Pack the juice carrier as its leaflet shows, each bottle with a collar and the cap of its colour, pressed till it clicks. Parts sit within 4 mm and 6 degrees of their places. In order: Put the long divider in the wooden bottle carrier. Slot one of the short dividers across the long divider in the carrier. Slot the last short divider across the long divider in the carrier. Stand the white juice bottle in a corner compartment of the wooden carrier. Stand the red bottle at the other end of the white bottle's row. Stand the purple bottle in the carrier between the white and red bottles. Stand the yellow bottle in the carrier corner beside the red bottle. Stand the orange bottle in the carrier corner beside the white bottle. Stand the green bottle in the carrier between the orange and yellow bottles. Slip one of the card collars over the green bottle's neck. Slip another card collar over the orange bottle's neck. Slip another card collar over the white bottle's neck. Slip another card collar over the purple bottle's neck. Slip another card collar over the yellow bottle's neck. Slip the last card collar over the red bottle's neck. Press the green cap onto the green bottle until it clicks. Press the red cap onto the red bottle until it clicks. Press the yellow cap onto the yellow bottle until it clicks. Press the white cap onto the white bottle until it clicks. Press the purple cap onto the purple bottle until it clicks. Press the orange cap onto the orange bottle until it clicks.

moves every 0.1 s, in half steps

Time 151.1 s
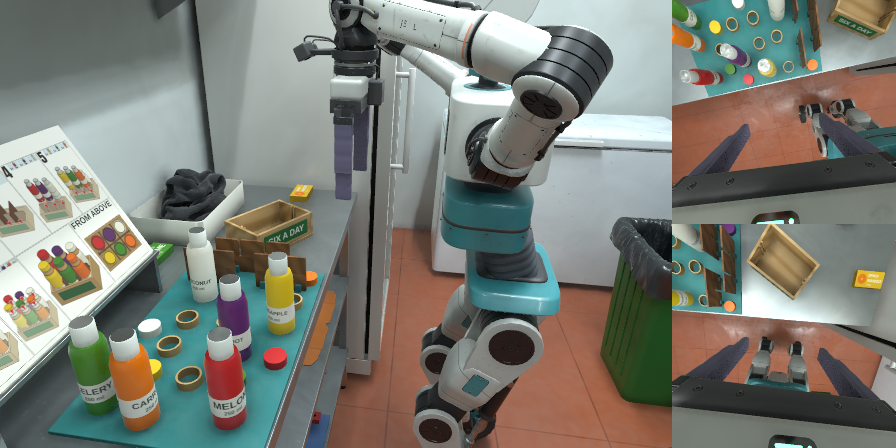C526 R505577522500600500524500597128e537523589 L504570433500600500524500597128e560519386

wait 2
L499500497
L498500492502498501500
L496498486502496504500
L496498484502496504500
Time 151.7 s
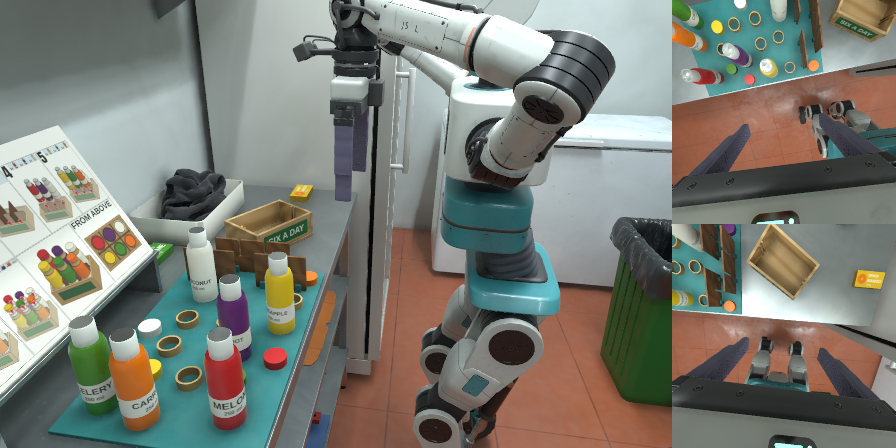C526 R505577522500600500524500597128e537523589 L503570431499600501522499597128e561521385

L495498481503494506500e513514489
L492498477505494507500e518520485
L493500473505494507500e516524484
L492502470505492507500e515528483
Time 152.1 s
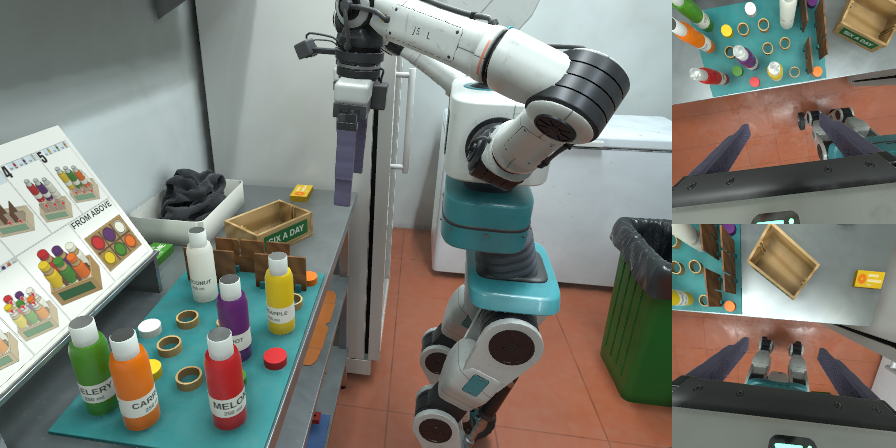C526 R505577522500600500524500597128e537523589 L502569426493600504518497598128e564526382

L490502469506492506500e514534480
L489504468508492507500e511538481
L489506468507494508500
L488508470507494508500
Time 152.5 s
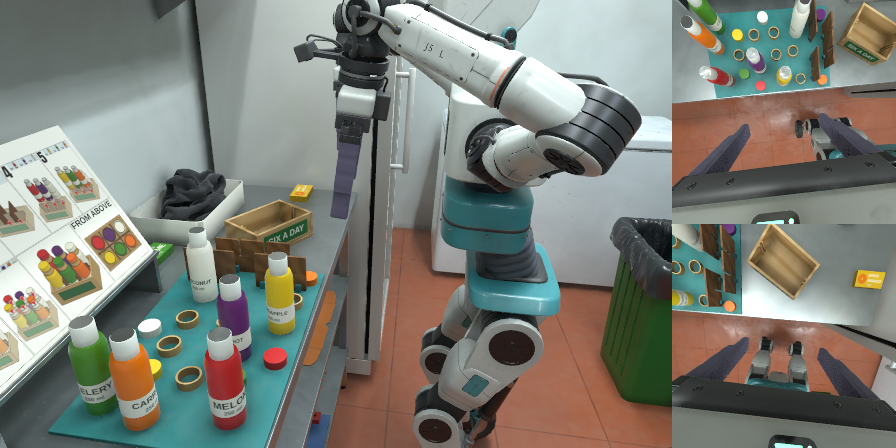C526 R505577522500600500524500597128e537523589 L499570419487599510513492599128e567534377

L486512473507494508500e501546482
L481514477509496508500e494552483
L477518484510498506500e486554485
L472524496511502504500e475558488
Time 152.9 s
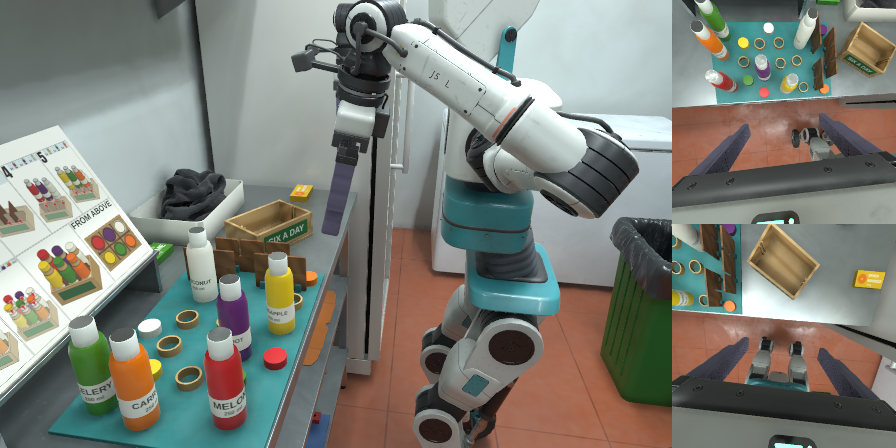C526 R505577522500600500524500597128e537523589 L495573414481597517510485598128e566546373

L468528511515508502500e463556492
L461532531519512499500e448556498
L458534552521518496500e435550504
L456534572520524493500e423544513
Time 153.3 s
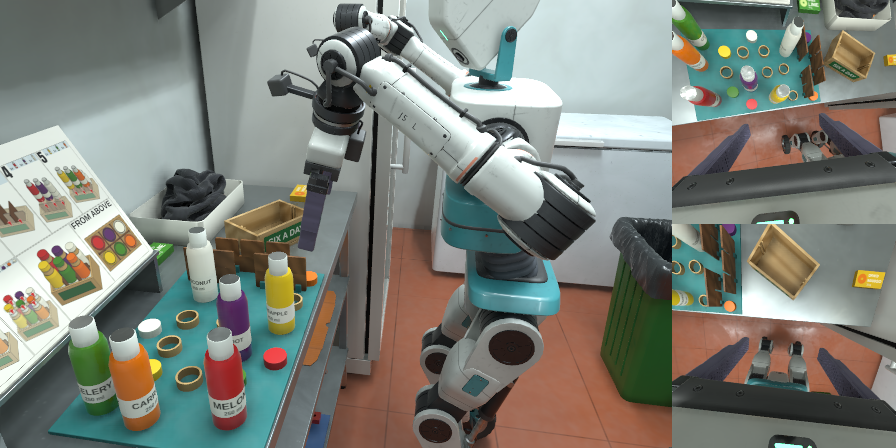C526 R505577522500600500524500597128e537523589 L487580420484593532519471594128e555558373

L457532586518528492500e415538523
Re502498501 L459526594514530492500e414524529
L466520598511530493500e416508537
Re501498498 L467512608507534495500e411492546
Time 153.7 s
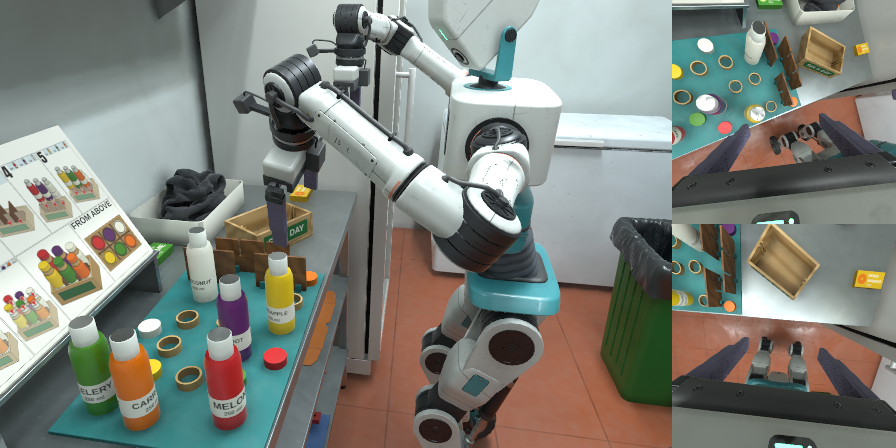C526 R505577522500600500524500597128e538522589 L478586440498589545537458583128e536564379

L472512600500532496500e421482549
L479506587497528498500e432474549
L483504581494524499500e437460553
L484502572490522501500e446454554
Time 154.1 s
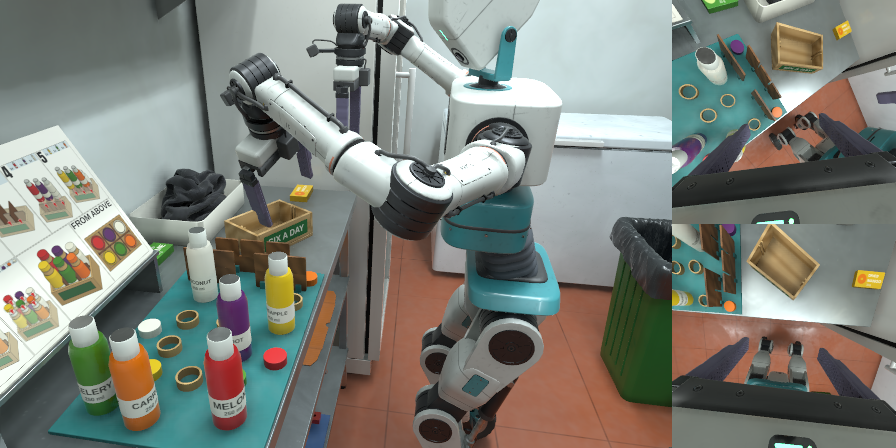C526 R505578522500600500524500597128e538522589 L473588461512590542554459574128e519558390

L484500563486520504500e455450553
L486498552483516506500e465444552
L485494542482514508500e472442553
L482492531482512508500e481444549
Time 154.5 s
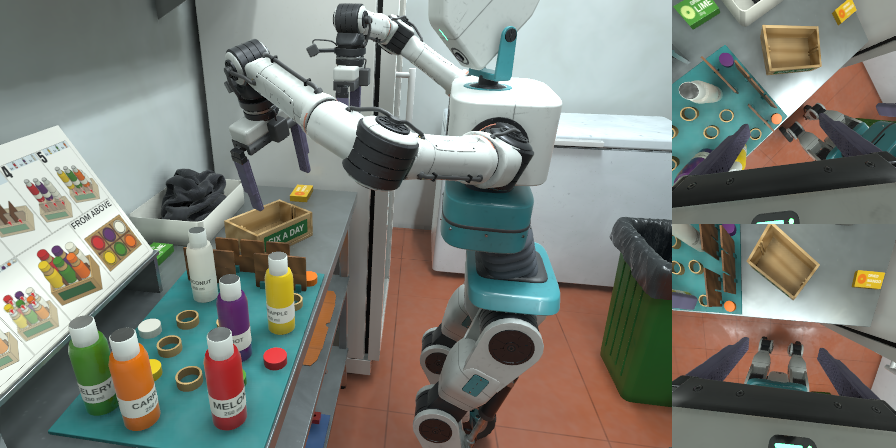C526 R505577522500600500524500597128e538522589 L470587473514595528565470570128e511545402

L481492521482510508500e489444547
L482490515481506510500e495446544
L482486511482504511500e499450538
L482484503485504510500e503454534
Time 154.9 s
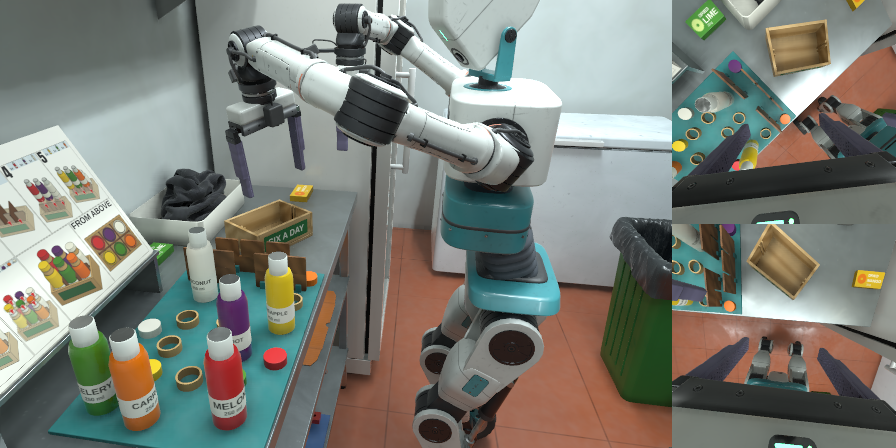C526 R505577522500600500524500597128e538522589 L466585476509598515570483569128e509533413

L484486500485502510500e506460529
L485486498488500509500e506466526
L486486496489500507500e506470522
L489488496492500507500e506478517
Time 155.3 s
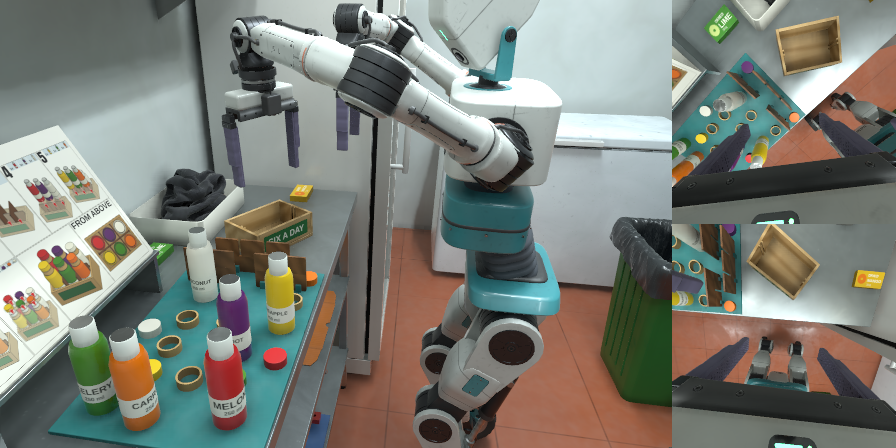C526 R505577522500600500524500597128e538522589 L462582476503600503572496570128e510526419

L492492498494500506500e505484512
L497496498496500502500e503490506
L498498499
hold
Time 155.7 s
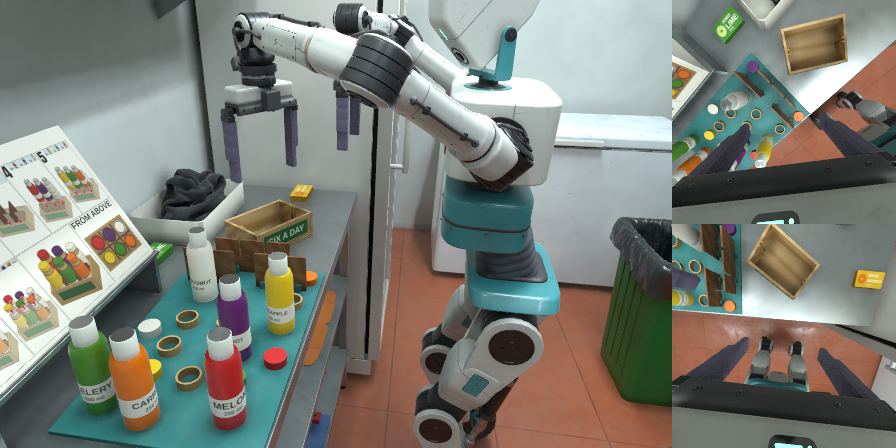C526 R505577522500600500524500597128e538522589 L461581475500600500572500570128e511523420

hold
hold
B500500503
B500500509
L500500500 B500500516
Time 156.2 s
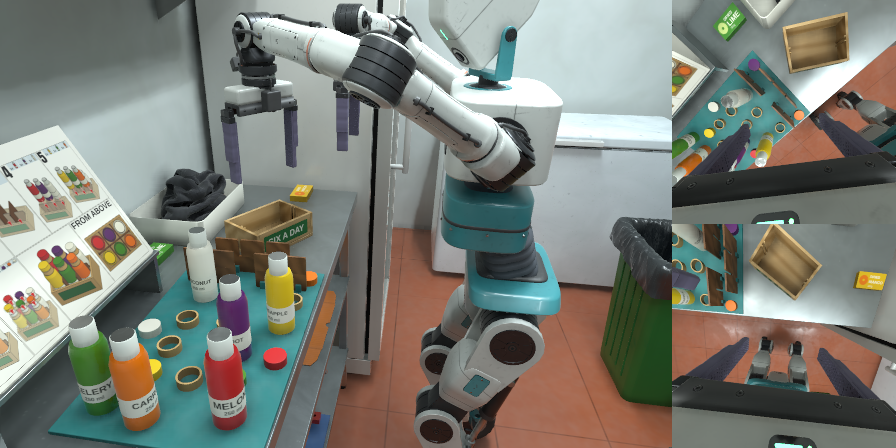C526 R505577521500600500523500597128e537522588 L461581474500600500571500571128e512523419

B500500523
L501500498 B500500530
B500500537
R499500497 B500500544
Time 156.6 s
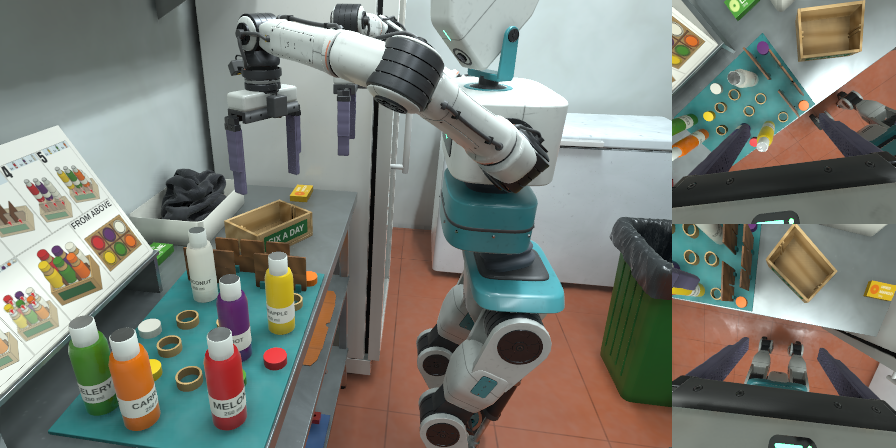C526 R504577511500600500512500599128e529522583 L465581459500600500563500578128e520523412

B500500550
B500500555
L501500498 B500500560
B500500565
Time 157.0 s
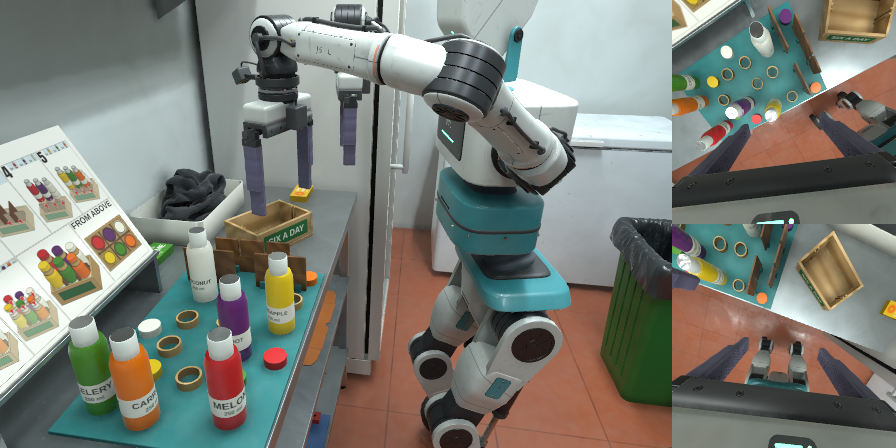C526 R504577495500600500494500600128e517522570 L475581437500600500548500588128e536523400

B500500570
B500500573
B500500576
B500500578
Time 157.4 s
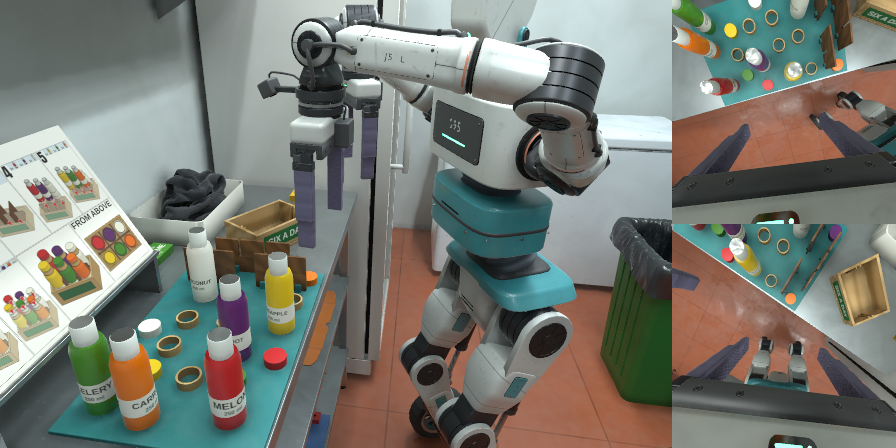C526 R508577474500600500471500596128e504522550 L494581411500600500527500596128e562523389

B500500580
B500500581
B500500582
B500500582
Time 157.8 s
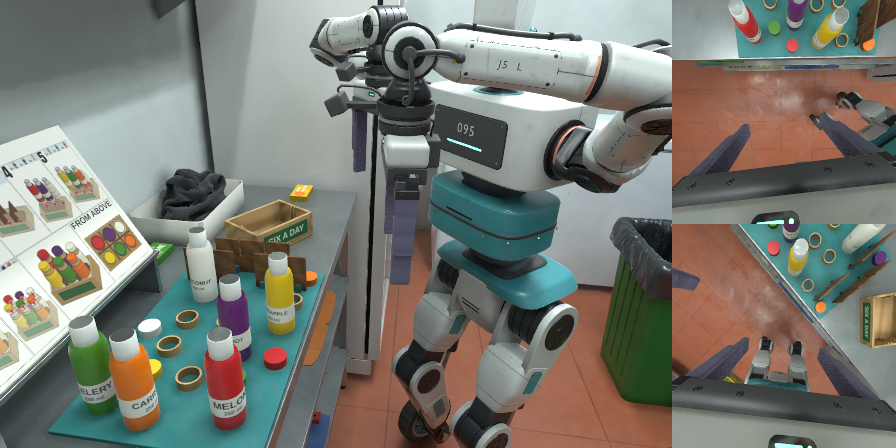C526 R517577455500600500451500587128e496522526 L517581390500600500505500600128e591523384

B500500581
B500500579
B500500577
B500500574
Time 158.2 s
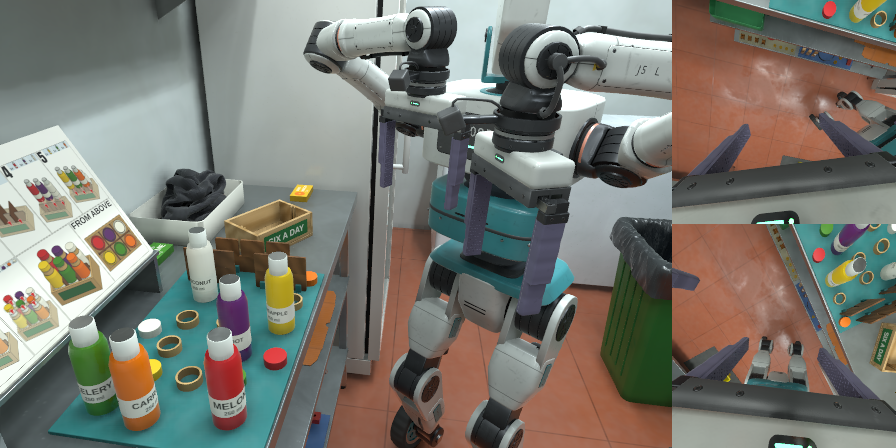C526 R532577437500600500431500572128e493522500 L548581374500600500480500598128e621523386

B500500571
B500500567
B500500563
B500500558
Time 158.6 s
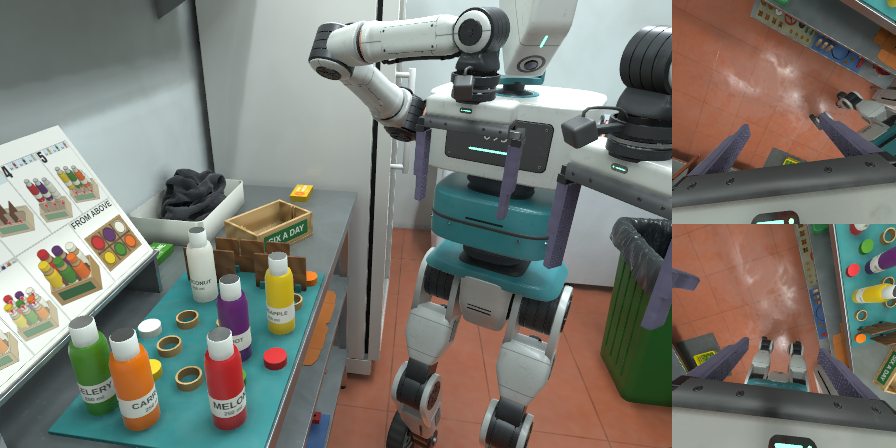C526 R549577424500600500416500555128e497522479 L579581367500600500458500591128e645523394

B500500552
B500500546
B500500540
B500500533
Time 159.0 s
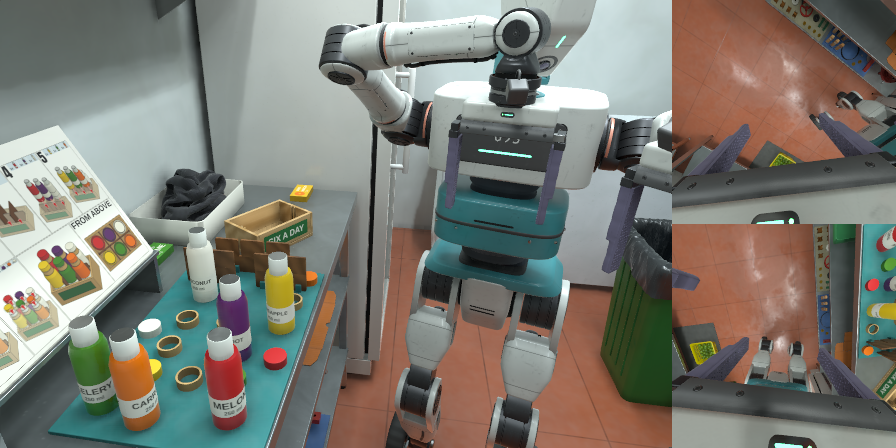C526 R561577418500600500409500543128e501522464 L598581366500600500446500584128e661523403

L498500499 B500500526
B500500520
L497500501 B500500513
R497500501 L497500501
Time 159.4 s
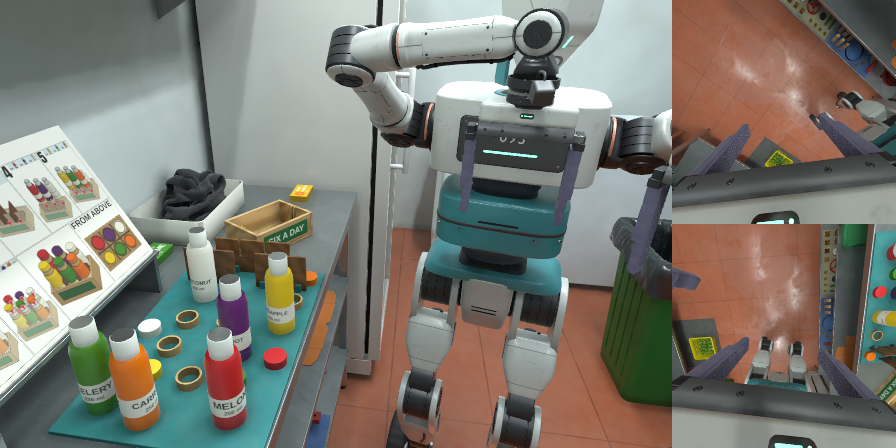C526 R565577416500600500407500538128e504522458 L605581366500600500441500581128e667523407

B507500500
B521500499
B537500500
B548500500
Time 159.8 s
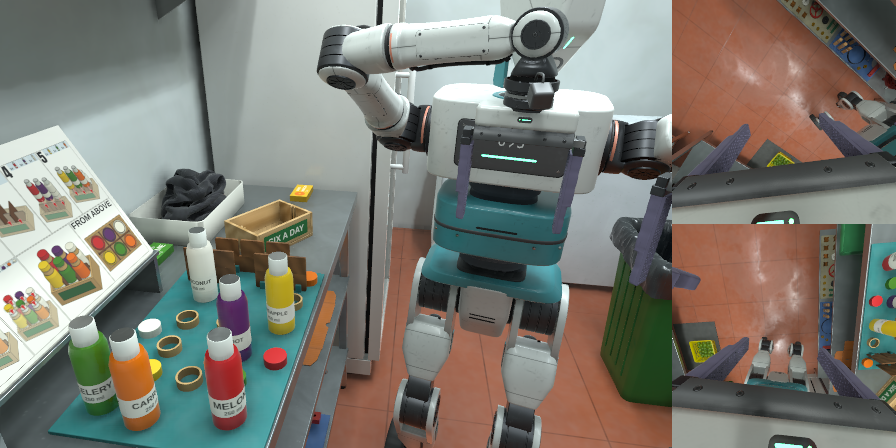C526 R561577406500600500407500538128e501522451 L601580356500600500442500581128e664523399

B554500500
B554500500
B549500500
B538500500
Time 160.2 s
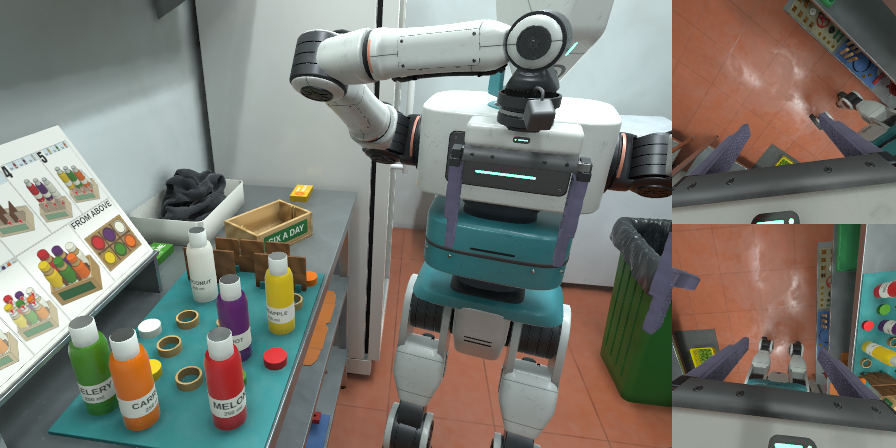C526 R552578384500600500407500538128e492522429 L592581334500600501442500581128e655523377

B525500500
hold
B500500497
B498500492
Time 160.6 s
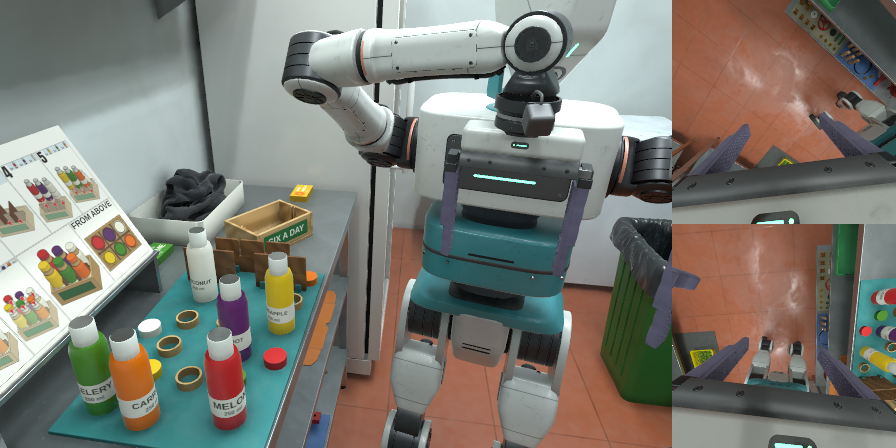C526 R550577381500600500408500538128e489522423 L590580330500600500442500582128e652523371

B499500486
B500500481
B501500475
B501500470
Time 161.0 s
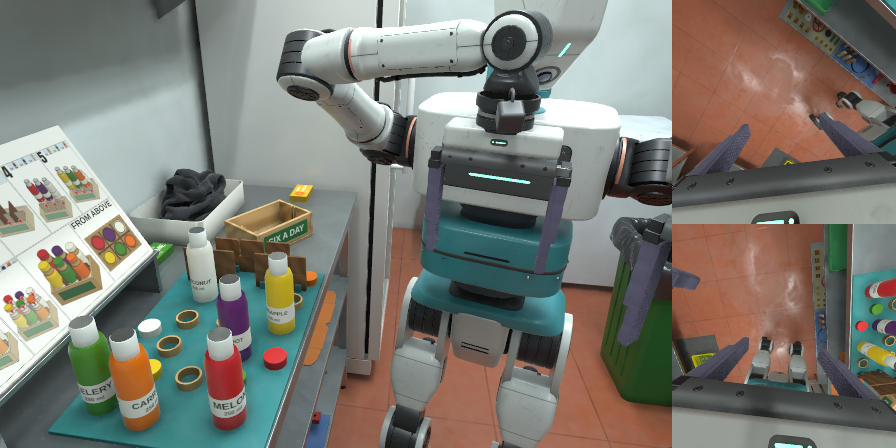C526 R544577384500600500410500544128e487522429 L580581330500600500448500585128e646523367

R499500502 L497500501 B501500465
B500500460
B500500455
B500500450
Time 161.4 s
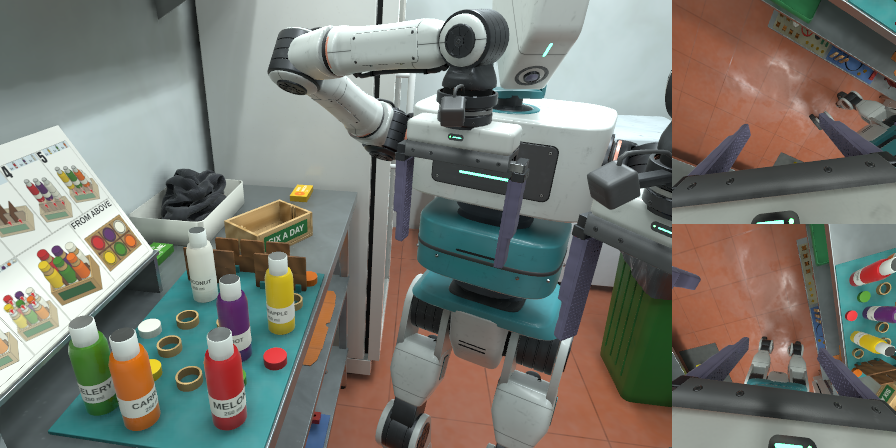C526 R533577389500600500417500556128e482522441 L562581332500600500459500591128e633523360

B500500445
L498500499 B500500441
B500500438
B500500434
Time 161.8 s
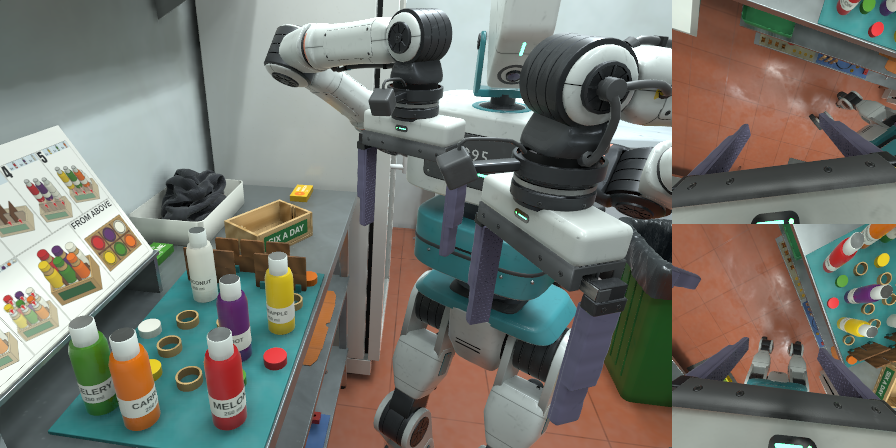C526 R519577400500600500429500570128e479522459 L537581338500600500477500597128e612523353

B500500431
R499500502 B500500428
B500500425
B500500422
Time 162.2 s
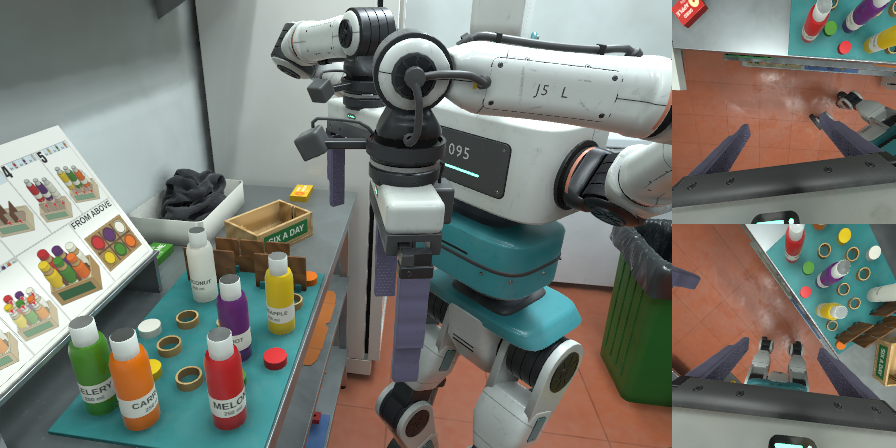C526 R505577416500600500447500585128e479522483 L508581351500600500500500600128e586523349

B500500420
B500500419
L499500502 B500500418
B500500417
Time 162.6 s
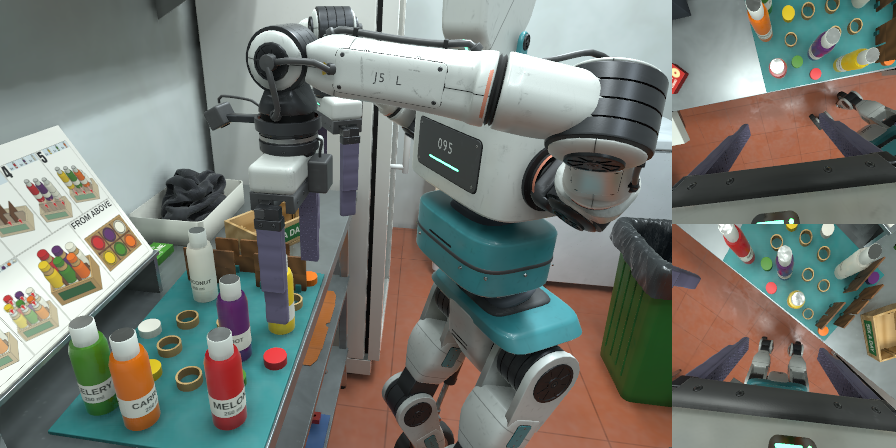C526 R494577437500600500470500595128e486522508 L481581374501600500525500597128e556523352

B500500417
B500500417
B500500417
B500500417
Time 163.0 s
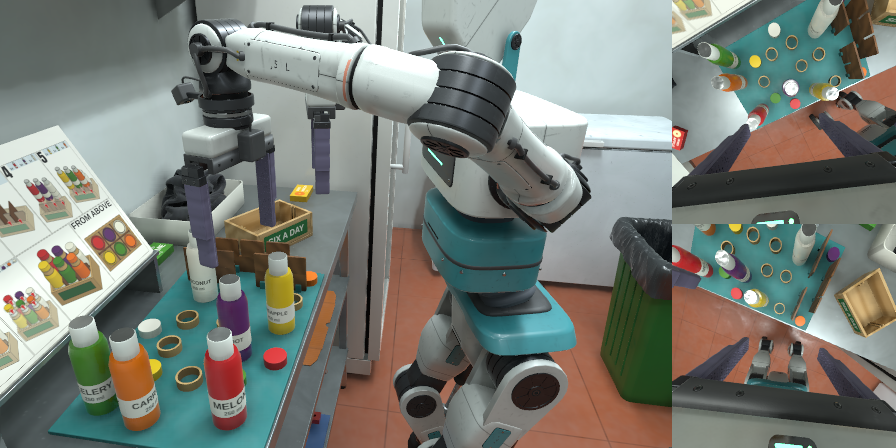C526 R490577458500600500492500600128e499522531 L462581399501600500546500589128e526523363

B500500418
B500500420
B500500422
B500500424
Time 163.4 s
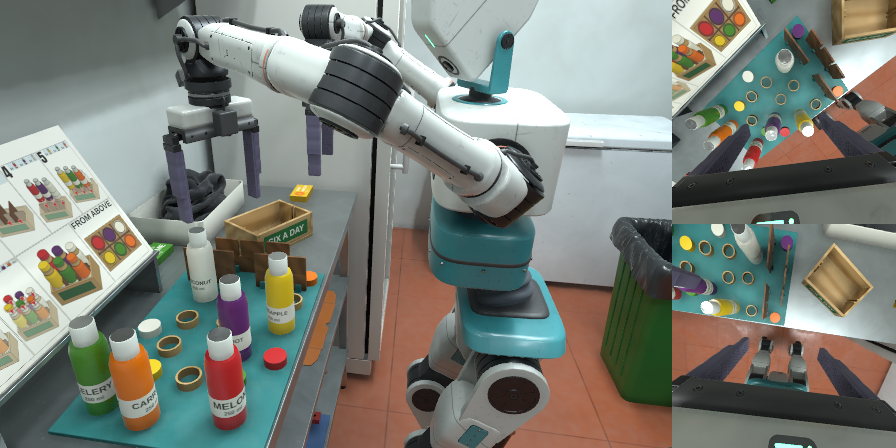C526 R490577484500600500520500598128e518522550 L447581435501600500569500573128e502523380

B500500426
B500500429
B500500432
B500500436
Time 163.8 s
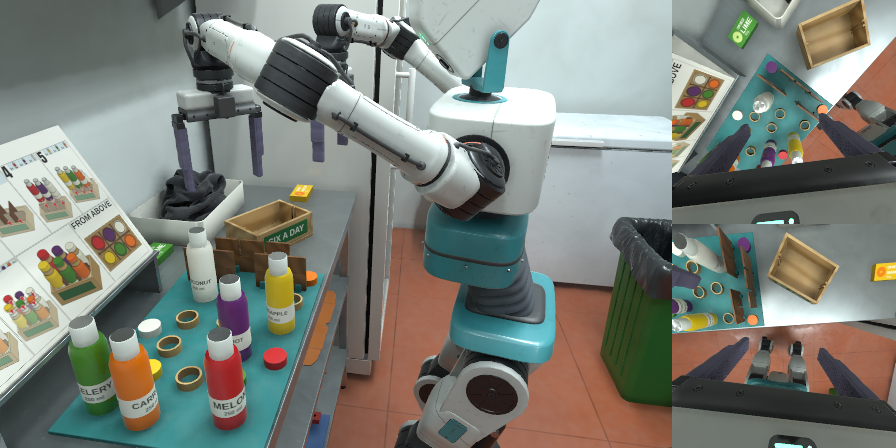C526 R495577501500600500538500592128e537522562 L443581462500600500582500558128e484523400

L499500497 B500500440
B500500444
B500500448
B500500453
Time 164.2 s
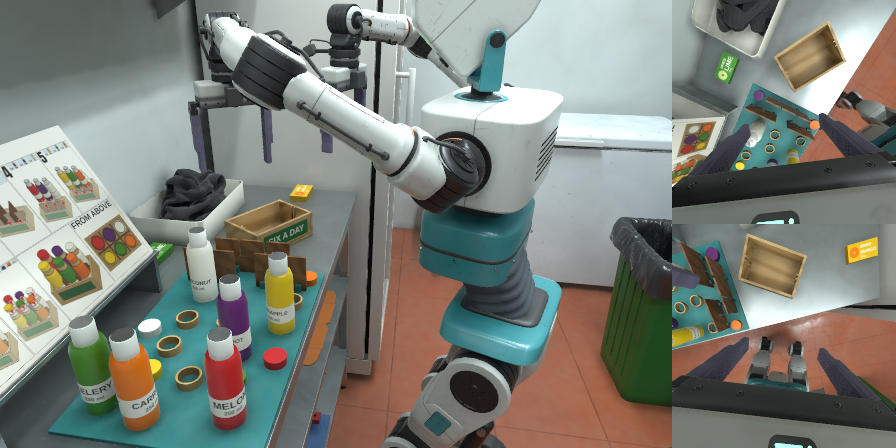C526 R503577517500600500556500583128e554522569 L445581489500600500591500541128e473523418

R498500499 B500500457
B500500462
B500500468
L501500498 B500500473
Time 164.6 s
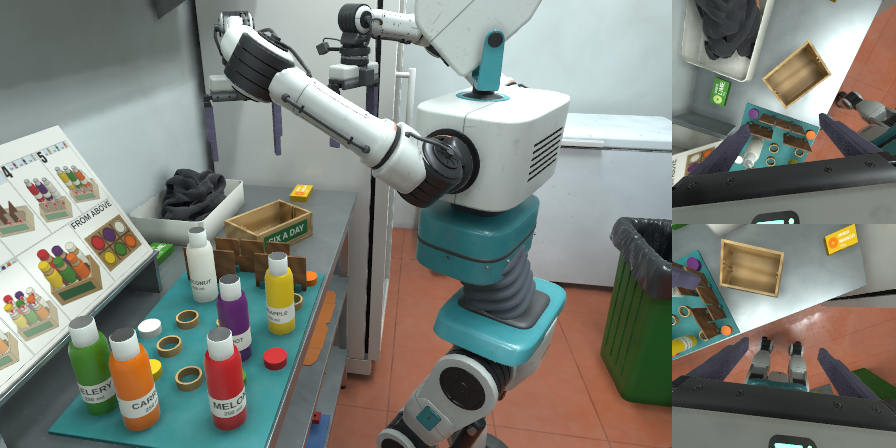C526 R508577525500600500564500577128e566522571 L447581503500600500595500532128e468523431

B500500478
B500500484
L498500499 B500500490
B500500495
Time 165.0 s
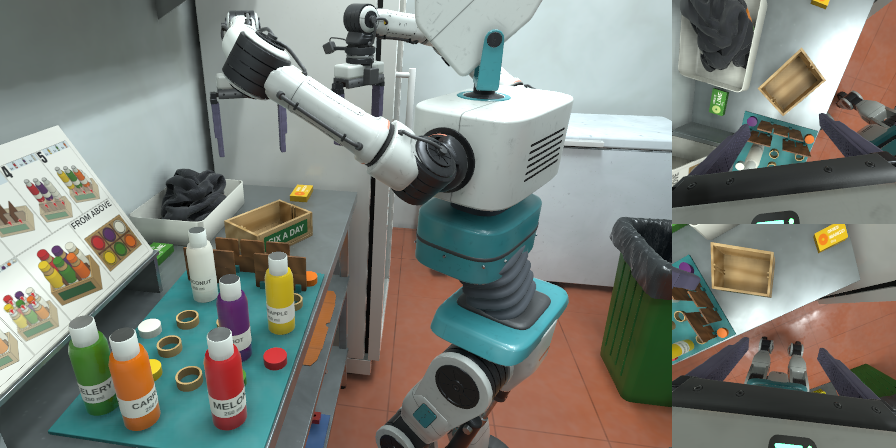C526 R511578529500600500568500573128e572522572 L449581510500600500596500526128e466523437

hold
hold
R511502513 L502510489500494500460
R523506527 L501520478500484500460
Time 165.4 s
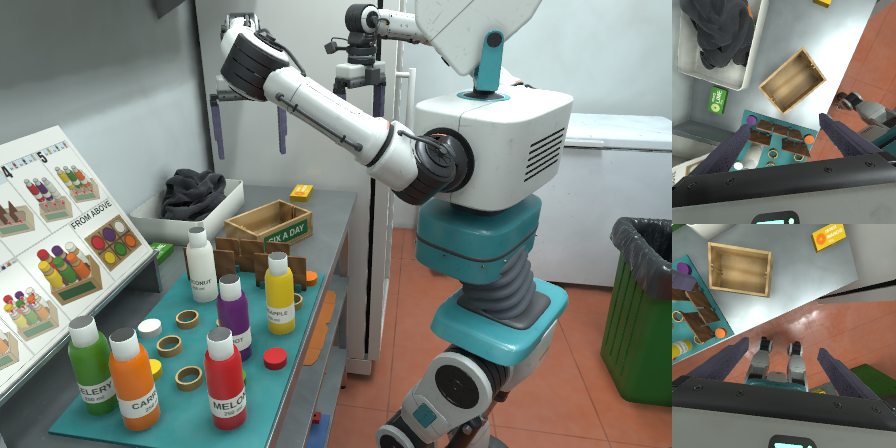C526 R513578531500600500568500573128e573523573 L449582508500600500595500530128e466524436

R537510544500504500500 L502524476500474500460
R549512559500506500500 L502524476500468500500
R561514566500508500500 L502526476500466500460
R566516566500508500500e576516544 L502526476500464500460
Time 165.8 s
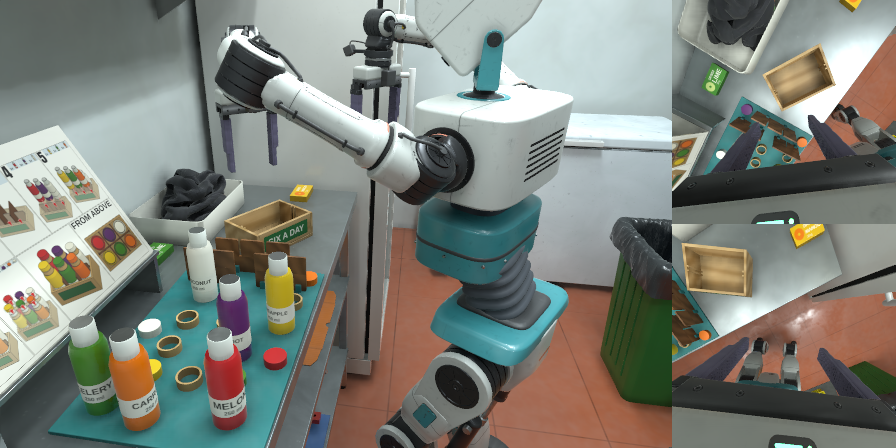C526 R522580542499600500571501571128e585526583 L450587503500600500587500549088e465525430

R570516563501508498500e580514537 L501524475500464500460
R572514560501508498500e580518533 L500524477500464500460
R574514557501508498500e582524529 L502526476498464499476
R577514554499508497500e585528524 L502526476498464499500
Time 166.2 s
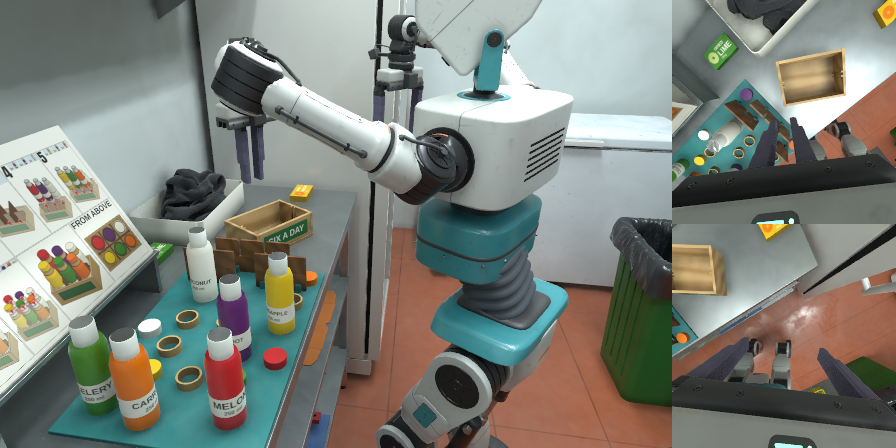C526 R540584557499600500576501565128e604531591 L450594497500600500567500574024e464527424

R578514552499508497500e587530518 L502526476500464500500
R580514549501508498500e588532512 L501524478500464500500e494520474
R582514545501508498500e589534506 L501526478500466500500
R582514543501508498500e588536500 L501528478500466500500
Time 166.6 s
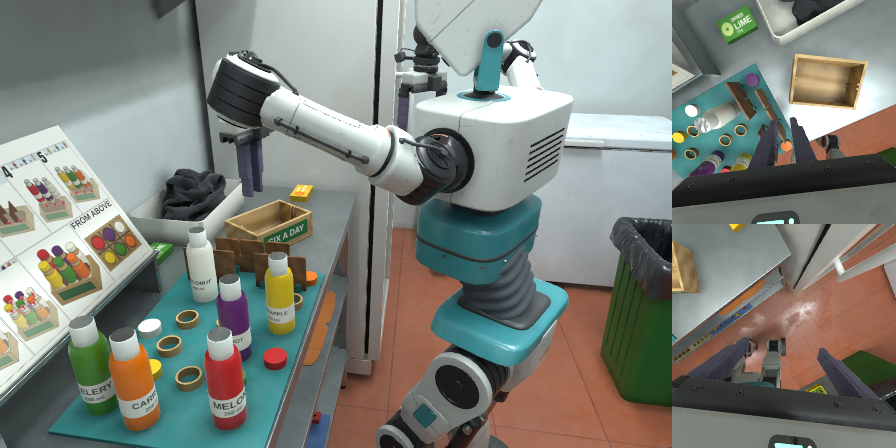C526 R556587567499600500579501561128e624538594 L451599493500600500547500588024e464530419

R579512539501508498500e583536493 L500528479500464500500e494520478
R573512533501506498500 L501530478500464500500e491530479
R553508524 L501538475500470500500e493530475
R533504515 L502546476500480500500
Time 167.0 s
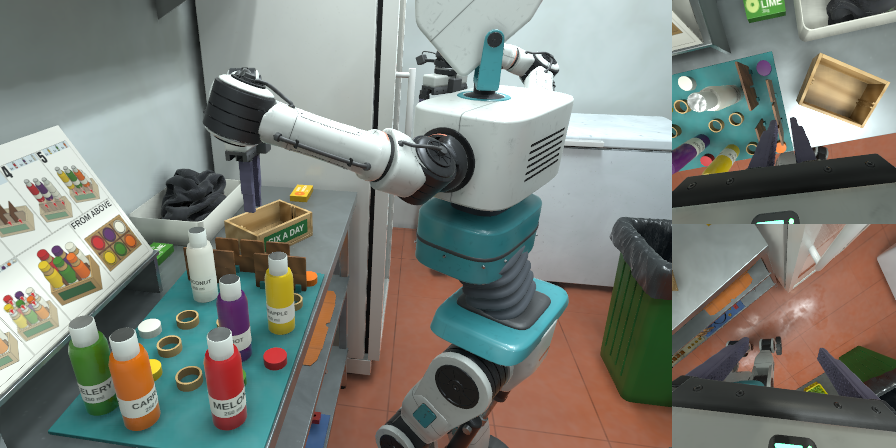C526 R571590575499600500582501558128e641546592 L451606488500600500523500597024e462535413

R517502507 L501548482500490500500
L500544488e492532486
L500532493
L499520497
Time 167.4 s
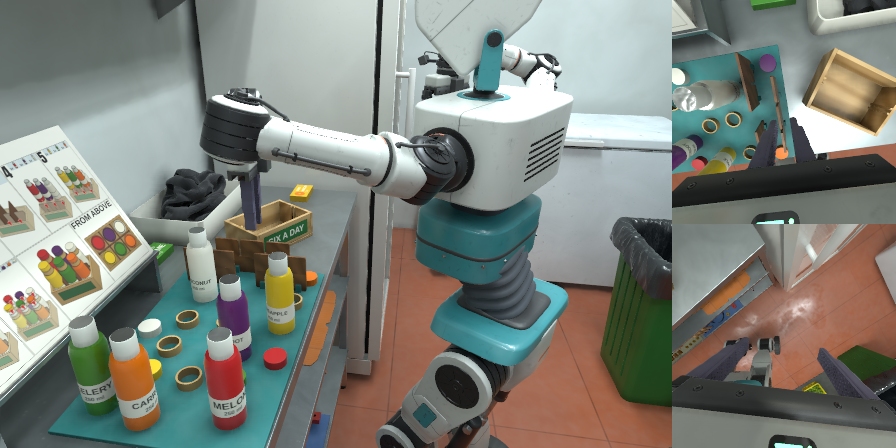C526 R573590575500600500582500558128e643547591 L451616485500600500518500598024e461541410

L500512500
L500508500
hold
hold
hold
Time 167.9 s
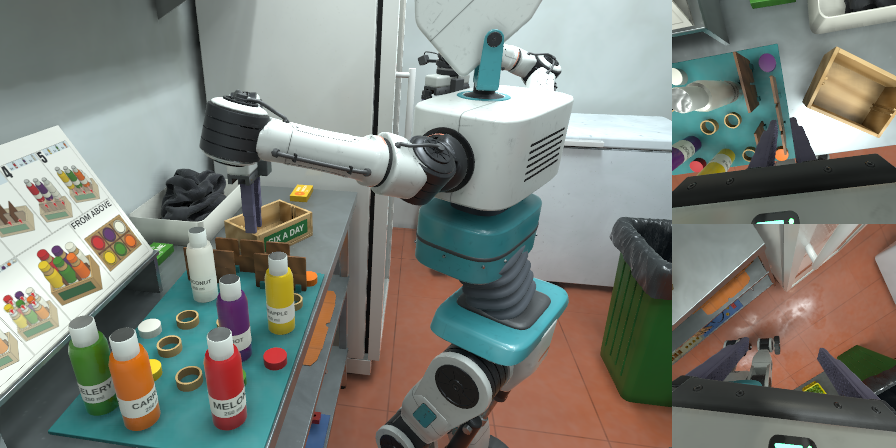C526 R573590575500600500582500558128e643547591 L451617485500600500519500598024e461542410

L499510495500498500500
L494524490
L493538489
L493546492500498500500
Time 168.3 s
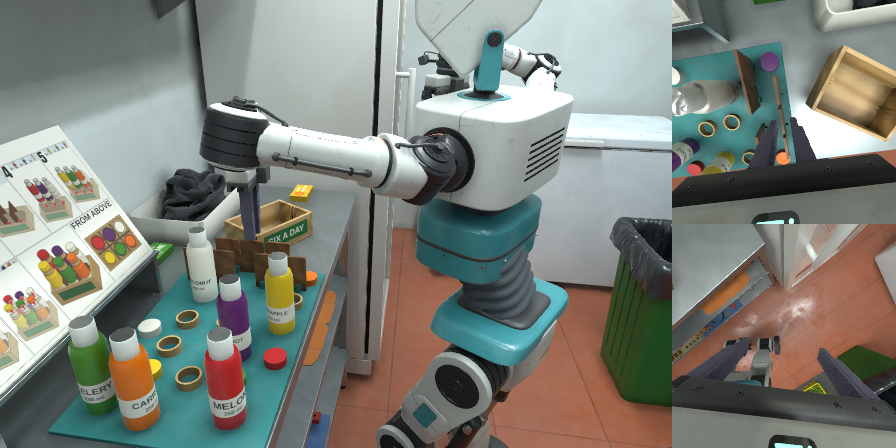C526 R573590575500600500582500558128e643547591 L450622483500600500518500598024e461544409

L496546495
L499540497e494528499
L501532498
L500522500
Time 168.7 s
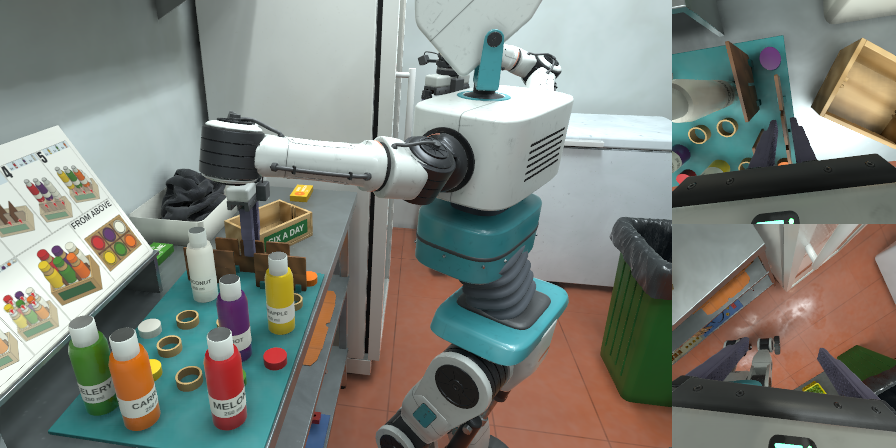C526 R573590575500600500582500558128e643547591 L450630482500600499517501599024e459549409

hold
L500502500
hold
hold
L500500500501500498476
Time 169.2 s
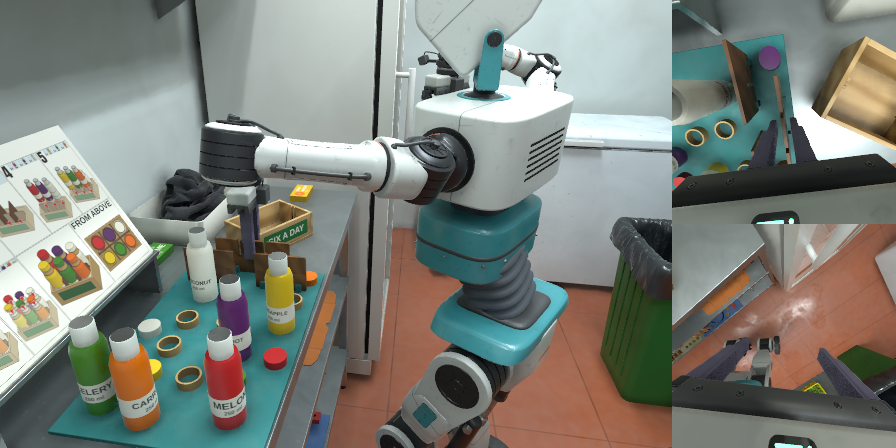C526 R573590575500600500582500558128e643547591 L450632482500600500517500599024e459550409

hold
L500500500500500500500
hold
hold
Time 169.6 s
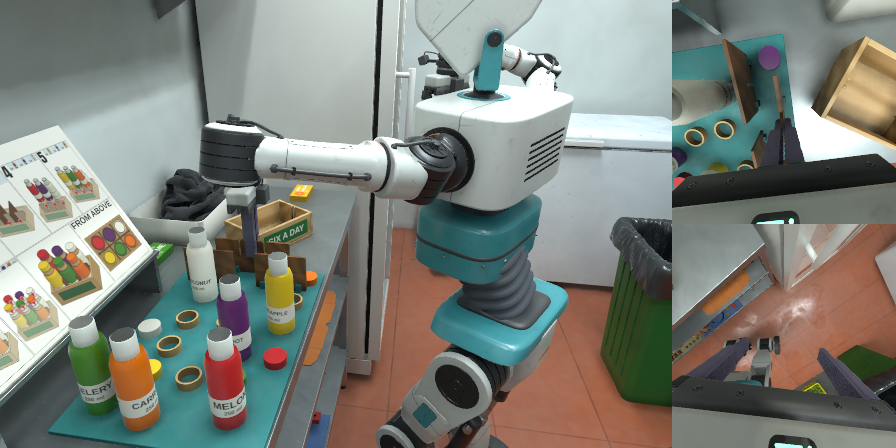C526 R573590575500600500582500558128e643547591 L450632482500600500517500599004e459550409

hold
L500492500
L500480500
L501466503499500502500
L501456505
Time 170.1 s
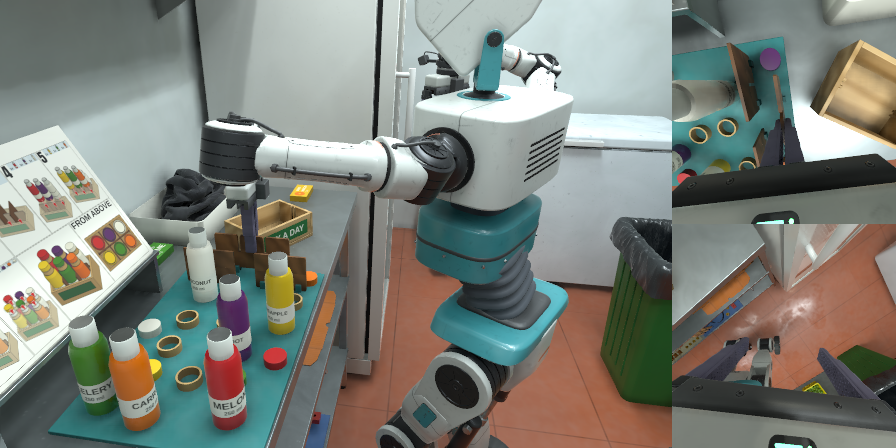C526 R573590575500600500582500558128e643547591 L450628482500600500517500599004e460549409

L503448515
L504442533500496500500
L506448545500486500500e497466545
L507464548498474499500e498468547
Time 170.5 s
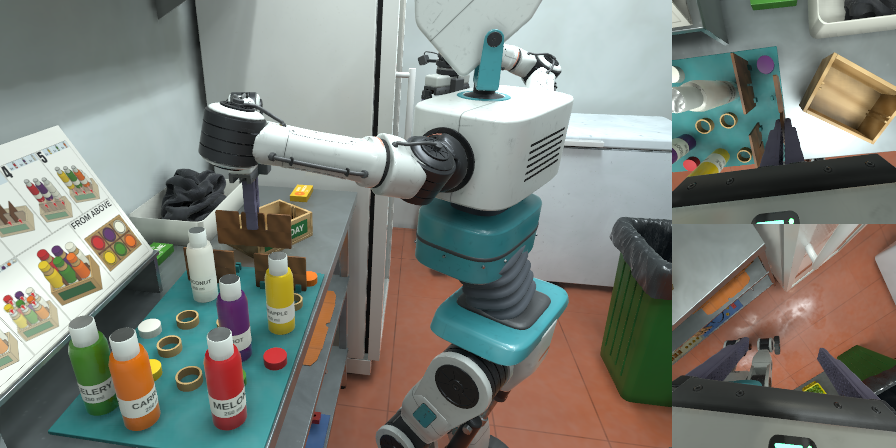C526 R573590575500600500582500558128e643547591 L451616489499600500512501599004e459543415

L506476545500468500500e499476546
L504482544502466501500e499482541
L504484544502464501500e500484539
L506488545501464498500e501484542
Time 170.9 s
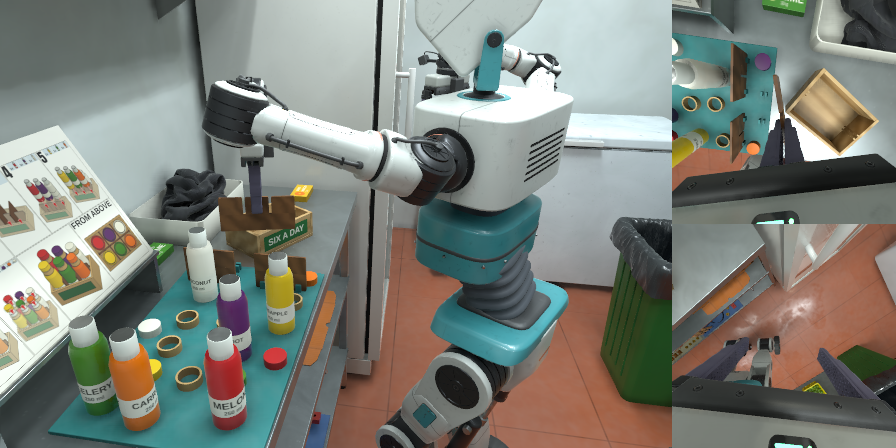C526 R573590575500600500582500558128e642547591 L452612499499600499486501599004e459538425

L508490546501464498500
L506492545502464501500
L506492545502464501500
L506490545502464501500
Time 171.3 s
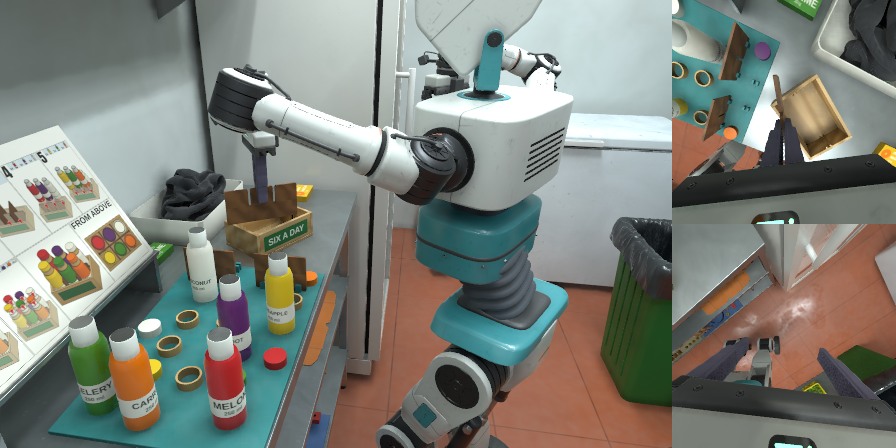C526 R573590575500600500582500558128e643547591 L453610509500600500458500591004e460536435

L506492545500464500500
L507492548500464500500
L506494550502466501500
L508496551502468501500
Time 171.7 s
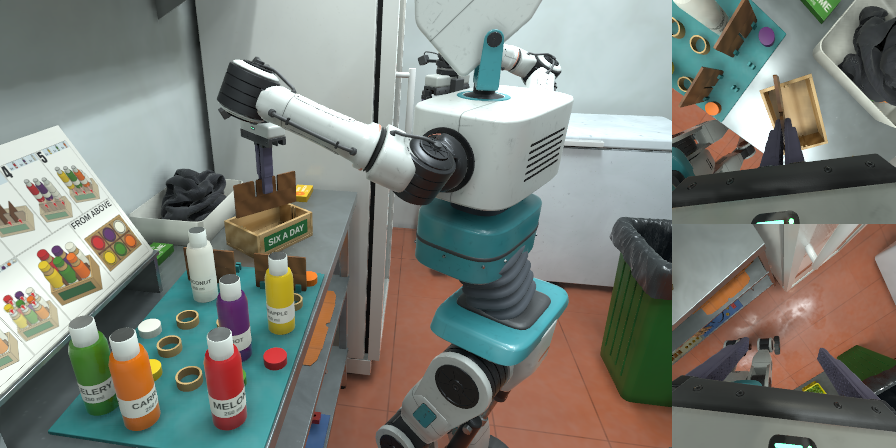C526 R573590576500600500582500558128e643547591 L454608520500600500435500576004e461534445

L507504548500476500500e515494550
L505514542500488500500
L504520530
L502520513
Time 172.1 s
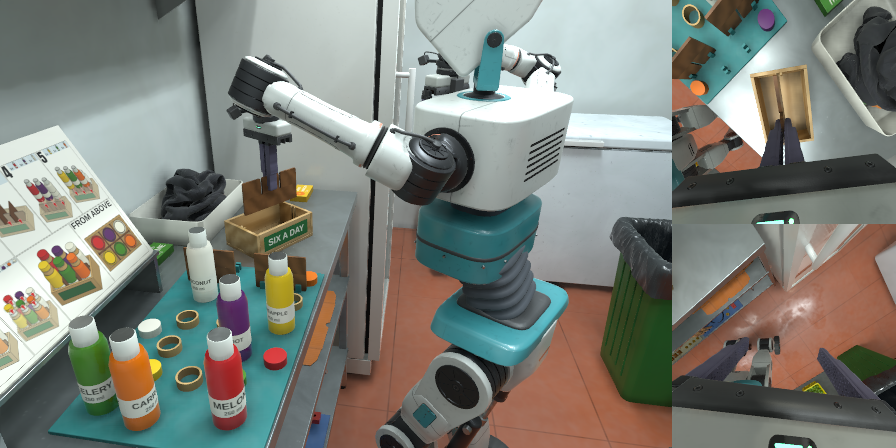C526 R573590576500600500582500558128e643547591 L456611529500600499427501568004e464535455

L501514503
L500510500
hold
L500502500
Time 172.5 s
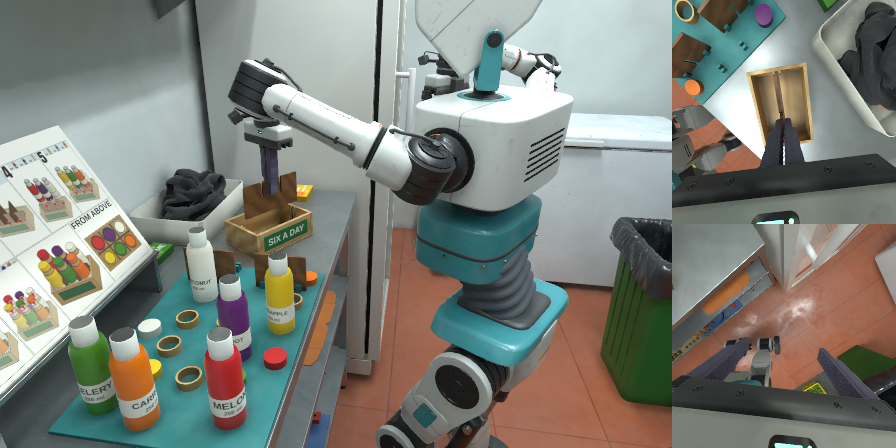C526 R573590575500600500582500558128e643547591 L456613529500600500427500568004e463536455

hold
hold
L496512495
L495522493
L496522495
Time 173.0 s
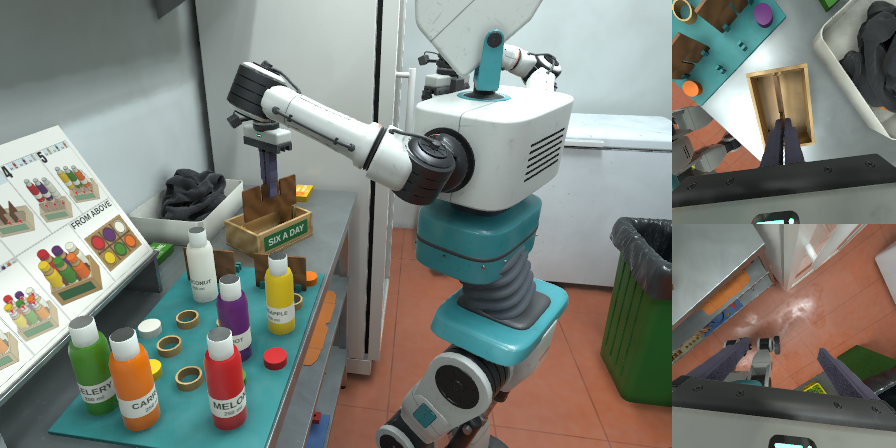C526 R573590575500600500582500558128e643547591 L455616528500600500427500568004e463537455

L498518499
L500518500
L500526500499498502500
L500542500496498502500
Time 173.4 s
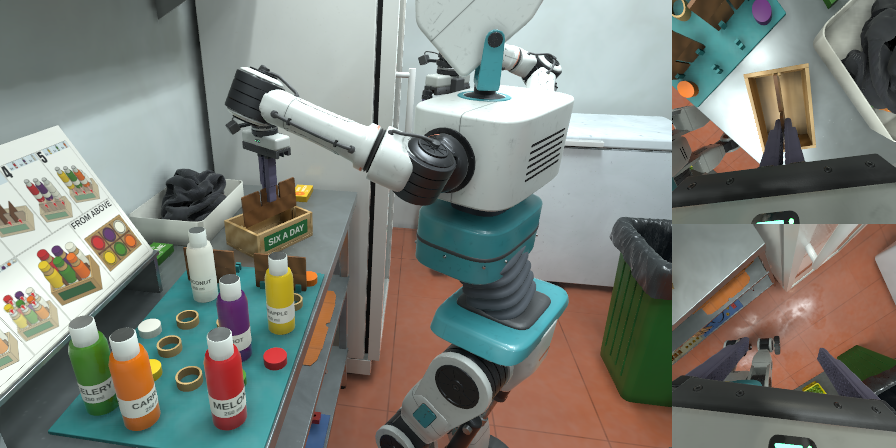C526 R573590575500600500582500558128e643547591 L455618528501600501426500568005e462539454

L501552498
L503558499
L500566496e502516524
R499502502 L507552504495500501500
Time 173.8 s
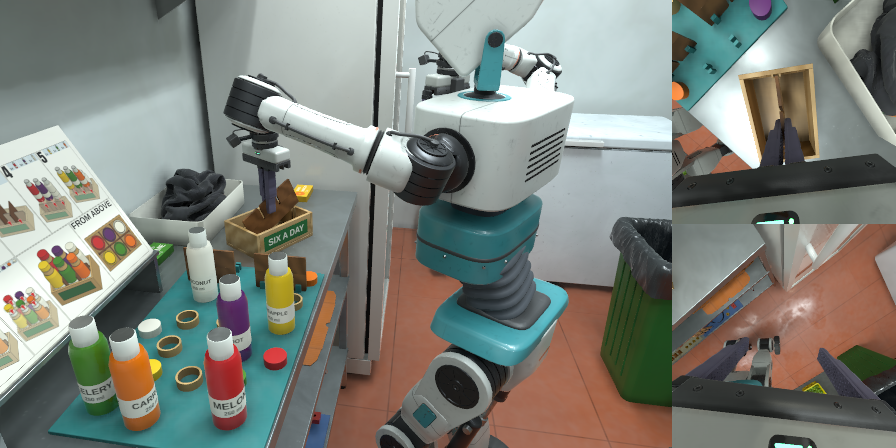C526 R573590575500600501582500558128e642547591 L454625528500600501426499567005e461541455

L505552503
L505552503
hold
hold
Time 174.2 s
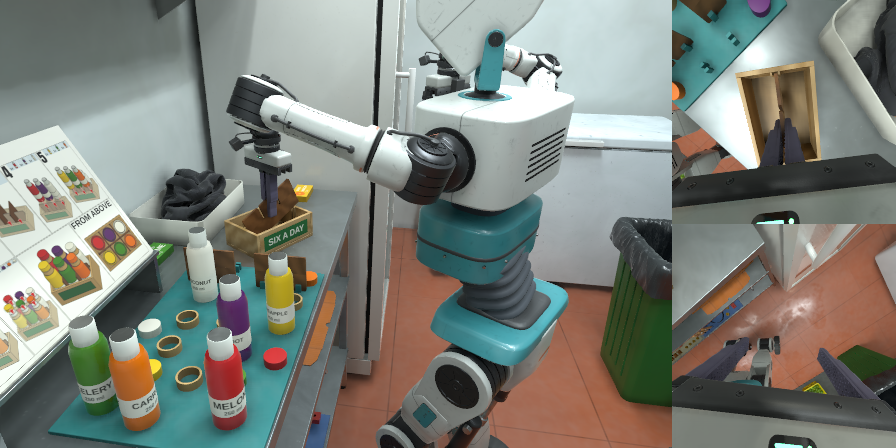C526 R574590575500600500582500558128e643547591 L455628528499600499426500567005e461542456

L503530499
L503526499
L503502499500500500500
L501476498497500501500
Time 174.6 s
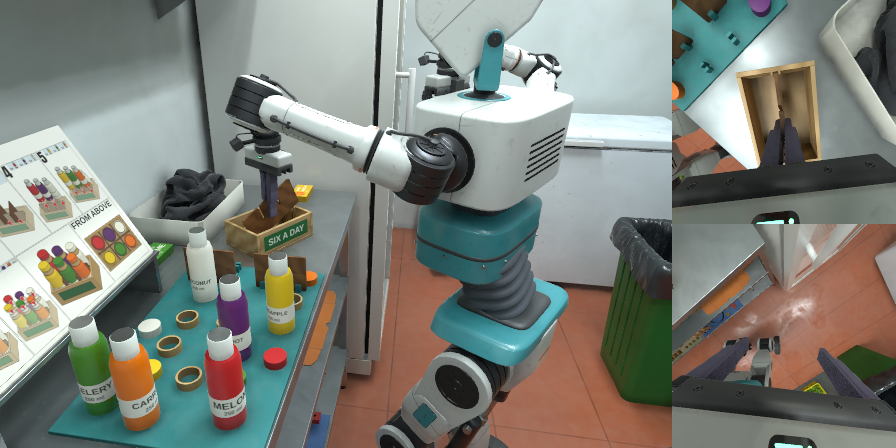C526 R574590575500600500582500558128e643547591 L455629528499600500426499567005e461542456

L498464496488500509500
L497464494480500518500
L493474492474500524500
L491478492473500526500
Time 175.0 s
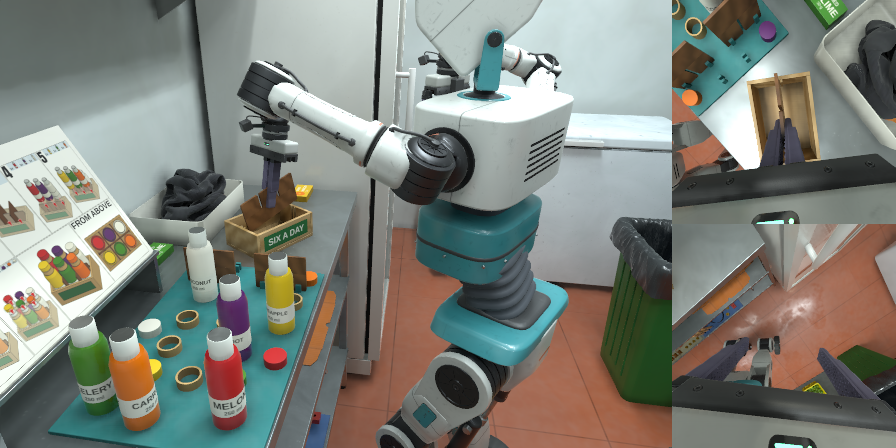C526 R573590575500600500582500558128e643547591 L454621526485597484426500567005e466537463

L491480492475500523500e538482554
L492480493479500520500
L496486495486500513500
L498492496494500506500
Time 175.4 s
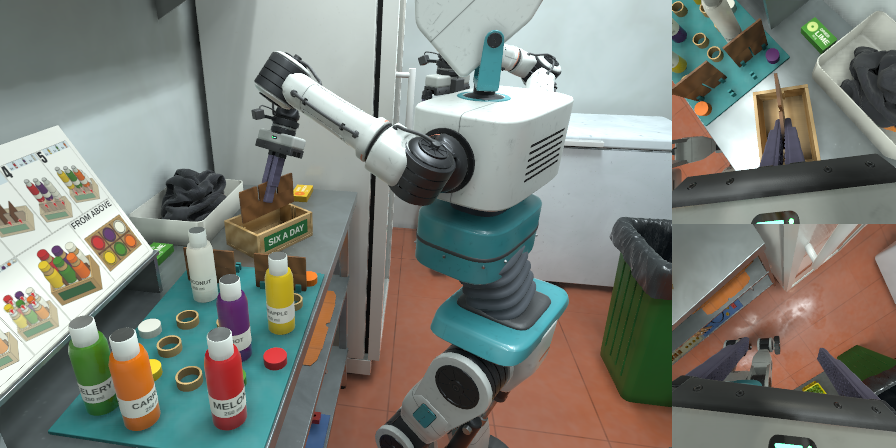C526 R573590575500600500582500558128e643547591 L452617525473592471426500567005e472534473

hold
L500498500500500500500
hold
hold
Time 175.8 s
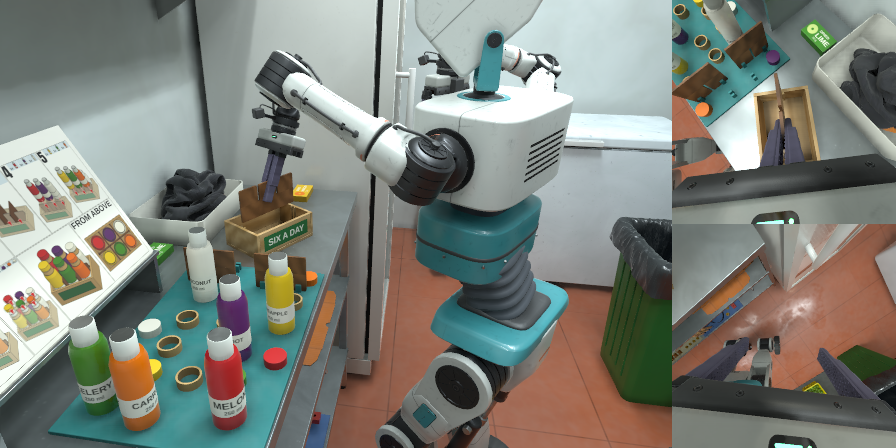C526 R573590575500600500582500558128e643547591 L452617525473592470426500567005e472534473

hold
L500506500497500501500
L500512500496500502500
L500514500
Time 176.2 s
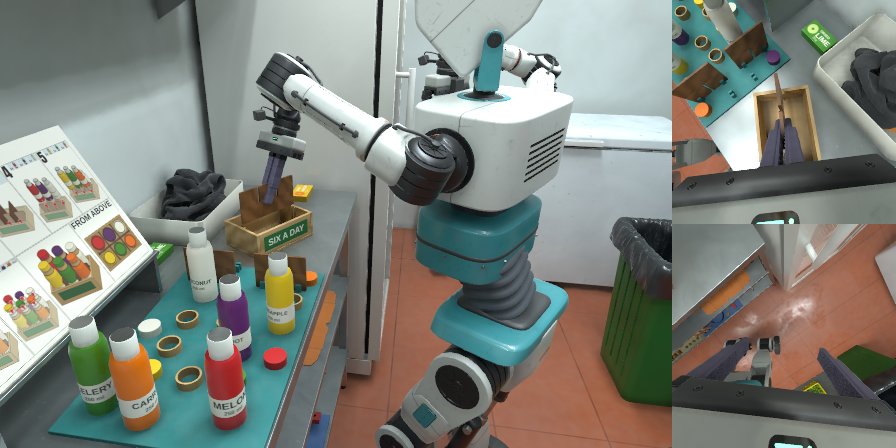C526 R573590575500600500582500558128e643547591 L452619525472591469426500567005e473535474

L500510500
hold
L500502500
hold
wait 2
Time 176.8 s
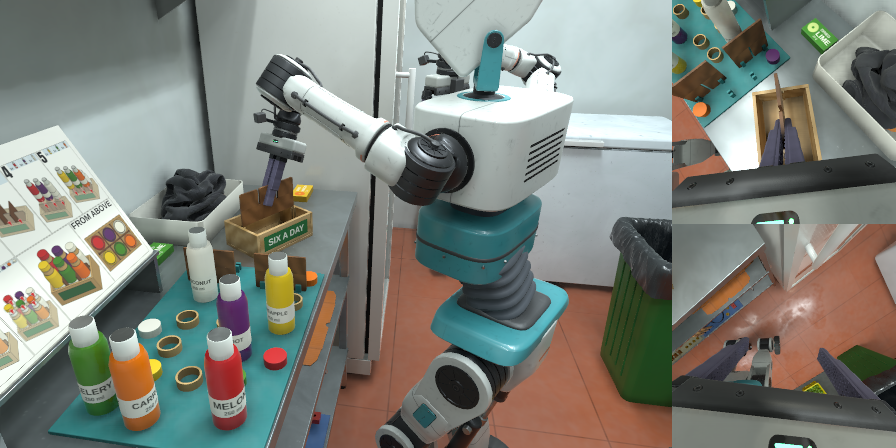C526 R573590575500600500582500558128e643547591 L452620525472591469426500567005e473536474

L500504500
L500508500
L500512500
L502512501
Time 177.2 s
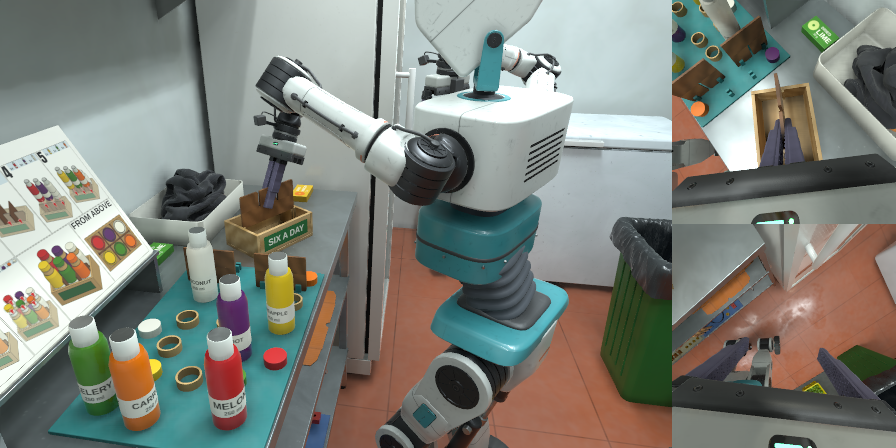C526 R573590575500600500582500558128e643547591 L452621525472591469426500567005e473537475

L500510500
L500510500
L500510500
L500510500
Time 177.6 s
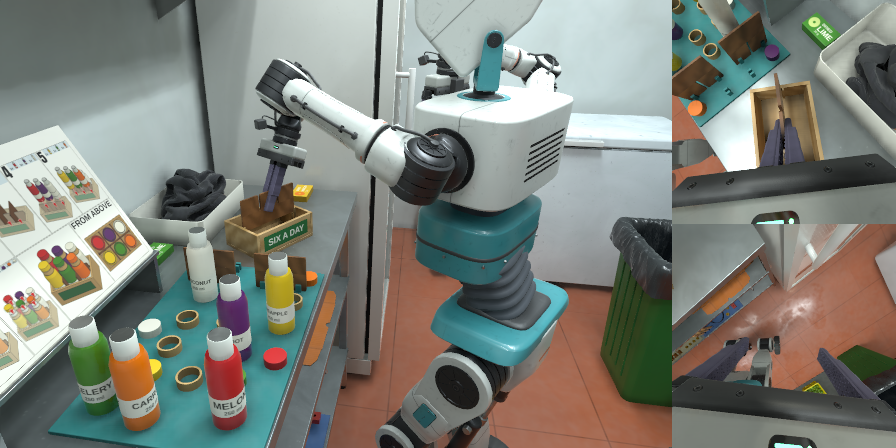C526 R573590575500600500582500558128e643547591 L452624525472591469426500567005e472538475

L500510500
L500510500
L500510500
L500512500
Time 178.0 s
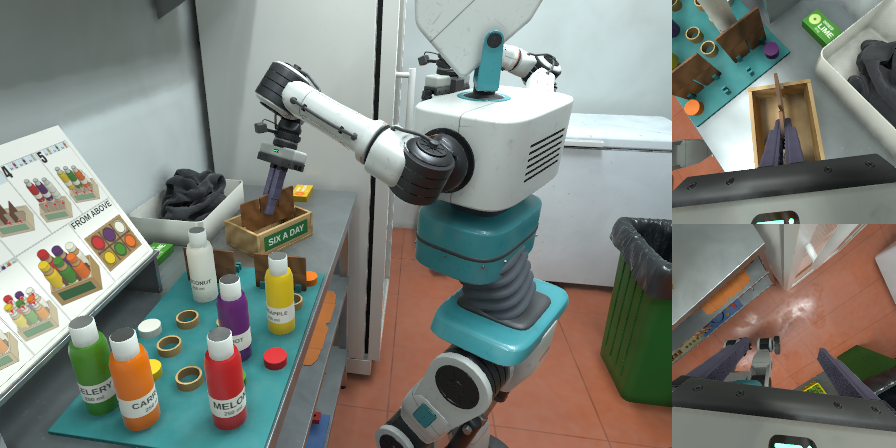C526 R573590575500600500582500558128e643547591 L452626525472591469426500567005e472539475

L500512500
L500510500
L500508500
L500510500
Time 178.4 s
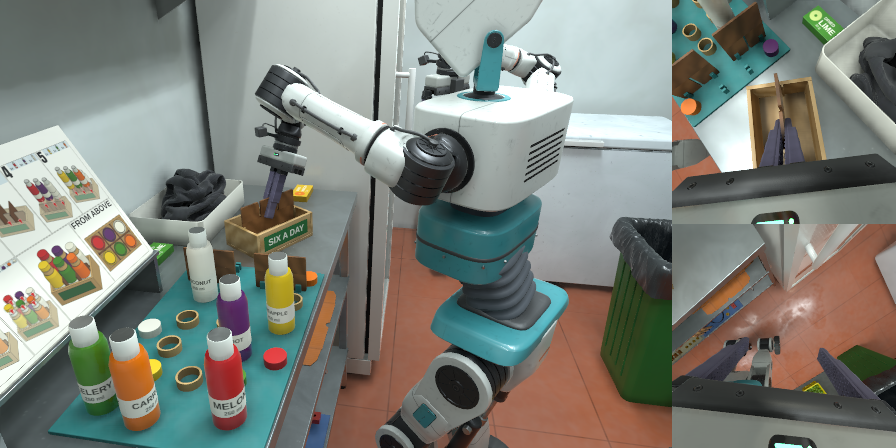C526 R573590575500600500582500558128e643547591 L452628525472591469426500567005e472540476

L500510500
L500510500
L500510500
L500512500
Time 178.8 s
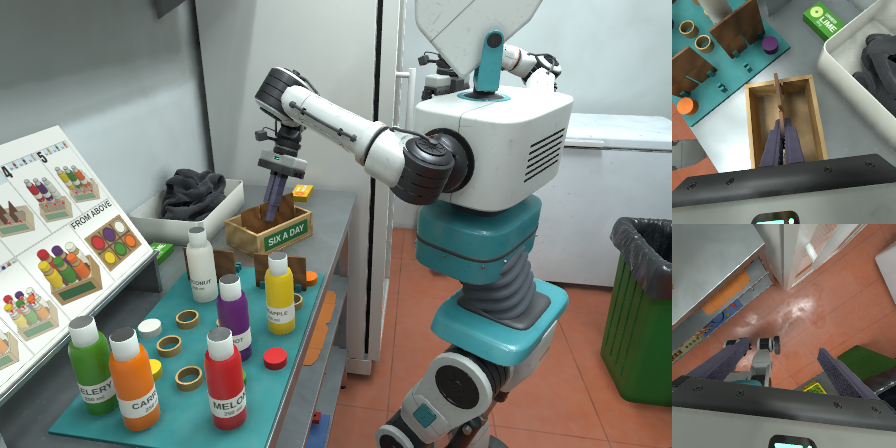C526 R573590575500600500582500558128e643547591 L452631525472591469426500567005e471542476

L500510500e495514501
L500510500e493516500
L500510500e496510500
L500510500e497508501
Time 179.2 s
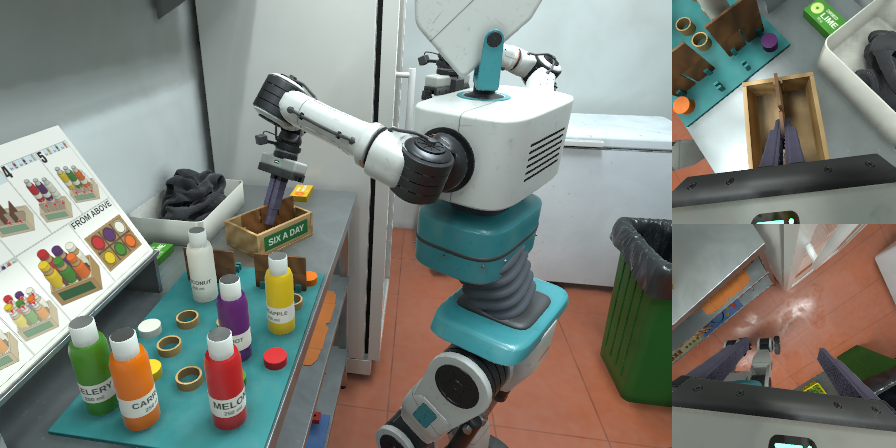C526 R573590575500600500582500558128e643547591 L452633525472591469426500567005e470544476

L500510500
L500510500
L500510500
L500510500
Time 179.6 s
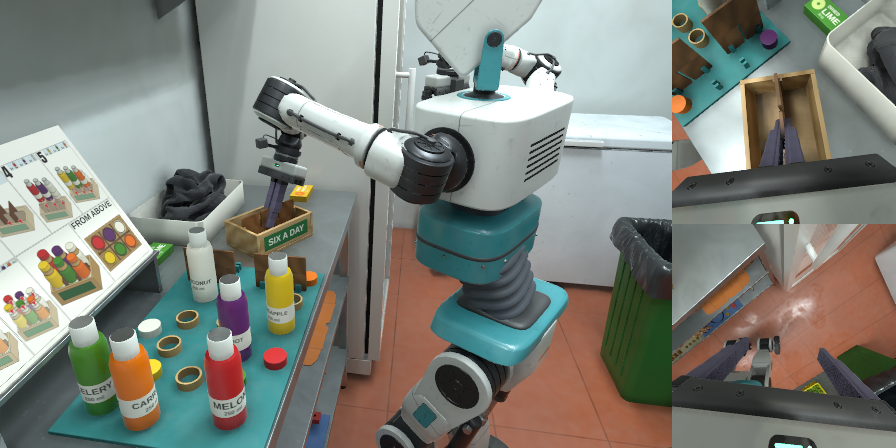C526 R573590575500600500582500558128e643547591 L452636525472591469426500567005e470546476

hold
L500504500500500500500
hold
hold
L500500500
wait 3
L500500500500500500520
hold
hold
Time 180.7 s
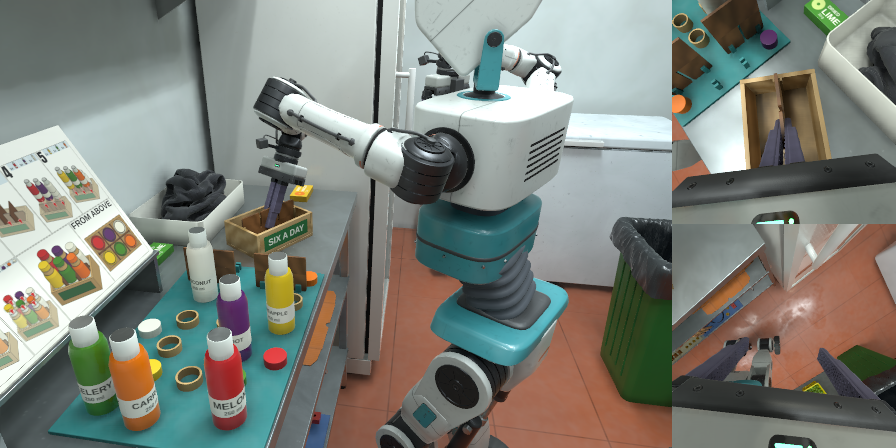C526 R573590575500600500582500558128e643547591 L452636525472591469426500567005e470546477

hold
hold
hold
L500496500
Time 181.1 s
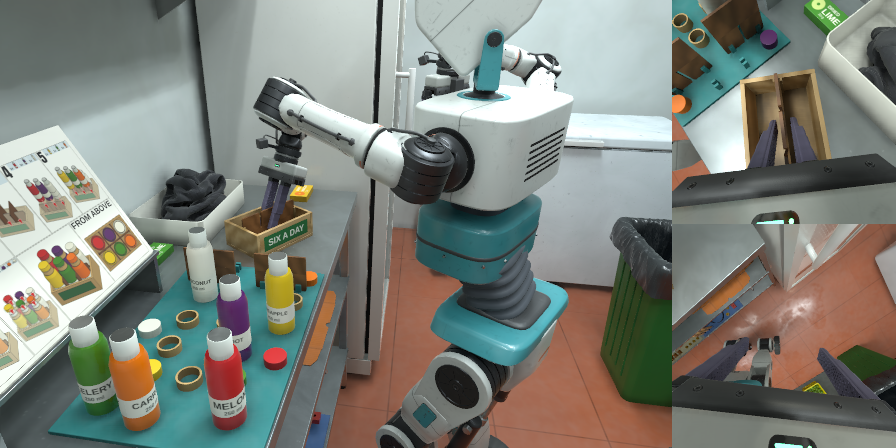C526 R573590575500600500582500558128e643547591 L452636525472591469426500567025e470546477

L500486500
L500472500
L500460500
L500448500
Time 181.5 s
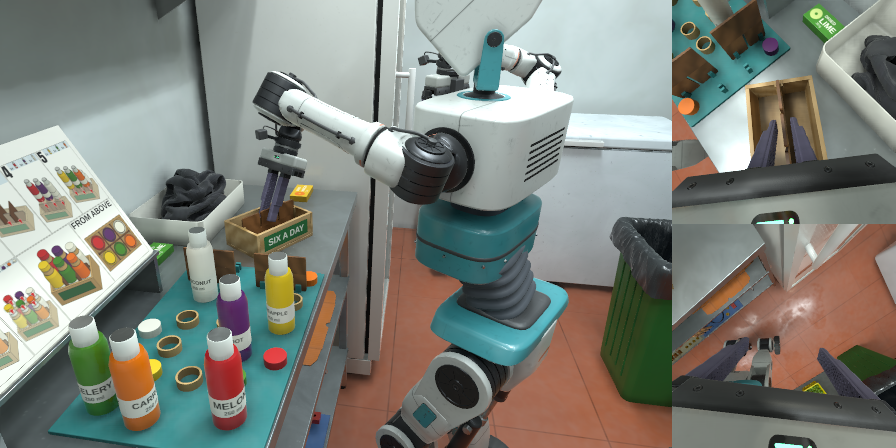C526 R573590575500600500582500558128e643547591 L452628525472591469426500567025e470543475

L500436500
L494434490
L482444471501506498500e491462460
L472462456503514495500e479466437
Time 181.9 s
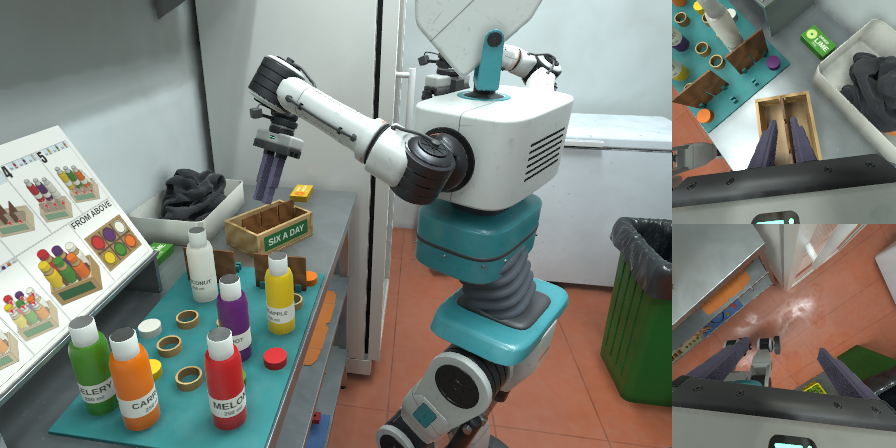C526 R573590575500600500582500558128e643547591 L450615521471591471428500570025e470536470

L468480451507522492500e471478423
L469492454508528491500
L470496457509532489500
L470496457507532488500
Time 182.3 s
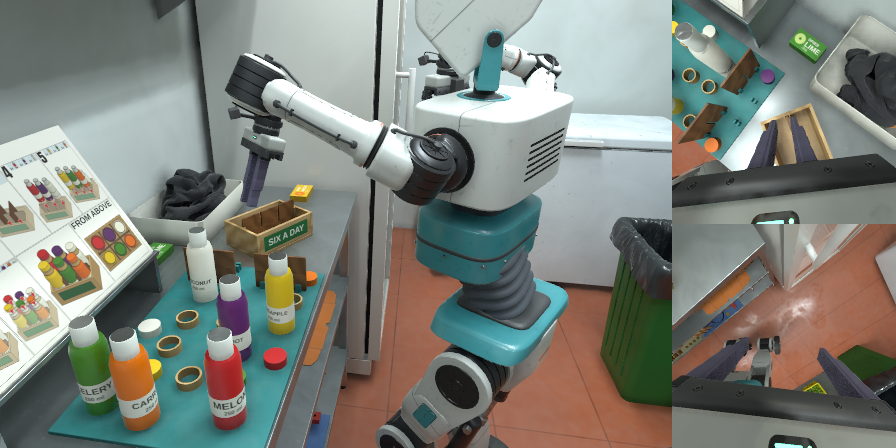C526 R573590575500600500582500558128e643547591 L443613511473595483446500584025e463533451

L471496455505532487500
L473498454505532487500
L472498453505532487500
L472498453505532487500e495512430
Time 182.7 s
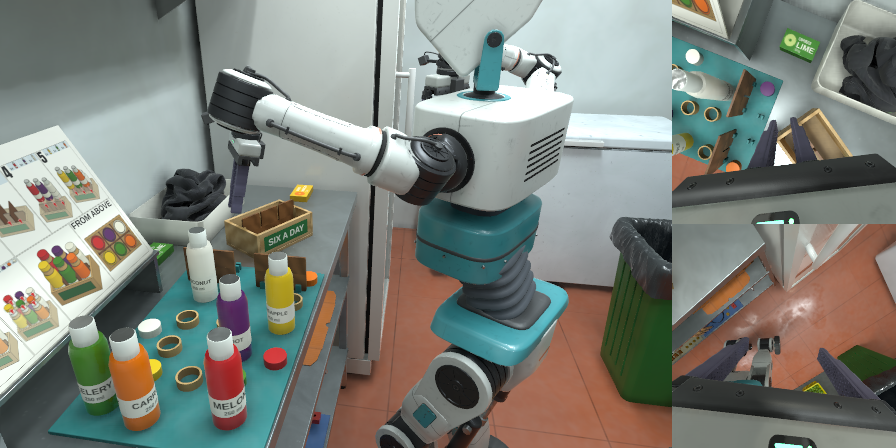C526 R573590575500600500582500558128e643547591 L436613500480598494468500595025e459536433

L473496454503532488500
L474496453501532487500
L473496452501532487500
L473498452501532487500
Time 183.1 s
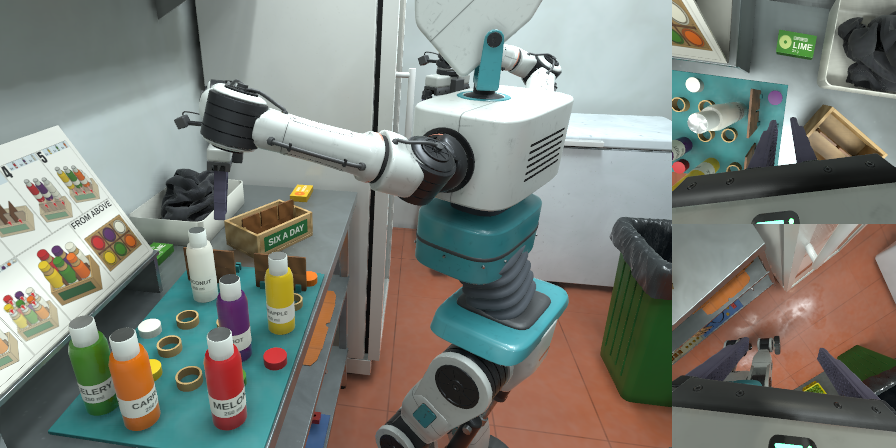C526 R573590575500600500582500558128e643547591 L431612490489599499493500600025e459540419

L473498452499532486500
L472498449498530487500
L471502446498526487500
L470508448498520492500
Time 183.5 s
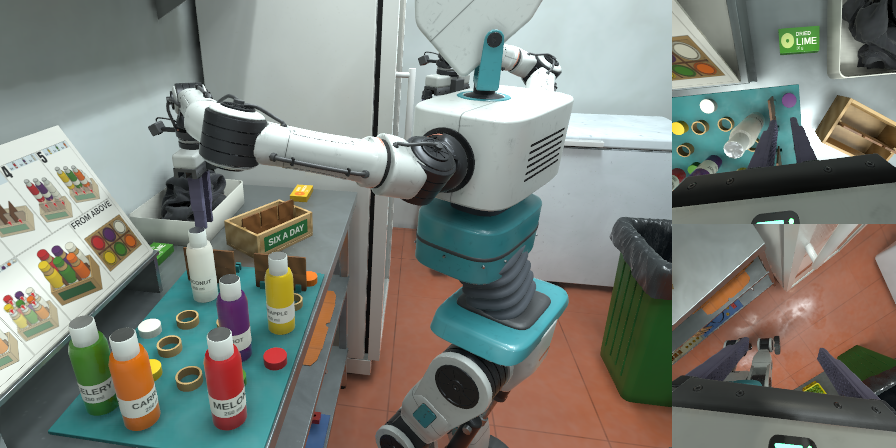C526 R573590575500600500582500558128e643547591 L424612478499600500514500599025e460544412

L476518461499510497500e503506483
L486522476e503504488
L493520489
L498516496
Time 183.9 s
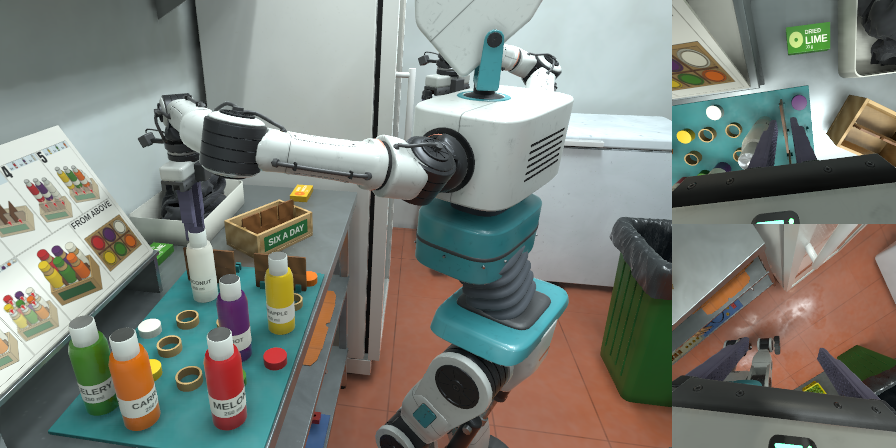C526 R573590575500600500582500558128e643547591 L422616473500600500517500599025e460546409

L500510500
L500506500
hold
hold
hold
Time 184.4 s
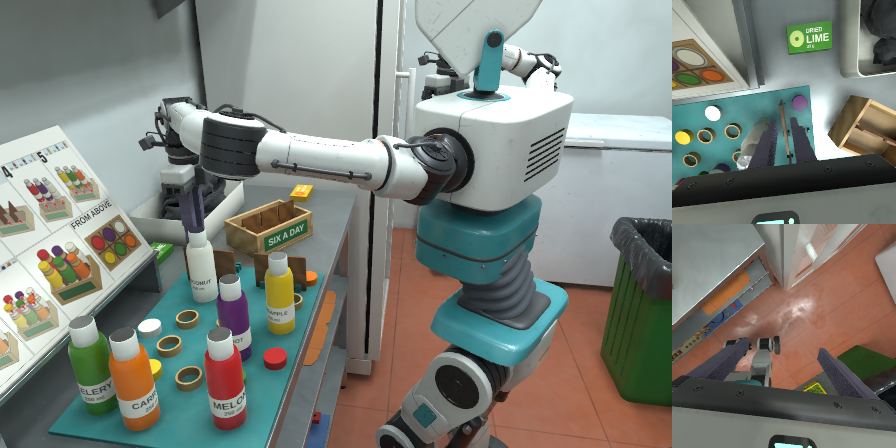C526 R573590575500600500582500558128e643547591 L422617473500600500517500599025e460547409

L498512499
L497524498
L497538498
L498544499
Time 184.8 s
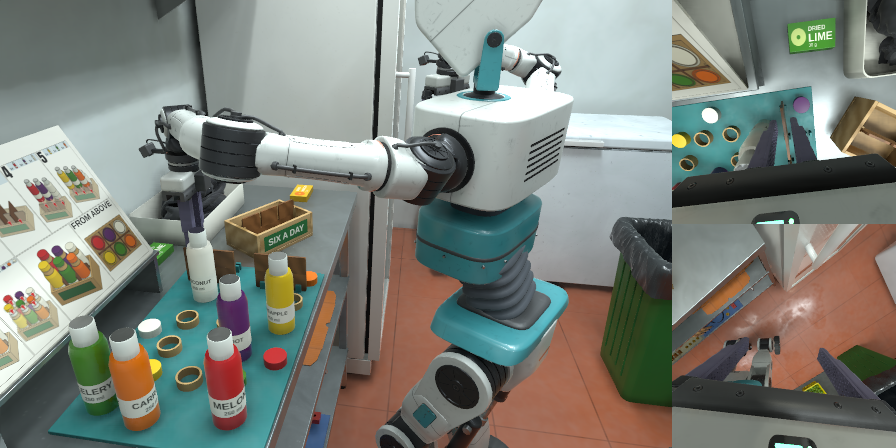C526 R573590575500600500582500558128e643547591 L421622473500600500517500599025e460548409

L501544498
L500540500
L500530500
L500520500
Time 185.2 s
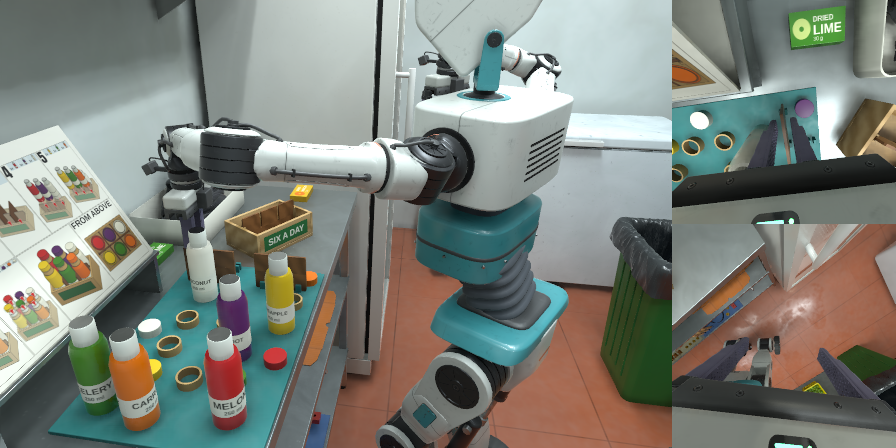C526 R573590575500600500582500558128e643547591 L421631473500600500517500599025e459551409

L500510500
hold
hold
L500500500500500500476
hold
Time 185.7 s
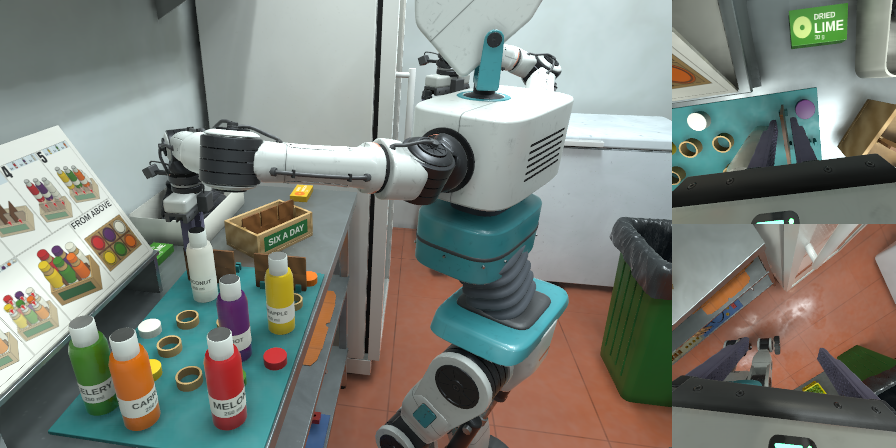C526 R573590575500600500582500558128e643547591 L421632473500600500517500599025e459552409

hold
hold
hold
hold
L500496500
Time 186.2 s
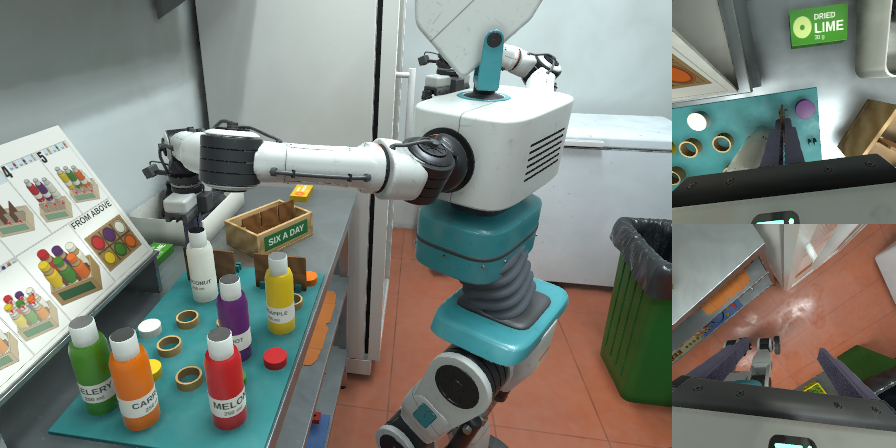C526 R573590575500600500582500558128e643547591 L421632473500600500517500599004e459552409

L500486500
L500474500
L501464503e503480502
L503456506e502480504
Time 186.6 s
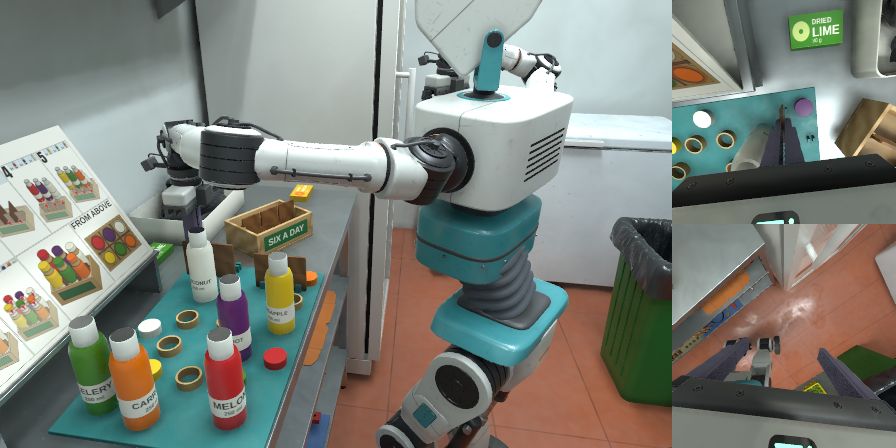C526 R573590575500600500582500558128e643547591 L421627473500600500517500599004e459550409

L510446522e500482512
L520444537498502499500e499474525
L531446558498510499500
L538454573500518500500
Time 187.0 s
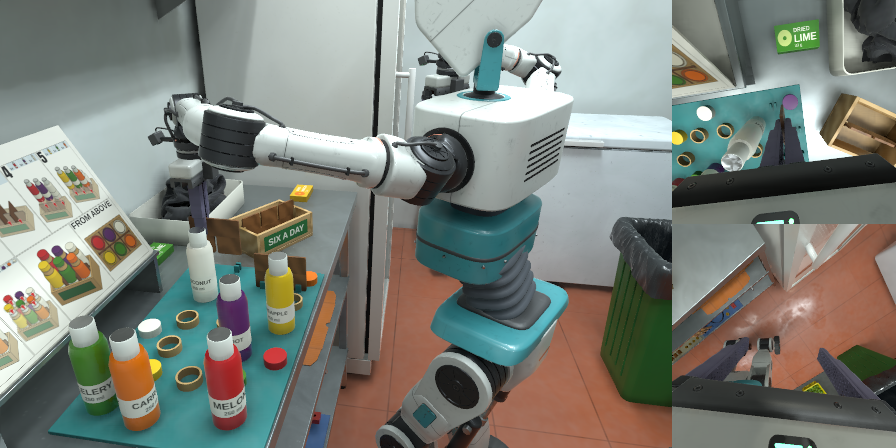C526 R573590575500600500582500558128e643547591 L425615481500600500520500598004e459544414

L542464582500524500500
L546474584500526500500
L545478586500528500500e500478567
L546480589501528498500e504478572
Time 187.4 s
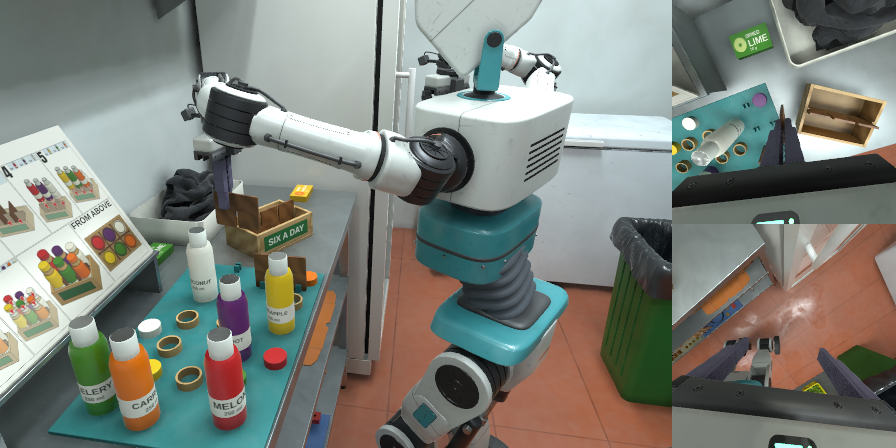C526 R573590575500600500582500558128e643547591 L434609497499600499536501593004e458540429

L546480589501528498500e508484574
L547482587502528501500e511488573
L547482587502528501500e514490575
L545482586501526498500e519492578
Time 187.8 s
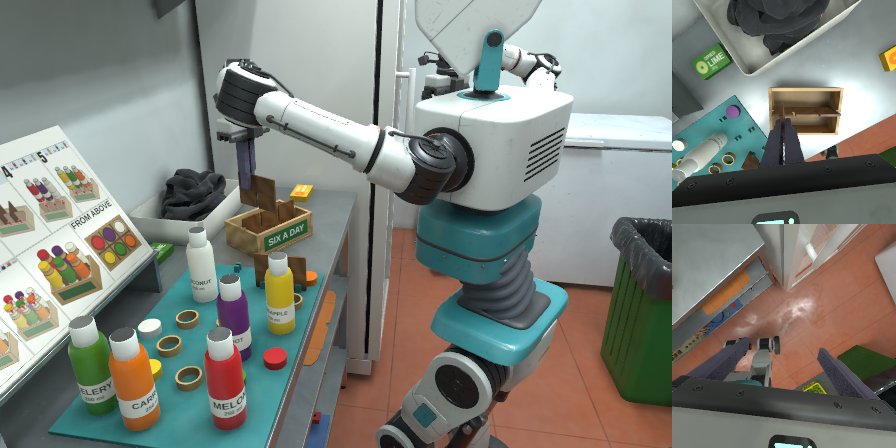C526 R573590575500600500582500558128e643547591 L445604520500600499558501582004e461536446

L542488582501520498500
L537496572502514501500
L526508550502508501500
L515518530
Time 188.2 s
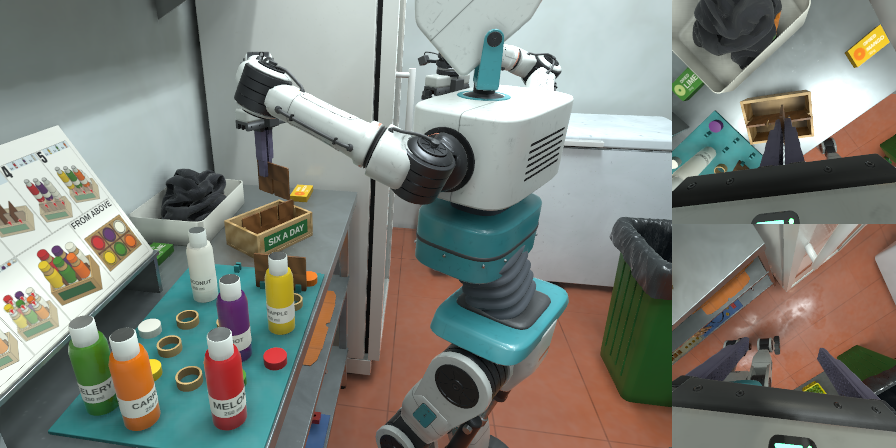C526 R573590575500600500582500558128e643547591 L453604535500600499567500574004e465537461

L505520515
L501516505
L500512500
L501508498
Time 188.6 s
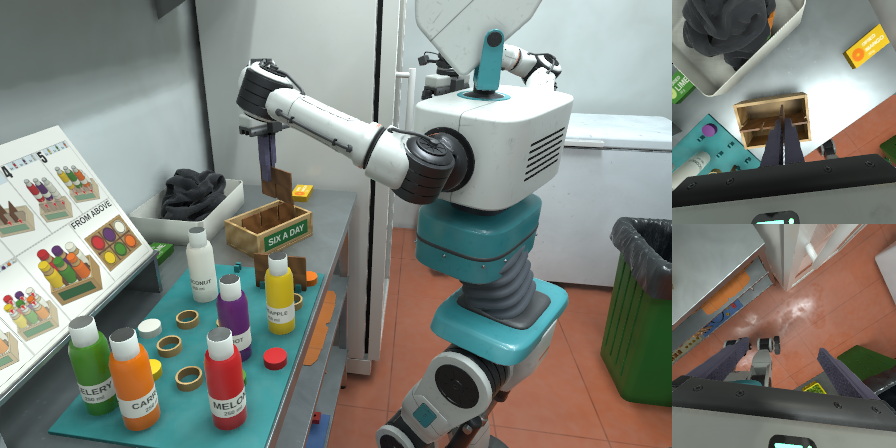C526 R573590575500600500582500558128e643547591 L454607537500600500567500574004e465539463

hold
hold
hold
L498512499
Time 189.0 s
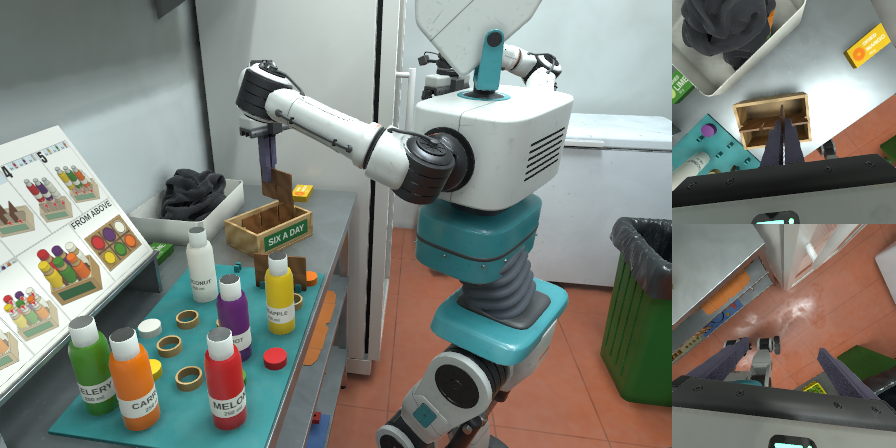C526 R573590575500600500582500558128e643547591 L454608537500600500567500574004e465539463

L498524499
L501526498
L500524500
L500526500e499504502
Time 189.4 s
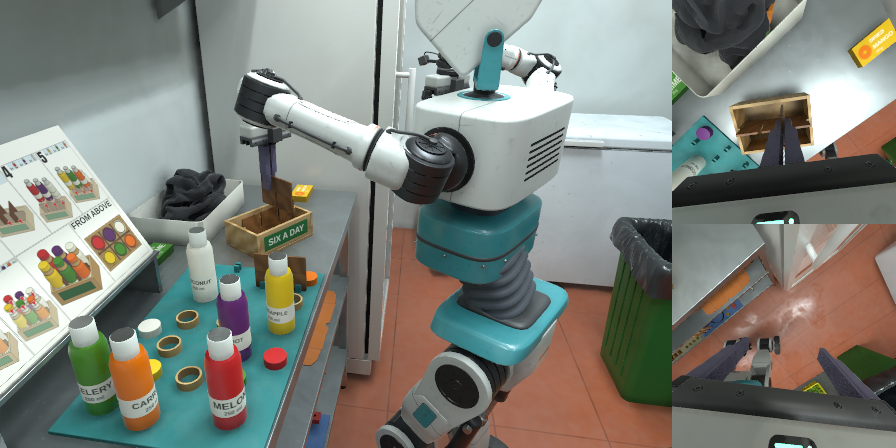C526 R573590575500600500582500558128e643547591 L454614537500600500567500574004e464541463

L500528500
L502524501
L500524500
L498524499
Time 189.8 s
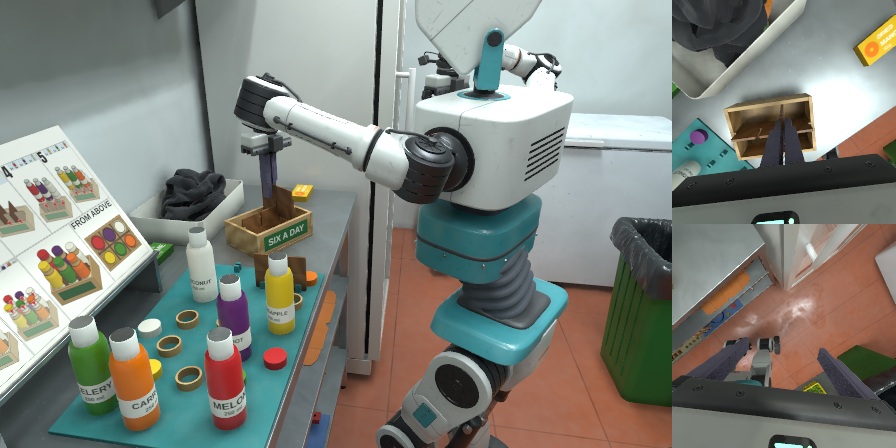C526 R573590575500600500582500558128e643547591 L454620537500600500567500574004e463543463

L498526499
L500526500
L502526501
L500534500
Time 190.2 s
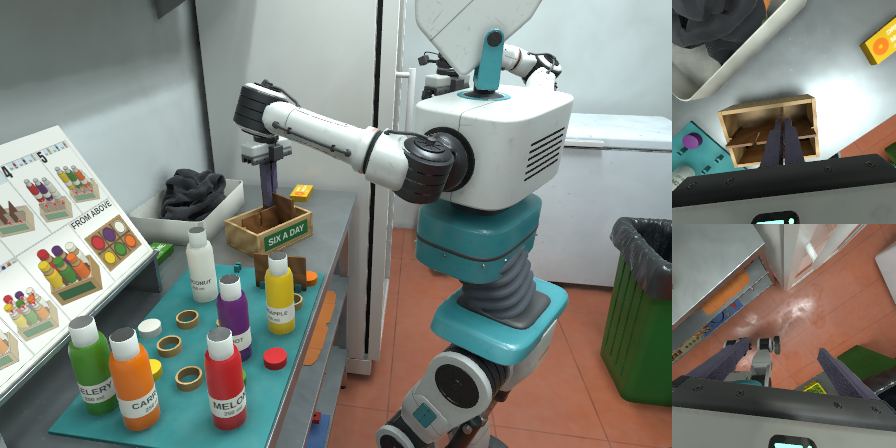C526 R573590575500600500582500558128e643547591 L454626537500600500567500574004e463546463

L500542500502500501500
L500536500
L500522500
L500510500
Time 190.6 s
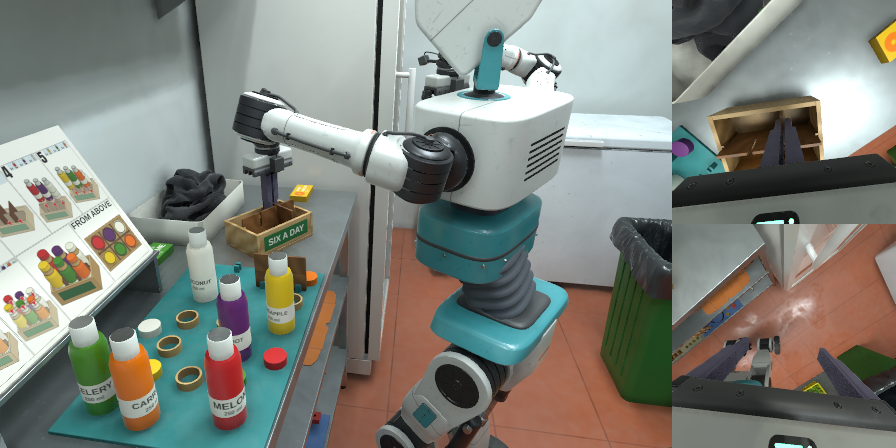C526 R573590575500600500582500558128e643547591 L454632537500600501567500574004e462550463

hold
hold
L500502500500500500520
hold
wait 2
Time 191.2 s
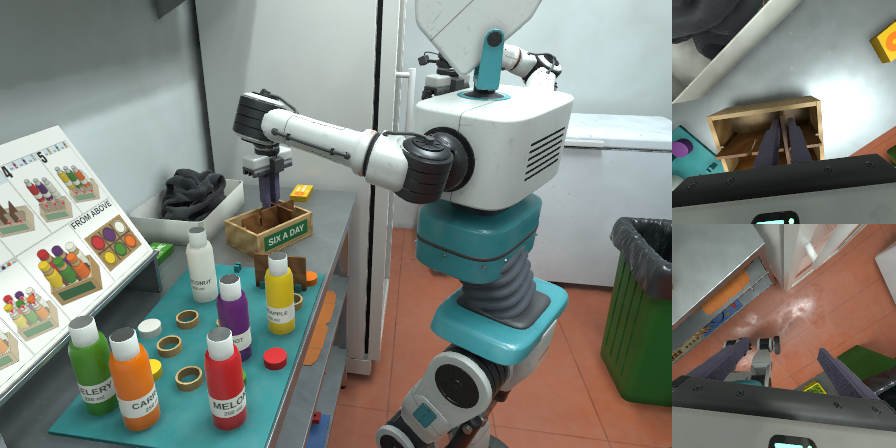C526 R573590575500600500582500558128e643547591 L454633537500600500567500574024e462550463

hold
hold
L500490500e503488502
L500478500
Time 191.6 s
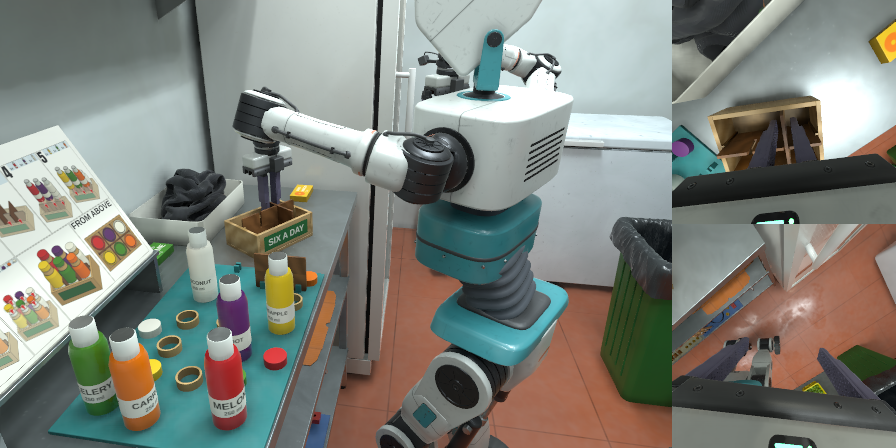C526 R573590575500600500582500558128e643547591 L454631537500600501567500574024e462549463

L500464500
L500452500
L501448487
L502448464500498500500
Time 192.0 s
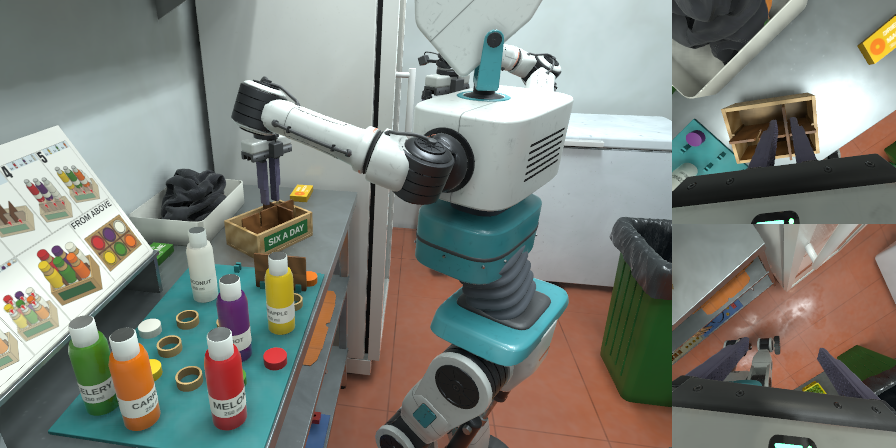C526 R573590575500600500582500558128e643547591 L454621535500600501567500574024e462545461

L506458434500490500500
L509472408498480499500e484470412
L510484395498472499500e487476400
L510488390498470499500e491486396
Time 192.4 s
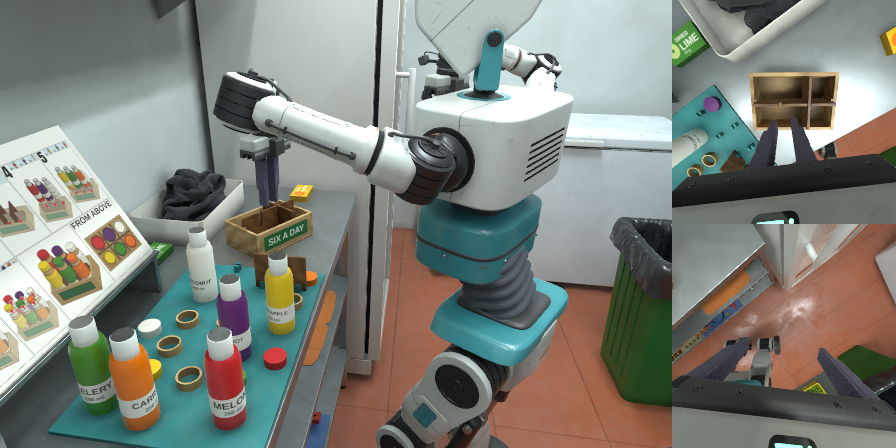C526 R573590575500600500582500558128e643547591 L456615514499600501554500584024e459538442

L510490390498470499500e497496394
L510490390498470499500e502504393
L511490389498470496500e509510392
L511490389498468496500
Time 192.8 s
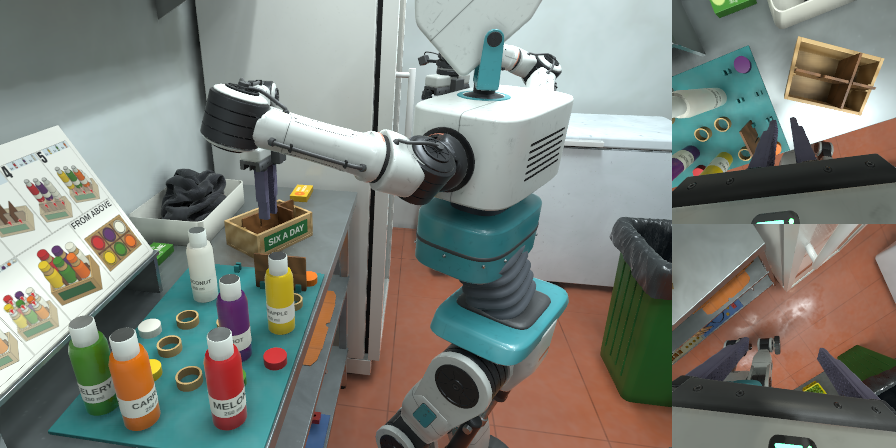C526 R573590575500600500582500558128e643547591 L459612490500600501533499594024e460539418

L509492392497470498500
L509496397498476499500
L508506410498482499500
L506518434
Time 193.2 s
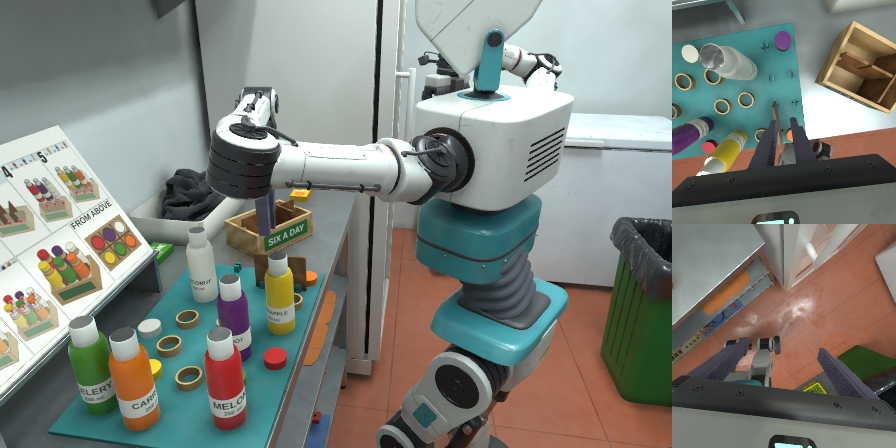C526 R573590575500600500582500558128e643547591 L461612469500600502517499598024e466548395

L503522463
L502522485
L500518496
L498512499
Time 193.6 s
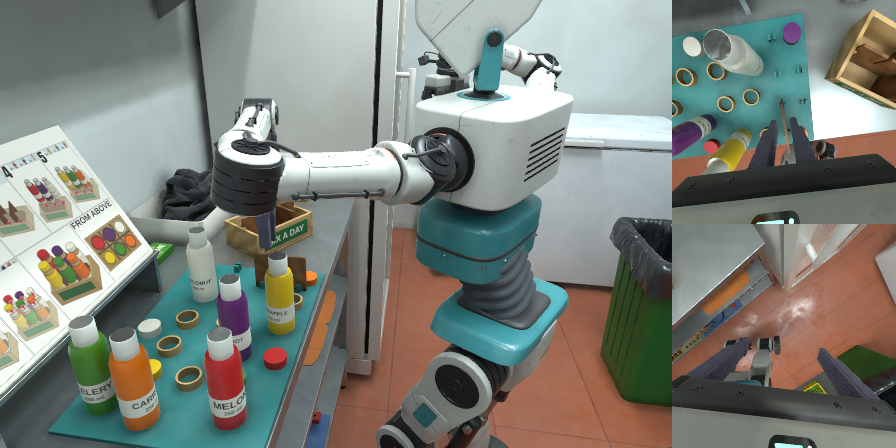C526 R573590575500600500582500558128e643547591 L461617466500600500517500598024e468552391

L500506500
hold
hold
hold
L497510501
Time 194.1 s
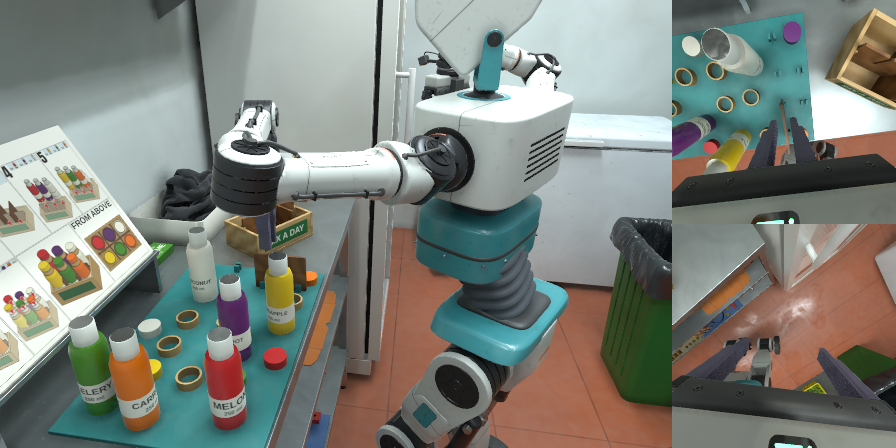C526 R573590575500600500582500558128e643547591 L461617466500600500517500598024e467552391

L496524500
L497538501
L497546501500498500500
L498546499
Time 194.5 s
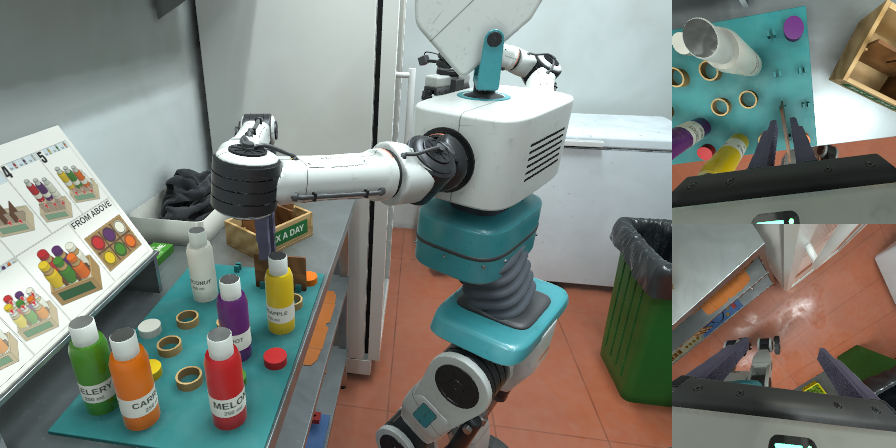C526 R573590575500600500582500558128e643547591 L461624466500600500517500599024e467554392

L500540500
L500530500
L500520500
hold
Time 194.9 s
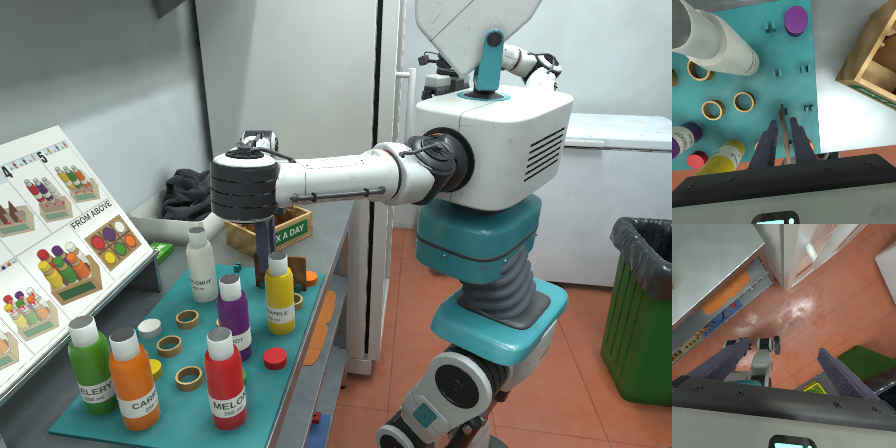C526 R573590575500600500582500558128e643547591 L460632466500600500516500599024e466556392

L500502500
hold
hold
L500500500500500500476
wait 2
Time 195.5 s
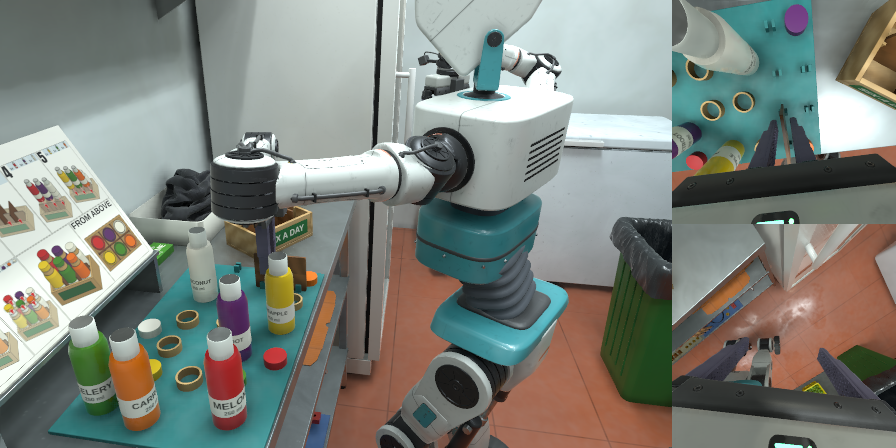C526 R573590575500600500582500558128e643547591 L461632466500600500516500599014e466556392

hold
hold
hold
L500492500
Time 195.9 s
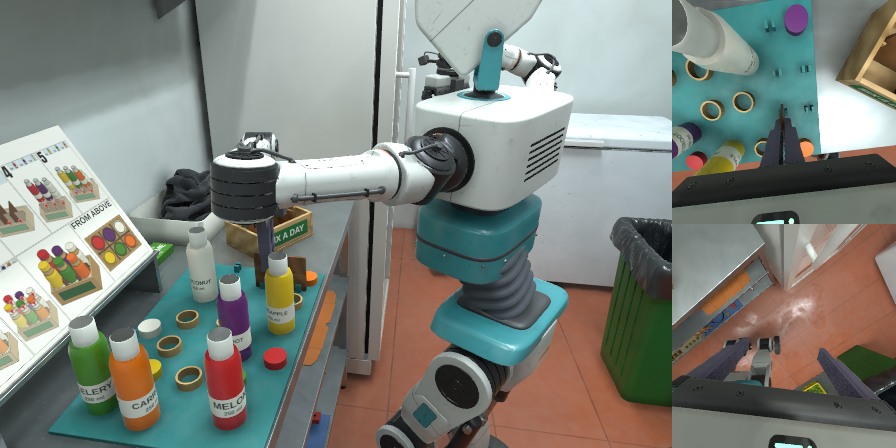C526 R573590575500600500582500558128e643547591 L461632466500600500516500599004e466556392

L500480500
L501468503
L501460503
L496450514
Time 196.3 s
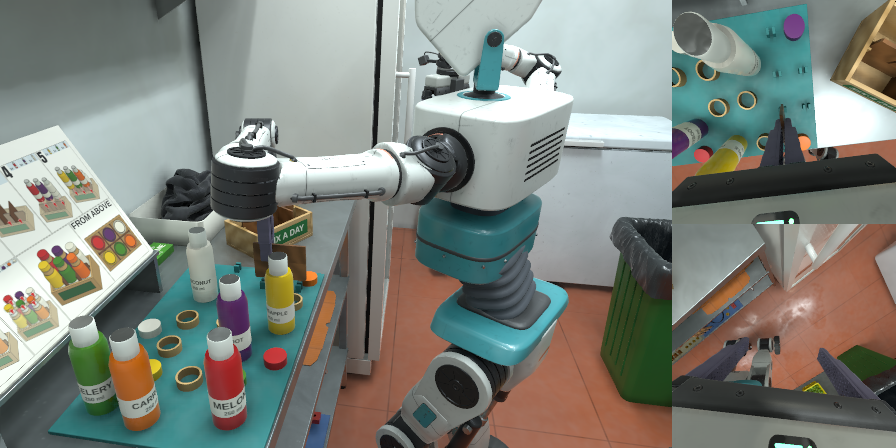C526 R573590575500600500582500558128e643547591 L460624467500600500516500599004e467555392

L490442533
L485442554498508499500
L481450572498520499500
L478458586500528500500
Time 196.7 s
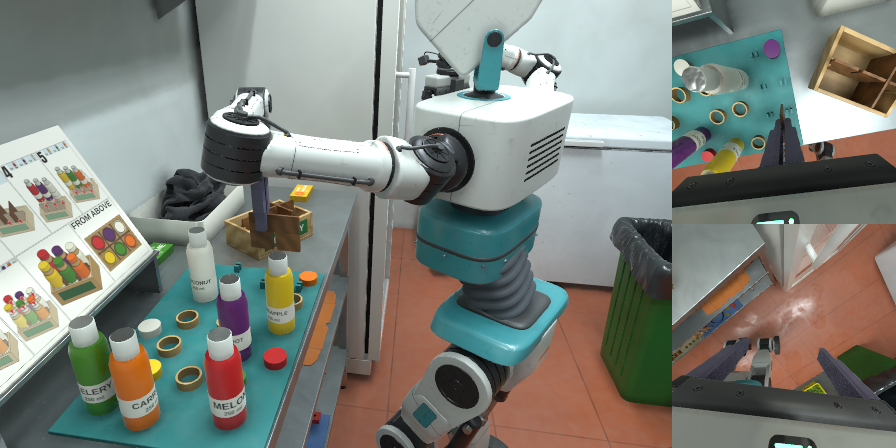C526 R573590575500600500582500558128e643547591 L457613478501600499524501597004e462546403

L475466592502530501500e483458589
L474474593502532501500e489464591
L474476596502532501500
L474478596502532501500
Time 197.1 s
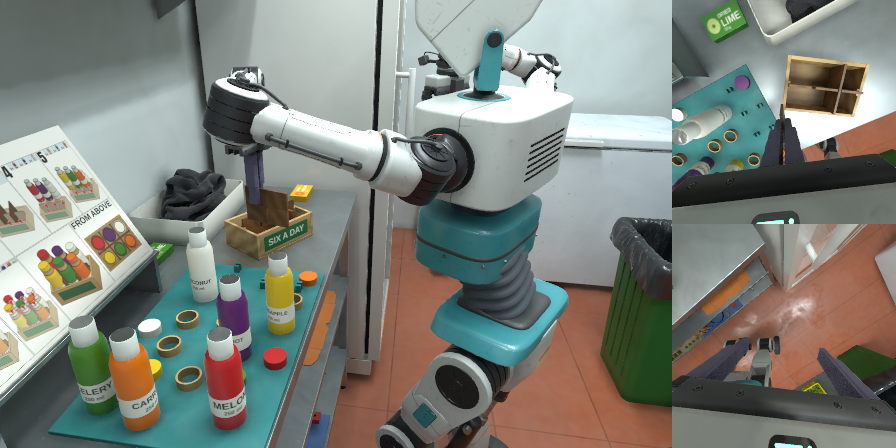C526 R573590575500600500582500558128e643547591 L451606501501600499549501587004e459539425

L473480595502534501500
L475482592502530501500
L476488585503522502500e511496585
L479500569502514504500e512500572
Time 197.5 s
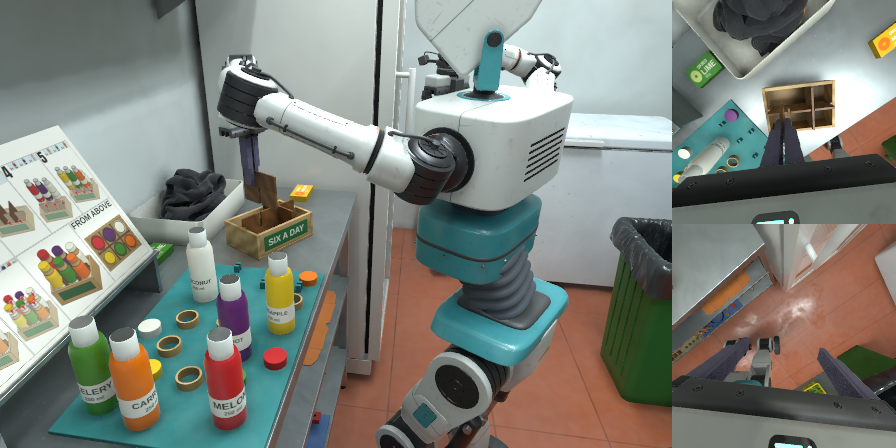C526 R573590575500600500582500558128e643547591 L446603521501600499566500575004e460538446

L486512545501506503500e508508546
L490520524e503510523
L495518509
L499514502
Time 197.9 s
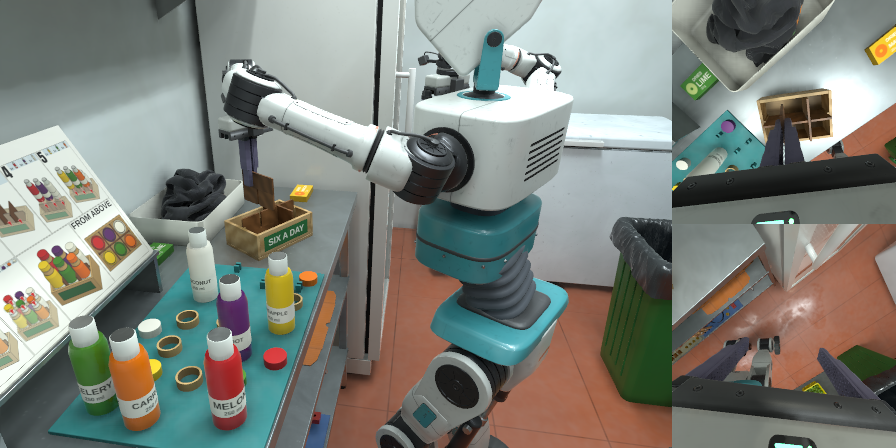C526 R573590575500600500582500558128e643547591 L444607526500600499567500574004e461539453

L500510500
L498506499
hold
hold
hold
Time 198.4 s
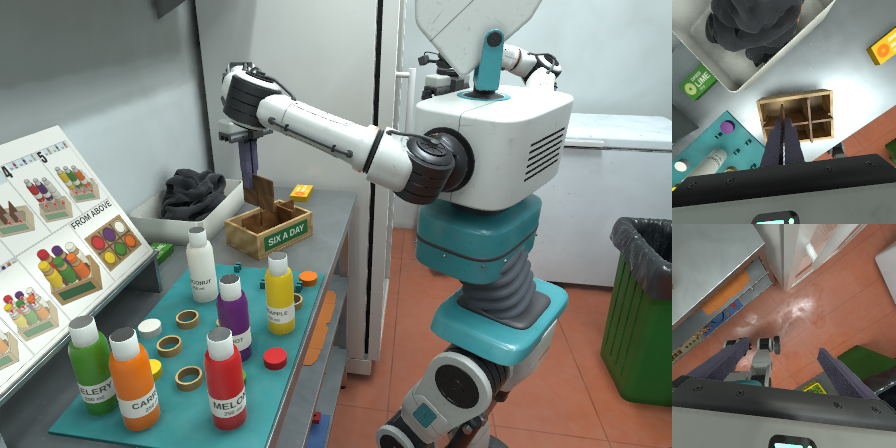C526 R573590575500600500582500558128e643547591 L444608526500600499567500575004e461540453

L501512498
L499524497
L498526499
L500522500
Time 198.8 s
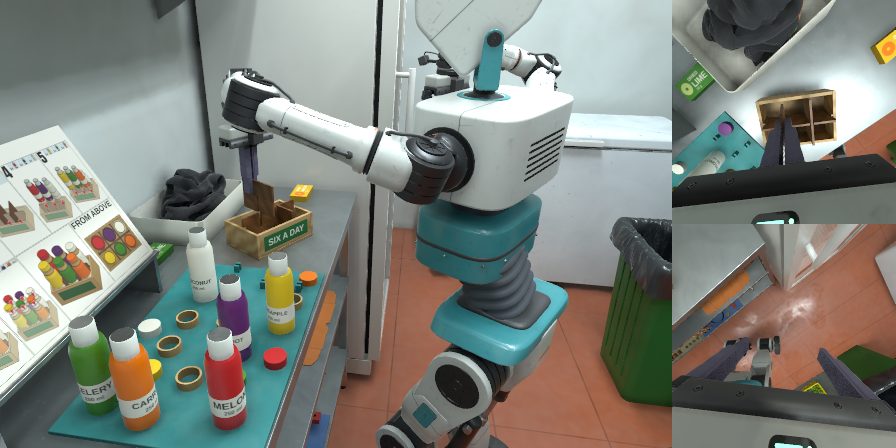C526 R573590575500600500582500558128e643547591 L444611525500600499567500574004e460542453

L500524500
L500528500
L500528500
L500524500
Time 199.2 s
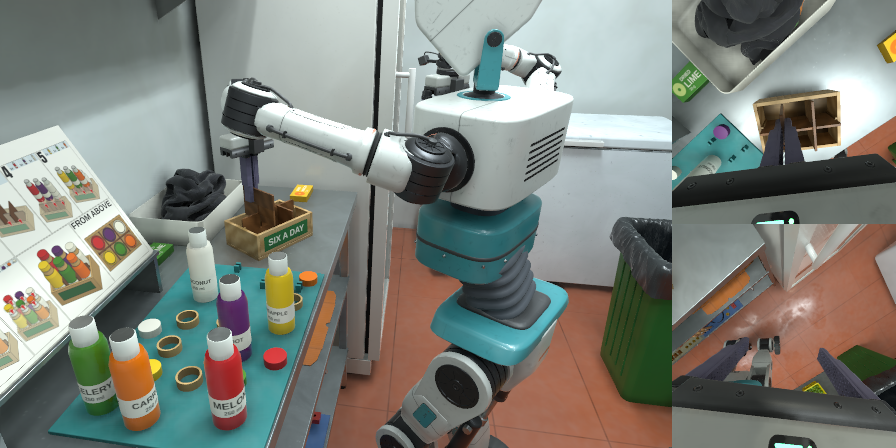C526 R573590575500600500582500558128e643547591 L444617526500600499567500575004e459544453

L500524500
L500526500
L500526500e499506497
L500526500e500504500
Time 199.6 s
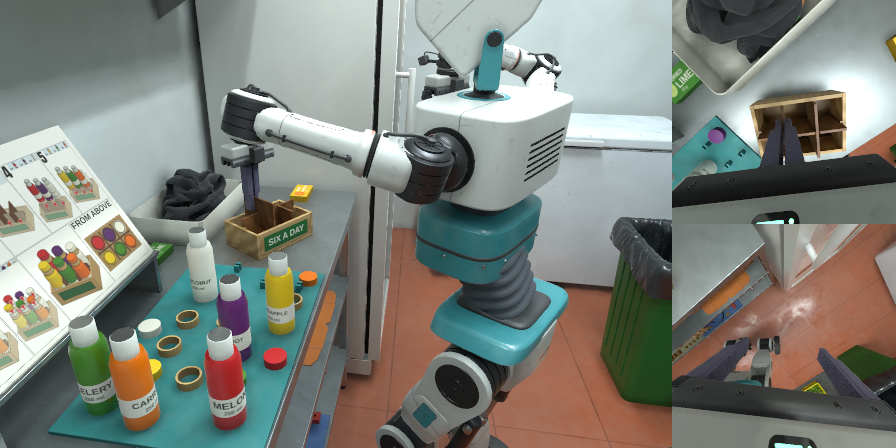C526 R573590575500600500582500558128e643547591 L444623525500600499567500575004e459547453

L500534500
L500542500
L500534500
L500522500
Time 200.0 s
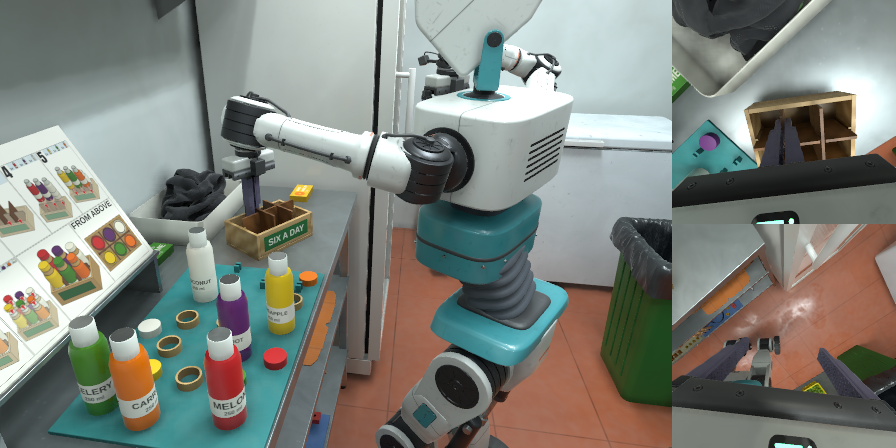C526 R573590575500600500582500558128e643547591 L444631525500600499567500574004e458550453

L500510500
hold
hold
L500502500500502500540
L500502500500502500540
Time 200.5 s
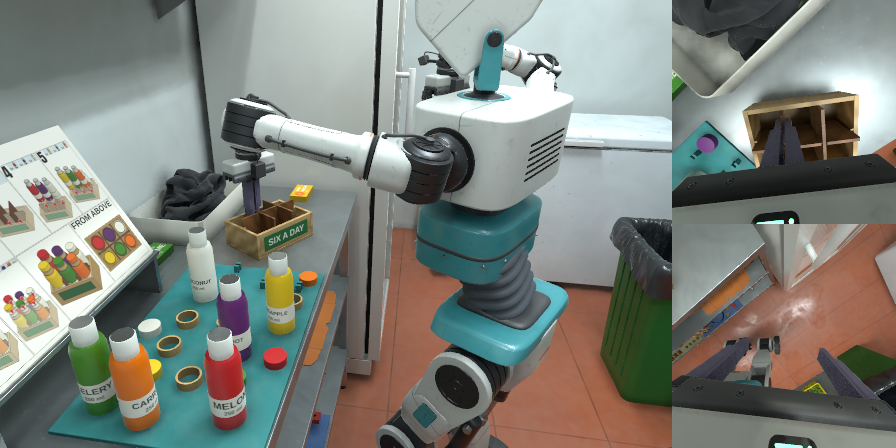C526 R573590575500600500582500558128e643547591 L444632525500600500567500574004e458551453

L500502500500500500540
L500502500500500500540
L500500500500500500540
L500498500500500500521
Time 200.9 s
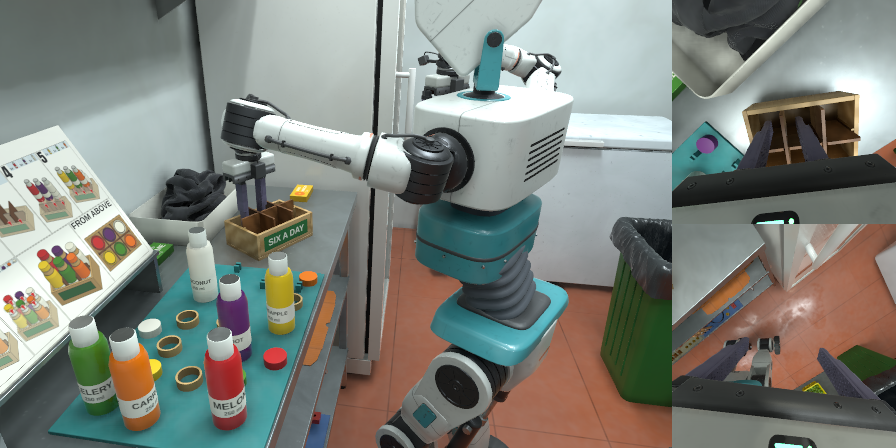C526 R573590575500600500582500558128e643547591 L444633525500600499567500574044e458551453

hold
hold
L500494500
L500480500
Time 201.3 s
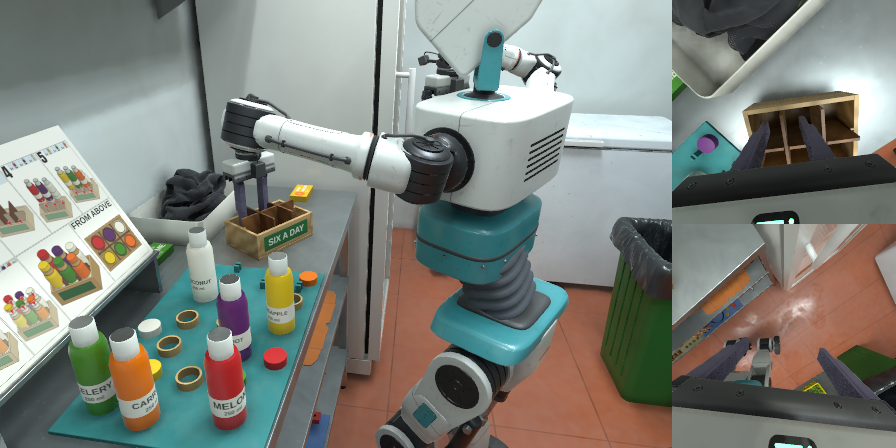C526 R573590575500600500582500558128e643547591 L444632525500600499567500574055e458550453

L500468500
L500458500
L498448492e503472490
L493440475e502466473
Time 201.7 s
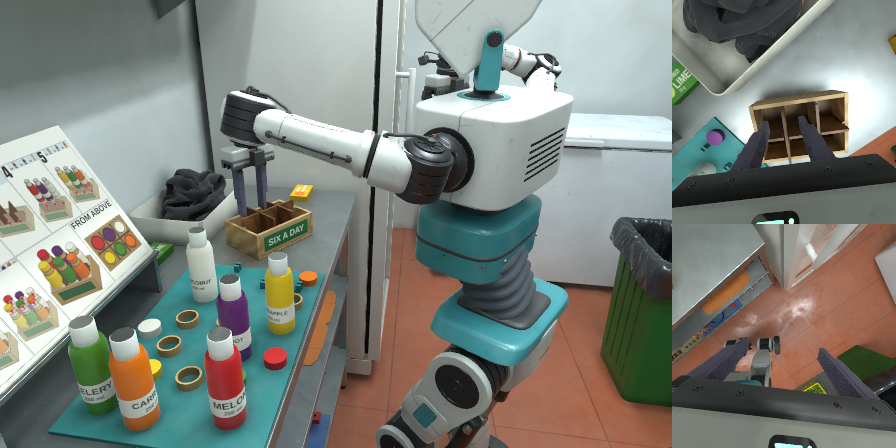C526 R573590575500600500582500558128e643547591 L444623525500600500567500574055e459546452

L489442452502502501500
L482452427503506502500
L477458413502508504500
L476462410502510504500
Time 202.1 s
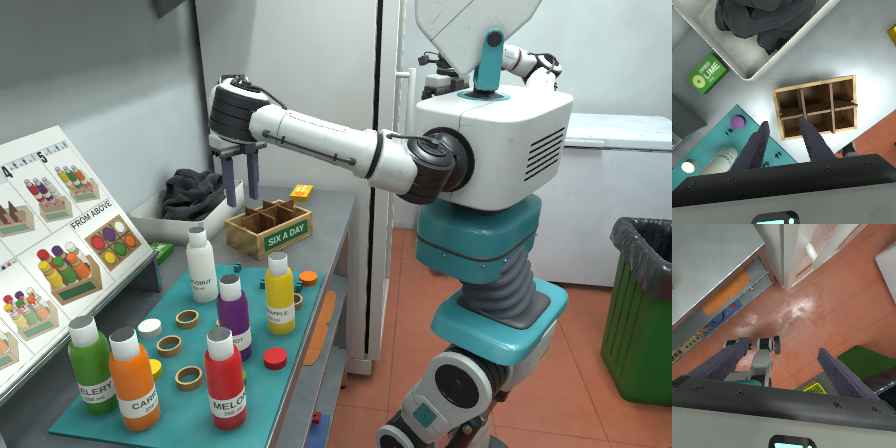C526 R573590575500600500582500558128e643547591 L440611510498600502570500572055e457542435

L479464409504510505500e505496404
L477464408504510505500e511500405
L477464408502510504500e515508410
L477466408503510502500e518516413
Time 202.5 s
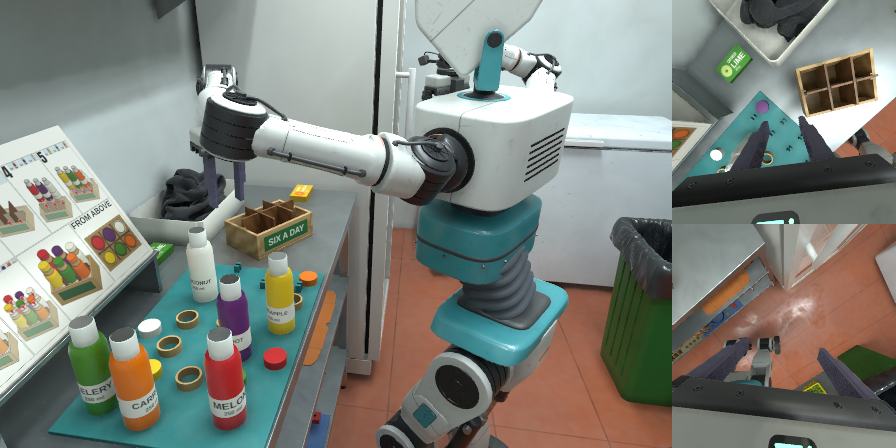C526 R573590575500600500582500558128e643547591 L435603490494600506575500566055e460542414

L477466408503510502500e521518420
R500500500 L477464408502512504500
L478468411502510504500
L479474416503506502500
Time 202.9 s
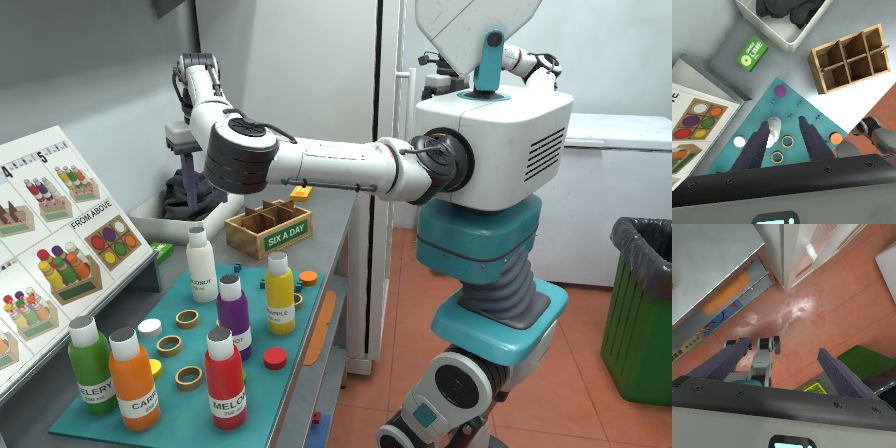C526 R573590575500600500582500558128e643547591 L430595469492599511581500559055e465548396

L484488433502504501500
L488506454
L494516474
L497518489
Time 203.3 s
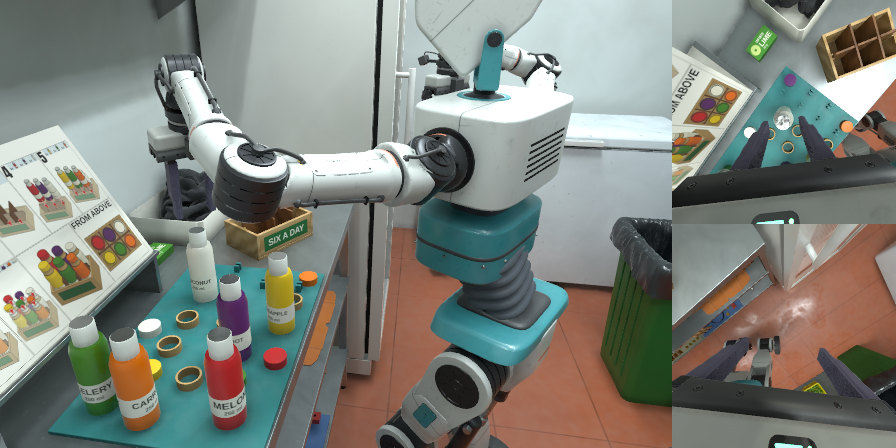C526 R573590575500600500582500558128e643547591 L428596458492599512582499558055e469553389

L499514497
L500508500
L500504500
hold
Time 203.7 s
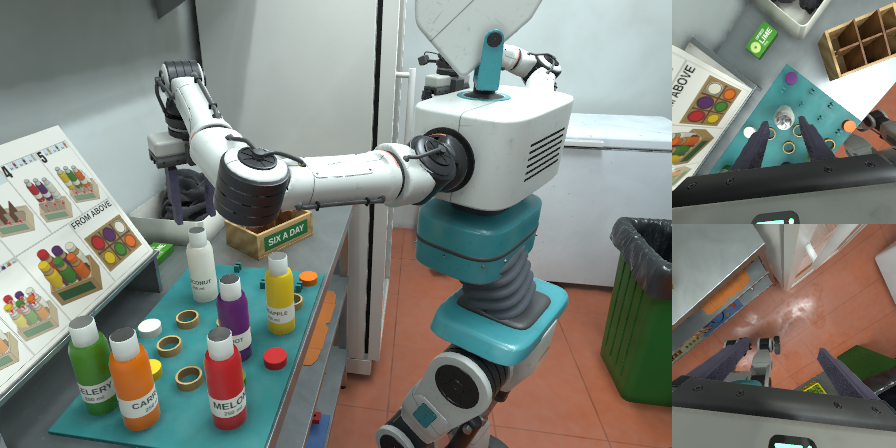C526 R573590575500600500582500558128e643547591 L428598458492599512582500558055e469554388

hold
hold
L499516502
L499534502
L498548499
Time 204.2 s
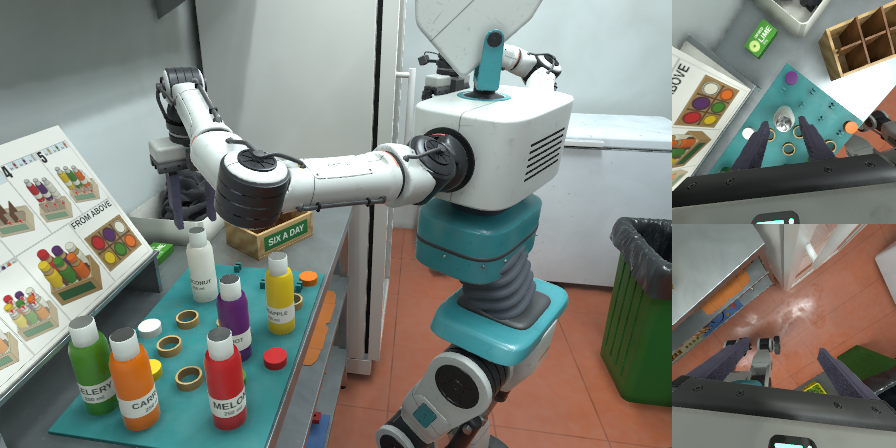C526 R573590575500600500582500558128e643547591 L428601458492599511582500558055e469555388

L498552499
L500542500
L500528500
L500514500
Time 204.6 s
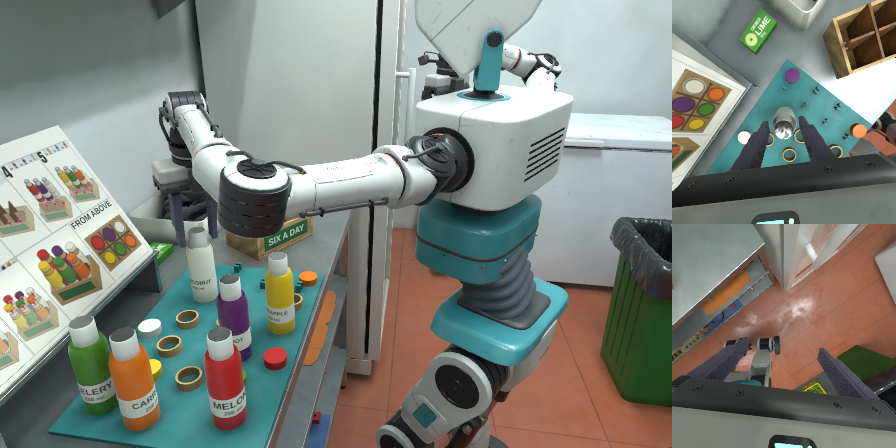C526 R573590575500600500582500558128e643547591 L427610458492599511582500558055e470558386

hold
hold
hold
L500500500500500500470
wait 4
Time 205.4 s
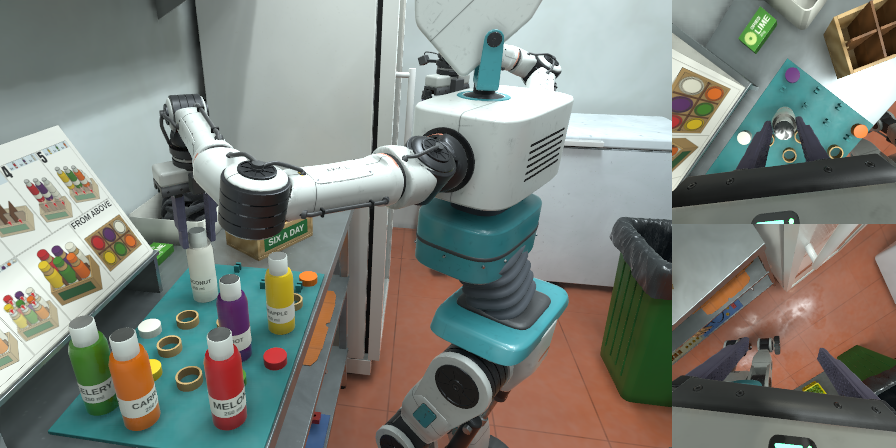C526 R573590575500600500582500558128e643547591 L427611458492599511582500558034e470558386

hold
hold
hold
L502490501
L501474503
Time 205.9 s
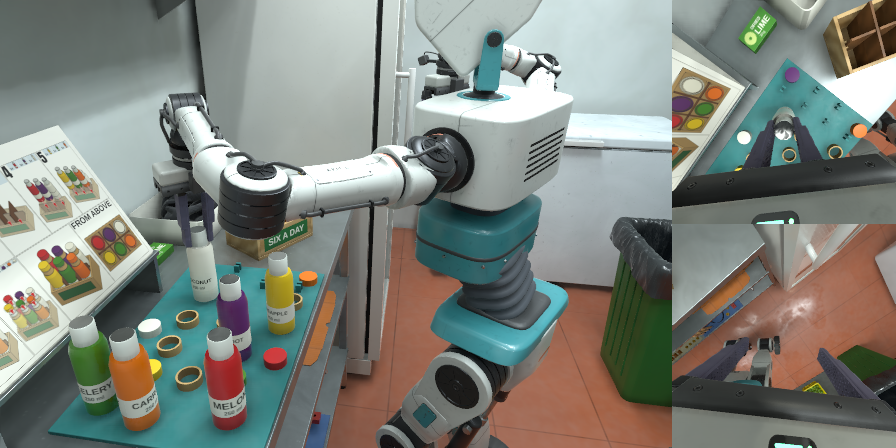C526 R573590575500600500582500558128e643547591 L427610458492599511582500558034e470558386

L504454514
L510438527e489466523
L517432547500502500500
L524438567500506500500
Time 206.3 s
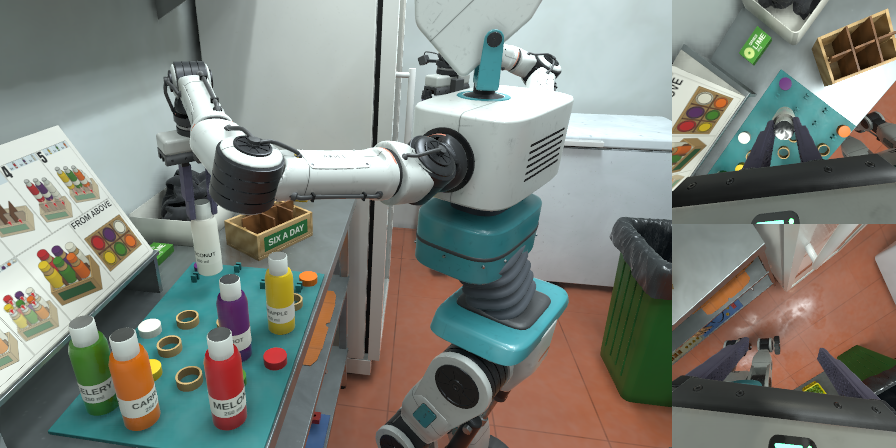C526 R573590575500600500582500558128e643547591 L430597466493599511582499557034e467551391

L530450584499514502500
L534460594501520503500
L538468598502522501500
L539474601501524498500e485458577
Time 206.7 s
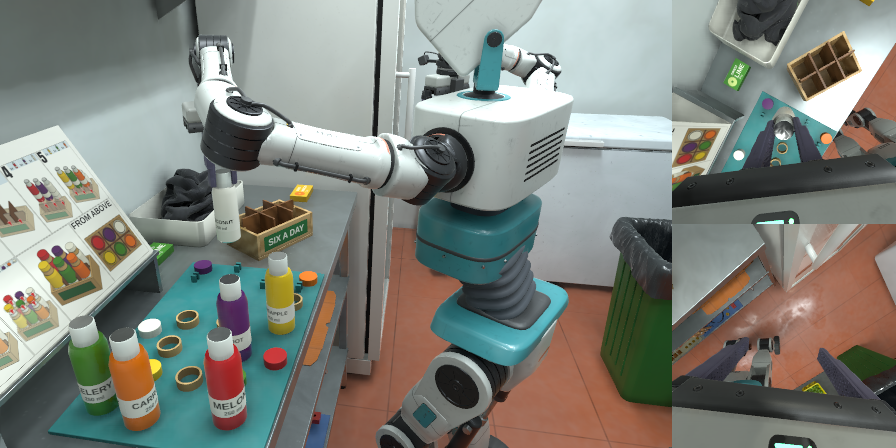C526 R573590575500600500582500558128e643547591 L438589487494599512590500544034e462542406

L538478603500524500500e490460582
L538482603502524501500e494468582
L539482601502524501500e498472587
L539480601502524501500e503476590
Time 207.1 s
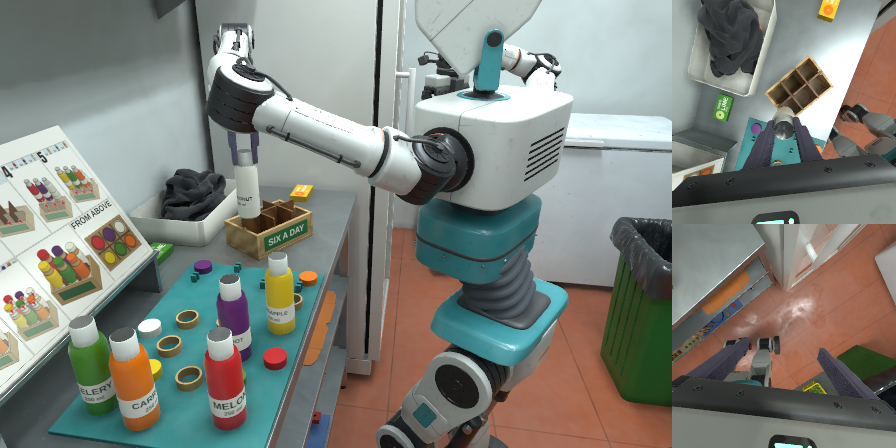C526 R573590575500600500582500558128e643547591 L446585510497599513597500526034e461534426

L539482601502524501500e509480593
L538482603502524501500e514484596
L535484599502522501500e518488596
L535486595502518501500e525492593
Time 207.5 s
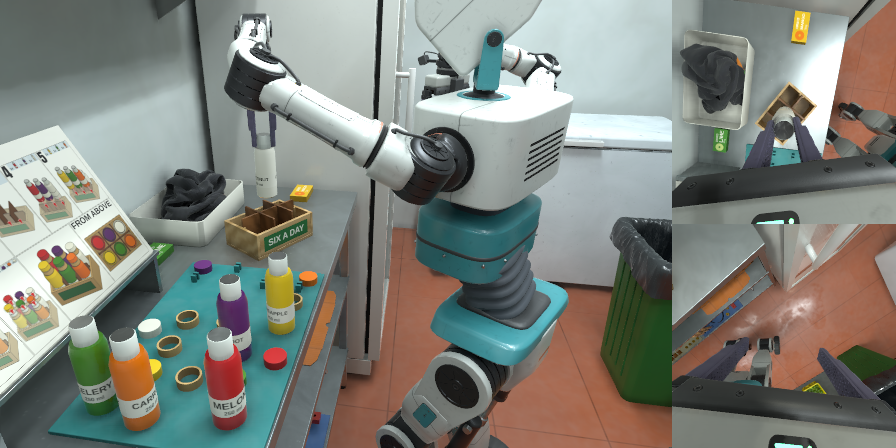C526 R573590575500600500582500558128e643547591 L454581532499599513600500509034e464530448

L530496580502512501500e525498577
L521510559e517502554
L511518532
L504518514
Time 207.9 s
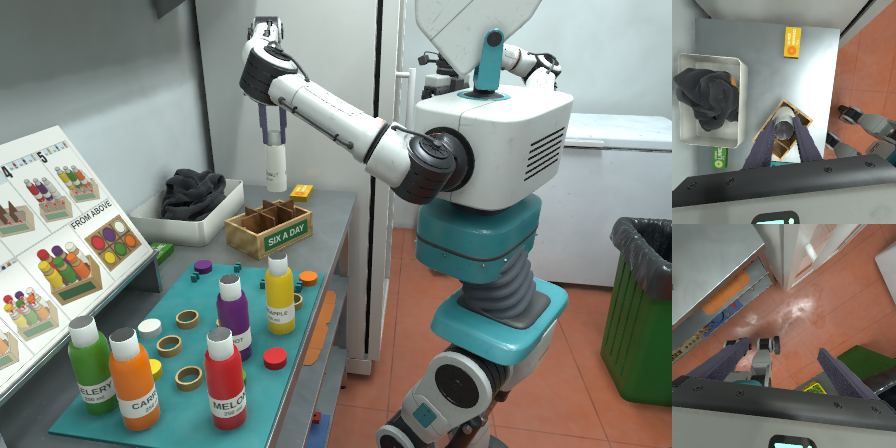C526 R573590575500600500582500558128e643547591 L458584544499599514600500505034e467531460

L501514503500500500500
L500510500
hold
L501500498
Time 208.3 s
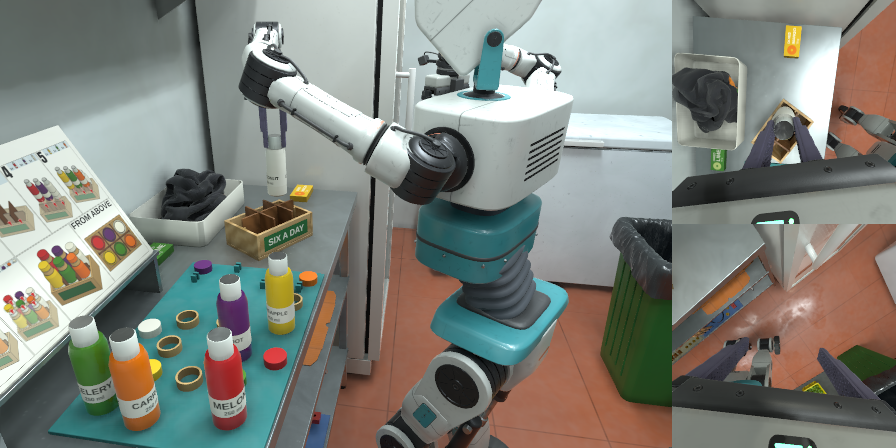C526 R573590575500600500582500558128e643547591 L458586544499599514600500505034e467532461

hold
hold
hold
L500510500
L501524498
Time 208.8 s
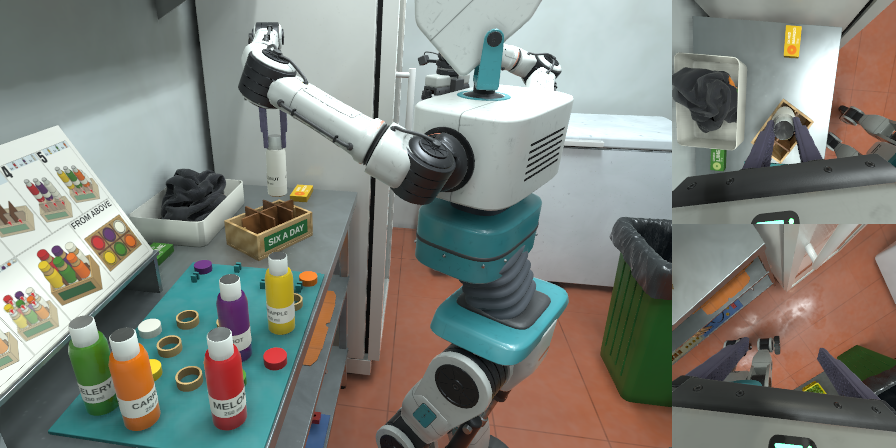C526 R573590575500600500582500558128e643547591 L458587544499599514600500505034e467532461

L499526497
L499520497
L501524498
L500528500
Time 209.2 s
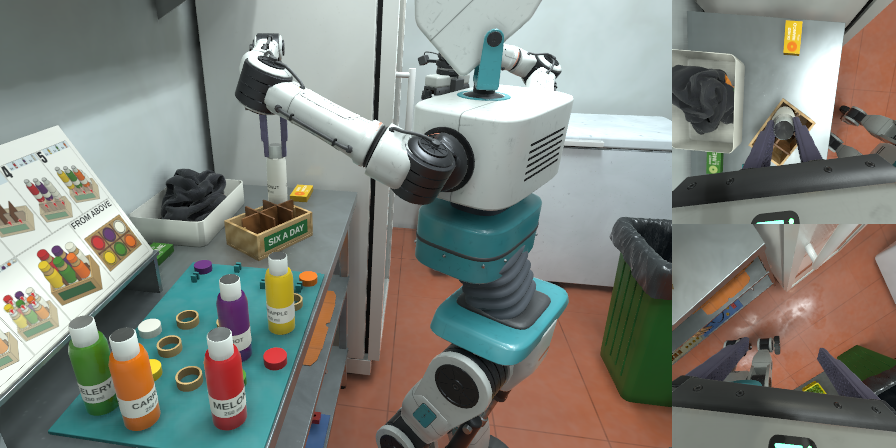C526 R573590575500600500582500558128e643547591 L458593543499599514600500505034e465535460

L500526500
L500522500
L500530500e498506499
L501542498
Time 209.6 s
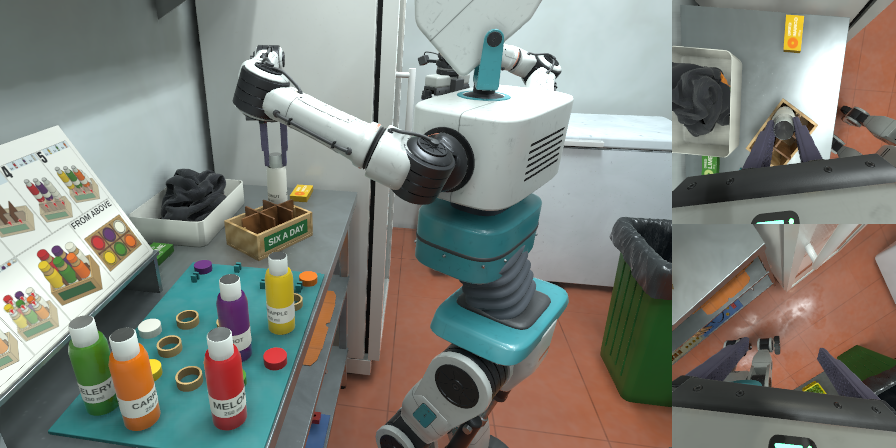C526 R573590575500600500582500558128e643547591 L458599543499599514600500505034e464537459

L500550500
L500550500
L501536498
L500520500
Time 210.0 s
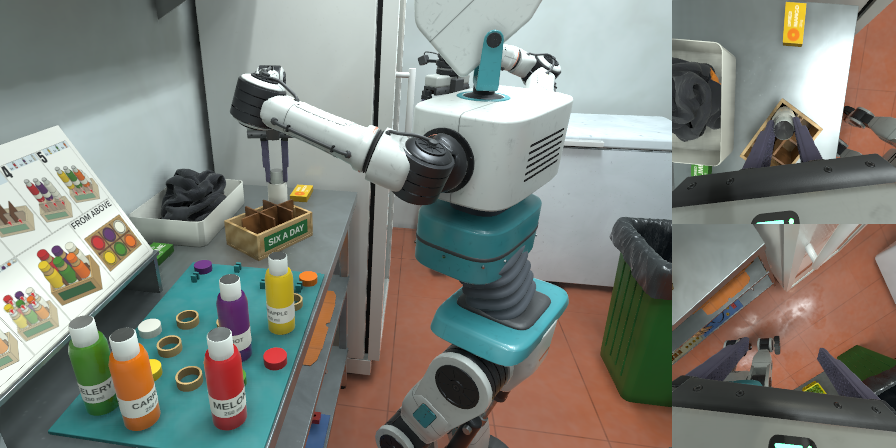C526 R573590575500600500582500558128e643547591 L458610543499599514600500505034e462542459

hold
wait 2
L500502500500500500521
hold
hold
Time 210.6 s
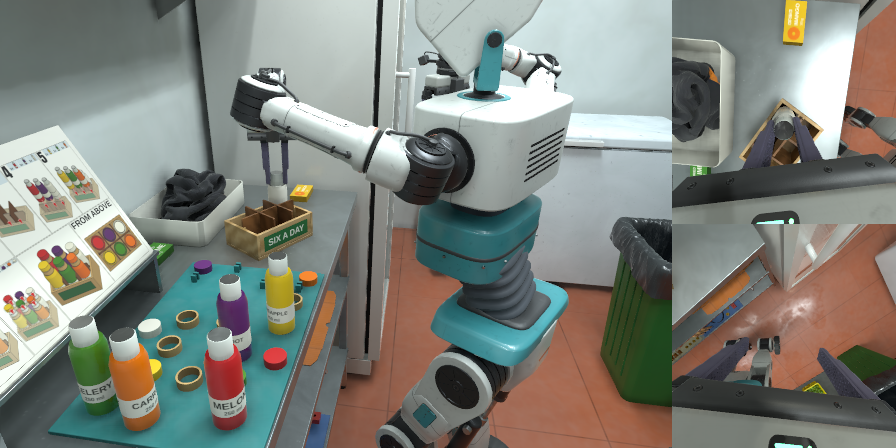C526 R573590575500600500582500558128e643547591 L458611543499599514600500505034e462542459

hold
hold
hold
L500494500
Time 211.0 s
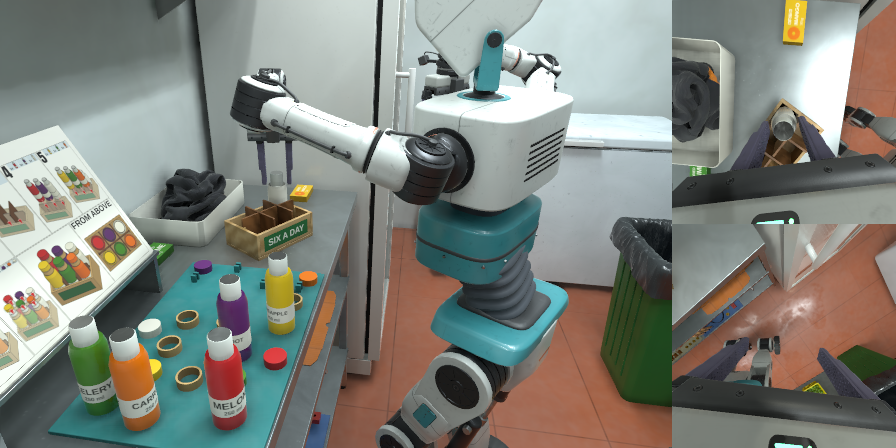C526 R573590575500600500582500558128e643547591 L458611543499599514600500505055e462542459

L500480500
L500466500
L501458498e507476500
L493462496503494499500
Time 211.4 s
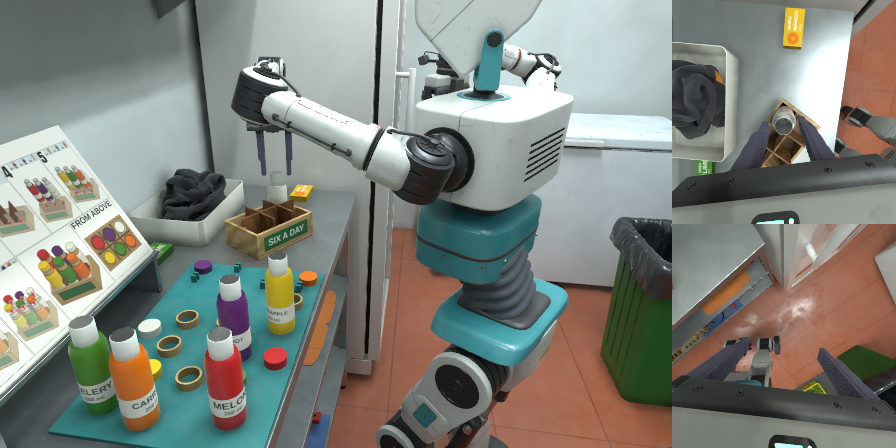C526 R573590575500600500582500558128e643547591 L458604543499599514600500505055e463539459

L483474490509484501500
L478484487513476501500
L475488488515470502500
L475492488516468505500
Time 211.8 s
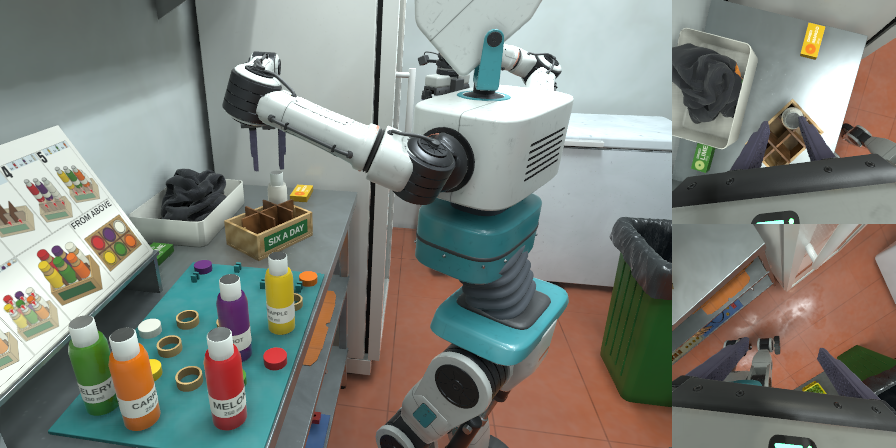C526 R573590575500600500582500558128e643547591 L453600540494597523597500525055e461537451

L477492489516468505500
L475492488518468506500
L475492488517470507500e499488462
L475492488514470508500
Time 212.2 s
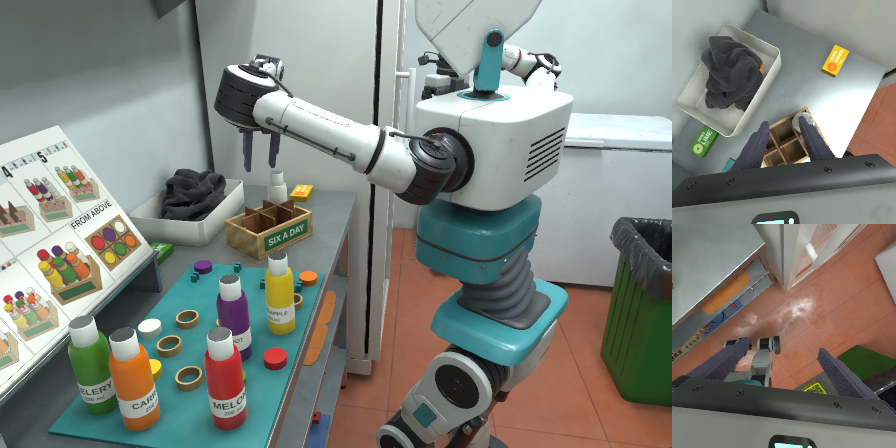C526 R573590575500600500582500558128e643547591 L447598538482593533588500548055e460536441

L475490488514468508500
L474490485516468509500
L472492484515468511500
L474494485511474509500
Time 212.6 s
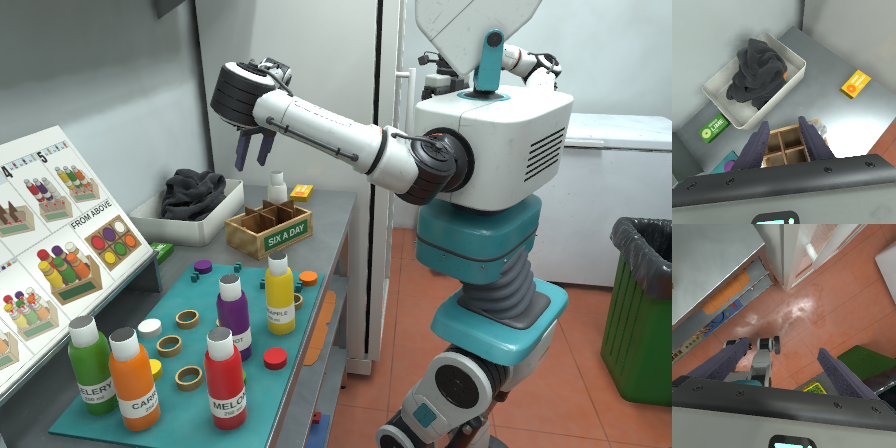C526 R573590575500600500582500558128e643547591 L442596535467587537574500568055e460534435

L477500484506484506500
L484506488
L493504496
hold
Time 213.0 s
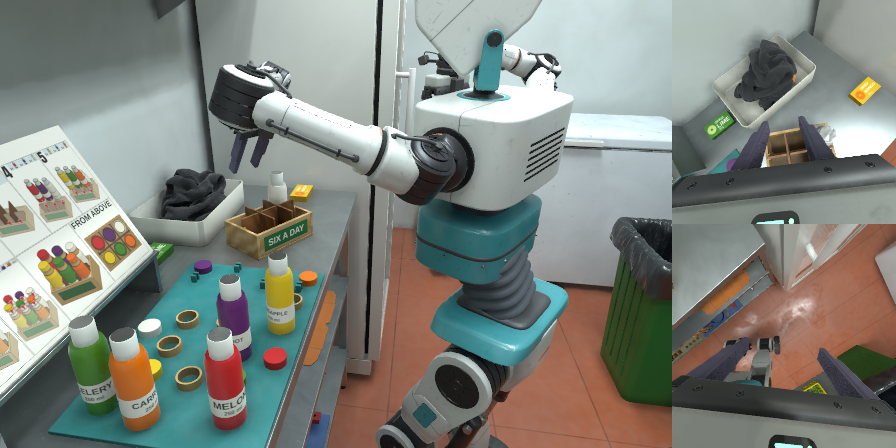C526 R573590575500600500582500558128e643547591 L439597533463586536571500571055e460535433

hold
hold
B500500505
B500500513
B500500522
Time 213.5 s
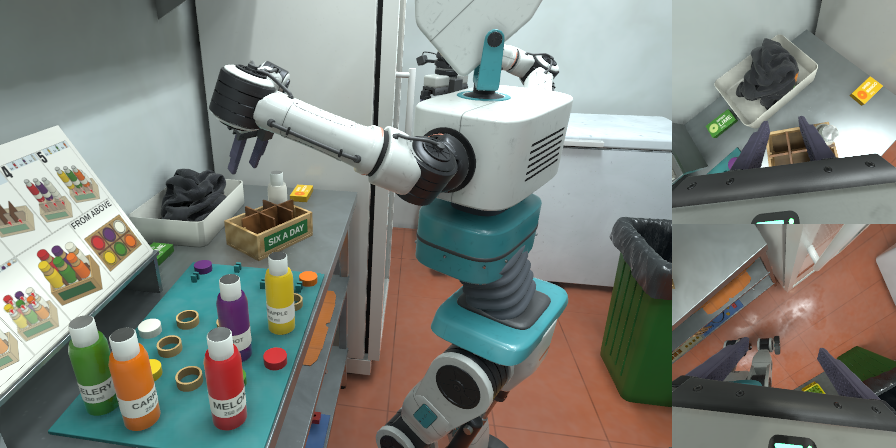C526 R572590575500600500581500559128e640547592 L438597530463586535569500572055e461535431

R498500499 L499500497 B500500531
L499500497500498500500 B500500540
L499500497 B500500548
B500500555
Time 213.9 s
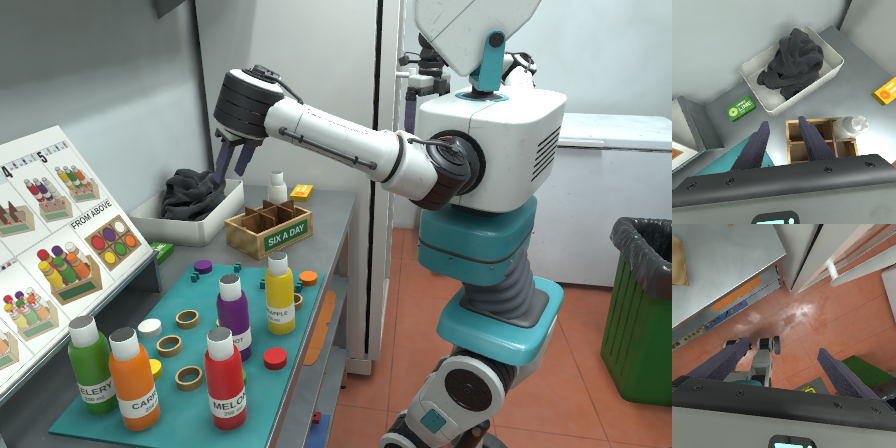C526 R559590573500600500573500568128e625547599 L431597512459586530560500580055e466535417

R498500499 L499500497 B500500561
B500500566
B500500571
B500500575
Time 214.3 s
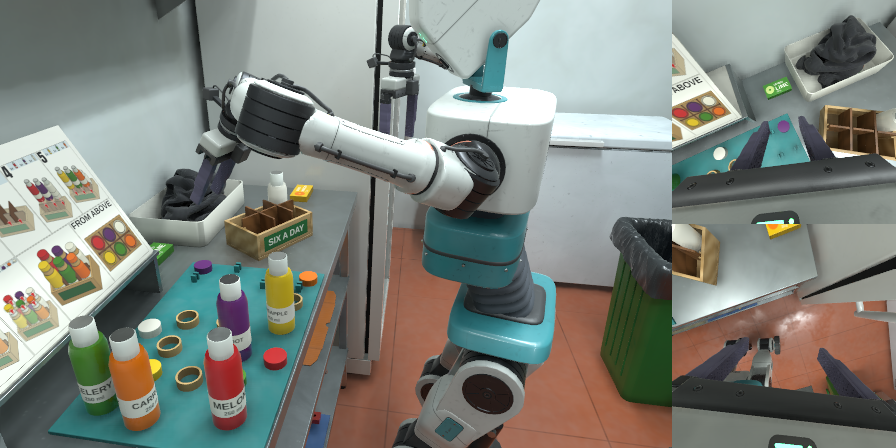C526 R538590566500600500558500582128e598547605 L426597480453586522542500591055e479535394

B500500578
B500500579
B500500579
B500500578
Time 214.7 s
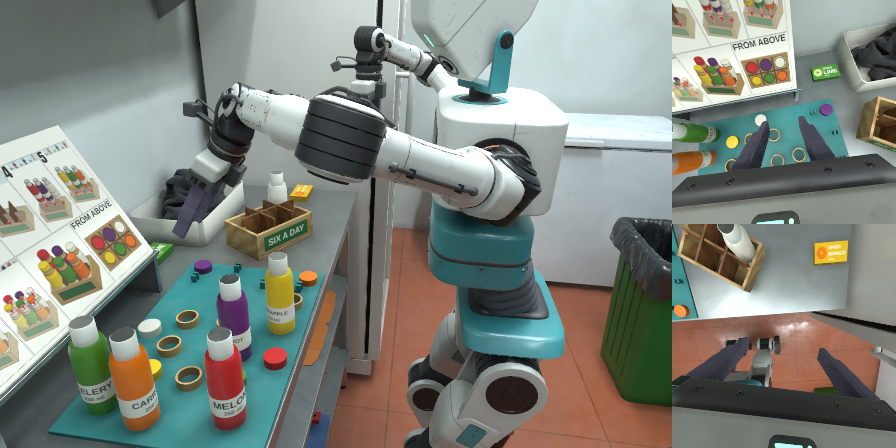C526 R515590553500600500536500593128e564547604 L428597442449586510519500598055e500535371

B500500576
B500500573
B500500570
B500500565
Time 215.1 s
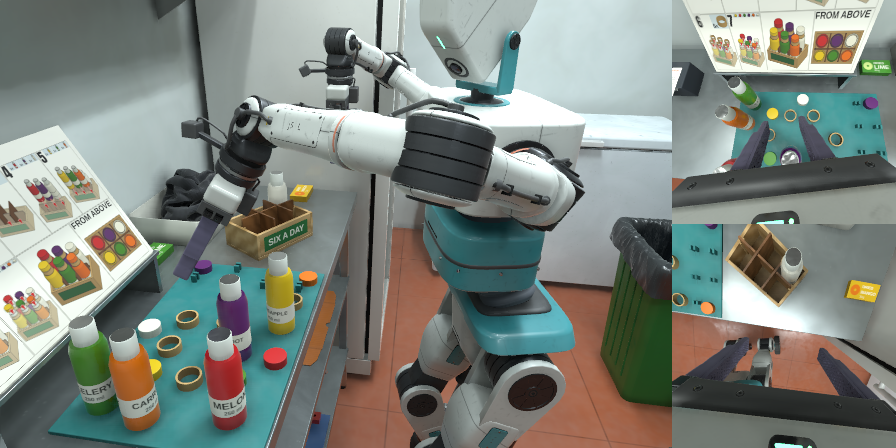C526 R498590535500600500514500599128e534547597 L438597408449586498496500600055e525535355

B500500559
B500500552
B500500544
L499500502 B500500536
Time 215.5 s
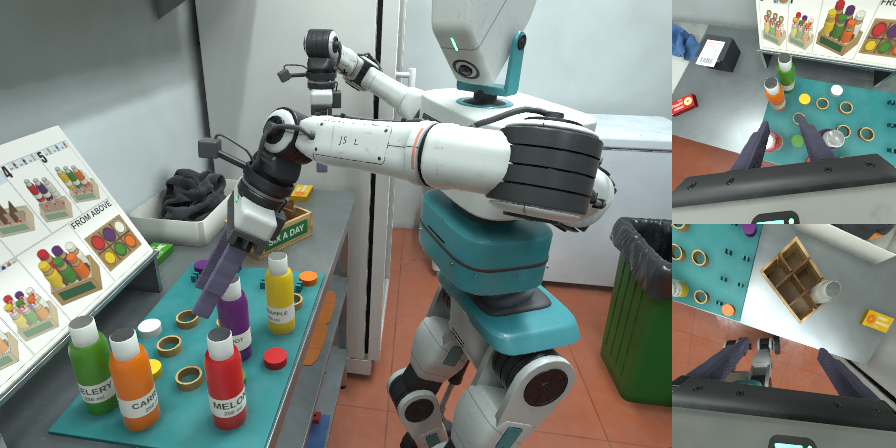C526 R488590520500600500497500600128e513547587 L450597385450586489480500598055e544535347

B500500528
R501500503 B500500520
L499500502 B500500510
hold
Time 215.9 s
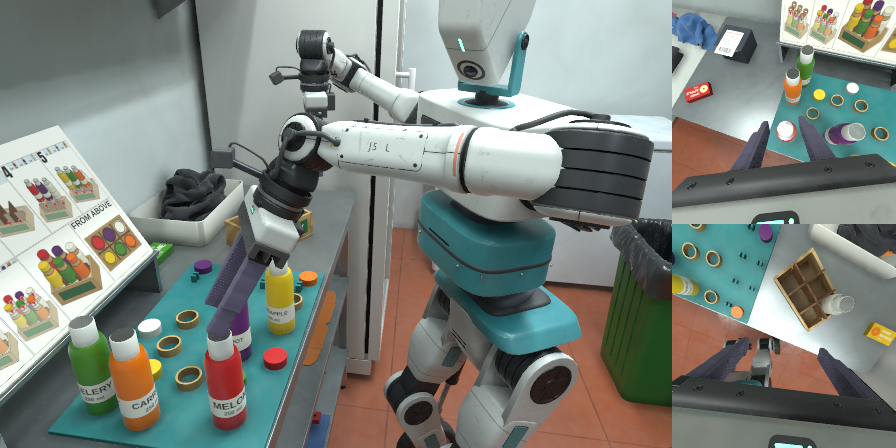C526 R485590514500600500491500600128e506547583 L455597376450586486473500596055e552535345

hold
hold
hold
L500516500500498500500
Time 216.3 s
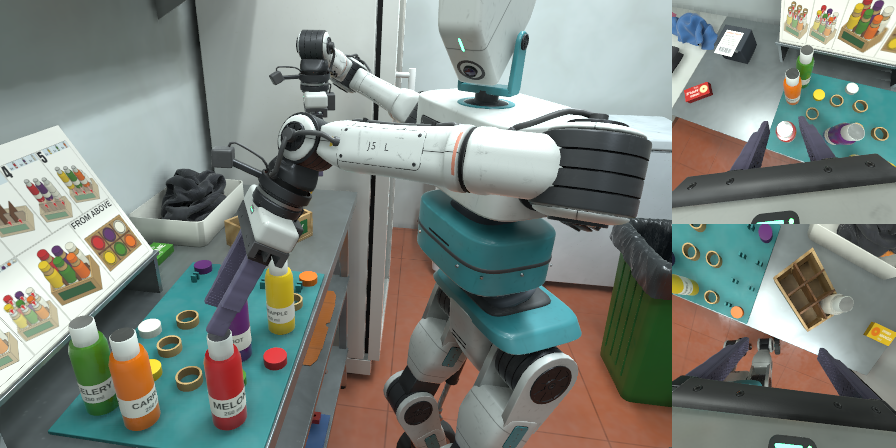C526 R485590515500600500491500600128e506547583 L455597377451586486473500596055e551535345

L498532499
L498546499500498500500
L500550500
L500542500
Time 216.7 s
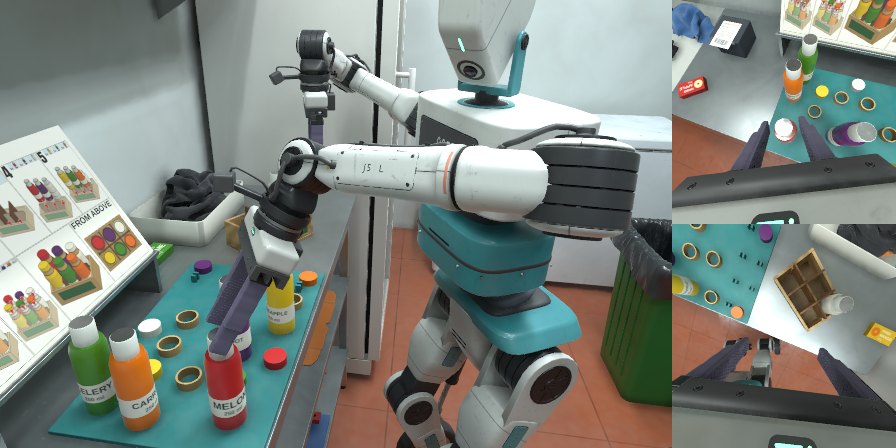C526 R485590515500600500491500600128e506547583 L455606377451586485472500596055e550538345

L500526500
L500512500
hold
hold
L500500500500500500470
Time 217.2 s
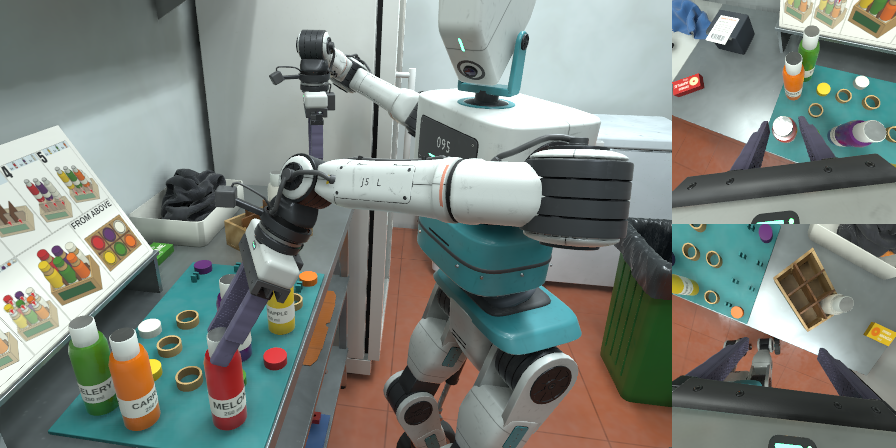C526 R485590515500600500491500600128e506547583 L455610377451586485472500596055e549540345

hold
hold
hold
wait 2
L500498500
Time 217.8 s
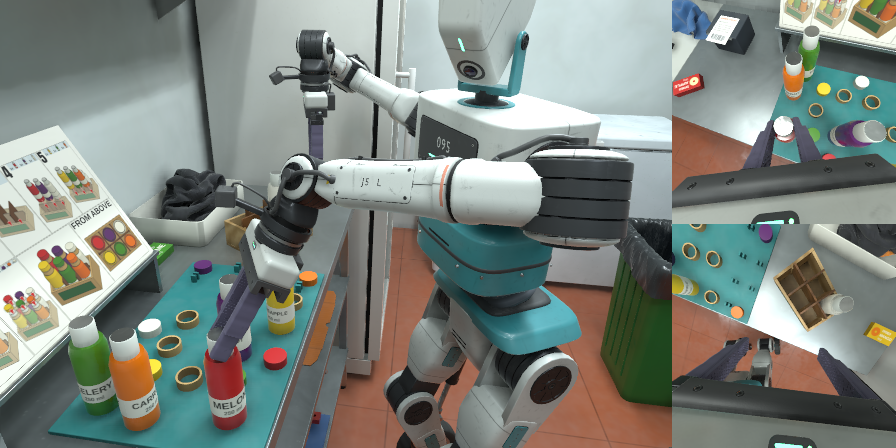C526 R485590515500600500491500600128e506547583 L455610377451586485472500596033e549540345

L500486500
L499468502e504482505
L492444507e499472513
L486430513499498502500e492470518
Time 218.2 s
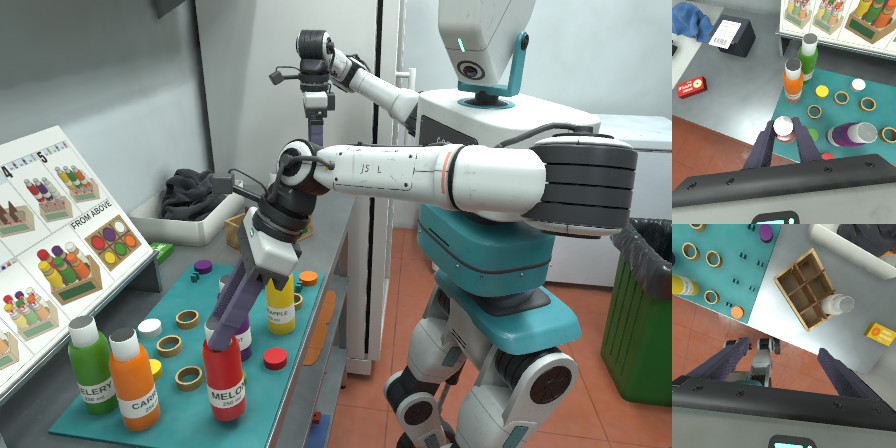C526 R485590515500600500491500600128e506547583 L454603377451586485472500596033e549537346

L473428523499496502500e477470531
L459436531500492500500e460470546
L443448543500486500500e442474564
L435462552499480502500e432480578
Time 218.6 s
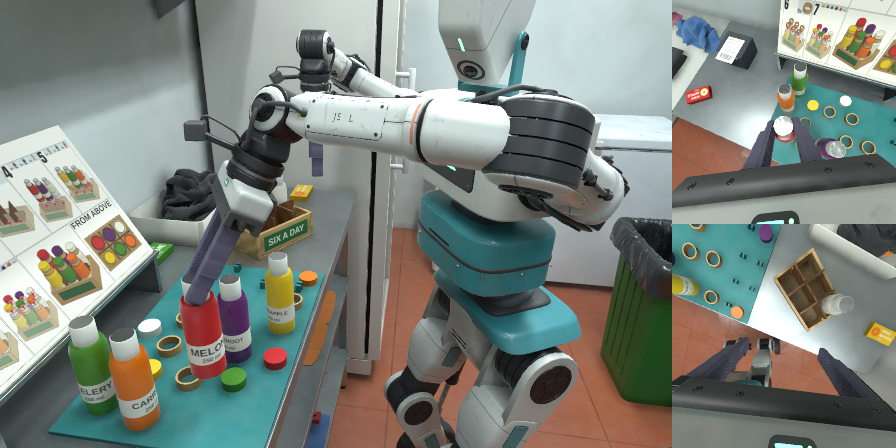C526 R485590515500600500491500600128e506547583 L445590384453586482465500594033e541530356

L438470563499478502500e433486588
L446472573500478504500e439488594
L462472582500478504500e449490595
L478472586499480502500e460490597
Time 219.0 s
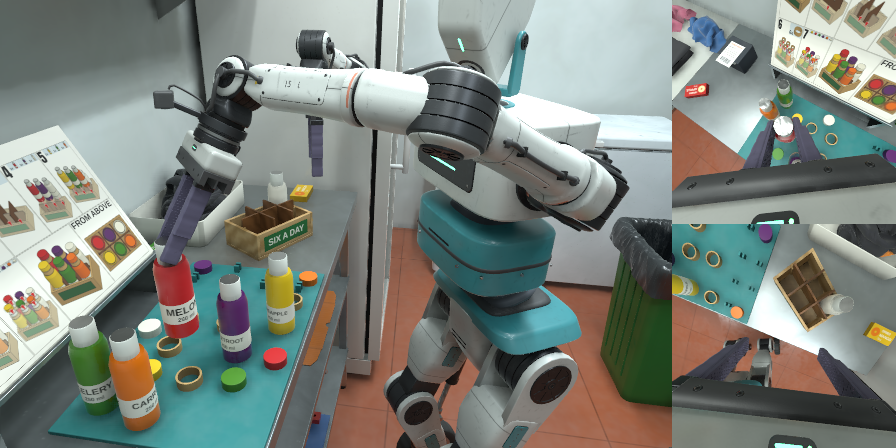C526 R485590515500600500491500600128e506547583 L433584400456586474450500586033e526528377

L493472591499480502500e471490594
L505476591501480503500e479492587
L508488581501486503500e485496574
L507500567499492502500e489502558
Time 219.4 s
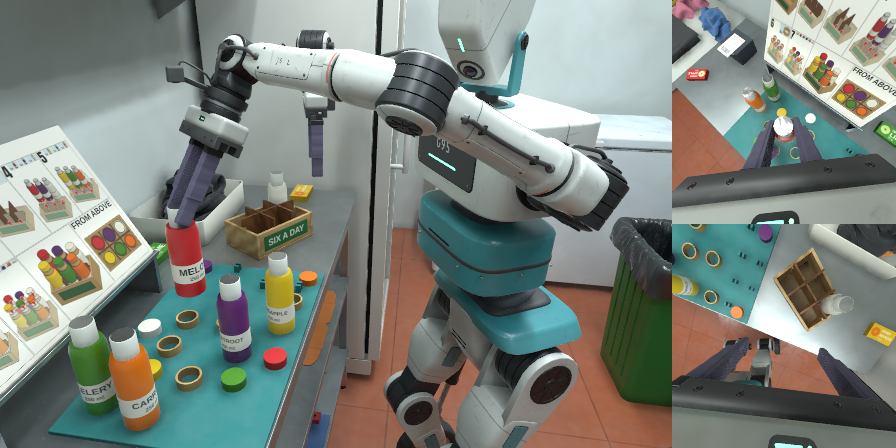C526 R485590515500600500491500600128e506547583 L433579419460586468438500578033e521526397

L505512542e493506533
L504518521e496506511
L501512505e497504501
Le498500499
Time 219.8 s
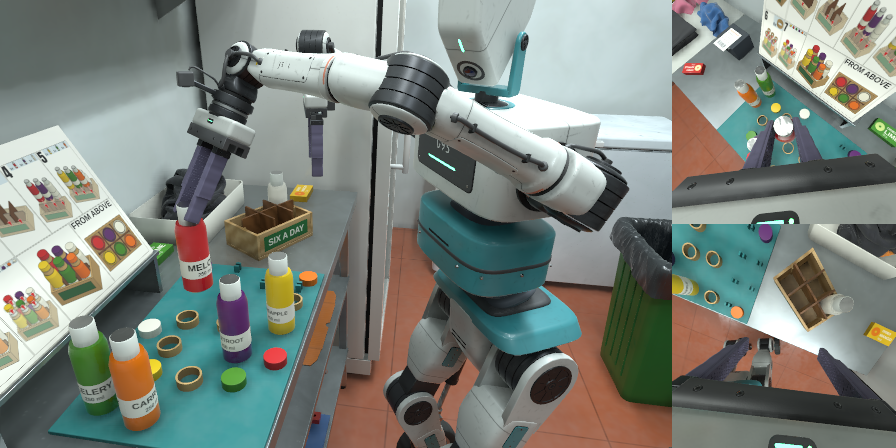C526 R485590515500600500491500600128e506547583 L434582425460585467437500578033e520528401

hold
hold
B500500499
L500498500 B500500493
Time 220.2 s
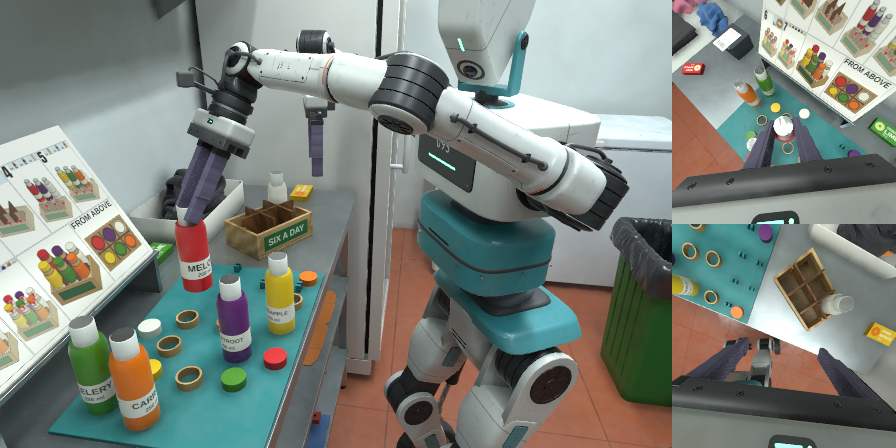C526 R485590515500600500491500600128e506547583 L434582426460586467437500578033e520528401

B500500482
B500500468
R501500503 L500498504 B500500456
B500500446
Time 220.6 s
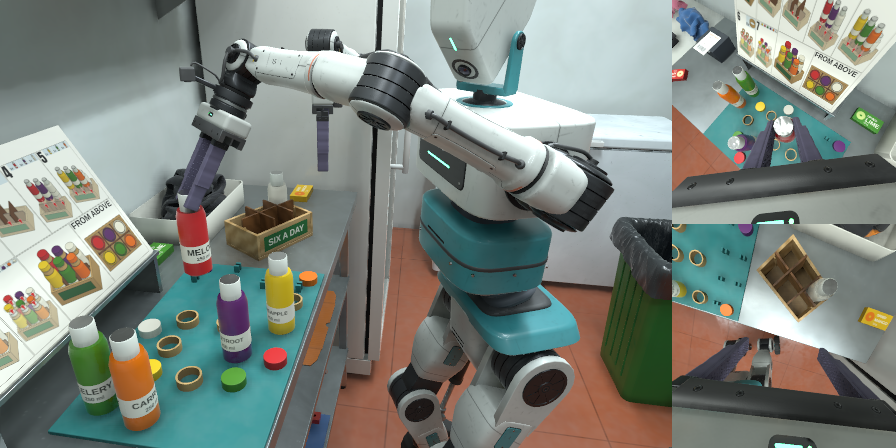C526 R491590525500600500502500600128e517547589 L430582443457586472446500584033e514528407

B500500438
R502500501 L501498503 B500500432
B500500428
R502500501 B500500426
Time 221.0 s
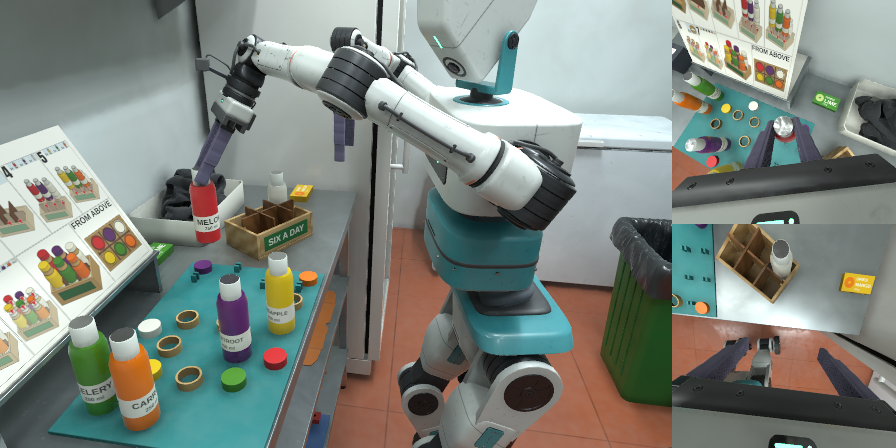C526 R505590544500600500524500597128e543547600 L428583476452586482465500594033e502528423

B500500427
B500500431
B500500438
L501498498 B500500446
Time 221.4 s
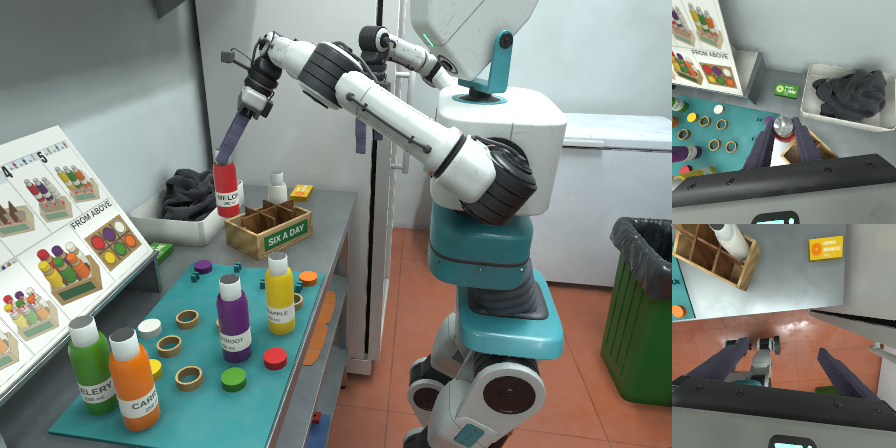C526 R523590558500600500543500590128e572547605 L433583508449586492485500599033e494528441

B500500455
B500500466
R498500499 L499498497 B500500479
B500500492
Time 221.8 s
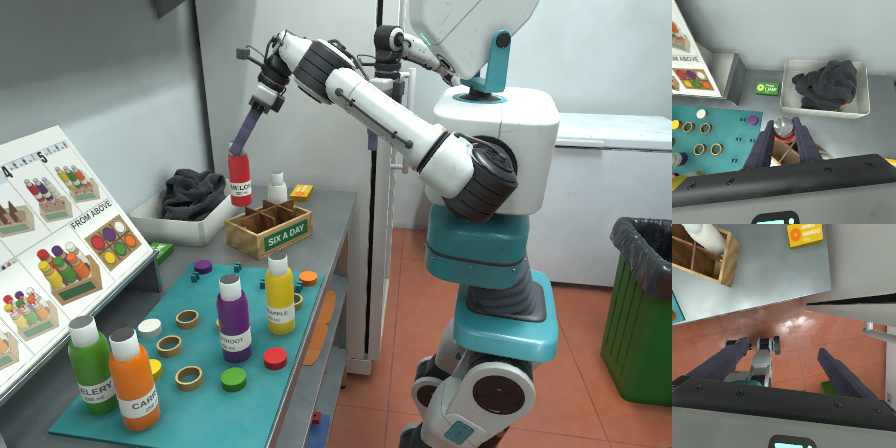C526 R531590563500600500551500586128e587547606 L437582521448585497494500600033e492528450

L498498496
L499498497
hold
R500500500
hold
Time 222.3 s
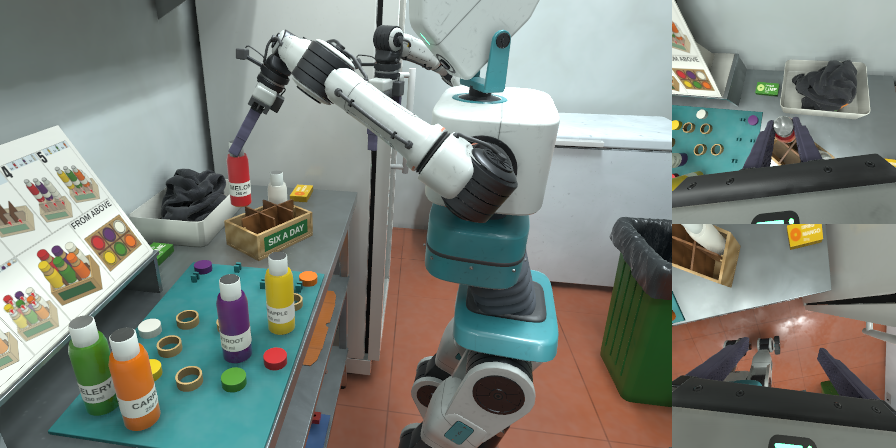C526 R530590563500600500551500586128e587547605 L436582520448586497494500600033e492528450

hold
L500502496
L500506493
L499506495
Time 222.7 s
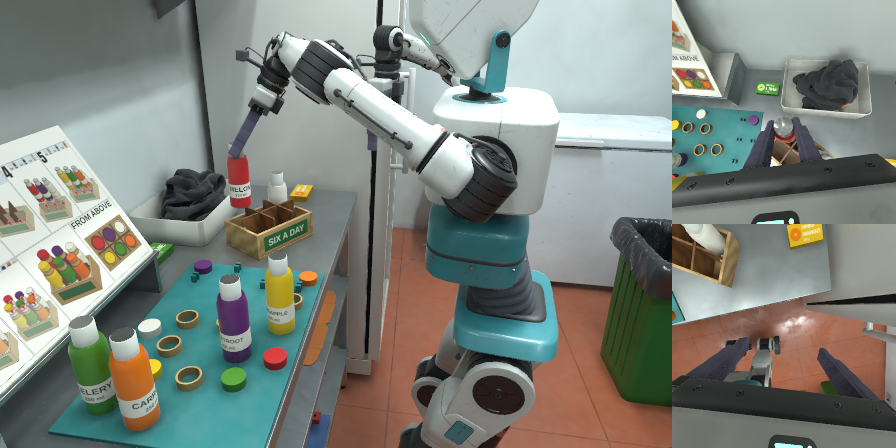C526 R530590563500600500551500586128e587547605 L436583519448586497494500600033e491528449

L499506497500498500500
L501506498
hold
L500500500
hold
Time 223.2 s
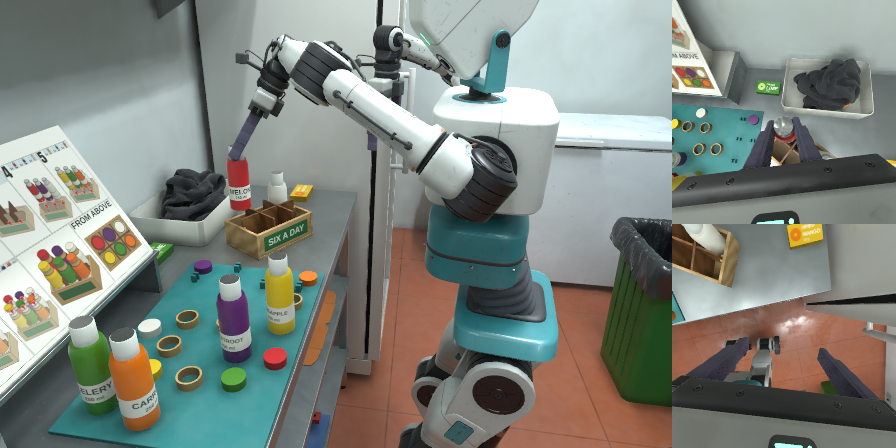C526 R530590563500600500551500586128e587547605 L436585519448586496493500600033e491528449

hold
hold
L501510505
L504522509
L502526508
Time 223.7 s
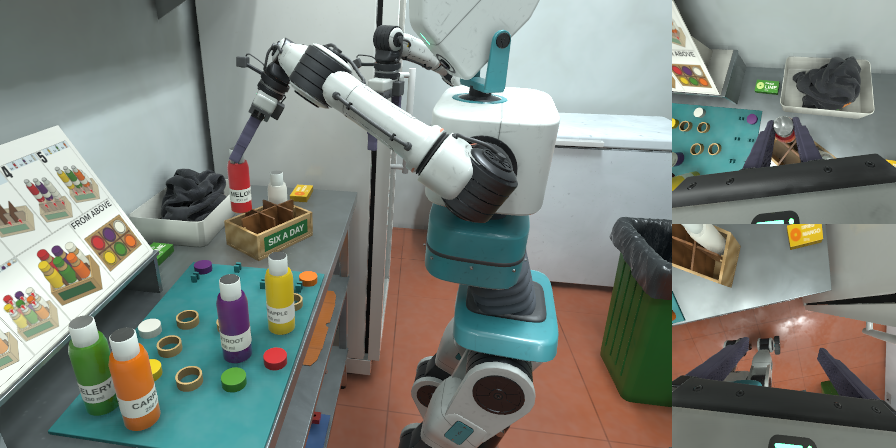C526 R530590563500600500551500586128e587547605 L436587520448586496493500600033e490530450

L501522503
L501524498
L501528498
L502524501
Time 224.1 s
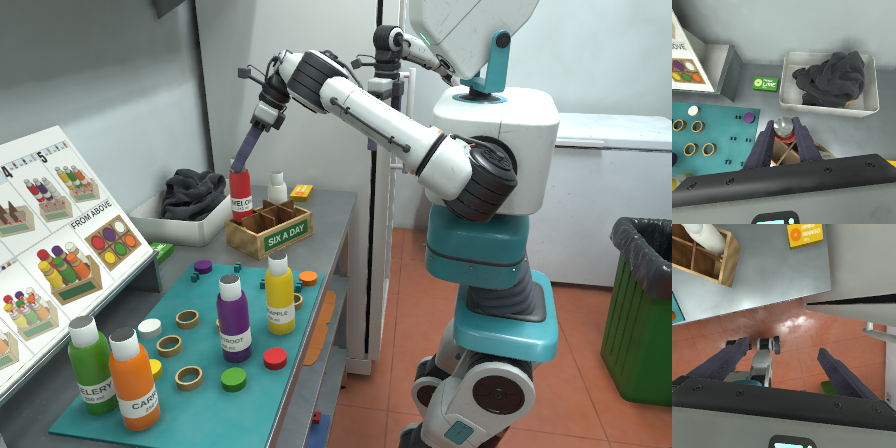C526 R530590563500600500551500586128e587547605 L437594521448585496493500600033e489532450

L502522501
L500532500500502500500
L500544500e494512499
L500550500e495514501
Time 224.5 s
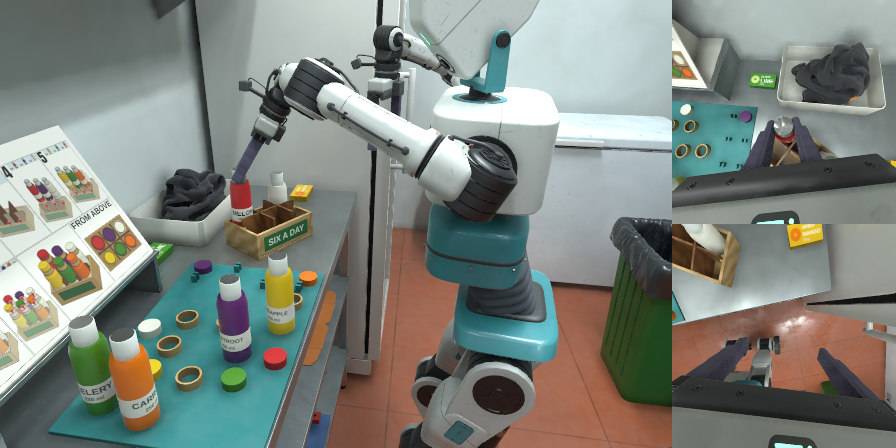C526 R530590563500600500551500586128e587547605 L436600521448585497494500600033e488535450

L503550499499500497500e493520500
L503538499e495516501
L500520500
L500508500
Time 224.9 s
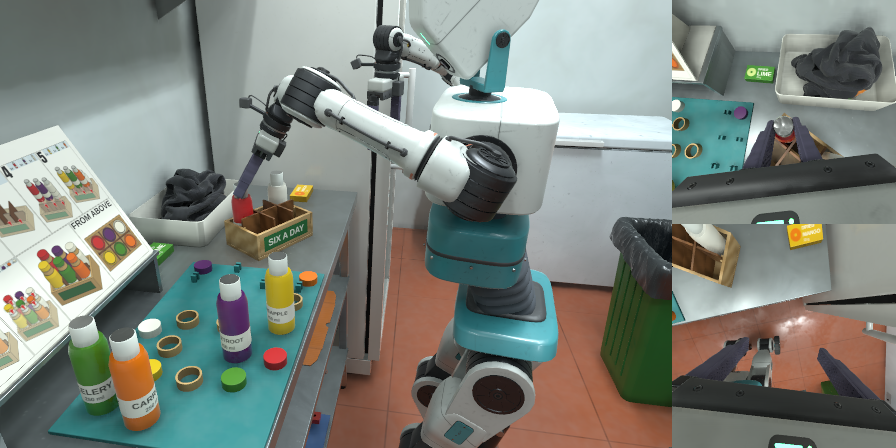C526 R530590563500600500551500586128e587547606 L437610521449586497494500600033e486538450

hold
hold
L500500500
hold
hold
hold
L500498500
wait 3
L500498500500500500521
L500500500
hold
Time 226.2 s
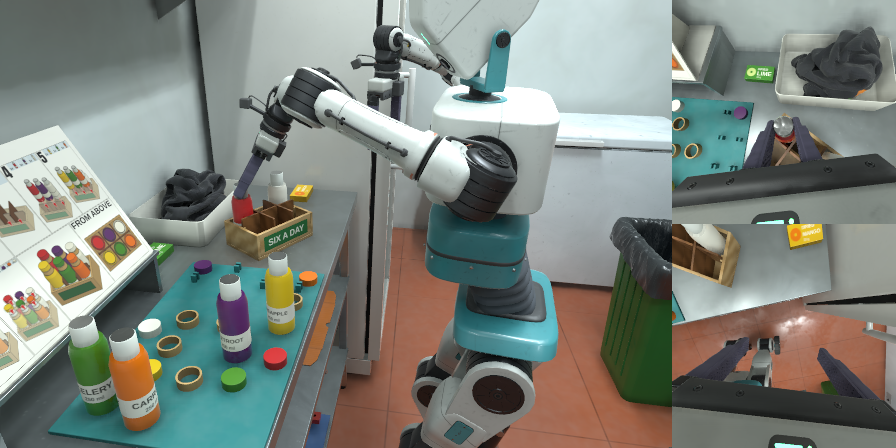C526 R530590563500600500551500586128e587547606 L437610521449586497494500600033e486538450

hold
hold
hold
hold
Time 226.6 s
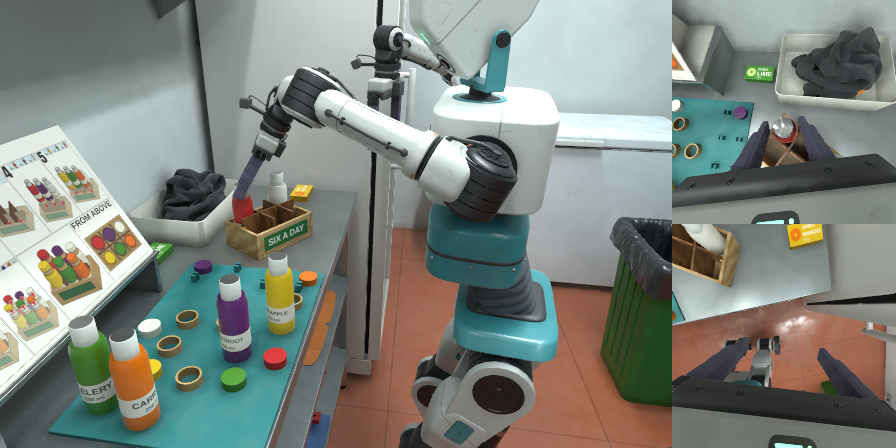C526 R530590563500600500551500586128e587547606 L437610521449586497494500600054e486538450

L500492500
L500482500
L498468499
L501458498
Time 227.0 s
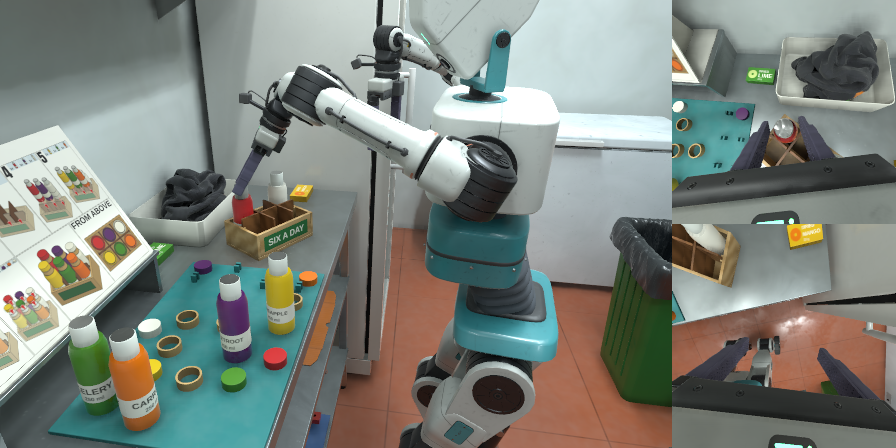C526 R530590563500600500551500586128e587547606 L436606521449586497494500600054e487537450

L504450486
L505446468
L505454443500504500500e493456436
L508468419500510500500
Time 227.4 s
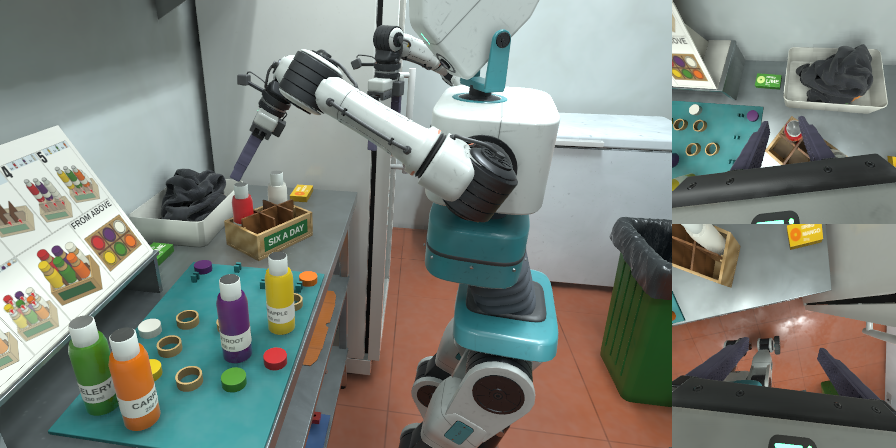C526 R530590563500600500551500586128e587547606 L437595514449586498496500600054e486529442

L511482405500516500500
L513492401500520500500
L512496400498522499500e496488375
L512498400498524499500e505496376
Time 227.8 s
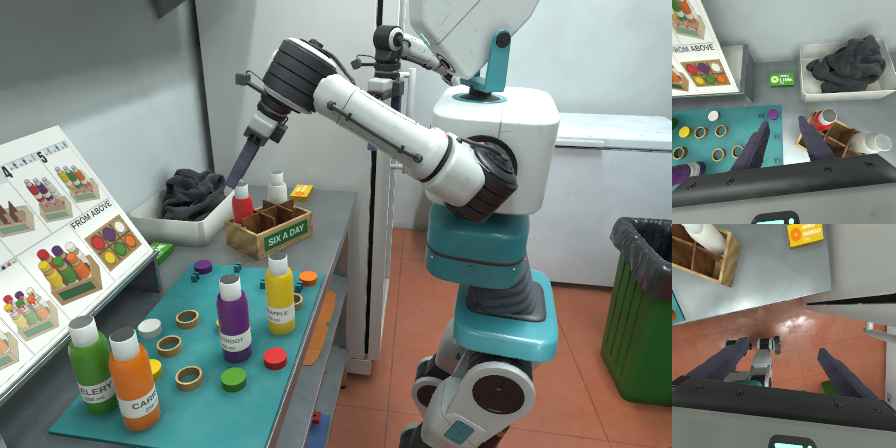C526 R530590563500600500551500586128e587547606 L440592492448585506511500599054e484524414

L513500401498524499500e512508375
L514500400498524499500e519518375
L512498400498522499500e527526377
L512498400498522499500e537536380
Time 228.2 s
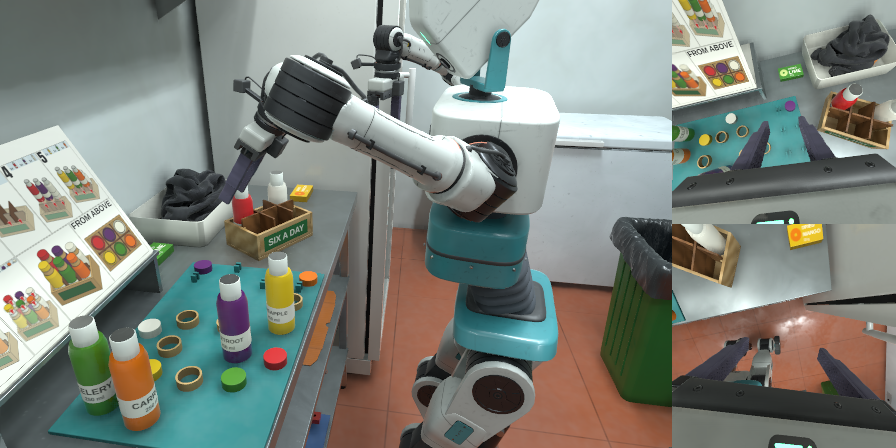C526 R530590563500600500551500586128e587547606 L443591473450585514527500596054e489528386

L513498399498524499500e548548382
L513498399499524497500e556554391
L512498400498522499500
L513498401498522499500
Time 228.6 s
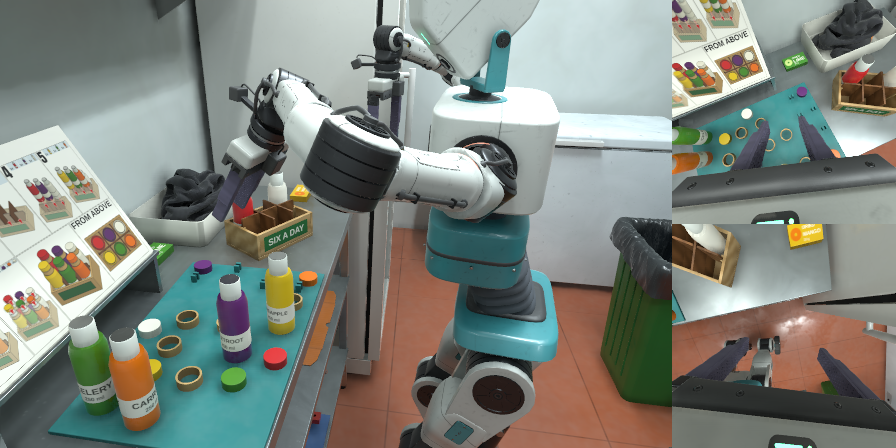C526 R530590563500600500551500586128e587547606 L446591451453585523544500590054e502540361

L514498400498524499500
L513498399498524499500
L511502402497518498500
L511506409498512499500
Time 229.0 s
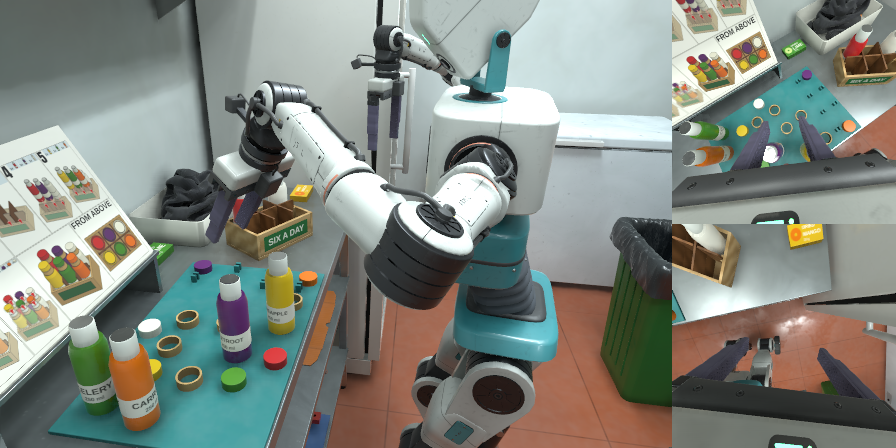C526 R530590562500600500551500586128e587547606 L450590426458585532560500580054e517557346

L509514429498506499500
L505524452498502499500
L501526475
L499520490
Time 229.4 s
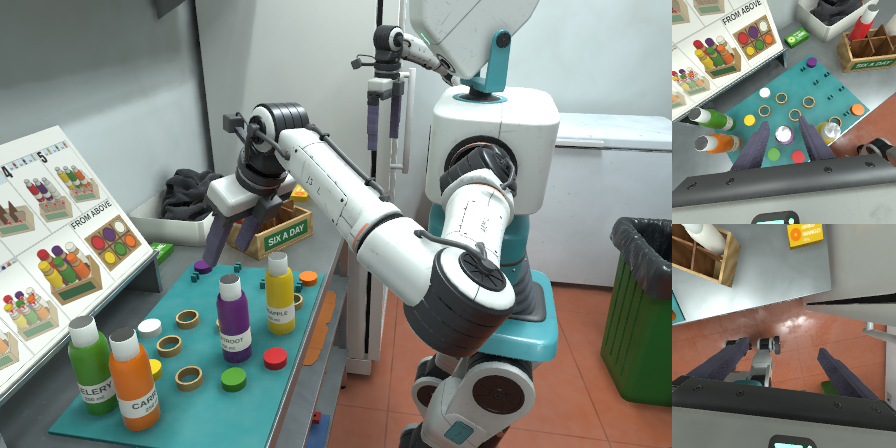C526 R530590563500600500551500586128e587547606 L451595415460585533563500578054e526566342

L499514497
L500510500
hold
hold
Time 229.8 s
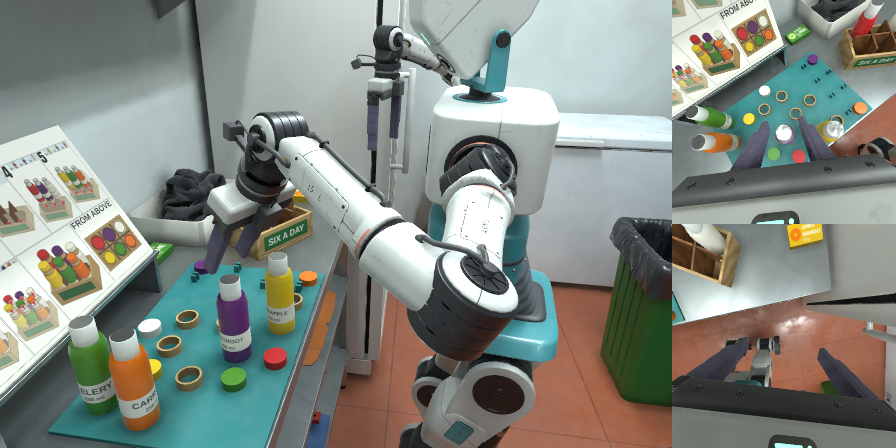C526 R530590563500600500551500586128e587547606 L451597415460586532563500578054e526567342

hold
L501516494
L502532489
L501546491
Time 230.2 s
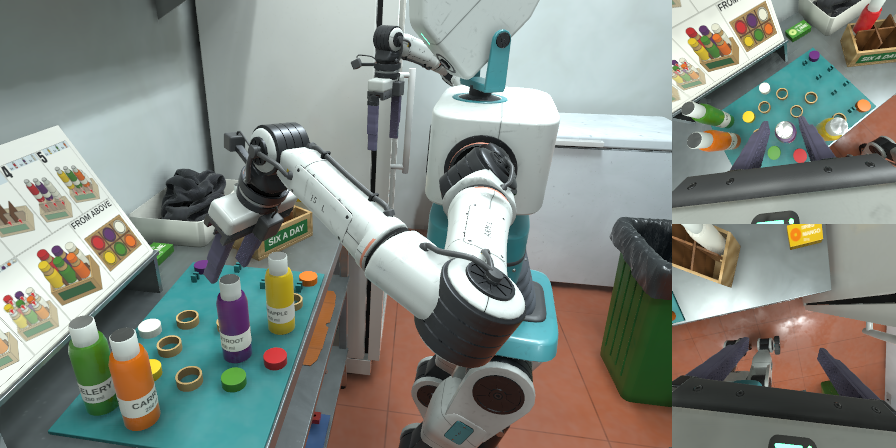C526 R530590563500600500551500586128e587547606 L452600413460586532563500578054e528568341

L500552496e519522495
L501544498e513520498
L501528498
L500514500
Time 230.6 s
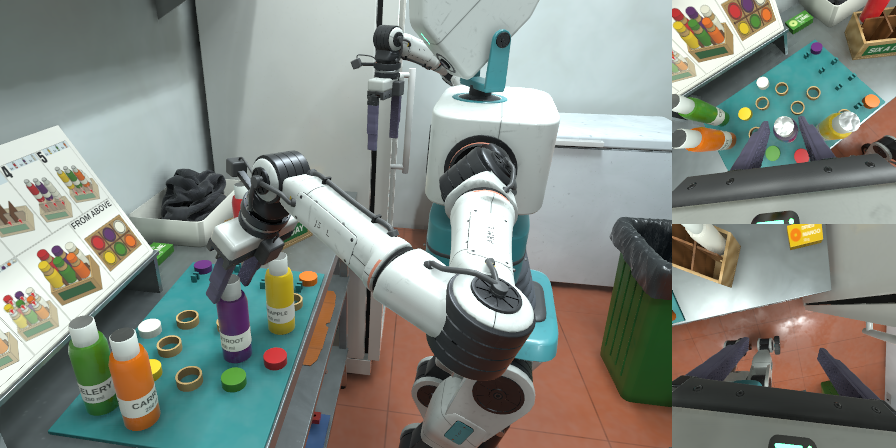C526 R530590563500600500551500586128e587547605 L452610413460586532563500578054e531572341

hold
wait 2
L500498500500500500470
hold
L500500500
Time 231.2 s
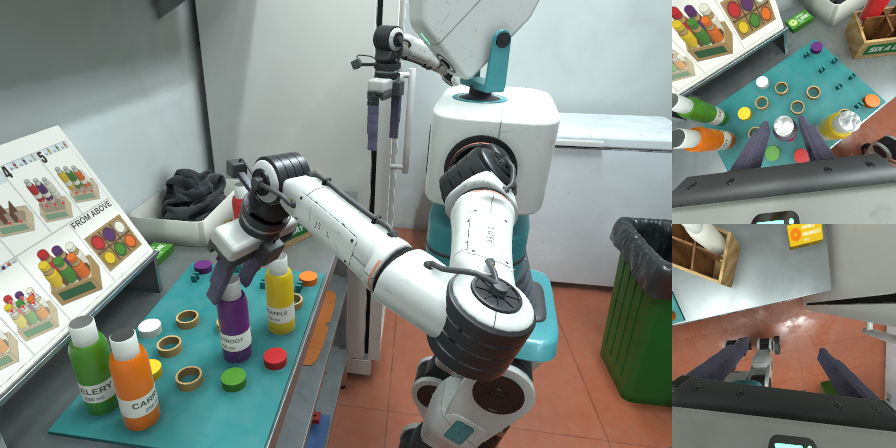C526 R530590563500600500551500586128e587547606 L452610413460586532563500578054e531572341

hold
hold
hold
L500492500
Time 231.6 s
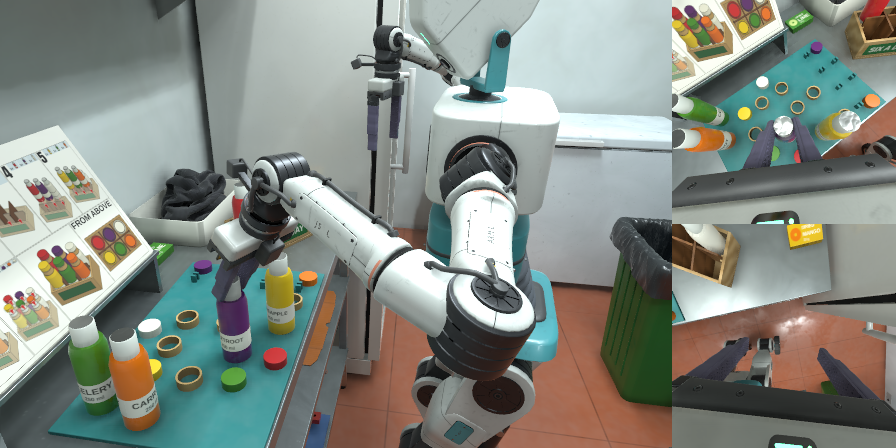C526 R530590563500600500551500586128e587547606 L452610413460586532563500578033e531572341

L500476500
L499450502
L500424504
L500418523499502502500
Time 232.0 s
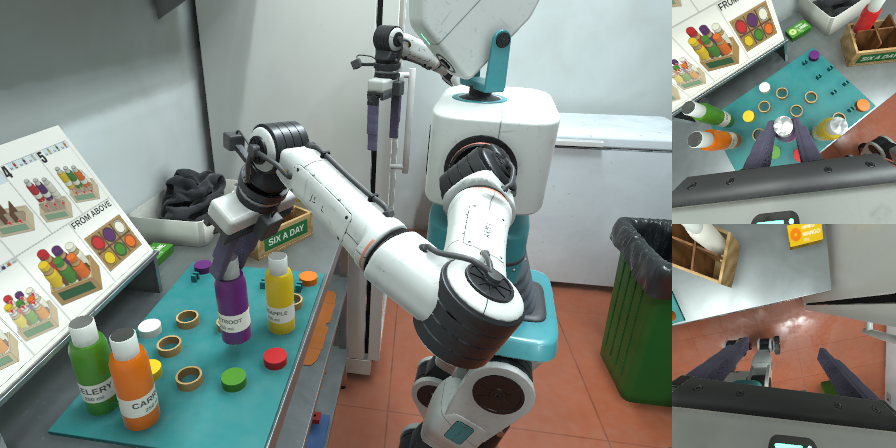C526 R530590563500600500551500586128e587547605 L452598414460586532563500578033e528569341

L497430554499506502500
L494448582501510503500
L496462599502518501500
L499468606502522501500e441430542
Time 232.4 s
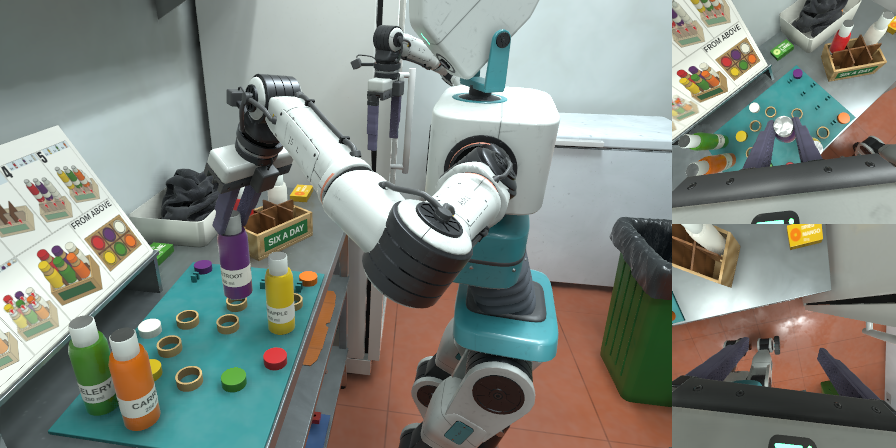C526 R530590563500600500551500586128e587547605 L451588430463586535569500572033e515555347

L499470606502524501500e444430548
L499470606502524501500e444436557
L498472607500524500500e445440563
L496472606501526503500e449446568
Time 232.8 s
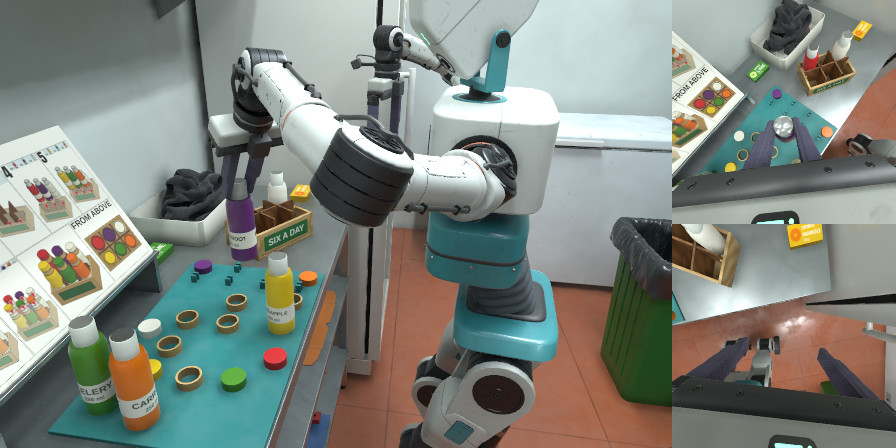C526 R530590563500600500551500586128e587547605 L450582453470586541581500558033e502540360

L497470605501526503500e453454572
L499468606502524501500e455460578
L499470606502524501500e459464583
L497470605502524501500e462472585
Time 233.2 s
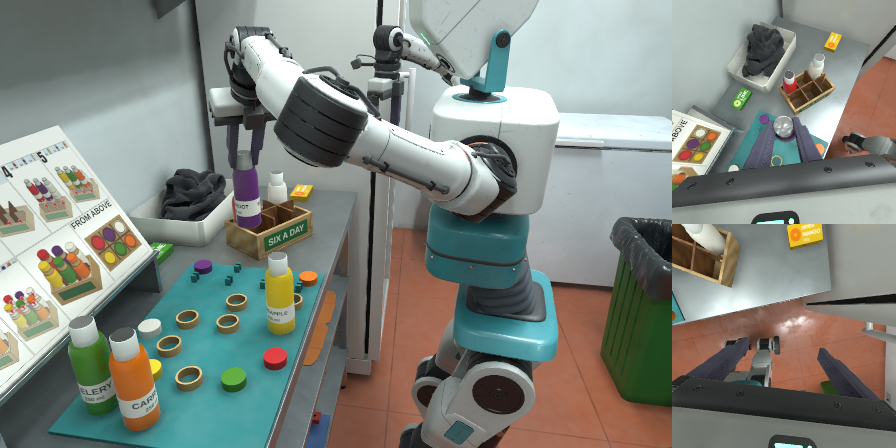C526 R530590563500600500551500586128e587547605 L450575480480586547592500539033e492531377

L498470603502524501500e465480588
L498470603502524501500e469484593
L497470605502524501500e476486597
L497470605502522501500e480492602
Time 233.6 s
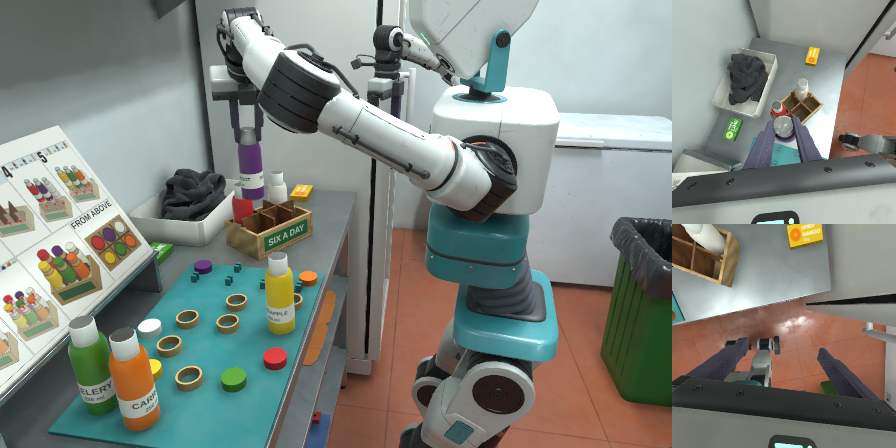C526 R530590563500600500551500586128e587547605 L449569503490586550598499521033e485527399

L498472603501522503500e487498606
L498472603501522503500e497502609
L496472602502516501500e507502615
L497490589502510501500e512506599
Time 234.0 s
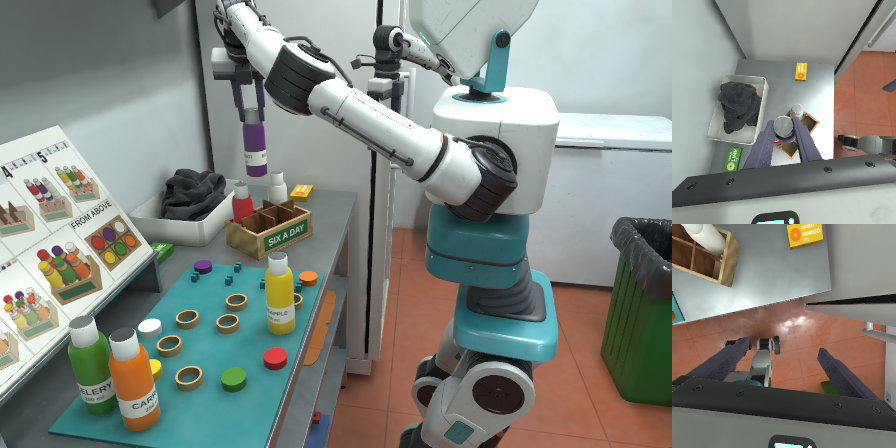C526 R530590563500600500551500586128e587547605 L448563526498586551600499506033e483527425

L496516567e507514567
L494534538e497518529
L496542514e491518499
L499538502e491514488
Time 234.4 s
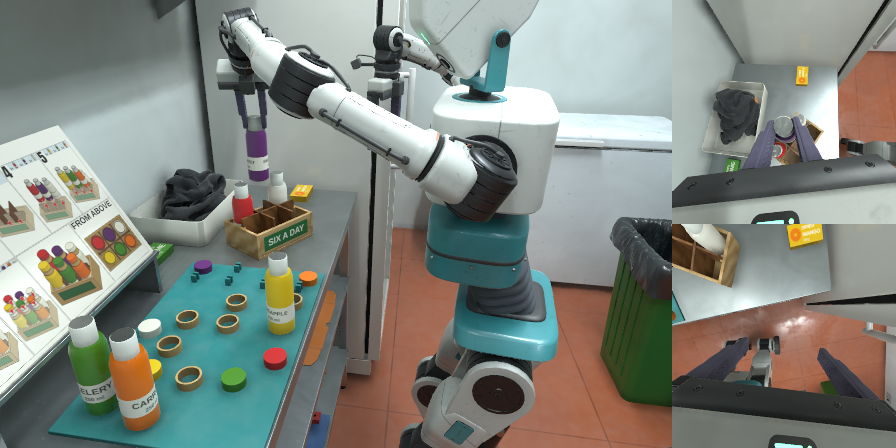C526 R530590563500600500551500586128e587547606 L448572534497586551600500505033e483530434

L499526497
L499516497
L498510499
hold
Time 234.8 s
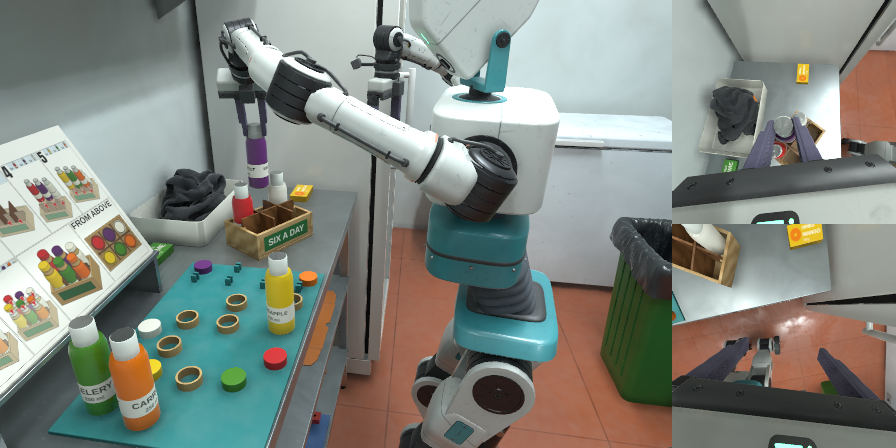C526 R530590563500600500551500586128e587547606 L448575534497586551600500505033e482532433

hold
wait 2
L503516499
L504536498
L502552497
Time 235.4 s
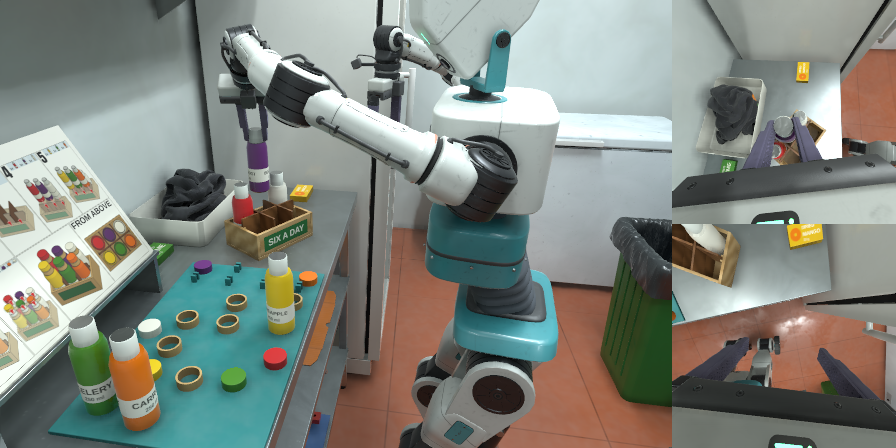C526 R530590563500600500551500586128e587547606 L448579533497586551600500506033e481534432

L502556497e490518485
L501546498500500500500e493512492
L501532498
L501528498
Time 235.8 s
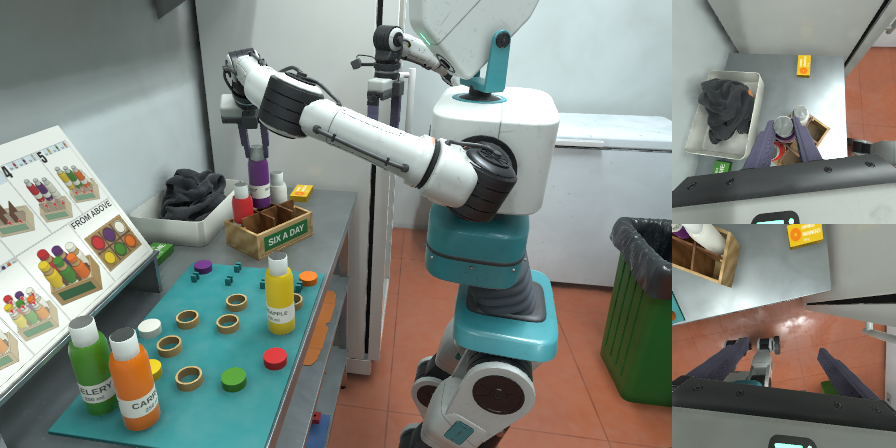C526 R530590563500600500551500586128e587547605 L448590533497586551600500506033e479537429

L500530500
L500526500
L500524500
L500528500
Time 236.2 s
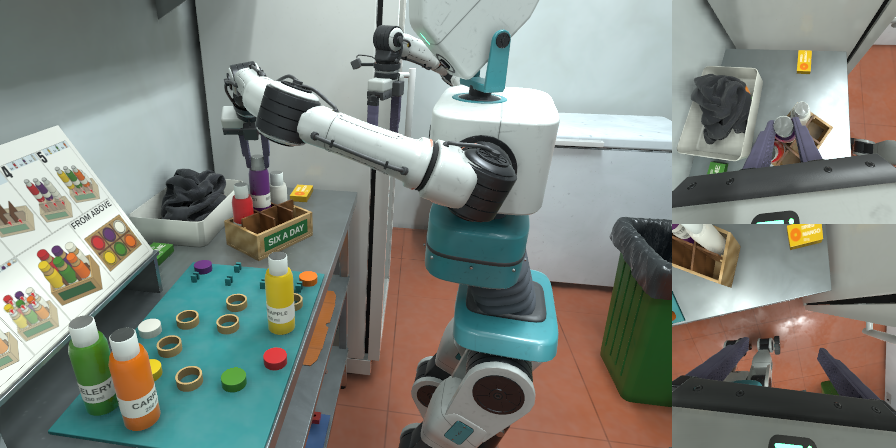C526 R530590563500600500551500586128e587547605 L448596533497586551600500506033e478540429

L501540498
L501552498e495516497
L500554500
L500540500
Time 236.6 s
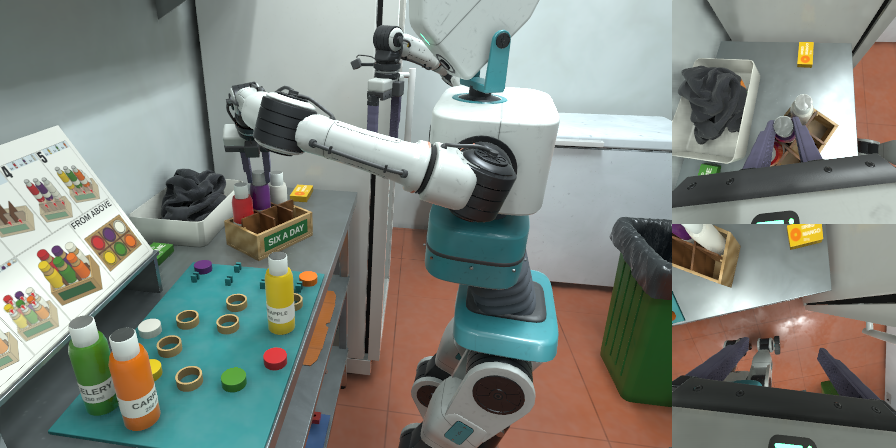C526 R530590563500600500551500586128e587547605 L448605533497586551600501506033e477544428

L501524498
hold
L500502500
L500502500
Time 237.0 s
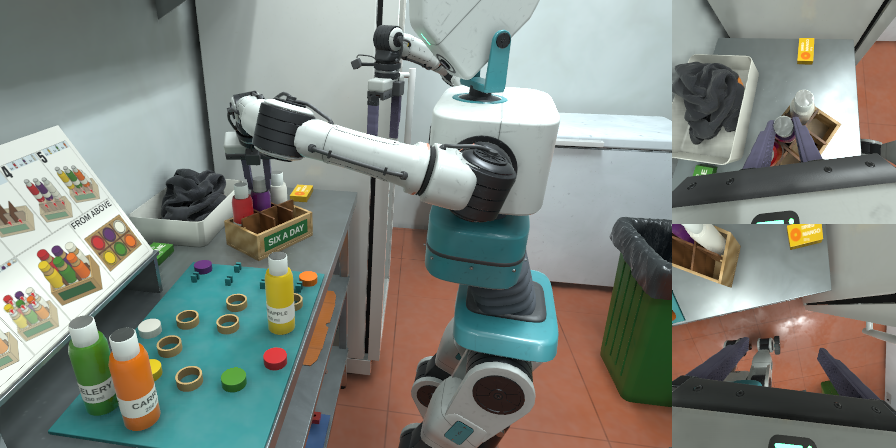C526 R530590563500600500551500586128e587547605 L448610533497586551600500506033e476546428

hold
L500498500
hold
hold
hold
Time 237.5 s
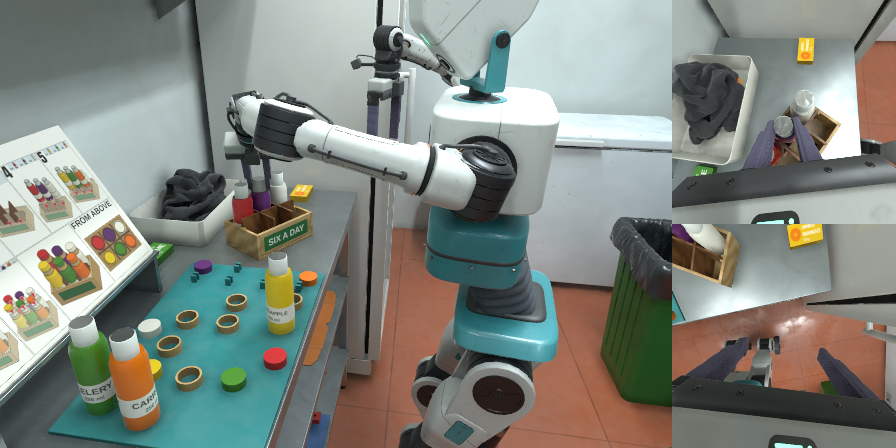C526 R530590563500600500551500586128e587547605 L448610533497586551600500506033e476546428

L500500500500500500521
hold
hold
hold
hold
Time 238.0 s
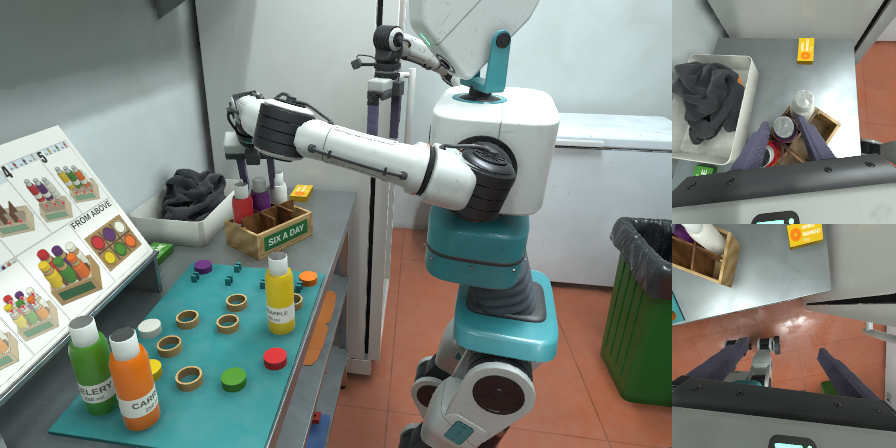C526 R530590563500600500551500586128e587547605 L448610533497586551600500506055e476546428

hold
hold
L500490500
L500478500
L501466498
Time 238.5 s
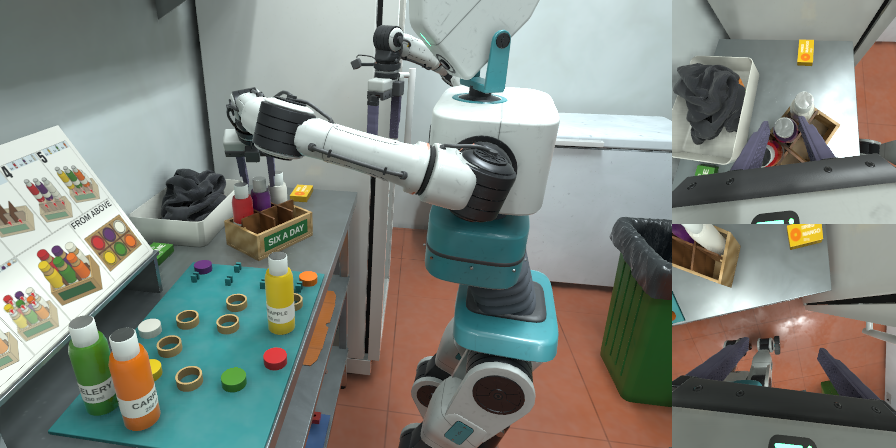C526 R530590563500600500551500586128e587547605 L448608533497586551600500506054e477545428

L501456498
L505452480
L511458453497500501500e504468454
L515470426496500500500e505464436
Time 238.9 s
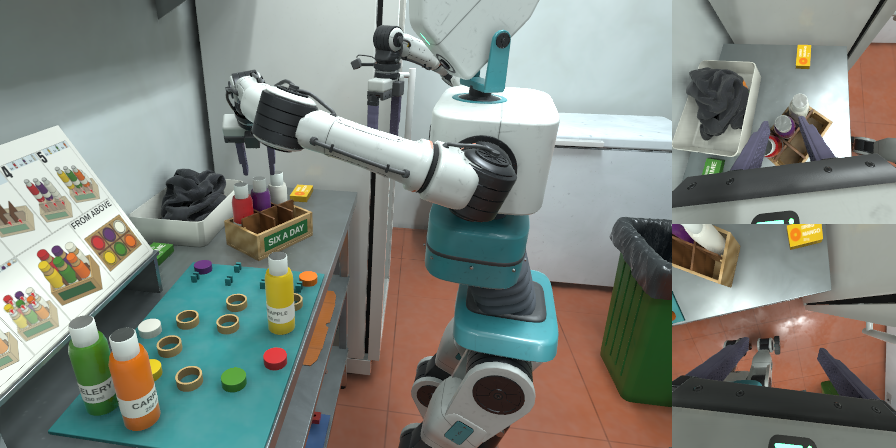C526 R530590563500600500551500586128e587547606 L449598528496586551600501506054e477540423

L519484407491498499500e506474422
L523492397487498499500e509480420
L524494396485500498500e514480425
L522496395485500498500e517484427
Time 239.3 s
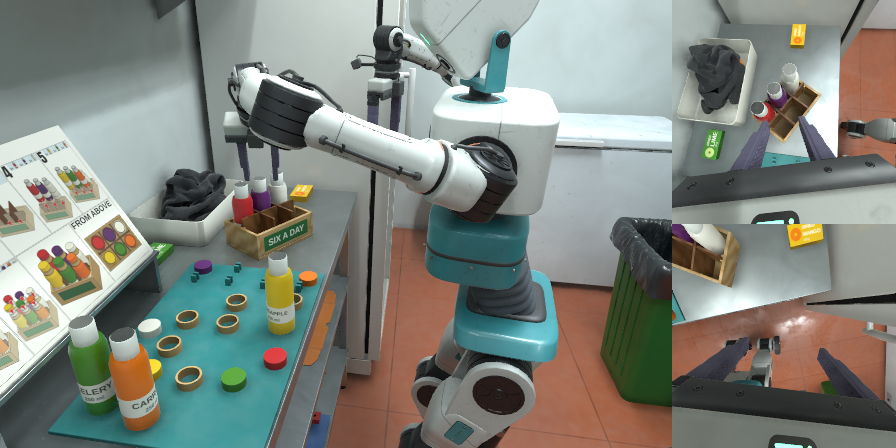C526 R530590563500600500551500586128e587547605 L454595506496590544600502507054e480534405

L523498393484498495500e519490428
L523496393484498495500e522492430
L523496393485500498500e526494432
L525496394483500497500e527498433
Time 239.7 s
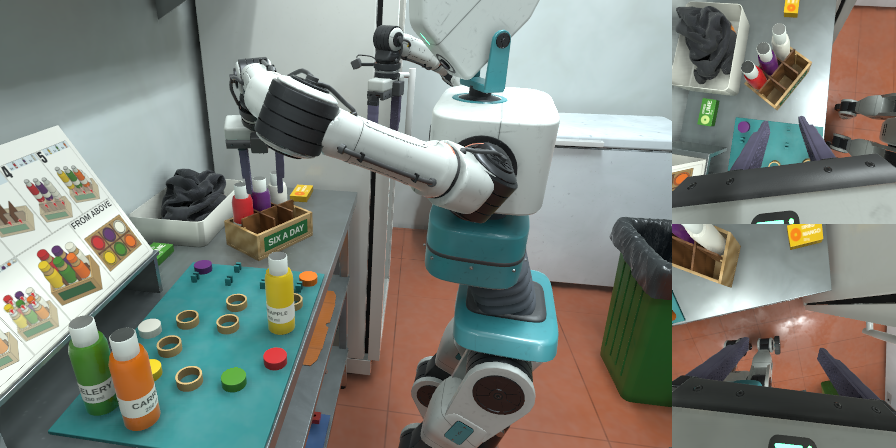C526 R530590563500600500551500586128e587547606 L459594483496594534600501508054e485533389

L524496396483498497500e530500436
L522496395483498497500e532504437
L523494393483498497500e534510437
L523494393485498498500e538514439
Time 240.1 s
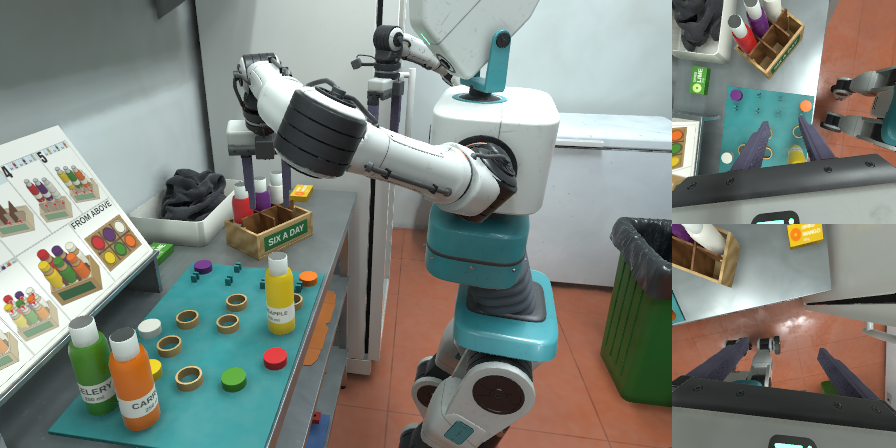C526 R530590563500600500551500586128e587547606 L465593460497597523600501510054e493534374

L522496395485500498500e539516441
L522498399486500496500
L519504407490500497500
L515514430494500499500
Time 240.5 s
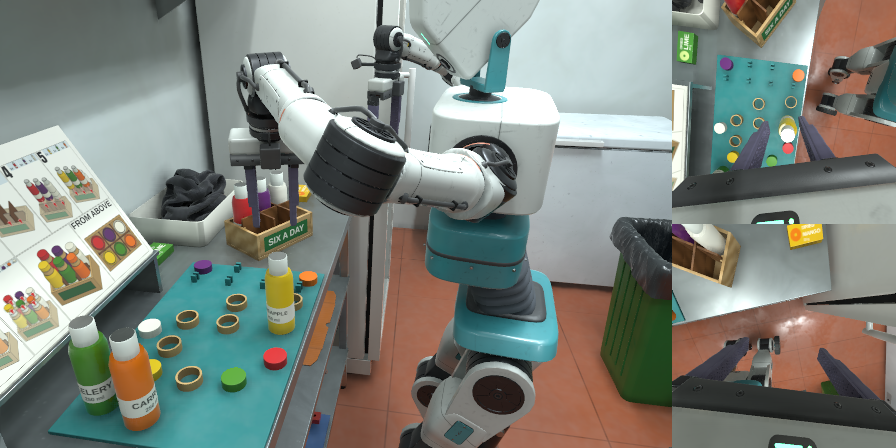C526 R530590563500600500551500586128e587547606 L470592438498599515599500510054e502540360

L509522457
L503522479
L500520493
L500514500
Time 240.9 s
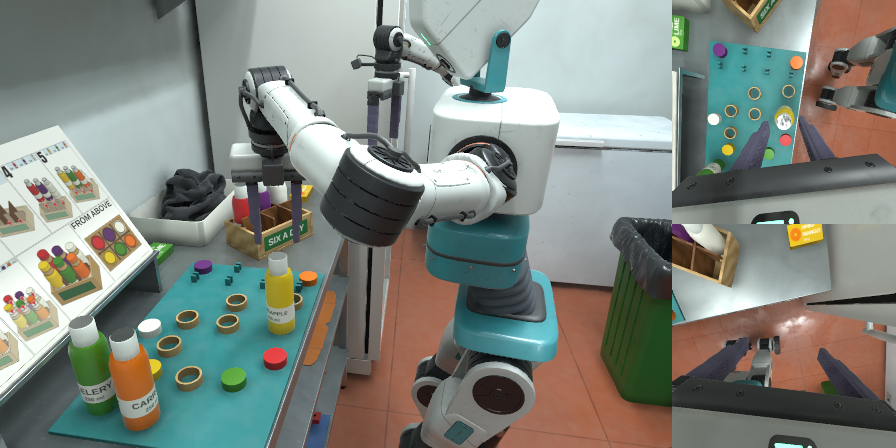C526 R530590563500600500551500586128e587547606 L471597432498599514599500510054e505544356

L500508500
L500504500
hold
hold
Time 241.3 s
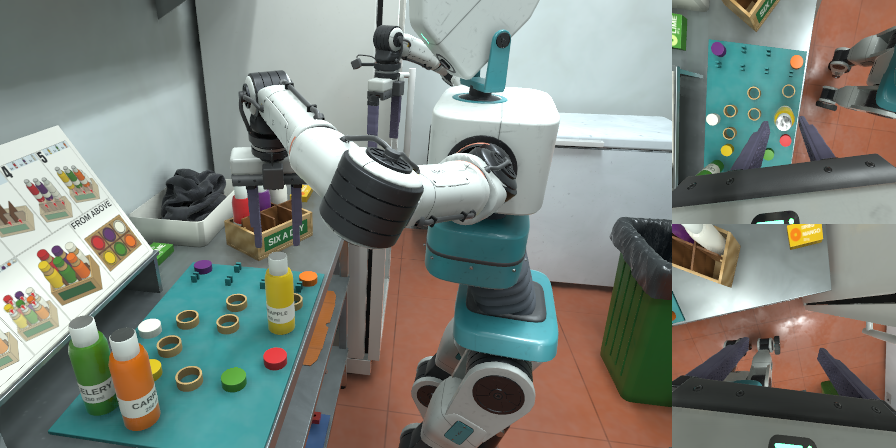C526 R530590563500600500551500586128e587547605 L471598432498599514599500510054e505545356

L499516497
L498532496
L497544498
L500550500
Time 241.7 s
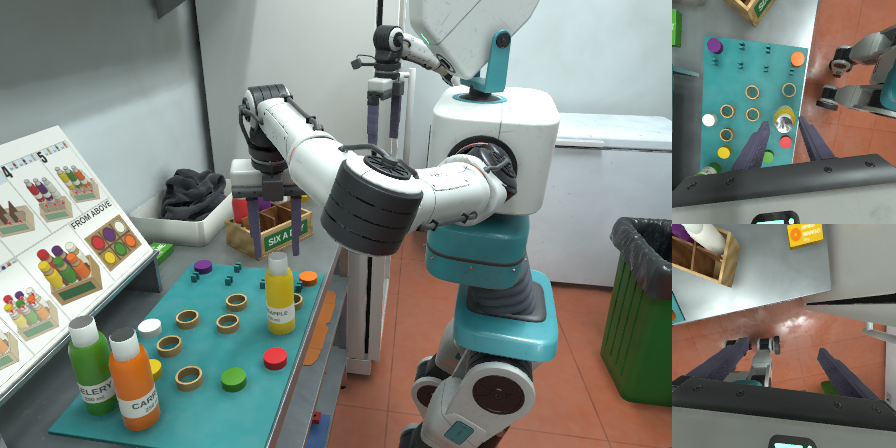C526 R530590563500600500551500586128e587547605 L471603432498599514599500510054e505547355

L500542500
L500528500e500504500
L500514500e503496499
hold
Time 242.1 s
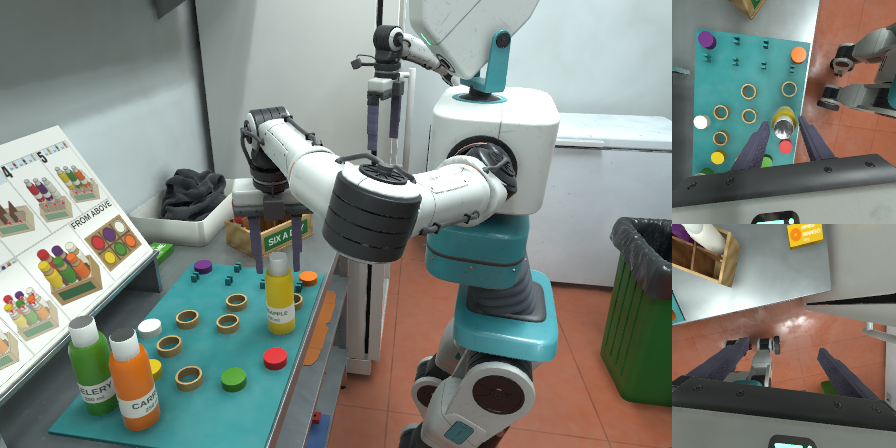C526 R530590563500600500551500586128e587547605 L471611431498599514599500510054e505548355

hold
hold
L500500500500500500470
hold
hold
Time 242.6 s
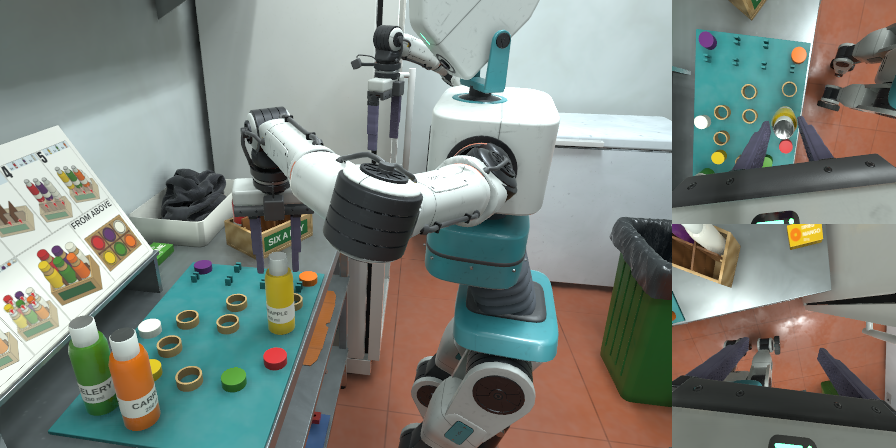C526 R530590563500600500551500586128e587547605 L471611432498599514599500510040e505548355

hold
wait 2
L500498500
L499484502
L499466506
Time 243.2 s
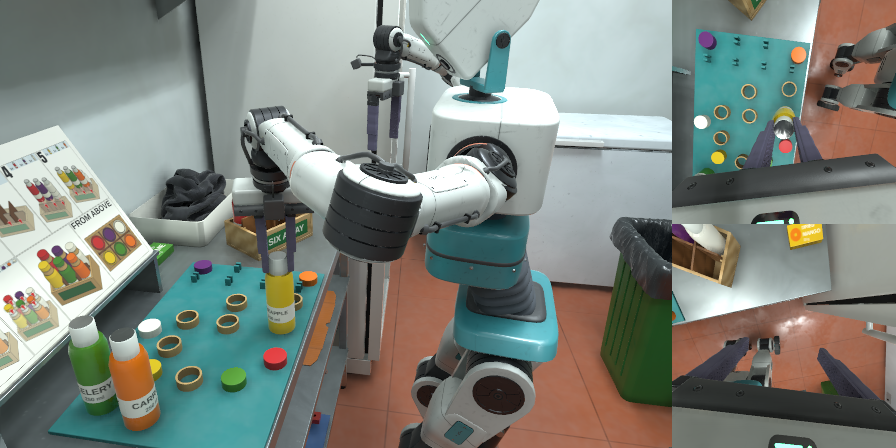C526 R530590563500600500551500586128e587547605 L471610432499599514599500510033e505548355

L494446518
L491432532
L486430552
L482436571
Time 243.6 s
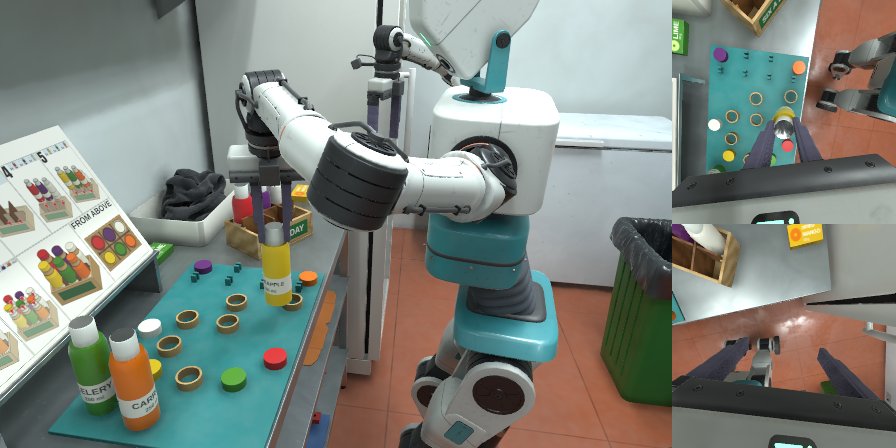C526 R530590563500600500551500586128e587547605 L468597439499599514599500510033e500540362

L480444583e462442573
L478452589502502501500e465446579
L476458593e467456585
L475462594501502503500e470464591
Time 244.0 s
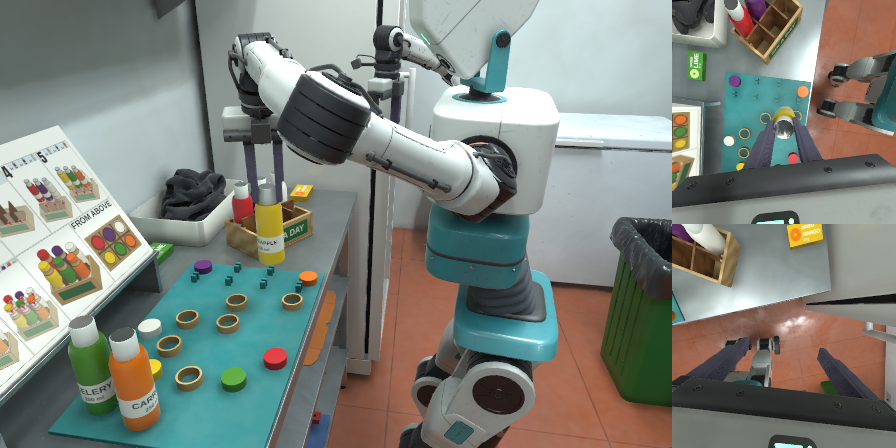C526 R530590563500600500551500586128e587547605 L464587455499599514600500509033e492529380

L474466596501502503500e474468593
L474468596502502501500e478476594
L474468596502502501500e483482597
L474470596502504501500e489486602
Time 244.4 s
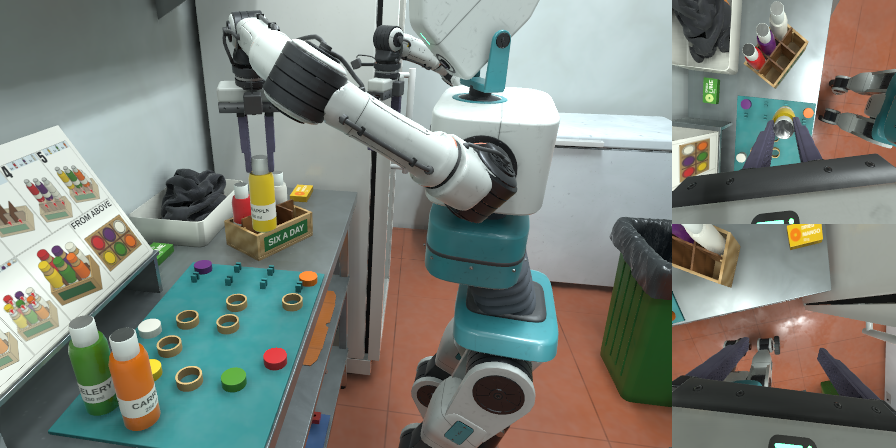C526 R530590563500600500551500586128e587547605 L458579479499599513600500508033e486523402

L473470598e496490606
L474470596e500496611
L475474592501502503500e507504611
L477482584e512510607
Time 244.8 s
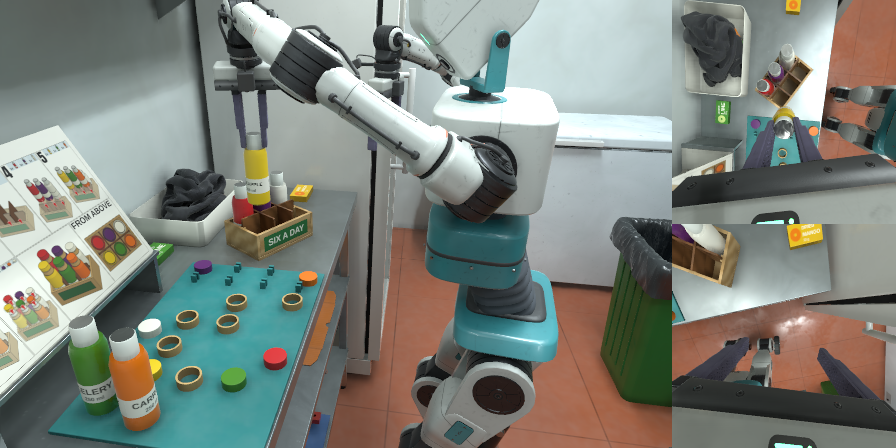C526 R530590563500600500551500586128e587547605 L452572501500599513600499505033e486523427

L482498563e512514579
L487512539
L493516517
L497514505
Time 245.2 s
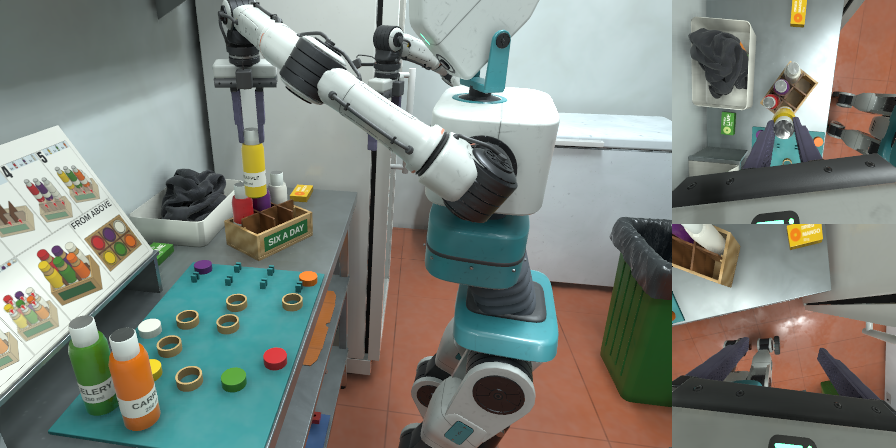C526 R530590563500600500551500586128e587547605 L449574511499599514600500505033e488526439

L500512500
L499506497
L499502497
hold
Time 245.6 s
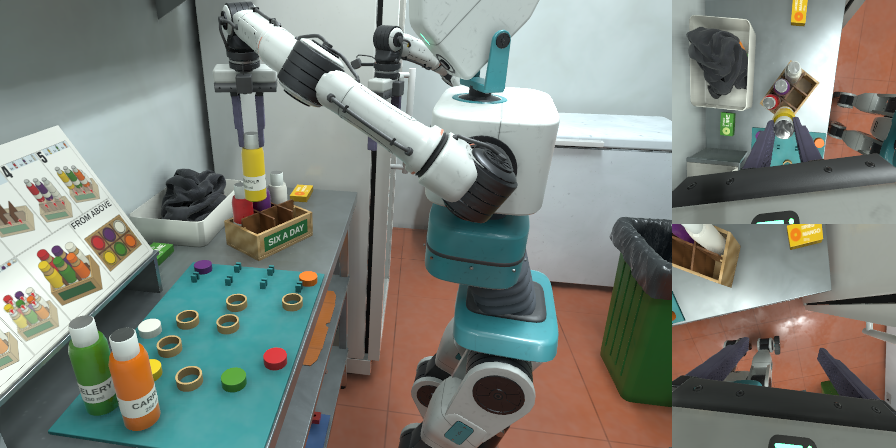C526 R530590563500600500551500586128e587547605 L449576511499599514600500505033e487526438

L500498500
hold
hold
L502514501
L502534501
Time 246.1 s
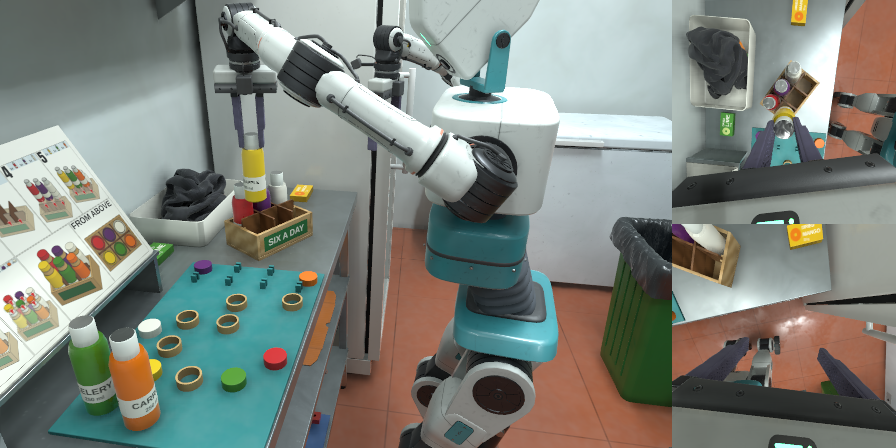C526 R530590563500600500551500586128e587547605 L449577511499599514600501505033e487527438

L500550500
L500558500e487516483
L502548501e492512486
L503532499e493510492
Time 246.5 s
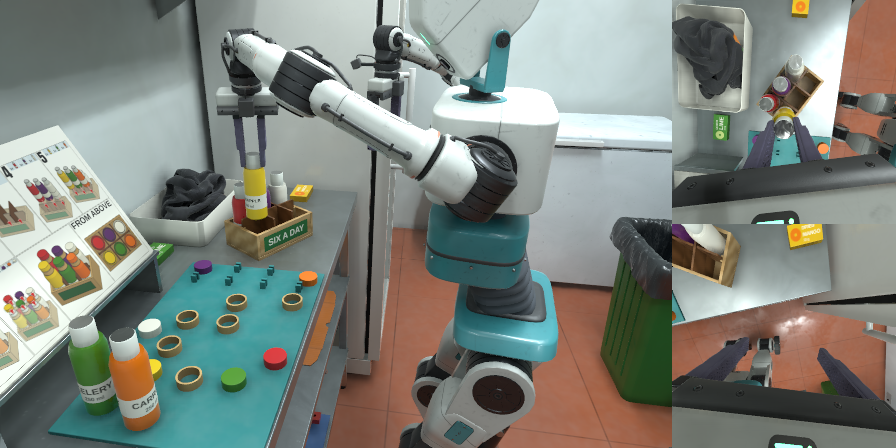C526 R530590563500600500551500586128e587547605 L449588511499599514600501505033e484530435

L501528498e494510494
L498528499e494510494
L500524500e494510494
L500522500e496508495
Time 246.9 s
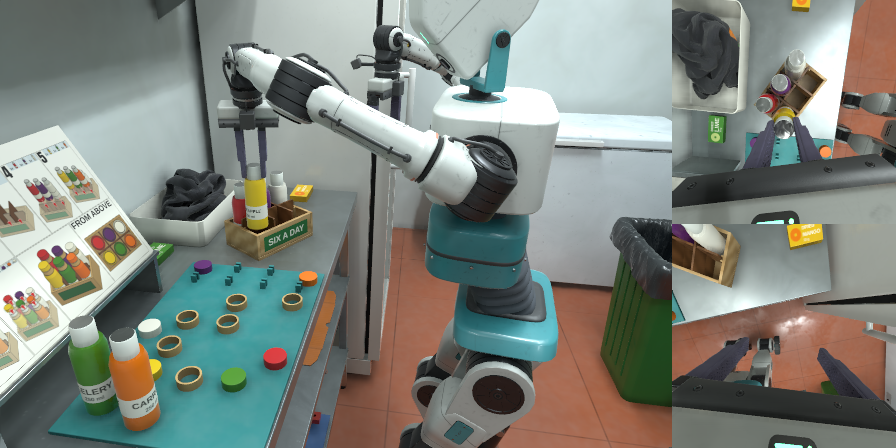C526 R530590563500600500551500586128e587547606 L449595511499599514600501505033e482533434

L502530501e496510495
L502540501e493516496
L500550500e491520495
L500554500e491522495
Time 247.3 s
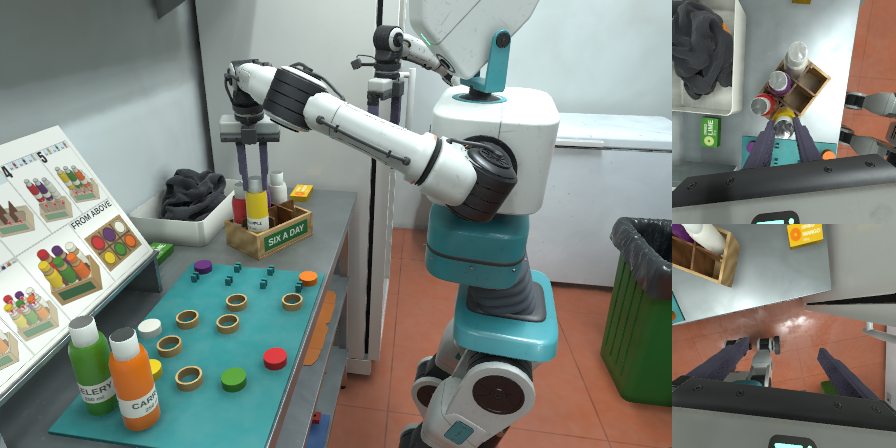C526 R530590563500600500551500586128e587547606 L449605511499599514600501505033e481536433

L500540500e494518494
L501524498e497510498
Le499502497
L501500498
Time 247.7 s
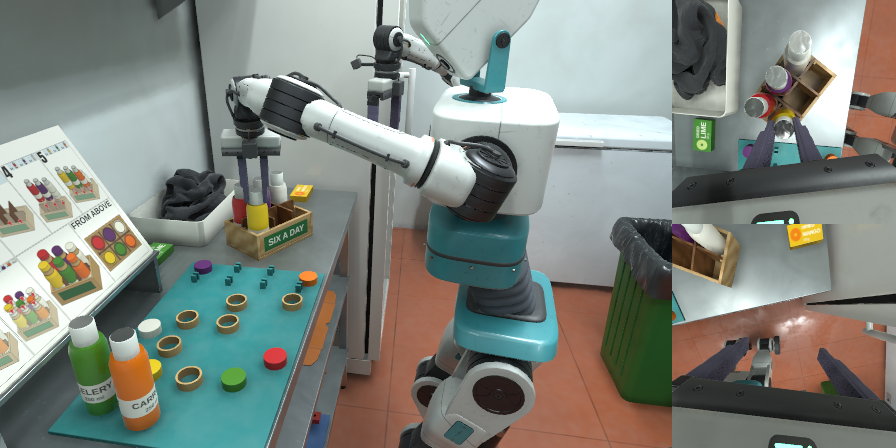C526 R530590563500600500551500586128e587547605 L449611511499599514600501505033e479539433

L500500500
hold
L500502500500500500521
hold
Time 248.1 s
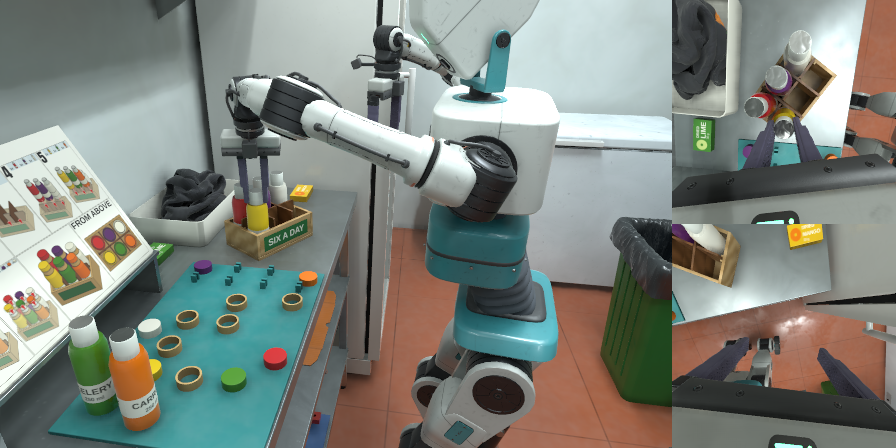C526 R530590563500600500551500586128e587547605 L449611511499599514600500505033e479539433

hold
hold
hold
hold
L500498500
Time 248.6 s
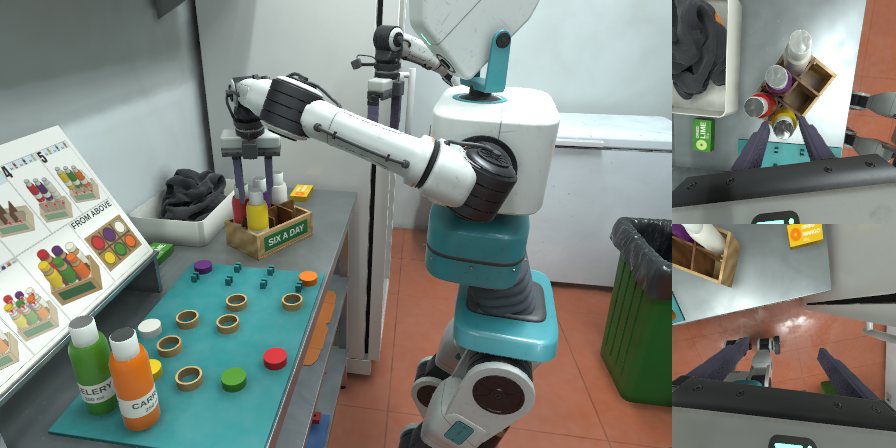C526 R530590563500600500551500586128e587547605 L449611511499599514600500505054e479539433

L500486500
L500472500
L500460500
L500454496
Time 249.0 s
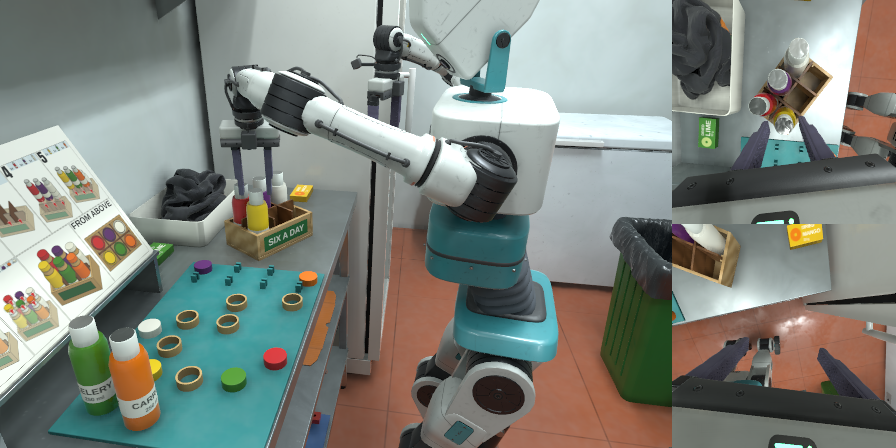C526 R530590563500600500551500586128e587547605 L449604511499599514600500506054e480537433

L494454474e506474478
L489460447500498500500e502472453
L485474422502496501500e498480425
L482486404503494499500e496490407
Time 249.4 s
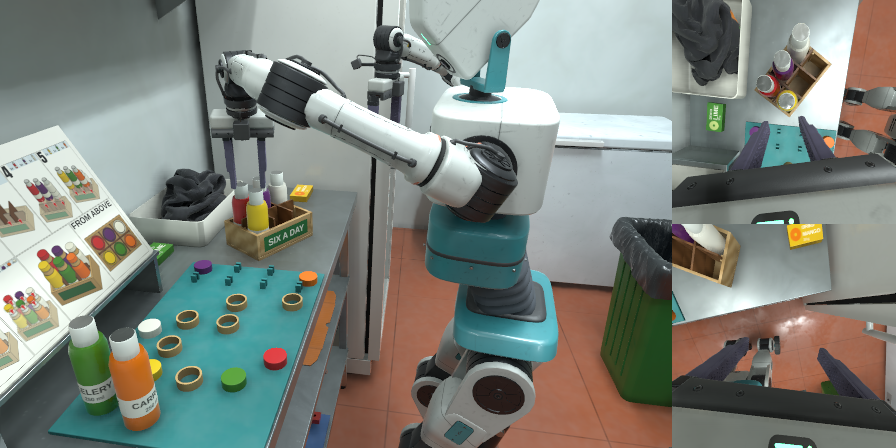C526 R531590563500600500551500586128e587547606 L447597498498599515600501508054e481532422

L479492397503492499500e501496403
L479494397503490499500e506498406
L480496398503490499500e510504411
L482494399503490499500e515506414
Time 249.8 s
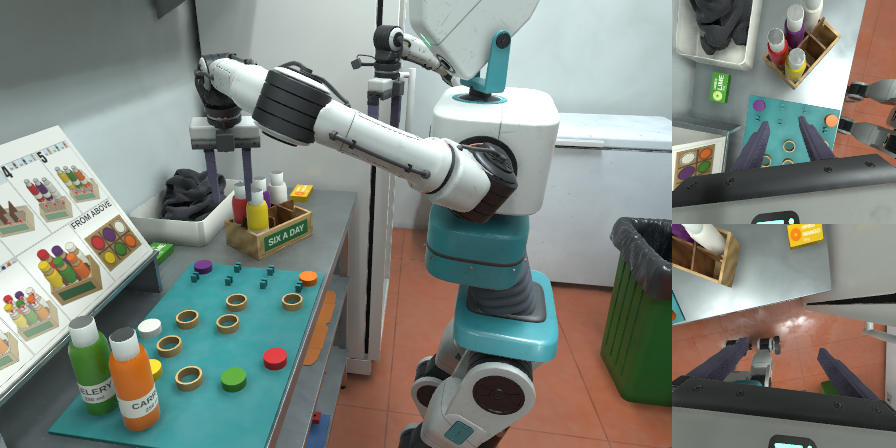C526 R530590563500600500551500586128e587547605 L442596475496598518599501515054e482531400

L480494398501490498500e519510419
L479494397501490498500e522512422
L478496399502490501500e524516426
L479494400502490501500e528516431
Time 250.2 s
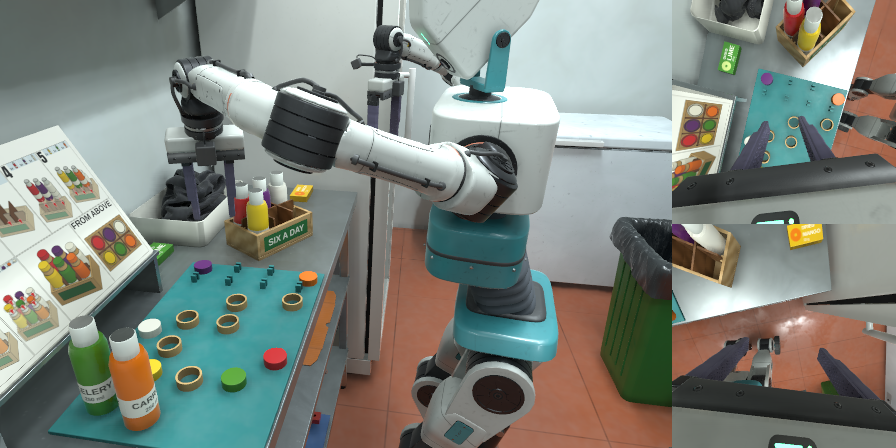C526 R530590563500600500551500586128e587547605 L438594452495598520597501523054e487534382

L480496398503490499500e530518436
L479494400503490499500
L480494398502490501500
L479494400502490501500
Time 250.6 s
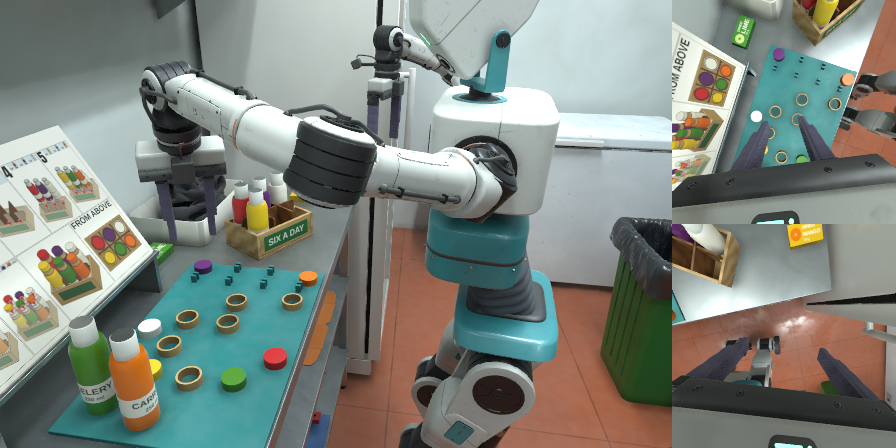C526 R530590563500600500551500586128e587547606 L434593429493597522595500530054e494539368

L478494399502490501500
L479494397502490501500e528516463
L479496397502490501500e531512467
L479496400502490501500
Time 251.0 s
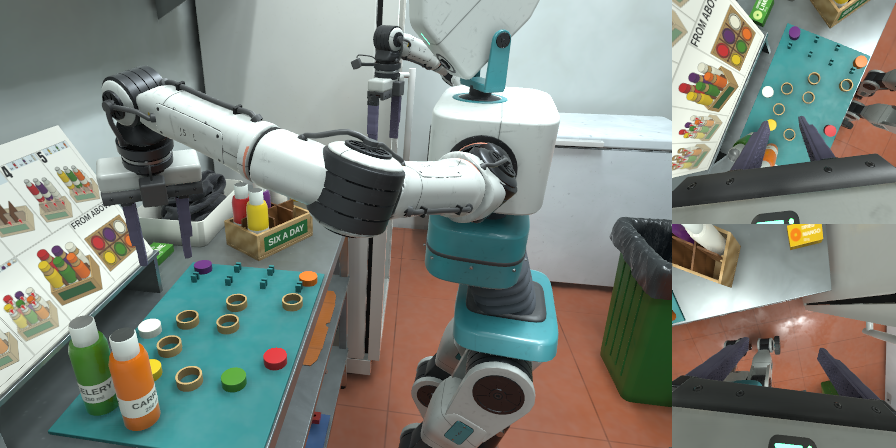C526 R531590563500600500551500586128e587547606 L429592406490597524593500537054e501544360

L479496400502490501500
L479496400502490501500
L480500403502492501500
L483506414
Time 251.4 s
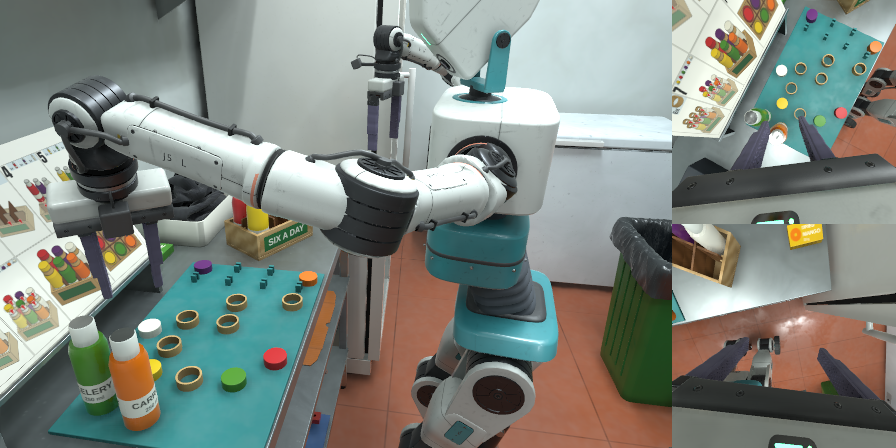C526 R530590563500600500551500586128e587547605 L425592385488596526590499543054e504547356

L488516437497498501500
L492522463
L496522484e504500498
L499518495
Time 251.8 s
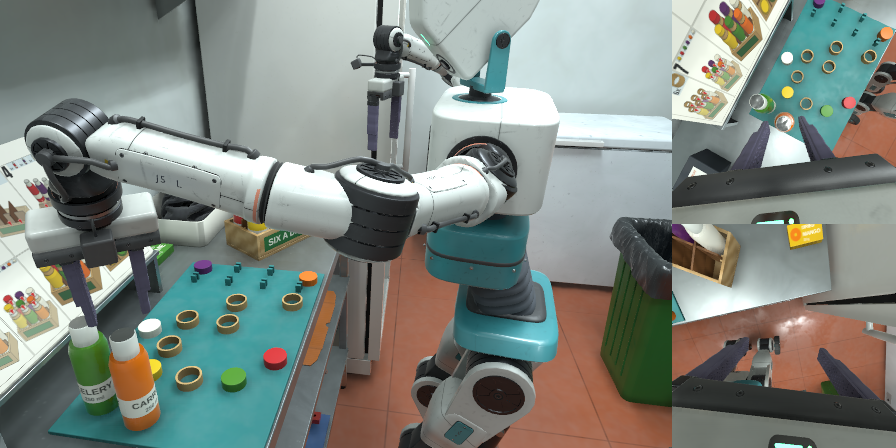C526 R530590563500600500551500586128e587547605 L423596377488596525590500544054e504548355

L500512500
L500508500
hold
hold
hold
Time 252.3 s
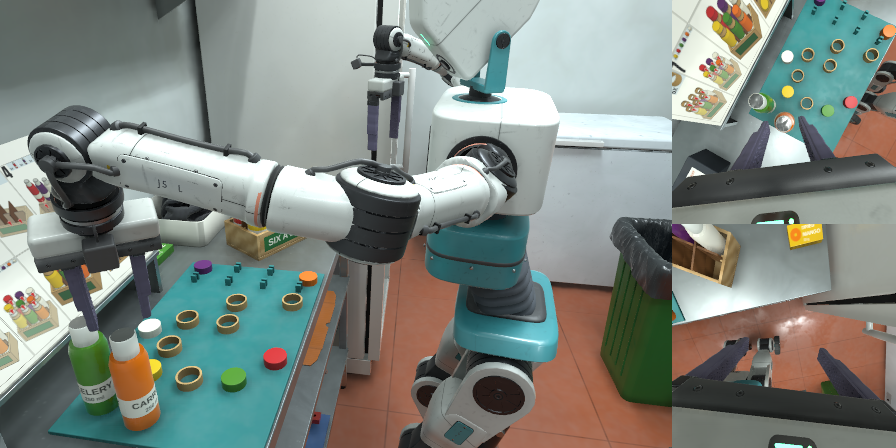C526 R530590563500600500551500586128e587547605 L423597377488596524590500544054e505549355

L497516501
L495534501
L496548500
L497552501
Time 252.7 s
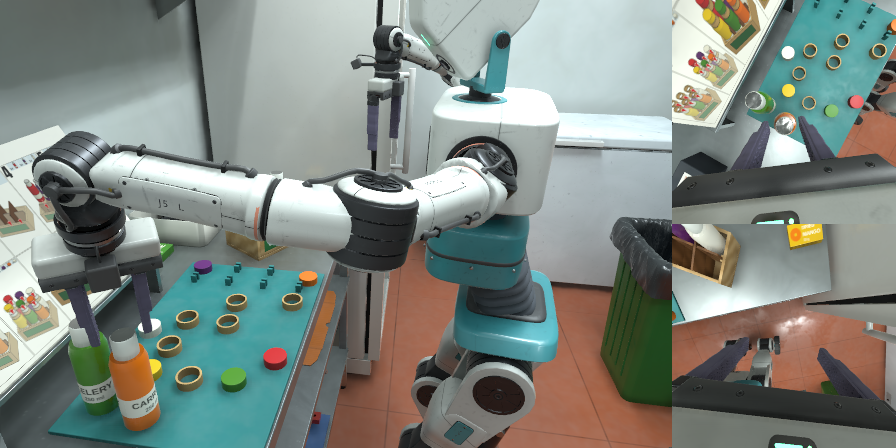C526 R530590563500600500551500586128e587547605 L423604377488596524590500544054e505551355

L500542500
L500528500
L500514500
hold
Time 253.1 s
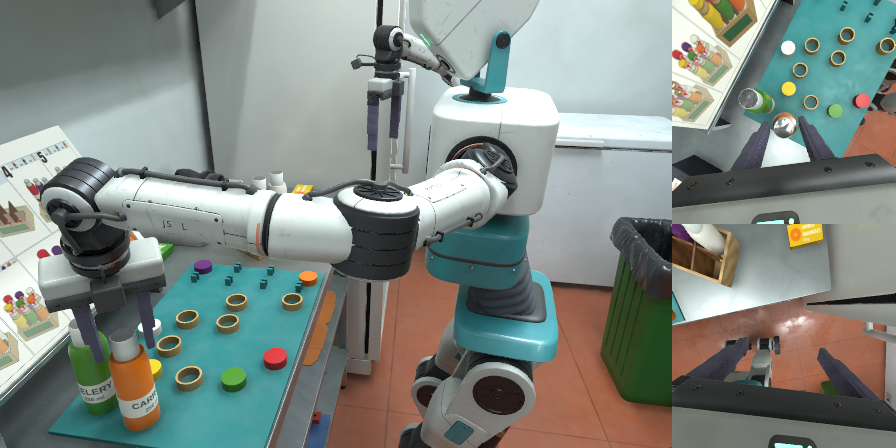C526 R530590563500600500551500586128e587547605 L423611378488596524590500544054e505553354

hold
hold
L500500500500500500470
hold
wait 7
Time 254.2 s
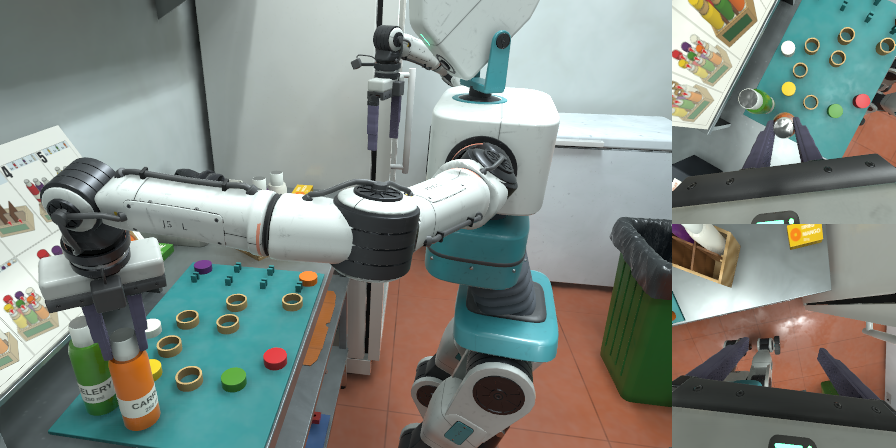C526 R530590563500600500551500586128e587547605 L423611378488596524590500544034e505553354

hold
L500490500
L501476503
L502456513
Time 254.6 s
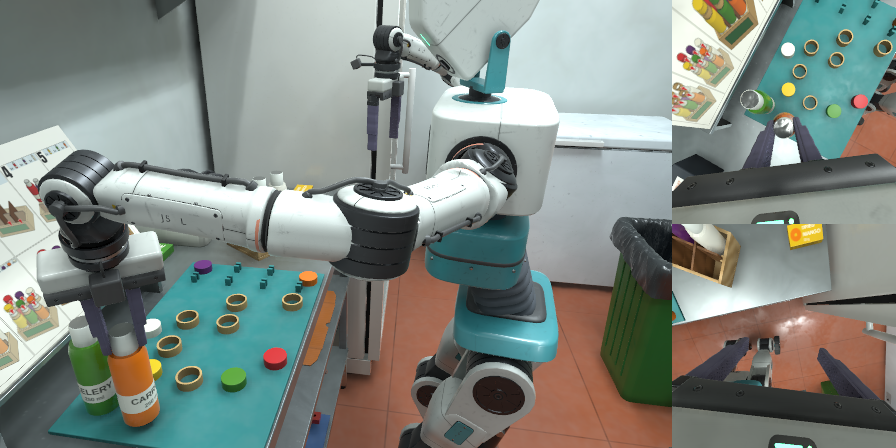C526 R530590562500600500551500586128e587547605 L423608378488596524590500544034e505553354

L507438525
L513432542e499472506
L519438562
L524446579500504500500
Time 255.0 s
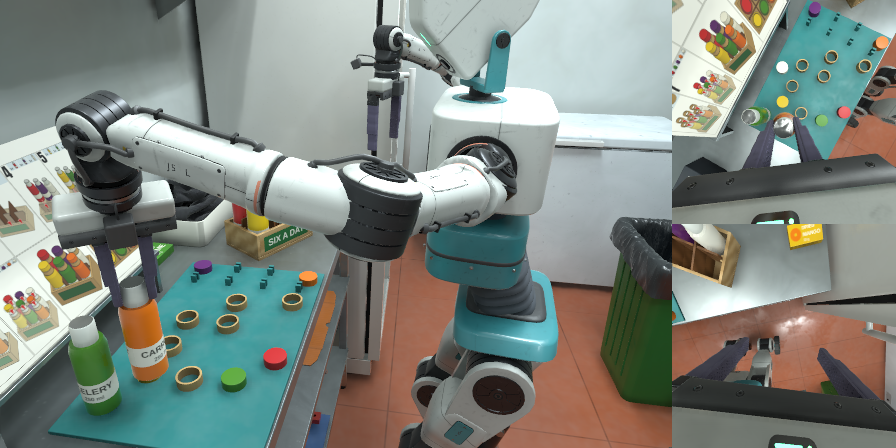C526 R530590563500600500551500586128e587547605 L426594389488596524590501543034e505548355

L527456589500506500500
L530462596502508501500
L532468597503508499500
L531474599501508498500e484472523
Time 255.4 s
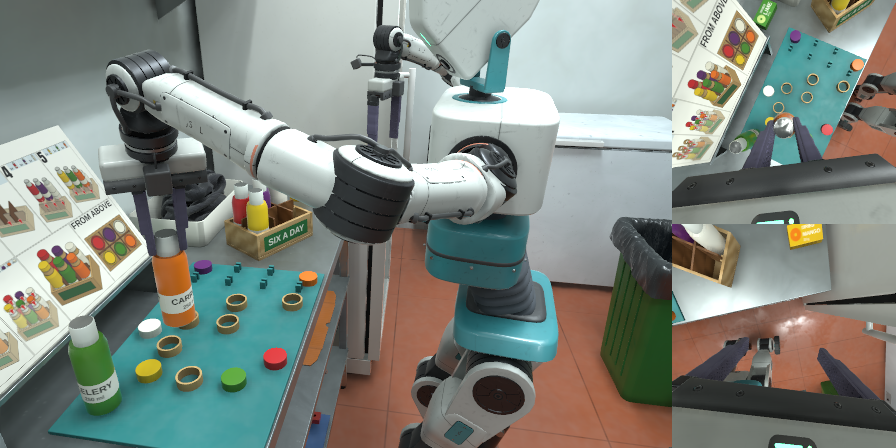C526 R530590563500600500551500586128e587547605 L432586410489596525592500538034e503544358

L530478600500510500500e484466528
L531478601500510500500
L532478600503510499500
L531478599503510499500
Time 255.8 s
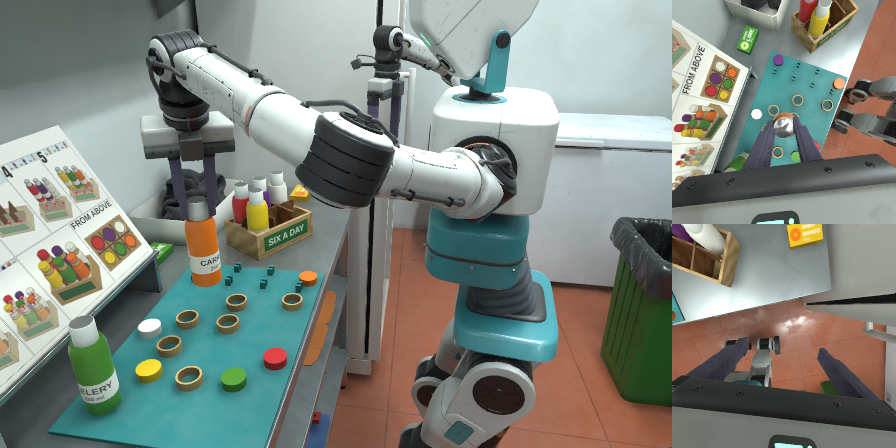C526 R530590563500600500551500586128e587547605 L439582433491596526595500531034e498538365

L531476599500508500500e478466545
L532478600500508500500e477464551
L531478601502510501500e478468554
L530478600502510501500e479470560
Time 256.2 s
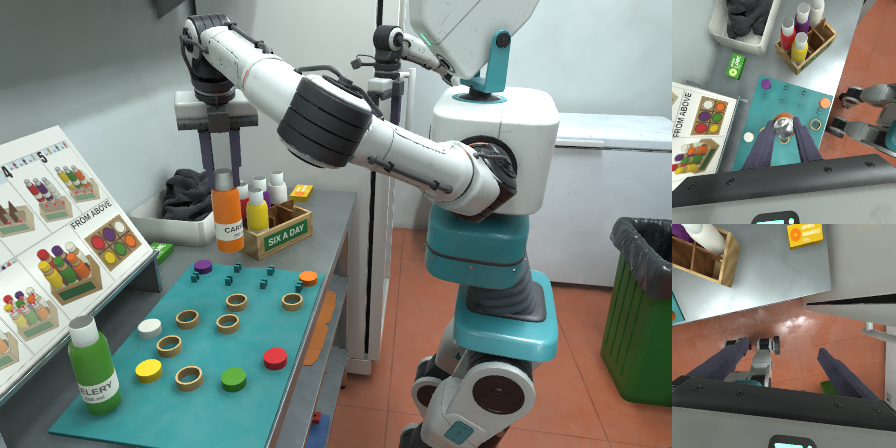C526 R530590563500600500551500586128e587547605 L446577455493596526597501525034e493531376

L529478598500508500500e481470565
L531476599501508498500e483470569
L532478600502510501500e484472572
L531478599502510501500e487476574
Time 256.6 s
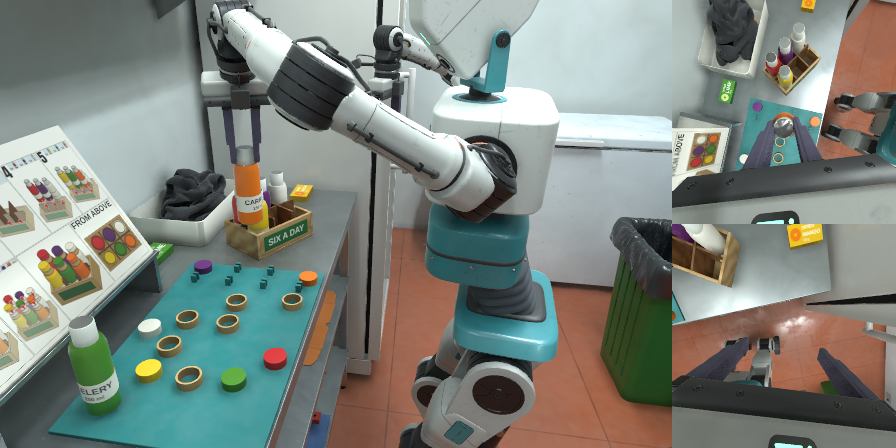C526 R530590563500600500551500586128e587547605 L451573475495596526598500519034e489524392

L531478599502508501500e491478580
L531478599500508500500e496480583
L530478600500510500500e500484588
L531478599502510501500e503488590
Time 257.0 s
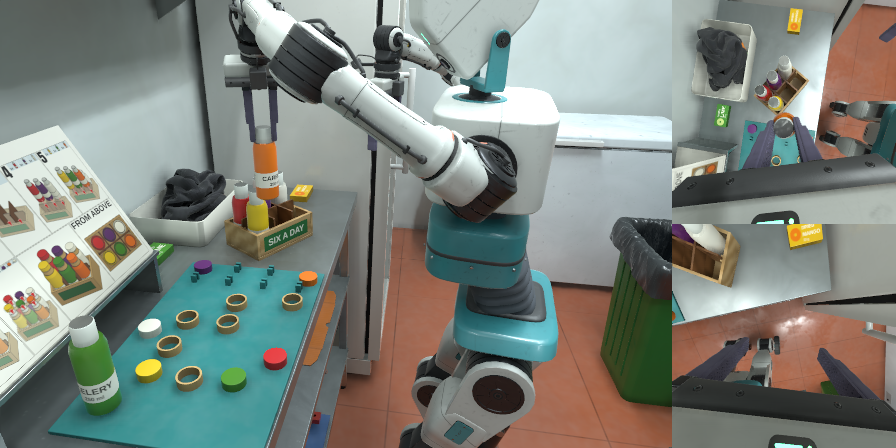C526 R530590563500600500551500586128e587547605 L459568500498596526599500511034e487519411

L531480599502508501500e511492589
L531482599502506501500e515494594
L531488601502506501500e518500596
L529500593502504501500e520506588
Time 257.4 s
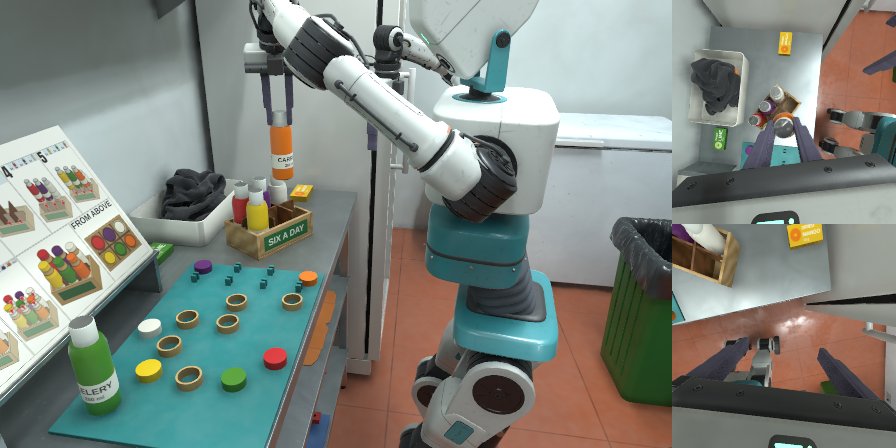C526 R530590563500600500551500586128e587547605 L466565522499596527600500505034e490519433

L526518580e518514573
L517530558e510516550
L508534535e502514524
L503532515
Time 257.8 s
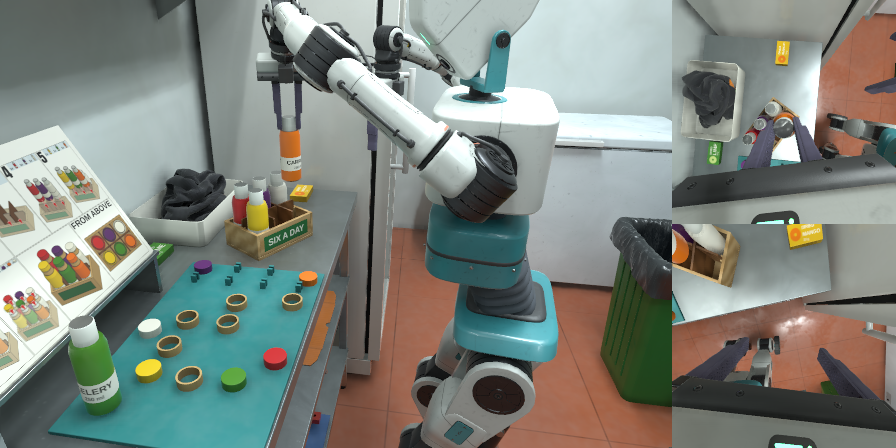C526 R530590563500600500551500586128e587547605 L469571533498596527600500506034e493522445

L501524505
L503514499
L501508498
hold
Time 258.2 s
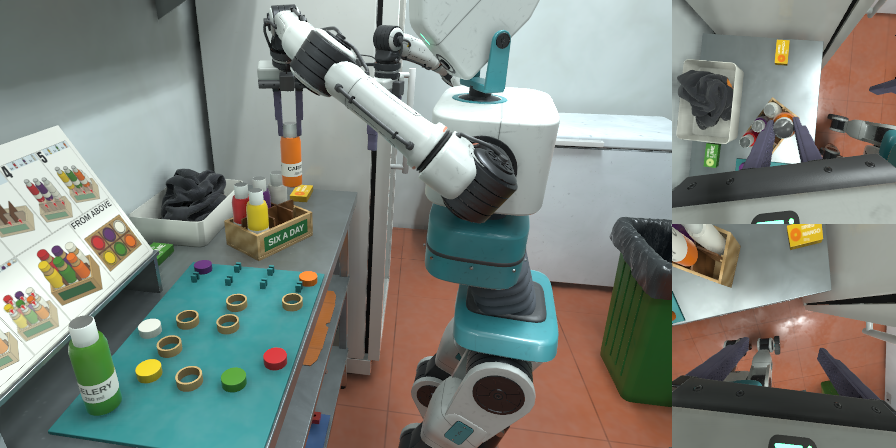C526 R530590563500600500551500586128e587547605 L469576534498596527600500506034e492523445

hold
hold
hold
L501516498
L501534498
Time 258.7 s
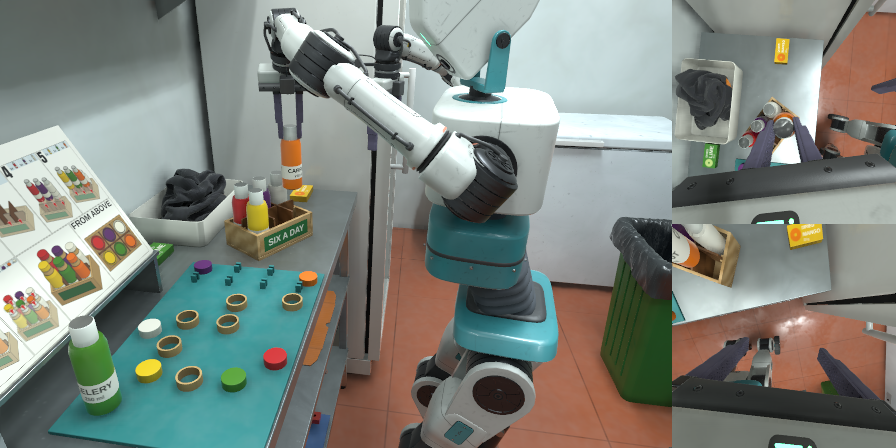C526 R530590563500600500551500586128e587547605 L469579534498596527600500506034e491524444

L501550498
L501556498e487512490
L501548498
L500534500
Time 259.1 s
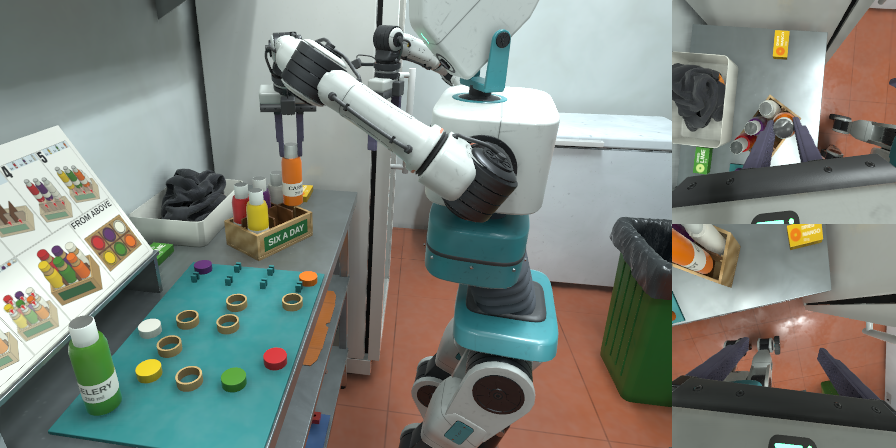C526 R530590563500600500551500586128e587547606 L469589534498596527600500506034e488527442

L500528500
L503528499
L503524499
L500524500
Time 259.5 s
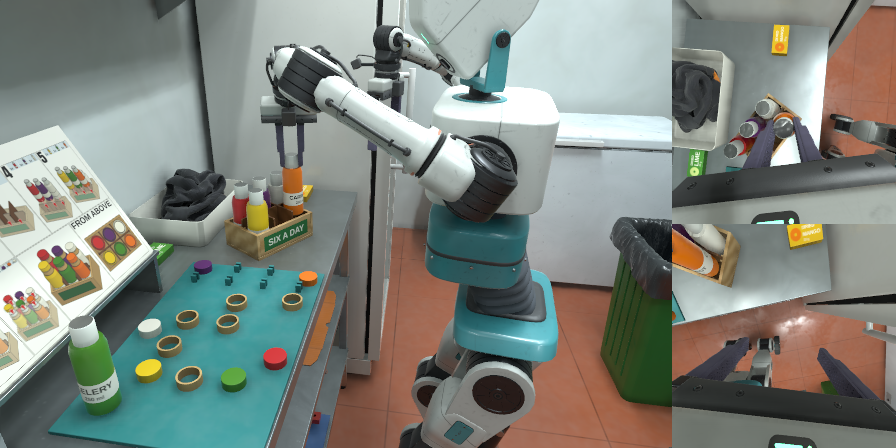C526 R530590563500600500551500586128e587547606 L469596534498596527600500506034e486529442

L500532500
L500544500e494514499
L498552499e494514499
L501552498e493518500
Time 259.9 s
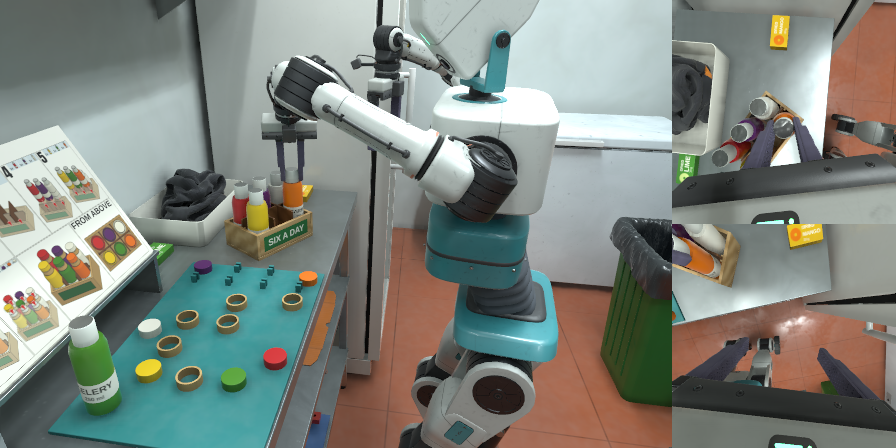C526 R530590563500600500551500586128e587547605 L469607534498596527600500506034e485533442

L501538498e493516500
L500522500e497508498
L500508500
hold
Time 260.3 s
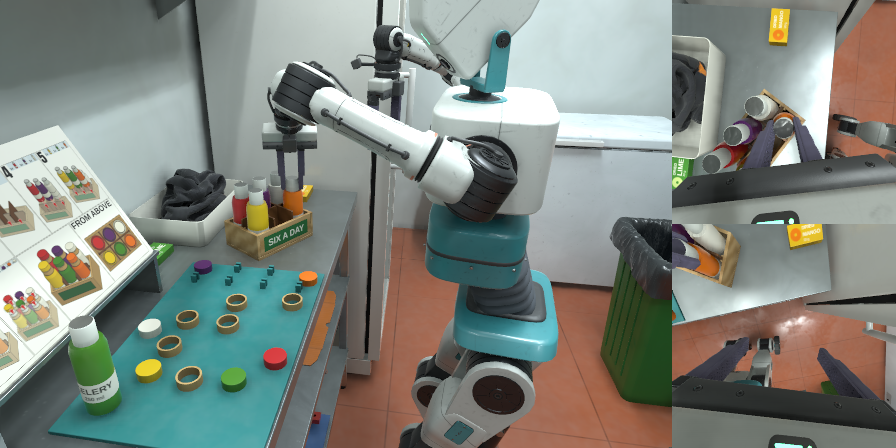C526 R530590563500600500551500586128e587547605 L469611534498596527600500506034e484535442

hold
hold
L500502500500500500521
hold
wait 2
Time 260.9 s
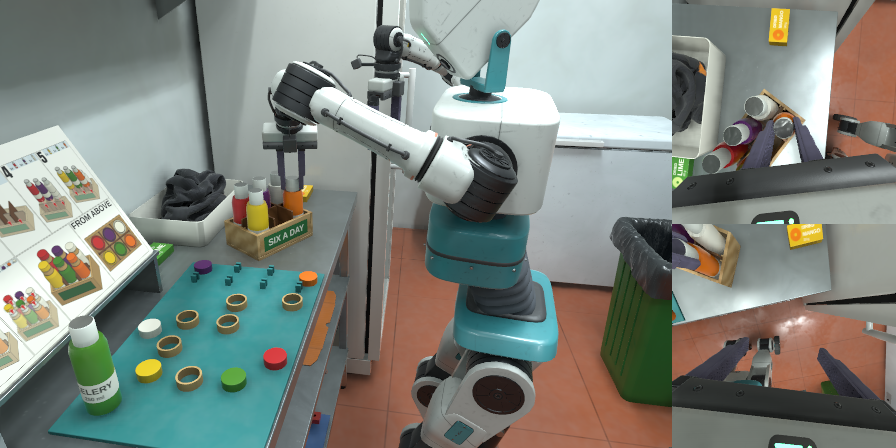C526 R530590563500600500551500586128e587547605 L469611534498596527600500506046e484535442

hold
hold
L500492500
L500480500
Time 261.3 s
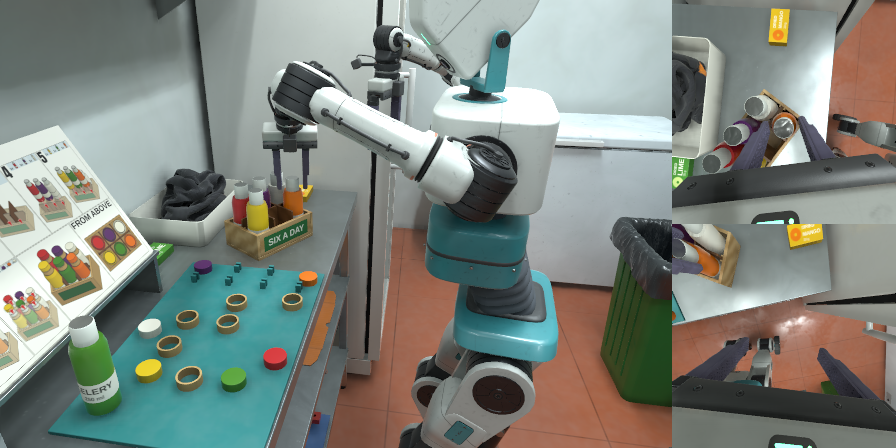C526 R530590563500600500551500586128e587547605 L469610534498596527600500506055e484535442

L500466500
L499456497
L493454484
L484456463
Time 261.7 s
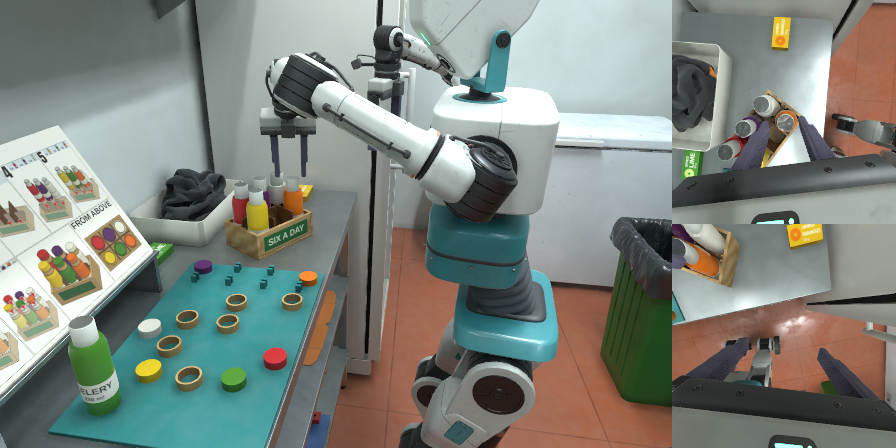C526 R531590563500600500551500586128e587547605 L468601531498596527600501506055e485532440

L473468438500496500500e493476440
L463480416500490500500e491478421
L460492405503486499500e490486409
L458496404503482499500e494492406
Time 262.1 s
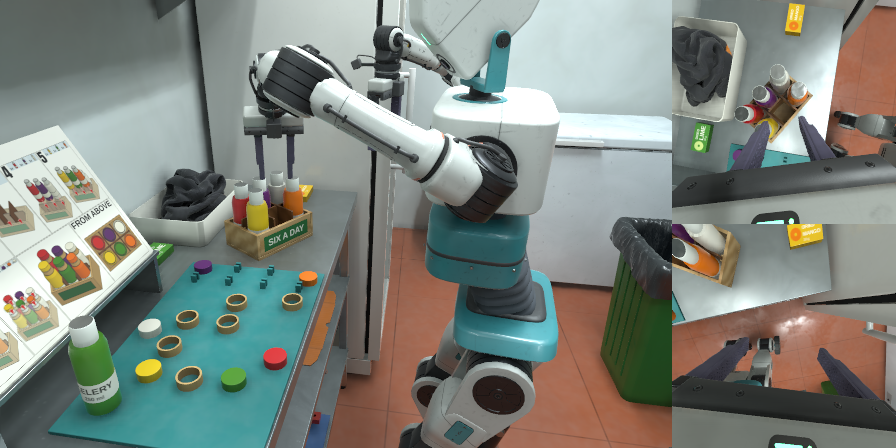C526 R531590563500600500551500586128e587547606 L461597515496596529599501512055e483527423

L457494403503478499500e500494412
L456494405502478501500e505496415
L457496406502478501500e509500417
L458496404500478500500e511504421
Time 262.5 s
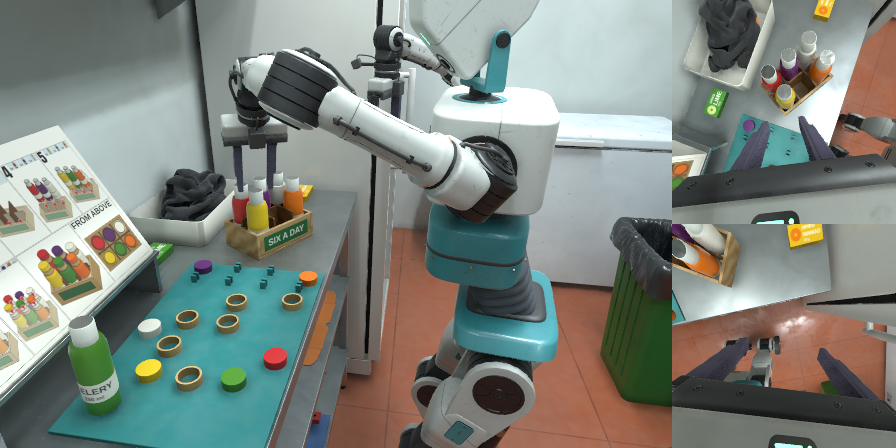C526 R530590563500600500551500586128e587547606 L451595491490595530595501531055e484527403

L457496403500478500500e515508423
L457496403502478501500e520510426
L457496403503478499500e522512430
L457494403502478501500e522514434
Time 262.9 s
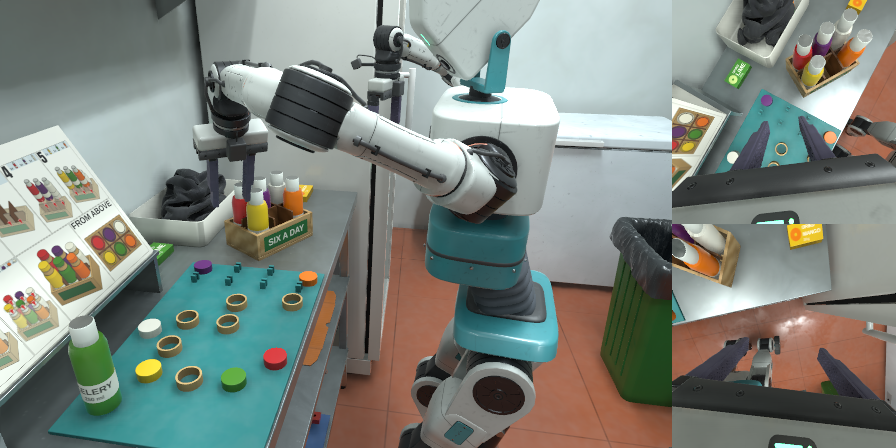C526 R531590563500600500551500586128e587547605 L443595472485594530589500545055e488529386

L457496403502478501500e524516438
L458496404502478501500e526518443
L457496403501478503500e526520448
L457496403501478503500e523522453
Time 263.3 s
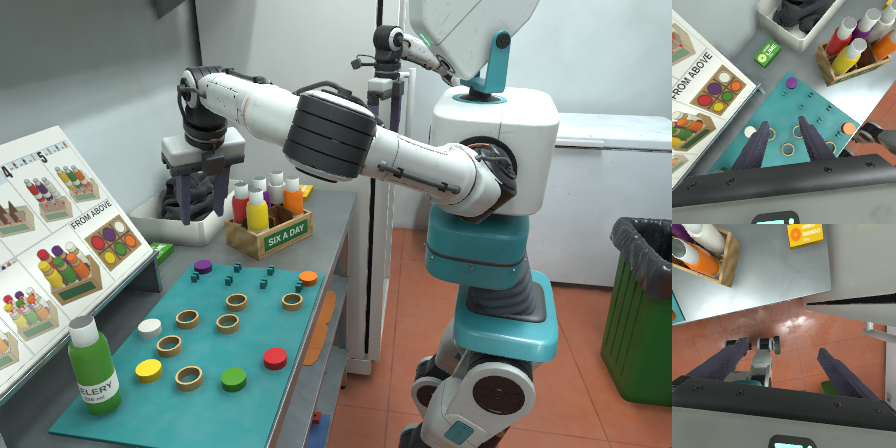C526 R530590563500600500551500586128e587547605 L432594447478593528579500561055e494533372

L457494403502478501500e522522457
L457494403502478501500e524518463
L457496403501478503500
L457496403501478503500
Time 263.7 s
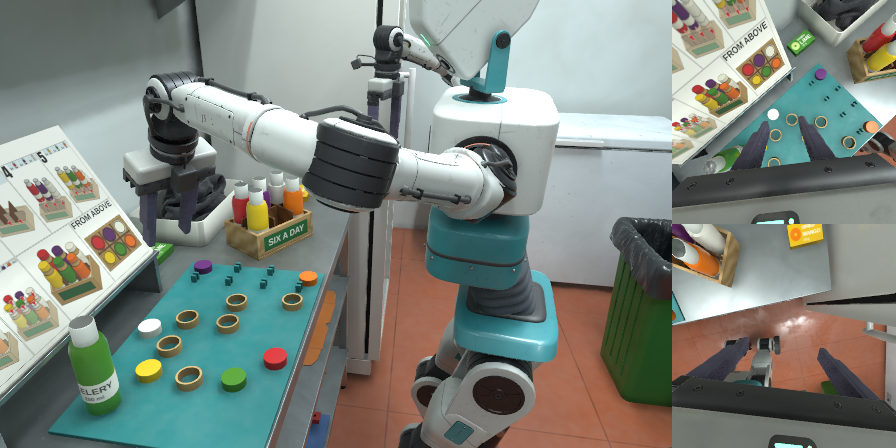C526 R530590563500600500551500586128e587547605 L424592428473593526569500572055e500538363

L457496403501478503500
L457496403501478503500
L457494403501478503500
L457494403501480503500
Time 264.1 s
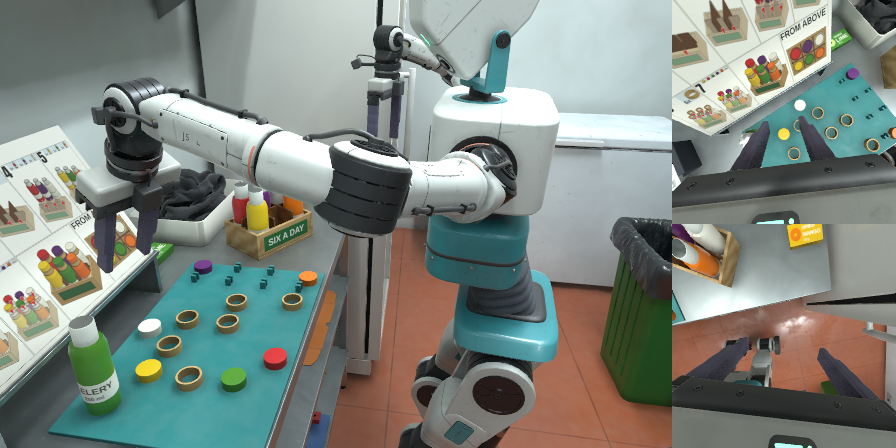C526 R530590563500600500551500586128e587547605 L413591404467592522555500584055e503543358

L457498406499484502500
L462504411499488502500
L469510429
L480520451
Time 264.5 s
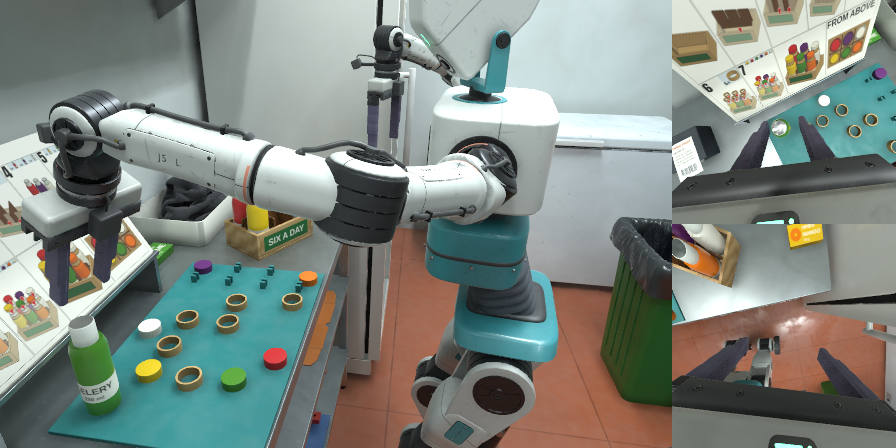C526 R530590563500600500551500586128e587547605 L407592387465591520549499587055e502545358

L487524474
L494522490
L498514499
L502508501
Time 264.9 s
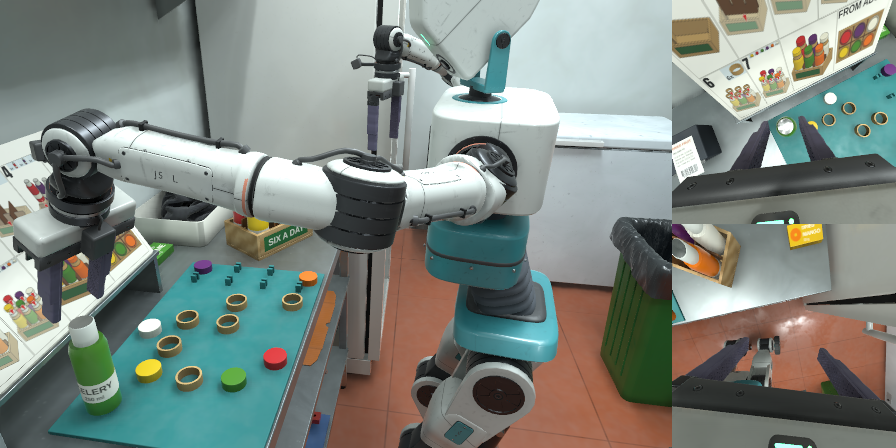C526 R530590563500600500551500586128e587547605 L405597384465591520549500587055e502547358

L500506500
hold
L499500502
hold
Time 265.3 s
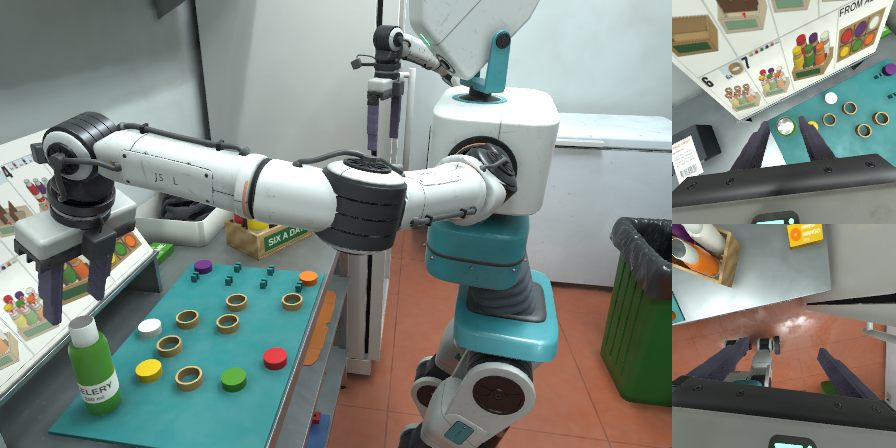C526 R530590563500600500551500586128e587547605 L405597384464591520549500587055e502548358

hold
hold
L499514502
L498532503e501502498
L499546502
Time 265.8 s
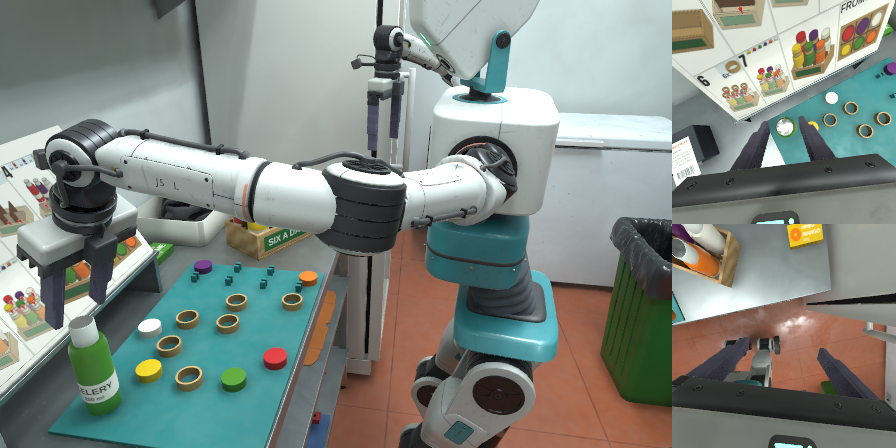C526 R530590563500600500551500586128e587547605 L405601384464591520549500587055e502548357

L500548500
L501542498
L500528500
hold
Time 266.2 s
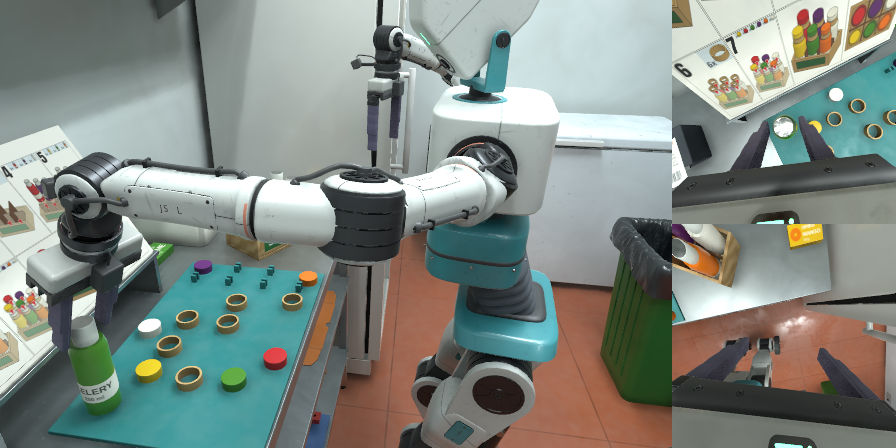C526 R530590563500600500551500586128e587547605 L405609384465591520549500587055e502551357

L500502500
hold
hold
L500500500500500500470
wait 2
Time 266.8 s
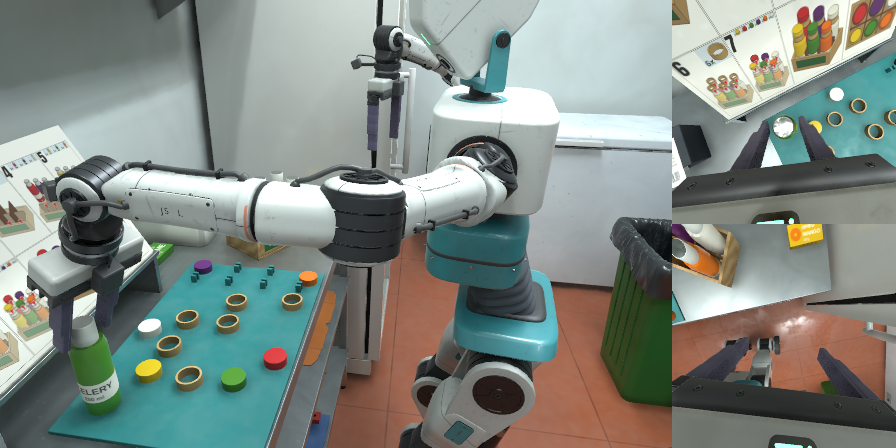C526 R530590563500600500551500586128e587547605 L405610385464591520549500587054e502551356

hold
hold
hold
L500492500
L500476500
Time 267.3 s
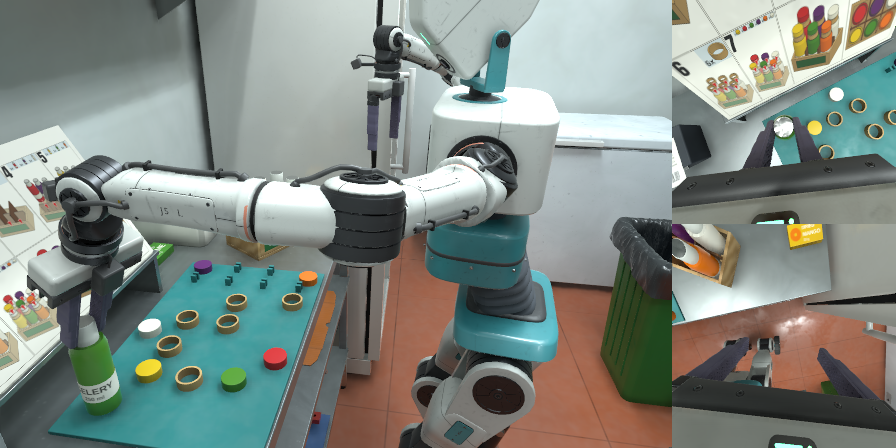C526 R530590563500600500551500586128e587547605 L405610384465591520549500587033e502551356

L499450502
L501428505
L509422521
L518432545500498500500e503472506
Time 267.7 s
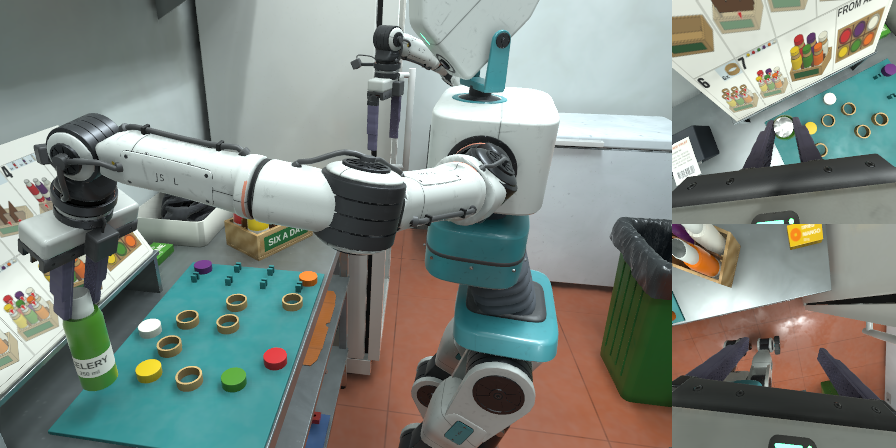C526 R530590563500600500551500586128e587547605 L405596386465591520549500587033e502547358

L525448568500496500500e503472506
L532464584500492500500e504478505
L537476591500490500500e501482505
L538478594502488501500e496480511
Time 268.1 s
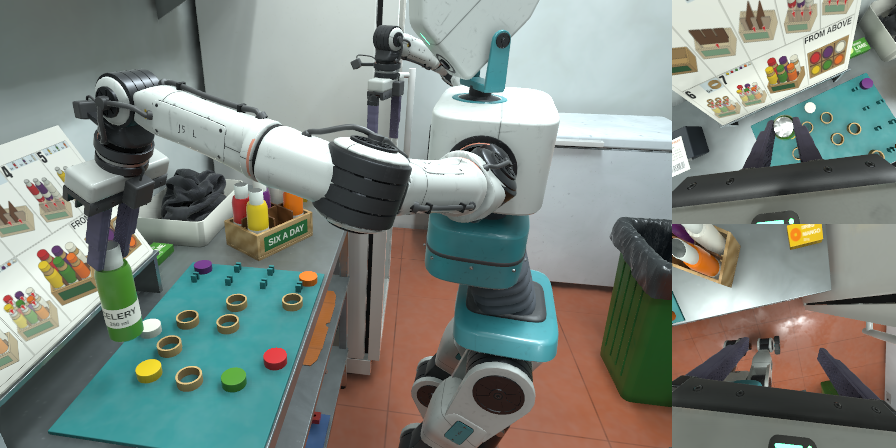C526 R530590563500600500551500586128e587547605 L412588404463591517544501590033e502542359

L538476594503488499500e491474520
L538476594501488498500e488466528
L537476596500488500500e485464533
L538478594500488500500e484462539
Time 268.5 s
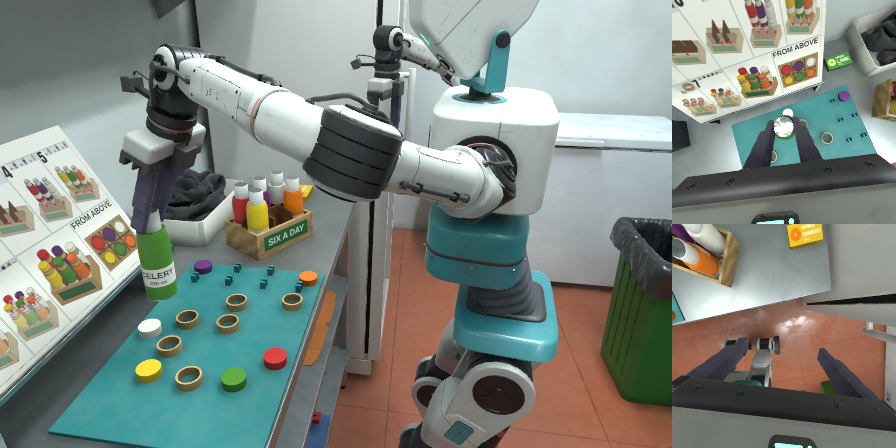C526 R530590563500600500551500586128e587547605 L420583425462591513535501594033e500535365

L538478594503488499500e483460546
L536476593503488499500e484460551
L536476593500488500500e484458560
L538476594500488500500e485458565
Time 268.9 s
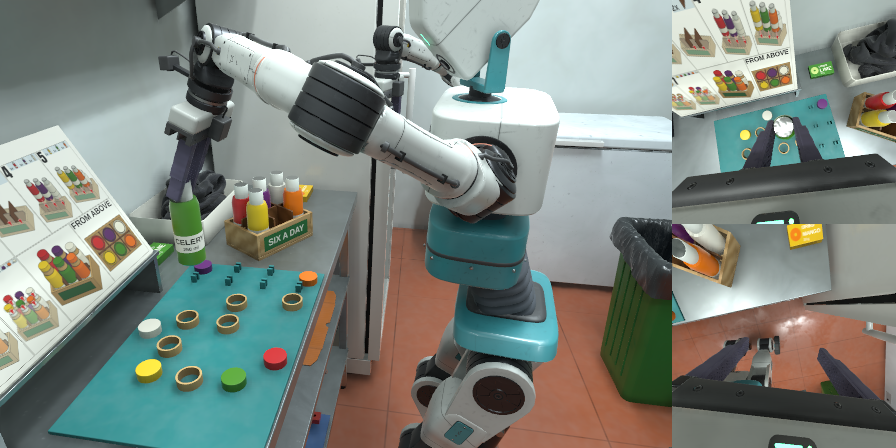C526 R530590563500600500551500586128e587547605 L428578446461591510525500597033e496525377

L538476594500488500500e488458569
L539476592500488500500e492460574
L538478594502488501500e496464579
L536478593502488501500e498466582
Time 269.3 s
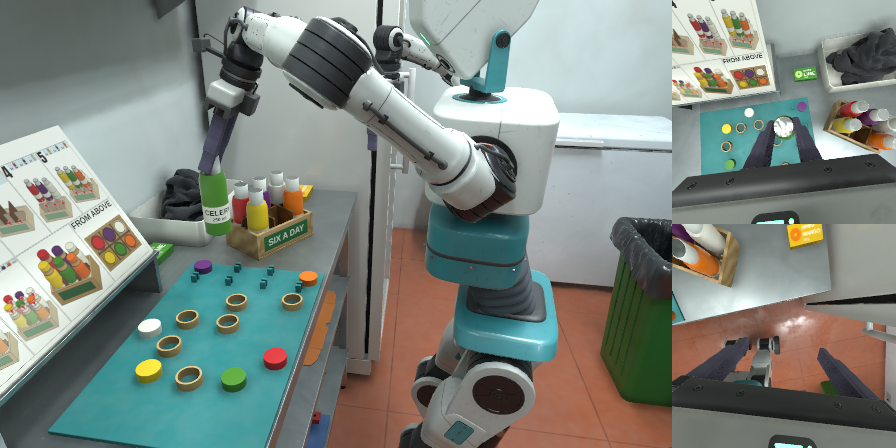C526 R530590563500600500551500586128e587547605 L435574464460592506517500599033e494516394

L536476593500488500500e502470589
L539476592500488500500e507474592
L538478594502488501500e511480592
L536476593502488501500e515484594
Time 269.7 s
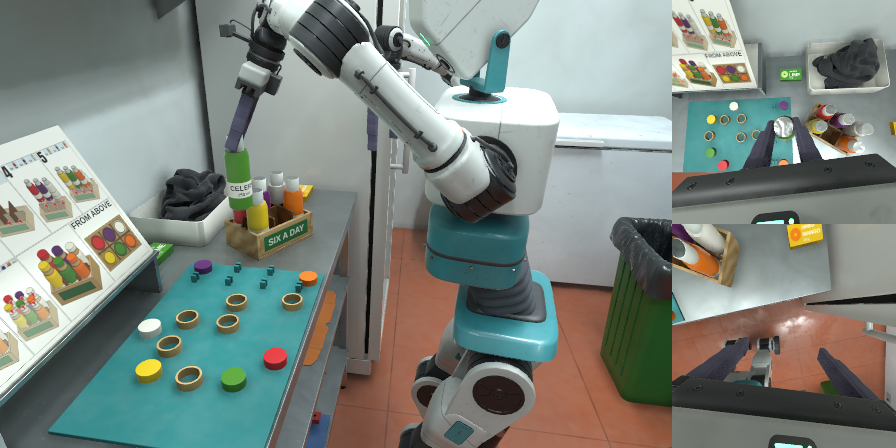C526 R530590563500600500551500586128e587547605 L445568488460592502506500600033e495511415

L536476593502488501500e519490599
L536476593501488503500e525496600
L539478592501490503500e530504600
L537482591502494501500e532512597
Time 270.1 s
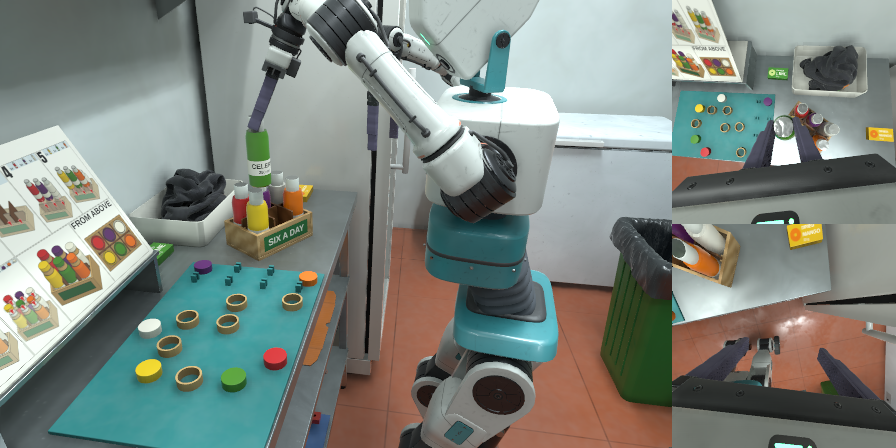C526 R530590563500600500551500586128e587547605 L452564506460591498497500600033e500510438

L529500577502496501500e526516580
L521526556
L512542530
L504544509
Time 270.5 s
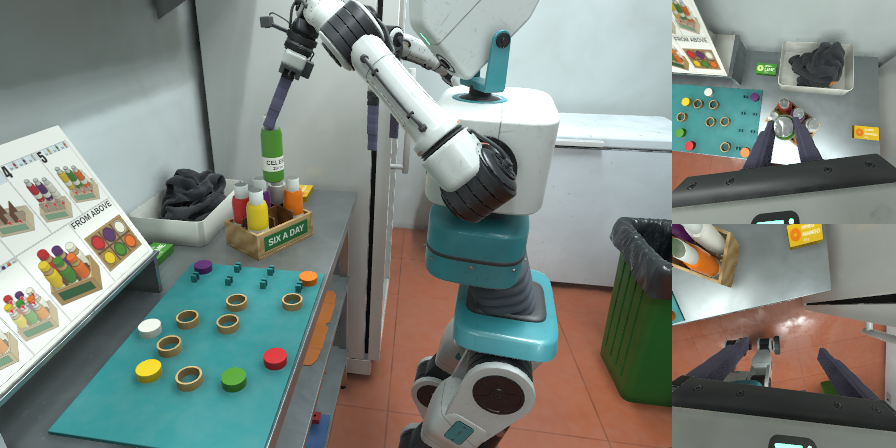C526 R530590563500600500551500586128e587547605 L458568522459591498494500600033e503514450

L500534500
L500522500
L500514500
L500508500
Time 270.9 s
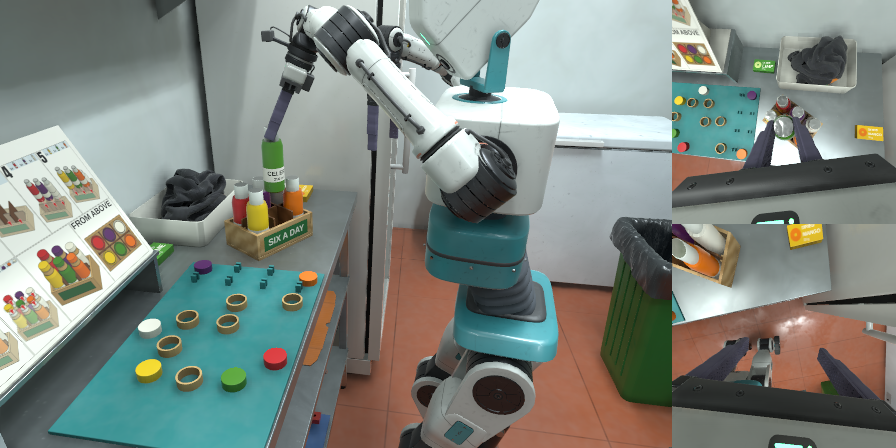C526 R530590563500600500551500586128e587547605 L458574522459591498495500600033e501515450

L500504500
hold
hold
hold
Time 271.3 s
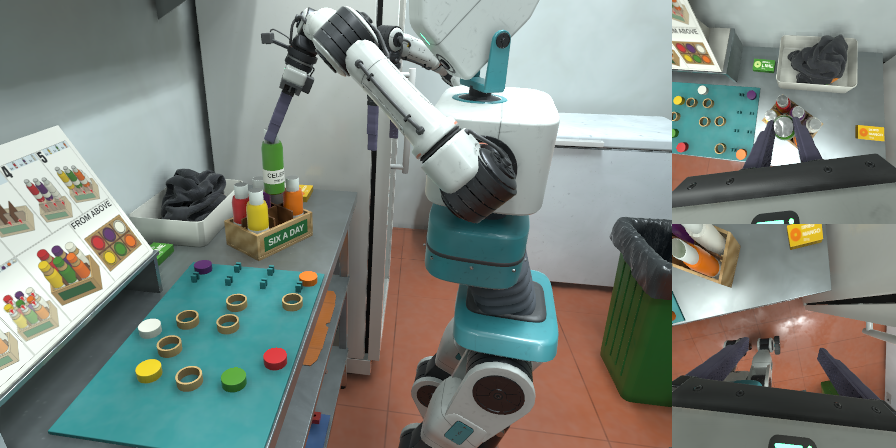C526 R530590563500600500551500586128e587547605 L458575522459591498495500600033e501516450

L503514499
L503534499e497502498
L501550498e494506499
L501556498
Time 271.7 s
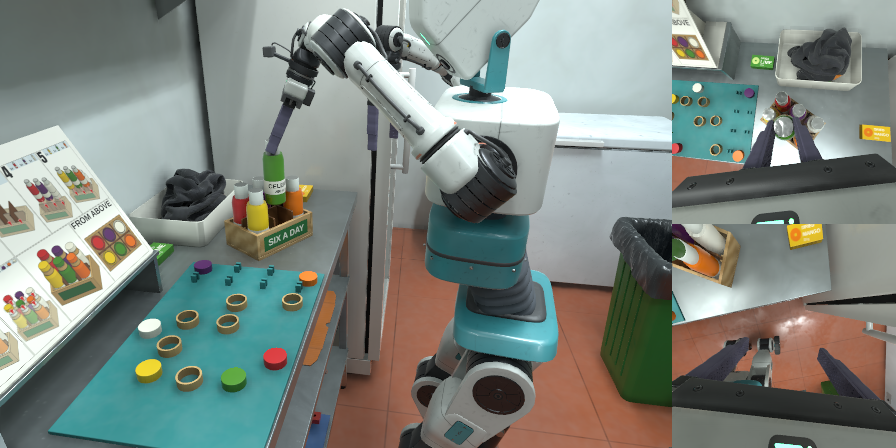C526 R530590563500600500551500586128e587547605 L458584522459591498495500600033e500517449

L501548498
L503534499
L502526501
L500528500
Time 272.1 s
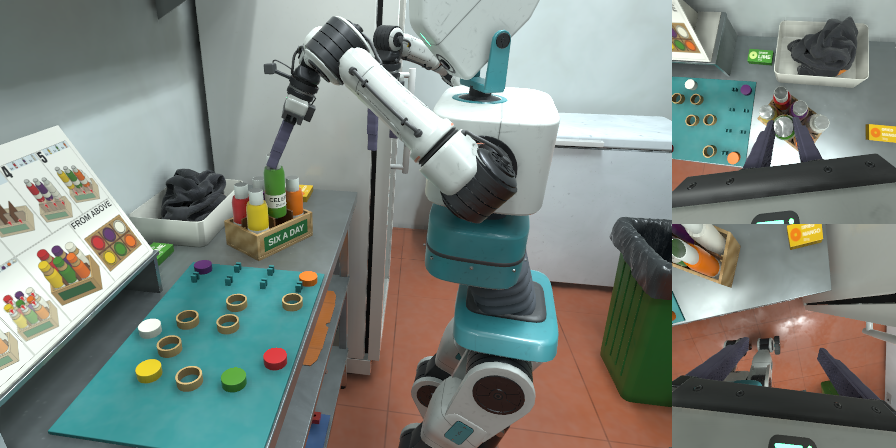C526 R530590563500600500551500586128e587547605 L458592522459591498495500600033e497519449

L500528500
L501524498
L503530499e499504506
L500540500
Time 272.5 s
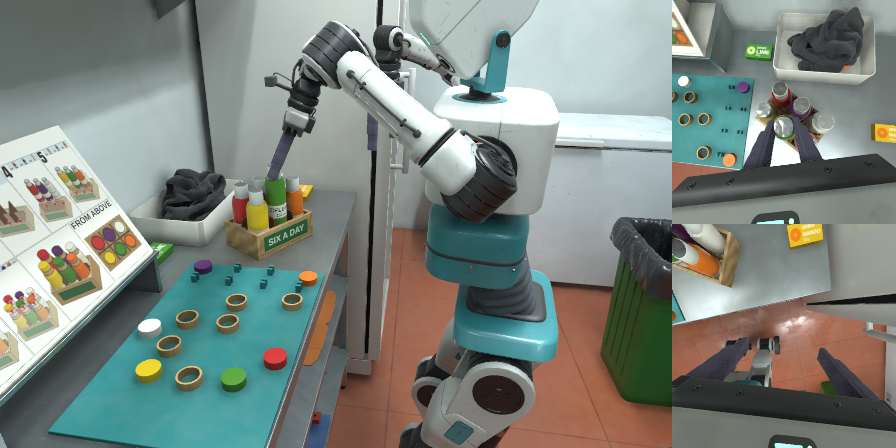C526 R530590563500600500551500586128e587547605 L458599522459591498495500600033e496521450

L500550500
L500554500
L502540501
L503522499
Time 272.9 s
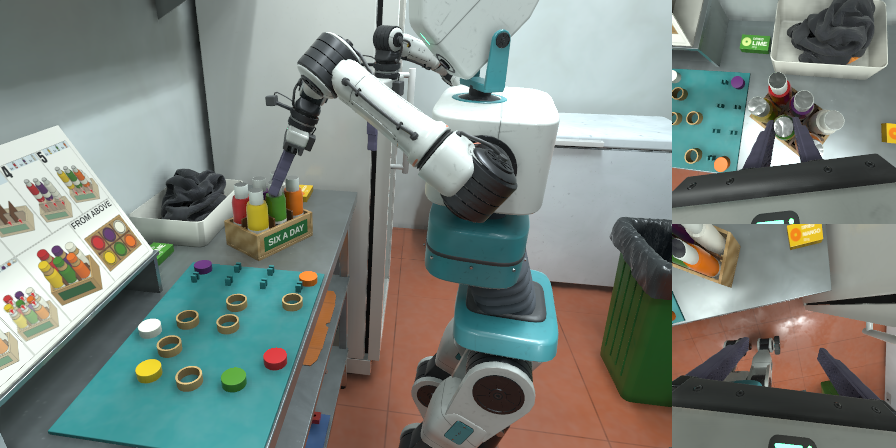C526 R530590563500600500551500586128e587547605 L458609522459591498494500600033e494525452

L503508499
L500502500
hold
hold
L500498500
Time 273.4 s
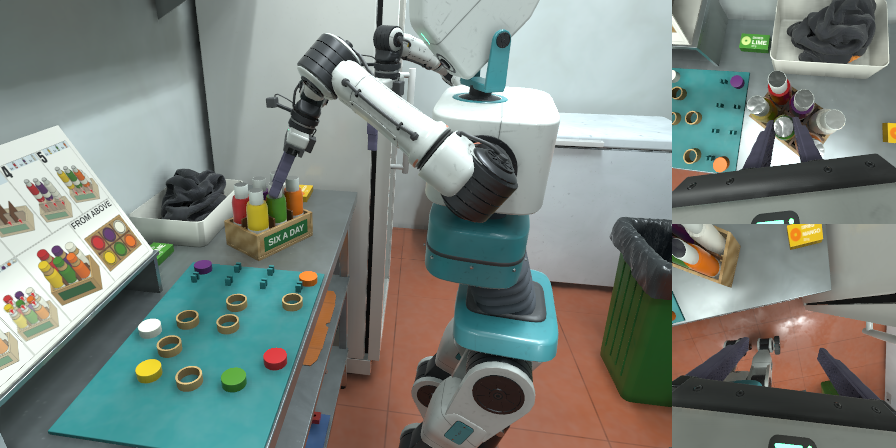C526 R530590563500600500551500586128e587547606 L458610522459591498495500600033e494526452

hold
hold
hold
L500500500500500500525
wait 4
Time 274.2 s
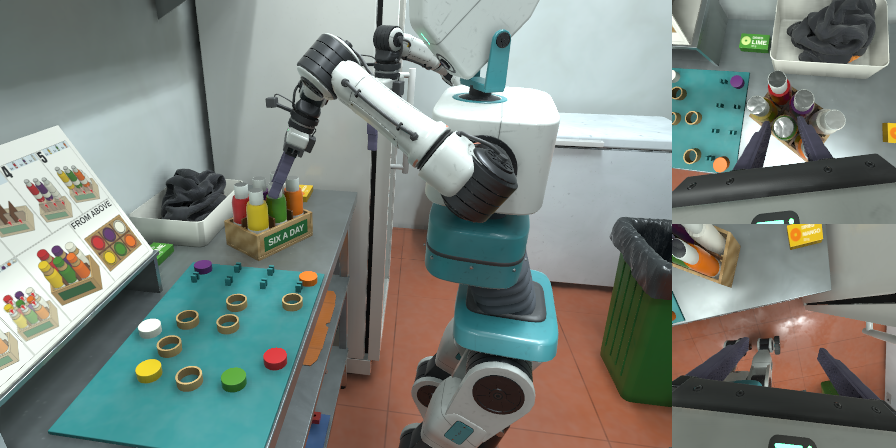C526 R530590563500600500551500586128e587547606 L458610522459591498495500600059e494526452

hold
hold
L500490500
L500478500
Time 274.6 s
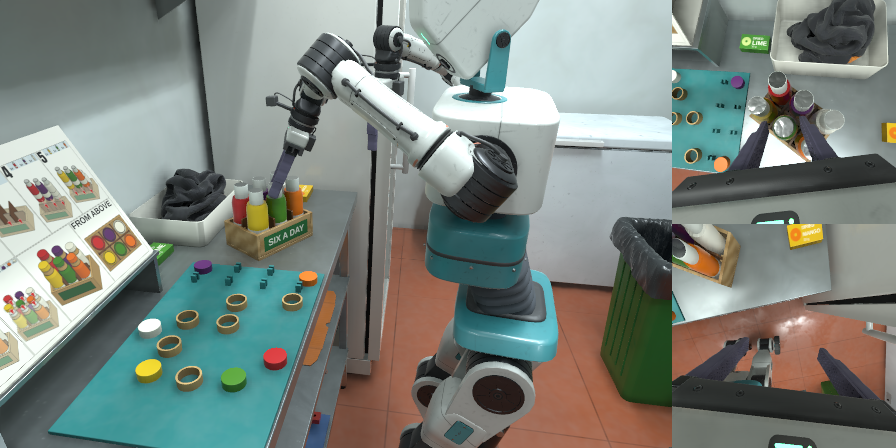C526 R530590563500600500551500586128e587547606 L458608522459591498495500600058e494525452

L500464500
L499454497
L498452480
L492456458
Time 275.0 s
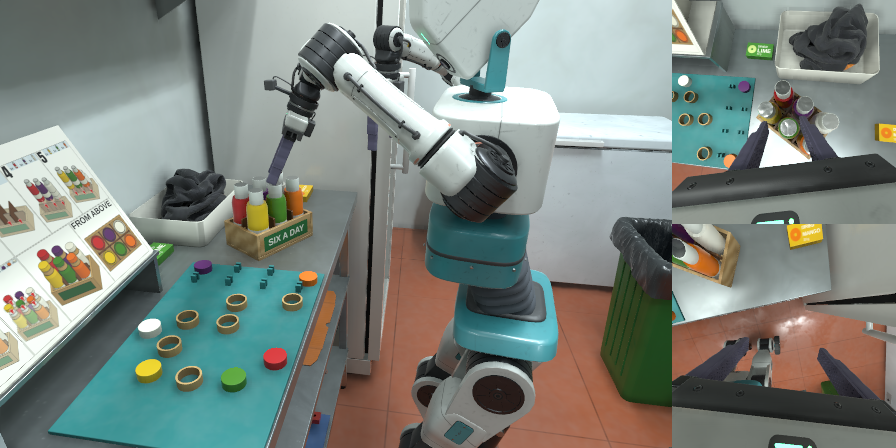C526 R531590563500600500551500586128e587547606 L458599519459591498495500600058e495522448

L488476433499500497500e491470437
L485498410500498496500e484474419
L484514400500498493500e477488408
L483522398500498488500e476498405
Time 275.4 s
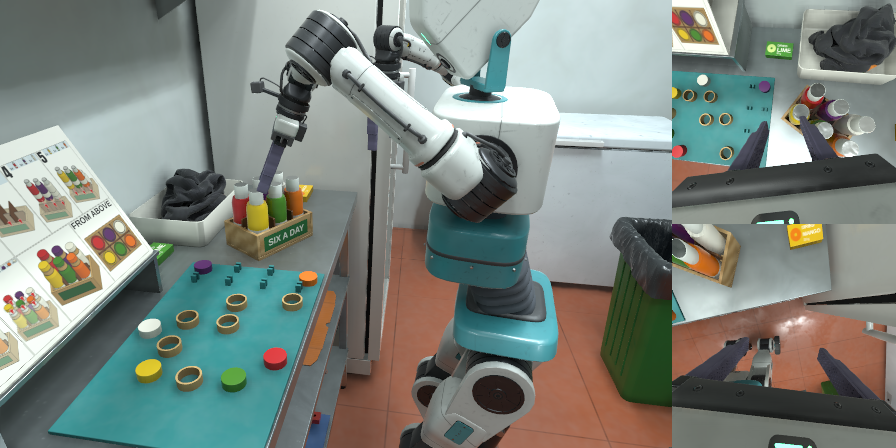C526 R530590563500600500551500586128e587547606 L455599499463593498494499600058e491517431

L485526399500498488500e481504406
L486526397500498488500e486512409
L485526399498498487500e490516409
L485526399498498487500e494520411
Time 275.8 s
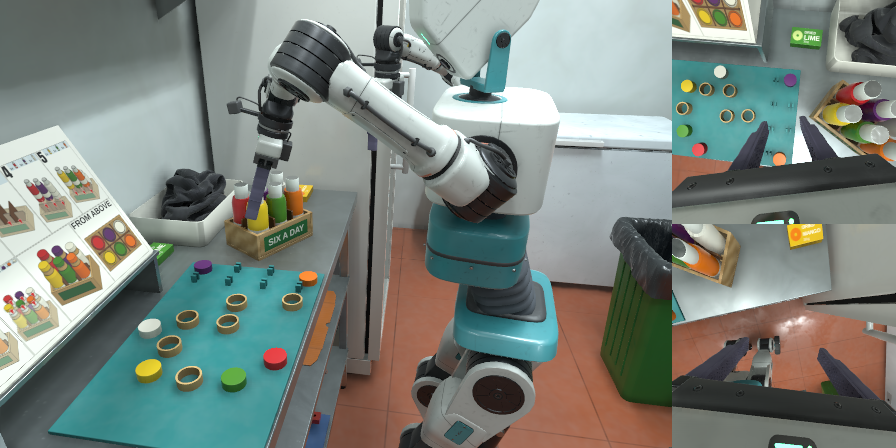C526 R531590563500600500551500586128e587547606 L452604479470596499493499600058e488519409

L485526399500498488500e500522412
L485526399500498488500e502534409
L485524399500498488500e500550408
L485526399500496488500e506550413
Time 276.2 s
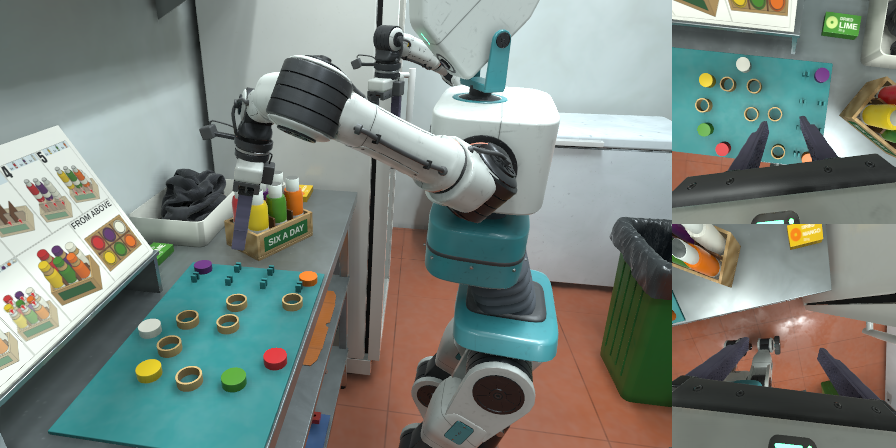C526 R530590563500600500551500586128e587547606 L448610453480598499491499600058e488527388

L487526400500498488500e513554417
L487526400500498488500e518556425
L485524399500498488500
L485524399499498490500e523552440
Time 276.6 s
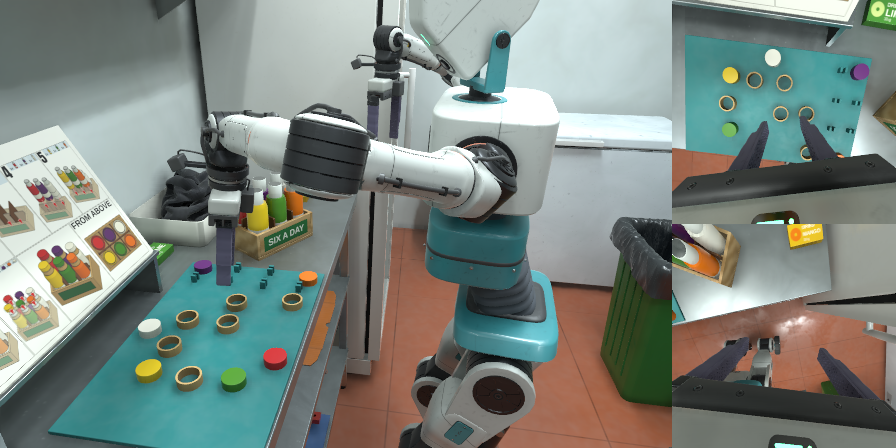C526 R530590563500600500551500586128e587547606 L445616431489599500490499600058e493538370

L485526399499498490500
L485526399500498488500
L483524398499498490500
L484526400499498490500
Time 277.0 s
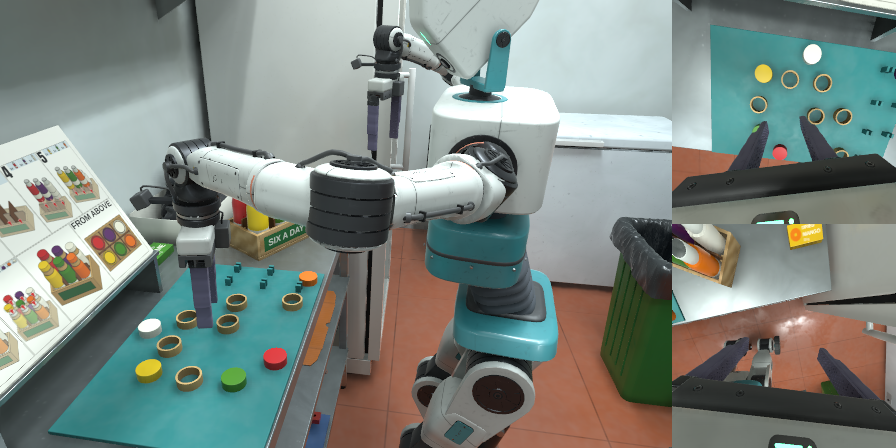C526 R530590563500600500551500586128e587547606 L442621408497600500489499599058e500548359

L485530410
L487536423499498497500
L491534448
L495530476
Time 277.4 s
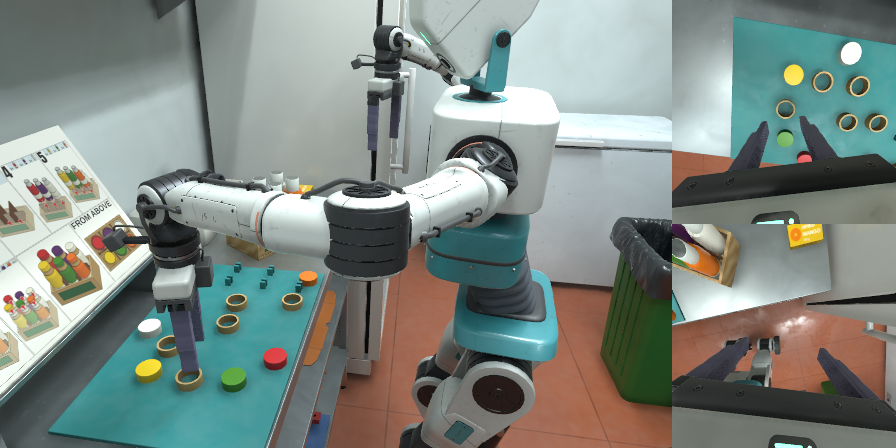C526 R530590562500600500551500586128e587547606 L440629394500600501488499599058e504553355

L498518492
hold
hold
L501500503
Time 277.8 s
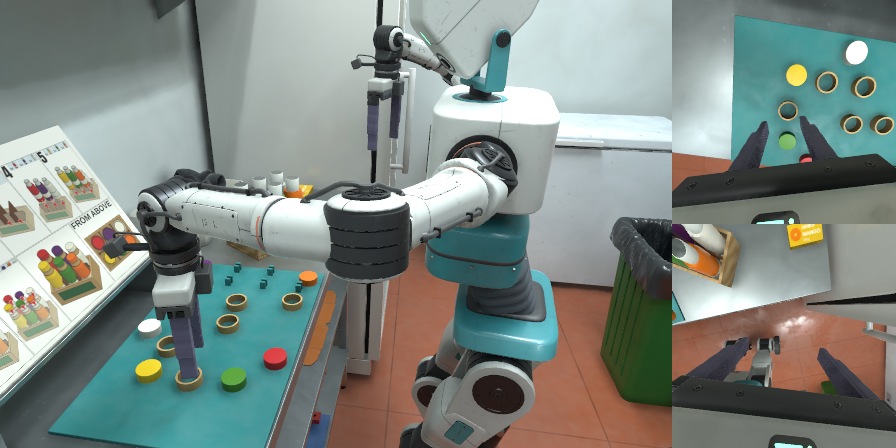C526 R530590563500600500551500586128e587547606 L440630393500600500488500599058e504554355

hold
B500500492
L500500500 B500500477
L499500502 B500500460
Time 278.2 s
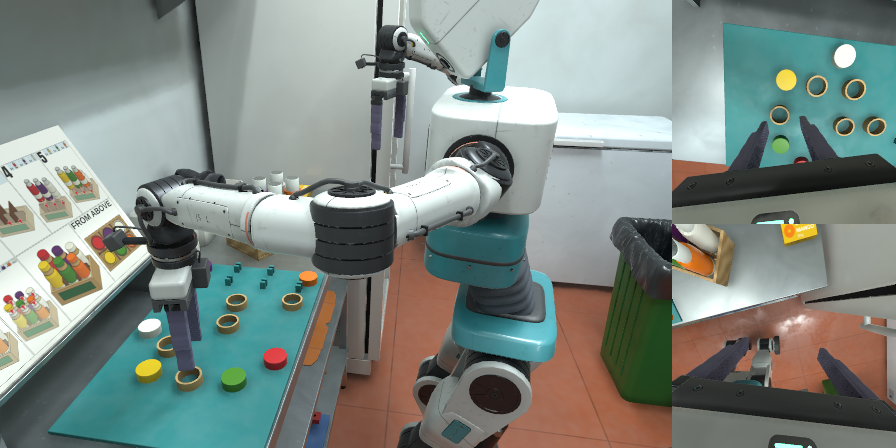C526 R535590565500600500555500584128e591547605 L436630400500600500492500600058e500554357

B500500447
R503500502 L498498503 B500500441
B500500442
L500500500 B500500449
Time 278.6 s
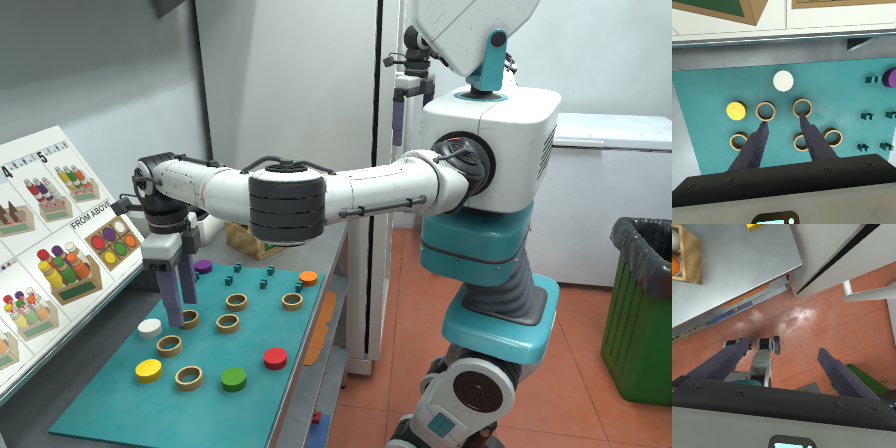C526 R551590571500600500567500574128e615547602 L427630424500600500508500600058e482554373

R498500499 B500500461
B500500479
L501500498
R498500499 L500500496
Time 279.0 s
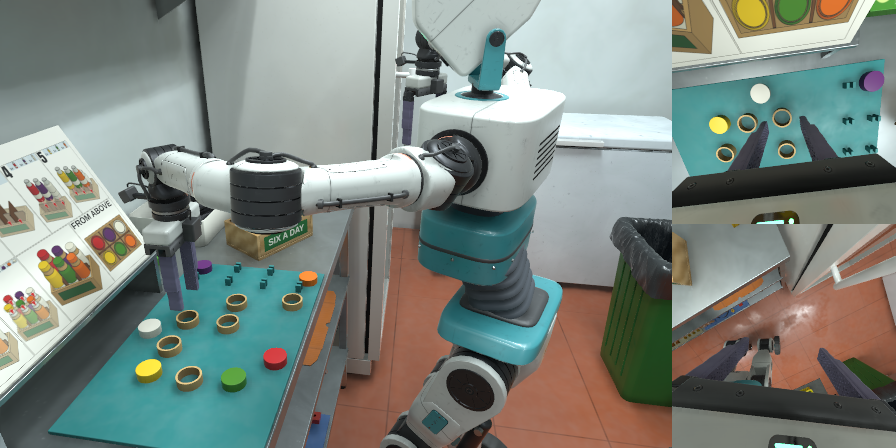C526 R559590573500600500573500569128e625547599 L424630436500600500516500599058e475554381

R498500499
L500500500
hold
hold
hold
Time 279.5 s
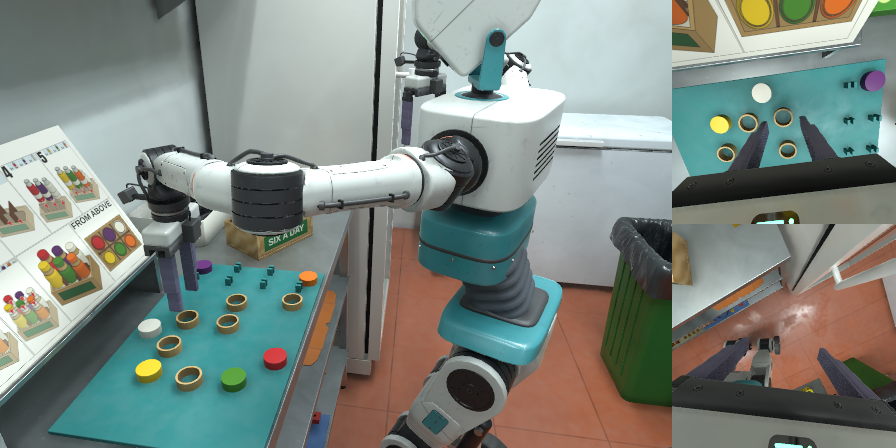C526 R558590573500600500573500569128e625547599 L424630435500600500515500599058e475554380

L500516500
L500532500
L498546499
L498552499
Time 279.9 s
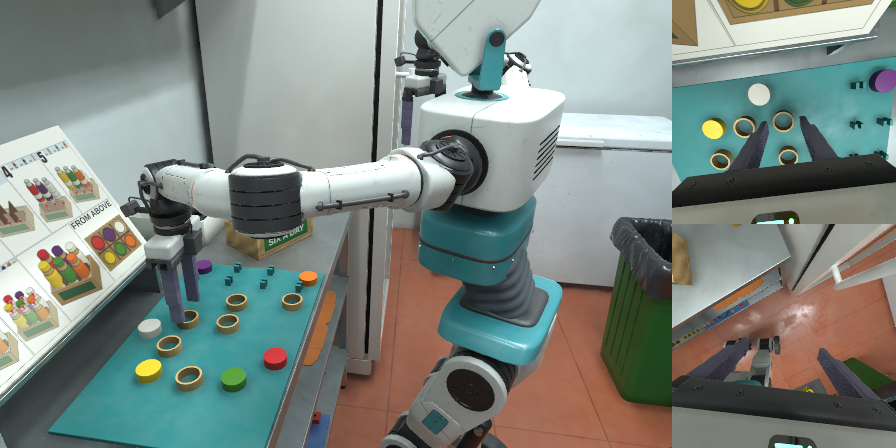C526 R558590573500600500573500569128e625547599 L424638435500600500515500599058e475556381

L500542500
L500526500
L500512500
L500504500
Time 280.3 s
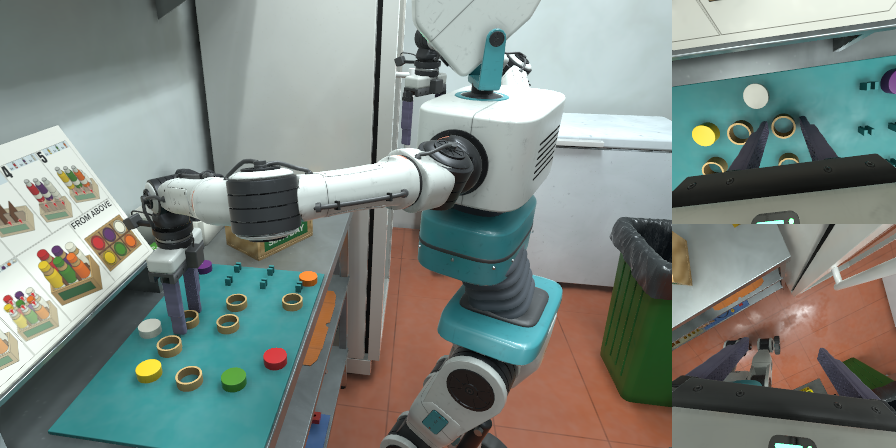C526 R558590573500600500573500569128e625547599 L424643435500600500515500599058e474557382

L500502500500502500500
L500500500
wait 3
L500500500500500500480
hold
hold
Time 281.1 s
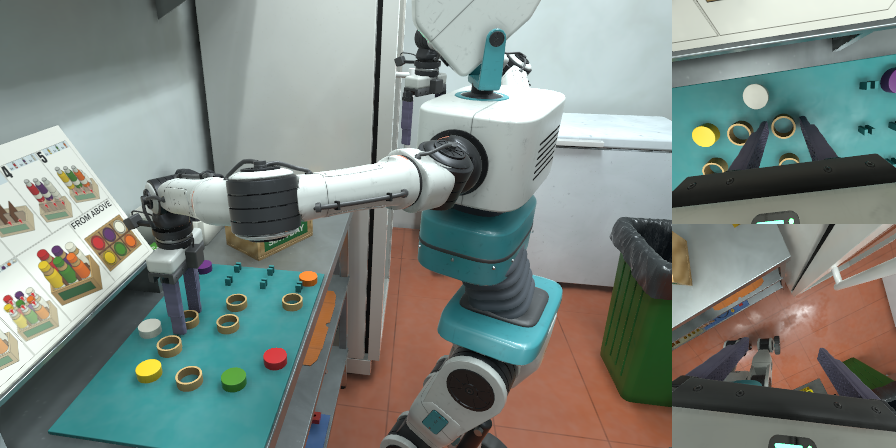C526 R558590573500600500573500569128e625547599 L424643435500600500516500599058e474557382

hold
hold
hold
L499492502
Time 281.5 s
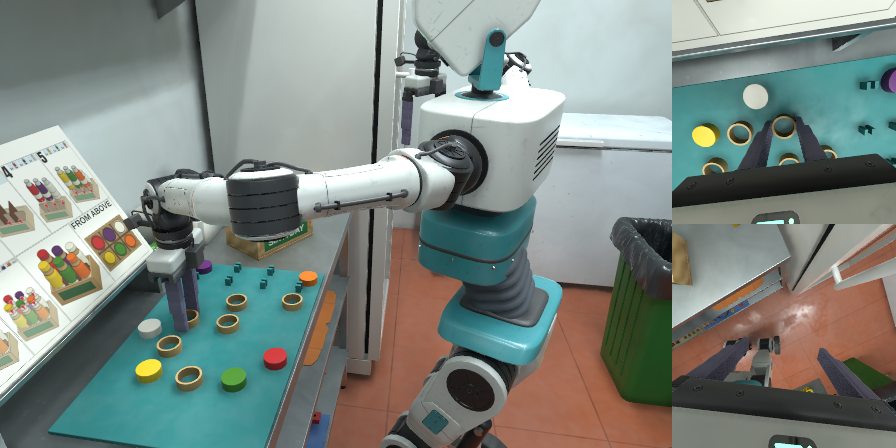C526 R558590573500600500573500569128e625547599 L424643435500600500516500599042e474557382

L501476503
L506454510502500501496
L510436522
L516428540500498500500
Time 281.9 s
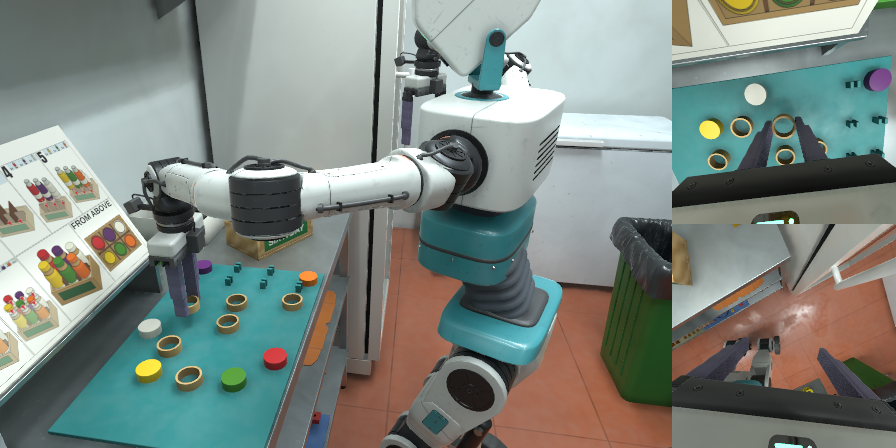C526 R558590573500600500573500569128e625547599 L425634438499600501516499599042e475556381

L523426560498496499500
L531432574498496499500
L534440580498494499500
L536446586501494498500
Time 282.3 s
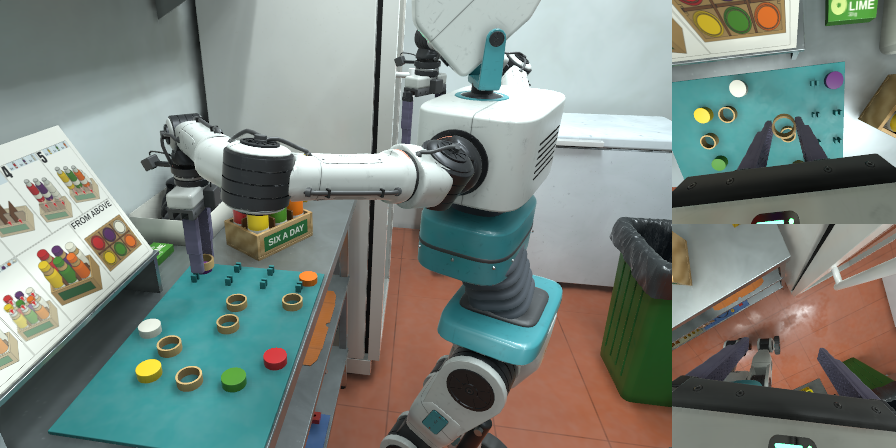C526 R558590573500600500573500569128e625547599 L431619453499600500513500599042e471549389

L536452590501492498500
L537456591500492500500
L537458591500492500500e486462568
L537458591503492499500e490462568
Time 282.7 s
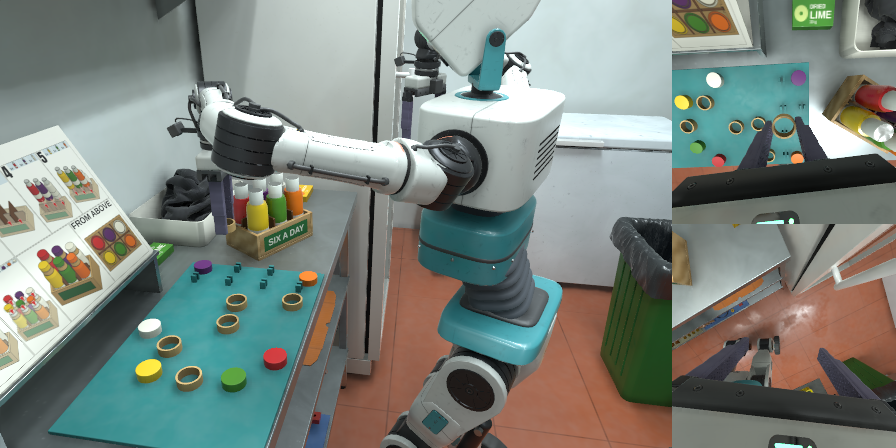C526 R558590573500600500573500569128e625547599 L440608473499600499507501600042e467542403

L537458591503492499500e493466572
L537460591500494500500e498466580
L538460594500494500500
L538458594502492501500
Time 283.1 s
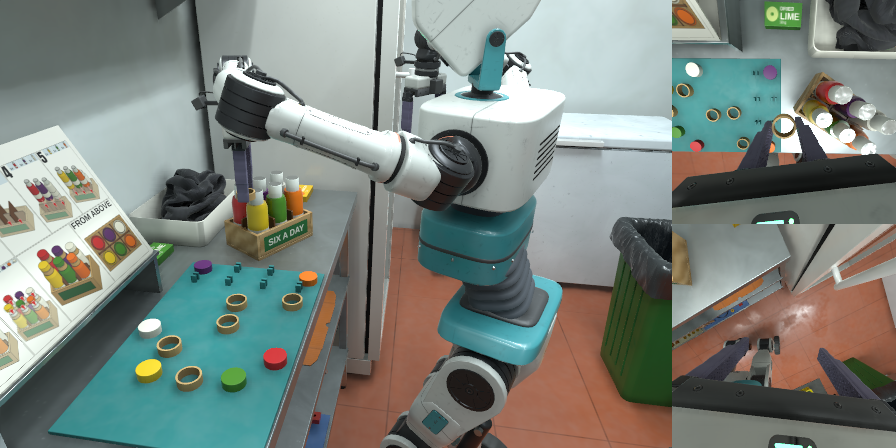C526 R558590573500600500573500569128e625547599 L448599494499600499501501600042e466534421

L537458591503492499500
L537462588503494499500
L538466587500496500500e524478583
L531480574500496500500
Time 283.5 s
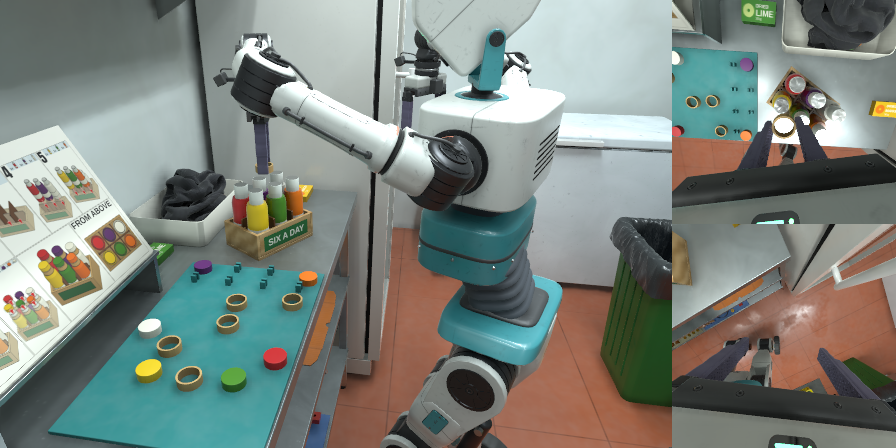C526 R558590573500600500573500569128e625547599 L456591514500600500496500600042e469530440

L522498554502498501500
L511512532
L504516514
L500516504
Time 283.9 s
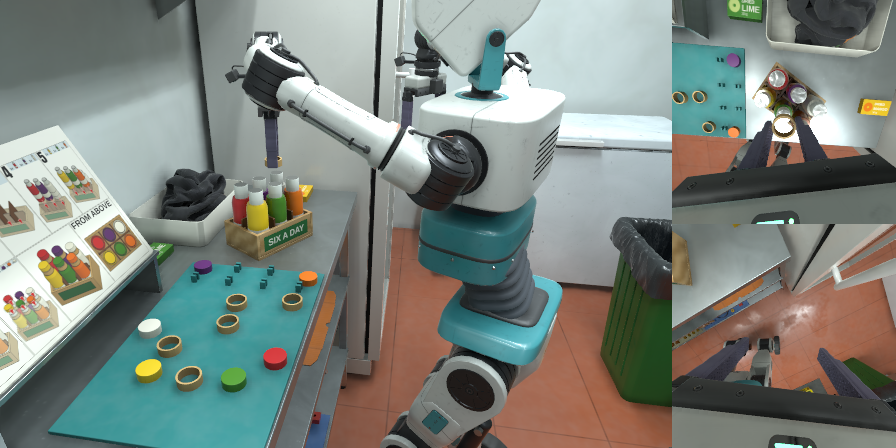C526 R558590573500600500573500569128e625547599 L459591522499600500495500600042e471530448

L500512500
hold
L500502500
hold
hold
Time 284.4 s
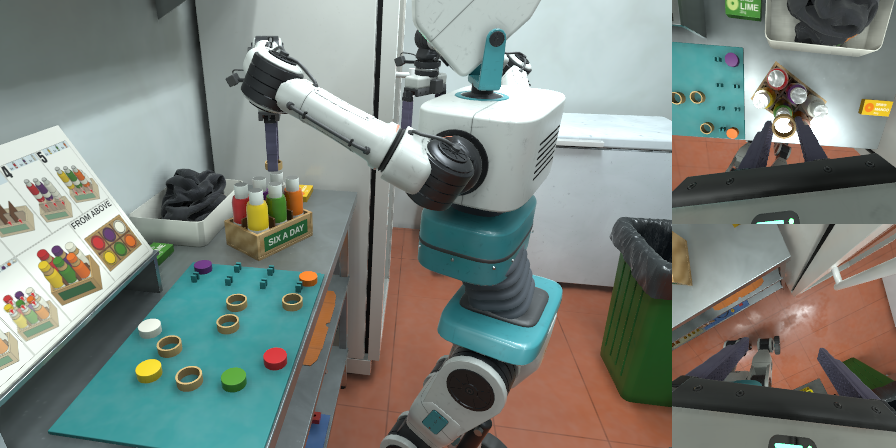C526 R558590573500600500573500569128e625547599 L459594522499600500495500600042e470531448

hold
L501516498
L499532497
L499542497
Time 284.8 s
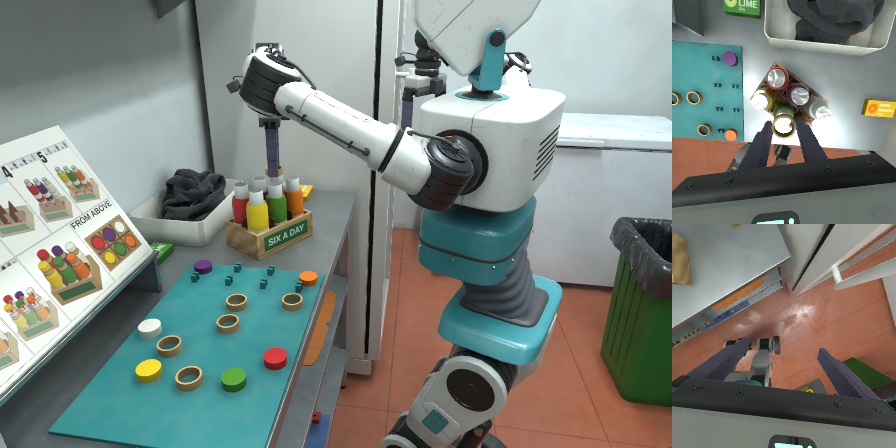C526 R558590573500600500573500569128e625547599 L459598522499600500495500600042e470533447

L499546497e494512499
L500538500
L500524500
L500528500
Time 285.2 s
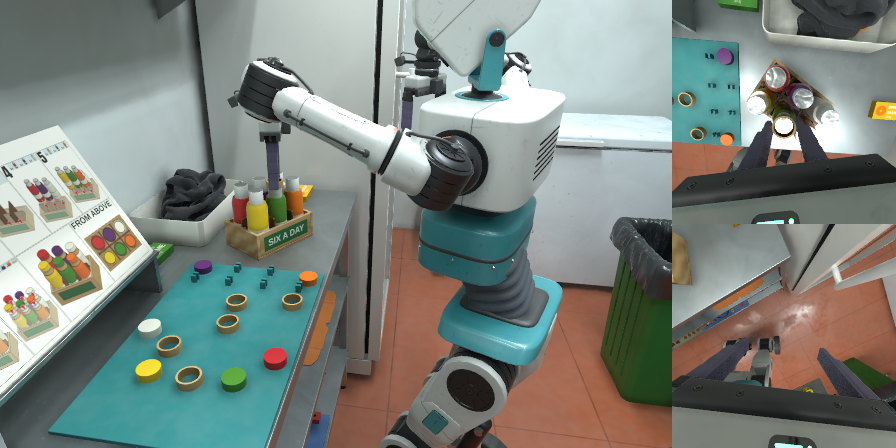C526 R558590573500600500573500569128e625547599 L459606522499600500495500600042e468535447

L500536500
L500532500
L500520500
L500510500
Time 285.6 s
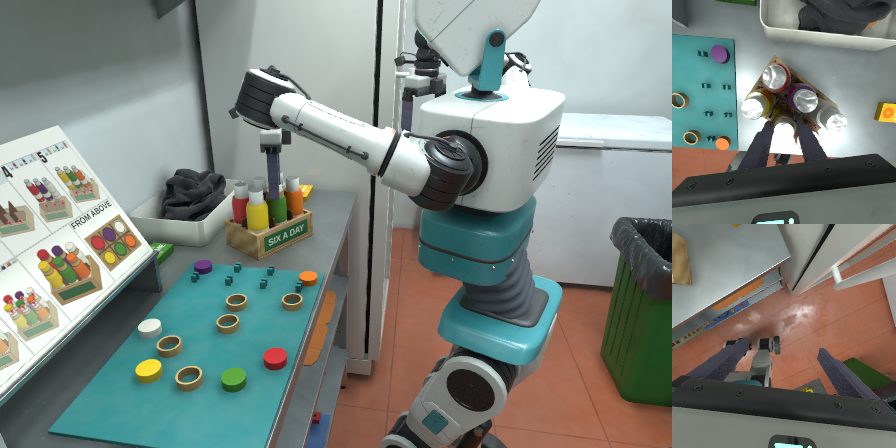C526 R558590573500600500573500569128e625547599 L459612522499600500495500600042e467538447

hold
hold
L500504500500500500516
hold
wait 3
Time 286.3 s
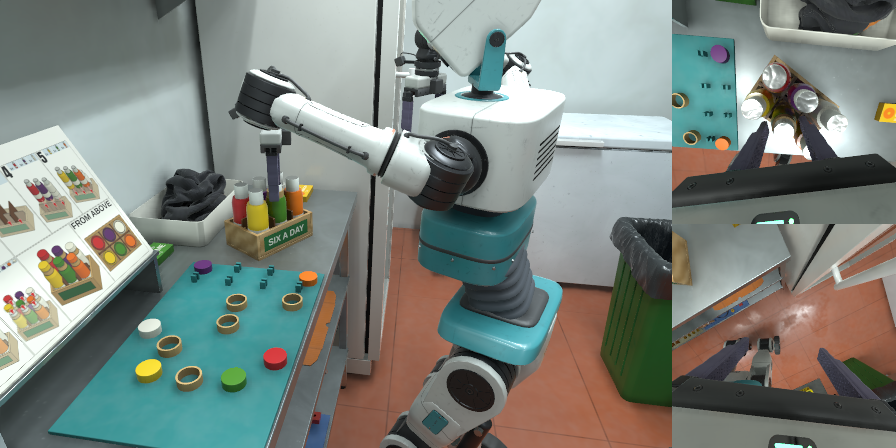C526 R558590573500600500573500569128e625547599 L459612522499600500495500600058e467538447

L500500500
L500496500
L500484500
L500470500
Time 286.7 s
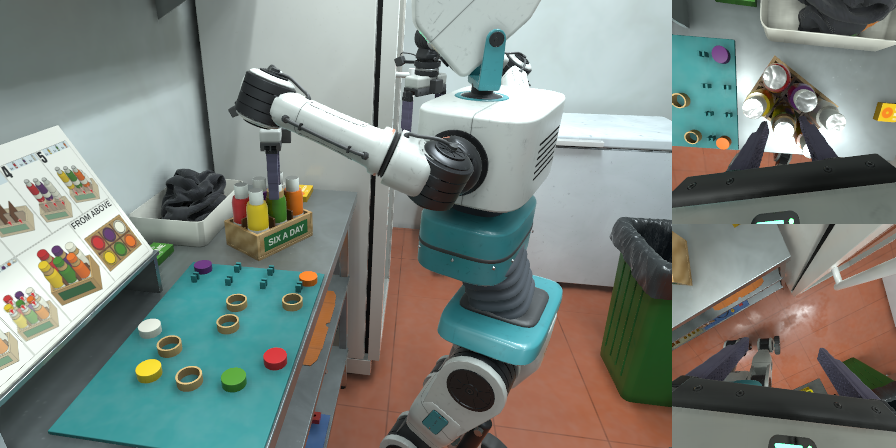C526 R558590573500600500573500569128e625547599 L459610522499600500495500600058e467538447

L500458500
L502452497
L505454480e506472478
L508466458500498500500
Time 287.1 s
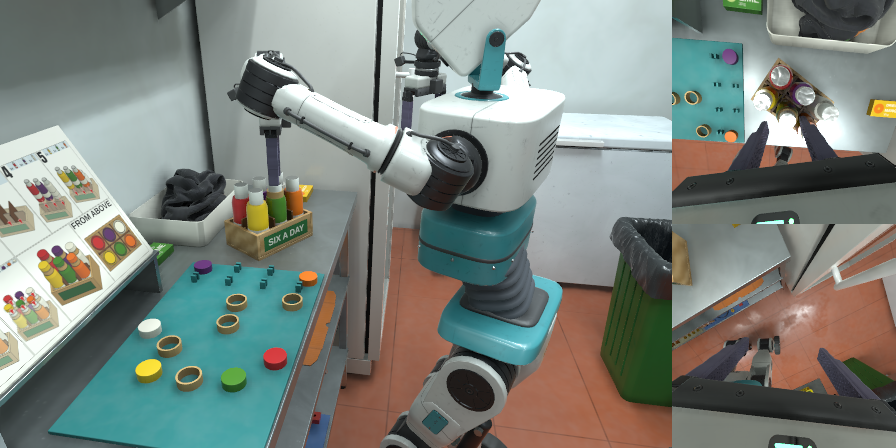C526 R558590573500600500573500569128e625547599 L460601520499600501495499600058e469533445

L511492433500494500500
L516518412500490500500
L519536404500484500500
L521542404498482499500
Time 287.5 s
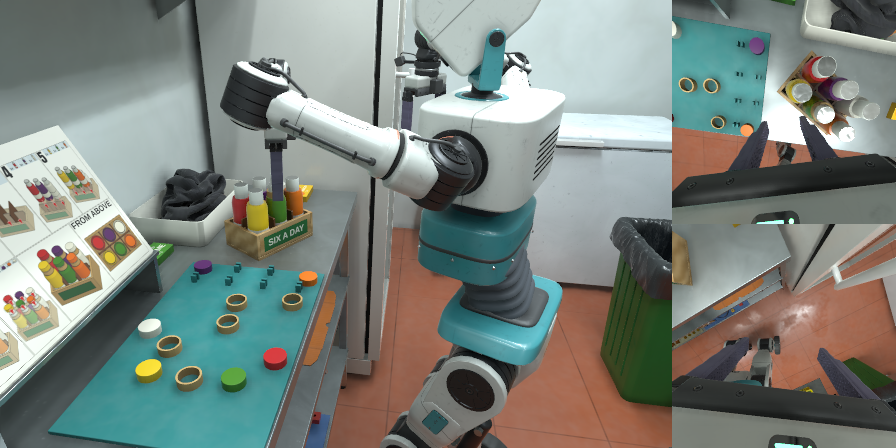C526 R558590573500600500573500569128e625547599 L464605500498600501485499599058e466533426

L520546403498480499500e499516409
L520546403499480497500e506518406
L520544403499482497500
L520546403498482499500
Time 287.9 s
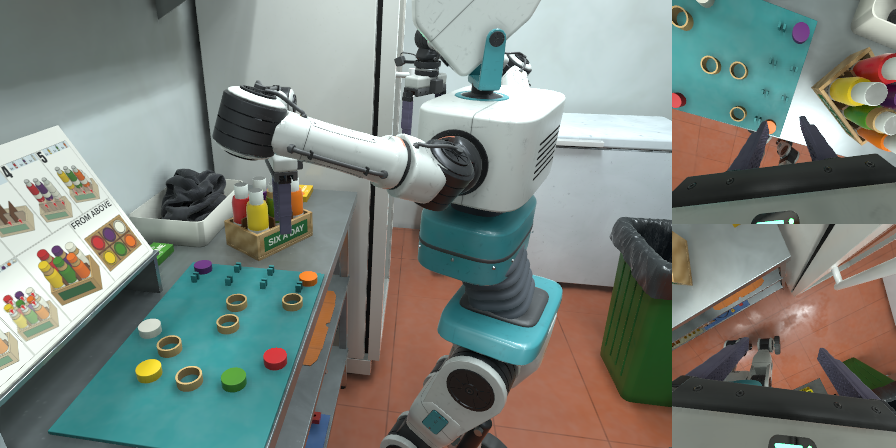C526 R558590573500600500573500569128e625547599 L468615478499600501471498596058e467538405

L521546404497480498500
L520546405497480498500
L518546409498484499500
L517548419498488499500
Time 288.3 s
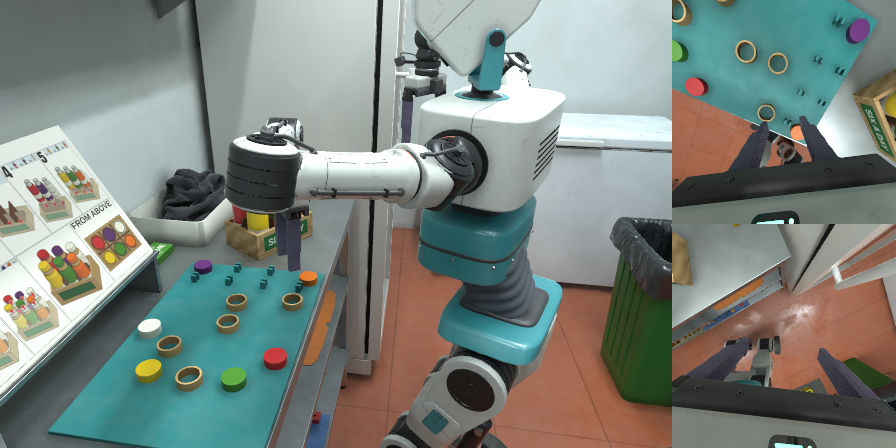C526 R558590573500600500573500569128e625547599 L472624460499600501459499591058e474549384

L513546443
L507540465498498499500
L503530483
L501522494
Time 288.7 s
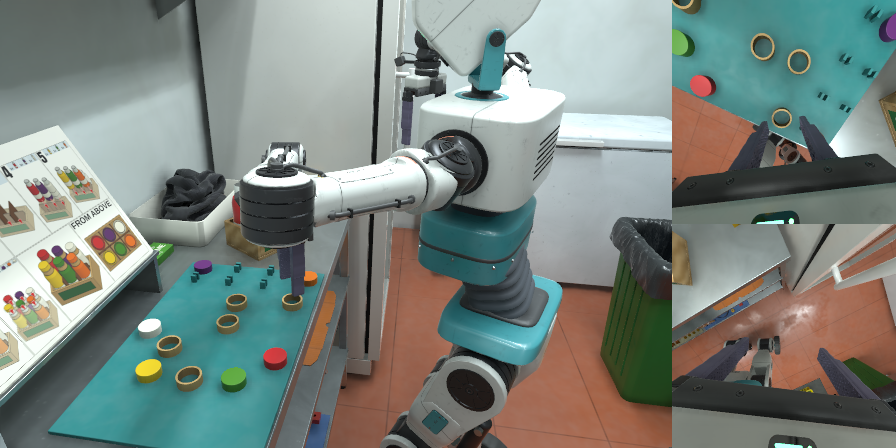C526 R558590573500600500573500569128e625547599 L474633451500600500457500590058e479556376

L500512500
L499508502
hold
hold
hold
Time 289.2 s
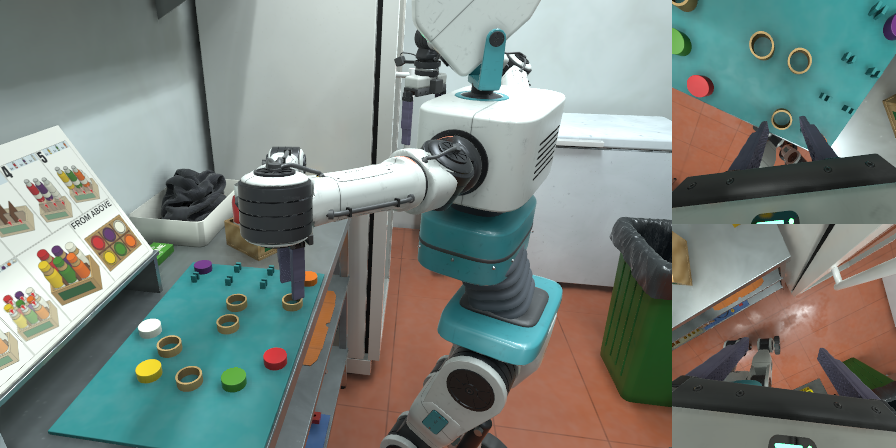C526 R558590573500600500573500569128e625547599 L474635451500600500457500590058e478556377

L499510497
L500522493
L500530493
L500534496
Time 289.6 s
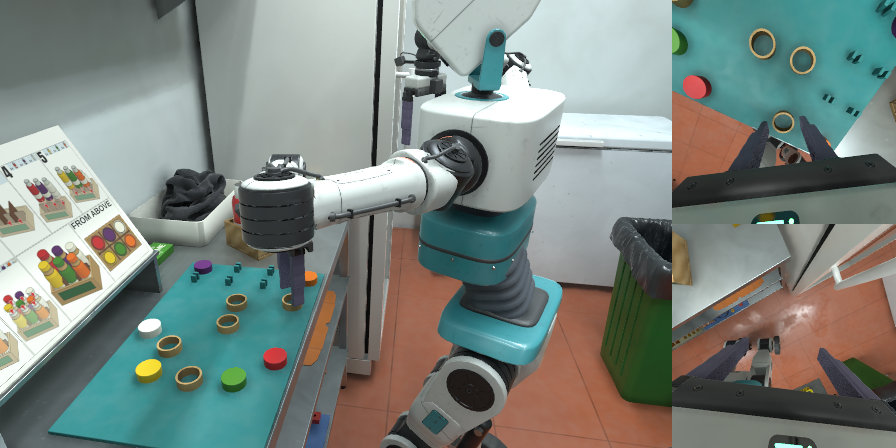C526 R558590573500600500573500569128e625547599 L474639450500600500457500590058e479557376

L500528500
L500520500
L500510500
hold
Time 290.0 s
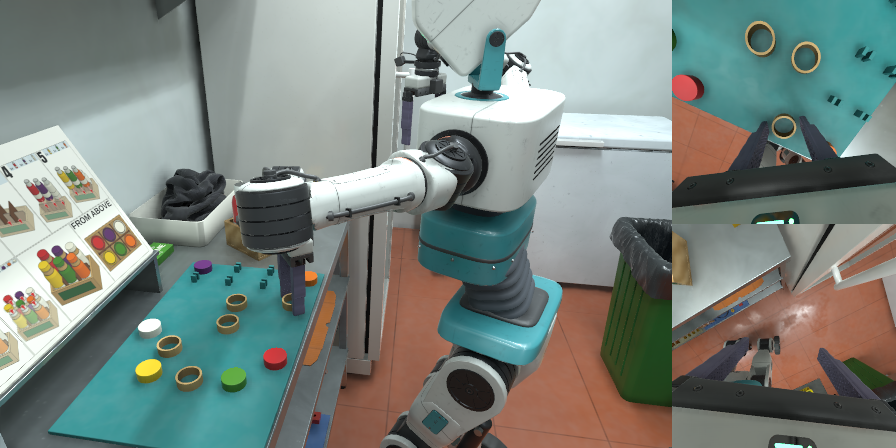C526 R558590573500600500573500569128e625547599 L474644450500600500457500590058e478558377

hold
L500500500500500500480
hold
hold
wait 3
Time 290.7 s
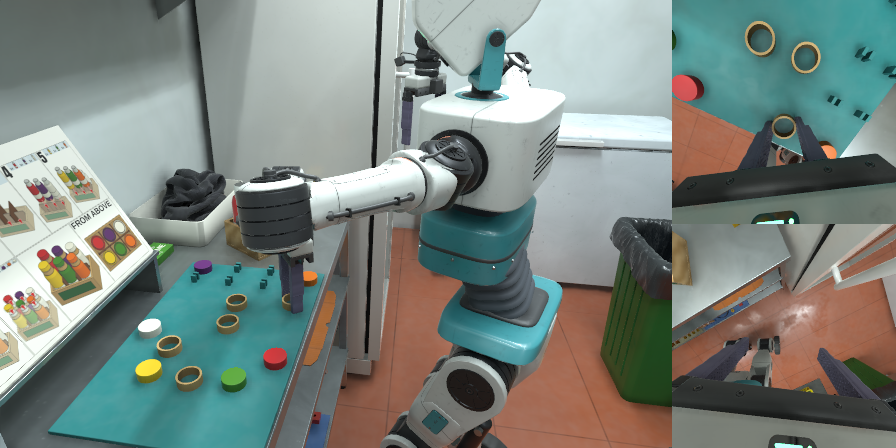C526 R558590573500600500573500569128e625547599 L474644450500600500457500590042e478558377

L500498500
L500484500
L500468504
L500448516
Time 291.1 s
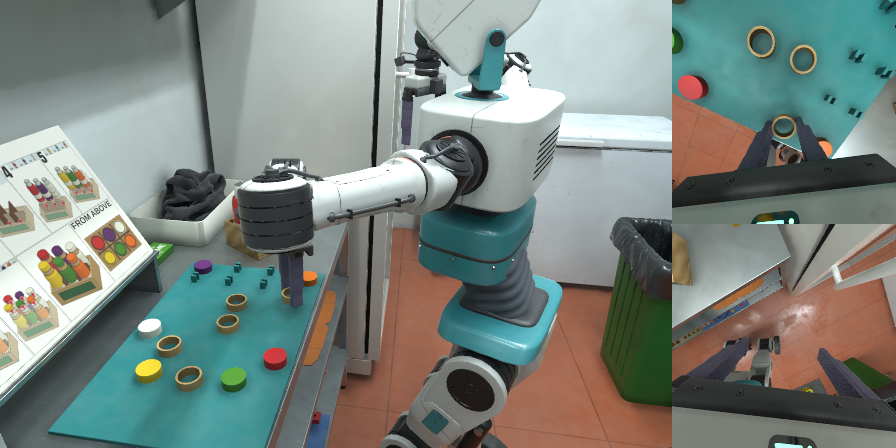C526 R558590573500600500573500569128e625547599 L474640450500600500457500590042e478558376

L497434529
L497430545500502500500
L497430561500506500500
L496434574500510500500
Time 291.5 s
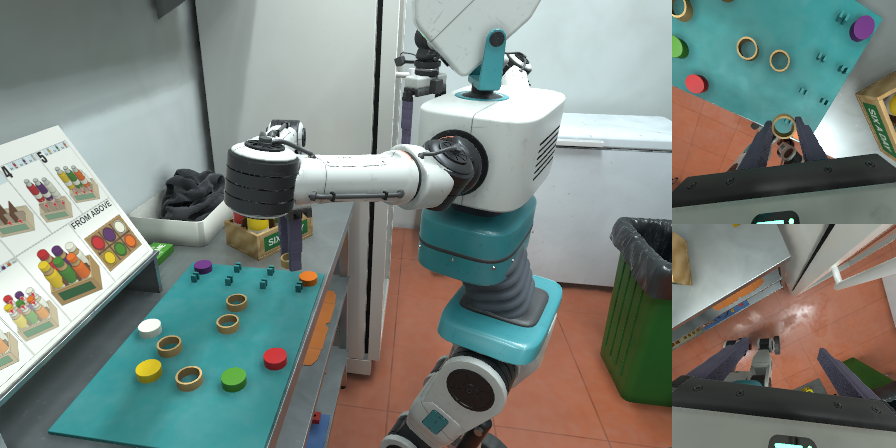C526 R558590573500600500573500569128e625547599 L473623462500600500459500591042e473550385

L497440581500514500500
L496446586501514498500
L495452588501514498500
L494456589502516501500
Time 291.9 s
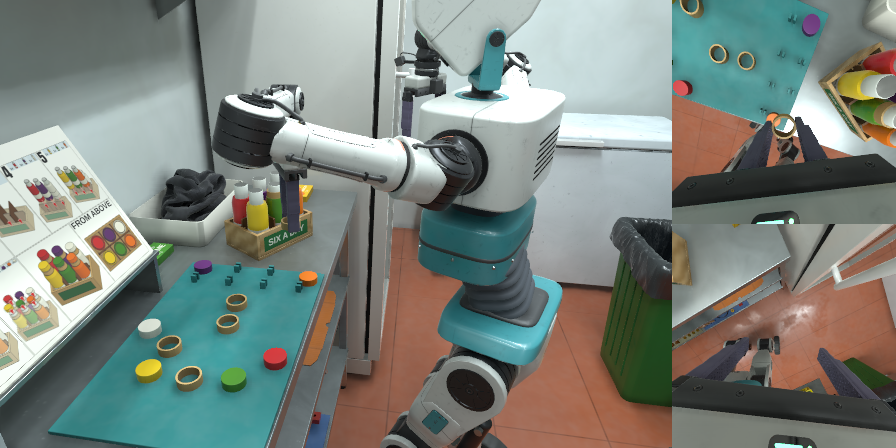C526 R558590573500600500573500569128e625547599 L472611481500600499470501595042e467540404

L494456589502516501500
L495456592502514501500
L495458592502514501500
L493458591502516501500e509474584
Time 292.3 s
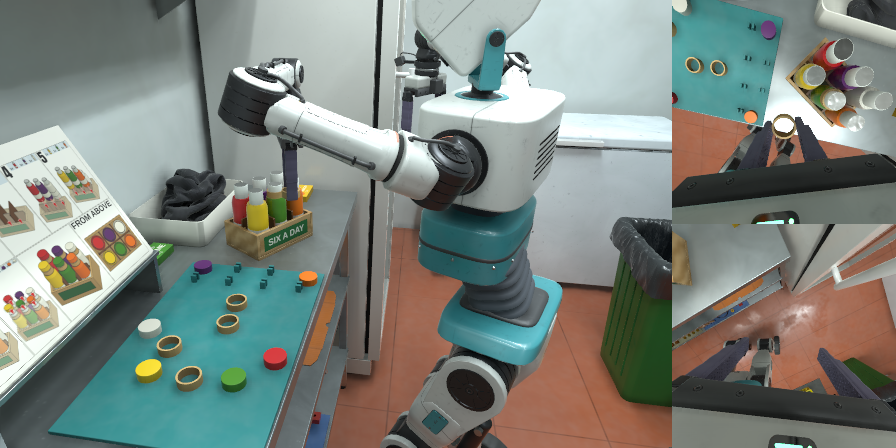C526 R558590573500600500573500569128e625547599 L471602499500600499480501598042e466535424

L493458591502516501500
L495456592502514501500
L496458590502514501500
L495464585502512501500
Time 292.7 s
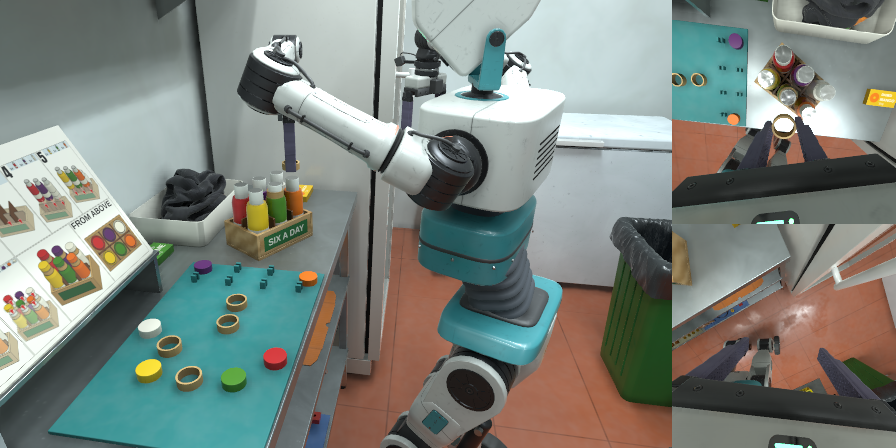C526 R558590573500600500573500569128e625547599 L470592521501600500492500600042e469531444

L495474576502508501500
L496492558
L497508537
L498516520
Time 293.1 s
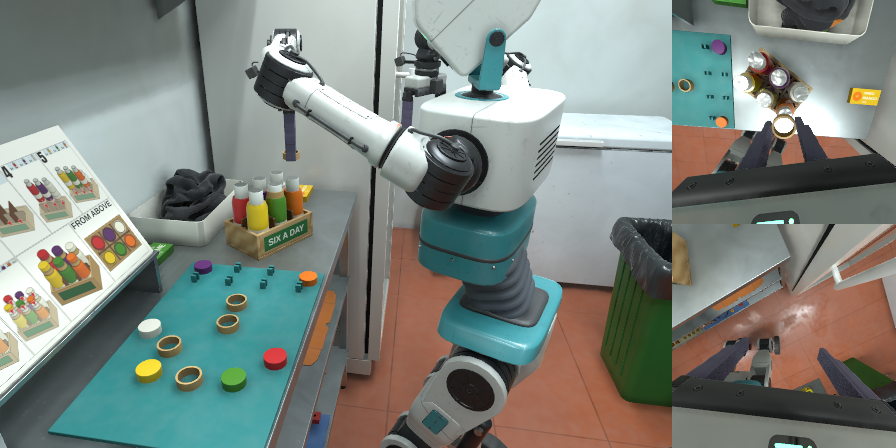C526 R558590573500600500573500569128e625547599 L469591533500600500495500600042e474532458

L499516506
L500512500
L499508497
hold
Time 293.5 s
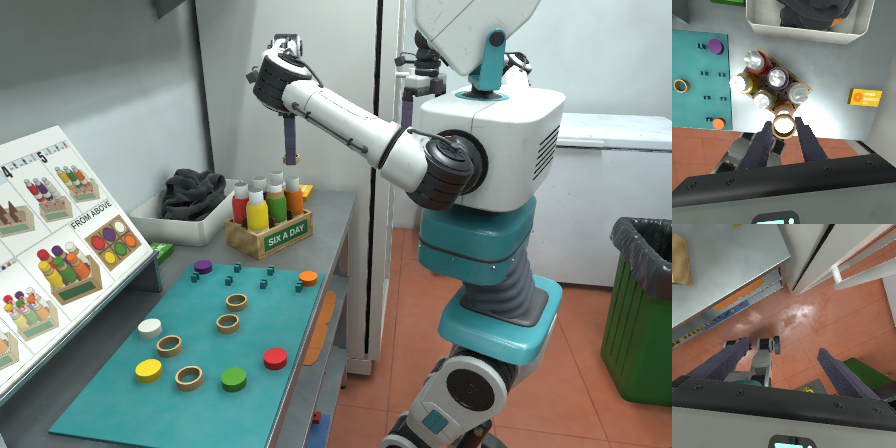C526 R558590573500600500573500569128e625547599 L469593533500600500495500600042e473533458

hold
hold
L500516500e500500500
L500534500
L500544500
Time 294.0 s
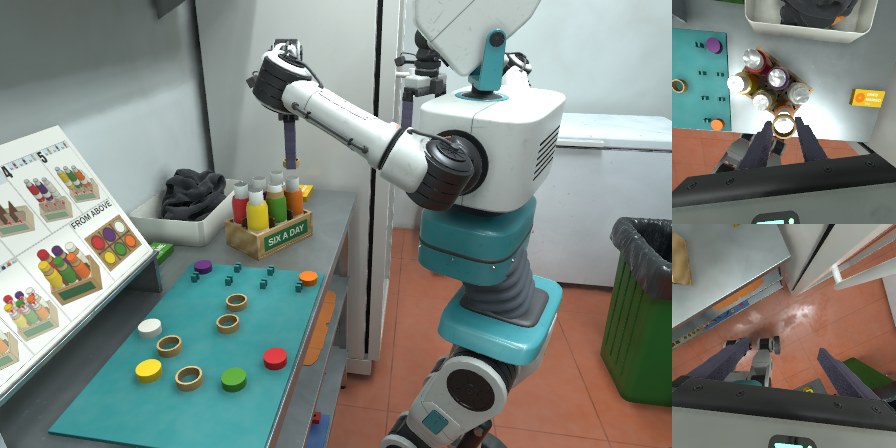C526 R558590573500600500573500569128e625547599 L469597533500600500495500600042e473534458

L500548500
L498538499
L498528499
L500530500
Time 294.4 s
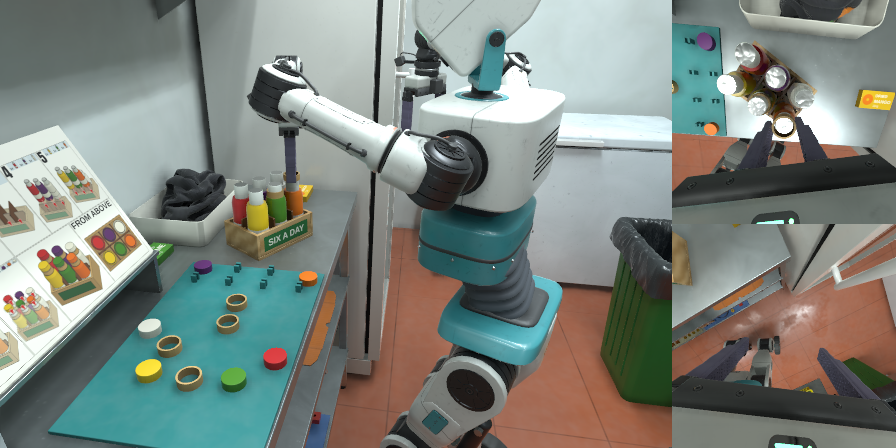C526 R558590573500600500573500569128e625547599 L469605533500600500495500600042e471538457

L500536500
L500530500
L500520500
L500510500
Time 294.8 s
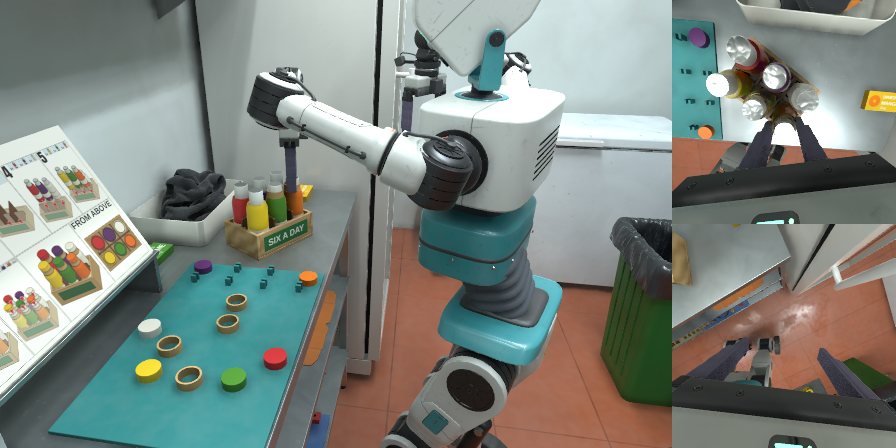C526 R558590573500600500573500569128e625547599 L469612533500600500495500600042e470541457

hold
hold
L500504500500500500516
hold
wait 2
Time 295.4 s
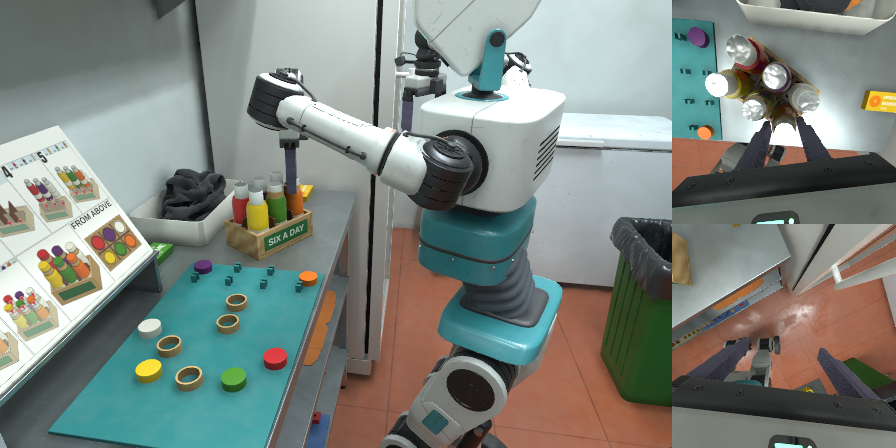C526 R558590573500600500573500569128e625547599 L469612533500600500495500600048e470541457

hold
hold
L502490501e504488500
L500478500
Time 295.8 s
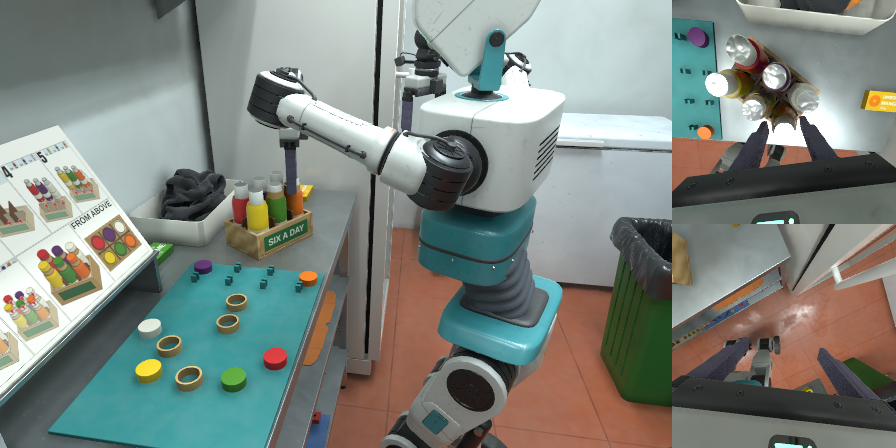C526 R558590573500600500573500569128e625547599 L469611533500600500495500600058e470540457

L500464500
L500452500
L497448489
L492450470
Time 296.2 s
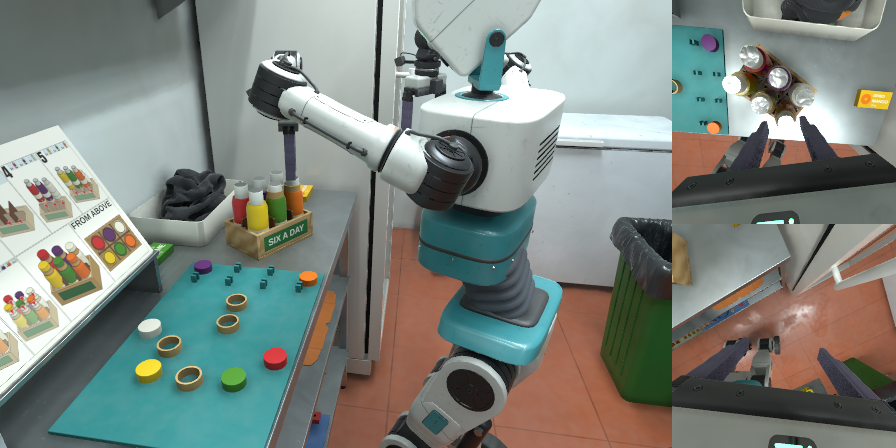C526 R558590573500600500573500569128e625547599 L469601531500600501495499600058e471536456

L484464444500494500500
L475484419500488500500e480482419
L471500402500482500500
L471510398498476499500
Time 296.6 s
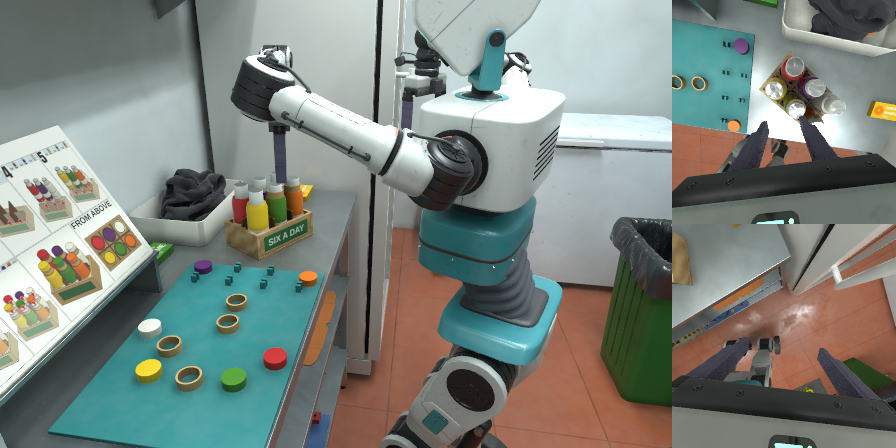C526 R558590573500600500573500569128e625547599 L463598512499600501484499599058e468533439

L471516398498474499500
L470520397498474499500
L470520397498474499500e499512402
L471520398498474499500e507514405
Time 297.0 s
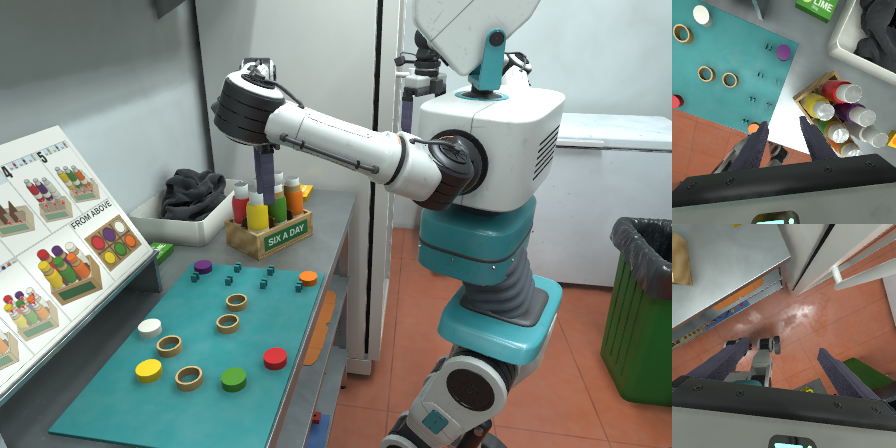C526 R558590573500600500573500569128e625547599 L457602489499600501464499593058e466536417

L471522398498474499500e510524407
L471526398498474499500e514530411
L472532401498476499500e520532414
L475540404498478499500
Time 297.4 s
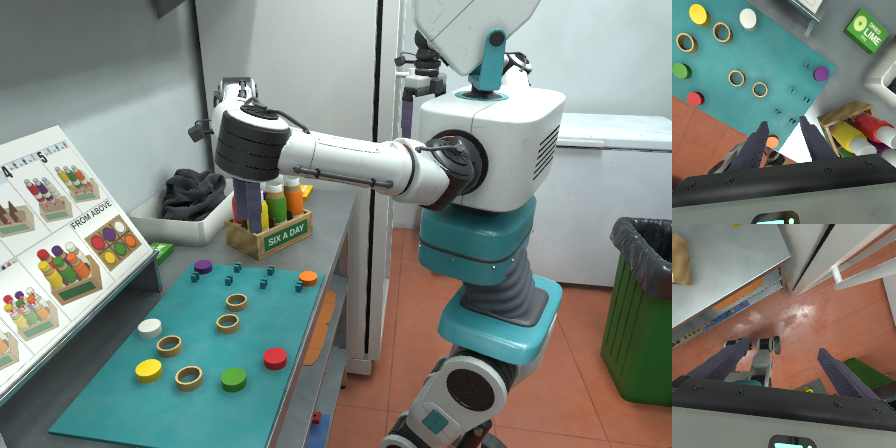C526 R558590573500600500573500569128e625547599 L451609467500600501447499585058e469542396

L474548413497482501500
L477556424497490501500
L484562440
L489566459
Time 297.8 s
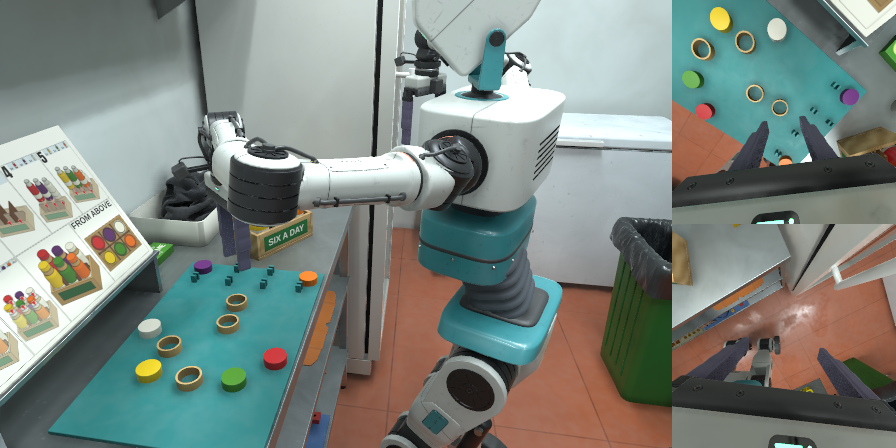C526 R558590573500600500573500569128e625547599 L447620453500600500441500581058e474552382

L493564475
L497556489
L498542496
L498528499
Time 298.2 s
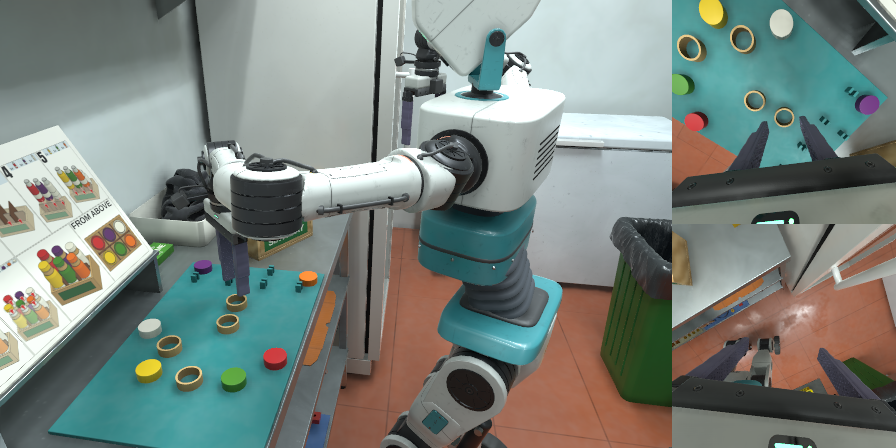C526 R558590573500600500573500569128e625547599 L446633449500600500442500581058e475556380

L500516500
L502510501
L500506500
hold
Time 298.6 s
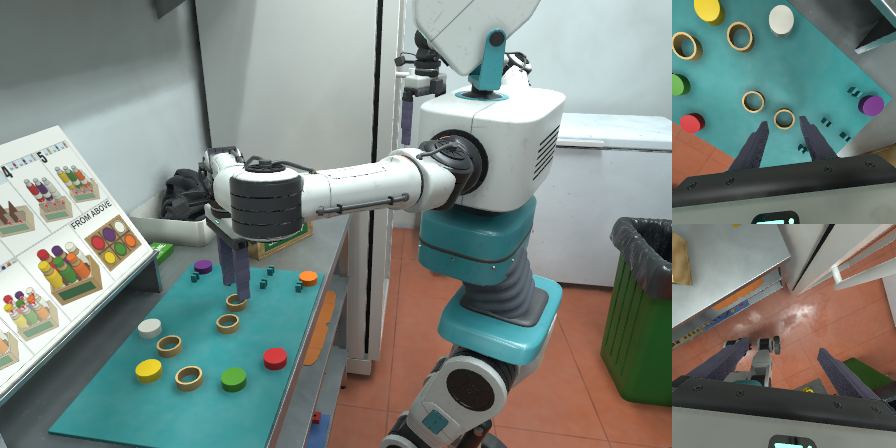C526 R558590573500600500573500569128e625547599 L446635449500600500442500581058e475556381

hold
hold
L499510502
L497522501e498496503
L497530498
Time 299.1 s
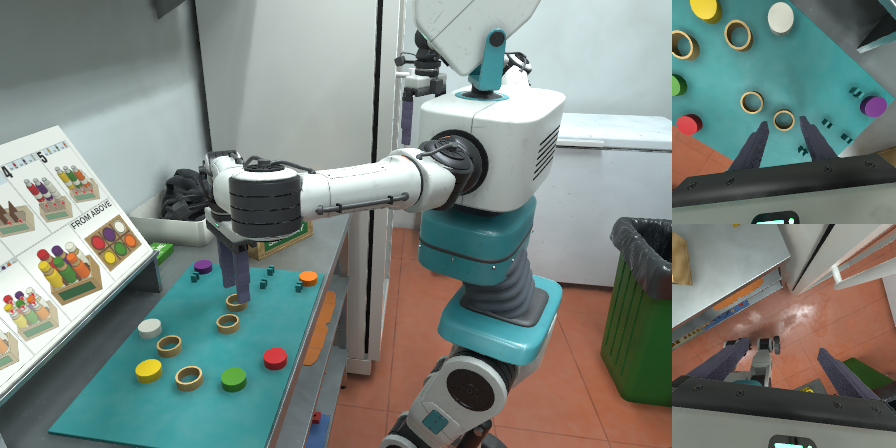C526 R558590573500600500573500569128e625547599 L446637449500600500442500581058e475556381

L498532499
L500528500
L499520502
L500510500
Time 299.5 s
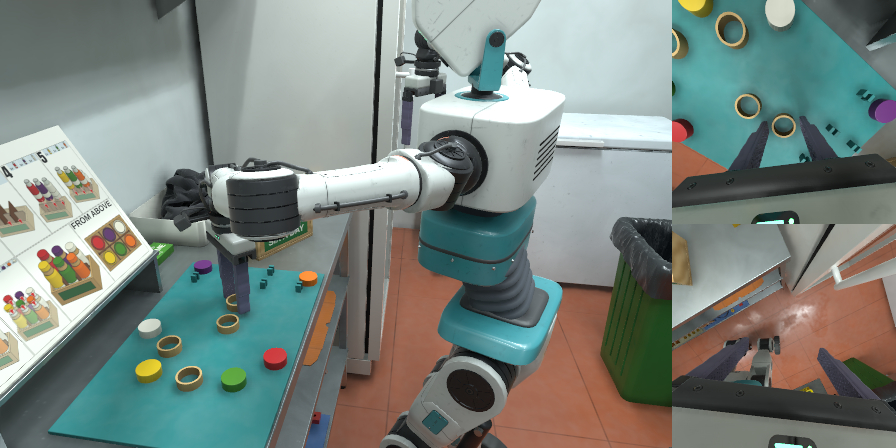C526 R558590573500600500573500569128e625547599 L446643449500600500442500581058e474557382

hold
L500500500
hold
L500500500500500500480
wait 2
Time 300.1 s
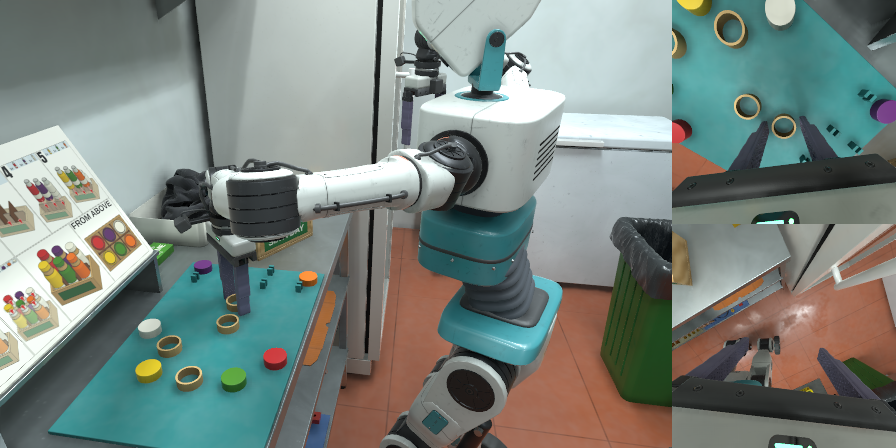C526 R558590573500600500573500569128e625547599 L446644449500600500442500581052e474557382

hold
hold
hold
L500496500
L500484500
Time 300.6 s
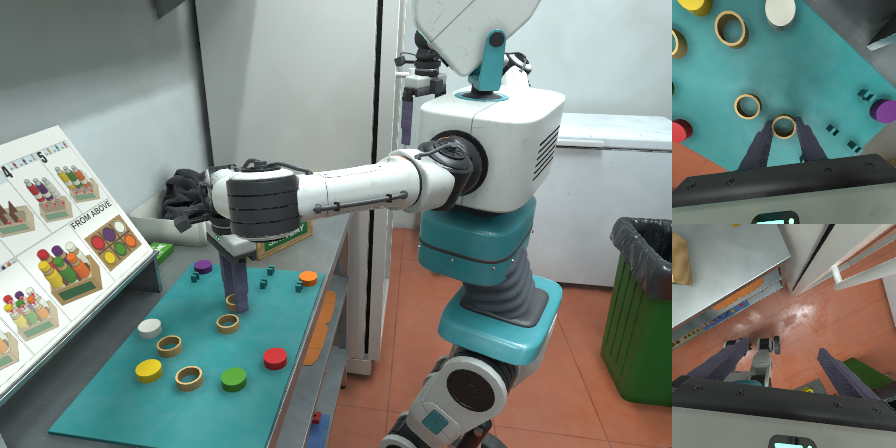C526 R558590573500600500573500569128e625547599 L446643449500600500442500581042e474557382

L500466500
L499444502
L500428507
L503424518
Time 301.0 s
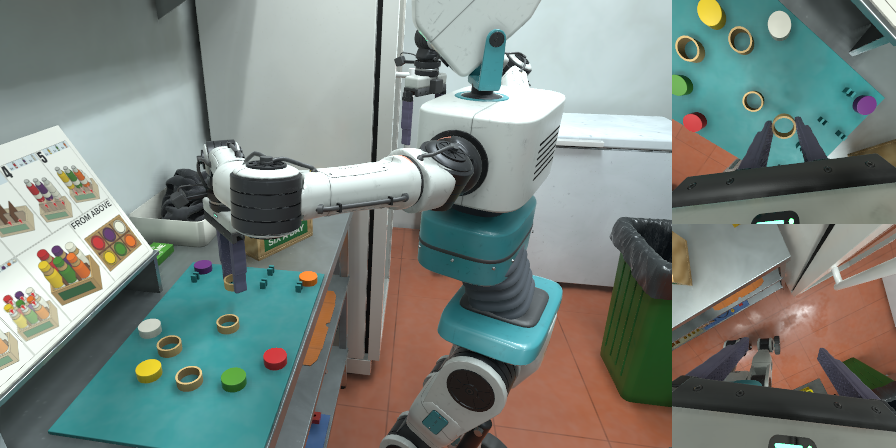C526 R558590573500600500573500569128e625547599 L446629450499600500442499581042e475555381

L504426533e489468523
L508432551500502500500e480462542
L510436566500508500500e477456556
L512442579500514500500e474458568
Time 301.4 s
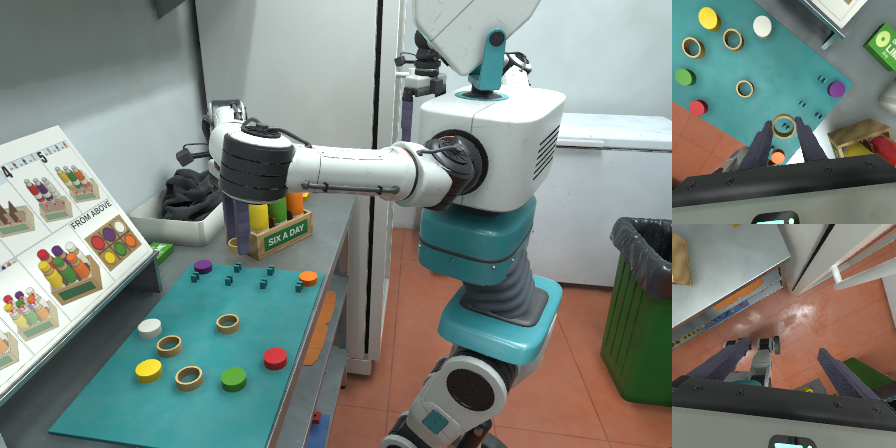C526 R558590573500600500573500569128e625547599 L447614463499600500445500584042e471547389

L512446590500518500500e475460578
L512454595500522500500e479464585
L513458598500522500500e484468588
L514464599502520501500e487474590
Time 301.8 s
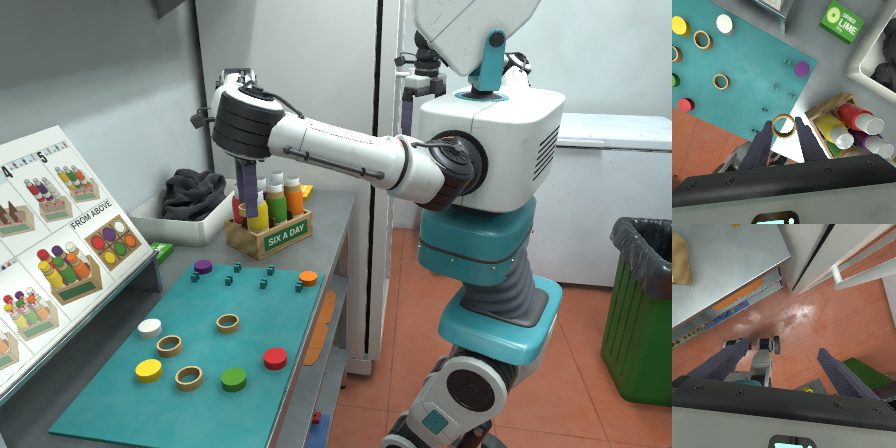C526 R558590573500600500573500569128e625547599 L450605481500600499457501590042e466539408

L513468600502522501500e493476591
L513470600503522499500e500478595
L515470601503520499500
L515470601502520501500
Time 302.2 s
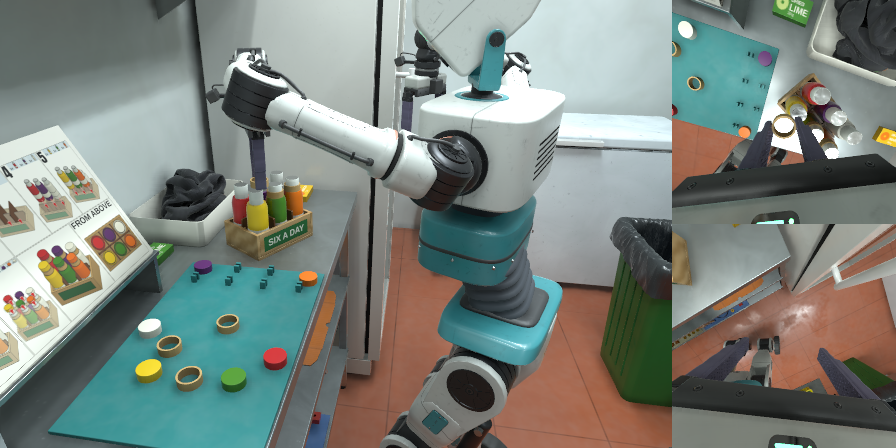C526 R558590573500600500573500569128e625547599 L453597507500600500475500597042e466534430

L513470600501522503500
L512470602502522501500
L513472600502520501500
L514474596502516501500e546494603
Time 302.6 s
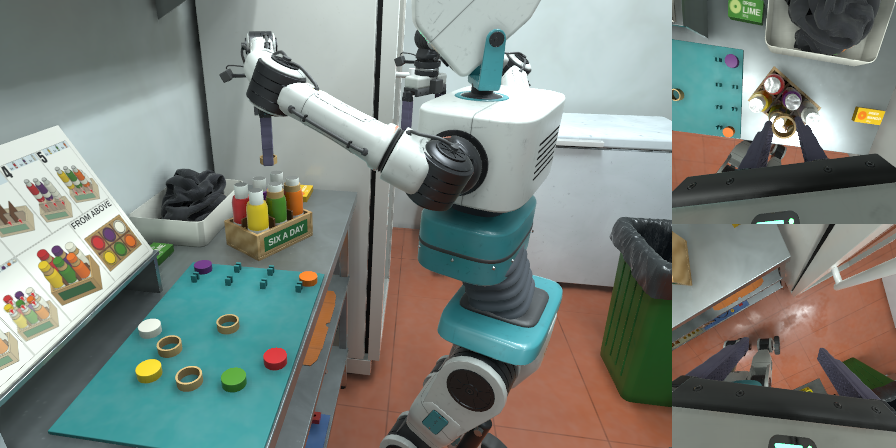C526 R558590573500600500573500569128e625547599 L456591529500600500490500600042e471534454

L511480589501512503500
L508496570501508503500
L504514544
L499518522
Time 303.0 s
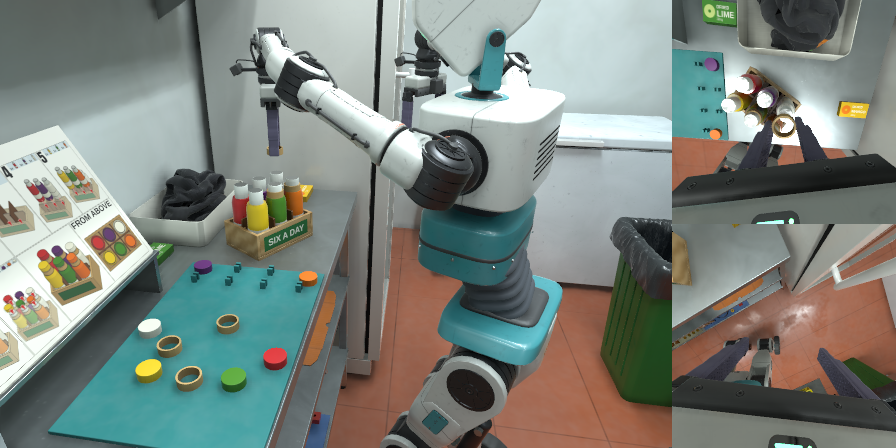C526 R558590573500600500573500569128e625547599 L458591542500600499495501600042e481536472

L498518508
L499512502
L498508499
hold
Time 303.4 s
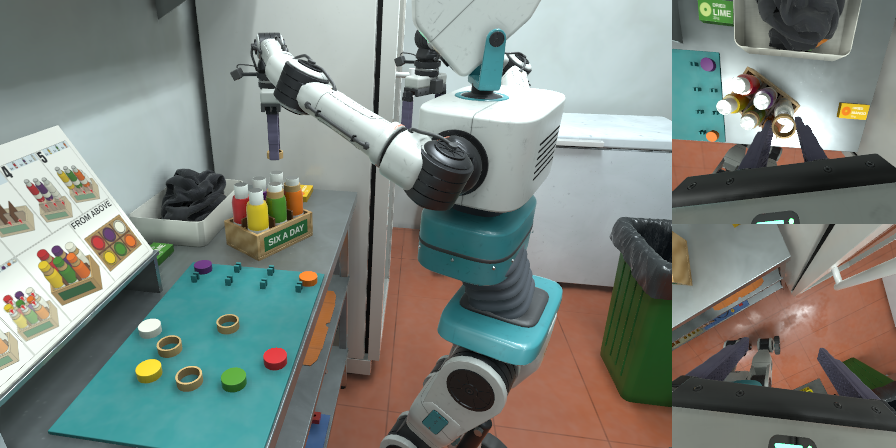C526 R558590573500600500573500569128e625547599 L458593543499600500495500600042e481537472

hold
hold
L500516500
L500532500
L501544498
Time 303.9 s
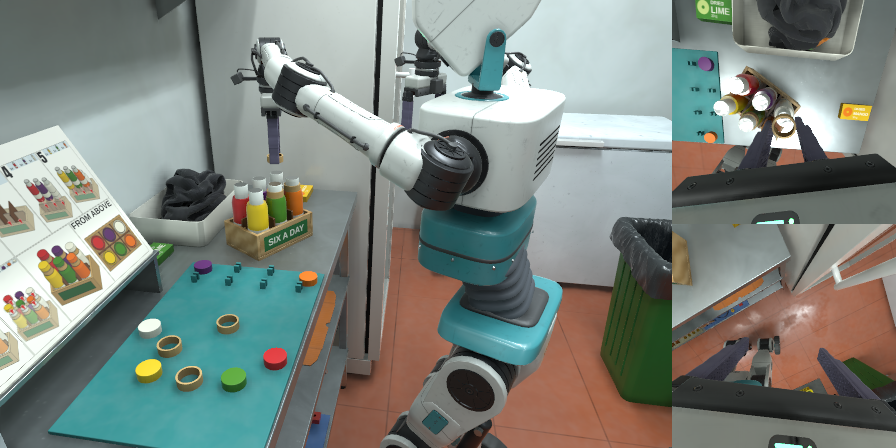C526 R558590573500600500573500569128e625547599 L458597543499600500495500600042e479539471

L501548498
L500538500
L500528500
L500530500
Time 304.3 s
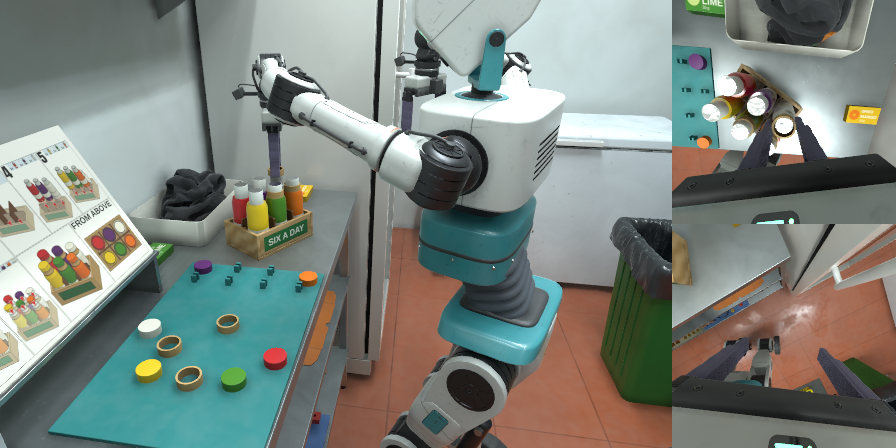C526 R558590573500600500573500569128e625547599 L458605543499600500495500600042e477542470

L500536500e494510494
L500532500e497506498
L500520500
hold
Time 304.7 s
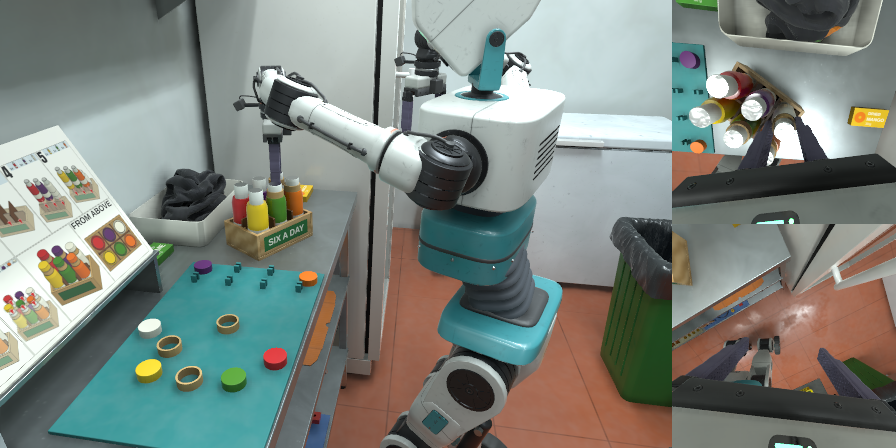C526 R558590573500600500573500569128e625547599 L458612543499600500495500600042e476544470

L500504500
hold
hold
L500500500
hold
hold
hold
L500500500500500500517
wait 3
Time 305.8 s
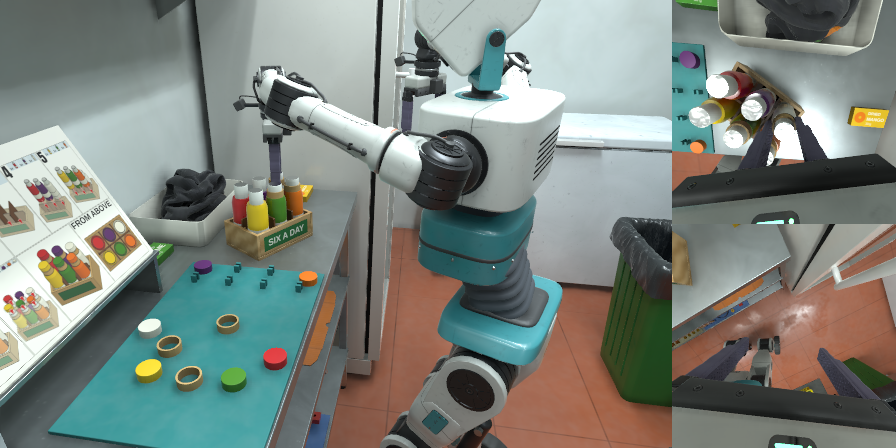C526 R558590573500600500573500569128e625547599 L458612543499600500495500600047e476544470

hold
hold
L500496500
L500486500
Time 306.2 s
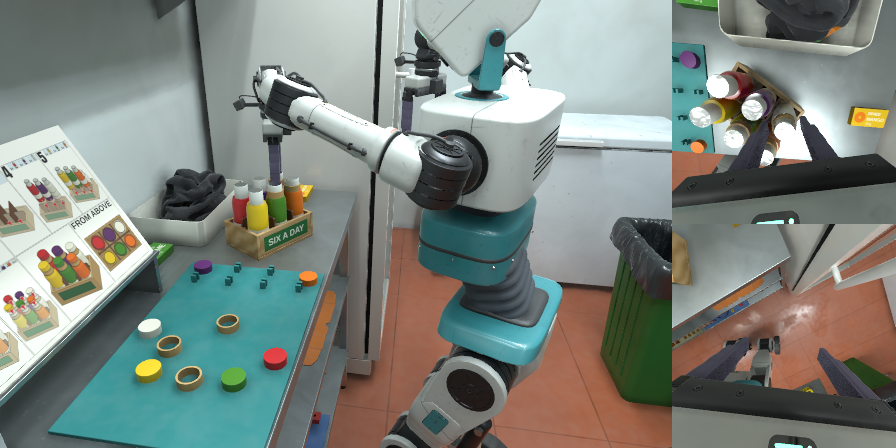C526 R558590573500600500573500569128e625547599 L458611542499600500495500600059e476544470

L500470500
L500458500
L499450495
L497444485
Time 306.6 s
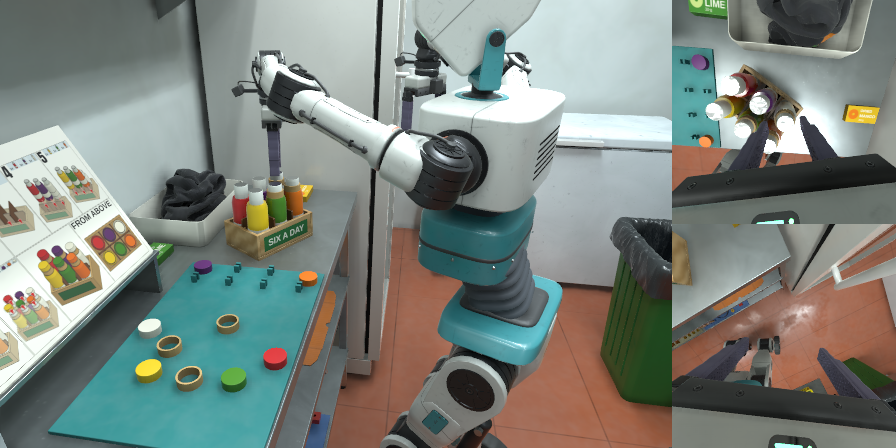C526 R558590573500600500573500569128e625547599 L458601542499600500495500600059e477541470

L495446469
L493460448e479466444
L492478426
L489494408
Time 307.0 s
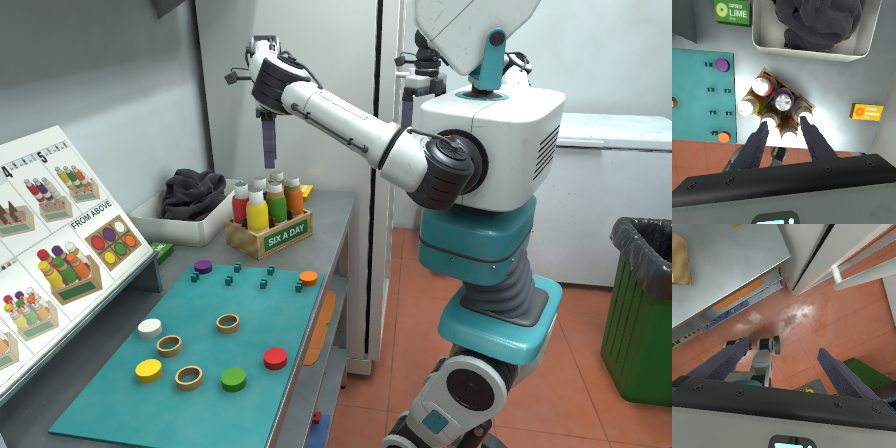C526 R558590573500600500573500569128e625547599 L456594528499600500495500600059e473534458

L487508400
L486518397
L489524396e478506395
L489530396498502499500e486508397
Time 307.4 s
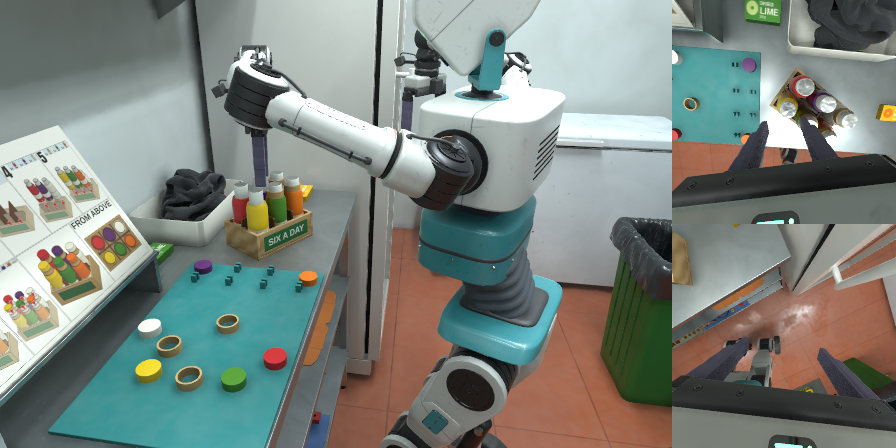C526 R558590573500600500573500569128e625547599 L454597508499600501495499600059e466534434

L488532398e491518400
L488532398498502499500e496524403
L488530398e502528404
L488530398e510526407
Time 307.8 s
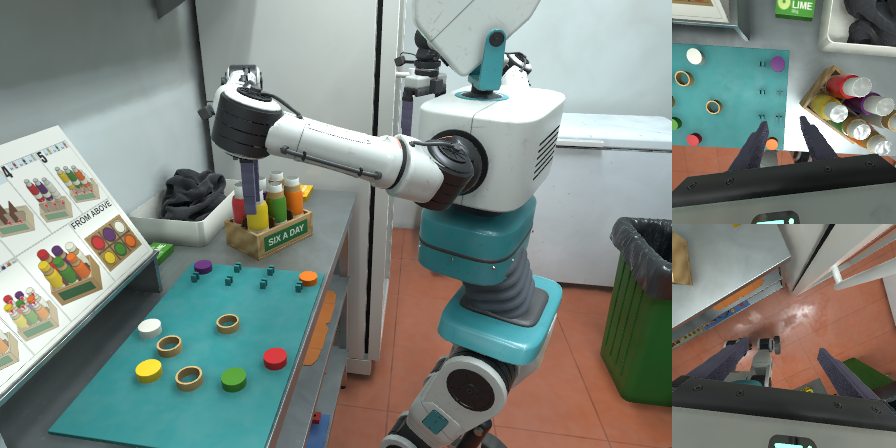C526 R558590573500600500573500569128e625547599 L451605483499600501497499600059e465539411

L488532398499502497500e518530406
L487532400e522536411
L487530400e529536415
L488532398e535540416
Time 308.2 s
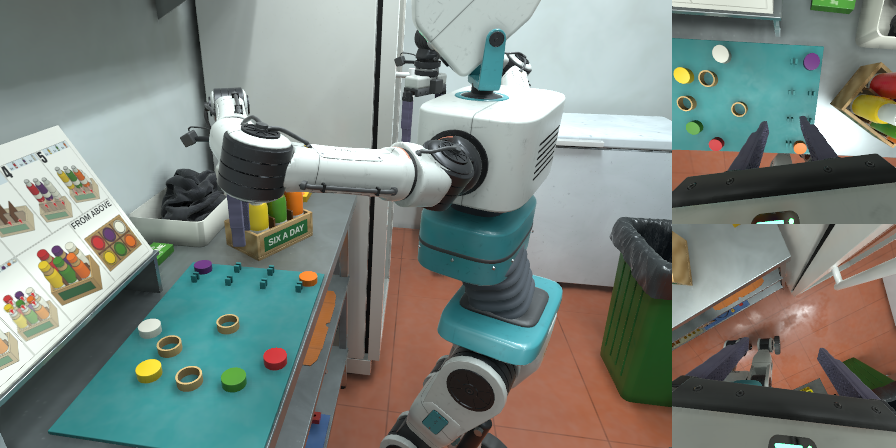C526 R558590573500600500573500569128e625547599 L448612460500600501498499600059e471547390

L487534400497502501500e539544421
L487540402e543540430
L490550409
L491558423
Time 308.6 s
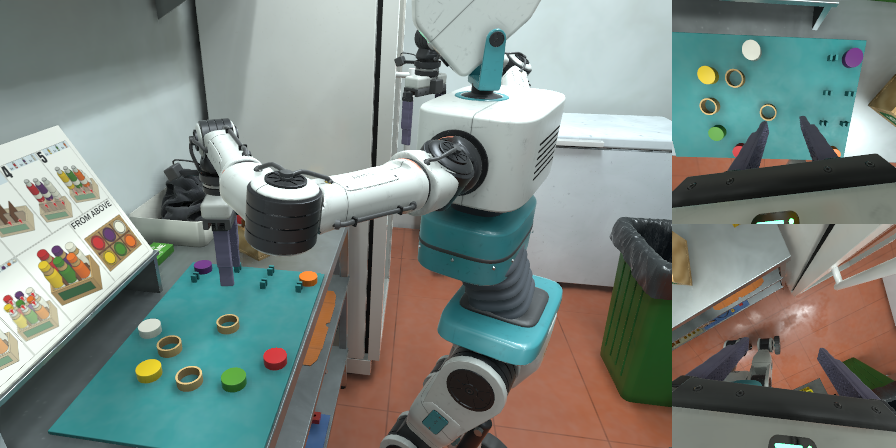C526 R558590573500600500573500569128e625547599 L446622439500600501499499600059e481557374

L491560439498500499500
L494552462
L497542482
L500528493
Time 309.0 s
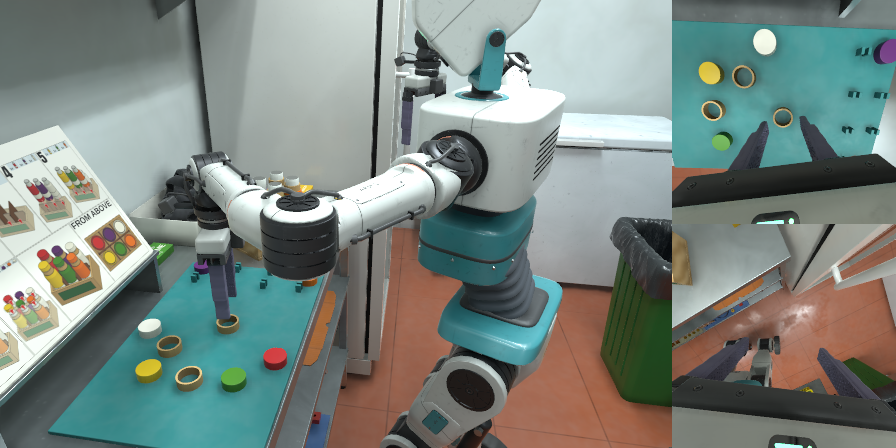C526 R558590573500600500573500569128e625547599 L445632432500600500499500600059e486562368

L500518500
L500512500
L500506500
hold
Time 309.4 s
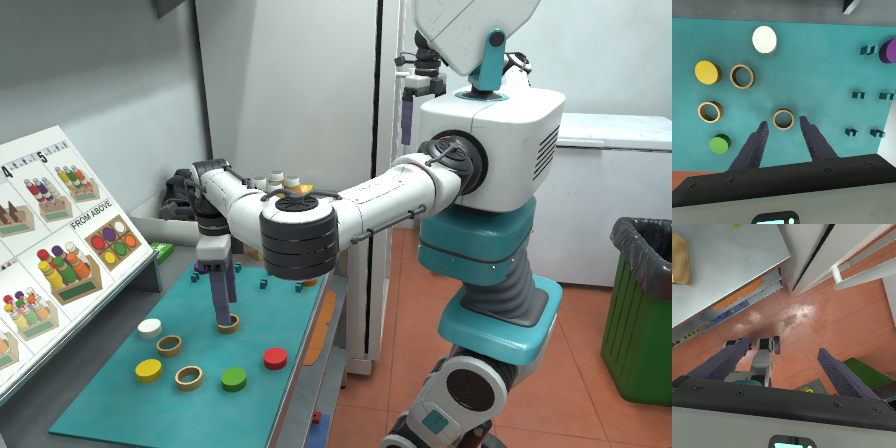C526 R558590573500600500573500569128e625547599 L445635432500600500499500600059e486562368

hold
hold
L497510501
L498522499
L498530499
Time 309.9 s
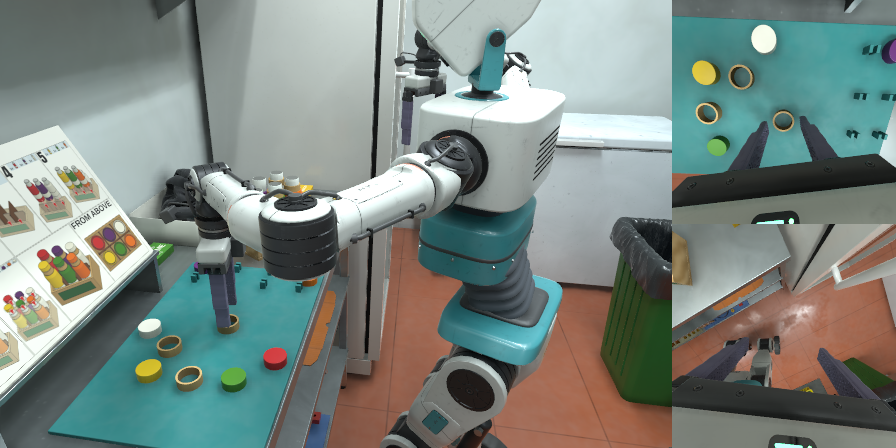C526 R558590573500600500573500569128e625547599 L445636432500600500499500600059e485562369

L498532499
L500526500
L500520500
hold
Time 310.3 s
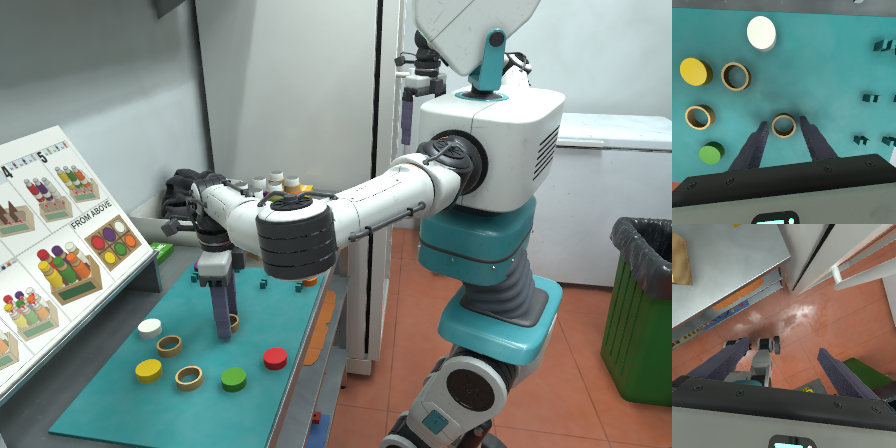C526 R558590573500600500573500569128e625547599 L445643432500600500499500600059e485563369

hold
L500500500
hold
L500500500500500500480
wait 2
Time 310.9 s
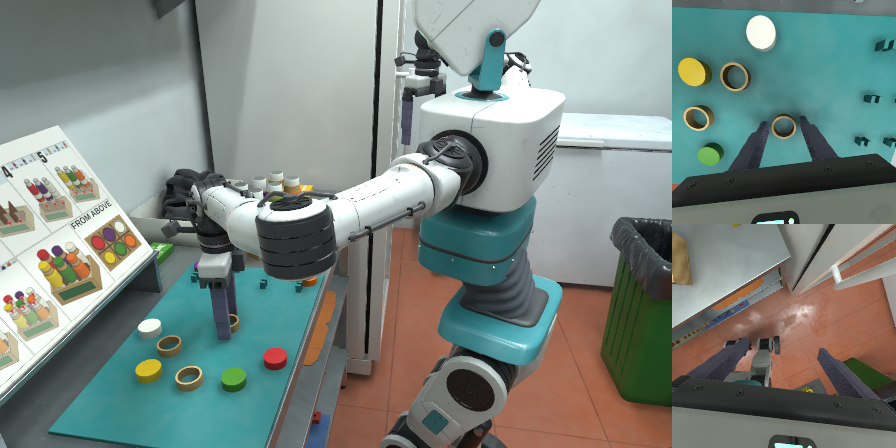C526 R558590573500600500573500569128e625547599 L445643432500600500499500600055e485563369

hold
hold
hold
L500498500
L502484501500500500496
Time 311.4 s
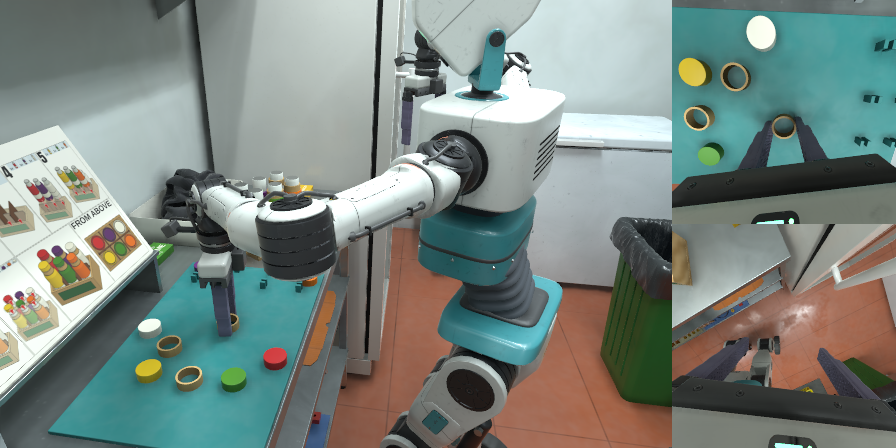C526 R558590573500600500573500569128e625547599 L445643432500600500499500600042e485563369

L501468505
L500448516
L501434531
L503430550
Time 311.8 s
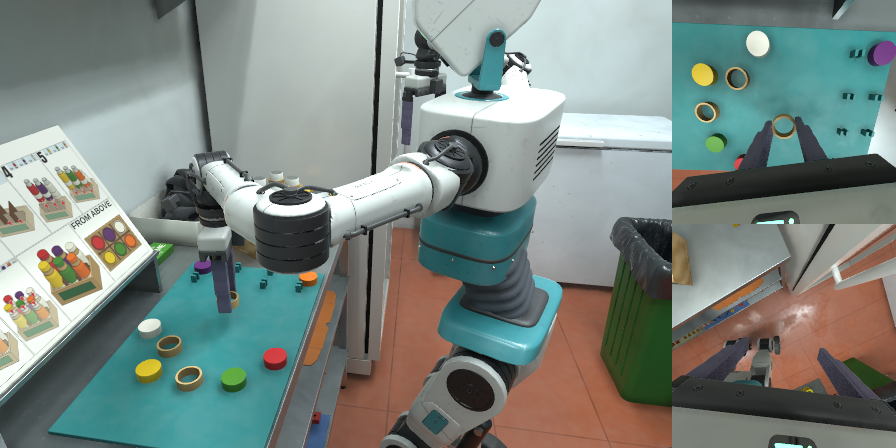C526 R558590573500600500573500569128e625547599 L445631437500600500499500600042e483561370

L502432568e462460545
L502438580500498500500
L503444587
L505452591
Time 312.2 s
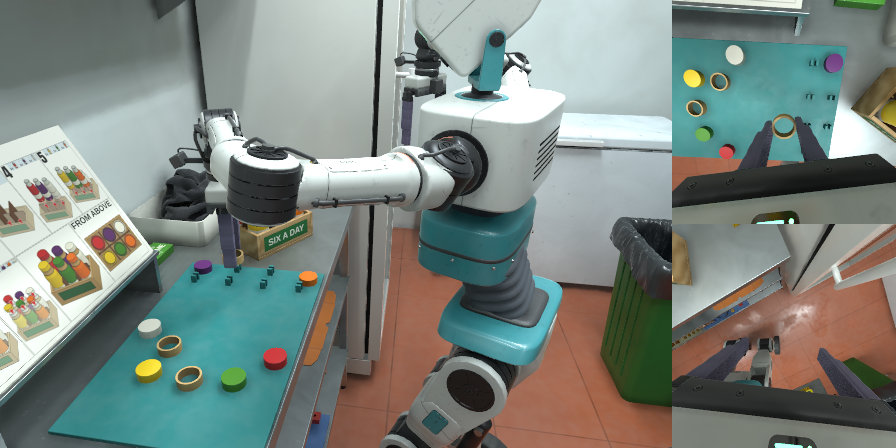C526 R558590573500600500573500569128e625547599 L445617455500600500498500600042e474552383

L504456593
L505460595
L504462597503498499500e476460585
L502464596
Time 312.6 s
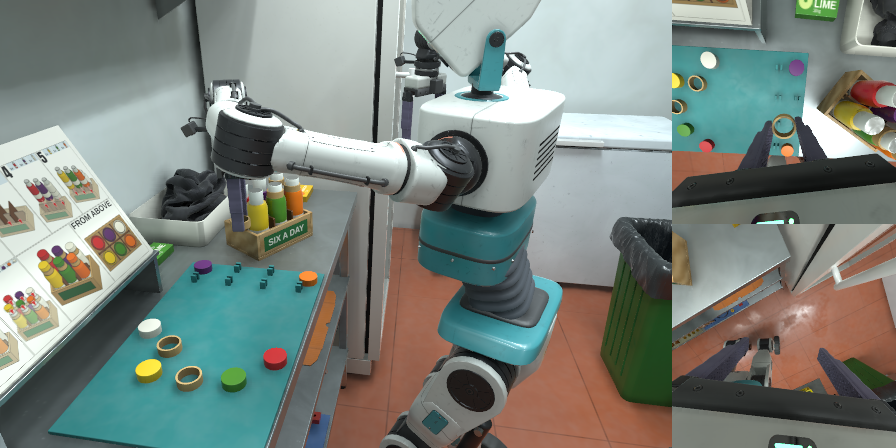C526 R558590573500600500573500569128e625547599 L446608476500600500497500600042e467543401

L502462596502498501500
L504462597
L504462597
L505462595
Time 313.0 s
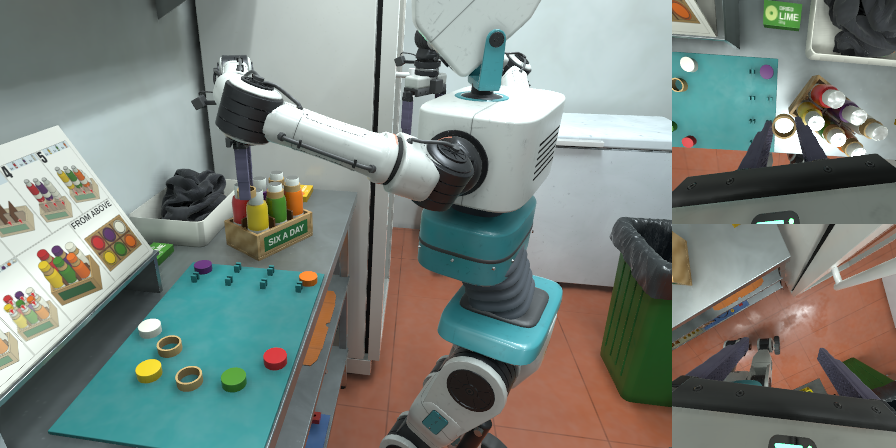C526 R558590573500600500573500569128e625547599 L447600498500600500496500600042e465538422

L505462595502498501500e511476597
L502464596e519478599
L502464596
L504468593
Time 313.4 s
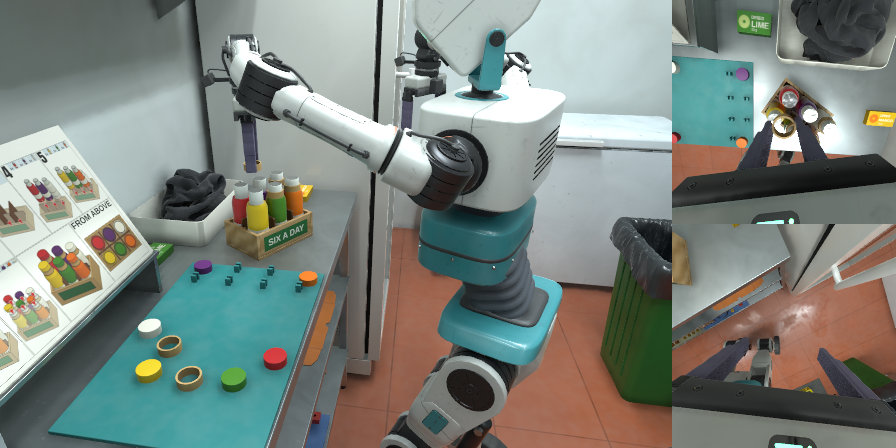C526 R558590573500600500573500569128e625547599 L448591519501600500495500600042e468534445

L503476583
L502494561
L500510539
L498516520
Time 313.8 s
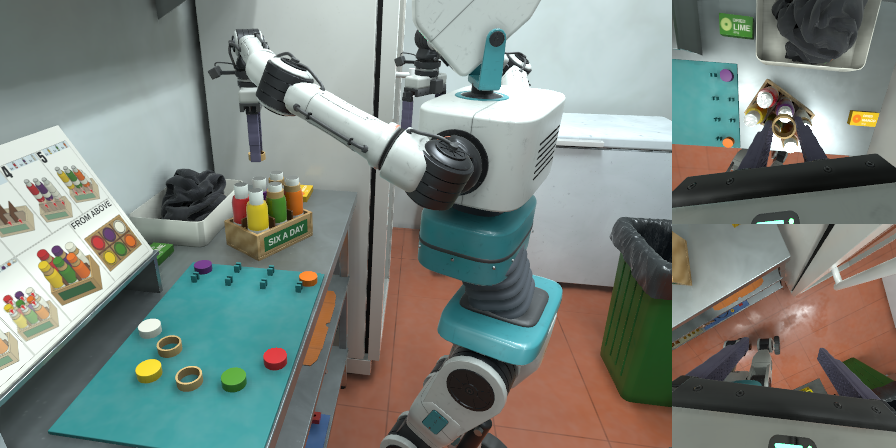C526 R558590573500600500573500569128e625547599 L448591531500600500495500600042e474535461

L499516506500498500500
L500514500
L500508500
hold
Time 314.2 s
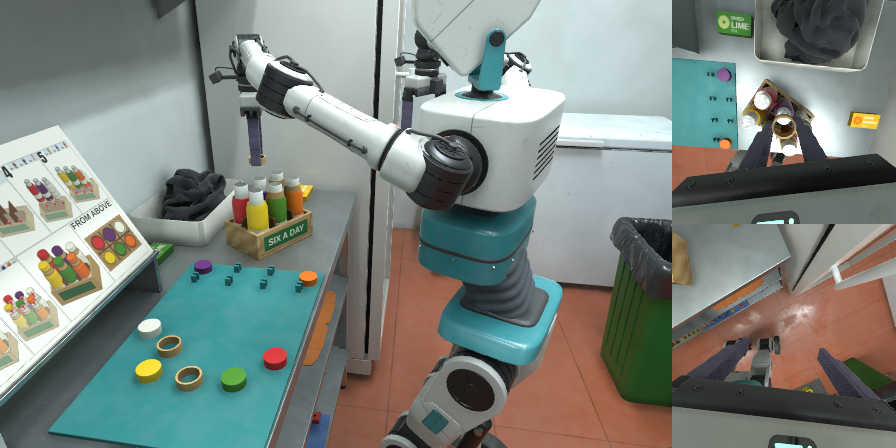C526 R558590573500600500573500569128e625547599 L448593532500600500494500600042e474537462

hold
L500500500
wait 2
L500516500
L500534500
L500544500e492512491
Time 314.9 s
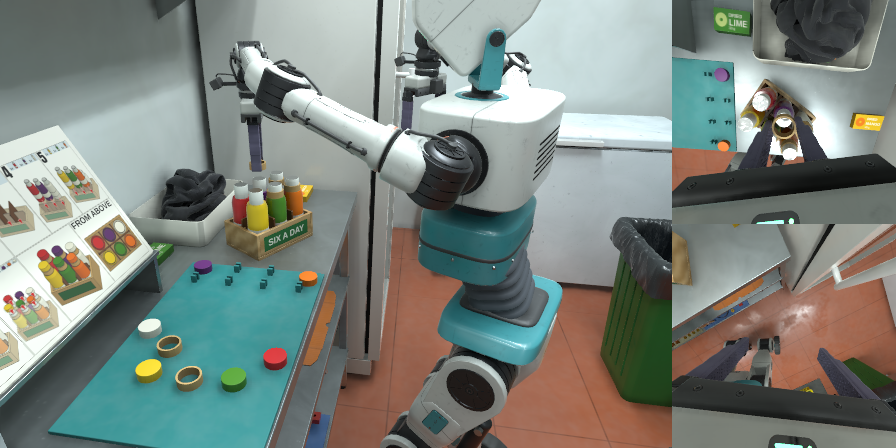C526 R558590573500600500573500569128e625547599 L448598532500600500494500600042e473538461

L500548500
L501538498
L500528500
L500528500
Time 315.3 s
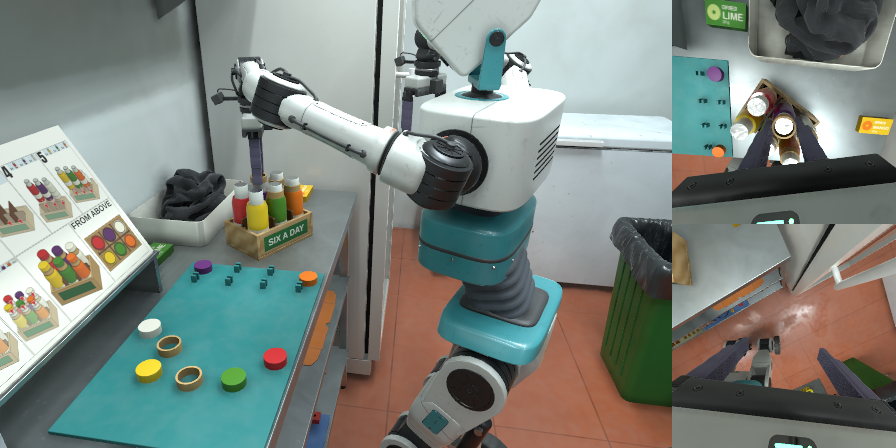C526 R558590573500600500573500569128e625547599 L448606531500600500494500600042e471541460

L500536500
L500530500
L500520500
L500510500
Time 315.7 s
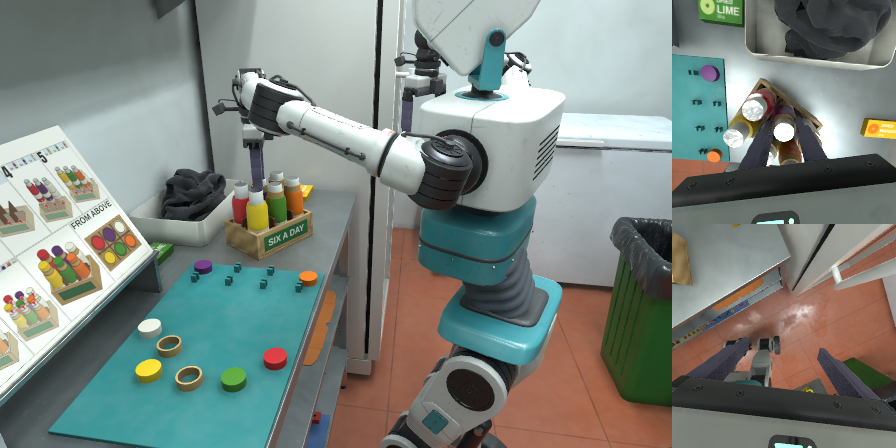C526 R558590573500600500573500569128e625547599 L448612531500600500494500600042e470544459

hold
hold
L500500500
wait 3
L500500500500500500517
hold
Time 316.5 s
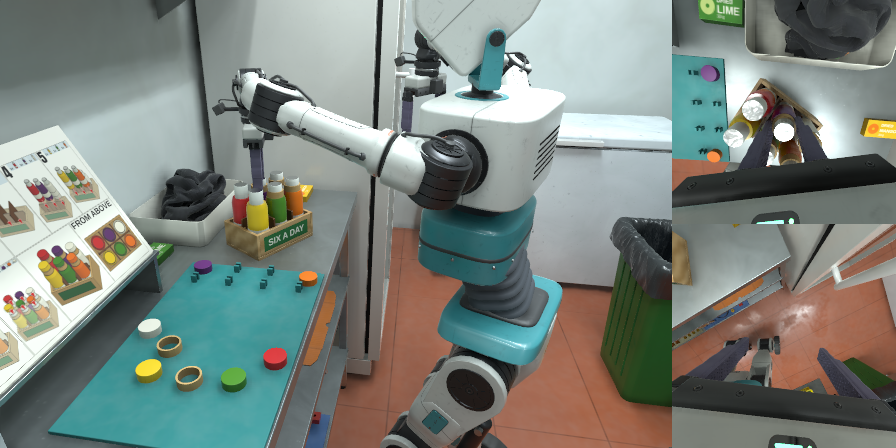C526 R558590573500600500573500569128e625547599 L448612531500600500494500600042e470544459

hold
hold
hold
L500490500
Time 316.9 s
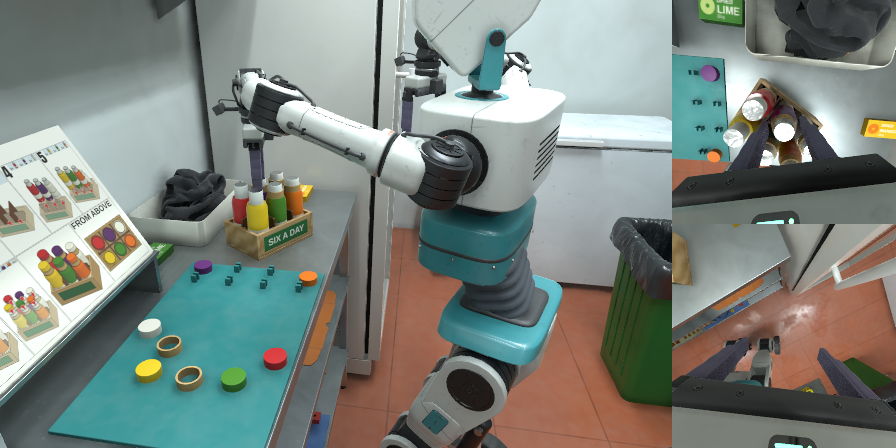C526 R558590573500600500573500569128e625547599 L448612531500600500494500600059e470544459

L500478500
L500466500
L500456500
L498452487
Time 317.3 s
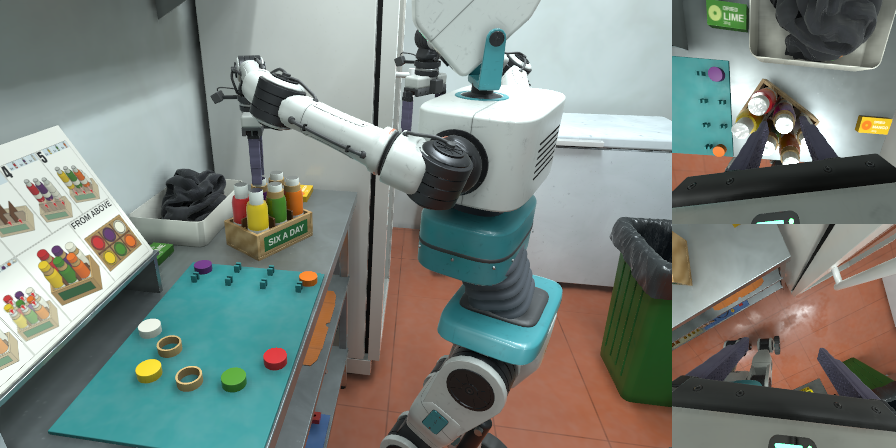C526 R558590573500600500573500569128e625547599 L448603531500600500494500600059e471542460

L497452468
L495466441
L493486417e475480412
L490504402500500500500e474488397
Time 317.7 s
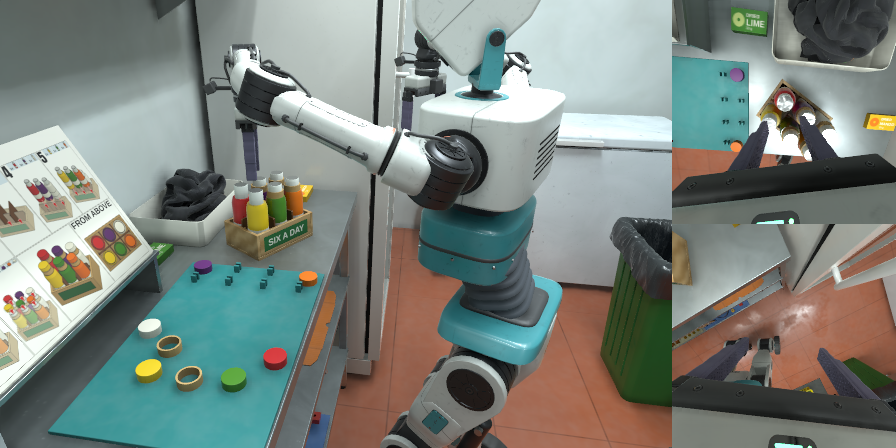C526 R558590573500600500573500569128e625547599 L447597516499600501494499600059e468537447

L489514399e479500397
L489518399498502499500e485508399
L490520397e492512403
L490520397e498516404
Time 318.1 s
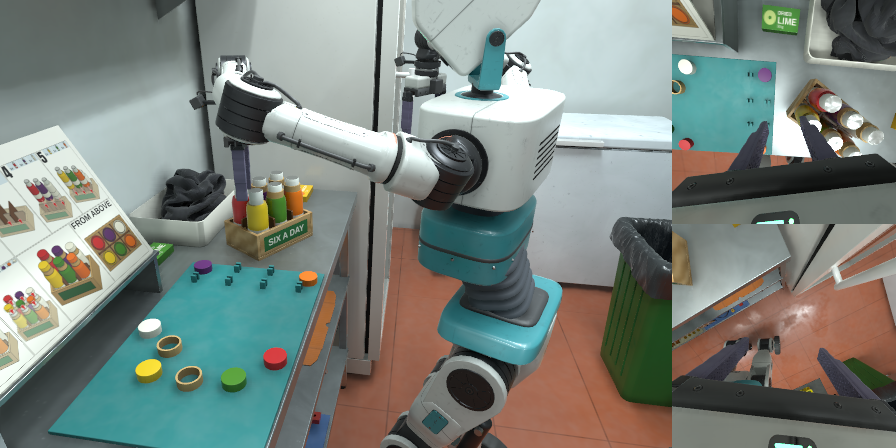C526 R558590573500600500573500569128e625547599 L445601497499600501495499600059e464538423

L490520397e504520405
L492520398498502499500e509522408
L491520400e515522414
L489518399
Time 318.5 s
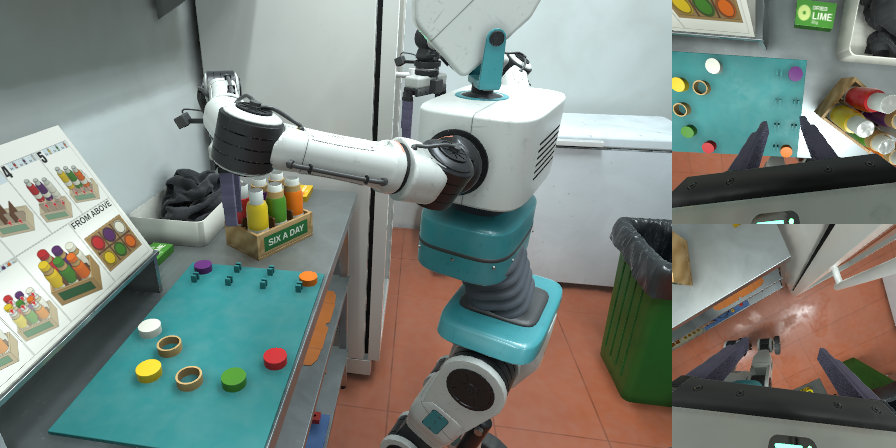C526 R558590573500600500573500569128e625547599 L443606471499600501496499600059e467543402

L489520399
L490520397498502499500
L490520397
L491518400
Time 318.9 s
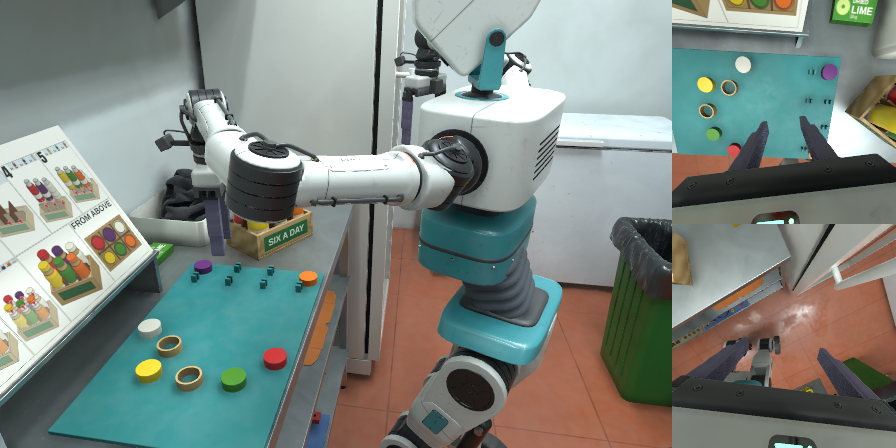C526 R558590573500600500573500569128e625547599 L441610448500600501497499600059e474551383

L489518399
L489520399498502499500
L489520399
L492520398
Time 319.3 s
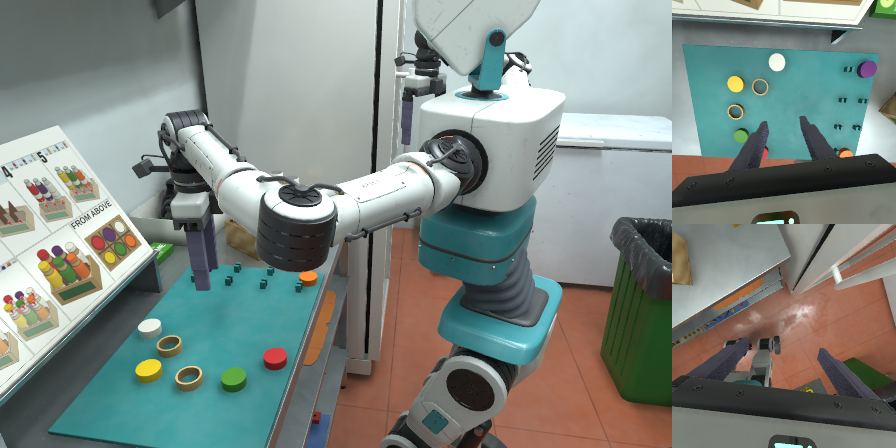C526 R558590573500600500573500569128e625547599 L439615426500600501498499600059e484559370

L491522400
L490530402
L491538404497502501500
L491544416e542530476
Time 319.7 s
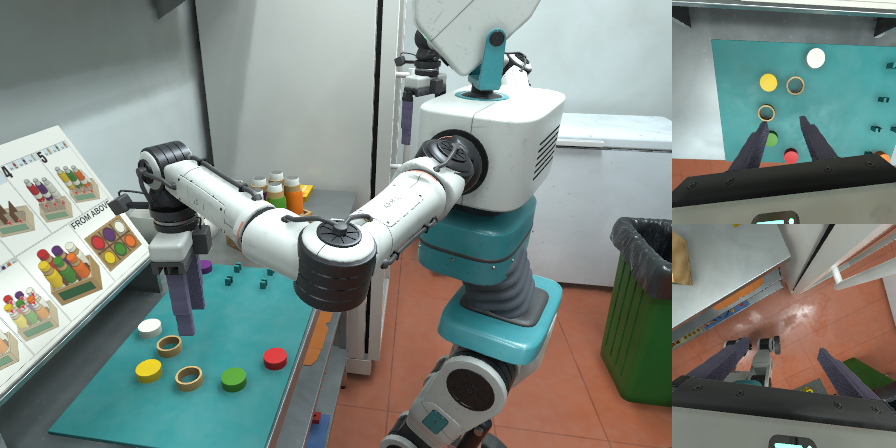C526 R558590573500600500573500569128e625547599 L437622404500600501499499600059e496567361

L493550433e534526481
L496550456e523518488
L498544476e513510494
L498532492
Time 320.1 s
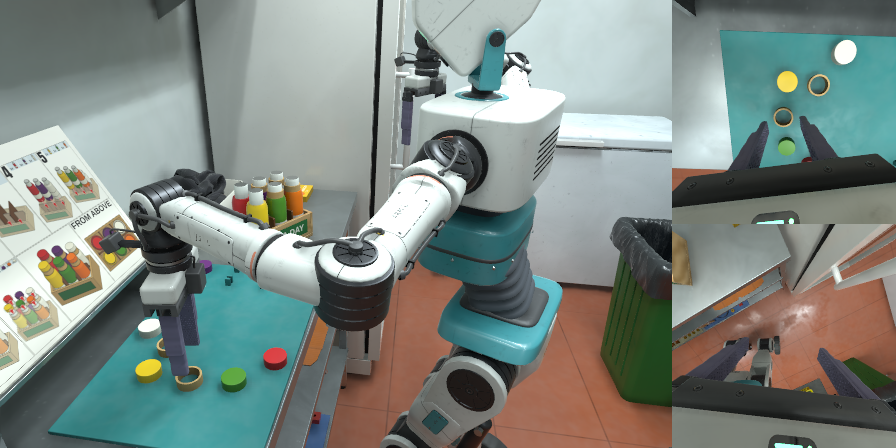C526 R558590573500600500573500569128e625547599 L436631396500600500499500600059e501571358

L499520497
L500512500
L500508500
hold
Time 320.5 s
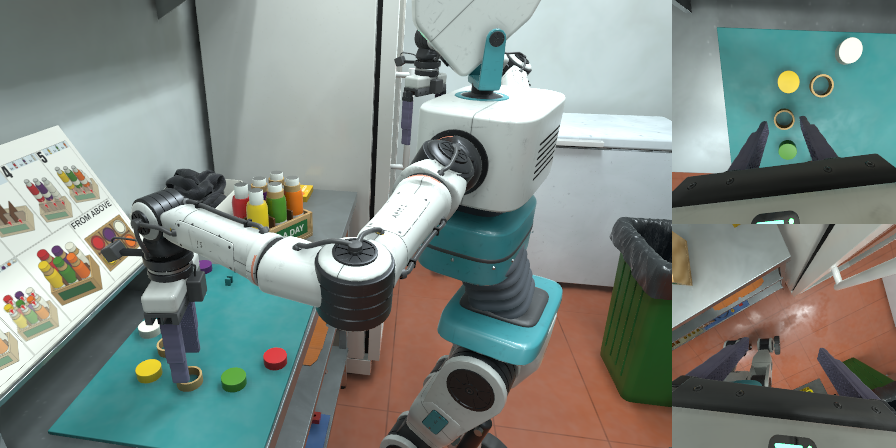C526 R558590573500600500573500569128e625547599 L436635395500600500499500600059e501571358

L500502500
hold
hold
L499510502
L499522502
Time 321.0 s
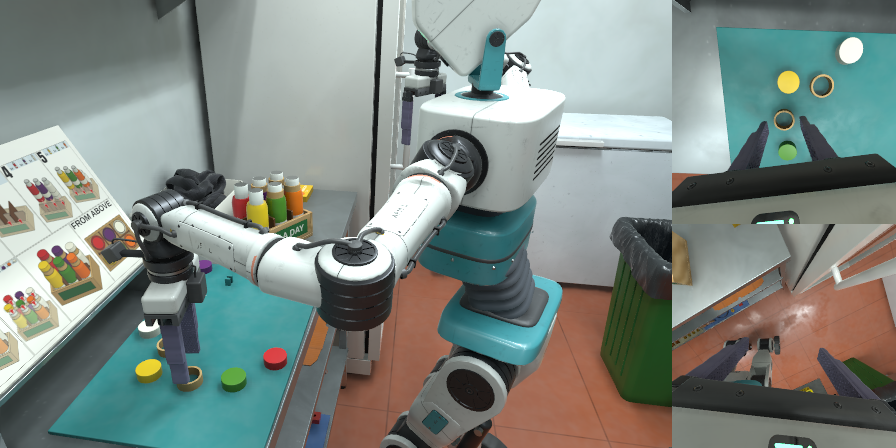C526 R558590573500600500573500569128e625547599 L436635395500600500499500600059e501571358

L500530500
L500532500
L499526502
L499518502
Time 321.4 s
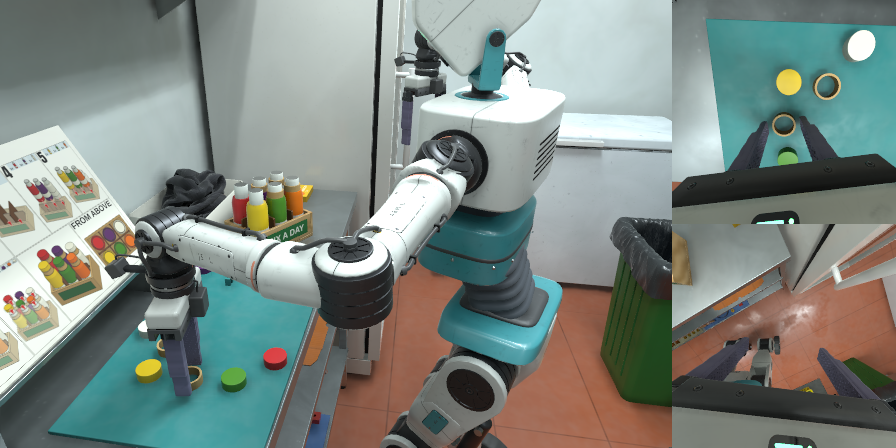C526 R558590573500600500573500569128e625547599 L436642396500600500499500600059e501570358

L500508500
hold
L500500500
hold
L500500500500500500480
hold
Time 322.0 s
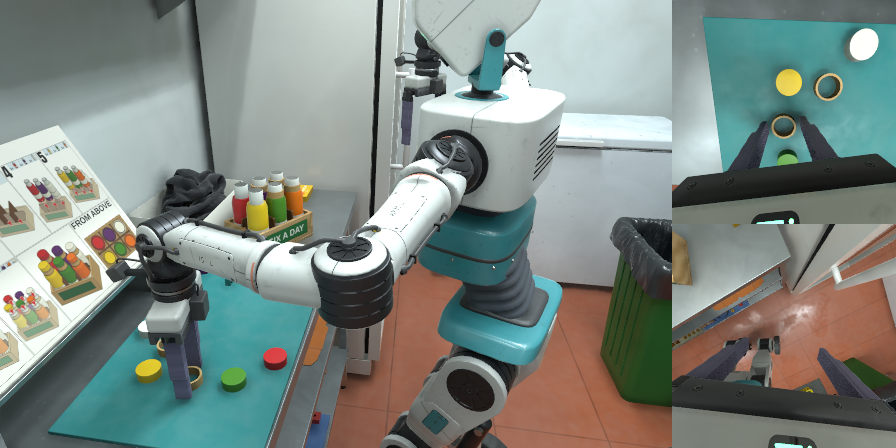C526 R558590573500600500573500569128e625547599 L436643396500600500499500600059e501570358

hold
hold
hold
hold
L500498500
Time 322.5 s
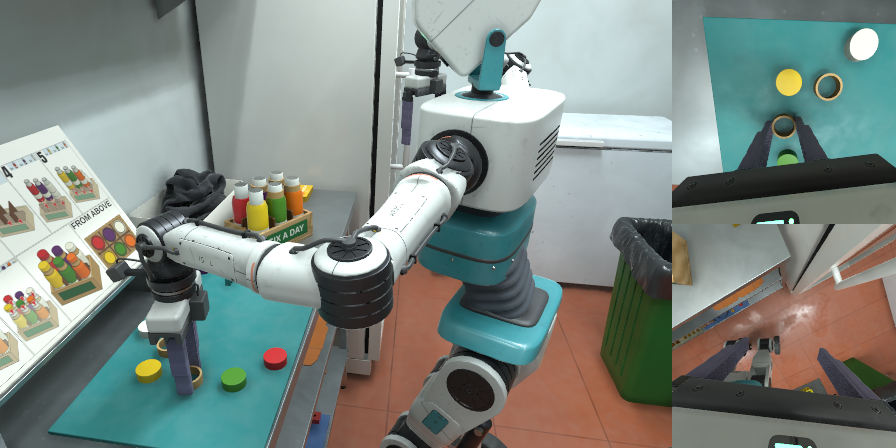C526 R558590573500600500573500569128e625547599 L436643396500600500499500600042e501570358

L500484500500500500496
L500466504
L503446515
L505432528
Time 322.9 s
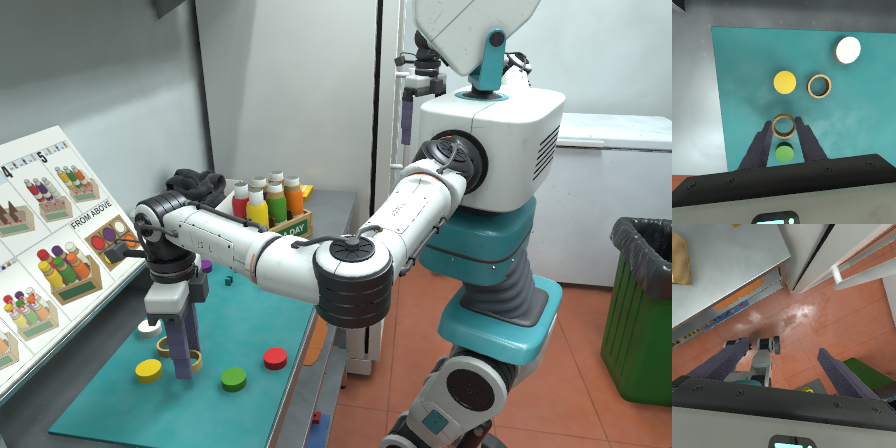C526 R558590573500600500573500569128e625547599 L436634398499600500499500600042e501570358

L505428547
L507432564
L510438578
L512444588
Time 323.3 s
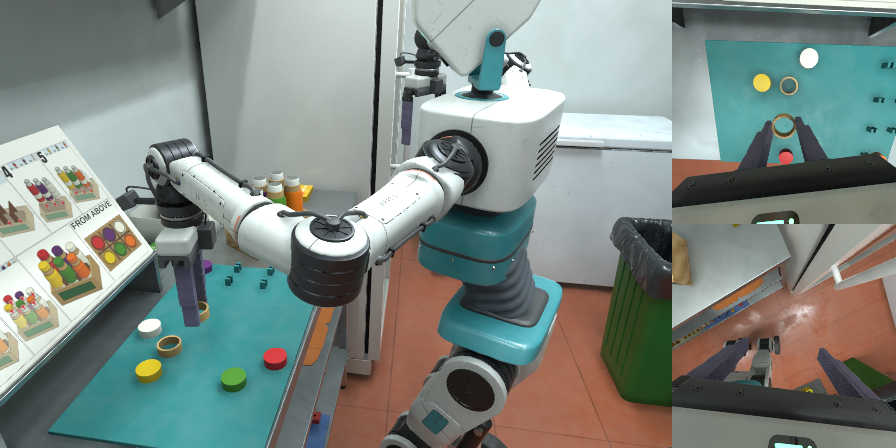C526 R558590573500600500573500569128e625547599 L438619413499600499499501600042e494566362

L510450594501498498500
L511456597
L512462599502498501500e453456549
L513466600e455452553
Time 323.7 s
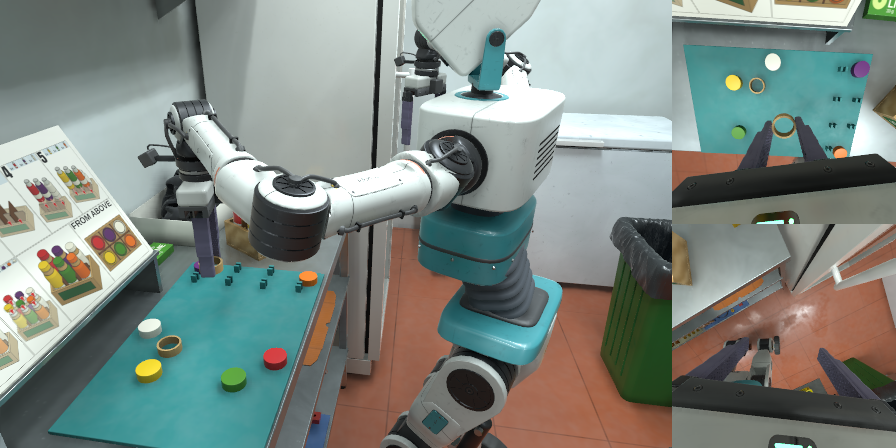C526 R558590573500600500573500569128e625547599 L440611432500600499497501600042e482557372

L513466600e458454557
L513470600e457458565
L511470601e461458572
L512470602503498499500e465456579
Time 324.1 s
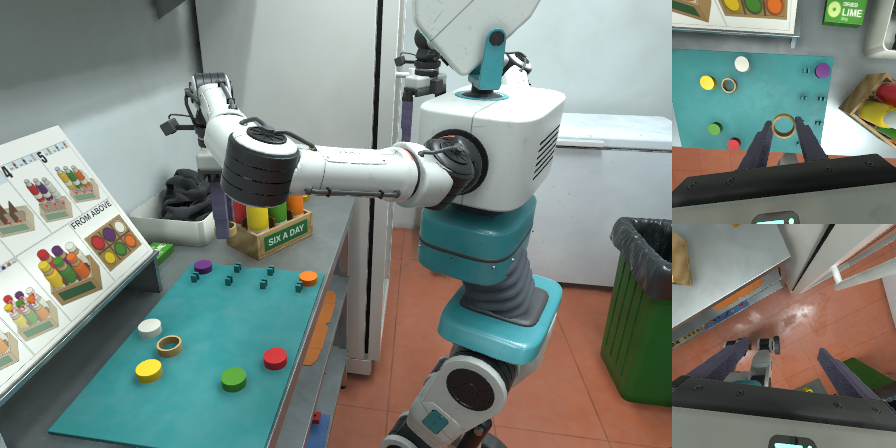C526 R558590573500600500573500569128e625546599 L443603457500600499497501600042e473547387

L512468602
L511468601
L513470600
L513470600500498500500
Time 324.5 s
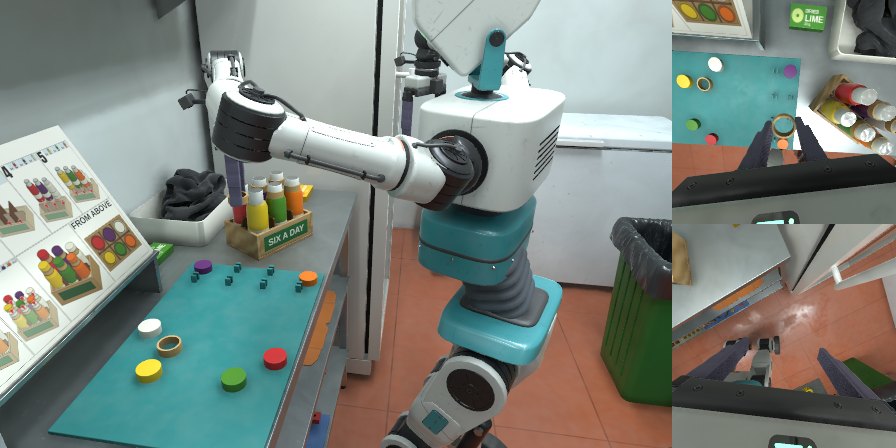C526 R558590573500600500573500569128e625547599 L446596480500600500496500600042e467539406

L511468601e494468594
L512468602e501470593
L511472597e506478589
L512482588e509486584
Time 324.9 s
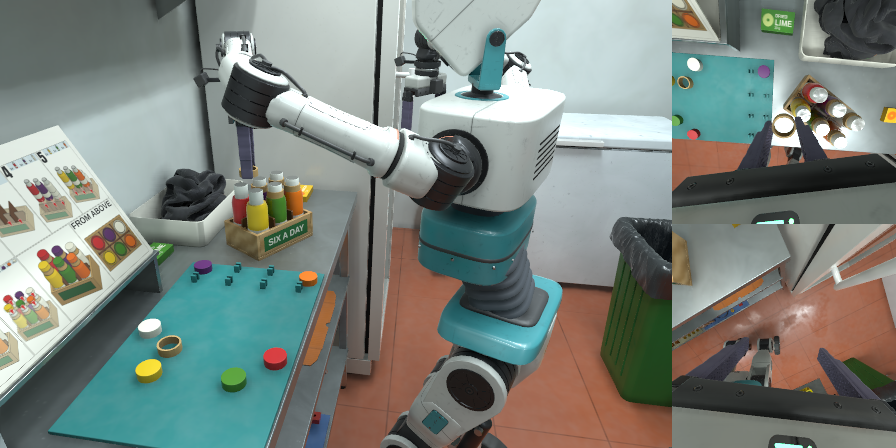C526 R558590573500600500573500569128e625547599 L448589502500600499495501600042e466533428

L509498568
L505512547
L500518523
L500516507
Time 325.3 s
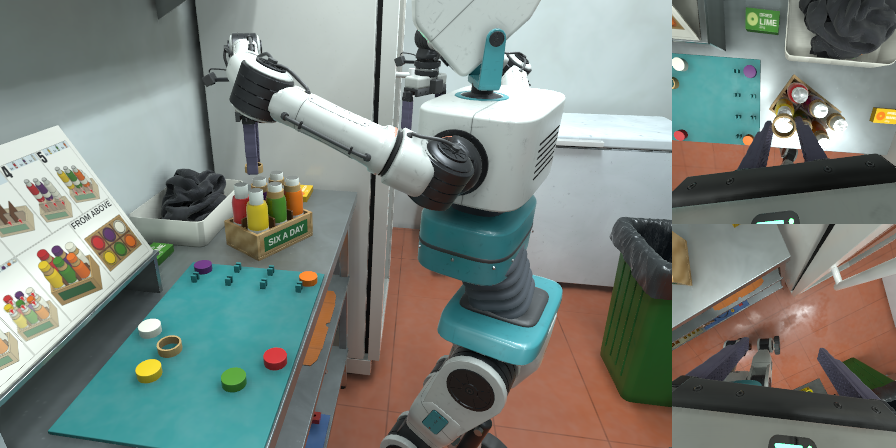C526 R558590573500600500573500569128e625547599 L449592511500600500495500600042e467533438

L500512500
L498508499
hold
hold
hold
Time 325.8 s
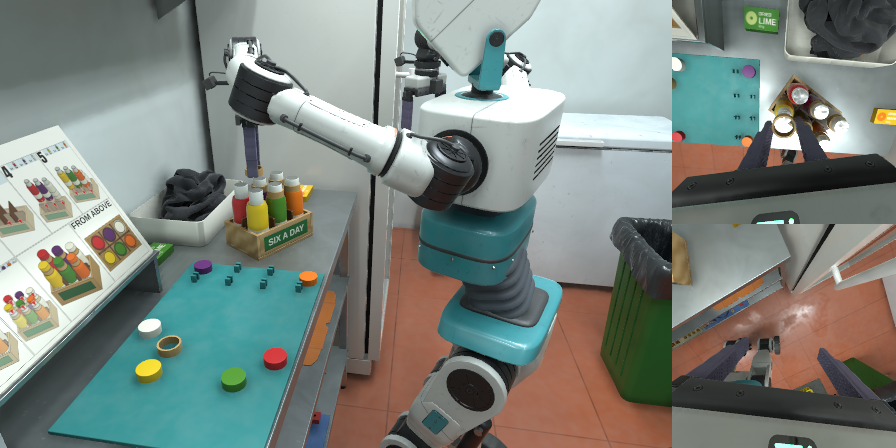C526 R558590573500600500573500569128e625547599 L449593511500600500495500600042e467534438

L500516500
L500534500
L500546500
L499546502
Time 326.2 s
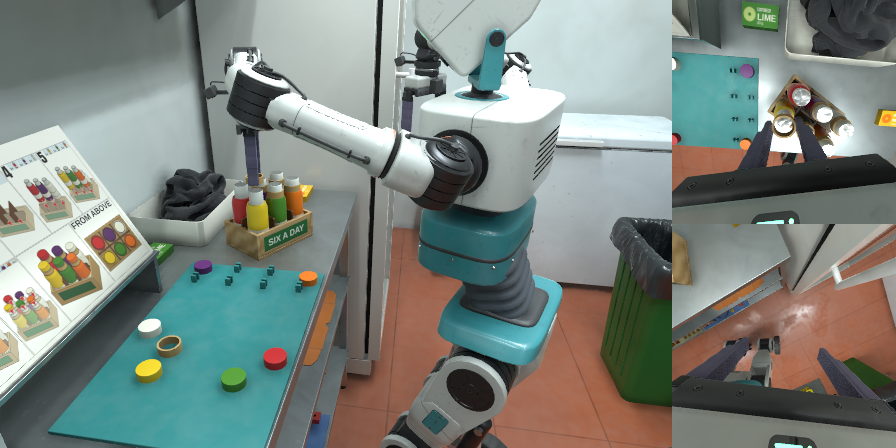C526 R558590573500600500573500569128e625547599 L449599511500600500495500600042e466537438

L500538500
L500528500502498501500
L498530499e497506498
L498536499500500500500e497508501
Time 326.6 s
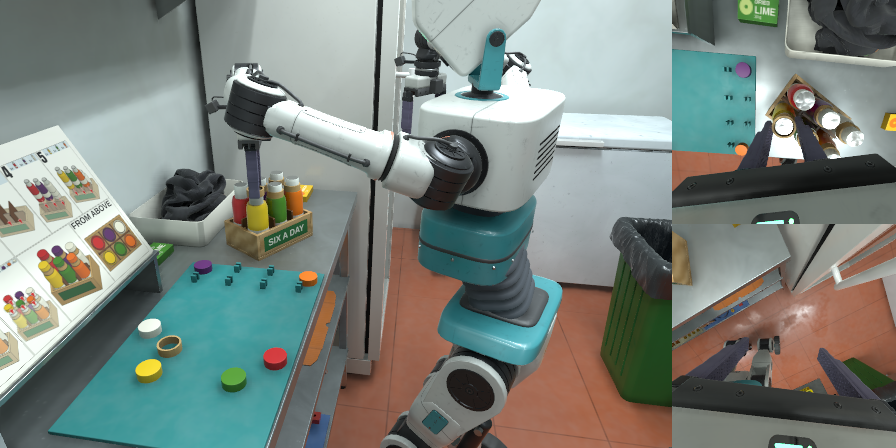C526 R558590573500600500573500569128e625547599 L449607511500600500494500600042e464539437

L500530500
L500520500
L500510500
hold
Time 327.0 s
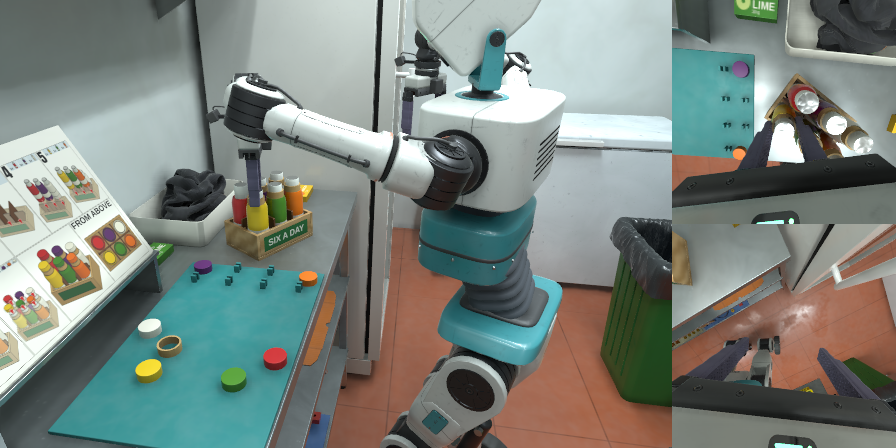C526 R558590573500600500573500569128e625547599 L449611511499600500495500600042e464541437

hold
L500500500
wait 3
L500500500500500500516
hold
hold
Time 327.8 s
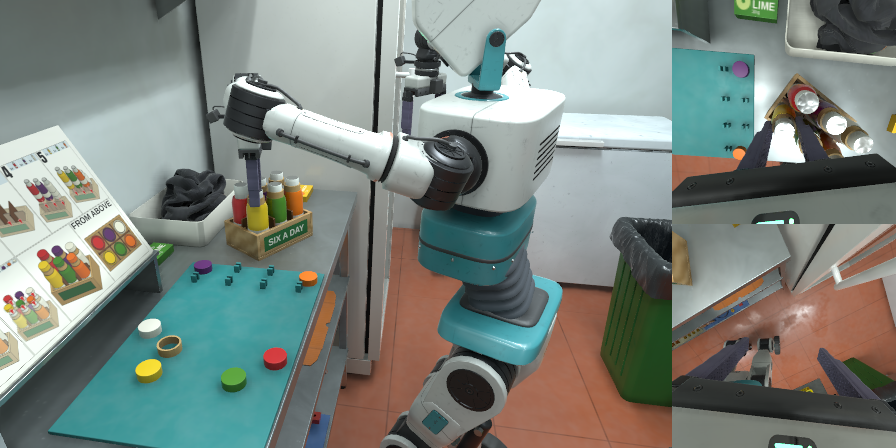C526 R558590573500600500573500569128e625547599 L449611511500600500495500600054e464541437

hold
hold
L500492500
L500478500
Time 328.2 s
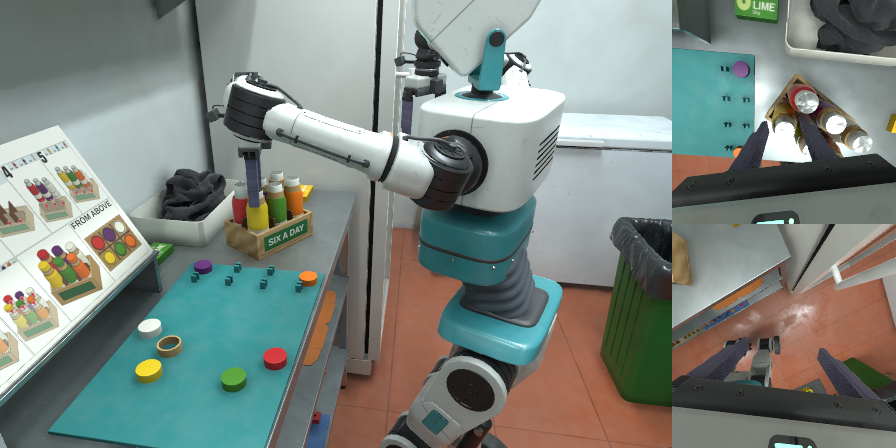C526 R558590573500600500573500569128e625547599 L449610511500600500495500600058e464541437

L500464500
L501454498
L494458483
L486470460500498500500
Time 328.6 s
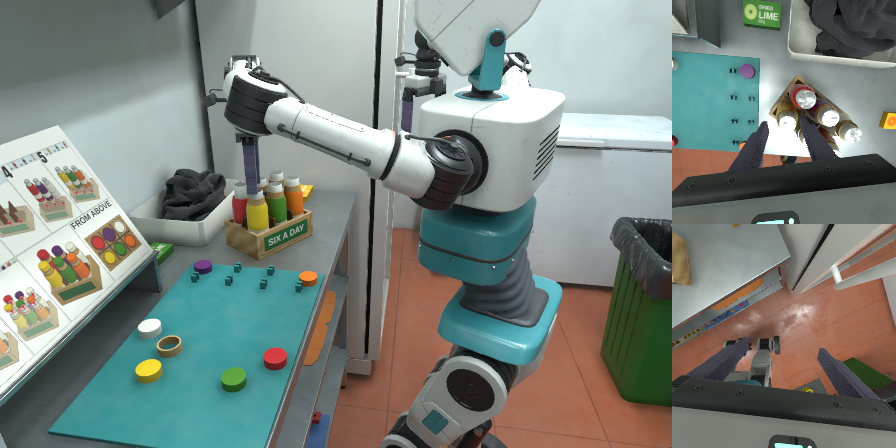C526 R558590573500600500573500569128e625547599 L448602509499600500495500600058e465538435

L479492432500494500500e498494436
L473512411500490500500
L471524402500486500500
L470528400498484499500
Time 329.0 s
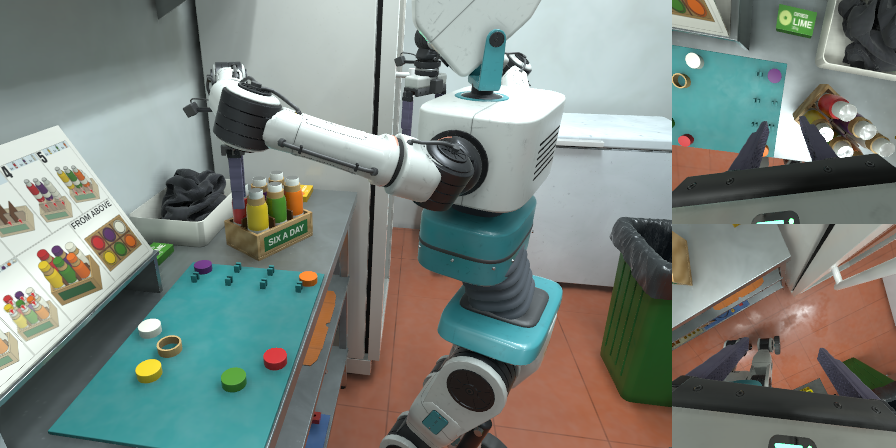C526 R558590573500600500573500569128e625547599 L442604488499600501486499599058e464539418

L470528400498482499500
L470528400498482499500e513520417
L470528400498482499500e518520420
L469526401500482500500e522526422
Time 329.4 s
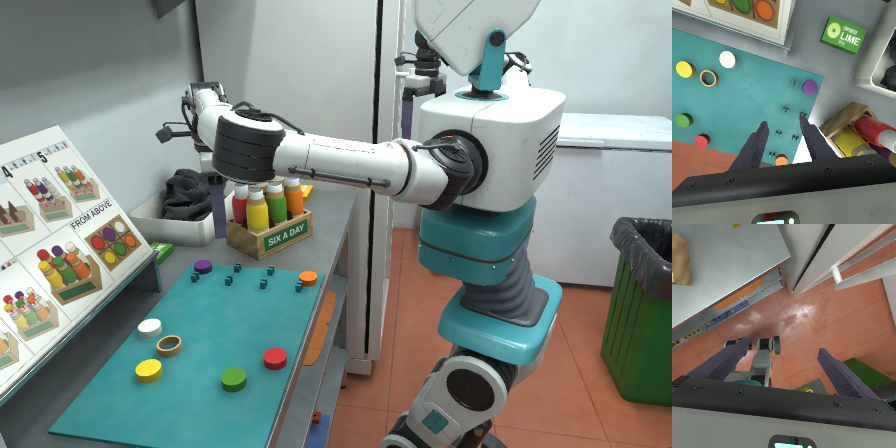C526 R558590573500600500573500569128e625547599 L436610466499600501472499596058e467544399

L471526402500484500500e525526429
L470528400498484499500
L470528400498482499500
L470528400498482499500
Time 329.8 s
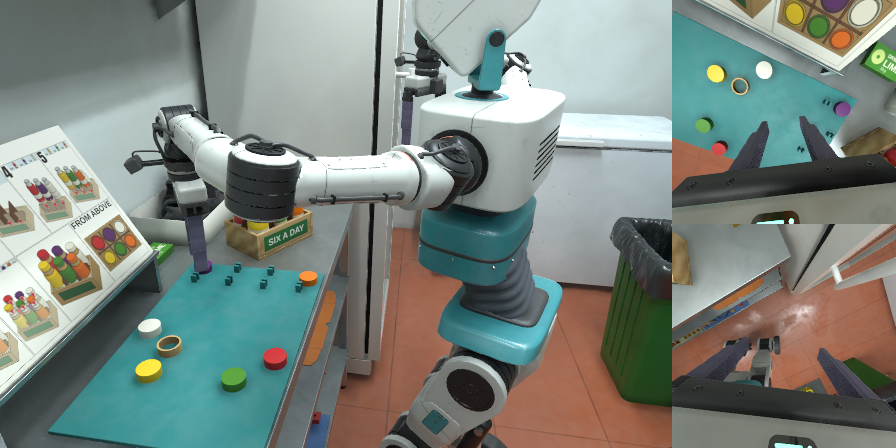C526 R558590573500600500573500569128e625547599 L429616443500600501460499591058e473551384

L470530400498482499500
L471532402497482501500
L473538411499488502500
L474546420500494500500
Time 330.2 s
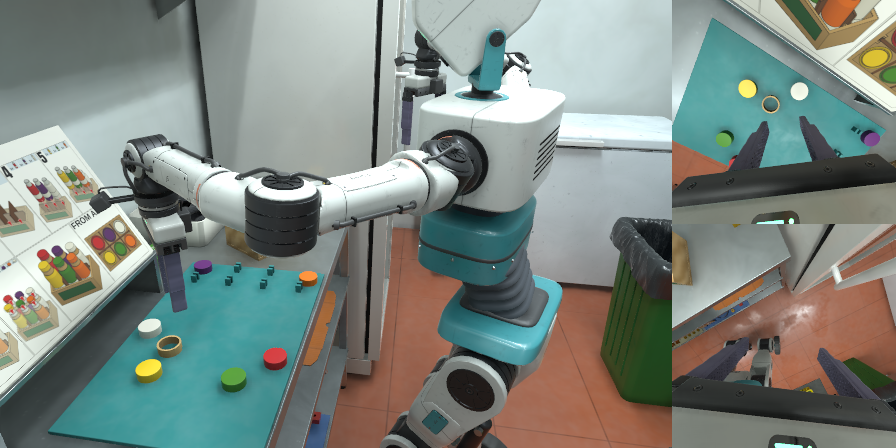C526 R558590573500600500573500569128e625547599 L424624423500600501450499587058e480558374

L483548442498496499500
L490544466
L495532485499500502500
L498522496
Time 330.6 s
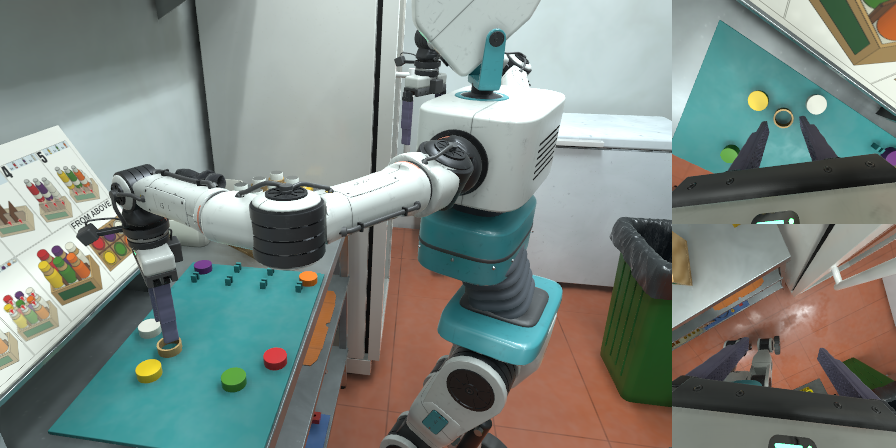C526 R558590573500600500573500569128e625547599 L422633416500600500449500586058e482561372

L500514500
L500510500
hold
hold
hold
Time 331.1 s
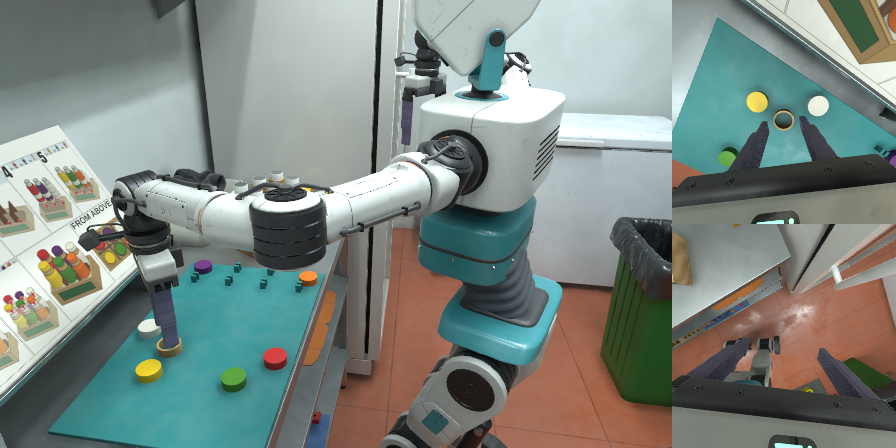C526 R558590573500600500573500569128e625547599 L422635416500600500449500586058e482561372

L500510500
L500522500
L501530498
L501534498
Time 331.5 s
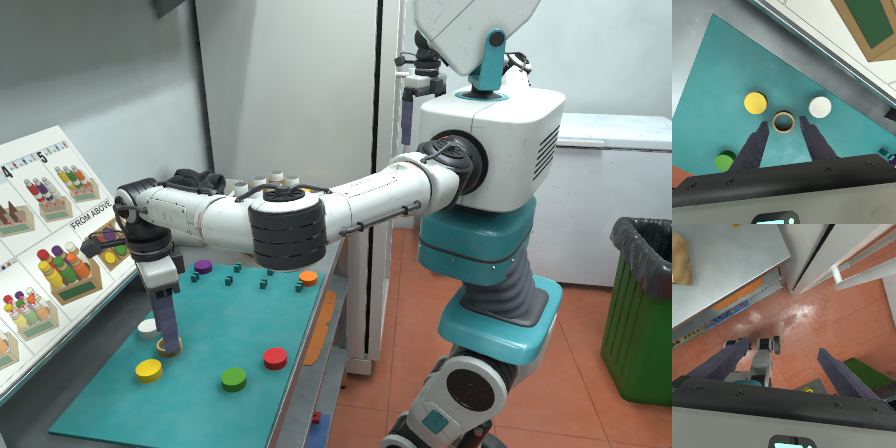C526 R558590573500600500573500569128e625547599 L422639416500600500449500586058e482561372

L500528500
L500520500
L500510500
hold
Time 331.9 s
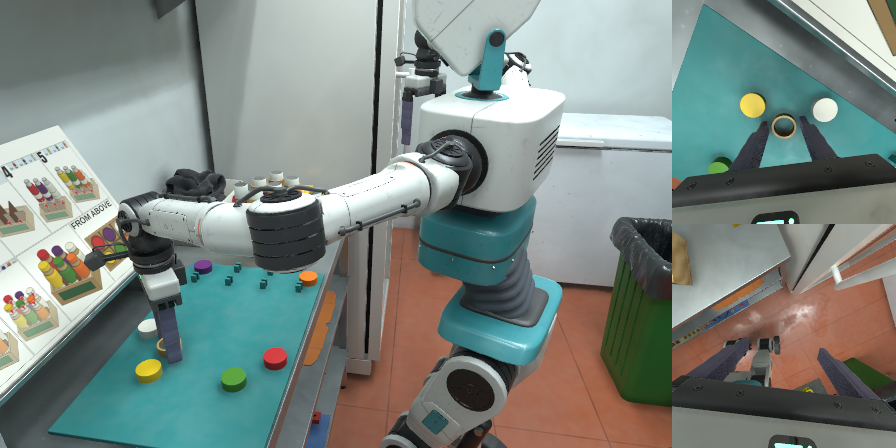C526 R558590573500600500573500569128e625547599 L422644415500600500449500586058e482562372

hold
L500500500500500500480
hold
hold
hold
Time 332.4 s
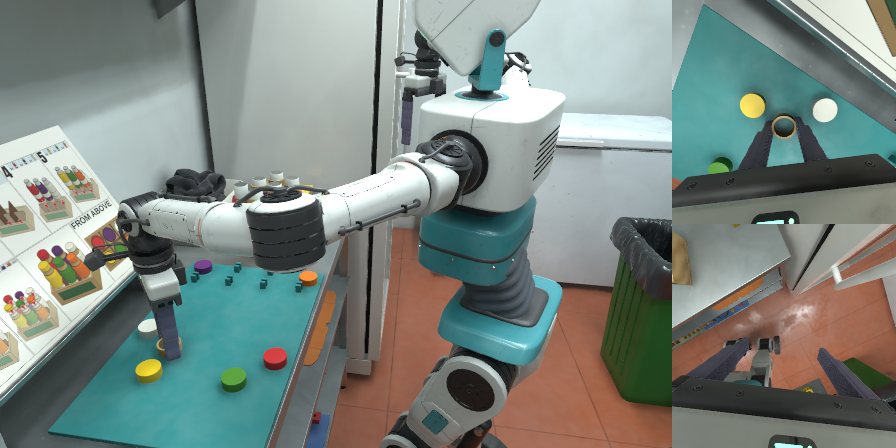C526 R558590573500600500573500569128e625547599 L422644415500600500449500586041e482562372

hold
hold
L500496500
L499482502
L501466505
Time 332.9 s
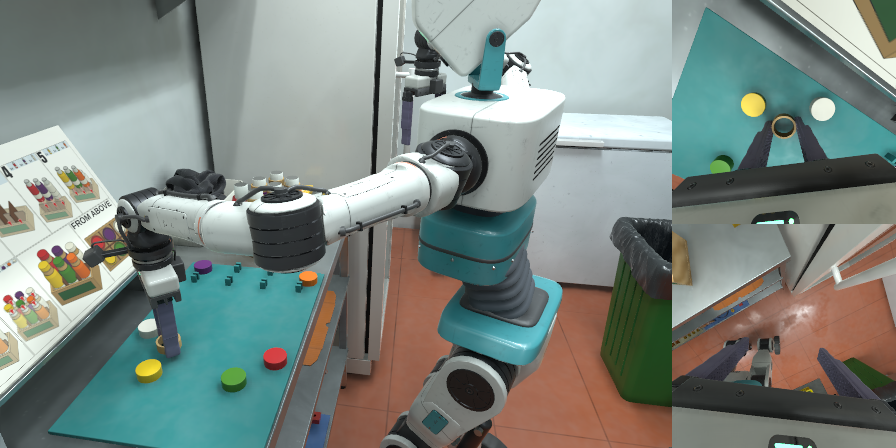C526 R558590573500600500573500569128e625547599 L421641416500600500449500586042e482562372

L503446518e501486503
L505432535e495478509
L509426556500502500500
L513432573500506500500
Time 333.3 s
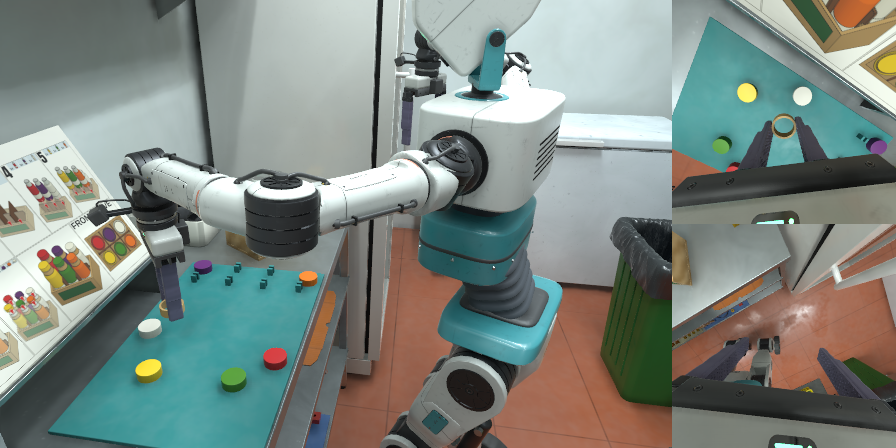C526 R558590573500600500573500569128e625547599 L423626425499600501450499587042e480558374

L515440585498512499500
L514446591499514497500
L515452597501516498500
L515458597502516501500e471464557
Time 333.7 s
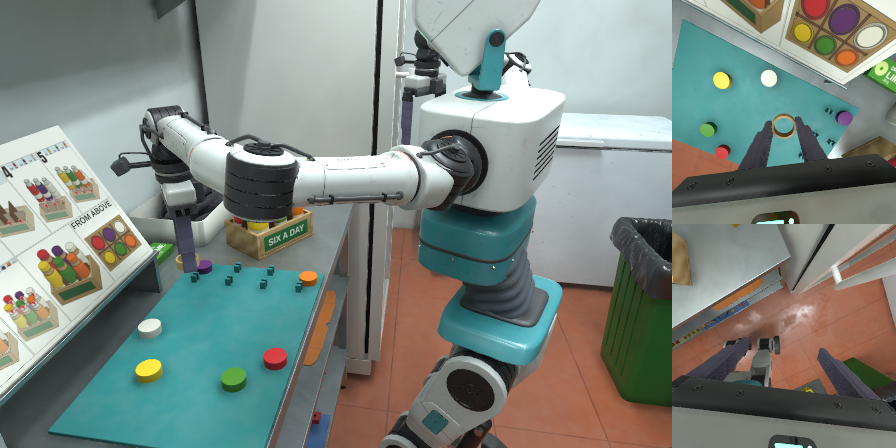C526 R558590573500600500573500569128e625547599 L426615446500600500460500592042e473552385

L517462598502516501500e473464563
L516462600501516498500e475464571
L516464600501516498500
L514462599502516501500
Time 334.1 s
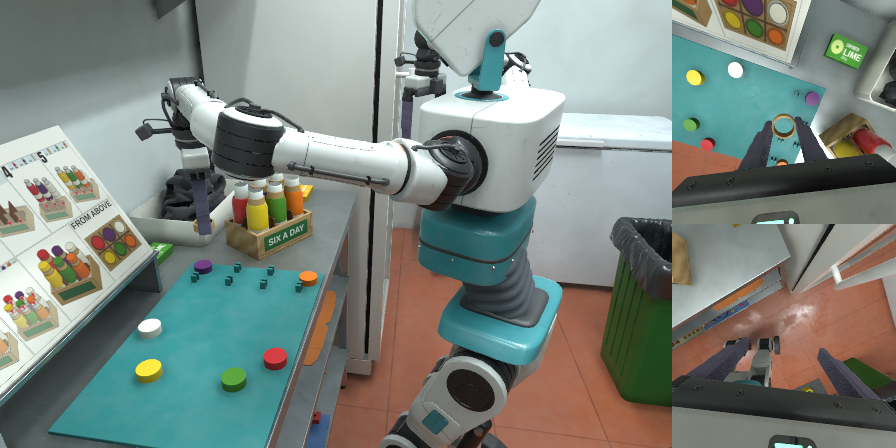C526 R558590573500600500573500569128e625547599 L430606468500600500472500596042e467544401

L517464598502516501500
L516464600500514500500
L516462600500514500500
L516462600502516501500e502476589
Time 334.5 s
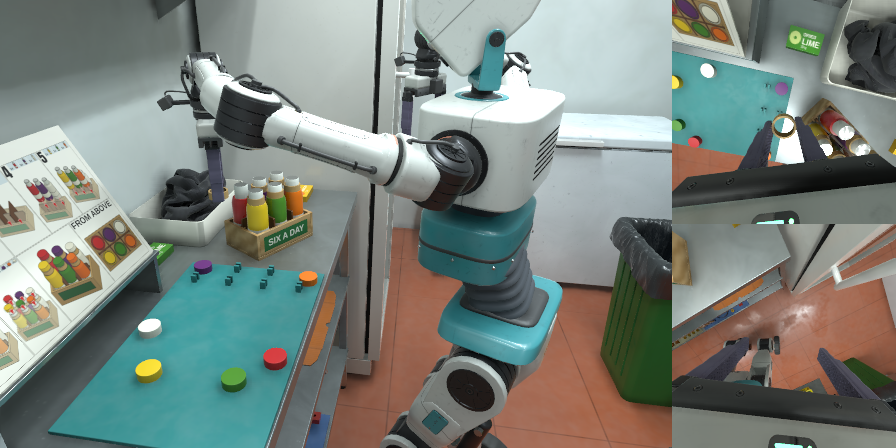C526 R558590573500600500573500569128e625547599 L433598490501600500483500599042e464539420

L516464600502516501500e509476593
L514464599502516501500e515482597
L515468594502512501500
L514474587502508501500
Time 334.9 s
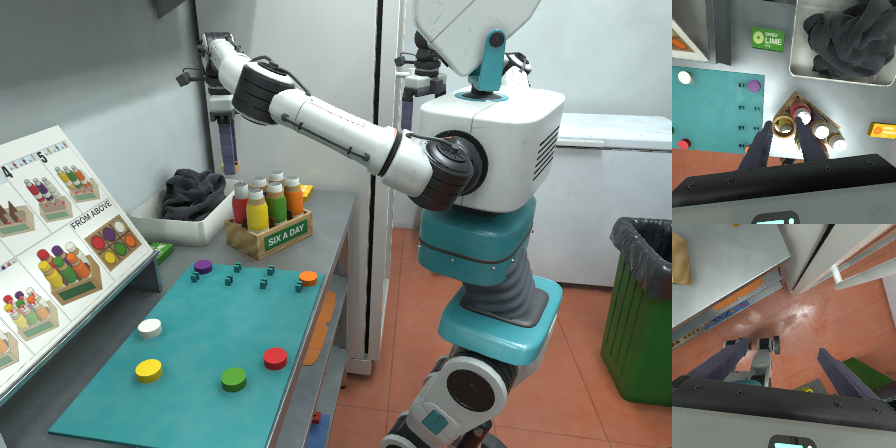C526 R558590573500600500573500569128e625547599 L437590512501600500493500600042e467535442

L511492569
L508510546499502502500
L502516524
L499516509
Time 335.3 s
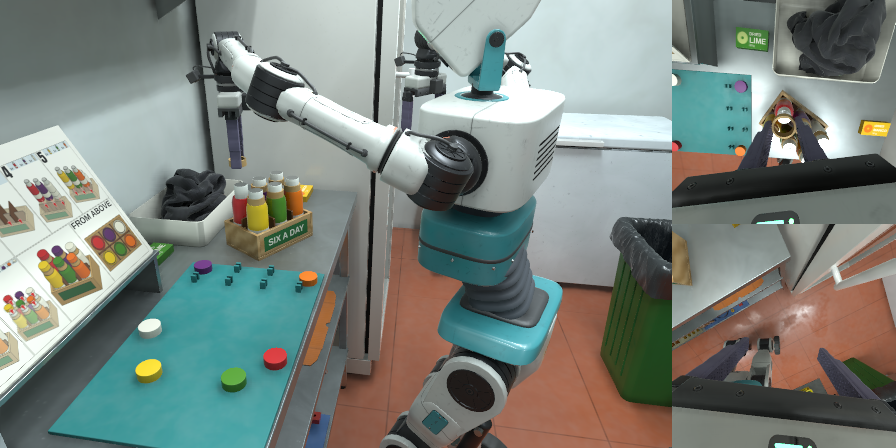C526 R558590573500600500573500569128e625547599 L438591521500600499495501600042e470536454

L500514500
L501508498
L500504500
hold
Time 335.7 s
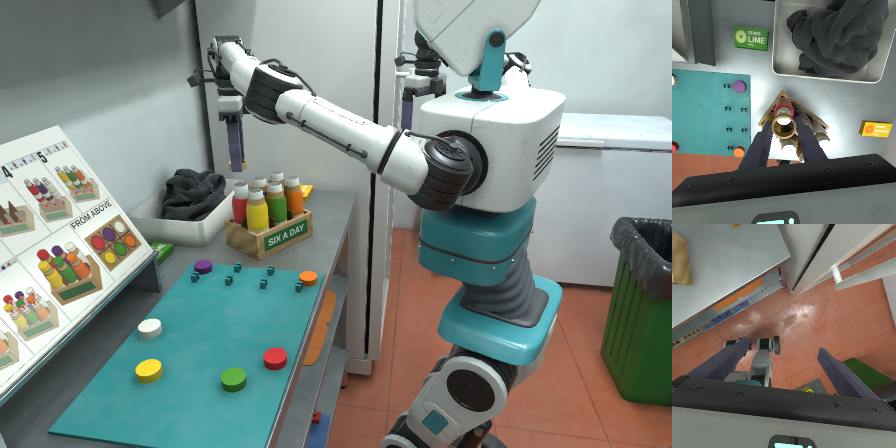C526 R558590573500600500573500569128e625547599 L438593521500600500495500600042e470537454

hold
hold
L500514500
L500532500
L501544498
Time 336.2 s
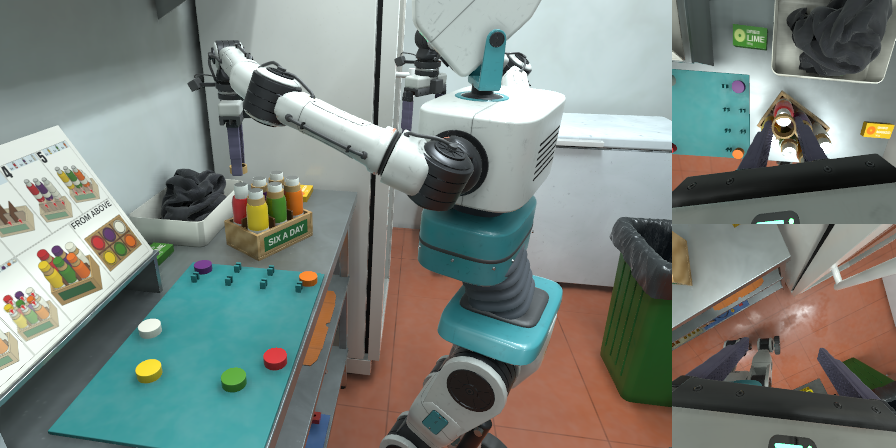C526 R558590573500600500573500569128e625547599 L438597521500600500495500600042e469539453

L503548499e491514488
L502538501e495508493
L502526501
L500530500
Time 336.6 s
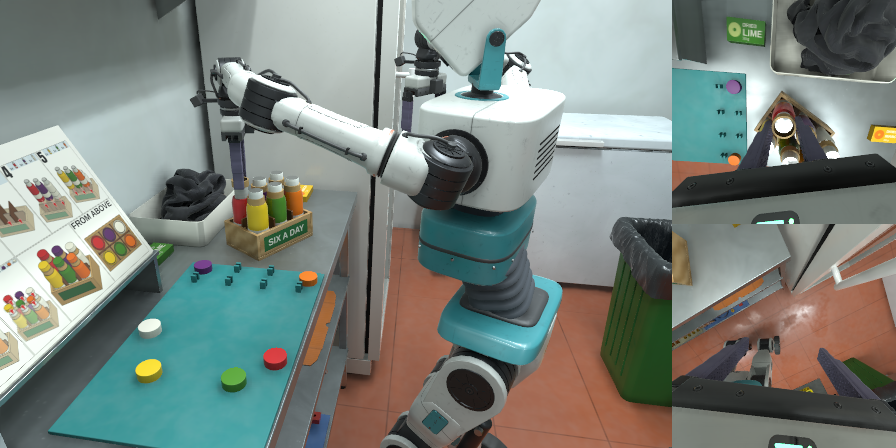C526 R558590573500600500573500569128e625547599 L438605521500600500495500600042e468541452

L498536499
L500532500
L500520500
L500510500
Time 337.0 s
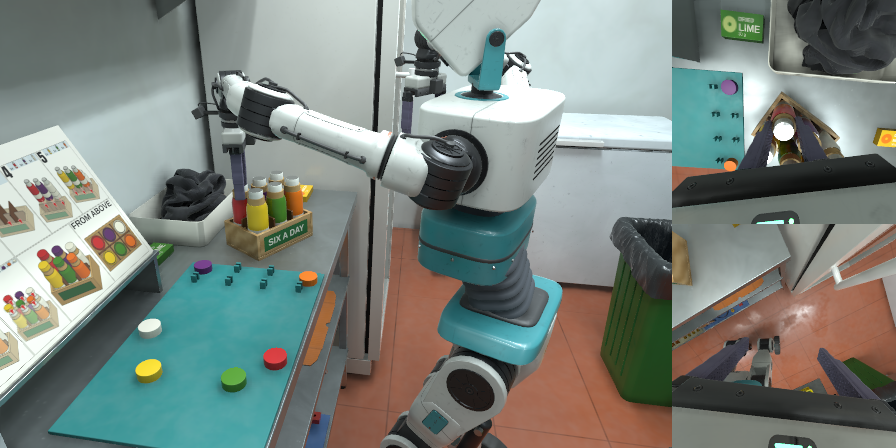C526 R558590573500600500573500569128e625547599 L438612521500600500495500600042e466544451

hold
hold
L500502500500500500516
hold
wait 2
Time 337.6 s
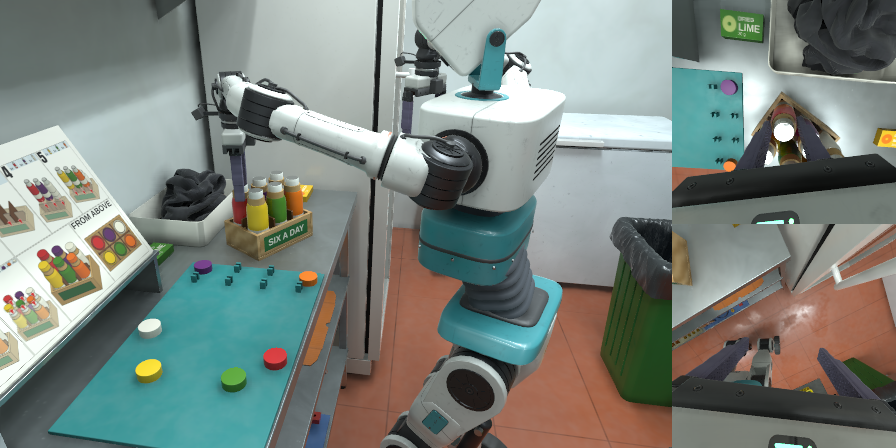C526 R558590573500600500573500569128e625547599 L438612521500600500495500600057e466545451

hold
hold
L500496500
L500486500
L500472500
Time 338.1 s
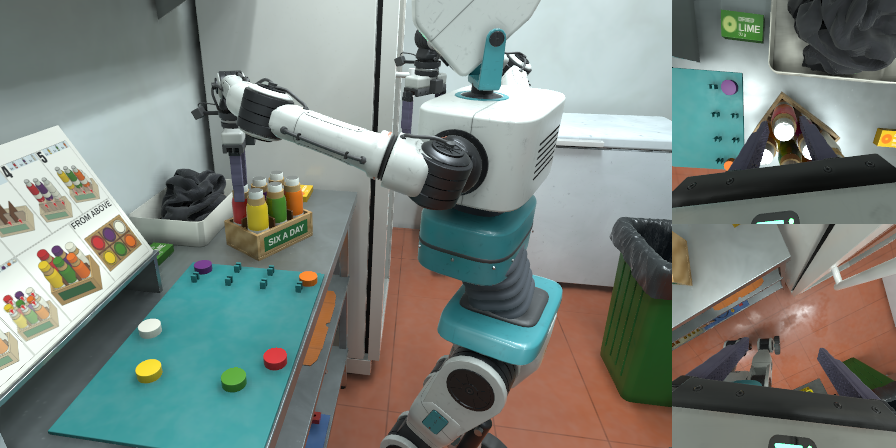C526 R558590573500600500573500569128e625547599 L438611521500600500495500600058e466544451

L500456500
L502448497
L504450477
L504460454e496470451
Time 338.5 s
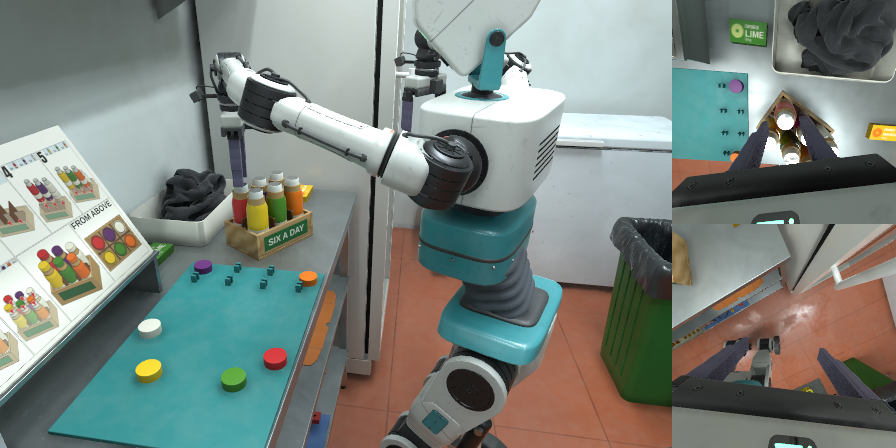C526 R558590573500600500573500569128e625547599 L439601519500600500495500600058e467540449

L508480426
L511502405
L512518396
L513526394
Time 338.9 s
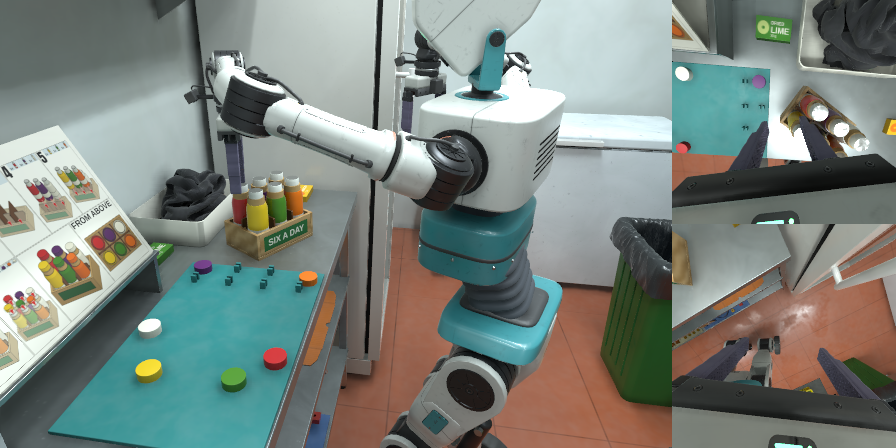C526 R558590573500600500573500569128e625547599 L441600499499600501495499600058e464538428

L514528392498502499500e502514393
L513530394e510516395
L513530394
L511530393
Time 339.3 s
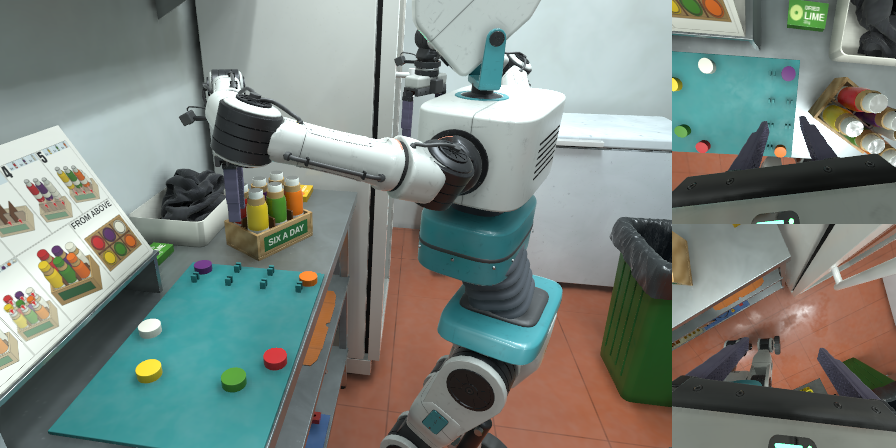C526 R558590573500600500573500569128e625547599 L444606476499600501496499600058e466542404

L513528394499502497500
L513528394
L513528394
L513528394
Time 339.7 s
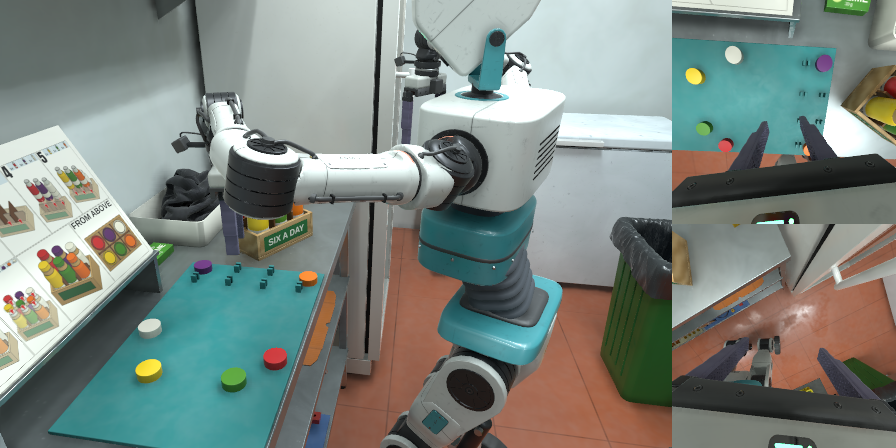C526 R558590573500600500573500569128e625547599 L447612452500600501497499600058e475551382

L513528394498502499500
L513528394
L514528397
L514528397
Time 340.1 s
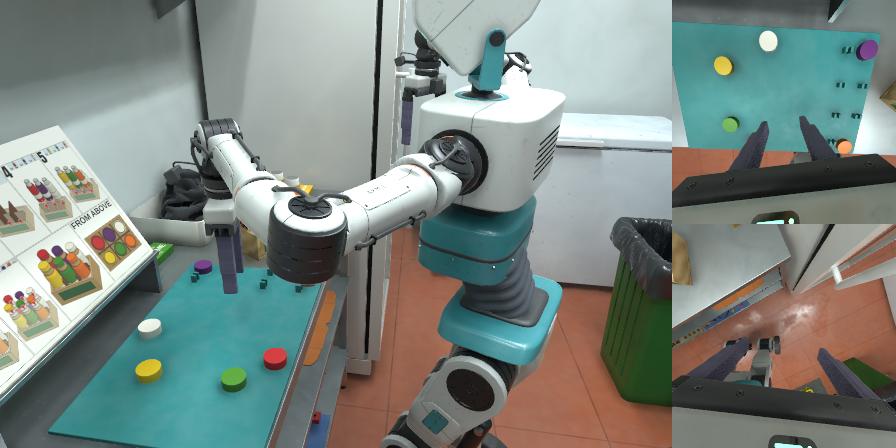C526 R558590573500600500573500569128e625547599 L450619429500600501498499600058e490563365

L513528394497502501500e577556450
L512528396e577556459
L512530400e574548469
L511532409e568526475
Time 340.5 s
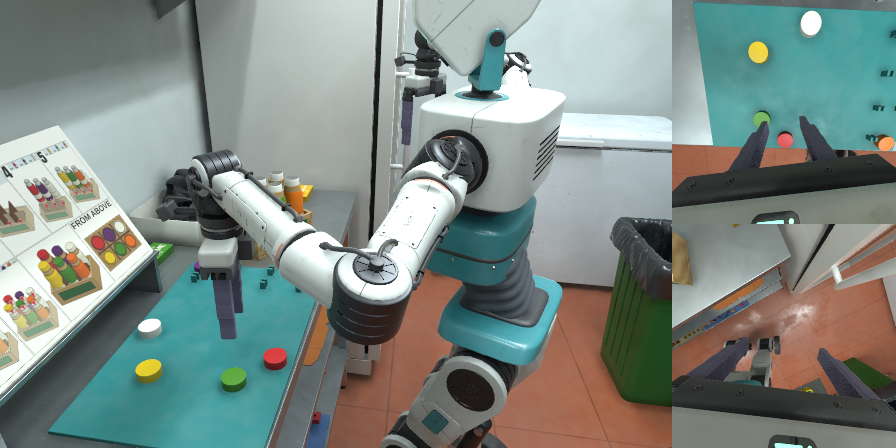C526 R558590573500600500573500569128e625547599 L453625406500600501499499600058e507575356

L507534432
L504536458
L502530480
L500520493
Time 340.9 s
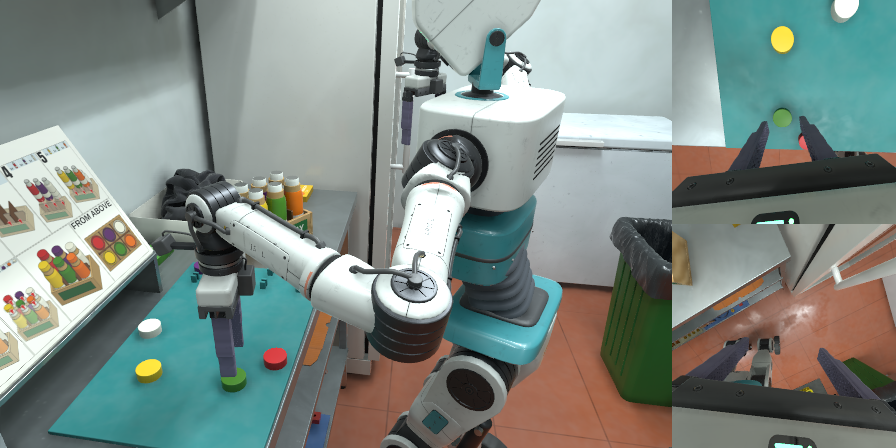C526 R558590573500600500573500569128e625547599 L455633395500600501499499600058e516577353

L501512498
L500508500
hold
hold
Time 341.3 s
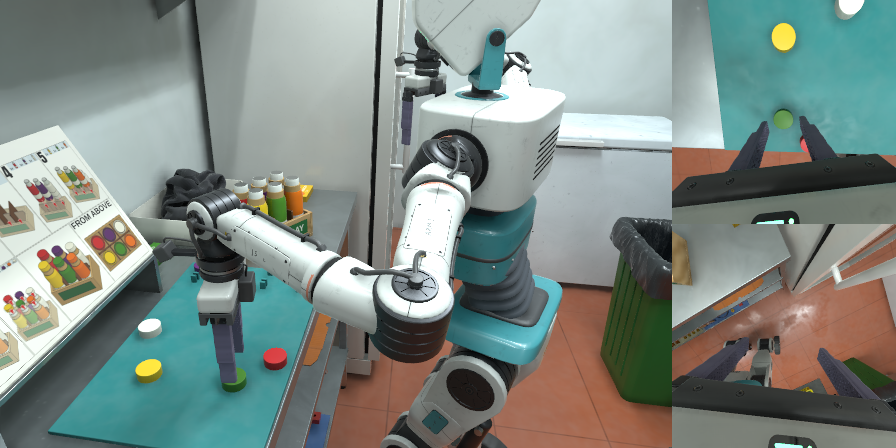C526 R558590573500600500573500569128e625547599 L455635395500600500499500600058e516577353

hold
L500512500
L498524499
L498532499
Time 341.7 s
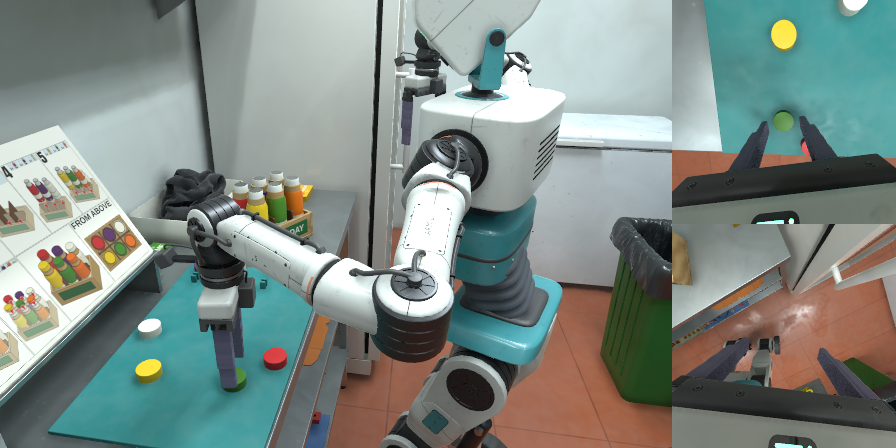C526 R558590573500600500573500569128e625547599 L455638395500600500499500600058e516577353

L498534499
L498530499
L500522500
hold
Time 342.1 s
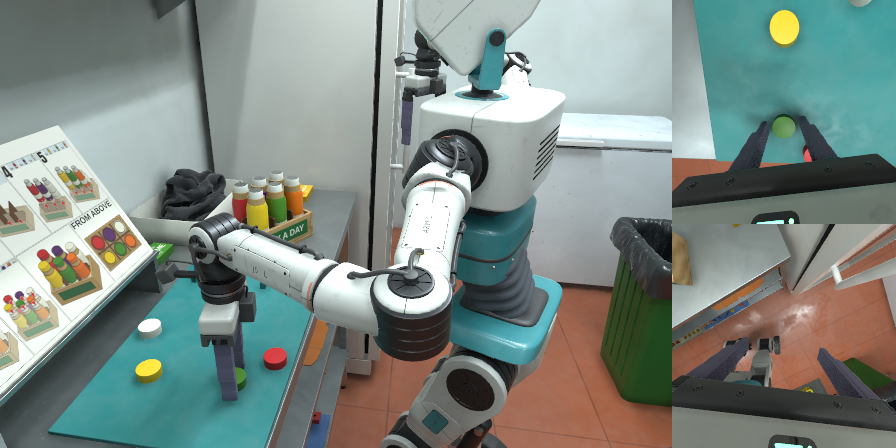C526 R558590573500600500573500569128e625547599 L454644395500600500499500600058e517576352

L500502500
hold
hold
L500500500500500500473
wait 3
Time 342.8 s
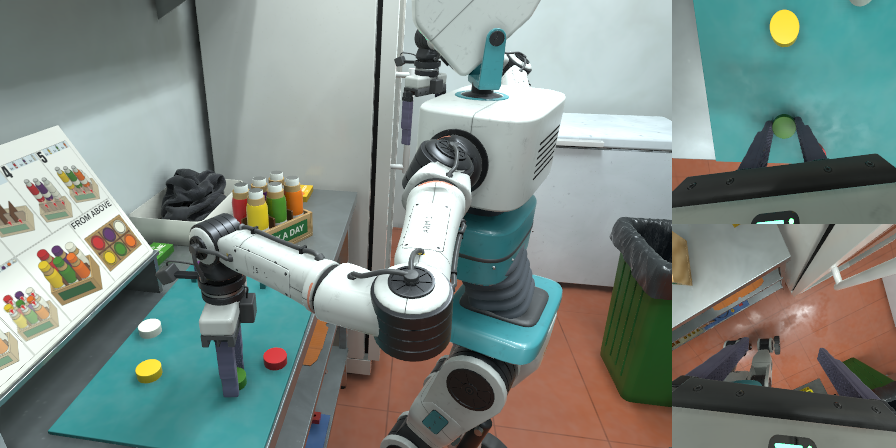C526 R558590573500600500573500569128e625547599 L454644395500600500499500600040e517576352

hold
hold
L500496500e499508502
L499484502
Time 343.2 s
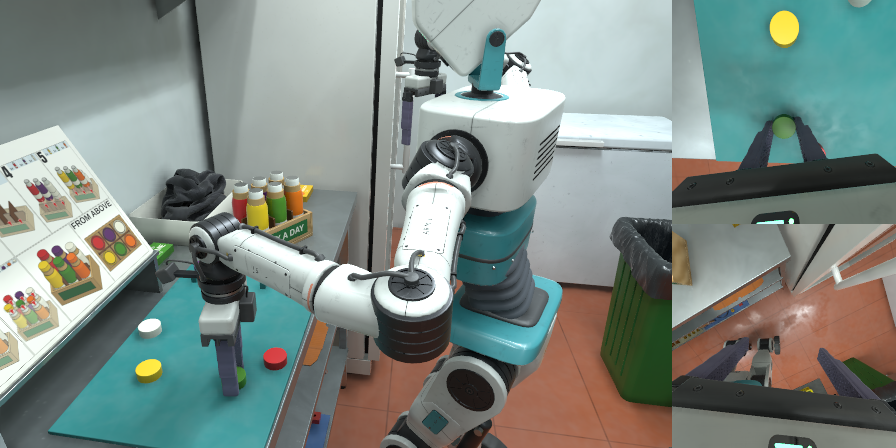C526 R558590573500600500573500569128e625547599 L454643395500600500499500600040e517577353

L500466504
L496446519
L494434534
L490434552
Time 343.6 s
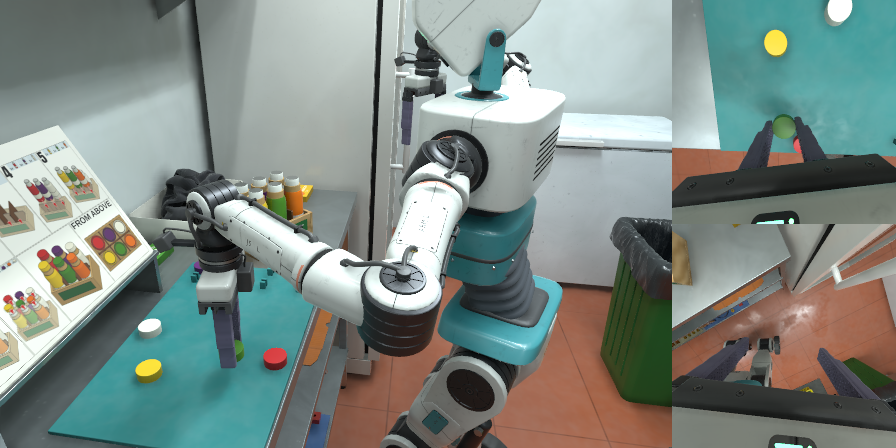C526 R558590573500600500573500569128e625547599 L453631400499600500499500600040e513576353

L487438571
L484444583
L482452591
L481460596502498501500
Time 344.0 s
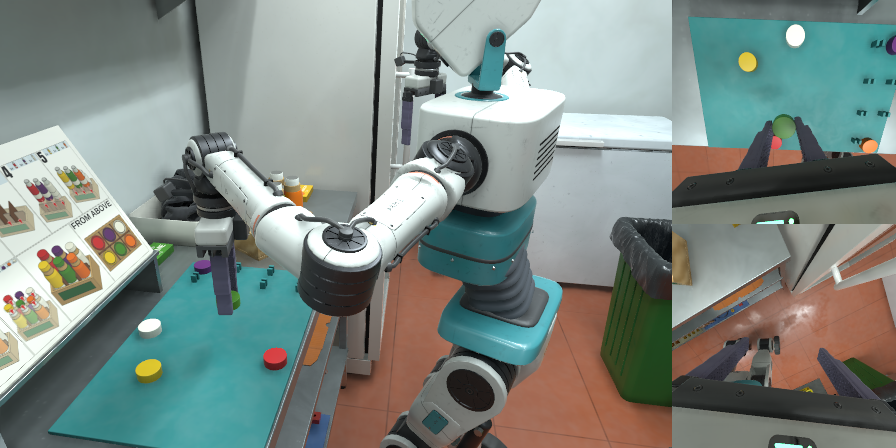C526 R558590573500600500573500569128e625547599 L449619419500600499498501600040e497568360

L482466598
L484468599
L487468601e436448567
L492468602501498498500
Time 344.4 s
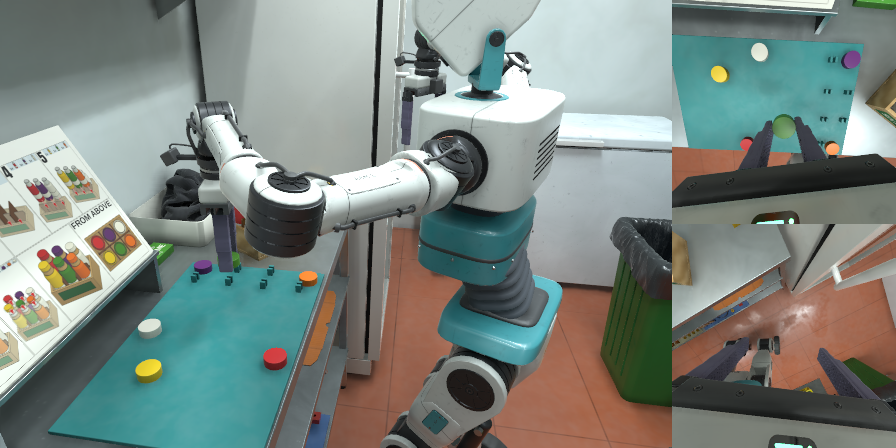C526 R558590573500600500573500569128e625547599 L447613439500600500498500600040e481557373

L495468601
L499470601
L503468603502500501500
L508468602e469460581
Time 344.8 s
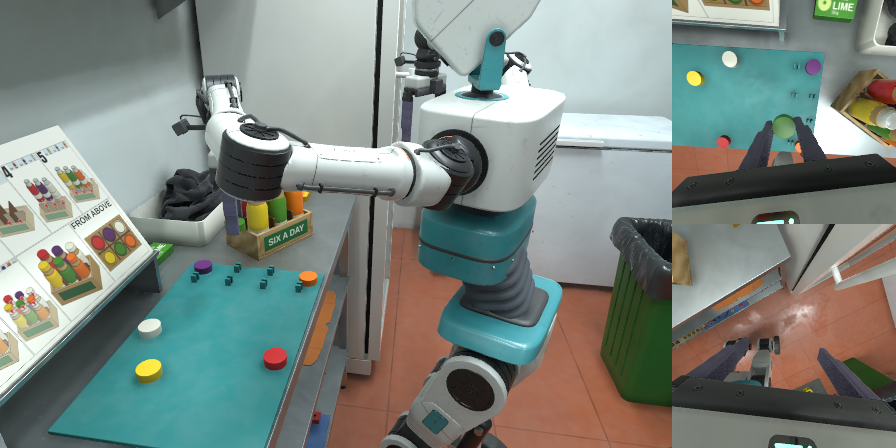C526 R558590573500600500573500569128e625547599 L446605465500600499497501600040e470547392

L512468599502498501500e477460584
L516468600e483464585
L521470600
L523470599
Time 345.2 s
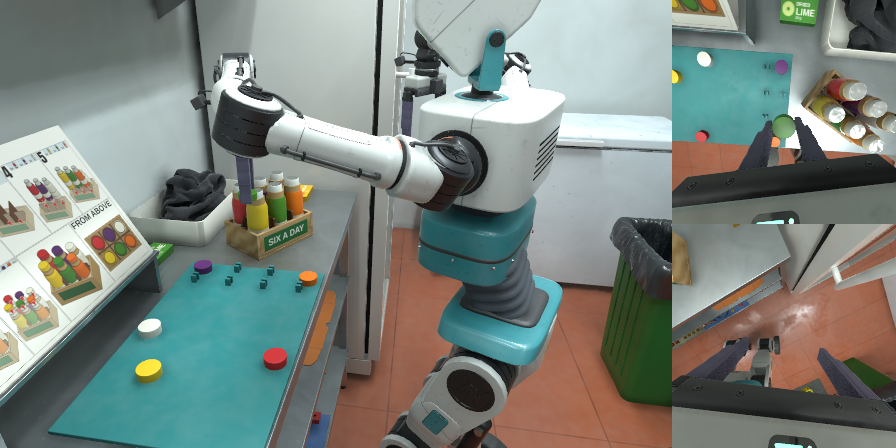C526 R558590573500600500573500569128e625547599 L449598484500600500496500600040e465539411

L526470598
L526470598502498501500
L527470597e512474590
L527472592e519476587
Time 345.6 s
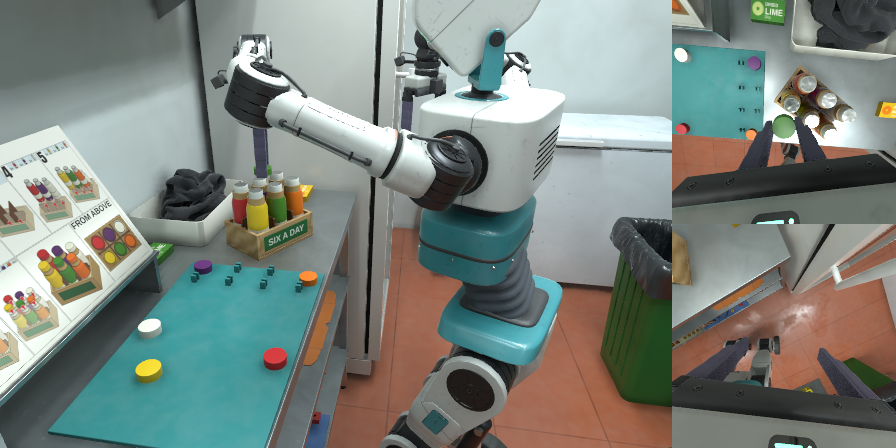C526 R558590573500600500573500569128e625547599 L456591509500600499495501600040e466534433

L524480586e520486581
L519498567
L512512544
L504518521
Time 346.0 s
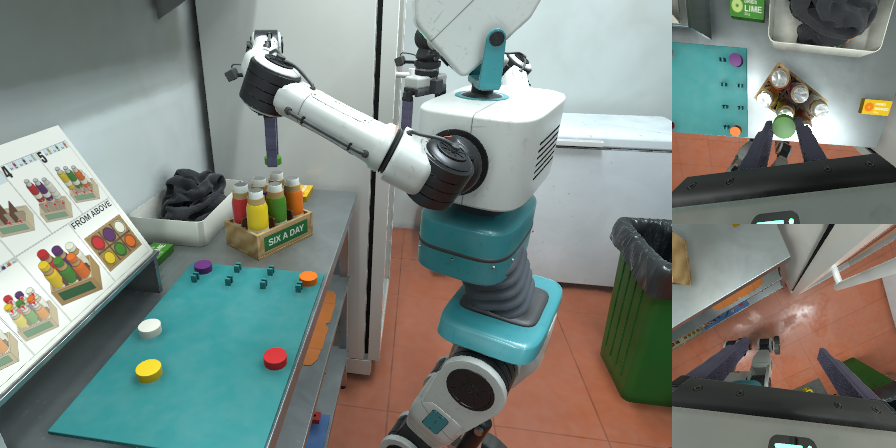C526 R558590573500600500573500569128e625547599 L459591522500600500495500600040e469533447

L501518505
L500514500
L500508500
L500504500
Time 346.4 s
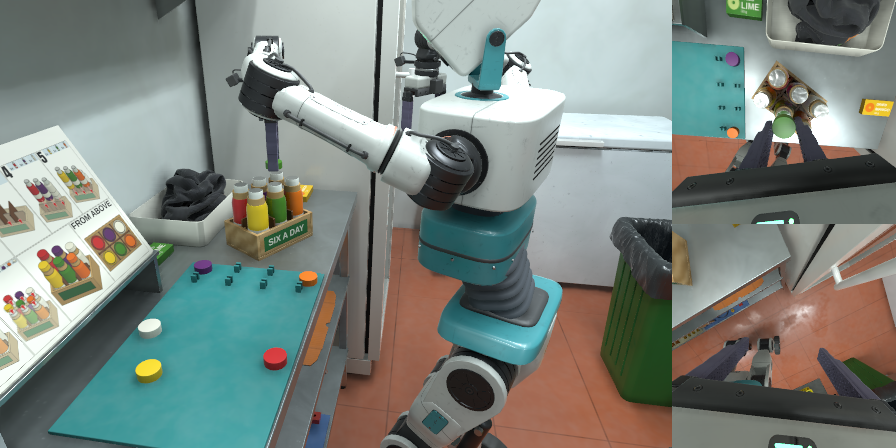C526 R558590573500600500573500569128e625547599 L459593522499600500495500600040e469534448

hold
hold
L500516500
L500532500
L500544500
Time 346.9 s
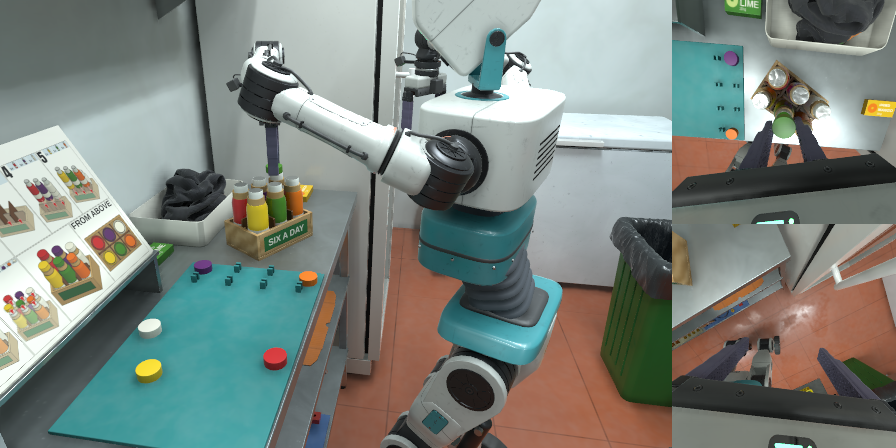C526 R558590573500600500573500569128e625547599 L460597522500600500495500600040e468536447

L500546500
L501538498e495510497
L500528500
L500522500
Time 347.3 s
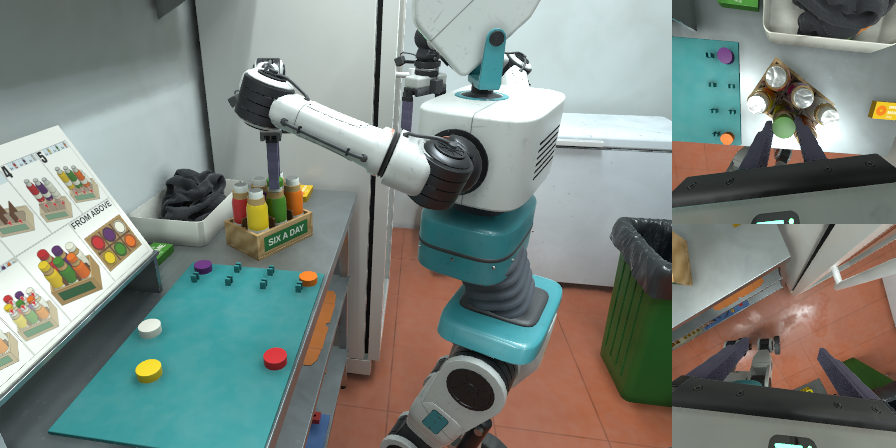C526 R558590573500600500573500569128e625547599 L460606522499600500495500600040e467539447

L500520500
L500520500
L500526500
L500528500
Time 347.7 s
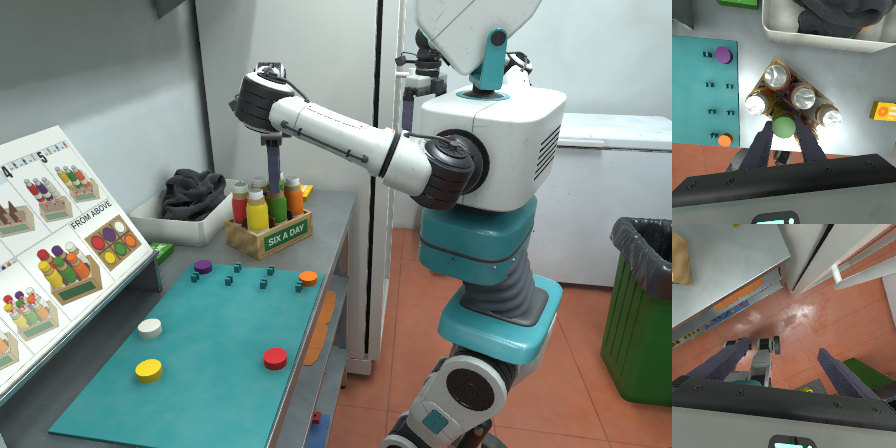C526 R559590573500600500573500569128e625546599 L460607522499600501495499600040e466540447

L500524500
L500512500
L500502500
L500500500
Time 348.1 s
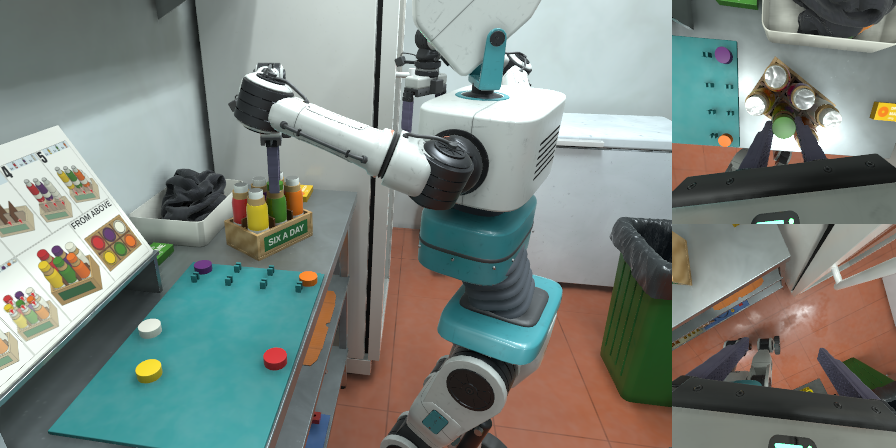C526 R558590573500600500573500569128e625547599 L459607522499600500495500600040e466540447

hold
hold
hold
L501500498500500500517
hold
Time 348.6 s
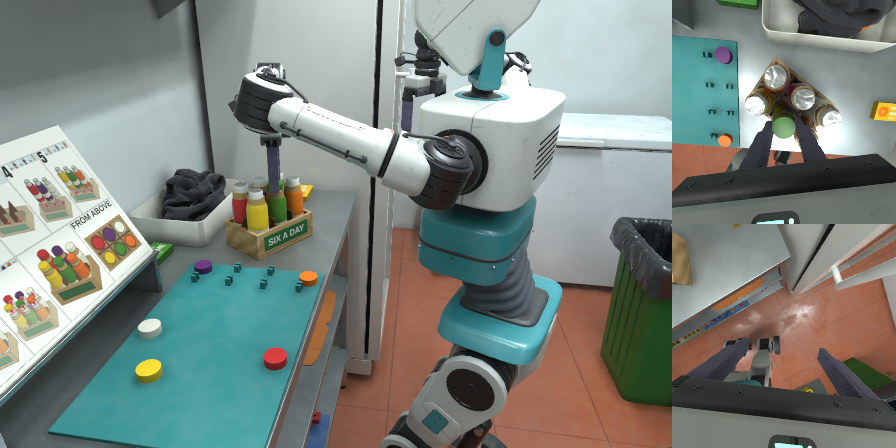C526 R558590573500600500573500569128e625547599 L459607522499600501495499600040e466540446

hold
hold
L502498501
L499486502
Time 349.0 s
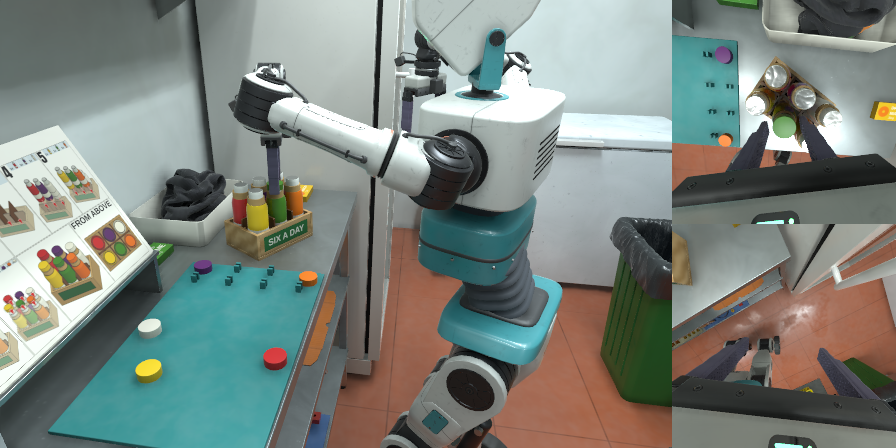C526 R558590573500600500573500569128e625547599 L460607522499600500495499600057e466540446

L500472500
L501462491
L501458478
L503470451e496480451
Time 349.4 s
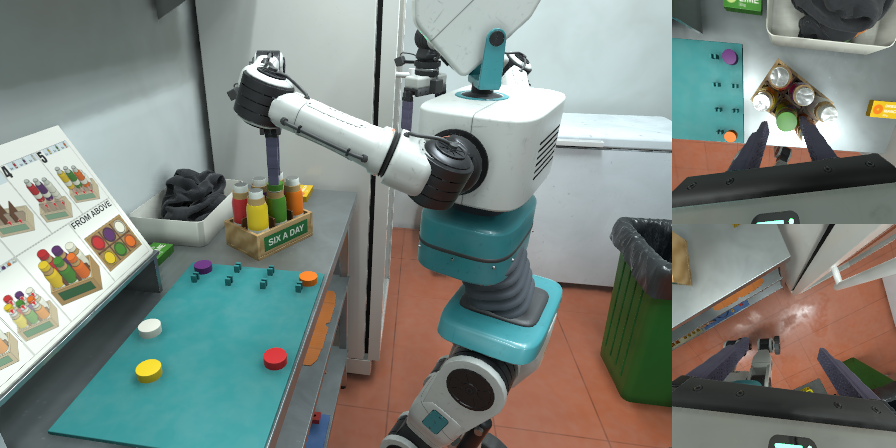C526 R558590573500600500573500569128e625547599 L460600520499600501495499600057e467537444

L506488425e491486423
L507506409e489500408
L509520401e490512402
L509528397498502499500e495518398
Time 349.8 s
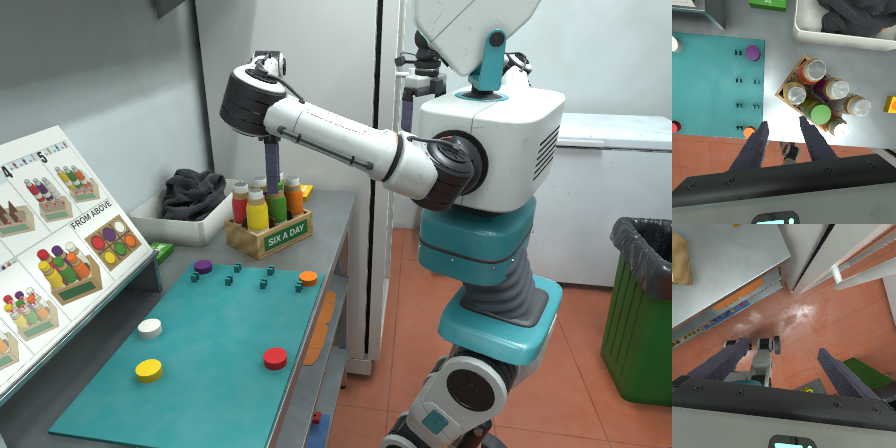C526 R558590573500600500573500569128e625547599 L462600501499600501495499600057e465536425

L509530397
L508530398
L508530398
L508530398498502499500
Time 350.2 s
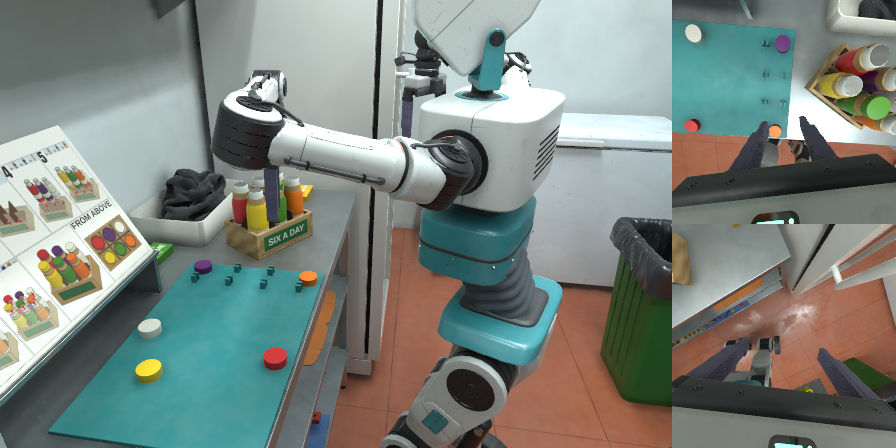C526 R558590573500600500573500569128e625547599 L464607478499600501496499600057e467542402

L508530398
L509530397497502498500
L508530398
L508530398
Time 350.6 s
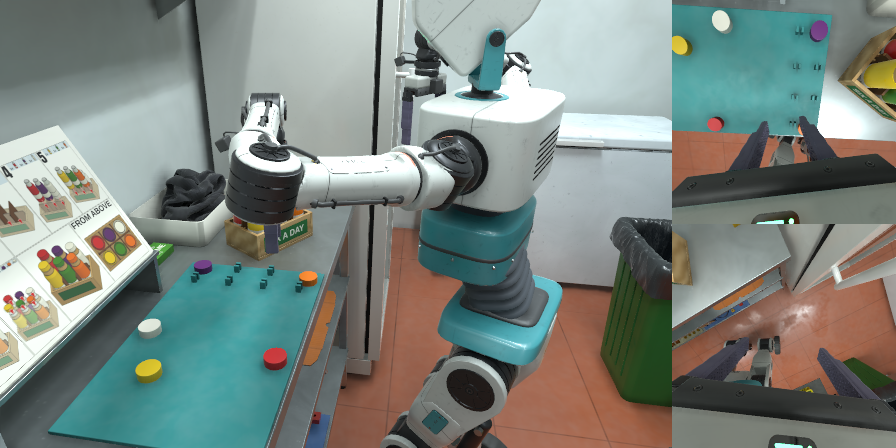C526 R558590573500600500573500569128e625547599 L465612458499600501497499600057e476553380

L508530398498502499500
L508530398
L508530398
L508528398e591562439
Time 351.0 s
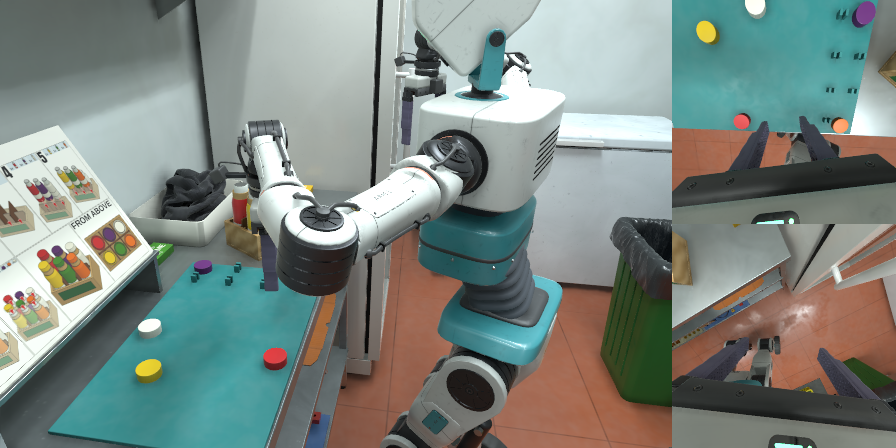C526 R558590573500600500573500569128e625547599 L468620433500600501498499600057e493565362

L507528400498502499500e595564449
L508532407e592552461
L507536416e584526470
L503536439e563508479
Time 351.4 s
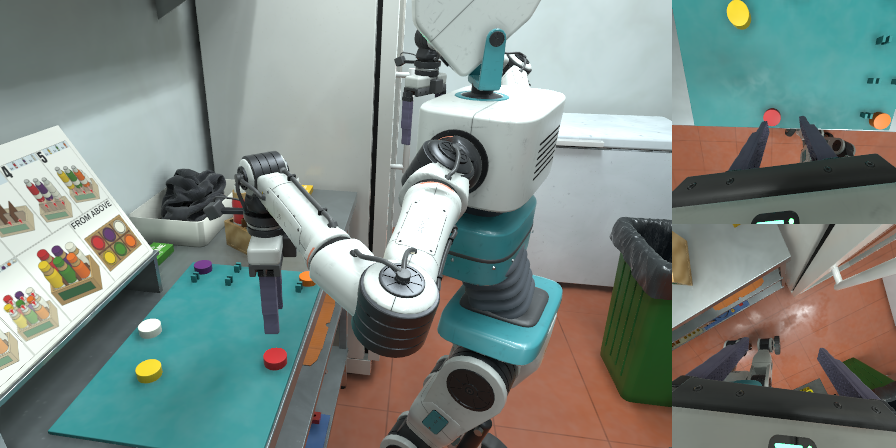C526 R558590573500600500573500569128e625547599 L470627412500600501499499600057e514577353

L500534463
L500526484
L500518496
L501512498
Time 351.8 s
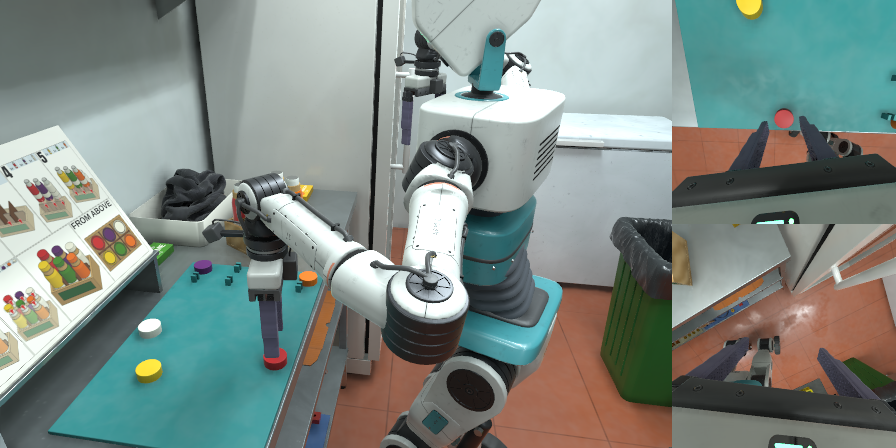C526 R558590573500600500573500569128e625547599 L470633407500600501499499600057e520577352

L500508500
hold
hold
hold
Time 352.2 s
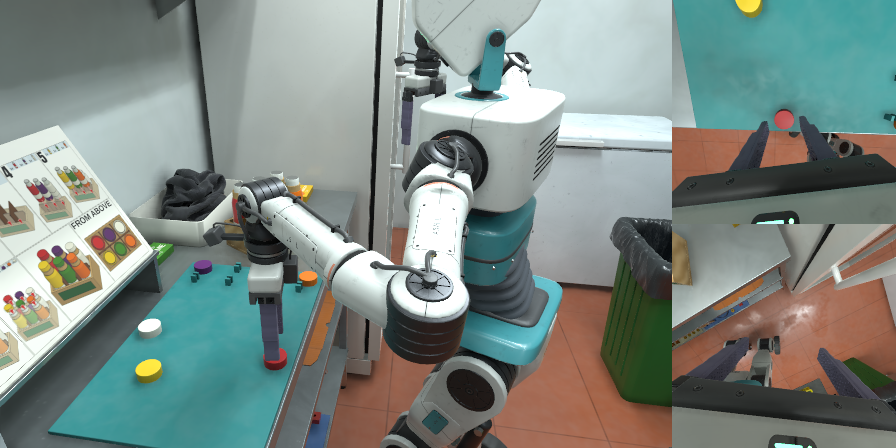C526 R558590573500600500573500569128e625547599 L470634407500600500499500600057e520577352

L500512500
L499526502
L499534502
L500534500e502502501
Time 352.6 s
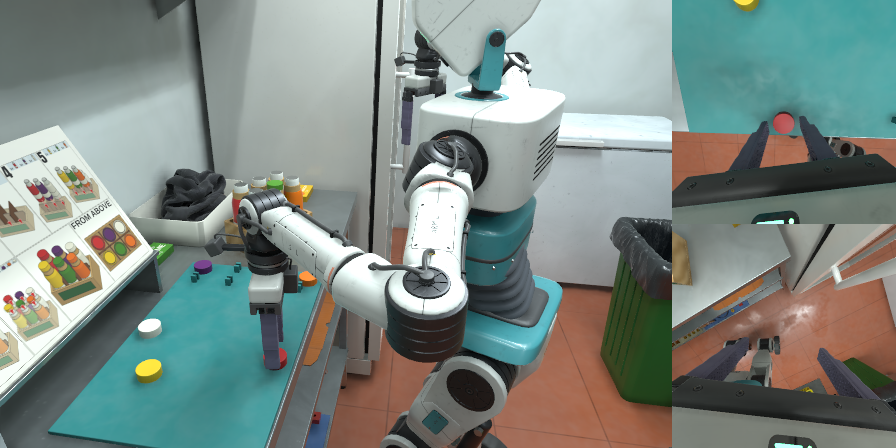C526 R558590573500600500573500569128e625547599 L470639407500600500499500600057e520576351

L500530500e505506499
L500520500
L500510500
hold
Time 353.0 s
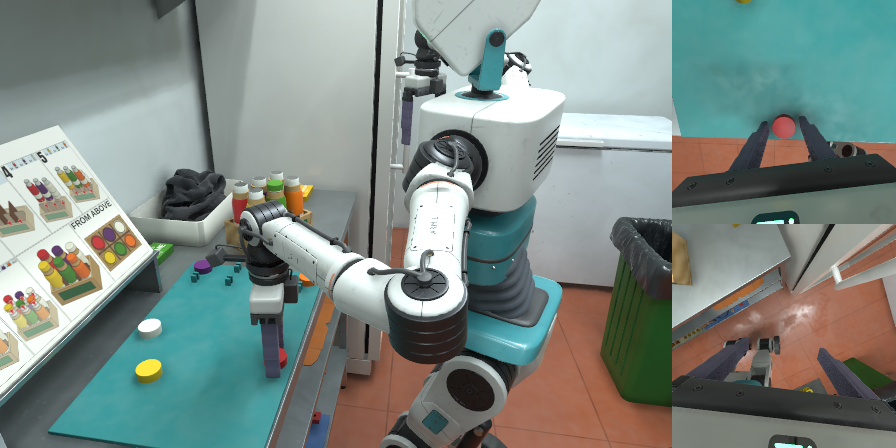C526 R558590573500600500573500569128e625547599 L470644407500600500499500600057e521577351

hold
L500500500500500500473
hold
hold
hold
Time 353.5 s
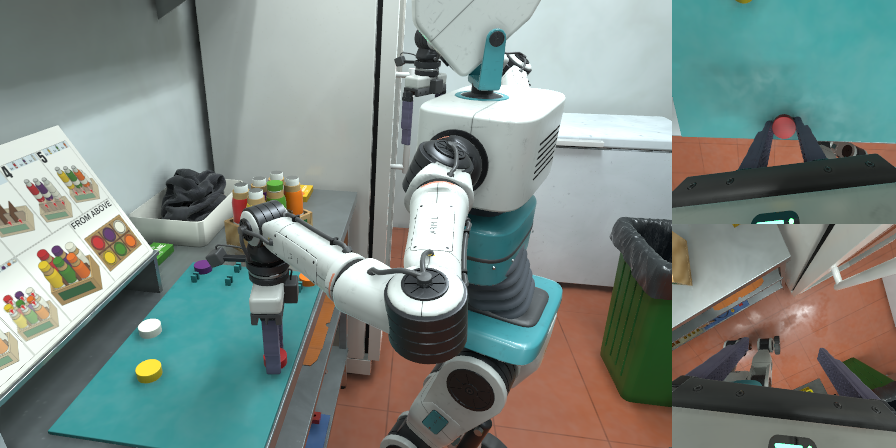C526 R558590573500600500573500569128e625547599 L470644407500600500499500600040e521576351

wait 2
L500498500
L499484502
L499466506
L496446519
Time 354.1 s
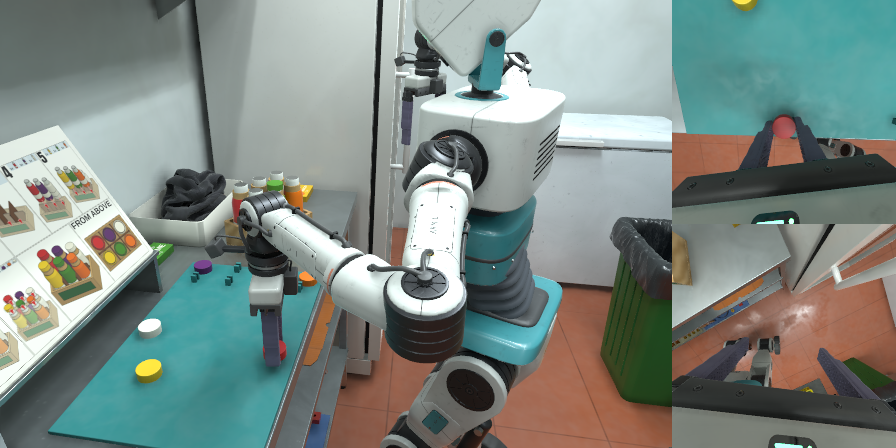C526 R558590573500600500573500569128e625547599 L470640408500600500499500600040e520576352

L492432534
L485430554
L479436571
L477442584
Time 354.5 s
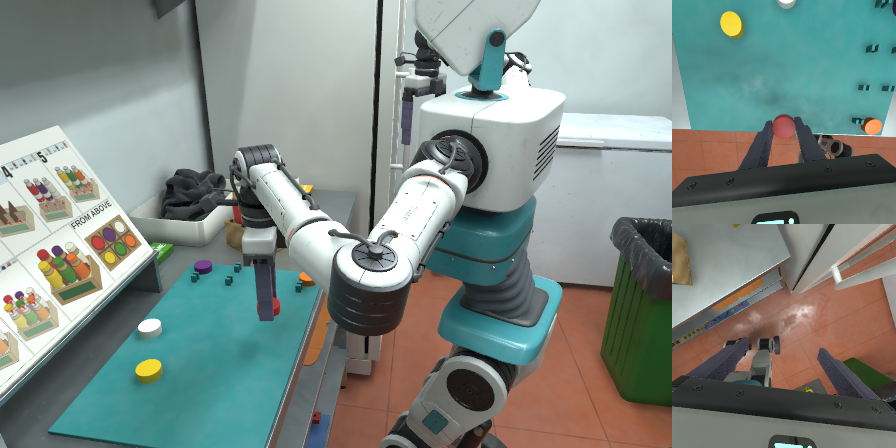C526 R558590573500600500573500569128e625547599 L466624421500600500499500600040e505571356

L476450590500498500500
L474456593
L474460596
L474464596e429446574
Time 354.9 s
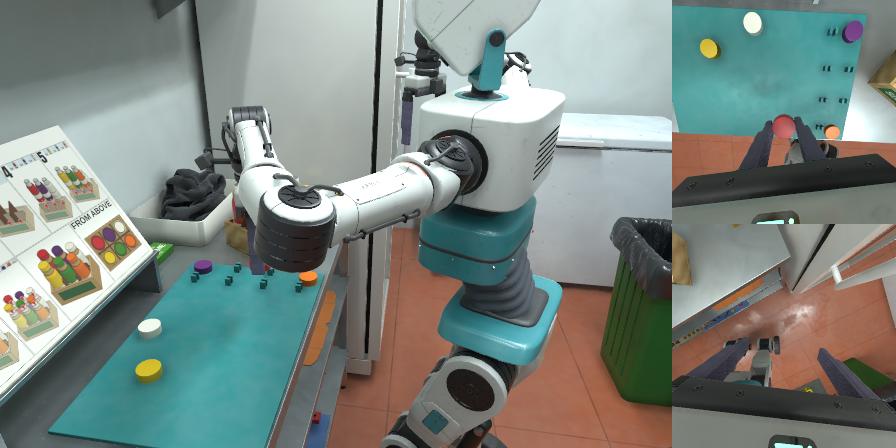C526 R558590573500600500573500569128e625547599 L460614442500600499498501600040e484560370

L474468596503498499500
L473466598
L473466598
L473466598
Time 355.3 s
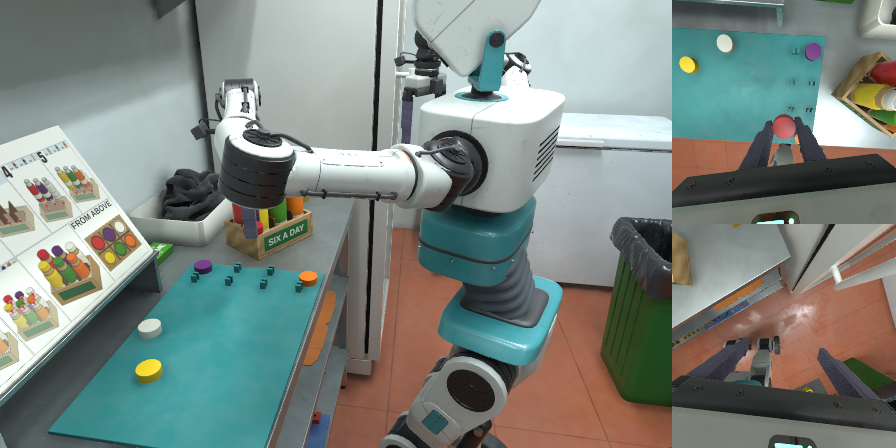C526 R558590573500600500573500569128e625547599 L454606464501600500497500600040e471548389

L473468598502498501500
L473466598
L474466596
L472468597501500503500e489470598
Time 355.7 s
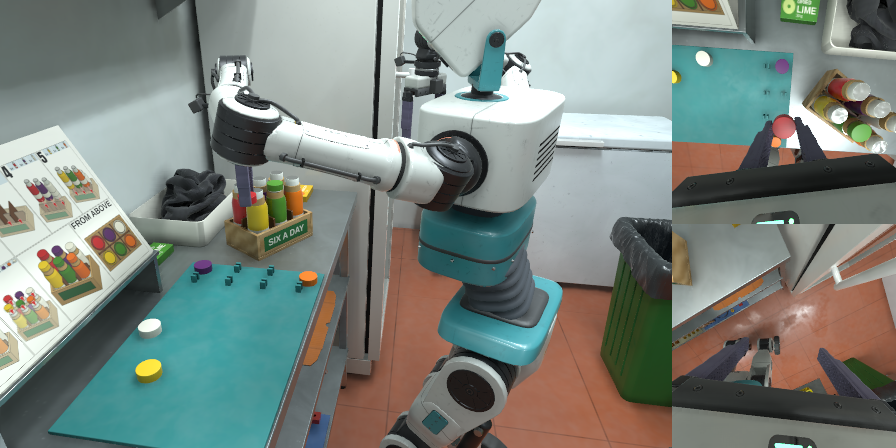C526 R558590573500600500573500569128e624547599 L448599486501600500496500600040e465542411

L472468597e497470600
L472466597501498503500
L473466595
L474470593
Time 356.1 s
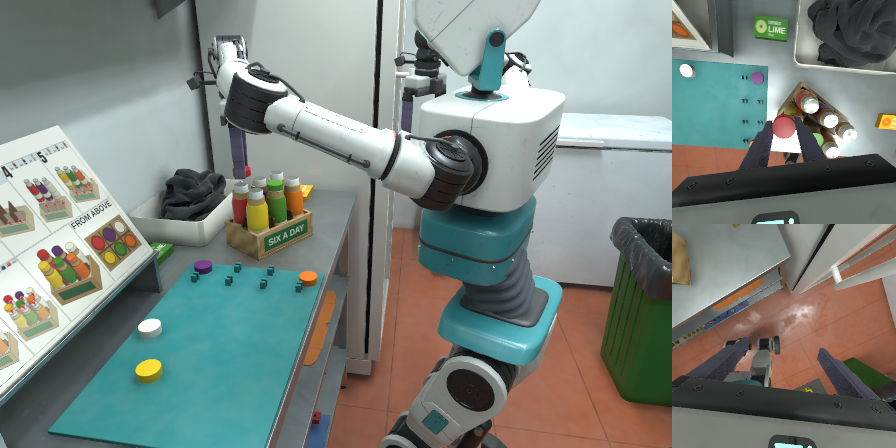C526 R558590573500600500573500569128e625547599 L442591508501600499495501600040e465537435

L474478584
L479494564
L485510542
L491518520
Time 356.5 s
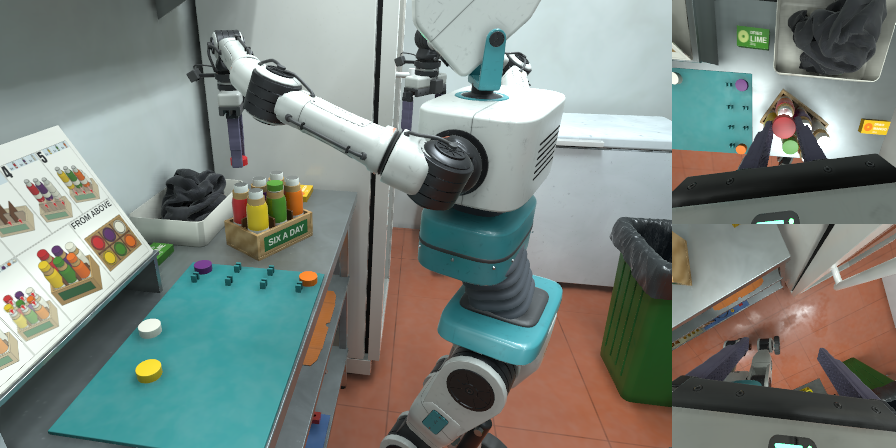C526 R558590573500600500573500569128e625547599 L439591520500600500495500600040e470538453

L496518507
L497514501
L498508499
hold
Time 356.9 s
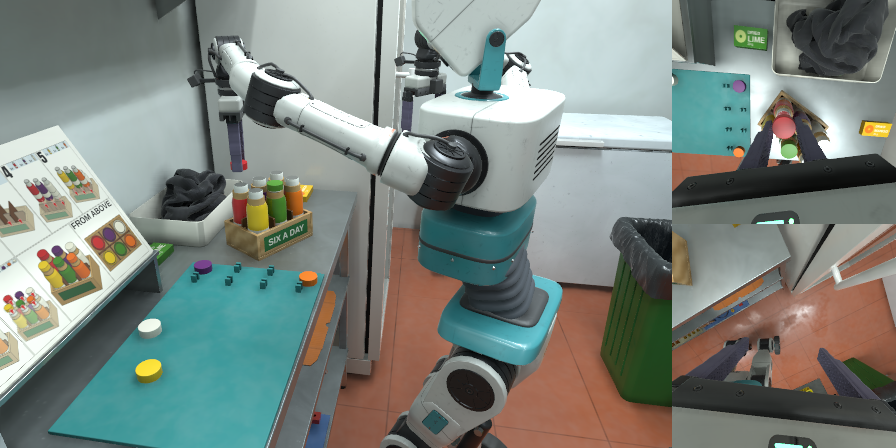C526 R558590573500600500573500569128e625547599 L438594521500600500495500600040e469539454

hold
hold
L498516499
L499534497
L501544498e493510489
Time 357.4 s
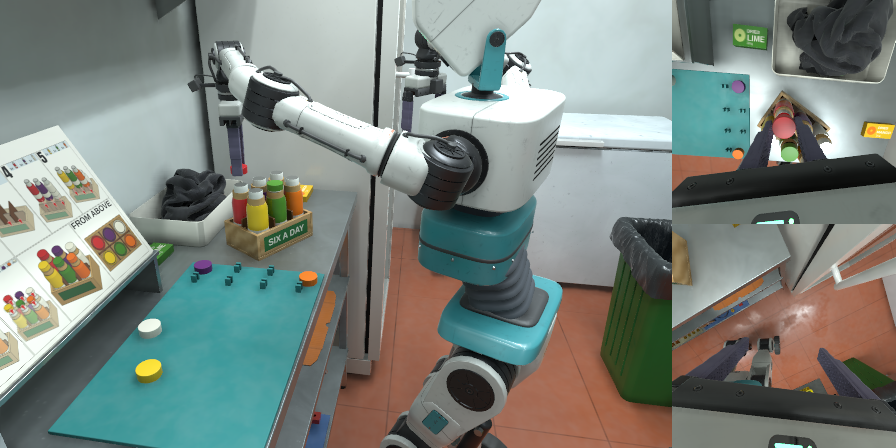C526 R558590573500600500573500569128e625547599 L438597520500600500495500600040e468541453

L500546500
L500538500
L501528498
L498520499
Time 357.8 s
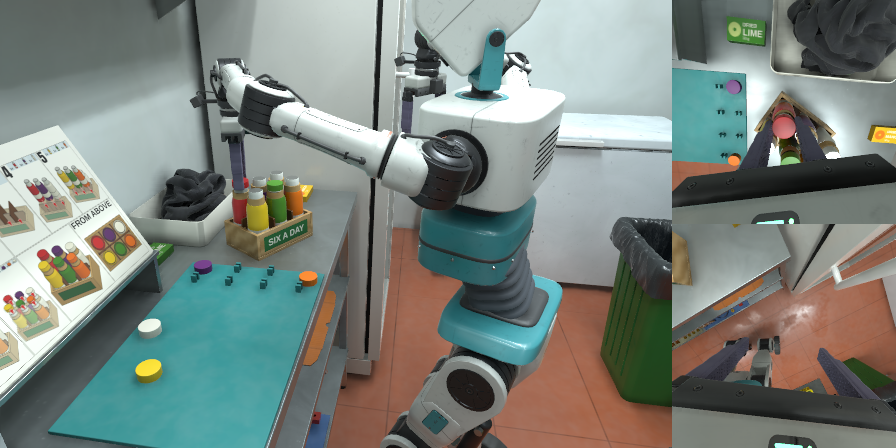C526 R558590573500600500573500569128e625547599 L438605520500600500495500600040e467543451

L500520500
L500522500
L500528500500500500500
hold
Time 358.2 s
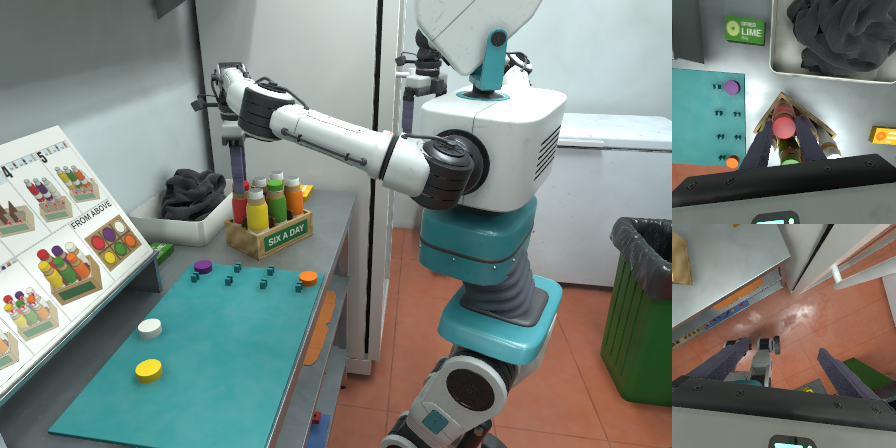C526 R559590573500600500573500569128e625547599 L438607521499600501495499600040e466544451

hold
L498514499
L498504499
L498502499
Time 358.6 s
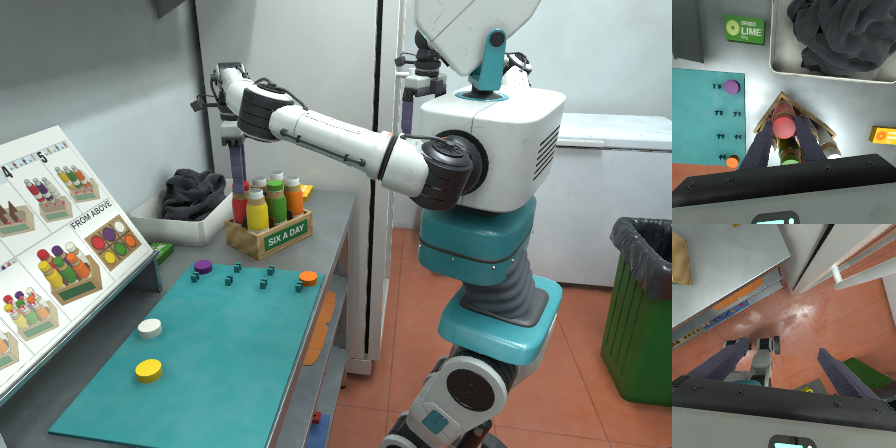C526 R558590573500600500573500569128e625547599 L438607521500600500495500600040e466545451

hold
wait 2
L500502500500500500517
hold
hold
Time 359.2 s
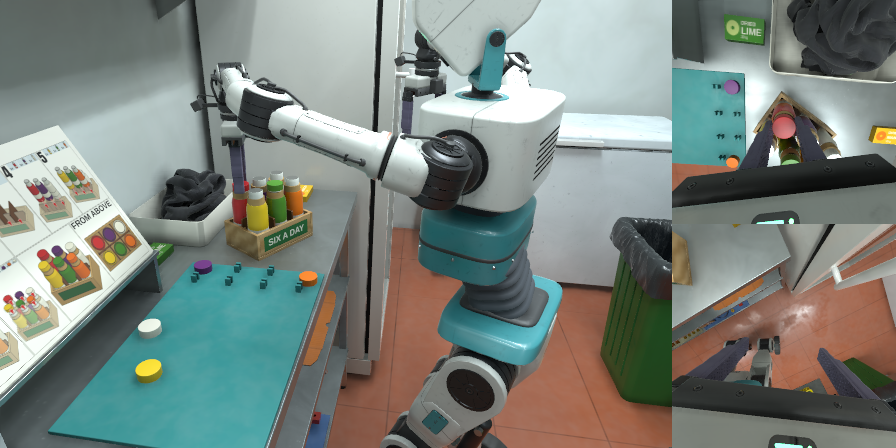C526 R558590573500600500573500569128e625547599 L438607521500600501495499600040e466545451

hold
hold
hold
L500496500
L500486500
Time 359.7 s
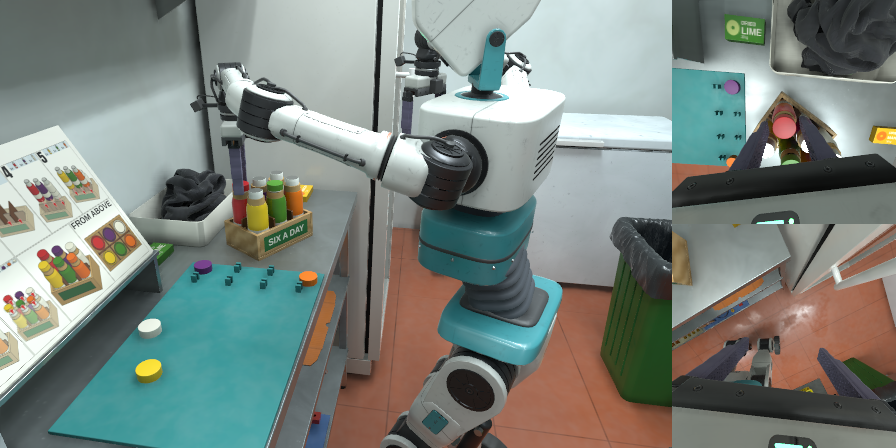C526 R558590573500600500573500569128e625547599 L438607520500600500495500600057e466545450

L499472497
L498466487
L494468471
L488486440
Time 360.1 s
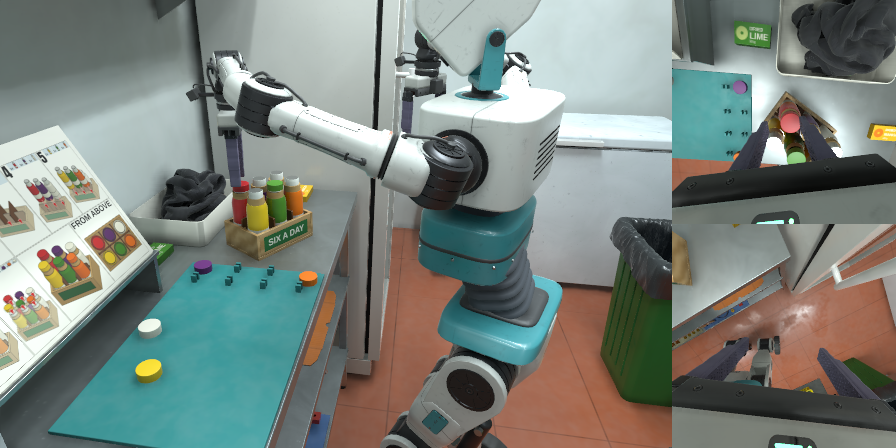C526 R558590573500600500573500569128e625547599 L437600516500600501495499600057e466542448

L485506415e481494413
L481518401e484502400
L483524398e489512399
L483526398498502499500e496516403
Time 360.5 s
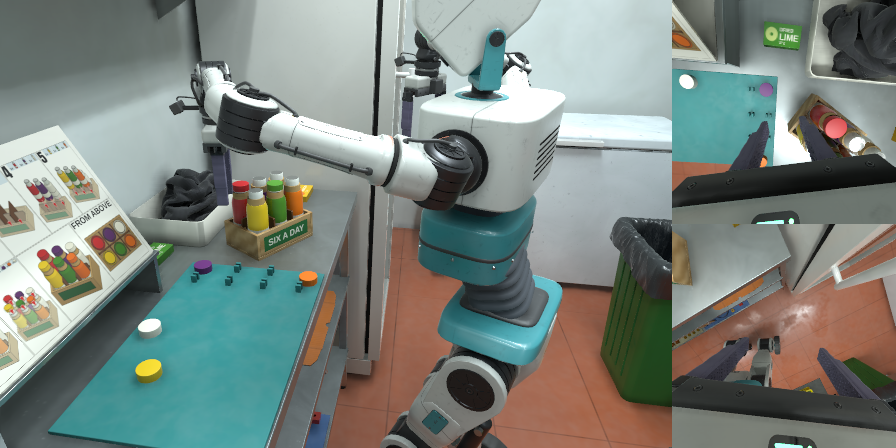C526 R558590573500600500573500569128e625547599 L434604497499600501495499600057e463542426

L481526397e501516410
L482526395e508520407
L482526395e513518413
L481526397498502499500
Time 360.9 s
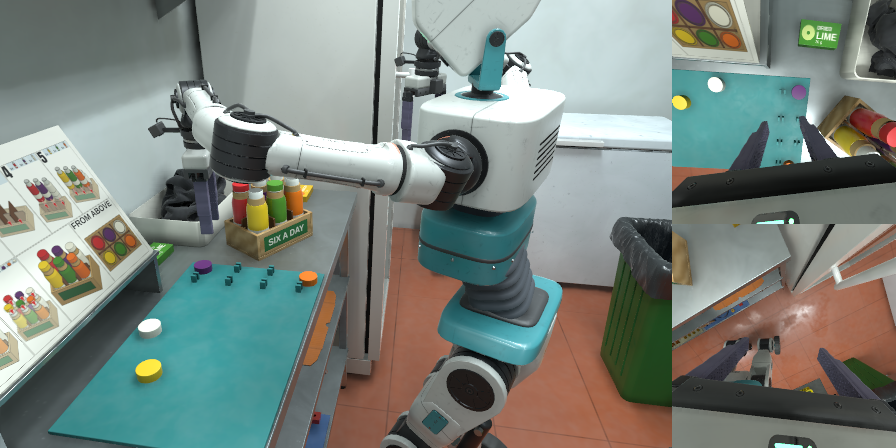C526 R558590573500600500573500569128e625547599 L430610473499600501496499600057e465546406

L480524398
L481526397
L481526397
L481526397498502499500
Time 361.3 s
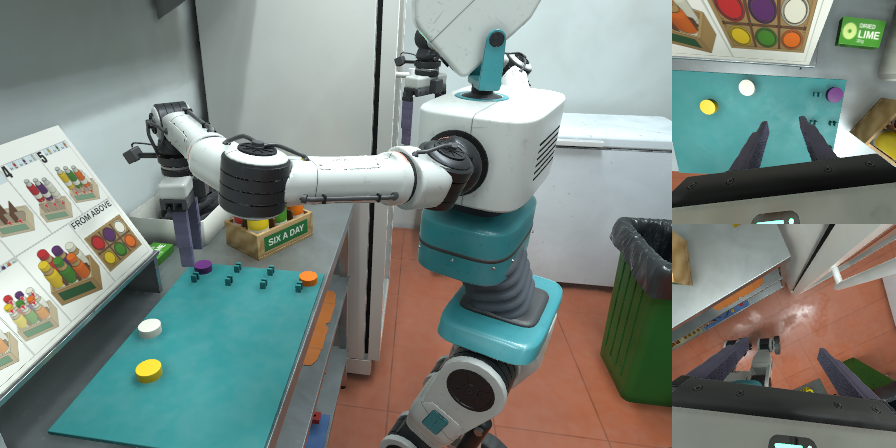C526 R558590573500600500573500569128e625547599 L426616447500600501497499600057e470553389

L481526397
L481526397
L481526397
L481526397
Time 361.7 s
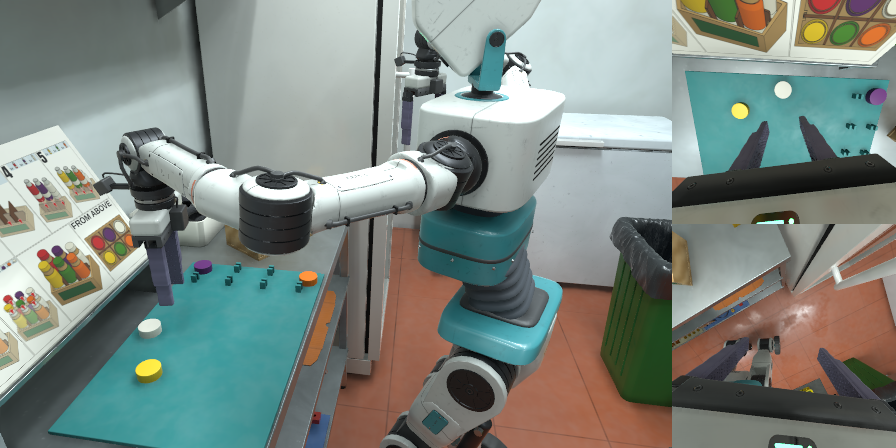C526 R558590573500600500573500569128e625547599 L422622424500600500498500600057e478558377

L481526397499502502500
L483528402
L484530412
L489534436
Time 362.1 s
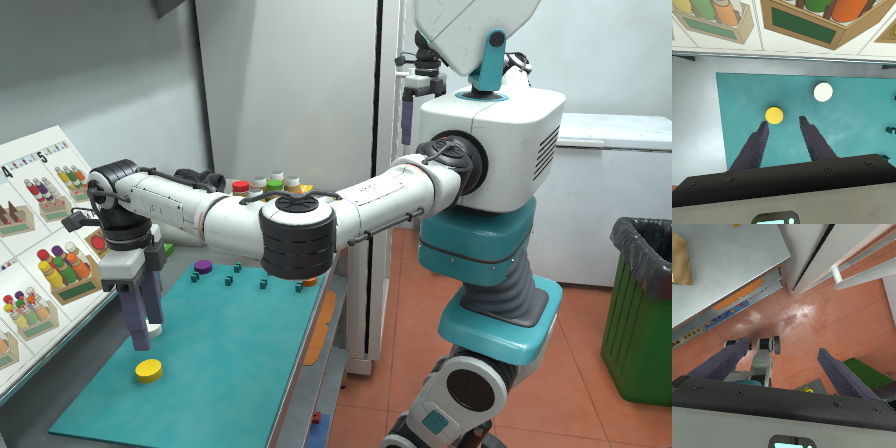C526 R558590573500600500573500569128e625547599 L418628404500600501499499600057e485562369

L493534461
L497528482
L499520495
L500512500500500500500
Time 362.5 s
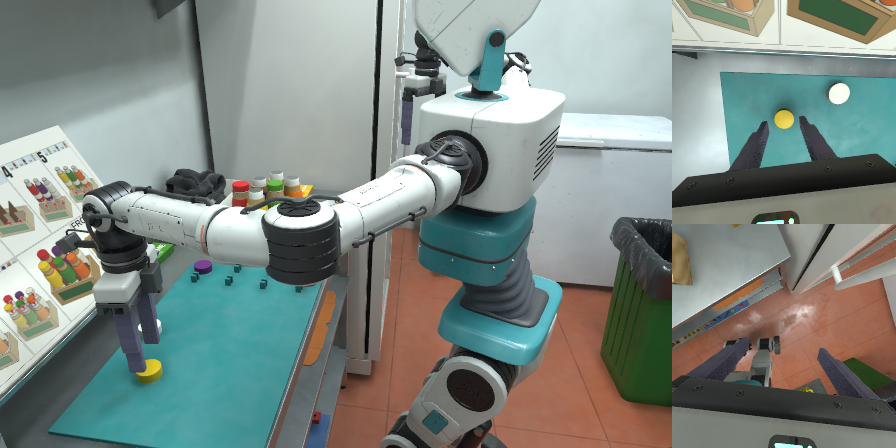C526 R558590573500600500573500569128e625547599 L418634400500600500499500600057e486563368

L500508500
hold
hold
hold
L499512502
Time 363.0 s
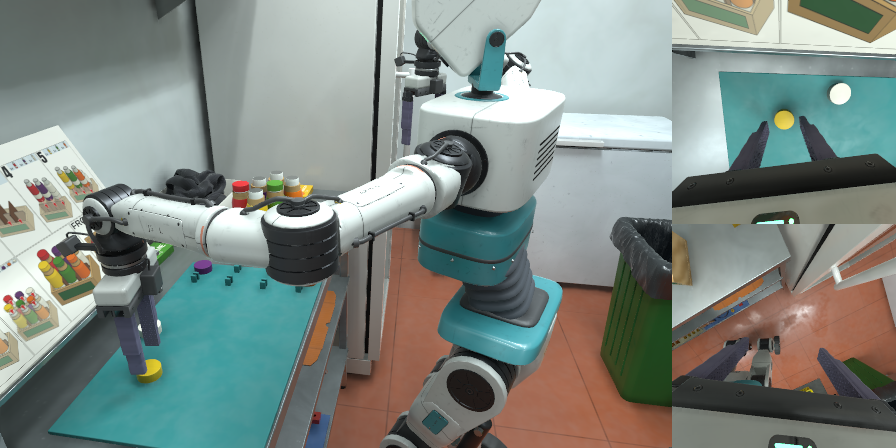C526 R558590573500600500573500569128e625547599 L418635400500600500499500600057e486563368

L499524502
L499532502
L500534500
L500528500
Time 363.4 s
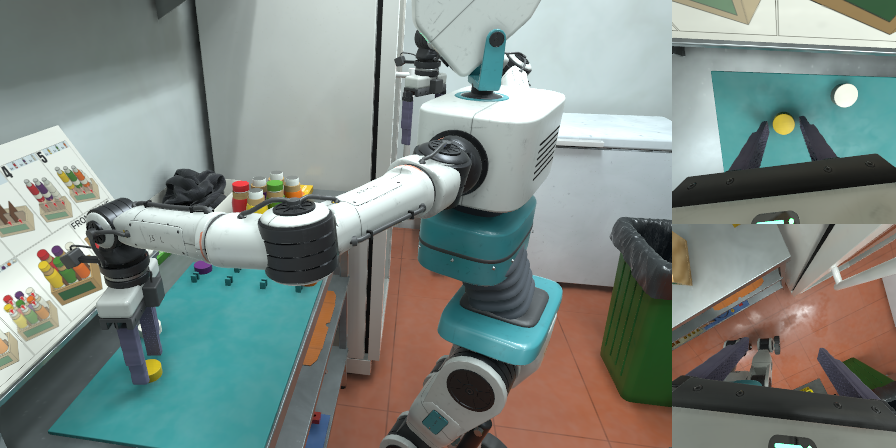C526 R558590573500600500573500569128e625547599 L418641400500600500499500600057e485564369

L500520500
hold
L500502500
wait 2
L500500500500500500473
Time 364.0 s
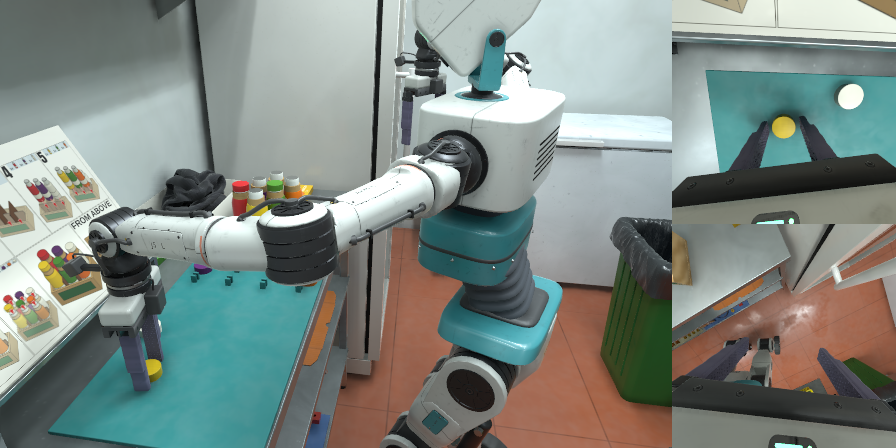C526 R558590573500600500573500569128e625547599 L418644400500600500499500600057e485564369

hold
hold
hold
hold
hold
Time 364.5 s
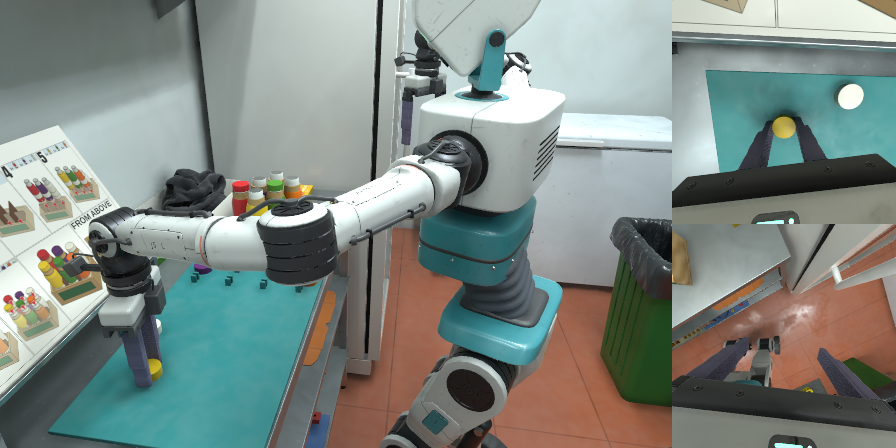C526 R558590573500600500573500569128e625547599 L418644400500600500499500600040e485564369

L500492500
L501476503
L503456511
L507438525
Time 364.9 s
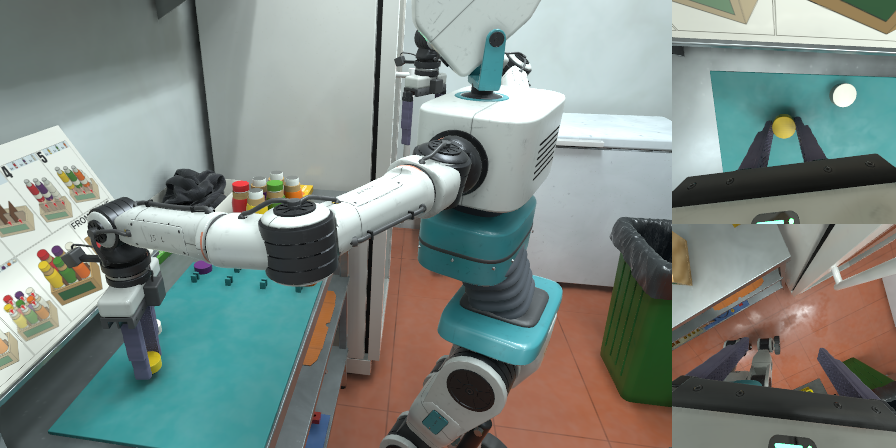C526 R558590573500600500573500569128e625547599 L418638401500600501499499600040e486564368

L513432542
L518432561
L523438576
L525446584501498498500
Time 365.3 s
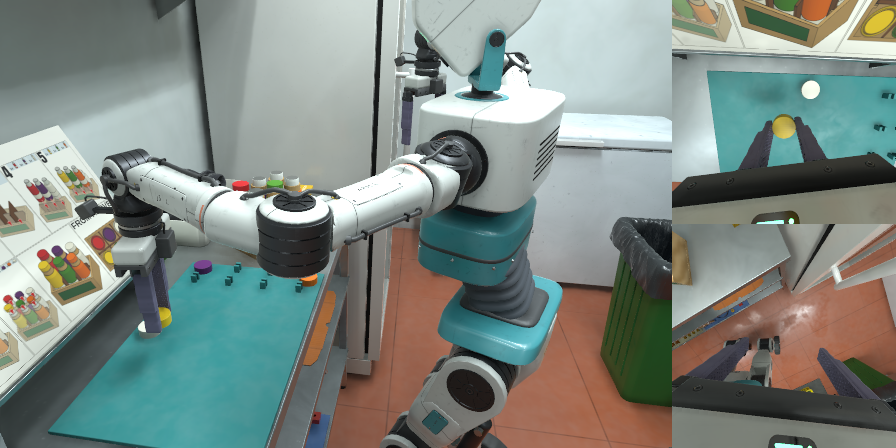C526 R558590573500600500573500569128e625547599 L422624414499600500499500600040e483562371

L525452588
L527458592
L529462593e471476539
L528466595500498500500e470470543
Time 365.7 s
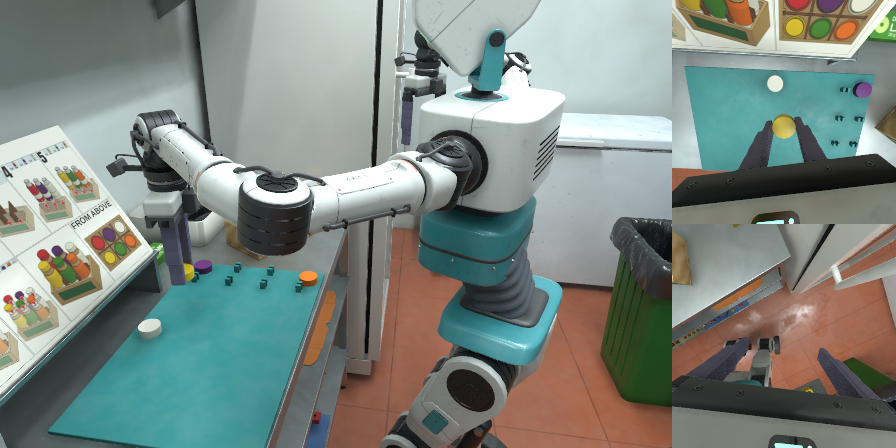C526 R558590573500600500573500569128e625547599 L427614434500600500498500600040e477558378

L528466595e469472549
L528466595e468478555
L528466595e469476561
L528468595501498498500
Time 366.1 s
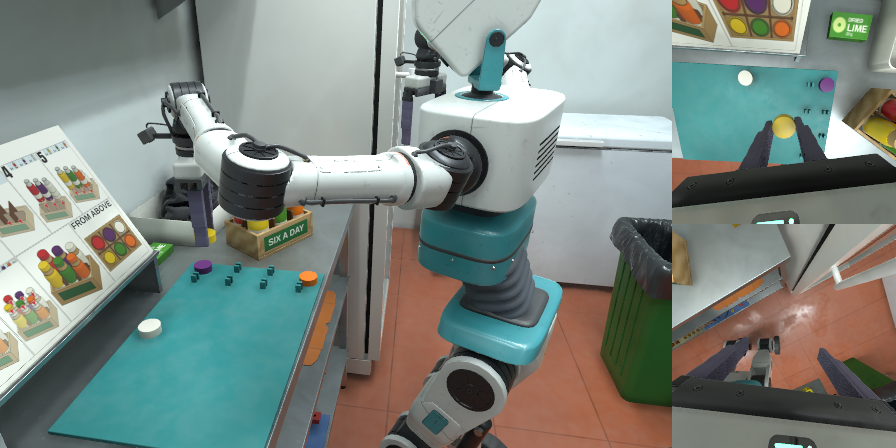C526 R558590573500600500573500569128e625547599 L434606455500600500497500600040e469552391

L527466597
L528466595
L528468595
L528466595
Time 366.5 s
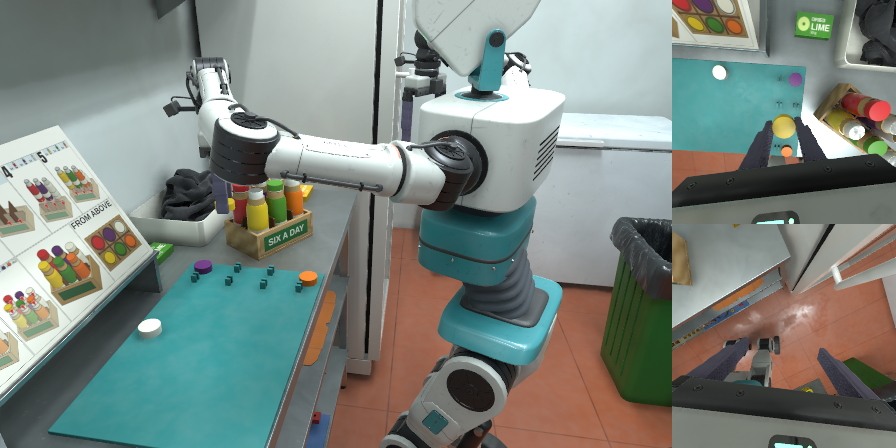C526 R558590573500600500573500569128e625547599 L440599477500600500496500600040e464546408

L528466595502498501500e494468582
L528466595e500466583
L527468592
L525474588
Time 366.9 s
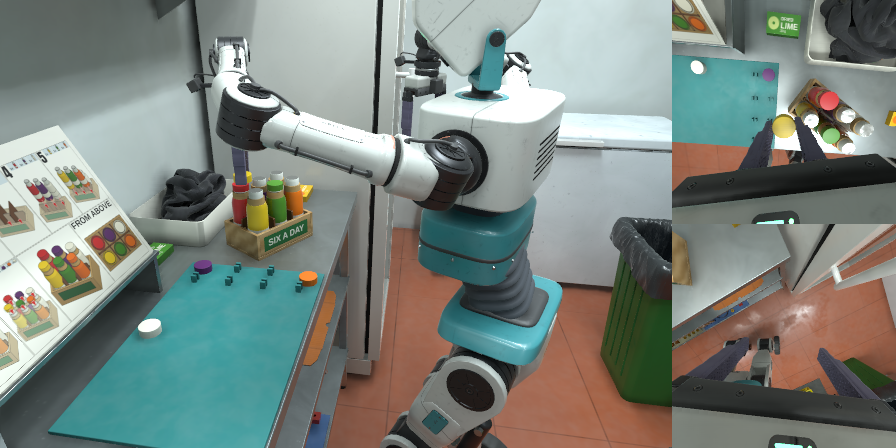C526 R558590573500600500573500569128e625547599 L446591498500600500495500600040e464540427

L521488575
L516506553500500500500
L508516530
L503518511
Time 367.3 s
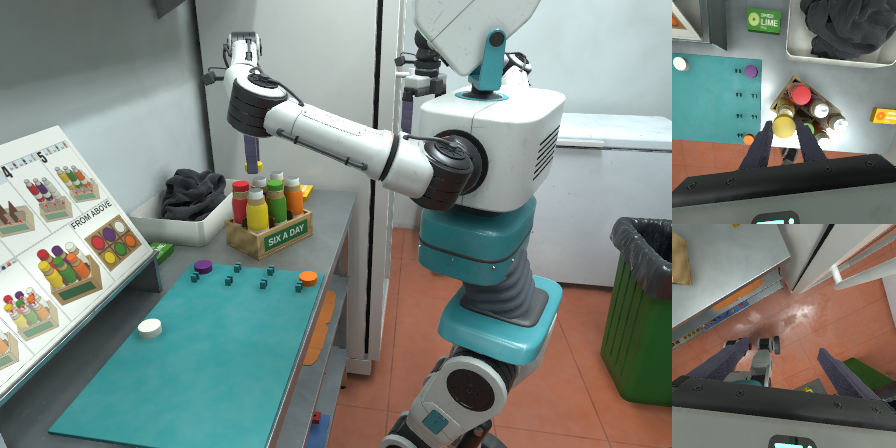C526 R558590573500600500573500569128e625547599 L449591510500600499495501600040e465539439

L501514503
L500510500
hold
L498502499
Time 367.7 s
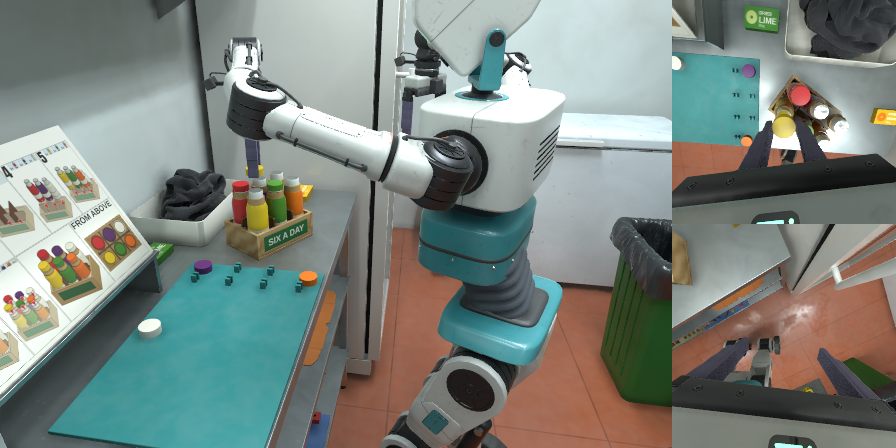C526 R558590573500600500573500569128e625547599 L449593511500600500495500600040e464540439

hold
hold
hold
L500516500
L500532500
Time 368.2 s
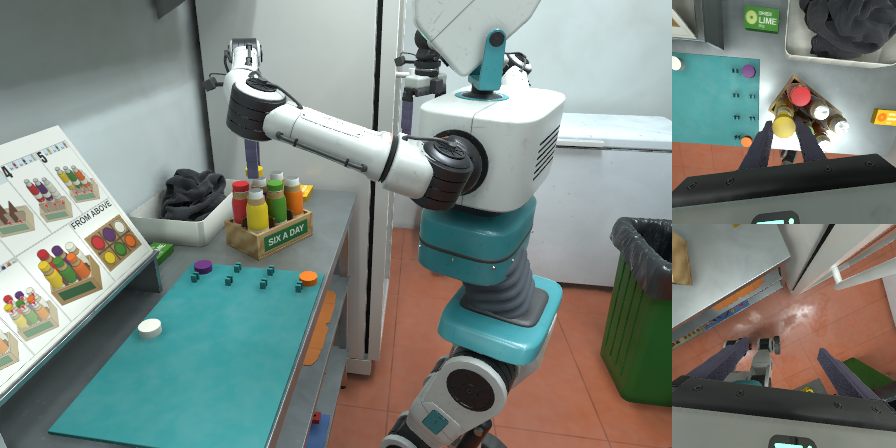C526 R558590573500600500573500569128e625547599 L449594511500600500495500600040e464541438

L500544500e496512491
L498546499
L500536500
L499526502
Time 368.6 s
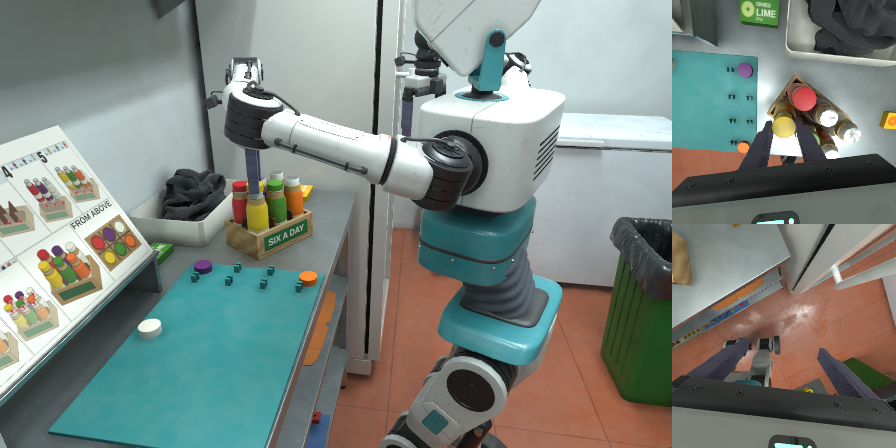C526 R558590573500600500573500569128e625547599 L449603510500600500495500600040e463544437

L499522502
L500522500
L500520500
L500526500
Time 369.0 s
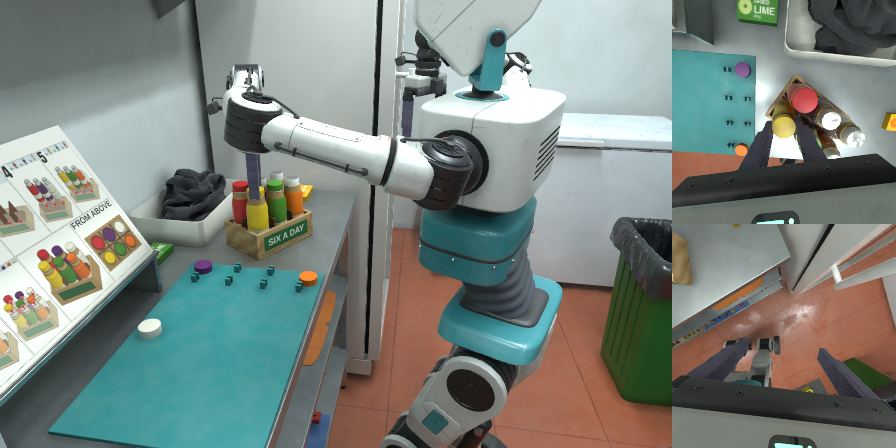C526 R559590573500600500573500569128e625547599 L449607511499600500495500600040e463546437

L500528500
L498524499
L498514499
L499504497
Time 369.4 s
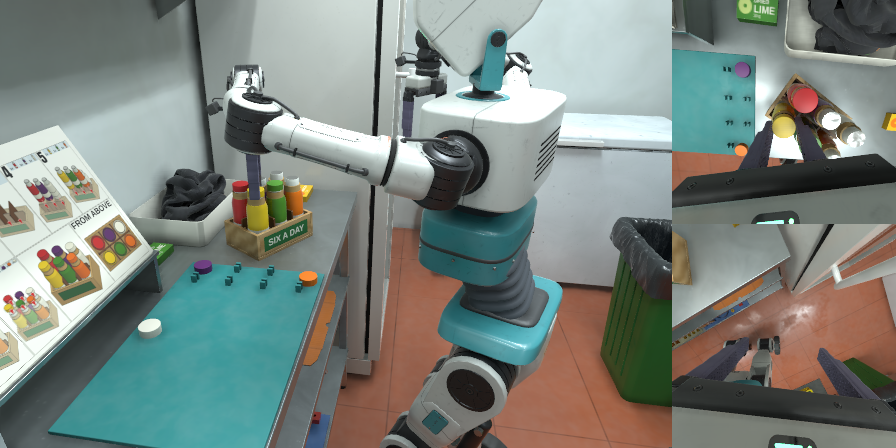C526 R559590573500600500573500569128e625547599 L449607511500600500495500600040e463546437

L498502499
L500502500
hold
hold
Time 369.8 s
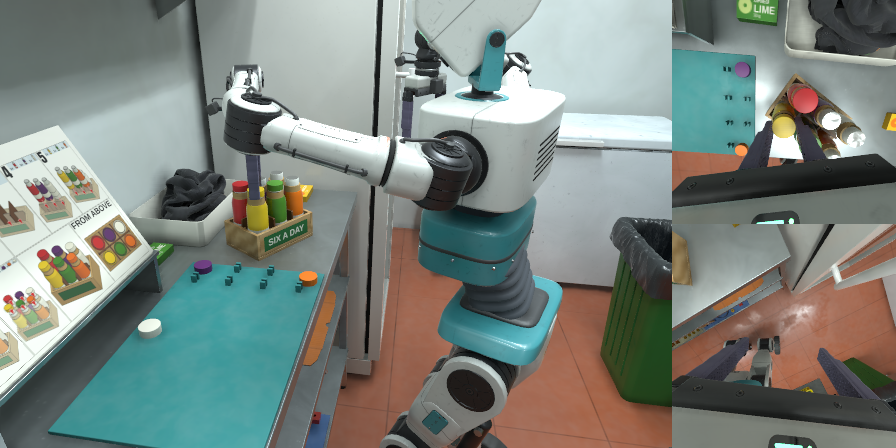C526 R558590573500600500573500569128e625547599 L449607511500600500495500600040e463546437

L500502500500500500517
hold
hold
hold
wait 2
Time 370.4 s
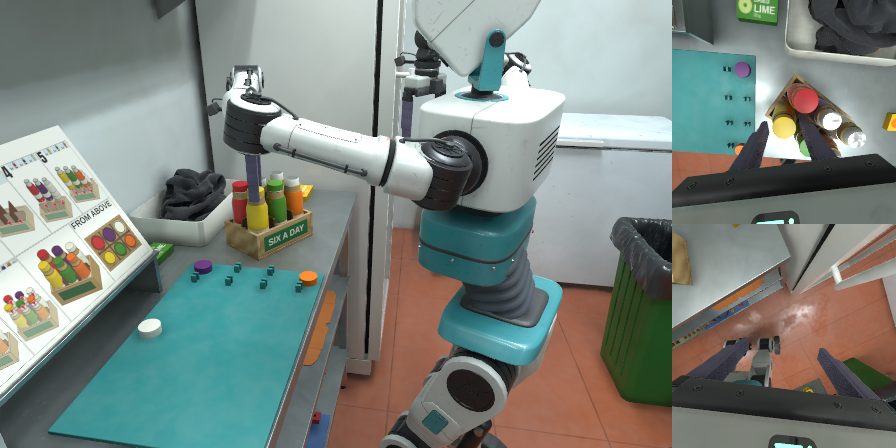C526 R558590573500600500573500569128e625547599 L449607511500600500495500600057e463546437

L500496500
L500484500
L498472499
L495466488
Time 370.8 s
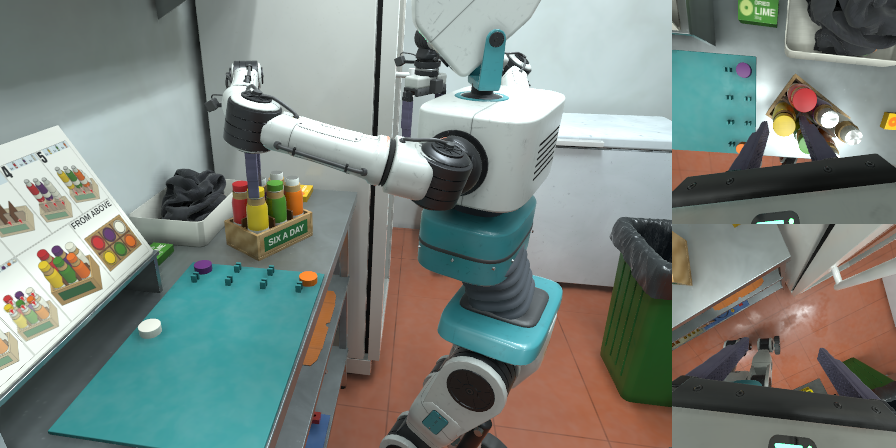C526 R558590573500600500573500569128e625547599 L449604511500600500495500600057e463545437

L489468475
L474486450e497492457
L462506427501502503500e495502430
L458522413500504504500e495512421
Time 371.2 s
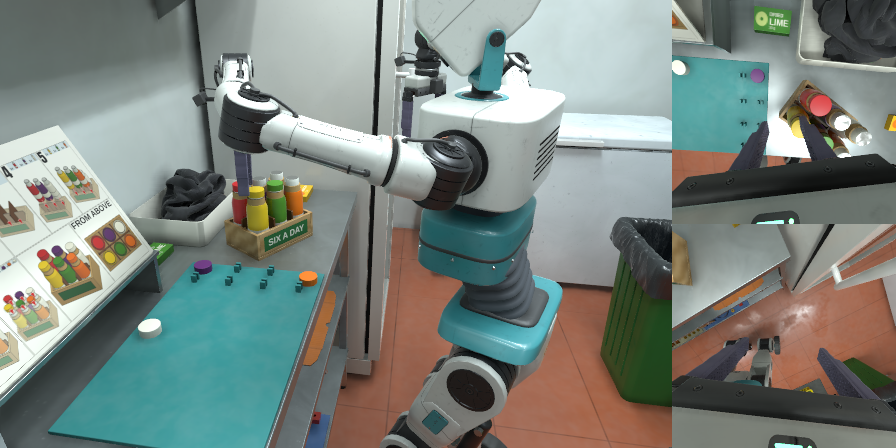C526 R558590573500600500573500569128e625547599 L444601500499600501495499600057e462544427

L455528409500504504500
L454528408500504504500
L454530408499506506500
L454530408499506506500
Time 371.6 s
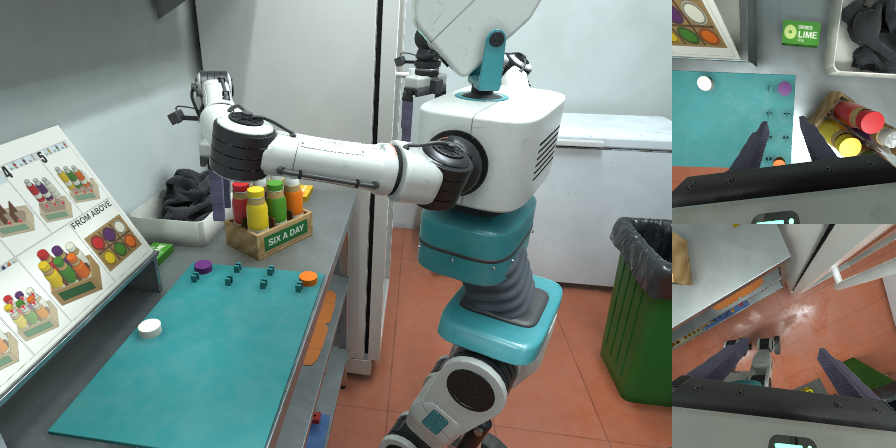C526 R558590573500600500573500569128e625547599 L434607480495600501499499600057e463549409

L454528408498504503500
L454528408498504503500e519516435
L454528408499504506500e523514437
L453528410500506507500e526516439
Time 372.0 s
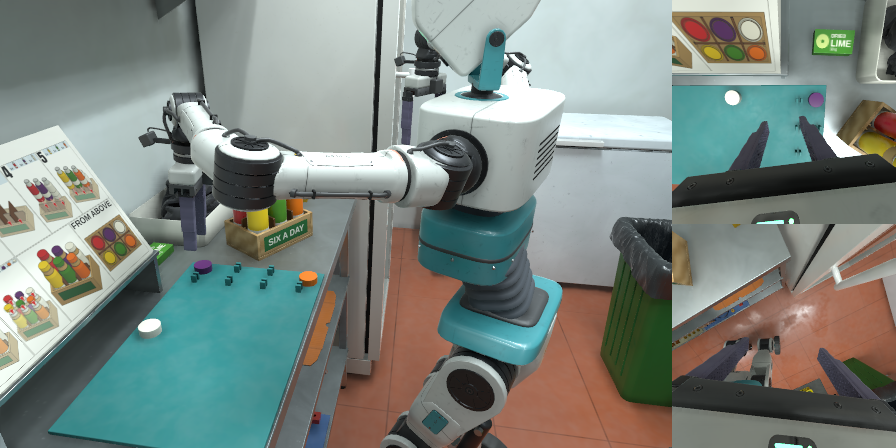C526 R558590573500600500573500569128e625547599 L424614459491600501503500600057e468553394

L454528411500506504500
L453530410499504506500
L454534411499504506500
L459542419
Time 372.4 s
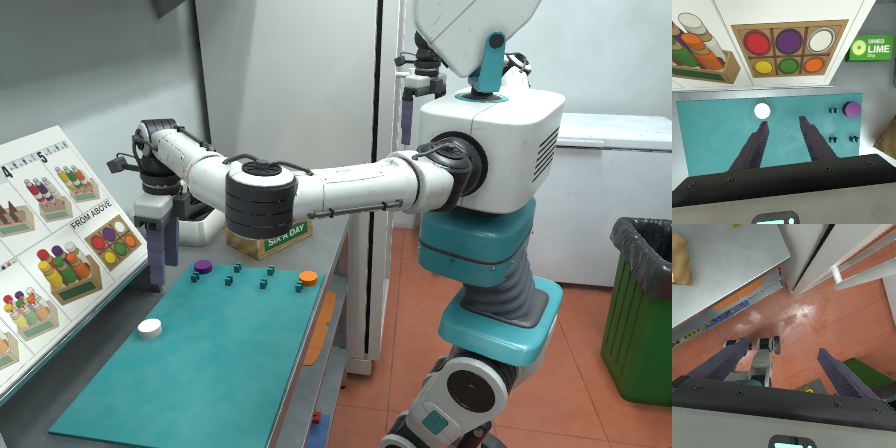C526 R558590573500600500573500569128e624547599 L413621439487599501507500600057e473558383

L467548433
L478548455499500502500
L488540477
L494530490
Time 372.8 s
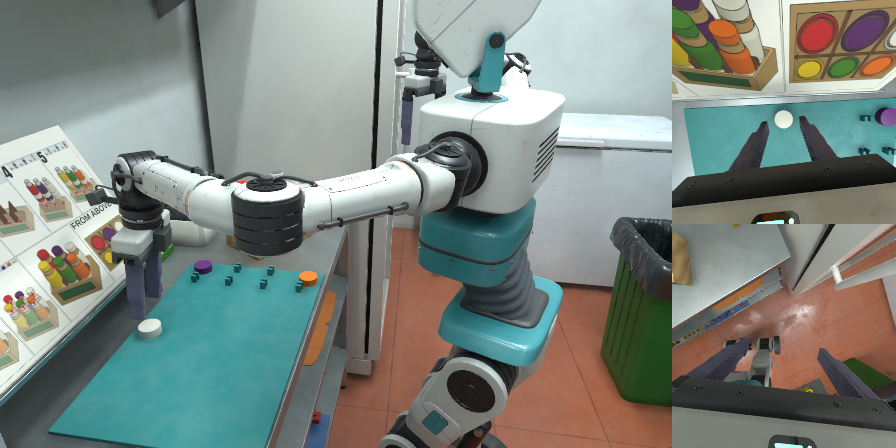C526 R558590573500600500573500569128e625547599 L408631428487599501508500600057e475561380

L498520496
L500512500
L502508501
hold
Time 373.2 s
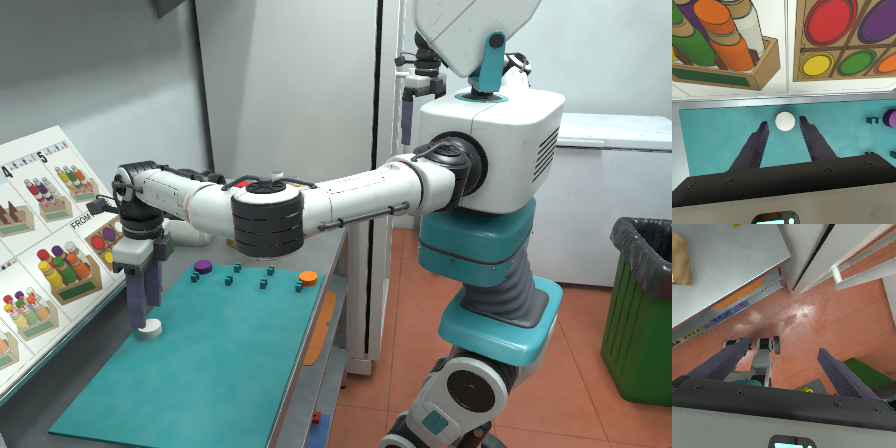C526 R558590573500600500573500569128e624547599 L408634428486599501507500600057e475562380

hold
hold
L499510502
L499524502
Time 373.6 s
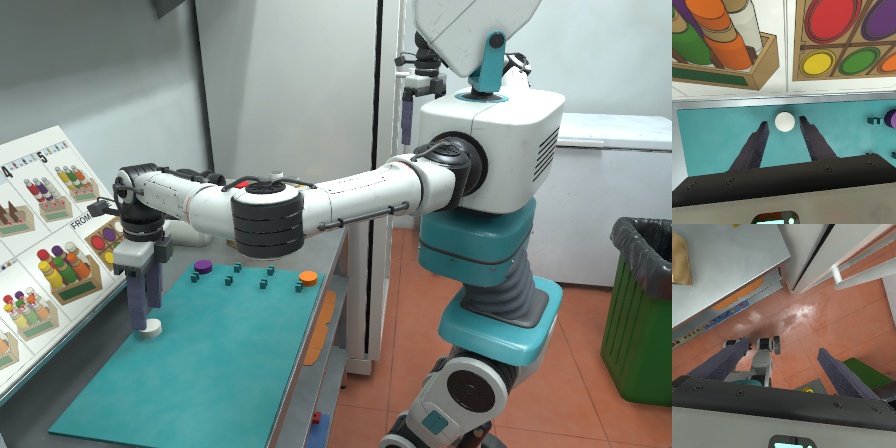C526 R558590573500600500573500569128e624547599 L408636428486599501507500600057e475562380

L499532502
L501534503e499502502
L501530503e501496503
L500522500
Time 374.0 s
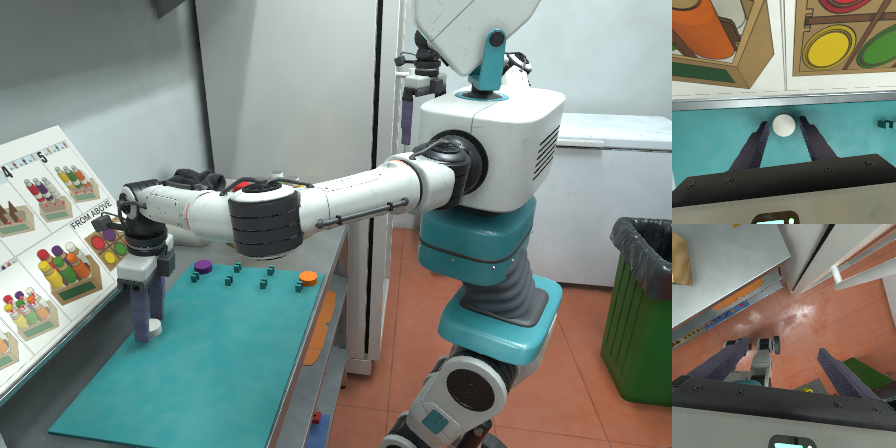C526 R558590573500600500573500569128e625547599 L408643428486599501507500600057e474562381

L500510500
hold
hold
L500500500500500500473
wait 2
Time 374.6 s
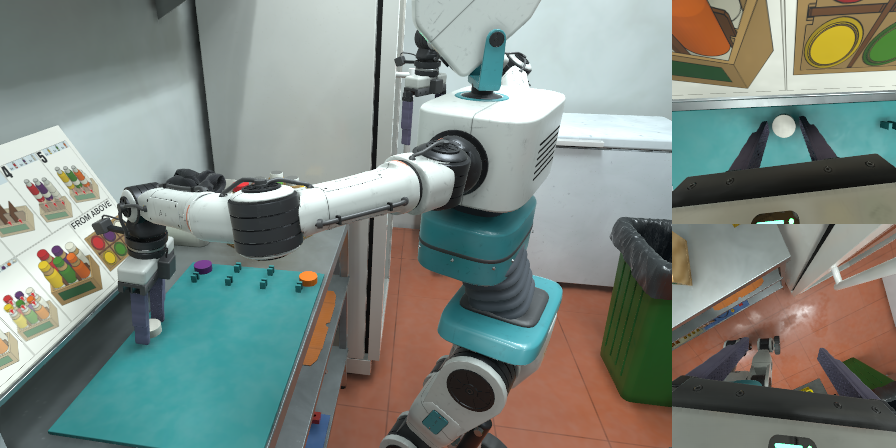C526 R558590573500600500573500569128e625547599 L408643428486599501507500600057e474563381

hold
hold
hold
L500496500
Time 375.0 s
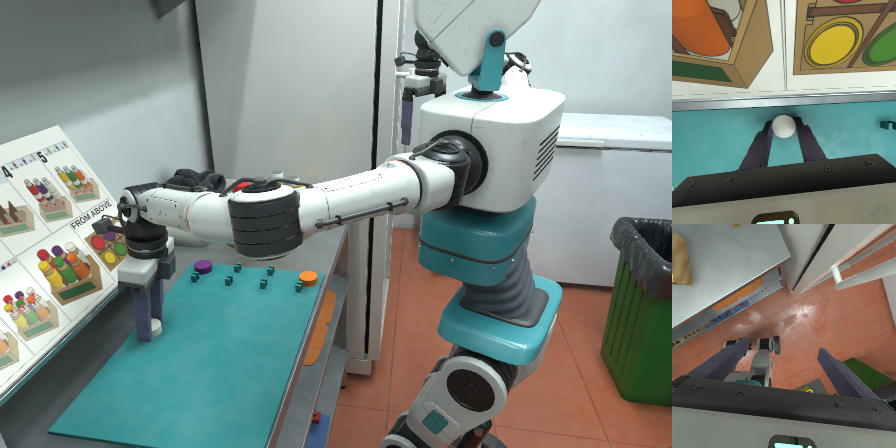C526 R558590573500600500573500569128e625547599 L408643428486599501507500600040e474563381

L500482500
L501466503
L506448513
L512436523
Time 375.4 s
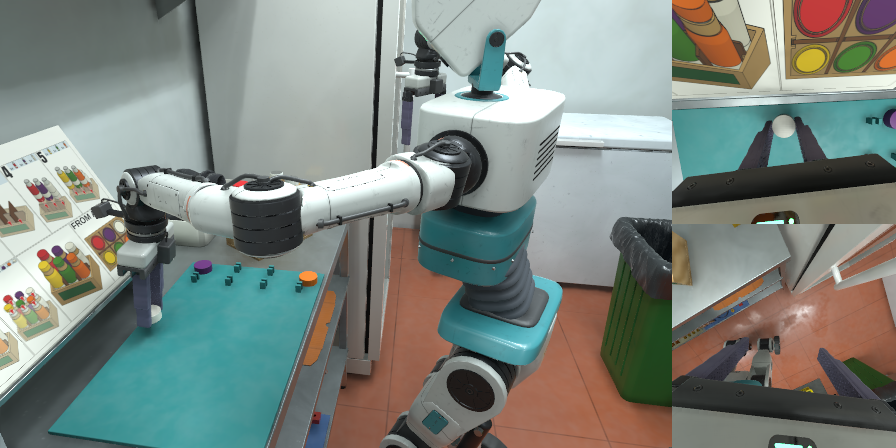C526 R558590573500600500573500569128e625547599 L409636430486599501508500600040e475561380

L516432540
L523436555
L532440569
L535444578501498498500
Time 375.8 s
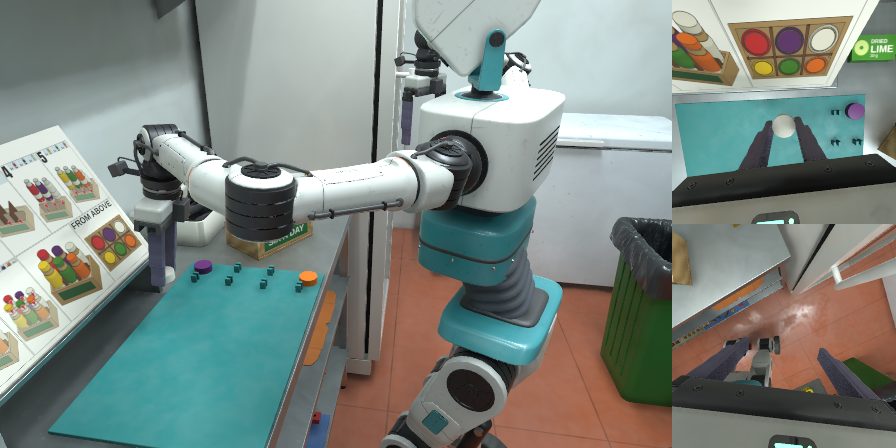C526 R558590573500600500573500569128e625547599 L415620443486599501507500600040e472558384

L539452585501496498500
L539458588500496500500e478470550
L540464590500496500500
L540466590
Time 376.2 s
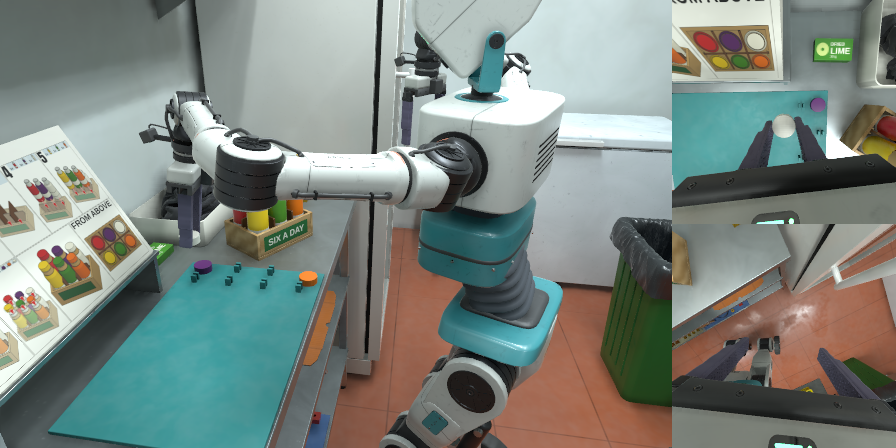C526 R558590573500600500573500569128e624547599 L423611463486599500504500600040e467552395

L542470591501498498500
L541472593501496498500
L541472593500496500500
L541472593500496500500e491472576
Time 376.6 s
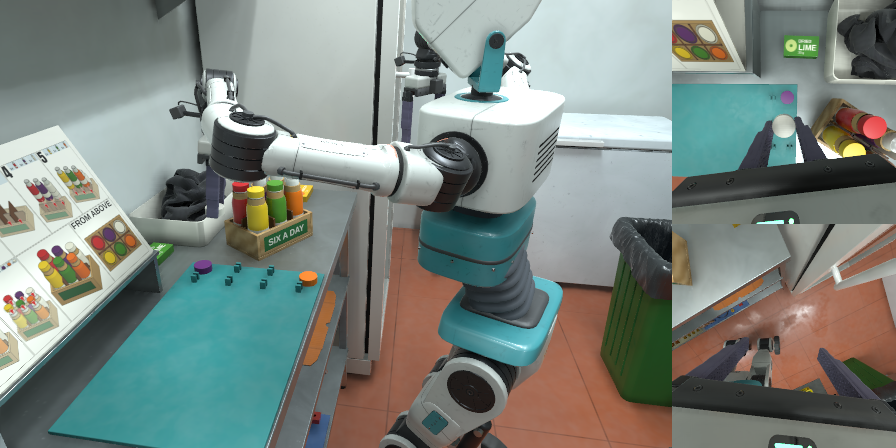C526 R558590573500600500573500569128e624547599 L433604484486599500501501600040e463548411

L541472593e495472580
L541472593502498501500e499476581
L541472593502496501500e506478582
L541470593
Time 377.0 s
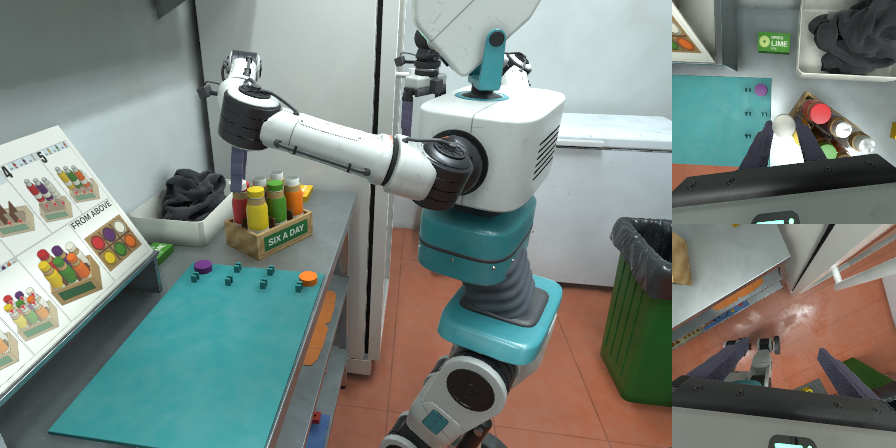C526 R558590573500600500573500569128e625547599 L442598505486599499498501600040e463542429

L542470591502496501500
L542470591
L541472593500498500500
L541474593500498500500e542482591
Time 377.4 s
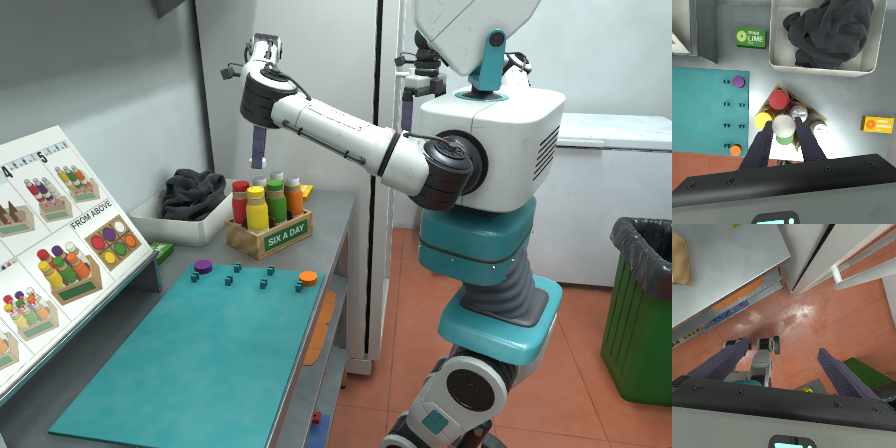C526 R558590573500600500573500569128e625547599 L451592526487599499496501600040e468538450

L538478589502498501500
L534482580502498501500
L528498560
L516514540
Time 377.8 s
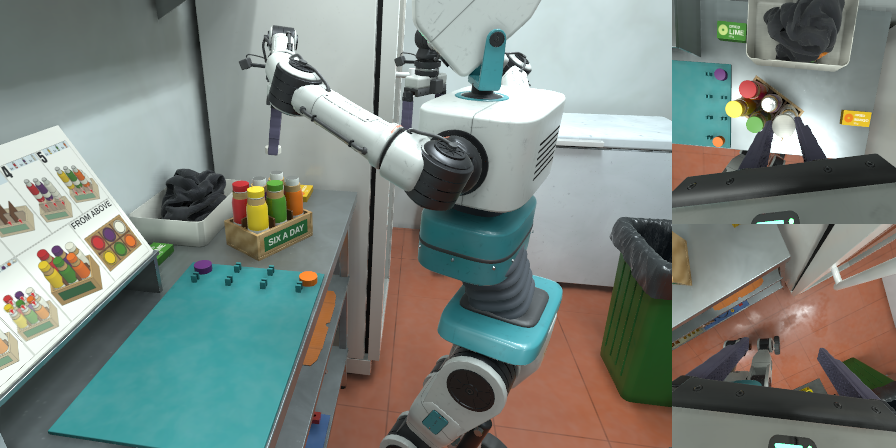C526 R558590573500600500573500569128e625547599 L458590541487599499495501600040e478537468

L507518520
L501518505
L500512500
L500508500
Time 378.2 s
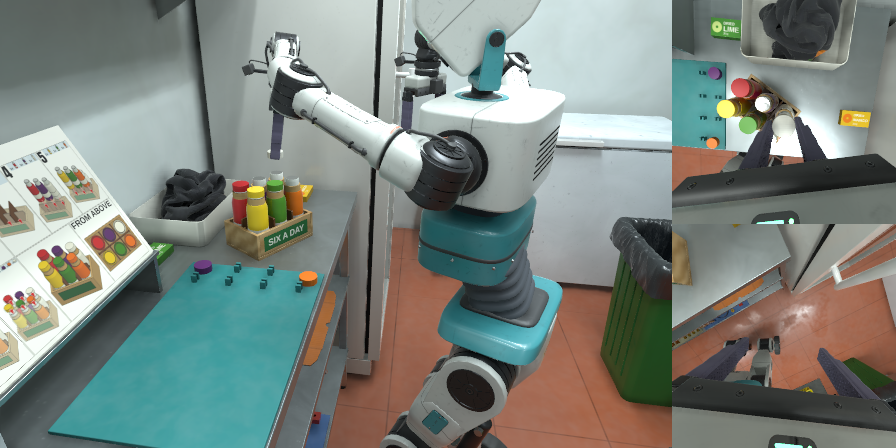C526 R558590573500600500573500569128e625547599 L458593543486599499495500600040e479539470

hold
hold
hold
L500516500
L500532500
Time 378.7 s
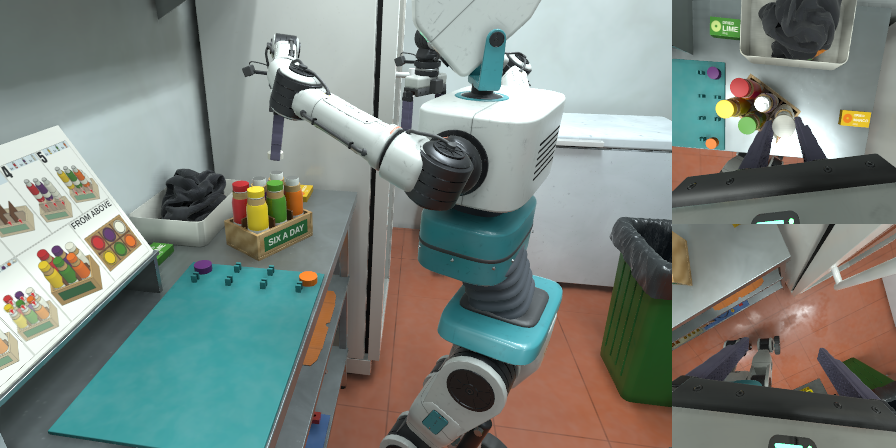C526 R558590573500600500573500569128e625547599 L458594543486599499495500600040e478540470

L500544500
L500546500e489518491
L500538500e492512493
L500526500e495510497
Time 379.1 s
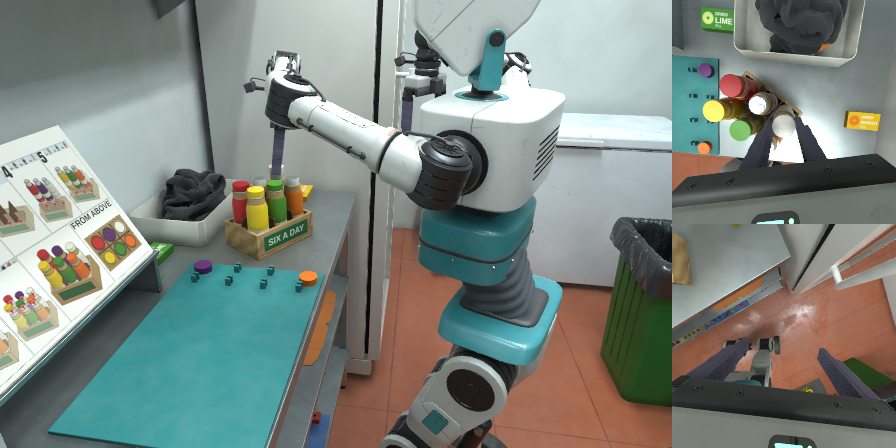C526 R558590573500600500573500569128e625547599 L458604543486599499495500600040e476544469

L500522500e497508498
L500522500
L500520500
L500526500
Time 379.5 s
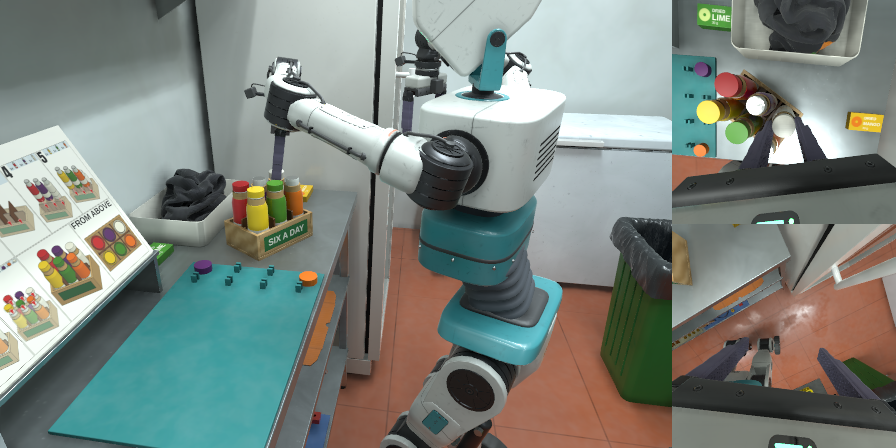C526 R559590573500600500573500569128e625547599 L458607543486599500495500600040e475545469

L500528500
L500524500
L500514500
L500504500
L500502500
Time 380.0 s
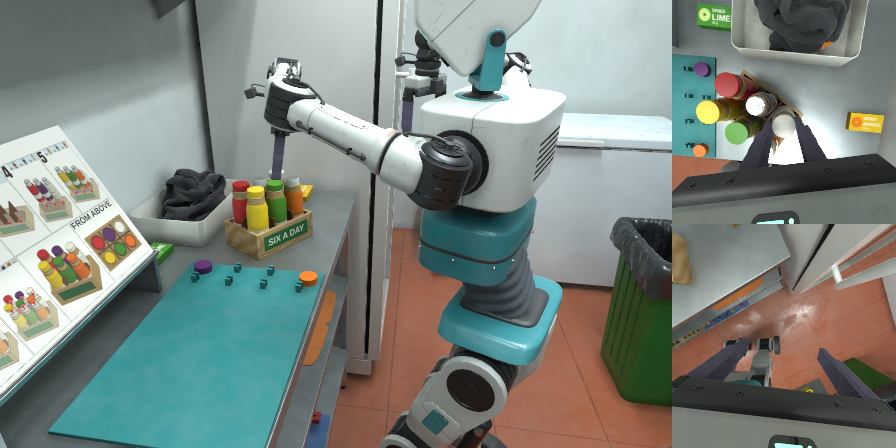C526 R558590573500600500573500569128e625547599 L458607543486599499495500600040e475545469

hold
hold
L501502498501500498517
hold
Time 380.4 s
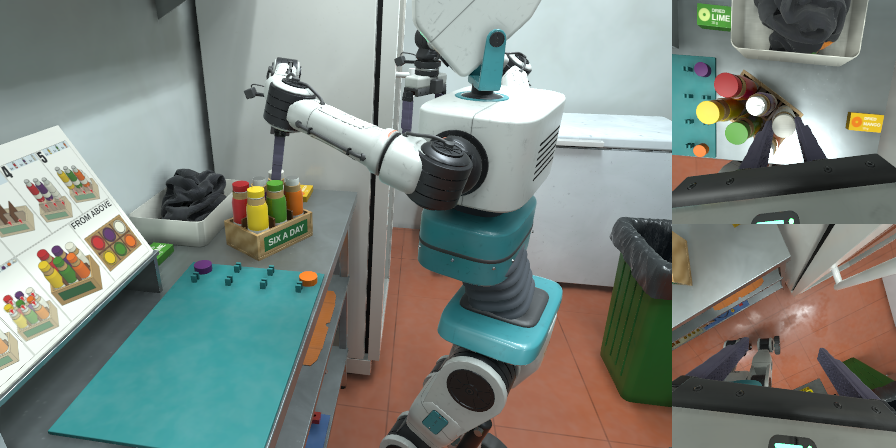C526 R558590573500600500573500569128e625547599 L458607543486599500495500600040e475545468

hold
hold
hold
hold
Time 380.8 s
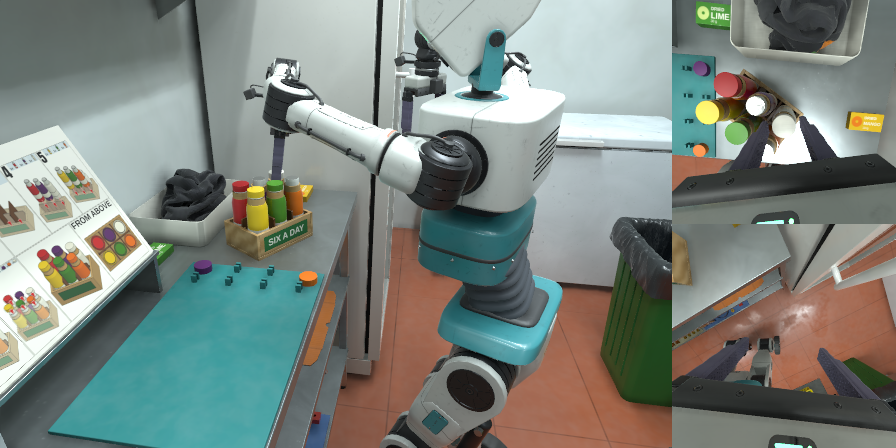C526 R558590573500600500573500569128e625547599 L458607543487599500495500600057e475545468

L499492502
L499478502499500502500
L497466494
L488460481
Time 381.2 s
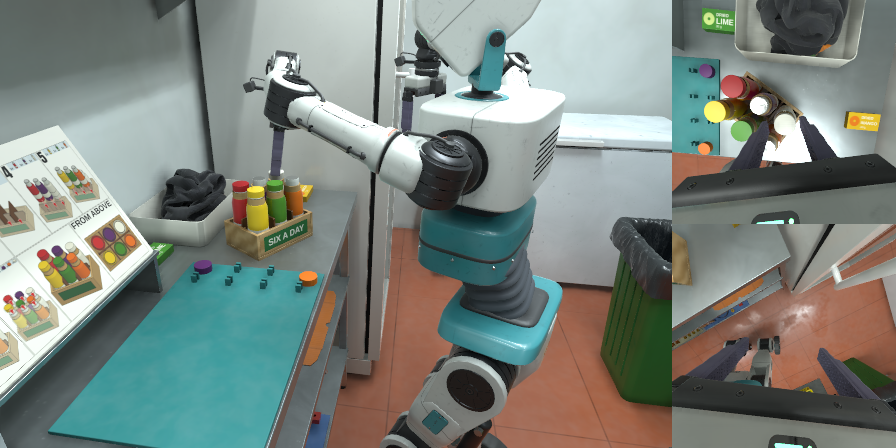C526 R558590573500600500573500569128e625547599 L458602542486599499495500600057e476543468

L472466461501492498500
L457482438500480496500
L450496423501470494500e467492437
L449502420501466494500
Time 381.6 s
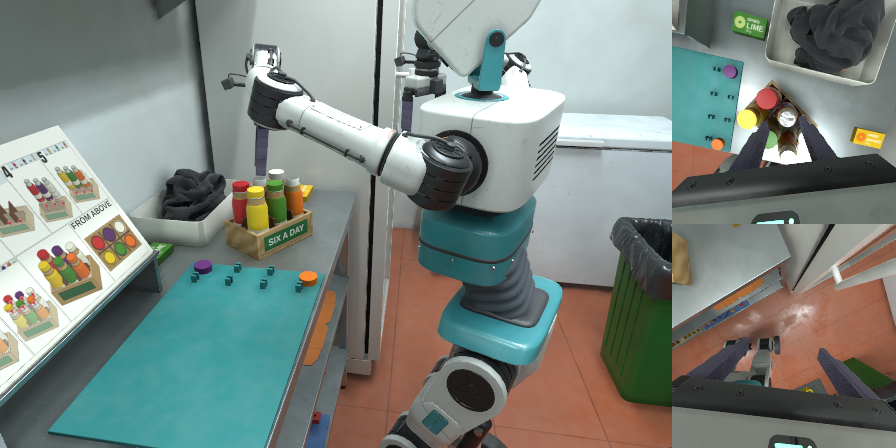C526 R558590573500600500573500569128e625547599 L448598527489599498478499598057e470541457

L449504420501464494500
L448508422500462493500
L447508423502462492500
L449510424502464492500e485504438
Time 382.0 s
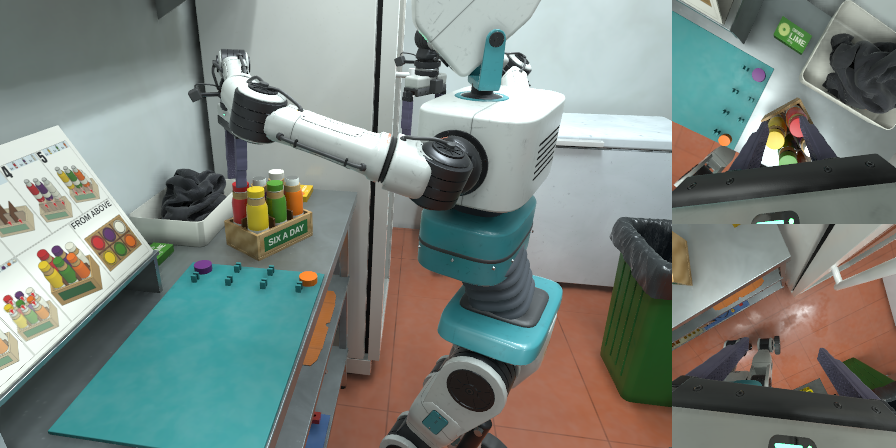C526 R558590573500600500573500569128e625547599 L437600510495600498451499587057e464543443

L450514423503464495500e487506439
L451518425503464495500e488514440
L452528428503470495500
L452540431502478497500
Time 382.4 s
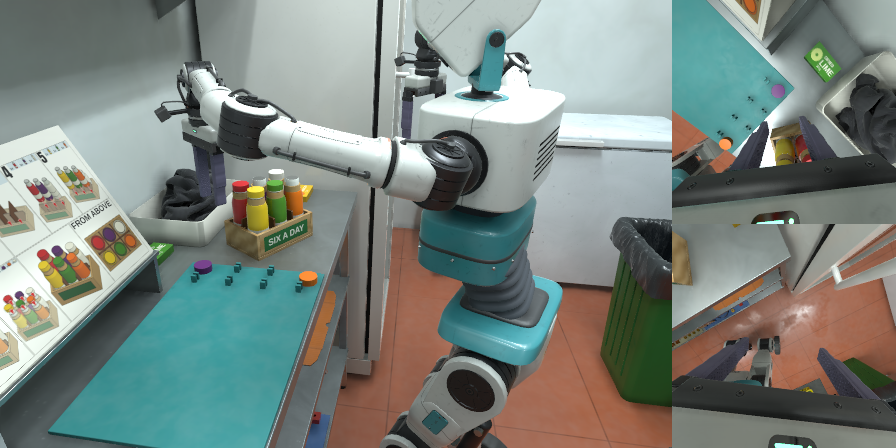C526 R558590573500600500573500569128e625547599 L427604495499600500433500574057e462546429

L461552440501488498500
L471562455500496500500
L479572472
L487580486e496526491
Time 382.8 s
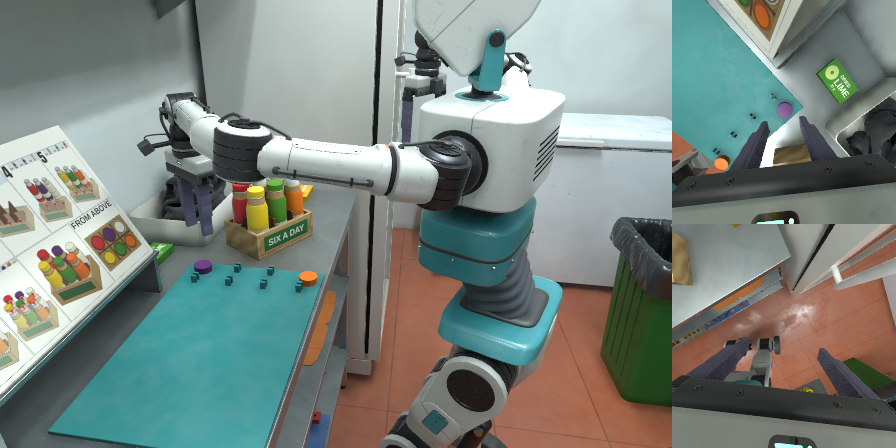C526 R558590573500600500573500569128e625547599 L420620485500600500429500570057e461553421

L496578495
L501562498
L500544500
L500530500
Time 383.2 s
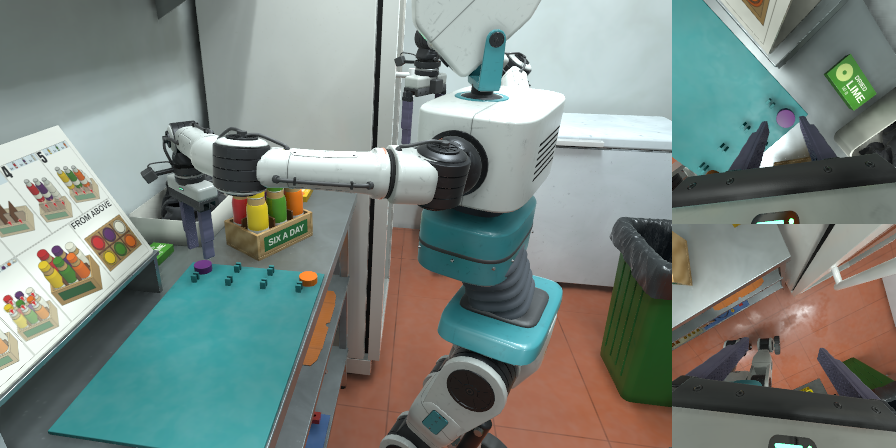C526 R558590573500600500573500569128e625547599 L420632484500600500429500570057e460558421

L500518500
L500510500
L500506500
hold
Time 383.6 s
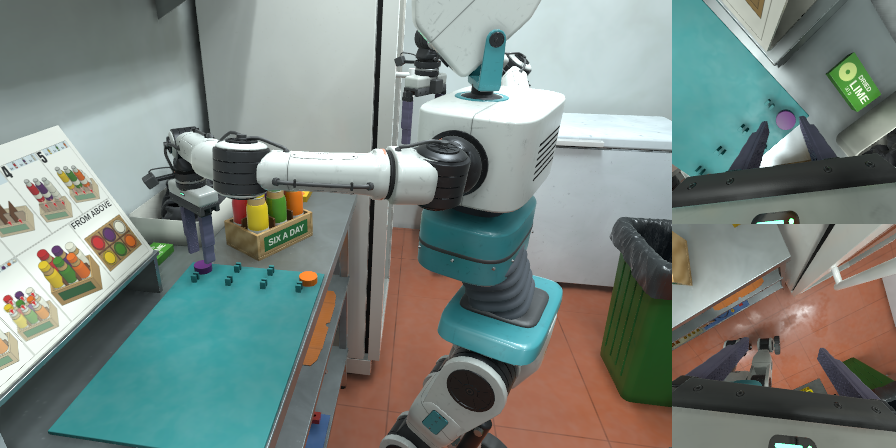C526 R558590573500600500573500569128e625547599 L420635484500600500429500570057e460559421

hold
hold
L499510502
L498522503
L499532506
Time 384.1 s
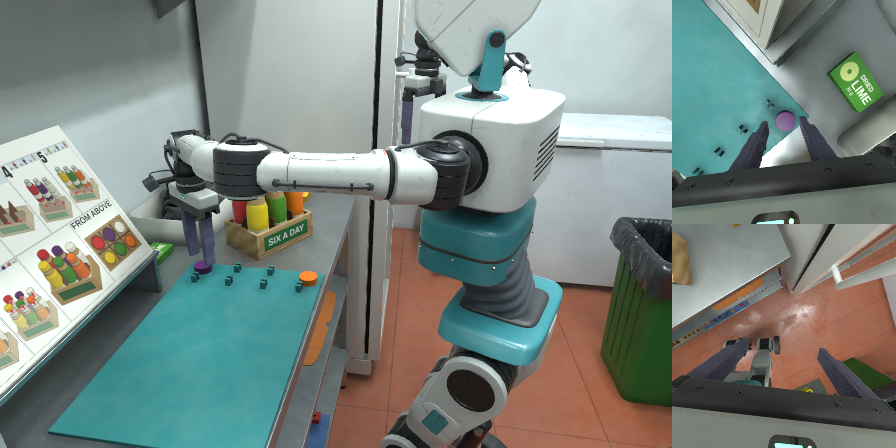C526 R558590573500600500573500569128e625547599 L420636484500600500429500570057e460560422

L500536504
L499530502
L497520501
L500510500
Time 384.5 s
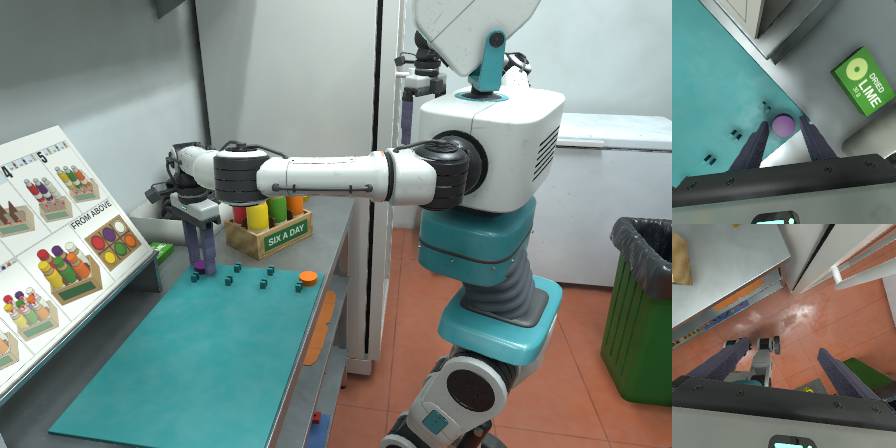C526 R558590573500600500573500569128e625547599 L419643485500600500429500570057e460564423

hold
hold
hold
L500500500500500500473
hold
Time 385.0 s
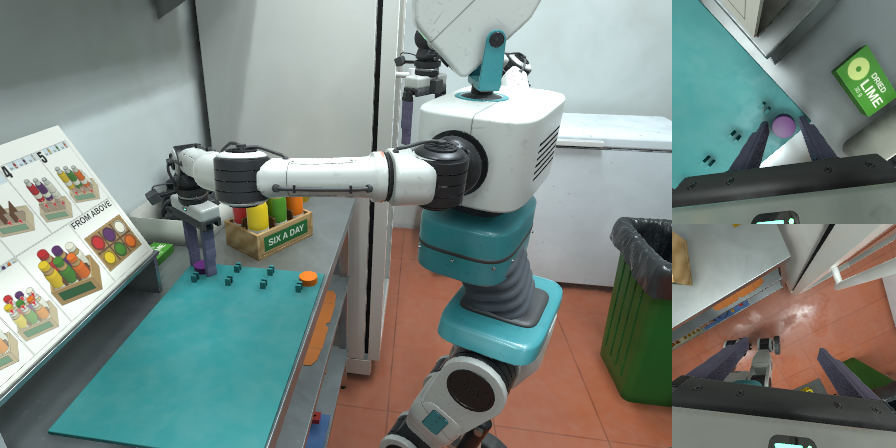C526 R558590573500600500573500569128e625547599 L420644485500600500429500570057e460564423

hold
hold
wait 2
L500492500
L500476500
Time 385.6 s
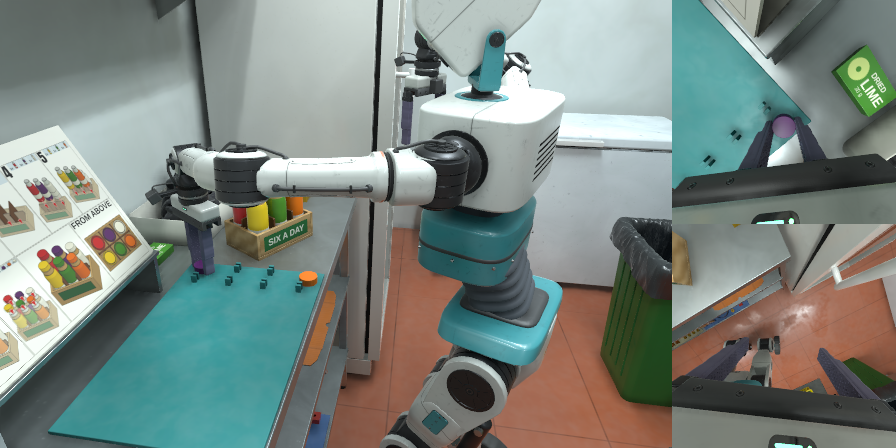C526 R558590573500600500573500569128e625547599 L420643485500600500429500570040e460563423

L500452500
L500428500e502464497
L504412505e502454504
L509408512
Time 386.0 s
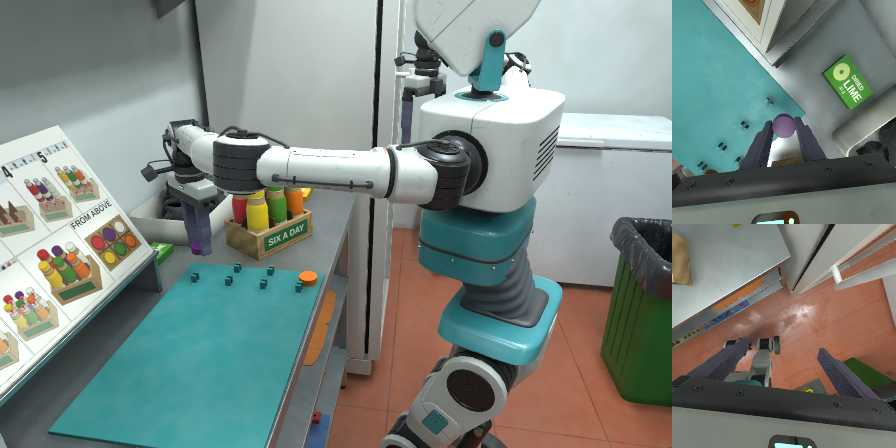C526 R558590573500600500573500569128e625547599 L420628485500600501429499570040e460556422

L515412525498506499500
L524420539498514499500
L530430548500522500500
L534440552500530500500
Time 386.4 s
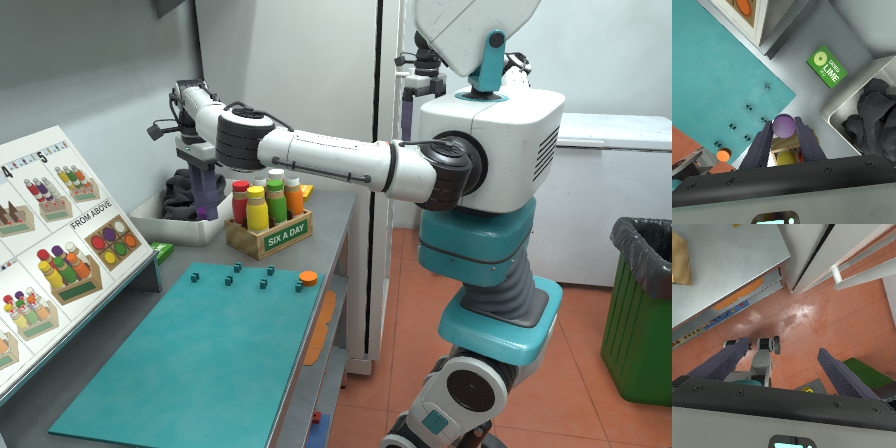C526 R558590573500600500573500569128e625547599 L424612492500600500434500575040e461549428

L534448557500536500500
L537456561500536500500
L540460563500536500500e514476552
L541462565500536500500e517478554
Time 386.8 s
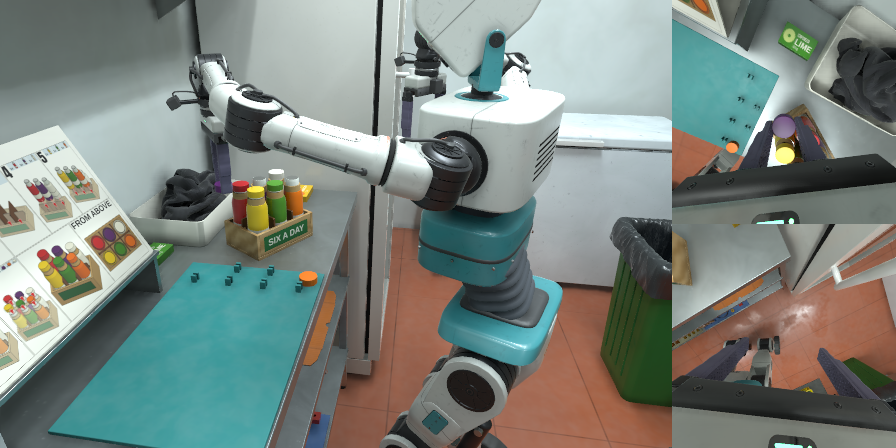C526 R558590573500600500573500569128e624547599 L433600507500600500460500592040e463544439

L541466565500534500500e519482559
L541468565500534500500e523482560
L541468565502534501500
L542470566502530501500
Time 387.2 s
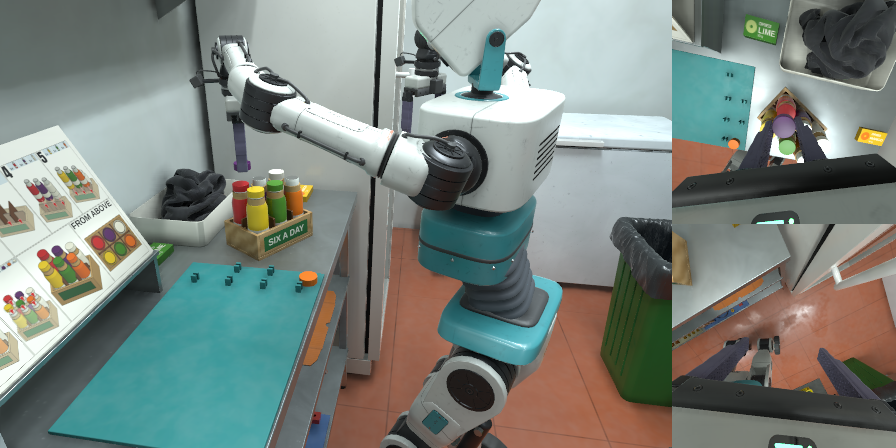C526 R558590573500600500573500569128e625547599 L442592521500600500486500599040e468540453

L538482559500520500500
L527500546500508500500
L514514527
L506518510
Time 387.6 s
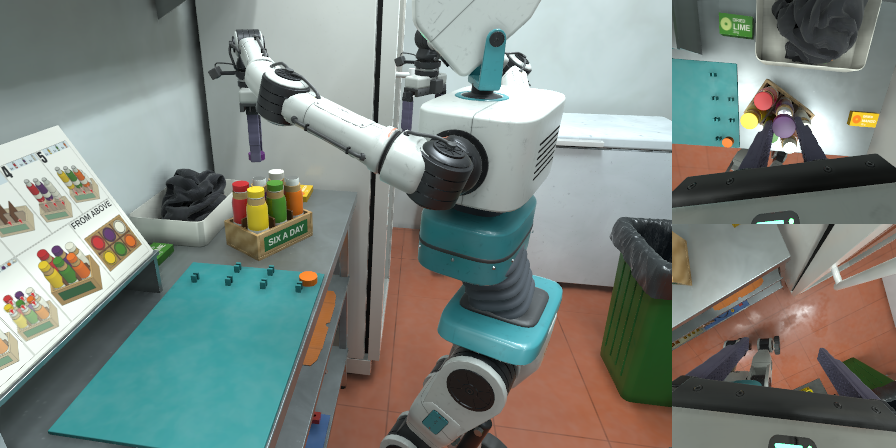C526 R558590573500600500573500569128e625547599 L448591532500600500495500600040e473540463

L501514503
L500510500
hold
L500502500
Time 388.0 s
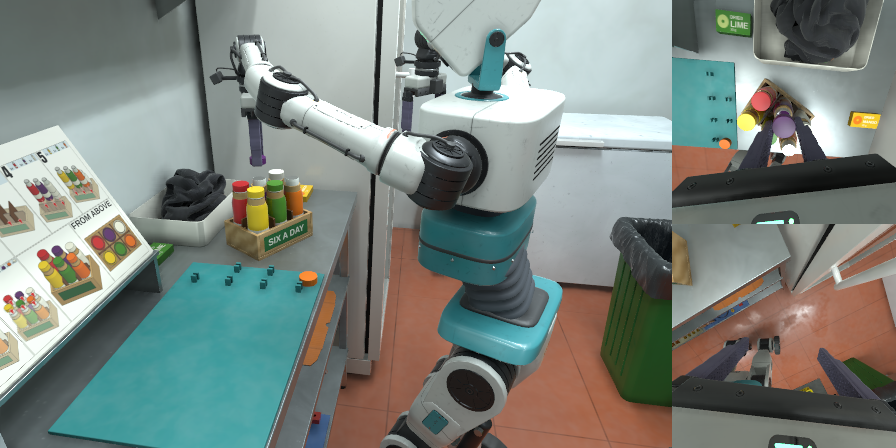C526 R558590573500600500573500569128e625547599 L448594532500600500494500600040e472542462

hold
hold
L500516500
L500532500
L501544498
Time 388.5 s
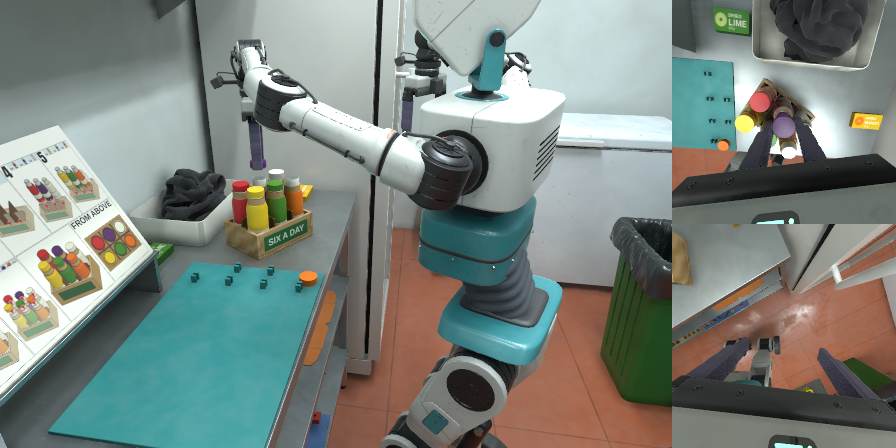C526 R558590573500600500573500569128e625547599 L448596532500600500495500600040e471543461

L499546497e490514490
L499538497
L500526500
L500520500
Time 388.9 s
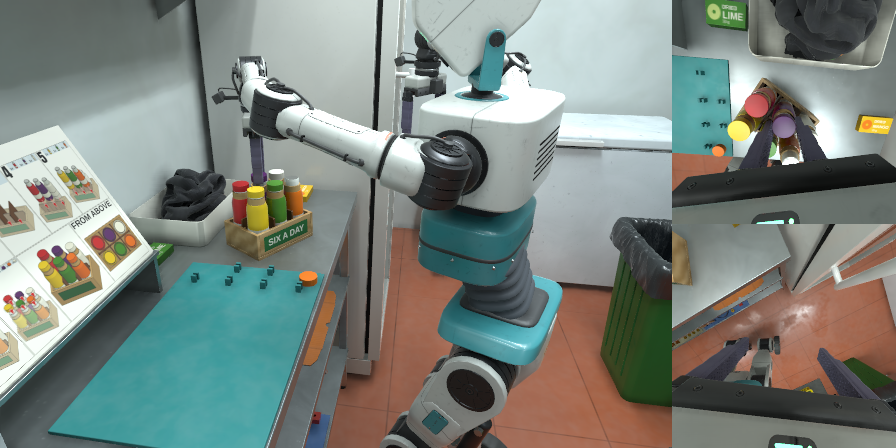C526 R558590573500600500573500569128e625547599 L448606531500600500495500600040e470546460

L500520500
L500520500
L500526500
L500528500
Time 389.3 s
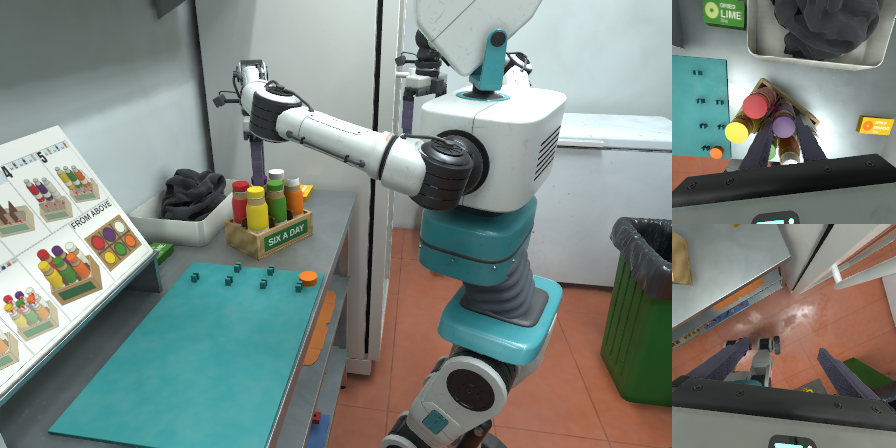C526 R559590573500600500573500569128e625547599 L448607532500600501494499600040e469547459

L500524500
L500514500
L500504500
L500502500
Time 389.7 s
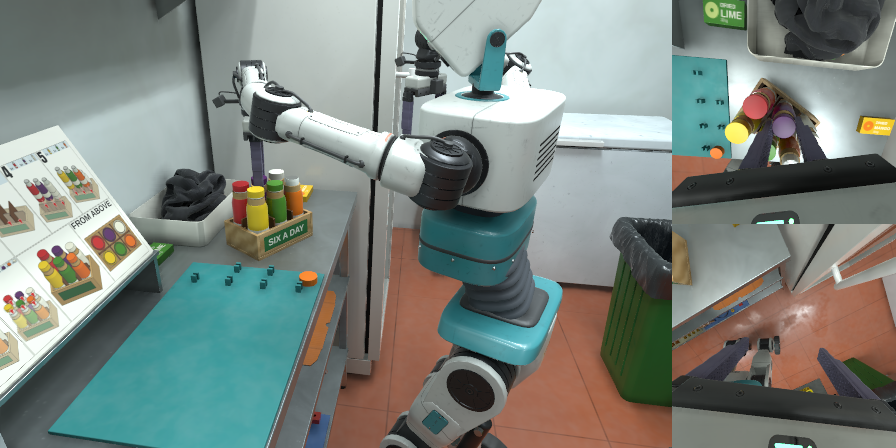C526 R558590573500600500573500569128e625547599 L448607532500600501494499600040e469547459

hold
hold
hold
L500502500498500499517
hold
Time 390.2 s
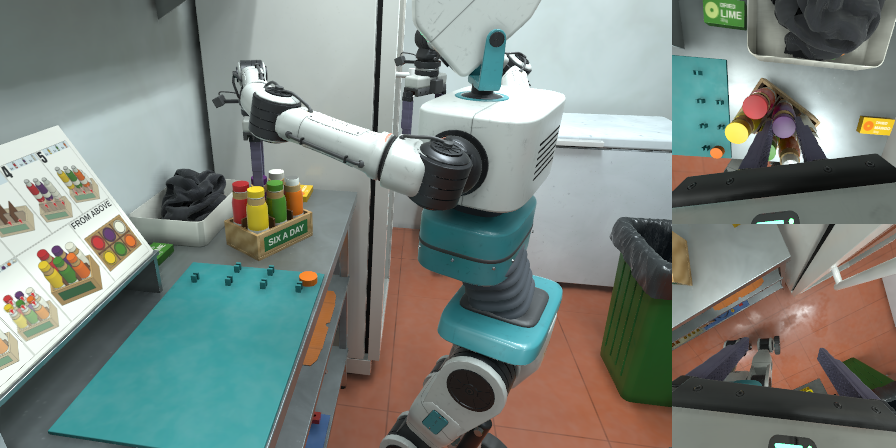C526 R558590573500600500573500569128e625547599 L448607532500600500494500600040e469547460

hold
L501502498
hold
hold
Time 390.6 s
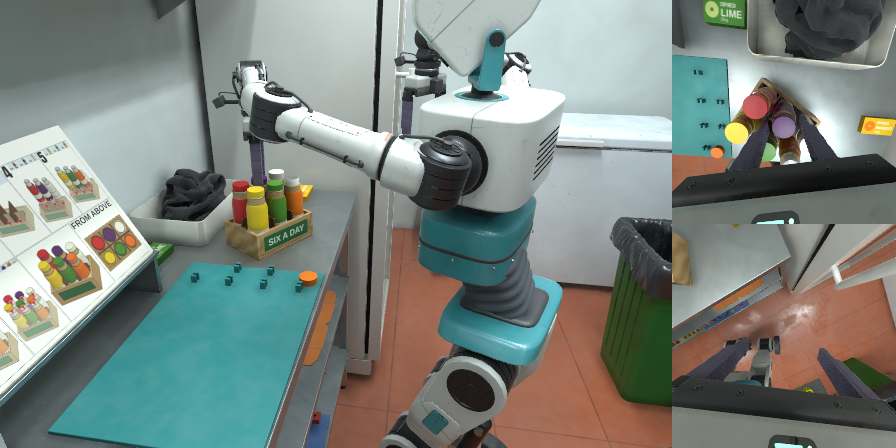C526 R558590573500600500573500569128e625547599 L448607531500600500494500600057e469548460

L500496500
L500484500502500501500
L500472500
L505460491
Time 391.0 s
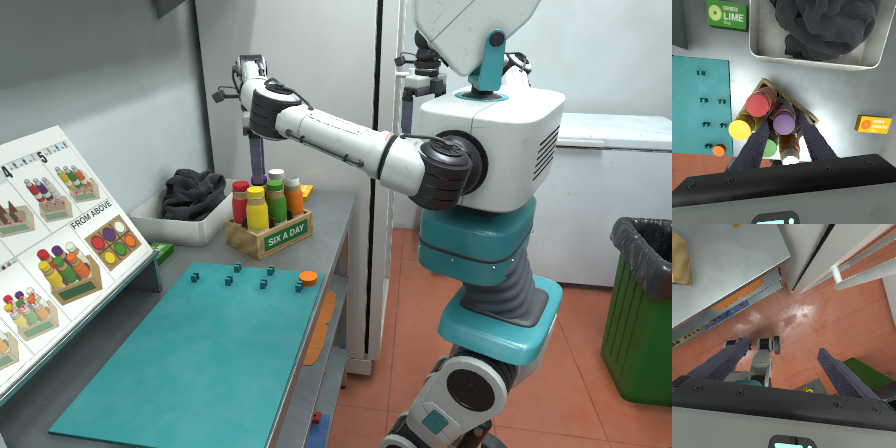C526 R558590573500600500573500569128e625547599 L449603531500600501494499600057e469546459

L512456479500498500500
L524468454500492500500e484476444
L539484428500484500500e474480418
L546502413498474499500e475492404
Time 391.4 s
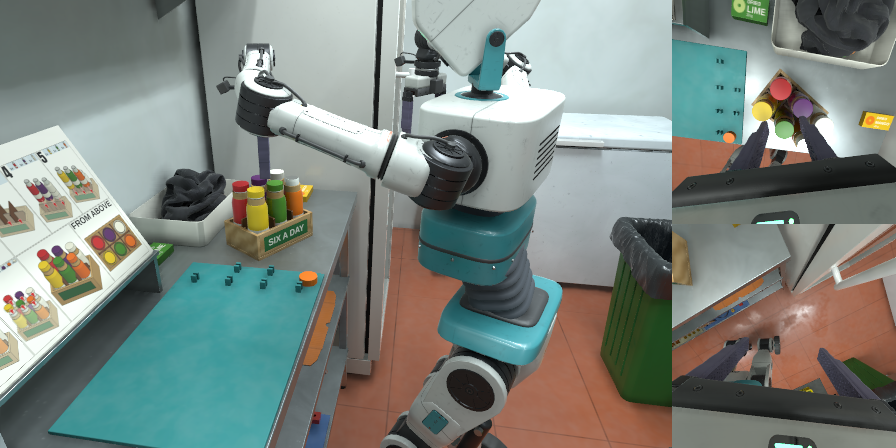C526 R558590573500600500573500569128e625547599 L455597519499600501485499599057e466541448

L548514410499466497500e479500405
L549522411499464497500e484506408
L549524411499464497500e491506412
L550528409498462496500
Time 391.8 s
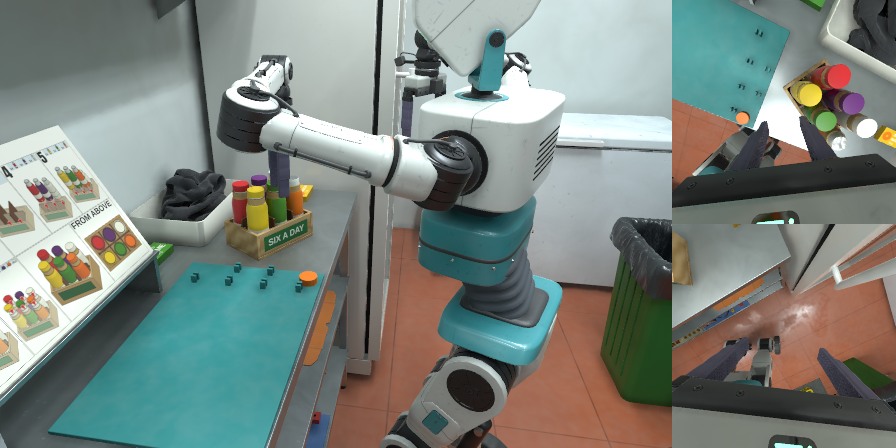C526 R558590573500600500573500569128e625547599 L466602500499600501459498591057e463542427

L549530411498462496500
L547538414498464499500
L545546418498466499500
L539556428498476496500
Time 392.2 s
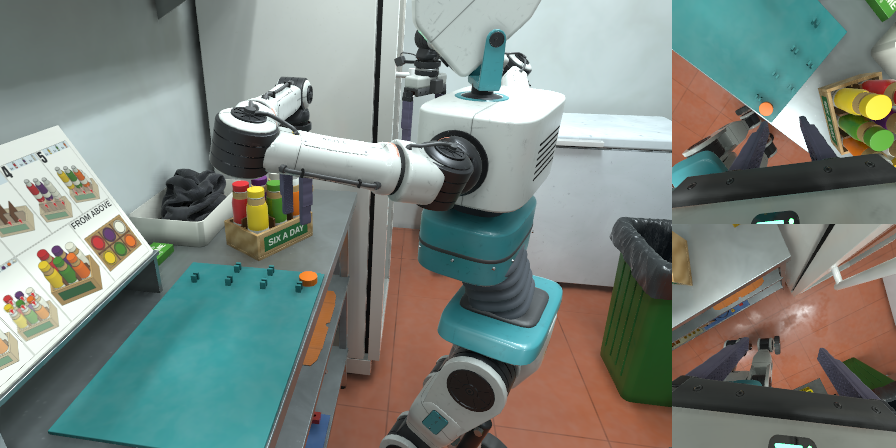C526 R558590573500600500573500569128e625547599 L476611481499600501437499577057e464546409

L532562440
L523570456498498499500e506528462
L517574471e503526479
L509566484e500524493
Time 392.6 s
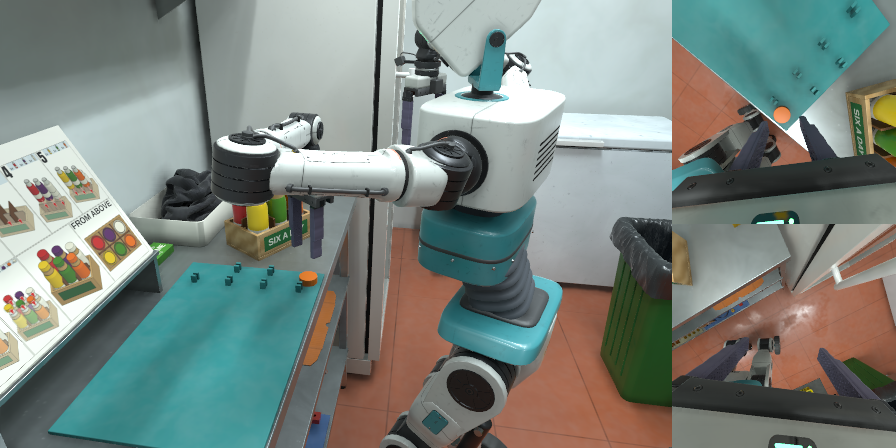C526 R558590573500600500573500569128e625547599 L481627473500600500435500576057e465552400

L503552495
L501536498
L500522500
L500514500
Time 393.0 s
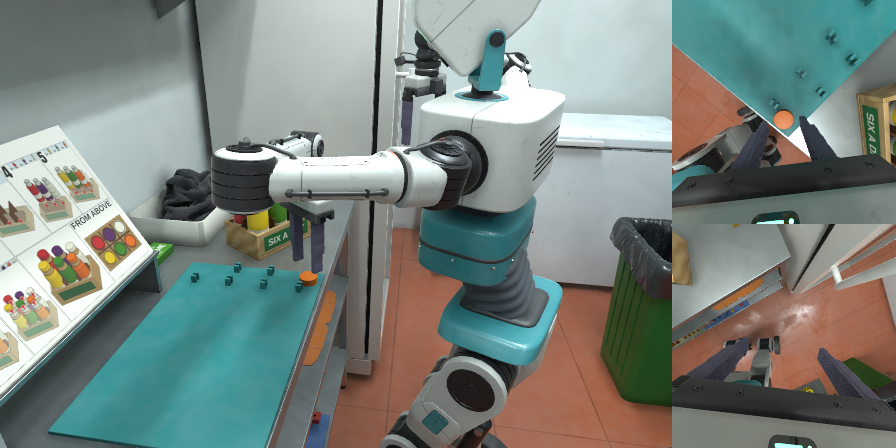C526 R558590573500600500573500569128e625547599 L481634472500600500435500576057e465556400

L500508500
hold
hold
hold
L500512500
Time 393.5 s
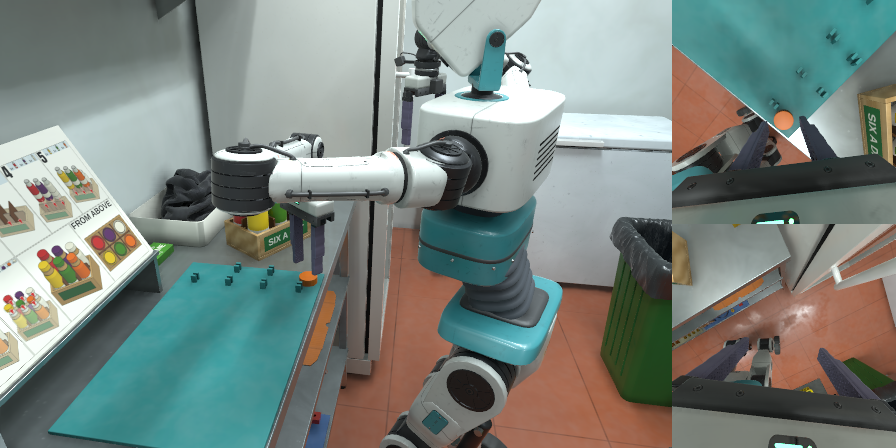C526 R558590573500600500573500569128e625547599 L481634472500600500435500576057e465556400

L502524501
L502532501
L500534500
L501530498
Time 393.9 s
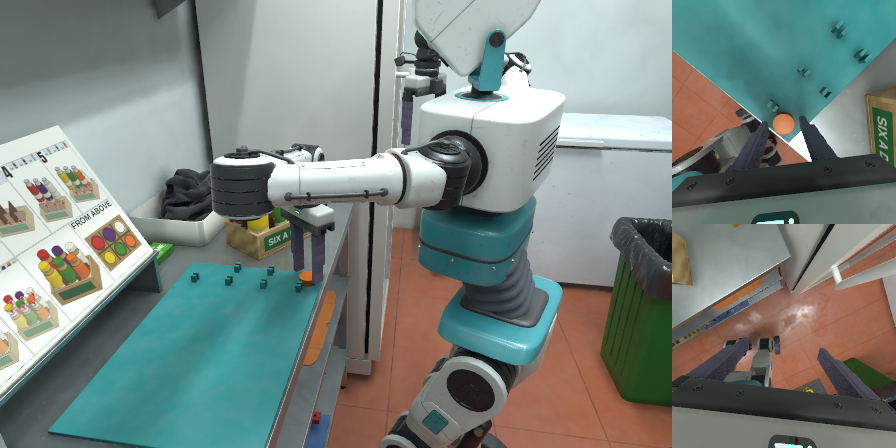C526 R558590573500600500573500569128e625547599 L482641472500600500435500576057e464559401

L500520500
L500510500
hold
hold
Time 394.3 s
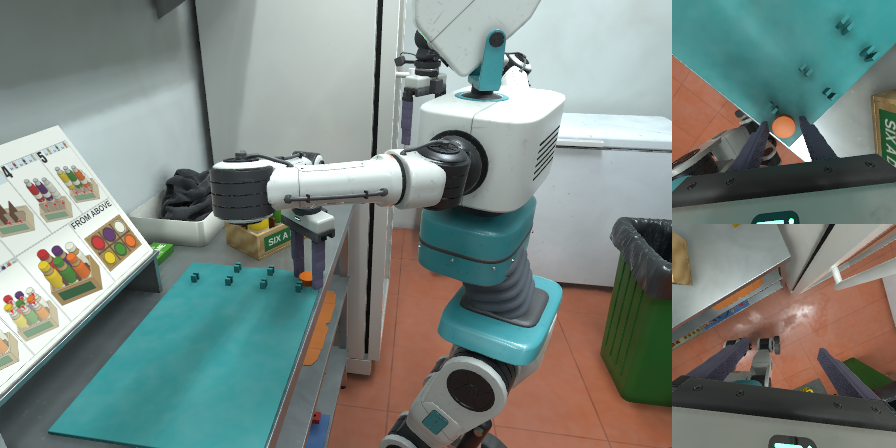C526 R558590573500600500573500569128e625547599 L482644472500600500435500576057e464560401

hold
L500500500500500500473
hold
hold
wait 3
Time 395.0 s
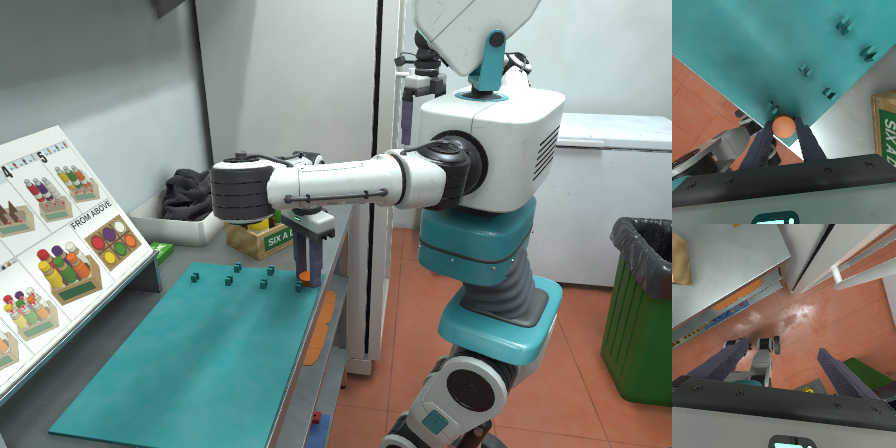C526 R558590573500600500573500569128e625547599 L482644472500600500435500576040e464560401

hold
hold
L500490500
L499476502
L497456510
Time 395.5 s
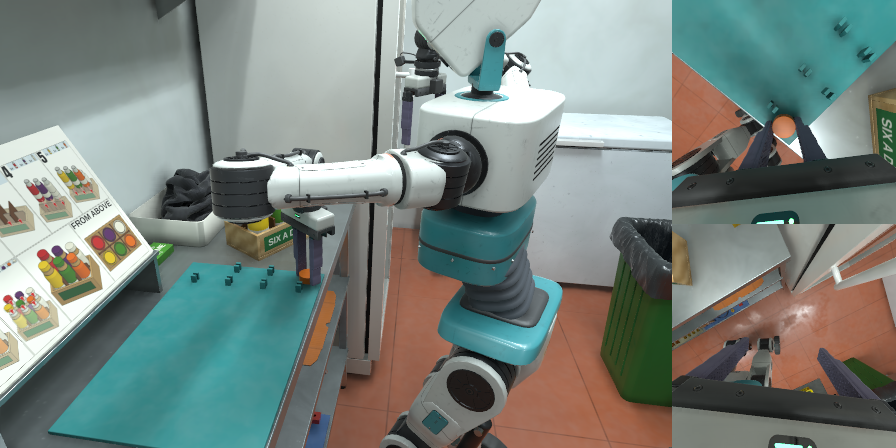C526 R558590573500600500573500569128e625547599 L482641472500600500435500576040e464560401

L497436521e497466512
L493424535500504500500e496458535
L489420554500512500500
L487422566498520499500
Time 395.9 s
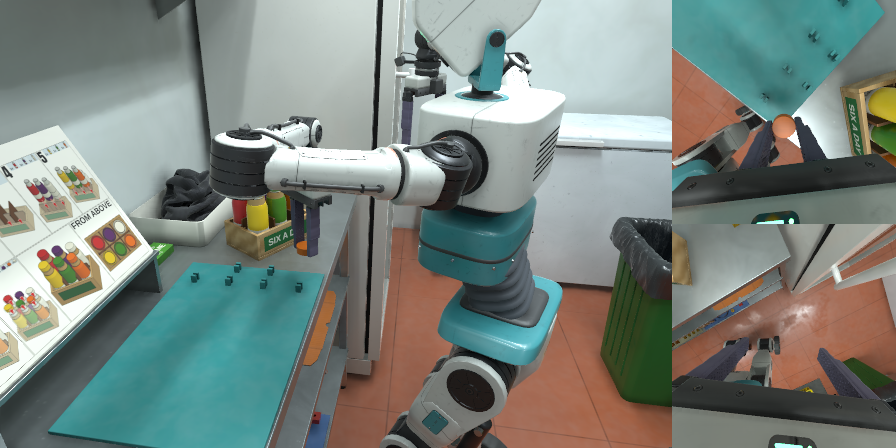C526 R558590573500600500573500569128e625547599 L480628478500600500437500578040e463552407

L486428573500528500500
L485434577500532500500
L485438582500532500500
L483442585502532501500
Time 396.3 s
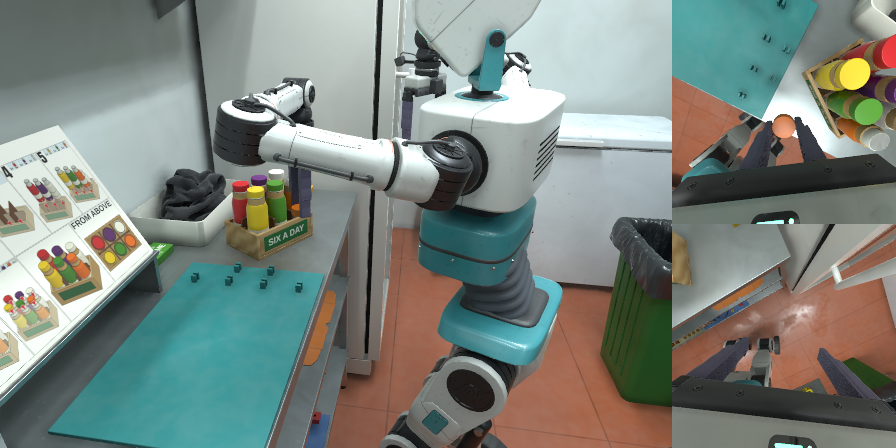C526 R558590573500600500573500569128e625547599 L477610497500600499458501591040e462545424

L482444587502534501500
L483444585502532501500e517472582
L483446585502532501500
L483448585502530501500
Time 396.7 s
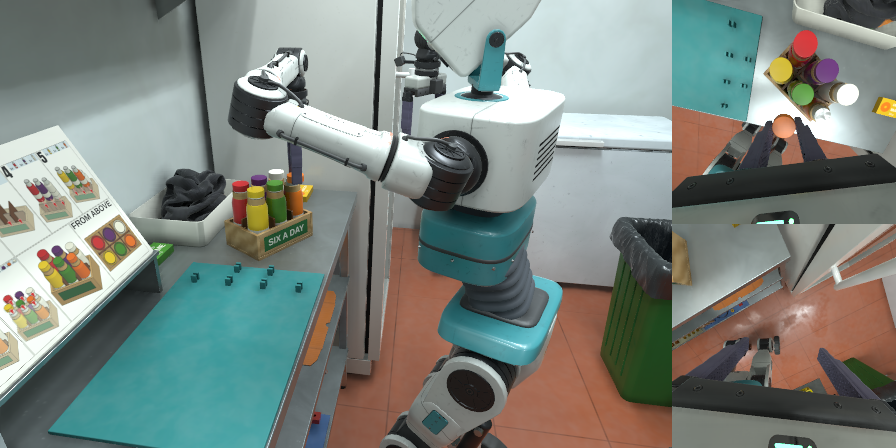C526 R558590573500600500573500569128e624547599 L473597516501600499482501598040e466540442

L485454582501524503500
L486470568501514503500
L489492551
L492508530
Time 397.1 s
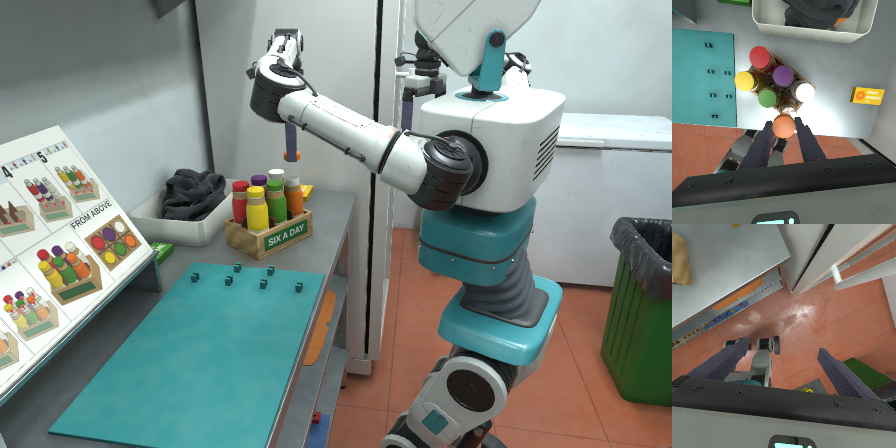C526 R558590573500600500573500569128e625547599 L470590530500600499494501600040e472538458

L495516513502500501500
L498514503
L500510500
L500506500
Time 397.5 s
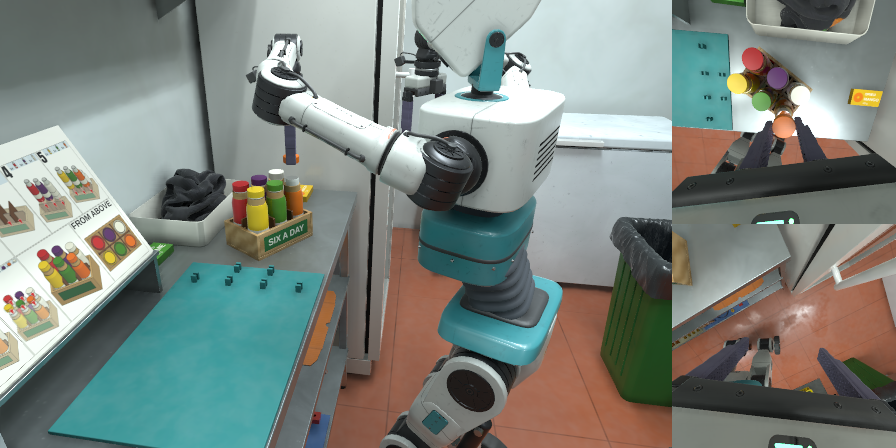C526 R558590573500600500573500569128e625547599 L469593533500600500495500600040e472539459

hold
hold
hold
L501516498
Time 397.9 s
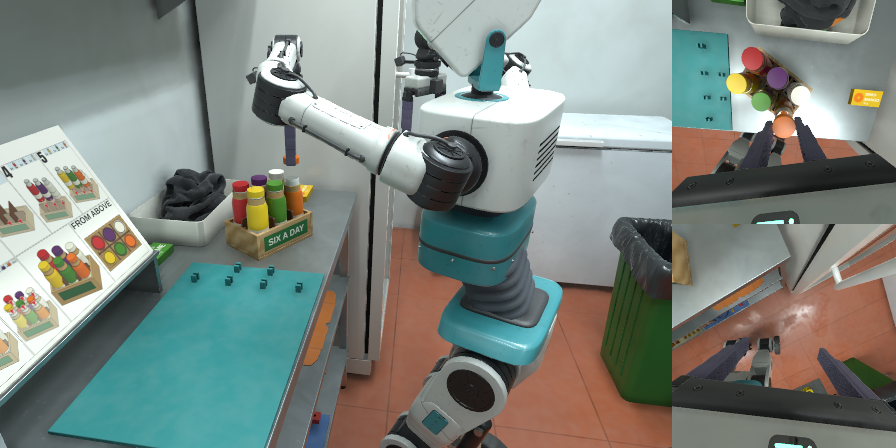C526 R558590573500600500573500569128e625547599 L469594533500600500494500600040e472539459

L501532498
L500544500e492514493
L500546500
L500538500
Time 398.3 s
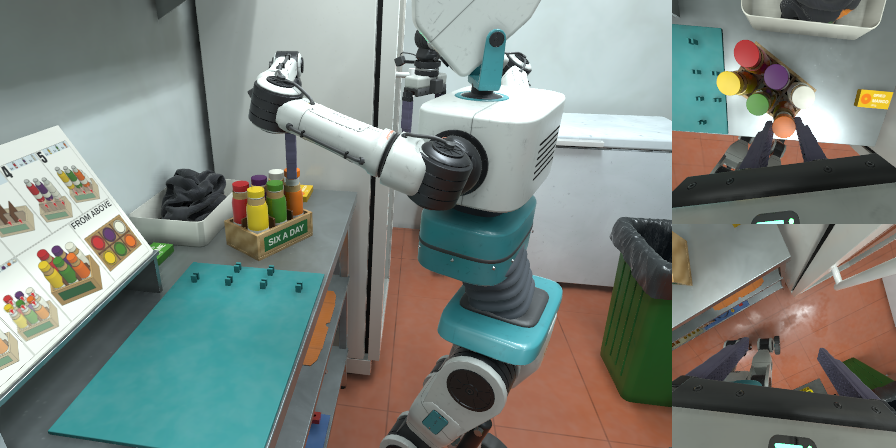C526 R558590573500600500573500569128e625547599 L470603533500600500494500600040e470543458

L500528500
L500520500
L500520500
L500522500
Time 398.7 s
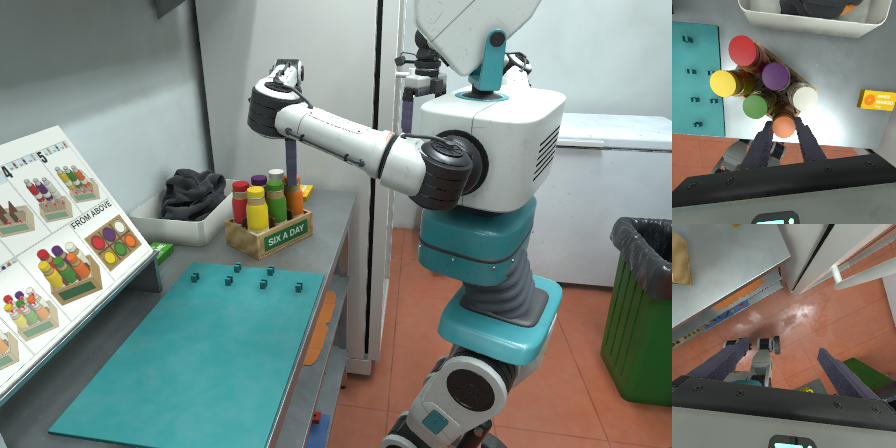C526 R558590573500600500573500569128e625547599 L469607533500600500494500600040e469545458

L500528500500502500500
L500530500
L500526500
L498516499
L498506499
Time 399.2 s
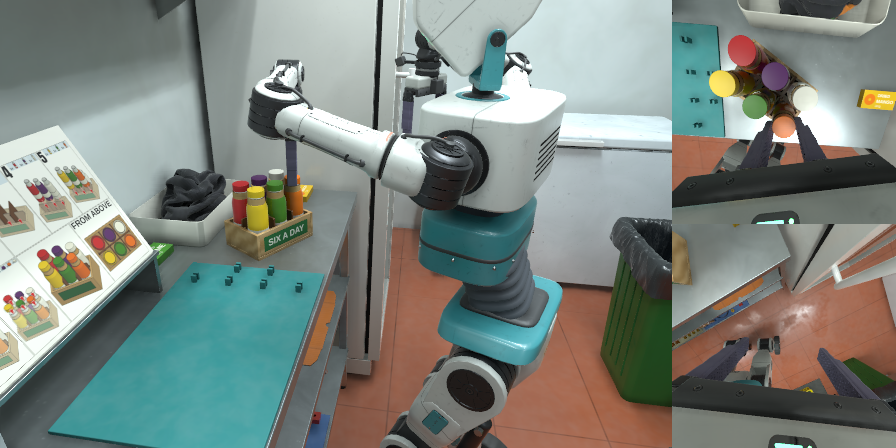C526 R558590573500600500573500569128e625547599 L469607533500600500495500600040e469545458

L500504500
hold
hold
hold
L500500500
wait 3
L500500500500500500521
hold
hold
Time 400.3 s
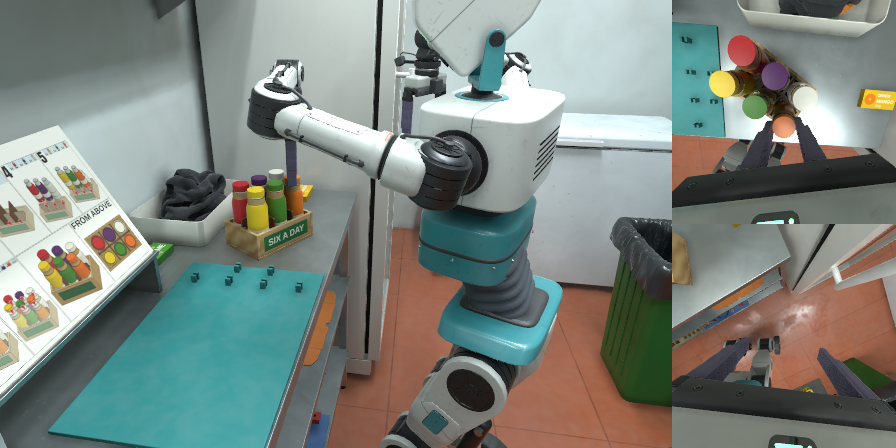C526 R558590573500600500573500569128e625547599 L469607533500600500495500600040e469545458

hold
hold
hold
hold
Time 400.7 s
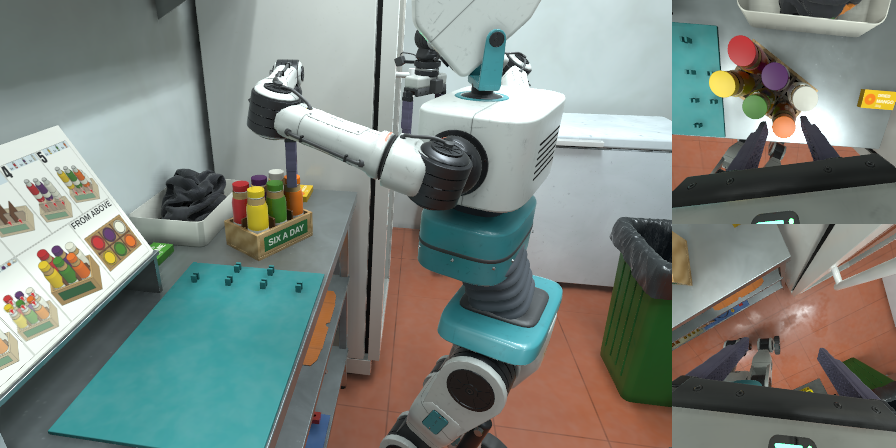C526 R558590573500600500573500569128e625547599 L469607533500600500495500600061e469545458

L500490500
L500478500
L500462500
L501452498
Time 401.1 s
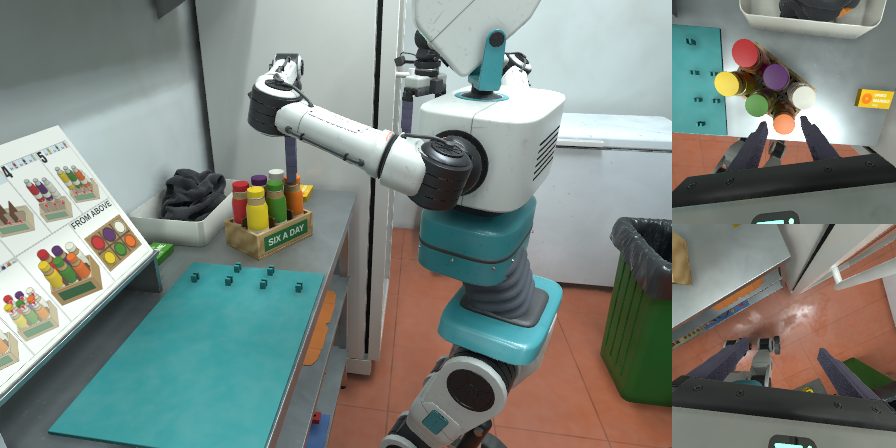C526 R558590573500600500573500569128e625547599 L469602533500600500495500600061e470543458

L510442487
L519438472
L528448452
L539466437e488474445
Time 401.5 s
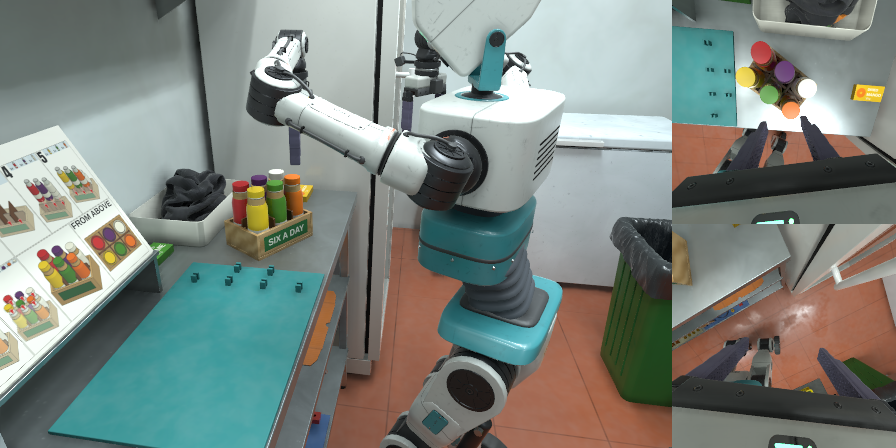C526 R558590573500600500573500569128e625547599 L473590527499600500495500600061e469538453

L542478432
L542486432
L535494444
L522498462
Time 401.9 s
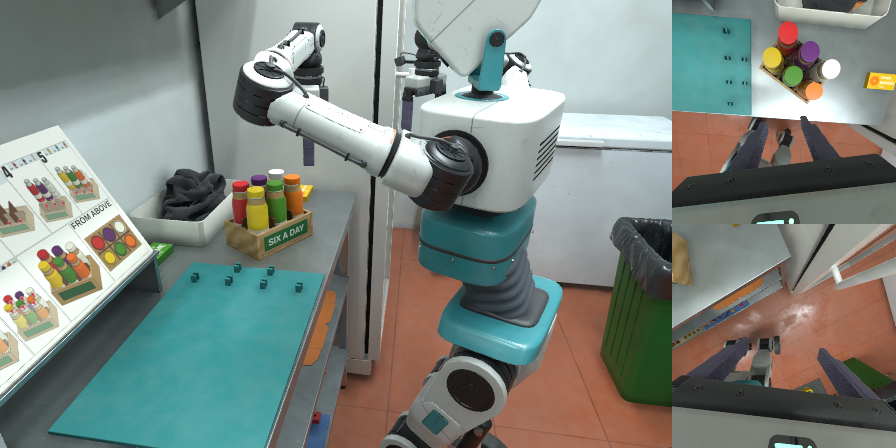C526 R558590573500600500573500569128e625547599 L482586513499600501495499600061e467535441

L513500482
hold
hold
L500500500
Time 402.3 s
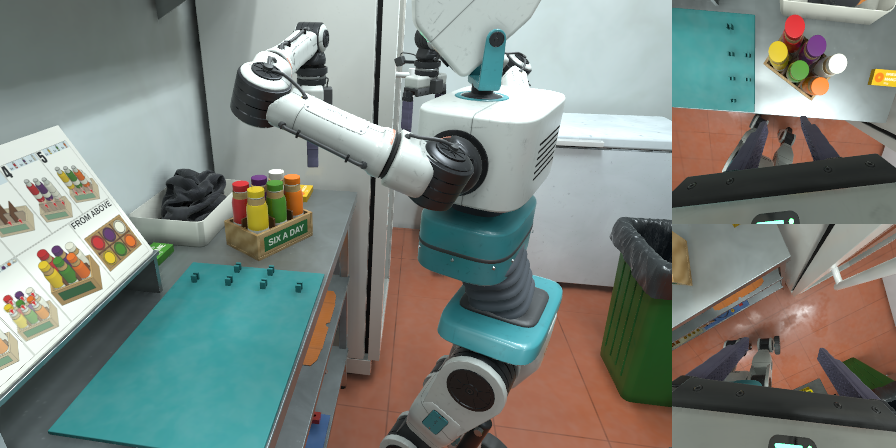C526 R558590573500600500573500569128e625547599 L484586511500600500495500600061e467535439

hold
hold
hold
hold
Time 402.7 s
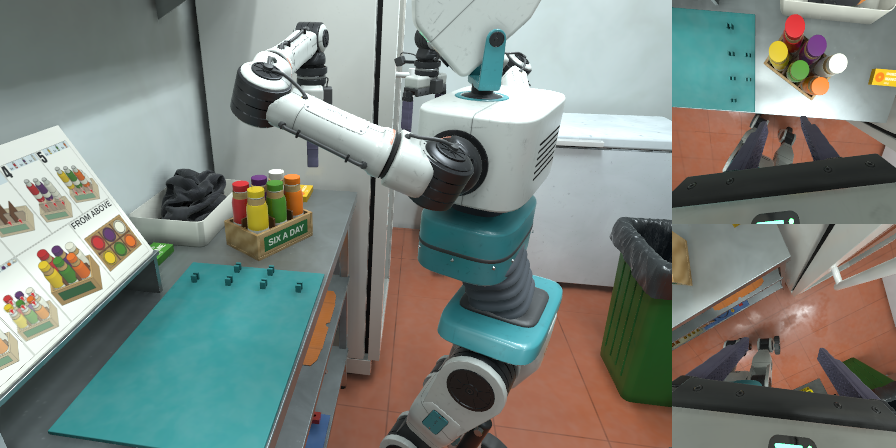C526 R558590573500600500573500569128e625547599 L484586510500600500495500600061e467535439

hold
hold
hold
hold
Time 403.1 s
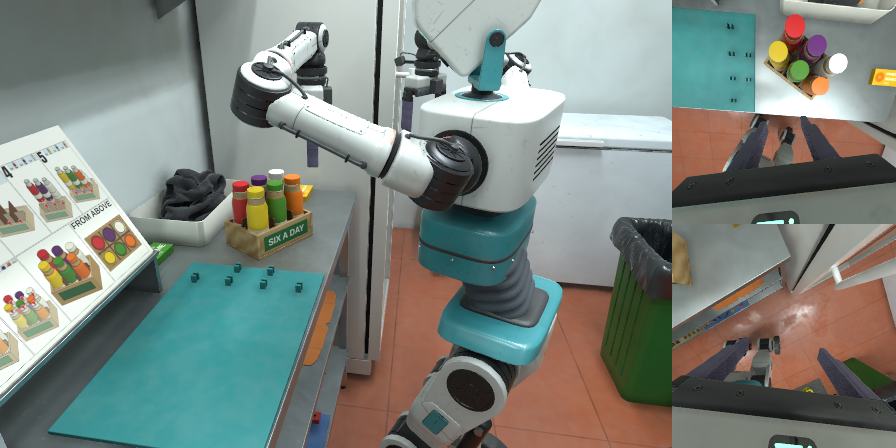C526 R558590573500600500573500569128e625547599 L484586511500600500495500600061e467535439

done
